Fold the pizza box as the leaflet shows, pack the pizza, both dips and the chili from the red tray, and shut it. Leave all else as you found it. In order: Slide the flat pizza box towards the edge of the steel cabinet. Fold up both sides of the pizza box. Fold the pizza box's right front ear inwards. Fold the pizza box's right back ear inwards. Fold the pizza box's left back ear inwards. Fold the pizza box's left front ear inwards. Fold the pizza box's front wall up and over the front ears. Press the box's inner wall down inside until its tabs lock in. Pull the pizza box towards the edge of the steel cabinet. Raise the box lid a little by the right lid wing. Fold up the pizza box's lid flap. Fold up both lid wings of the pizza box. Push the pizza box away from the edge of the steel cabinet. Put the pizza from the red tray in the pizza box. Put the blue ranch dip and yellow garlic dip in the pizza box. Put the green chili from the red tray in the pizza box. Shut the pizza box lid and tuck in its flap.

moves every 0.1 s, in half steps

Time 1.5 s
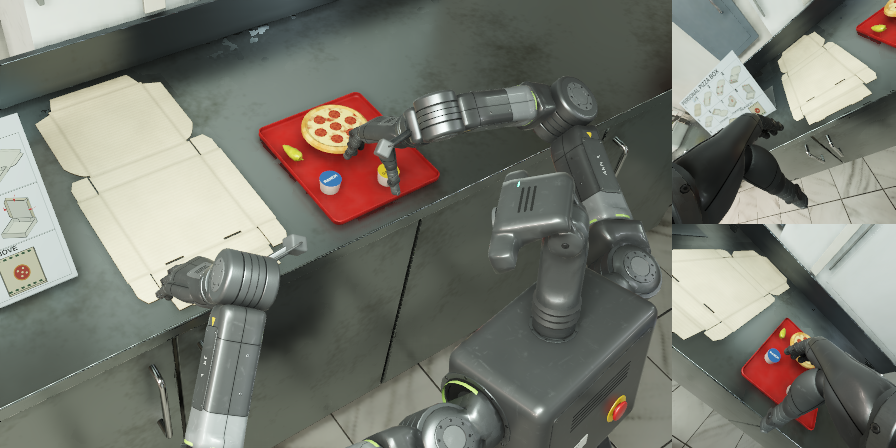C549 R537762515500600500432500573096t515488623i521606624m504606625r487607622l472604602e621737534 L473752427500600500568500427096t515512623i521394624m504394625r487393622l472396602e484748344

R502498500 L504498499
Lm500502500
Li498500500m500519499r500511501l500502501
R504498499 Li496500500m500544485r500542494l502524507
Li495500500m501554462r502563467l506554496
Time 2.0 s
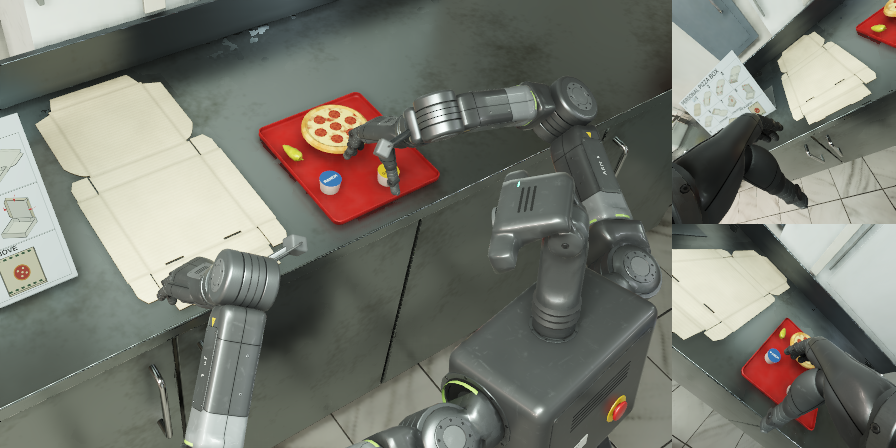C549 R537762515500600500432500573096t515488623i521606624m504606625r487607622l472604602e621737534 L474752427500600500568500427091t515512623i519394624m504418622r487412622l472404606e484748344

L502496500m502539457r503549448l507560468
Li498500500m502516471l504536455
Lm501503489l501509466
Lm500501494l500499488
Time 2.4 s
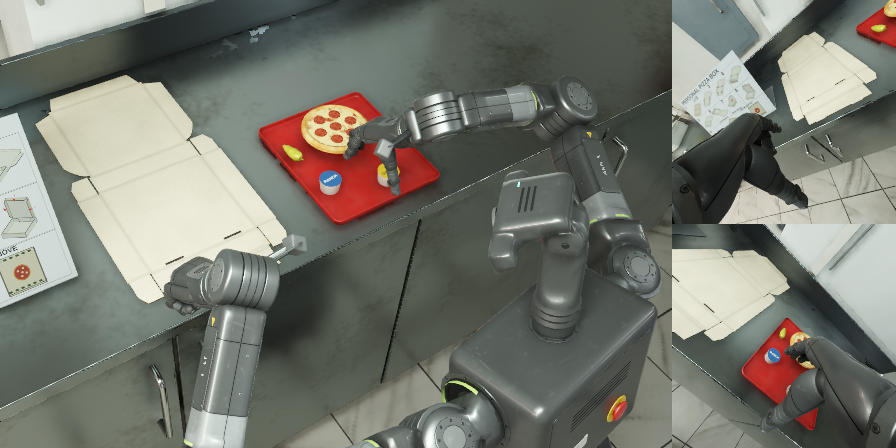C549 R537762515500600500432500573096t515488623i521606624m504606625r487607622l472604602e621737534 L473752427500600500568500427072t515512623i515395624m506456579r490461571l478462565e484748344

Lm500500495r500499495l501500495
Rm500498500 Ll501499497
Ri498500500m500481499r500489501l500498501 Ll500499497
Ri496500500m500456485r500458494l502476507
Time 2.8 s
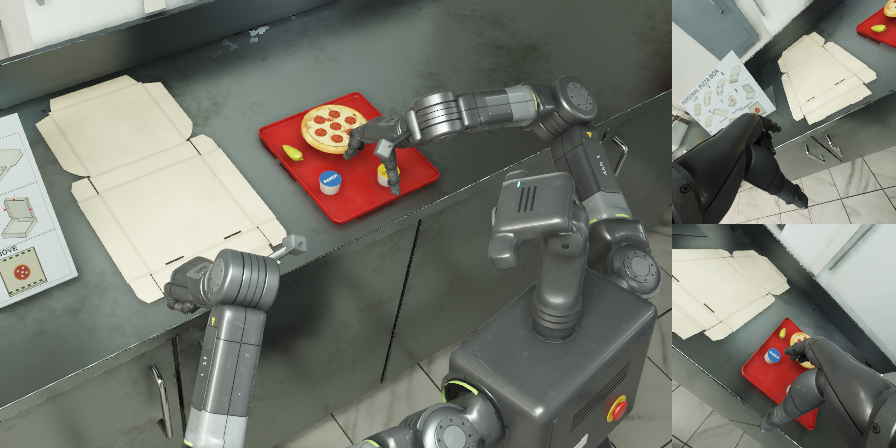C549 R537762515500600500432500573096t515488623i521606624m504600625r487604622l472604603e621737534 L473752427500600500568500427072t515512623i515394624m506456574r490460566l479461560e484748344

Ri495500500m502446462r502437467l506446496
Rm502461457r503452448l507440467
Ri498500500m502484471l505464455
Rl501491467
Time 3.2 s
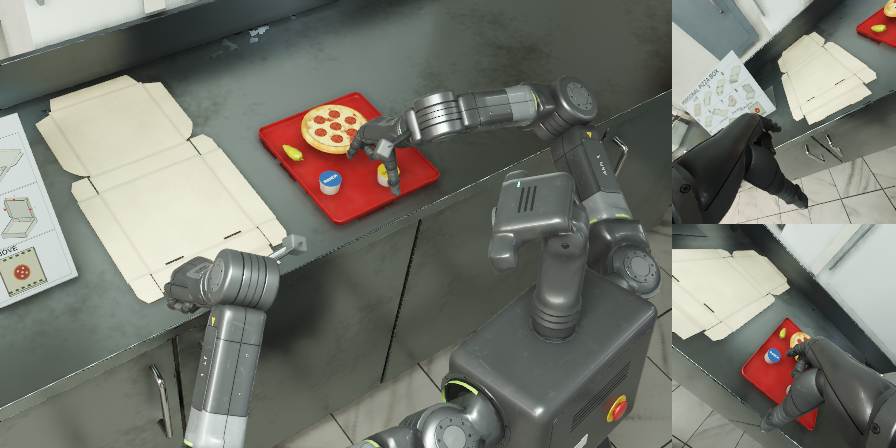C549 R537762515500600500432500573071t515488623i516604624m506544581r490540574l479537575e621737534 L473752427500600500568500427072t515512623i515394624m506456574r490460566l478461560e484748344

Rm500499494l500501486
Rm500500495r500500498l500501496
R504492499r500500496l500501497 L504492499
R504478499500500502500e503486495 L506478499500500502500e497492505
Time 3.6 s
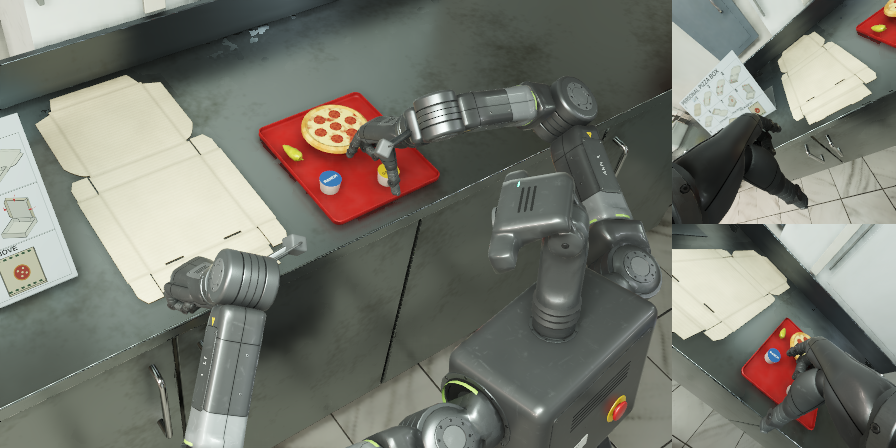C549 R537762515500600500432500573072t515488623i515606624m506543574r490540569l479539561e621737534 L473752427500600500568500427072t515512623i515394624m506456574r490460566l478461560e484748344

R506462497e507470491 L506462497e497480507
R506448497e504460485 L506450497e497472509
R506446497e504454485 L506446497e500468512
R502450500e506456487 L504450499500500500500e502466510
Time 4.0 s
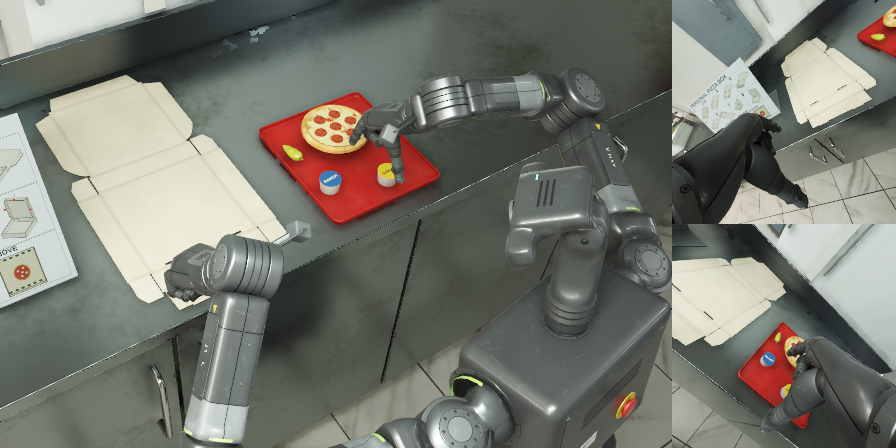C549 R538752514499600500432499573072t515488623i515606624m506543574r490540567l478539560e622729532 L474743427499600501568501426072t515512623i515394624m506456574r490460566l478461560e484742346

R502458502e506458487 L502456502e503466506
R502456502e508454486 L500454502e505462503
R504452499e508450486 L502452502e505460503
R502454500e508452486 L504454499e505462503
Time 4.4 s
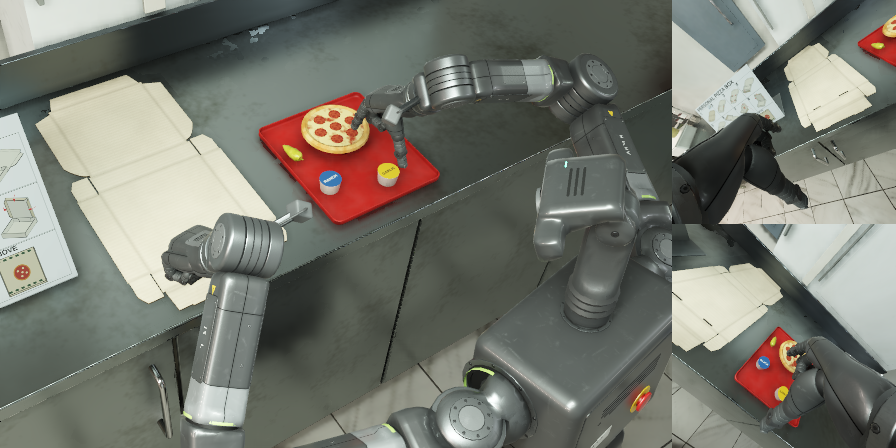C549 R538743514500600500432500573072t515488623i515606624m506543574r490540567l478539560e623719529 L474733427500600501568501427072t515512623i515394624m506456574r490460566l478461560e484734348

R502454502e506452487 L502452502e505460505
R502454502e506452489 L500452502e505460505
R502452502e504450489 L500452502e503460508
R500456502e504452489 L502454502e503464508
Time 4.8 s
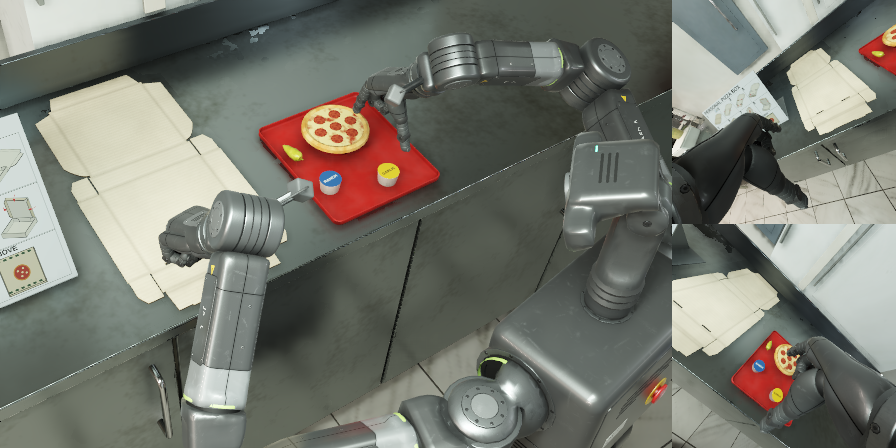C549 R538734515500600500432500573072t515488623i515606624m506543574r490540567l478539560e625709527 L474724427500600500568501426072t515512623i515394624m506456574r490460566l478461560e485726349

R502462502500500500500e505456491 L502460502e503466506
R502476502e505466493 L502474502e505476505
L502488502e500496510
R502496502 L502496502500500500500e499502506
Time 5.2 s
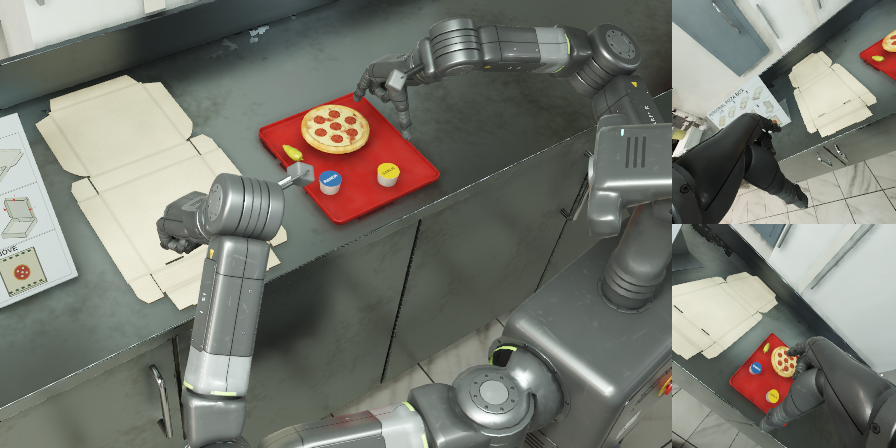C549 R537729515500600500432500573072t515488623i515606624m506543574r490540567l478539560e626702525 L473719427500600501568501427072t515512623i515394624m506456574r490460566l478461560e486721350

hold
hold
hold
hold
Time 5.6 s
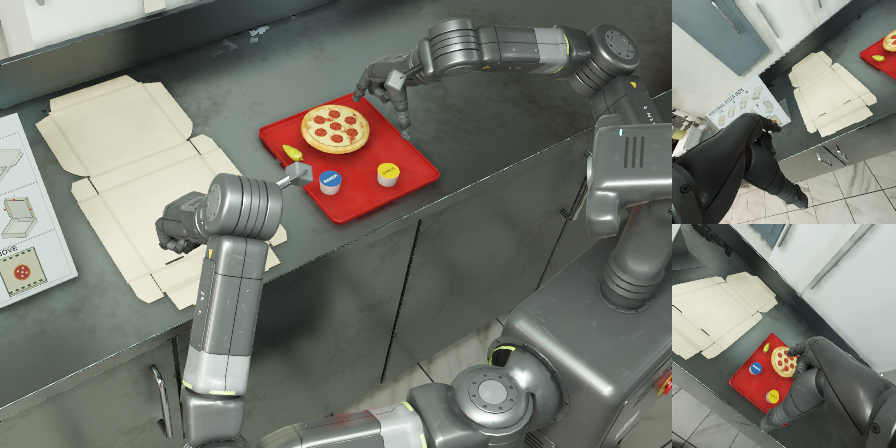C549 R537729515500600500432500573072t515488623i515606624m506543574r490540567l478539560e625703525 L473719427500600500568500427072t515512623i515394624m506456574r490460566l478461560e485722350

R500500486489498504500t500505501i500496501 L507502505500506500500t500495501i500504501
R493506473475496508500t500510502i500490502 L506510511500510500500t500490502i500510502
R488510464457496511500t500512501i500488501 L507516517502514500500t500488501i500512501
R483510462446498515500t500511499i500487495 L507518517502516500500t500489499i500513495
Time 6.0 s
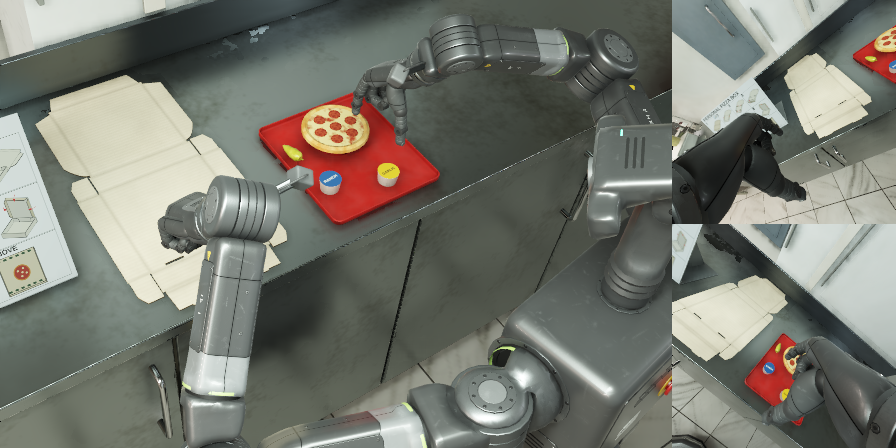C549 R535730510495599484430508571057t515497625i515595626m506543574r490540567l478539560e626706526 L474721429500600501563500423057t515503625i515405626m506456574r490460566l478461560e485723350

R482508467436504517500t500510494i500489491 L507520519502518500500t500490494i500511491
R483506474430508520500t500511488i501489484 L507522519502518500500t500489488i501512484
R485504484426514521500t501511484i501491487 L508522521502520500500t501489484i501509487
R487502494426518519500t500504491i500497493 L508524523502520502500t500496491i500503493
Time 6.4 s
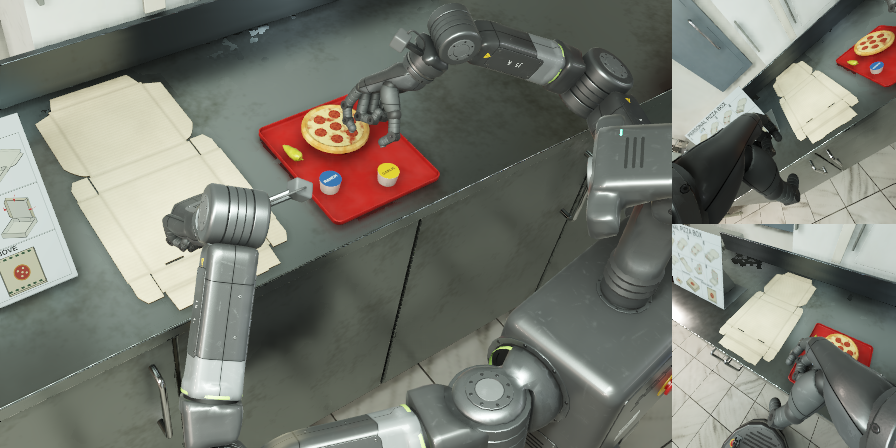C549 R530731502481579441431532565033t516513613i516578610m506543574r490540567l478539560e629718529 L475726433501600502552501415033t516487613i516422610m506456574r490460566l478461560e486726350

R487502504426522517500t500504494i500498498 L510526523502522502500t500496494i500501498
R486504511425524515500t499504499i500496499m500500499r500500499l501500499 L510526523502522500500t499495498i500504498m500500499r500500499l500500499
R485508519425528513500t500502498i500499500m500500501l501500500 L508526523504522499500t500498498i500501500m500500501r499500500l501500500
R486510525427530511500t500504499i500496499m500500499 L508526525504522499500t500497499i500504499m500500499r499500500
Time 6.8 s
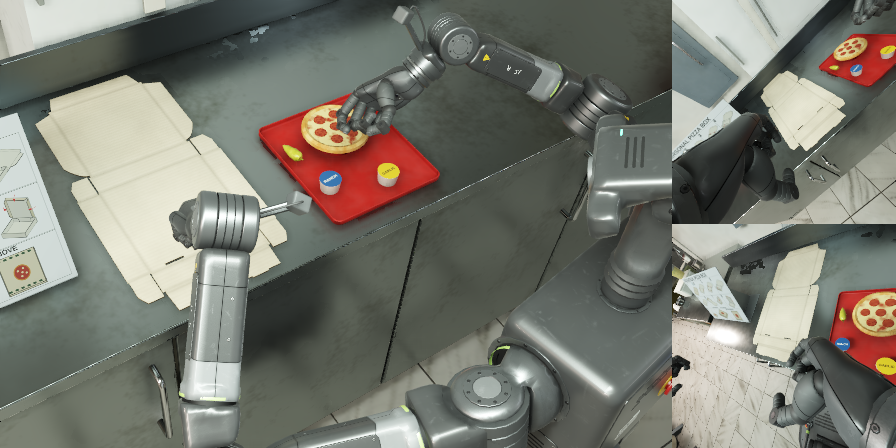C549 R526731503462536415437557553027t516517608i516575607m506543574r490540566l479539559e633732529 L476732438501600503539503408027t516482607i516425607m506456574r490460565l479461559e486729350

R487516529429530510500t501500499i500501500m500500501 L508526523502522500500t501501499i500499500m500500501r500500501
R487520531428532508500 L508528523502522500500i500499500
R485524533426534505500 L508528523502522502500t500501500
R483526533428534504500 L508526523504522501500
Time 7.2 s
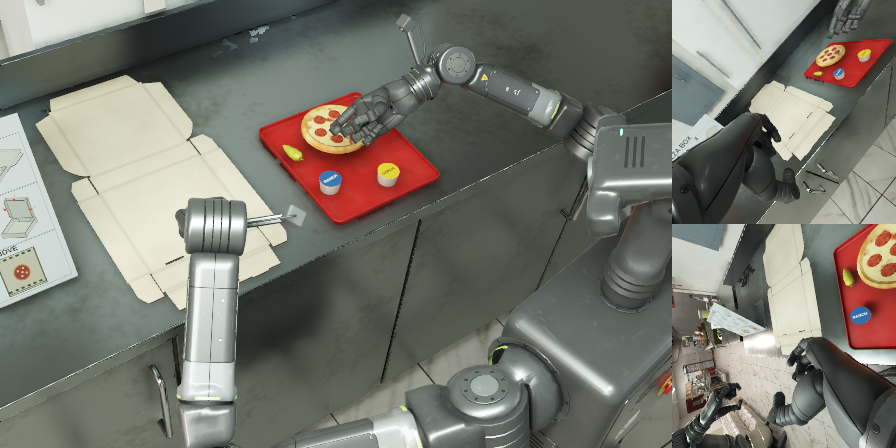C549 R522733510441489420443576531027t517517607i516576607m506543575r490540566l479539560e638746527 L477738443502600504523504403028t516483607i516424607m506456575r490460566l479461560e486732352

R483532533429534502500 L508526523504522499500
R483536533429534500500 L508528523502522500500
R481536532431534498500 L508526523502522500500
R480536528430534496500 L508526525502522500500
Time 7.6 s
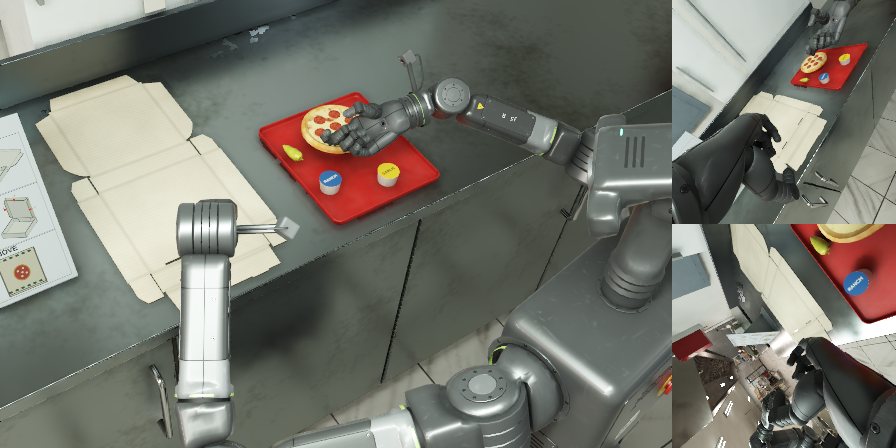C549 R517739518425456450447585504027t517517607i516576607m506543575r490540566l479539560e641757523 L478744448503600506508506400028t516483607i516424607m506456575r490460566l479461560e485735355

R480538524428536494500e509520490 L506526525502522500500
R482536523428536494500e508504499 L508528523502522500500
R482534523428534492500e502480510 L508526523504520501500
R479530520429534490500 L508526523504520501500
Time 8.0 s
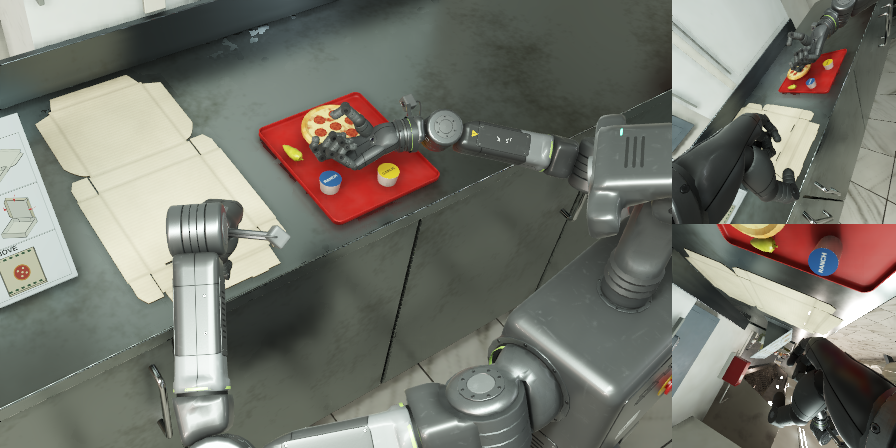C549 R512747525416445497448581473027t517517607i516576607m506543575r490540566l479539560e642758522 L479750454504600507492507401028t516483607i516424607m506456575r490460566l479461560e485739359

R483524517434530491500 L506524521502520500500
R487518518439528490500e475396531 L505522519502520500500
R487520520439528488500e466394524 L505524519502520500500
R488518524434532483500e456396516 L508526521502520500500
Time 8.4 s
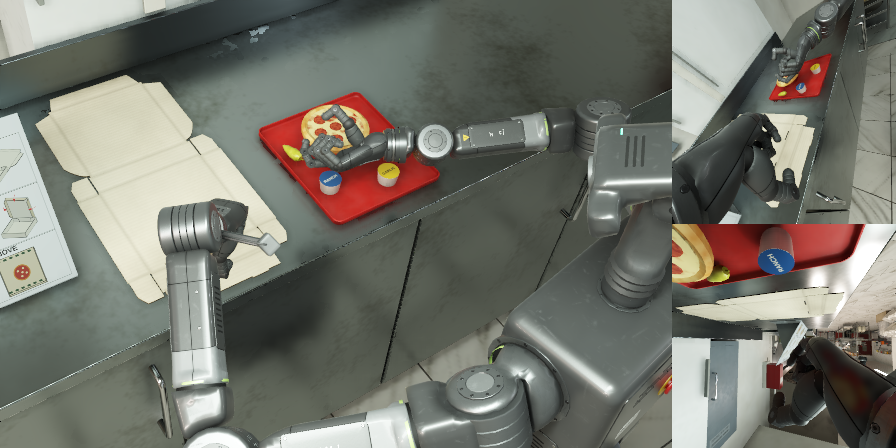C549 R508752531416459536445567450027t517517607i516576607m506543575r490540566l479539560e638739528 L480756458505600508478509403028t516483607i516424607m506456575r490460566l479461560e485742363

R490522526430532482500e454406506 L508528523502520502500
R493518528430532480500e459408499 L508524523502522502500
R497518527429532478500e458408493 L508526523502522500500
R502518526429532476500 L508528523502522500500
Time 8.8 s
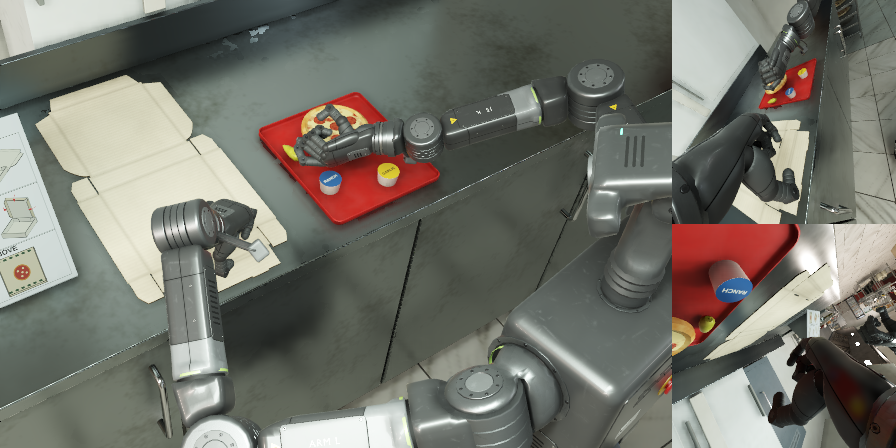C549 R507758537425496566440546435027t517517607i516576607m506543575r490540566l479539560e629720529 L481762463506599508463510408028t516483607i516424607m506456575r490460566l479461560e486745369

R510520523430530473500 L508526523502522500500
R517526517430528471500 L508526525502522500500
R518520513441522476500 L508522521502518502500
R514510508463514484500 L504512511502512502500
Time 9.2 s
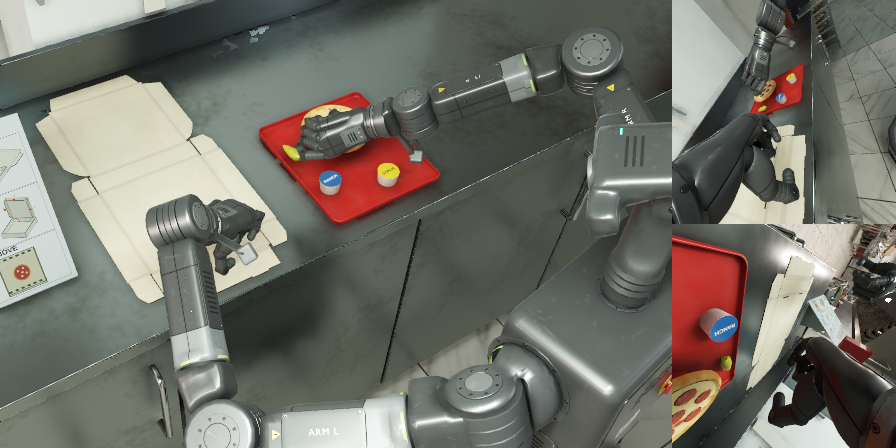C549 R509765542442541570433526430027t517517607i516576607m506543575r490540566l479539560e622701524 L482768468508599509450511414028t516483607i516424607m506456575r490460566l479461560e487748376

R510504500478508490500 L505504505
R510506496485504493500 L503502504500504500500
R510504498487504494500 L505502503500504500500
R510506498487504494500 L503502506500504500500
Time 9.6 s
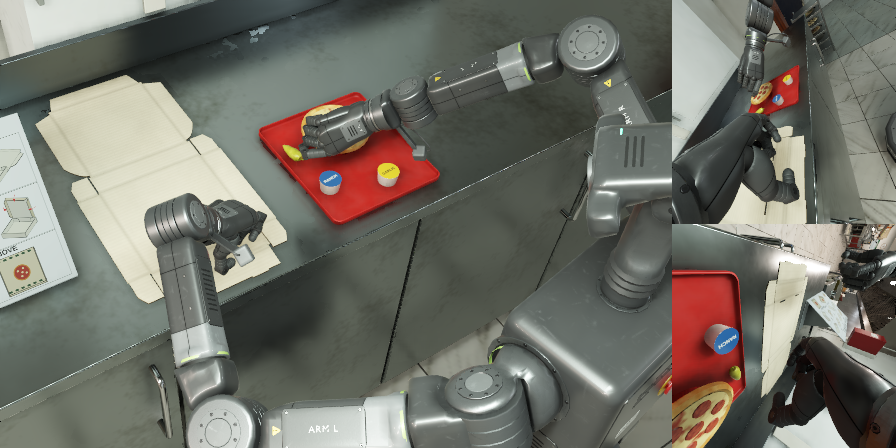C549 R511767542448553567431520430027t517517607i516576607m506543575r490540566l479539560e618693520 L483769469508599509447512416028t516483607i516424607m506456575r490460566l479461560e487748377

R510504498487504494500 L503504506502504500500
R508504499487504494500 L503504504502504500500
R508502499485504494500 L505502503500504500500
R508502497485504494500e486492490 L505502503500504502500
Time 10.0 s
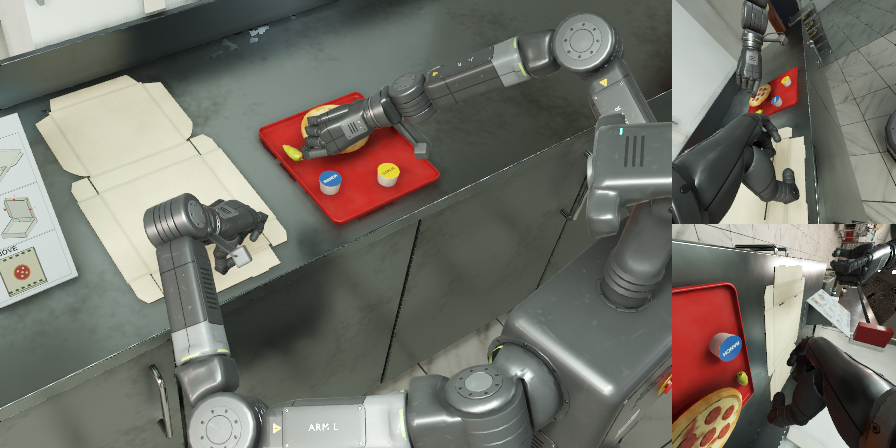C549 R513769541452562562430516430027t517517607i516576607m506543575r490540566l479539560e614689516 L483770470509599509444513418028t516483607i516424607m506456575r490460566l479461560e487749379

R513506496480504491500e498502500 L503504506500506502500
R527518491465508484500e503506504 L504510510500510500500
R536524486451510476500e499510504 L507514515502512500500
R544526474442510471500e504518510 L507518517502514500500
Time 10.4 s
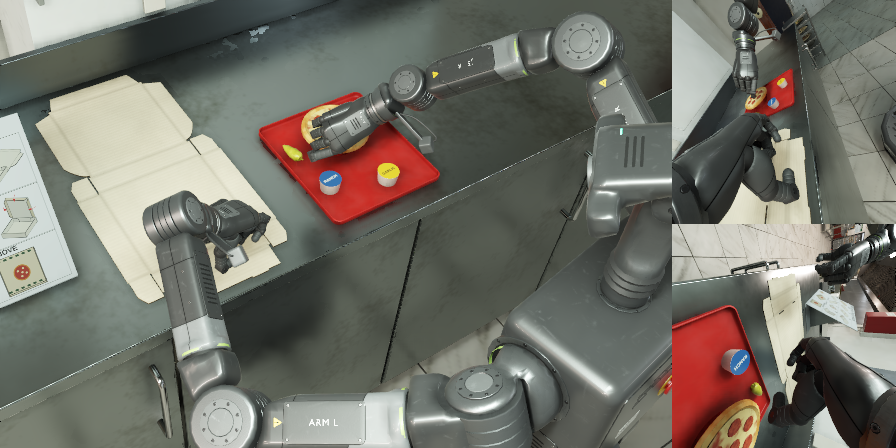C549 R517772539462579548428508431027t517517607i516576607m506543575r490540566l479539560e614689517 L483772472509599509439513422028t516483607i516424607m506456575r490460566l479461560e488750382

R550522463436506468500e509532519 L505518517502516500500
R555518454434504471500e519544527 L507518517502516500500
R555514452438500472500e523552528 L507516515500514502500
R547510455452496478500e518548523 L506514513500512502500
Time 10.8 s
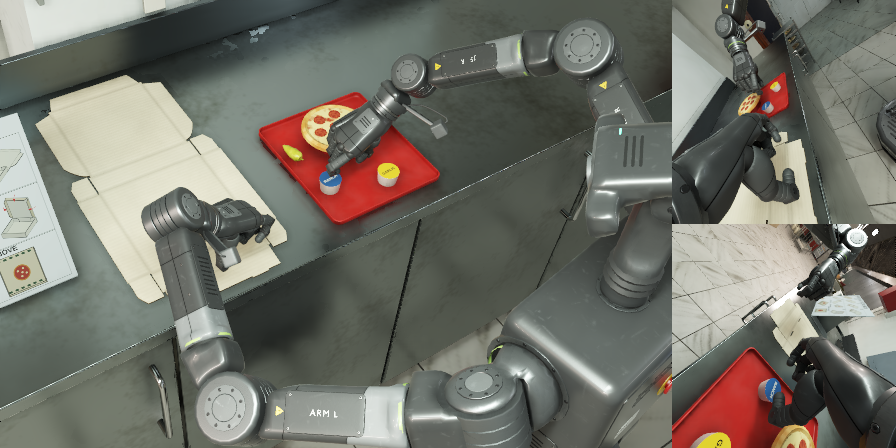C549 R528778529482598509427492432027t517517607i516576607m506543575r490540566l479539560e618697521 L484777475510599509431514429028t516483607i516424607m506456575r490460566l479461560e489751387

R536504463463494484500e515542518 L504510510502510500500
R522498474476496490500e504530511 L503506506502506500500
hold
hold
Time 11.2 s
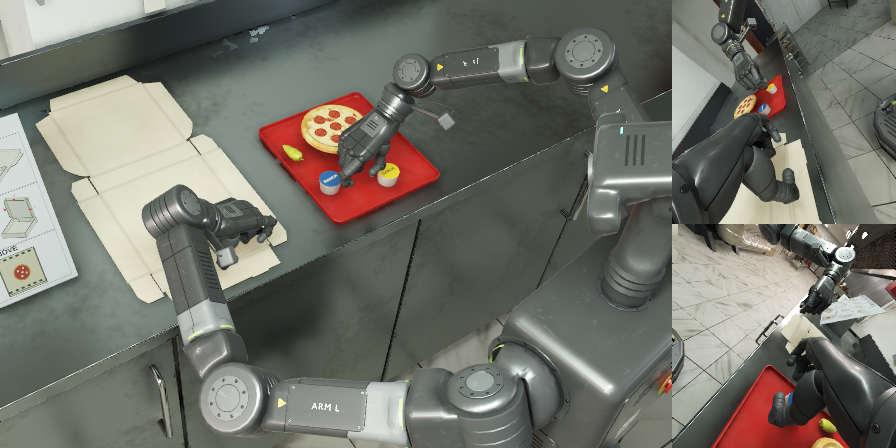C549 R534778523490599490428486432027t517517607i516576607m506543575r490540566l479539560e620702524 L485779477510599510428514432028t516483607i516424607m506456575r490460566l479461560e490751390

hold
hold
hold
L504496497
R504498497
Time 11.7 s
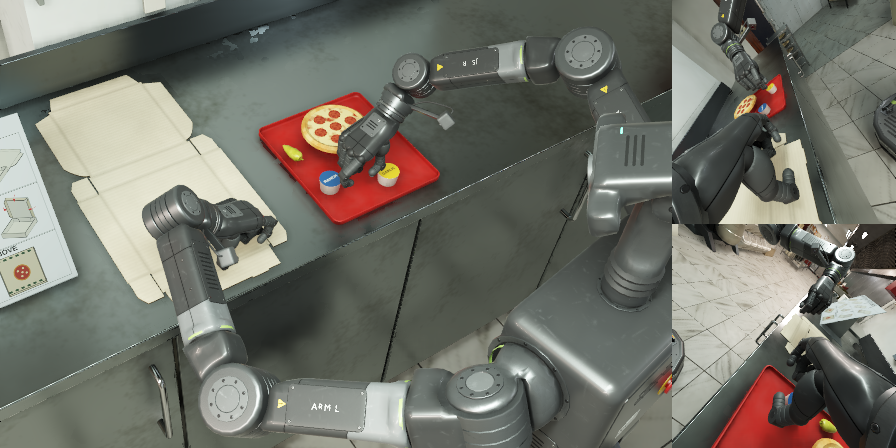C549 R533778523490599490428486432027t517517607i516576607m506543575r490540566l479539560e620702524 L485778477510599510428514432028t516483607i516424607m506456575r490460566l479461560e490751390

hold
hold
hold
B501501500
B503508497
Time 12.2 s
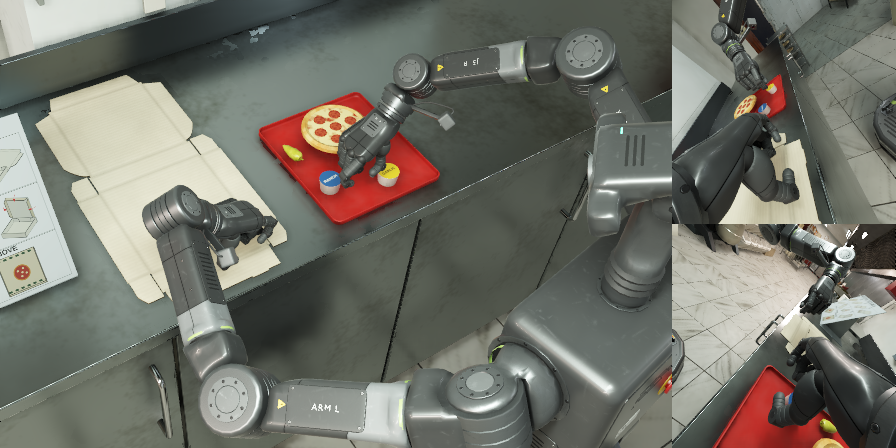C549 R534778523490599491428486432027t517517607i516576607m506543575r490540566l479539560e620702524 L485778477510599510428514432028t516483607i516424607m506456575r490460566l479461560e489751390

B508519493
B513531489
B518541486
B521549483
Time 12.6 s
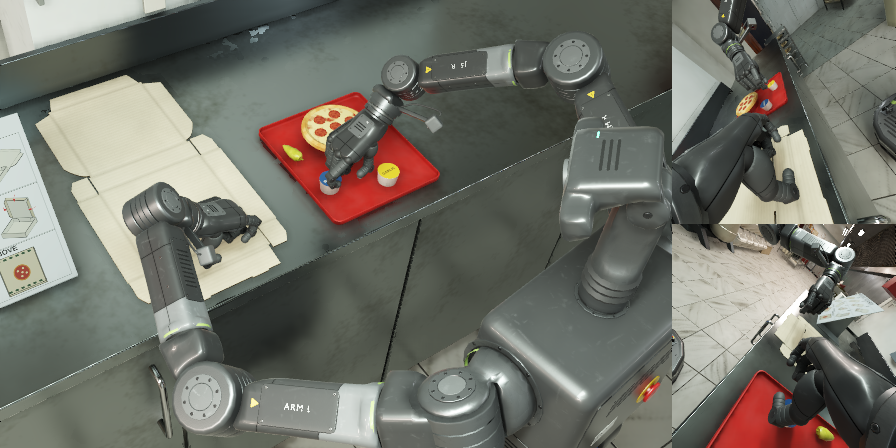C549 R525778521489599491426486435027t517517607i516576607m506543575r490540566l479539560e611703519 L475778476510599509426514434028t516483607i516424607m506456575r490460566l479461560e477751389

L498498498 B524555480
B525558479
B525559479
B524557480
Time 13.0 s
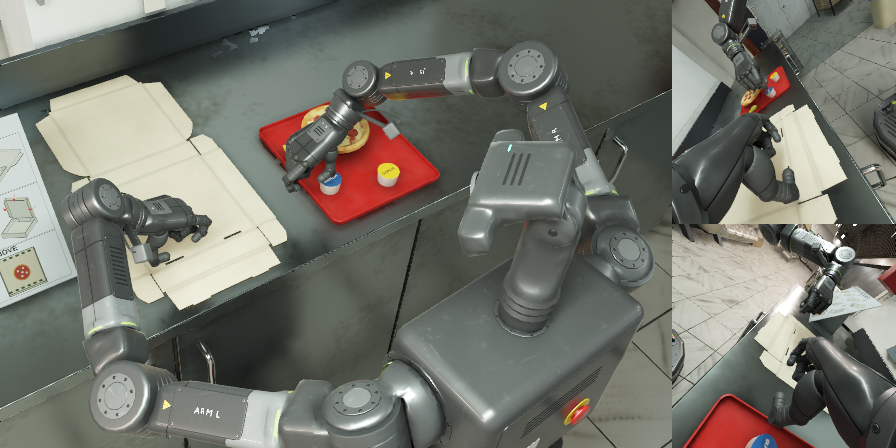C549 R507778517489599491422486439027t517517607i516576607m506543575r490540566l479539560e593702510 L454778476511599509422514439028t516483607i516424607m506456575r490460566l479461560e451751389

B523553481
B520546483
B516537487
L508496501 B511526491
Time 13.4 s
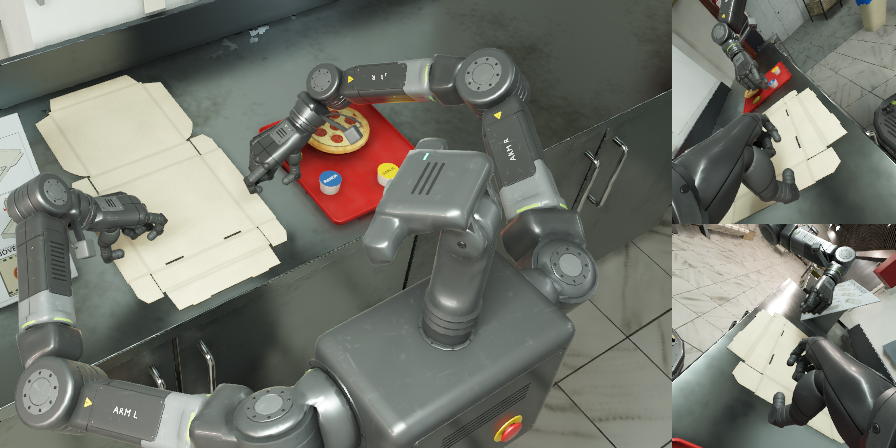C549 R491779515489599492419486443027t517517607i516576607m506543575r490540566l479539560e578702504 L436779476512599508419514443028t516483607i516424607m506456575r490460566l479461560e430751390

B507515495
hold
hold
hold
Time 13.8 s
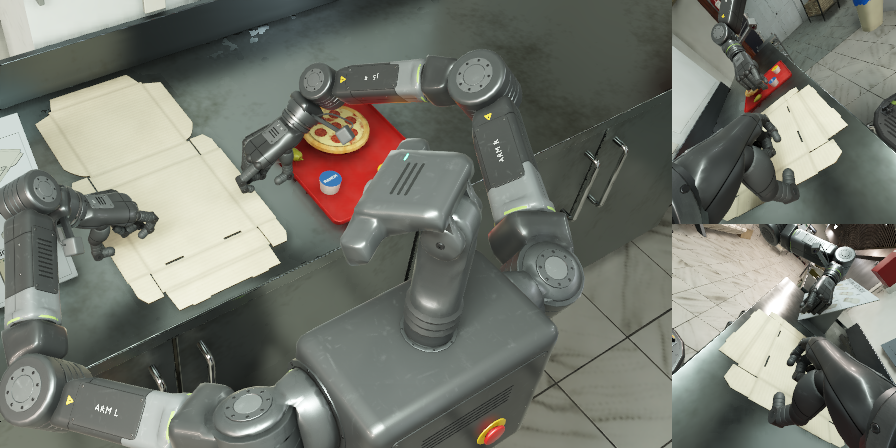C549 R489778515488599492418486444027t517517607i516576607m506543575r490540566l479539560e575702503 L434778477512599508418514444028t516483607i516424607m506456575r490460566l479461560e425751390

hold
hold
hold
hold
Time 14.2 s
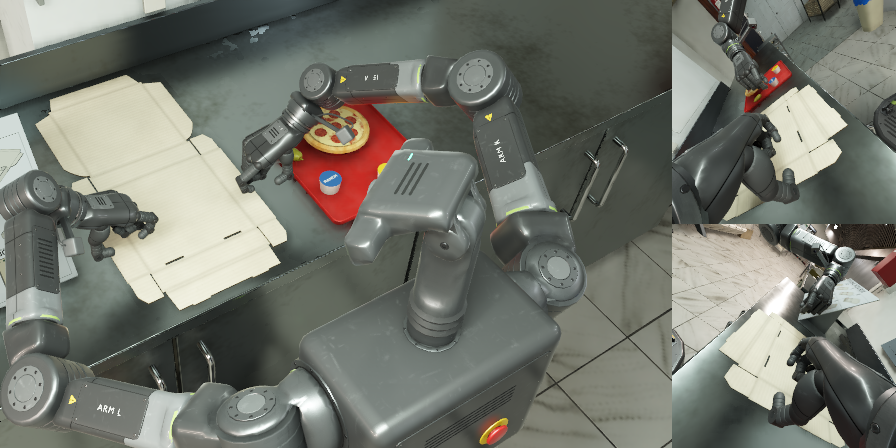C549 R489778515489599492418486444027t517517607i516576607m506543575r490540566l479539560e575702503 L433778477512599508419514444028t516483607i516424607m506456575r490460566l479461560e425751390

hold
R502518500 L502516500
R502538500e499540508 L500538502e504510501
R500550500e502554512 L500552502e509520503
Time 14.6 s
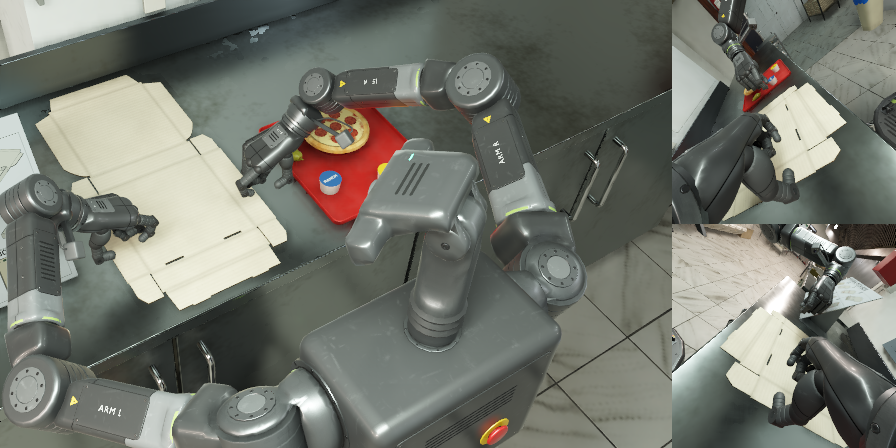C549 R489782515489599492418486444027t517517607i516576607m506543575r490540566l479539560e574706504 L434782477512599508418514444028t516483607i516424607m506456575r490460566l479461560e426752390

R501548504e501550508 L501548504
R502548502e493542505 L502546502
R502544502e494540503 L502544500
R500538498e492534501 L502540500
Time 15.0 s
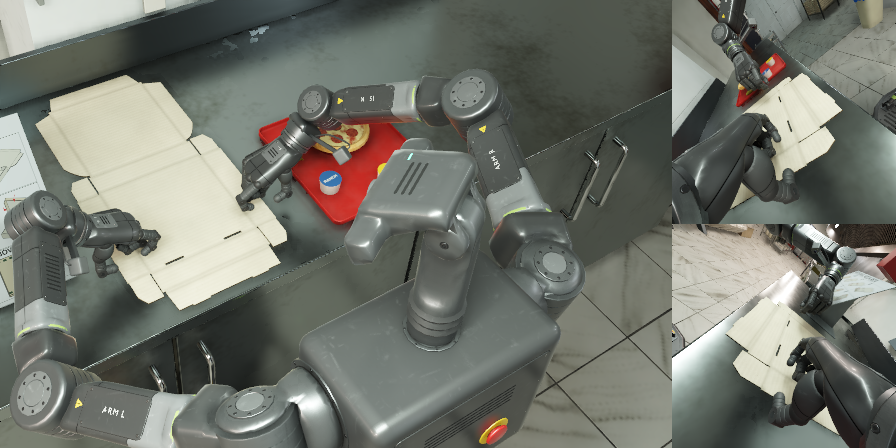C549 R489793515489599492418486444027t517517607i516576607m506543575r490540566l479539560e574715505 L433792478512599508419514444028t516483607i516424607m506456575r490460566l479461560e428756390

R500528500e492522499 L502528502
R500520498 L502520502
R502514498 L502512500
R502510498 L502510498
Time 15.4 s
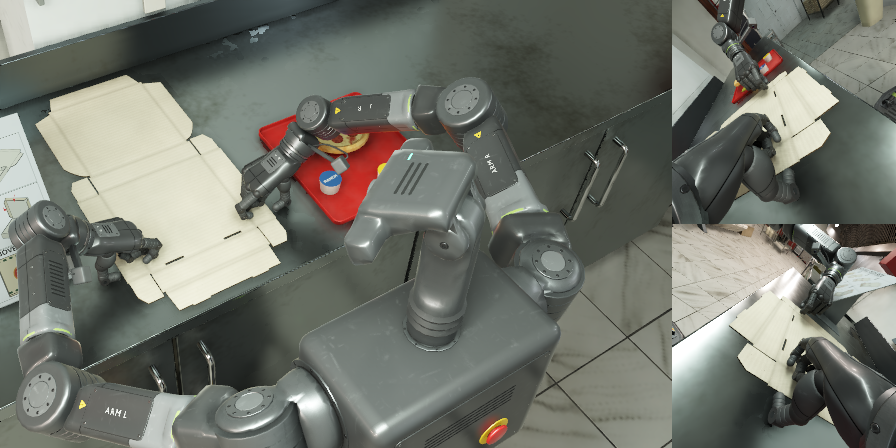C549 R488798515488599492418486444027t517517607i516576607m506543575r490540566l479539560e573718505 L434798478512599508419514444028t516483607i516424607m506456575r490460566l479461560e429758390

R502508498 L502508498
R502508498t499500500 L502510500
hold
L502508500
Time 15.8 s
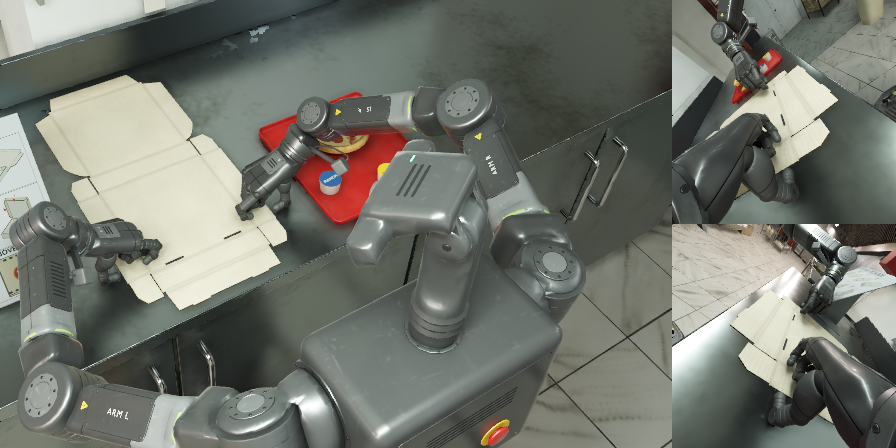C549 R488798515488599493418486444027t516518607i516576607m506543575r490540566l479539560e573719505 L433798478511599508418514444027t516482607i516424607m506456575r490460566l479461560e429758391

R500508500
hold
Rt499499500
hold
R499506496 L504506499
R497500494 L509502503t501501500
R495498493 L511500504
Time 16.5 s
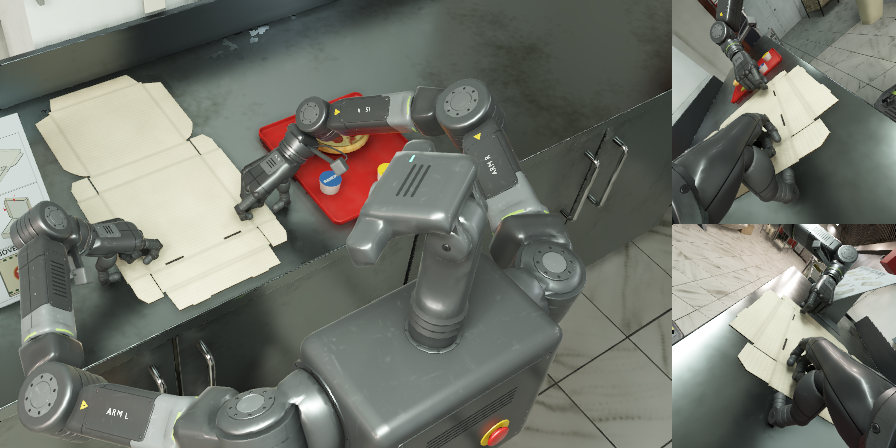C549 R488798515489599493418487444028t516517606i516576607m506543575r490540566l479539560e572718505 L434798478511599508419513444027t516483607i516424607m506456575r490460566l479461560e429758391

R493498493 L513500506
R495498493 L511500502
R497498492 L510500500
R497496492 L508498501t500500499
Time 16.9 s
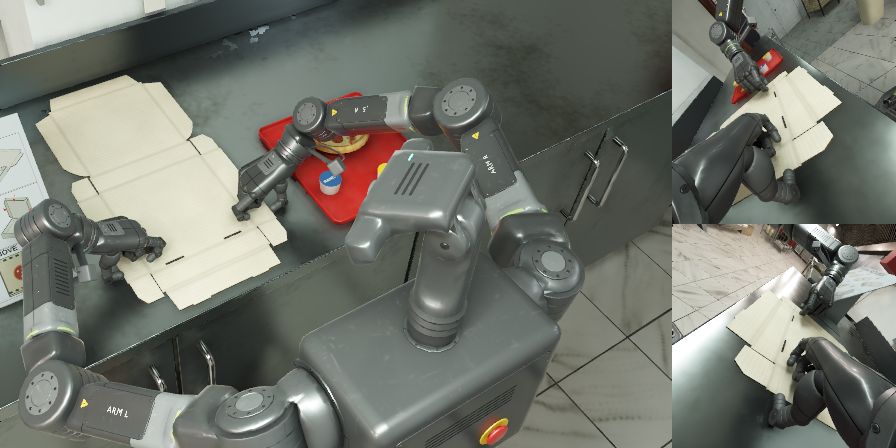C549 R487798515489599493418486444029t516516607i516576607m506543575r490540566l479539560e572718505 L435798479511599508419514444029t517484607i516424607m506456575r490460566l479461560e429758391

R497492492 L508494501t500499499
R502490489 L512492498
R509492484t500502499 L519492491t499498499
R522494472t500503498 L531494478
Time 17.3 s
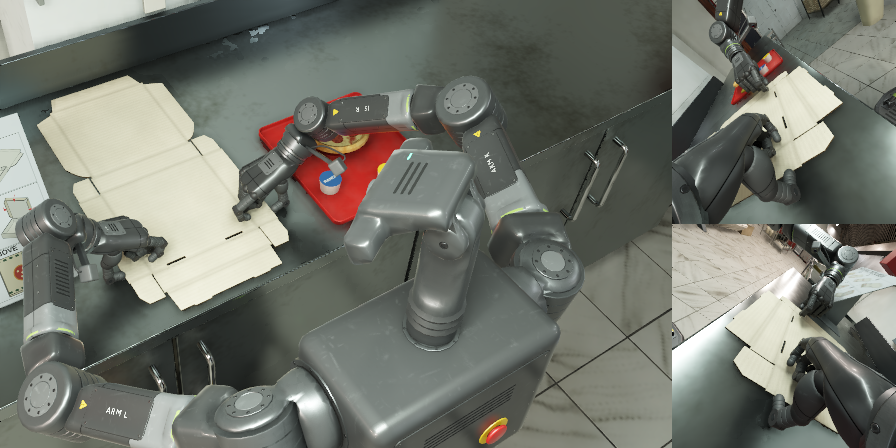C549 R488797514489599492418486444030t516515607i516576607m506543575r490540566l479539560e573717505 L436797479511599508419514443029t517484607i516424607m506456575r490460566l479461560e429758390

R536496461t500504498 L543494466
R550496449 L559494455
R562496437 L571496443t499497498
R571496427t499504498e573480502 L580498434
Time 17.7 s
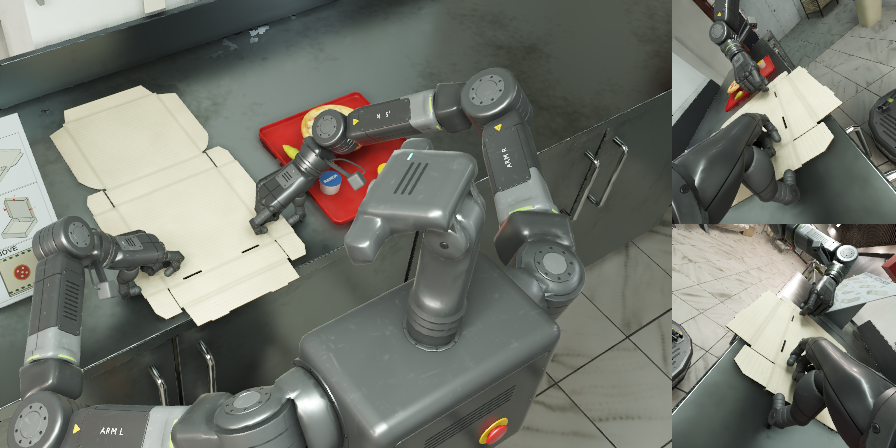C549 R497797505488599493418486444029t516516607i516576607m506543575r490540566l479539560e584712506 L446797469511599508419513443029t517484607i516424607m506456575r490460566l479461560e427762379

R572496425e579486499 L582496433t499496498
R565494430e570494496 L577496440
R557498440e562502495 L568498448500502498500
R541494452e544500495 L554496460
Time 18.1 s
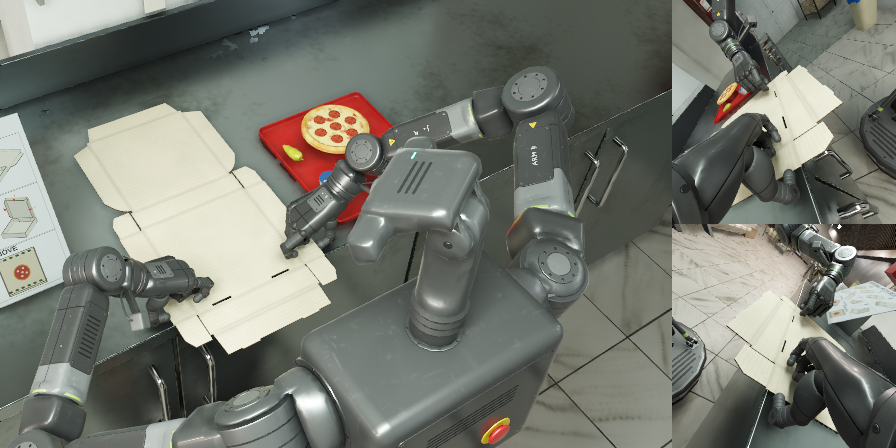C549 R511797492488599493418486444028t516516607i516576607m506543575r490540566l479539560e600711505 L459796457510599508419513444029t516484607i516424607m506456575r490460566l479461560e427763366

R528500465t499504497e532504497 L542500473t498496497
R515494479e518500497 L524494484t498495497
R510502488e508504499 L512502490
R508496497496500503500e514512498 L501498494503500495500e498496488
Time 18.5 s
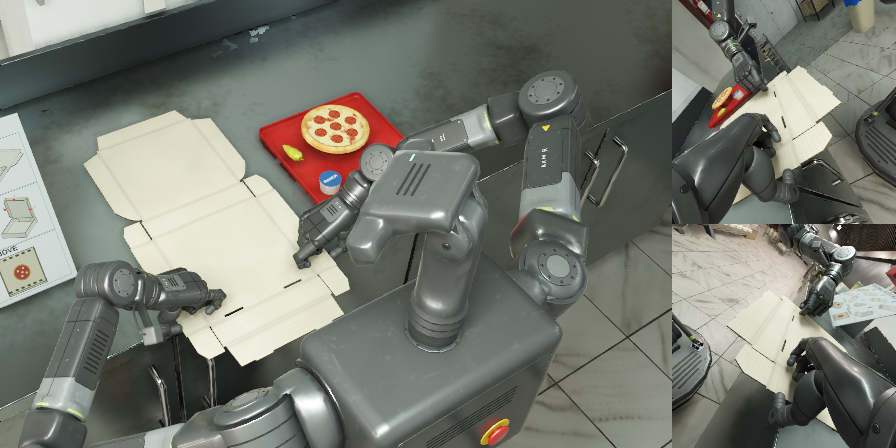C549 R516797488488599492418486444027t516518607i516576607m506543575r490540566l479539560e605711504 L464797452511599508418513444027t516483607i516424607m506456575r490460566l479461560e427764362

R511498504493500509500 L494500491506500489500t499496497
R513502504492500512500 L494502491508502488500
Rt500500499 L495494495t500500499
Rt501497501 Lt501504501
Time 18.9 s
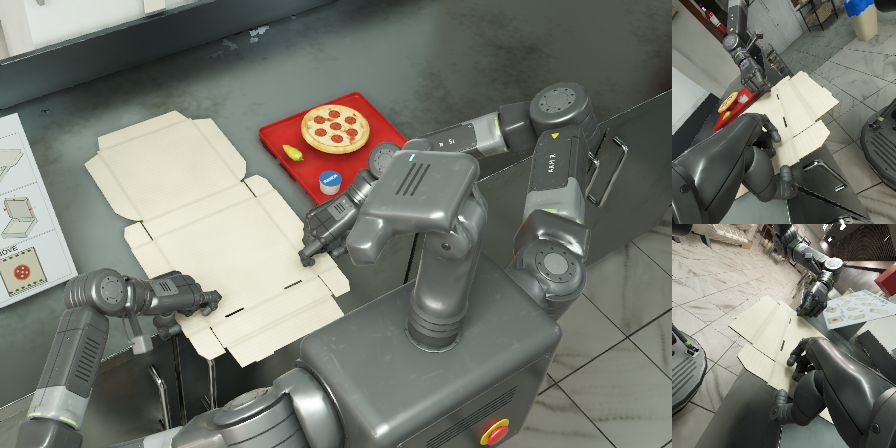C549 R518797489483598488419479445024t515521605i516576607m506543575r490540566l479539560e610717504 L463797451517598512419521445023t515478604i516424607m506456575r490460566l479461560e427764359

R500498500 Lt501504502
Rt500497501
hold
Lt500501500
R502500498498500502500 L500500500502500498500
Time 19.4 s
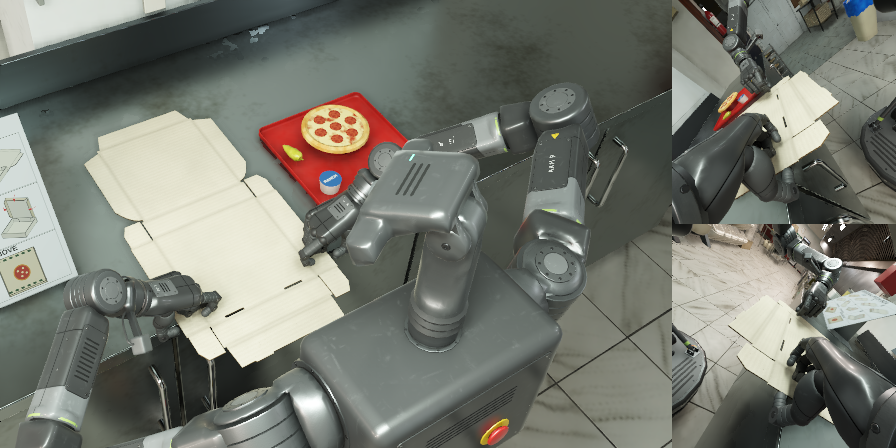C549 R518797489483598488419479445027t516518606i516576607m506543575r490540566l479539560e610717504 L463797451517598512419521445027t516482606i516424607m506456575r490460566l479461560e427764359

R504510497492500512500 L500508500508500488500
R504518499487502520500 L500518500513500480500
R499518496487502518500 L509518503513500482500
R488508490492500512500 L516508509508500488500
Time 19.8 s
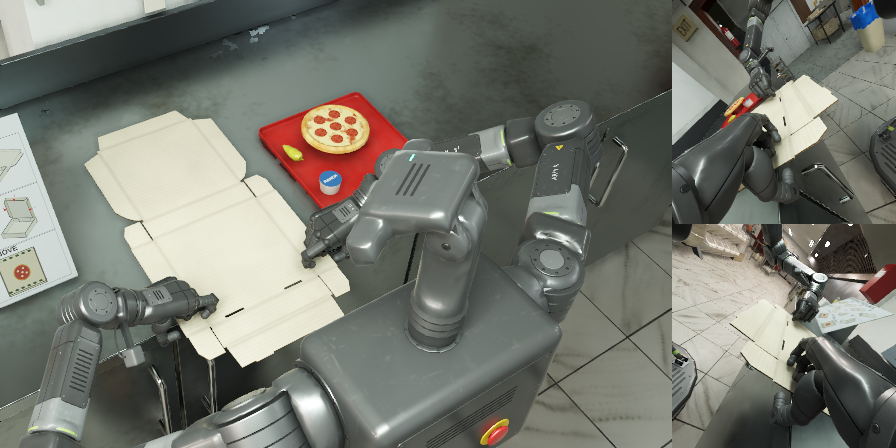C549 R517800488473594482422467447027t516518606i516576607m506543575r490540566l479539560e614725503 L463800452527594518422533447027t516483606i516424607m506456575r490460566l479461560e429767356

R481500485497500507500 L520500513
R481496483500500500500 L520496511
R486492488508500488500 L514492508492500512500
R490488491516500475500i500501500 L509488505484500525500
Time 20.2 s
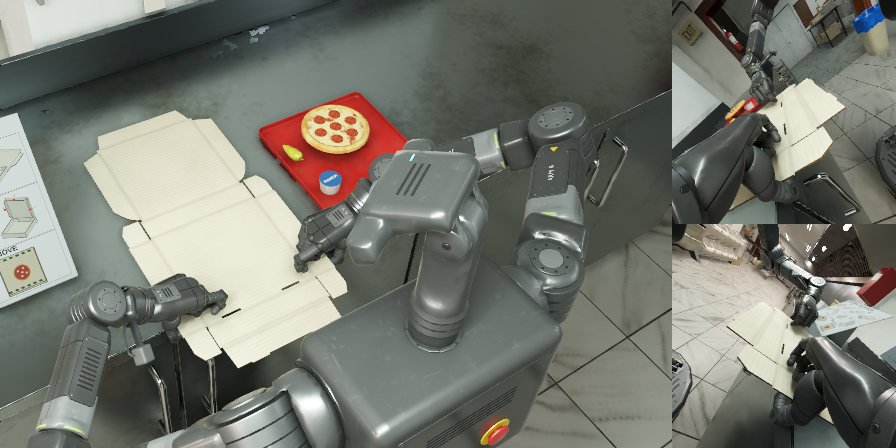C549 R514800486473595482421468447027t516518606i516576607m506543575r490540566l479539560e611725504 L467800454527595518422532447027t516483606i516424607m506456575r490460566l479461560e429768359

R495484495521500468500 L507484503479500532500
R495484497523500468500 L505486503477500532500
R490484504525500467500e420410497 L500486510477500532500i499498502
R482484513523500468500i499502502e417422492 L495486521477500534500
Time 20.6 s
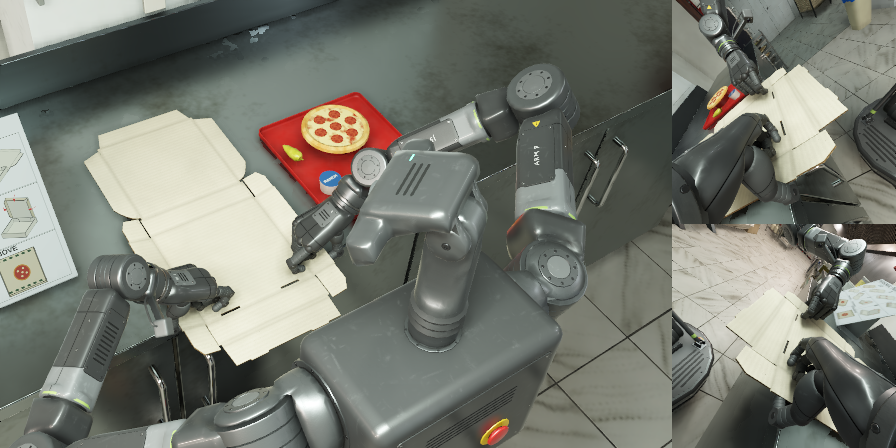C549 R513798486495600496417493444028t516516607i517575606m506543575r490540566l479539560e598707505 L466798455506600503417507444029t516484608i517425606m506456575r490460566l479461560e427763368

R468486528521500468500e417448492 L486486537479500532500t500498499
R458486540520500472500e422476493 L480486550482500527500i500499502m500500499r500500499
R453488545518500477500t500502498e430496496 L475488557484500525500t500495498i500501501m500500497r500500498l500500498
R453490545515500479500i499504502e438508496 L477492557486500523500t500494498i500502501r500500497
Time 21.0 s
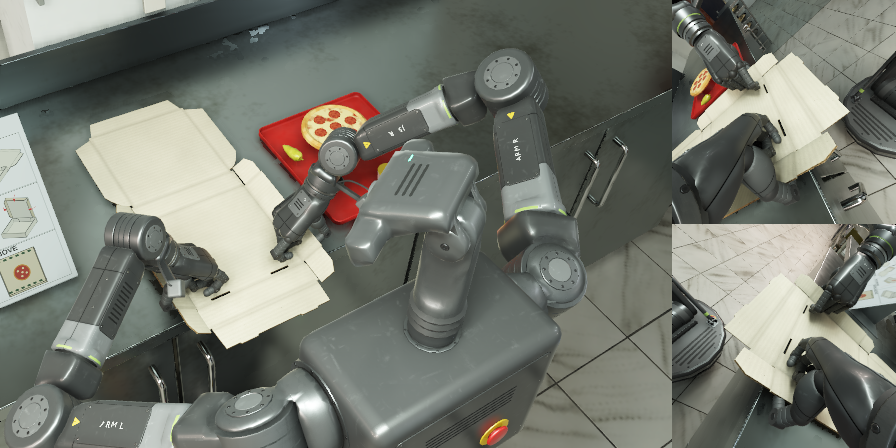C549 R507796495513599509418516445028t516516608i516575607m506543575r490540566l479539560e584702504 L461796463488599491418485444028t517485609i517428605m506456573r490460565l479461559e427759384

R461490533513498482500t500503498i499504502e442510496 L484492547487500520500m500500497r500500497l501500497
R471492519511498484500i499504502e448502493 L493496532487500520500t500495498m500500497r500500497
R480490503t499503498i499504502e466496494 L501494518486500523500t499496498i499498502m500500497r500500497l500500498
R489494496504500497500 L507502505482500527500t499497498i499497502m500500497l500500498
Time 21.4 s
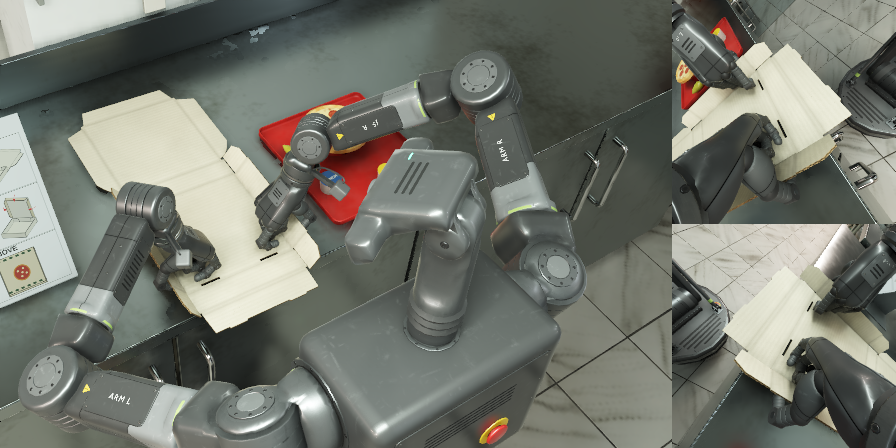C549 R502795500523596515421528445029t517517607i516577609m506543575r490540566l479539560e575703503 L457795470475595482422469446026t516484609i517430606m506456569r490460562l479461556e430755395

R493496493500500502500i499503500 L508506501479500530500t499498498i499496502r500499499l500499498
R493494493499500504500t500505499i501496499m500500498r500501499l500500499 L506508501481502530500t500499498m501500500l500499500
R490490491497500505500t500508498i501492497m500500497r500500497l500500497 L504506501485502521500i499495501m500500502r500499501l500500501
R484486489497500505500t500510497i501491497m500500497 Lr500500502l500501502
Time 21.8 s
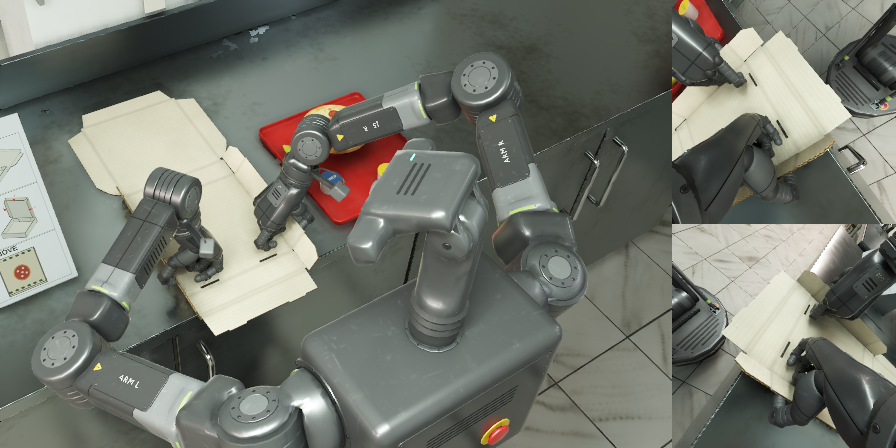C549 R501795500521597514420525445027t516517607i516575608m506543573r490540565l479539558e576704503 L458794470460588473428452450026t516484609i517431605m507456569r490459561l479460555e432752402

R477484484492500512500t500500499i500502500m500500501r500500502l500500501 Lm500500502
R472484478487500520500r500500502 Lt499499498m500500502r500500502l500500502
R474486478482500527500m500500502
R474488480479500530500r500500501
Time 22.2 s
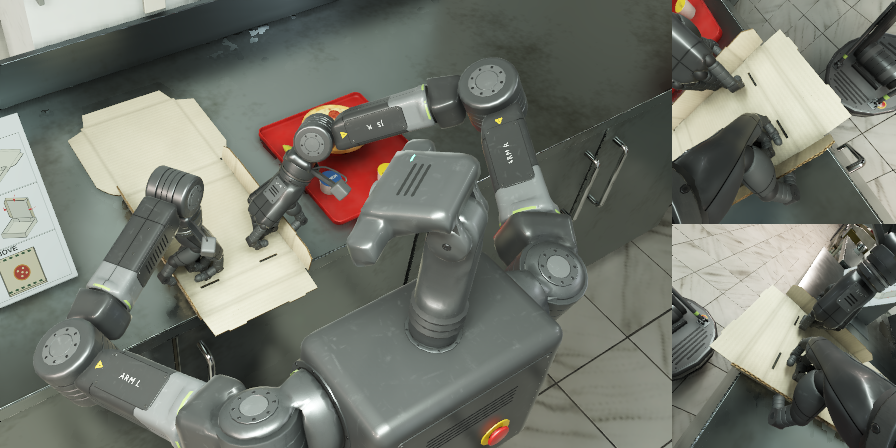C549 R496792497508599506418511444029t517516607i516576608m506543574r490540565l479539559e580708505 L457794470460587473428451451026t517485608i517431605m506456571r490460563l478460557e432752403

R479494483482500523500 Lm500500501r500500501
R479500485489500516500
R481504485493500509500t499502499 Lm500500501
R485508486
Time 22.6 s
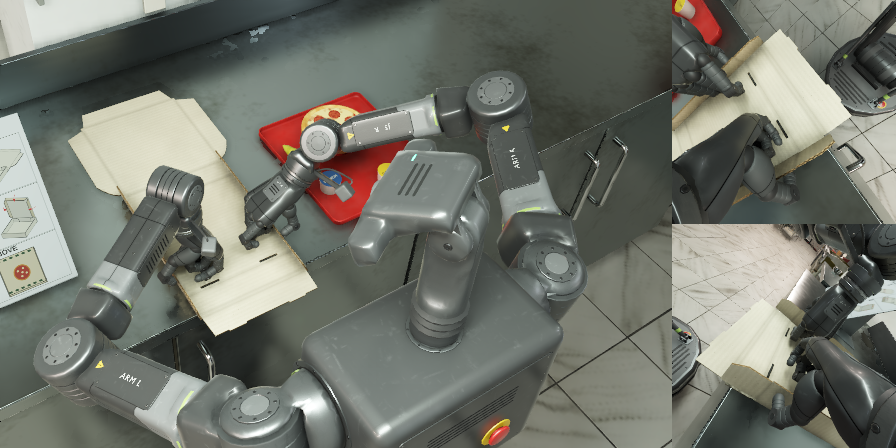C549 R492792494496600498417495444030t517515607i516577608m506543574r490540566l479539559e583715506 L457794470459587473428451451026t516485608i517431605m506456572r490460564l478460558e432752403

R490506490t499503499
R495502495500500500500 Ll501500501
R507496503502500498500t499503499
R518494511505500493500t499503498
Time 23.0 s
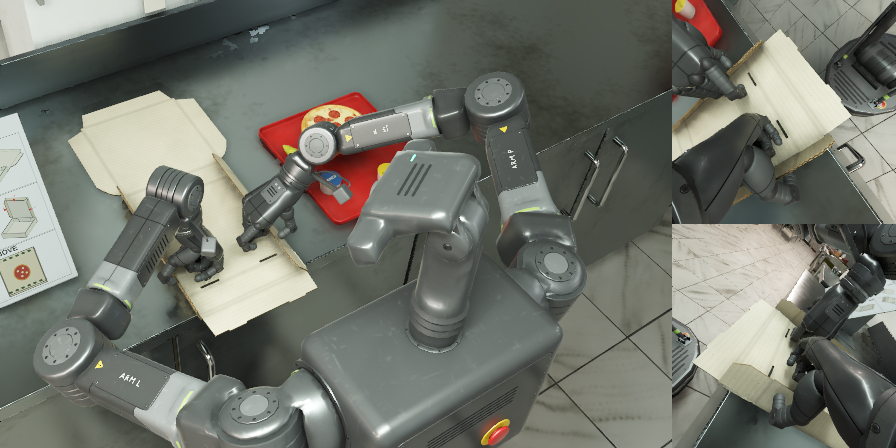C549 R492792494496600498417496444029t516517607i516577608m506543574r490540566l479539559e583715506 L457794470459587473428451451026t516485608i517431605m506456572r490460564l479460558e432752403

R529498517508500488500t499503498
R532508521508500488500
R527522518501500496500
R516530511497500505500
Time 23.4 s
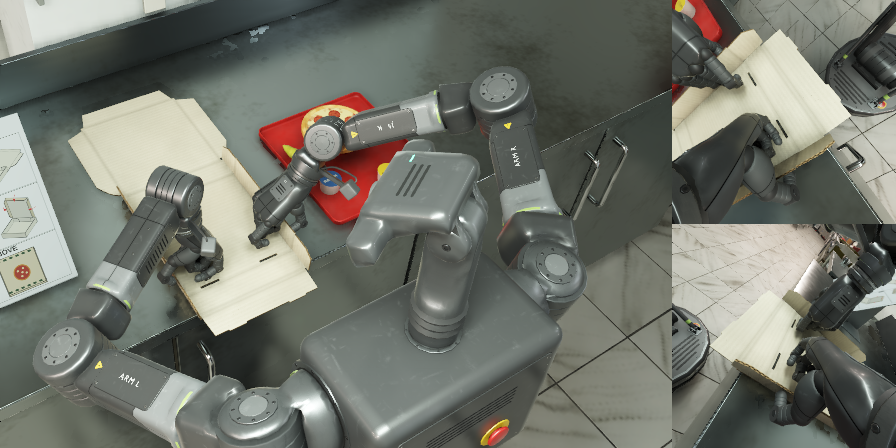C549 R498794498502600502417503444025t515520605i516577608m506543574r490540566l479539559e585713506 L457794470460587473428451451026t516485608i517431605m506456572r490459564l479460559e432752403

R507530503498500502500t500499500
R497524496505500493500t501498501 L502510498496500503500
L504506499505500491500
Rt500498501 L508500501515500479500
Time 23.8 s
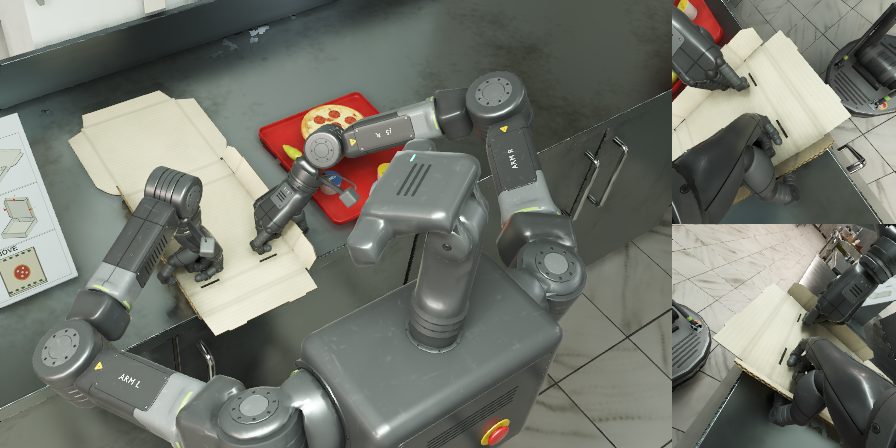C549 R498798498504600503417505444025t516518606i517574606m506543574r490540566l479539559e583715506 L457795470462589474427454450026t516485608i517431605m506456572r490459564l479460559e432752402

R502506500 L513492504519500470500
Ri499504502 L515486507521500468500
Ri498505503 L520484511519500470500t500497499i500498501m500500502r500500502l500501501
Ri498506503 L527484514518500473500t500497498
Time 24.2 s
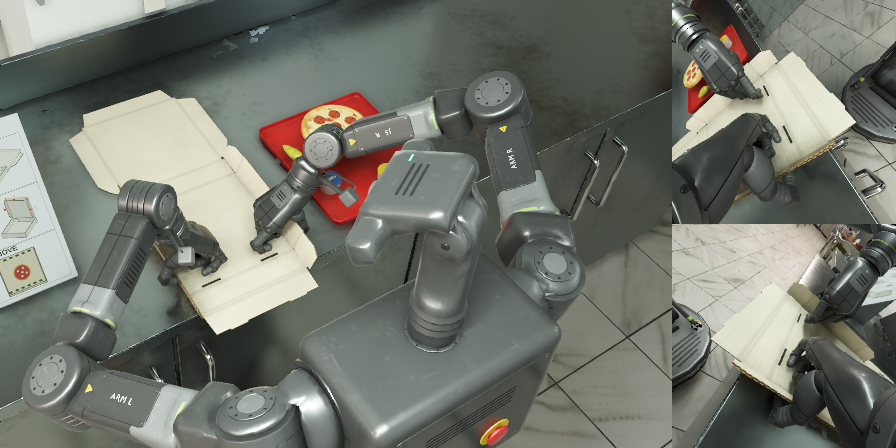C549 R498798498504600503417505444026t516517607i517573606m506543574r490540566l479539559e583715506 L460793472482598488420478445030t516485608i516425607m506456573r490460565l479461559e430756395

Ri498507504 L529486515520500472500t500496498
L529490515521500470500
Ri498508504 L527494516518500475500t500496498e504518485
Ri498509504 L525498514511502484500
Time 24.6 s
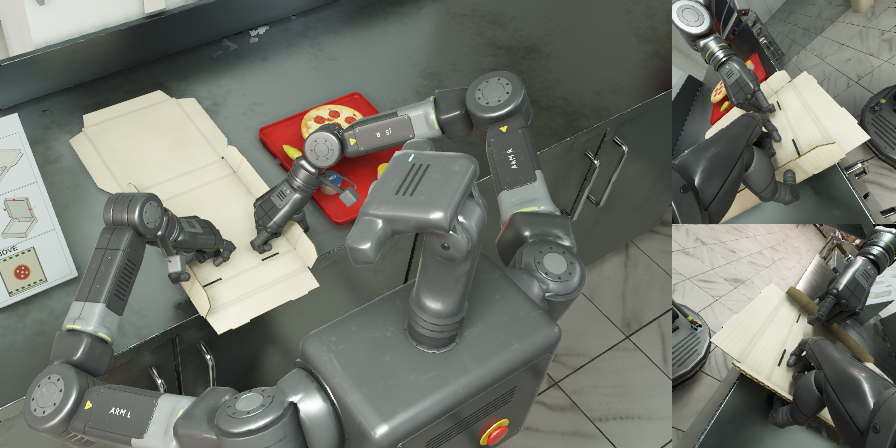C549 R498798498503600503417504444027t516517607i517574606m506543574r490540566l479539559e584715506 L465792475500600500418500443029t517485608i516424608m506456574r490460566l479461560e431761391

Rt501501499 L522502512507502491500t499496497
Ri498510504 L518506509t499496497
L513506506
R501506496500500500500i498510504 L509504503
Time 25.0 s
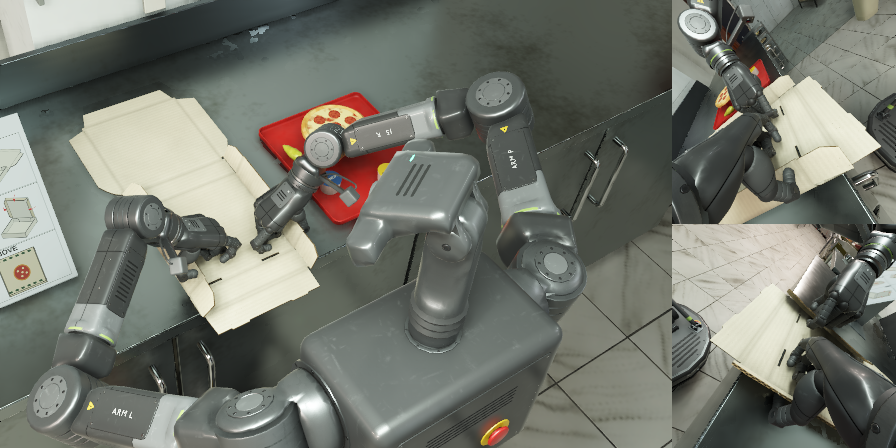C549 R498798498503600503417504444027t517517607i517574607m506543574r490540566l479539559e584715506 L467792477504600503418504444027t517482606i516424608m506456574r490460566l479461560e431761391

R501502496495500507500i498511504 L499498496498500502500
R502498498490500512500i498511504 L488496488495500505500
R504494497490500512500 L476500480493500509500t499499499
R504490499493500509500 L469508475492500512500
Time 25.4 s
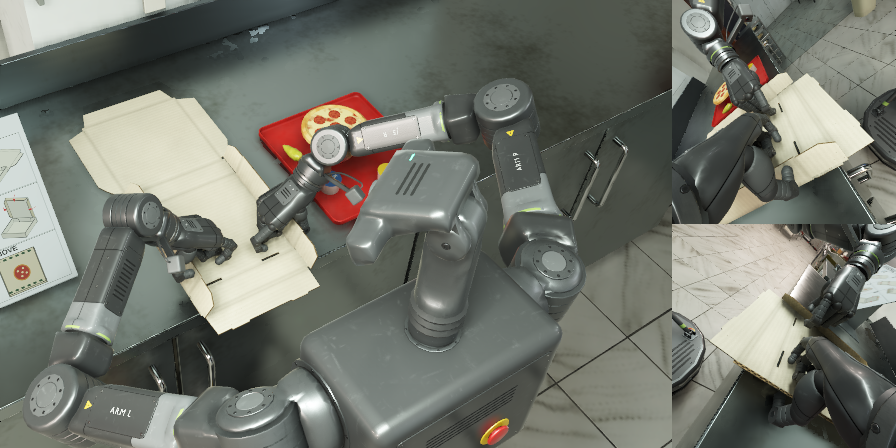C549 R498798498496600497417495444031t517518606i515584610m506543574r490540566l479539559e588719507 L465792475500600500418500443024t516480605i516424608m506456574r490460566l479461560e430760390

R502490498i500499500 L479508481493500509500t499502500
R500492498500500502500t499500500i501493498 L492502491t499502500
Ri501492497
Rt499500500 Lt500502500
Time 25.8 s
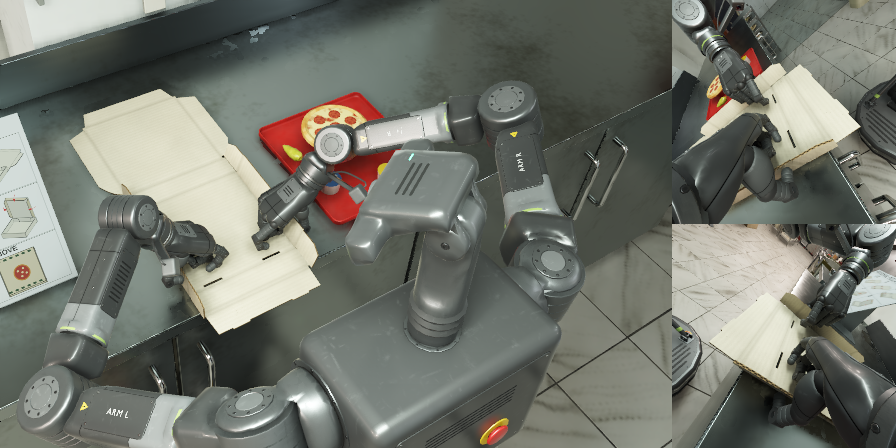C549 R498797498494600496418492444029t516517606i516579609m506543574r490540566l479539559e590720507 L461793473496600497418495443026t515481606i516424608m506456574r490460566l479461560e429759389

Lt500502500
R502488498t499492507i499506507 L500492498t499508505i499495504
R502474498t499485514i499512515 L499482496t499514513i499489513
R504458499t498482516i500512515 L497470496t498518517i499488516
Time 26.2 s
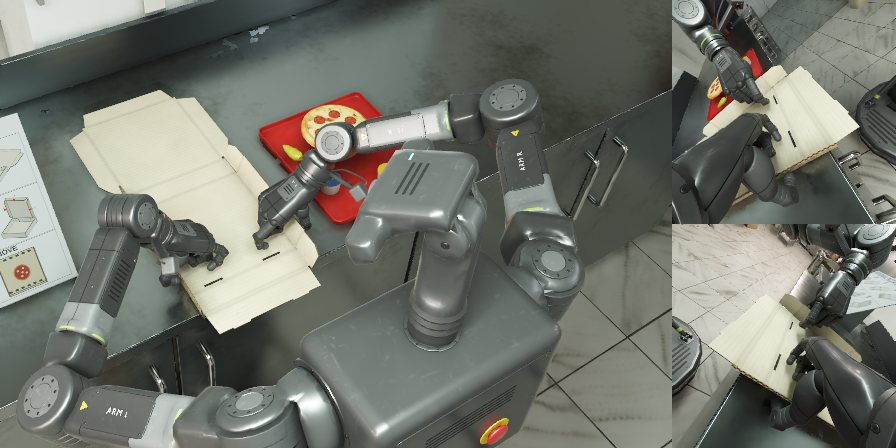C549 R498794498494600496418493444040t515509615i515585617m506543574r490540566l479539559e590718506 L461792473496600497418495443038t515489613i515417615m506456574r490460566l479461560e429759389

R506448501t499484509i501515508 L497464496t499516512i500486511
R509444503500502500500t503486502i501515501 L498460498t501514504i500487504
R514444500500504498500t501491499i500511499 L497458505t501510499i500487499
R524454498501510496500 L497462517500498500500
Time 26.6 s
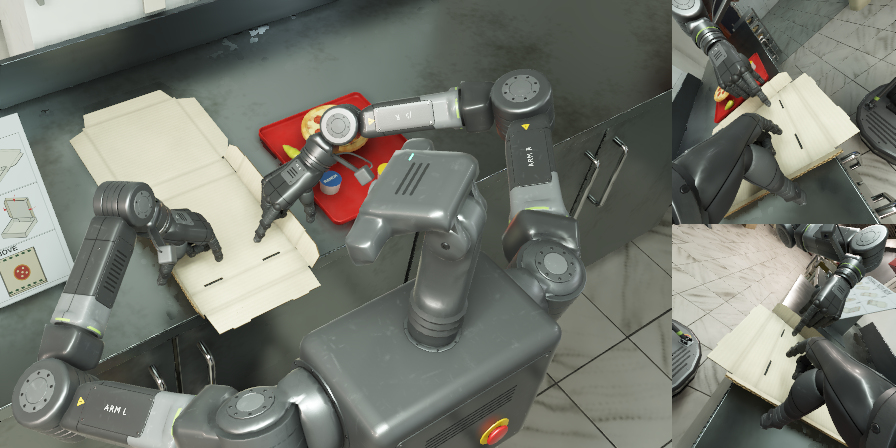C549 R500784498494600496417493445069t516490623i515604624m506543574r490540566l479539559e593712506 L460784473496600497418495443067t515510624i515398625m506456574r490460566l479461560e428755391

R534470496503514493500 L497476531502496498500t500503499
R541484493503518493500 L499486541502494498500
R543490493503520491500 L500490545502494498500
R543492493503522491500 L500492547502494500500
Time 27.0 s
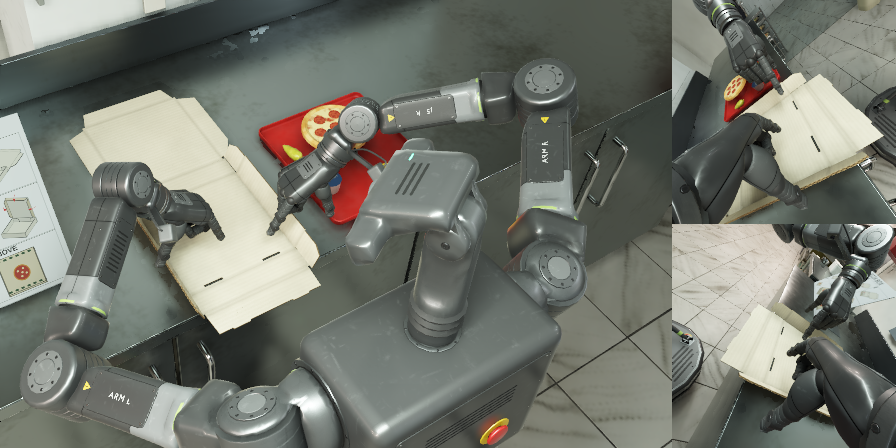C549 R508780497499600498411498455071t515488623i515605624m506543574r490540566l479539559e601705504 L460780481497600498420496440072t515512623i515395624m506456574r490460566l479461560e430753397

R541492493503520491500 L500494545502494500500
R541492491503520491500 L500494545502494500500
R541492491503520491500 L499492543504492499500
R543492491503520491500 L499492541504494497500
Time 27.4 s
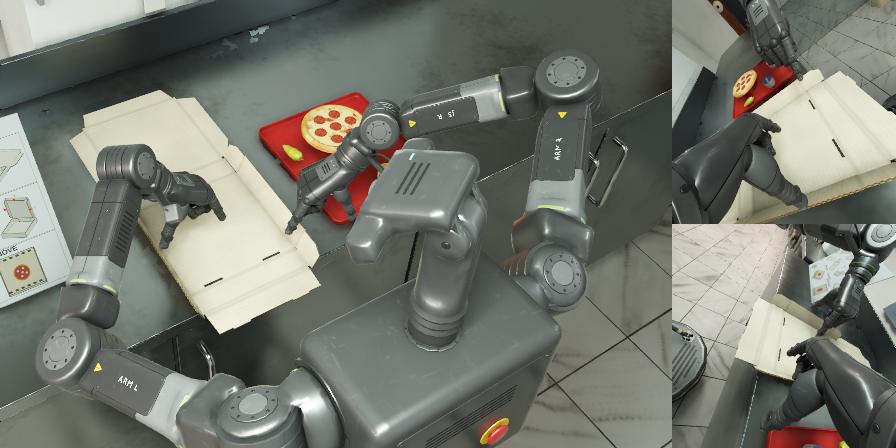C549 R516778496504600500405504469071t515488623i515605624m506543574r490540566l479539559e607698501 L460779490498600499423498437072t515512623i515395624m506456574r490460566l479461560e433751405

R543492491503520491500 L499492539502494498500
R543492491503522491500e534482484 L498494537502494500500
R541492493503520491500e536492486 L499496531
R539492493503518491500e534498488 L500494524502496500500
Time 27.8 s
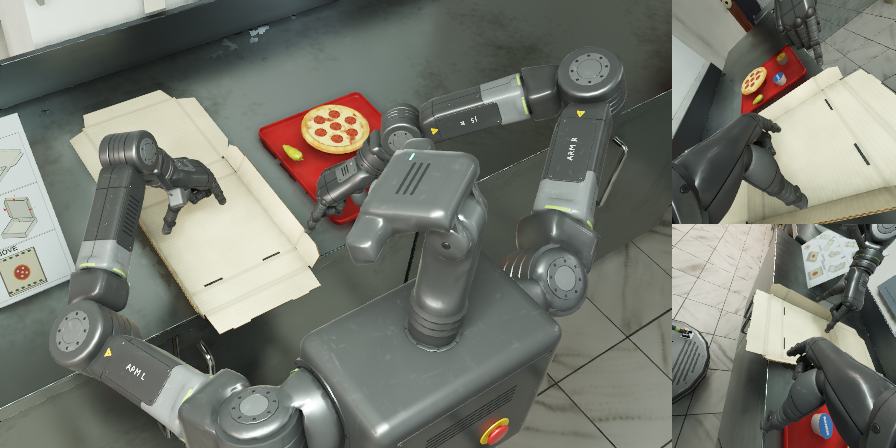C549 R525777495510600501402510484071t515488623i515605624m506543574r490540566l479539559e614694497 L460779498499600499425499434072t515512623i515395624m506456574r490460566l479461560e437749411

R533492492503516493500e513468482 L500494522
R523494494503512493500e495450481 L499496516
R511496496501506496500e488464488 L499498506502498500500
hold
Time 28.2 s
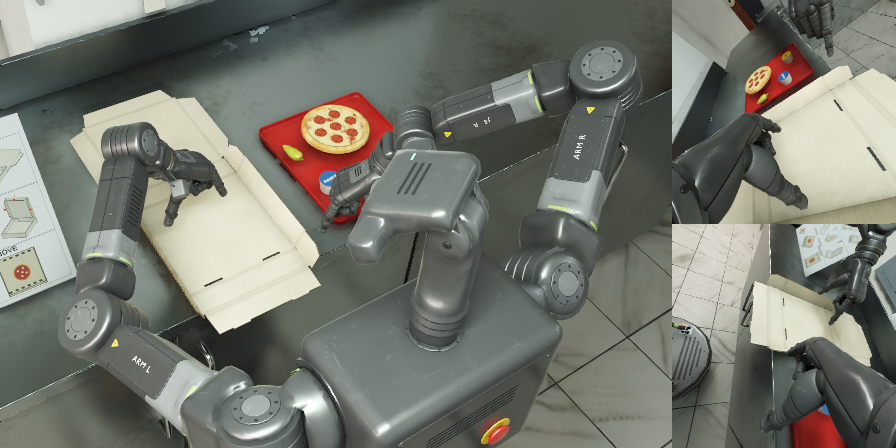C549 R531776494514599501401514492071t515488623i515605624m506543574r490540566l479539559e616687494 L460778502500600500426500433072t515512623i515395624m506456574r490460566l479461560e439748414

hold
hold
hold
L499498496
hold
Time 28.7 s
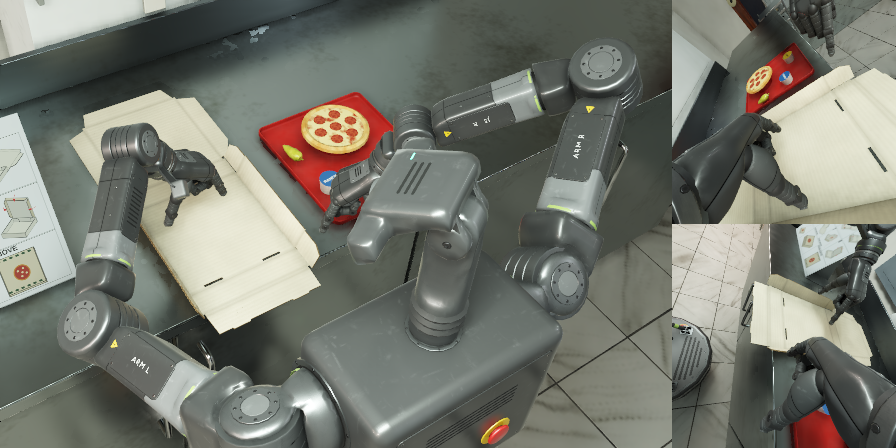C549 R531776494514599501401514492071t515488623i515605624m506543574r490540566l479539559e615687494 L460778502500600500426500432072t515512623i515395624m506456574r490460566l479461560e439748413

hold
R497498496
L497498496
hold
hold
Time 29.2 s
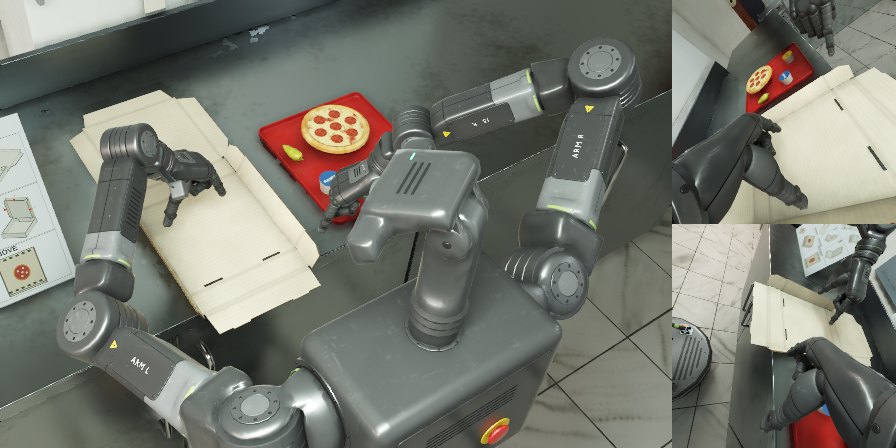C549 R530776494514599501401514492071t515488623i515605624m506543574r490540566l479539559e615687494 L459778502500600500426500432072t515512623i515395624m506456574r490460566l479461560e439748413

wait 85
R499496496
R495496495500500502500
R490494490497498507500
R483492483495494509500e498504502
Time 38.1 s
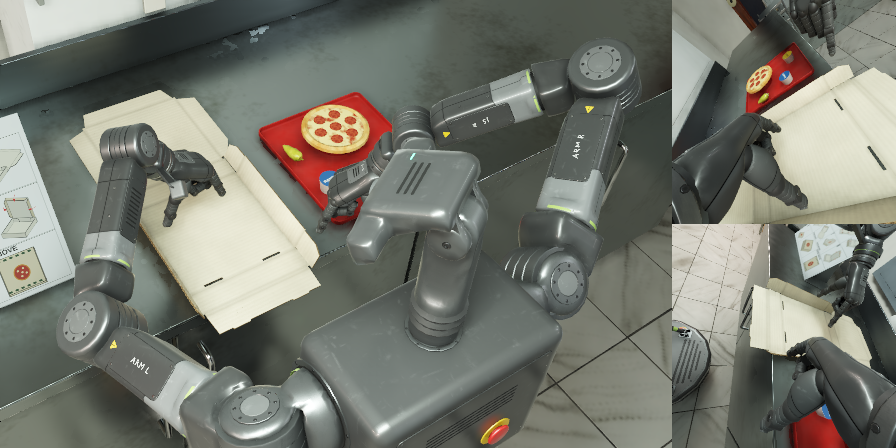C549 R529776493511599499401511491071t515488623i515605624m506543574r490540566l479539559e615687494 L459778502500600500426500432072t515512623i515395624m506456574r490460566l479461560e439748413

R476488478492492514500e496504503
R469484475493490517500e499508504
R463478472492490522500e503516508
R456474471490490526500e504520510
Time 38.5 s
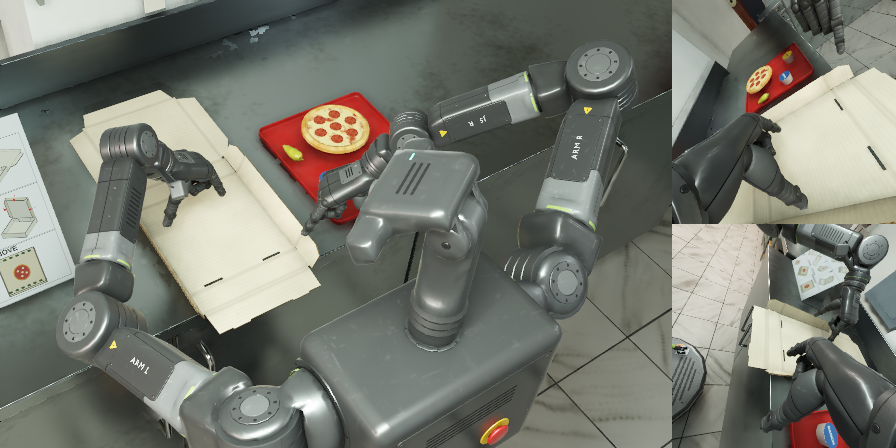C549 R522772488498600495401498484071t515488623i515605624m506543574r490540566l479539559e615689495 L459778502500600500426500432072t515512623i515395624m506456574r490460566l479461560e438748413

R453468474489492532500e503518508
R449462476492496536500e505522507
R446456483494498538500e503522508
R445452489495502539500e506528509
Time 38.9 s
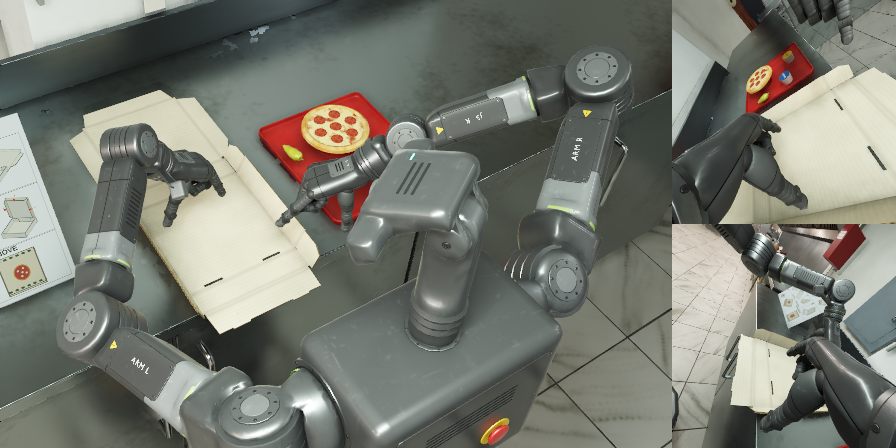C549 R510765484474596489406472482071t515488623i515605624m506543574r490540566l479539559e615692496 L459778502500600500426500432072t515512623i515395624m506456574r490460566l479461560e439748413

R445448501499506539500e506530509
R449450511501512538500e506530509
R453452524504518536500e503528508
R461456535505524532500e505530507
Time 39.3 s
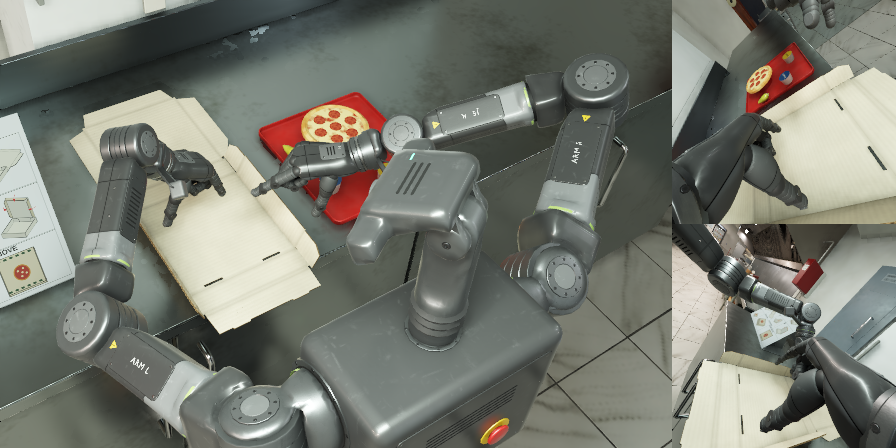C549 R499754488450586494414449490071t515488623i515605624m506543574r490540566l479539559e616697498 L459778502500600500426500433072t515512623i515395624m506456574r490460566l479461560e438748413

R469464546508528525500e505532507
R481474552509530517500e509532507
R493488556509532507500e507530505
R504500558510534498500e509532505
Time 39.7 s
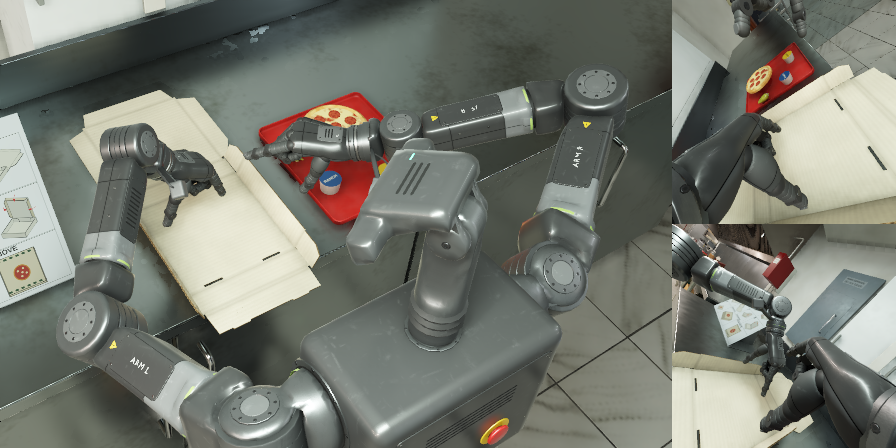C549 R495750500442581511419442505071t515488623i515605624m506543574r490540566l479539559e618703499 L459778502500600500426500432072t515512623i515395624m506456574r490460566l479461560e438748413

R513514555508532488500e509534505
R524528547507528481500e507530503
R535538537503522473500e506526501
R541544523502516467500e508524501
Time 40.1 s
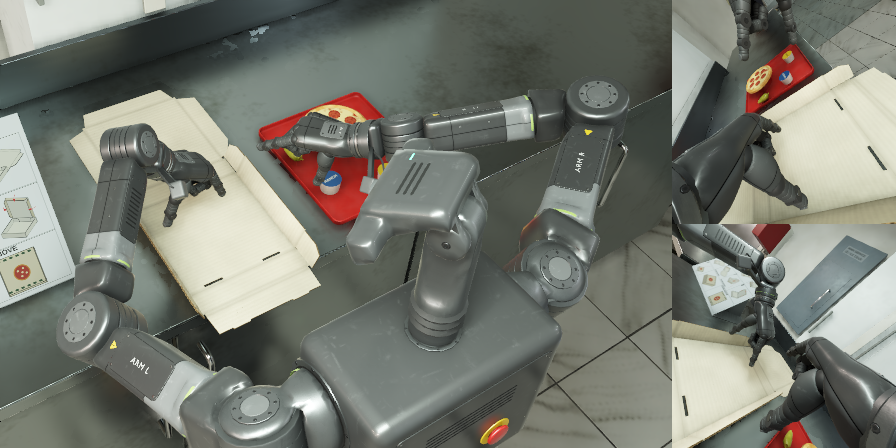C549 R502757510458588523413454519071t515488623i515605624m506543574r490540566l479539559e619709500 L459778502500600500426500432072t515512623i515395624m506456574r490460566l479461560e438748413

R546548510500510464500e508524501
R548550498496504462500e510520500
R551546487492498463500e510520498
R551542477489490461500e506518499
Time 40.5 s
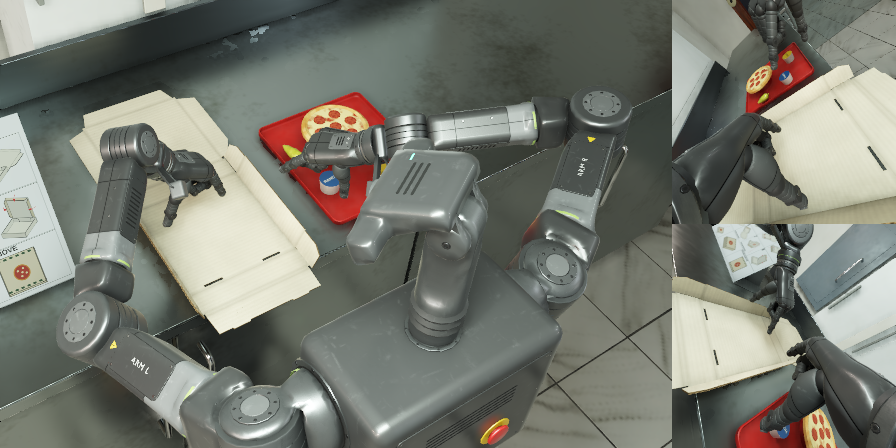C549 R513768510483597520405479521071t515488623i515605624m506543574r490540566l479539559e622714499 L459778502500600500426500432072t515512623i515395624m506456574r490460566l479461560e438748413

R550536469488486464500e506516499
R547532464486482468500e508518499
R542526460487480472500e506516499
R538518461488480476500e506512499
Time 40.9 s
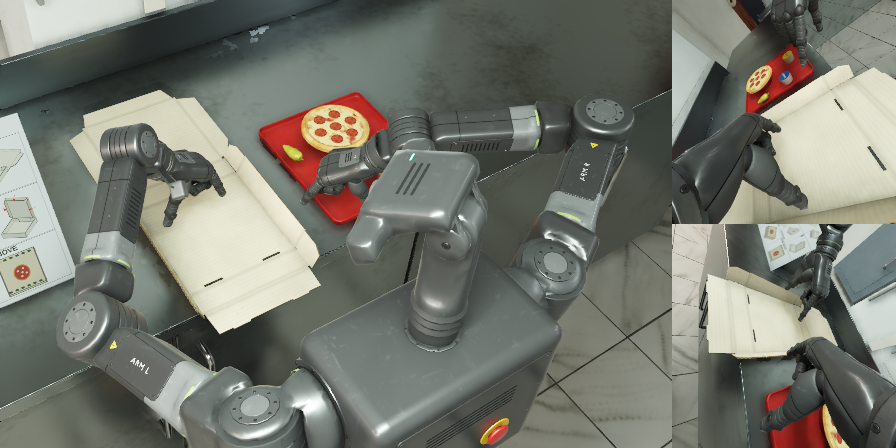C549 R523774502503599510400502510071t515488623i515605624m506543574r490540566l479539559e623717499 L459778502500600500426500432072t515512623i515395624m506456574r490460566l479461560e438748413

R534512462486480480500e506510499
R528508465487480486500 Le500496500
R521504470490482488500e502506500
R516500477492488491500
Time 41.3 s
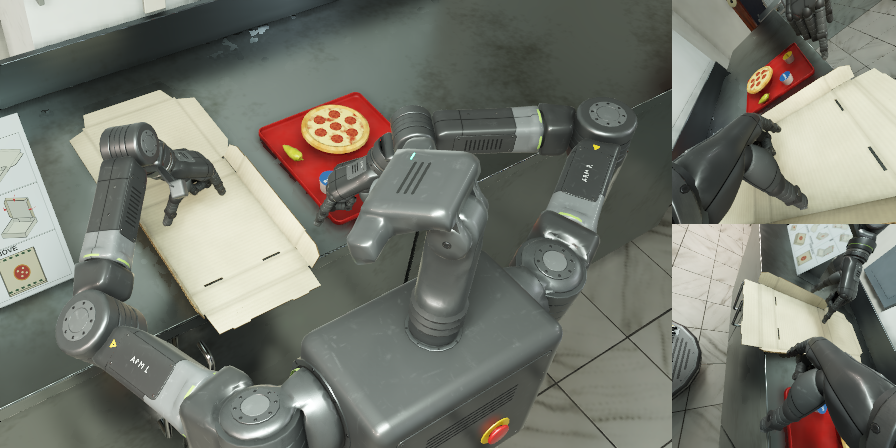C549 R529776496512599503401512496071t515488623i515605624m506543574r490540566l479539559e625718498 L459778502500600501426500432072t515512623i515395624m506456574r490460566l479461560e438747413

R513504482493492493500
R506498489495494497500
R501498496
hold
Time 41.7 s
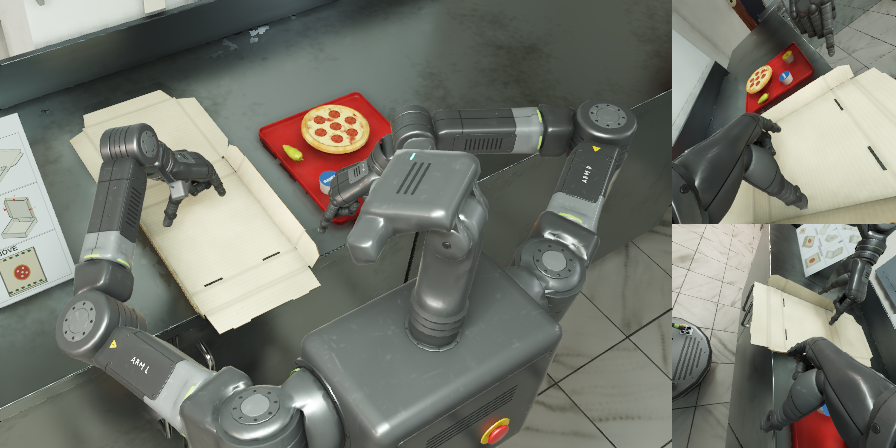C549 R530776494514599501401514492071t515488623i515605624m506543574r490540566l479539559e625719498 L459778502500600500426500432072t515512623i515395624m506456574r490460566l479461560e438748413

R500498498
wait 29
L500530498
R500502498 L500562498500502500500
R506524501500502500500 L500574498
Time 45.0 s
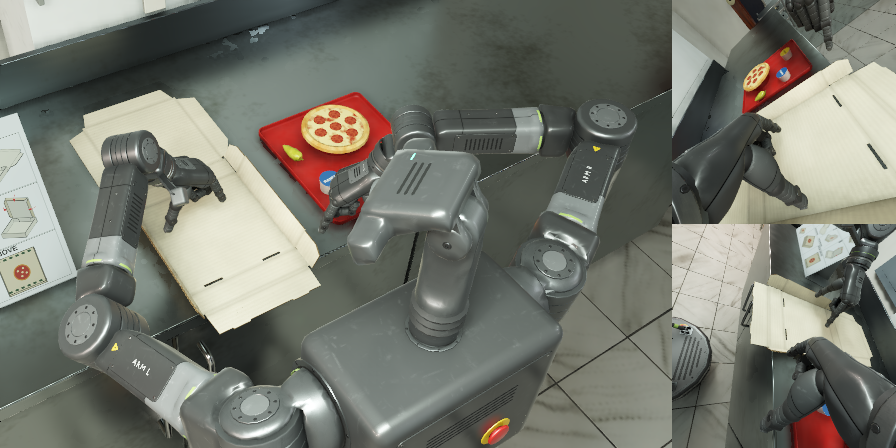C549 R530777494514599501401514492071t515488623i515605624m506543574r490540566l479539559e625719498 L459784502500600500426500433072t515512623i515395624m506456574r490460566l479461560e439751413

R511546504 L498558498
R511558502 L500540498500500500500
R501556496 L500528498
R479538481 L499520496
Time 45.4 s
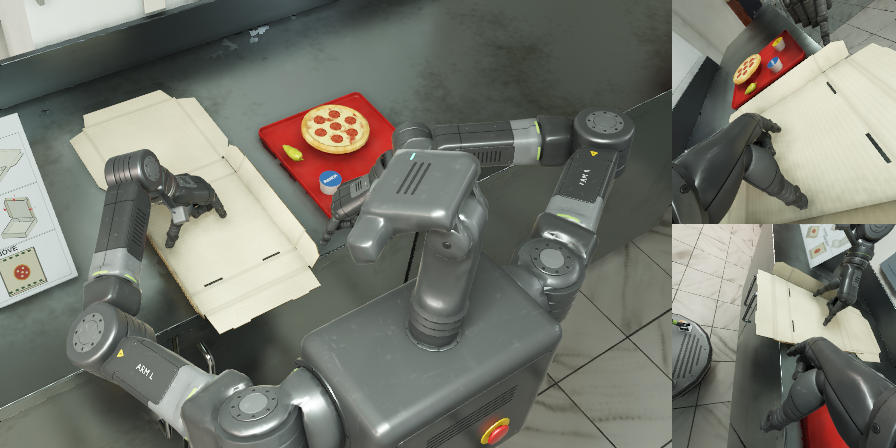C549 R532787495514599500401514493071t515488623i515605624m506543574r490540566l479539559e625723498 L459794502500600500426500433072t515513623i515395624m506456574r490460566l479461560e441755412

R458516467 L499516496
R448496466 L497516496
R449486474 Lt501499501i501500500
R452482490
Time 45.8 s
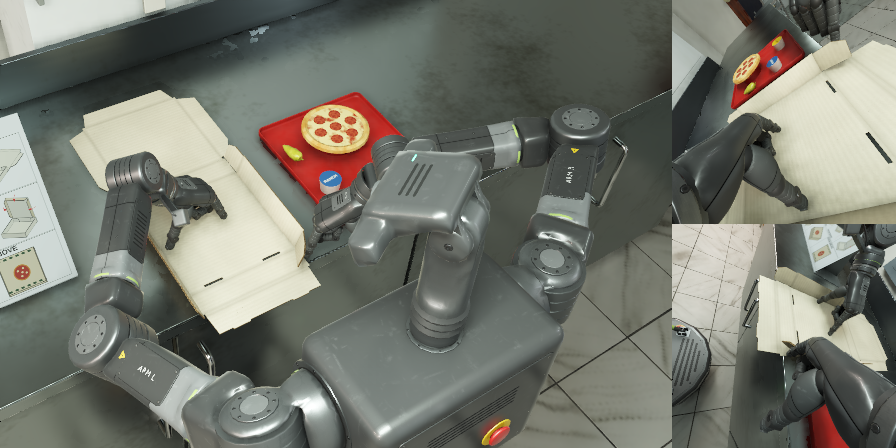C549 R523789489514599501401514493071t515488623i515605624m506543574r490540566l479539559e616725502 L460795502500600501426500433073t514514622i515395624m506456574r490460566l479461560e442755412

R452482502i500502499e452488514 Lt501498501
R452486516
R456490526 Lt501497501
R465496532
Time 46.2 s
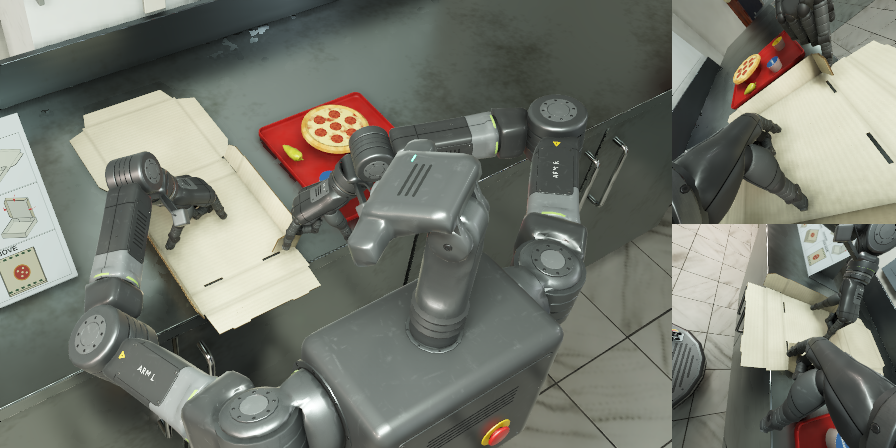C549 R514786492514599501401514493071t515488623i515605624m506543574r490540566l479539559e607723505 L460795503500600501426501433073t515514622i515395624m506456574r490460566l479461560e441755412

R476502537
R487506541 Lt501497501
R495508539 Li501498499
R502510536 Lt501497501
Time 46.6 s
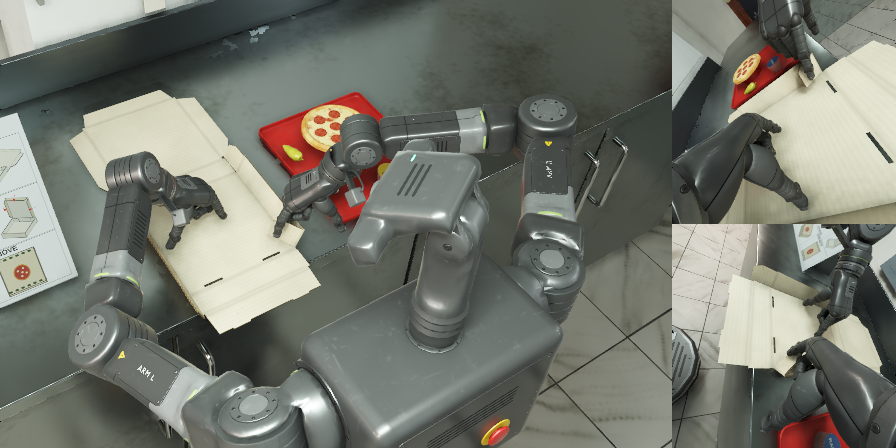C549 R510787500514599501401514493072t515488623i515606623m506543574r490540566l479539559e604724505 L460795503500600501426501433072t515513622i515395624m506456574r490460566l479461560e441755412

R510510533 Lt501496501
R515508526502502500500i500499500
R516506520i500498500
R510502510i500496501
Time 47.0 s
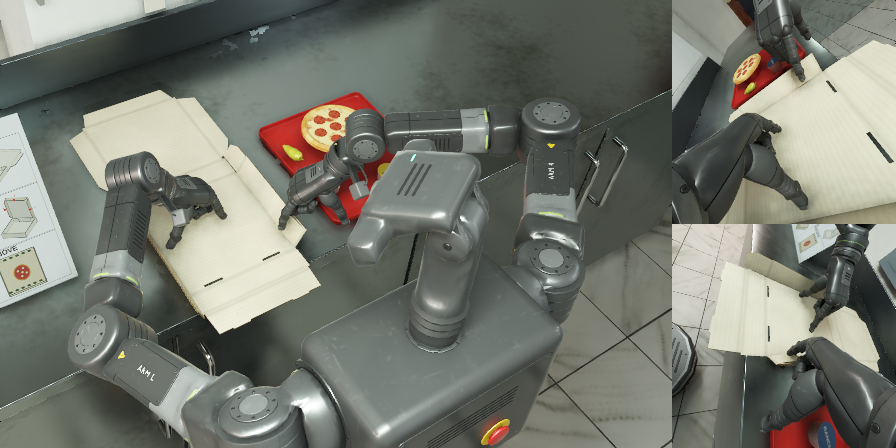C549 R513789506514599501401514494072t515488623i516606623m506543574r490540566l479539559e606726505 L459795503500600501426501433072t515512622i516395624m506456574r490460566l479461560e441755412

R505500503i500494502
R502500502500500500500i499492502 Lt500499500
Ri499491503 Lt500502499
Ri499490503 Lt500504498i500498499
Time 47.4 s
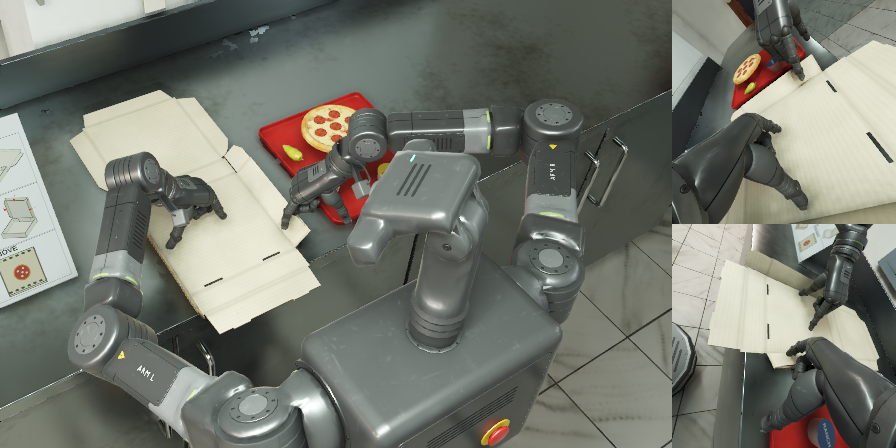C549 R513789506513599501401513493071t515488623i516604624m506543574r490540566l479539559e607726505 L459795503500600501426501433072t515513622i516395624m506456574r490460566l479461560e441755412

R499498496i499489503 Lt500503499i500497499
R488492480
R479484463i499491502e476486504
R481464461e480476503
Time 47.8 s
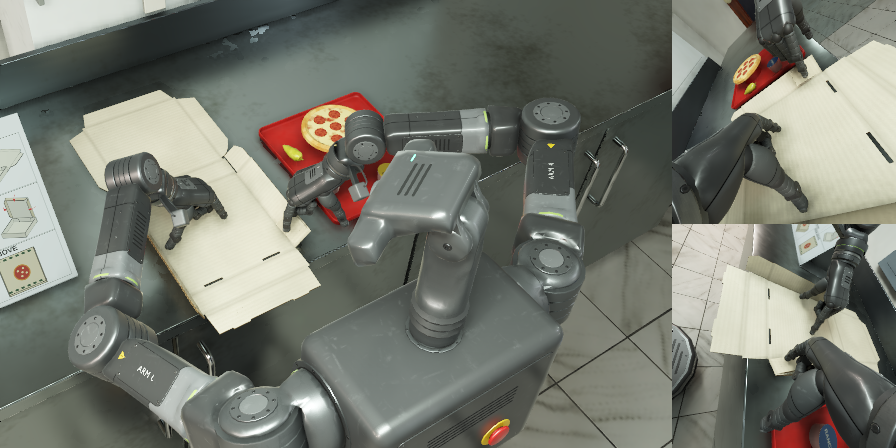C549 R512788503514599501401514494066t515488623i515594627m506543574r490540566l479539559e605725505 L459795503501600501426501433074t515514621i515394624m506456574r490460566l479461560e441755412

R489446469
R497442480i500509498
R499446494i500512497 Li500499499
R491464528504500497500i501511497
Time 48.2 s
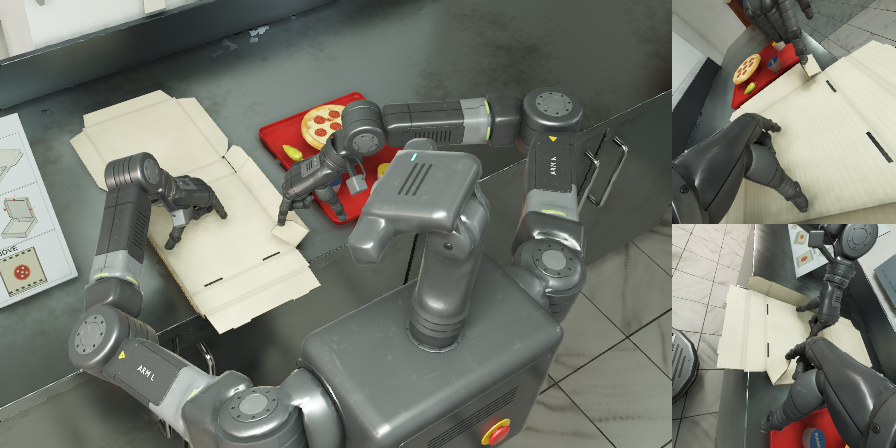C549 R510777499514599501401514494069t515488623i515600625m506543574r490540566l479539559e605720505 L459795503500600501426501433074t515514621i515394624m506456574r490460566l479461560e442755412

R479484565510502496500
R469496589513502496500
R468498595513502496500e454492506
R466498599513502494500
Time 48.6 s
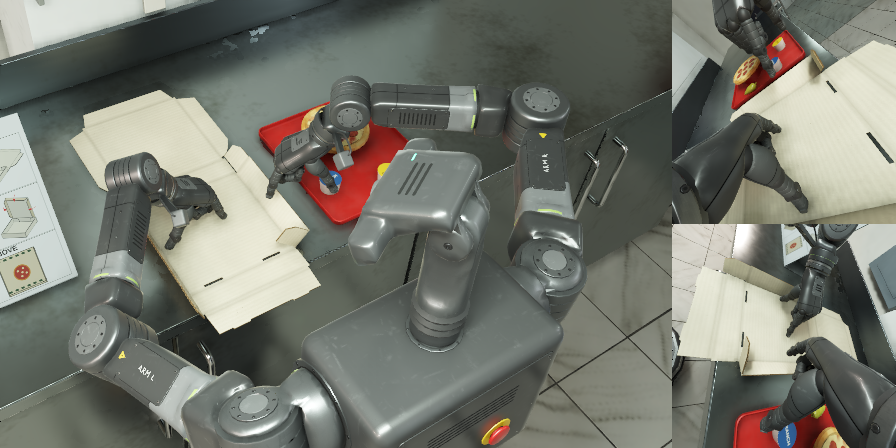C549 R505776515517598508402517496072t515488623i516606624m506543574r490540566l479539559e598719506 L460795503501600501426501433074t515515621i515395624m506456574r490460566l479461560e442755412

R466496599515502495500
R466496597515502495500
R468498599515502495500
R468498599515502495500e434498495 Li501496498
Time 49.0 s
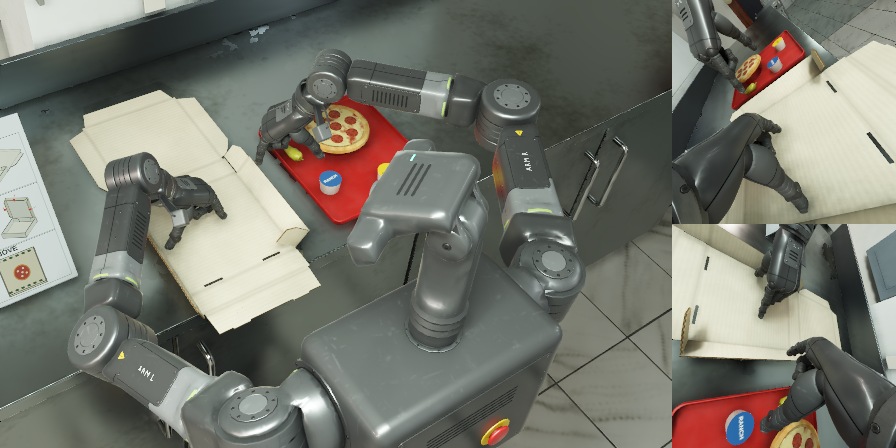C549 R499775536521596517402521499072t515488623i516606624m506543574r490540566l479539559e585719506 L460795503501600501426501433074t515515621i515395624m506456574r490460566l479461560e441756412

R470502595515502495500
R470516586515502495500 Lt500501499i501495497
R475538569513500496500
R487554543 Li500495497
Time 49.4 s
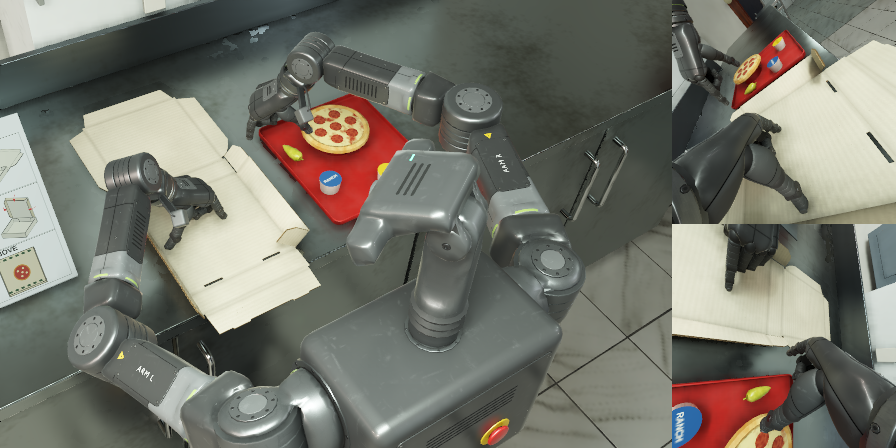C549 R493779554524594525403525502072t515488623i516606624m506543574r490540566l479539559e571721504 L459795503501600501426501433075t515515620i516394624m506456574r490460566l479461560e441755412

R490562514 Lt499501500i500495497
R469546483502500502500 Li500495497
R443522461501500506500
R442500457502498510500e479498494 Li500494497
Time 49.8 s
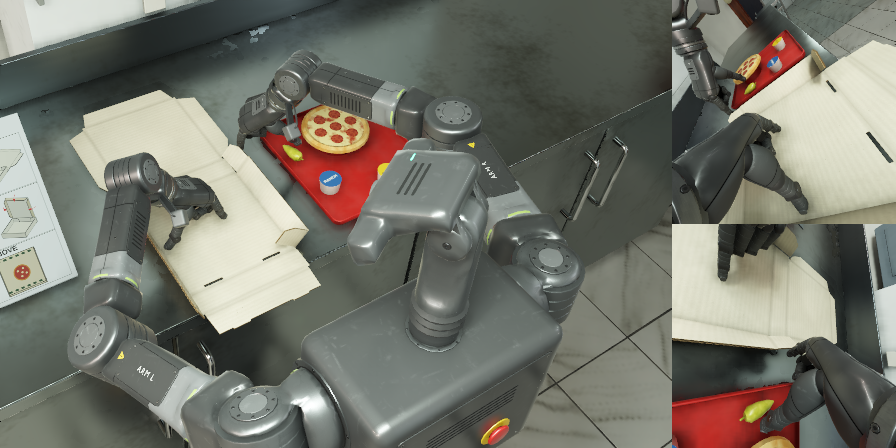C549 R487788553523594527403523503071t515488623i514604624m506543574r490540566l479539559e565727503 L459795503501600501426501433076t515516621i515394623m506456574r490460566l479461560e441755412

R458494456500496512500
R477490459500494512500 Li500494497
R489492457500496512500 Li500494497
R497494472500498510500
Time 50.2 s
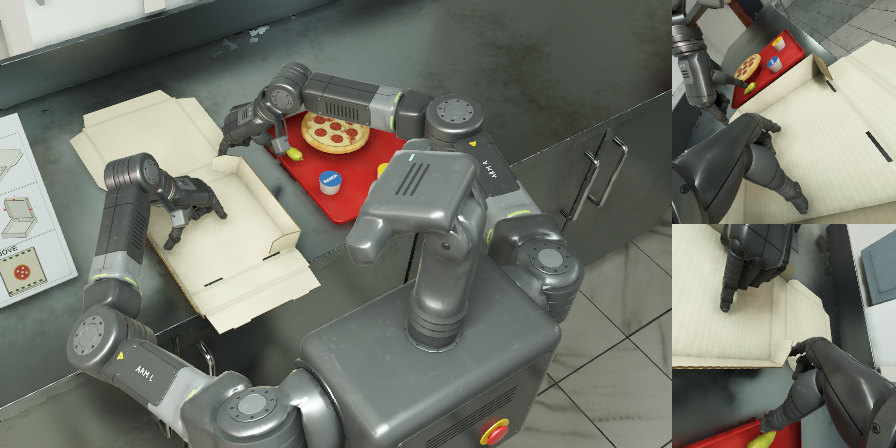C549 R480787545514595528401515500072t515488623i515605624m506543574r490540566l479539559e568726504 L459795502501600501426501433076t515516621i515393623m506456574r490460566l479461560e441755412

R500496488499498504500i501501500
hold
hold
Li501494497
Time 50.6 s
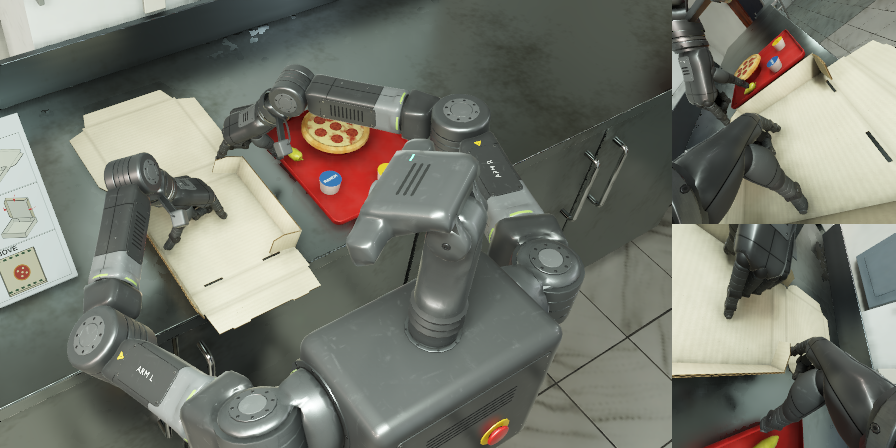C549 R480786544512596527401513499072t515488623i515607623m506543574r490540566l479539559e569726504 L459795502501600501426501433076t514516621i515393623m506456574r490460566l479461560e441755412

Li501494497
Ri500499500
R502502500 Li500494497
hold
Li500494497
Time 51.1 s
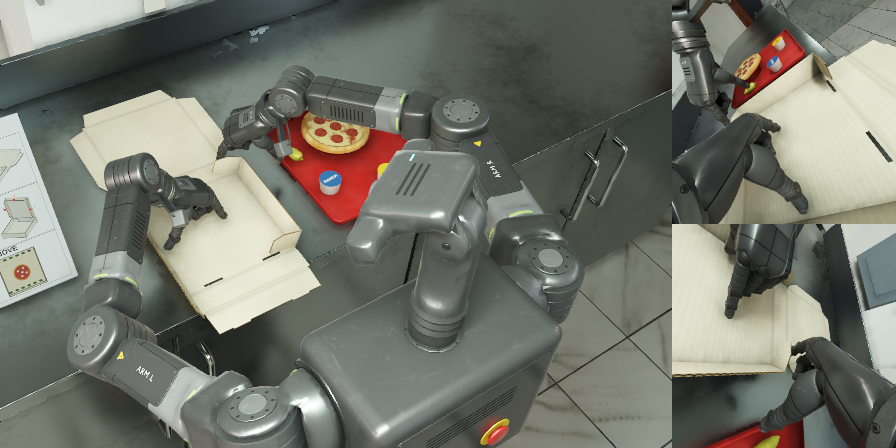C549 R480787544512596527401513499071t515488623i515606623m506543574r490540566l479539559e569726504 L459795502500600501426501433076t515516621i515392623m506456574r490460566l479461560e441755412

hold
Ri501499500
Ri501497501
Ri501496501 Lt500501500
R503498493i500496501
R508496474i500495501
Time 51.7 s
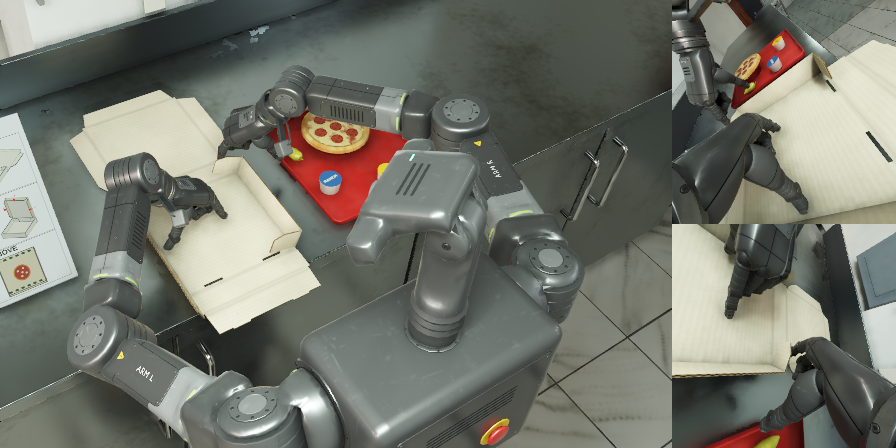C549 R480787543512596527401513499070t515488623i515602624m506543574r490540566l479539559e569726504 L459795502500600501426501433077t515516621i515392623m506456574r490460566l479461560e441755412

R513496459i500495502
R521498458i501495502 Lt500500499
R528502465i501496501 L499512496498500500500
R534506474i501497501 Li501495497
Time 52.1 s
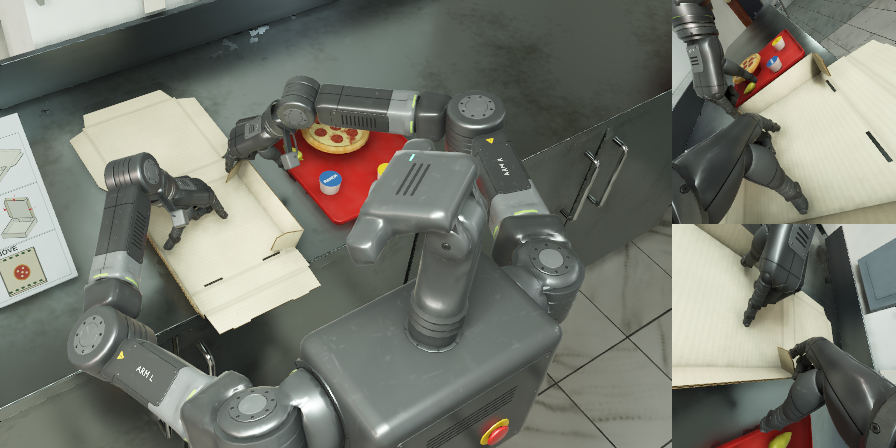C549 R484787536512595527401513499067t515488623i516597626m506543574r490540566l479539559e576725506 L459795502500600501426501433076t515515620i515392623m506456574r490460566l479461560e441755412

R535510482e538494506
R537510490
R534510498
R529508503i500499500
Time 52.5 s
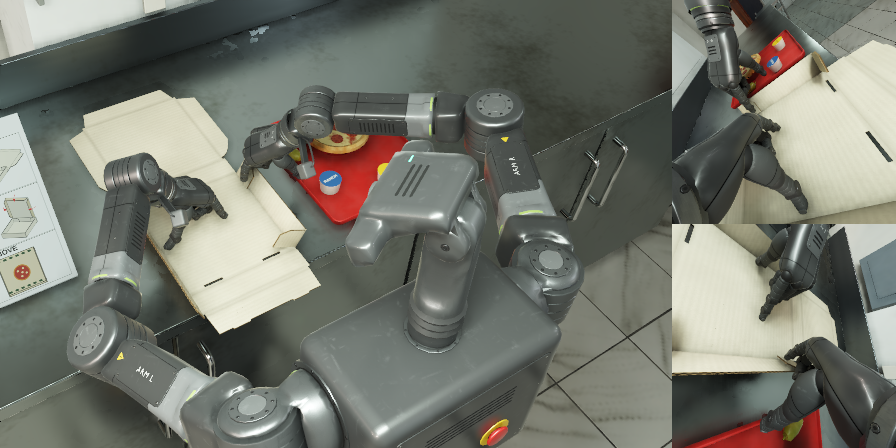C549 R491789533512595527401513499067t515488623i516597626m506543574r490540566l479539559e584724506 L459795502501600501426501433076t515515620i515392623m506456574r490460566l479461560e441756412

R523506506i500500499
R515504504i500498500
R509504503i500496501 Li500496498
Ri500494502
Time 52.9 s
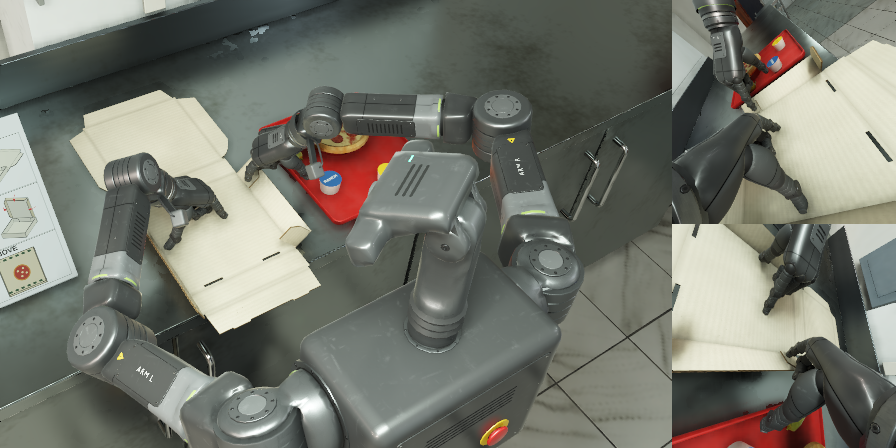C549 R494790534512596527401512499070t515488623i516603624m506543574r490540566l479539559e587725507 L459795502501600501426501433076t515515620i515392623m506456574r490460566l479461560e441756412

Ri500492502
Ri500491502 Li501496498
R496498499i500491502 L499506496
R477492494i500491502 L499488496
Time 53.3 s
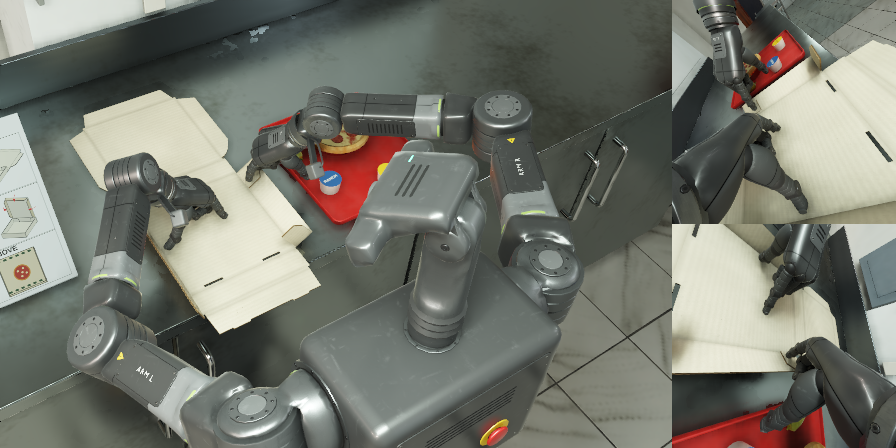C549 R494790534512596527401512499069t515488623i515600625m506543574r490540566l479539559e586725507 L459795502501600501426501433076t515515620i515392623m506456574r490460566l479461560e441756412

R460480493 L499464496i501496498
R461460497 L500434498t500499502e489464506
R473442498i500503500 L491422495500498502500t500497503i499501500
R484436501i500510498 L461442497500490510500i499502501
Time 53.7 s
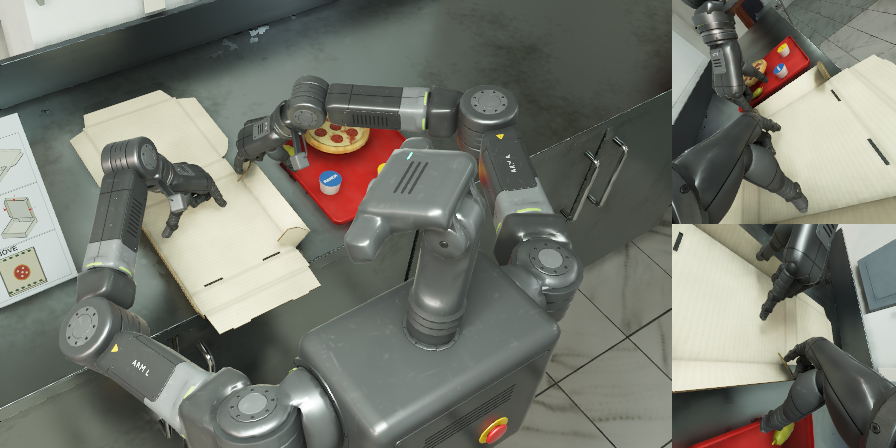C549 R487783534512595527401513499066t515488623i515594627m506543574r490540566l479539559e580722506 L458784502500600500426500433074t515514622i516393623m506456574r490460566l479461560e439750413

R489448494498496500500i500511497 L432472495497482517500
R481472473490486502500 L410484497495476521500
R469492449483474505500 L402482498497474521500
R463504437479468506500e471520497 L400484499498472523500
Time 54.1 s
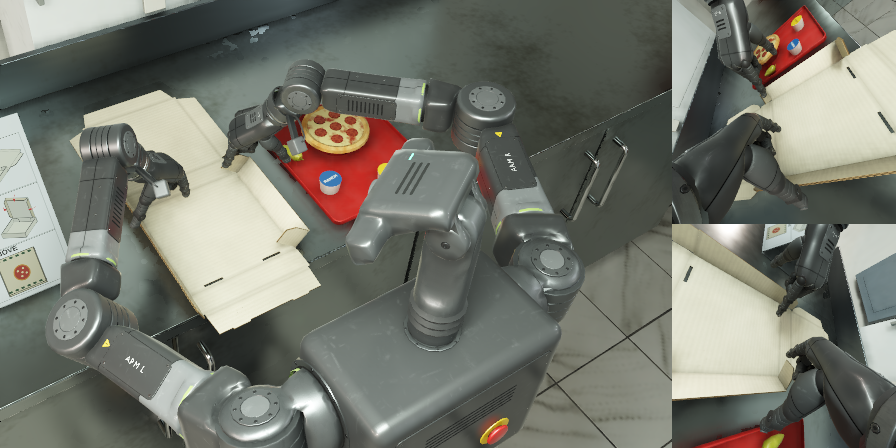C549 R483776529509597522401511489070t515488623i515602625m506543574r490540566l479539559e577721506 L441780502487599497438489423072t515513623i515394624m506456574r490460566l479461560e435744411

R465504437477468506500 L412484497497476521500
R465504437476468504500 L451490496498486513500
R467510441478470504500 L486494498
R471532448480472503500
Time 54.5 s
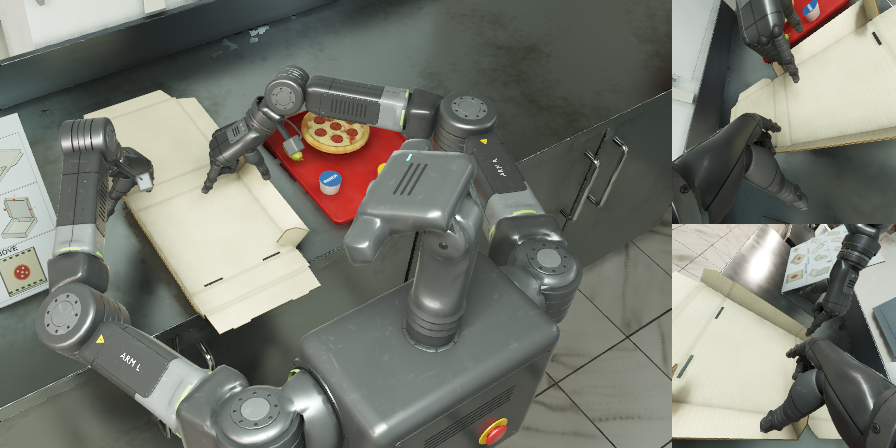C549 R475778516502600507406504466070t515488623i515602625m506543574r490540566l479539559e570726504 L429778502478597493448483416072t515513623i515394624m506456574r490460566l479461560e434741411

R477552459485478505500
R488566478
R499564492e488530492 L489496498501498504500
R502550500500500500500e492522491 L455490498500488512500
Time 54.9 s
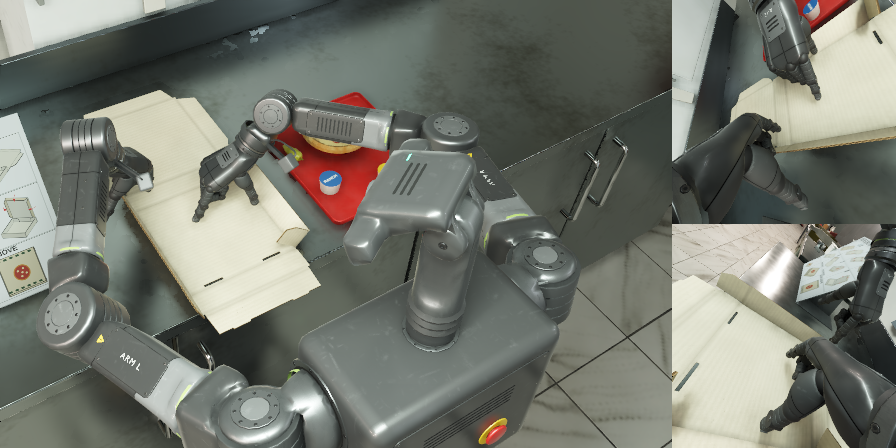C549 R471791511500600500410500457070t515488623i515602625m506543574r490540566l479539559e566735502 L428778502477597494449483416072t515513623i515394624m506456574r490460566l479461560e434741411

R502532500 L423492499499478518500
R502524498 L418510498497478519500
R502518498i500503499 L435532499497482517500
Ri500504499 L464552500
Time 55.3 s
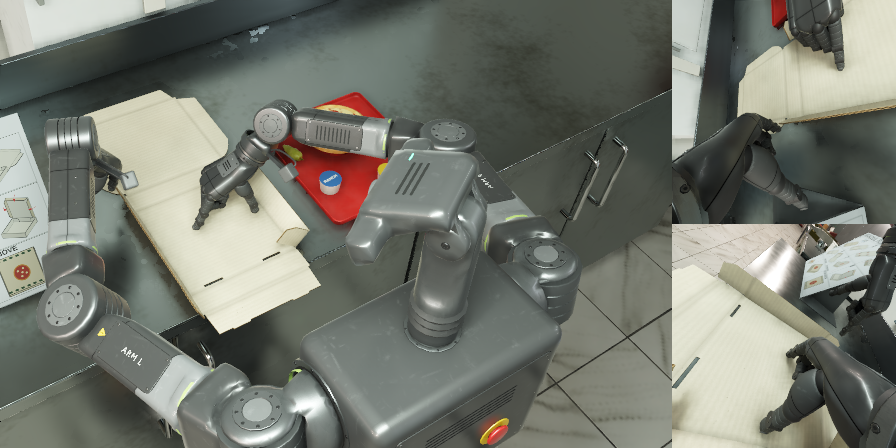C549 R471795511499600500410499457071t515487622i515603625m506543574r490540566l479539559e565737501 L413780502467594488464476410072t515513623i515394624m506456574r490460566l479461560e434738413

L495558505
Ri500504499 L523540518502500500500
Ri500504499 L542514529506500499500
Rt500502501i500504499 L547496528510502496500
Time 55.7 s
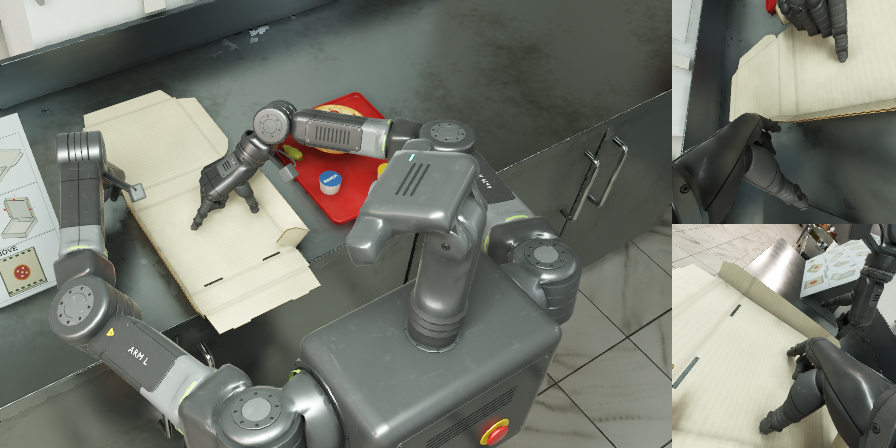C549 R471795511499600500410500457073t515486622i515605624m506543574r490540566l479539559e565737501 L415788505467594489465477409072t515513623i515395624m506456574r490460566l479461560e437741415

L547492516511504496500
Rt500503501 L547492504513506494500e484516476
L547494492511504494500
L545494478508502497500i501499500
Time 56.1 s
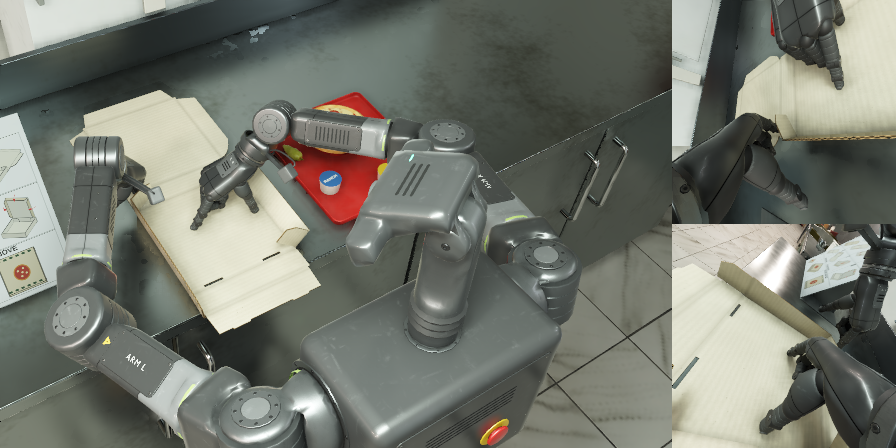C549 R471795511500600501410500457073t515486623i515606624m506543574r490540566l479539559e565737501 L425787507470595497462486409072t515513623i515395624m506456574r490460566l479461560e435745411

Rt500504501 L542494471
L532498464
L522504460
Ri501501500 L511508458
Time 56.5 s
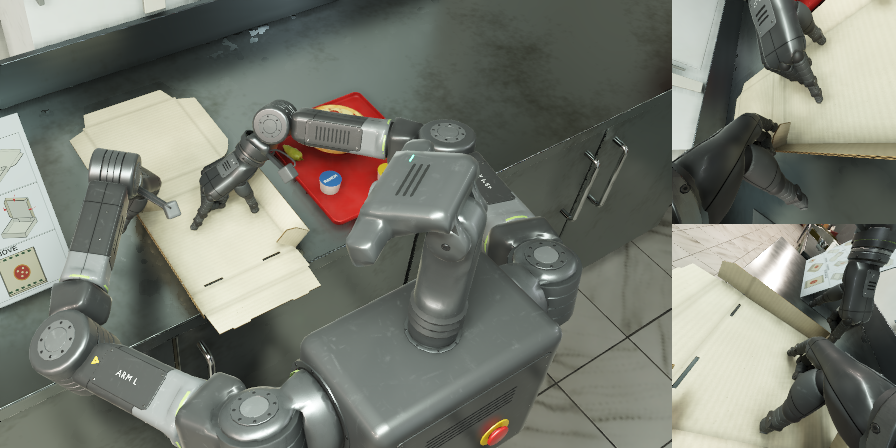C549 R471795511500600501410500457073t515487622i515606623m506543574r490540566l479539559e565737501 L432787500470595499462487409073t515513623i515394623m506456574r490460566l479461560e431748403

Rt500504501 L503508459
Rt500505501 L494508465
L486508468i500501500
L483506474
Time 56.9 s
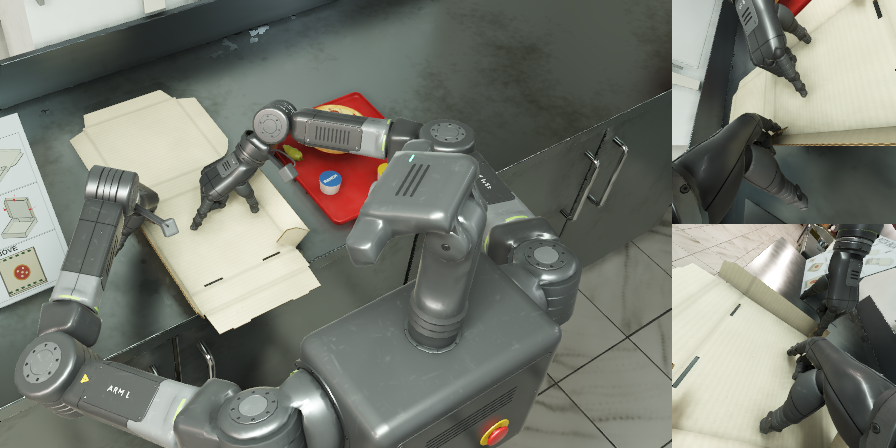C549 R471795511500600501410500457073t515487622i515607623m506543574r490540566l479539559e565737501 L431789493470595499462487409072t515513623i515394624m506456574r490460566l479461560e428751396

L484504480
Ri500499500
hold
Ri500498501
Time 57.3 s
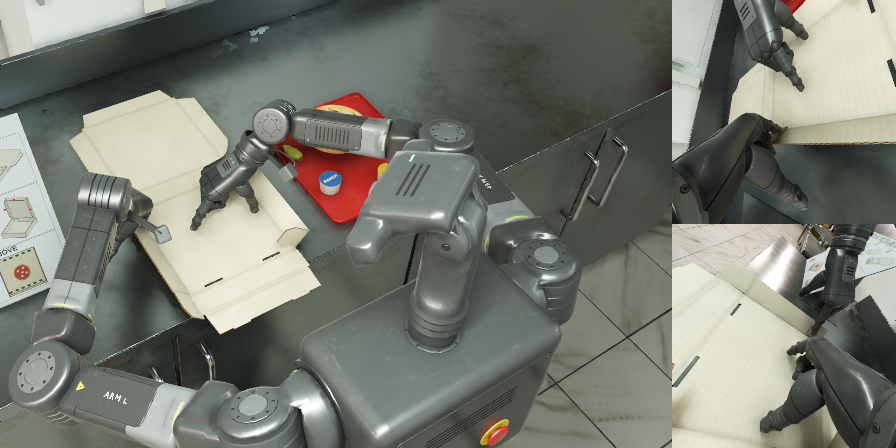C549 R471795511500600501410500457073t515488623i515608623m506543574r490540566l479539559e565737501 L429789491470596500461488409072t515513623i515395624m506456574r490460566l479461560e427751394

hold
Rt499504500i500497501
Ri500497501
Ri500497501
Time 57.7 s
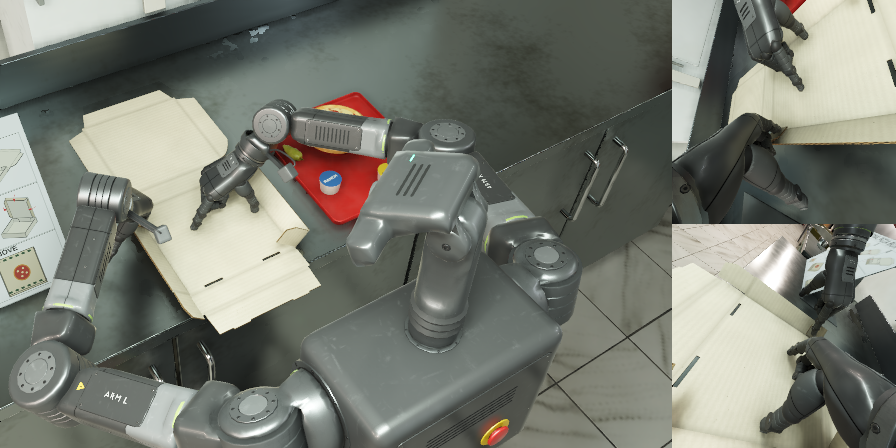C549 R471795511500600501410500457073t515487622i515607623m506543574r490540566l479539559e565737501 L429789490471596500461488409072t515513623i515395624m506456574r490460566l479461560e427751393

Rt499505501i500496501 L497502496
Rt499506502
hold
Ri500495502
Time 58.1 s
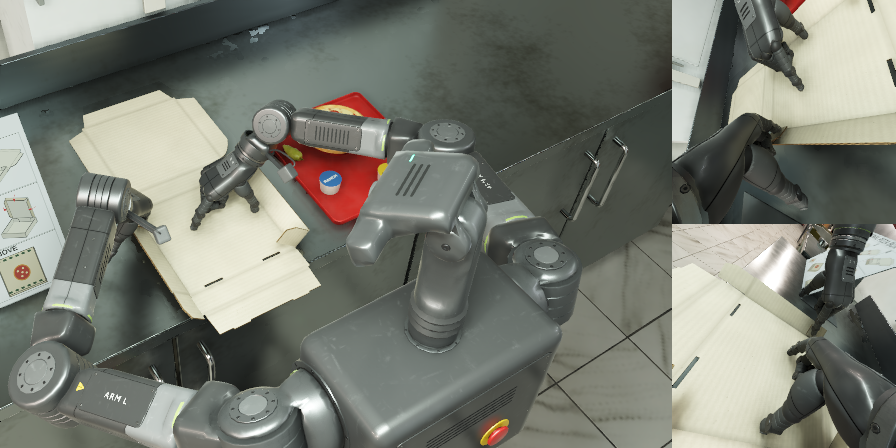C549 R471795511500600501410500457074t515486622i515607623m506543574r490540566l479539559e565737501 L429789490471596500461488409072t515513623i515395624m506456574r490460566l479461560e427751393

Rt499506501
L500500502
Ri500495501 L513494518
Ri500494502 L522484535
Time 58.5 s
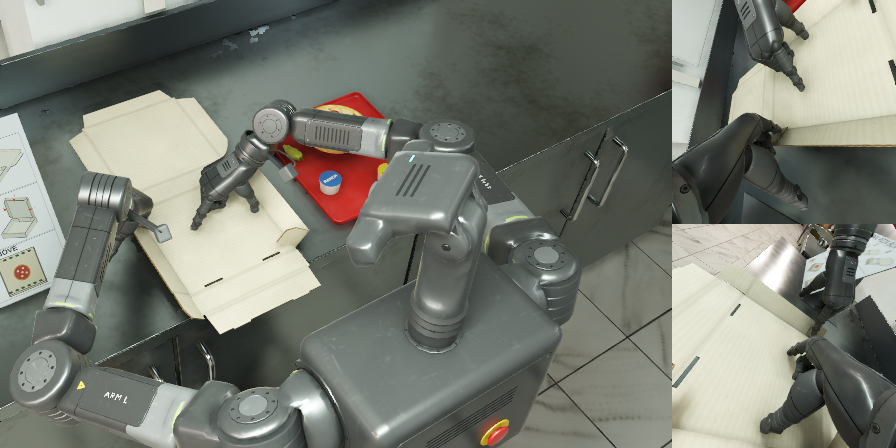C549 R471795511500600501410500457073t515487622i515607623m506543574r490540566l479539559e565737501 L430789492470596499462487409071t515513623i515397625m506456574r490460566l479461560e427751395

Ri500493502 L521464537
Ri500492502 L509446529
Ri500491502 L503440516
Ri500490503 L502446500500500498500
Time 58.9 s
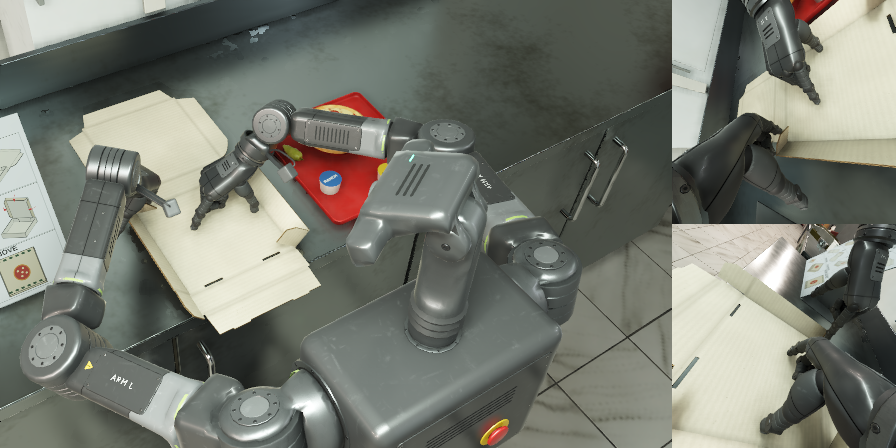C549 R471795511500600501410500457073t515487622i515606623m506543574r490540566l479539559e565737501 L432780498470596499462487409070t515513623i515399625m506456574r490460566l479461560e429746402

Ri501488503 L510468466497500494500
Ri501487503 L518486430497500492500e472500446
Ri501486503 L525498407494502489500
Ri501487503 L527498398494502487500
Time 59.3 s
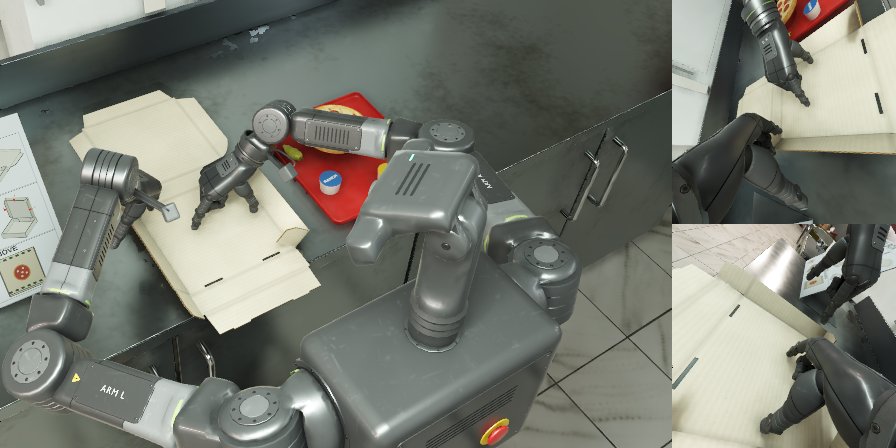C549 R471795511499600500410499457071t515487622i515604624m506543574r490540566l479539559e565737501 L435776486475597497461487409070t515513623i515399625m506456574r490460566l479461560e425746393

L529500396494502487500
Ri501488503 L529500396494500487500
L529500398492500487500
L529500398492502487500
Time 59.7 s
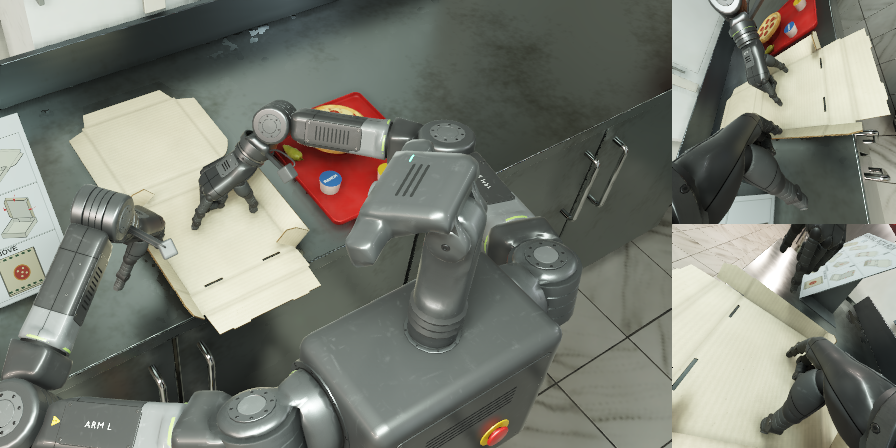C549 R471794510499600500410499457071t515487622i515603624m506543574r490540566l479539559e565737501 L441776465483598493459487410070t515513623i515399625m506456574r490460566l479461560e420747375

L531500397492502487500
L529504400494502487500
L527520410494500487500
Rt500505501 L520538428494500489500
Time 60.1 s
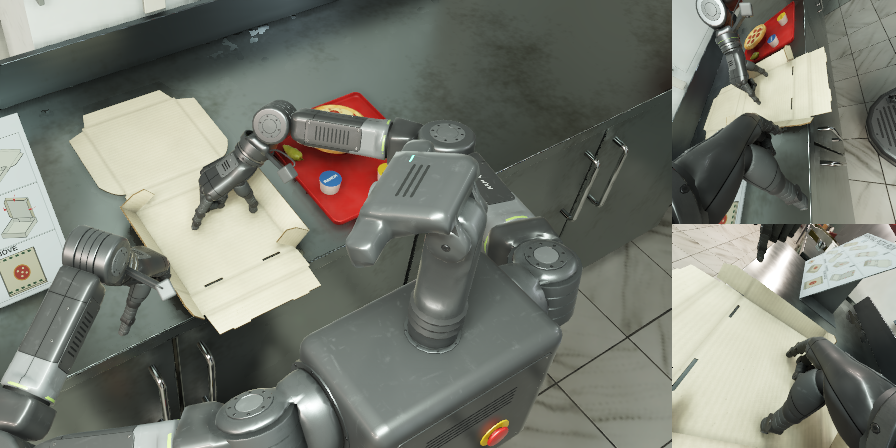C549 R471794510499600500410499457070t514488622i515603624m506543574r490540566l479539559e565737501 L447778444491599490457487411070t515513623i515399625m506456574r490460566l479461560e419746357

L513556457
L513560492e506510485
L538542522
Rt501505501 L559516539
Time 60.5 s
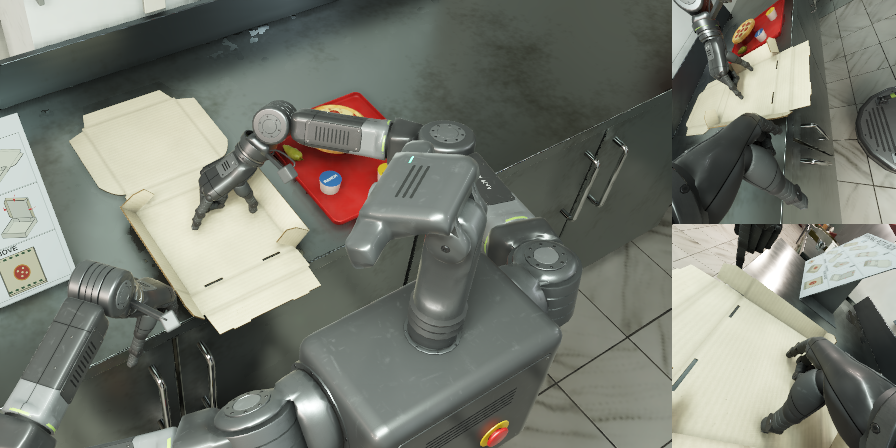C549 R471794510499600500410499457070t514488622i515602624m506543574r490540566l479539559e565738501 L451789440494599488456487411070t515513623i515399625m506456574r490460566l479461560e420749353

L558496543
L544488541i500495498
Rt501504501 L527484542i500494498
L516486546i500493497
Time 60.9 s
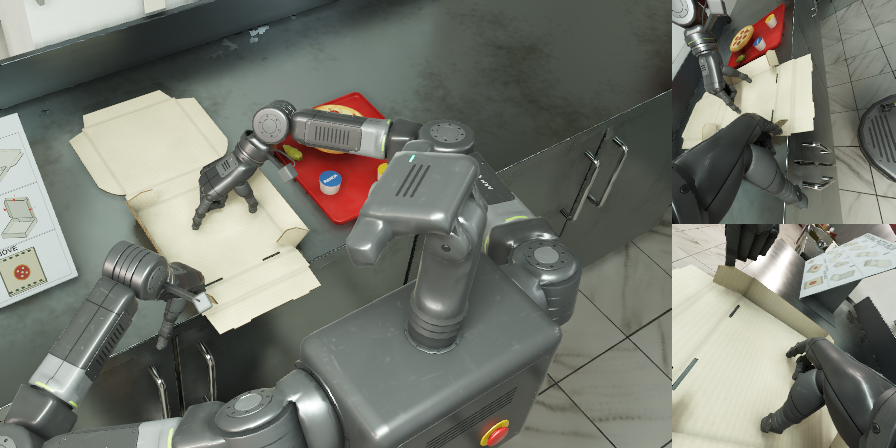C549 R471794510499600500410499457069t515488622i515602624m506543574r490540566l479539559e565737501 L460788449494599488456486411070t515513623i515399625m506456574r490460566l479461560e421753365

L503490550i500492497
L492494550
L481498544i500492497
L474502535
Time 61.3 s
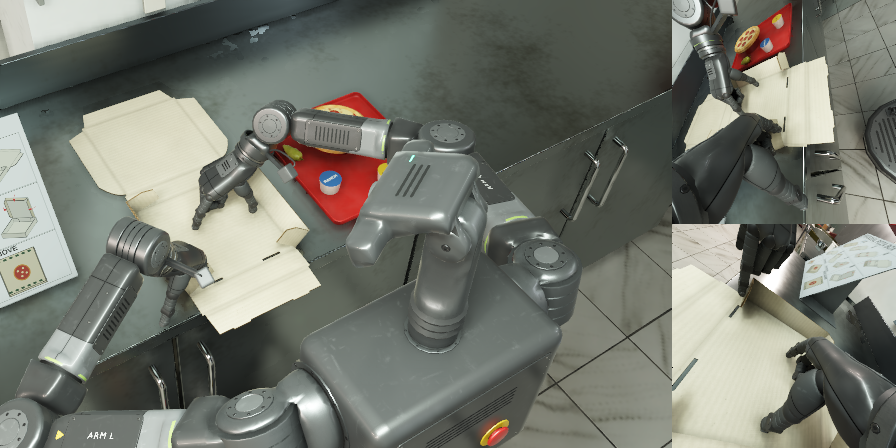C549 R471794510499600500410499457069t515488622i515602625m506543574r490540566l479539559e565737501 L459786458494599487456486411072t515513623i516394624m506456574r490460566l479461560e422754374

Rt501504501 L468506526i499495498
L465508518i499498499
L465508508i499500500
L466508502i499501500
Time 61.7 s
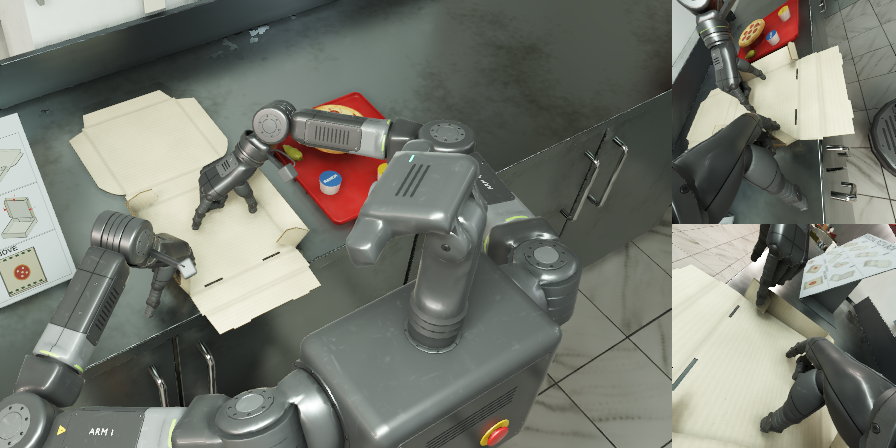C549 R470794510499600500410499457069t515488622i515602625m506543574r490540566l479539559e565737501 L452788462494599488456486411075t515513623i515390622m506456574r490460566l479461560e423754375

Rt502504501 L471508495i499502501
L479506494i499503501
L489502496
L493500497i499504502
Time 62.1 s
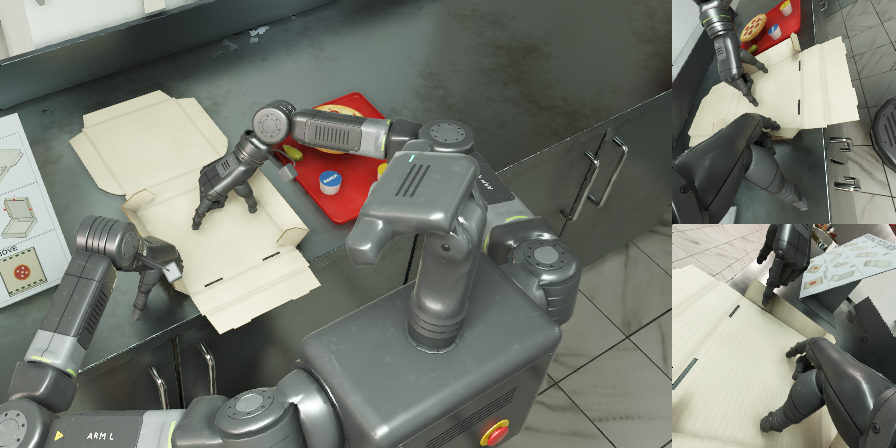C549 R471794511499600500410499457069t515489623i515602625m506543574r490540566l479539559e565737501 L447789462495599488456487411074t515513623i516390622m506456574r490460566l479461560e422753373

L498500498i499505502
hold
Li498505502
L506500501i498505502
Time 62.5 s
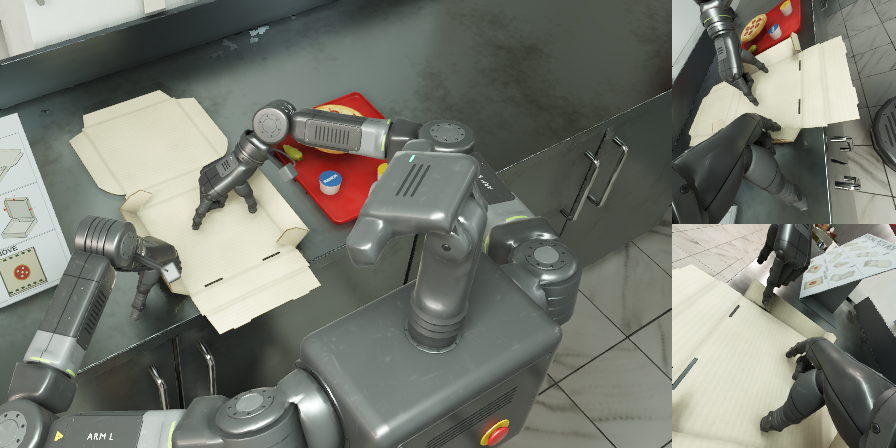C549 R471794511499600500410499456069t515489623i515602625m506543574r490540566l479539559e565737501 L447789462495599488456487411073t515513623i516392623m506456574r490460566l479461560e422753373

L525494504i498506502
L542484507
L543464505
L532446499i500499500
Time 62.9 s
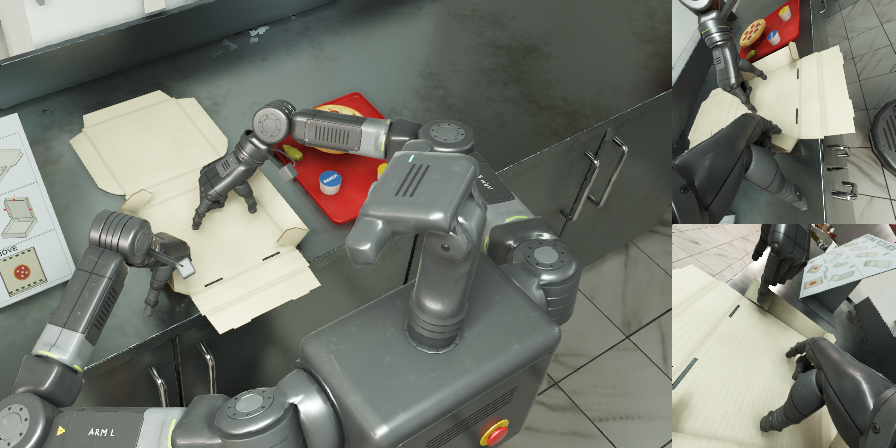C549 R470794511499600500410499456069t515489623i516602625m506543574r490540566l479539559e565737501 L453786462494599488456487411071t515513623i514398625m506456574r490460566l479461560e422753376

L519440495i501497499
L511446496
L506468499i501497499
hold
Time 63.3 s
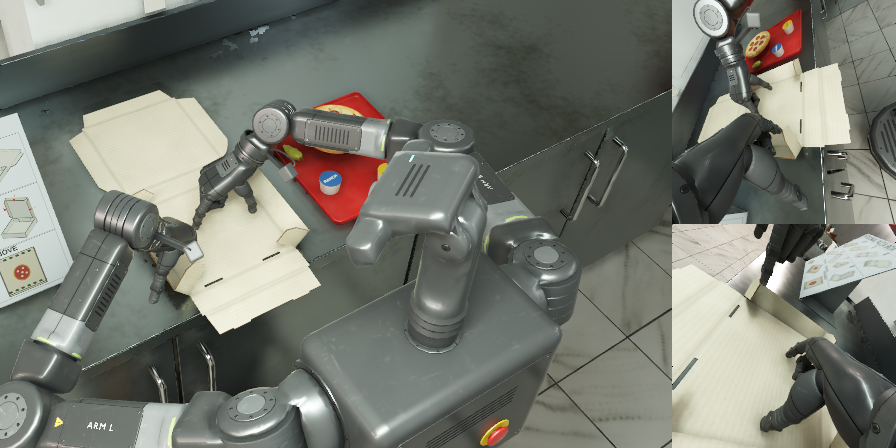C549 R471794511499600500410499456069t515489623i515602625m506543574r490540566l479539559e565737501 L456776462494599488456487411071t515513623i515397625m506456574r490460566l479461560e421750378

L502498500
hold
hold
hold
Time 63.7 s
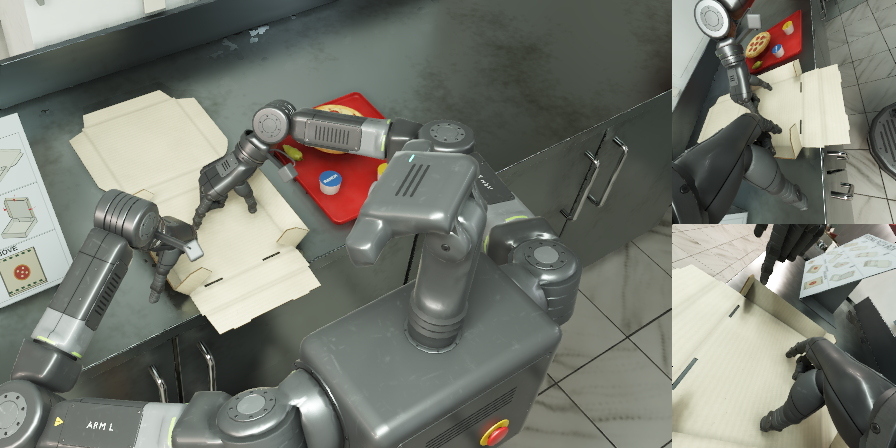C549 R471794511499600500410499456069t515489623i515602625m506543574r490540566l479539559e565737501 L456776462494599488456487411071t515513623i515397625m506456574r490460566l479461560e421750378

hold
L503500504
hold
Rt501503500
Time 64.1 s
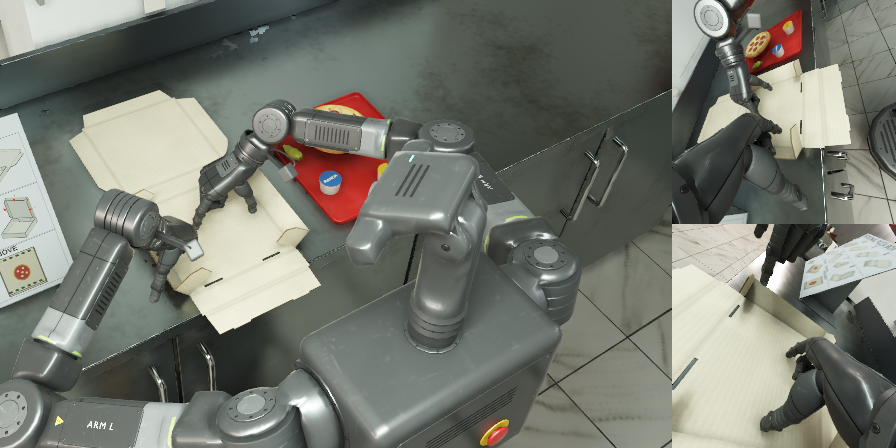C549 R471794511499600500410499456069t515489623i516602625m506543574r490540566l479539559e565737501 L456776462494599488456486411071t515513623i515397625m506456574r490460566l479461560e422750379

hold
hold
hold
hold
Lm500500501
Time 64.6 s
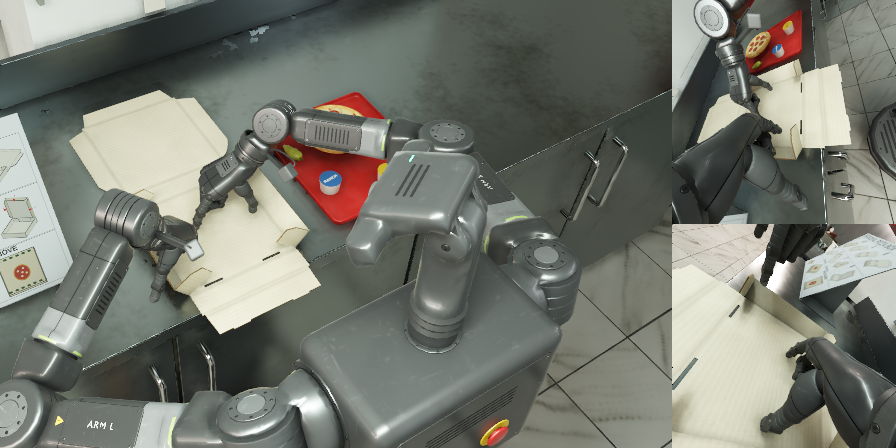C549 R471794511499600500410499457069t515489622i515602625m506543574r490540566l479539559e565737501 L456776462494599488456487411071t515513623i515397625m506456574r490460566l479461560e422750379

Li502497499m499499511
Li505497499m498491531
Li507497499m499462546
Li506497499m501441536
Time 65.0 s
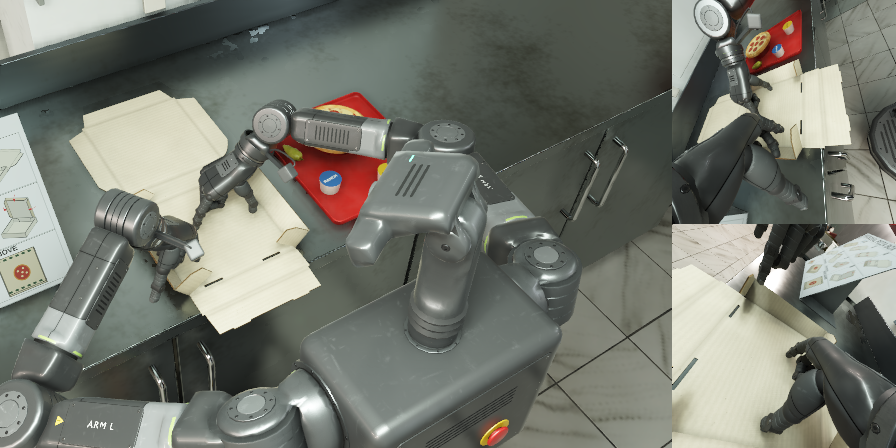C549 R471794511499600500410499457069t515489622i515602625m506543574r490540566l479539559e565737501 L456776462494599488456486411082t515513623i521398626m504433619r490460566l479461560e422750379

Lm502456516
Lm502473501
hold
hold
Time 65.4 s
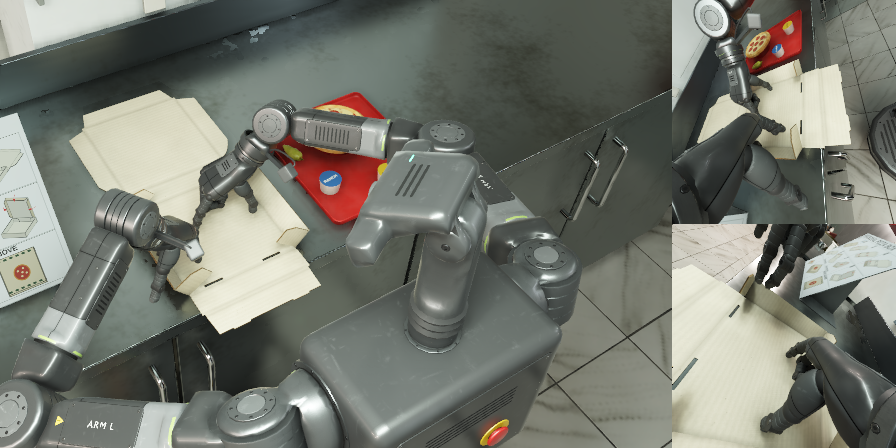C549 R471794511499600500410499457069t515489622i515602625m506543574r490540566l479539559e565737501 L456776462494599488456486411096t515513623i523399626m507394625r490460566l479461560e422750379

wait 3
Ri500489503
hold
hold
Ri500490502
hold
Ri500491502
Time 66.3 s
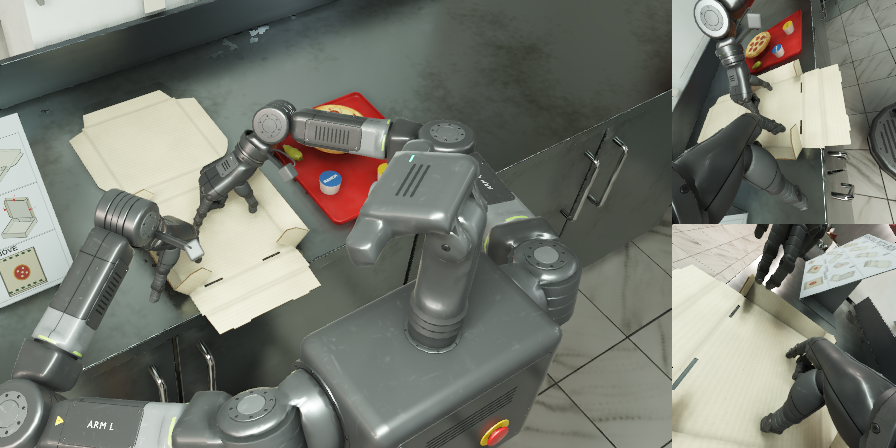C549 R471794511499600500410499456069t515489622i515601625m506543574r490540566l479539559e565737501 L456776462494599488456486411096t515513623i523399626m507393625r490460566l479461560e422750379

hold
hold
Ri501491502
hold
hold
hold
hold
hold
hold
Ri501490502
hold
hold
hold
Rt502503500
hold
hold
Rt502503501
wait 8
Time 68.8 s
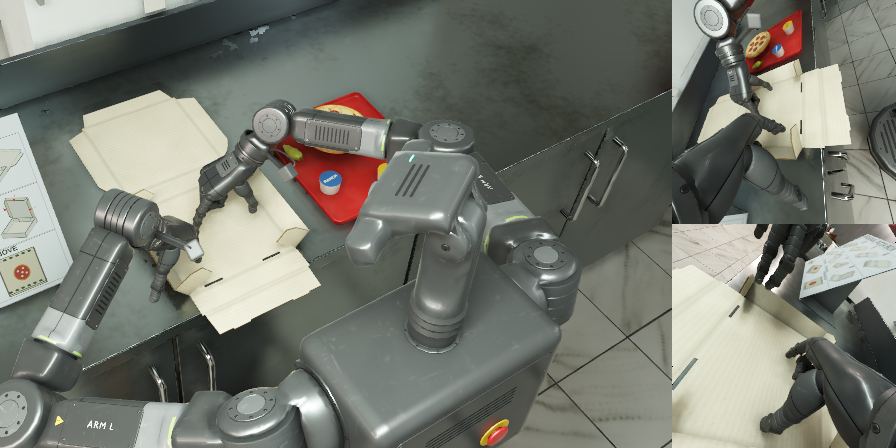C549 R470794511499600500410499456069t516488622i515601625m506543574r490540566l479539559e565738501 L456776462494599488456486411096t515513623i523399626m507394625r490460566l479461560e422750379

L492498524498512500500t500497501i501500500m500504500
L481498546498522502500t500495501i500502499m500506500
L476498561498528502500i500501499m500506500
Rt503503500 L476500559498530502500t500495500i500501499m500506500
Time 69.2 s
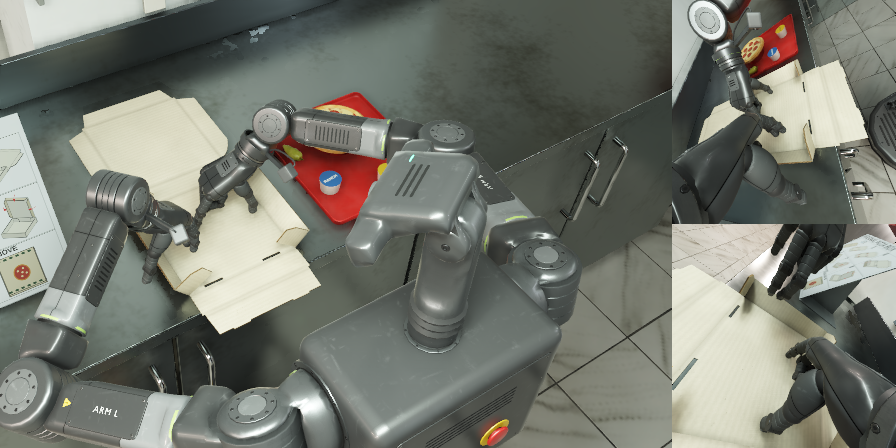C549 R470794511499600500410499456069t516489622i516601625m506543574r490540566l479539559e565738501 L452776471492599487444485419092t515508624i523401625m507400625r490460566l479461560e423749386

L474498559498530502500t500494501i500504500m500506501
Ri500490502 L474498559498528502500t500493500i500506500m500506500
L476498559500528502500t500494500i500505500m500505500
Rt503503501 L475502557500528502500t500496500i500505500m500505500
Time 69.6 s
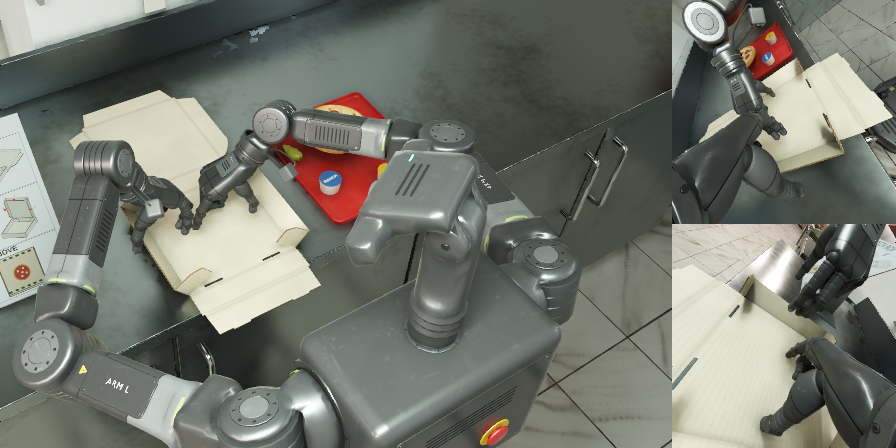C549 R470794511499600500410499456069t516489622i515601625m506543574r490540566l479539559e565738501 L446777483488599488428484433077t515499624i523407625m506407625r490460566l479461560e428746400

L476514551500526502500t500494500i500505500m500505500
L481530542500522502500i500505500m500505500
L490546524t500495500i500505500m500505500
L497554509500504502500t500495500i500505500m500505500
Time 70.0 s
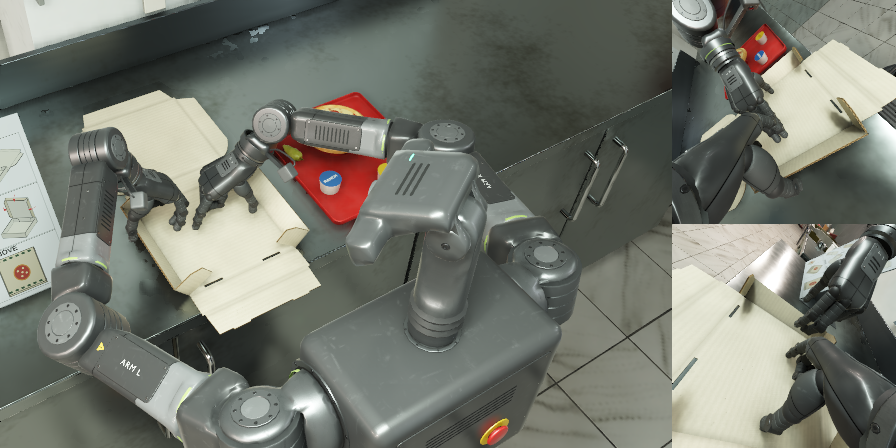C549 R470794511499600500410499456069t516489622i515601625m506543574r490540566l479539559e565737501 L443784491486599490420483442065t515494624i523414625m506414625r490460566l479461560e434744409

L500552500t500495500i500505500m500505500
L500540500t500495500i500505500m500505500
L504524499500500500500t500495500i500505500m500505500
Lt500496500i500505500m500505500
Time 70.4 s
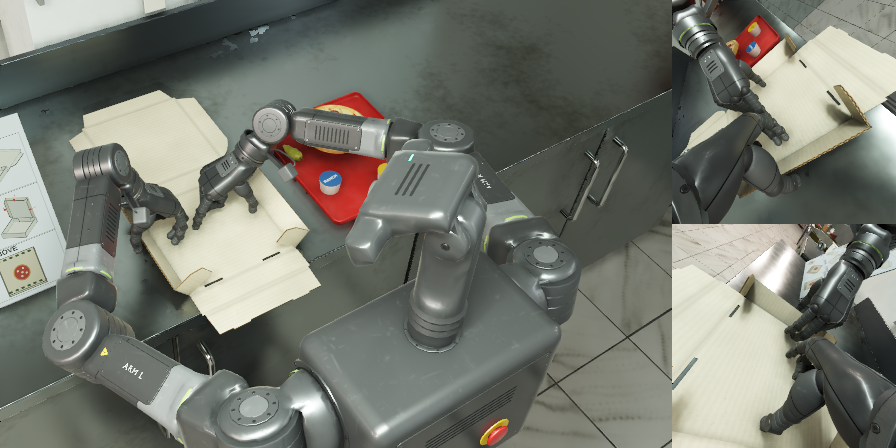C549 R470794511499600500410499456069t516489622i515601625m506543574r490540566l479539559e565737501 L443791491486598490420483442052t515487624i523421625m506420625r490460566l479461560e435748409

L504498501t500496500i500505500m500505500
L505498503t500496500i500505500m500505500
L507498503t500496500i500505500m500505500e498494502
Lt500496500i500505500m500505500
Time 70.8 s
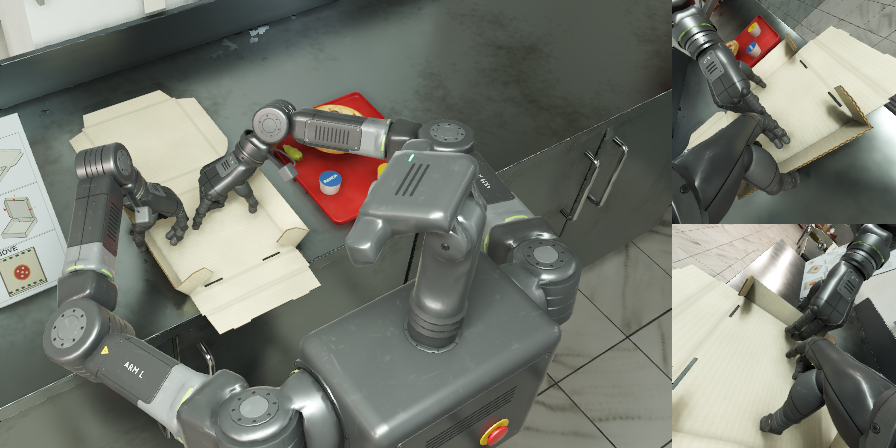C549 R470794511499600500410499456069t516489622i515601625m506543574r490540566l479539559e565737501 L443791491486598490420483442042t515483624i523427625m506427625r490460566l479461560e435748409

L504498501t500501500i500505500m500505500
L504498501i500505500m500505500
L504498501i500505500m500505500
L504498501i500505500m500505500
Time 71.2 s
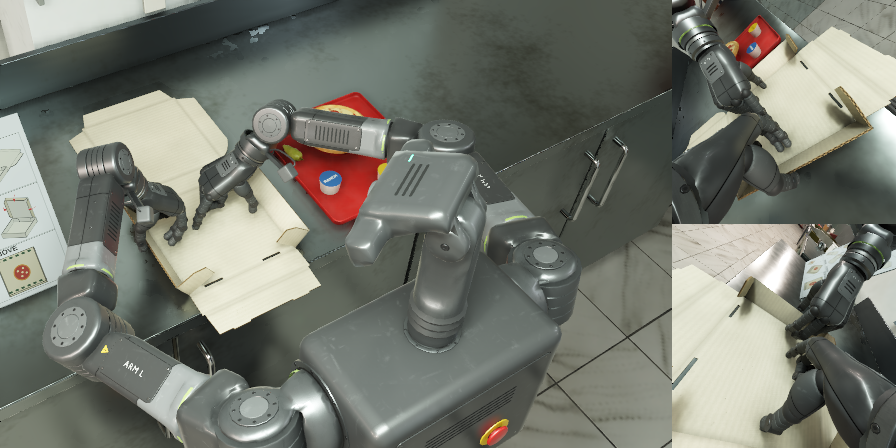C549 R470794511499600500410499456069t516489622i515601625m506543574r490540566l479539559e565738501 L444791492486598490420483442037t515485624i523433625m506433625r490460566l479461560e435747409

L504498501497500505500i500505500m500505500
L504498501495500507500i500505500m500505500
L504496501493500509500i500505500m500505500
L504496501493500509500i500505500m500505500
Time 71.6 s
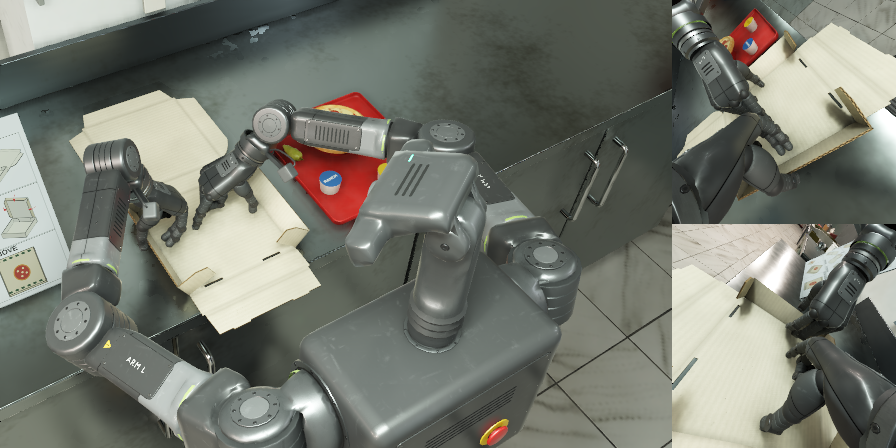C549 R470794511499600500410499456069t516489622i515601625m506543574r490540566l479539559e565738501 L444791492481597486421477443031t515485624i523440626m506439625r490460566l479461560e436746411

L504496501493500509500i500505500m500505500
L502496502493500509500i500505500m500505500
L502496502493500509500i500506500m500505500
L504498501492500512500i500506500m500505500
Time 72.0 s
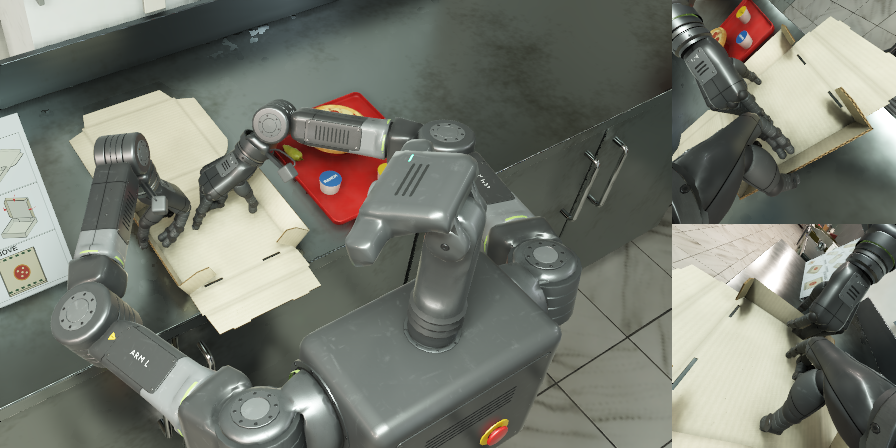C549 R470794511499600500410499456069t516489622i515601625m506543574r490540566l479539559e565738501 L444791492475595482423469444024t515485624i524446626m506446626r490460566l479461560e437744414

L504498501492500512500t501491500i500502499m500502499
R508514499 L504496501493500509500t502477496i498507496m499506496r500500498l500499498
R508500499 Lt503463490i497512493m499512492r500500497l500500497
R508480499 L502498500498500502500t504459483i496516491m499516490l501500497
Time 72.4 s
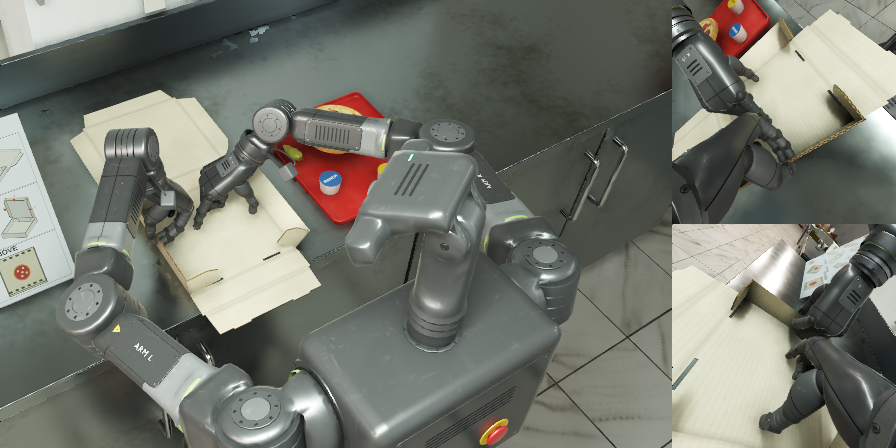C549 R471794511499600500410499456065t518491622i515597626m506543574r490540566l479539559e565737501 L445790492470593478425463446000t516467622i522453622m507451622r491460564l479461557e439743416

R506446501t501501501 Lt503469486r500500497l501499497
R508416499t497498501i500502500e510454509 Lt504467484i495518492m497519489r499500497l501499498
R539418493t497497500i500511498e543454517 Li495518492m498519489l500500498
R574444483t497498500i500512497e581468521 L501500496t505466483i494519491m498521489r500500497l500500498
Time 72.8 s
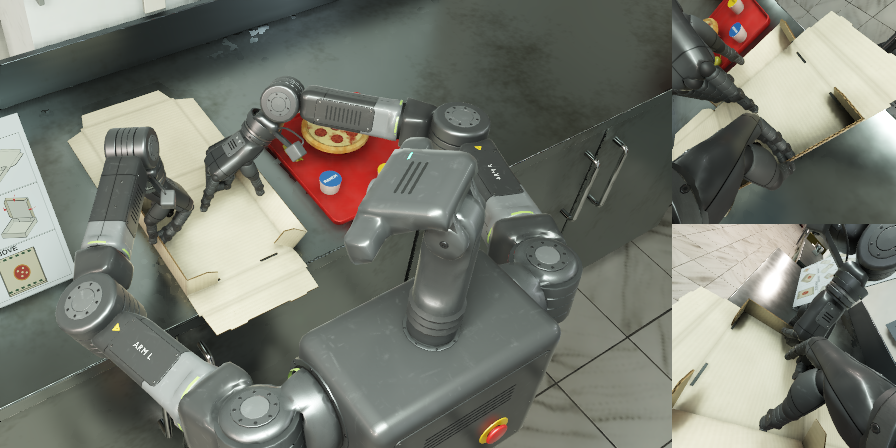C549 R476780510500600501410500457068t516489623i515600625m506543574r490540566l479539559e569730504 L444790492470593478425463446000t516468623i522456623m506454623r490460561l479460554e439742416

R596468469505496503500i500508498e605484521 L504504497t505464481m498519488l500500498
R593480454507490507500e610490512 L504508497
R586494434512484512500 L502512498t505462480i494515491m498517488r500499498l500499498
R578504422517480515500 L500514498
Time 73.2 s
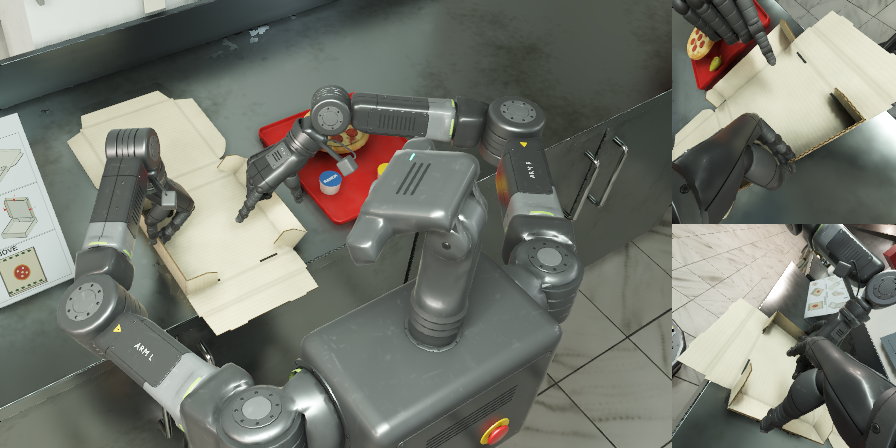C549 R494777500493599508414498450071t515488623i515605624m506543574r490540566l479539559e591727506 L445790492470593478425463445000t515470623i522458623m506456623r490459558l479459552e439743416

R575514414519478515500
R571514417519480515500 L500514498i495513492m498515489r499499499l500499499
R569514419519480515500e580498484
R566512424519480515500
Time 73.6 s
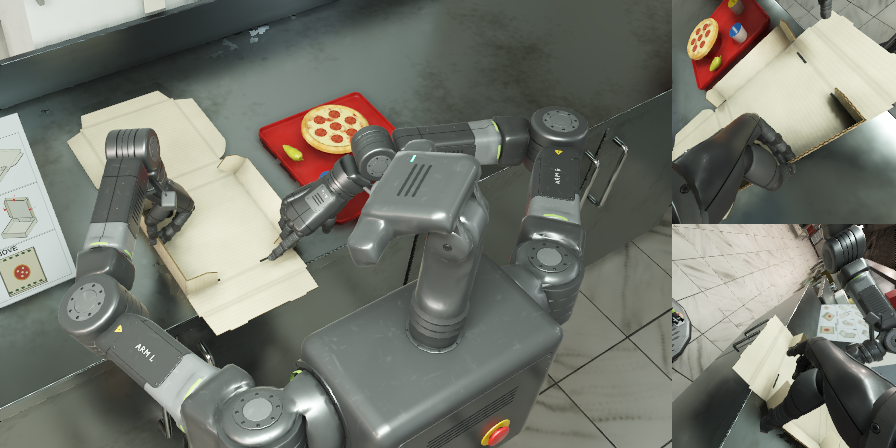C549 R508780483479596520422497437071t515488623i515605624m506543574r490540566l479539559e609729504 L445790492470593479425463445000t515470623i522458622m506456623r490458557l478458551e439743416

R556510434515482514500 Lt505461481m498515490r500499499
R544508448510486510500
R524504472
R508500488502498500500
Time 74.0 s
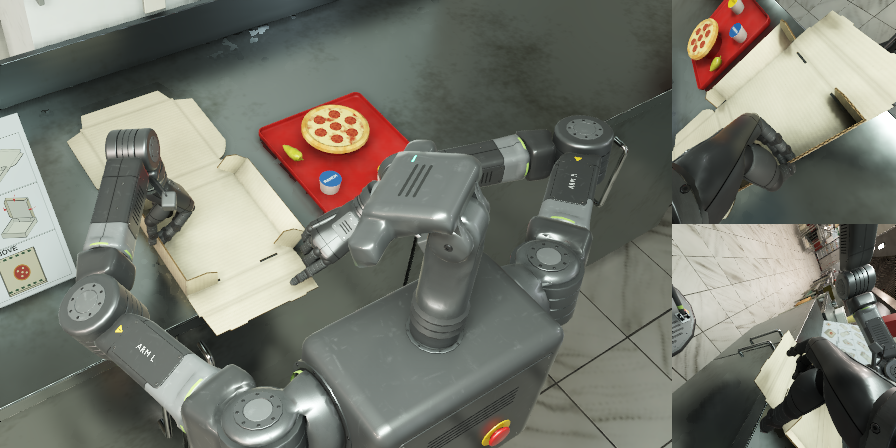C549 R516781475472593525428496431071t515488623i515605624m506543574r490540566l479539559e619730500 L445790492470593479425463445000t515470623i522458622m506456623r490457556l478458551e439743416

hold
hold
hold
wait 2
R498500502
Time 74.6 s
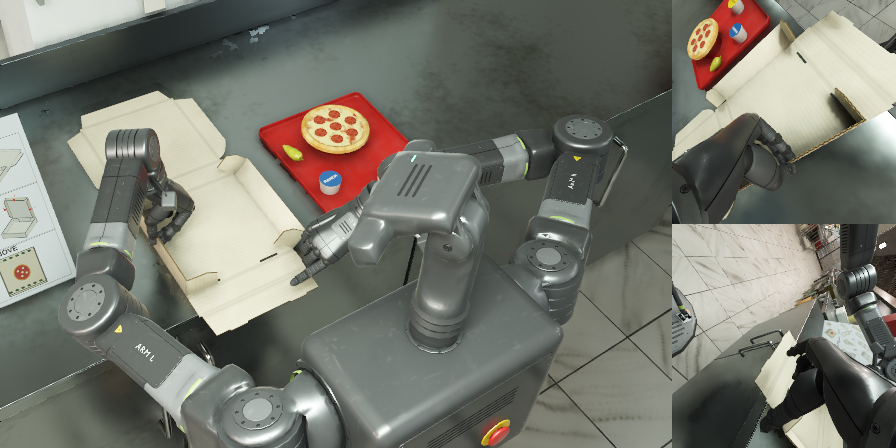C549 R516781474472593525428497431071t515488623i515605624m506543574r490540566l479539559e619729501 L445790492470593479425463445000t515470623i522458622m506456623r490457556l478458551e439743416

hold
hold
hold
R500518486510504509500
R501538471521506515500
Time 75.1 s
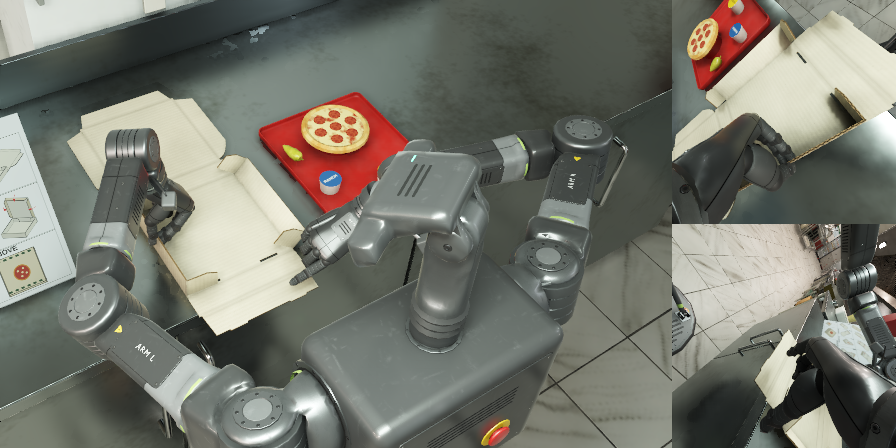C549 R516782474471592527427497432071t515488623i515605624m506543574r490540566l479539559e619730500 L445790492470593479425463445000t515470623i522458622m506456623r490457556l478458551e439743416

R501556467525506516500
R496566478526504512500
R496568489523500506500
R493560497521500505500
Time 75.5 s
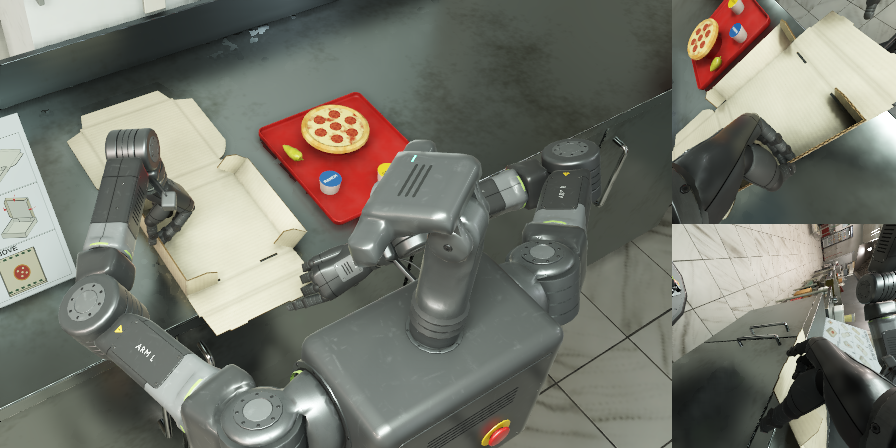C549 R515795470465583543425503434071t515488623i515605624m506543574r490540566l479539559e619742499 L445790492470593479425463445000t515470623i522458622m506456623r490457556l478458551e439743416

R484538513517502503500
R476516524
R480496524502500502500 Li496512493
R489486516497500505500
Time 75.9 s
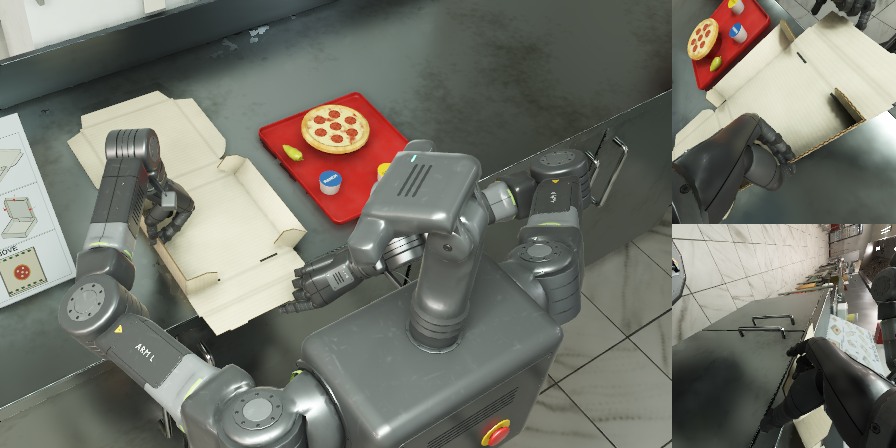C549 R512799474464579549425506435071t515488623i515605624m506543574r490540566l479539559e616746498 L445790492470593479425463445000t515470623i522458622m506456623r490457556l478458551e439743416

R497478509489498508500
R500470510483496509500
R501462520477494506500i499500500
R501458528474492504500 Lt506460480m498516489
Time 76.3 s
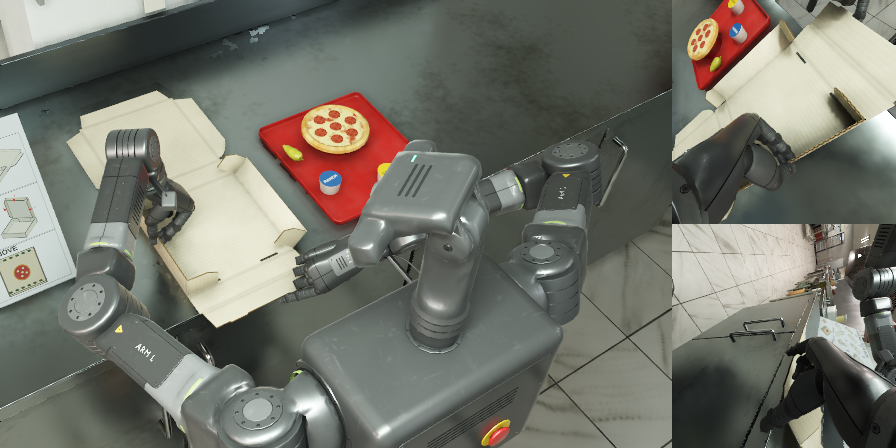C549 R512794476459582540426496432072t515488623i516606624m506543574r490540566l479539559e620740499 L445790493470593479425463445000t515470623i522458623m506456623r490457556l478458551e439743416

R497464529474490504500e512432508
R497476527477490506500i498499500e507450505
R495484527479490508500e508480499
R495486529479490510500e515508493
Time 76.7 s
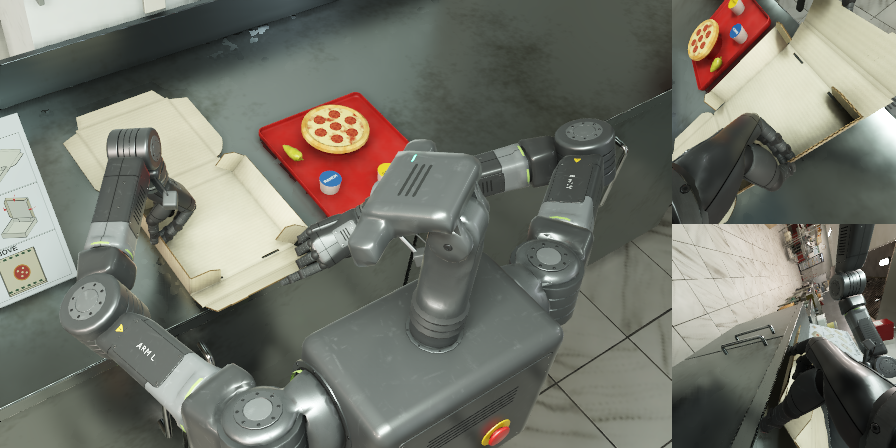C549 R511789481453585523432482429072t515488623i516606624m506543574r490540566l479539559e622730499 L445790493470593479425464445000t516470623i522457623m506456623r490457556l478458551e439743416

R493484530479488510500
R491488530479484508500i498499500
R487488533479480506500 L495514493
R485490531481478505500
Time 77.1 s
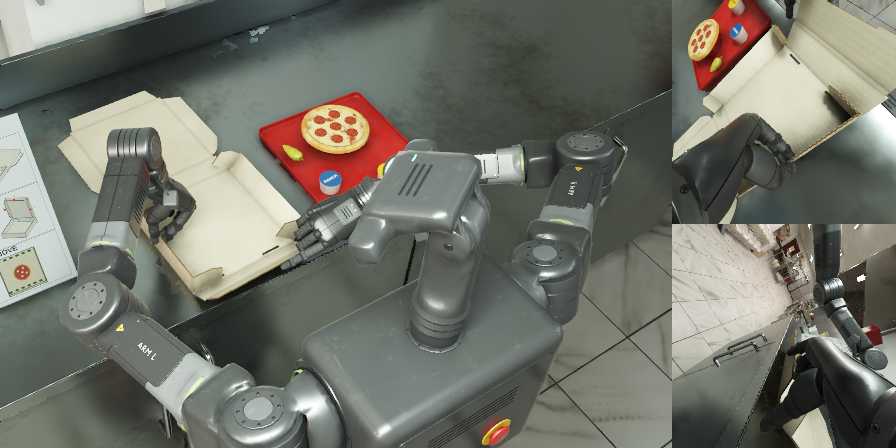C549 R510787486447585505441468426072t515488623i516606623m506543574r490540566l479539559e622736498 L445790493470593479425464445000t516470623i522457623m506456623r490457556l478458551e439743416

R485490529481480505500i497498500
R486492527484480503500
R488492524486482500500
R488494522487482498500
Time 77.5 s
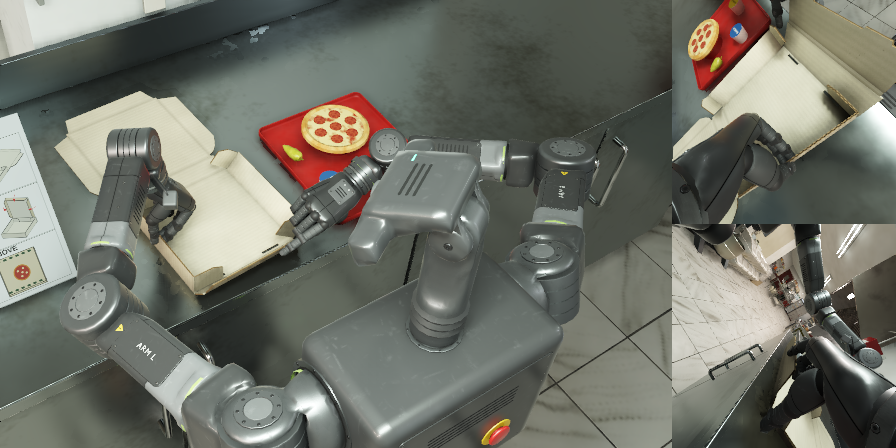C549 R507785491446583488453458422072t515488623i514606623m506543574r490540566l479539559e615741500 L445790493470593479425464445000t516470623i522457623m506456623r490457556l478458551e439743416

R485494521487484496500i499498500
R476494514487486494500i499496501
R466494506488494492500i499494502
R456492493494504487500i499493502
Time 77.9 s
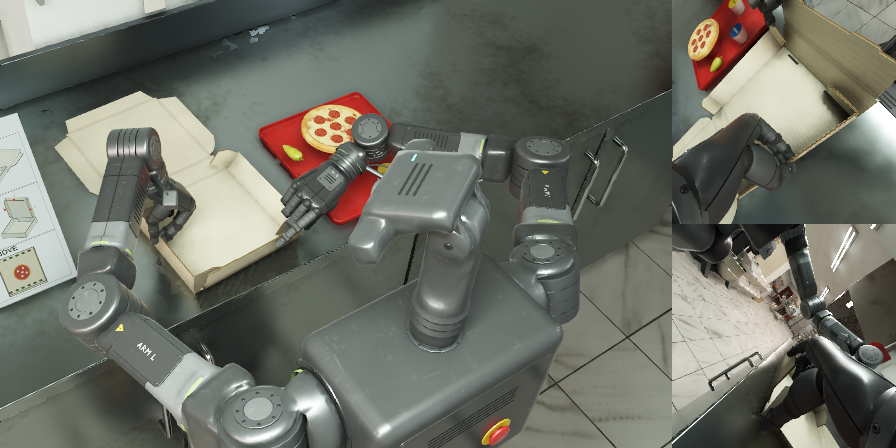C549 R503784494450583475459452422071t516488623i514603624m506543574r490540566l479539559e605743502 L445790493470593479425463445000t516470623i522457623m506456623r490457556l478458551e439743416

R455492485499516484500t499500500i500494502
R459490487500522486500i500495501
R468492491498526490500
R471492495498528490500t496504501i498498500
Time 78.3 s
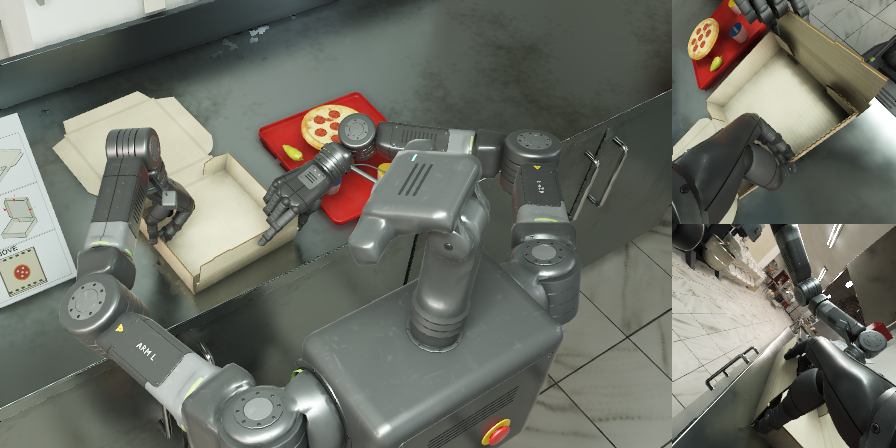C549 R497783493455587480445455429070t519484622i517596626m506543574r490540566l479539559e602741503 L445790493470593479425463445000t516470623i522457623m506457623r490457556l478458551e439743416

R473494497498528490500t494505501 Lt505461481m498516488
R476498500498524490500m500501501
R478500502498522488500t494506502
R481502505498522488500t496506502i493499500
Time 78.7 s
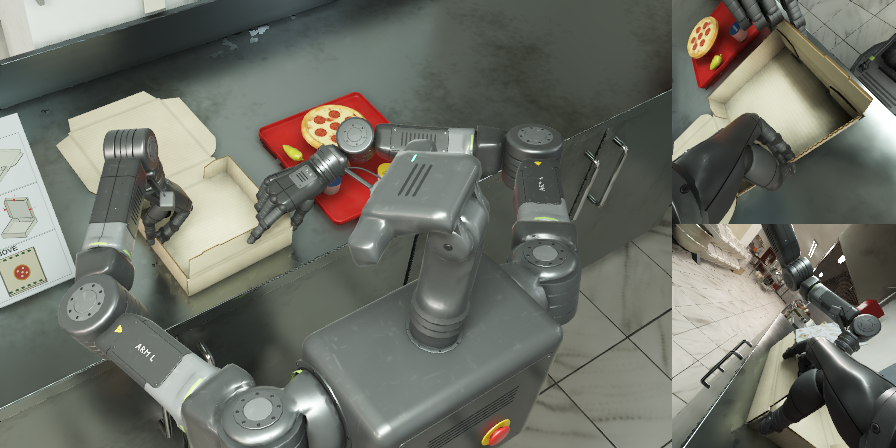C549 R493782493459590484432458440069t515486622i521597626m506543574r490540566l479539559e602738504 L444790492470593479425463445000t515470623i521458622m506457623r490457556l478458551e439743416

R481504507500524486500i491498500 Li495515492m498515490
R477510508502526477500i489497500
R473516509507528470500t499505501i486496499
R471520507515530467500t500504501i483495499
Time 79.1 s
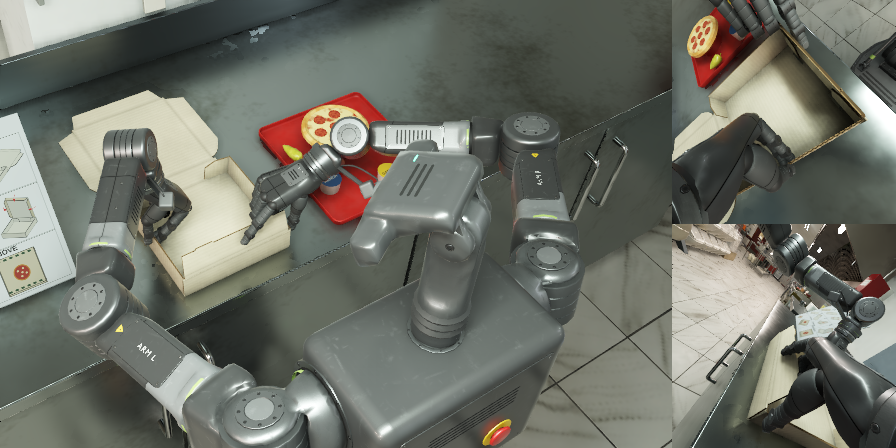C549 R492782494469594486421467448068t512489623i528601626m506543575r490540566l479539559e599732505 L443791493470593479425463445000t514472623i521460622m505458622r490457556l478458551e439743416

R473526507519528466500i480492500
R477528506519522468500t501502501i474490501
R481528509519516470500t502503501i469487501
R486528511520512474500t504505502i466485501
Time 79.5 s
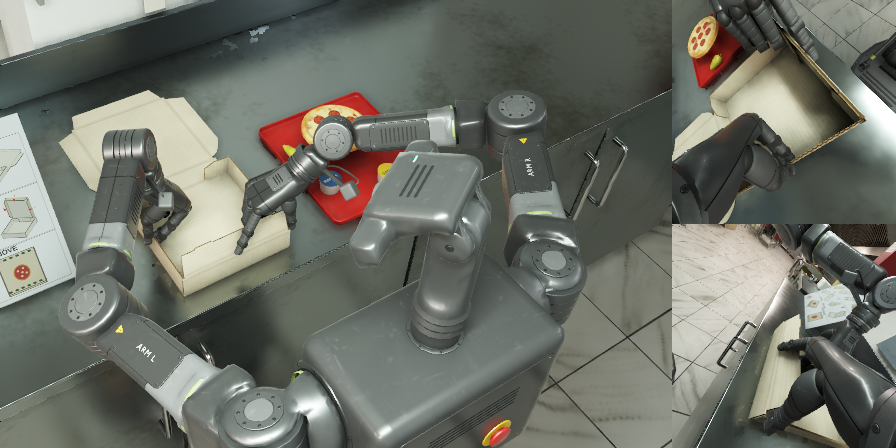C549 R490784493485599496414485452073t511486622i538604624m506544574r490540566l479539559e591723507 L443791493470593479425463445000t513472623i521460622m505458622r490457556l478458551e439743416

R488528512518510477500i464485501
Rt503506502
Rt502506502
Ri464484501
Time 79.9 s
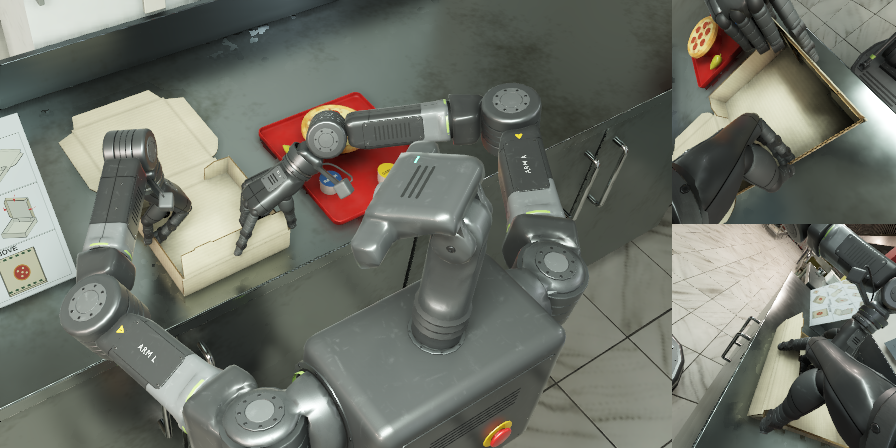C549 R490784493490599499414491451072t515487623i538605624m506544575r490540566l479539559e588720507 L443791492470593479425463445000t513472623i521460622m505458622r490457556l478458551e439743416

hold
Rt502506502m500500499
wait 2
R491532510510506490500
R493528509509498494500t501507502e484492499
R497526507508492499500e490502500
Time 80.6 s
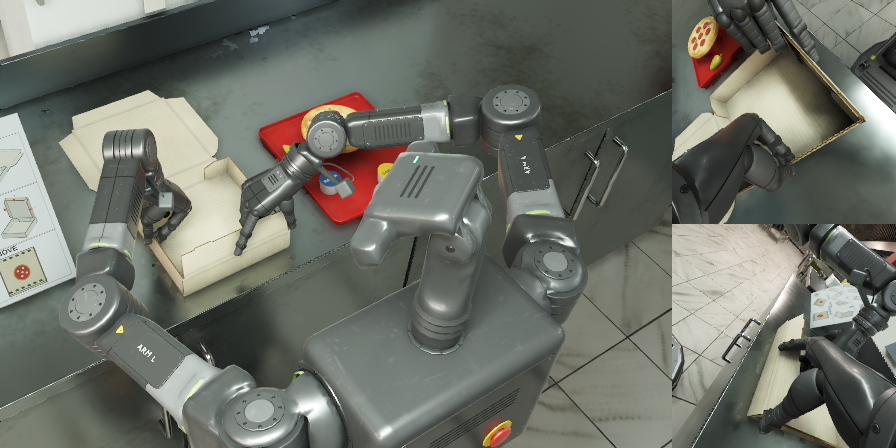C549 R490784493488599498416489447073t516486623i534605624m506544574r490540566l479539559e589721507 L443791492470593479425463445000t513472623i521460622m505458622r490457556l478458551e439743416

R497522507506492501500t500508502m500499500
R499518506505492503500
R499514508505492505500
R501512508503490508500t498510503
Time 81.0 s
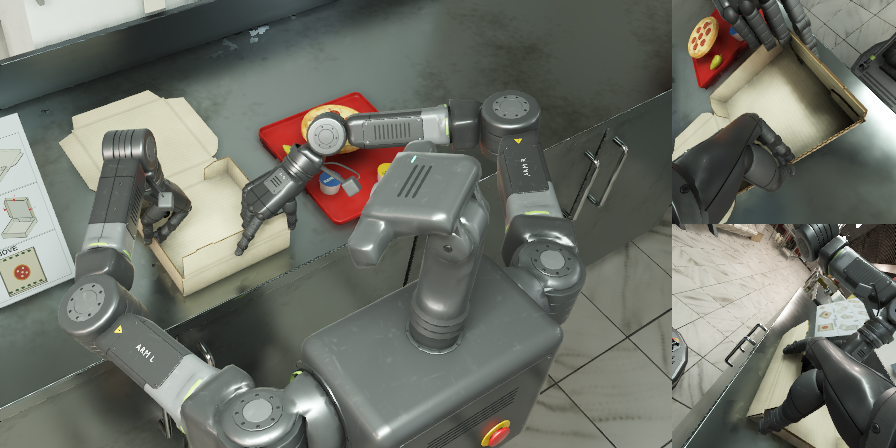C549 R490784491484599497423486437074t517486622i523605624m506544574r490540566l479539559e590725507 L443791492470593479425463445000t513472623i521460622m505458622r490457556l478458551e439743416

R502510510502490510500
R504506510498492513500t497511502
R504502510498492514500t497510502
R505500507496490515500
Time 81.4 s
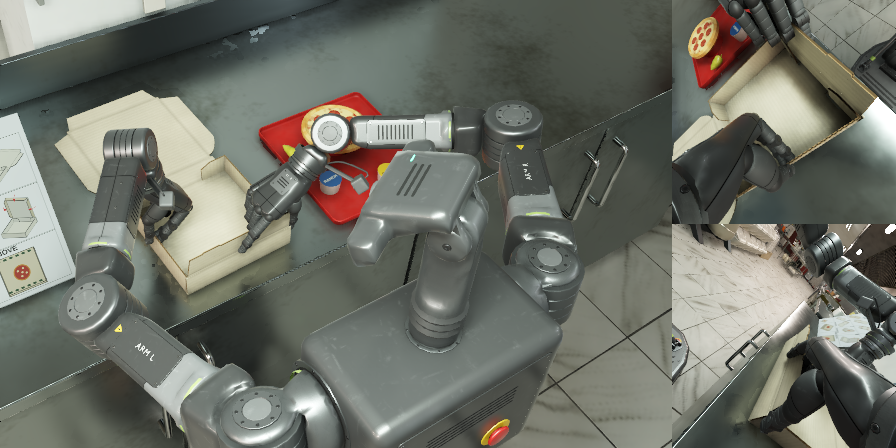C549 R492785492477597493432479429070t515488622i513602624m507543574r490540566l479539559e592730506 L444791493470593479425464445000t513472623i521460622m505458622r490457556l478458551e439743416

R505498505496490515500t499506501
R509496505493490519500t499505501
R514494508490492524500t498506501i492490500
R518494509489492528500
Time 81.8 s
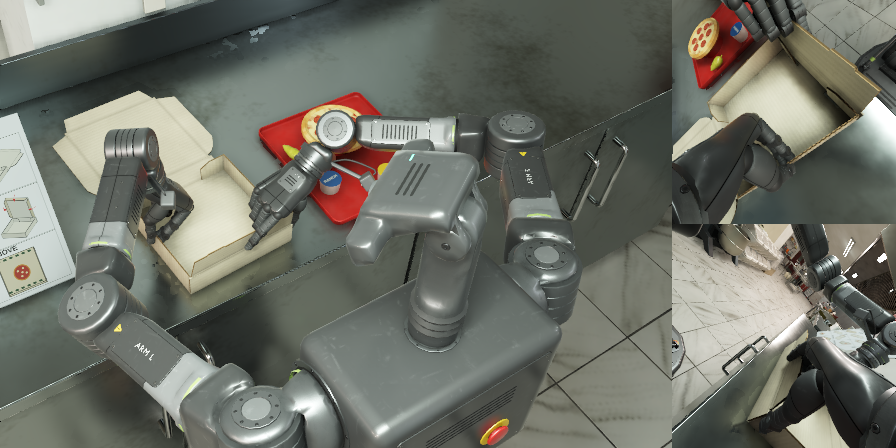C549 R493784493469594488442471424068t516487622i511596625m507544575r490540566l479539559e595735505 L445791493470593479425464445000t514472623i521459622m506458622r490457556l478458551e439743416

R520494511489490528500i493493500
R535498512489486530500e536536488
R554502519490484534500i494495500e550536485
R555506511497494527500i495496499m499499499 Lt505460481i495515491m498514489
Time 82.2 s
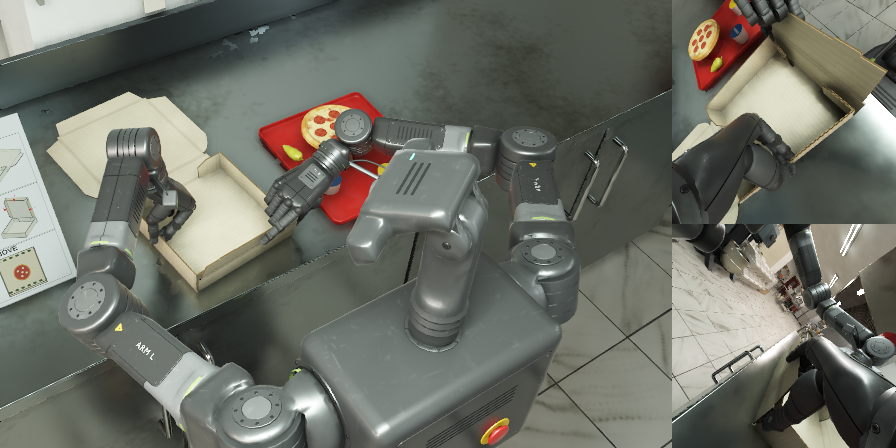C549 R499784495454586480456458421063t512490623i511594626m507544575r490540566l479539559e602741503 L446790493471593479425464445000t515471623i522458623m506458623r490457556l478458551e439743416

R539506493505508515500i495498499
R525500478510516509500t502500500i496501499 Lt503461481i494517489
R522498472511520506500t502497500
R521498470513522504500t501496500i495503499
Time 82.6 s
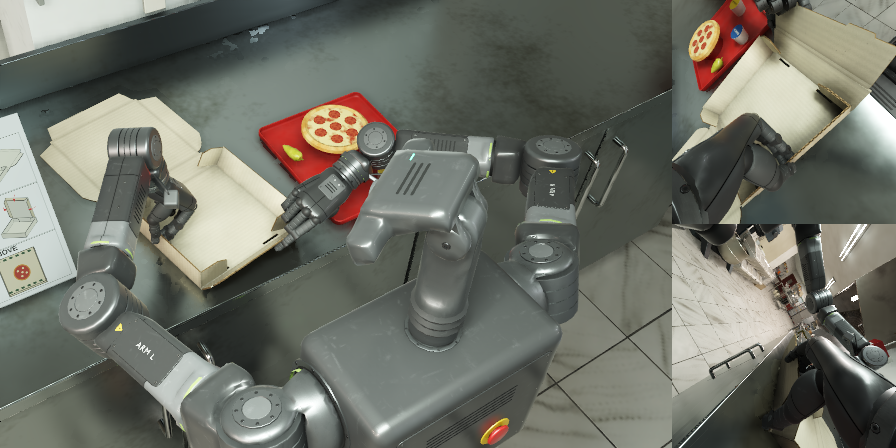C549 R504786493447584489454460421063t515491623i514593626m506544576r490540566l479539559e612742501 L446790493471593479425464445000t516471623i522457623m506458622r490457556l478458551e439743416

R521500468514522500500i495502499
R521502466514524500500i495501499m500499497
R519502466516524499500i495502498m500500497
R516504465518522497500
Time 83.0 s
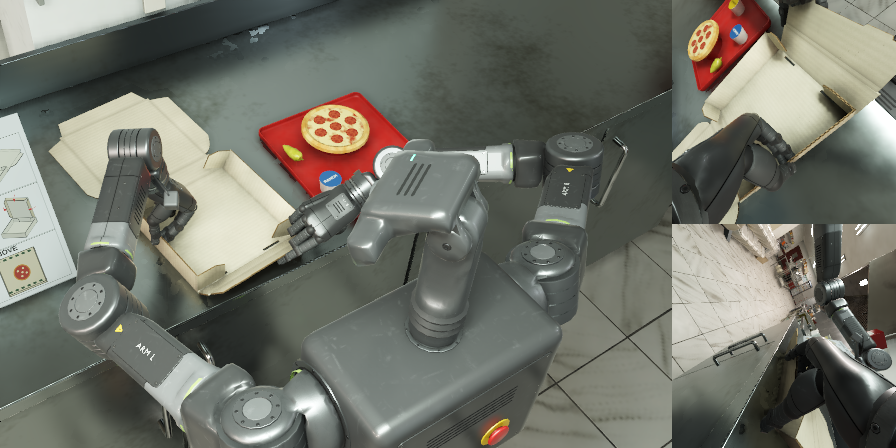C549 R507788487448585508442472424067t515488623i515596626m506544575r490540566l479539559e619737499 L446790493471593479425464445000t516471623i522458623m506457622r490457556l478458551e439743416

R512504463517520495500i495503498e511448504
R510506464517518495500m500499498e497448507 Lt502461482i494516491m498514490
R508504466517514495500i495502499e495468505
R508508462517512493500i498501500e494498503
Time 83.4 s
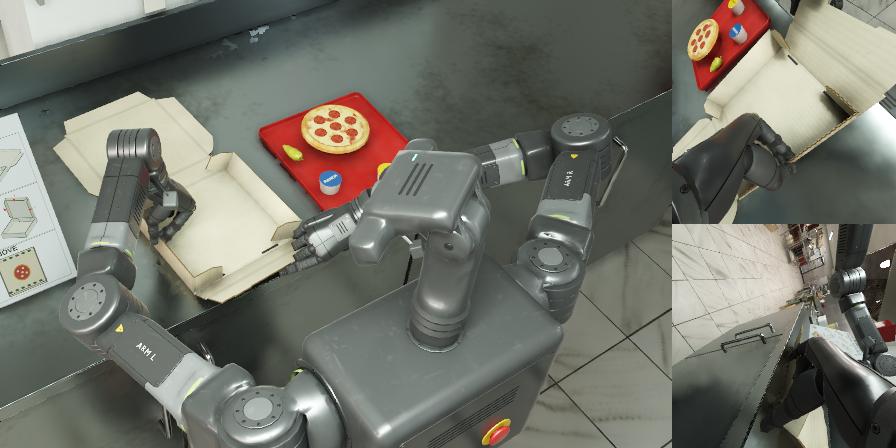C549 R510789482455585525432485428067t515488623i511598625m506543572r490540566l479539559e619728500 L445790493470593479425464445000t515471623i522458623m506457622r490457556l478458551e439743416

R509512460519512491500i502504500m500500501e496530499
R511506460517512491500i504506499m500500502e495538497
R518498464511504492500i504506499e499518496
R519490470505496493500e504494499
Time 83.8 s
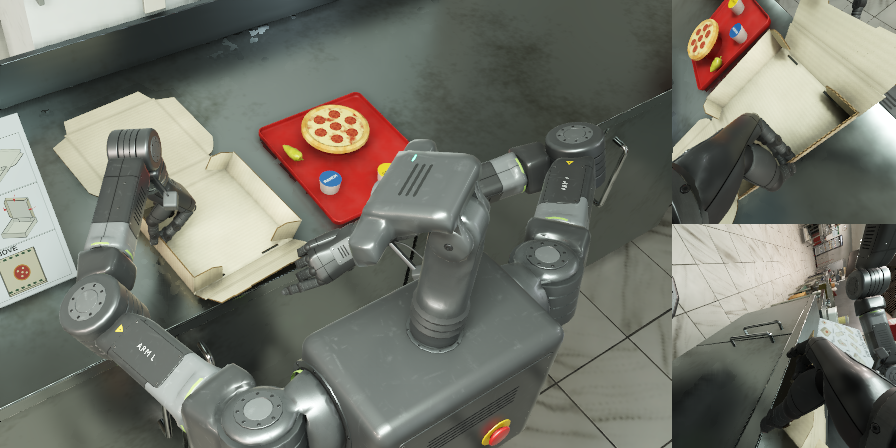C549 R513791475462585537427497432071t515488623i514604624m506543574r490540566l479539559e619733500 L445791493470593479425463445000t515471623i522458622m506457622r490457556l478458551e439743416

R515482479497492494500
R510482486491494495500
R503486493 Lt501461482
hold
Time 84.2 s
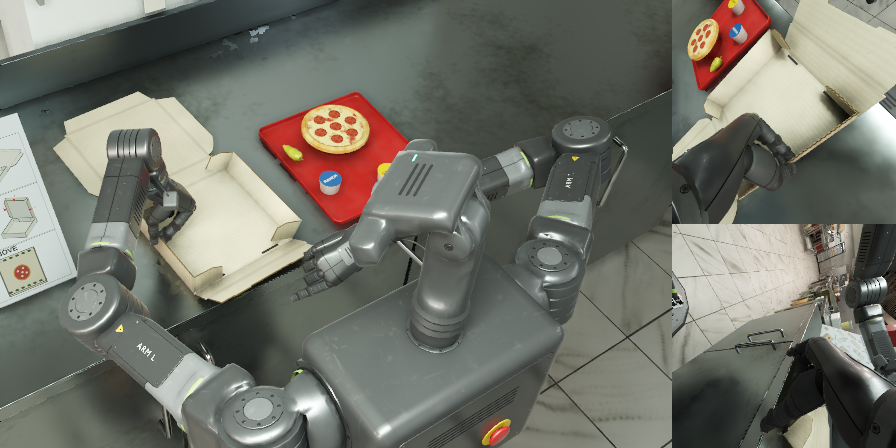C549 R516788471463587533430497429071t515488623i515605624m506543574r490540566l479539559e620729500 L445791493470593479425463445000t515471623i522458622m506457622r490457556l478458551e439743416

hold
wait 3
R496500499
hold
hold
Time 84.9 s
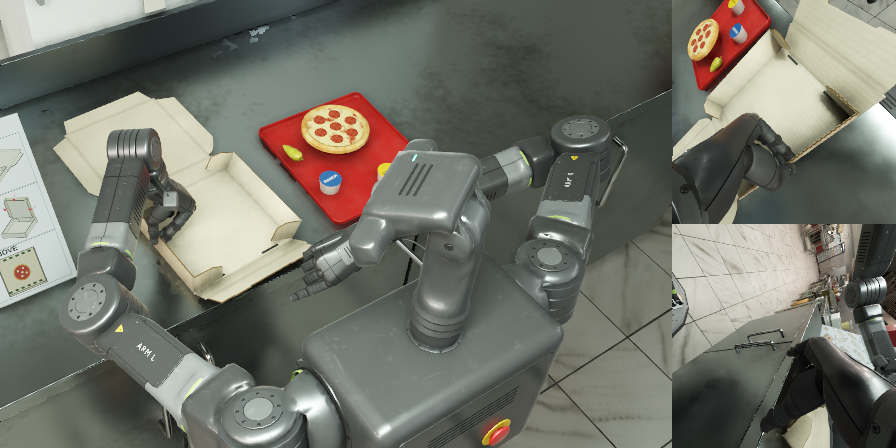C549 R515788471463587533430497429071t515488623i515605624m506543574r490540566l479539559e620729500 L445791493470593479425464445000t515471623i522458623m506457622r490457556l478458551e439743416

hold
Rm500496503r500497504l501498504 Lt500461482m498513491
Rm500501508r499502510l500501508
Rm500504510r498502510l499501508
Rm499505511r498503510l498502509
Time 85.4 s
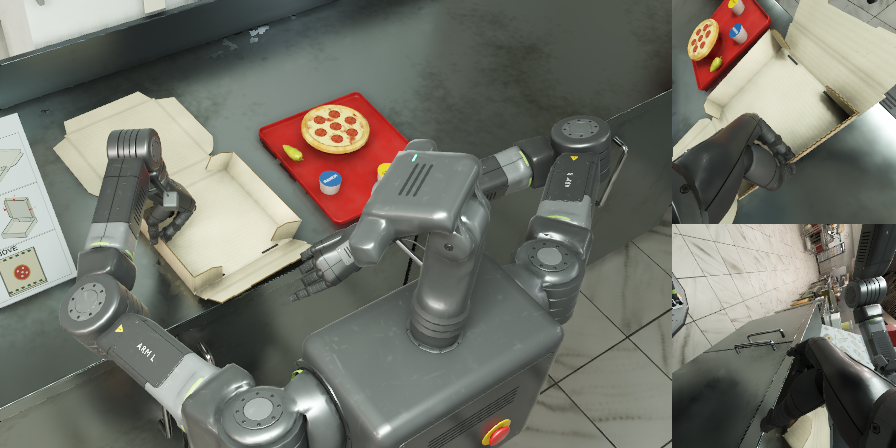C549 R516788471463587533430497429072t515488623i515605624m506545584r489541577l478540568e620729500 L445791493470593479425464445000t515471623i522458623m506457622r490457556l478458551e439743416

Rm499506510r499505510l498503509
R498498498m500507510r500506510l499504509
Rm500508510r500507510l500505508
Rm500509510r500508509l500506508
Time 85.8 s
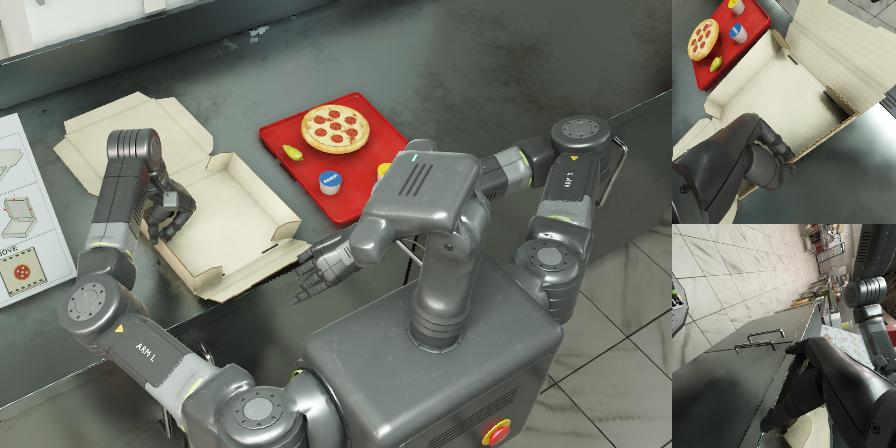C549 R516788471463587533430497429076t515488623i518607623m505552597r489548590l477545580e620729500 L445791493470593479425464445000t515471623i522458623m506457622r490457556l478458551e439743416

Rm500510509r500509509l499507508
Rm500511509r500510508l499508507
Rm500512508r499511508l499509507
Rm500513507r499512507l499510506 Lt499461481
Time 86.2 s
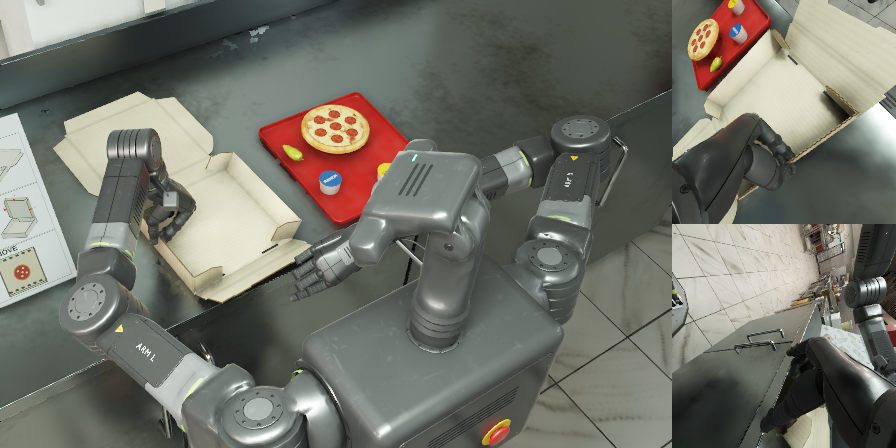C549 R515788471463587533430497429083t515488623i516606624m505566608r488561601l476555590e620729500 L445791493470593479425464445000t515471623i522458623m506457622r490457556l478458551e439743416

Rm500514506r499512506l499510505
R498500502m500514505r499513505l499511504
R497502509500500502500m500515504r499514504l498512504
R498502514500502502500m500516503r499514503l498512503
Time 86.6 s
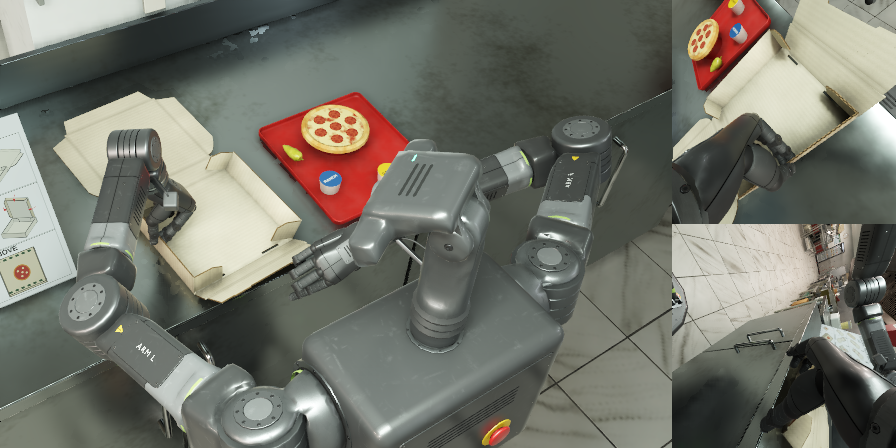C549 R515788472462586533430496429092t515488623i516606624m504585615r487579608l474570596e620729500 L445791493470593479425464445000t515471623i522458623m506457622r490457556l478458551e439743416

R497502517m500516502r499515502l498512502
R497502521500504500500m500517500r499515501l498513501
R498504523502504502500m500517499r499516500l498513500
R497504521502504502500m500517497r499515499l497513498
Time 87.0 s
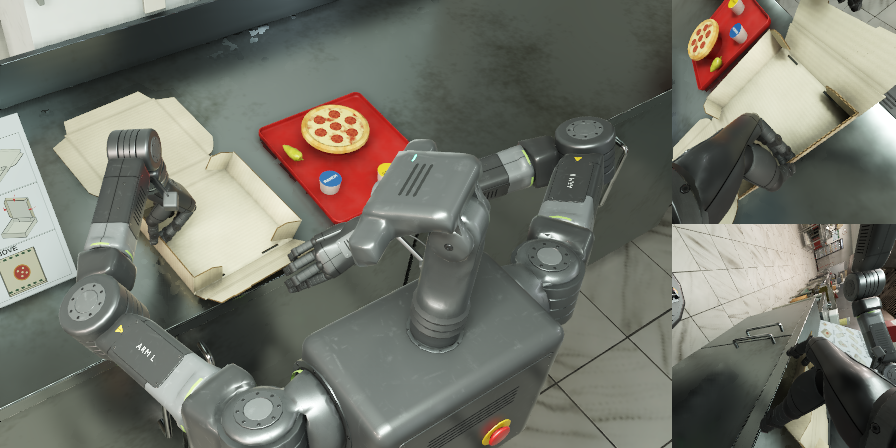C549 R515789477462586535428496431096t515488623i516606624m504607616r485599610l471587597e621729500 L445791493470593479425464445000t514471623i522458623m506457622r490457556l478458551e439743416

R497504521m500513498r500512499l497513498
R495502519500502500500m500510499r500509500l498510498 Lt498461482i494516490m498512492
R496502515500502502500m500507500r500507500l498507499
R498502511m500506500r499506500l499506499
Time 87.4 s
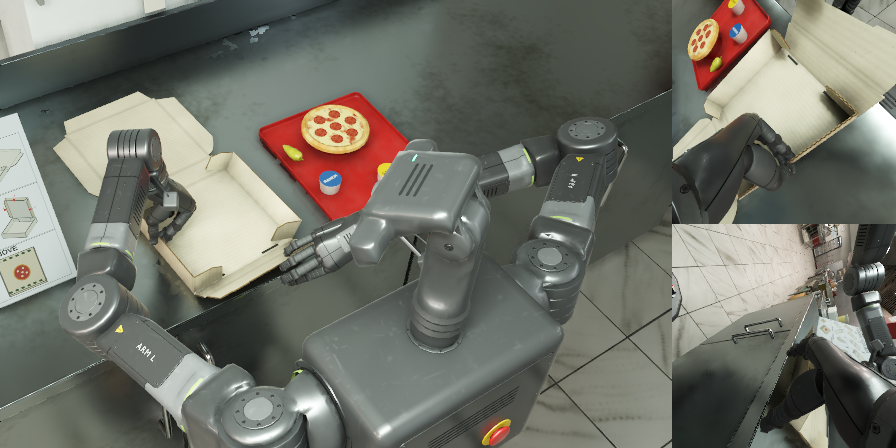C549 R515789480462585535427495432096t515488623i515605624m504621614r485612609l468600595e622729499 L446791493470593479425464445000t514471623i522458622m506457622r490457556l478458551e439743416

R497502505500502500500m500506500r499506500l499505500
Rm501506500r499505500l499504500
Rm501506500r500505500l499504499
Rm500506499r500505500l499505499
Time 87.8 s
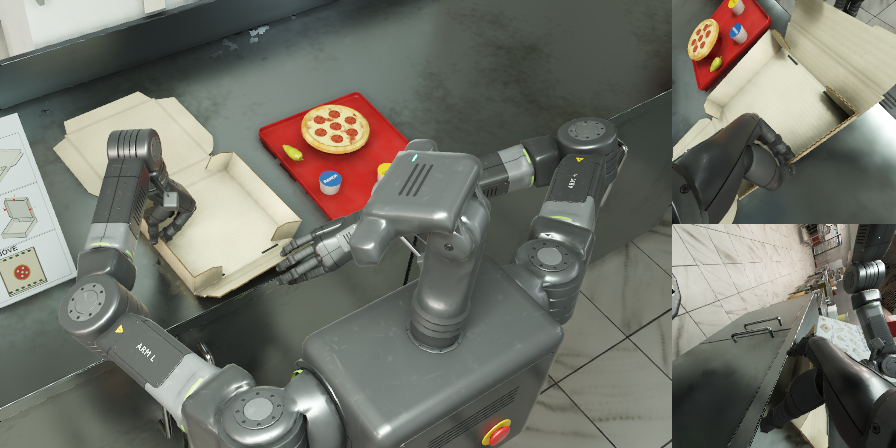C549 R515790481462585536427496432096t515488623i515605624m505629614r485619609l466606594e622729499 L446791493470593479425464445000t514471623i522458622m506457622r490457556l478458551e439743416

R498498500m500506499r500505500l499505499
Rm500506498r499505499l499504499
Rm500506498r499506499l499504498
Rm500506498r499506498l499504498
Rm500505498r500505498l499504498
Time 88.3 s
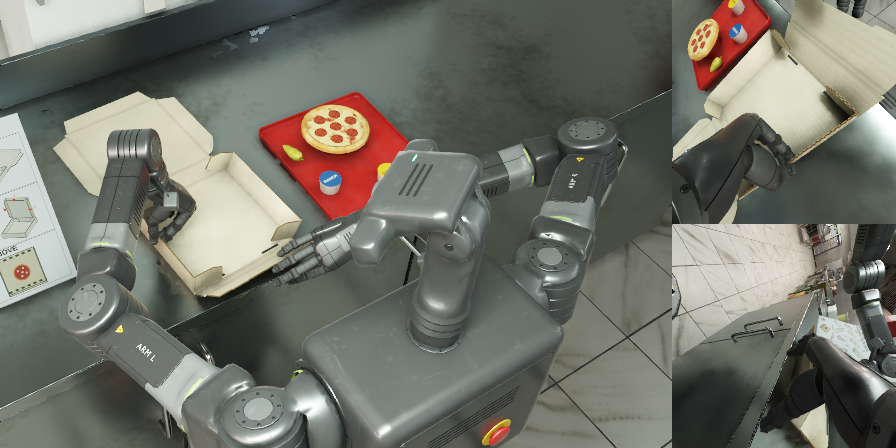C549 R515789481462585535427496432096t515488623i515605624m505639612r484628608l465613592e622729499 L446791493470593479425464445000t514471623i522458622m506457622r490457556l478458551e439743416

Rm500505497r500506498l499504498
Rm500505497r500505498l499504498
Rm500505497r499505498l499503498
R498500498498498500500m500504498r499505497l499504498
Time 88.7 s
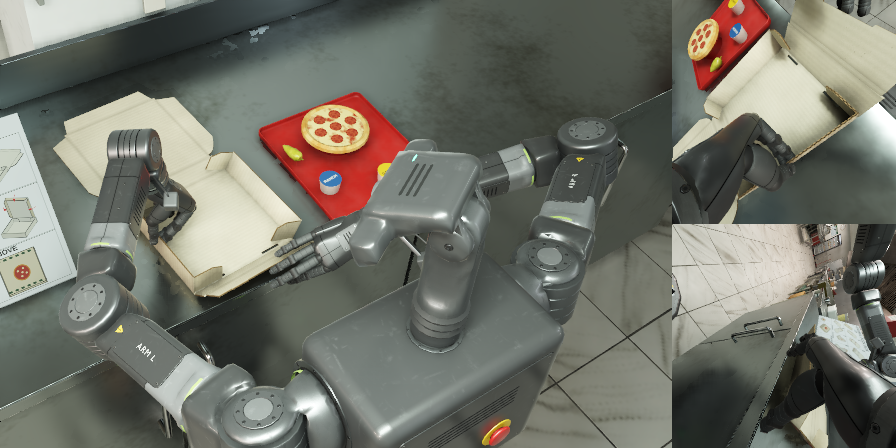C549 R515789481462585535427496432096t515488623i515605624m505646608r484635605l463618589e622729499 L446791493470593479425464445000t514471623i522458622m506457622r490457556l478458551e439743416

R498496502492492503500m500504498r499505497l499504497
R495492509485488507500m500504497r500505496l499504497
R491488518481486509500m500505496r500505496e508496497
R486490525481484507500r500505496e502518498
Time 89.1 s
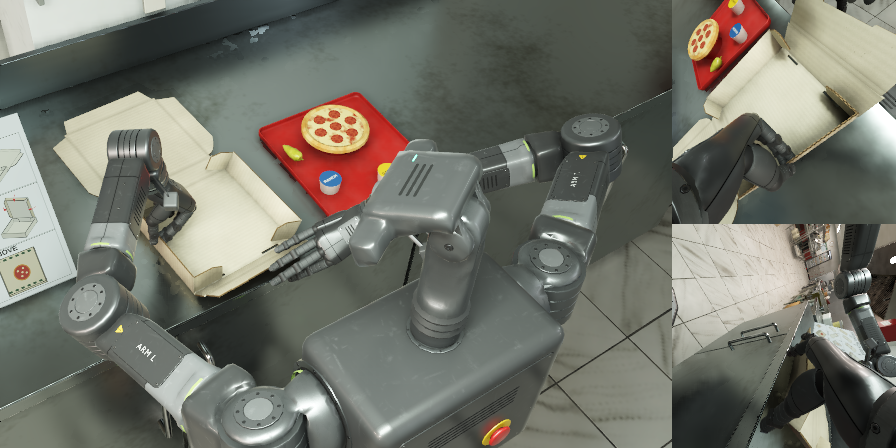C549 R514788482456586525432487428096t515488623i515605624m505652604r483642600l462623585e623727499 L446791493470593479425464445000t514471623i522458622m506457622r490457556l478458551e439743416

R482490527483484505500m500502498e492522501
R478492526488488502500
R476492528492488499500
R477490532488484500500
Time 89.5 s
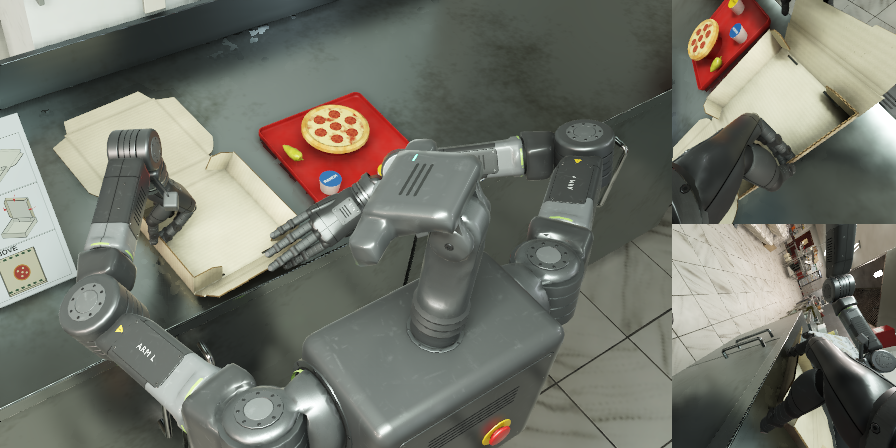C549 R511787488453587513440478423096t515488623i515605624m504654602r483645598l462624585e620731500 L446791493470593479425464445000t514471623i522458622m506457622r490457556l478458551e439743416

R476486539482476503500
R477486541478472504500l500500499
R477488541478470502500
R476490539480470499500l500500499
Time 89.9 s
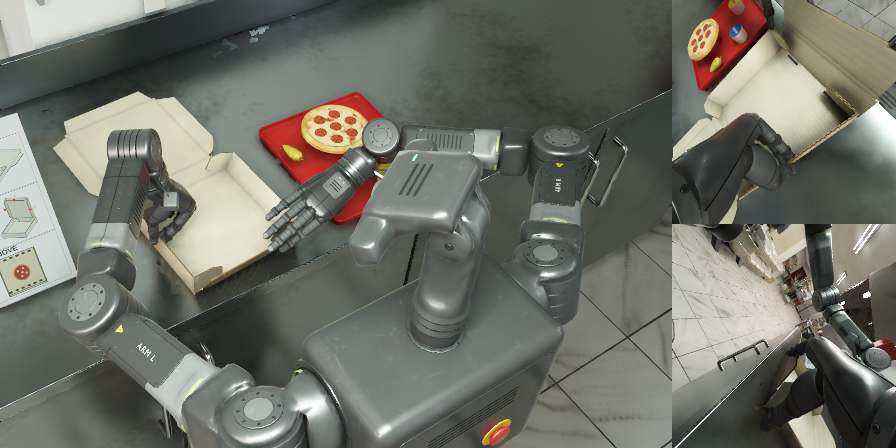C549 R506784495451587491455466417096t515488623i515606624m504654602r483645598l462623585e611737502 L446791493470593479425464445000t514471623i522458622m506457622r490457556l478458551e439743416

R473492529483476497500
R466494516486484492500 Lt497462482i494517489
R464494504490496490500
R464494492492506489500
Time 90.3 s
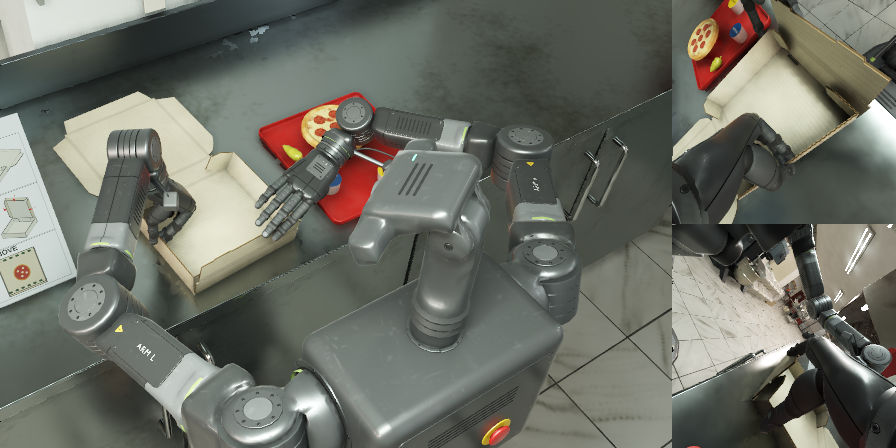C549 R501783499456586476464458416096t515488623i516606624m504654602r483645598l462623584e597740504 L445791493470593479425463445000t513471623i521459622m506458622r490457556l478458551e439743416

R468494489492516489500
R472494491494524491500 Lm498511493
R477496496495526493500
R480496499495526495500
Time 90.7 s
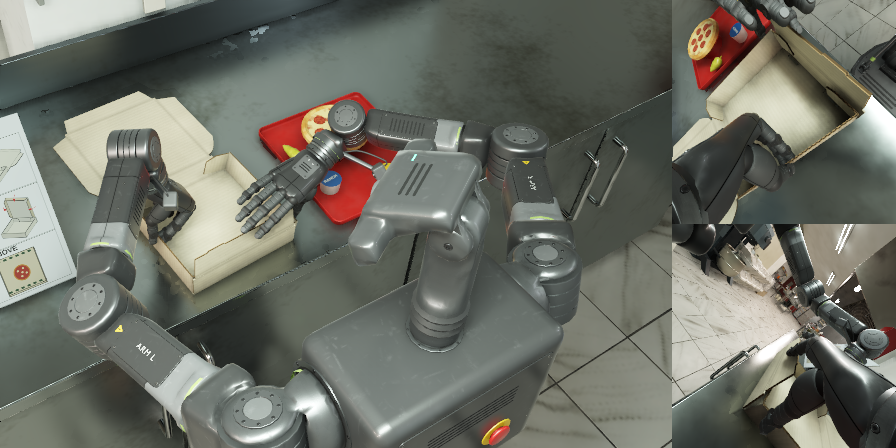C549 R495782497458588478450457424096t515486622i516605624m504654602r483645598l462623584e596739504 L445791493470593479425463445000t513471623i521459622m506457622r490457556l478458551e439743416

R480498499495526493500
R482500501496522490500
R484502503498520490500
R485502505498520488500
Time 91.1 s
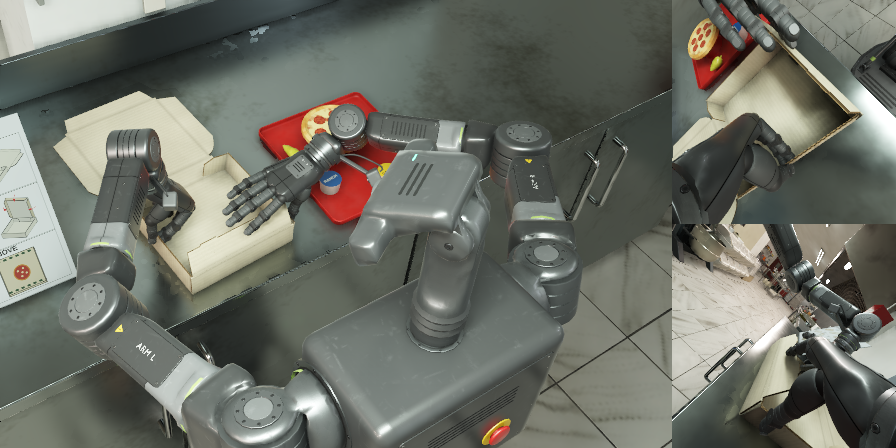C549 R492782498460590481437459434096t515486622i518605624m504654602r483645598l462623584e597738505 L445791493470593479425463445000t513471623i521459622m506458622r490457556l478458551e439743416

R487502504498516490500
R488502502501510494500
hold
hold
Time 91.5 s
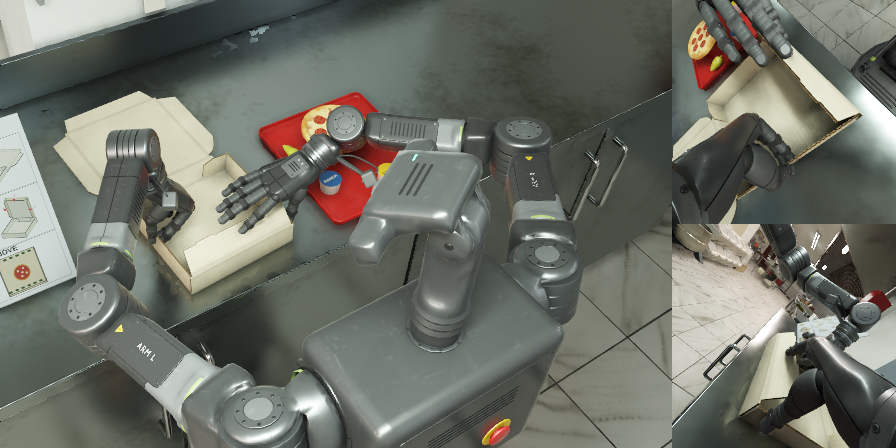C549 R491782498463592483431461439096t516486622i518605624m504654602r483645598l462623584e597736505 L445791493470593479425463445000t513471623i521459622m506458622r490457556l478458551e439743416

hold
R489506504502512487500
R483510505506520475500
R478514504511522468500
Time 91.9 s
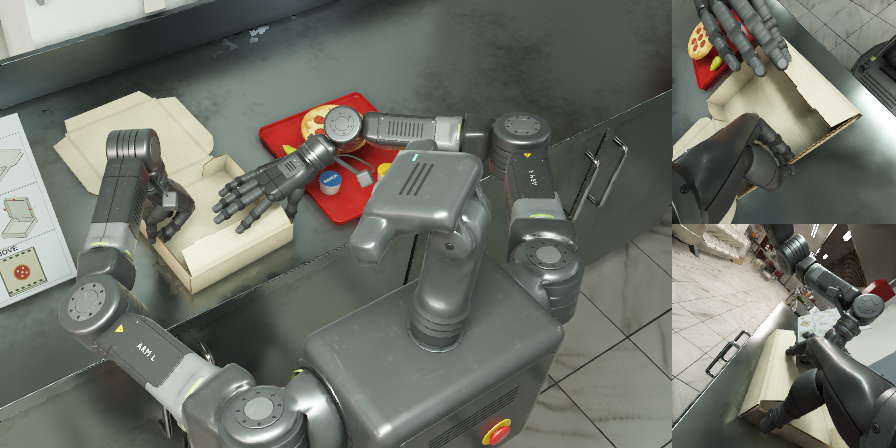C549 R490783499470594487424467443096t516486622i518606624m504654602r483645598l462623584e595733506 L445791493470593479425463445000t513471623i521459622m506458622r490457556l478458551e439743416

R480518501515518469500
R486518498518512473500
R491516497516504475500
R493516497514500477500
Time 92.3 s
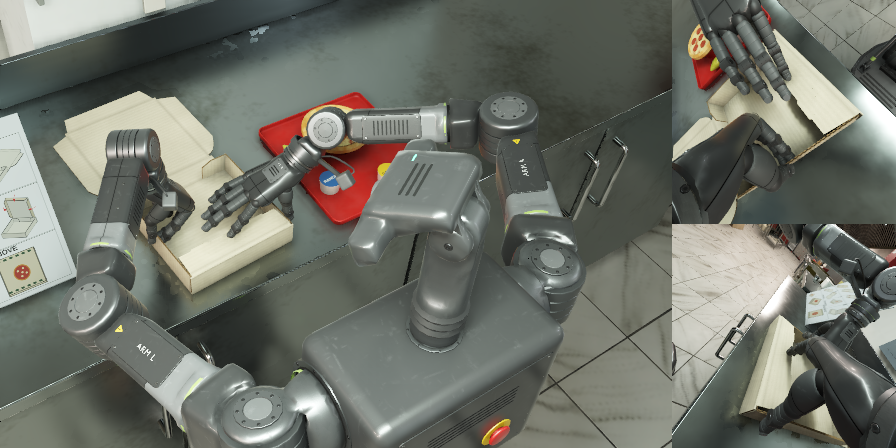C549 R488786500486599498416487448096t516485622i516607623m504654602r483645598l462623584e588725507 L445791493470593479425463445000t513471623i521459622m506458622r490457556l478458551e439743416

R495516497513498482500
R497514496508498488500e480482499
R500510498505498493500
Ri501498501
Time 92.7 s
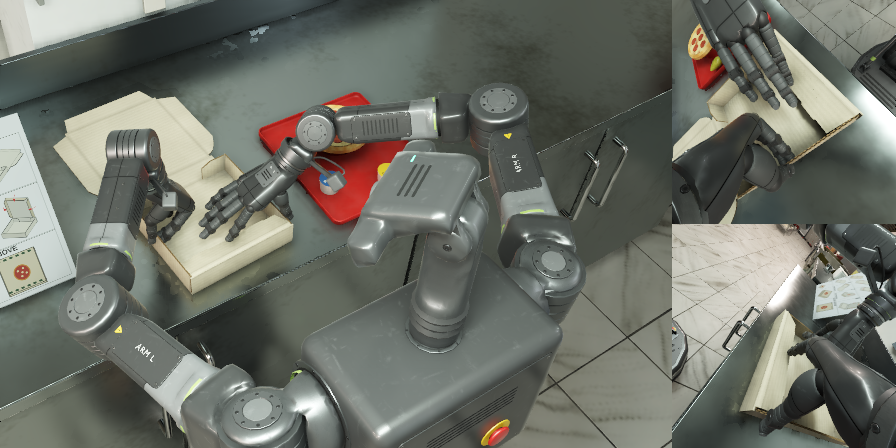C549 R488787500494600503415496447096t516485622i515607623m504654602r483645598l462623584e584721506 L445791493470593479425464445000t513471623i521459622m506458622r490457556l478458551e439743416

Rt498503501 Lt500461482
hold
hold
R504506499 L499508494t499479493i497509495m499506496
R506506501 L499506494t499500500i500501500m500501500
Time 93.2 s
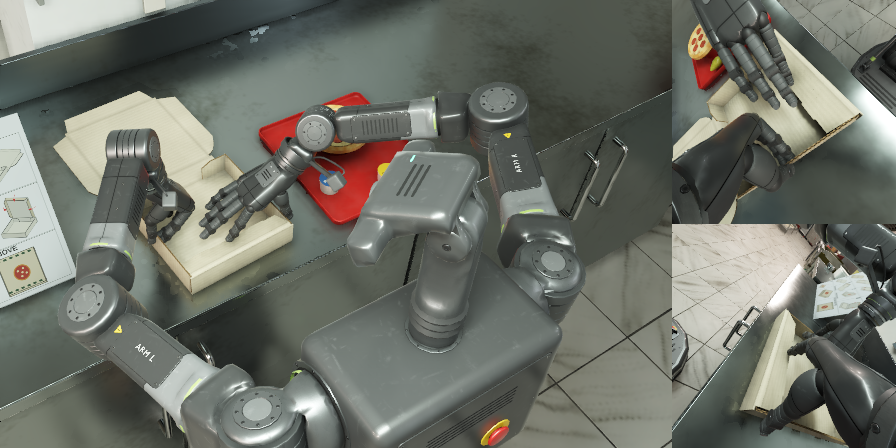C549 R488787500494600503416496447096t514486622i515608623m504654602r483645598l462623584e584721506 L445791493470593479425463445000t513472623i521459622m506458622r490457556l478458551e439743416

R507506503 L499502494t500501500i500499500m500499500
R507506503 L499498494t500501500i500498500m500498500
L499488494t500501499i501497500m500497500
R506504499 L497478494t500502499i500498500m500496500
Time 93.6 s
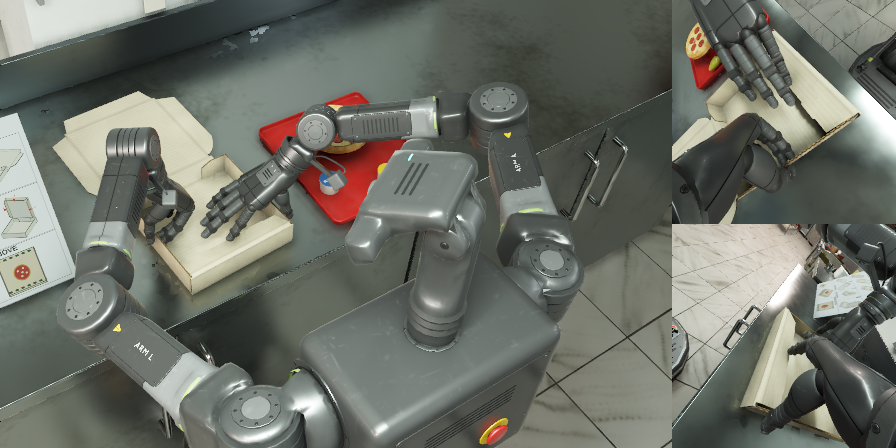C549 R489787500494600503416496447096t514487623i516609622m504654602r483645598l462623584e585721507 L445790492470593478425462446004t513474623i522455623m506455622r490457556l478458551e439743416

L493452497500494500500t501506501i501482503m501486502r500500503l500501503
L489432496502484500500t501509501i501477501m501480502r500501504
L498434488508466497500t502506501i500477500m500480502r500503504l501502506
L510454478513450494500t501501500i500489500m500488501r500502505e464500455
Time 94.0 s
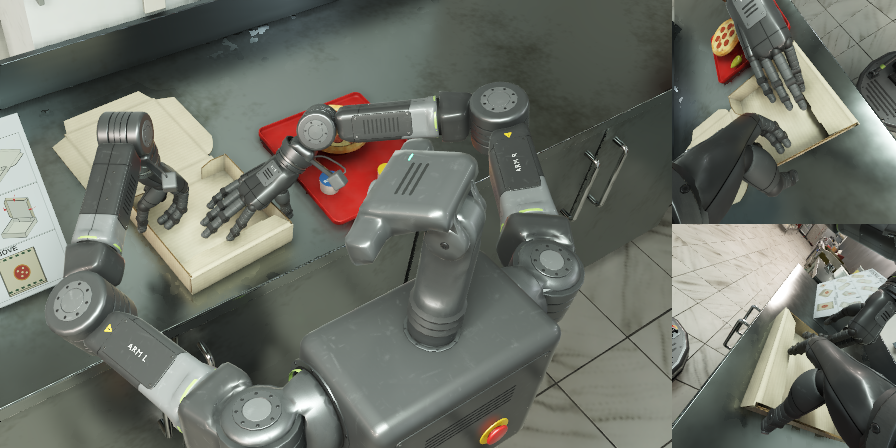C549 R489787500494600503416496447096t514487623i515609622m504654602r483645598l462623584e585721507 L444778491475594476435466432035t514482624i523431624m506433625r490460561l479460556e436739414

Rl500500501 L522478472517440493500t501497501i501497501r500501505l500500503e461516440
L526492471519440493500t501495500i501501501r500499503l500500502
L521500480513458494500m500499500r500500502l500500502
Lt500497500r500500502
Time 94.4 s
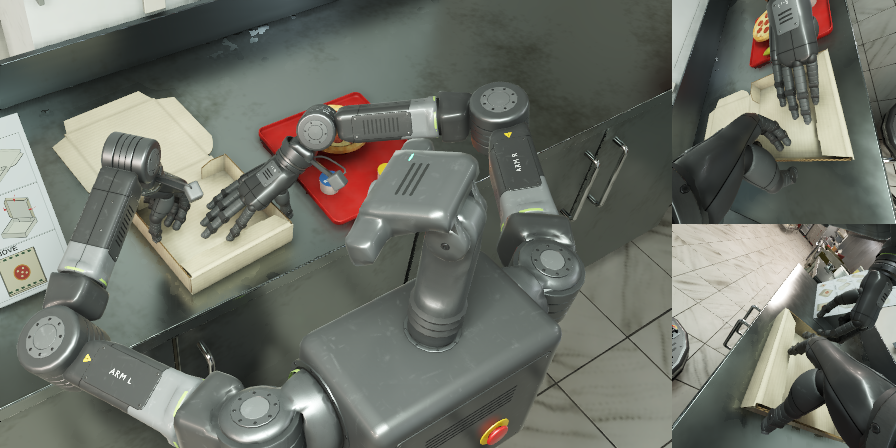C549 R489787500494600503415497447096t513487623i515609622m504654602r483645598l462623585e585721506 L448777486487597480461476411032t515477624i524430625m506430625r490460565l478460559e429743403

hold
hold
R502498498500500500500 L502498498500500500500
hold
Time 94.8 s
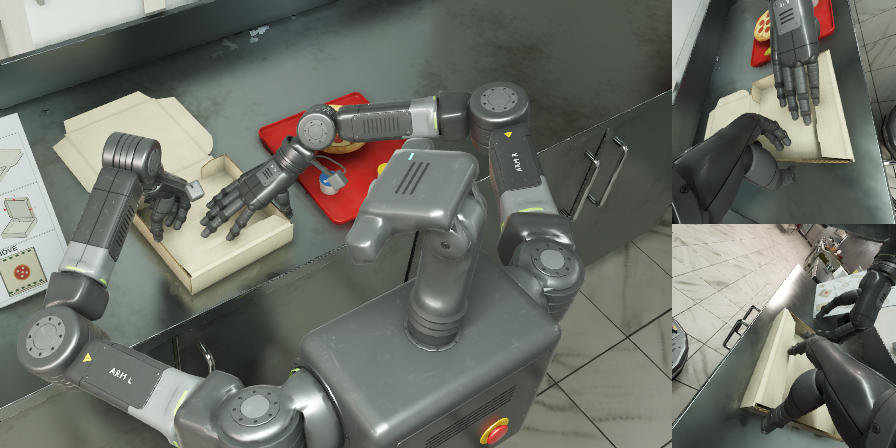C549 R488787500493600503415496447096t514487623i515608623m504654602r483645598l462623585e585721506 L448777487487597480461476411031t515476624i524430625m506430625r490460566l478460559e429743403

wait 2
Ri501498501
hold
R506504499 L509498490506482499500
R508506499501498496500 L521500478513458496500
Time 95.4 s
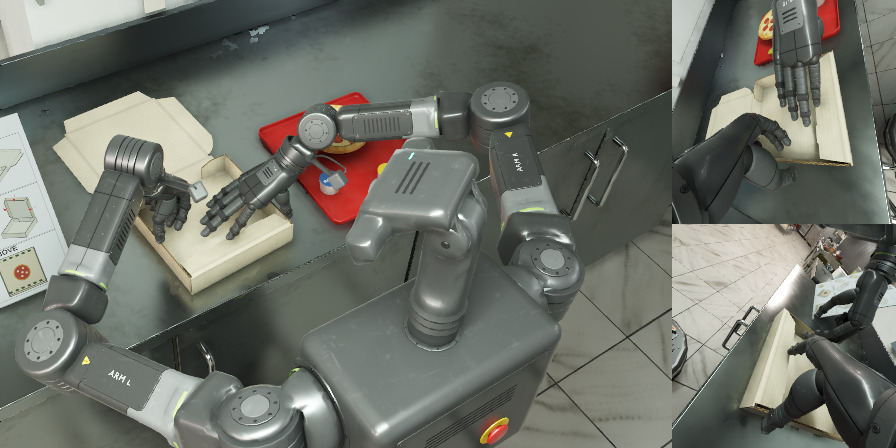C549 R489787500493600502415495447096t514487623i515609622m504654602r483645598l462623585e585721506 L450777486489598481468479408031t515476624i524430625m506430625r490460566l478460559e429744401

R510508498 L527500469519442493500
R510510496503498493500 L531500466521436492500
L533500468521434492500
R506508499 L525500478515452493500
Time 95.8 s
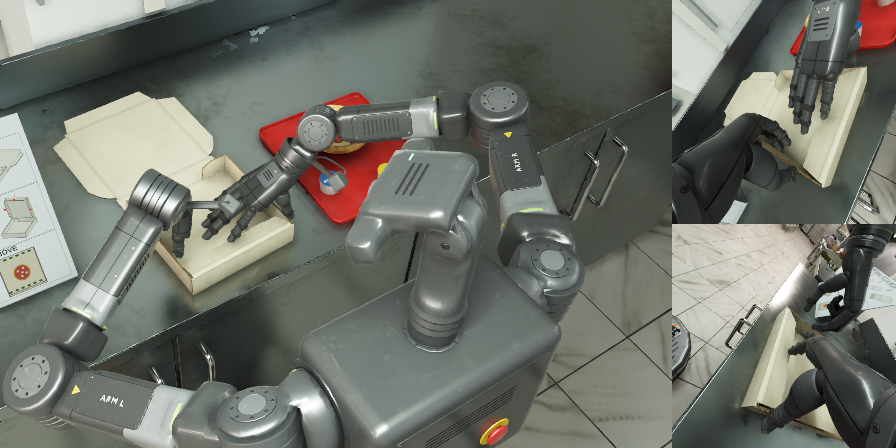C549 R489788500495600503415498447096t513488623i515609622m504654602r483645598l462623585e585720506 L456777480500600494511494401031t515476624i524430625m506430625r490460566l478460559e426750391

L512498490508478497500
hold
R506504499
hold
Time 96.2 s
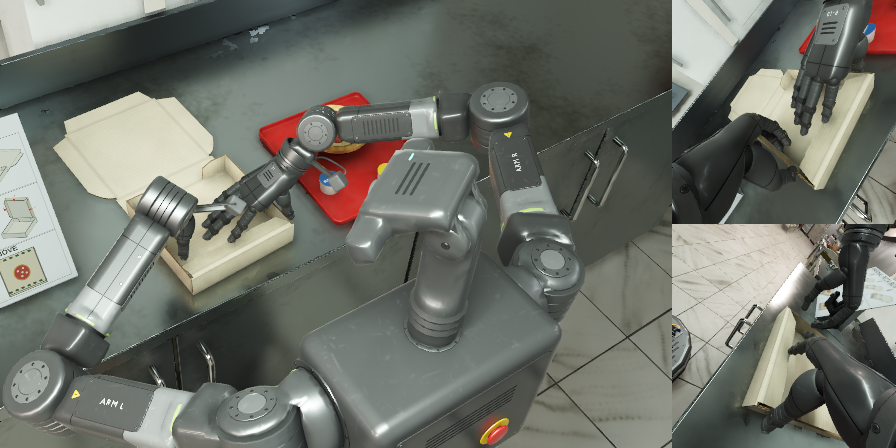C549 R489788500495600503416498447096t514488623i515609622m504654602r483645598l462623585e585721506 L457777479501600495516495401031t515476624i524430625m506430625r490460566l478460559e426751390

hold
R502498498500500500500
hold
hold
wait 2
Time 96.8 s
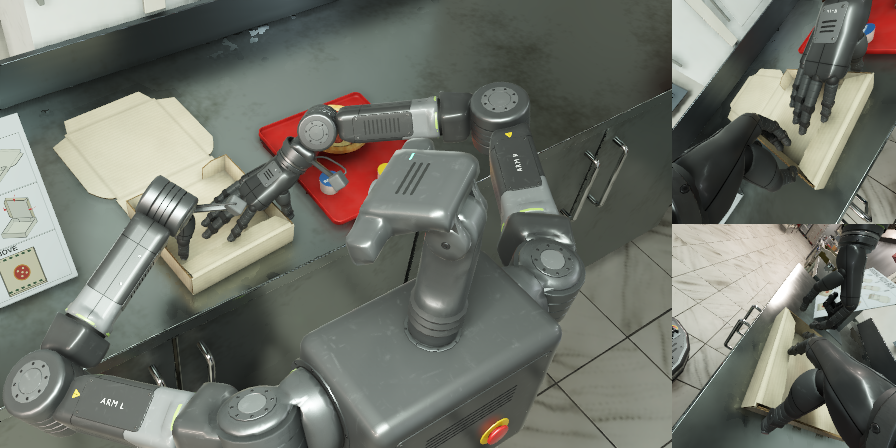C549 R489787500494600503415497447096t514488623i515609623m504654602r483645598l462623585e585721506 L457777479501600495515495401031t515476624i524430625m506430625r490460566l478460559e426751390

L510498490506480497500
R506504499502498498500 L521500480513462496500
R506506499 L526500473515452493500
R508506499501498496500 L526502473515452493500
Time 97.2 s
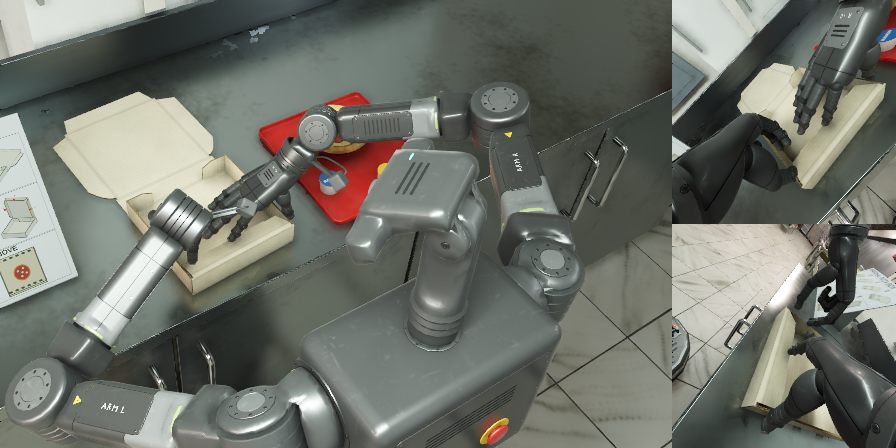C549 R489787500494600503415497447096t514488623i515609622m504654602r483645598l462623585e585721506 L460777476504600503536501407031t515476624i524430625m506430625r490460566l478460559e427755388

R506506499501498496500 L527512477515452493500
L525526479513454496500
L516542485508470497500
L507550495
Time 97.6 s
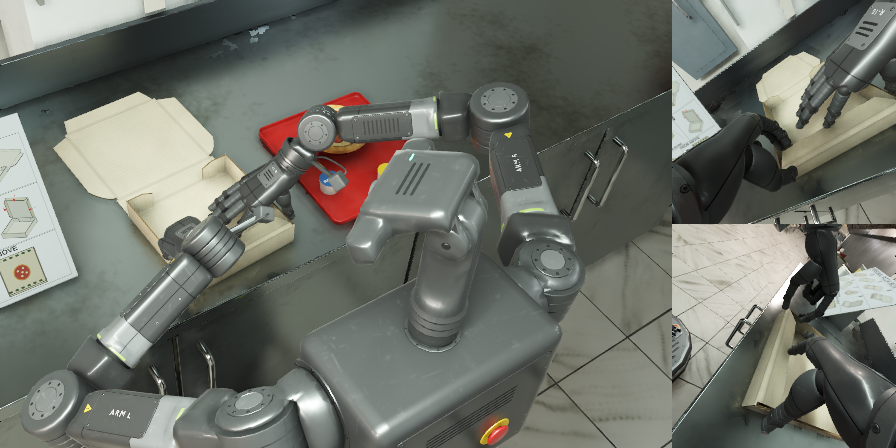C549 R489788500495600503416498446096t514488623i515609622m504654602r483645598l462623585e585721506 L464782473506599514562507422031t515476624i524430625m506430625r490460566l478460559e431762388

L500542500
L498526500498500498500
L500516498495500497500m500500501
hold
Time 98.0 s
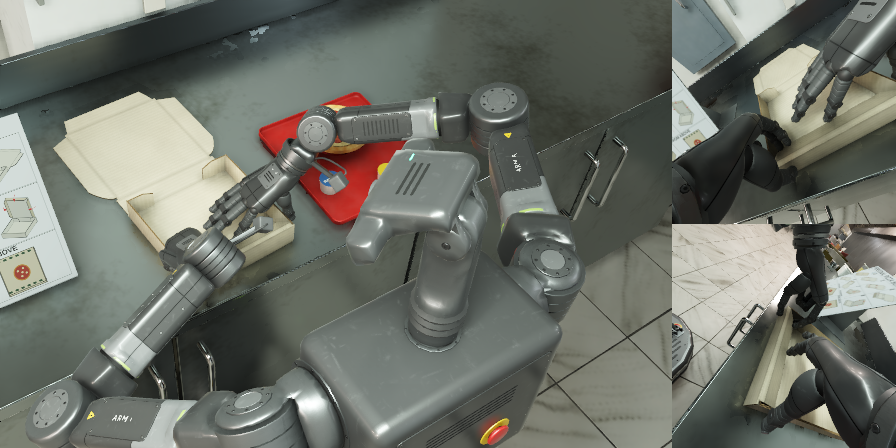C549 R490789500496600503416498446096t514488623i516606624m504654602r483645598l462623585e585721506 L464788473507599513563506422031t515476624i524430625m507429625r490460566l478460559e432765386

hold
L502498498500500500500
hold
hold
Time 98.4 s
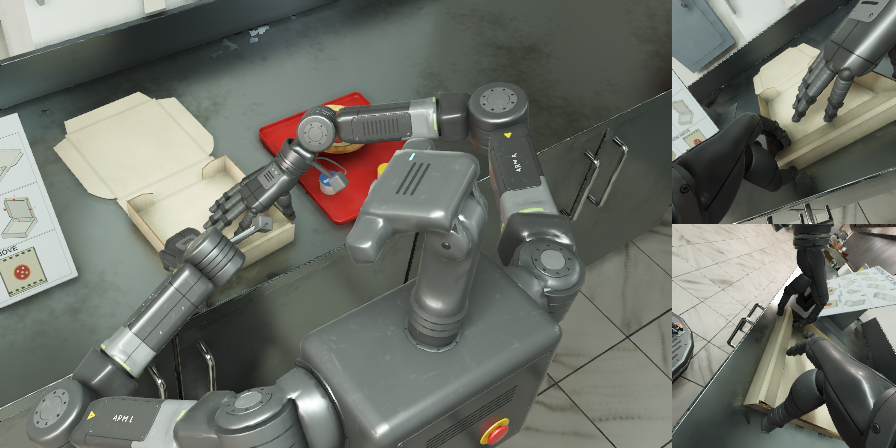C549 R490789500496600503416499446096t514488623i516606624m504654602r483645598l462623585e585721506 L464788473507599513563506423032t515476624i524430625m507429625r490460566l478460559e432765386

hold
Lm499502500
hold
R500496498 L502506498495502497500
R500494498500502502500 L501516496491502493500
R504474501 L503516495491502493500m500502500
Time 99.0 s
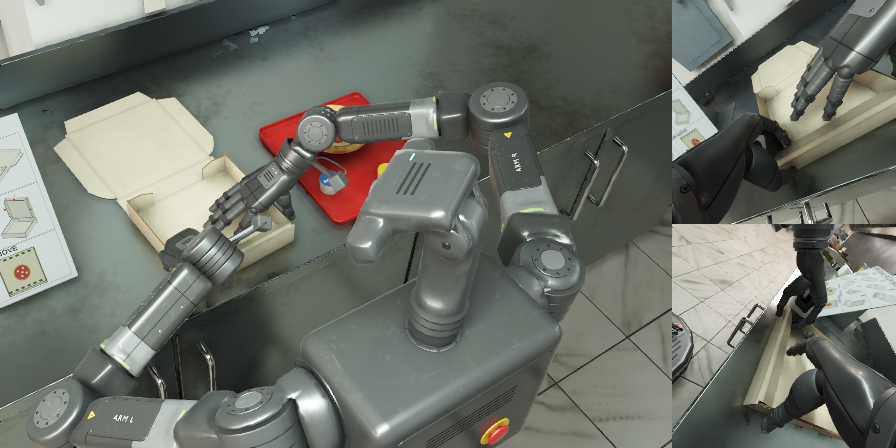C549 R490788500496600504416498446096t514488623i516606624m505654602r483645598l462623585e585721506 L464789473509599510563503422032t515476624i524430625m506429625r490460566l478460559e432765386

R512450508
R516438509498514500500 Lm500503500
R519450505494532501500
R514468502492548501500e536454496
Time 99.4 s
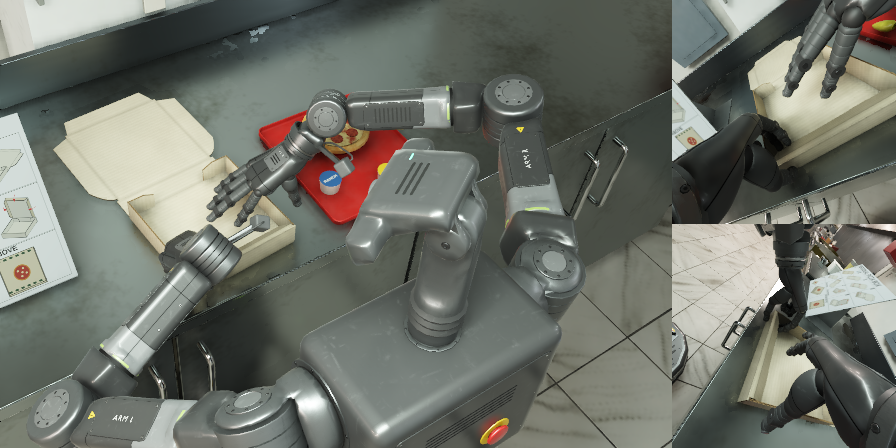C549 R492778502495600502410497456096t514488623i516606624m504654602r483645598l462623585e590715506 L464791473510599508563500422032t515477624i524430625m506430626r490460566l478460559e432765386

R511484496492558499500 Lm501502500
R507494493492562499500
R505494493492562501500
R507498493490560502500e500446488 Lt500498500m500501500
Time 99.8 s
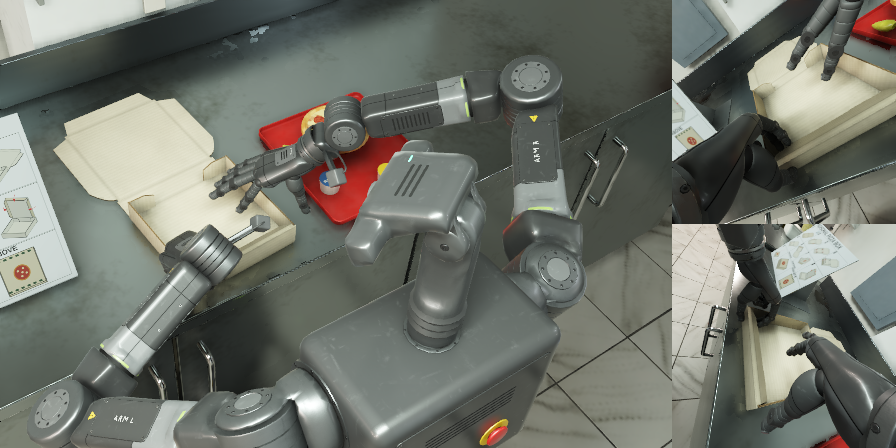C549 R494776501495600499400495497096t514488623i516606624m505654602r483645598l462623585e594703504 L464791473510599508563500422032t515477625i524430625m507431625r490460566l478460559e432766387

R509498490490558500500e503480495
R509498490492558499500e507512503
R507498495492562499500e505520505
R506494497492564501500
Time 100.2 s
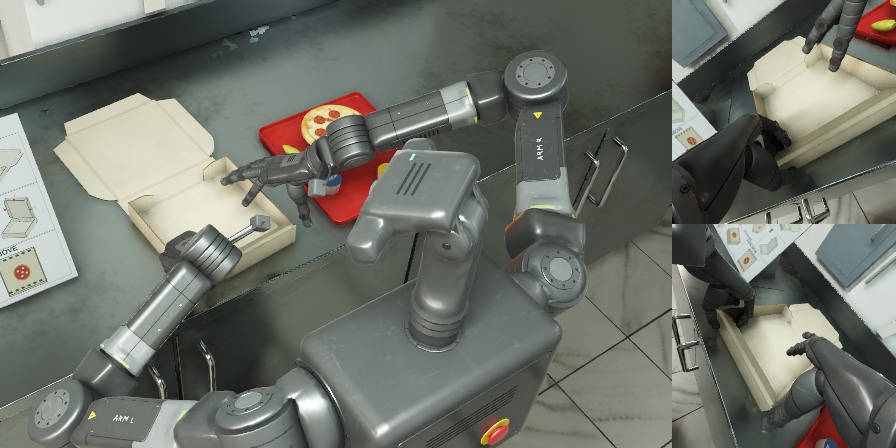C549 R496776500494600495407496538096t514488623i516606624m505654602r483645598l462623585e595702504 L464791473510599508562500422032t515477625i524430625m507430625r490460566l478460559e432765386

R505496495492562501500 Lt500497499
R507496493492560501500
R505496493492552501500
R505498493494538501500 Lm499500499
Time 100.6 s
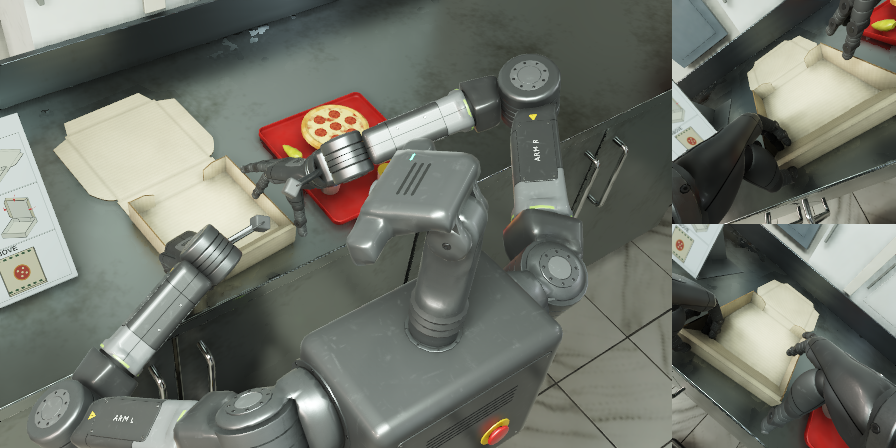C549 R497776499490599492431499572096t514488623i516606624m505654602r483645598l462623585e592705505 L464791473510599508562500422032t515477624i524430625m507430625r490460566l478460559e432765386

R504498497498520498500
hold
Lt500497500
Lm500501501
hold
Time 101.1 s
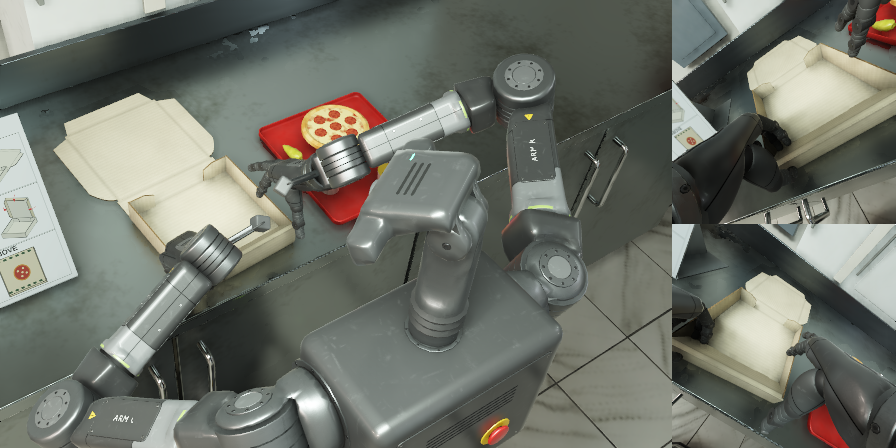C549 R497776499490599492437500578096t514488623i516606624m504654602r483645598l462623585e590705505 L465791473510599508562500422032t515477625i524430625m506430625r490460566l478460559e432765386

hold
R502498498 Lm501501500
R504498497 Lt500496499
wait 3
Lm500501501
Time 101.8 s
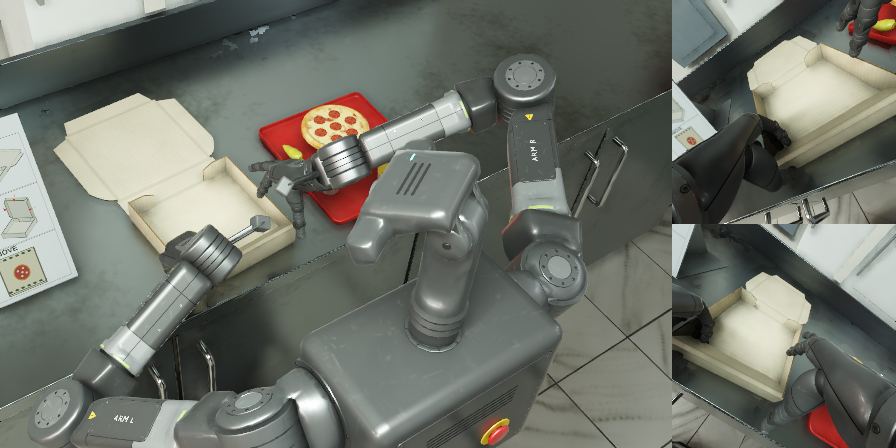C549 R497776499490599492437500578096t514488623i516606624m504654602r483645598l462623585e591705505 L464791473510599508562500422032t515476624i524430625m507430625r490460566l478460559e432765386

Ri502500500m500496504r500497503
Rt501500500i504500500m501485513r501466521l502488510
Ri506500500m501468520r504418513l510449518
Rt501500500i505502499m502464517r507405471l516422493 Lm499501500
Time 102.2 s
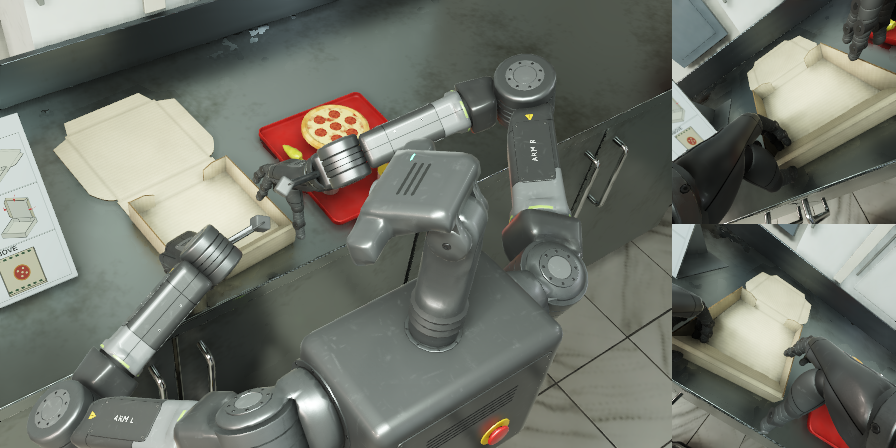C549 R497776499490599492437500578096t515488623i521602625m505628620r485579618l469586604e591705505 L464791473510599508562500422031t515476624i524430625m507430626r490460566l478460559e432765386

Rm501470509r506438451l513436463 Lt500496500
Rr503481460
Rm500494501
Rr500500495
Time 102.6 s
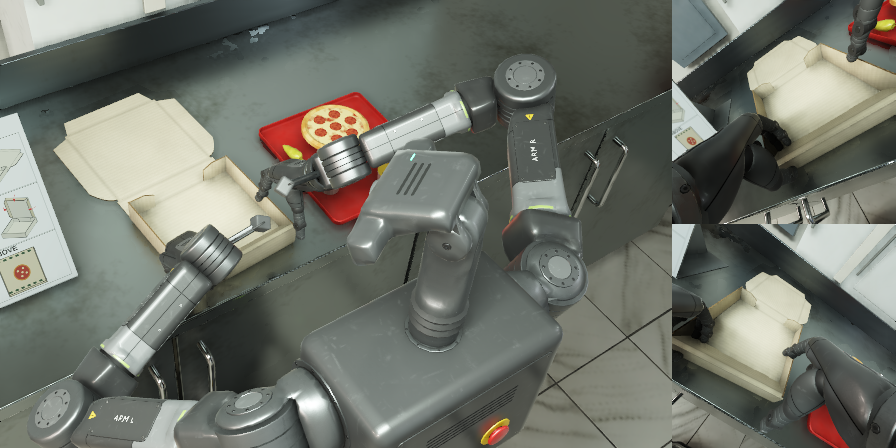C549 R497776499490599492437500578096t515488623i523602626m506606625r490540568l479539563e591705505 L465791473510599508562500422031t515476625i524430625m506430626r490460566l478460559e432765386

Rr500500498l500500498
Rr500500498
Rl500500498
hold
Rl500500498 Lm501501499
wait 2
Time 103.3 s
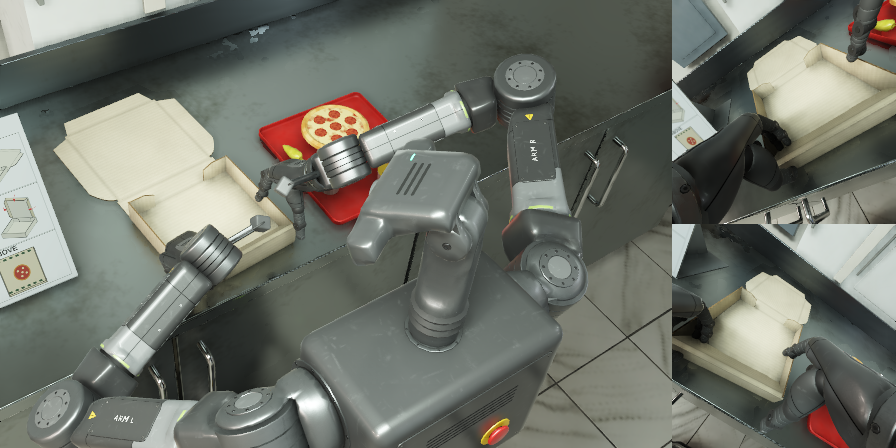C549 R497776499490599492437500578096t515488623i523602626m506606625r490540566l478539560e591705505 L465791473510599508562500422031t515476625i524430625m507430625r490460566l478460559e432765386

Lt500497499
hold
Lm500502500
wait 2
Lm499502501
hold
Lt501496499
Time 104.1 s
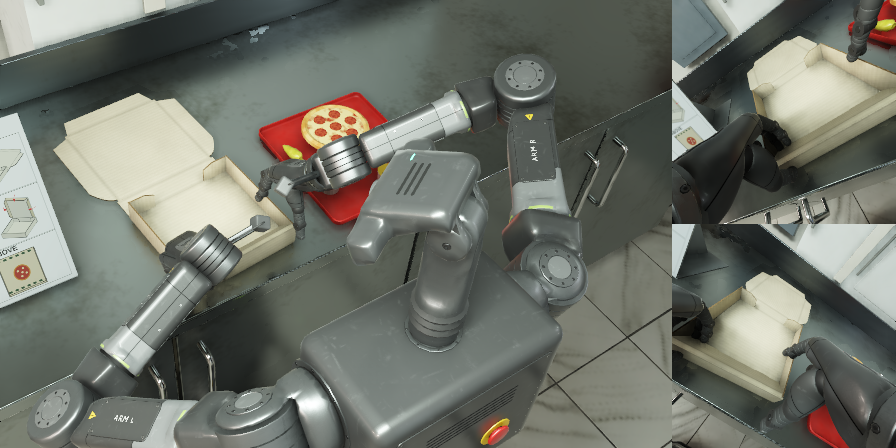C549 R497776499490599492437500578096t515488623i523602626m506606625r490540566l478539560e591705505 L465791473510599508562500422031t515477624i524430625m506430626r490460566l478460559e432765386

Lm500501500
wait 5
Lt500496500
hold
hold
hold
hold
Lm500501499
hold
hold
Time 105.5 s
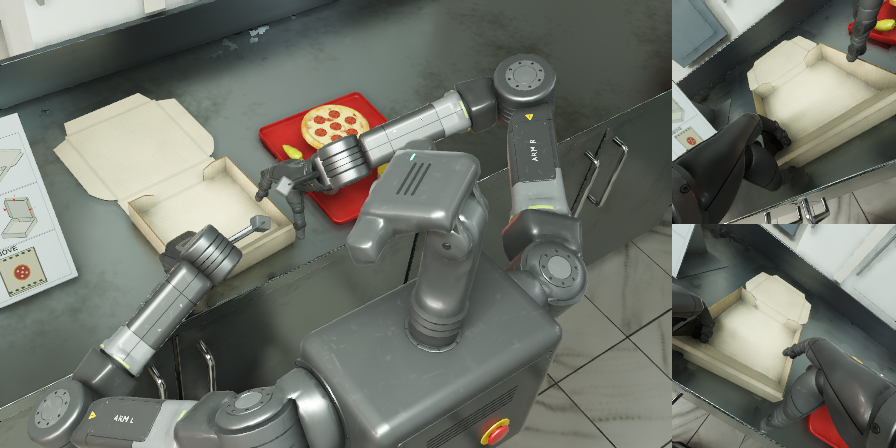C549 R497776499490599492437500578096t515488623i523602626m506606625r490540566l478539560e591705505 L465791473510599508562500422031t515476625i524430625m506430625r490460566l478460559e432765386

R502500498t500502501i501502500 Lm501500500
R503512495t500510502i501498500m500495500e498500500 L502500498t501482495i499508498m500507498r500500499l501500499
R505526493t500509501 L504500497t503467488i498516496m499515495r500500497l501500498
R505532493i500495500m500495500 L503498495t505457480i497522493m499521492l501500497
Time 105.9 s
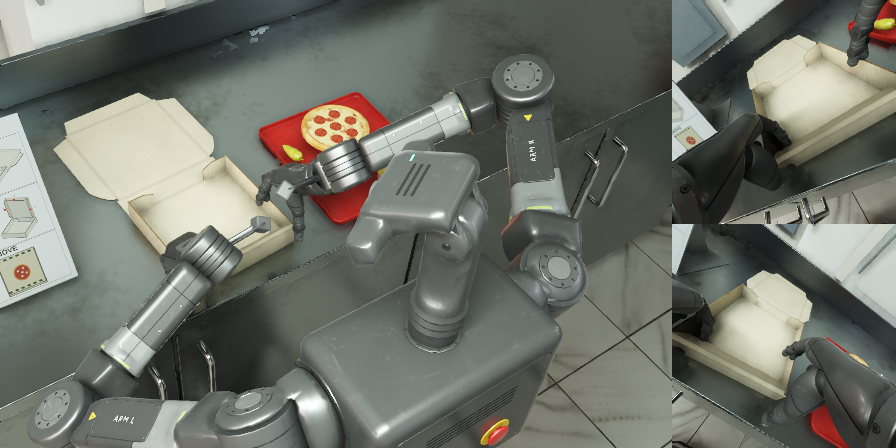C549 R498779498490599492437500578090t515496625i524600626m506602625r490540566l478539560e590705505 L465791472510599508562500422024t515470623i524432625m506430625r490460565l479460558e432766386

R507534495t500504500i500496500m500495500 L505496495t505464483m499522490r500500497
R507536495500498500500t500505500i500496500m500495500 L505496493500498500500t504469484i498521492m499521490r500500497l500500498
R507536495t500505500i500496500m500495500 L507498493t504468484i498521492r500500497l500500498
R505534495t500505500i500496500m500495500 L505498495r500500497l500500498
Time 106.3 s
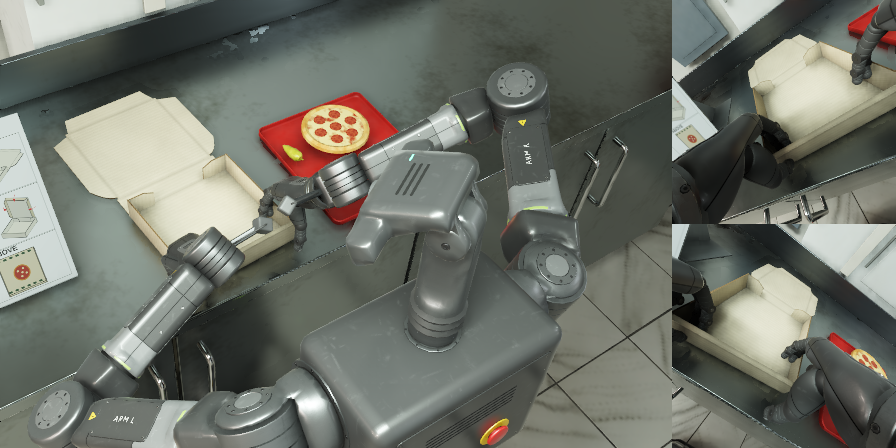C549 R499786497490599492437500577079t515502624i524594626m506596625r490540566l478539560e590710506 L466791472510599508563500422014t515465622i524436624m506435624r490460561l479460555e432766386

R505530495t500505500i500496500m500495500 L505498495m499520491r500500497l500499498
R503518495t500505500i500496500m500495500 L505498495
Rt500505500i500496500m500495500 L507498495m499517492r500499498l500499498
R502498498t500504500i500496500m500495500 L505498495t505467483i497519492m498518491r500499498l500499498
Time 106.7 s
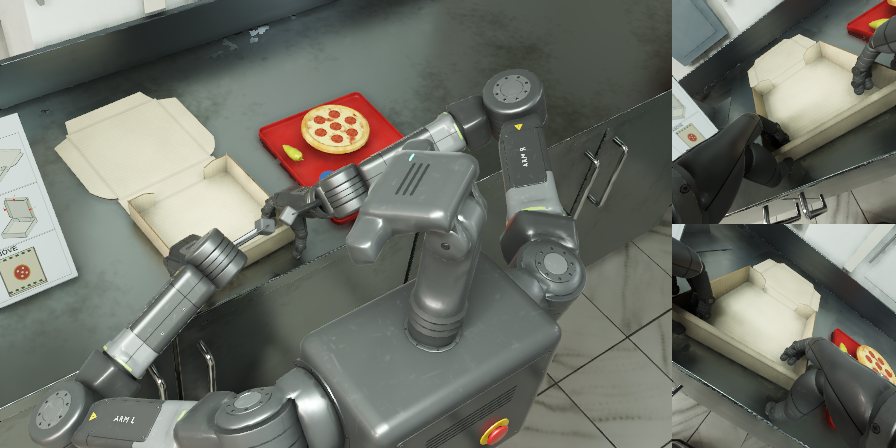C549 R499791497490599492437500577067t515508624i524589626m506590625r490540566l478539560e590713506 L467791471510599508563500422008t515462622i524439624m507439623r490460558l479459553e432766386

Rt500504500i500496500m500495500 L505498495i496520492m498518491
Rt500504500i500496500m500495500 L503498495
Rt500504500i500496500m500495500 Li497519492m500517492r499498499
Rt500504500i500496500m500495500 L500498498500498500500
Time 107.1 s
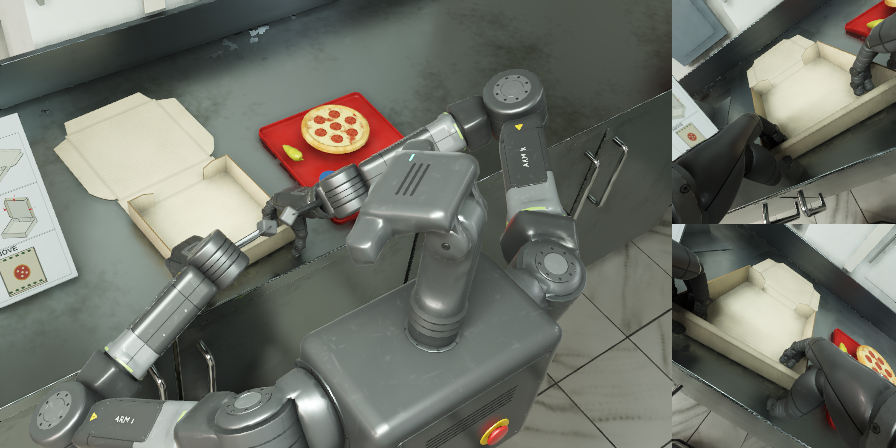C549 R499791497490599492437500577056t515512624i524584626m506583625r490540566l478539560e590713506 L467791470510599508563500422003t514459621i521441624m504441623r490459557l478458551e432766386

Rt500504500i500496500m500495500
Rt500503500i500495500m500495500
Rt500503500i500495500m500495500
Rt500504500i500495500m500495500 Lt505469484
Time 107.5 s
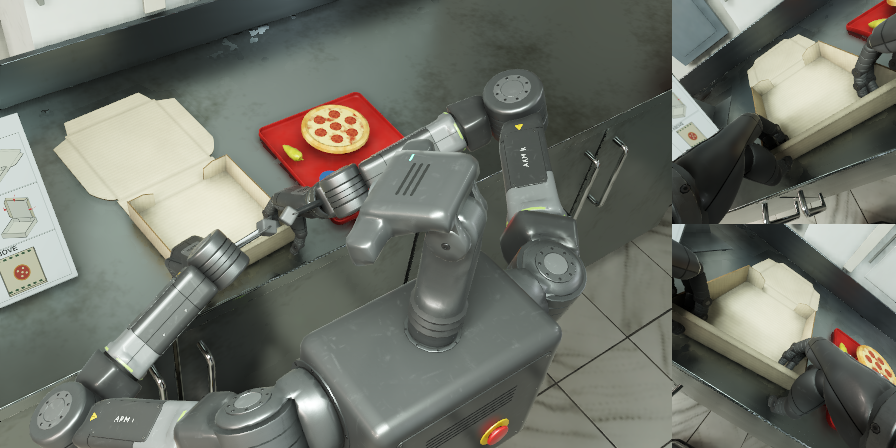C549 R499791497490599492437500577046t515516624i524578626m506577625r490540566l478539560e590713506 L467791470510599508563500423003t514460621i523442624m503442623r490458556l478458551e432766386

Ri500494500m500495500
Rt500504500i500494500m500495500
Rt500504500i500494500m500495500
Rt500504500i500494500m500495500
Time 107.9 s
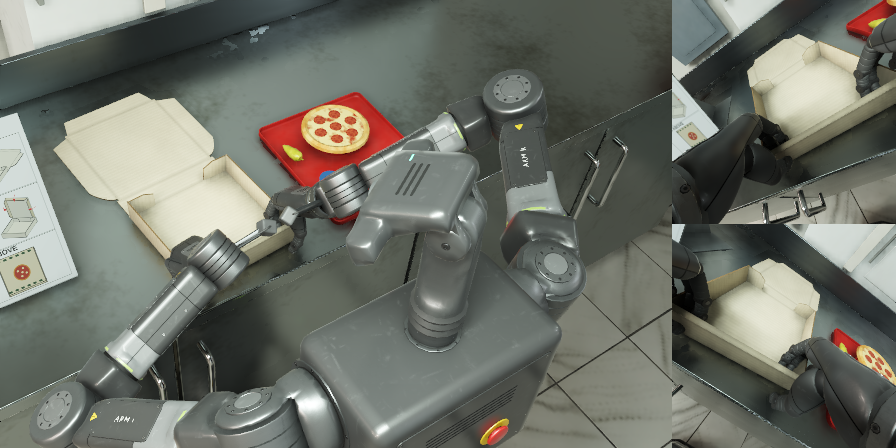C549 R499791497490599492437500577034t515521624i524571626m506570625r490540566l478539560e590713506 L467791470510599508563500423003t514460622i523442624m503442623r490458556l478458551e432766386

Rt500504500i500494500m500495500
Rt500504500i500494500m500495500
Rt500505500i500494500m500495500
Rt500505500i500494500m500495500
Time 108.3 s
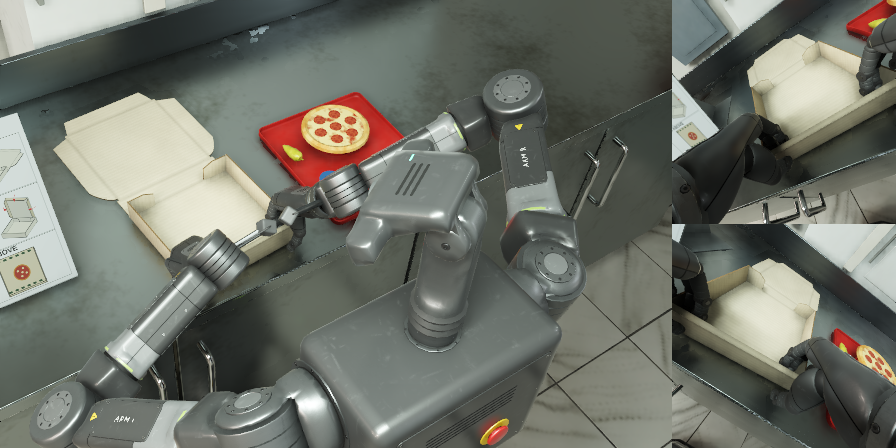C549 R499791497490599492437500577022t515526624i524563626m506564625r490540566l478539560e590713506 L467791470510599508563500423003t514460622i523442624m503442623r490458556l478458551e432766386

Rt500505500i500494500m500495500
Rt500505500i500499500m500495500
Rt500505500i500500499m500494500
Rt500505500m500497500
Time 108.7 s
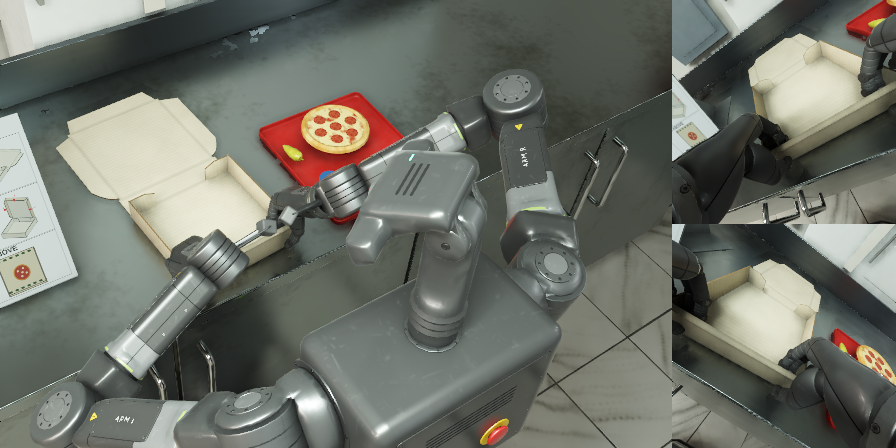C549 R499791497490599492437500577012t515532625i524560626m506559626r490540566l478539560e590713506 L467791470510599508563500423003t514460622i523442624m503442623r490458556l478458551e432766386

Rt500505500m500500499
Rt500505500 Lt504470483m502517490
Rt500502500m500498499
Rt501515495i499493498m500489496r500501498l501500499
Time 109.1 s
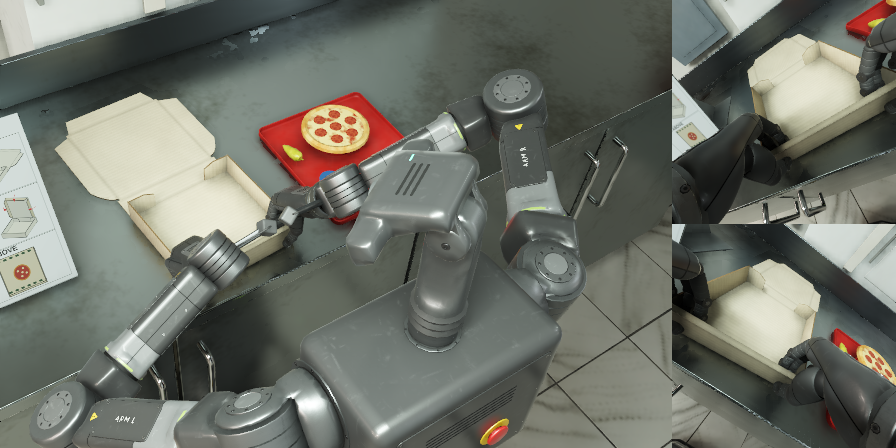C549 R499791497490599492437500577008t516537625i524560625m506560626r490540566l478539560e590713506 L467791470510599508563500422003t512460622i523442624m501442623r490458556l478458551e432766386

Rt503530485i497485494m499482491r500500497l501500497
Rt505539476i496480491m498478487r500500497
Rm498478487r500500497l501500497
Rt506538477i498480491m498477487r500500497
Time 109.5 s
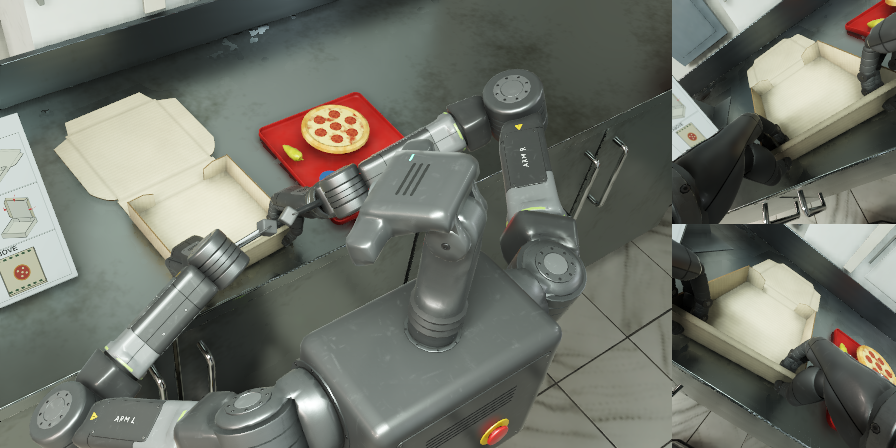C549 R499791497490599492437500577003t515540623i521558624m507558625r490540563l479539556e590713506 L467791470510599508563500422003t512460622i523442624m501442623r490458556l478458551e432766386

R502498500500500500500r500500497l501501498
Rr500500497l500500498
Ri491483493l500500498
Ri491483492m498479488r500501497l500500498
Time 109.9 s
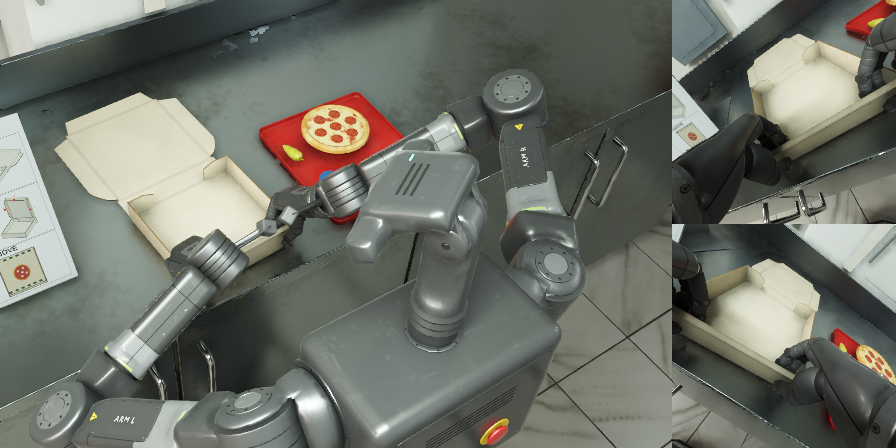C549 R499791497490599492437500577003t517539624i528557625m507557625r490540559l479539554e590713506 L467791470510599508563500422003t512461622i523443624m501442623r490458556l478458551e432766386

Lt506469484i497518491m504517490
hold
Rt505539476r499501499l500501499
hold
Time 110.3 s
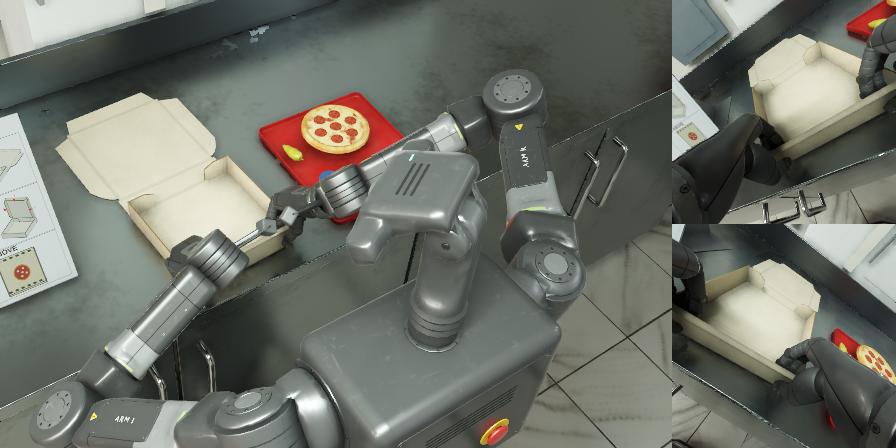C549 R499791497490599492437500577003t517539624i528556625m506557625r490541557l479540552e590714506 L467791470510599508563500423003t512461622i517443623m504442623r490458556l478458551e432766386

Li503518492m501516491
Ri491482491r500501499l500501499
hold
Lt504469484m497514492
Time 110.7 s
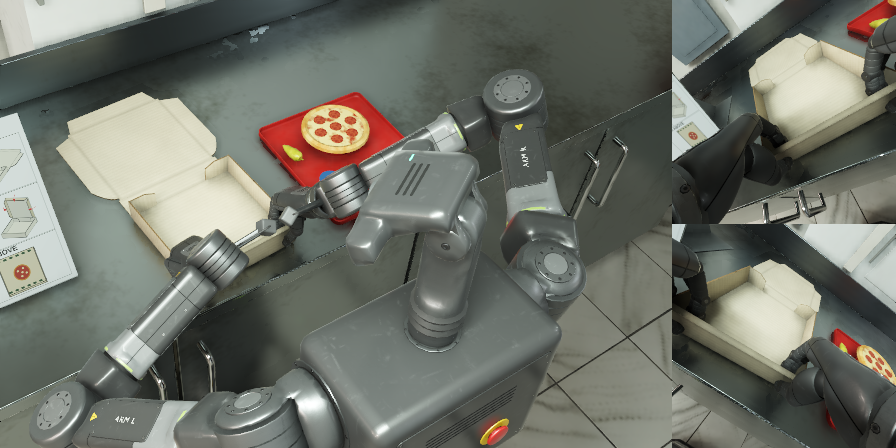C549 R499791497490599492436500577003t515539624i517557624m506557625r490542556l478541551e590714506 L467791470510599508564500423003t514461622i521443623m509442623r490458556l478458551e432766386

hold
hold
Lm498515492
hold
L501498496
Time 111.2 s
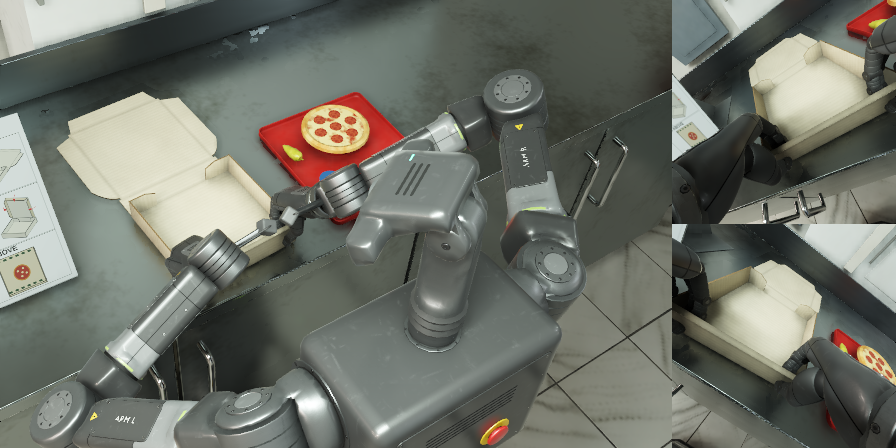C549 R499791497490599492436500577003t515539624i517557624m505557625r490542556l478541551e590713506 L467791471510599508564500423003t513460622i520443624m506442623r490458556l478458551e433766386

R500496500 Lm499516491
hold
hold
Rt505539477m499478487r500501500
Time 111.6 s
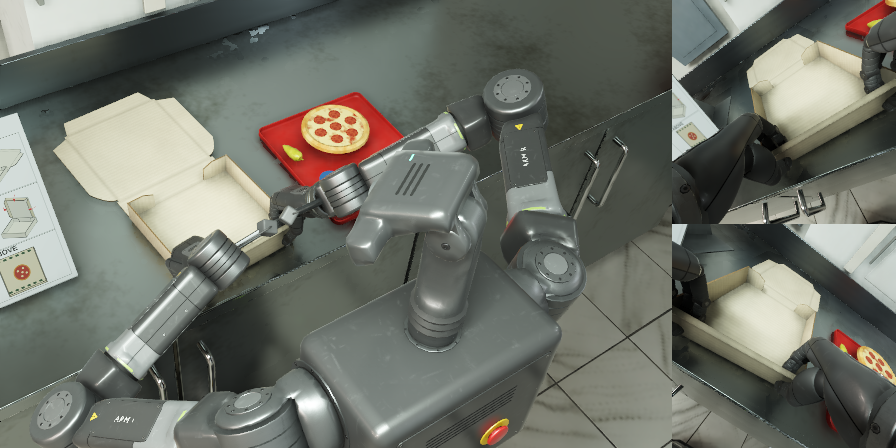C549 R499790497490599492436500577003t515539624i517557624m506557625r490542556l478541551e590713506 L467791470510599508563500422003t513461622i520443623m501443623r490458556l478458551e432766386

Lm504516491
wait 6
Lt504469484m504516490
Rt504538477i503481491m499477486
hold
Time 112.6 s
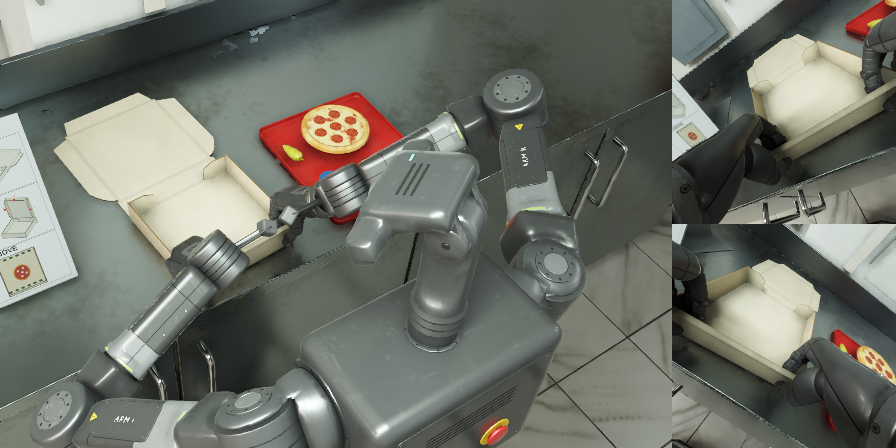C549 R499790497490599492436500577003t514539624i517557624m506557625r490543556l478541551e590713506 L467791470510599508563500423003t513461622i520443623m504443623r490458556l478458551e432766386

R502498500
Lt502469484m500515491
hold
hold
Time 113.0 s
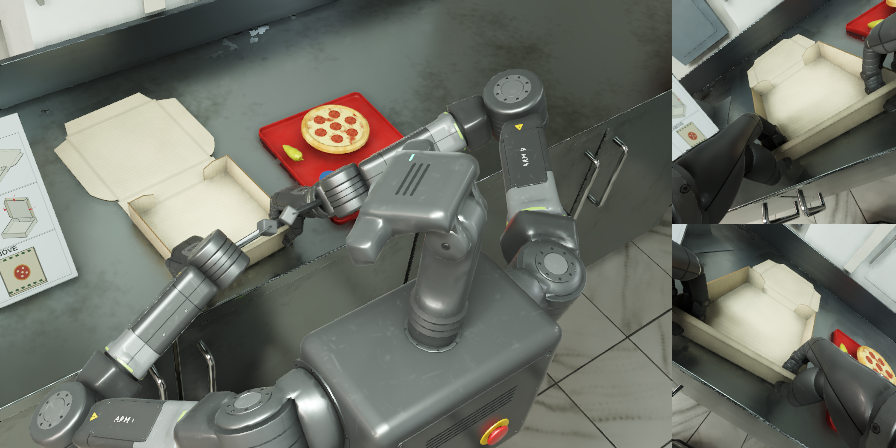C549 R499790497490599492436500577003t514539624i517557624m505557625r490543556l478541551e590713506 L467791470510599508563500423003t512461622i520443623m501443623r490458556l478458551e433766386

L497498496m504516490
hold
Rt503538477i503480491
hold
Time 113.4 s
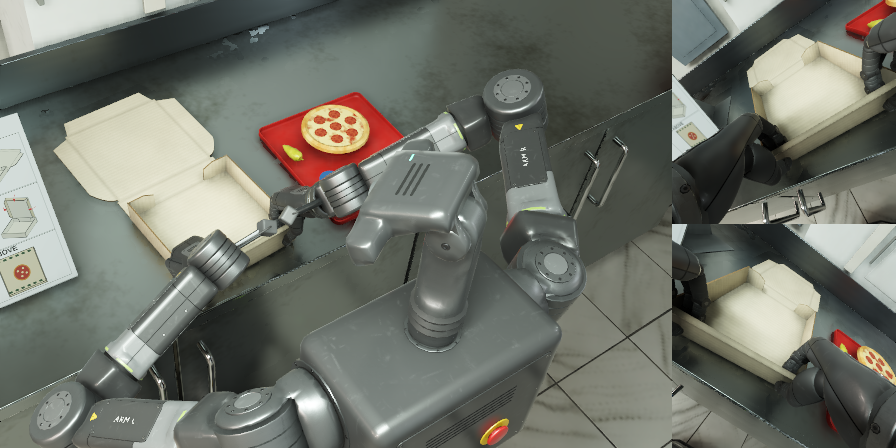C549 R499790497490599492436500577003t514539624i517557624m505557625r490543556l478541551e590713506 L467791470510599508563500423003t513461622i520443623m502443623r490458556l478458551e432766386

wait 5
R502498498500500500500
hold
Rt502538478
hold
hold
R502498498
Lt502469484
hold
hold
Rt500521491i503487495m500488494 Lt500476489i500514494m503513493r500499499
Rt500499500i500499500m500499500 Lt498483493i501511496m503510495l500500499
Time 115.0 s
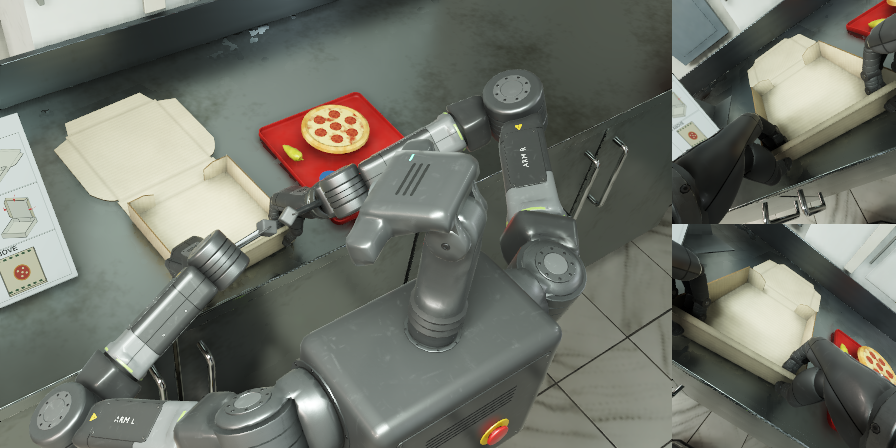C549 R499791496490599492436500577003t514538624i518557624m505557625r490543556l478541551e590714506 L467791470510599508564500423003t512461622i521443623m504443623r490457556l478458551e432766386

Ri499501500m500501500 Lt498487495i501509497m502507497
Rt499500500i499502500m500502500 Lt498489496i500507497m500504498
Rt500500499i499502500m500502500 Lt498491497i500506498
Rt500498499i499503500m500503500 Lt499492497i500505498m500503498
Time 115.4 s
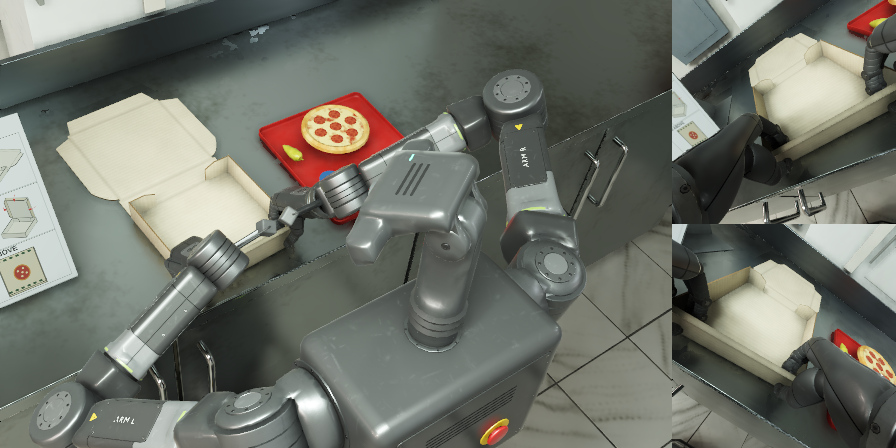C549 R499791496490599491436500577009t514535624i517559624m505559625r490543556l478541551e590714506 L467791470510599508564500423005t513462623i523443624m507442623r490457555l478458550e432766386

Rt501490500i501511501m500508500r500500503l500500503 Lt499493498m500503499
Rt501484500i503516501m501513500r500499504l500499503 Lt499492498i499506498m500504499
Rt501488501r500498507l501498506 Li499505498
Rt500495500i503506500l500499503 Lt500492498
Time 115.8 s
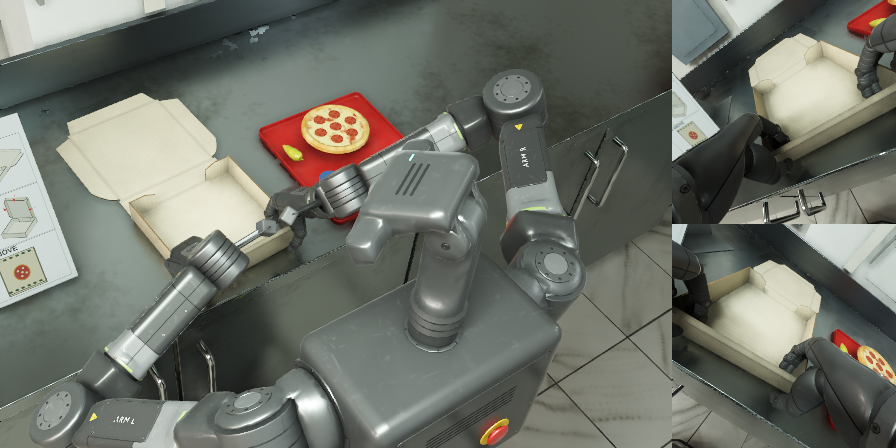C549 R499791496490599491436500577037t515521624i520574625m506572626r490541562l479540556e590714506 L467791470510599508564500423005t513463623i523443624m507442624r490457555l478458550e432766386

Ri504500500r500500503l500500503
Ri503498500r500500502l500500502
R500496500r500500502
R502494502
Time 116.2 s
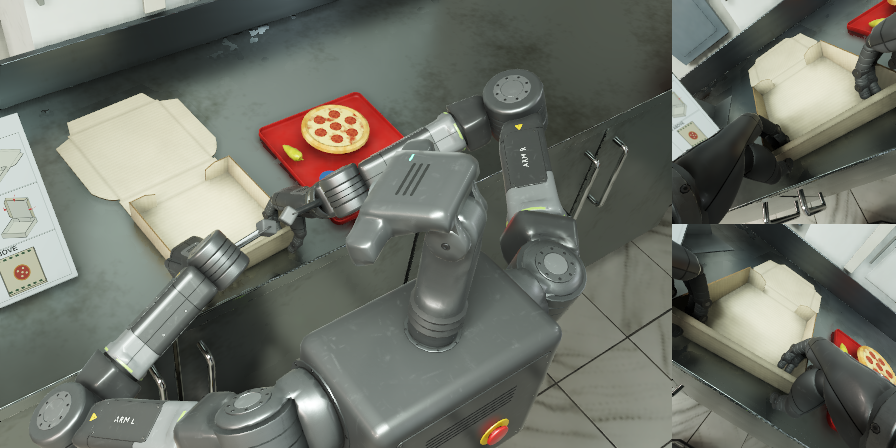C549 R499790497490599491436500577036t515521624i523573625m506572626r490541565l478540558e590713506 L467791470510599508564500423005t513463624i523443624m507442624r490457555l478458550e432766386

R502480502r500499501l501500501
R502462500502500502500 Li499505499
R504450489507500503500
R513450471513502504500
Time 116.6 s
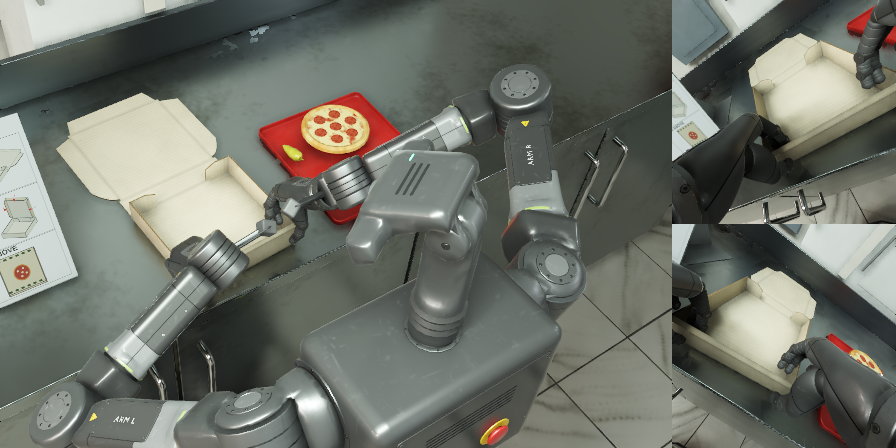C549 R500783496488599494436497577036t515521624i523572625m506572626r490540566l479540559e591711506 L467791470510599508564500423005t513463624i523443624m507442624r490457555l478458550e432766386

R524462451519502503500e498480498
R533482433525502502500e475488498 Lt501491497i499506498
R536498427525502502500e455502498
R533504431522502500500
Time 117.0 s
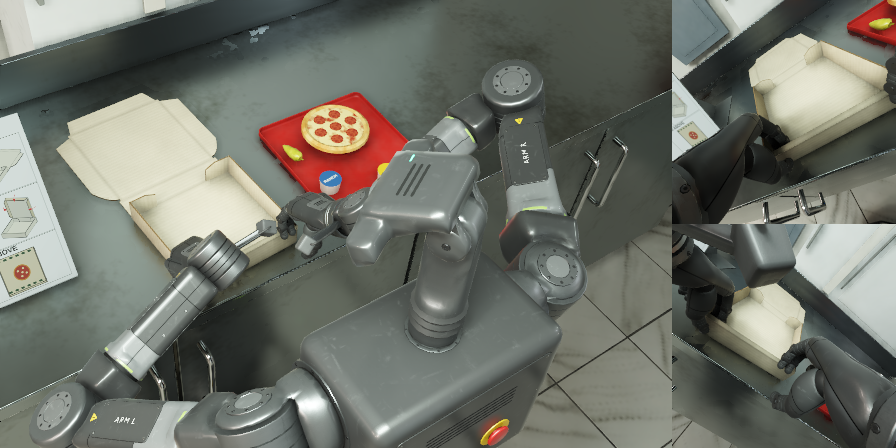C549 R506780483487599511438483577036t515521624i523572625m506572626r490540566l479540559e587708505 L467791470510599508564500423005t514463624i523443625m507442624r490457555l478458550e432766386

R524504453516500499500
R512500476508500501500
hold
hold
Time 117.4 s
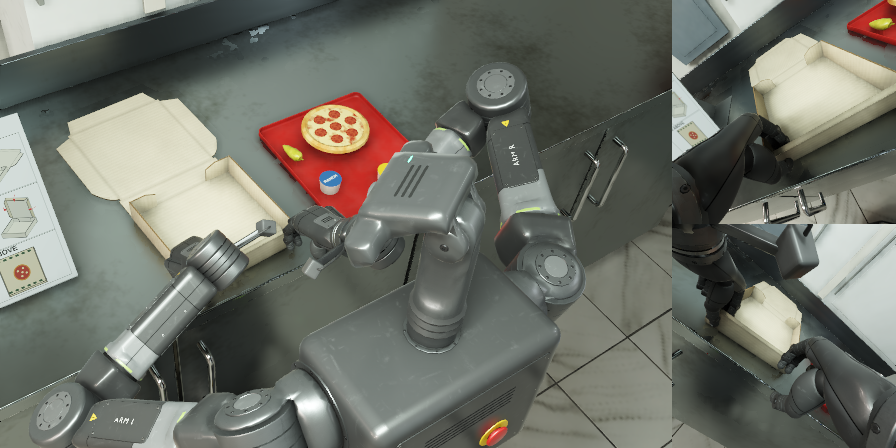C549 R508780479486598516438479576036t515521624i523572625m506572626r490540566l479540559e582710505 L467791470510599508564500423005t514463624i523443625m507442624r490457555l478458550e432767386

R500498500
Rt501500500i500501500
Rt515507501i501511501m500505501r500500501 Lt502491497
Rt540525493i502532497m500526503r499500517l500498505
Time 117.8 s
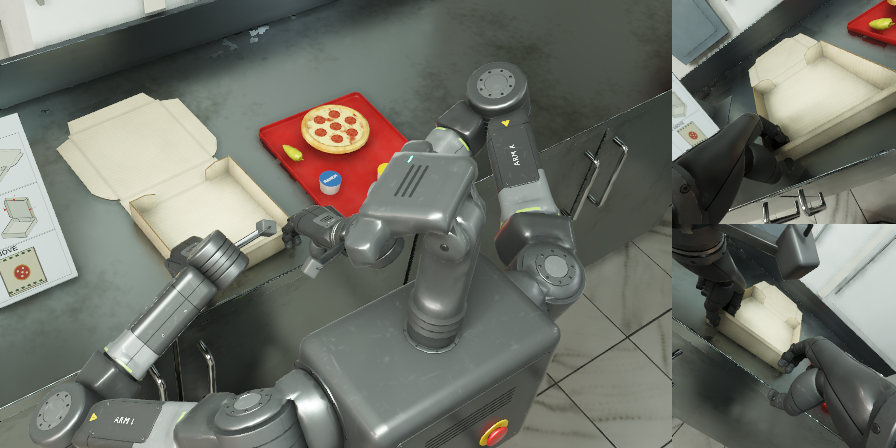C549 R508780479487598516438479576039t525525625i524580626m506576626r490540567l479539559e582710505 L467791470510599508564500423005t514463624i523443625m507442624r490457555l478458550e432767386

Rt550545478i503554484m500551497r496527549l497506528
Rt535559462i502551477m499563483r492579545l488540544
Rt501560456i501535477m498547478r494597513l477575523
Rt490537471m498524483r496572482l484570498
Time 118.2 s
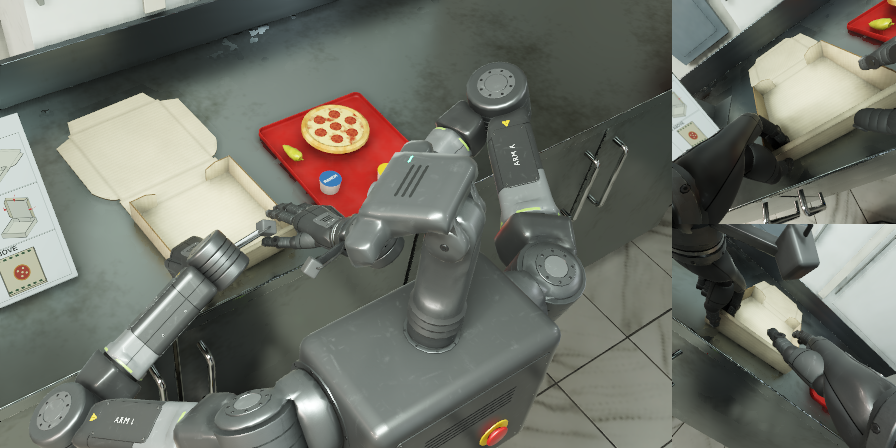C549 R508780479487598516438479576032t568595579i527640602m505645610r483627613l460596603e582710505 L467791470510599508564500423005t514463624i523443625m507442624r490457555l478458550e432767386

Rt485517489i500506494m499510491l496542481
Rt491505499i500502497m500506494r500510491l501512491
R502504498i500502498m500504496r500504496l501505495
R504528497i500501498l500503497
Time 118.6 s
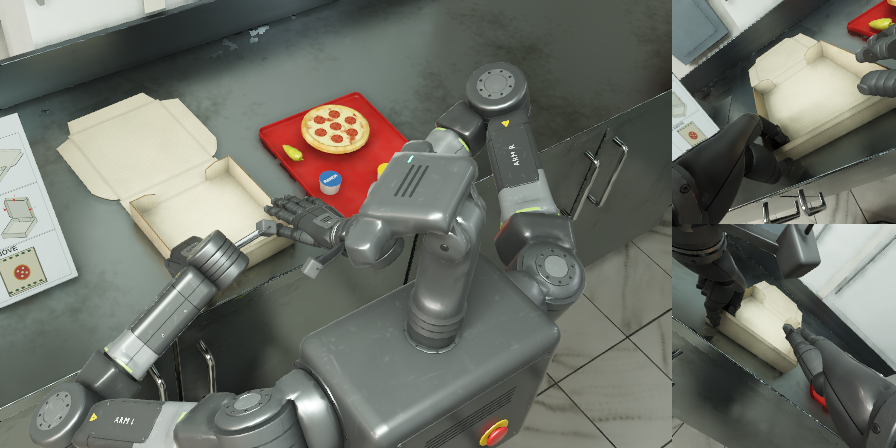C549 R508781479486598516438479576030t556604575i527644597m504653602r482644599l460621587e582710505 L467791470510599508564500423005t514463624i523443625m507442624r490457555l478458550e432767386

R504554497t501500500r500502498e486538502
R504566497500502500500r500502498e482544503
R504560497r500502497e484542501
R504544497r500501498
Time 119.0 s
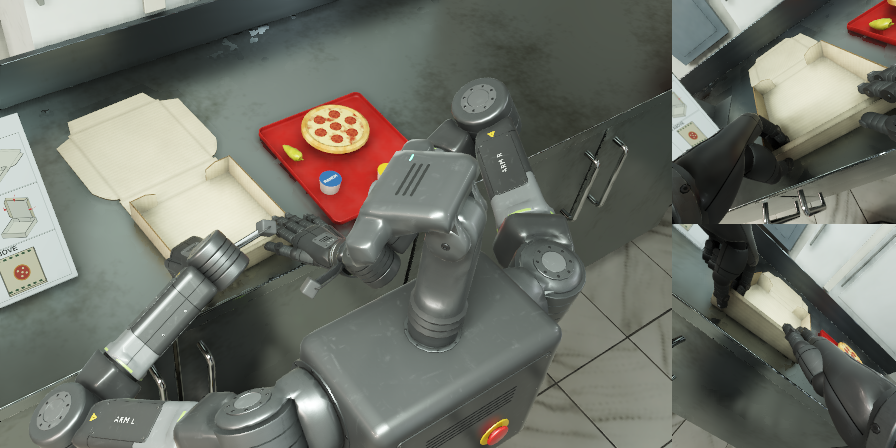C549 R509794479487598516439479576030t557603574i527644596m504654602r482645598l460622585e579718506 L467791470510599508564500423005t514463624i523443625m507442624r490457555l478458550e432766386

R502526498t499501500
R500520498r500502497 Lt503491497m499505498
R500522500t499500500r500496504
R500526500m500501499r500499501
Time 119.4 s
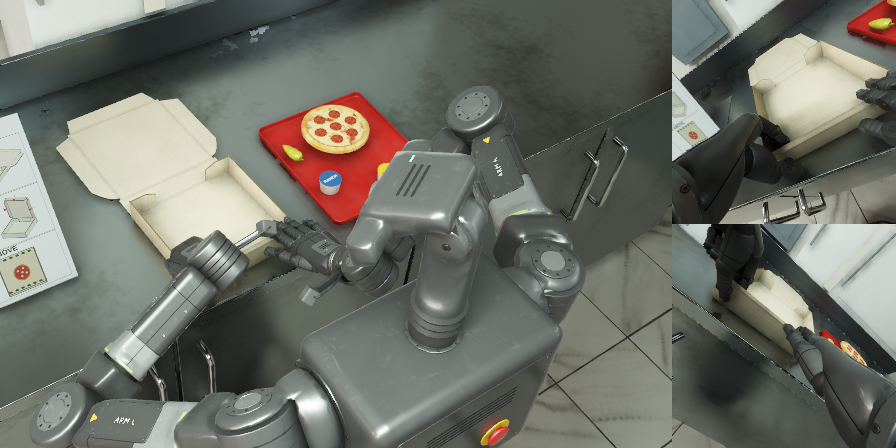C549 R508797480485597518439477576030t556604574i527644595m504654601r482646596l460622585e578722506 L467791470510599508564500423005t515463624i523442625m506442624r490457555l478458550e432766386

R502528500i500499502r501496504
R502532500m500501499r501495504
R502534500i500497504r501495505e500510500
R502538500i500498503m500498502r501494505e500508500
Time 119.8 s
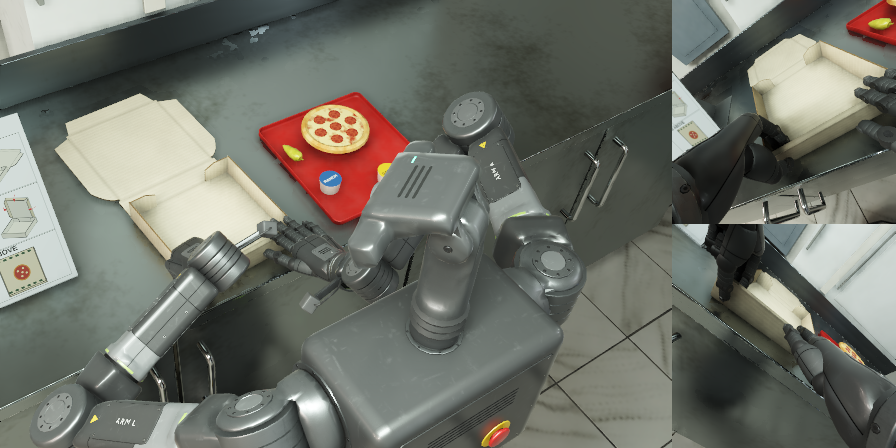C549 R508799480483596522440472575034t556604574i527647593m504657597r482649593l460622585e577725506 L467791470510599508564500423005t515462623i523442625m506442624r490457555l478458550e432766386

R504538501t499500500i500497504
R504536501m501496504r501494505
Ri501493509m501495506r501495504
R504528501i501492511m501492509r501494506
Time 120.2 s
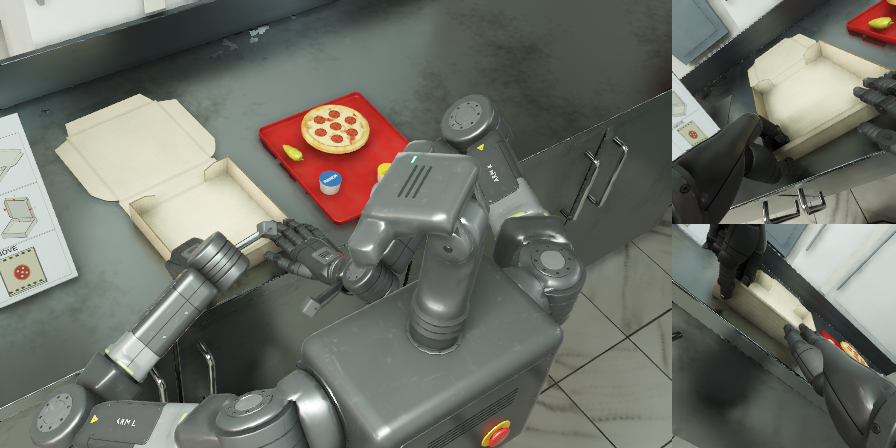C549 R507801480481596522440471575035t555604574i527650588m504658596r482648591l460622585e576727505 L467791470510599508564500423005t515462623i523442625m506442624r490457555l478458550e432767386

Ri501492511r501494507
Ri501490513m501492510r501494508
Ri501489514m501491510r501494508
Ri501488514r501493509
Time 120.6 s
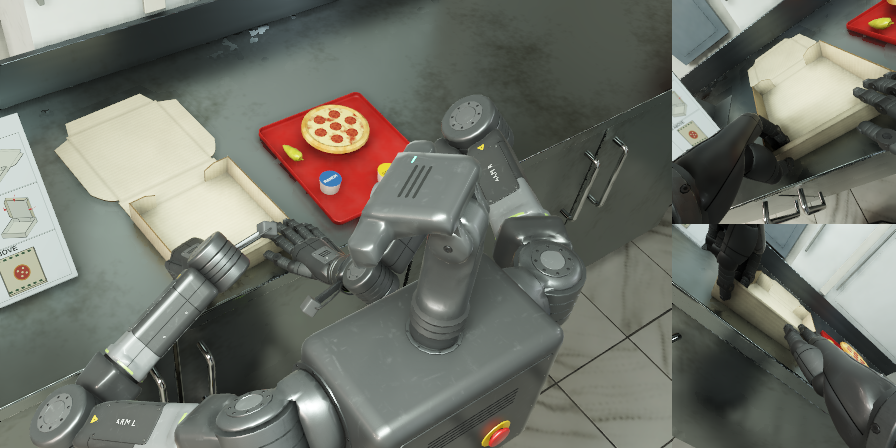C549 R507800480481596522441471575033t555604574i527648590m504655599r482647593l460622585e576727505 L467791470510599508564500423005t515463623i523442625m506442624r490457555l478458550e432766386

Ri501488514m501491510
Ri501487514m501491510r501493509
Ri500487513r501493509 Lt501492498
Ri500487513m501493508
Ri500487512m501493508r501493509
Ri500487512r501492509
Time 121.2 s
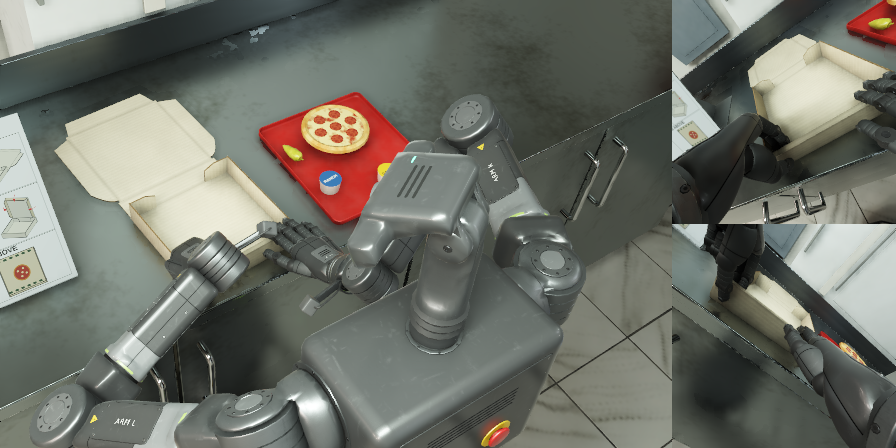C549 R507800480481595523441470575030t555604574i527643596m505653602r482647595l460622585e576727505 L467791470510599508564500423006t515463624i523443625m506442624r490457555l478458550e432766386

Ri500486513 Lt502490497
Ri500487513m500493508r501491511
R508526499 Lt501495499i500503499m500503499
R506512499m500494507r501490511 Lt500501500i500501500m500501500
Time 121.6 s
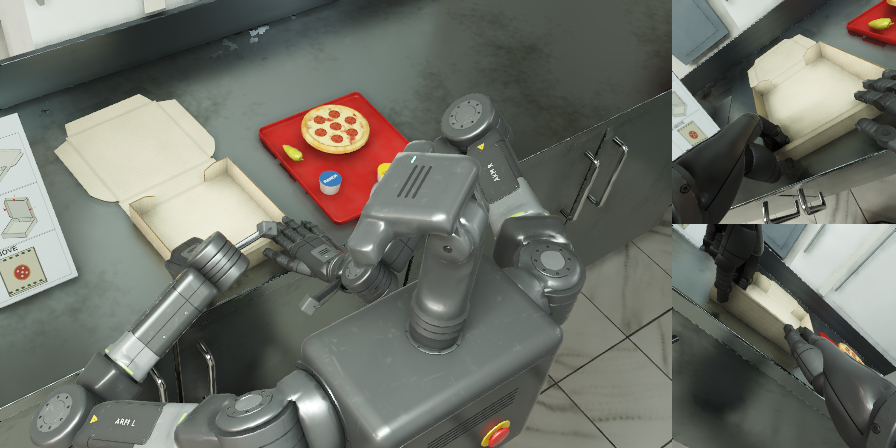C549 R507799481481595523441470575028t555604574i527641598m504652604r482647596l460622585e576726505 L467791470510599508564500423006t515464624i523443625m507442624r490457555l478458550e432766386

R503496504i500488512r501491510 L500494502i500499500m500499500
R499478508i500489511m500497504r501491510e517460503 L500492502t500501500i500498500m500498500
R497456509t500501500m500497503r501492508e516446501 L500488502t500501500i500497500m500497500
R499434504i499493506m500503497r500498502e520438501 L500482500t500502500i500497500m500497500
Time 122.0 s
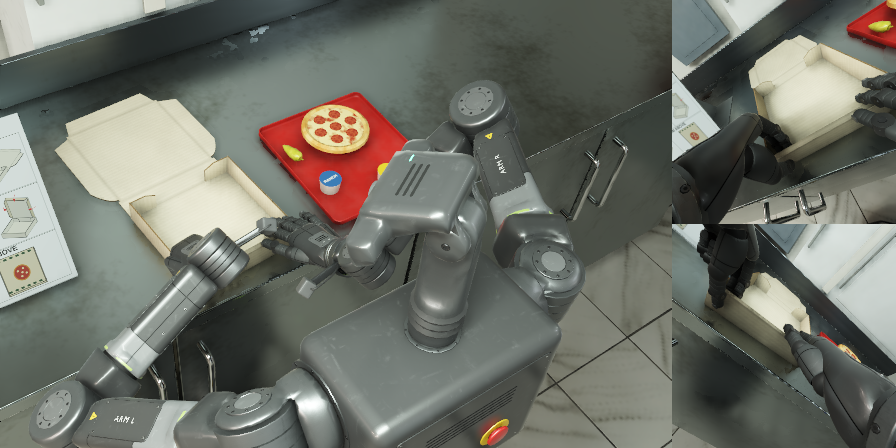C549 R506793482486597518439477576020t556604574i527631609m505647609r483636607l460622585e578720506 L467789470510599508564500423011t514466625i523440625m507440624r490457555l478458550e432766387

R501416508495496497500i500503498r499504495e534432498 L500476498t500509499i500491500m500491500r500502504l501502502
R505414517498490498500i500510492m500505494r499508492e552430495 L502474498t501514500i500486501m500486501r500501503l501502505
R508434535498482498500t501499500i500510491m500503496r499506493e580448494 L502474498t501517500i500483501m500482501r500502507
R510468559497470496500e602474493 L502470500t500518500i500482500m500482500r500501504
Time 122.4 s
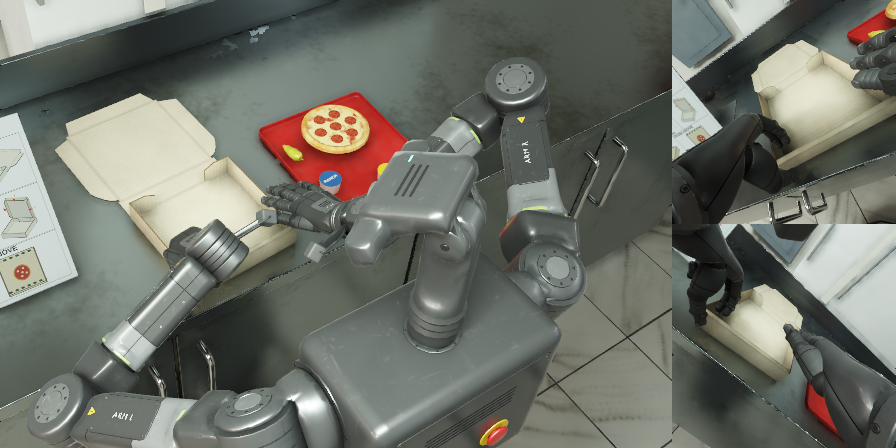C549 R507778487486598515432479570027t555604574i527639602m505653603r482643600l460622585e589707505 L467784470510599508564500423045t515482624i523423626m507422625r490459561l478460555e432764388

R514498579499462496500t500499500i500503496r500502497e608490490 L502470502t500518500i500482500m500482500l500500504
R515508585500460498500t500501500i500504495r500503497e601498487 L507468503t500518500i500482500m500483500r500500502
R513508585500460498500e587512487 L512472508498500502500t500518499i500486500m500483500r500500502l501500503
R512506583500460498500r500503497e565516487 L519482515497500505500t500515499i500487499m500486500r500500502
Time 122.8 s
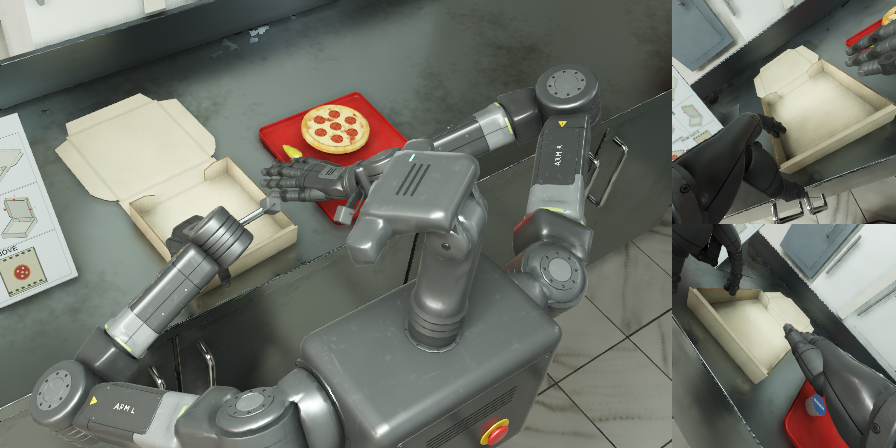C549 R510779504485598510414482548027t556604574i526640602m505653602r482645598l460622585e609706503 L469778472509599508564500423091t515506624i524401626m507399625r490459564l479461559e432762392

R513506577500462498500r500502497e541508489 L522492521495500507500t500509499r500500502
R511508567500466498500e521498492 L521500519i500495499l500500501e516496536
R508502559500470500500e499480496 L517498517497500505500t500501500
R507500554500472500500r500501498e491476497 L515500514499502504500
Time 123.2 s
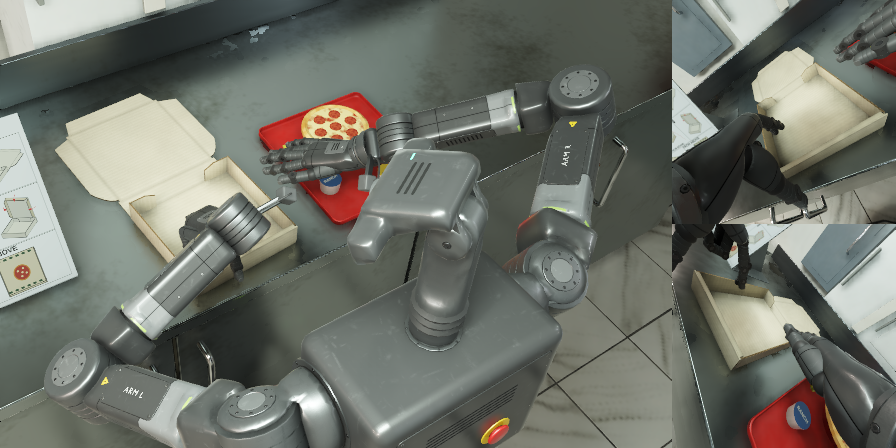C549 R512781518484599505405483527027t556604574i526640602m505653602r483644599l460622585e614705501 L473778476506600504563500423096t515512623i524394624m507394625r490459566l479461560e435760400

R506502548500478500500r500501498e494496501 L514504508499502504500
R503502544502480500500 L512502508498500502500
R505502542502478498500 L512498510498500502500
R509506553500472498500e506578509 L514502510499500504500
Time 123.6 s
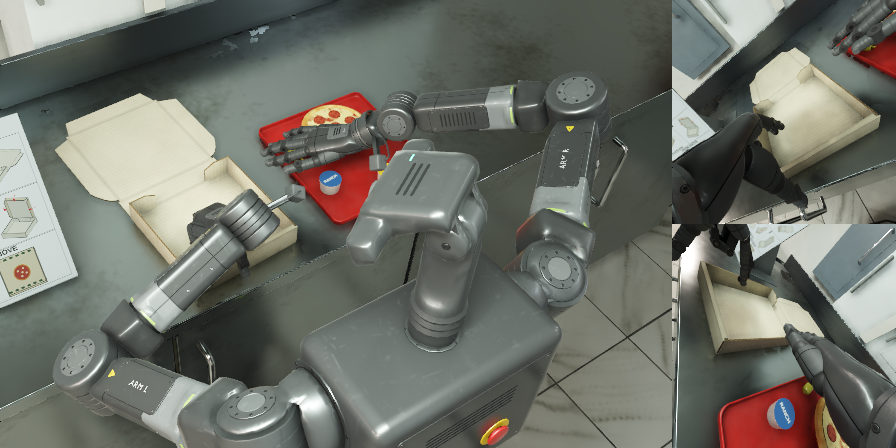C549 R513782528484599503402484512027t556604574i526640602m505653602r483642601l460622585e613709502 L475779478503600503563500422096t515512623i524394624m507394625r490459566l479461560e437760404

R510504569500464498500e488586512 L517500513499500504500
R511506577500460498500 L517502515497500505500
R510506580500458498500 L515502514
R509504576500462498500 L512500510499500504500
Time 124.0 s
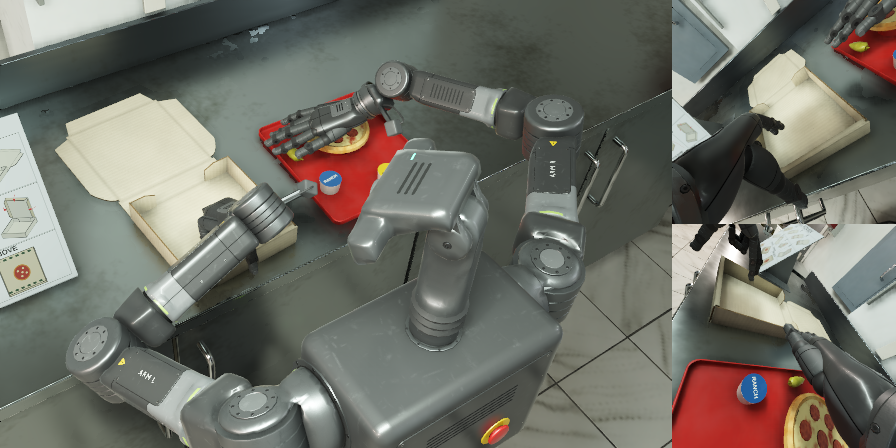C549 R515783544485599498402485485027t556604574i526640602m505653602r483642601l460622585e607724505 L478779481501600501563501422096t515512623i524394624m507394625r490459566l479461560e441759408

R507502566500466498500 L512500508
R505500542502478500500
R503498518502490500500 L504498501500500500500
hold
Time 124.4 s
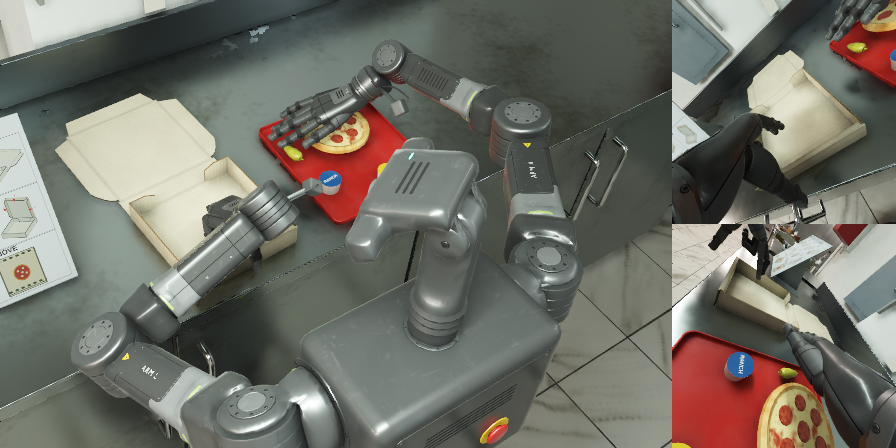C549 R516784551486599496405485472027t556604574i526640602m505653602r483642601l460622585e595728506 L480780483499600501563501422096t515512623i524394624m507394625r490459566l479461560e442759411

hold
hold
hold
hold
R497498494 L495498497
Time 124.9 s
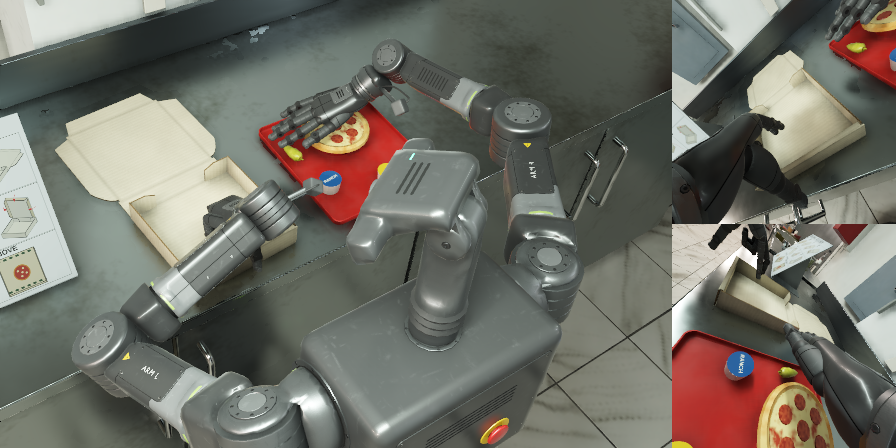C549 R516784552486599496405486472027t556604574i526640602m505653602r483642601l460622585e595728506 L480780483499600501563501422096t515512623i524394624m507394625r490459566l479461560e442759411

hold
hold
hold
B502500500
B512500499
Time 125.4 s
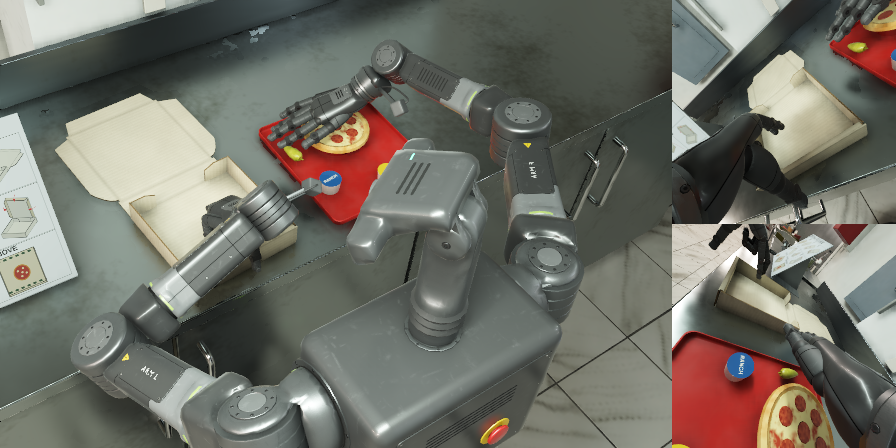C549 R516784551486599496405486472027t556604574i526640602m505653602r483642601l460622585e595728506 L479779483499600501563501422096t515512623i524394624m507394625r490459566l479461560e442759411

B525501498
B536501498
B538501498
B531501498
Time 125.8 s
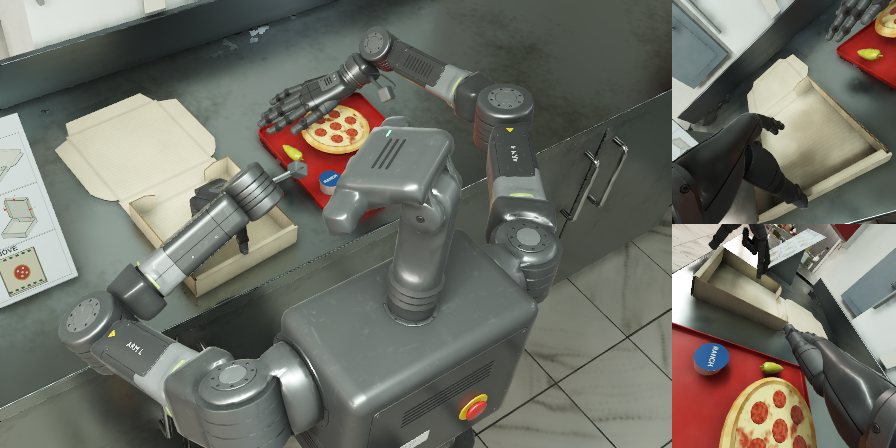C549 R509784562487599496405486472027t556604574i526640602m505653602r483642601l460622585e587728517 L472780494499600501563501422096t515512623i524394624m507394625r490459566l479461560e435759422

B518501498
hold
hold
hold
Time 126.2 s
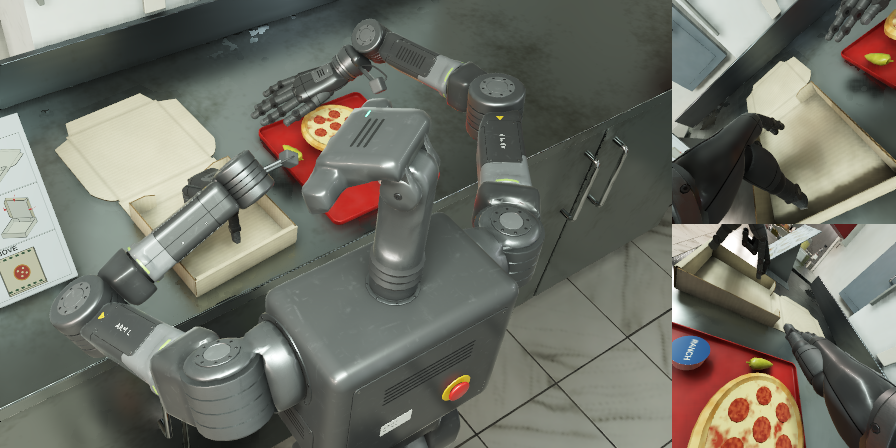C549 R508783565486599496405486473027t556604574i526640602m505653602r483642601l460622585e587727520 L470779497499600501562502422096t515512623i524394624m507394625r490459566l479461560e432759426

hold
hold
hold
hold
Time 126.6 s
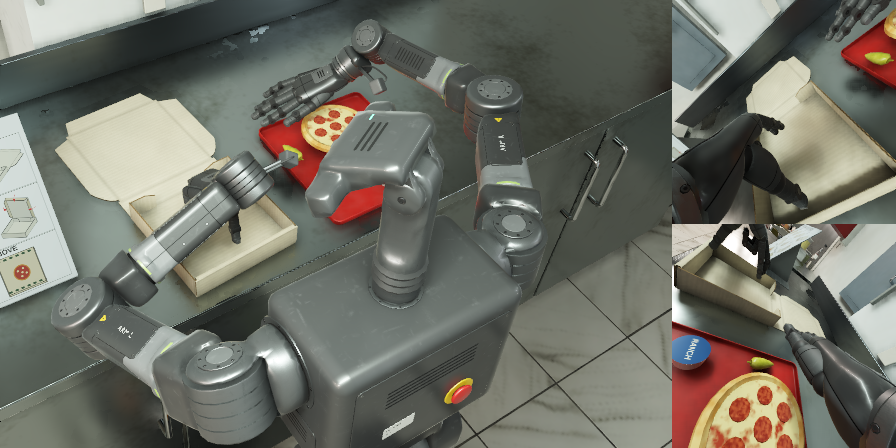C549 R507784566487599496405486473027t556604574i526640602m505653602r483642601l460622585e585728520 L469780498499600501562501422096t515512623i524394624m507394625r490459566l479461560e432759426

hold
hold
hold
R497502496502500498500 L499528496500498500500
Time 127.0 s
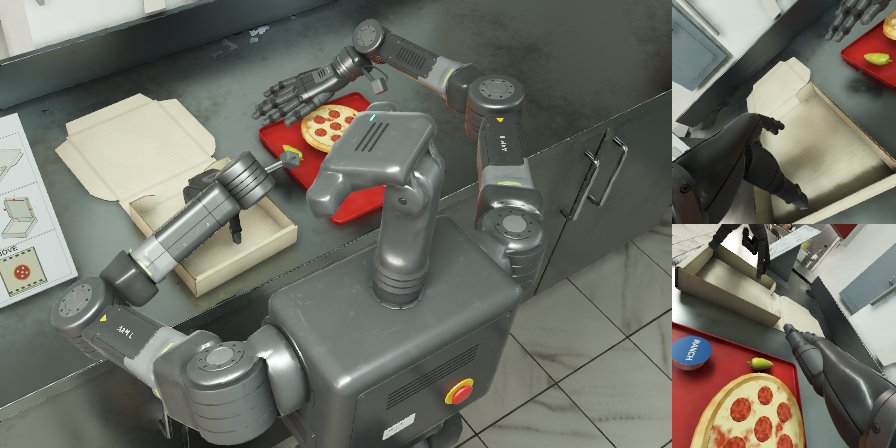C549 R507784566486599496405486473027t556604574i526640602m505653602r483642601l460622585e586728520 L470779498499600501562501422096t515512623i524394624m507394625r490459566l479461560e432759426

R497504494501502494500 L501556494500496500500
R499504492503502491500 L501566492
R498504490503502493500 L501554496502498502500
R498504490503502493500 L501538496
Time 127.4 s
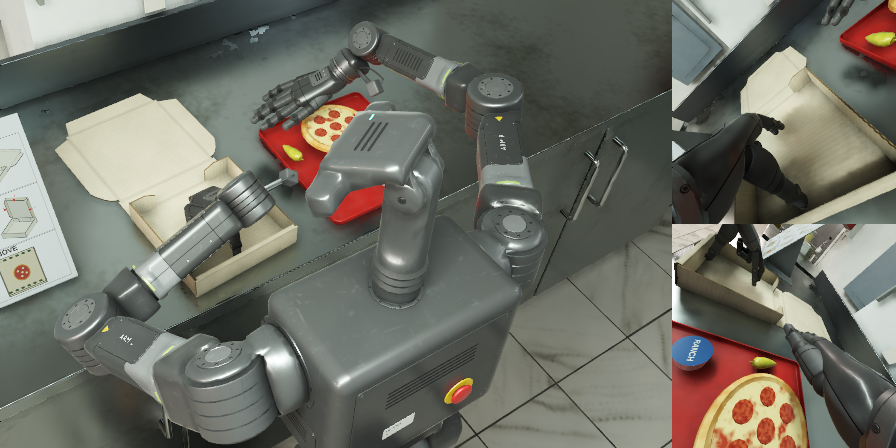C549 R507785565491600498404491474027t556604574i526640602m505653602r483642601l460622585e586727520 L470791497499600501564502423096t515512623i524394624m507394625r490459566l479461560e433765422

R499504494501504494500 L503524495
R497504494501504494500 L508510486502502500500
R497506492503502493500 L517504471502504500500
R497506492503502491500 L536504447500506500500e498510486
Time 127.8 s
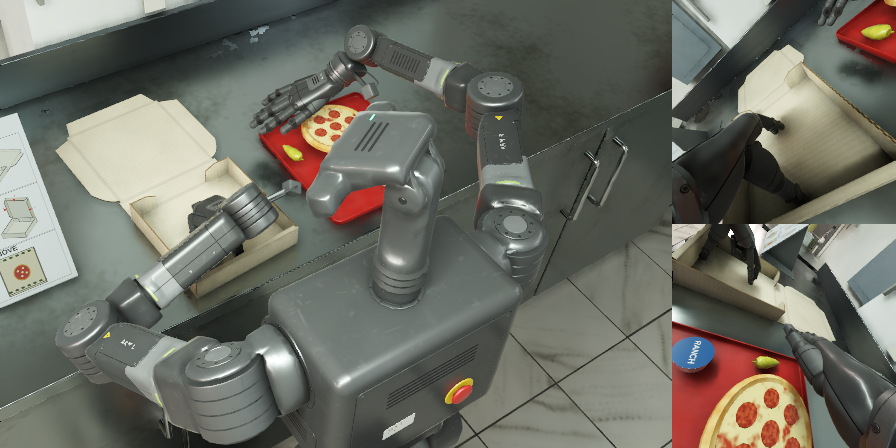C549 R507787564496600499403495476027t556604574i526640602m505653602r483642601l460622585e585726520 L472794495499600503563503423096t515511623i524394624m506393625r490459566l479461560e433767420

R499504492503502493500 L550504426498508500500e500514486
R499504492503502493500 L559504417498510500500t501501499e506520485
R499504492501502494500 L557504419500510500500t501503499e510524486
R497502492501502494500 L546504435500508500500e510520490
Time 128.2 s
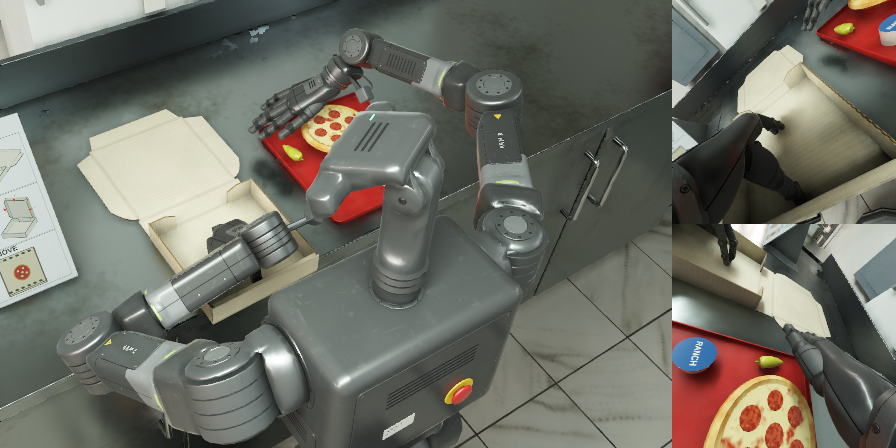C549 R507788563500600500403500477027t556604574i526640602m505653602r483642601l460622585e585725520 L482794480498600503559503419096t515511623i524394624m507394625r490459566l479461560e434770418

R499504494503502493500 L529504454t501503499m499500500e507514495
L516504475t501504499
Lt500504499
R500496498 L503504493
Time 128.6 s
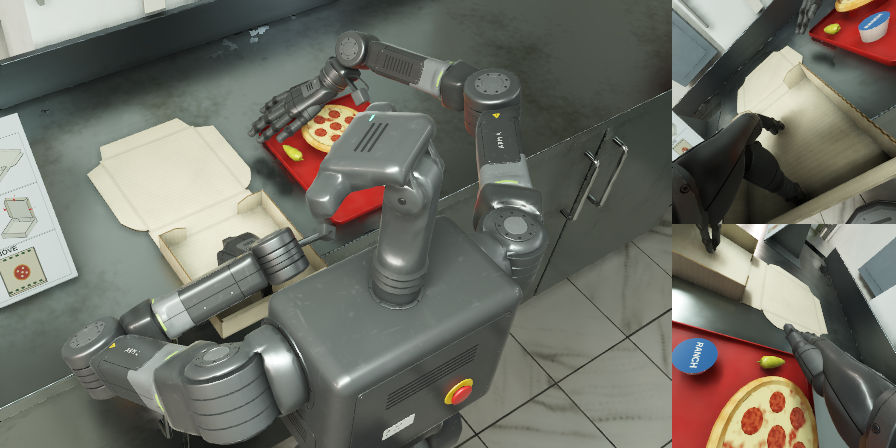C549 R507789563503600501402504478027t556604574i526640602m505653602r483642601l460622585e584725520 L486794475499600503557503418096t515511623i524394624m506393625r490459566l479461560e435772417

hold
Lt501504498
hold
Lt501505499m500501501
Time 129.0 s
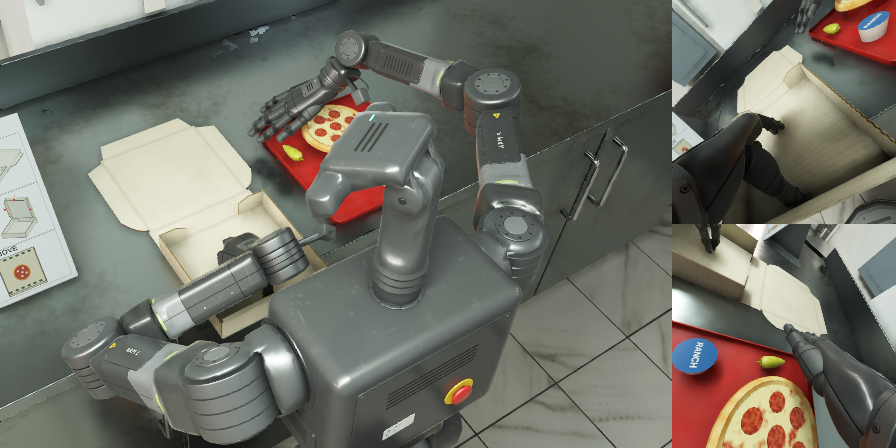C549 R507789563503600501402503478027t556604574i526640602m505653602r483642601l460622585e584725520 L486794475499600503557503418096t515512623i524394624m506393625r490459566l479461560e435772417

hold
hold
hold
R493508495 L501504494505502503500
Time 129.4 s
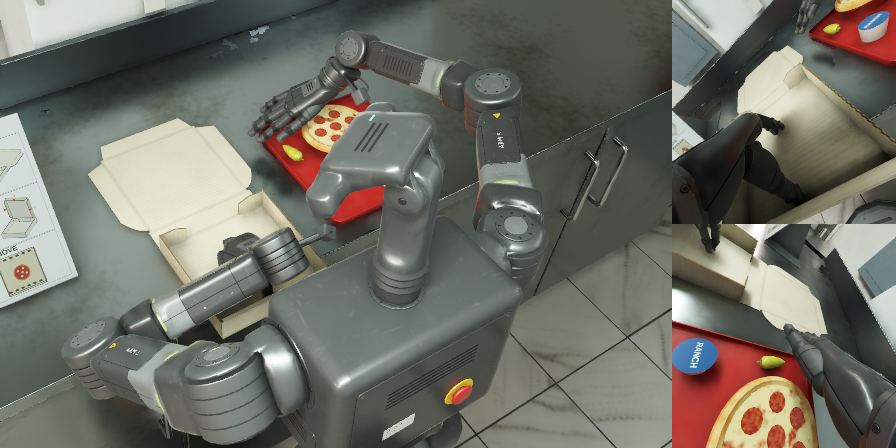C549 R507789563503600501402503478027t556604574i526640602m505653602r483642601l460622585e584725520 L486794475498600503557503418096t515512623i524394624m506394625r490459566l479461560e435772417

R487518494500498500500 L503502491512502508500t502505498
R487524494 L502502489516500511500
R491526493500498500500 L503502491518500513500m501500500
R495526493 L505500491516500511500t501501500
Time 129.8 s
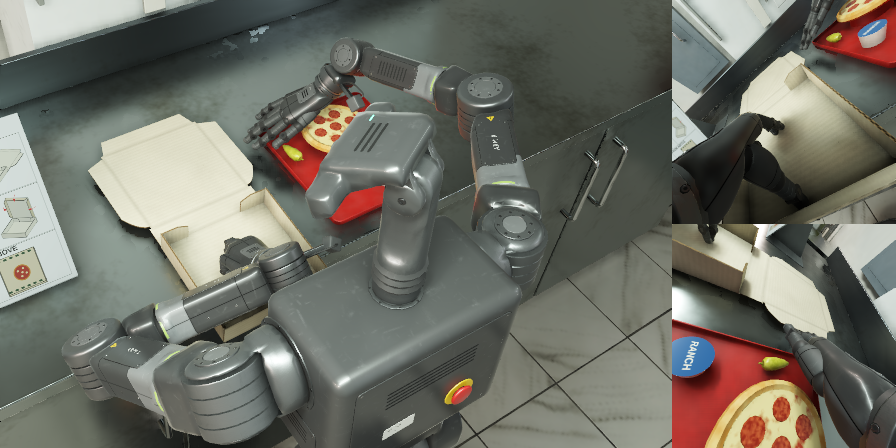C549 R505794562503600501403503477027t556604574i526640602m505653602r483642601l460622585e582728520 L486794474492599513556516419096t516515622i524394624m506395626r490459566l479461560e435772417

R493520493 L503500493514500510500t500501500
R490512491 Lt500501500m500499499
R488506490 L501502496t501500500
R485502486 Lt500499500
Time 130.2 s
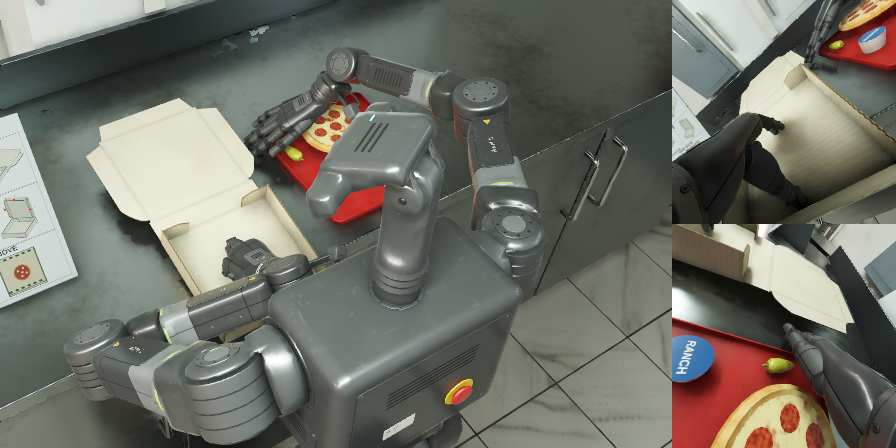C549 R503797561503600501403503477027t556604574i526640602m505653602r483642601l460622585e580730520 L487794474488597519556523420096t515515622i524394624m507394625r490459566l479461560e435772417

R481502483e490496500
R474506480499500506500e494504499 Lt500499500
R472510478496500515500e500516498 Lt501499500
R476512480495500517500 L498502498491500495500
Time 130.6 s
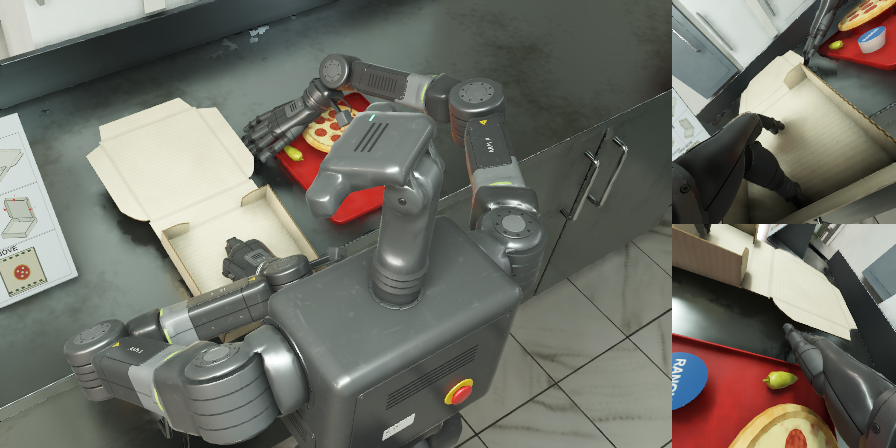C549 R498799557499600500403499477027t556604574i526640602m505653602r483642601l460622585e579731520 L487794474488597519556523420096t515513622i524394624m507393625r490459566l479461560e435772417

R483508487497500517500 L494504503482500489500t500499500m500501501
R488504492496500515500 L495504505477500484500
R493496493496500513500 L494506503475500482500t500501500e496498503
R495470495499498508500 L496506501475502482500t500502499
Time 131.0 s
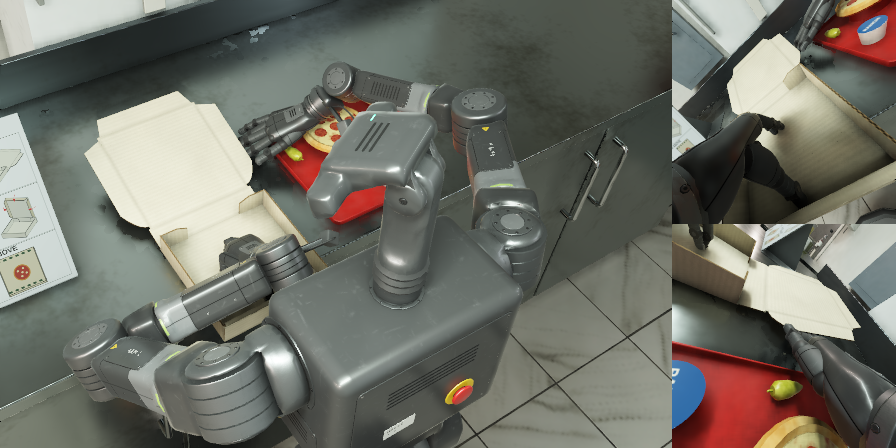C549 R495801556488599497403488477027t556604574i526639602m504653603r483642601l460622585e581735520 L486794475497600505557506418096t515513622i524394624m506393625r490459566l479461560e435772417

R501444494501496504500m500501499 L496506501479502485500t500504498
R506422489500492502500i501505494 L498508498484500491500
R511420482500490500500e525458502 L499512496488500492500
R518422475500490500500i502506492e533456501 Lt500502499m501501502
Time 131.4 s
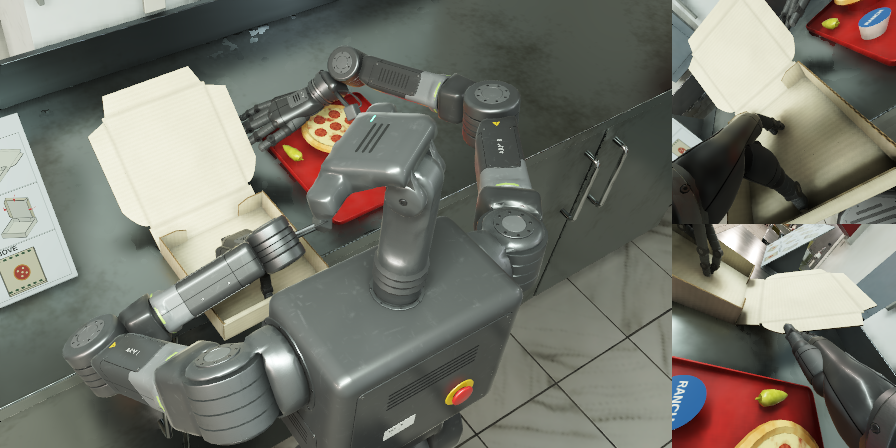C549 R496788554487599497405487473027t556604574i526639602m504654602r483642601l460622585e585729520 L486793475503600497557496418096t515514621i524394624m506393624r490459566l479461560e435772418

R523424466498490500500i502506492e540458497
R529432456498490500500i502506492 Lt499502499
R534440452500490500500i502505492 Lm502501502
R539450445500490500500i502505492
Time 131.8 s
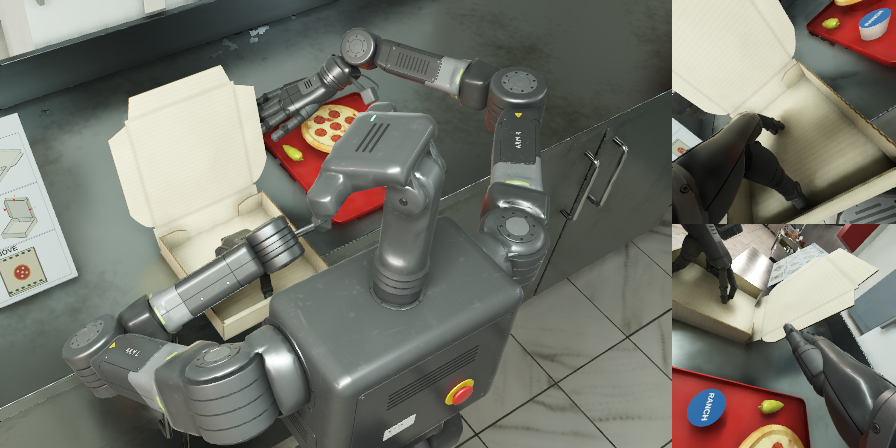C549 R502774546487599496407486466029t556604574i526642599m504654602r483642601l460622585e595722519 L486793475503600497557496418096t515514621i524394624m506394624r490459566l479461560e435771418

R542460440500490500500i502504492
R540472440498490500500i502504492e554484485 Lm502501502
R535482445498490500500i502504491 Lm502501503
R531492454498492500500i501502496 Lt499502499
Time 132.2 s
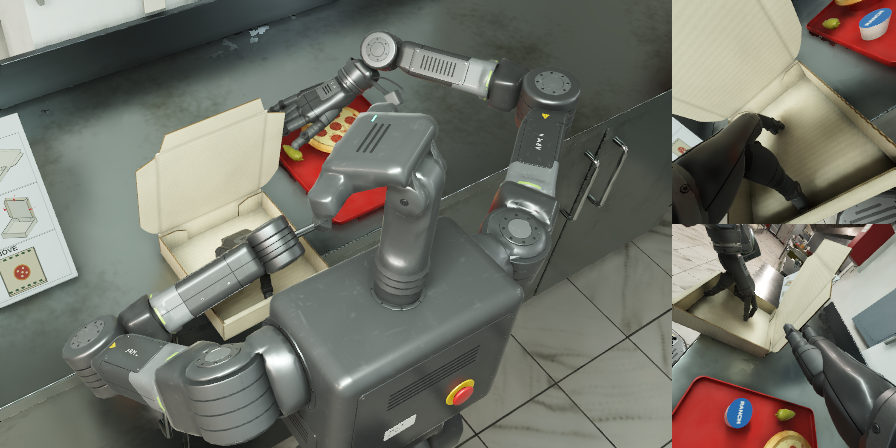C549 R511768534487599495409486460031t556604574i527647590m504654602r483642601l460622585e606718516 L486793475503600497558496418096t515514621i524394624m506393625r490459566l479461560e435771418

R528500461500494500500i501500500
R519504470500496498500
R511504480i501498503
R504502489i502498503
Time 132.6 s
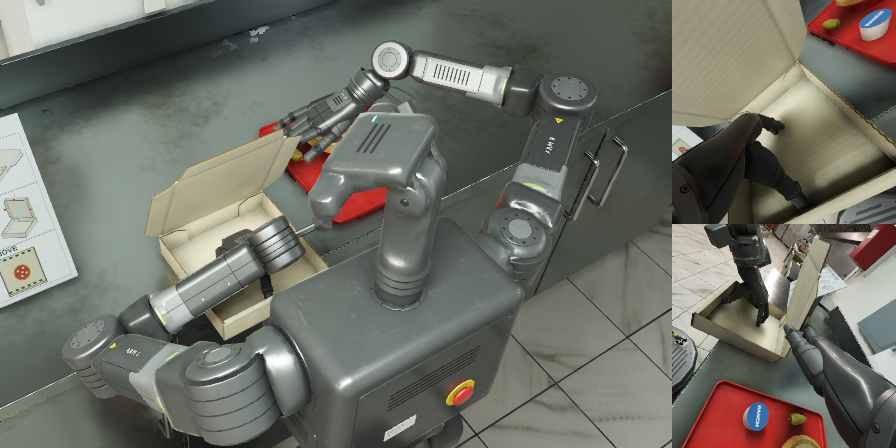C549 R515768528488599494410486458031t556604574i526647590m504654602r483642601l460622585e612719514 L486793475503600497558496418096t515514621i524394624m506393626r490459566l479461560e435771418

Ri502498503
Ri502498504 Lm502501501
R498500500500498500500
Ri502498504
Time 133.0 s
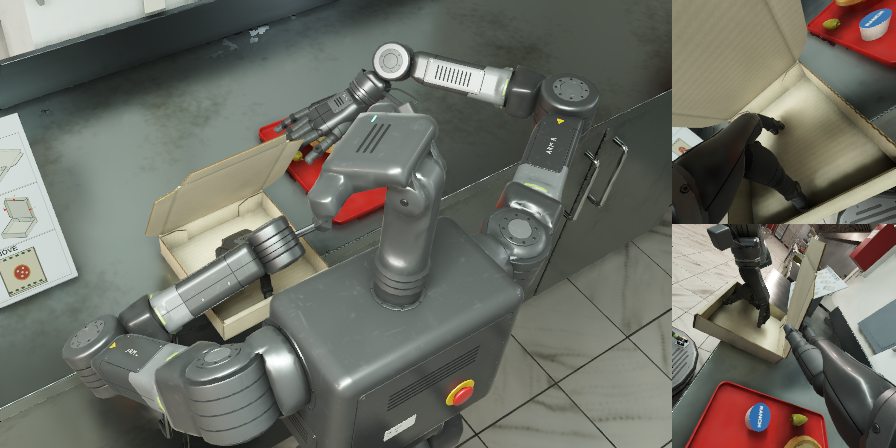C549 R516768527487599494410486458031t556604574i527646592m504654602r483642601l460622585e612719514 L486793475503600497558496418096t515514621i524394624m506393626r490459566l479461560e435771418

Ri502496505
Ri501497504
R490500512
R473500533500502500500
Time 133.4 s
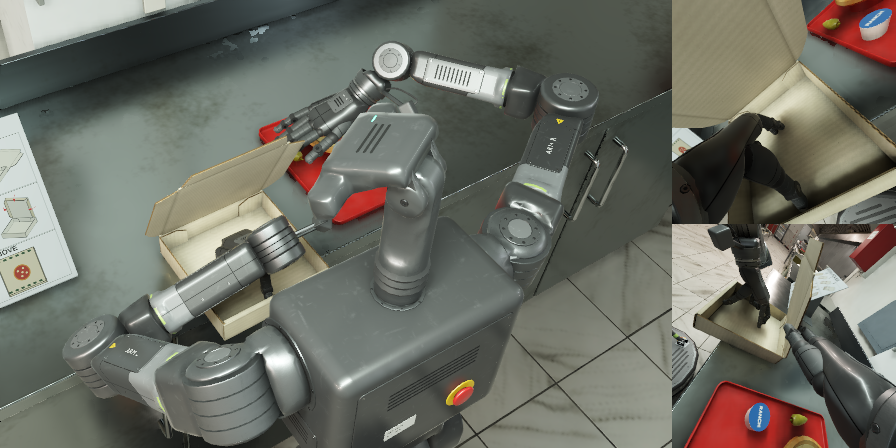C549 R515769528487599494410486458030t556604574i527645595m504654602r483642601l460622585e611719514 L486793475503600497558496418096t515514621i524394624m506393625r490459566l479461560e435771418

R458502554500506500500i501498503
R448508566502508500500i501498503e439500521
R445522570502510500500e432504520
R440540577502512500500i500499500e420516520 Lm502502501
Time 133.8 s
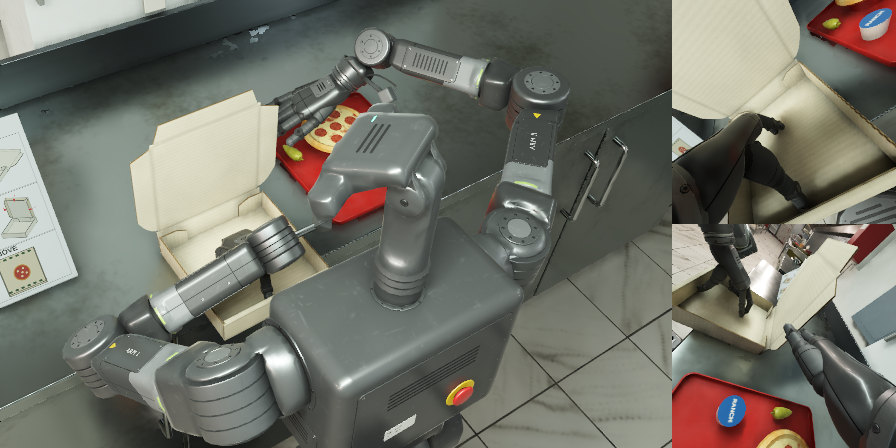C549 R506771541487599495408486462029t556604574i528643598m504654602r483642601l460622585e599720518 L486793475503600497558496418096t515514621i524394624m506393625r490459566l479461560e435771418

R445560572500514500500i500498501e421530515
R452574563502516500500i500500499
R467578546502516500500 Lm501502501
R481576532504514497500i500501499
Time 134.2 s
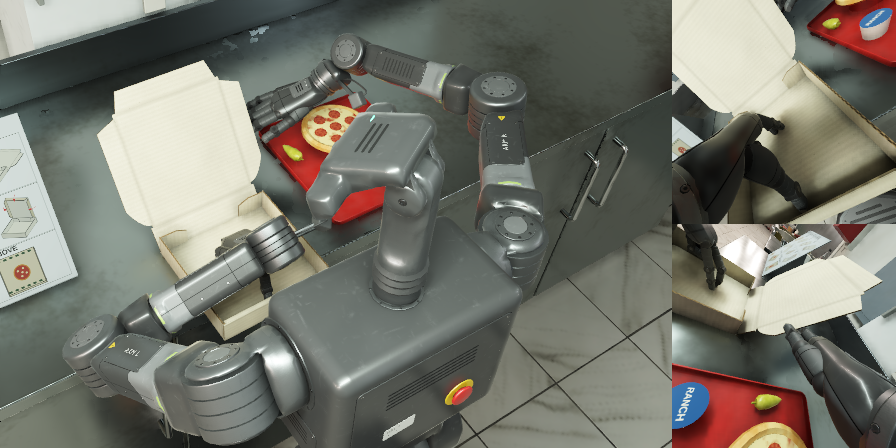C549 R497785553487599495405486472029t556604574i528642598m504654602r483642601l460622585e585727520 L486793475503600497558496418096t515514621i524394624m506394625r490459566l479461560e435771418

R494566525503512495500i499501499
R506550525505506491500
R527532528506504487500 L501516494495502497500
R549512528506506485500i500501500e513484502 L501518494500502500500m502501502
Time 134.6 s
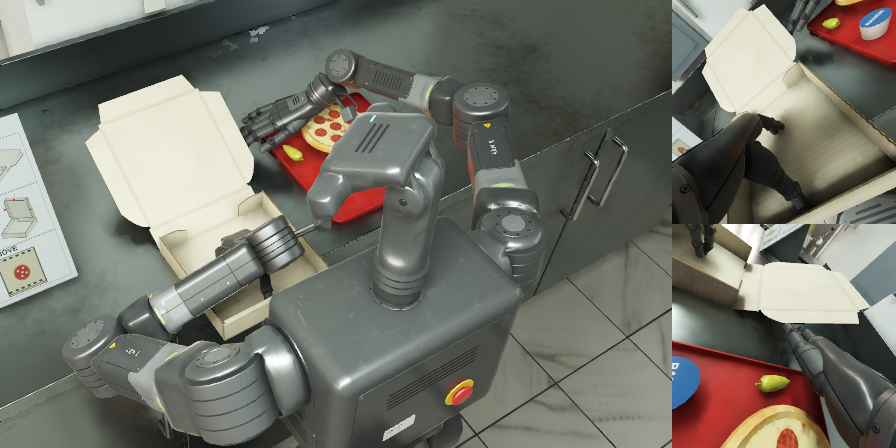C549 R498796559493600498403493477029t556604574i527643597m504654602r483642601l460622585e581732520 L486793475502600497557496418096t515514621i524394624m506394624r490459566l479461560e435772418

R558484518502510489500 L503518491502502502500
R551456501500514498500 L503516491502502502500t500501499
R543440489501514504500 L503514493500502500500m501501502
R540436485499514508500 L501514496498502500500
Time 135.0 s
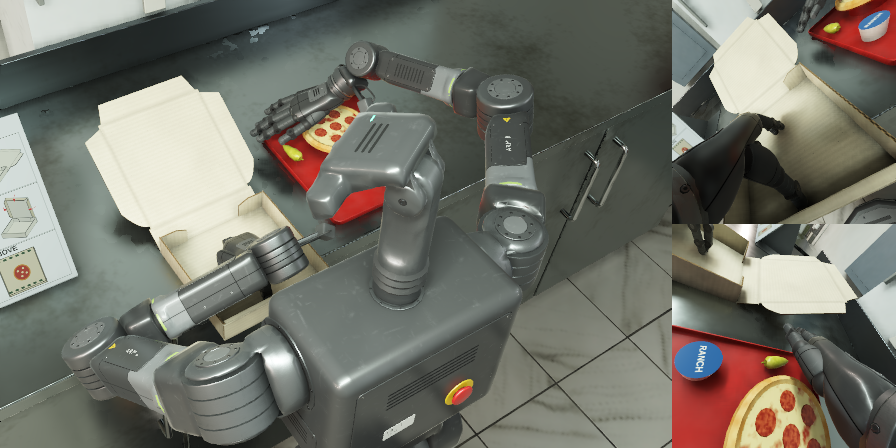C549 R509790561496600500401496486030t556604574i527644597m504654602r483642601l460622585e592726520 L486794475498600503557503418096t514513621i524394624m507394625r490459566l479461560e435772417

R534440484499516508500i500500499 L501514496498502498500
R523448480499518508500 Lt501502499m501500501
R514456477499518508500i500500499e550472485
R512460476498518511500
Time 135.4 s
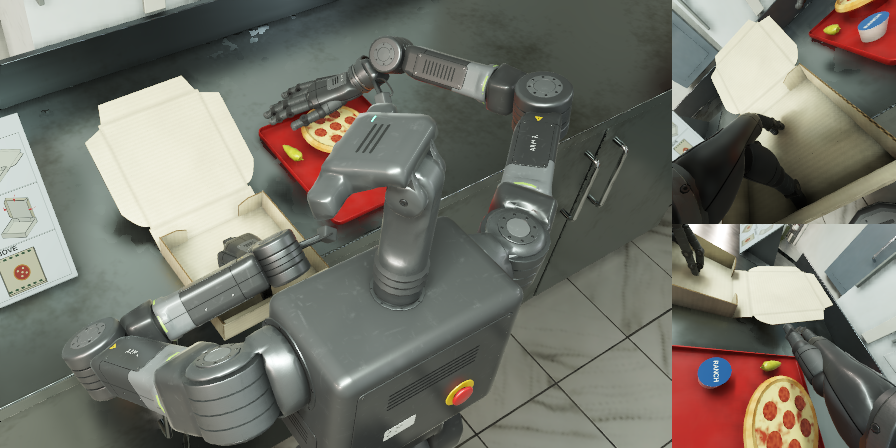C549 R514779557490599501401490498029t556604574i527643596m504654602r483642601l460622585e605721516 L486794475497600504557505418096t514513621i524394624m506394626r490459566l479461560e435772417

R509466482499516508500
R504484489i500500501
hold
L499512496t502503499
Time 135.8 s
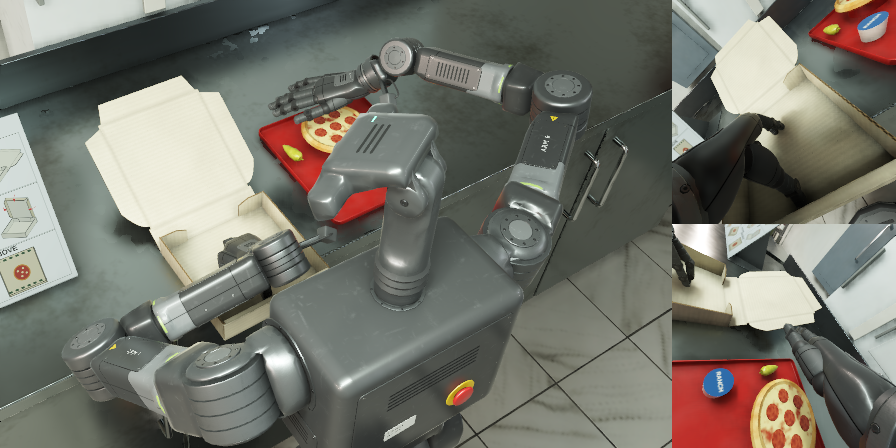C549 R516775555486599501401486505030t556604574i527644597m504654602r483642601l460622585e610718514 L486794475498600504557505418096t514513621i524394624m506394626r490459566l479461560e435772417

hold
R498498500
hold
Rt503498502i499498502m500498501r500501499
Rt519481512i496491510m499477517r500495504l501499502
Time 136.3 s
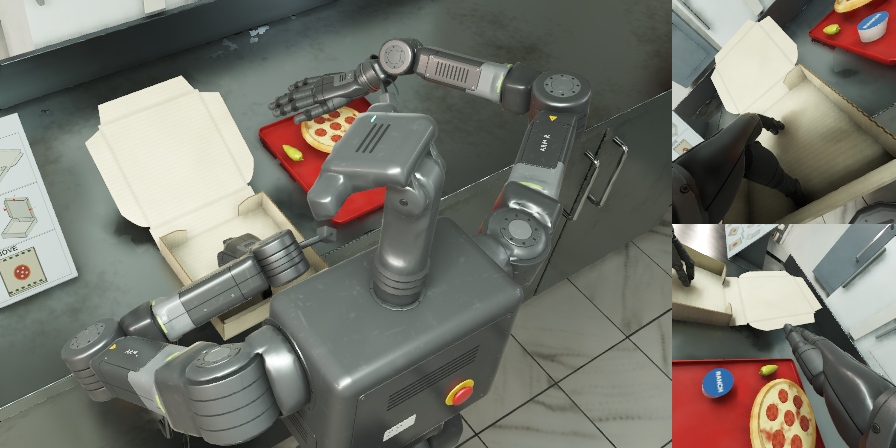C549 R516775555486599501401486505029t556604574i526643598m504653602r483642601l460622585e610718514 L486794475498600504557505418096t515513621i524394624m506394626r490459566l479461560e435772417

Rt521452530i492478519m499431522r502453520l502482514
Rt499425544i491473520m501402489r505411502l511438514
Rt456412538i493472516m503423458r506413461l517422483 Lm501500500
Rt442432519m502465453r505452448l513445461
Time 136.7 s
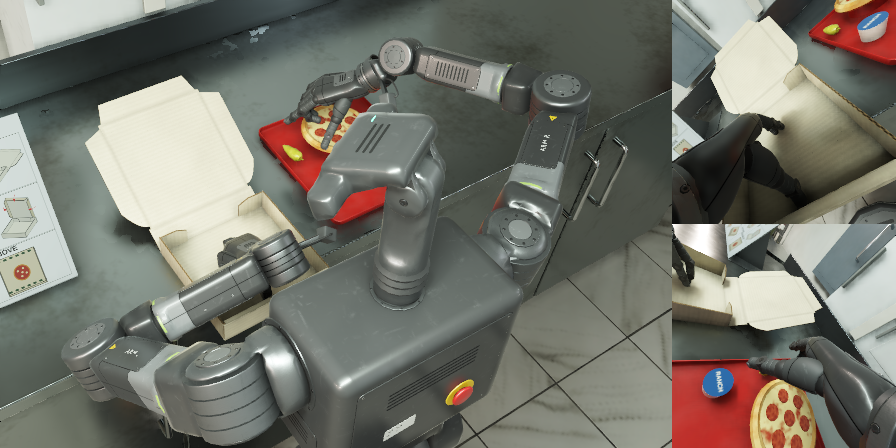C549 R516775555486599501401486505040t560528621i516614620m505551599r488551602l468557597e610718514 L486794475498600504557505418096t515513621i524394624m506394625r490459566l479461560e435772417

Rt461461503i499492503l510482464
Rt485483497l504498485
Rt492494498r500500495l502500495
R489496504502506500500t494507501i500497501l501500497
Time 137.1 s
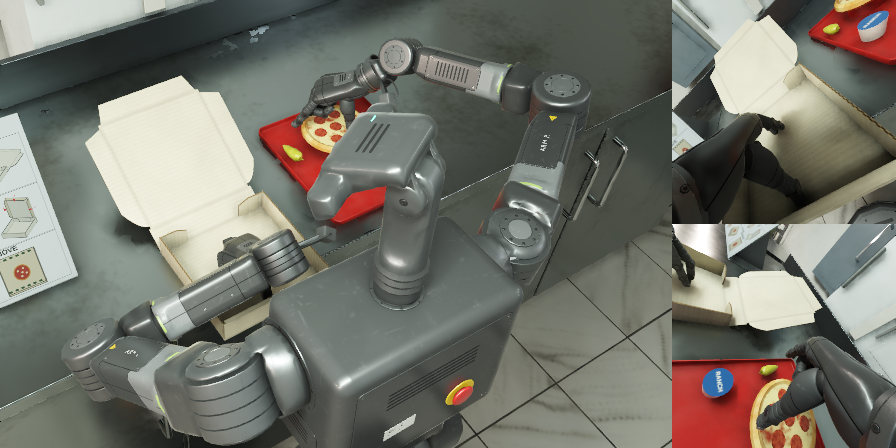C549 R516775555486599501401486505069t520489624i515602625m506544574r490540569l479539561e610718514 L486794475498600504557504418096t515513621i524394624m506394625r490459566l479461560e435772417

R470490513506518497500t496511501i500492501
R452486518511526496500t499513500i500489500
R447482521513530496500t499510496 Lm501501501
R447484521513530496500t499509491i499496497
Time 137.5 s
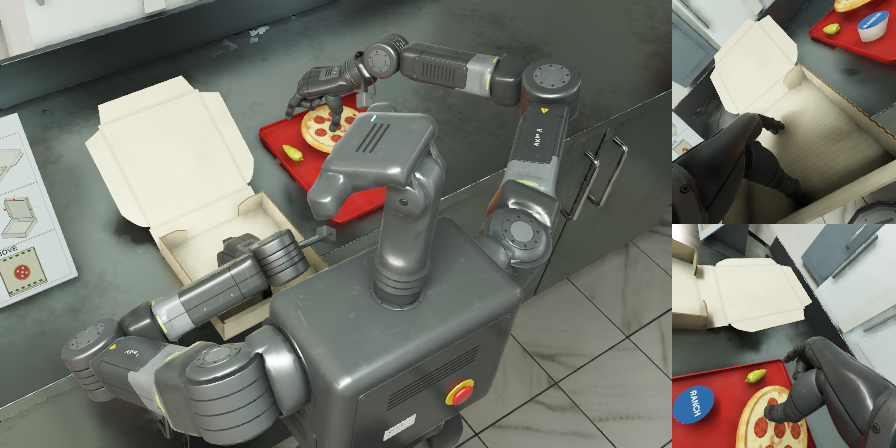C549 R508773559489599509403488519048t516504624i515590626m506544574r490540567l479539559e604714516 L486794475498600504557504418096t515513621i524394624m507394625r490459566l479461560e435772417

R447482521513530496500t500512483i499494489e442450508
R449484521513530496500t501510486i501489482 Lm501500502
R449482521513530496500t500504492i501491485
R449484521513532496500t500502499i500500502r500500499
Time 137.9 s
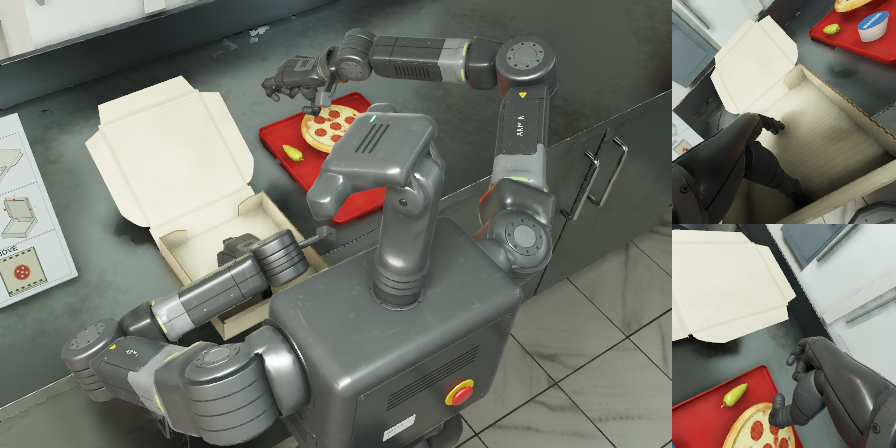C549 R498770564496598519408488538030t516516607i516578609m506544574r490540567l479539559e592704518 L486794475498600504557504418096t515513621i524394624m507394625r490459566l479461560e435772417

R447484521513532496500t501511497i501492501m500500497r500500498l500500498 Lt502503499m500500501
R447484523513530496500t500501500i500499498m501500500r500501500l501500500
R447484523513530496500t500506499i501491493m500500499r500501498l500500499
R447484521513532496500t501511497i503488492m500500497r500500497l500500498e415486492
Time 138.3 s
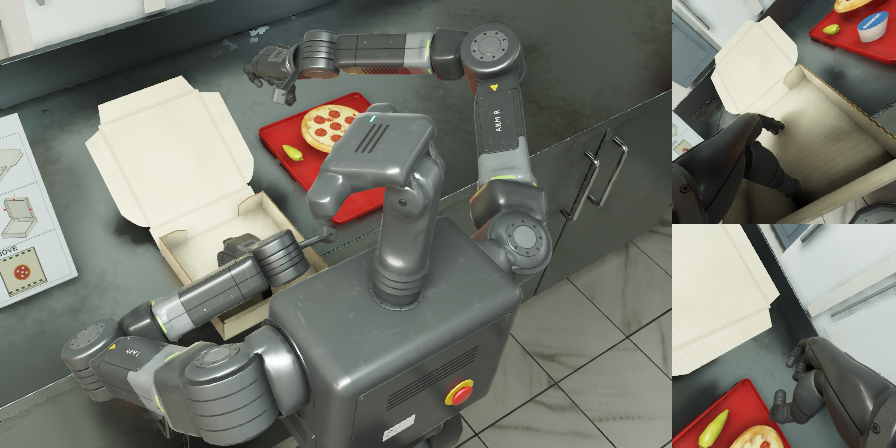C549 R488767569504596528418487556023t516521607i516574609m506544573r490540565l479539559e577701518 L486794475498600504557505418096t515513621i524394624m506394626r490459566l479461560e435772417

R445484520511530496500t500497500i500502499m500500501r500500501l500500501
R436486517509526494500t500492501i499509502r500500502
R423498511507522493500i498510502r500500502
R413506501503516491500
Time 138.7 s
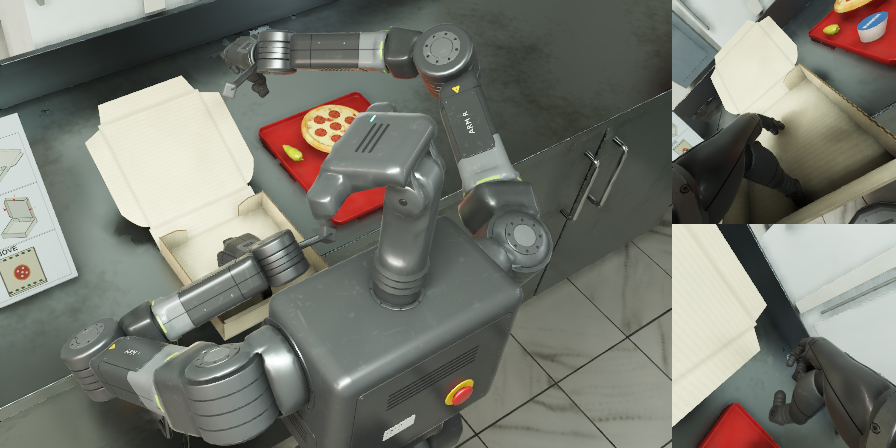C549 R475765573514594533430486570026t516519607i516576608m506544574r490540566l479539559e557701515 L486794475498600504557504418096t515513621i524394624m506394626r490459566l479461560e435772417

R411510491496508490500
R422512483495502493500
R437510476495500497500 Lt501503499
R451506476498500498500
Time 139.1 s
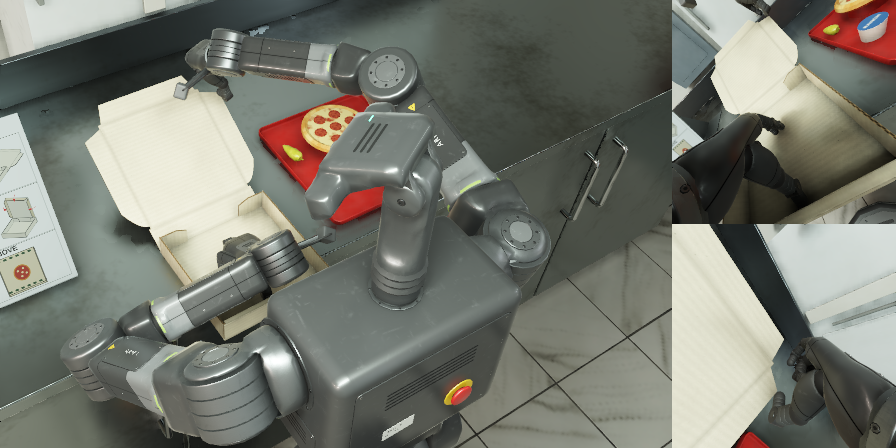C549 R459767571520594529432492573027t517518607i516577607m506544574r490540566l479539559e538709508 L486794475498600504557505418096t516513621i524394624m507394626r490459566l479461560e435772417

R461500474 Lm500499500
R465500474
R467498473
R474498478
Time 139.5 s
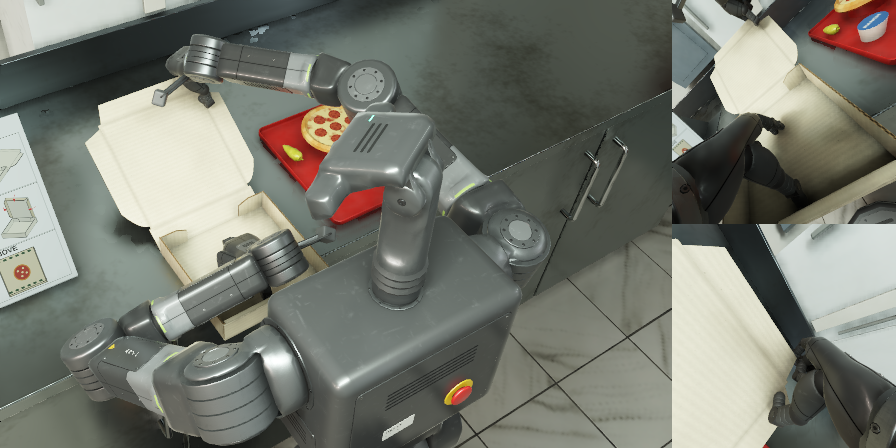C549 R451768565520594529432492573027t516518607i516577607m506544574r490540566l479539559e530712504 L486794475498600504557504418096t515513621i524394624m507394625r490459566l479461560e435772417

hold
Ri500499500
Lt500503499
hold
Lm499499501
hold
R502500500
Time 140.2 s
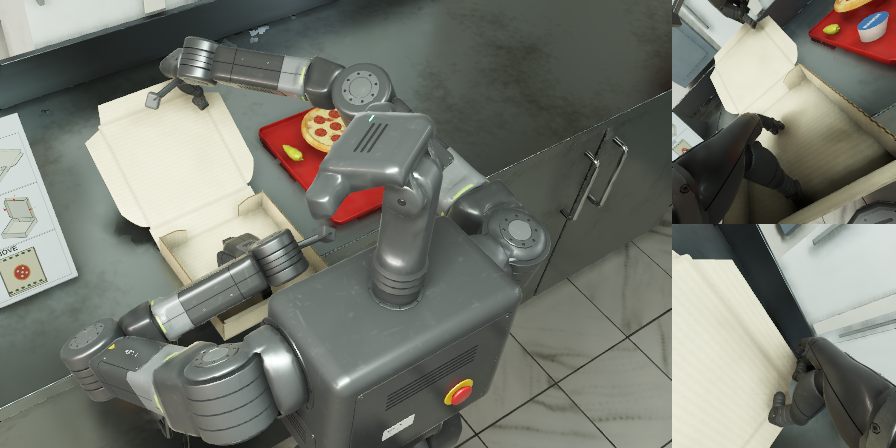C549 R450768564520594529432492573028t516518607i516577608m506544574r490540566l479539559e529712503 L486794475498600504557504418096t515514621i524394624m506394625r490459566l479461560e435772417

Rm499500500
Ri500499500 Lt500502499
R502498500
hold
Ri500498499
Rt499498500i500500499
R504498497507500507500m501500500
R504498497514498512500
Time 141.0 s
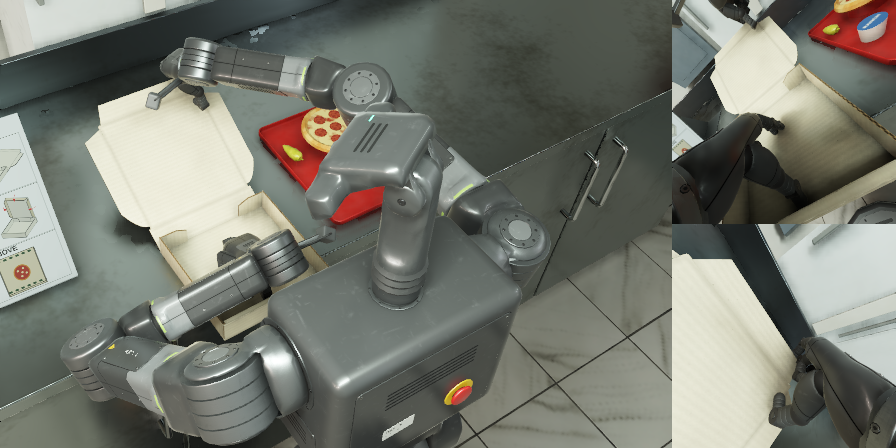C549 R450768564518594530432490573029t516516607i516577607m506544574r490540566l479539559e530711504 L486794475498600504557504418096t515513621i524394624m506394625r490459566l479461560e435772417

R506498497517498515500e535490524
R506498497517498517500
R505498495517498517500e532498521 Lm500499502
R503496495515498516500e527504518
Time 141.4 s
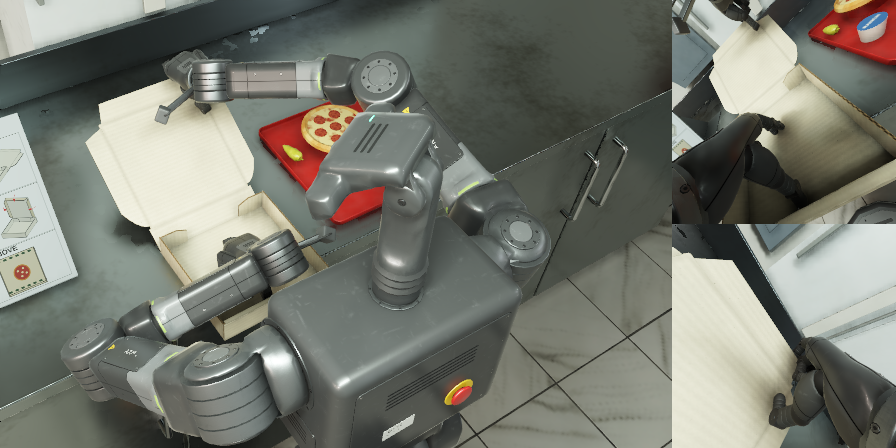C549 R450767564508590542433473569030t516516607i516578607m507544574r490540566l479539559e537709508 L486794475498600504557504418096t515513621i524394624m506394625r490459566l479461560e435772417

R503496495515498514500e527514518
R503496495515498514500
R503496495517498515500t501499500
R503496495517498515500 Lm500498500
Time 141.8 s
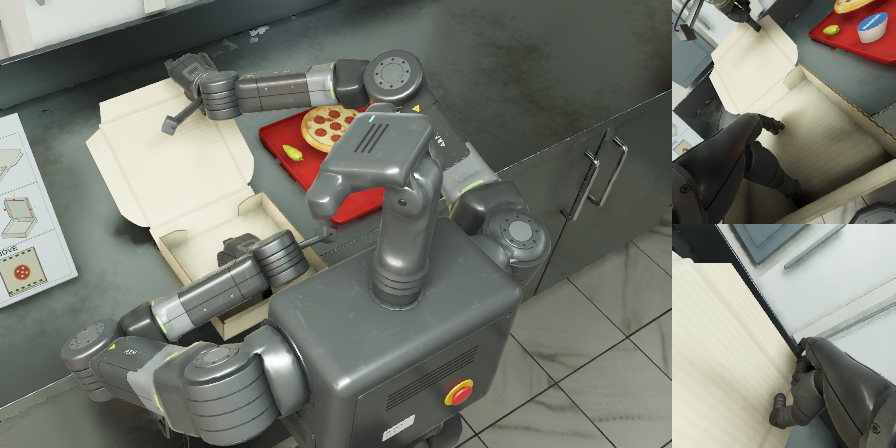C549 R450766564498586551436460565030t515516607i516579608m507544574r490540566l479539559e542711511 L486794475498600504557505418096t515513621i524394624m506394626r490459566l479461560e435772417

R503498495517498515500i500499499
R505498495517500515500
R507500493521500519500t502498501
R509500490526498522500
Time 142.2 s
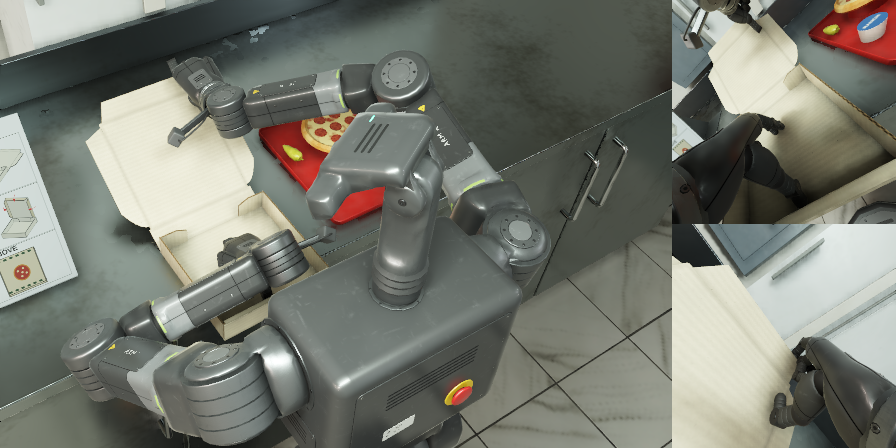C549 R451765563489579561440446559029t515517607i516579608m507544574r490540566l479539559e545713513 L486794475498600504557504418096t515513621i524394624m506394626r490459566l479461560e435772417

R510504488526498524500
R512504486524498522500t503496501i500498499
R511508484519498519500t503495501
R511510484515498514500t503494501i500497498e505516503 Lt501503499
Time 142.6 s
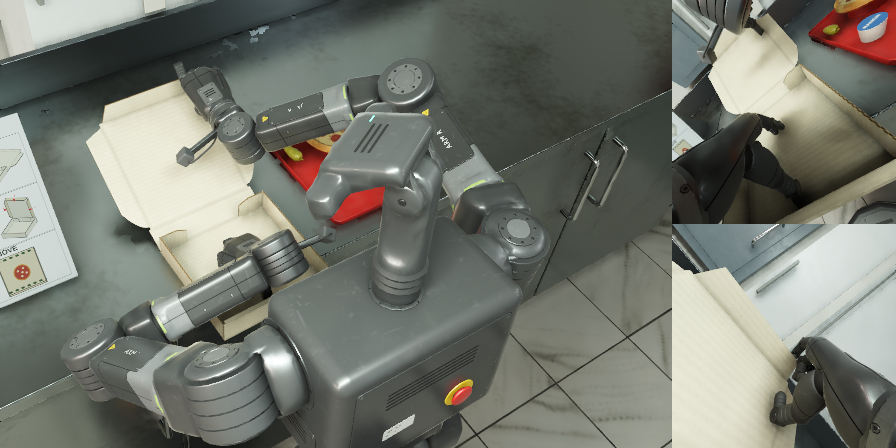C549 R452764561477566572448429549028t515519607i516580609m507544574r490540566l479539559e549718515 L486794475498600504557504418096t515513621i524394624m506394626r490459566l479461560e435772417

R511512484510500509500 Lm500498500
R511512484507500505500t502494500i499495497
R511516484502500500500
R512518486497500494500i500493497m499500500
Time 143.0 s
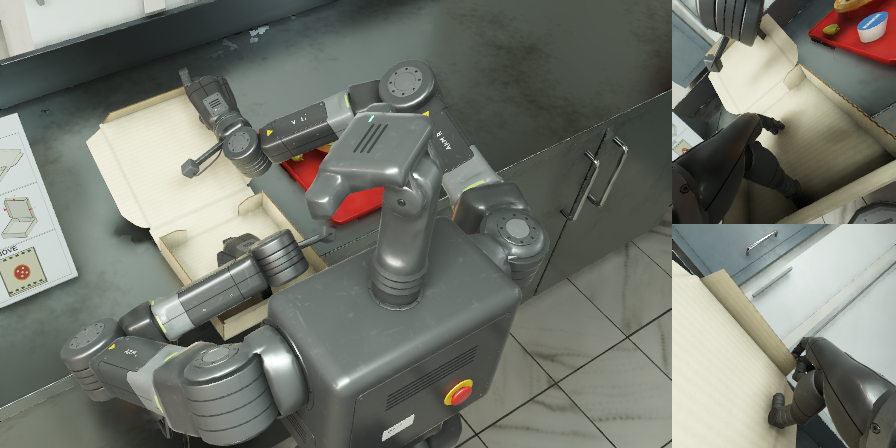C549 R454766558475562574451426546032t517515607i515582608m507543574r490540566l479539559e550719515 L486794475498600504557504418096t515513621i524394624m506394625r490459566l479461560e435772417

R510516486495500495500t501496500 Lm500498500
R508512488495500497500i501491496
R507508491t500499499m500500501
R503504495500500498500t500500499i501492497
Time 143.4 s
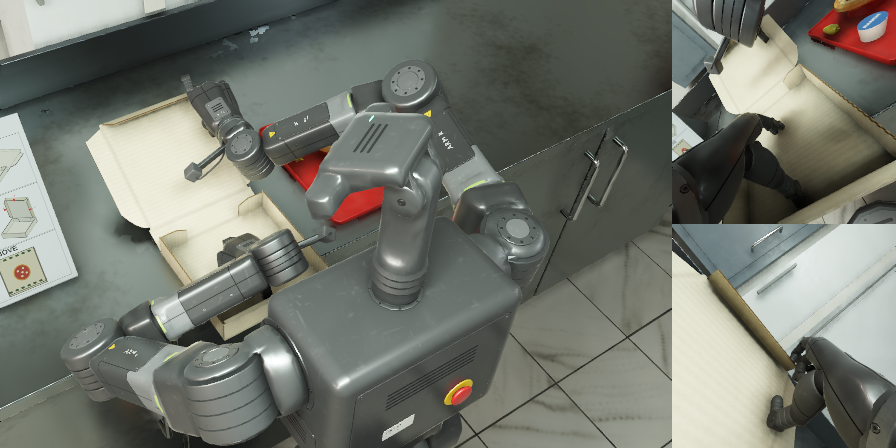C549 R455768557476565572449429548034t518512608i516579606m506543574r490540566l479539559e551719515 L486794475498600503557504418096t515514621i524394624m506394625r490459566l479461560e435772417

R495494507t499501499i500492498 Lm500498501
R487484517t498502499i500494499
R482476523497502496500t499502499i500496500
R480474526495502493500i499498501e486480492
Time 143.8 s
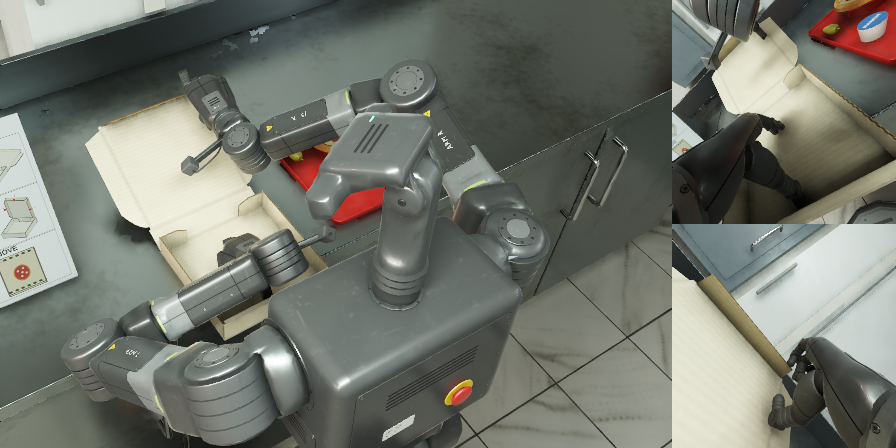C549 R453766560477566572449429549028t516515607i517573605m506543575r490540566l479539559e549718515 L486794475498600504557504418096t515513621i524394624m506394625r490459566l479461560e435772417

R485470521490502490500t500501500i499500501e486470492
R493464509490500488500i499501501e495464495
R505456493490500490500i499503501e508460499 Lm500498501
R517454479493500493500i499504501e516458501 L501510496
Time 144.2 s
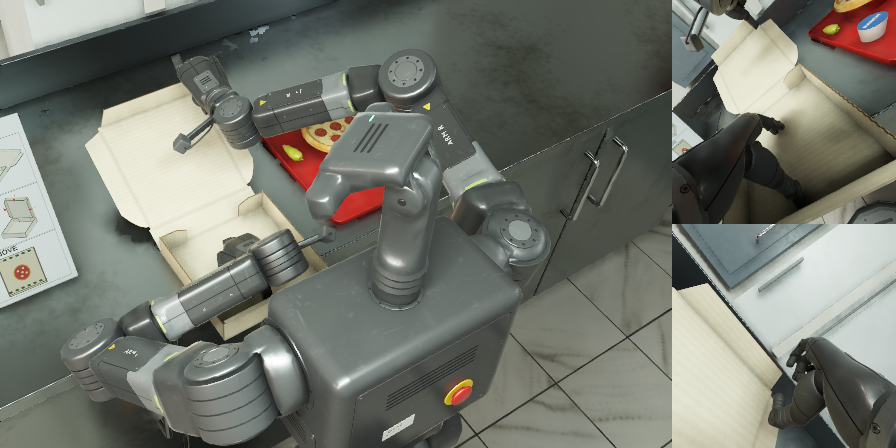C549 R452759562483572567444437554028t516516607i516574607m506543575r490540566l479539559e548711514 L486794475498600504557504418096t515513621i524394624m506394625r490459566l479461560e435772417

R526460465495502497500 L501498496
R534466464i500502500 L501482496e498488513
R545476490 L502458498e479448534
R557482523500500500500 L500436500t500500501m500501500e466406548
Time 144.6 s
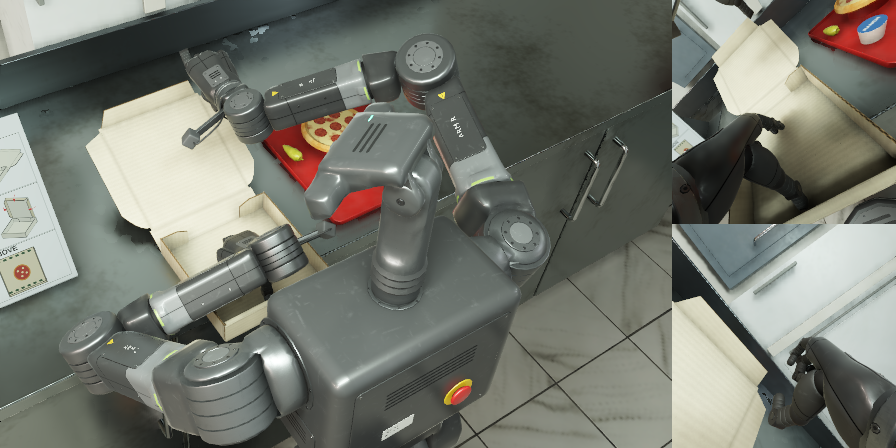C549 R458752556484574566443439555030t516516607i516578608m506543575r490540566l479539559e555705515 L486791474499600502557502418096t516515621i524394624m506392626r490459566l479461560e434768420

R566488541500496498500 L496422501500502500500t499498502e463390547
R568492539501488496500 L490418502503506504500t499497502m500502499e467398532
R552500519503478493500 L475436506505514507500e458414501
R535506500503470493500 L460458513510524510500e448426470
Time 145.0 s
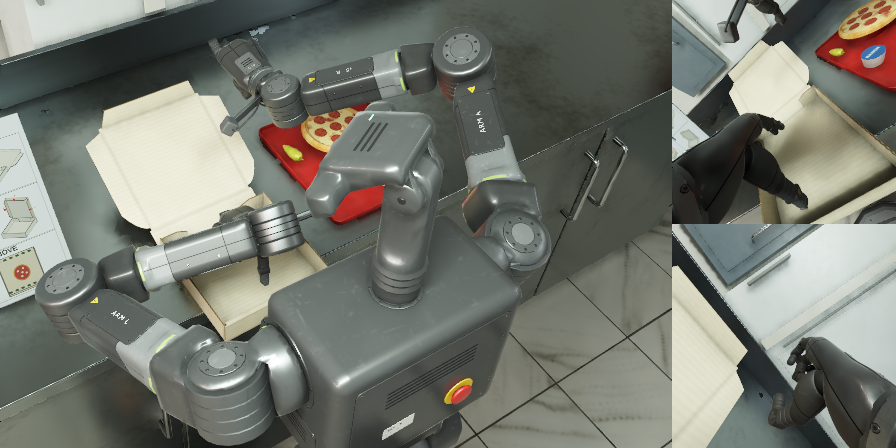C549 R471751564481574565438440550030t516516607i516578608m506543575r490540566l479539559e570703518 L483776476496600504552506415096t515512623i524394624m506394625r490459566l479461560e426747426

R518512485505464491500 L450480515512528512500e446450448
R513514482505464491500 L448488515514528512500e451470437
R513514480505464491500 L450492515514528512500e456482432
R513514482505464491500 L448492517515528514500
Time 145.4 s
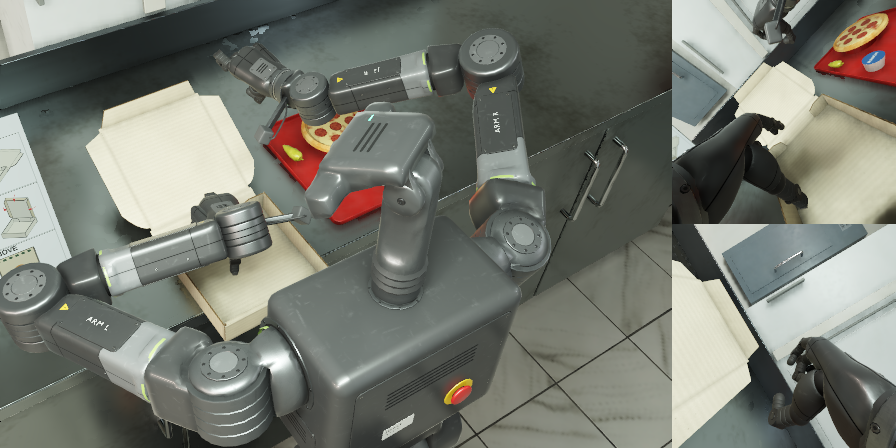C549 R473754561470573561424443531030t516516607i516578608m506543575r490540566l479539559e581704519 L473773480490598515534517408096t515512623i524394624m506394625r490459566l479461560e416739415

R513514482504462489500 L448492517515528514500
R513514482504462489500 L448492515515530514500
R513514482505464491500 L448492515515530514500
R513514482505464491500 L448494515514528512500
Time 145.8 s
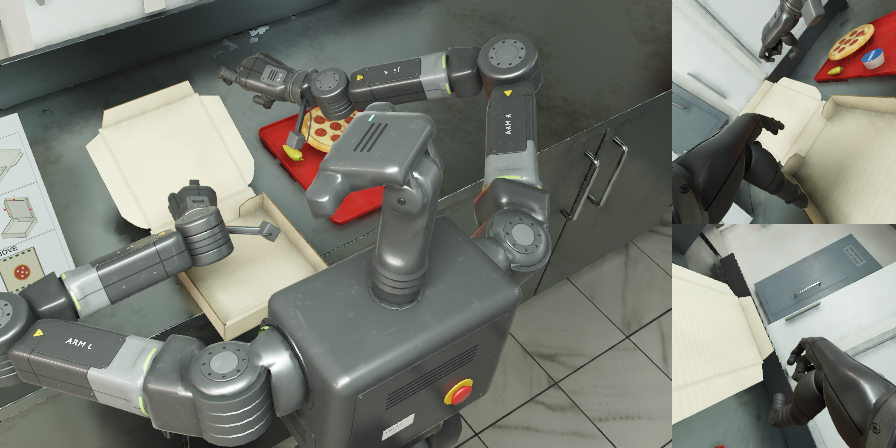C549 R476757557460574554415448507030t516516607i516578608m506543575r490540566l479539559e588706518 L462771484484595527512529405096t515512623i524394624m506394625r490459566l479461560e409737399

R511514482505464491500 L450494515514528512500
R511514482503462491500 L448492515517528513500
R513514483503462491500 L448492517517528513500
R513512482505464491500 L448494517514528512500
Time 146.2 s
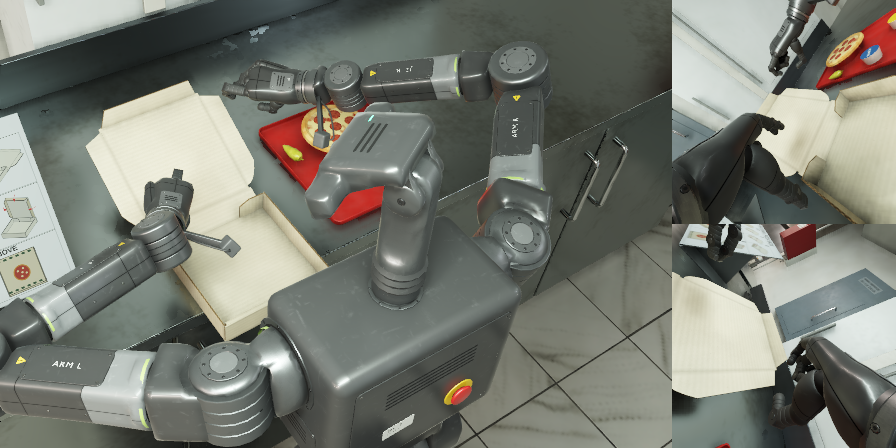C549 R477761553452575545413454483030t516516607i516578608m506543575r490540566l479539559e593709518 L451770488482590540490539408096t515512623i524394624m506394625r490459566l479461560e406735386

R513514482505464491500 L448494517514530512500e494478452
R511514482504464489500e504520501 L448492515515530514500
R511514484504464489500e500520502 L448492515515528514500
R511514484505464491500 L448494517514528512500
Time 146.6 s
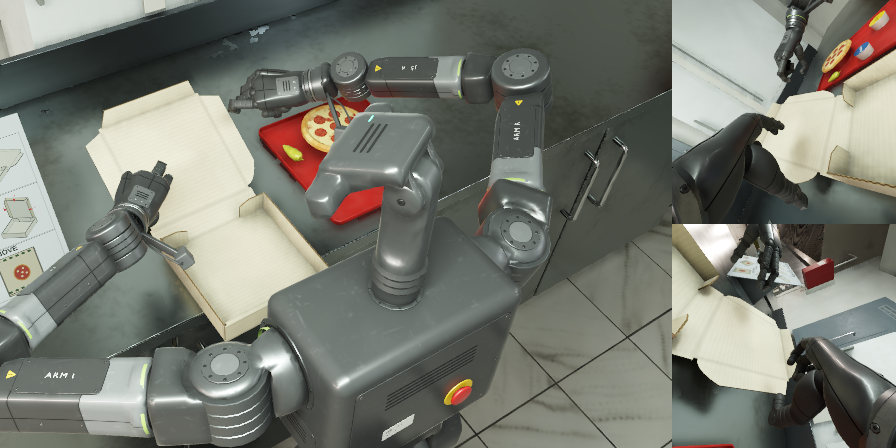C549 R480764549447578534417462459030t516516607i516578608m506543575r490540566l479539559e594713519 L440769492483584552467545417096t515512623i524394624m506394625r490459566l479461560e405731378

R511512484505462491500 L450492517514528512500
R511514482505462491500 L450494517514530512500
R511510482505464491500 L452492516514528512500
R509512484503468491500 L454490516514524512500
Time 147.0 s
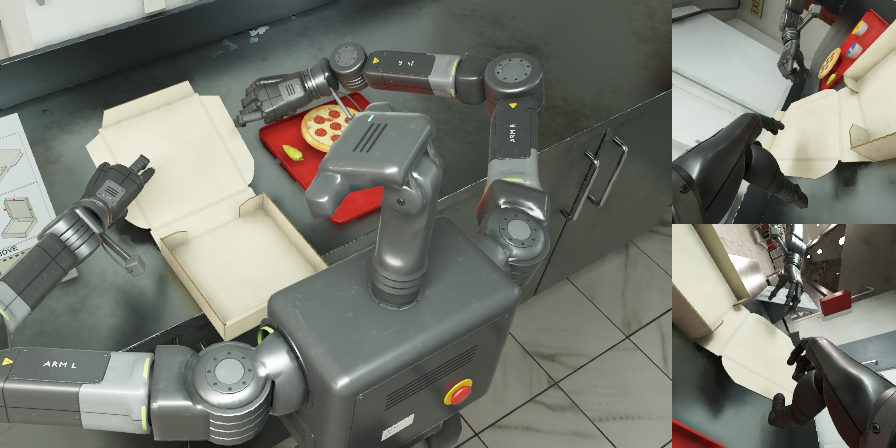C549 R482767545445580523429468438030t516516607i516578608m506543575r490540566l479539559e591716519 L430768497488577563448549430096t515512623i524394624m506394625r490459566l479461560e404720378

R507506491501480494500 L471492509508514509500
L488496502503506504500
hold
hold
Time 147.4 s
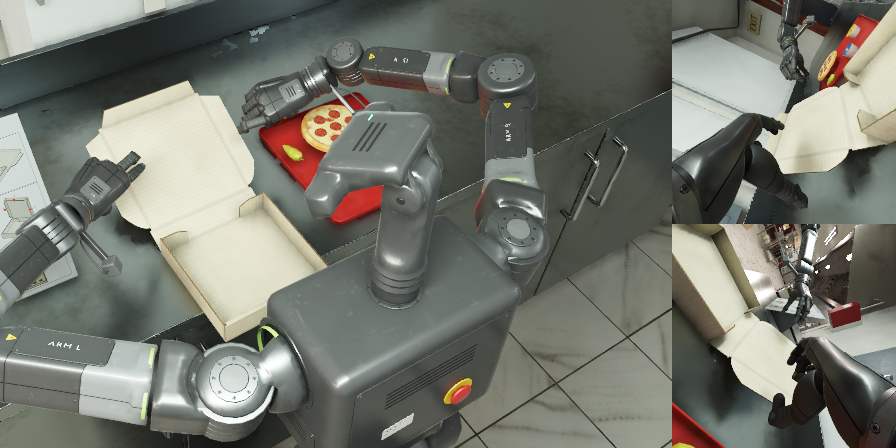C549 R482768544445581518434470431030t516516607i516578608m506543575r490540566l479539559e589716520 L426767498490574566441550436096t515512623i524394624m506394625r490459566l479461560e405713380

R502498498 L504498497
hold
hold
L506498499
hold
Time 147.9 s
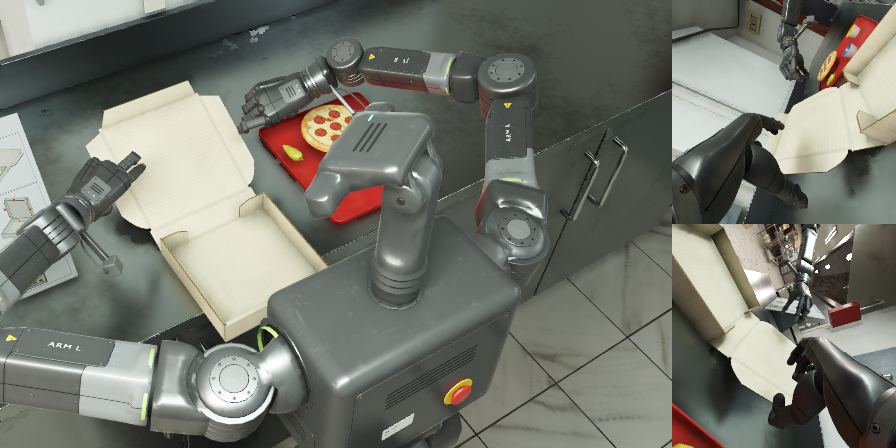C549 R482768544445582518433470431030t516516607i516578608m506543575r490540566l479539559e589716520 L426767498490574566442550436096t515512623i524394624m506394625r490459566l479461560e405713380

hold
hold
hold
Li498500500m499515500
Li495500500m498543488
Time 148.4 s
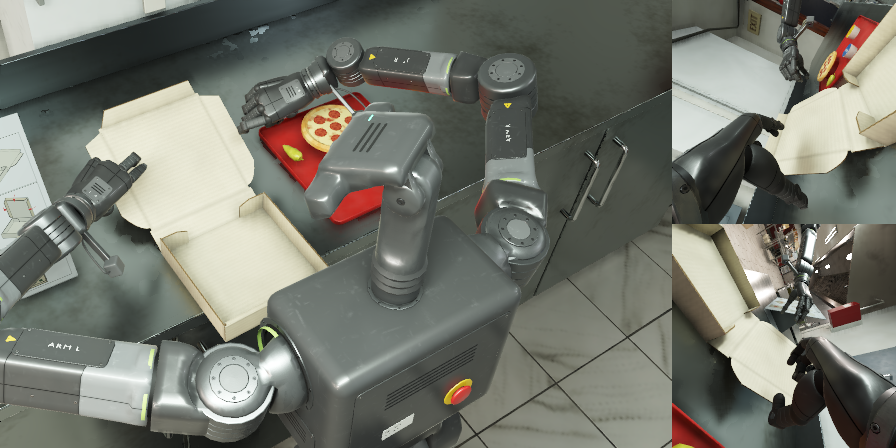C549 R482768544445582518433470431030t516516607i516578608m506543575r490540566l479539559e589716520 L426767498490574566442550436096t515512623i522394624m506405625r490459566l479461560e405713380

Li493501500m499556464
Li494501500m501540456
Lm501517468
Lm501504487
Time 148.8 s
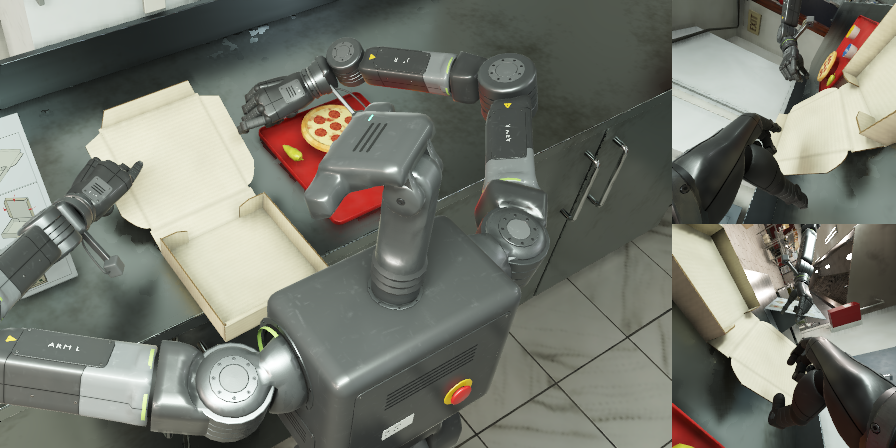C549 R482768544445582518433470431030t516516607i516578608m506543575r490540566l479539559e589716520 L426767498490574566442550436072t515512623i515395624m506456579r490459566l479461560e405713380

Lm501502493
Lm500500496
R498502500500498502500i500499500 L499502504t500496501i500504501
R492512501499496504500t500504500i501496499m500500498r500500499l500500499 L494510515504498497500t500490501i500510501m500500499
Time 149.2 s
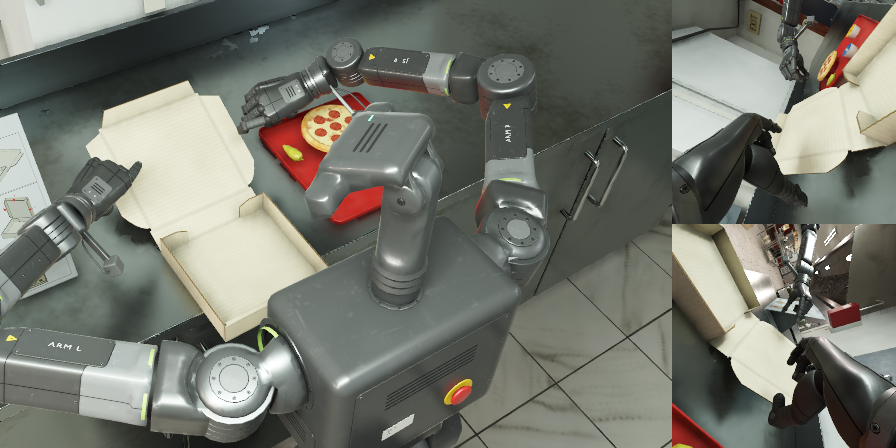C549 R482769544444581518434470431029t516516607i516577608m506543575r490540566l479539559e589716520 L426767499490574566442550436067t515509624i515398625m506456575r490459566l479461560e405713381

R490518502497496505500t500500501i500499500m500500499r500500501l501500500 L493512519t500489501i500512501
Rt500500499r500500501 L496508513504498497500t500489499i500513495
Rm500500501l500500501 Lt500490494i500513488
R502496498t500500499 Lt500488487i501513483
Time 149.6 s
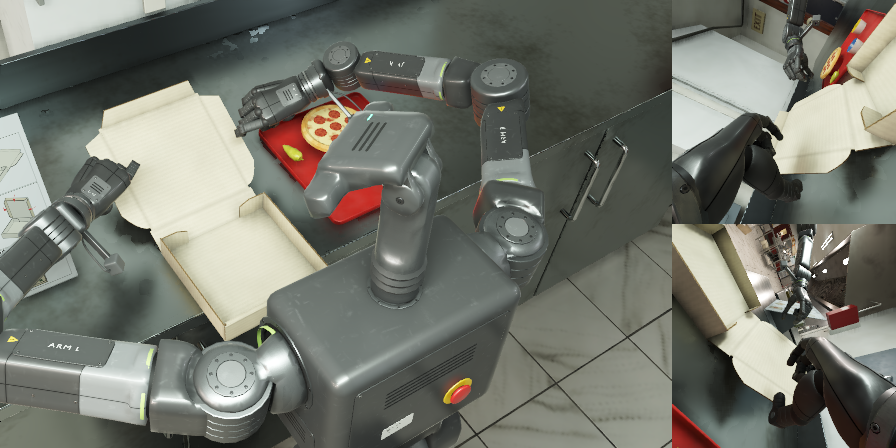C549 R480771544443580516436468430028t516517607i516577608m506543574r490540567l479539560e587719520 L425769501490573568443552436041t515493621i516418616m506457574r490459566l479461560e405718382

L501496496t501489484i500506490
Lt500495491i500503495
Lt500497496i500499500
Lt500496500i501504499m500500499l500500499
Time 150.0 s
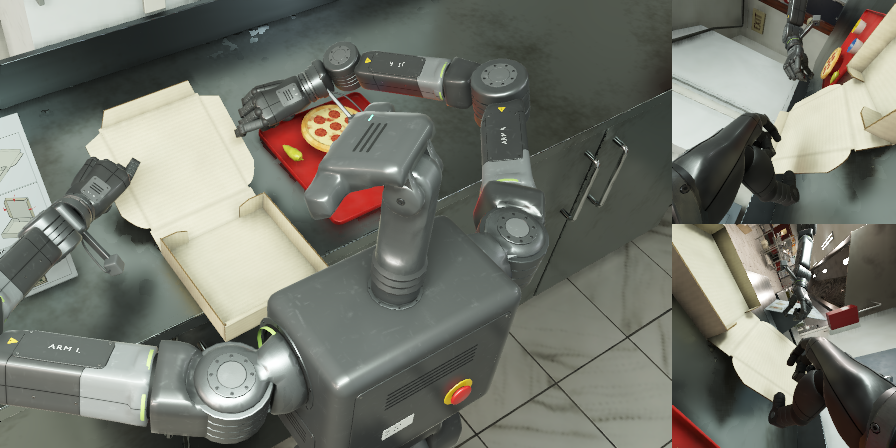C549 R480771544443580516436468430028t516517607i516577608m506543574r490540567l478539560e587719520 L425769501490573568443552436031t516485609i516422609m506457574r490459566l479461560e405718382

R500502500498500502500 L499502504t500499498i500500499m500500501l501500500
R494512501497498505500 L494508515504498497500t500497499i500502499m499500500
R487524504497496507500 L490516526505496495500t500500498i500499499m500500501
R485532507495494507500 L487520531507496495500
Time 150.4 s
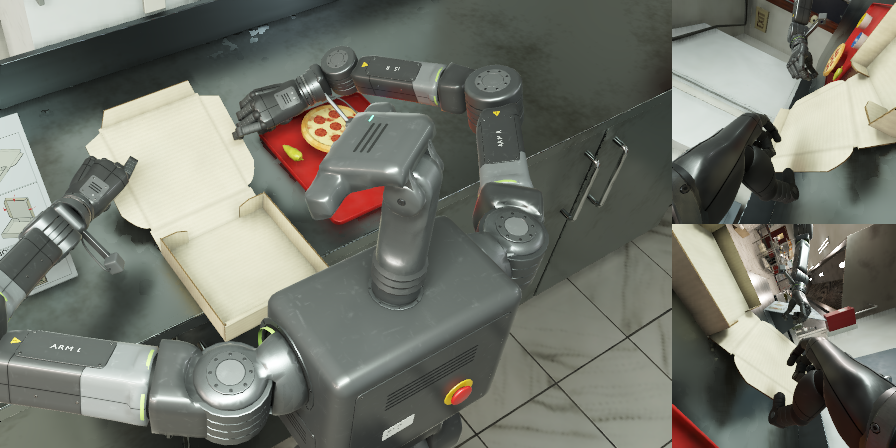C549 R478775545440579513438464430028t516517607i516577608m506543574r490540567l478539560e585723520 L424771505491571569446555436027t516483607i516424607m506457574r490459566l479461560e405721384

R483534509495496507500 L487520531509494494500
R486536511497496505500 L487526529511488492500
R485534509497496505500 L488534526512484490500
R485530507497498505500 L488538524514480489500
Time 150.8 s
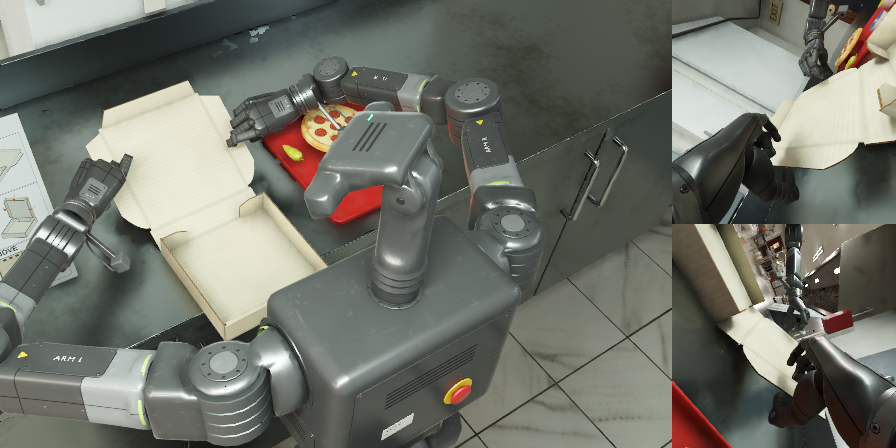C549 R475782547437577509442460429028t516517607i516577608m506543574r490540567l478539560e578730520 L421777512489567574455563437028t516483607i516423607m506457575r490459566l479461560e406735387

R482522499 L492536522512480490500
R480512491500498502500 L503526520509486492500
R479502485 L516512520508492497500
R481498483500500500500 L526502520504496499500
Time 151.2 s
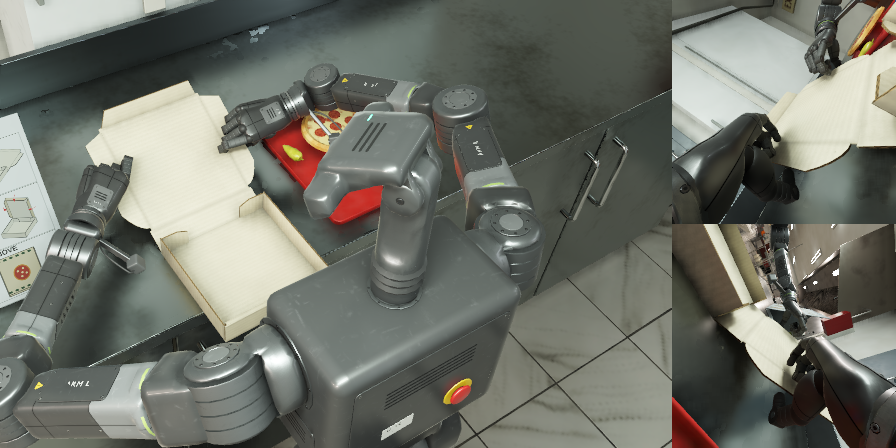C549 R470785546436576508443459429028t516517607i516577608m506543574r490540567l478539560e574734520 L422783516486563576463568437028t516483607i516423607m506457575r490459566l479461560e412755387

R483496487 L523498514
R492498491 L514496508
hold
R502498498
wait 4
L504496499
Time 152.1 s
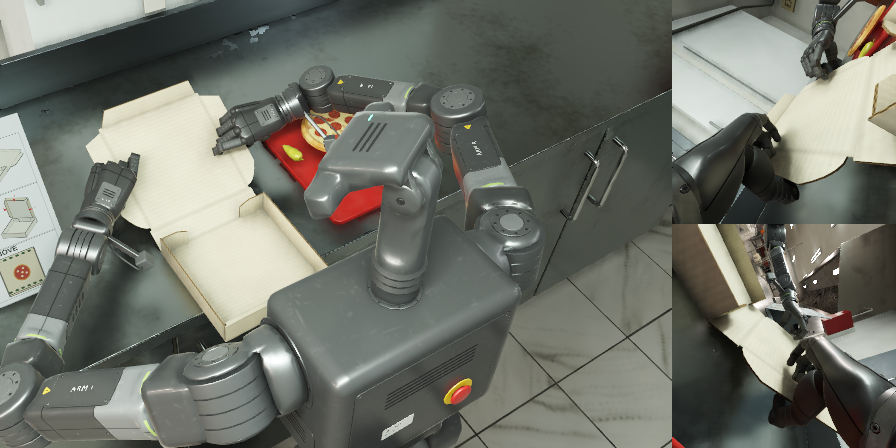C549 R469785544436576508442459429028t516517607i516577608m506543574r490540567l478539560e572734520 L424783518485563576464568437028t516483607i516423607m506457575r490459566l479461560e415760389

hold
hold
hold
R500498498507506493500t500499500i500501500 L502498502487498504500t500501500i500499500
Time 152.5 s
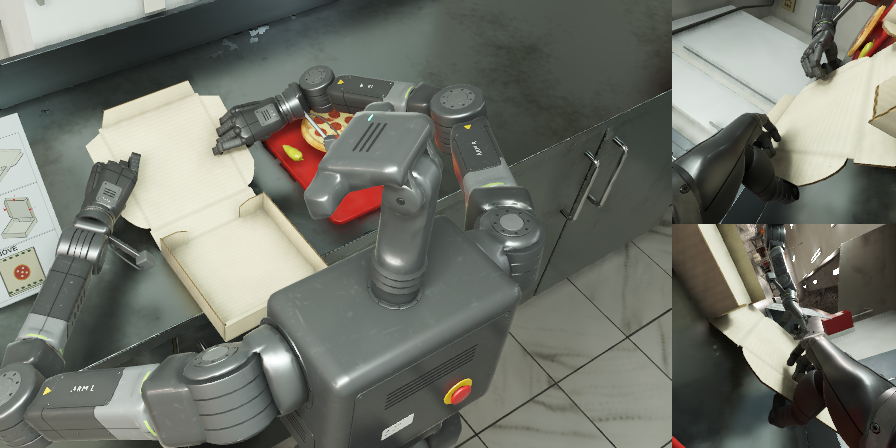C549 R469785544436576508442459429028t516517607i516577608m506543574r490540567l478539560e573734519 L424782518485563576464568437028t516483607i516423607m506457575r490459566l479461560e415760389

R497500496511512484500 L505500503473498509500
R495500497515514479500 L507500503468498512500e500494524
R495502497515514479500 L505502503468498512500t500501500
R495502497517514479500 L505504505467498510500
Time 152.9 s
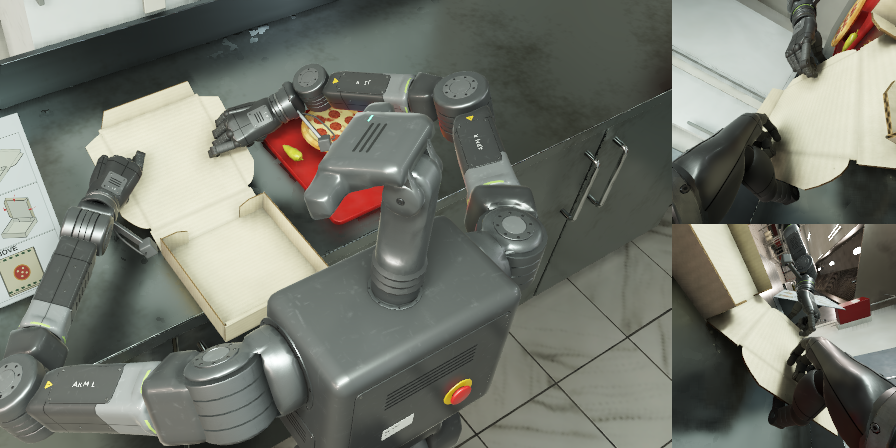C549 R468786545448583521432474432029t516516607i516578607m506543574r490540567l478539560e573726520 L425784518479576561460551424029t516484607i516422607m506457575r490459566l479461560e415759393

R495502497515514481500 L505502505468498512500
R495504497513512483500t499500500 L507506503470504513500
R496508499510510486500i500501501 L506510501474510517500i500499502
R496510501510510488500i499502502 L506512501476512516500
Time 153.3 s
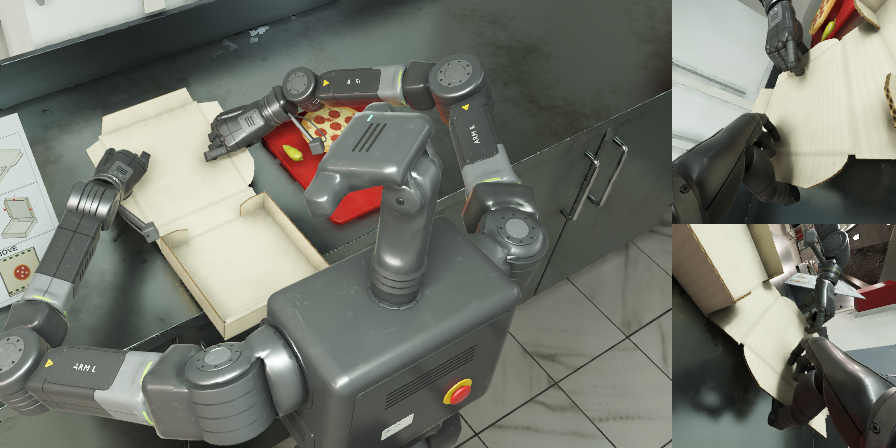C549 R468787545459586532424488436030t517515608i517577606m506543574r490540567l478539560e570718520 L425786519473585546455531416031t517485608i516422607m506457575r490459566l479461560e414754400

R496510503510510488500 L507514503474514517500t499499499
R494510503510510486500i499503503 L509512503475514519500i500500501
R494510501510510486500t498502498 L508512501477514520500t498498499
R494512501512510486500t498503498i499504504 L508514501479514520500
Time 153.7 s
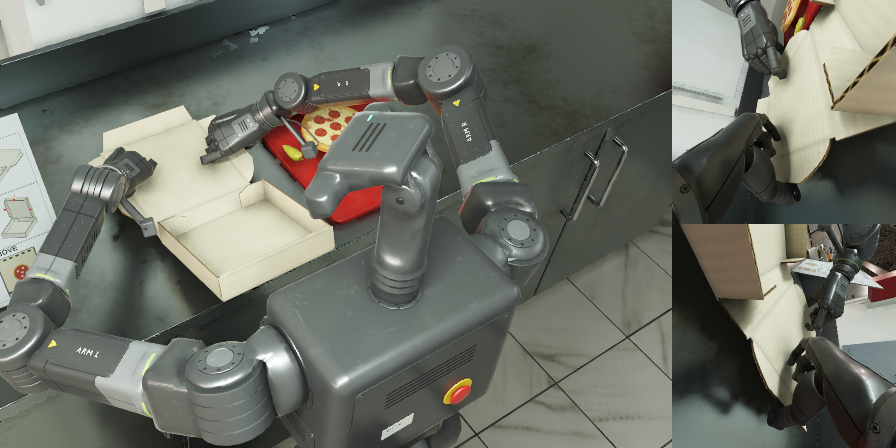C549 R467790546468587538420497441031t518514608i516577606m506543574r490540567l478539560e565713519 L425789519466587535444512418031t517485608i516421608m506457575r490459566l479461560e415749406

R494512501511510484500t497503497 L509512503479514518500
R494512499511508484500 L509512503481516518500t497497498
R494512499512508486500t496503497 L511512502483516517500t496497498
R491512497512508486500t496503497i499504503 L511514502485514517500
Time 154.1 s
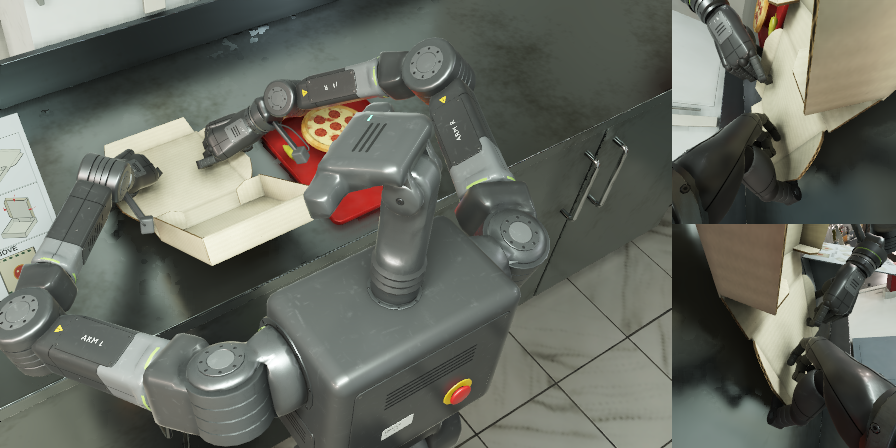C549 R467793547478586546416507446030t518516608i516577607m506543574r490540567l478539560e558708516 L425793519459587528436495423031t518485608i516422607m506457575r490459566l479461560e416747412

R492512499511510484500t495502497 L511512502485514517500t495497497
R491510497511510484500 L509510505484506515500t494497497
R491508497511510484500t496502497i499505503e445480473 L509506507486496515500
R491506495511508484500e454490478 L507506507486490515500t494497496
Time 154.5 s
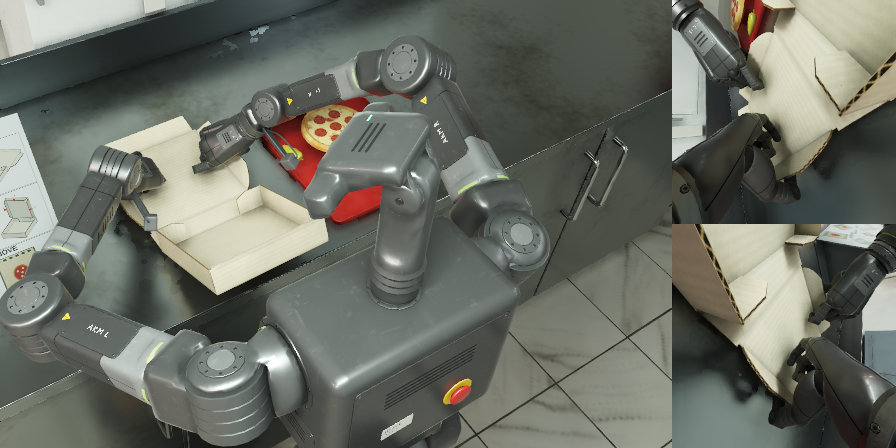C549 R466795548489585552414518452029t516516608i516577607m506543574r490540567l478539560e548703512 L425795520452585522435483426029t517484608i516423607m506457575r490459566l479461560e418745417

R491506495511508484500t496501496e458498481 L510504509486488515500
R488502492511510484500e456498479 L514502510484488515500t495498496
R484500491511512482500i499506503e453496474 L518498511484490515500i499497502
R480500489509510484500t498500497i498507502e453498474 L521498515488492512500i499495503
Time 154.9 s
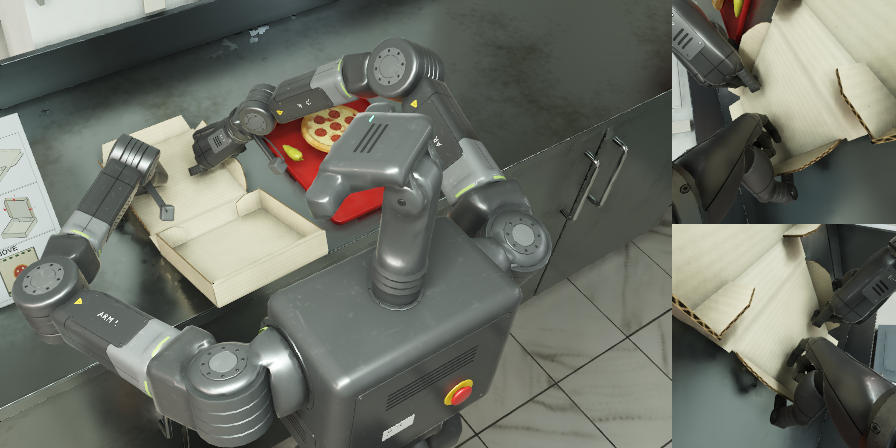C549 R465795548500581558413529459027t514517606i516575608m506543574r490540567l478539560e542702509 L426795520443581510444470423026t514483607i517426606m506457575r490459566l479461560e422743423

R477502486508506488500i499508502e462502478 L525498516493496507500t498500498i499493503
R479504481502500498500t499499498i498510502e489514498 L527500516500502500500t499500498i499491503
R480506479495494507500i498511502e515528516 L527502514505508493500i499491502e510504509
R484506480490490512500t499499498e533540527 L524504510510510488500t500500498i499492502e499508492
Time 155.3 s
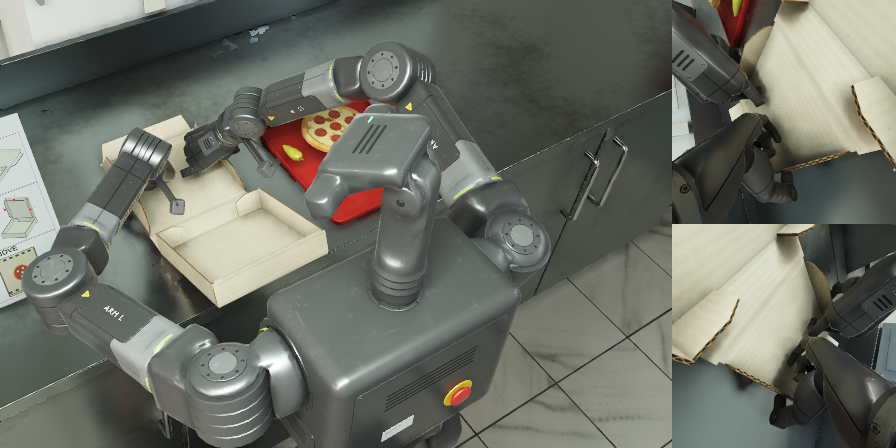C549 R461795546501581559413530460029t515516607i516578608m506543574r490540567l478539560e542704509 L429795523443581510444470423028t513483607i516424608m506457575r490459566l479461560e424743426

R489506482488488512500e542548529 L522502508512512488500i499492502
R491504485488488512500e537548526 L519502507514512485500t501500498i499495501
R492504487488486514500t501499498i500502500 L519502507514514485500t502500498i500497500
R489504486487486517500i500500499 L521504506515516483500
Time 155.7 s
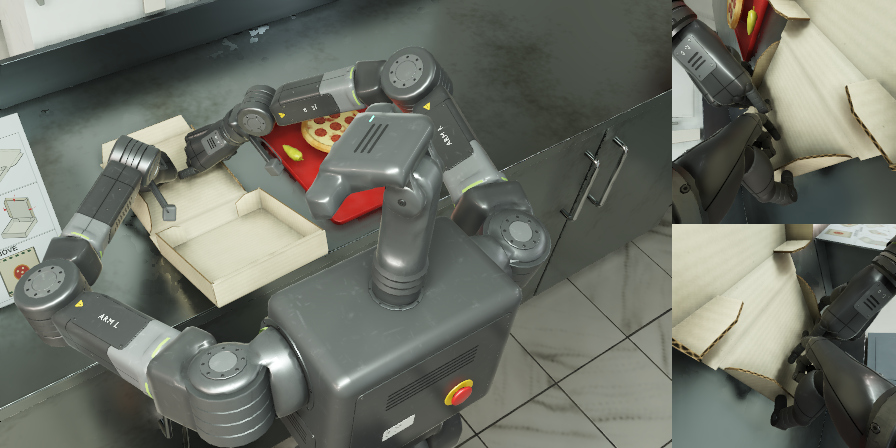C549 R460795544488584552415518451032t513516607i515583610m506543574r490540567l478539560e551712515 L431795524451585522436482426031t513484607i515419610m506457575r490459566l479461560e422745422

R489504486485486519500t502500498 L523504506515516483500t502500498i500499499
R489504486485488519500t503500498i500500499 L523506504515518481500t502500498i500499498
R489506486485488519500i499500499 L523506504517518481500i500499498
R490506488485488517500t504500498i499500498 L523506504515516483500t503500498i500499499
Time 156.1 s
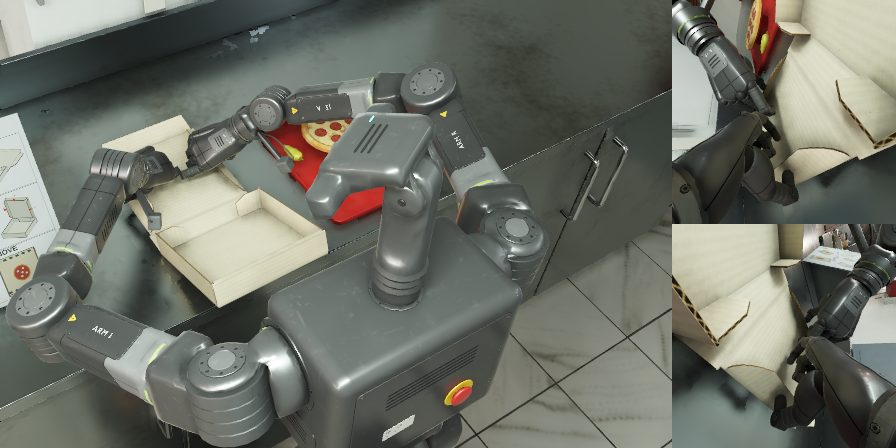C549 R459795542472586543419503442031t514515607i516580609m506543574r490540567l478539560e559723518 L433795525465587535427498432031t515484607i516421608m506457575r490459566l479461560e420749417

R492506487485490517500 L521506503516514485500i500498499
R492506489487492517500t504500498i499501499 L521506503516512485500
R492506487487492517500 L520506501516512485500
R494508487483488517500t504500498 L520508499515514483500t502500498
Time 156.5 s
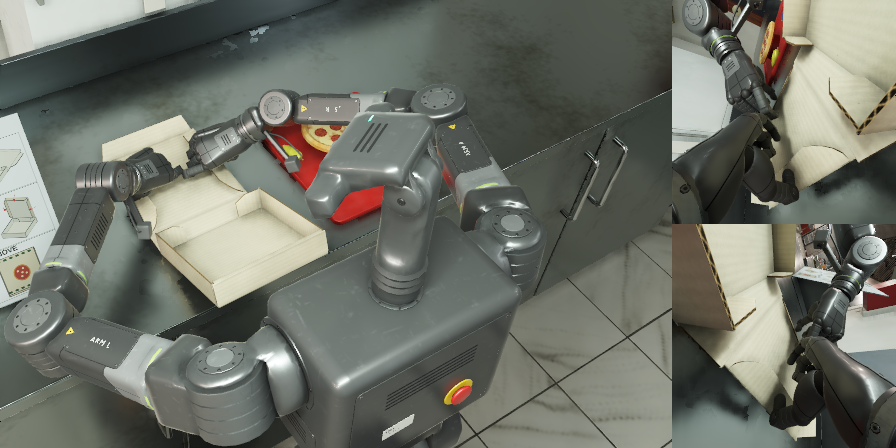C549 R458795541459585533424489436030t515516607i516578607m506543574r490540567l478539560e564734518 L435795526477586546422513438029t516483606i516422607m506457575r490459566l479461560e420753414

R494510489481488519500 L518510497517516483500
R497510492485490517500i498501500 L513512496516514485500
R497508494490494512500 L510512496512510490500t502503499i500498500
R497510496493496507500 L508512497
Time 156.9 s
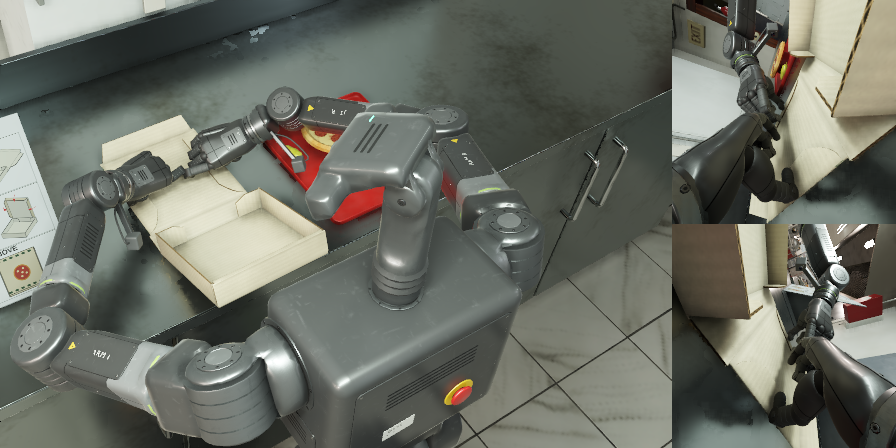C549 R457795539448582522432475431029t516518606i516579607m506543574r490540567l478539560e565743517 L436795526490582556420527447029t515482606i516420607m506457575r490459566l479461560e421759411

R497512496496500501500t503497499i499499500 L506512499
R495510497505508491500 L504510501491494508500t504503499i500500501
R496506499513516480500t503496499i499499500 L502508502481486518500i500501501
R494502499518520473500 L502502502478482524500t504505500
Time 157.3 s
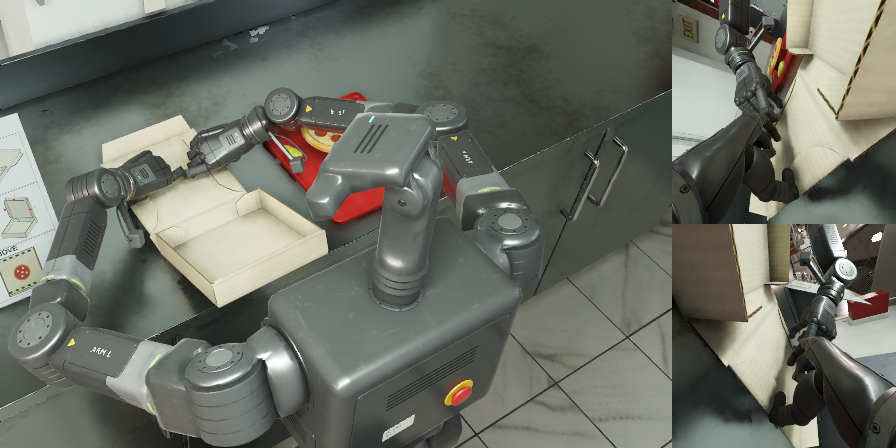C549 R457795540453584527428482433027t516518606i516576608m506543574r490540567l478539560e565739518 L436795526484585550421519442028t516482606i516423608m506457575r490459566l479461560e421756413

R496494501518522473500t502495500 L504496499478482526500
R503484504516520477500 L499488494482484523500
R512474508511516482500t501496500i498503500 L496480489487486518500t501503499i500497499e492462512
R518468509t501497499i498503500 L493474481493492509500i500497499
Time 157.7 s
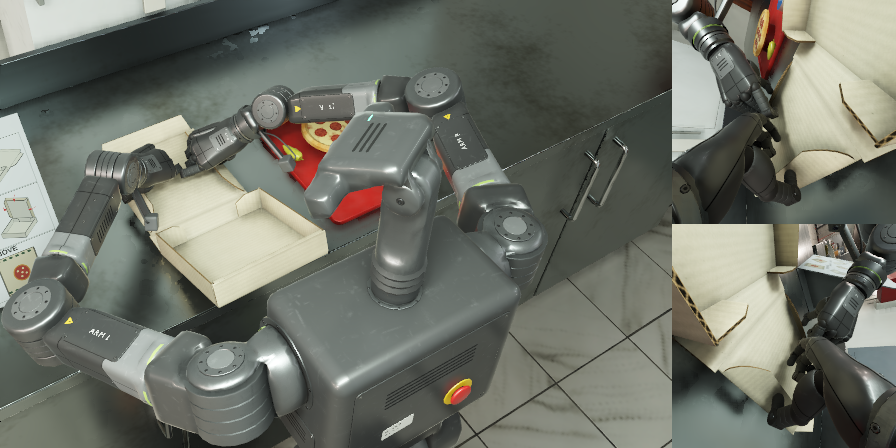C549 R459793541471586541419501441031t517515607i516578608m506543574r490540567l478539560e561723519 L433792525466587536427500432031t518486607i516422608m506457575r490459566l479461560e419747416

R524464510500504498500 L490468475500498502500t500502499
R529464505495498505500t499499499i499501499 L489464473507506493500t499501499
R530462499492492512500t498501500i500499500 L491460473512510488500i500501500
R530464497488490514500 L495464472515514483500t498499499
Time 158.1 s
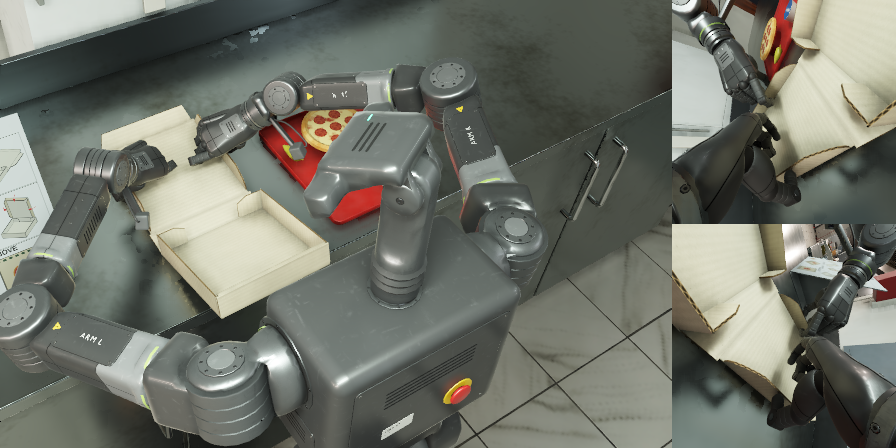C549 R463786542468586539420498440032t517514607i516579607m506543574r490540567l478539560e568721520 L431786520470587540425505434032t517486607i516421607m506457575r490459566l479461560e415745410

R530464497488490514500 L497464472516512485500
R531454491500500500500 L501454467504502497500t499499500
R531440482510510486500t500501500 L506440464490492510500
R530430477512510486500 L512430463488490512500
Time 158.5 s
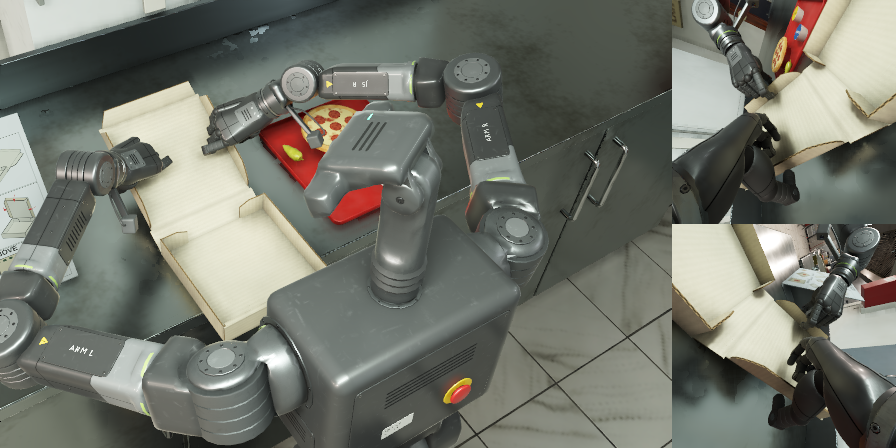C549 R469777541467586538420496440030t516515607i516578608m506543574r490540567l478539560e576715520 L432776514474586543424509436030t516484607i516421607m506457575r490459566l479461560e411742403

R532440472503504493500 L516438463495496505500
R541470454492498501500 L530470448499504494500e486484464
R552502436485494505500 L547504431500512488500
R562522422481492507500 L557522417499516484500
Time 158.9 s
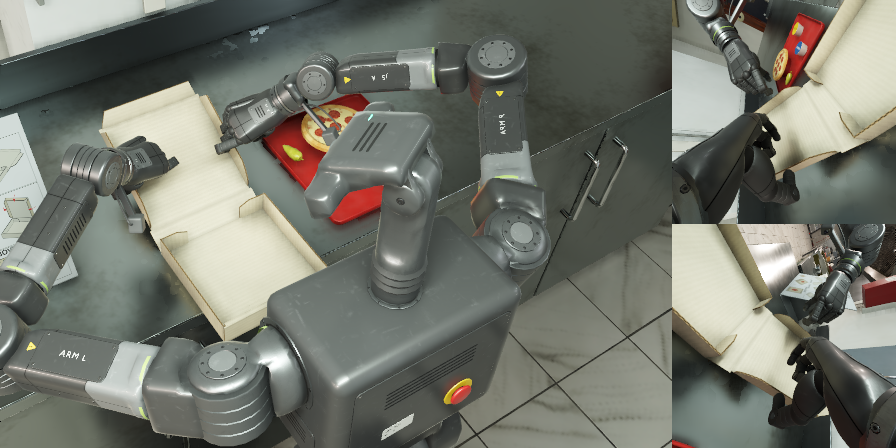C549 R478770532468588536420495440030t516516607i516578608m506543574r490540567l478539560e585707519 L437770503475587542423508437030t516484607i516421607m506457575r490459566l479461560e408739396

R563524420481492507500 L560524413499516482500
R563522420481492507500 L558524413499516482500
R560522423481490507500 L555524420501516482500
R552520434483492507500 L549522431501514484500
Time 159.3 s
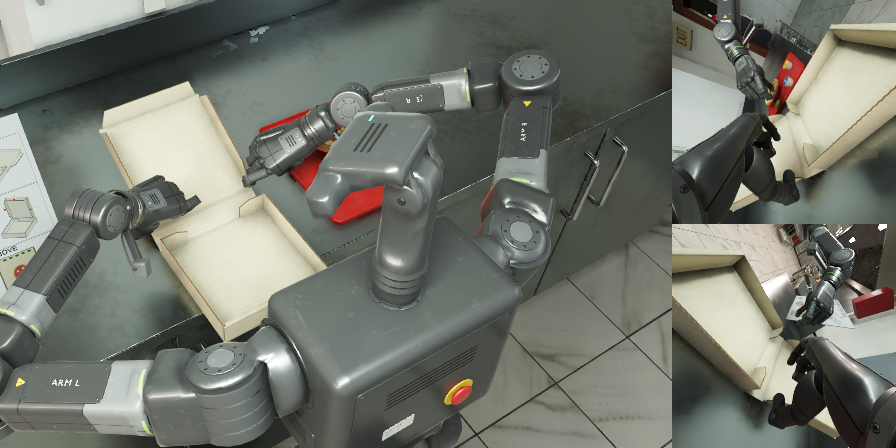C549 R490775515461590522424483437030t516516607i516578608m506543574r490540567l478539560e599713518 L449775486491589544418518446030t516484607i516421607m506457575r490459566l479461560e407742382

R540516449487494504500 L539516445500512488500
R522506472 L521508470
R508502488
hold
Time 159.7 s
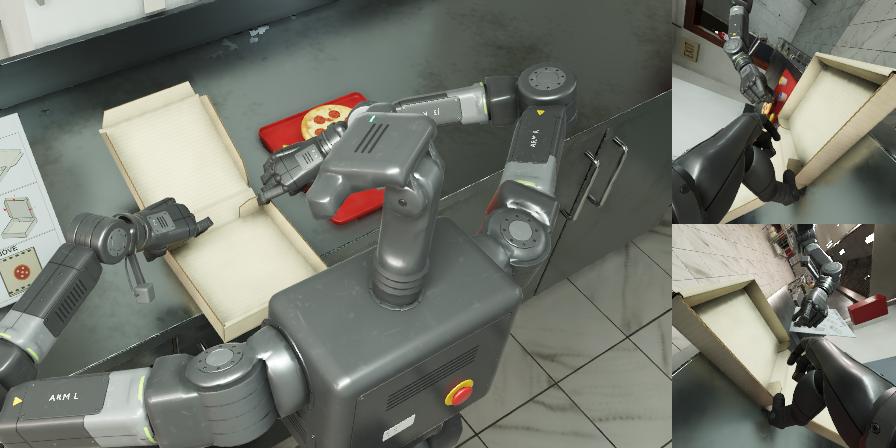C549 R495777508459590516426478436030t516516607i516578608m506543574r490540567l478539560e605716516 L455777479498590544416522450030t516484607i516421607m506457575r490459566l479461560e407744376

hold
L502498498
hold
L502498498
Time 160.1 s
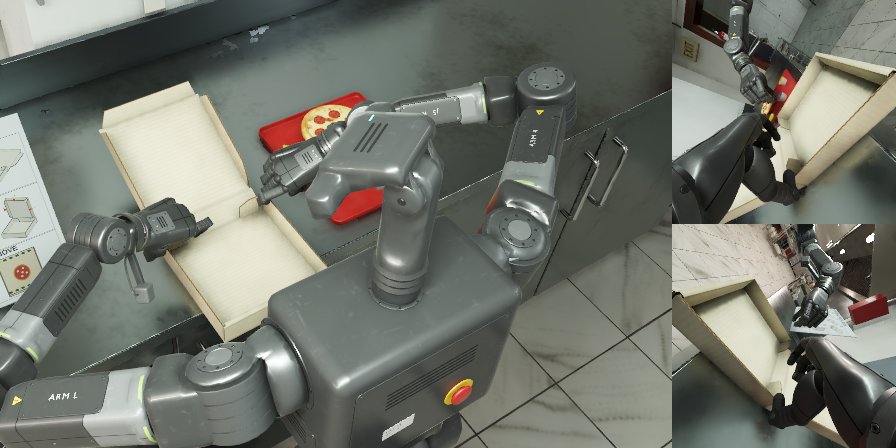C549 R495778508459590516426478436030t516516607i516578608m506543574r490540567l478539560e605717516 L455777479498590544416522450030t516484607i516421607m506457575r490459566l479461560e407744376

hold
hold
L500500498
hold
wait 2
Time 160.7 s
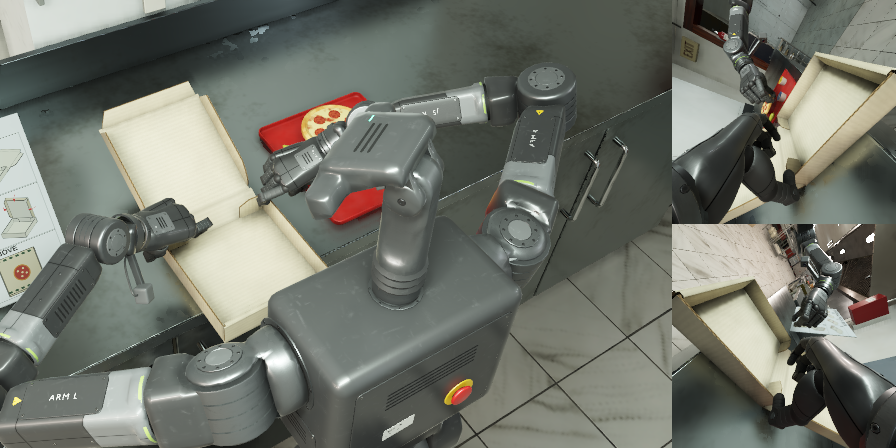C549 R495778508459590516426478436030t516516607i516578608m506543574r490540567l478539560e605717516 L455778479498590544416522450030t516484607i516421607m506457575r490459566l479461560e407744376

R499522496t499498501i499501501 L502522502t500501501i500499502e500502502
R495544495 L505546503
R495558493i500501501 L507558503
R493554493 L507554503500502500500
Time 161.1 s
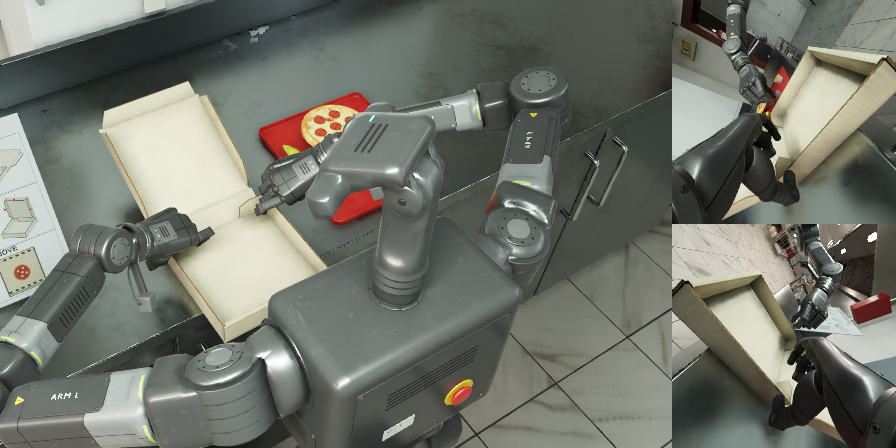C549 R494785508459590516426478436032t515514608i516579609m506543574r490540567l478539560e603720517 L455785479498590544416522450032t516485608i516420609m506457575r490459566l479461560e408746376

R490540490 L509538505
R488524488 L514524508
R486510488 L516510509
R486504490 L516502511
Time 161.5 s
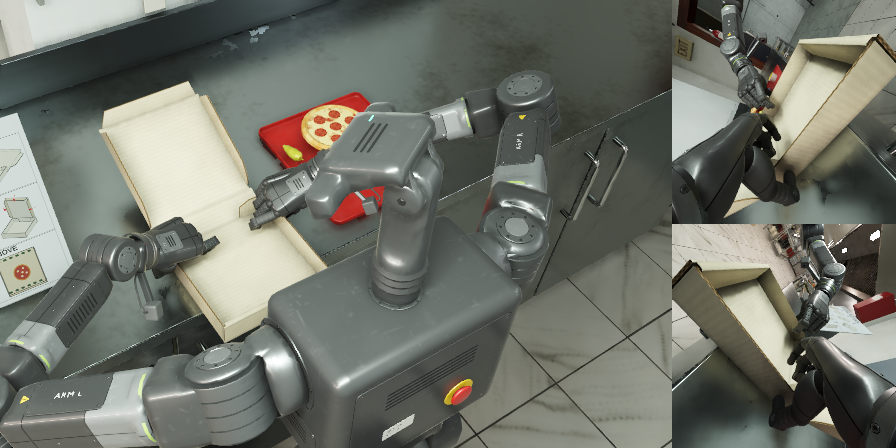C549 R492792505459590516426478436032t515514608i516580609m506543574r490540567l478539560e599723518 L458792481499590544416522451032t516485608i516420609m506457575r490459566l479461560e409749378

R487498504 L507498517
R487498520 L495498527
R481498544498502500500 L484498549t499499500
R472498564t500502500 L475498569500502500500
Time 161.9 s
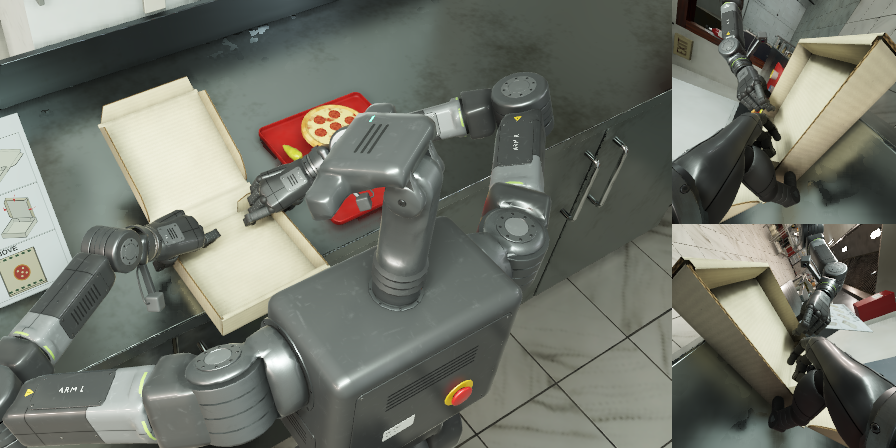C549 R489792510459590516426478436034t515513609i516580609m506543574r490540567l478539560e597725519 L456792487498590544416522451033t516487609i516420609m506457575r490459566l479461560e410751384

R468498574500502500500 L471498580500504498500
R469498570500502500500t500502500 L473498578e514506569
R475498555 L480498562502502500500e511502555
R484498535t500503499 L487498541
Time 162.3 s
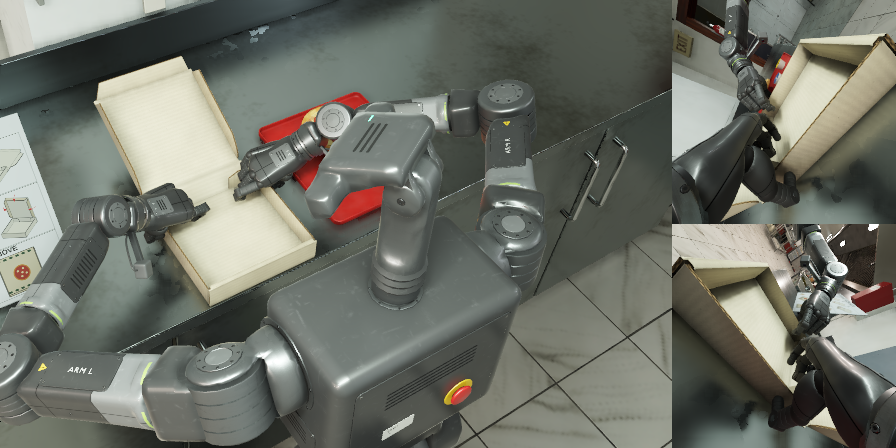C549 R483792524460590516425478438033t516513609i516580609m506543574r490540567l478539560e591729519 L450792502500590543415523452033t515487609i516420609m506457575r490459566l479461560e412752396

R497496519 L491496516t500498500
R508490511 L489490498
R511462506 L488464490
R514434502t499500500 L492436487
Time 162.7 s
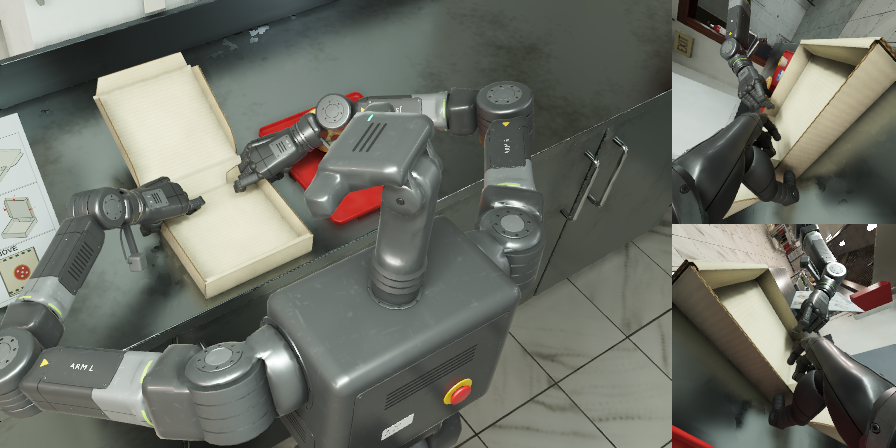C549 R484789528460590516425478438031t516516608i516580609m506543574r490540567l478539560e592729519 L448789503500590544415523453032t515485609i516420609m506457575r490459566l479461560e412751397

R530422485t500499500 L502422467t500501500
R550428463 L516426440
R567444444 L529442418e479464435
R576458432 L537458406
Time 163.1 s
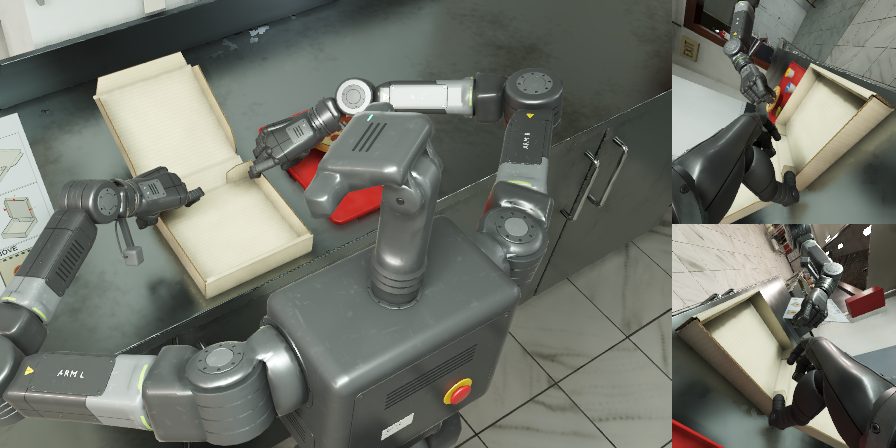C549 R493775522460590517425478438031t516515608i516580609m506543574r490540567l478539560e603720517 L451775493499590544415523453032t515486609i516420609m506457575r490459566l479461560e408744388

R574466435 L535468407
R563474442500500500500 L531474420
R537484465 L518484452
R512494488
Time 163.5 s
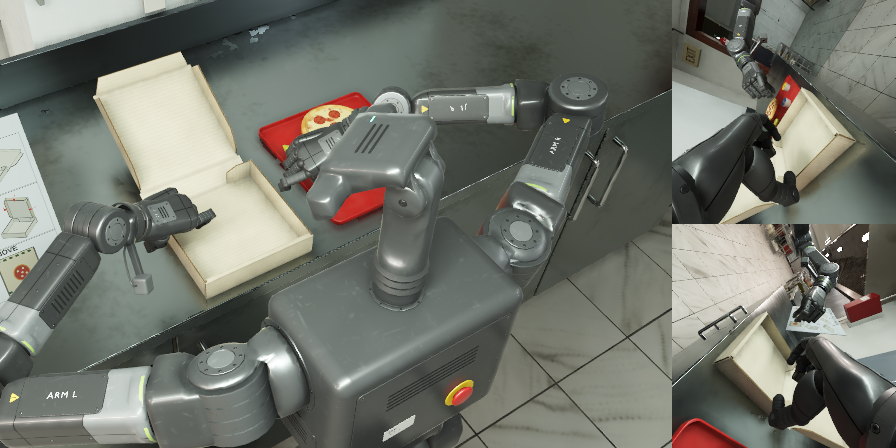C549 R505770510459590517425478438032t516515608i516580609m506543574r490540567l478539560e616717511 L457770477499590544415523453032t515486609i516420609m506457575r490459566l479461560e406740376

R500500500 L500500500
hold
hold
hold
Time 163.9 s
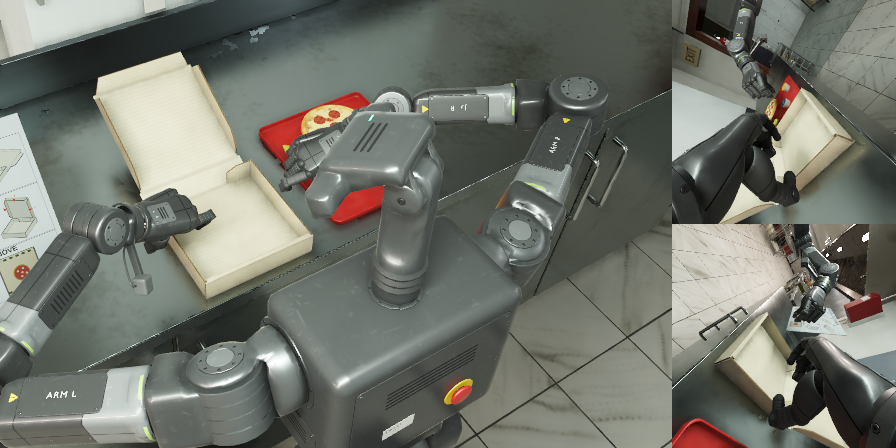C549 R505770510460590517425478438032t516515608i516580609m506543574r490540567l478539560e616717511 L456770477500590544415523453032t515486609i516420609m506457575r490459566l479461560e406740376

hold
hold
R488474502494506511500 L503496504493488497500
R475450508488514524500 L505494507489474494500
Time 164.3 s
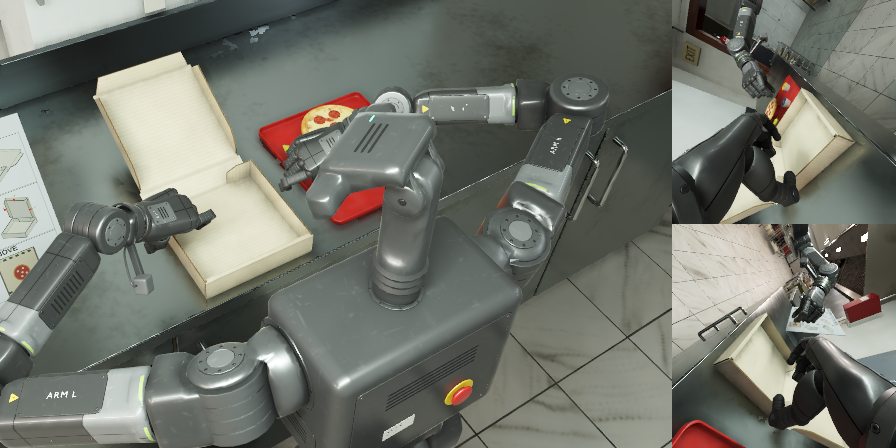C549 R504768510458589516425475439032t516515608i516580609m506543574r490540567l478539560e617717511 L456770477499591542416523450032t515486609i516420609m506457575r490459566l479461560e406740376

R467440520479528534500 L510492512485464493500
R466446528470538538500 L511490514481458493500
R474460539463546535500 L511488514478452492500
R485476543462550529500 L511490516478450490500
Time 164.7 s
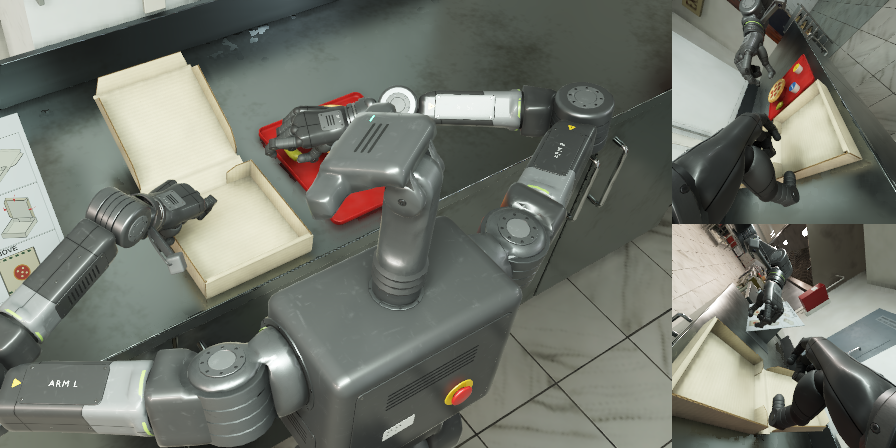C549 R497757516441579512422447466032t516515608i516580609m506543574r490540567l478539560e620721510 L458769480494596529436518426032t515486609i516420609m506457575r490459566l479461560e406738382

R491490544461554523500 L511490516478448490500
R497500543460556517500 L509490517476448490500e506486560
R502506544463558508500 L509490515476448490500
R505510544463560498500e473432507 L509490517476448490500
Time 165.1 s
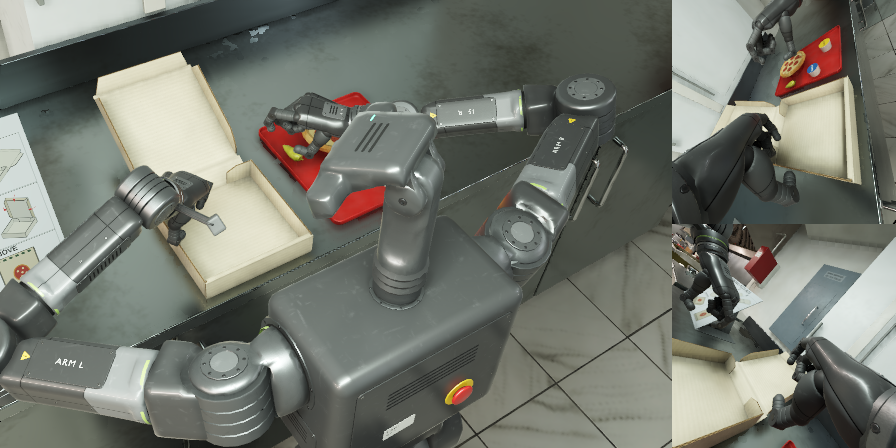C549 R496757525436575515426434513032t516515608i516580609m506543574r490540567l478539560e619713510 L460767483494599510468507406032t515486609i516420609m506457575r490459566l479461560e407736394

R510510547465562488500e465432506 L509492517478448490500
R516508546466560479500e462434504 L509492517478448490500
R520500547471556473500e455426500 L507492515476450492500
R526492544470552469500e457428495 L507488515478452492500
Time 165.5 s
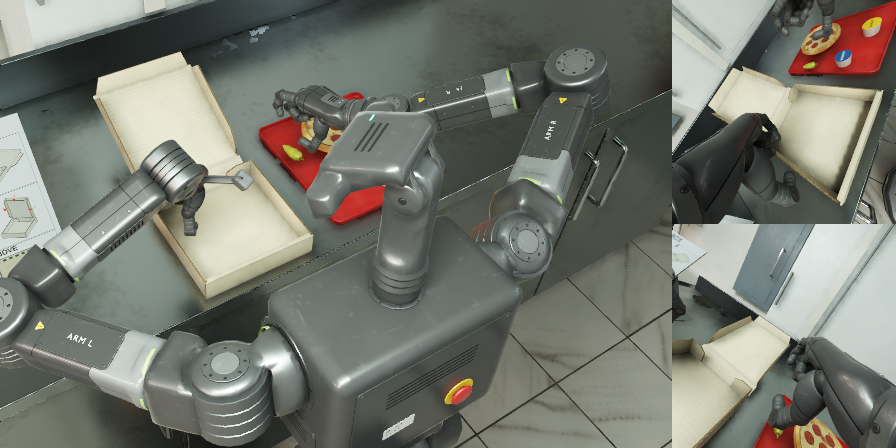C549 R500759536453586519435451558032t516515608i516580609m506543574r490540567l478539560e611700511 L462766486501600492504492400032t515486609i516420609m506457575r490459566l479461560e411734407

R533494537469546463500e458428491 L508492513478454492500
R536490530467540461500e460434489 L508490513478454492500
R542496517462534458500e466458494 L506494511478452490500
R547500504456530457500e478488502 L504494513478450490500
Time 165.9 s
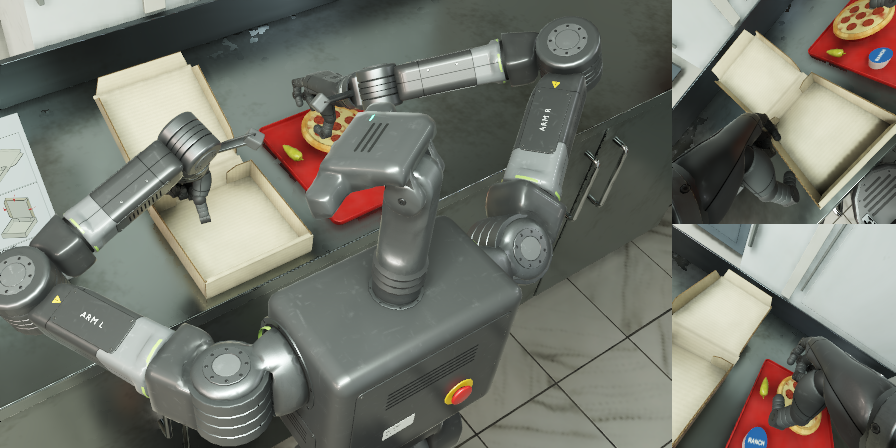C549 R509759543482598507448484584032t516515608i516580609m506543574r490540567l478539560e604689509 L464765488513597479536475410032t515486609i516420609m506457575r490459566l479461560e416731418

R552506481450522456500e488512510 L506492513480454491500
R554512462446514458500e491532518 L506492511481460493500e523480537
R548516451451506462500e491530516 L505494507483466495500e514468524
R540516450460502470500 L503494506487470494500e511472518
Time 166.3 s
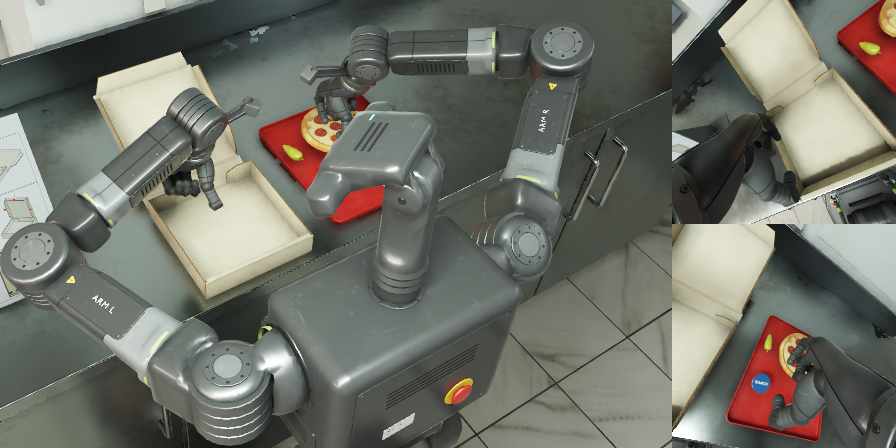C549 R521762536509596472460529587032t516515608i516580609m506543574r490540567l478539560e603693512 L465764491526592471558461429032t515486609i516420609m506457575r490459566l479461560e420727425

R522510464474498480500 L502496502493482495500
L498498498498492498500
hold
R500498498 L500498498
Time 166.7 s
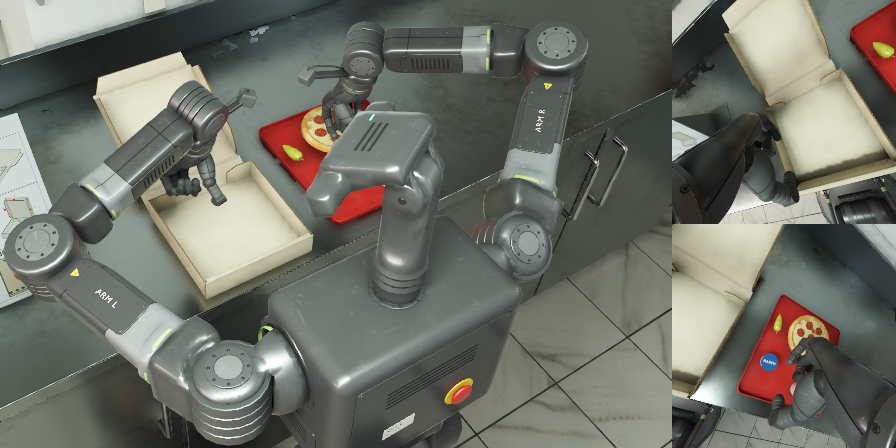C549 R524763531518591462462542582032t516515608i516580609m506543574r490540567l478539560e601693512 L466763491530591470564458435032t515486609i516420609m506457575r490459566l479461560e421726427

hold
hold
hold
R497498496
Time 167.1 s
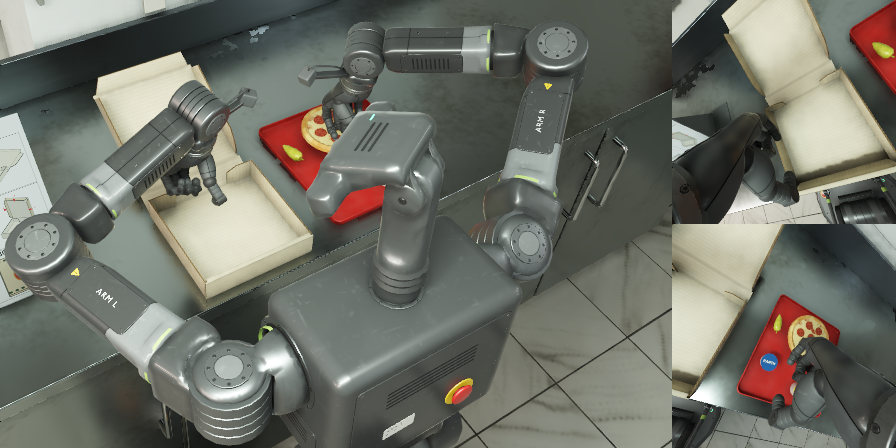C549 R524763531517591462462542583032t516515608i516580609m506543574r490540567l478539560e601693512 L466763492530591470563458435032t515486609i516420609m506457575r490459566l479461560e421726427

L497498496
hold
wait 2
Lt501499500i500499501
Lt515492504i500487505m499500510r500501503
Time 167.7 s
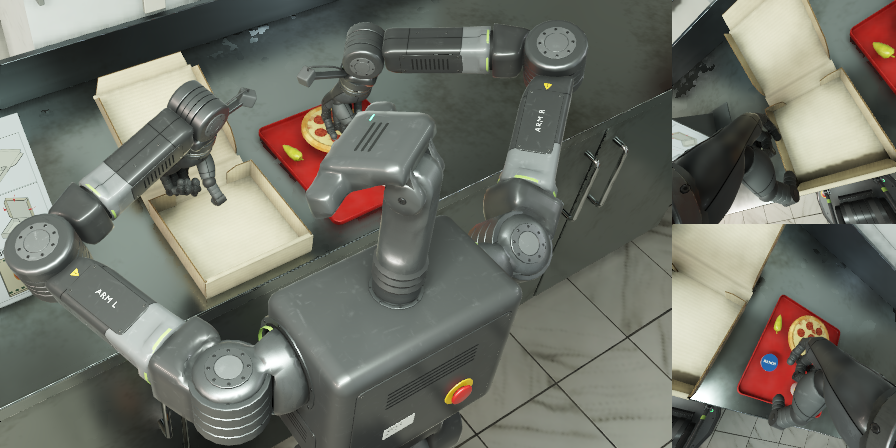C549 R524763531517591462462542583032t516515608i516580609m506543574r490540567l478539560e601693512 L466763491530591470563458435032t517485609i516419610m506457575r490460566l479461560e421726427

Lt540473502i505462504m498483537r499498525l500502508
Lt549453491i511448492m498436549r495465552l493486536
Lt536440475i515456483m500396515r489412538l480446542
Lt514452476i511475482m501409482r488399498l472422515
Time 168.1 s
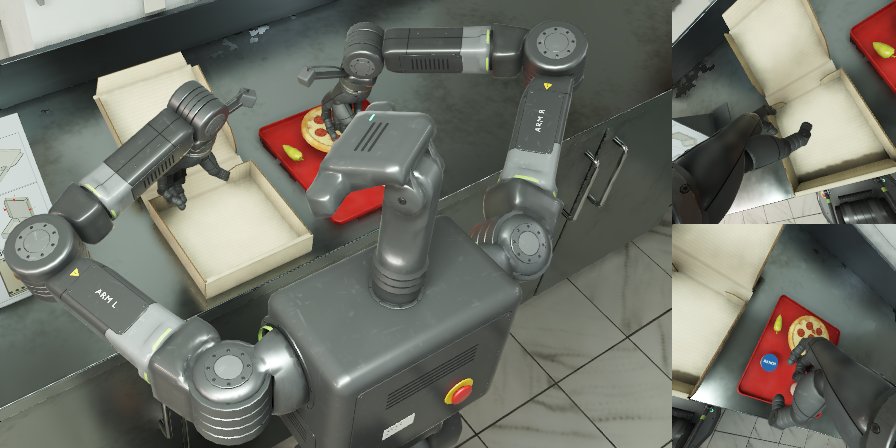C549 R524763531517591462462542583032t516515608i516580609m506543574r490540567l478539560e601693512 L466763491530591470563458435049t573430596i529362602m504370620r482397621l465427606e421726427

Lt501475485i508490490r492433474l476435484
Lt495490494i504494494m501486485r498477481l492468478
Lr500493492l499489489
Lr500497497l501496496
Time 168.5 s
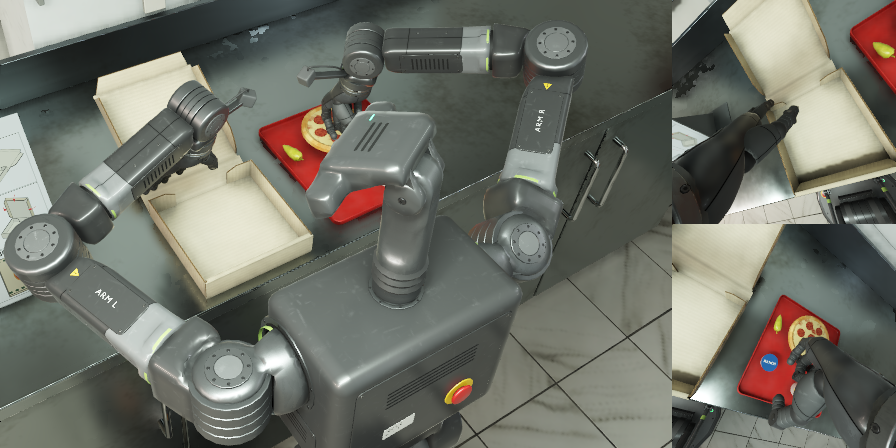C549 R524763531517591462462542583032t516515608i516580609m506543574r490540567l478539560e601693512 L466763491530591470563458435049t569413586i534354593m506344598r477353594l451377583e421726427

Rt500499501i500501501 Lt500499500
Rt513504504i500510504m500500508r500500501
Rt538525503i505535504m499513534r499501521l501498506
Rt549546493i510552494m498557550r495532550l496509531
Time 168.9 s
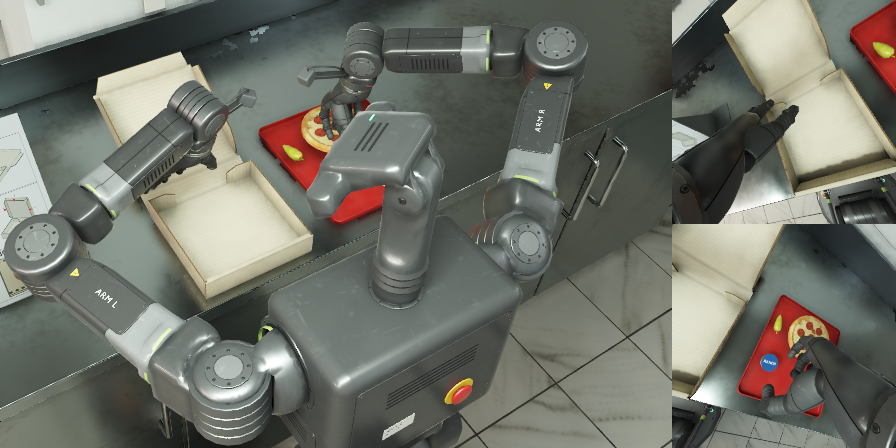C549 R524763531517591462462542583034t544528614i518606615m505549601r490539582l480538565e601693512 L466763491530591470563458435049t569412587i534354593m506343597r477352593l451376582e421726427

Rt539560476i516547484m500607516r489584541l483545543
Rt516548475i513529480m501592489r489598505l470578517
Rt501528483i508512487m502550473r492571475l476571489
Rt495512494m501515484r497527480l490539478
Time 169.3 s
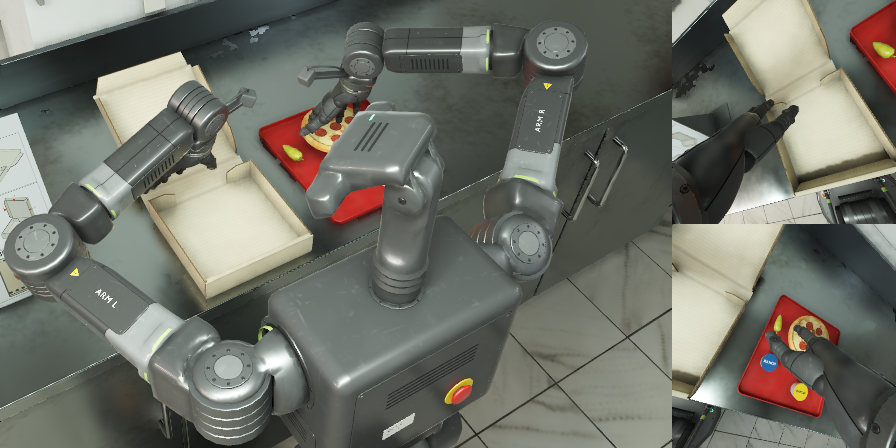C549 R524763531517591462462542583050t571584588i533645594m506653602r477643599l450617589e601693512 L466763491530591470563458435049t569412587i534354593m506343597r477352593l451376582e421726427

Rt496505499m500506493r499509490l499512488
Rt498502499
R497496496498506500500i500495506m500494507r501494507l501499502 L502498500500496498500i500503504m500506509r500503504l501503504
R486496498494522501500i499490512m500487514r502487514l502495506 L504498511499480494500i499508509m500513514r501509510l502507509e506480509
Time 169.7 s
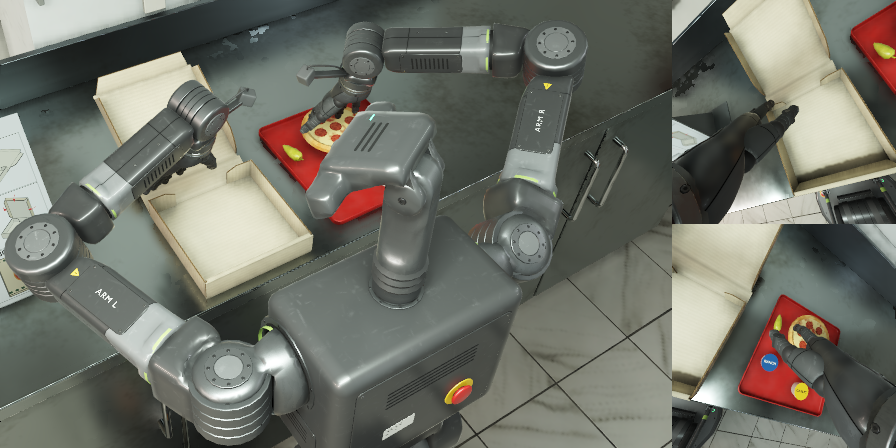C549 R523763531516590460465543583046t568587586i534643597m506653603r478643599l451621586e601693512 L466763492531590471565457437046t569412587i534356595m506346602r477354596l451378585e421726427

R471498499490540504500i498487514r502486514l502493507 L508498523498460490500i499511512m500514514r501511512l502510511e511476514
R459498499487556504500i498487511m500487511r502483513l502492507 L510496535500444486500i498512511m500508507r501510510l502509508
R455496500485566505500i498487509m500480513r503479512l503489509 L515496540499436484500i498515511m500505503r502514511l502508506
R453498498483572505500i498481510m500477513r501490506l504483511 L515498542499430482500i497519512m500506503r502516510l504514509
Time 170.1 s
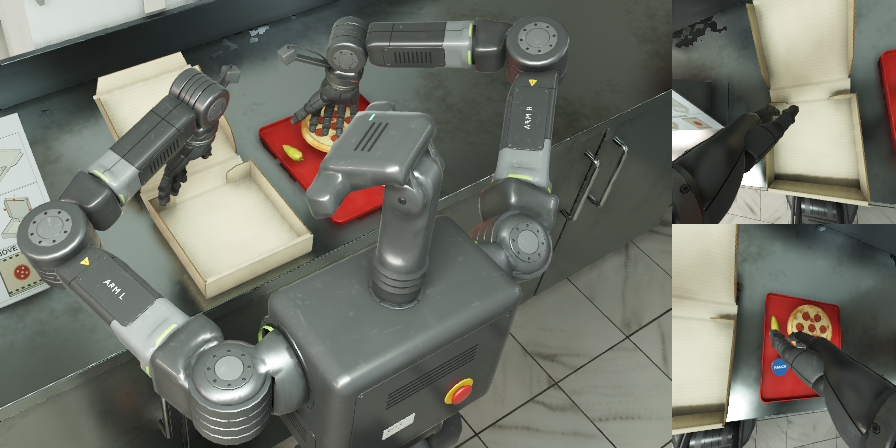C549 R514763531494586449499551586026t569587586i531625612m506631620r481619617l455609597e594693514 L469763500549586486579449467029t569412587i531374611m506364619r479371612l454391596e425723431

R453498496483572505500i499489506m500488507r501491504l502493505e458492503 L517498542499428482500i499510506m500506503r502519510l502508505
R452498494483572505500i499491504m500493503l502492504 L517498542499428480500i499510505m500508503r501511505l502509505
R452496494483574505500t500501500i500499501m500498501r500499501l500500499 L519498541499430480500m500509502r501507503l502506503e524502524
R450496492481574505500t499502500i499497501m500497501r500497502l500499500 L519498541499428482500i500502501m500491493r500502501l500501500e522484523
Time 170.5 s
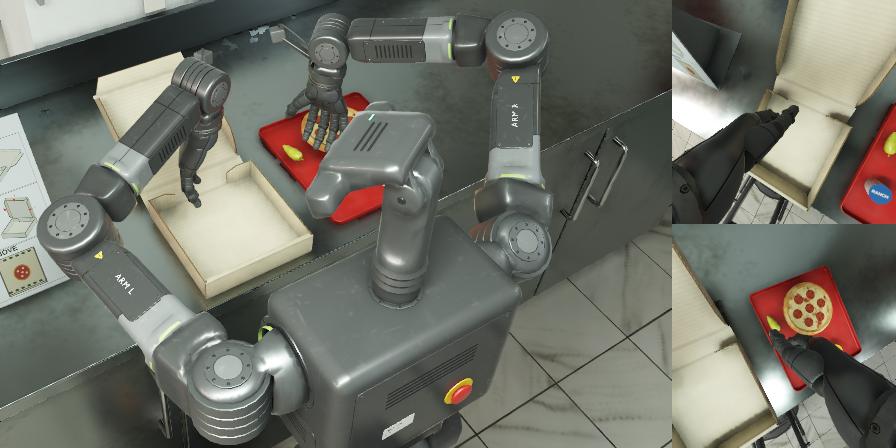C549 R503763530464578449538562569015t569588586i530614618m506621625r481615619l457600602e586692514 L473763510561578513578438509016t569412587i530386618m506376624r481386619l458402603e430726436

R452498492483572505500t500501500i500499500m500499500r500498501l501497501 L519496539499430484500t498499500i499504502m500502500r501505502l501502501e522486521
R456498493485564505500 L518496535499438484500t499500500i500501500m500507503r500501500e522498521
R466496494489552504500t500499500 L515498528500450486500t500501500
R481498495492530503500 L509498515501470492500t501501500l500501500
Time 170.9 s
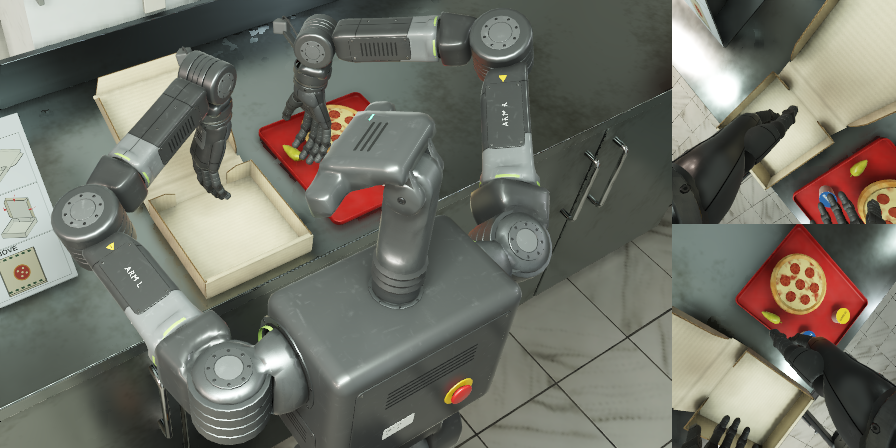C549 R494762530443572461560569541013t568588586i530613618m506620625r481613620l458597603e580691515 L477762519558572537561431538014t568412586i530387618m506379625r481388620l458403604e434724440

L503498504r500499500
R499498496500502500500
L502498498500500500500
hold
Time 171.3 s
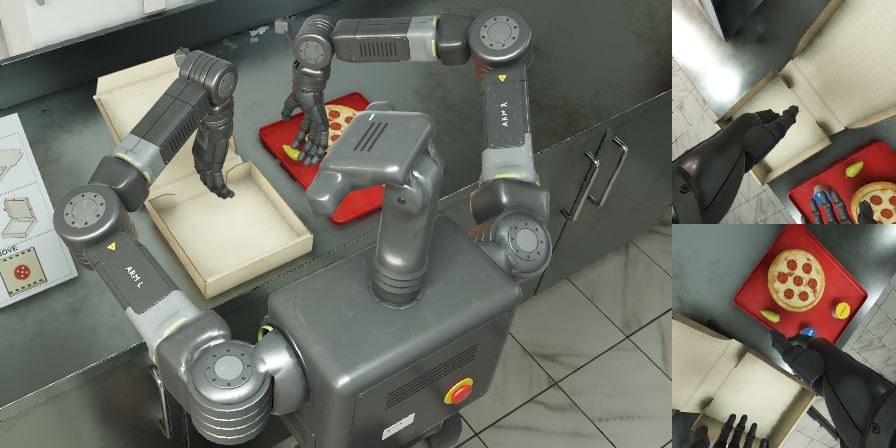C549 R494762530442572462560570539014t568588586i530613618m506620625r481613620l458597603e580691515 L477762519558572539560430540014t569413587i530387618m506379626r481387620l458404603e434725440

R500498498 L499498496
B500497500
B500488501
B500476501
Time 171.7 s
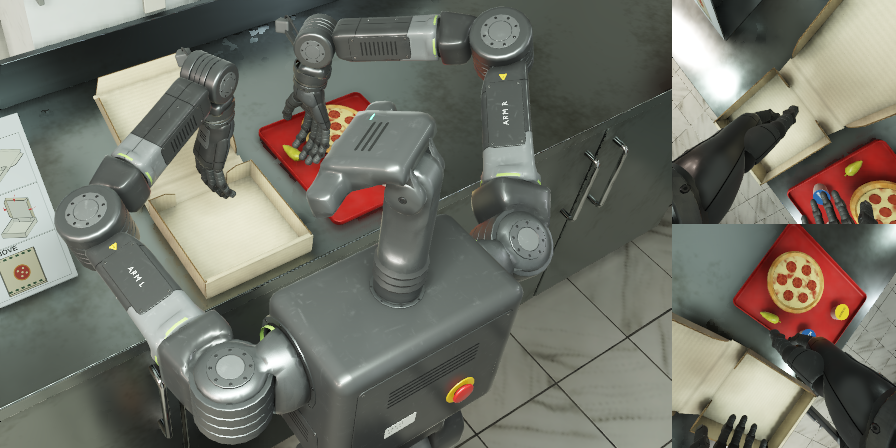C549 R495762531442572462560569540014t568587586i530613618m506620625r481613620l458597603e581691516 L478762520558571539559430540014t569413587i530387618m506379626r481387620l458404603e436725441

R507498503 B499465502
B499456502
B499448503
B499445503
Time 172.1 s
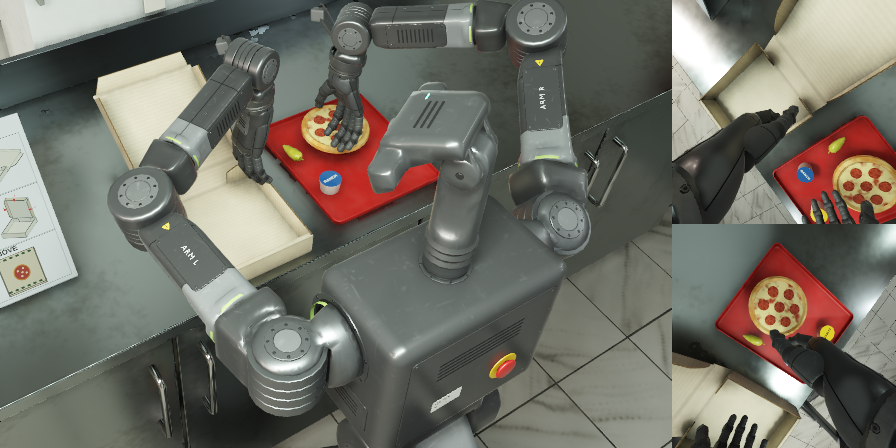C549 R512762542442572462560569540014t568587586i530613618m506620625r481613620l458597603e596691526 L496762531558572539560430540014t569413587i530387618m506379626r481387620l458404603e451725450

B498443503
B499443503
B499447503
B499454502
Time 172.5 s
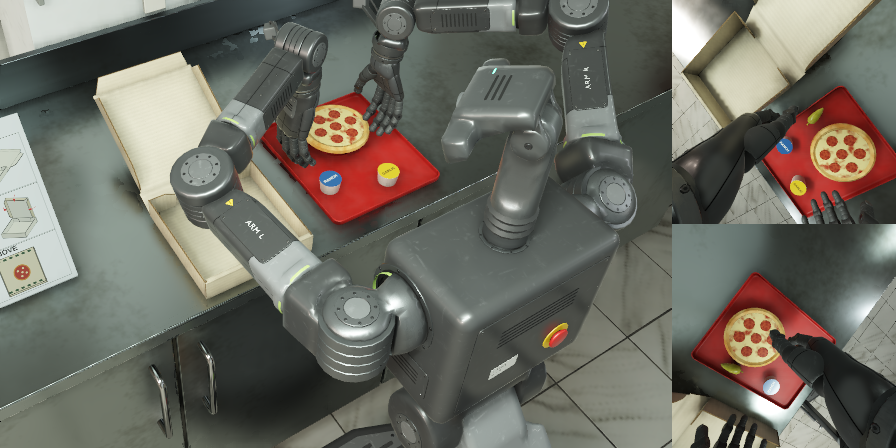C549 R531762555442572461559570540014t568587586i530613618m506620625r481613620l458597603e614691539 L514762543557572539559431541014t569413587i530387618m506379626r481387620l458404603e470725462

B499462502
B499472501
B500484501
hold
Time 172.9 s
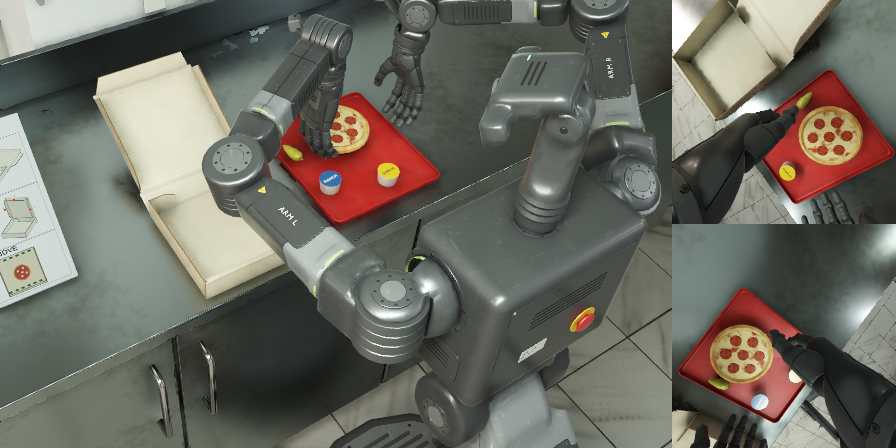C549 R539762560443572461559570541014t568587586i530613618m506620625r481613620l458597603e624691546 L523762549557572540559431541014t569413587i530387618m506379626r481387620l458404603e480725468

hold
hold
hold
hold
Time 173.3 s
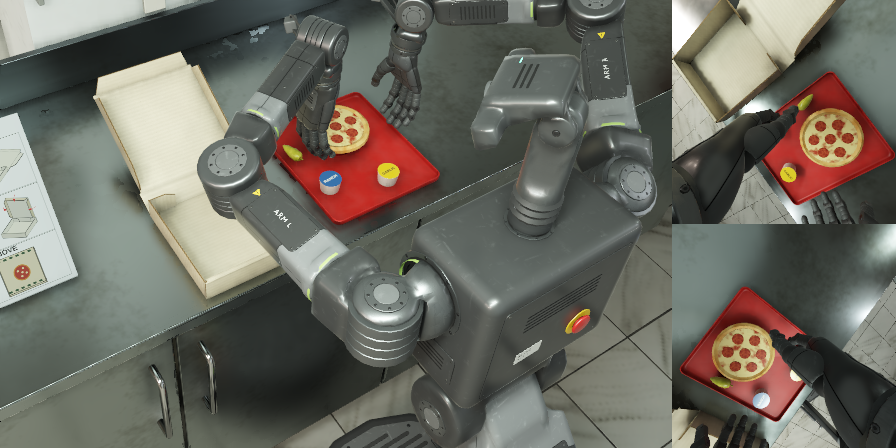C549 R538762560443572461559569541014t568587586i530613618m506620625r481613620l458597603e624691546 L521762548557572540559430541014t569413587i530387618m506379626r481387620l458404603e480725469

hold
hold
hold
R487498518 L487498518
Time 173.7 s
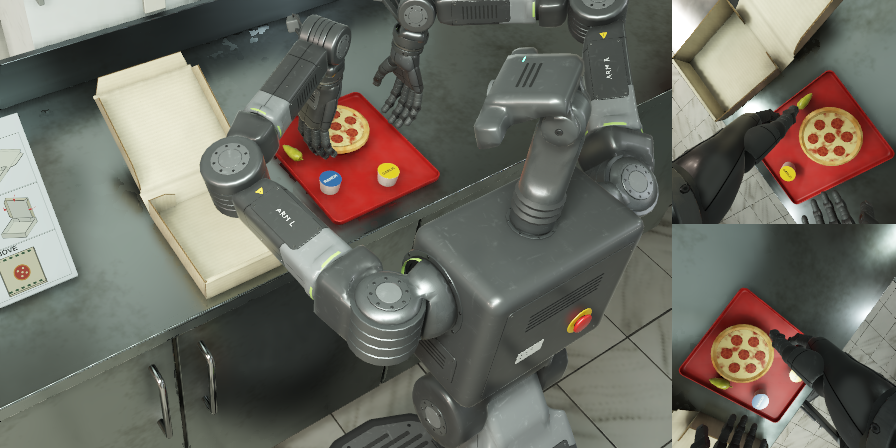C549 R538762560443572461559569541014t568587586i530613618m506620625r481613620l458597603e624691546 L522762549557572540559430541014t569413587i530387618m506379626r481387620l458404603e481725469

R475498543 L477498544
R470498560 L470498560
R470498562 L468498562
R471496556 L471496558500502500500e559474537
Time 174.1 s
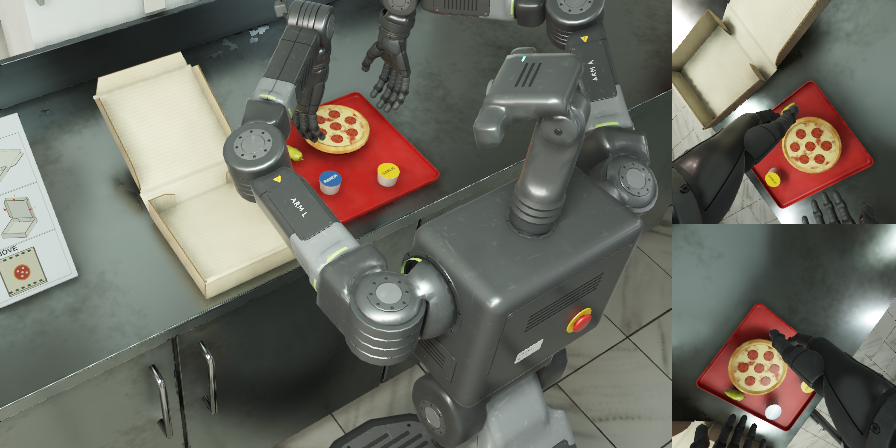C549 R532762573443572460559570541014t568587586i530613618m506620625r481613620l458597603e616696547 L516763561558572539559430541014t569413587i530387618m506379626r481387620l458404603e489723475

R475496543 L478496546e561470536
R486496523 L486494525502500502500e536478518
L493496507
hold
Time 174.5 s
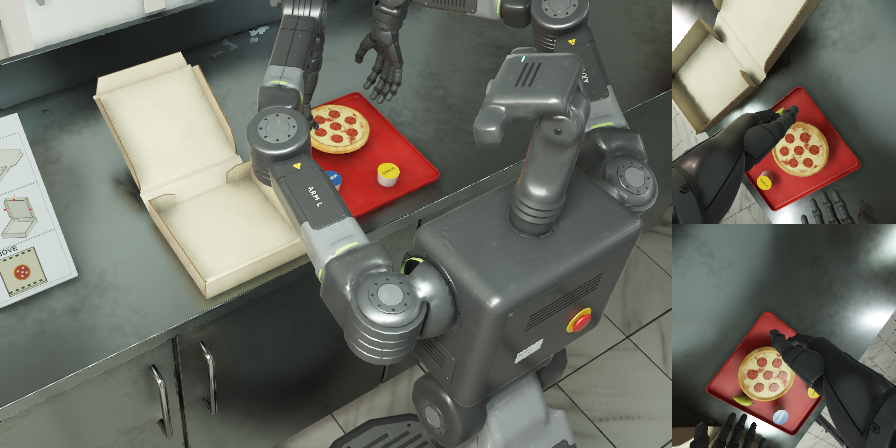C549 R530762577443572460559569541014t568587586i530613618m506620625r481613620l458597603e611698547 L513762567558572539559430540014t569413587i530387618m506379626r481387620l458404603e496718479

hold
hold
hold
R494506501500490500500 L503506493500490500500
R490516502502480500500 L504514489500478500500
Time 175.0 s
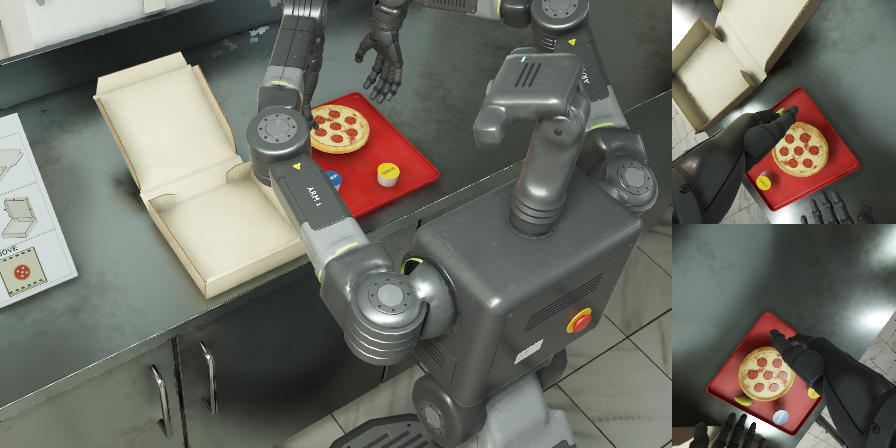C549 R529763578444572459558570542014t568587586i530613618m506620625r481613620l458597603e610699547 L514763566557572540559431542014t569413587i530387618m506379626r481387620l458404603e496719479

R486522502502474498500 L504520487498474500500
R486520500502474498500 L506522487498474502500e489506494
R486522500502476500500 L506524489498474502500
R488526500502478500500 L507526491500476500500
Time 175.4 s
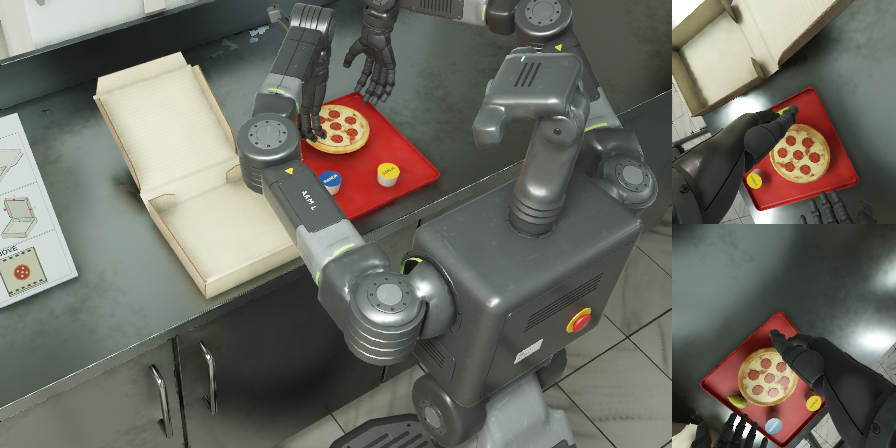C549 R527768578453573451550568553014t568587586i530613618m506620625r481613620l458597603e605703547 L514768565547573549551432553014t569413587i530387618m506379626r481387620l458404603e493720477

R492530499502484500500 L505530493500484500500
R495532495e482516501 L504532497
R497532492 L504530499
R497526494500500500500 L504528499
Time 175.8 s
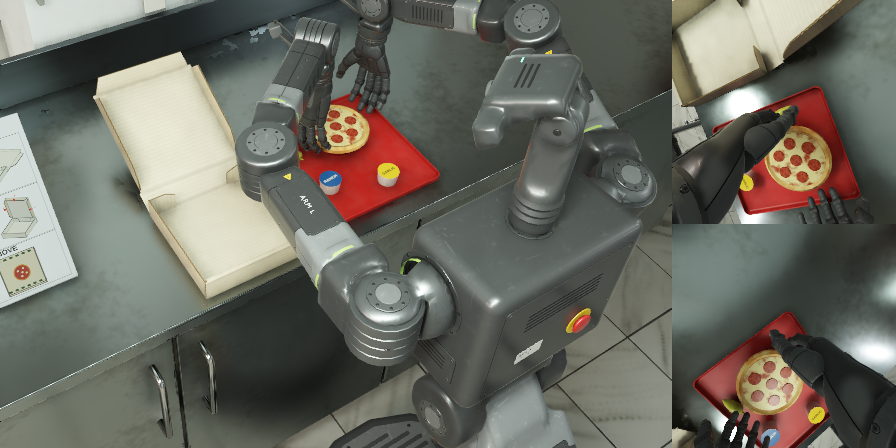C549 R526775578456573448547568556014t568587586i530613618m506620625r481613620l458597603e602707547 L515775565544573553547432556014t569413587i530387618m506379626r481387620l458404603e492725477

R499520494498500500500 L502520500502500500500
R497518494496500503500 L502520500504500497500
R497512494493500507500 L502512500507500493500
R497506494490500510500 L502506500512500490500
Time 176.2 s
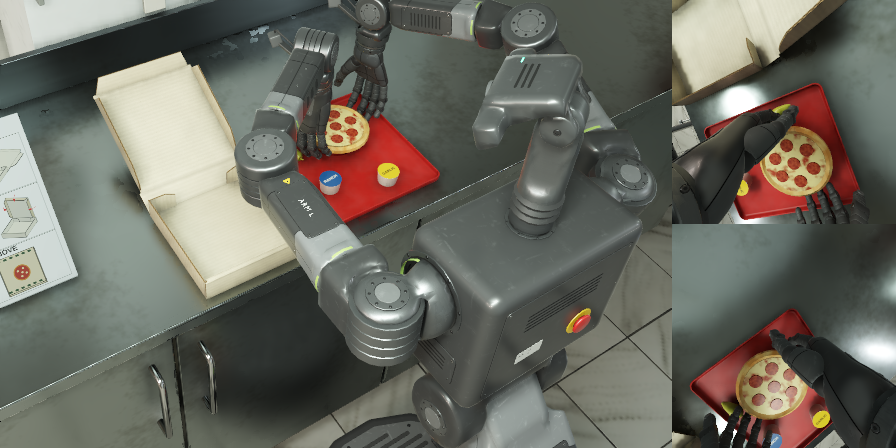C549 R525779577455571445545571555014t568587586i530613618m506620625r481613620l458597603e602710548 L516779566545571554545430555014t569413587i530387618m506379626r481387620l458404603e492728477

R499500496484502515500 L500500500518500485500
R499496496479500518500 L502498498521500482500
R499496494478500516500 L502494498521500482500e464518470
R497494492484500513500 L502494500518500487500
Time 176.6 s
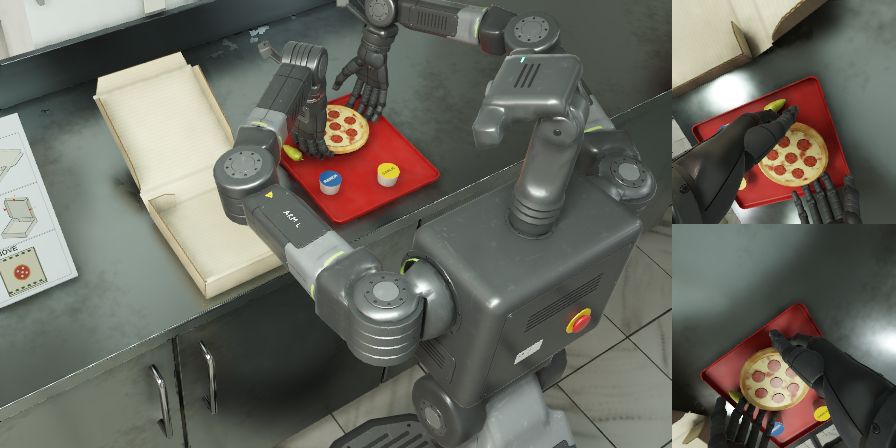C549 R525779577448558437537582544014t568587586i530613618m506620625r481614620l458597603e604715549 L516779566552558563536418544014t569413587i530387618m506380626r481386620l458404603e484732471

R497490492488500510500 L502490500512500490500
R499490494491500508500i499499501 L504490499509502492500i499501501
R499492496495500505500 Li499502501
L502494498504500497500r500502501
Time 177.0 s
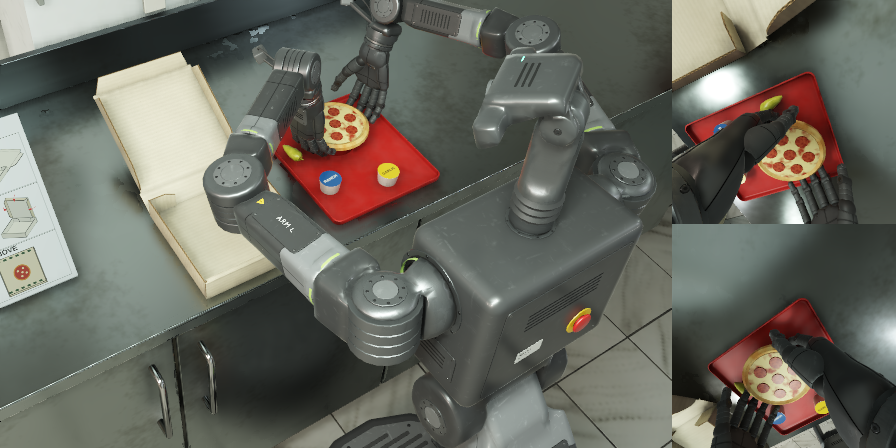C549 R524777576445550433532586539014t568587586i530614618m506620625r481614620l458597603e605717549 L517777567555551566532414539015t569413587i530386618m506379626r481386619l458404603e482733468

R499496494i500498501r501498500 Li499502501
Li500502501
Rr501497501 L500496498500500500500r501502501
Li500502501
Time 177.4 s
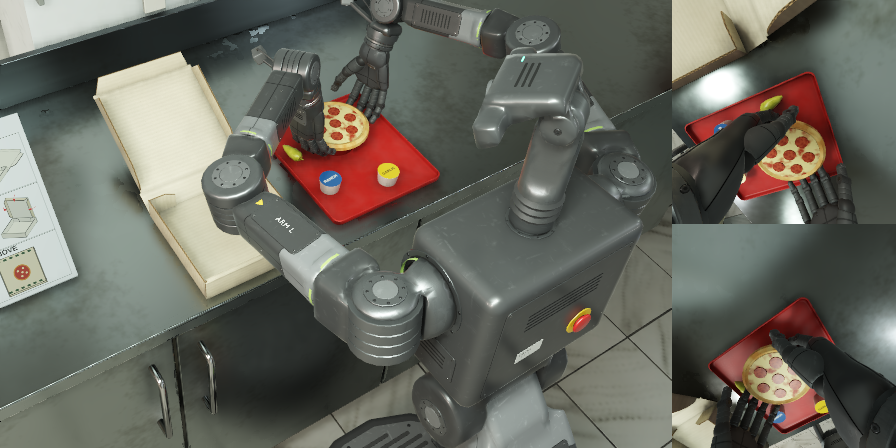C549 R524777576445550433532587538014t568587586i530613618m506620625r481613619l458597603e605717549 L516777567555550567532413538014t569413587i530387618m506379626r481387620l458404603e481734468

L502498500
Ri499498501 Li499502501
R499492496 L502492500
R497482494 L502482500
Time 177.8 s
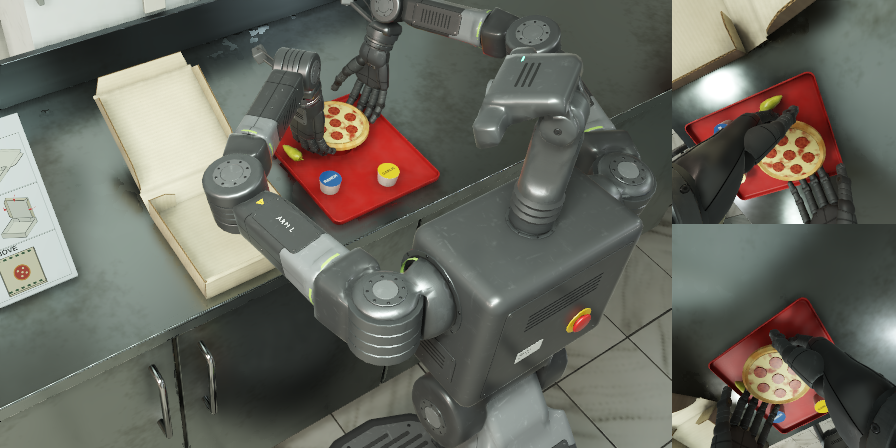C549 R524776576445550433532587538014t568587586i529613619m506620625r481613619l458597603e605717549 L517776567555550567532413539014t569413587i530387618m506379626r481386620l458404603e481733468

R497472492 L504470499502500500500
R499466492498500502500 L504466499504500497500r500502501
R502464487496502503500r500498502 L505464495504502497500
R507462481495504505500r500497502 L510464486505506495500
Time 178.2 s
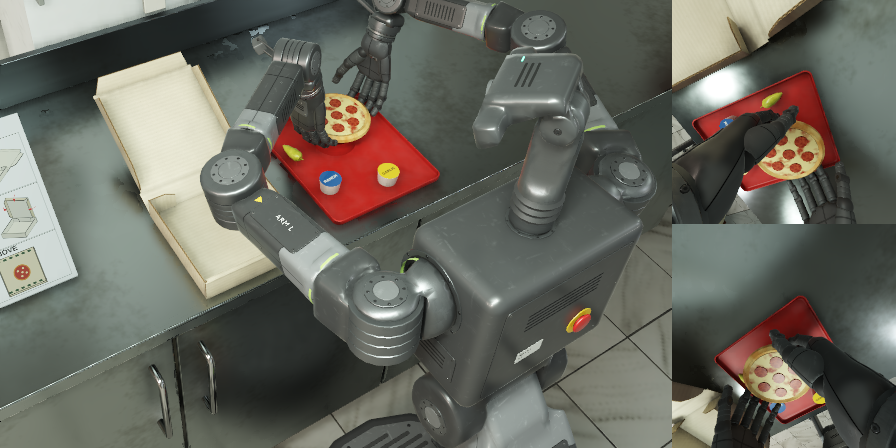C549 R525770575444549433532587537014t568587586i529613619m506620625r481615620l458597603e606714550 L517770567556549567532413537014t569413587i529387618m506379626r481386620l458404603e481731468

R516464473495508505500e542476507 L516462477507510495500r501503501
R524466463493512507500i500498500e564474507 L523464466509512492500
R531472456491516508500e576476505 L521468456509516490500i500503501
R531474454490516510500 L512474451510518490500r500502501
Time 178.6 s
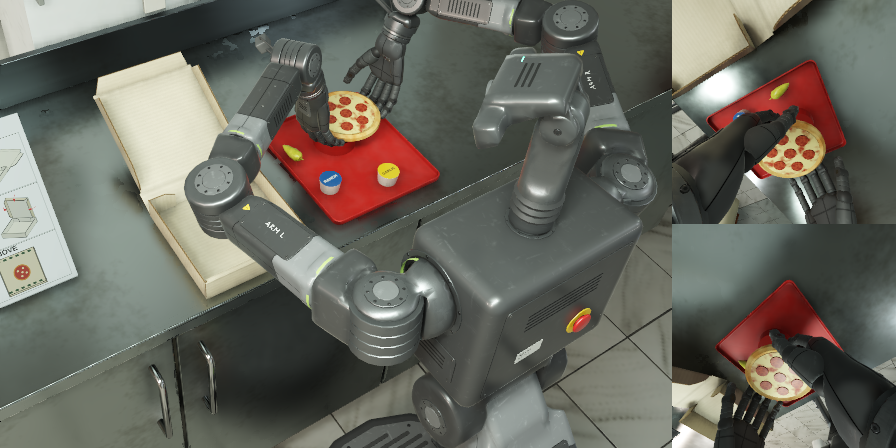C549 R529764568436543437530590530013t568587586i529612619m506620625r481612621l458597603e619709551 L521763559565542563530409529014t569413587i530388619m506380626r482388620l458404603e476731463

R522476452490516512500 L502478451510518488500
R514482451490518512500 L491488449510518488500
R503484449490516512500i500501500r501498500 L481486450510516488500i500501501
R493488446491514510500 L473488448508516488500r501500500
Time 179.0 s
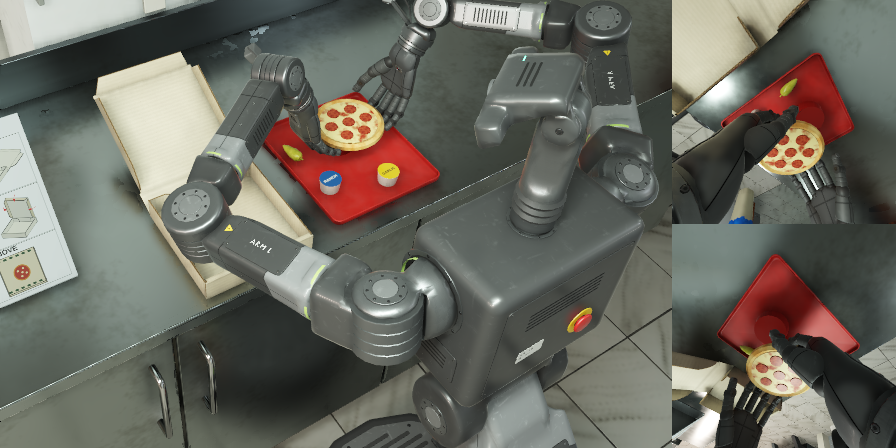C549 R531761559425533442525595520014t568587586i529612618m506620625r482611620l458597603e632708551 L519760549575532558526405520014t569413587i530388619m506380626r481389621l458404603e469735454

R481490446491512510500r501499500 L465490447507512491500r500499500
R469492449493510507500 L455494449505508493500e469508447
R457494451495506505500r500501500e476492500 L447496452505506495500i499501500r500499499
R447496452e460488501 L441496453503504495500i499500500
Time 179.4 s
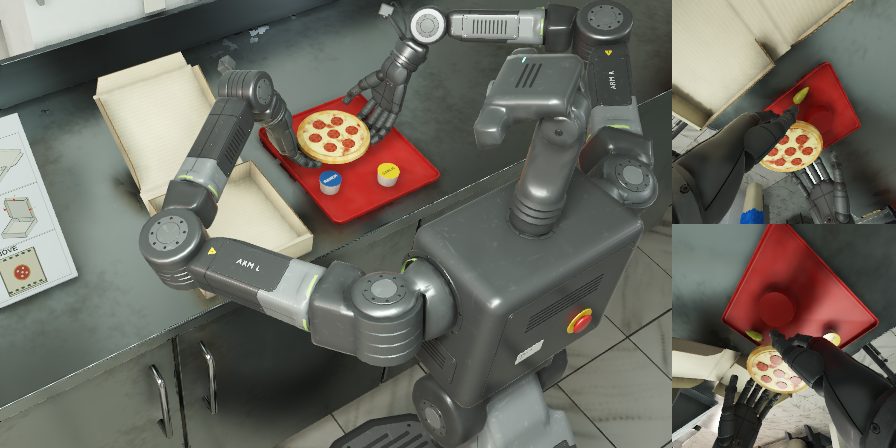C549 R524759549420527446522596515014t568587586i529613618m506620625r482612620l458597603e633708551 L510759540579526555522404515014t569413587i530388619m506380626r481387620l458404603e462737443

R442496457500500502500e451490500 L440498456
R440498458498500502500e445494499 L440498456
R442498457e447498499 L442498457502500498500
R442496457r499500500e445500497 L442496457i500501500
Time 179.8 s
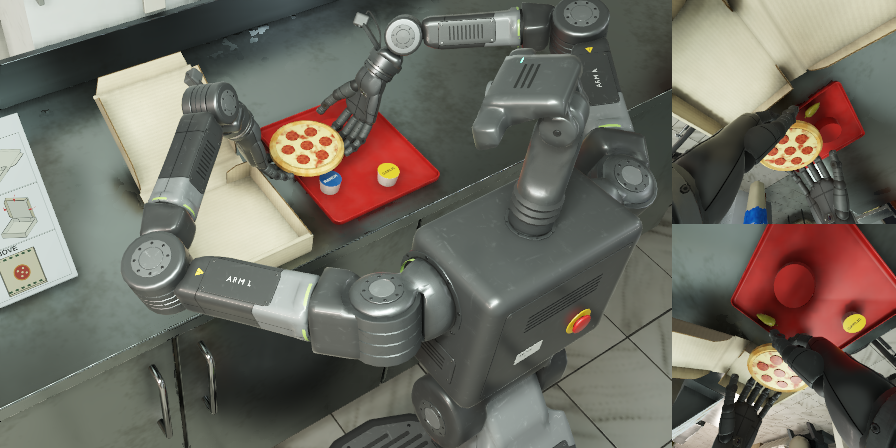C549 R511759540420525445521597514014t568587586i529613618m506620625r482613620l458597603e622706551 L497759531580525555520403514014t569413587i529387619m506380626r482387620l458404603e458738432

R444496459500500502500e446498495 L444496459
R447498460498500502500e448496493 L446498458
R451498462 L449498462502500498500
R453498465498502502500 L453498465
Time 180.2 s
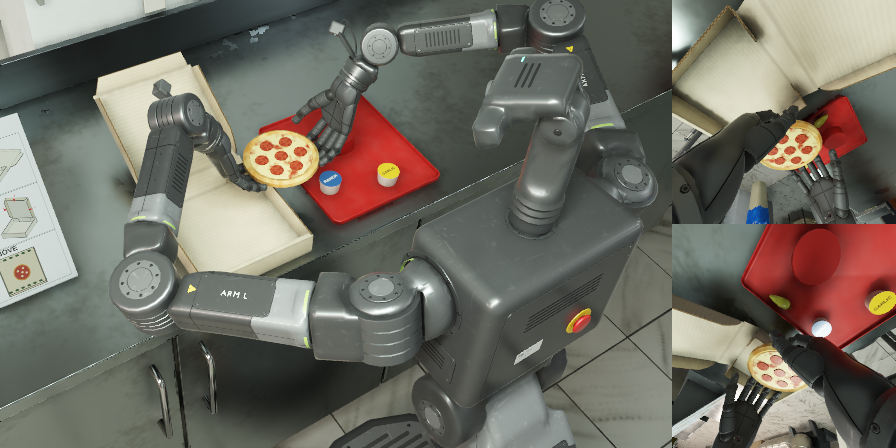C549 R500759533420524445520597513014t568587586i529613618m506620625r481613620l458597603e611705549 L486759523580523555519403513014t569413587i529387618m506380626r482387619l458404603e455737423

R458498469 L458500469i501501500
R465498474500500502500 L465496474
R470496477 L470496477
R477498482 L476496480502500498500r499500501
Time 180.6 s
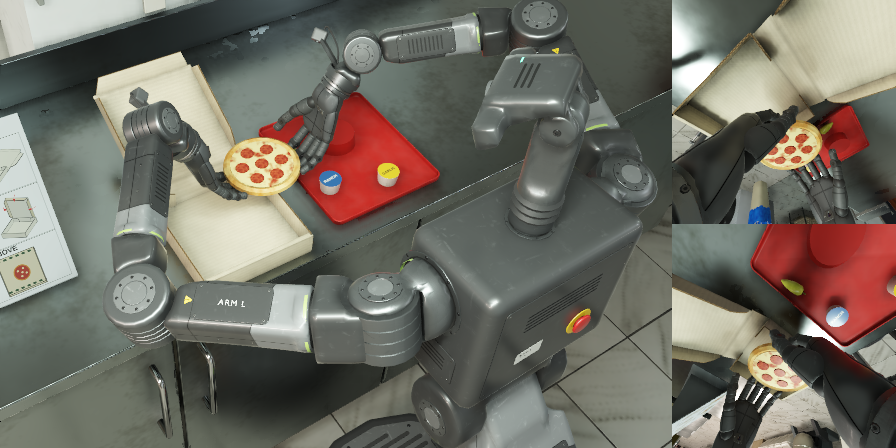C549 R492759527420523445519597513014t568587586i529613618m506620625r481613620l458597603e604706547 L478759518580523555519403513014t569413587i530387618m506380626r482387619l458404603e454737417

R485498486 L483498487
R495498493r501499500 L495498493500500500500
Li499500501
Lr500502500
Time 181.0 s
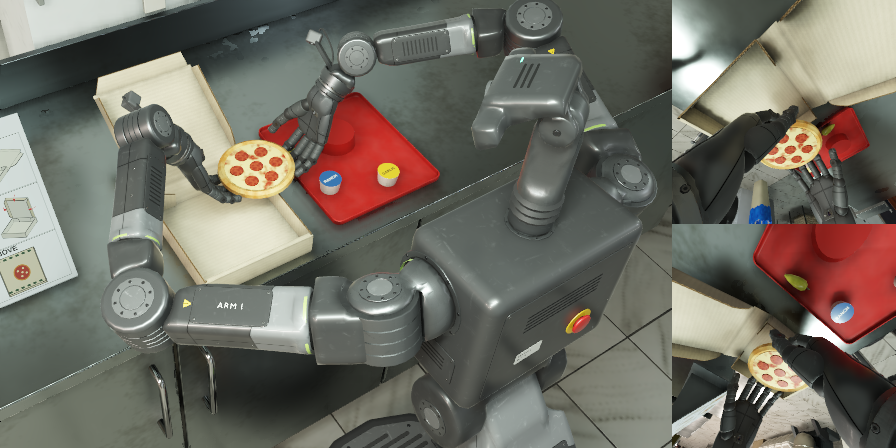C549 R490759526420523445519597513014t568587586i529613618m506620625r482613620l458597603e601706547 L476759516580522555518403513015t569413587i530387618m506380626r481386620l458404603e454737416

hold
Ri501500500l500499501
Lr501501500
R504496499 L504498501i500502500
L507498503
Rr499500501
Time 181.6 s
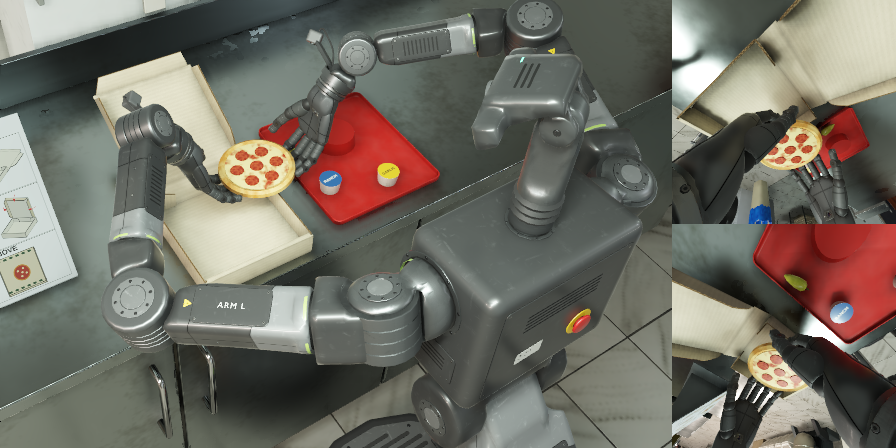C549 R491759526420523445519597513014t568587586i530613618m506620625r482613620l458596604e601706547 L476759516580522555518403513014t569413587i530387618m506380626r481388620l458404603e454737416

R504496499i499500501 Lr500500501
L504496499
hold
R502498500r500498500
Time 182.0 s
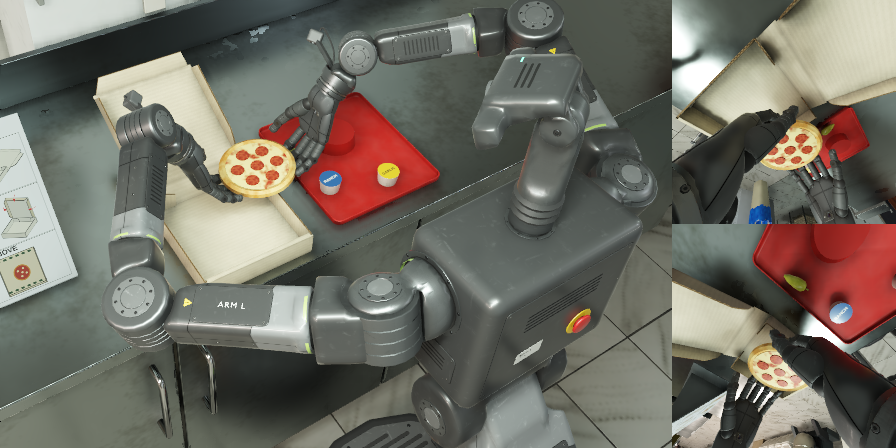C549 R491759526420523445519597513014t568587586i530614619m506620625r481613620l458596604e602705547 L476759517580522555518403513014t569413587i530387618m506380626r481386620l458404603e454737416

Ri500498500l500500499 Lr500501500
Li499501501
Lr500501500 B500502500
B499504500
Rr501500500 B499505499
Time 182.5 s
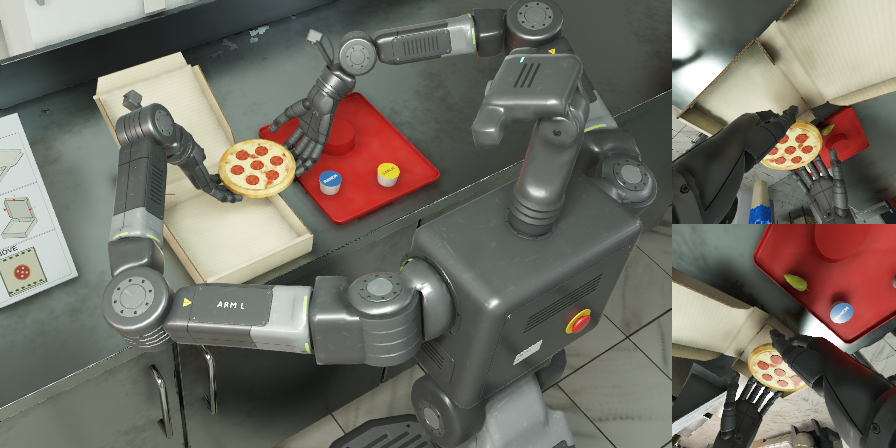C549 R490759526420523445519597513014t568587586i530612619m506620625r481612620l458596603e601706546 L476759516580523555519403513014t569413587i529387619m506380626r481387620l458404603e453737416

Rl500500501 B499506499
B499507499
B498508499
B498509499
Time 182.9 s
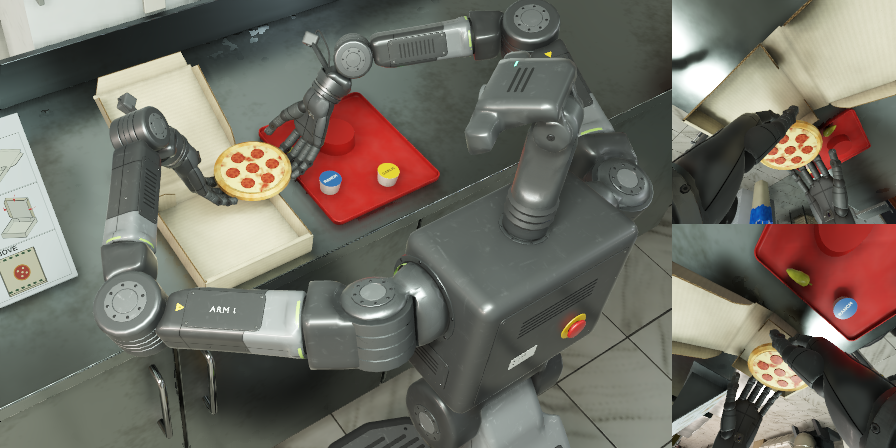C549 R488759524420523445519597513014t568587586i530612619m506620625r482613620l458596604e599706544 L474759514581522555518403513014t569413587i529387619m506380626r481387620l458404603e451737414

Li500501500 B498510500
B498510500
B498510499
Rr500500501 B499510499
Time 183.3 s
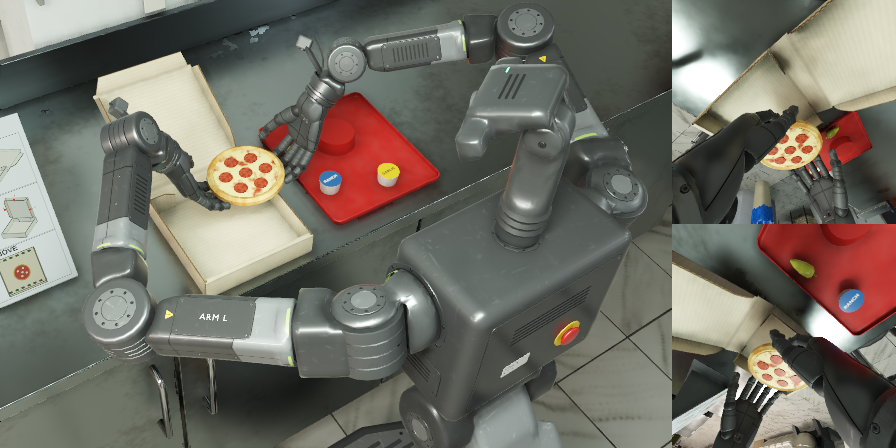C549 R486759521419523446519597513014t568587586i530612619m506620625r482613620l458596604e597706541 L471759511581522555518403513014t569413587i530387618m506380626r481387620l458404603e448737411

Ri499500500 B499511499
Rl501499500 B498510499
Rr500499500 B498509499
B498508499
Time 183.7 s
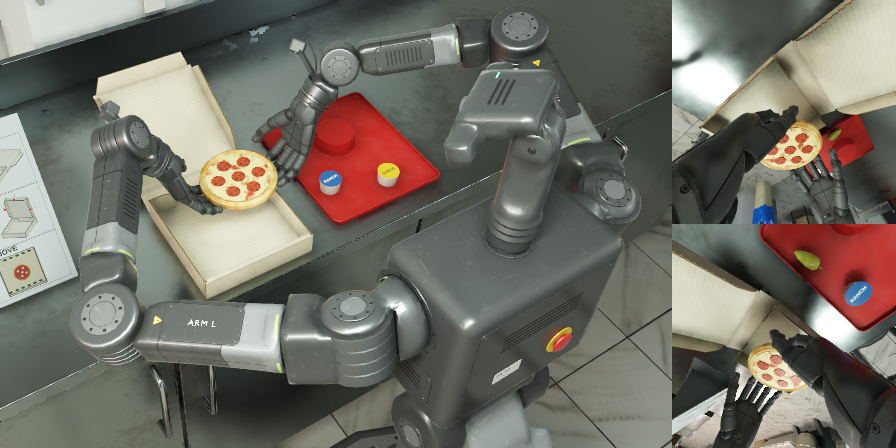C549 R483759518419523446519597513014t568587586i529613618m506620625r481614620l458596604e594706538 L468759509581522554518403513014t569413587i530387618m506380626r481387620l458404603e445737408

Ri501500500 Lr501501500 B499508499
B499507499
B499505500
Rl500500499 B499503500
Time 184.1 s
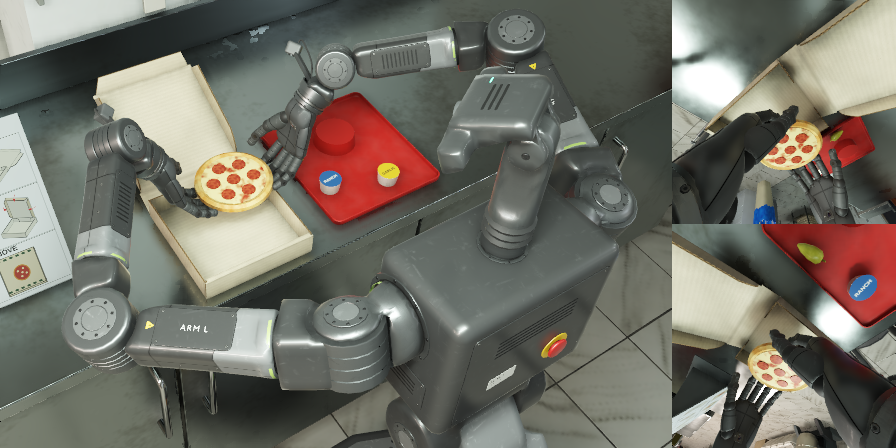C549 R481759517419523446519597513014t568587586i530613618m506620625r481613620l458596604e592706536 L466759507581522554518403513014t569413587i530387618m506380626r482388620l458404603e443737407

Li500500501 B500502500
Rr499499500 Lr500500501
Rl500500501 Li500501501 B499502500
B499505499
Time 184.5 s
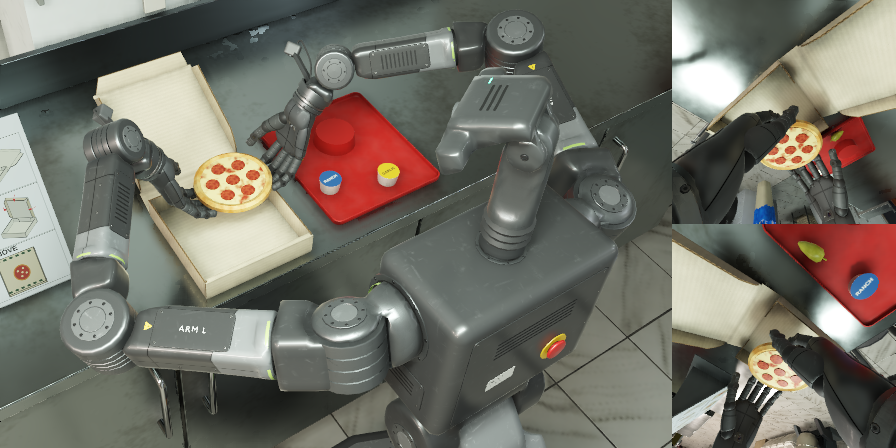C549 R481759516419523446519597513014t568587586i530613618m506620625r481613620l458596603e591706535 L466759507581523554519403513015t569413587i530386619m506380626r482387620l458404603e443737406

Rl500500501 Li500502501 B499507499
Lr499501500 B499506500
Ri499500500
R504498499498500502500r501500500 Li499502500
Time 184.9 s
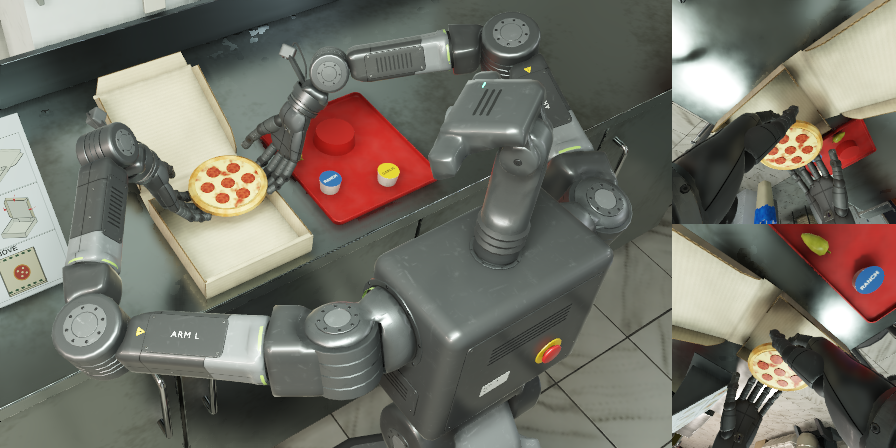C549 R478759514419524446519597513014t568587586i530613618m506620625r481613620l458596604e590706534 L464759504581522554518402512014t569413587i530387619m506380626r481387620l458404603e441737404

hold
Ri500499501
Rr500499501
hold
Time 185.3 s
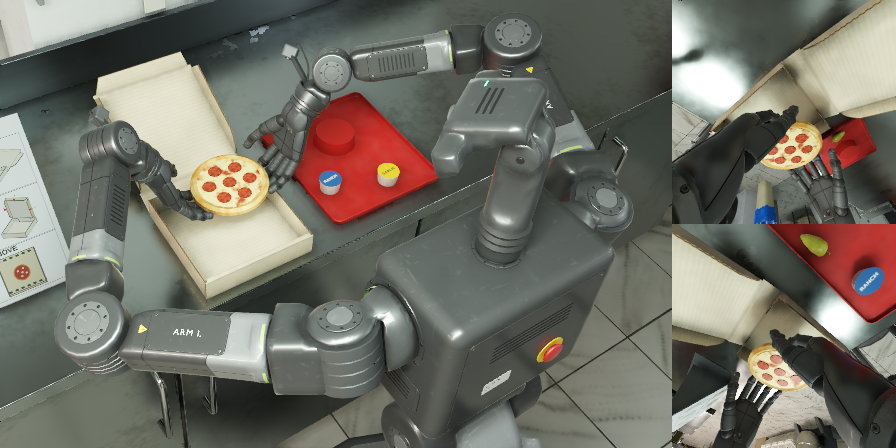C549 R479759515419522446519597512014t568587586i529613619m506620625r481613620l458596604e590706534 L465759505581523554519403513014t569413587i530388619m506380626r481387620l458404603e441737405

Lr501500500
R502496500i500499500
hold
hold
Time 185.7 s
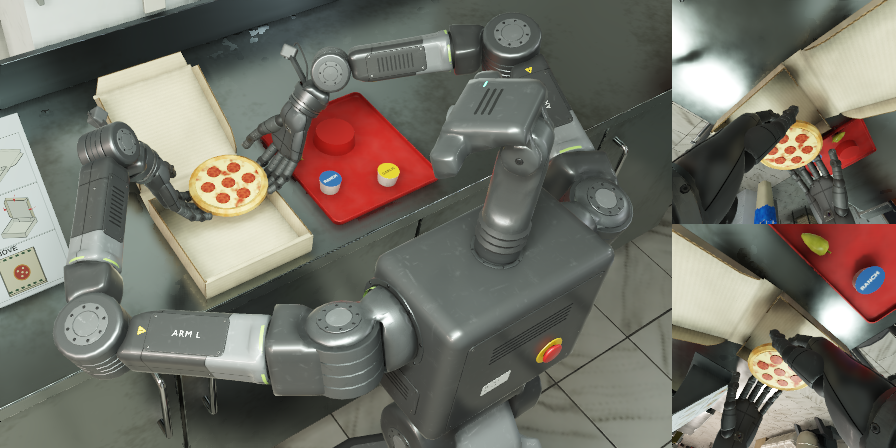C549 R479759515419523446519597513014t568587586i529613619m506620625r481613620l458596604e590706534 L464759505581522554519403513014t569413587i530388618m506380626r481386620l458404603e441737405

Lr500501500
Rr501499500l500499499
R496500503502500500500 L499500504500500502500
R489504508502500498500 L492502512499500504500
R482510511503500493500l500501500 L489508516495500507500i500501500
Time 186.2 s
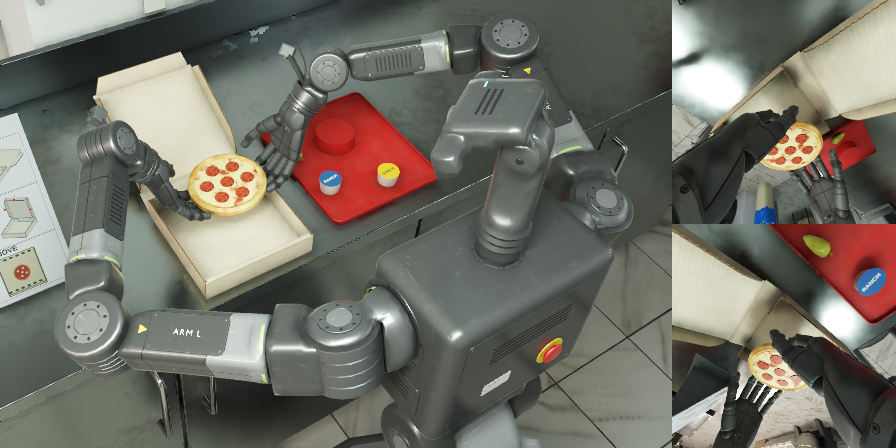C549 R478759515419524446519597513014t568587586i530613619m506620625r482613620l458595603e589706534 L463760506581524554520403513014t569413587i530388618m506380626r481387620l458404603e441737406

R479516510506500489500l500501501 L493516517492500512500
R482522503510500486500 L502522514491500516500i500500501
R487524496513500483500r500499500 L510524510489498518500i500500501
R492524491513500482500 L514524508487498518500r500501501
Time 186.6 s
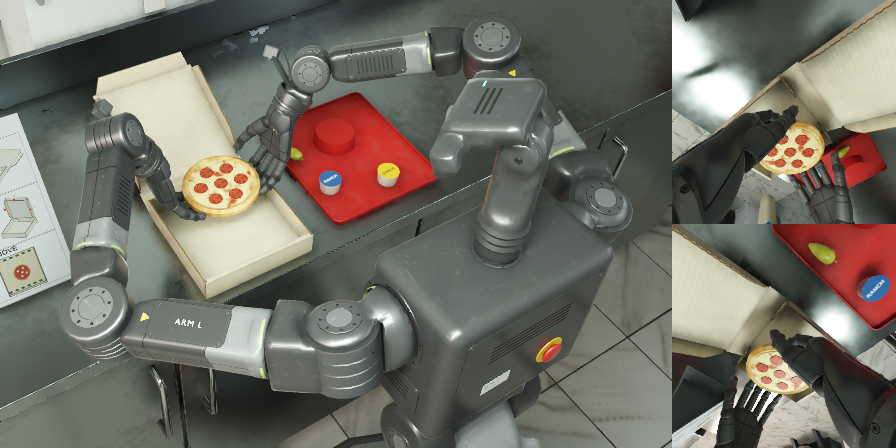C549 R474765517422534447529594519014t568587586i530613619m506620625r482613620l458597604e581706531 L462765509578535552529406519015t569413587i530386618m506380626r481387619l458404603e442736411

R492522491513502482500r499499500 L515522507487500518500
R490524491513502482500 L515522507487500518500
R490526491513500482500 L517524507487500518500
R490526491513500482500i501500500r500499501l501499500 L515526507487500518500i499502500
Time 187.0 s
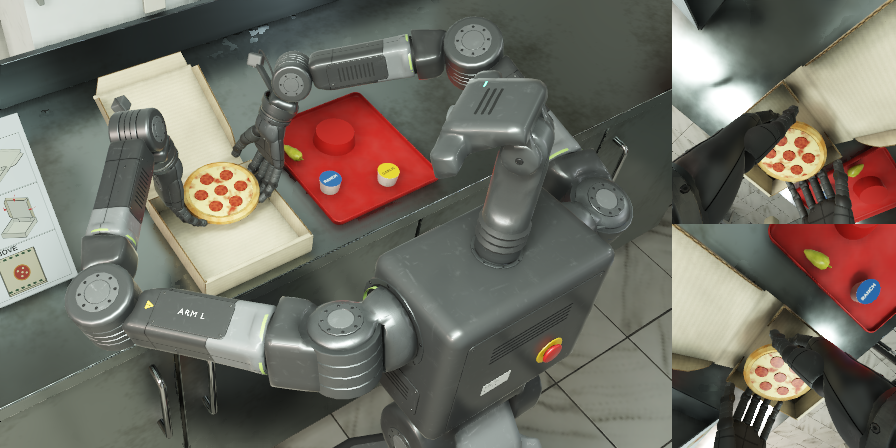C549 R472771515428549451541587527014t568587586i530613618m506620625r481613619l457597603e572704526 L464771510572550549541413528015t569413587i530386619m506379626r481386620l458404603e443735415

R492526491513500483500 L515524506489500518500
R495524493512502486500i500499500l501498500 L513524504491500516500r500503501
R497522494510502486500 L513522504492500514500i500502501
R497518494508500488500r500498501 L511518502492500512500
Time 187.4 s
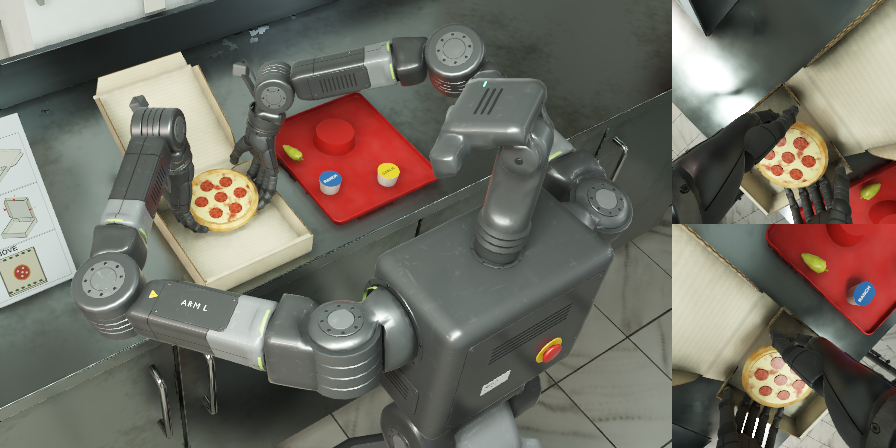C549 R471777515434561456551579534014t568587586i530613618m506620625r481614620l458596603e565704521 L465777511566561544551421534014t569413587i530387618m506379626r481386620l458404603e444735420

R499512496507500491500 L506512501491500510500r500503501
R502510498507502491500 L506508501491500510500
R502508500509502490500l500499501 L504506501493498509500
R502506500509500490500e482512487 L504506499494498511500
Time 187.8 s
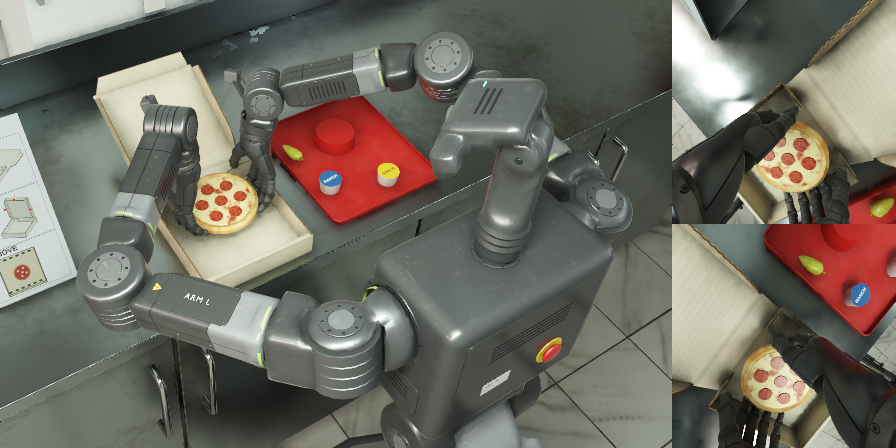C549 R471780514439568459557573538014t568587586i530612618m506620625r481613620l458595603e561705517 L466780511561568541556427538014t569413587i530388619m506379626r481388620l458404603e445734423

R504504499507500491500r501499501l500500501 L502506498494500511500
R506504499507500491500l500501500e489518494 L502502498494500511500i499500500
R504502501507500491500i499500501 L500502498493500509500r501500500
R504502501507500491500 L502502498493500509500
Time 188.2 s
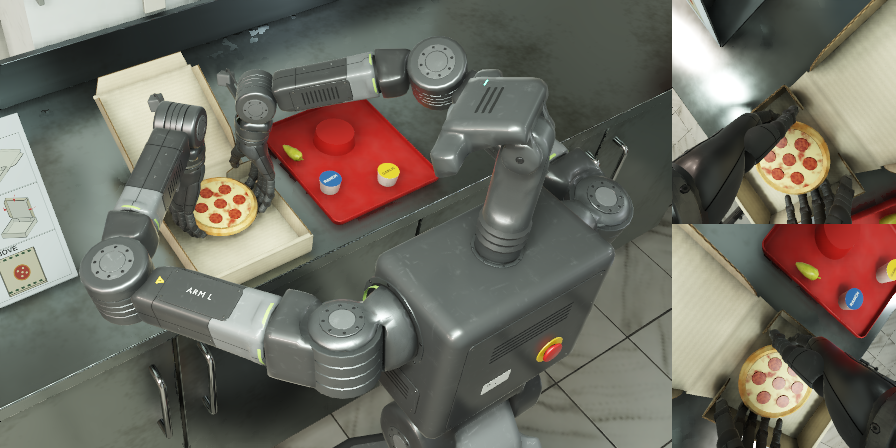C549 R471781515444574463561567541014t568587586i530613618m506620625r482612621l458596604e558707516 L465781511556574538562433541014t569413587i529388619m506380626r481389620l458404603e446733425

R506504501507500491500e482512489 L502504498493500509500r500499500
R504500501507500491500r500500499 L502500498493500509500i501500500r500499500e502494514
R504500501505500491500e490516491 L500500498493500509500
R504498501505500493500 L500500498495500507500m500497499
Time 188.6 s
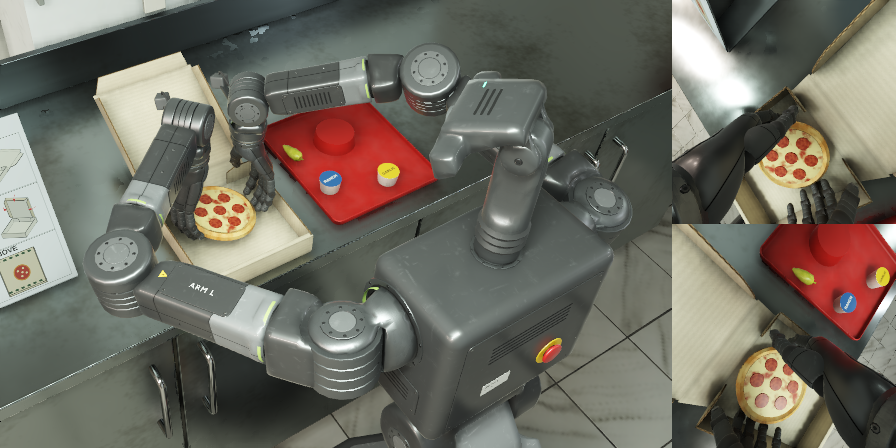C549 R472782515449579466565561544014t568587586i529613619m505620625r482612620l458596604e555709514 L464782510551579534566439544014t569413587i530387618m506380626r481387620l458404603e446731427

R508502501503500495500i501500499r500501500e498516500 L500500498497500505500m500499499
R506500501504500497500e498514500 L500500498497500505500
R508502501503500495500e496514499 L500500498497500505500
Re495510497
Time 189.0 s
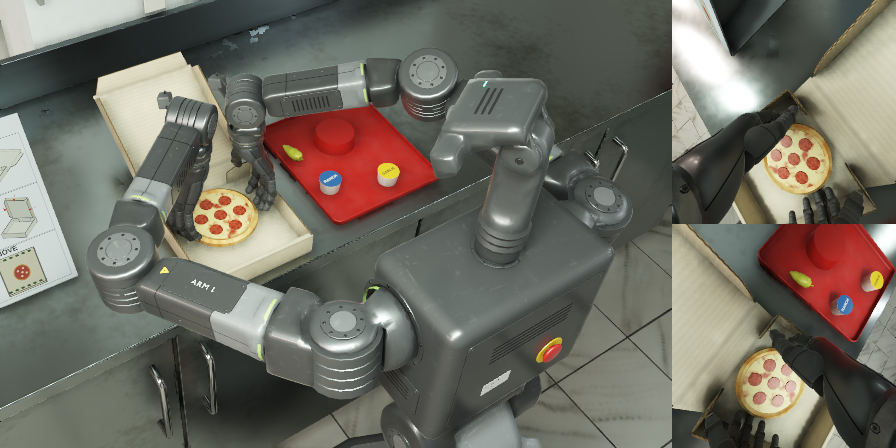C549 R473783516452581468568558546014t568587586i530613618m505620625r482613620l458596604e555711514 L464783510548581532568442545014t569413587i530387619m506379625r482387620l458404603e447731428

R504498499 L502498498
R502496502 L502496498500500502500
hold
L504498499
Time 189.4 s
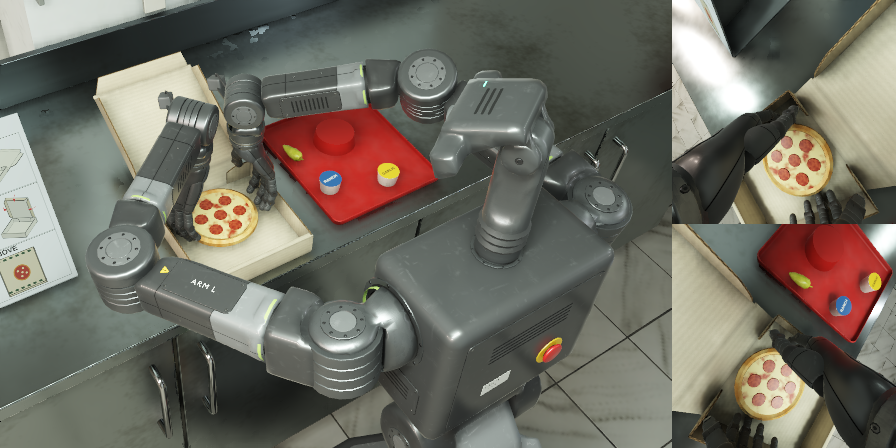C549 R473783516453582468568557546014t568587586i530613618m505620625r482613620l458596604e555712514 L463783510547582532568443546014t569413587i530387619m506379625r482387620l458404603e447731428

hold
R506494501 L502494498
R509486503e507502507 L497486496
R509470503498500502500e512500512 L495470495502500498500
R509456503e517500513 L497456494501500496500
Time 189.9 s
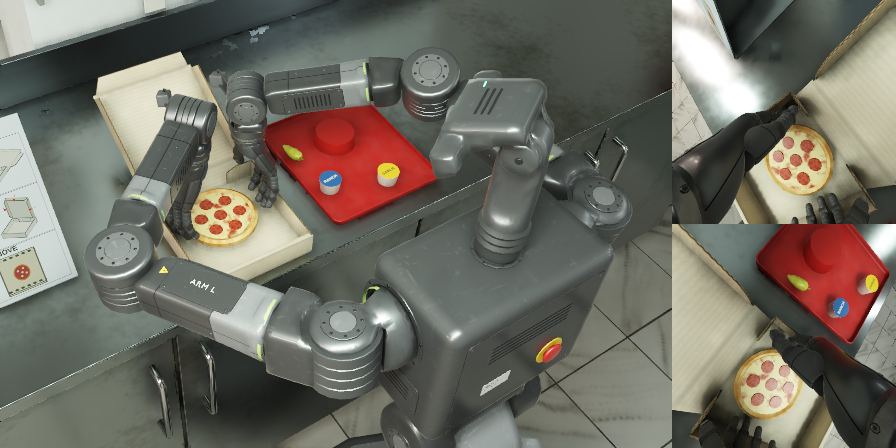C549 R474781516452582467568558546014t568587586i530613618m505620625r482613620l458596604e556712515 L463781509548582532568442545014t569413587i530387619m506379625r482387620l458404603e446730427

R509440503497502505500e519498517 L497440494503500495500
R513430504497496505500e523494518 L497430494504504497500
R530434511501478504500e535486526 L498432488502522500500
R550446518504460501500e548476532 L499444482503540504500
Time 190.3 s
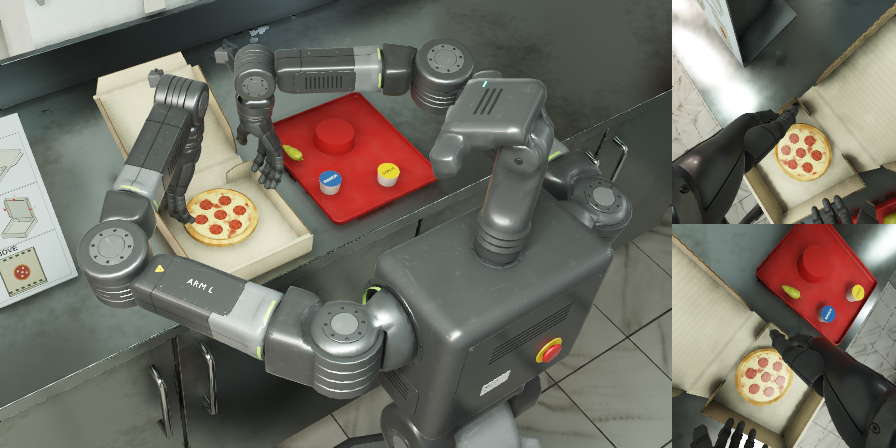C549 R476768517452580464564560549014t568587586i530613618m505620625r482613620l458596604e562710520 L462768508551580531569440540014t569413587i530387619m506379625r482387620l458404603e445725426

R569468523508442499500 L500466476501556508500
R575484524512432498500 L503486473502566512500
R579494523512428498500 L505494473500572512500
R577494521511428496500 L505494473500572512500
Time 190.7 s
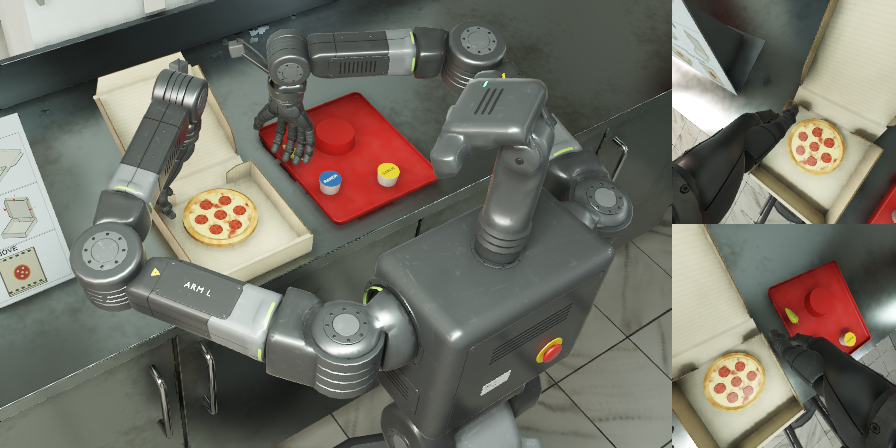C549 R491764522472583453536555575014t568587586i530613618m505620625r482613620l458596604e575706528 L462764502555583508583445505014t569413587i530387619m506379625r482387620l458404603e444723422

R579496521511428496500 L505494471500572512500e492490475
R579496521511428496500e567490525 L505494471502570514500
R579496521511428496500e567492523 L507494470502570512500
R576494519511430496500e568492519 L509494472502570512500
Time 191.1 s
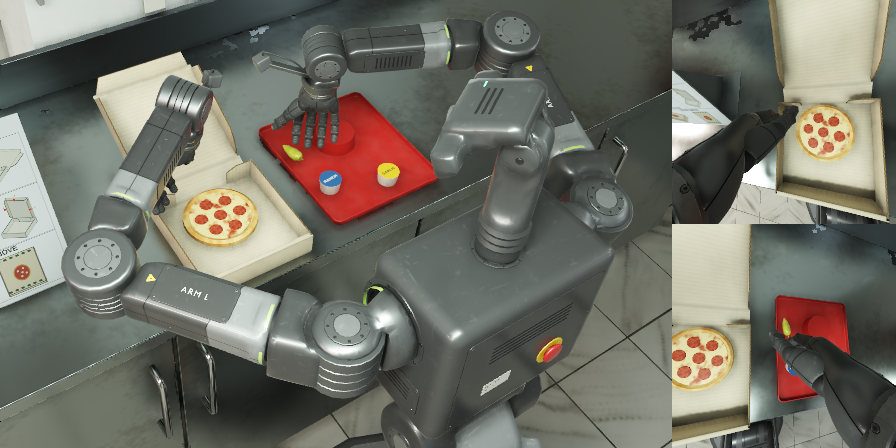C549 R508763526499588452494547588014t568587586i530613618m505620625r482613620l458596604e590705533 L462763495544588483580453463014t569413587i530387619m506379625r482387620l458404603e442720417

R572496516511436496500 L507496472500564512500
R559496514510446498500 L506496477500554510500
R536496506506468499500 L504496487501530506500
R514498502 L503498495500512502500
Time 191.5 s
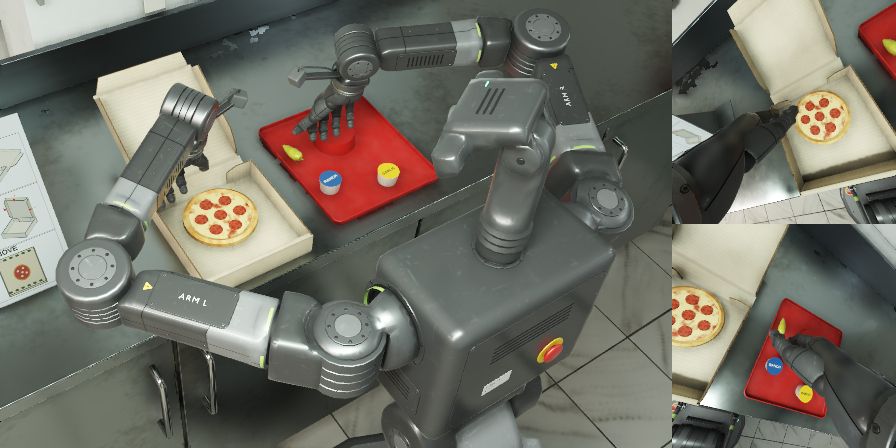C549 R520763529517591462463542583014t568587586i530613618m505620625r482613620l458596604e601704536 L462763490529591470564458436014t569413587i530387619m506379625r482387620l458404603e441720413

hold
hold
hold
hold
hold
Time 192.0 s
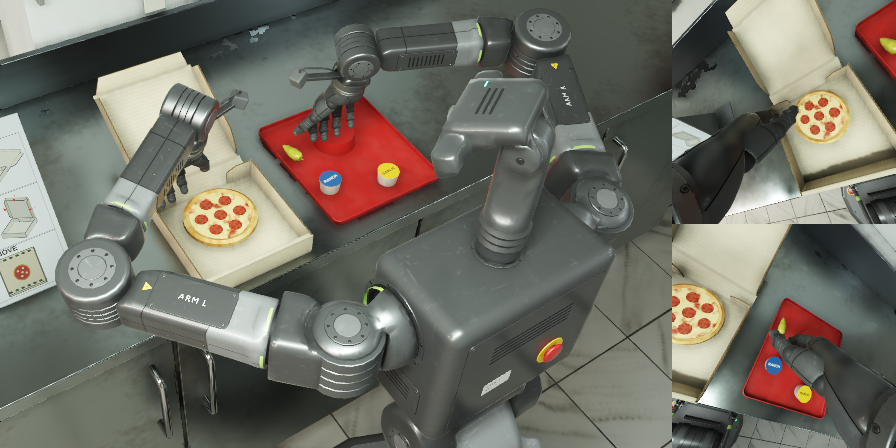C549 R520763529517591462463542583014t568587586i530613618m505620625r482613620l458596604e601704536 L462763490529591470563458435014t569413587i530387619m506379625r482387620l458404603e441720413

Lt505511508i499501502m500501501r500502500
Lt502541526i497503504m500505501r502526503l503510502
Lt477572537i495506505m501510501r506556488l510534499
Lt446582527i495507504m501511500r508564458l518552477
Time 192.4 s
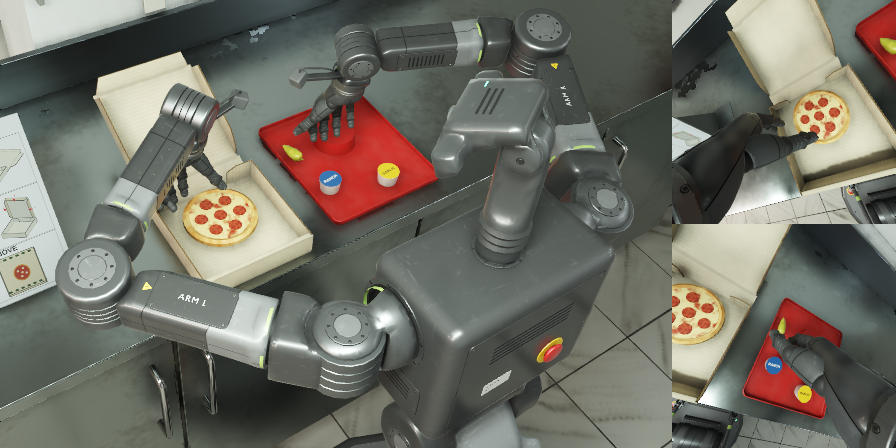C549 R520763529517591462463542583014t568587586i530613618m505620625r482613620l458596604e601704536 L462763490529591470563458435063t560468620i526391623m506388626r486434615l465430604e441720413

Lt451555512i497504502m500508499r505541450l516542457
Lt472531498m500504499r502514465
Lt487512496l504502482
Lt493506498r500500494l501500494
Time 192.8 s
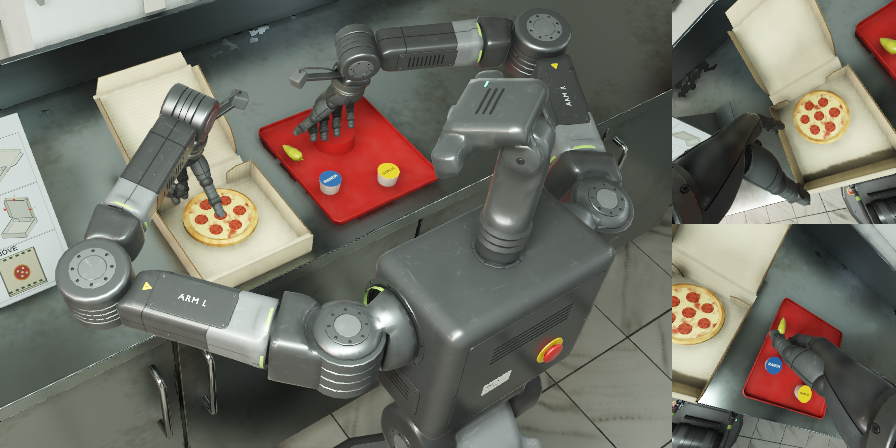C549 R520763529517591462463542583014t568587586i530613618m505620625r482613620l458596604e601704536 L462763490529591470563458435096t517511623i524394624m506394625r490461570l479461562e441720413

Lr500499496l500500497
Rt505489508i499499502m500499501r500497501 Lr500500498l500500498
Rt502459526i497497504m500495501r502473503l502493502 Lr500500499
Rt478428536i495494505m501491500r506439485l510468499
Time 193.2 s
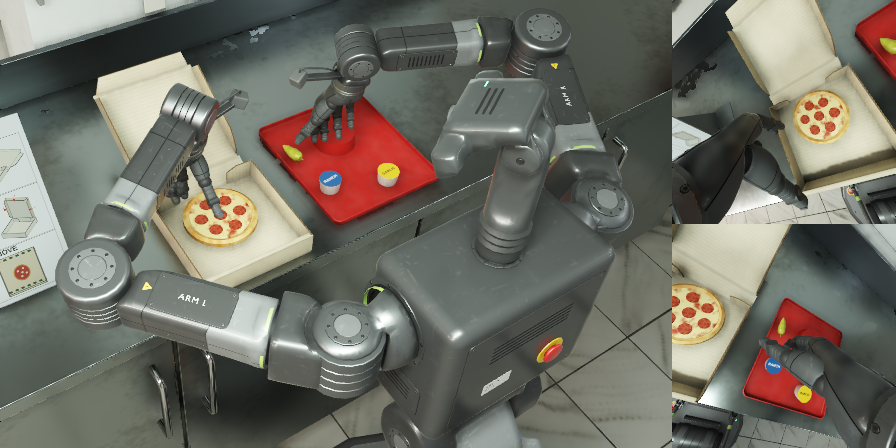C549 R520763529517591462463542583038t573561605i528611621m506616626r483593623l460590605e601704536 L462763490529591470563458435096t515513623i524394624m506394625r490460567l479461560e441720413

Rt446418526i495494504m501489499r508436458l519445474
Rt452443511m501492499r506461450l517455458
Rt473469499r502489466l513482464
Rt492488497m500499500r500499488l505499482
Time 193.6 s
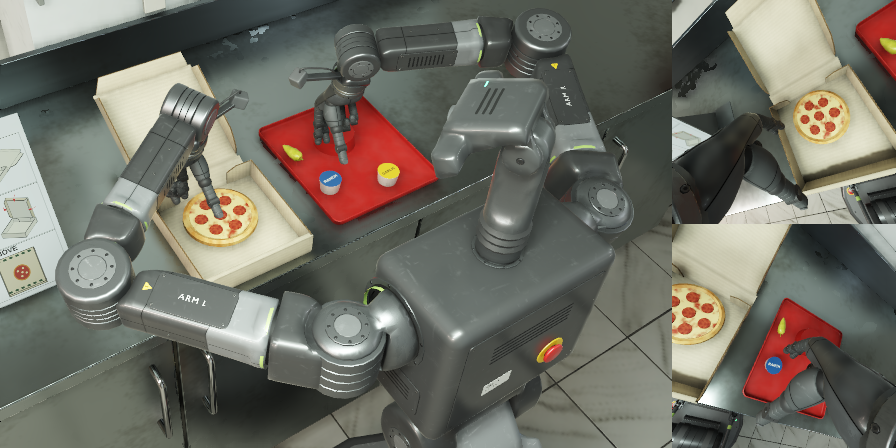C549 R520763529517591462463542583096t522490624i524606624m507606625r490540571l479538565e601704536 L462763490529591470563458435096t515513623i524394624m506394625r490460567l479461560e441720413

Rt493496498r500500494l501501493
R504498501500496500500t494505501i500497501m500496500r500501496l500501496 L509498503502502500500t500497501i500503501m500503500
R515500506503486504500t496512501i500491501m500491500 L530500519506514501500t500491501i500509501m500509500
R528502511506476509500t498514501i500487501m500488500 L553502538511526502500t500488501i500511501m500512500
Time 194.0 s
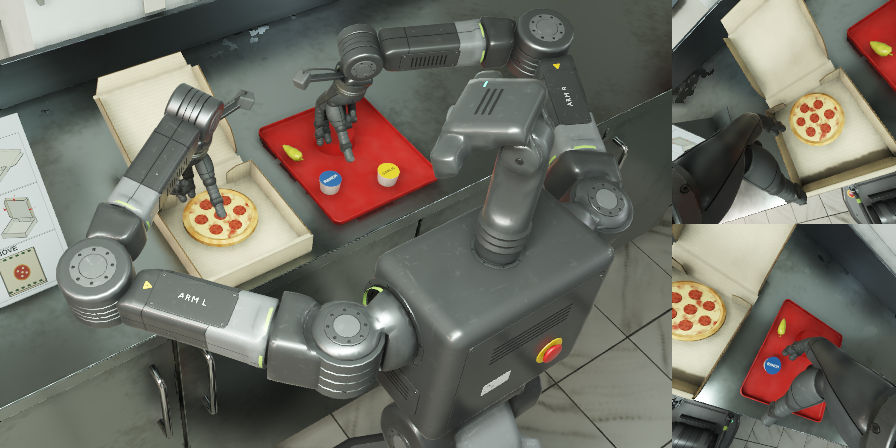C549 R522763530518591464457540581089t515495624i524599626m507600625r490540566l479539560e602705536 L466764493527592470559460430090t515506624i524401626m506400625r490460567l479461560e441721414

R539502516508468513500i500488500m500488500 L574502554515536506500t500488500i500512500m500512500
R548502518511462514500i500490500m500489500 L585502560519540505500t500491500m500507500
R550504522511456516500i500495500m500495500 L588504562519544505500t501487501i499507501m500507500r500499498l500500499
R552504521511454518500t500502498i500497500m500496500e589518497 L586504562519544505500t500496500i500502500m500502500r500499499e521506553
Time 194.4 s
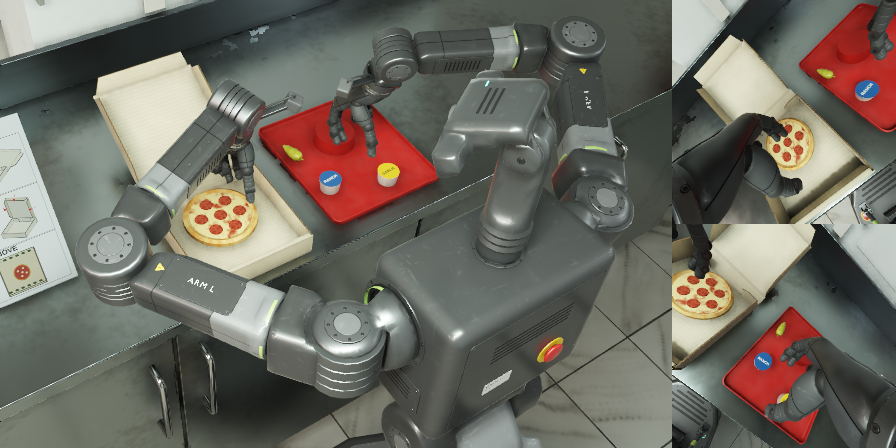C549 R531765535517596476432529567069t515504624i524587625m506588625r490540566l479539560e617708538 L482765505516596476537471412065t515491625i523412626m506411625r490460566l478461559e445723425

R554504521511452518500t501503500i500496500m500495500r500500499 L586504564519544505500t500493500i500502500m500503500e526506556
R554504521513454516500t501516500i499490500m500490499r500500497l500500498 L586504562521544505500t501480498i500509500m500509499r500500498l501500498e528508554
R555506523513452516500t500505500i500498500m500498500r500500499l500499500 L588504562521544505500t500502500i500501500m500502500r500500501l501500501
R552506521511452516500t500498500i500504500m500504501r500500501 L585506560521544505500
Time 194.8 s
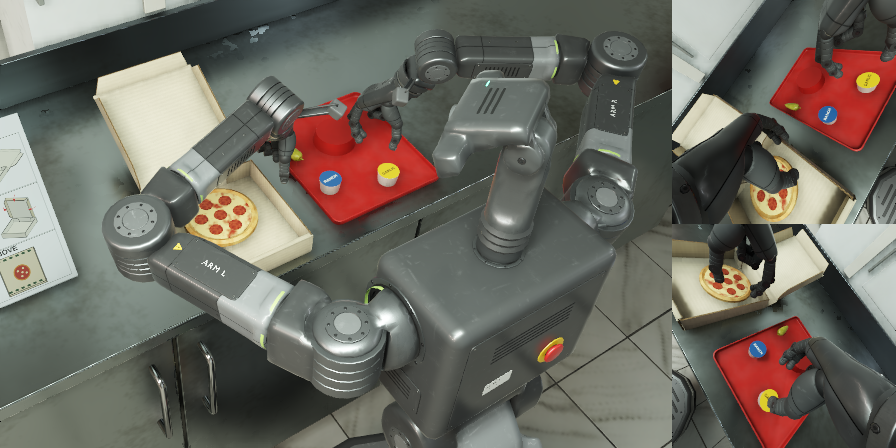C549 R542766540511599489411514542054t515513625i523582626m506582625r490540565l479539559e635712535 L500766519506599485508485401054t515485625i524416626m506416625r490460565l479461559e451724437

R552504521511454518500m500506501l500500501 L586506562521544505500l500500501
R548504520511458516500m500503500 L581504559519544505500
R544504519511462514500 L574504554517540505500
R535502514508468511500 L560504544515532504500
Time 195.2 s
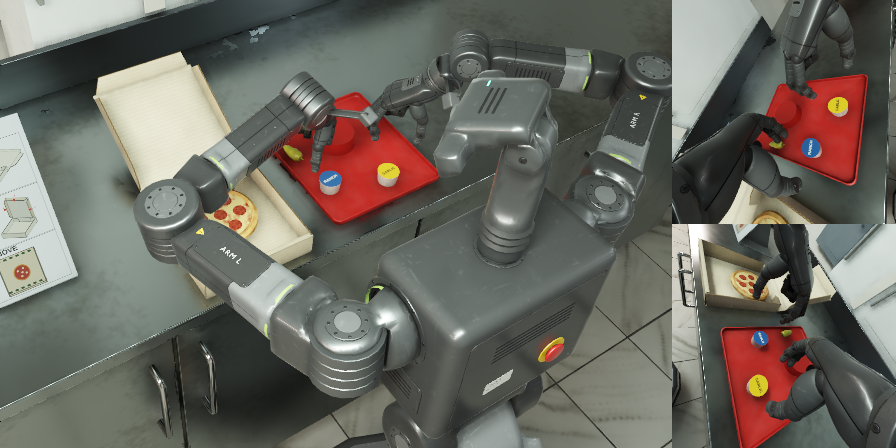C549 R551768545501600499401502516063t515508625i523586626m506586625r490540566l478539560e650718530 L516767532500600497478497402064t515492625i524413626m506414625r490460566l479461560e459728448

R519500507505482507500 L535502524510518500500e518502519
R506498499502494502500 L511498506
hold
R497498496 L497498496502500500500
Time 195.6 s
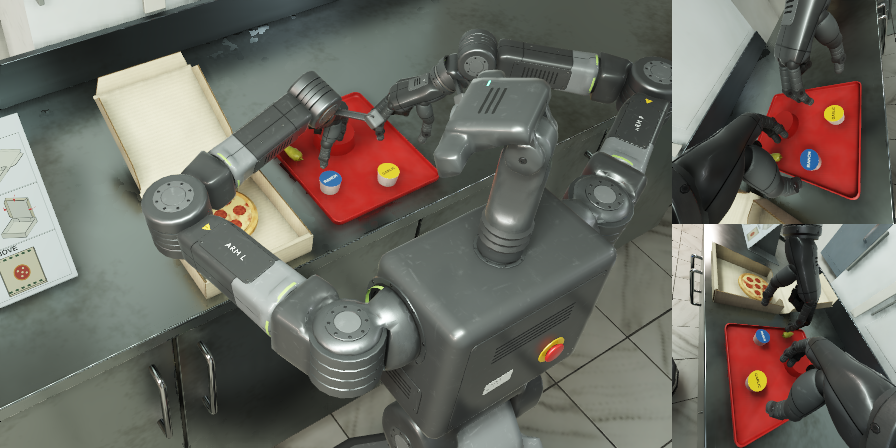C549 R553768546500600500401500510064t515508625i523586626m506586625r490540566l478539560e653719528 L519768534500600500473500404064t515492625i524413626m506414625r490460566l479461560e461728450

hold
hold
hold
hold
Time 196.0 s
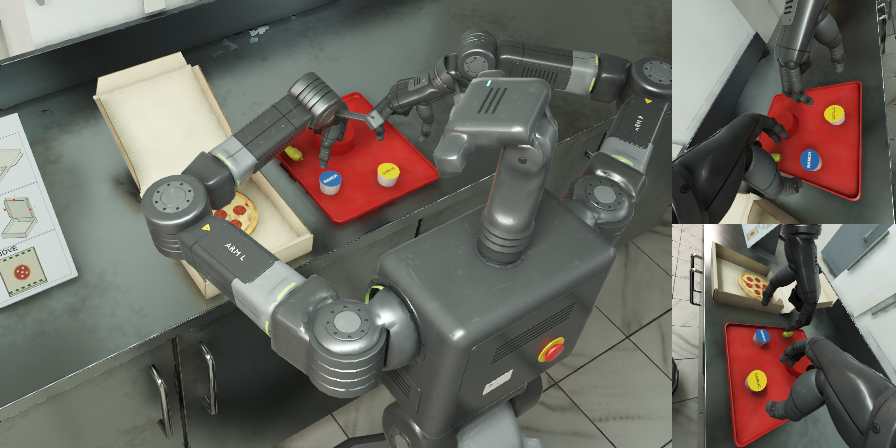C549 R553768546500600500401500510064t515508625i523586626m506586625r490540566l478539560e653719528 L519768534500600500473500404064t515492625i524413626m506414625r490460566l479461560e461728450

R497498494 L495496495
hold
L497498494
hold
hold
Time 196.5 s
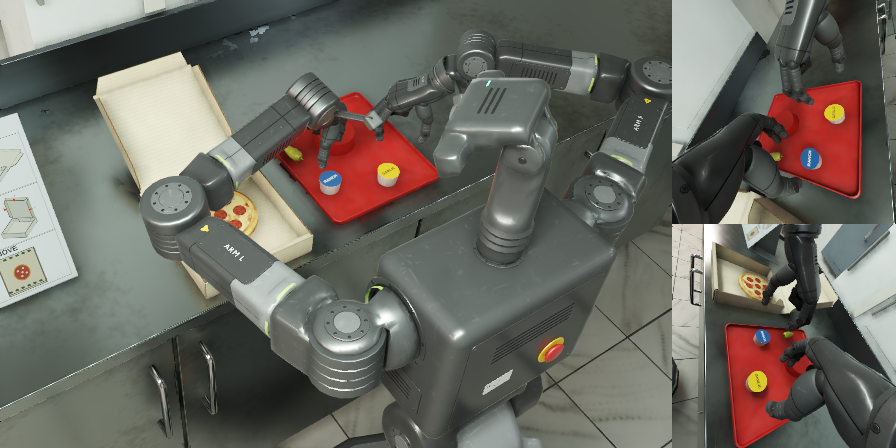C549 R553768546500600500401500510064t515508625i523586626m506586625r490540566l478539560e653719529 L518768534500600500473500404064t515492625i524413626m506414625r490460566l479461560e461728450

hold
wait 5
R495514493 L502514500
R492532489 L507532503
R487548486 L509548505
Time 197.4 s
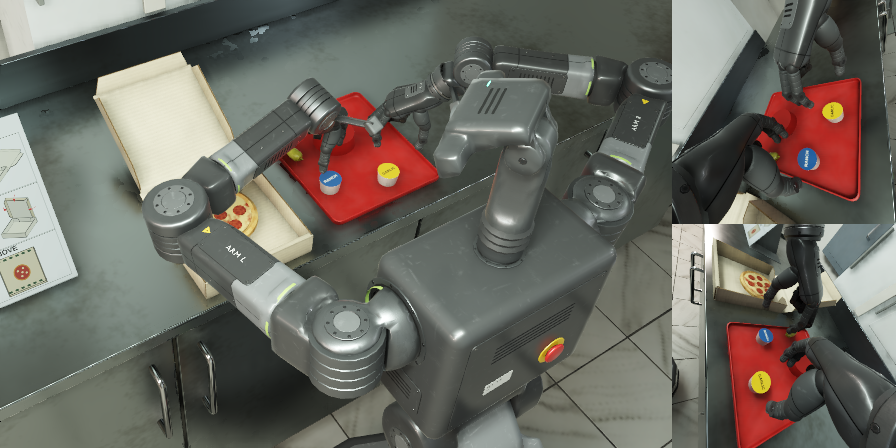C549 R552772545500600500401500511064t515508625i523586626m506586625r490540566l478539560e652720529 L519772534500600500473500404064t515492625i524413626m506414625r490460566l479461560e462730450

R488550488 L509552505
R490552490e487508506 L506552501
R494548491 L504550499
R497544494 L504544497
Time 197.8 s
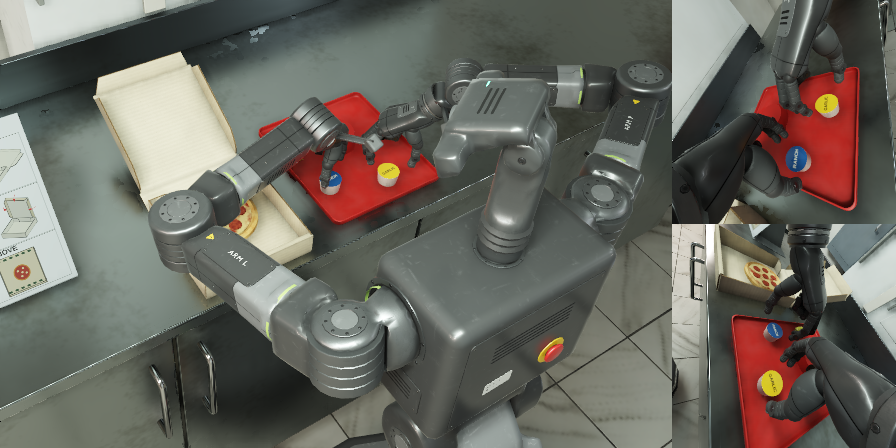C549 R550783543500600500401500510064t515508625i523586626m506586625r490540566l478539560e650722530 L520783535500600500473500404064t515492625i524413626m506414625r490460566l479461560e463736451

R499540496 L502540498
R500534498 L500534498
R500526498 L500526498
R500514498 L499514496
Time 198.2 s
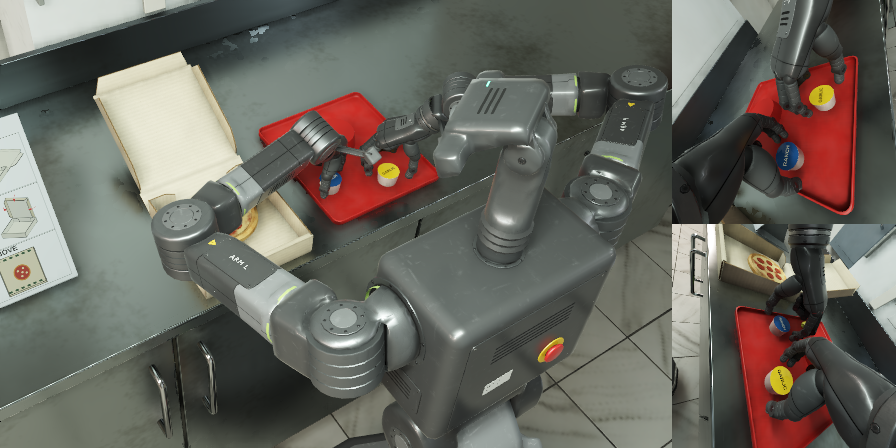C549 R550790543500600500401500510064t515508625i523586626m506586625r490540566l478539560e649725530 L520790535500600500473500404064t515492625i524413626m506414625r490460566l479461560e464740450

hold
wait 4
R498496498
hold
hold
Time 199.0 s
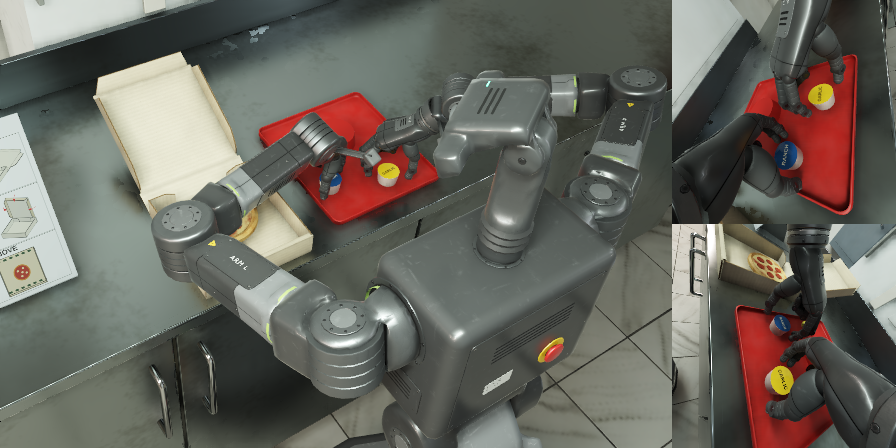C549 R550790543500600500401500510064t515508625i523586626m506586625r490540566l478539560e649725531 L520790535500600500473500404064t515492625i524413626m506414625r490460566l479461560e464741450

hold
Rt500505500i500495500m500494500 Lt500494500i500504500m500506500
Rt500510500i500489500m500489500 Lt500489500i500510500m500511500
Rt500511500i500488500m500488500 Lt500488500i500511500m500512500
Rt500510500i500488500m500488500 Lt500489500i500511500m500512500
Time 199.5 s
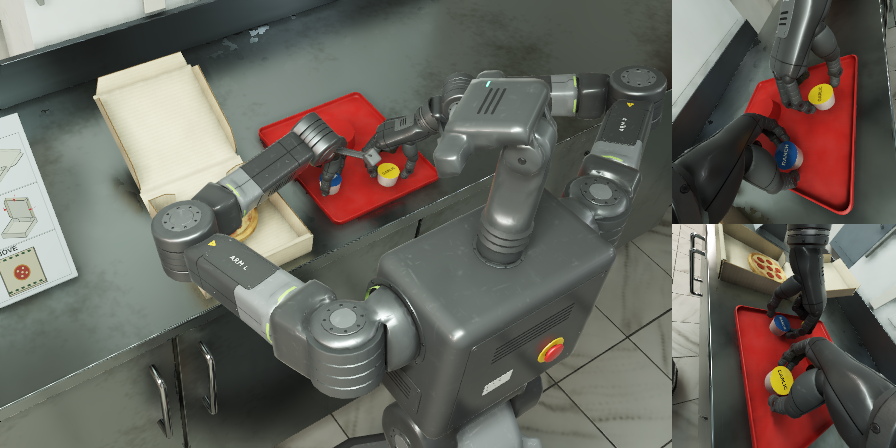C549 R550790543500600500401500510042t515518625i524575626m506575625r490540566l478539560e649725531 L520790535500600500473500404042t515481625i524424626m506426625r490460566l479461560e464741450

Rt500510500i500494500m500495500 Lt500490500i500511500m500505500
Rt500501500i500494500m500498500 Lt500502500i500506500m500500499
Rt500503499i500498499m500498499 Lt500498499i500502499m500502499
Rt500507498i499496499m500495498r500500498l501500498 L500498498t501493498i499503499m500505499r500500498l500500499
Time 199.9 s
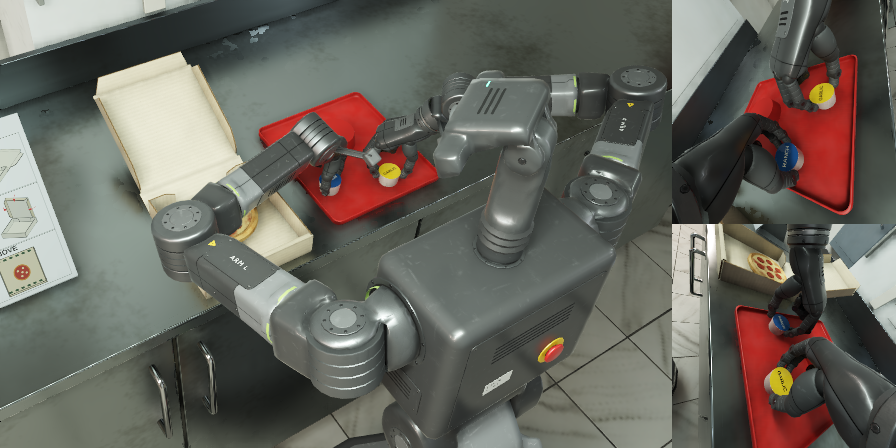C549 R550790543500600500401500510038t515519625i524571626m506572625r490540566l478539559e649725531 L520790535500600500473500404038t515481625i524429626m506428625r490460566l479461560e464741450

Rt501512497i499495498m500494498r500500497 Lt501489498r500500497l501500497
Ri499495499m500495499r500500497l501500497 Lt501491498r500500497
Rt501512498i500494499m500494499r500500497 Li500505499m500505499r500500497l501499497
Rr500500497l501500497 Lr500500497
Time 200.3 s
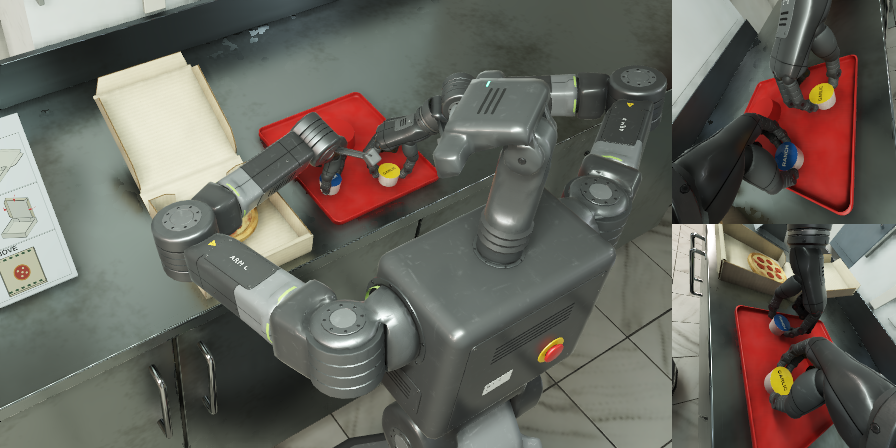C549 R550790543500600500401500510036t515520624i524571625m507571625r490540562l479539556e649725531 L520790535500600500473500404036t515480624i524428626m506429625r490460562l479460556e464741450

Rr500500497 Lt500491499r500500497l500500498
Lr500500497l500500498
Ri499494499r500501497l500500498 Ll500500498
R500494498 L500494498t501490498r500499497l500499498
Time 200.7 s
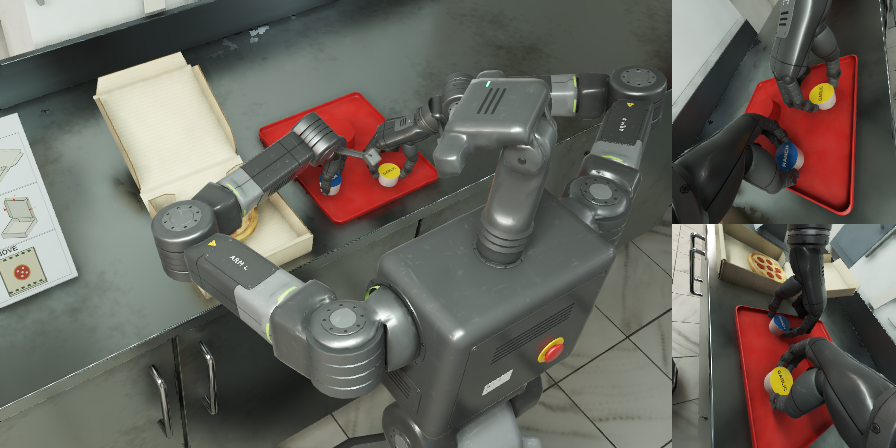C549 R550790543500600500401500510036t515520624i524571625m507571625r490541559l479539553e649725531 L520790535500600500473500404036t515480624i524429626m506429625r490460559l479460553e464741450

R500476498 L500472498m500505498l500499498
R499452496r499501498l500501499 L497446496t501489498i499505499e494466503
R494432491 L489426486m500506498r500499499l500499499e485454496
R485424484 L479422471l500499499
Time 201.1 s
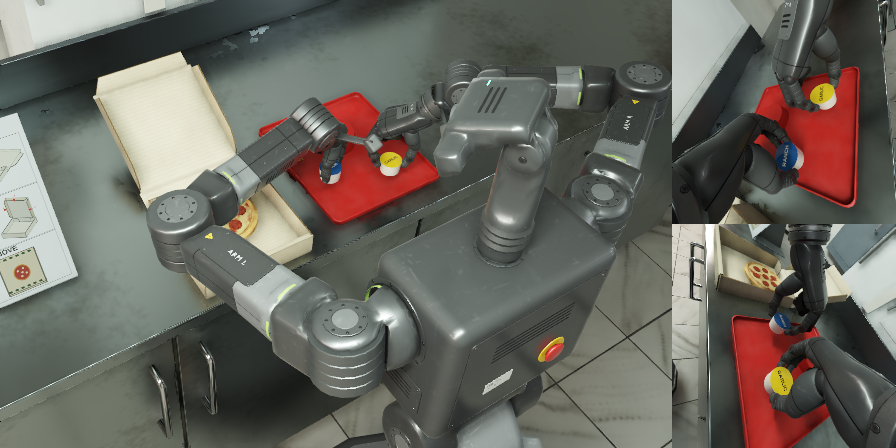C549 R549781543500600500401500511036t515520624i524571625m507571625r490542557l479540552e650722530 L519779534500600500473500404036t515480624i524429626m506429625r490458557l478459551e462735450

R464440466r500501499l500501499 L459444450500498500500r499499499
R443464449500502500500 L442470433t501488498r499499499
R431484439500504498500 L430488423498496498500i499506499
R428488435500506500500e431486524 L429492419498496498500
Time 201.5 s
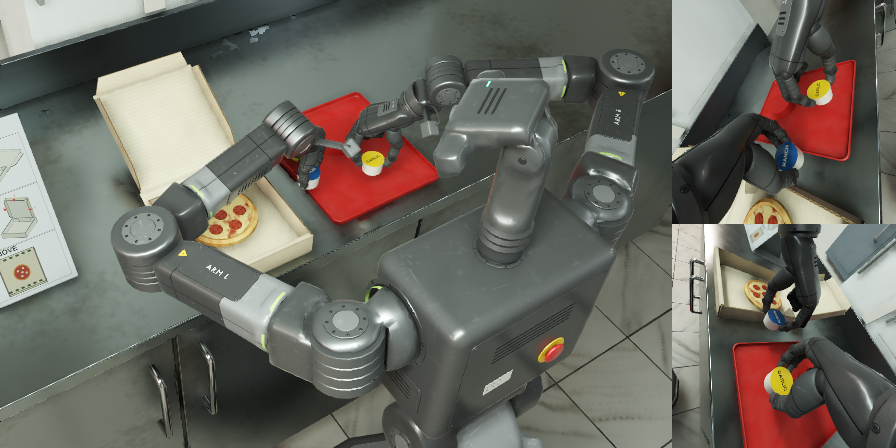C549 R537774533500600500401500512036t515520624i524571625m507571625r490542556l478541551e641720534 L507774521500600500476500403036t515480624i524429626m506429625r490458556l478458551e452732438

R428490435 L431492418500496500500
R430492435500504500500 L434492420500496500500e458490408
R430492435500504500500 L434492420e463488405
R430492437500504500500 L434492420498498500500e469488402
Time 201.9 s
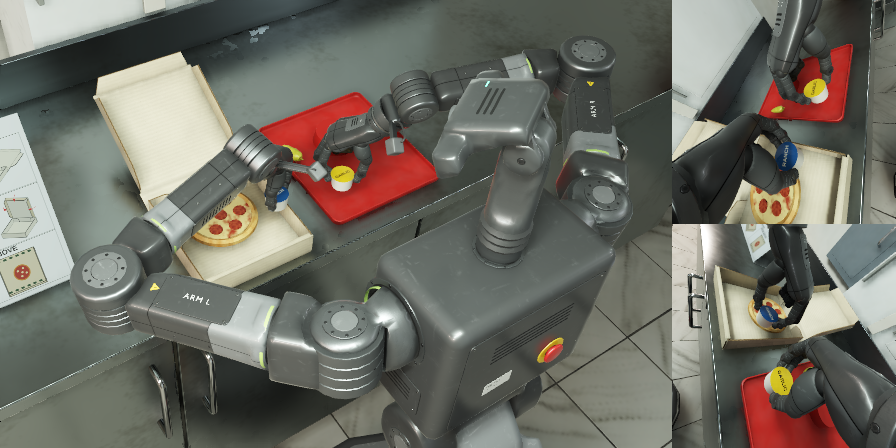C549 R523773520500600500401500515036t515520624i524571625m507571625r490542556l478541551e625717538 L493772504500600501478501403036t515480624i524429626m506429625r490458556l478458551e443731419

R430492437500504502500 L432494420498496500500e477494400
R431490439500506502500 L434492422e482490397
R437492442 L438492425500496500500e489488398
R447494450500504500500 L448494436
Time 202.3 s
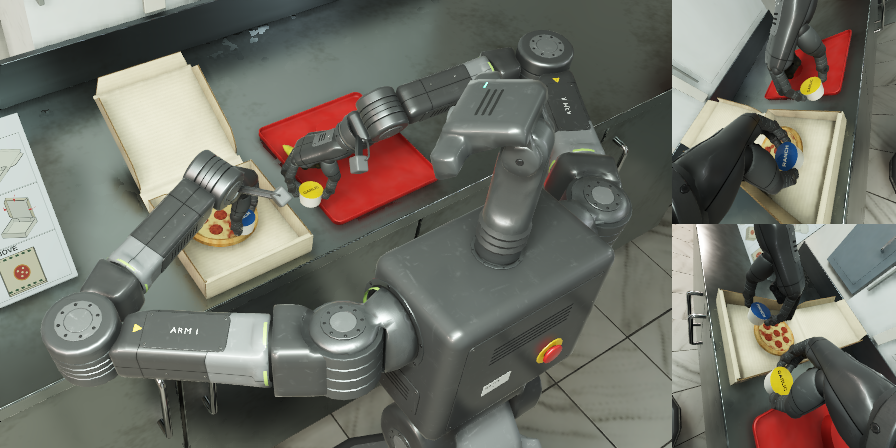C549 R509771508500600500402500519036t515520624i524571625m507571625r490542556l478541551e606716538 L479771489500600501481501402036t515480624i524429626m506429625r490458556l478458551e439729398

R468494469 L469494461
hold
R502498502 L502498500
L504498501498500500500
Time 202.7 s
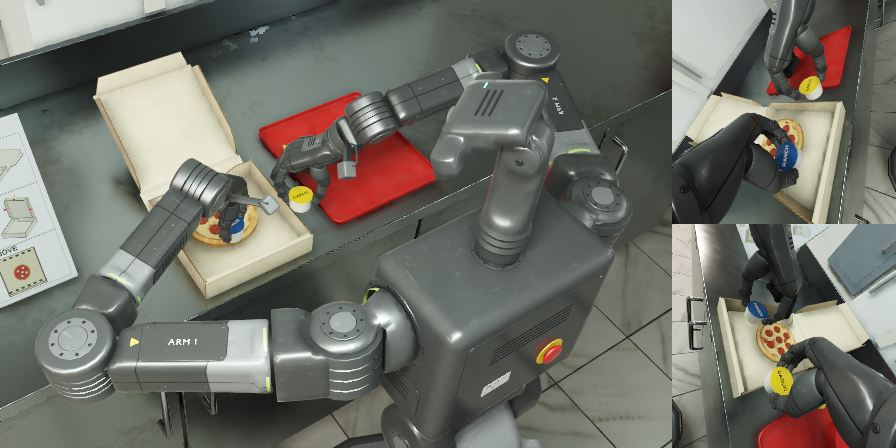C549 R506771506500600500402500520036t515520624i524571625m507571625r490542556l478541551e600716538 L477771486500600500480500402036t515480624i524429626m506429625r490458556l478458551e439728391

hold
Rt502512498r500501499l500501500
hold
hold
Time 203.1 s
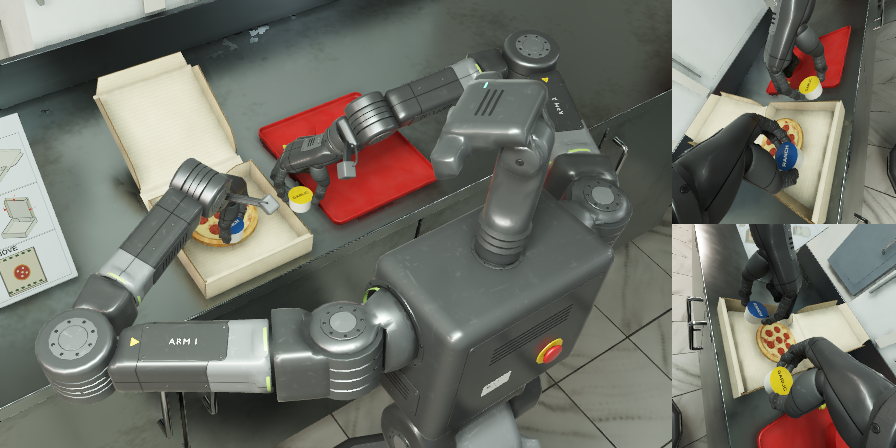C549 R506771505500600500402500519036t516520624i524571625m507571625r490543556l478542551e600716538 L477771486500600500481500402036t515480624i524429626m506429625r490458556l478458551e439728391

R506500501 L504498501
L505498503
hold
hold
hold
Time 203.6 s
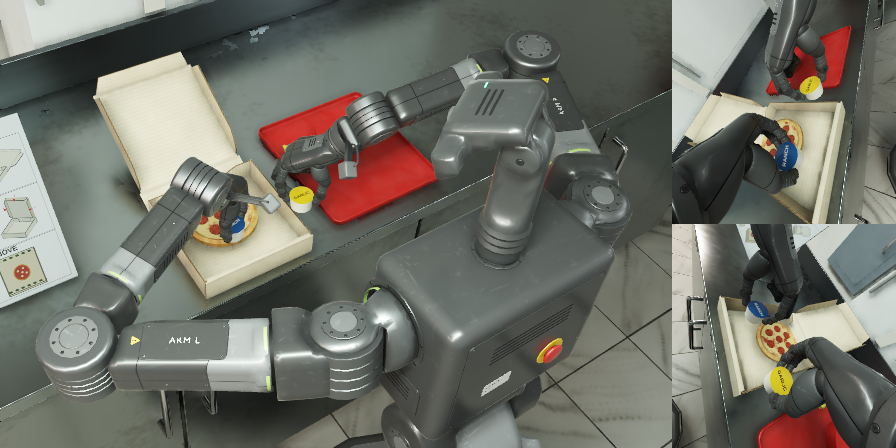C549 R506771506500600500402500519036t516520624i524571625m507571625r490543556l478542551e601716538 L477771486500600500481500402036t515480624i524429626m506429625r490458556l478458551e439728392

B500504500
B502514500
B503524500
B503526500
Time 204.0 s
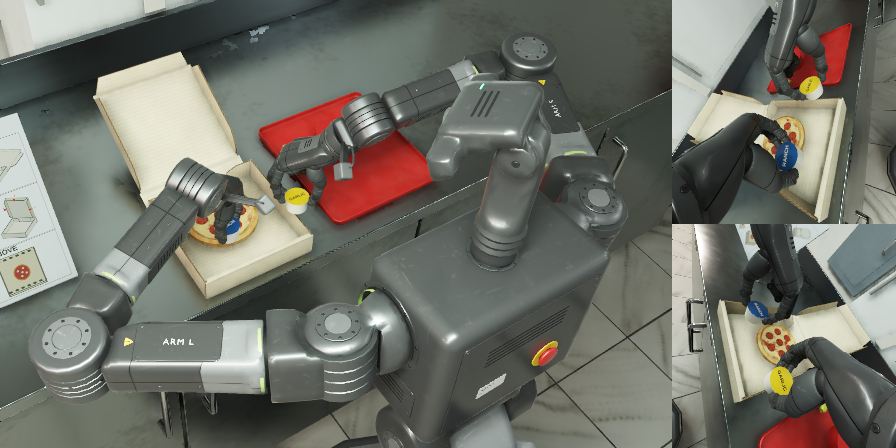C549 R503771504499600499402500520036t516520624i524571625m507571625r490543556l478542551e596716535 L473771484499600500481499402036t515480624i524429626m506429625r490458556l478458551e434728389

R493498493 B502518500
hold
hold
R517496507500500502500
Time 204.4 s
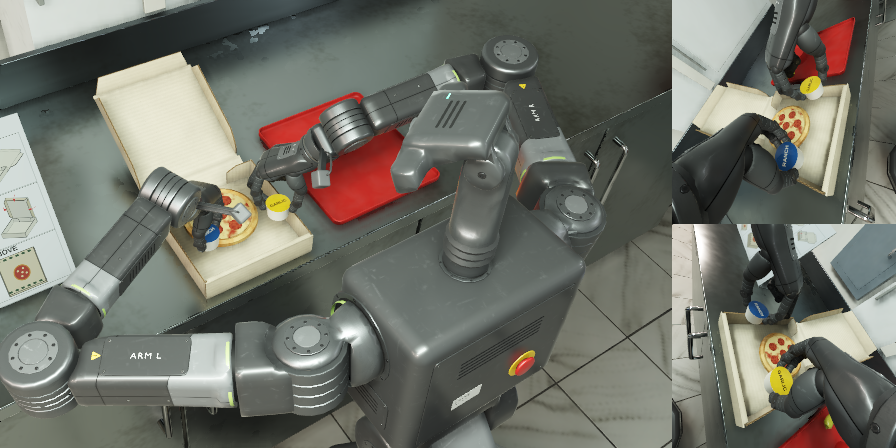C549 R497771501500600500402500519036t516520624i524571625m507571625r490543556l478542551e592716533 L468771481500600500481500402036t515480624i524429626m506429625r490458556l478458551e430728388

hold
hold
hold
Lt500488498m500507498
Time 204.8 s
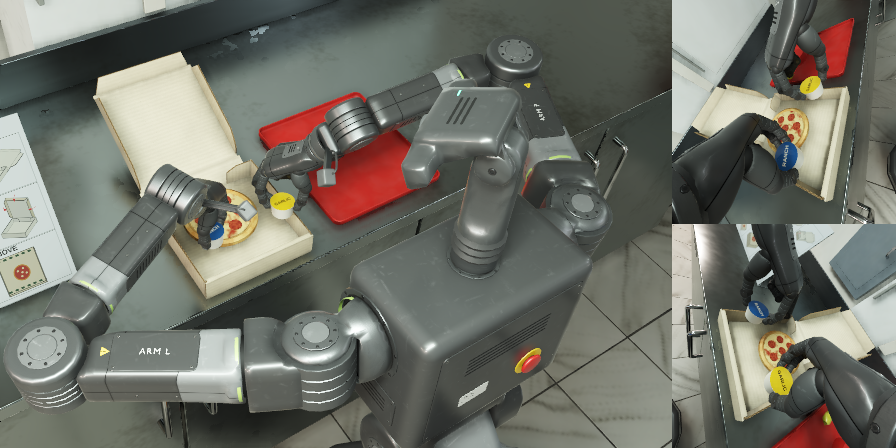C549 R497771501500600500402500519036t516520624i524571625m507571625r490543556l478542551e592716533 L468771481500600500481500402036t515480624i524429626m506429625r490458556l478458551e430728387

Rt500512498m500494498
hold
hold
R499512496 L506512499
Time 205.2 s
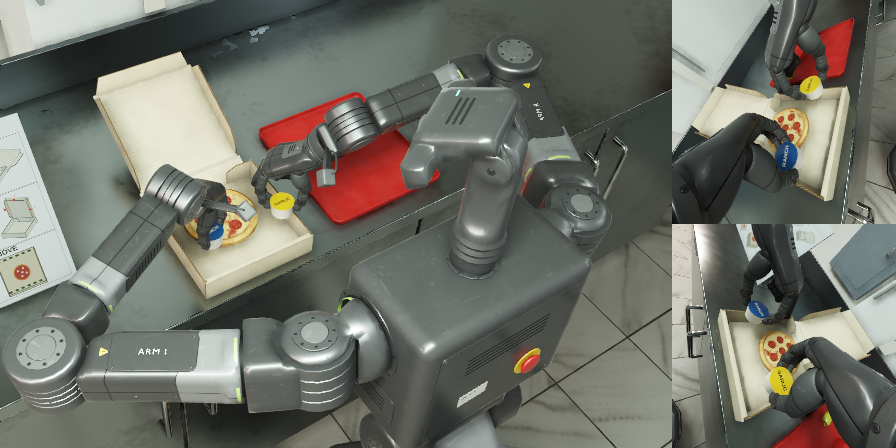C549 R498771501500600500402500519036t516520624i524571625m507571625r490543556l478542551e592716533 L468771482500600500481500402036t515480624i524429626m507429625r490458556l478458551e430728387

R495526493 L510526500
R494538491 L512536500
R497538492 L510538500
R499542494 L510542500
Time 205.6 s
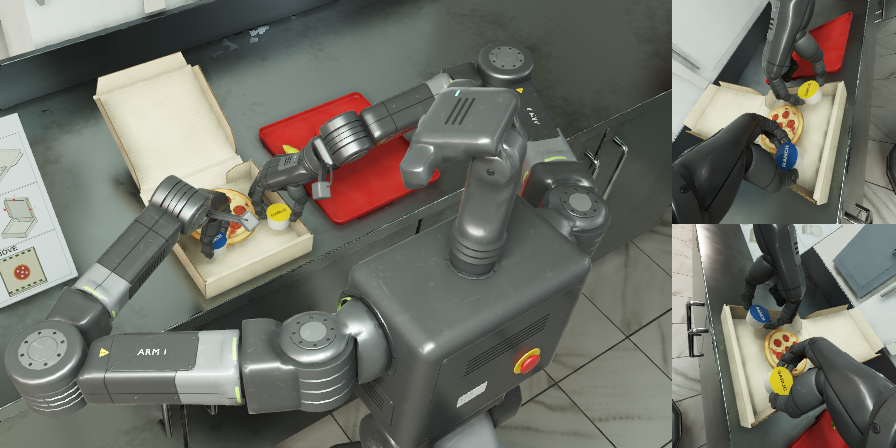C549 R496778500500600500402500519036t516520624i524571625m507571625r490543556l478542551e590721533 L470778482500600500481500402036t515480624i524429626m507429625r490458556l478458551e431731388

R501542496 L508542501
R502540498 L504540499
R502536500 L502536500
R502530500 L502530500
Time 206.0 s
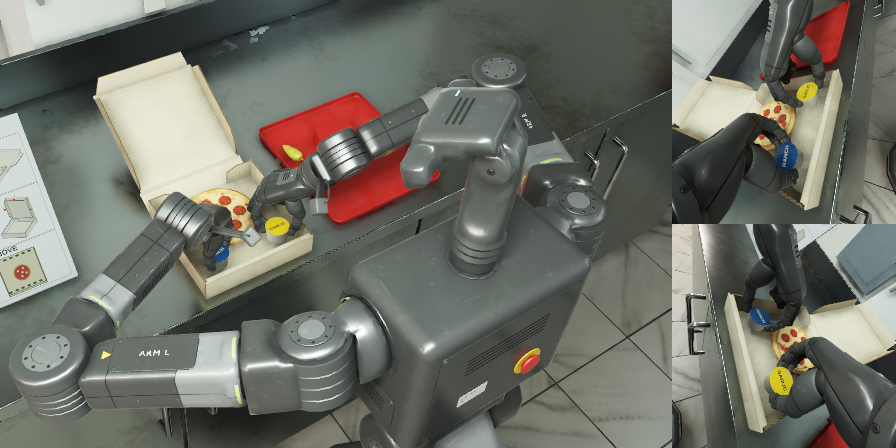C549 R496787499500600500402500519036t516520624i524571625m507571625r490543556l478542551e589726533 L470787482500600500481500402036t515480624i524429626m507429625r490458556l478458551e431735388

R504526499e498510498 L504524499
L502512500
R502502500
R502498500
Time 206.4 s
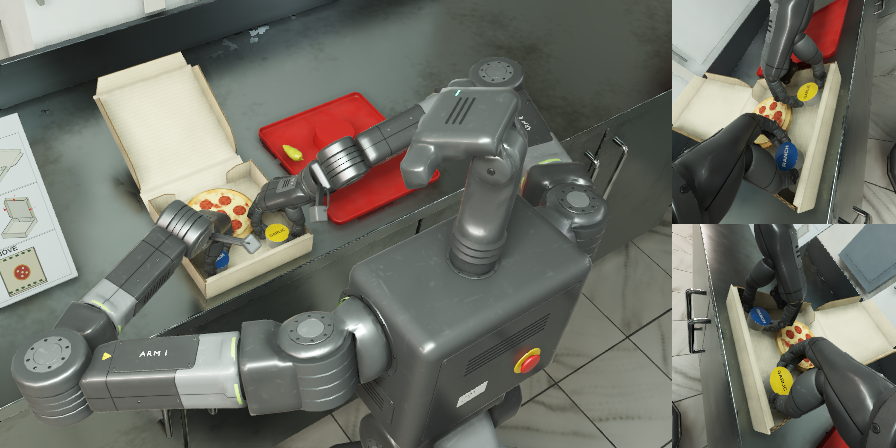C549 R496790499500600500402500519036t516520624i524571625m507571625r490543556l478542551e588728533 L470791482500600500481500402036t515480624i524429626m507429625r490458556l478458551e431736388

hold
hold
Rt500506499i499497499m500497499 Lt500494499i500503499m500504499
Rt501500500i500499500m500499500 Lt500501500i500501500m500501500
Rt500499500i500501500m500501500 Li500499500m500499500
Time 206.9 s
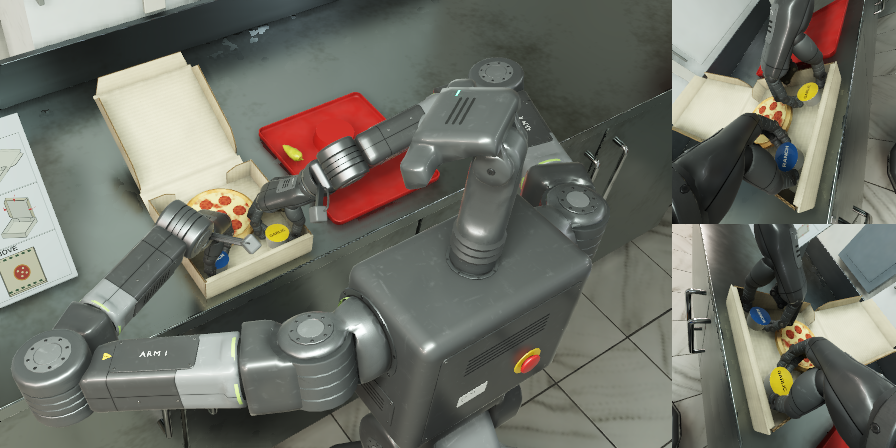C549 R496791499500600500402500519038t516518624i524571625m507571625r490543556l478542551e588728533 L470790482500600500481500402038t515482624i524429626m507429625r490458556l478458551e431736388

Rt500499500i500502500m500502500 Lt500501500i500498500m500498500
Rt500499500i500503500m500503500 Lt500501500i500497500m500497500
Rt500498500i500503500m500503500 Lt500502500i500497500m500497500
Rt499495500i500506500m500506500r500498504l501498502 Lt500504500i500494500m500495500r500500503l501502502
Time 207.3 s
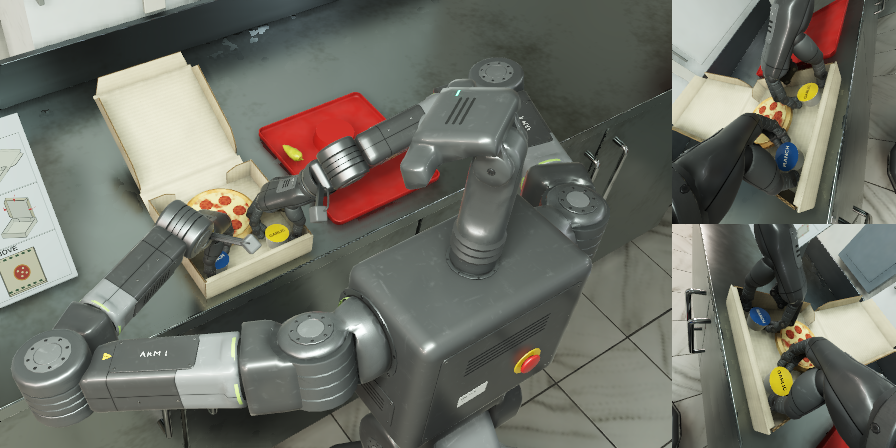C549 R496790499500600500402500519043t516517624i524575625m507575626r490543556l478542551e588728533 L470790482500600500481500402043t515483624i524425626m507425625r490458556l478458551e431736388

Rt499497500l500499503 Lt500502500r500501504l500501503
Rt499499500r500498507l501498505 Lt500501500m500497500r501503504l501502506
Rl500499504 Lr500501505l500501504
R502488500r500500504 L504494499r500501504l500500502
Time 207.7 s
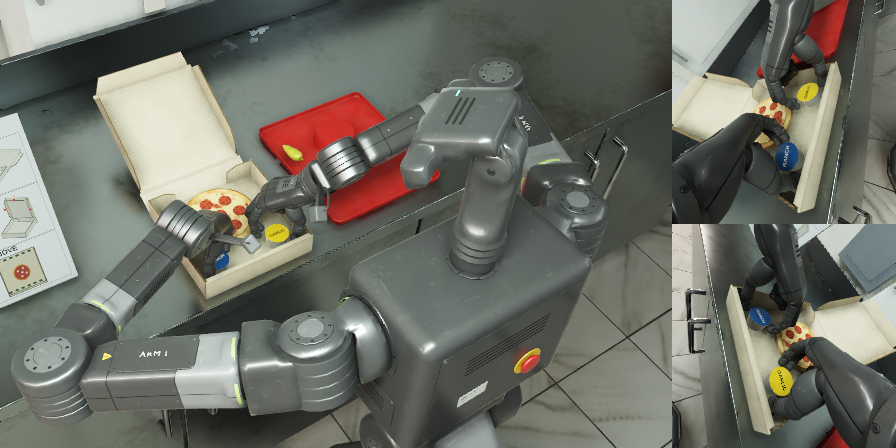C549 R496790499500600500402500519049t515514624i524579625m507579626r490540563l478540557e588728533 L470790482500600500481500402049t515485624i524421625m507421625r490460562l478461557e431736388

R502470500r500500502l500500502 L504488499r500499503l500500502
R502452502r500500502 L502482500r500500502l501501503
R503442504r500500502l501500502 L502480500r500500502
R506436509500496500500 L502478500
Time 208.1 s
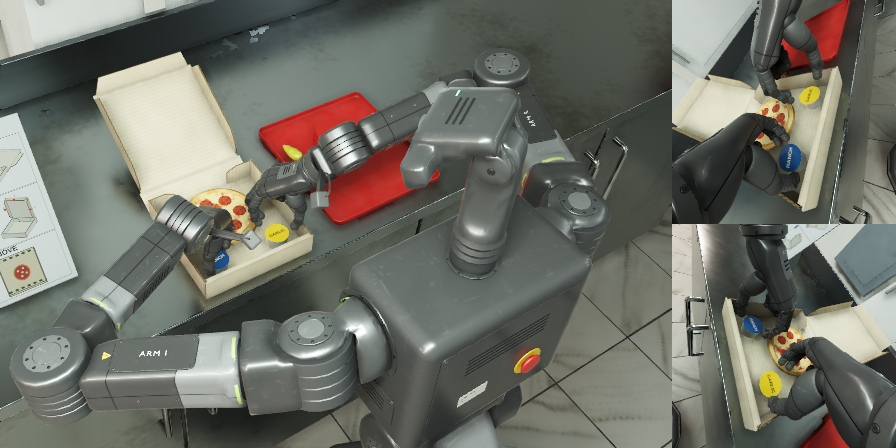C549 R496781500500600500402500519049t515515624i524579625m507579626r490540566l479540559e589723533 L470787482500600500481500402049t515485624i524421625m507421625r490460565l479461559e431735388

R509430519500492500500 L502476500r500500501
R518440533500484500500 L500474500
R525464549500472500500 L502474502
R528486556500464500500 L502472502
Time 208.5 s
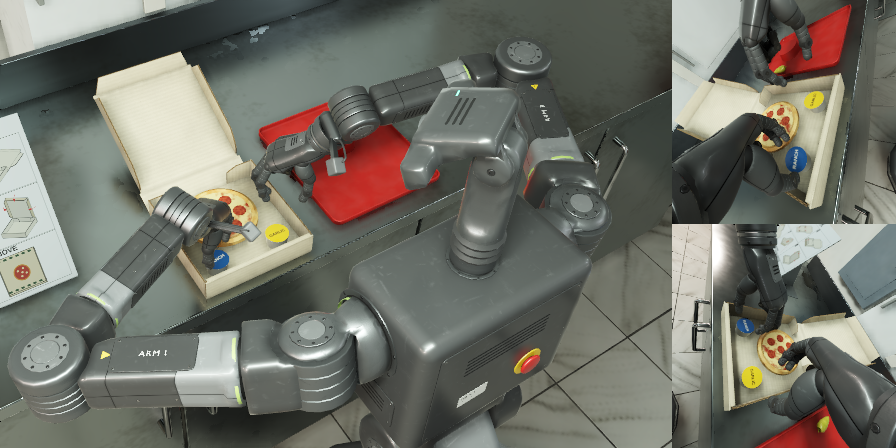C549 R499771507500600500400500505049t515515624i524579625m507579626r490541566l479540559e596717534 L470783482500600500481500402049t515485624i524421625m507421625r490460566l479461560e431734388

R529494560500462500500 L500470502
R529498560500462500500 L498468500
R531498560500462500500 L496466499
R530500556500462500500e524516500 L493464497e497480496
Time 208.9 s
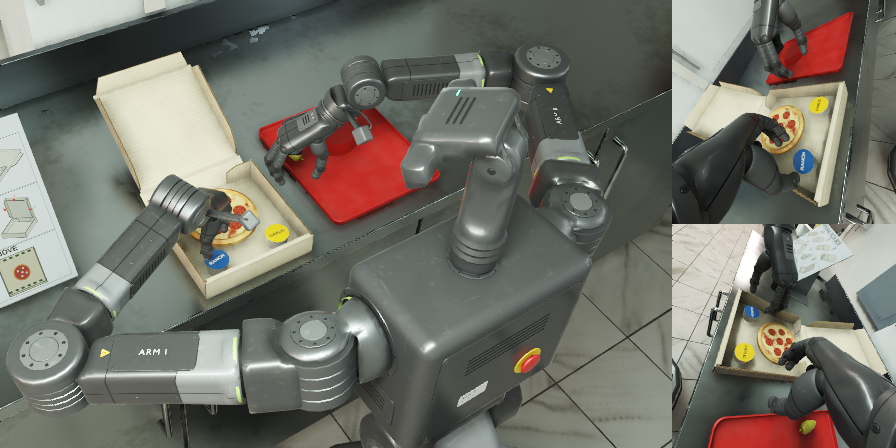C549 R505771520500600500402500478049t515515624i524579625m507579626r490541566l479540559e605720534 L469776482500600500481500402049t515485624i524421625m507421625r490460566l479461560e431732388

R528498556500460502500e514516500 L491464495
R528500556500460500500 L488468492
R528498558500460500500 L486474488
R528500556500462500500 L483480487
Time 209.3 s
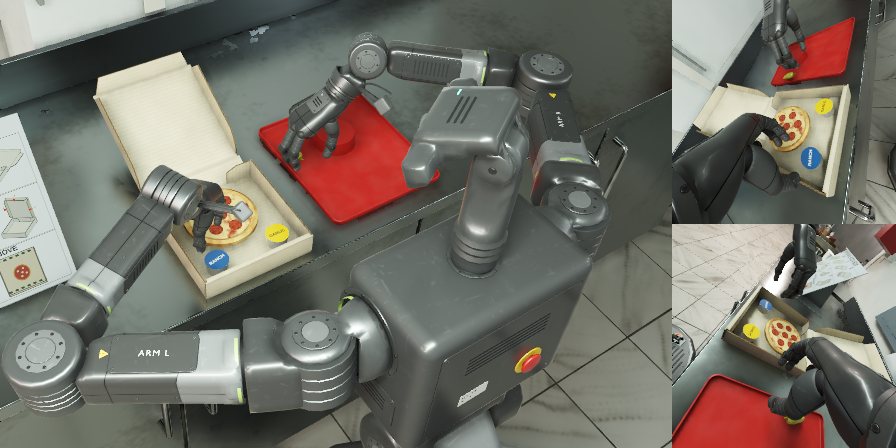C549 R511771532500600500412500452049t515515624i524579625m507579626r490541566l479540559e607723534 L466771481500600500481500402049t515485624i524421625m507421625r490460566l479461560e430728386

R528498556500462500500 L481486485
R528500554502462500500 L481490485
R526498554502464500500 L483490487
R519498541502472500500 L490492490
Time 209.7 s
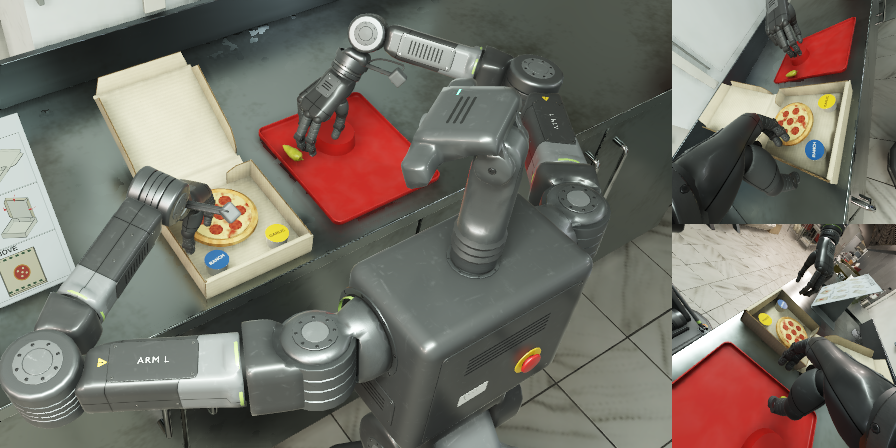C549 R516771543500600500427500431049t515515624i524579625m507579626r490541566l479540559e603726534 L462769478500600500481500402049t515485624i524421625m507421625r490460566l479461560e431727382

R512498520
R505498503500496500500 L502498498
hold
hold
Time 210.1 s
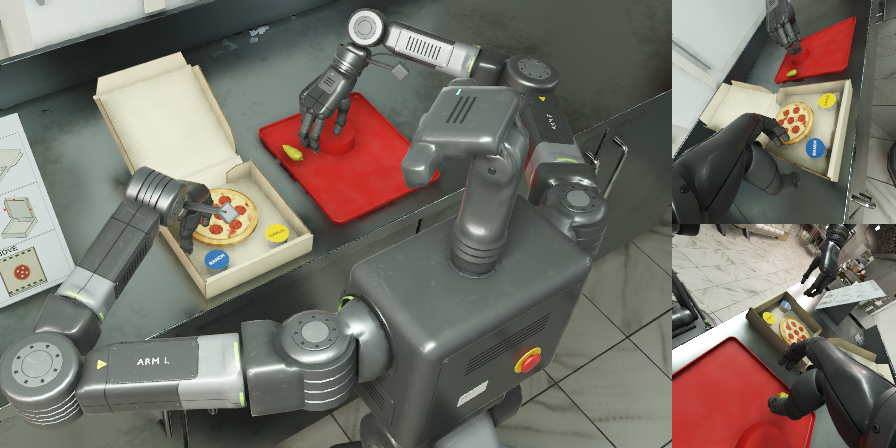C549 R516771544500600500430500429049t515515624i524579625m507579626r490541566l479540559e601726534 L462768478500600500481500402049t515485624i524421625m507421625r490460566l479461560e431727381

B500501500
B503507500
B507515500
B508517499
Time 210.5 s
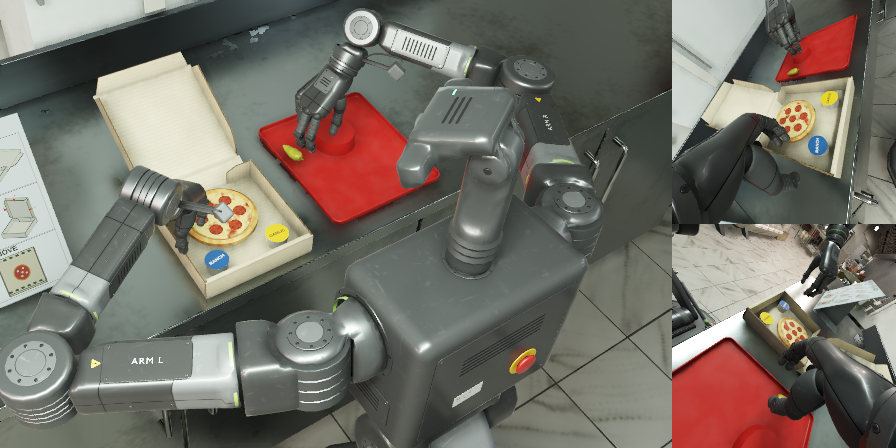C549 R513771544499600500430499429049t515515624i524579625m507579626r490541566l479540559e598726533 L459768477499600500481500402049t515485624i524421625m507421625r490460566l479461560e427727380

B505510499
hold
hold
hold
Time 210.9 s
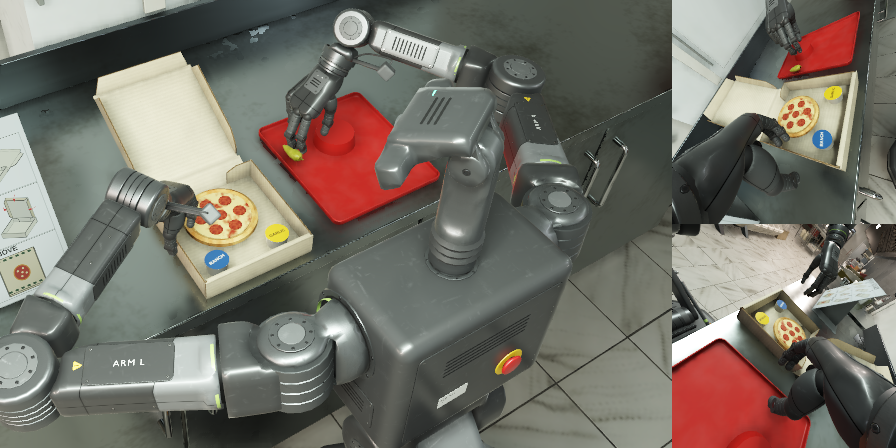C549 R511771544500600500430500429049t515515624i524579625m507579626r490541566l479540559e596726533 L457768477500600500480500402049t515485624i524421625m507421625r490460566l479461560e424727380

hold
hold
hold
hold
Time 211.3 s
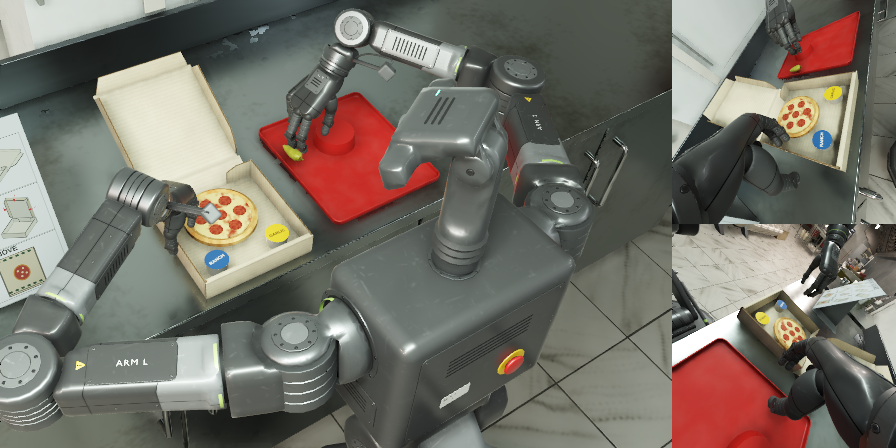C549 R510771544500600500430500429049t515515624i524579625m507579626r490541566l479540559e595726533 L456769477500600500480500402049t515485624i524421625m507421625r490460566l479461560e425727380

hold
hold
R496508513500504500500t500502500i500499500m499499500
R489518528500508500500t500507499i499497499m499497499r500500499l500500499
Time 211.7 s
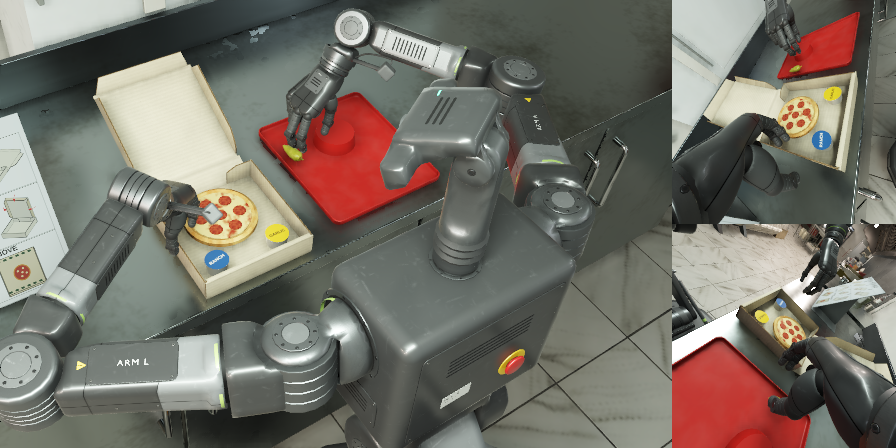C549 R510772545500600500429500430048t515516624i524578625m506578625r490541566l479540559e595727533 L456768477500600500480500402049t515485624i524421625m507421625r490460566l479461560e425727380

R480526540500510500500t500502500i500499500m500499500r500499500l500499500
R480528546500512500500t500505500i500497500m500497500r500500499
R481534546500512500500t500498500i500500501m500500501r500500501l500500501
R485540541502510500500t500498500
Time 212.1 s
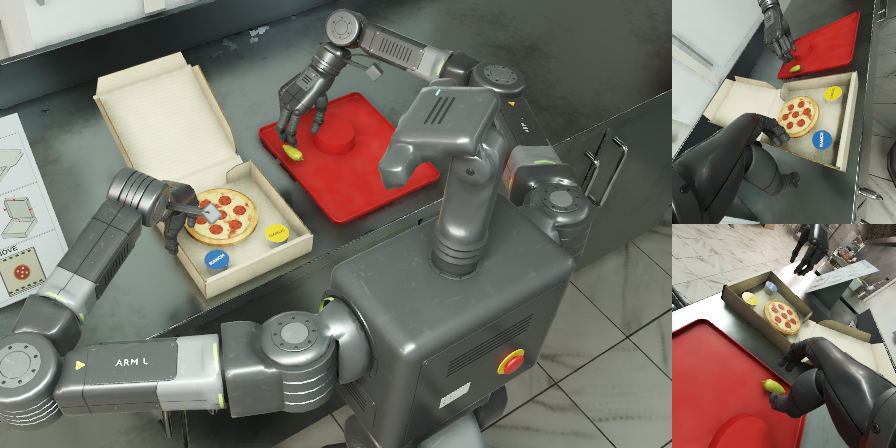C549 R506779555500600499423500436043t515519624i524577626m506576626r490540566l478539559e587730532 L456769477500600500480500402049t515485624i524421625m507421625r490460566l479461560e425727380

R489544528502506502500i500501500m500501500
R494544515502504502500
R501542504
R502536500
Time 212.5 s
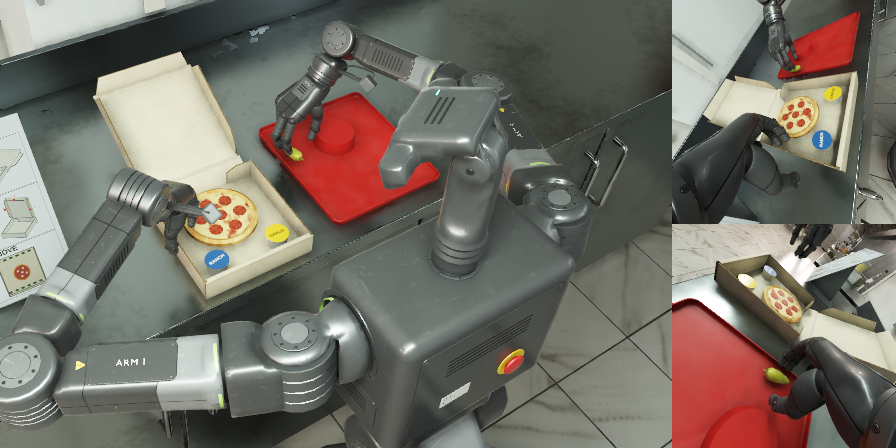C549 R504788558500600500422500438045t515517624i524577625m506577626r490540566l478539560e583734531 L456768477500600500480500402049t515485624i524421625m507421625r490460566l479461560e425727380

R504530499500500500500e493508497
R504520501
R504508501
hold
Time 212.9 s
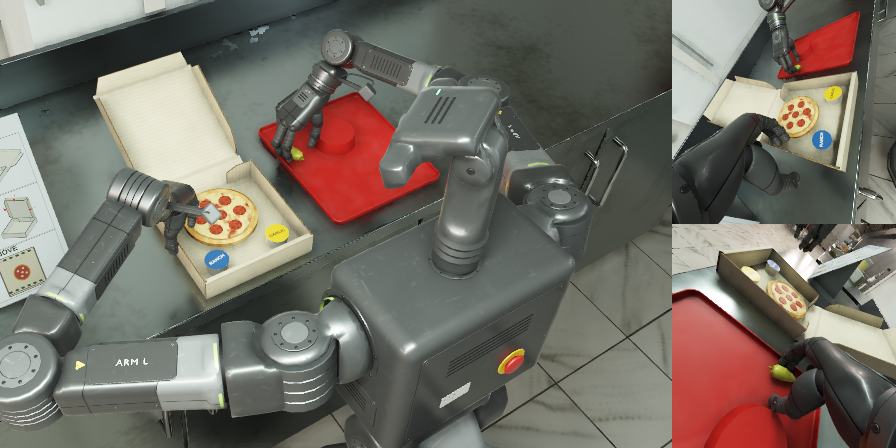C549 R505792558500600500422500438045t515517624i524577625m506577626r490540566l478539560e583736530 L456768477500600500480500402049t515485624i524421625m507421625r490460566l479461560e425727380

hold
hold
R502498498t500503500i500497500m500497500
R500498498t500508500i500492500m500491500
R500498498t500512500i500488500m500488500
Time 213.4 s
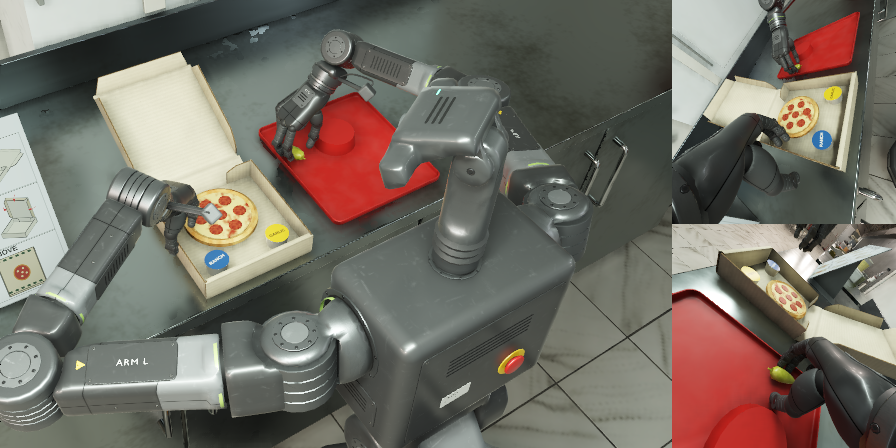C549 R504792558500600500422500438034t515522624i524571626m506571626r490540566l478539560e583736530 L456768477500600500480500402049t515485624i524421625m507421625r490460566l479461560e425727380

R499498496t500511500i500488500m500487500
R499498496t500510500i500494500m500494500
R499498496t500503500i500494500m500495500
R497498496t500500499i500498499m500498499r500500499
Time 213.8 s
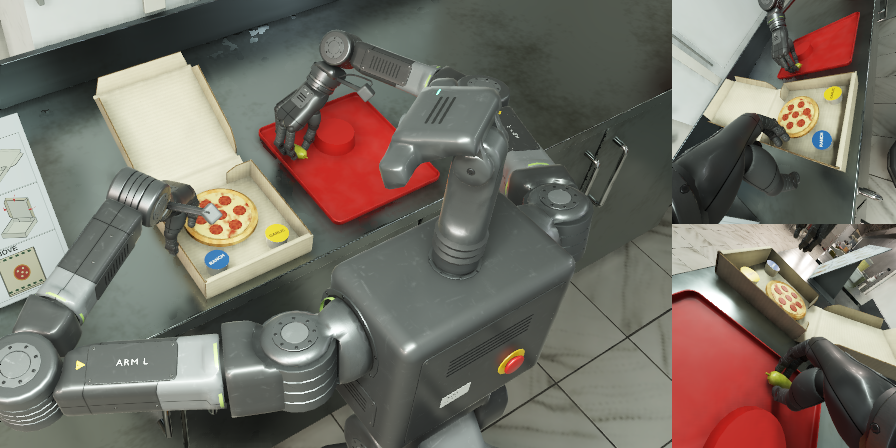C549 R504792557500600500421500438018t515529625i524563626m506562626r490540566l478539560e582736530 L456768477500600500480500402049t515485624i524421625m507421625r490460566l479461560e425727380

Rt501505498i499496499m500496498r500500497l501500498
R497500496i499498499
Rt501508498i499497499m500497499r500500497l501500497
Rr500500497
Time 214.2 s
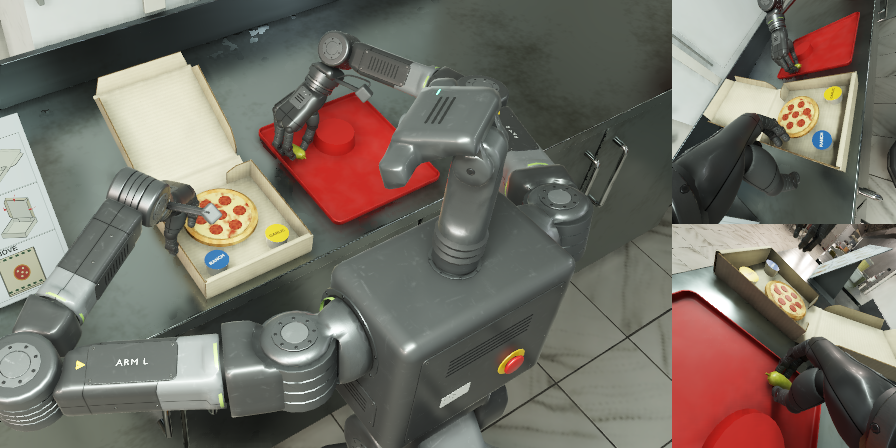C549 R503792557500600500422500438017t515530624i523562625m506561625r490540563l479539557e582736530 L456768477500600500480500402049t515485624i524421625m507421625r490460566l479461560e425727380

Rr500500497l500500498
Rr500500497l500500498
hold
Rr500501498l500501498
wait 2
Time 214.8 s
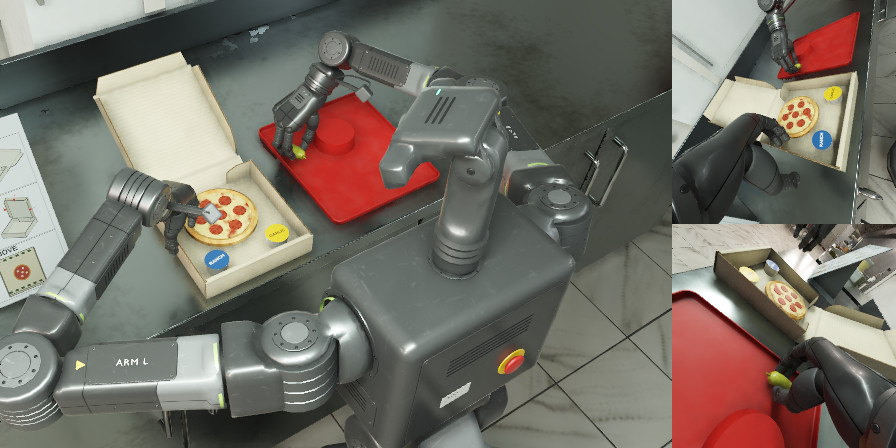C549 R503792557500600500422500438017t515530624i523562625m506561625r490541559l479540553e582736530 L456768477500600500480500402049t515485624i524421625m507421625r490460566l479461560e425727380

R502474498r499501498l500501499 L502498500
R502448498
R501422496 L500498500
R500416486
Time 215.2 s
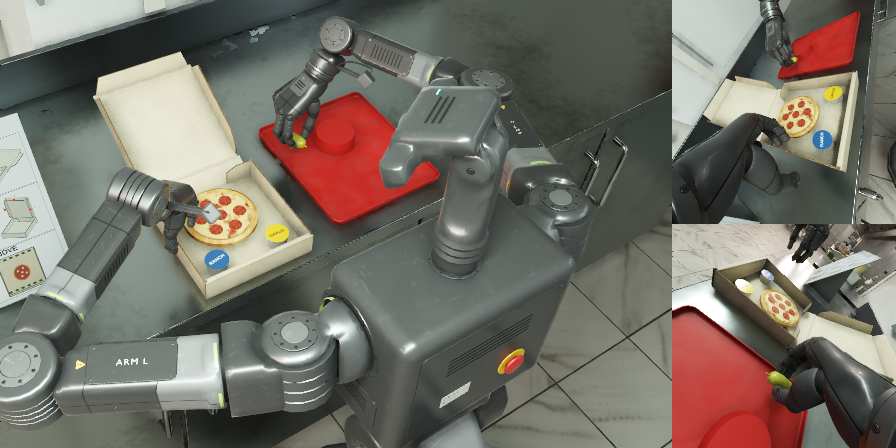C549 R503782556500600500422500438017t515530624i523562625m506561625r490542557l478541553e583732531 L456769477500600500480500402049t515485624i524421625m507421625r490460566l479461560e425727380

R495432456500502500500e528468507
R489460425500504500500e538478508 L502498500
R488482405500506500500 L500498502
R487490399500506500500 L500496502
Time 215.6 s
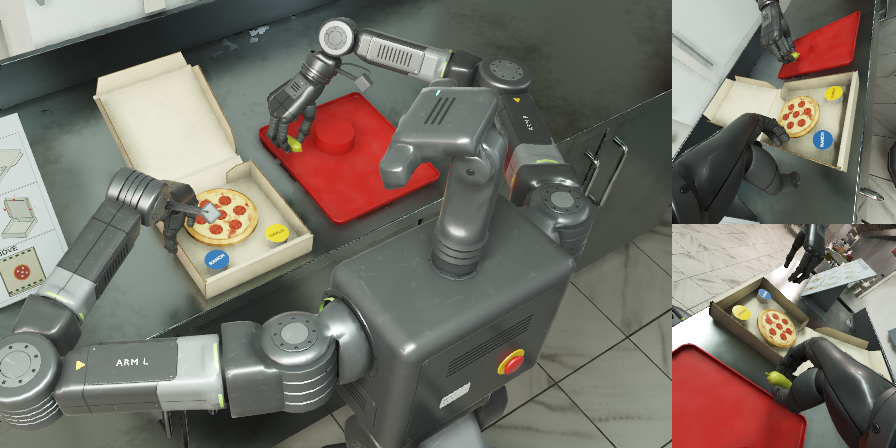C549 R500774541500600501420500440017t515530624i523562625m506561625r490542557l478541553e590727533 L456769477500600500480500402049t515485624i524421625m507421625r490460566l479461560e425727380

R486494397498506500500
R484494397498506500500 L500498500
R484496397498506500500e504488501
R485494399t500506499r500501500 L500498500
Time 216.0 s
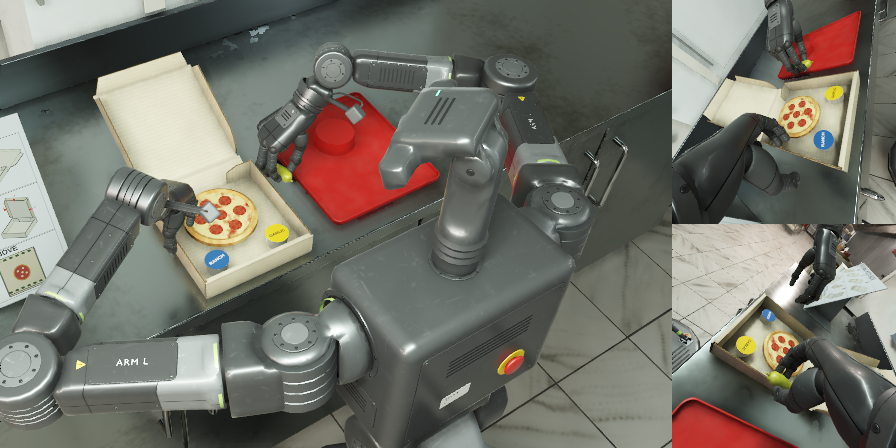C549 R497774520500600500417500444017t515530624i523562625m506561625r490542557l478541553e592726533 L455769478500600500480500402049t515485624i524421625m507421625r490460566l479461560e425727381

R487494399500504500500
R487494403500506502500
R490496417 L502498502
R490496433498504500500
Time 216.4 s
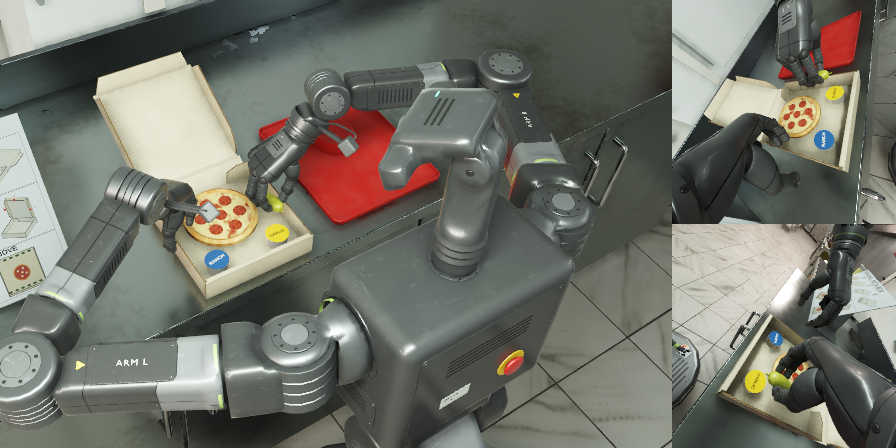C549 R494773502500600501416500446017t515530624i523562625m506561625r490542557l478541553e589724533 L455768478500600500480500402049t515485624i524421625m507421625r490460566l479461560e425727381

R495496460
L500498500
R504498499
hold
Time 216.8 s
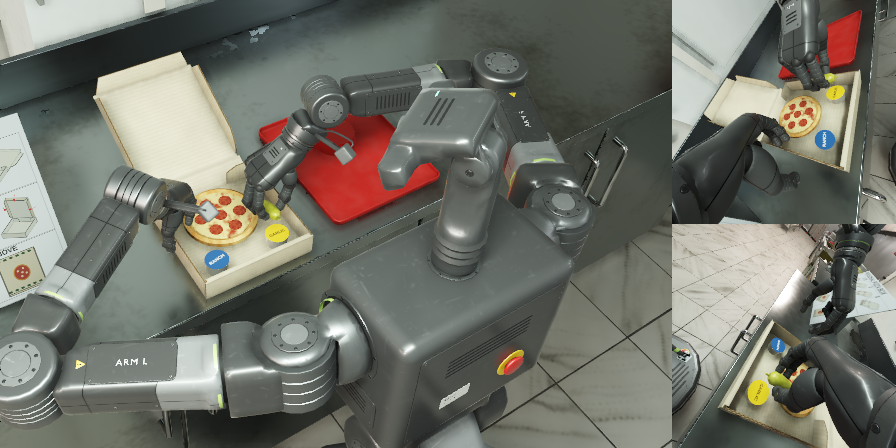C549 R493773498500600500415500447017t515530624i523562625m506561625r490542557l478541553e587723533 L455769478500600500480500402049t515485624i524421625m507421625r490460566l479461560e425727381

hold
B499504500
B497515500
B495527500
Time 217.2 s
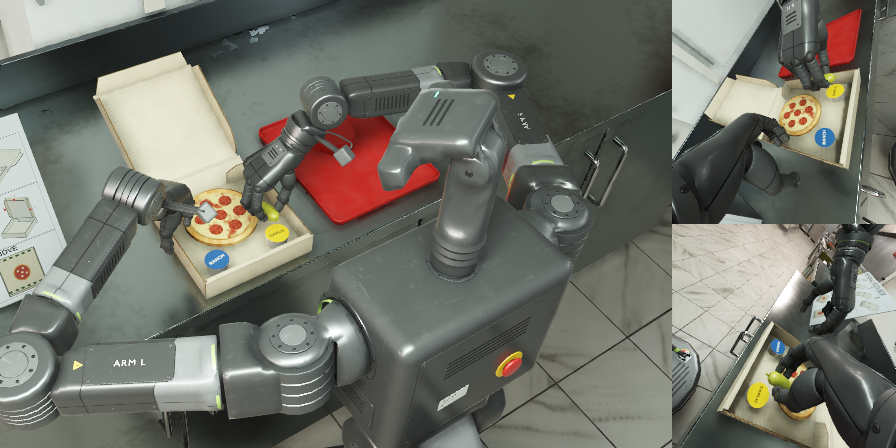C549 R492773497500600499415499447017t515530624i523562625m506561625r490542557l478541553e586723531 L453768476499600499480499402049t515485624i524421625m507421625r490460566l479461560e423727379

B495532500
B496526501
B498513501
hold
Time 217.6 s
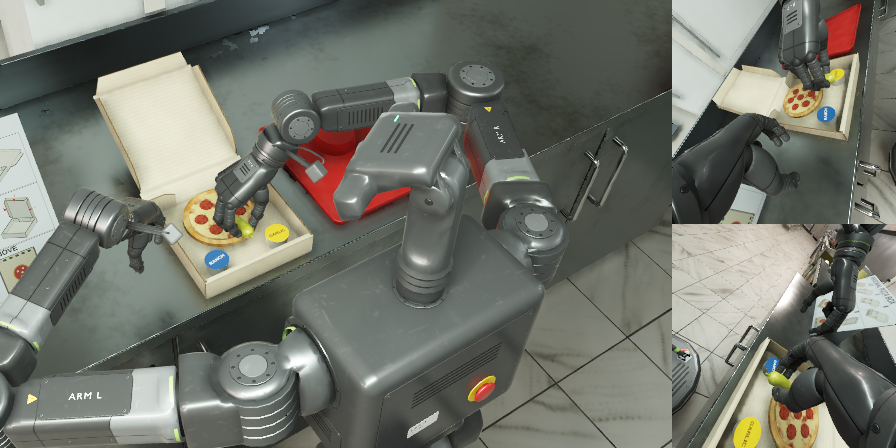C549 R482773488501600500415501447017t515530624i523562625m506561625r490542557l478541553e578723523 L444769467501600500481501402049t515485624i524421625m507421625r490460566l479461560e415727372

hold
hold
Rt499507498
hold
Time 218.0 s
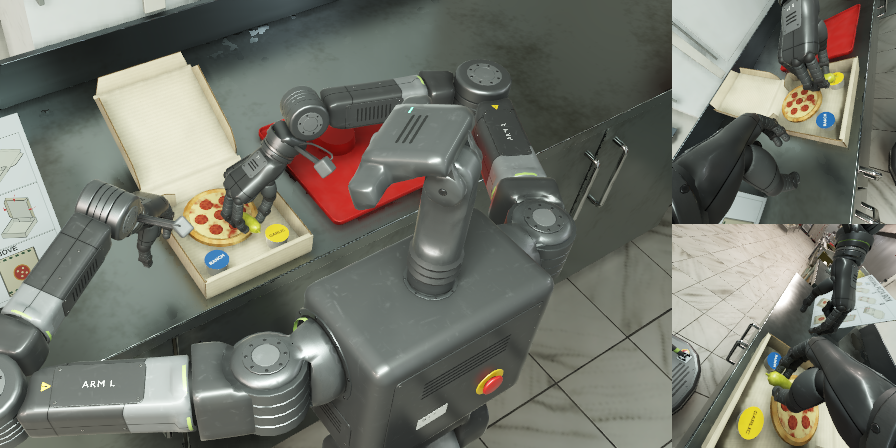C549 R484773490500600500415500447016t514530624i523562625m506561625r490542557l478541553e578723524 L446768469500600500481500402049t515485624i524421625m507421625r490460566l479461560e416727372

hold
hold
hold
hold
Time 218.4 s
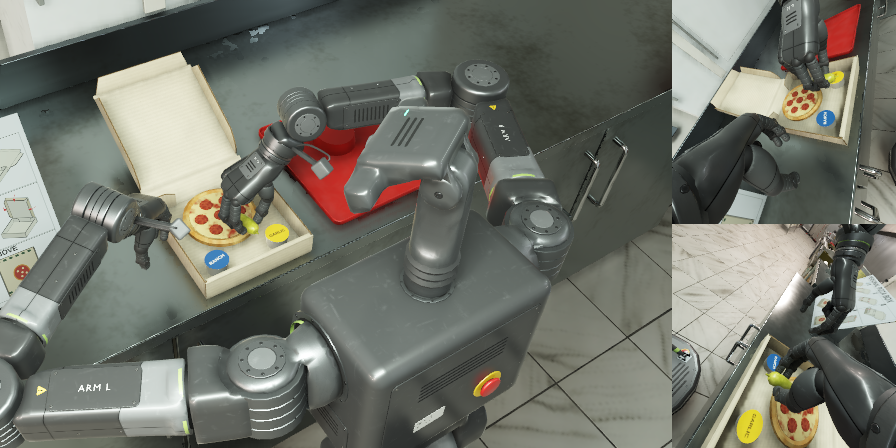C549 R484773490500600500415500447016t514530624i523562625m506561625r490542557l478541553e578723524 L446769469500600500481500402049t515485624i524421625m507421625r490460566l479461560e415727372

hold
R502512500
R504526499
R504538501
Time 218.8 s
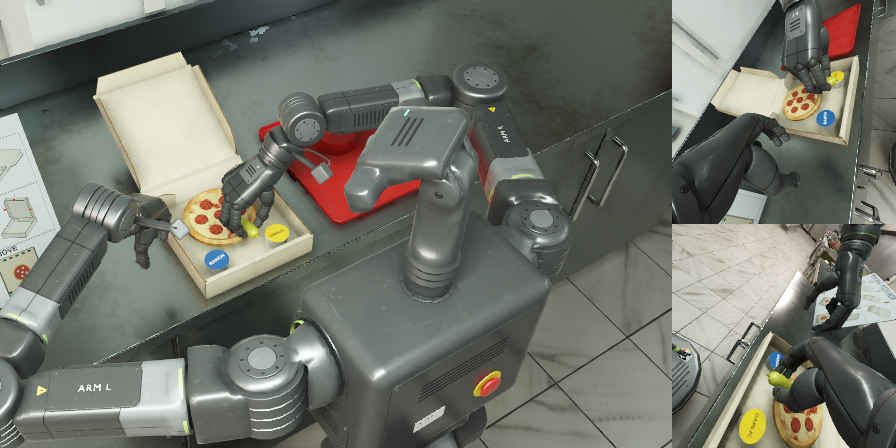C549 R484777490500600500415500447016t514530624i523562625m506561625r490542557l478541553e578725524 L446769469500600500481500402049t515485624i524421625m507421625r490460566l479461560e415727372

R504540501t501506499i500498500
R504544501
R504544501
R502542500
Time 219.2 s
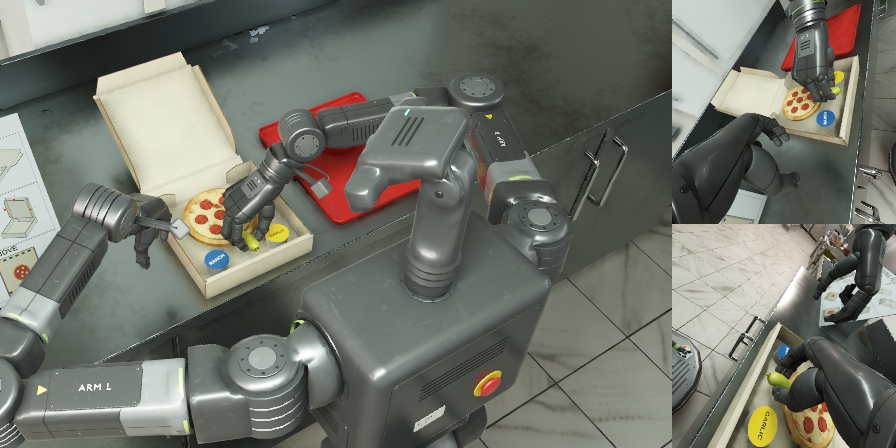C549 R484786490500600500415500447016t515530624i524562626m506561625r490542557l478541553e579730523 L446769469500600500481500402049t515485624i524421625m507421625r490460566l479461560e415727372

R502536500
R502530500e498510498
R502524500
hold
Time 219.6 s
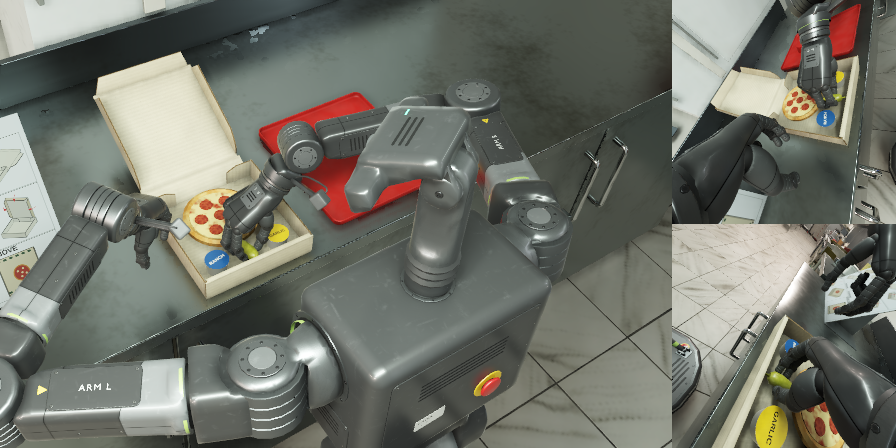C549 R484792490500600500415500447016t515530624i524562626m506561625r490542557l478541553e578733523 L446769469500600500481500402049t515485624i524421625m507421625r490460566l479461560e415727372

R504504499
hold
hold
Rt501505498m500498499
Rt500502500i500499500m500499500
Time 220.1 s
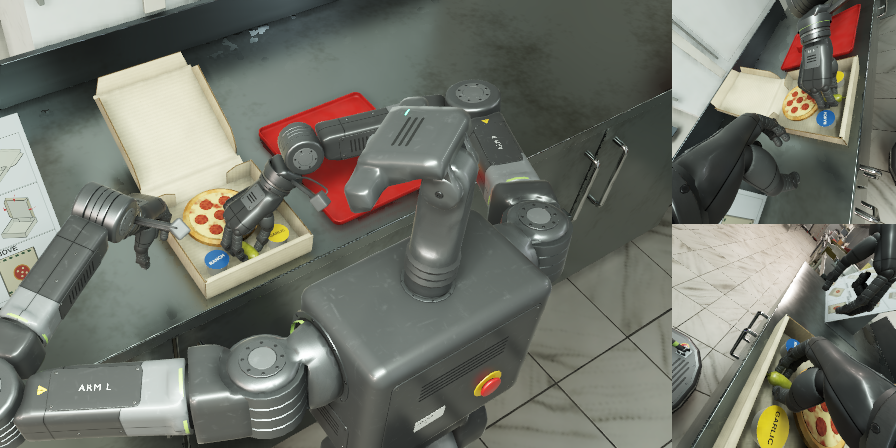C549 R484793490500600500415500447016t515530624i524562626m506561625r490542557l478541553e578733523 L446769469500600500481500402049t515485624i524421625m507421625r490460566l479461560e415727372

Rt500499500i500501500m500501500
Rt500499500i500501500m500501500
Rt500498500i500502500m500502500
Rt500497500i500503500m500503500
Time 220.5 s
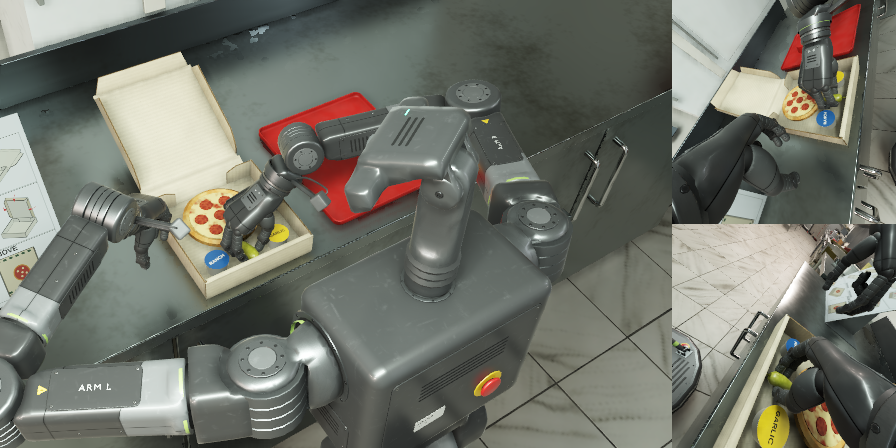C549 R484793490500600500415500447020t514529624i524564626m506563626r490542557l478541553e578733523 L446769469500600500481500402049t515485624i524421625m507421625r490460566l479461560e415727372

Rt500495500i500505500m500505500r500499501l500500501
Rt500497500r500500503
Rt501499500r500500504l501497503
Rr500500504l501498504
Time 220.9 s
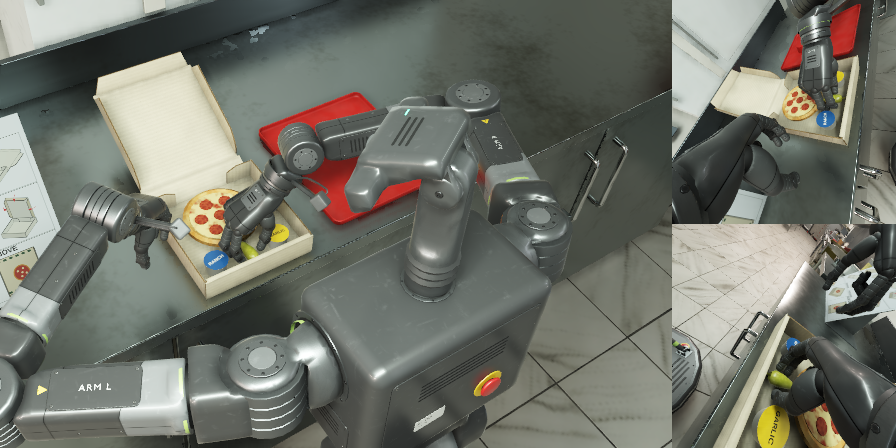C549 R484793490500600500415500447028t514525624i524568626m506568626r490542560l478540554e578733523 L446769469500600500481500402049t515485624i524421625m507421625r490460566l479461560e415727372

R502494500r500500503l500499502
R502478500r500500502l500500502
R502460500r500500502l500500502
R504446501500502500500
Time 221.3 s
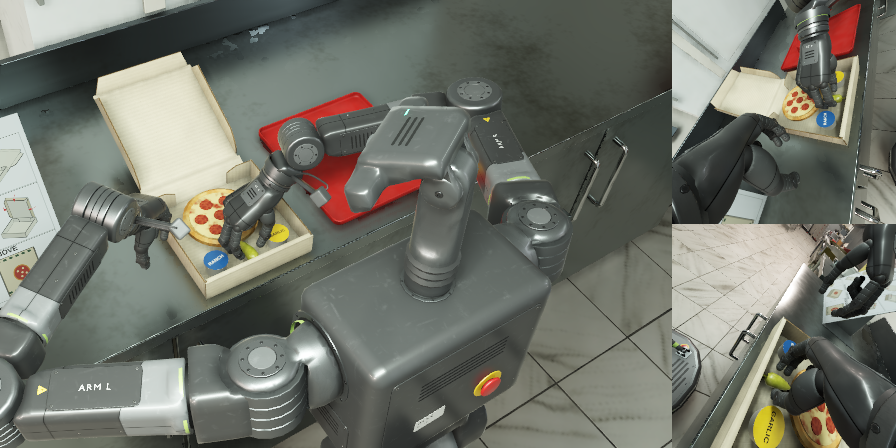C549 R484789490500600500415500447028t515525624i524569626m506568626r490542564l478539558e578731523 L446769469500600500481500402049t515485624i524421625m507421625r490460566l479461560e415727372

R507440505500504500500r500499501l501500502
R511430518500514500500r500499501
R520428535500522500500e536456506 L508498501
R531446564500528502500r500499501e554464505 L531500503500498500500
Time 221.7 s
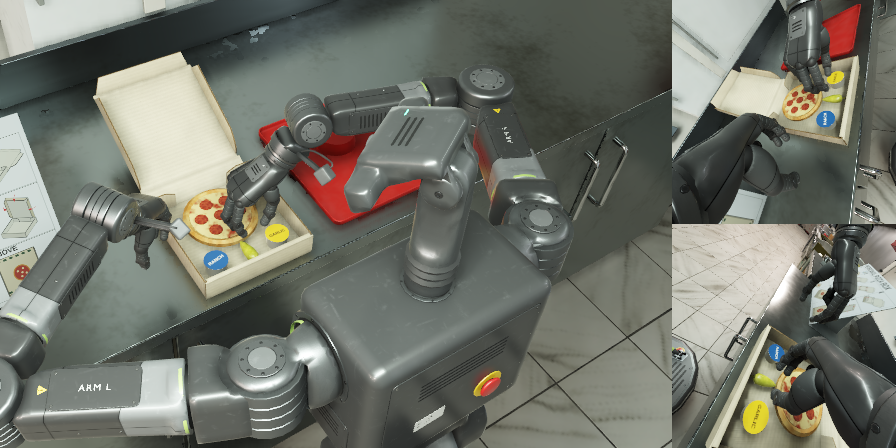C549 R486776494500600500411500455028t515525624i524569626m506568626r490541565l479539559e582724524 L446769469500600500481500402049t515485624i524421625m507421625r490460566l479461560e415727372

R539470587499530504500e565484503 L560504504500494500500
R541492598499528506500e569502500 L583508508502492502500
R542502604499526506500e562508497 L595510510502490502500
R540508603499526506500 L599508509502490502500
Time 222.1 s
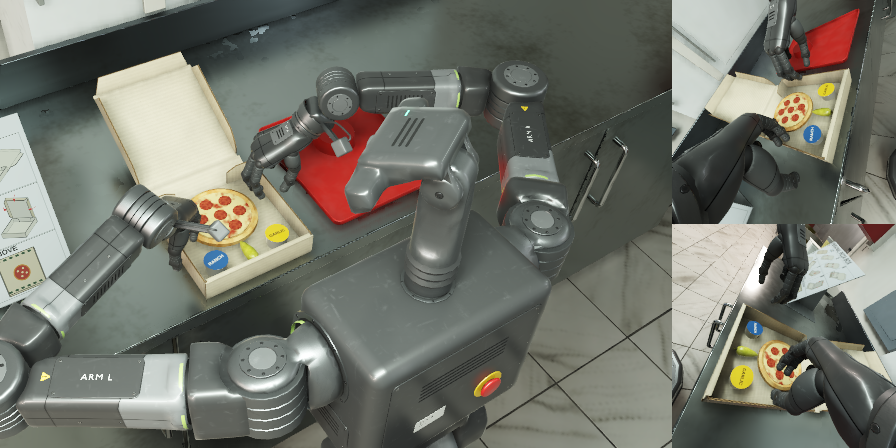C549 R494773513496600500404496473028t515525624i524569626m506568626r490540566l479539560e596723524 L460770471499600501486501401049t515485624i524421625m507421625r490460566l479461560e415729380

R540510603499526506500 L603510509500490500500
R542510602501526506500 L605512508500490500500
R540508605501526506500 L603510509502490500500
R540506605501526506500 L603508509502490502500
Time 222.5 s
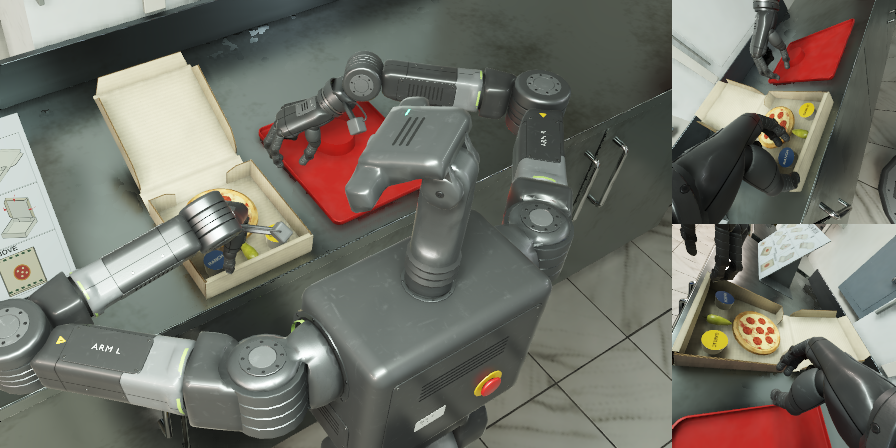C549 R502775535492600500401492492028t515525624i524569626m506568626r490540566l479539560e605726523 L481773473499600501493501400049t515485624i524421625m507421625r490460566l479461560e418733398

R540506601499526506500e525504494 L601508509502490502500
R539508595499526506500 L597510508502490502500
R534506590501524506500 L590510507502490500500e556514604
R529506576501520504500 L576508505502492500500
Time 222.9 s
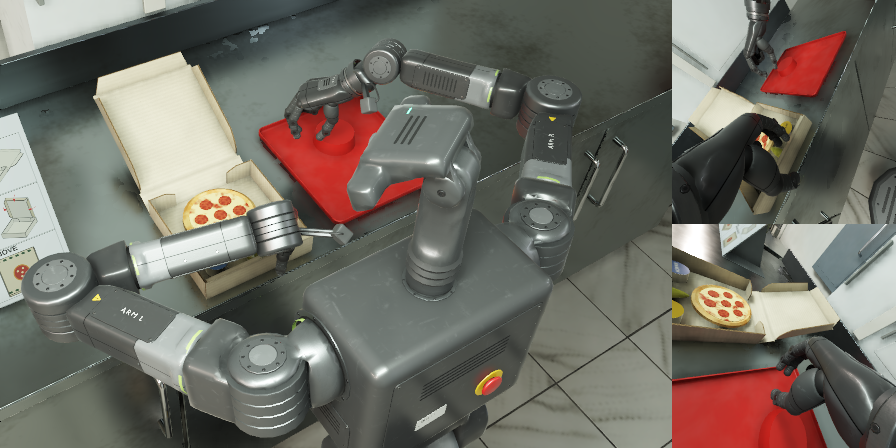C549 R510777555488599501401488510028t515525624i524569626m506568626r490540566l479539560e610727522 L501775475498600503500503400049t515485624i524421625m507421625r490460566l479461560e428737421

R523504561501516504500 L558504504502494500500
R514500534 L533502501500496500500
R504498511 L512500498
hold
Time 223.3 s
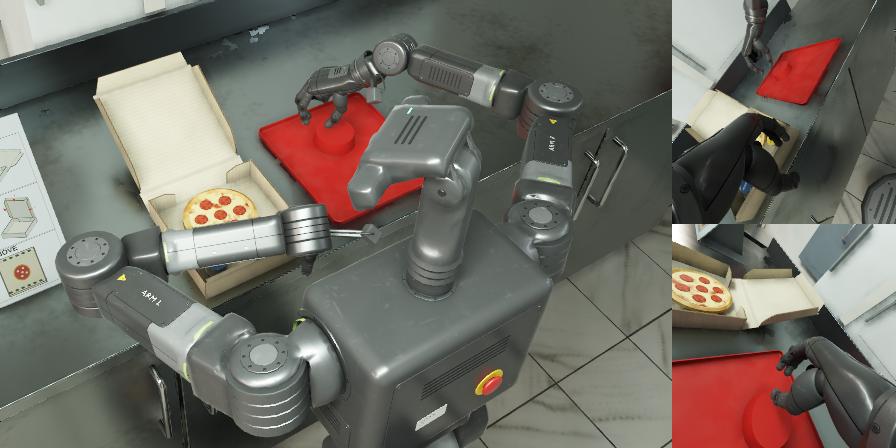C549 R513778564486599502402486517028t515525624i524569626m506568626r490540566l479539560e610729522 L509776476498600503503503400049t515485624i524421625m507421625r490460566l479461560e434738430

hold
hold
hold
hold
R497496496 L497498496
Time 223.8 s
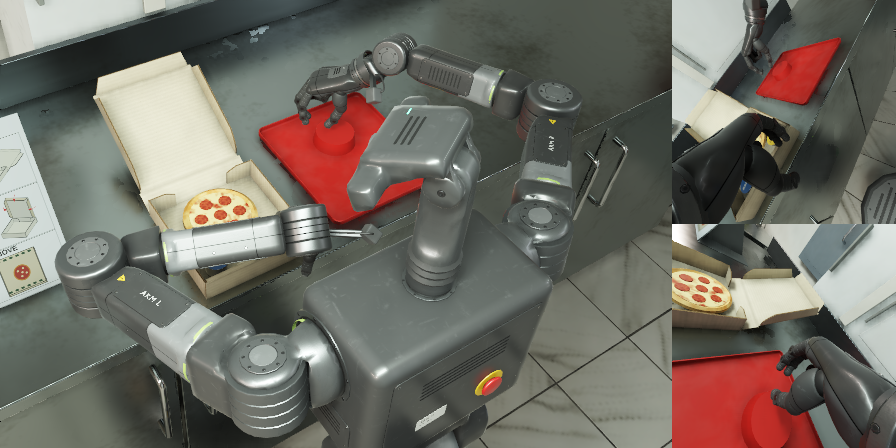C549 R513778564486599502402486517028t515525624i524569626m506568626r490540566l479539560e610729522 L509776476498600503503503400049t515485624i524421625m507421625r490460566l479461560e434738430

R497496494
hold
hold
R500498498500502500500
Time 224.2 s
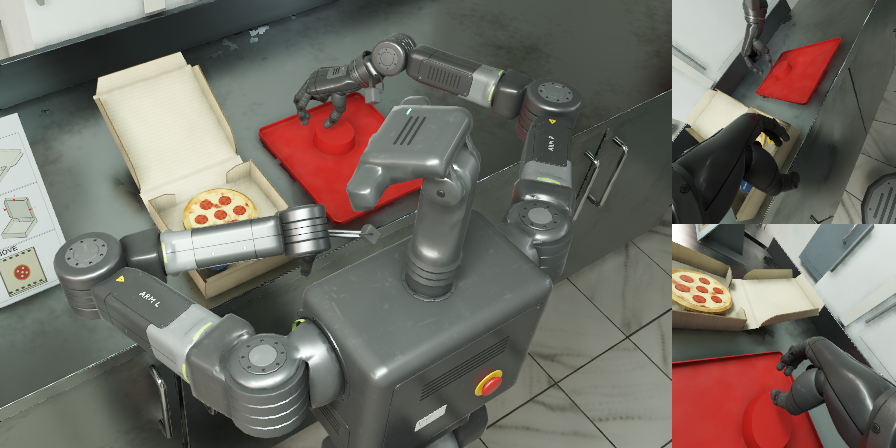C549 R512777564486599502402486517028t515525624i524569626m506568626r490540566l479539560e610729522 L509776475498600503503503400049t515485624i524421625m507421625r490460566l479461560e434738430

hold
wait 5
Rt503501500i500503500m500501500
Rt526514498i502522500m500512503r500500502l500500501
Rt546533487i503546493m500539503r499507531l500499511
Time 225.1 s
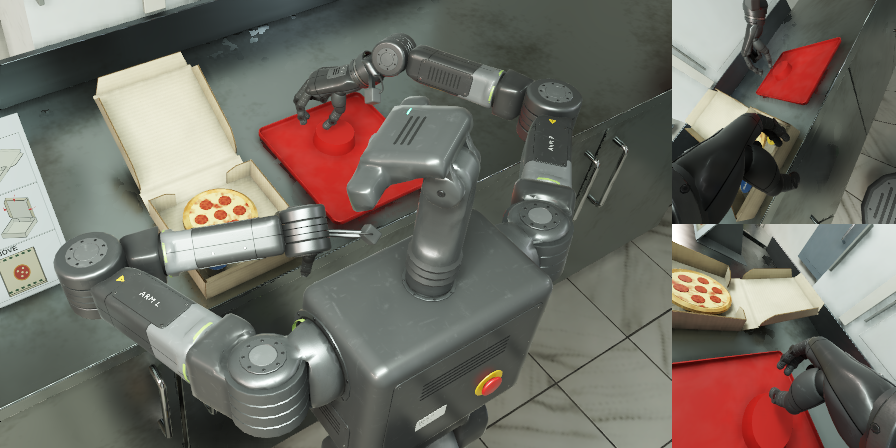C549 R512778564486599502403486518031t524528625i524576626m506572627r490540566l479539560e610729522 L509776475498600503503503400049t515485624i524421625m507421625r490460566l479461560e434738430

Rt546550470i502558480m499567488r494546554l493518538
Rt521557458i501547475m498562479r494590535l483558539
Rt496547463i500524483r494591500l480580510
Rt486528478i500508492r496555478l488558490
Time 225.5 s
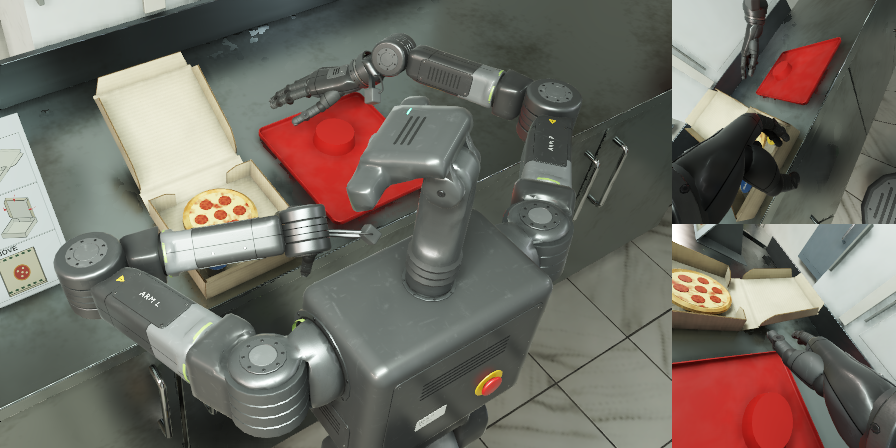C549 R512778564486599502403486518034t568592582i527638603m505645611r483624615l462594603e610729522 L509776475498600503503503400049t515485624i524421625m507421625r490460566l479461560e434738430

Rt492510493i500505494m500508491r499519485l498527483
Rt493503500m500507493r500506493l501509492
R492504501500498500500t496502500r500503496l500505495 L500502498t500502500i500499500m500498500
R475518508500496500500r500502498 L502510498
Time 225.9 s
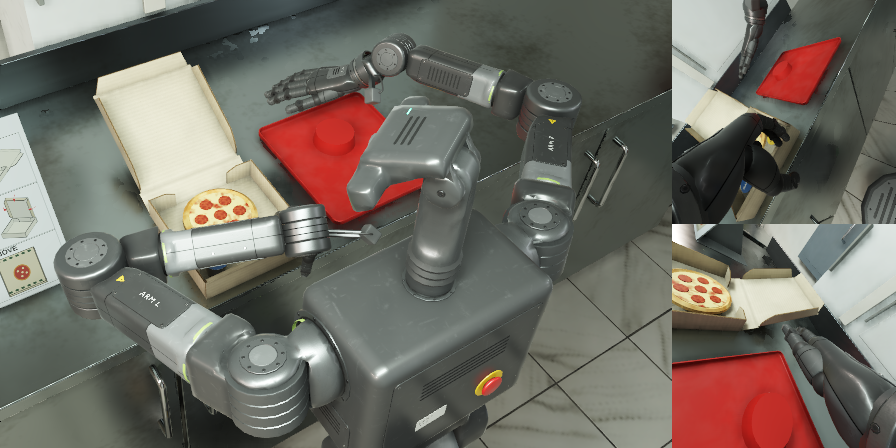C549 R512778564486599502403486517030t556603575i527643597m505654602r483644598l460623585e609729522 L509776475498600503503503400050t515485624i524421625m507421625r490460566l479461560e434738430

R460536513500494500500 L500518500
R450550515500494500500m500500499 L500522500
R451562512502492500500t501500500e434530505 L500524500
R458570503502490500500m500500499 L502524500
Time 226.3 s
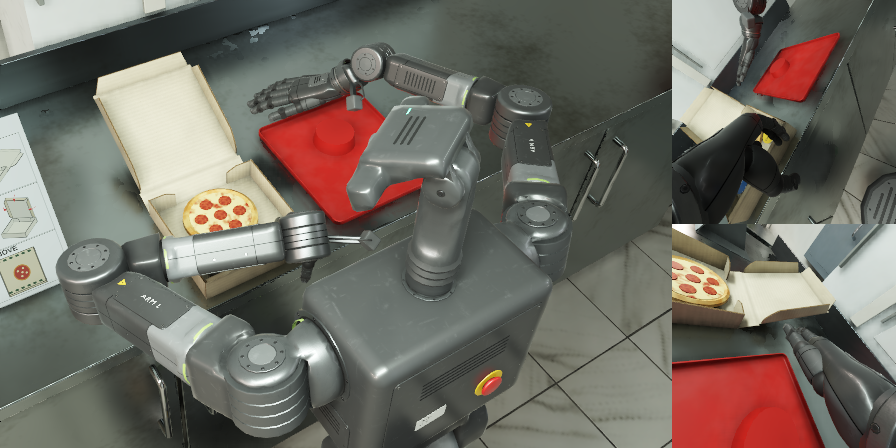C549 R503788567486599501402486512029t556604574i527643597m505653602r482645598l460623585e597735523 L509781476498600503503503400052t515487624i524420625m507419625r490460566l479461560e434741429

R459568497502486500500 L502522500
R448554493502480500500t499500500 L500520502
R439534490502476500500 L498518502
R437514486500474500500 L494516503
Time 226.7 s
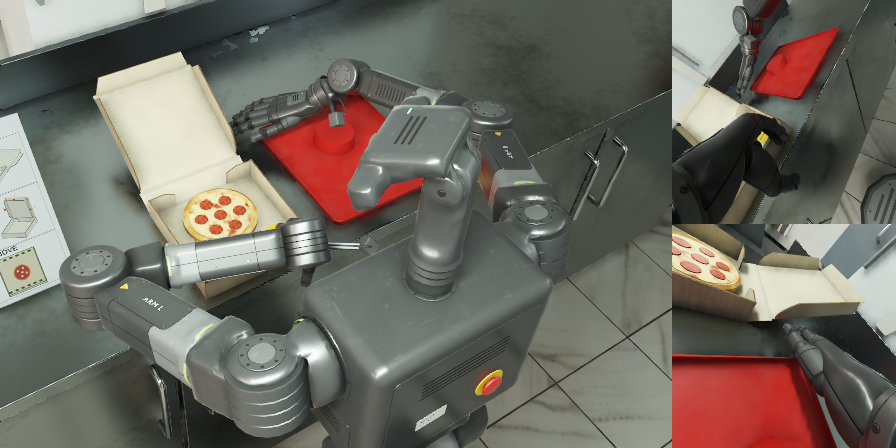C549 R493800567486599500401486499029t555604574i527643597m505653601r482645598l460623585e582742522 L510785477498600503503503400052t515487624i524420625m507419625r490460566l479461560e435744428

R448490491500478500500 L494514503
R466460504500486502500 L494512503
R482434511502490502500 L496510503
R493420509502488500500i500501499
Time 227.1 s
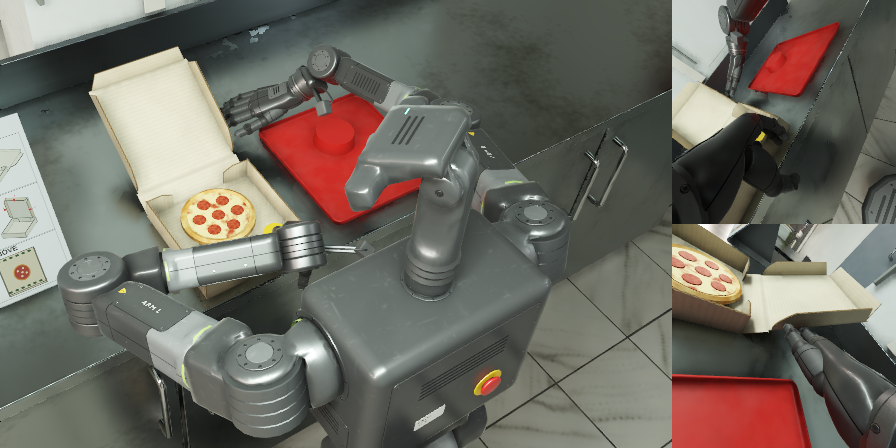C549 R485794567486599498402486487029t555604574i527643597m505653601r482645598l460623585e569740520 L508788478498600503503503400052t515487624i524420625m507420625r490460566l479461560e434746427

R498412500500482500500 Lm499500500
R503406493500478500500
R509402480500476500500e497446505
R521402466500478500500
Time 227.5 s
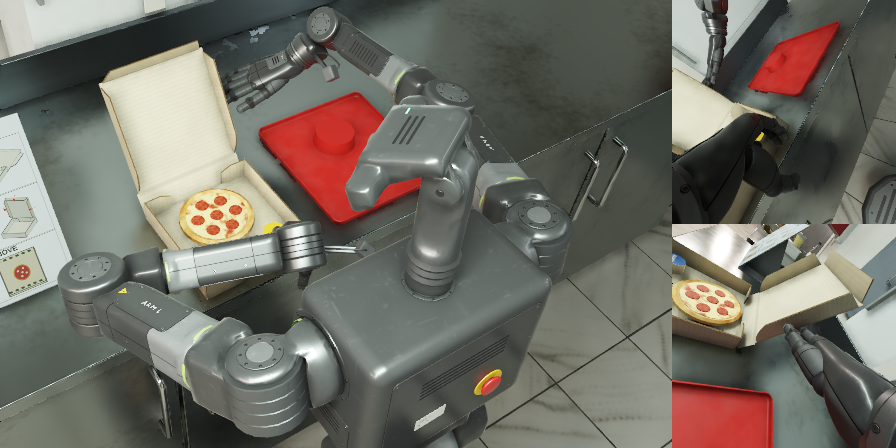C549 R485776566486599496405486473029t555604574i526643597m505653601r482645598l460623585e565730520 L508789478498600503503503400052t515487624i524420625m506420625r490460566l479461560e434746427

R530410452500480500500i501501499
R540426440500484500500
R545446433500488500500
R547462431498490500500
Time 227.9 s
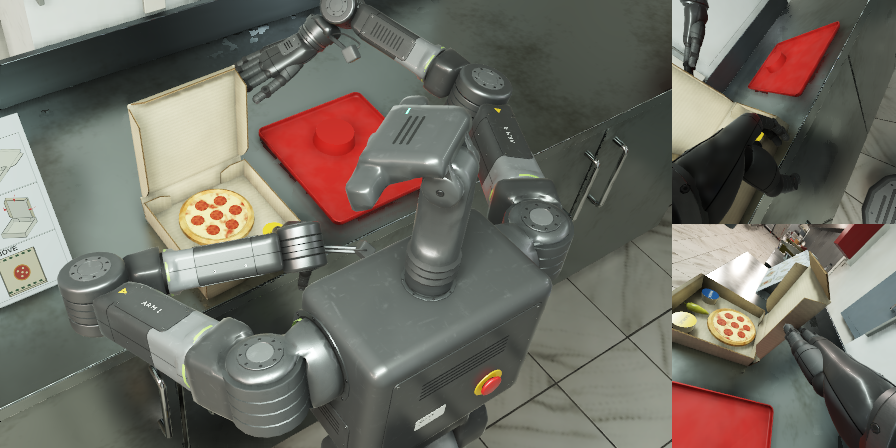C549 R493761555487599496408486462030t555604574i526644597m505653601r482645598l460623585e581725524 L508789478498600503503503400052t515487624i524420625m506420625r490460566l479461560e434746427

R543480434e572496506
R540498438i501500500m500500501e571500500
R537508441
R533516446
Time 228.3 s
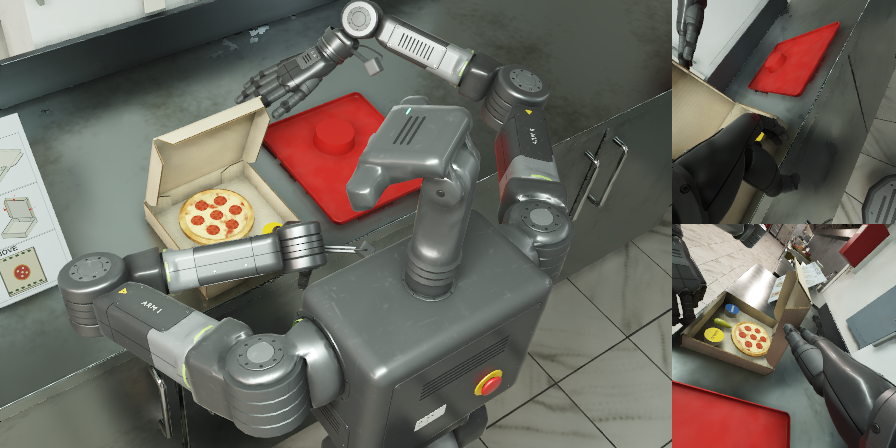C549 R501759543487599495409486460030t555604574i526644597m505654602r482645598l460623585e596725524 L508789478498600503503503400052t515487624i524420625m506420625r490460566l479461560e434746427

R530520452
R525522459i502500500
R521520466500498498500 L499484496e501486506
R514516473 L503454491500498500500m501500500e500470514
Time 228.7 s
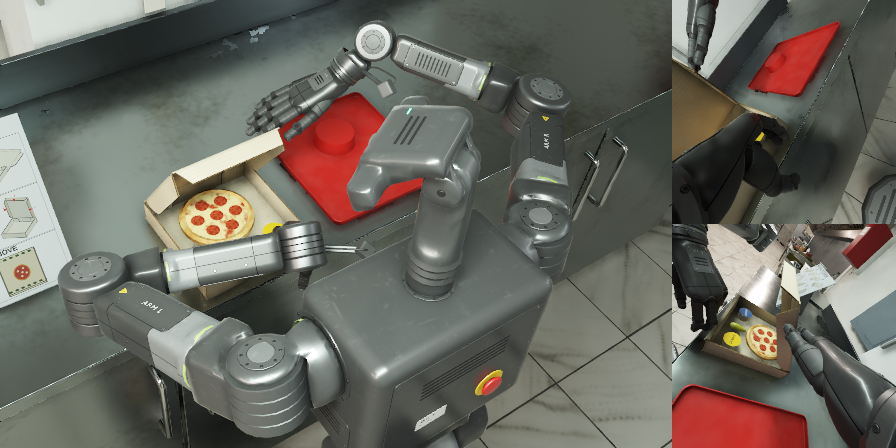C549 R506764535487599494409486460030t555604574i526644596m505653602r482645598l460623585e605728523 L508788478498600503503503400052t515487624i524420625m506420625r490460566l479461560e434745427

R511512480 L500426490500494500500e501456520
R509512484 L496410489500486500500
R508510486i502499500 L490404490500480500500
R506508489 L488402490500476500500e504428524
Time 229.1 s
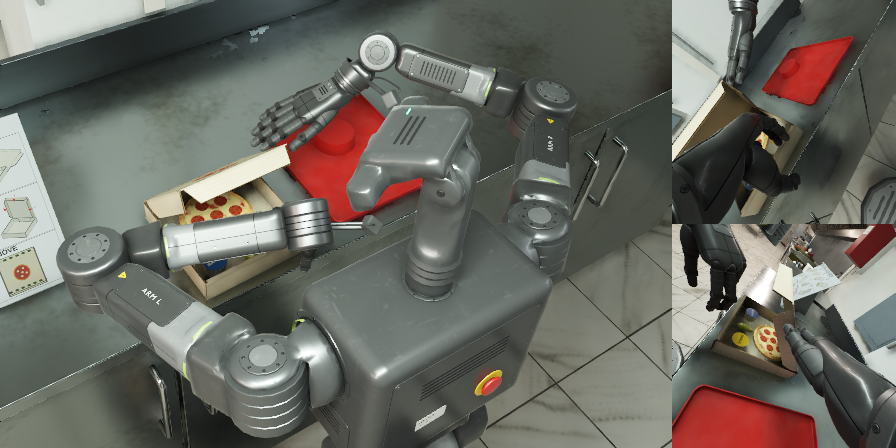C549 R508767532487599494409486460030t555604574i527644596m505653602r482645598l460623585e608729522 L508771476498600503512503401052t515487624i524420625m507420625r490460566l479461560e435736432

R504508489i502499501 L484404491500476500500e503392516
R506510489i502498502 L482406491500476500500e498364500
R508512486i501498502 L472412493493476497500e495378483
R509516484 L459428495485478493500e482428467
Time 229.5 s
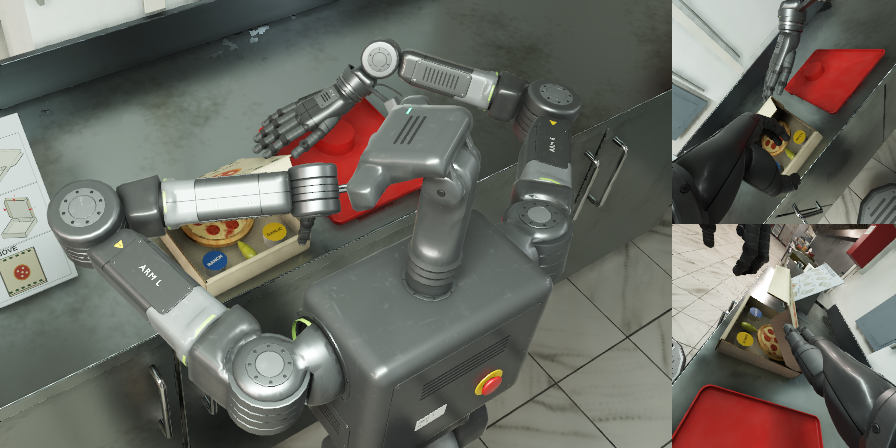C549 R510769530487599494410486460029t555604574i528643597m505653602r482645598l460623585e610730522 L504752475498600501529502404052t515487624i524420625m507420625r490460566l479461560e435712432

R509522482i501500501e508504499 L445446497478482490500e474460456
R509528480e506498499 L439460500476484488500e473464452
R509526482i500499502e513506496 L449470501478488492500e479472463
R506514489i500499501e510510496 L473482498e489486484
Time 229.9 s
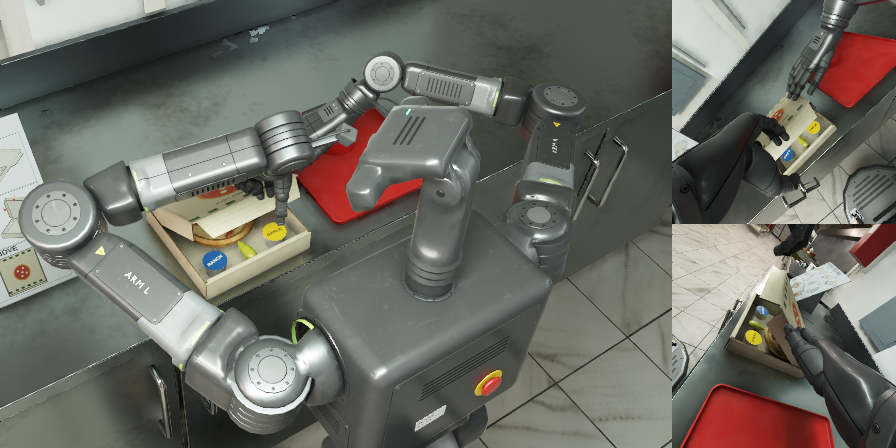C549 R512775527487599494410486460030t555604574i528644597m505653602r482645598l460623585e612730521 L493743475507599486540484410052t515487624i524420625m507420625r490460566l479461560e430704423

Le497498496
L500498498500500500500
Ri499499501
hold
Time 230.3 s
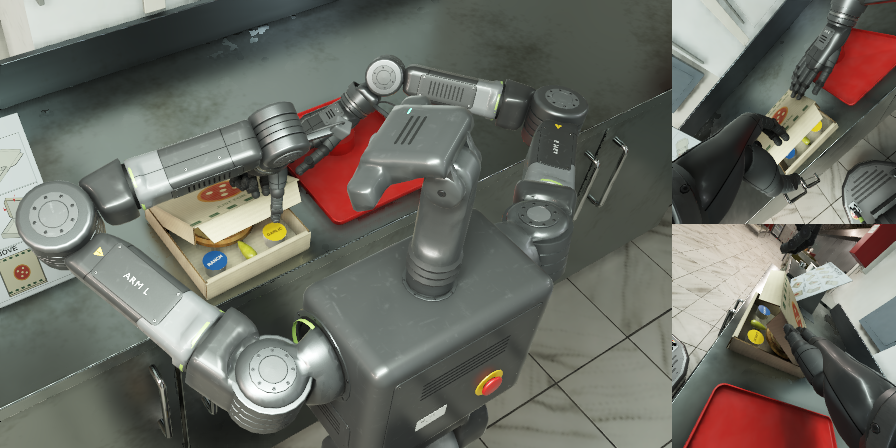C549 R512775526487599494410486460030t555604574i527644597m505653602r482645598l460623585e613731520 L492743475507598484540482410052t515487624i524420625m507420625r490460566l479461560e429704423

hold
L495512521502498500500t500501500i500498500m500498500
L489524544502496500500
L487530557
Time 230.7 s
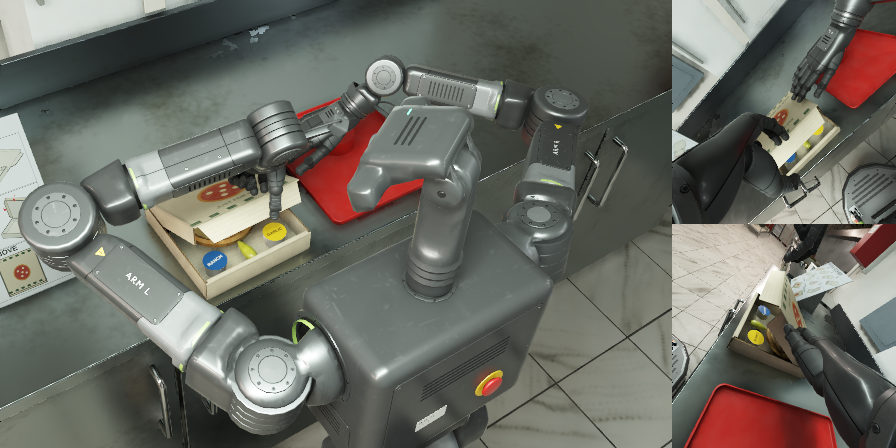C549 R512775526487599494410486460030t555604574i527643597m505653602r482645598l460623585e613731520 L491746479507599484541483410054t515488624i524419625m507419625r490460566l479461560e430706424

L488530559502496502500
L487532557
R498496500 L490536550504496501500
R481490519502500498500 L498546525507496503500
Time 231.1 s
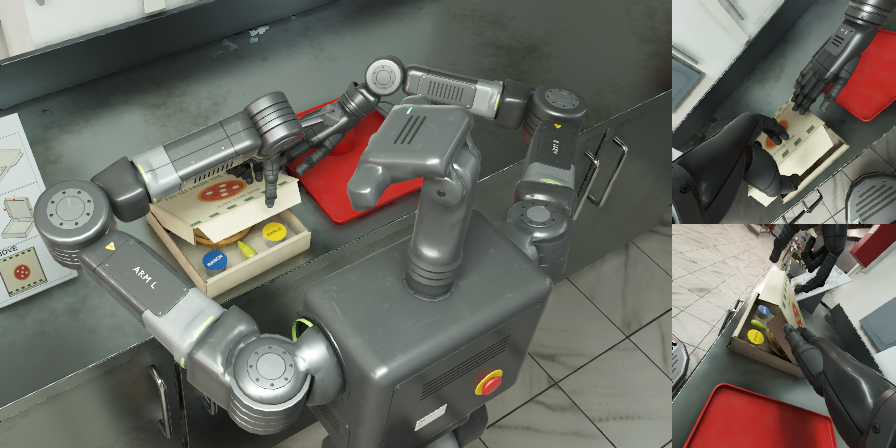C549 R512775527487599494410486460030t555604574i527643597m505653602r482645598l460623585e613731521 L489753491507599485543484411055t515488624i524418625m507418625r490460566l479461560e432710429

R460484541505498493500 L508558499511498504500e498522502
R444486550509496482500 L511562482520500509500e496528499
R437492549514494473500i500501500 L510562476529500513500e496532499
R435496546517494469500i500501499 L510562476531500517500e503536506
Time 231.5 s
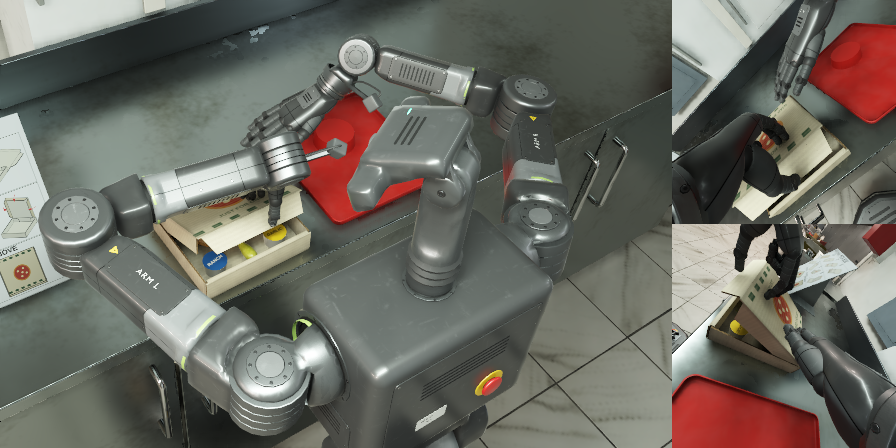C549 R503774536498600499410498457029t555604574i527643597m505653602r482645598l460623585e596729524 L491765491501600498545498411055t515488624i524418625m507418625r490460566l479461560e432716429

R435494548519494468500 L509554482531500515500e505534507
R439496547519492468500 L508534488520500509500i499501500
R440502543519492468500
R443516532519494468500 Lm499501500
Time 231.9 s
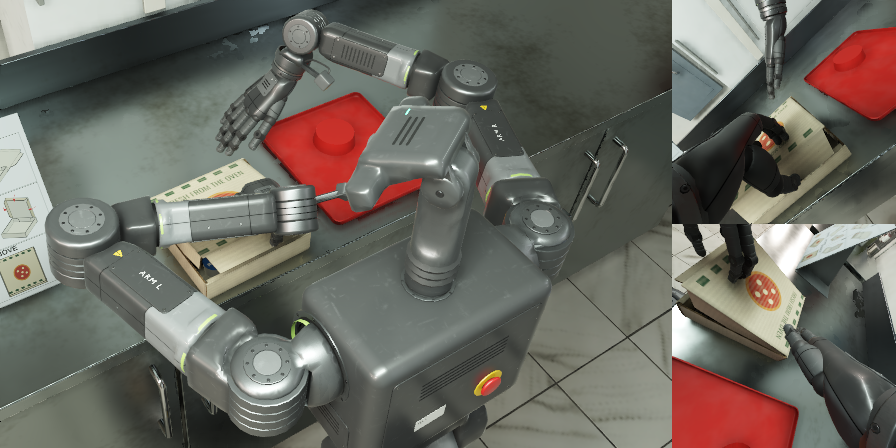C549 R491773547521597511415523454030t555604574i527644597m505653602r482645598l460623585e568722522 L492773489494599513544514411055t515488624i523419625m507418625r490460566l479461560e432721431

R450536515517496471500
R463548498514498477500
R476548488511498484500 Li501500500
R490532490507500491500 L499500504500500502500
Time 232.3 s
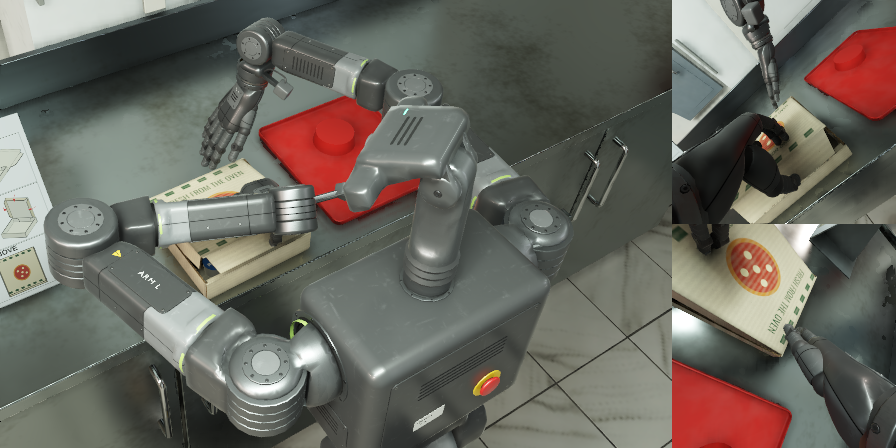C549 R483782549537591520421542455030t555604574i527644597m505653602r482645598l460623585e549724514 L491773489494599512544514411054t515488624i523419625m506418625r490460566l479461560e433721431

R497512494504500497500 L495502509502500502500
L493506509507500503500
L493510509509500505500
L493512509509500505500
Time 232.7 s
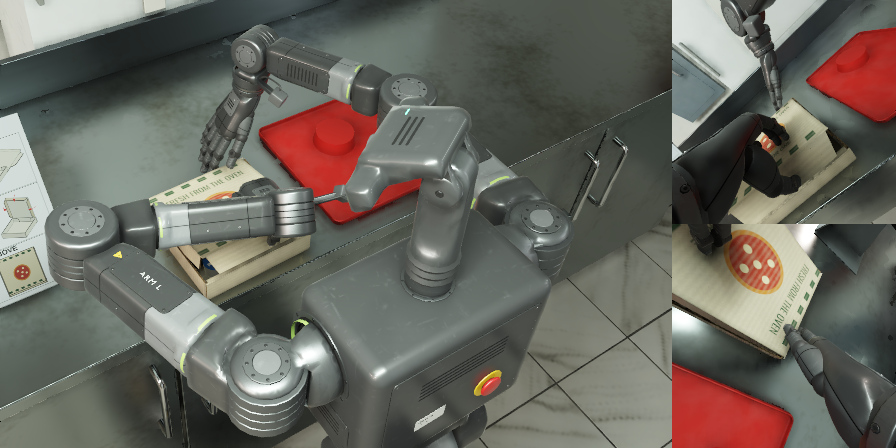C549 R482784548538590521422544456030t555604574i526644597m505653602r482645598l460623585e548725513 L490774491492598516544518412056t515490624i524419625m506419625r490460566l479461560e432722430

L491512510509500505500
L491508508507500503500t500497500
L493506507505500503500t500495500
Ri502500500 Lt500494500
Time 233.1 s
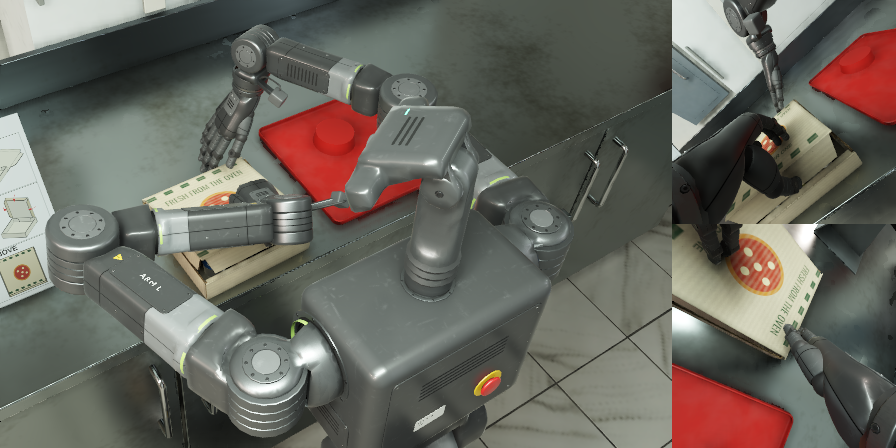C549 R482784548538590521421544456030t555604574i525644597m505653602r482645598l460623585e548725513 L488776493490597520544523413058t515492624i524419625m506419625r490460566l479461560e432724430

L500500502502500502500i499502500m500501500
Ri503499500 L502502500504500501500t500491500i499504500m500503500r500500498l500499498
L502506498507500503500r500500497l501500497
Ri504500500 L501510496507500503500r500500497l501500497
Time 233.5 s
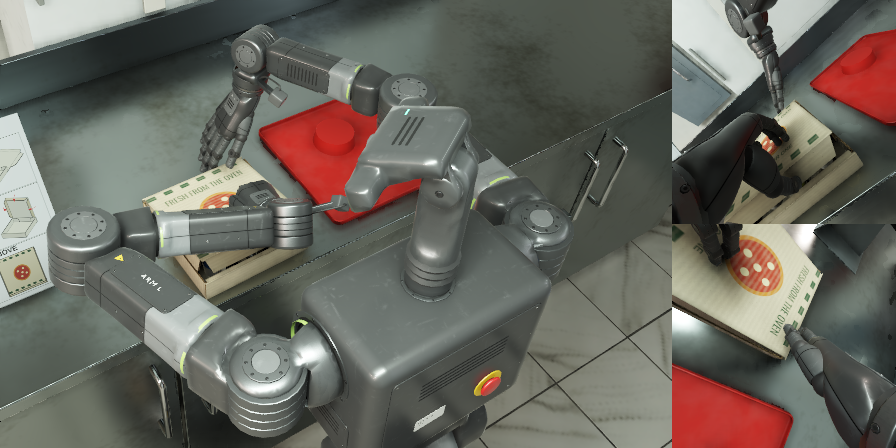C549 R482784548538590521421544456029t555604574i525643597m505653602r482645598l460623585e548725513 L488777493489597523543526414055t515491624i523421626m506420625r490460564l479461558e432725430

L503510495507500503500r500500497l500500497
R503498495 L507504493498500500500t500493500i500501500r500500497
L509498490489500496500t500495500m500501500l500499498
L510494488480500489500t500496500i500499500r500499499e498484498
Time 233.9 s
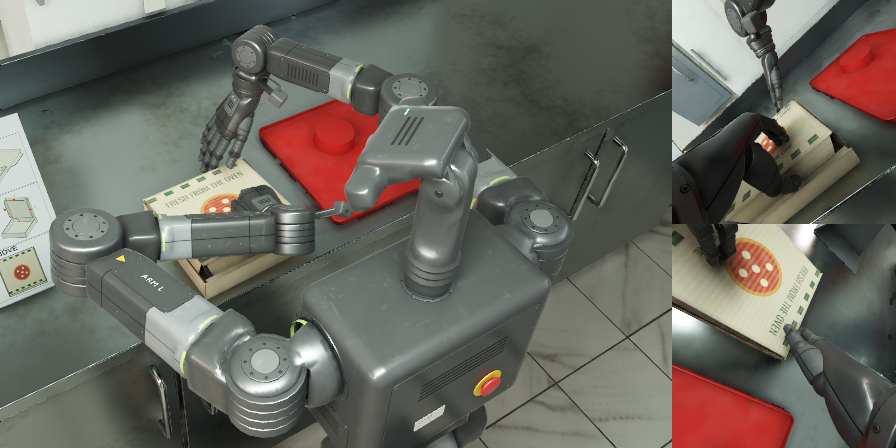C549 R482784548538590521421543456030t555604574i526644597m505653602r482645598l460623585e548725513 L489778492489597522543525413053t515488625i523421626m506420625r490460561l479461555e433726431

R502498498i503499501 L512494486473500486500t500497500i500501500m500502500l500499500
L510494490473500486500i500499500m500499500r500499501l500500501
L505498495478502488500t500502500i500497500m501498500r500500504l500500503
L502500498480502489500m501497500l500500503
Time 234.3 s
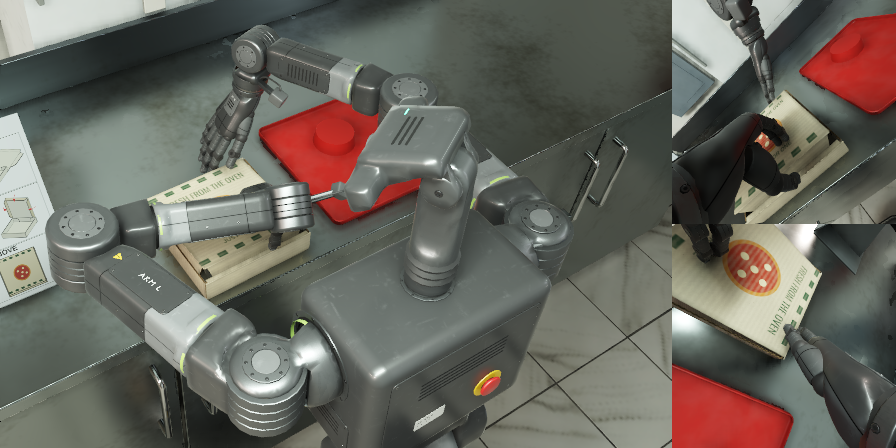C549 R482784548538590521421543456029t555604574i528643597m505653602r482645598l460623585e548725513 L491778490498600505545506411052t515486625i523420626m506419625r490459562l478460556e432723430

L502500498478500490500i501498500l500500503
Ri501500500 L502504500478500490500r500500502
L502508502480500489500m500501500
L502512500486500492500
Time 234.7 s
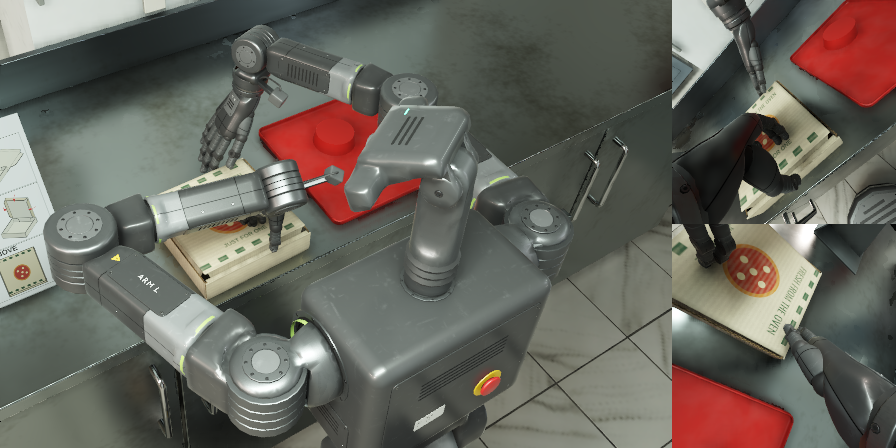C549 R482784548538590521421543456030t555604574i528643597m505653602r482645598l460623585e548725513 L491779489505599490544489411055t515488625i524417626m507418625r490459565l478460559e432724430

L502510498493500497500l501501501
Ri500500501 L502508498
L502504498i500501500
Ri499500500 L502500498502500502500
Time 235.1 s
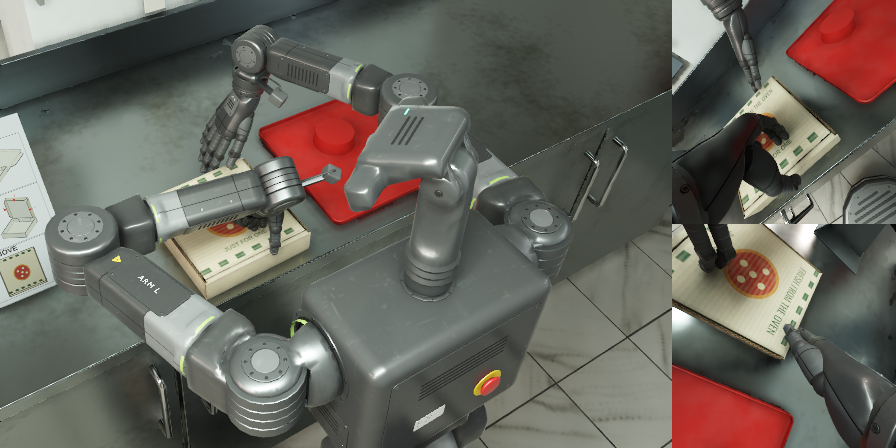C549 R482784548538590521422543456030t555604574i527644597m505653602r482645598l460623585e548725513 L491781489507599487544485411055t515488625i524417626m507419625r490459566l479461560e432725430

Li499501499
Ri500499500
Ri501501498
Li500500501
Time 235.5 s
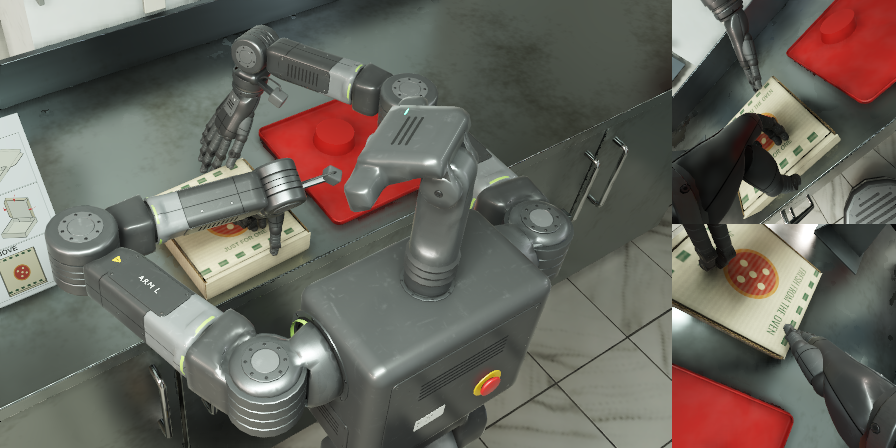C549 R482784548538590521422544456028t555604574i526641600m505653602r482645598l460623585e548725513 L491781489506599488544486411055t515488625i523418625m507419625r490459566l479461560e432725430

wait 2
R504498497i502503496
Ri502503495
R504498499i502503495
Ri502503494
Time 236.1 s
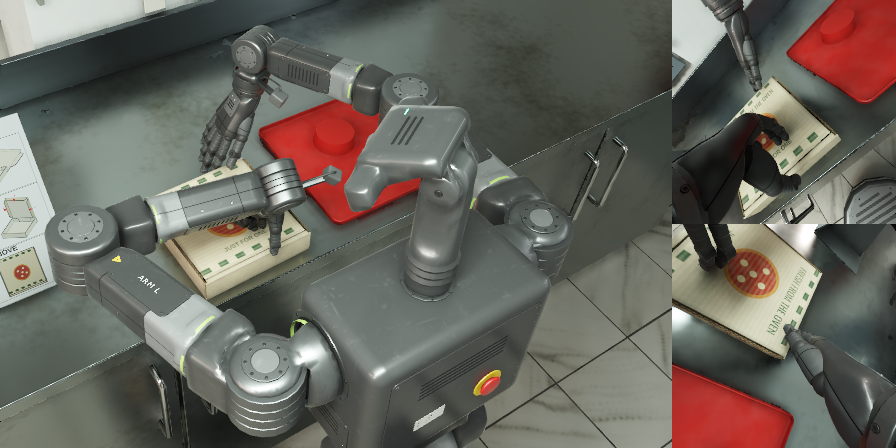C549 R483784548538590521422544456029t555604574i526642599m505653602r482645598l460623585e548725514 L491781489506599488544486411054t515488625i523419626m507419625r490459566l479461560e432725430

Ri502503494
Ri502503493 Li501500499
R500486500i502504493 L502492498t500506500i501493499m500494500
R495468509i502504492 L500480498t500511500i500488500m500488500e500484500
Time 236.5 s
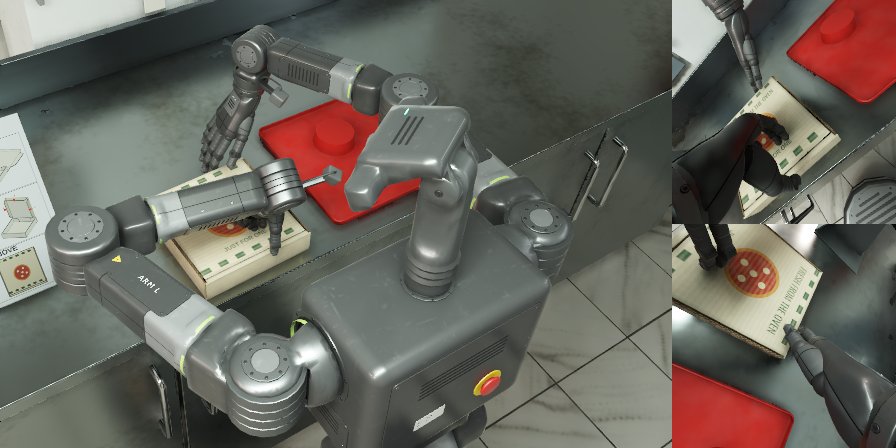C549 R483783549538590521422544456030t555604574i528645594m505653602r482645598l460623585e548724513 L492781489506599488544486411057t515489625i524417625m507417625r490459566l479461560e432725430

R503448516i500500499 L497466496t500515500i500485500m500484500e497476496
R522436521i499498504 L495458493t500517499i500485500m500483500e495474493
R541428523i498497506 L485458484t500513498i500490500m500487500
R555426525i499499503e544458523 L473464474i500493499
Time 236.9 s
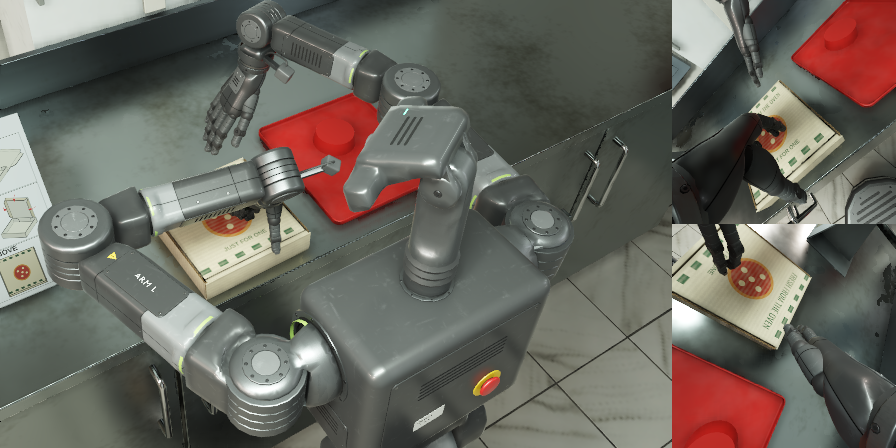C549 R486772553538590522422544456030t555604574i527645594m505653602r482645598l460623585e549719514 L490773488506599488544487411096t515509624i524397625m507396625r490459566l479461560e431720429

R565430513500504502500i499498502 L464468466t500503499
R572444494499510504500 L459470462
R576462473497518507500 L459472460
R580480456495524507500 L459472460
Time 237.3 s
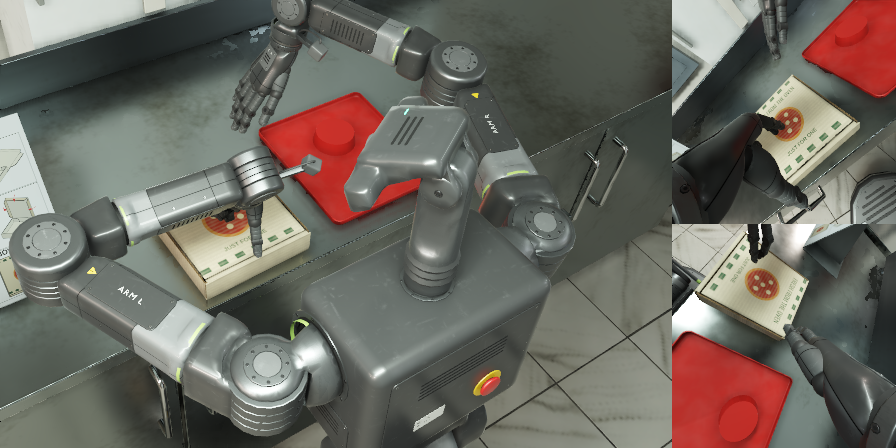C549 R500760553537591519418541461029t555604574i527643596m505653602r482645598l460623585e569712521 L481767481506599488544487411096t515512623i524394624m507394625r490459566l479461560e425717418

R578490444495526509500 L459472460
R579492440495526509500e623500509 L457472461
R575492440495526509500e615494498 L459474462
R573494441495526509500 L464476466
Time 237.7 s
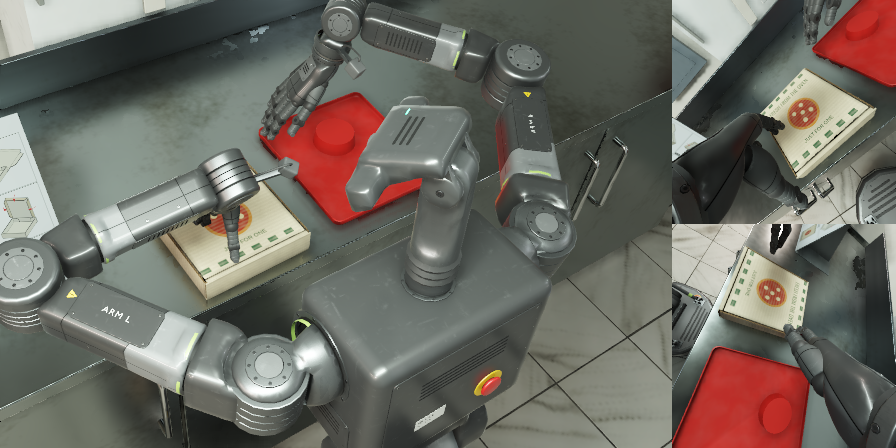C549 R515759541533594510409535476029t555604574i527643596m505653602r482645598l460623585e594712524 L473762473506599488544487411096t515512623i524394624m507394625r490459566l479461560e419715406

R566496446495524509500 L469478471
R557498456495520507500 L473484474
R538496471497514505500 L481486483
R518496485 L490492491
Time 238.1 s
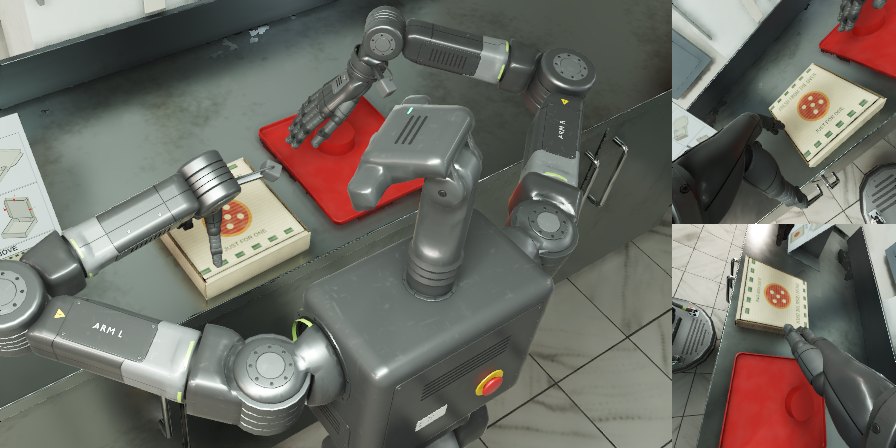C549 R527758532529596504405529488029t555604574i527643596m505653602r482645598l460623585e611713521 L467759468506599488544487411096t515512623i524394624m507394625r490459566l479461560e417714397

hold
hold
hold
hold
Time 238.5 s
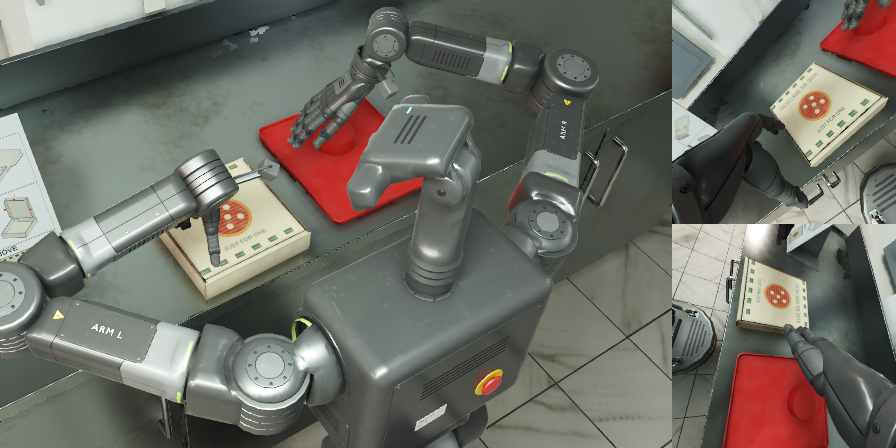C549 R527758531529596503405529489029t555604574i527643596m505653602r482645598l460623585e611713521 L467759468506599488544486411096t515512623i524394624m507394625r490459566l479461560e417714397

hold
hold
hold
hold
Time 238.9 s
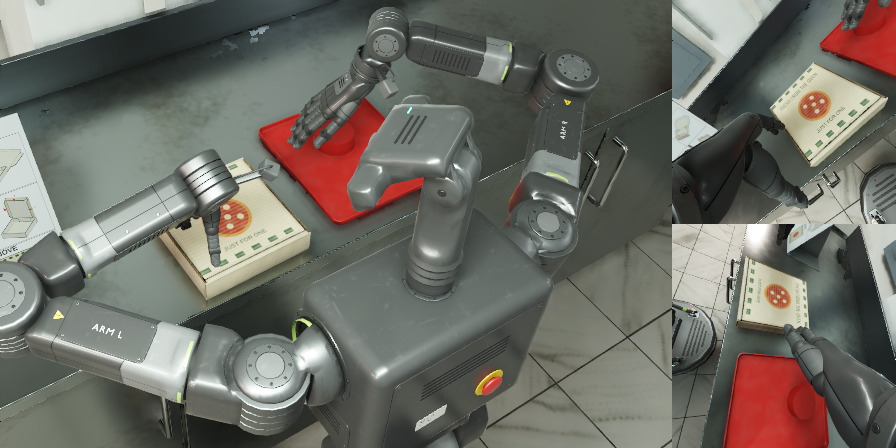C549 R527758531529596503405529489029t555604574i527643596m505653602r482645598l460623585e611713521 L467758468506599488544486411096t515512623i524394624m507394625r490459566l479461560e417714397

hold
R502498498
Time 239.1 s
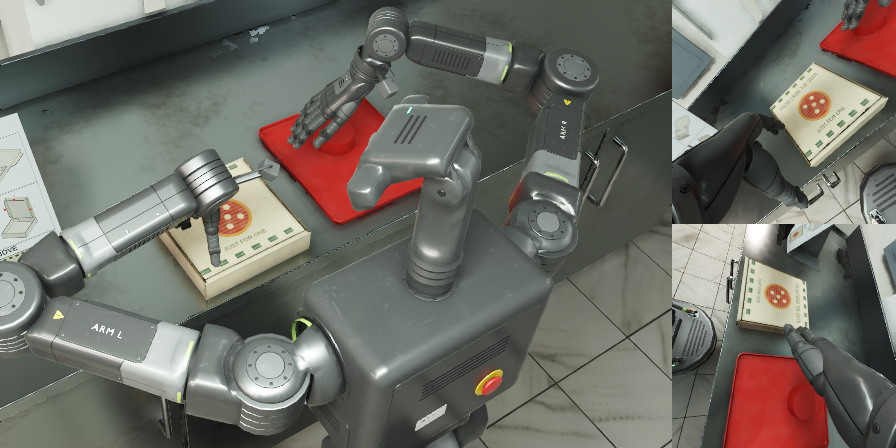C549 R527758531529596503405529489029t555604574i527643596m505653602r482645598l460623585e611713521 L467758468506599488544486411096t515512623i524394624m507394625r490459566l479461560e417714397

hold
hold
hold
hold
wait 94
done
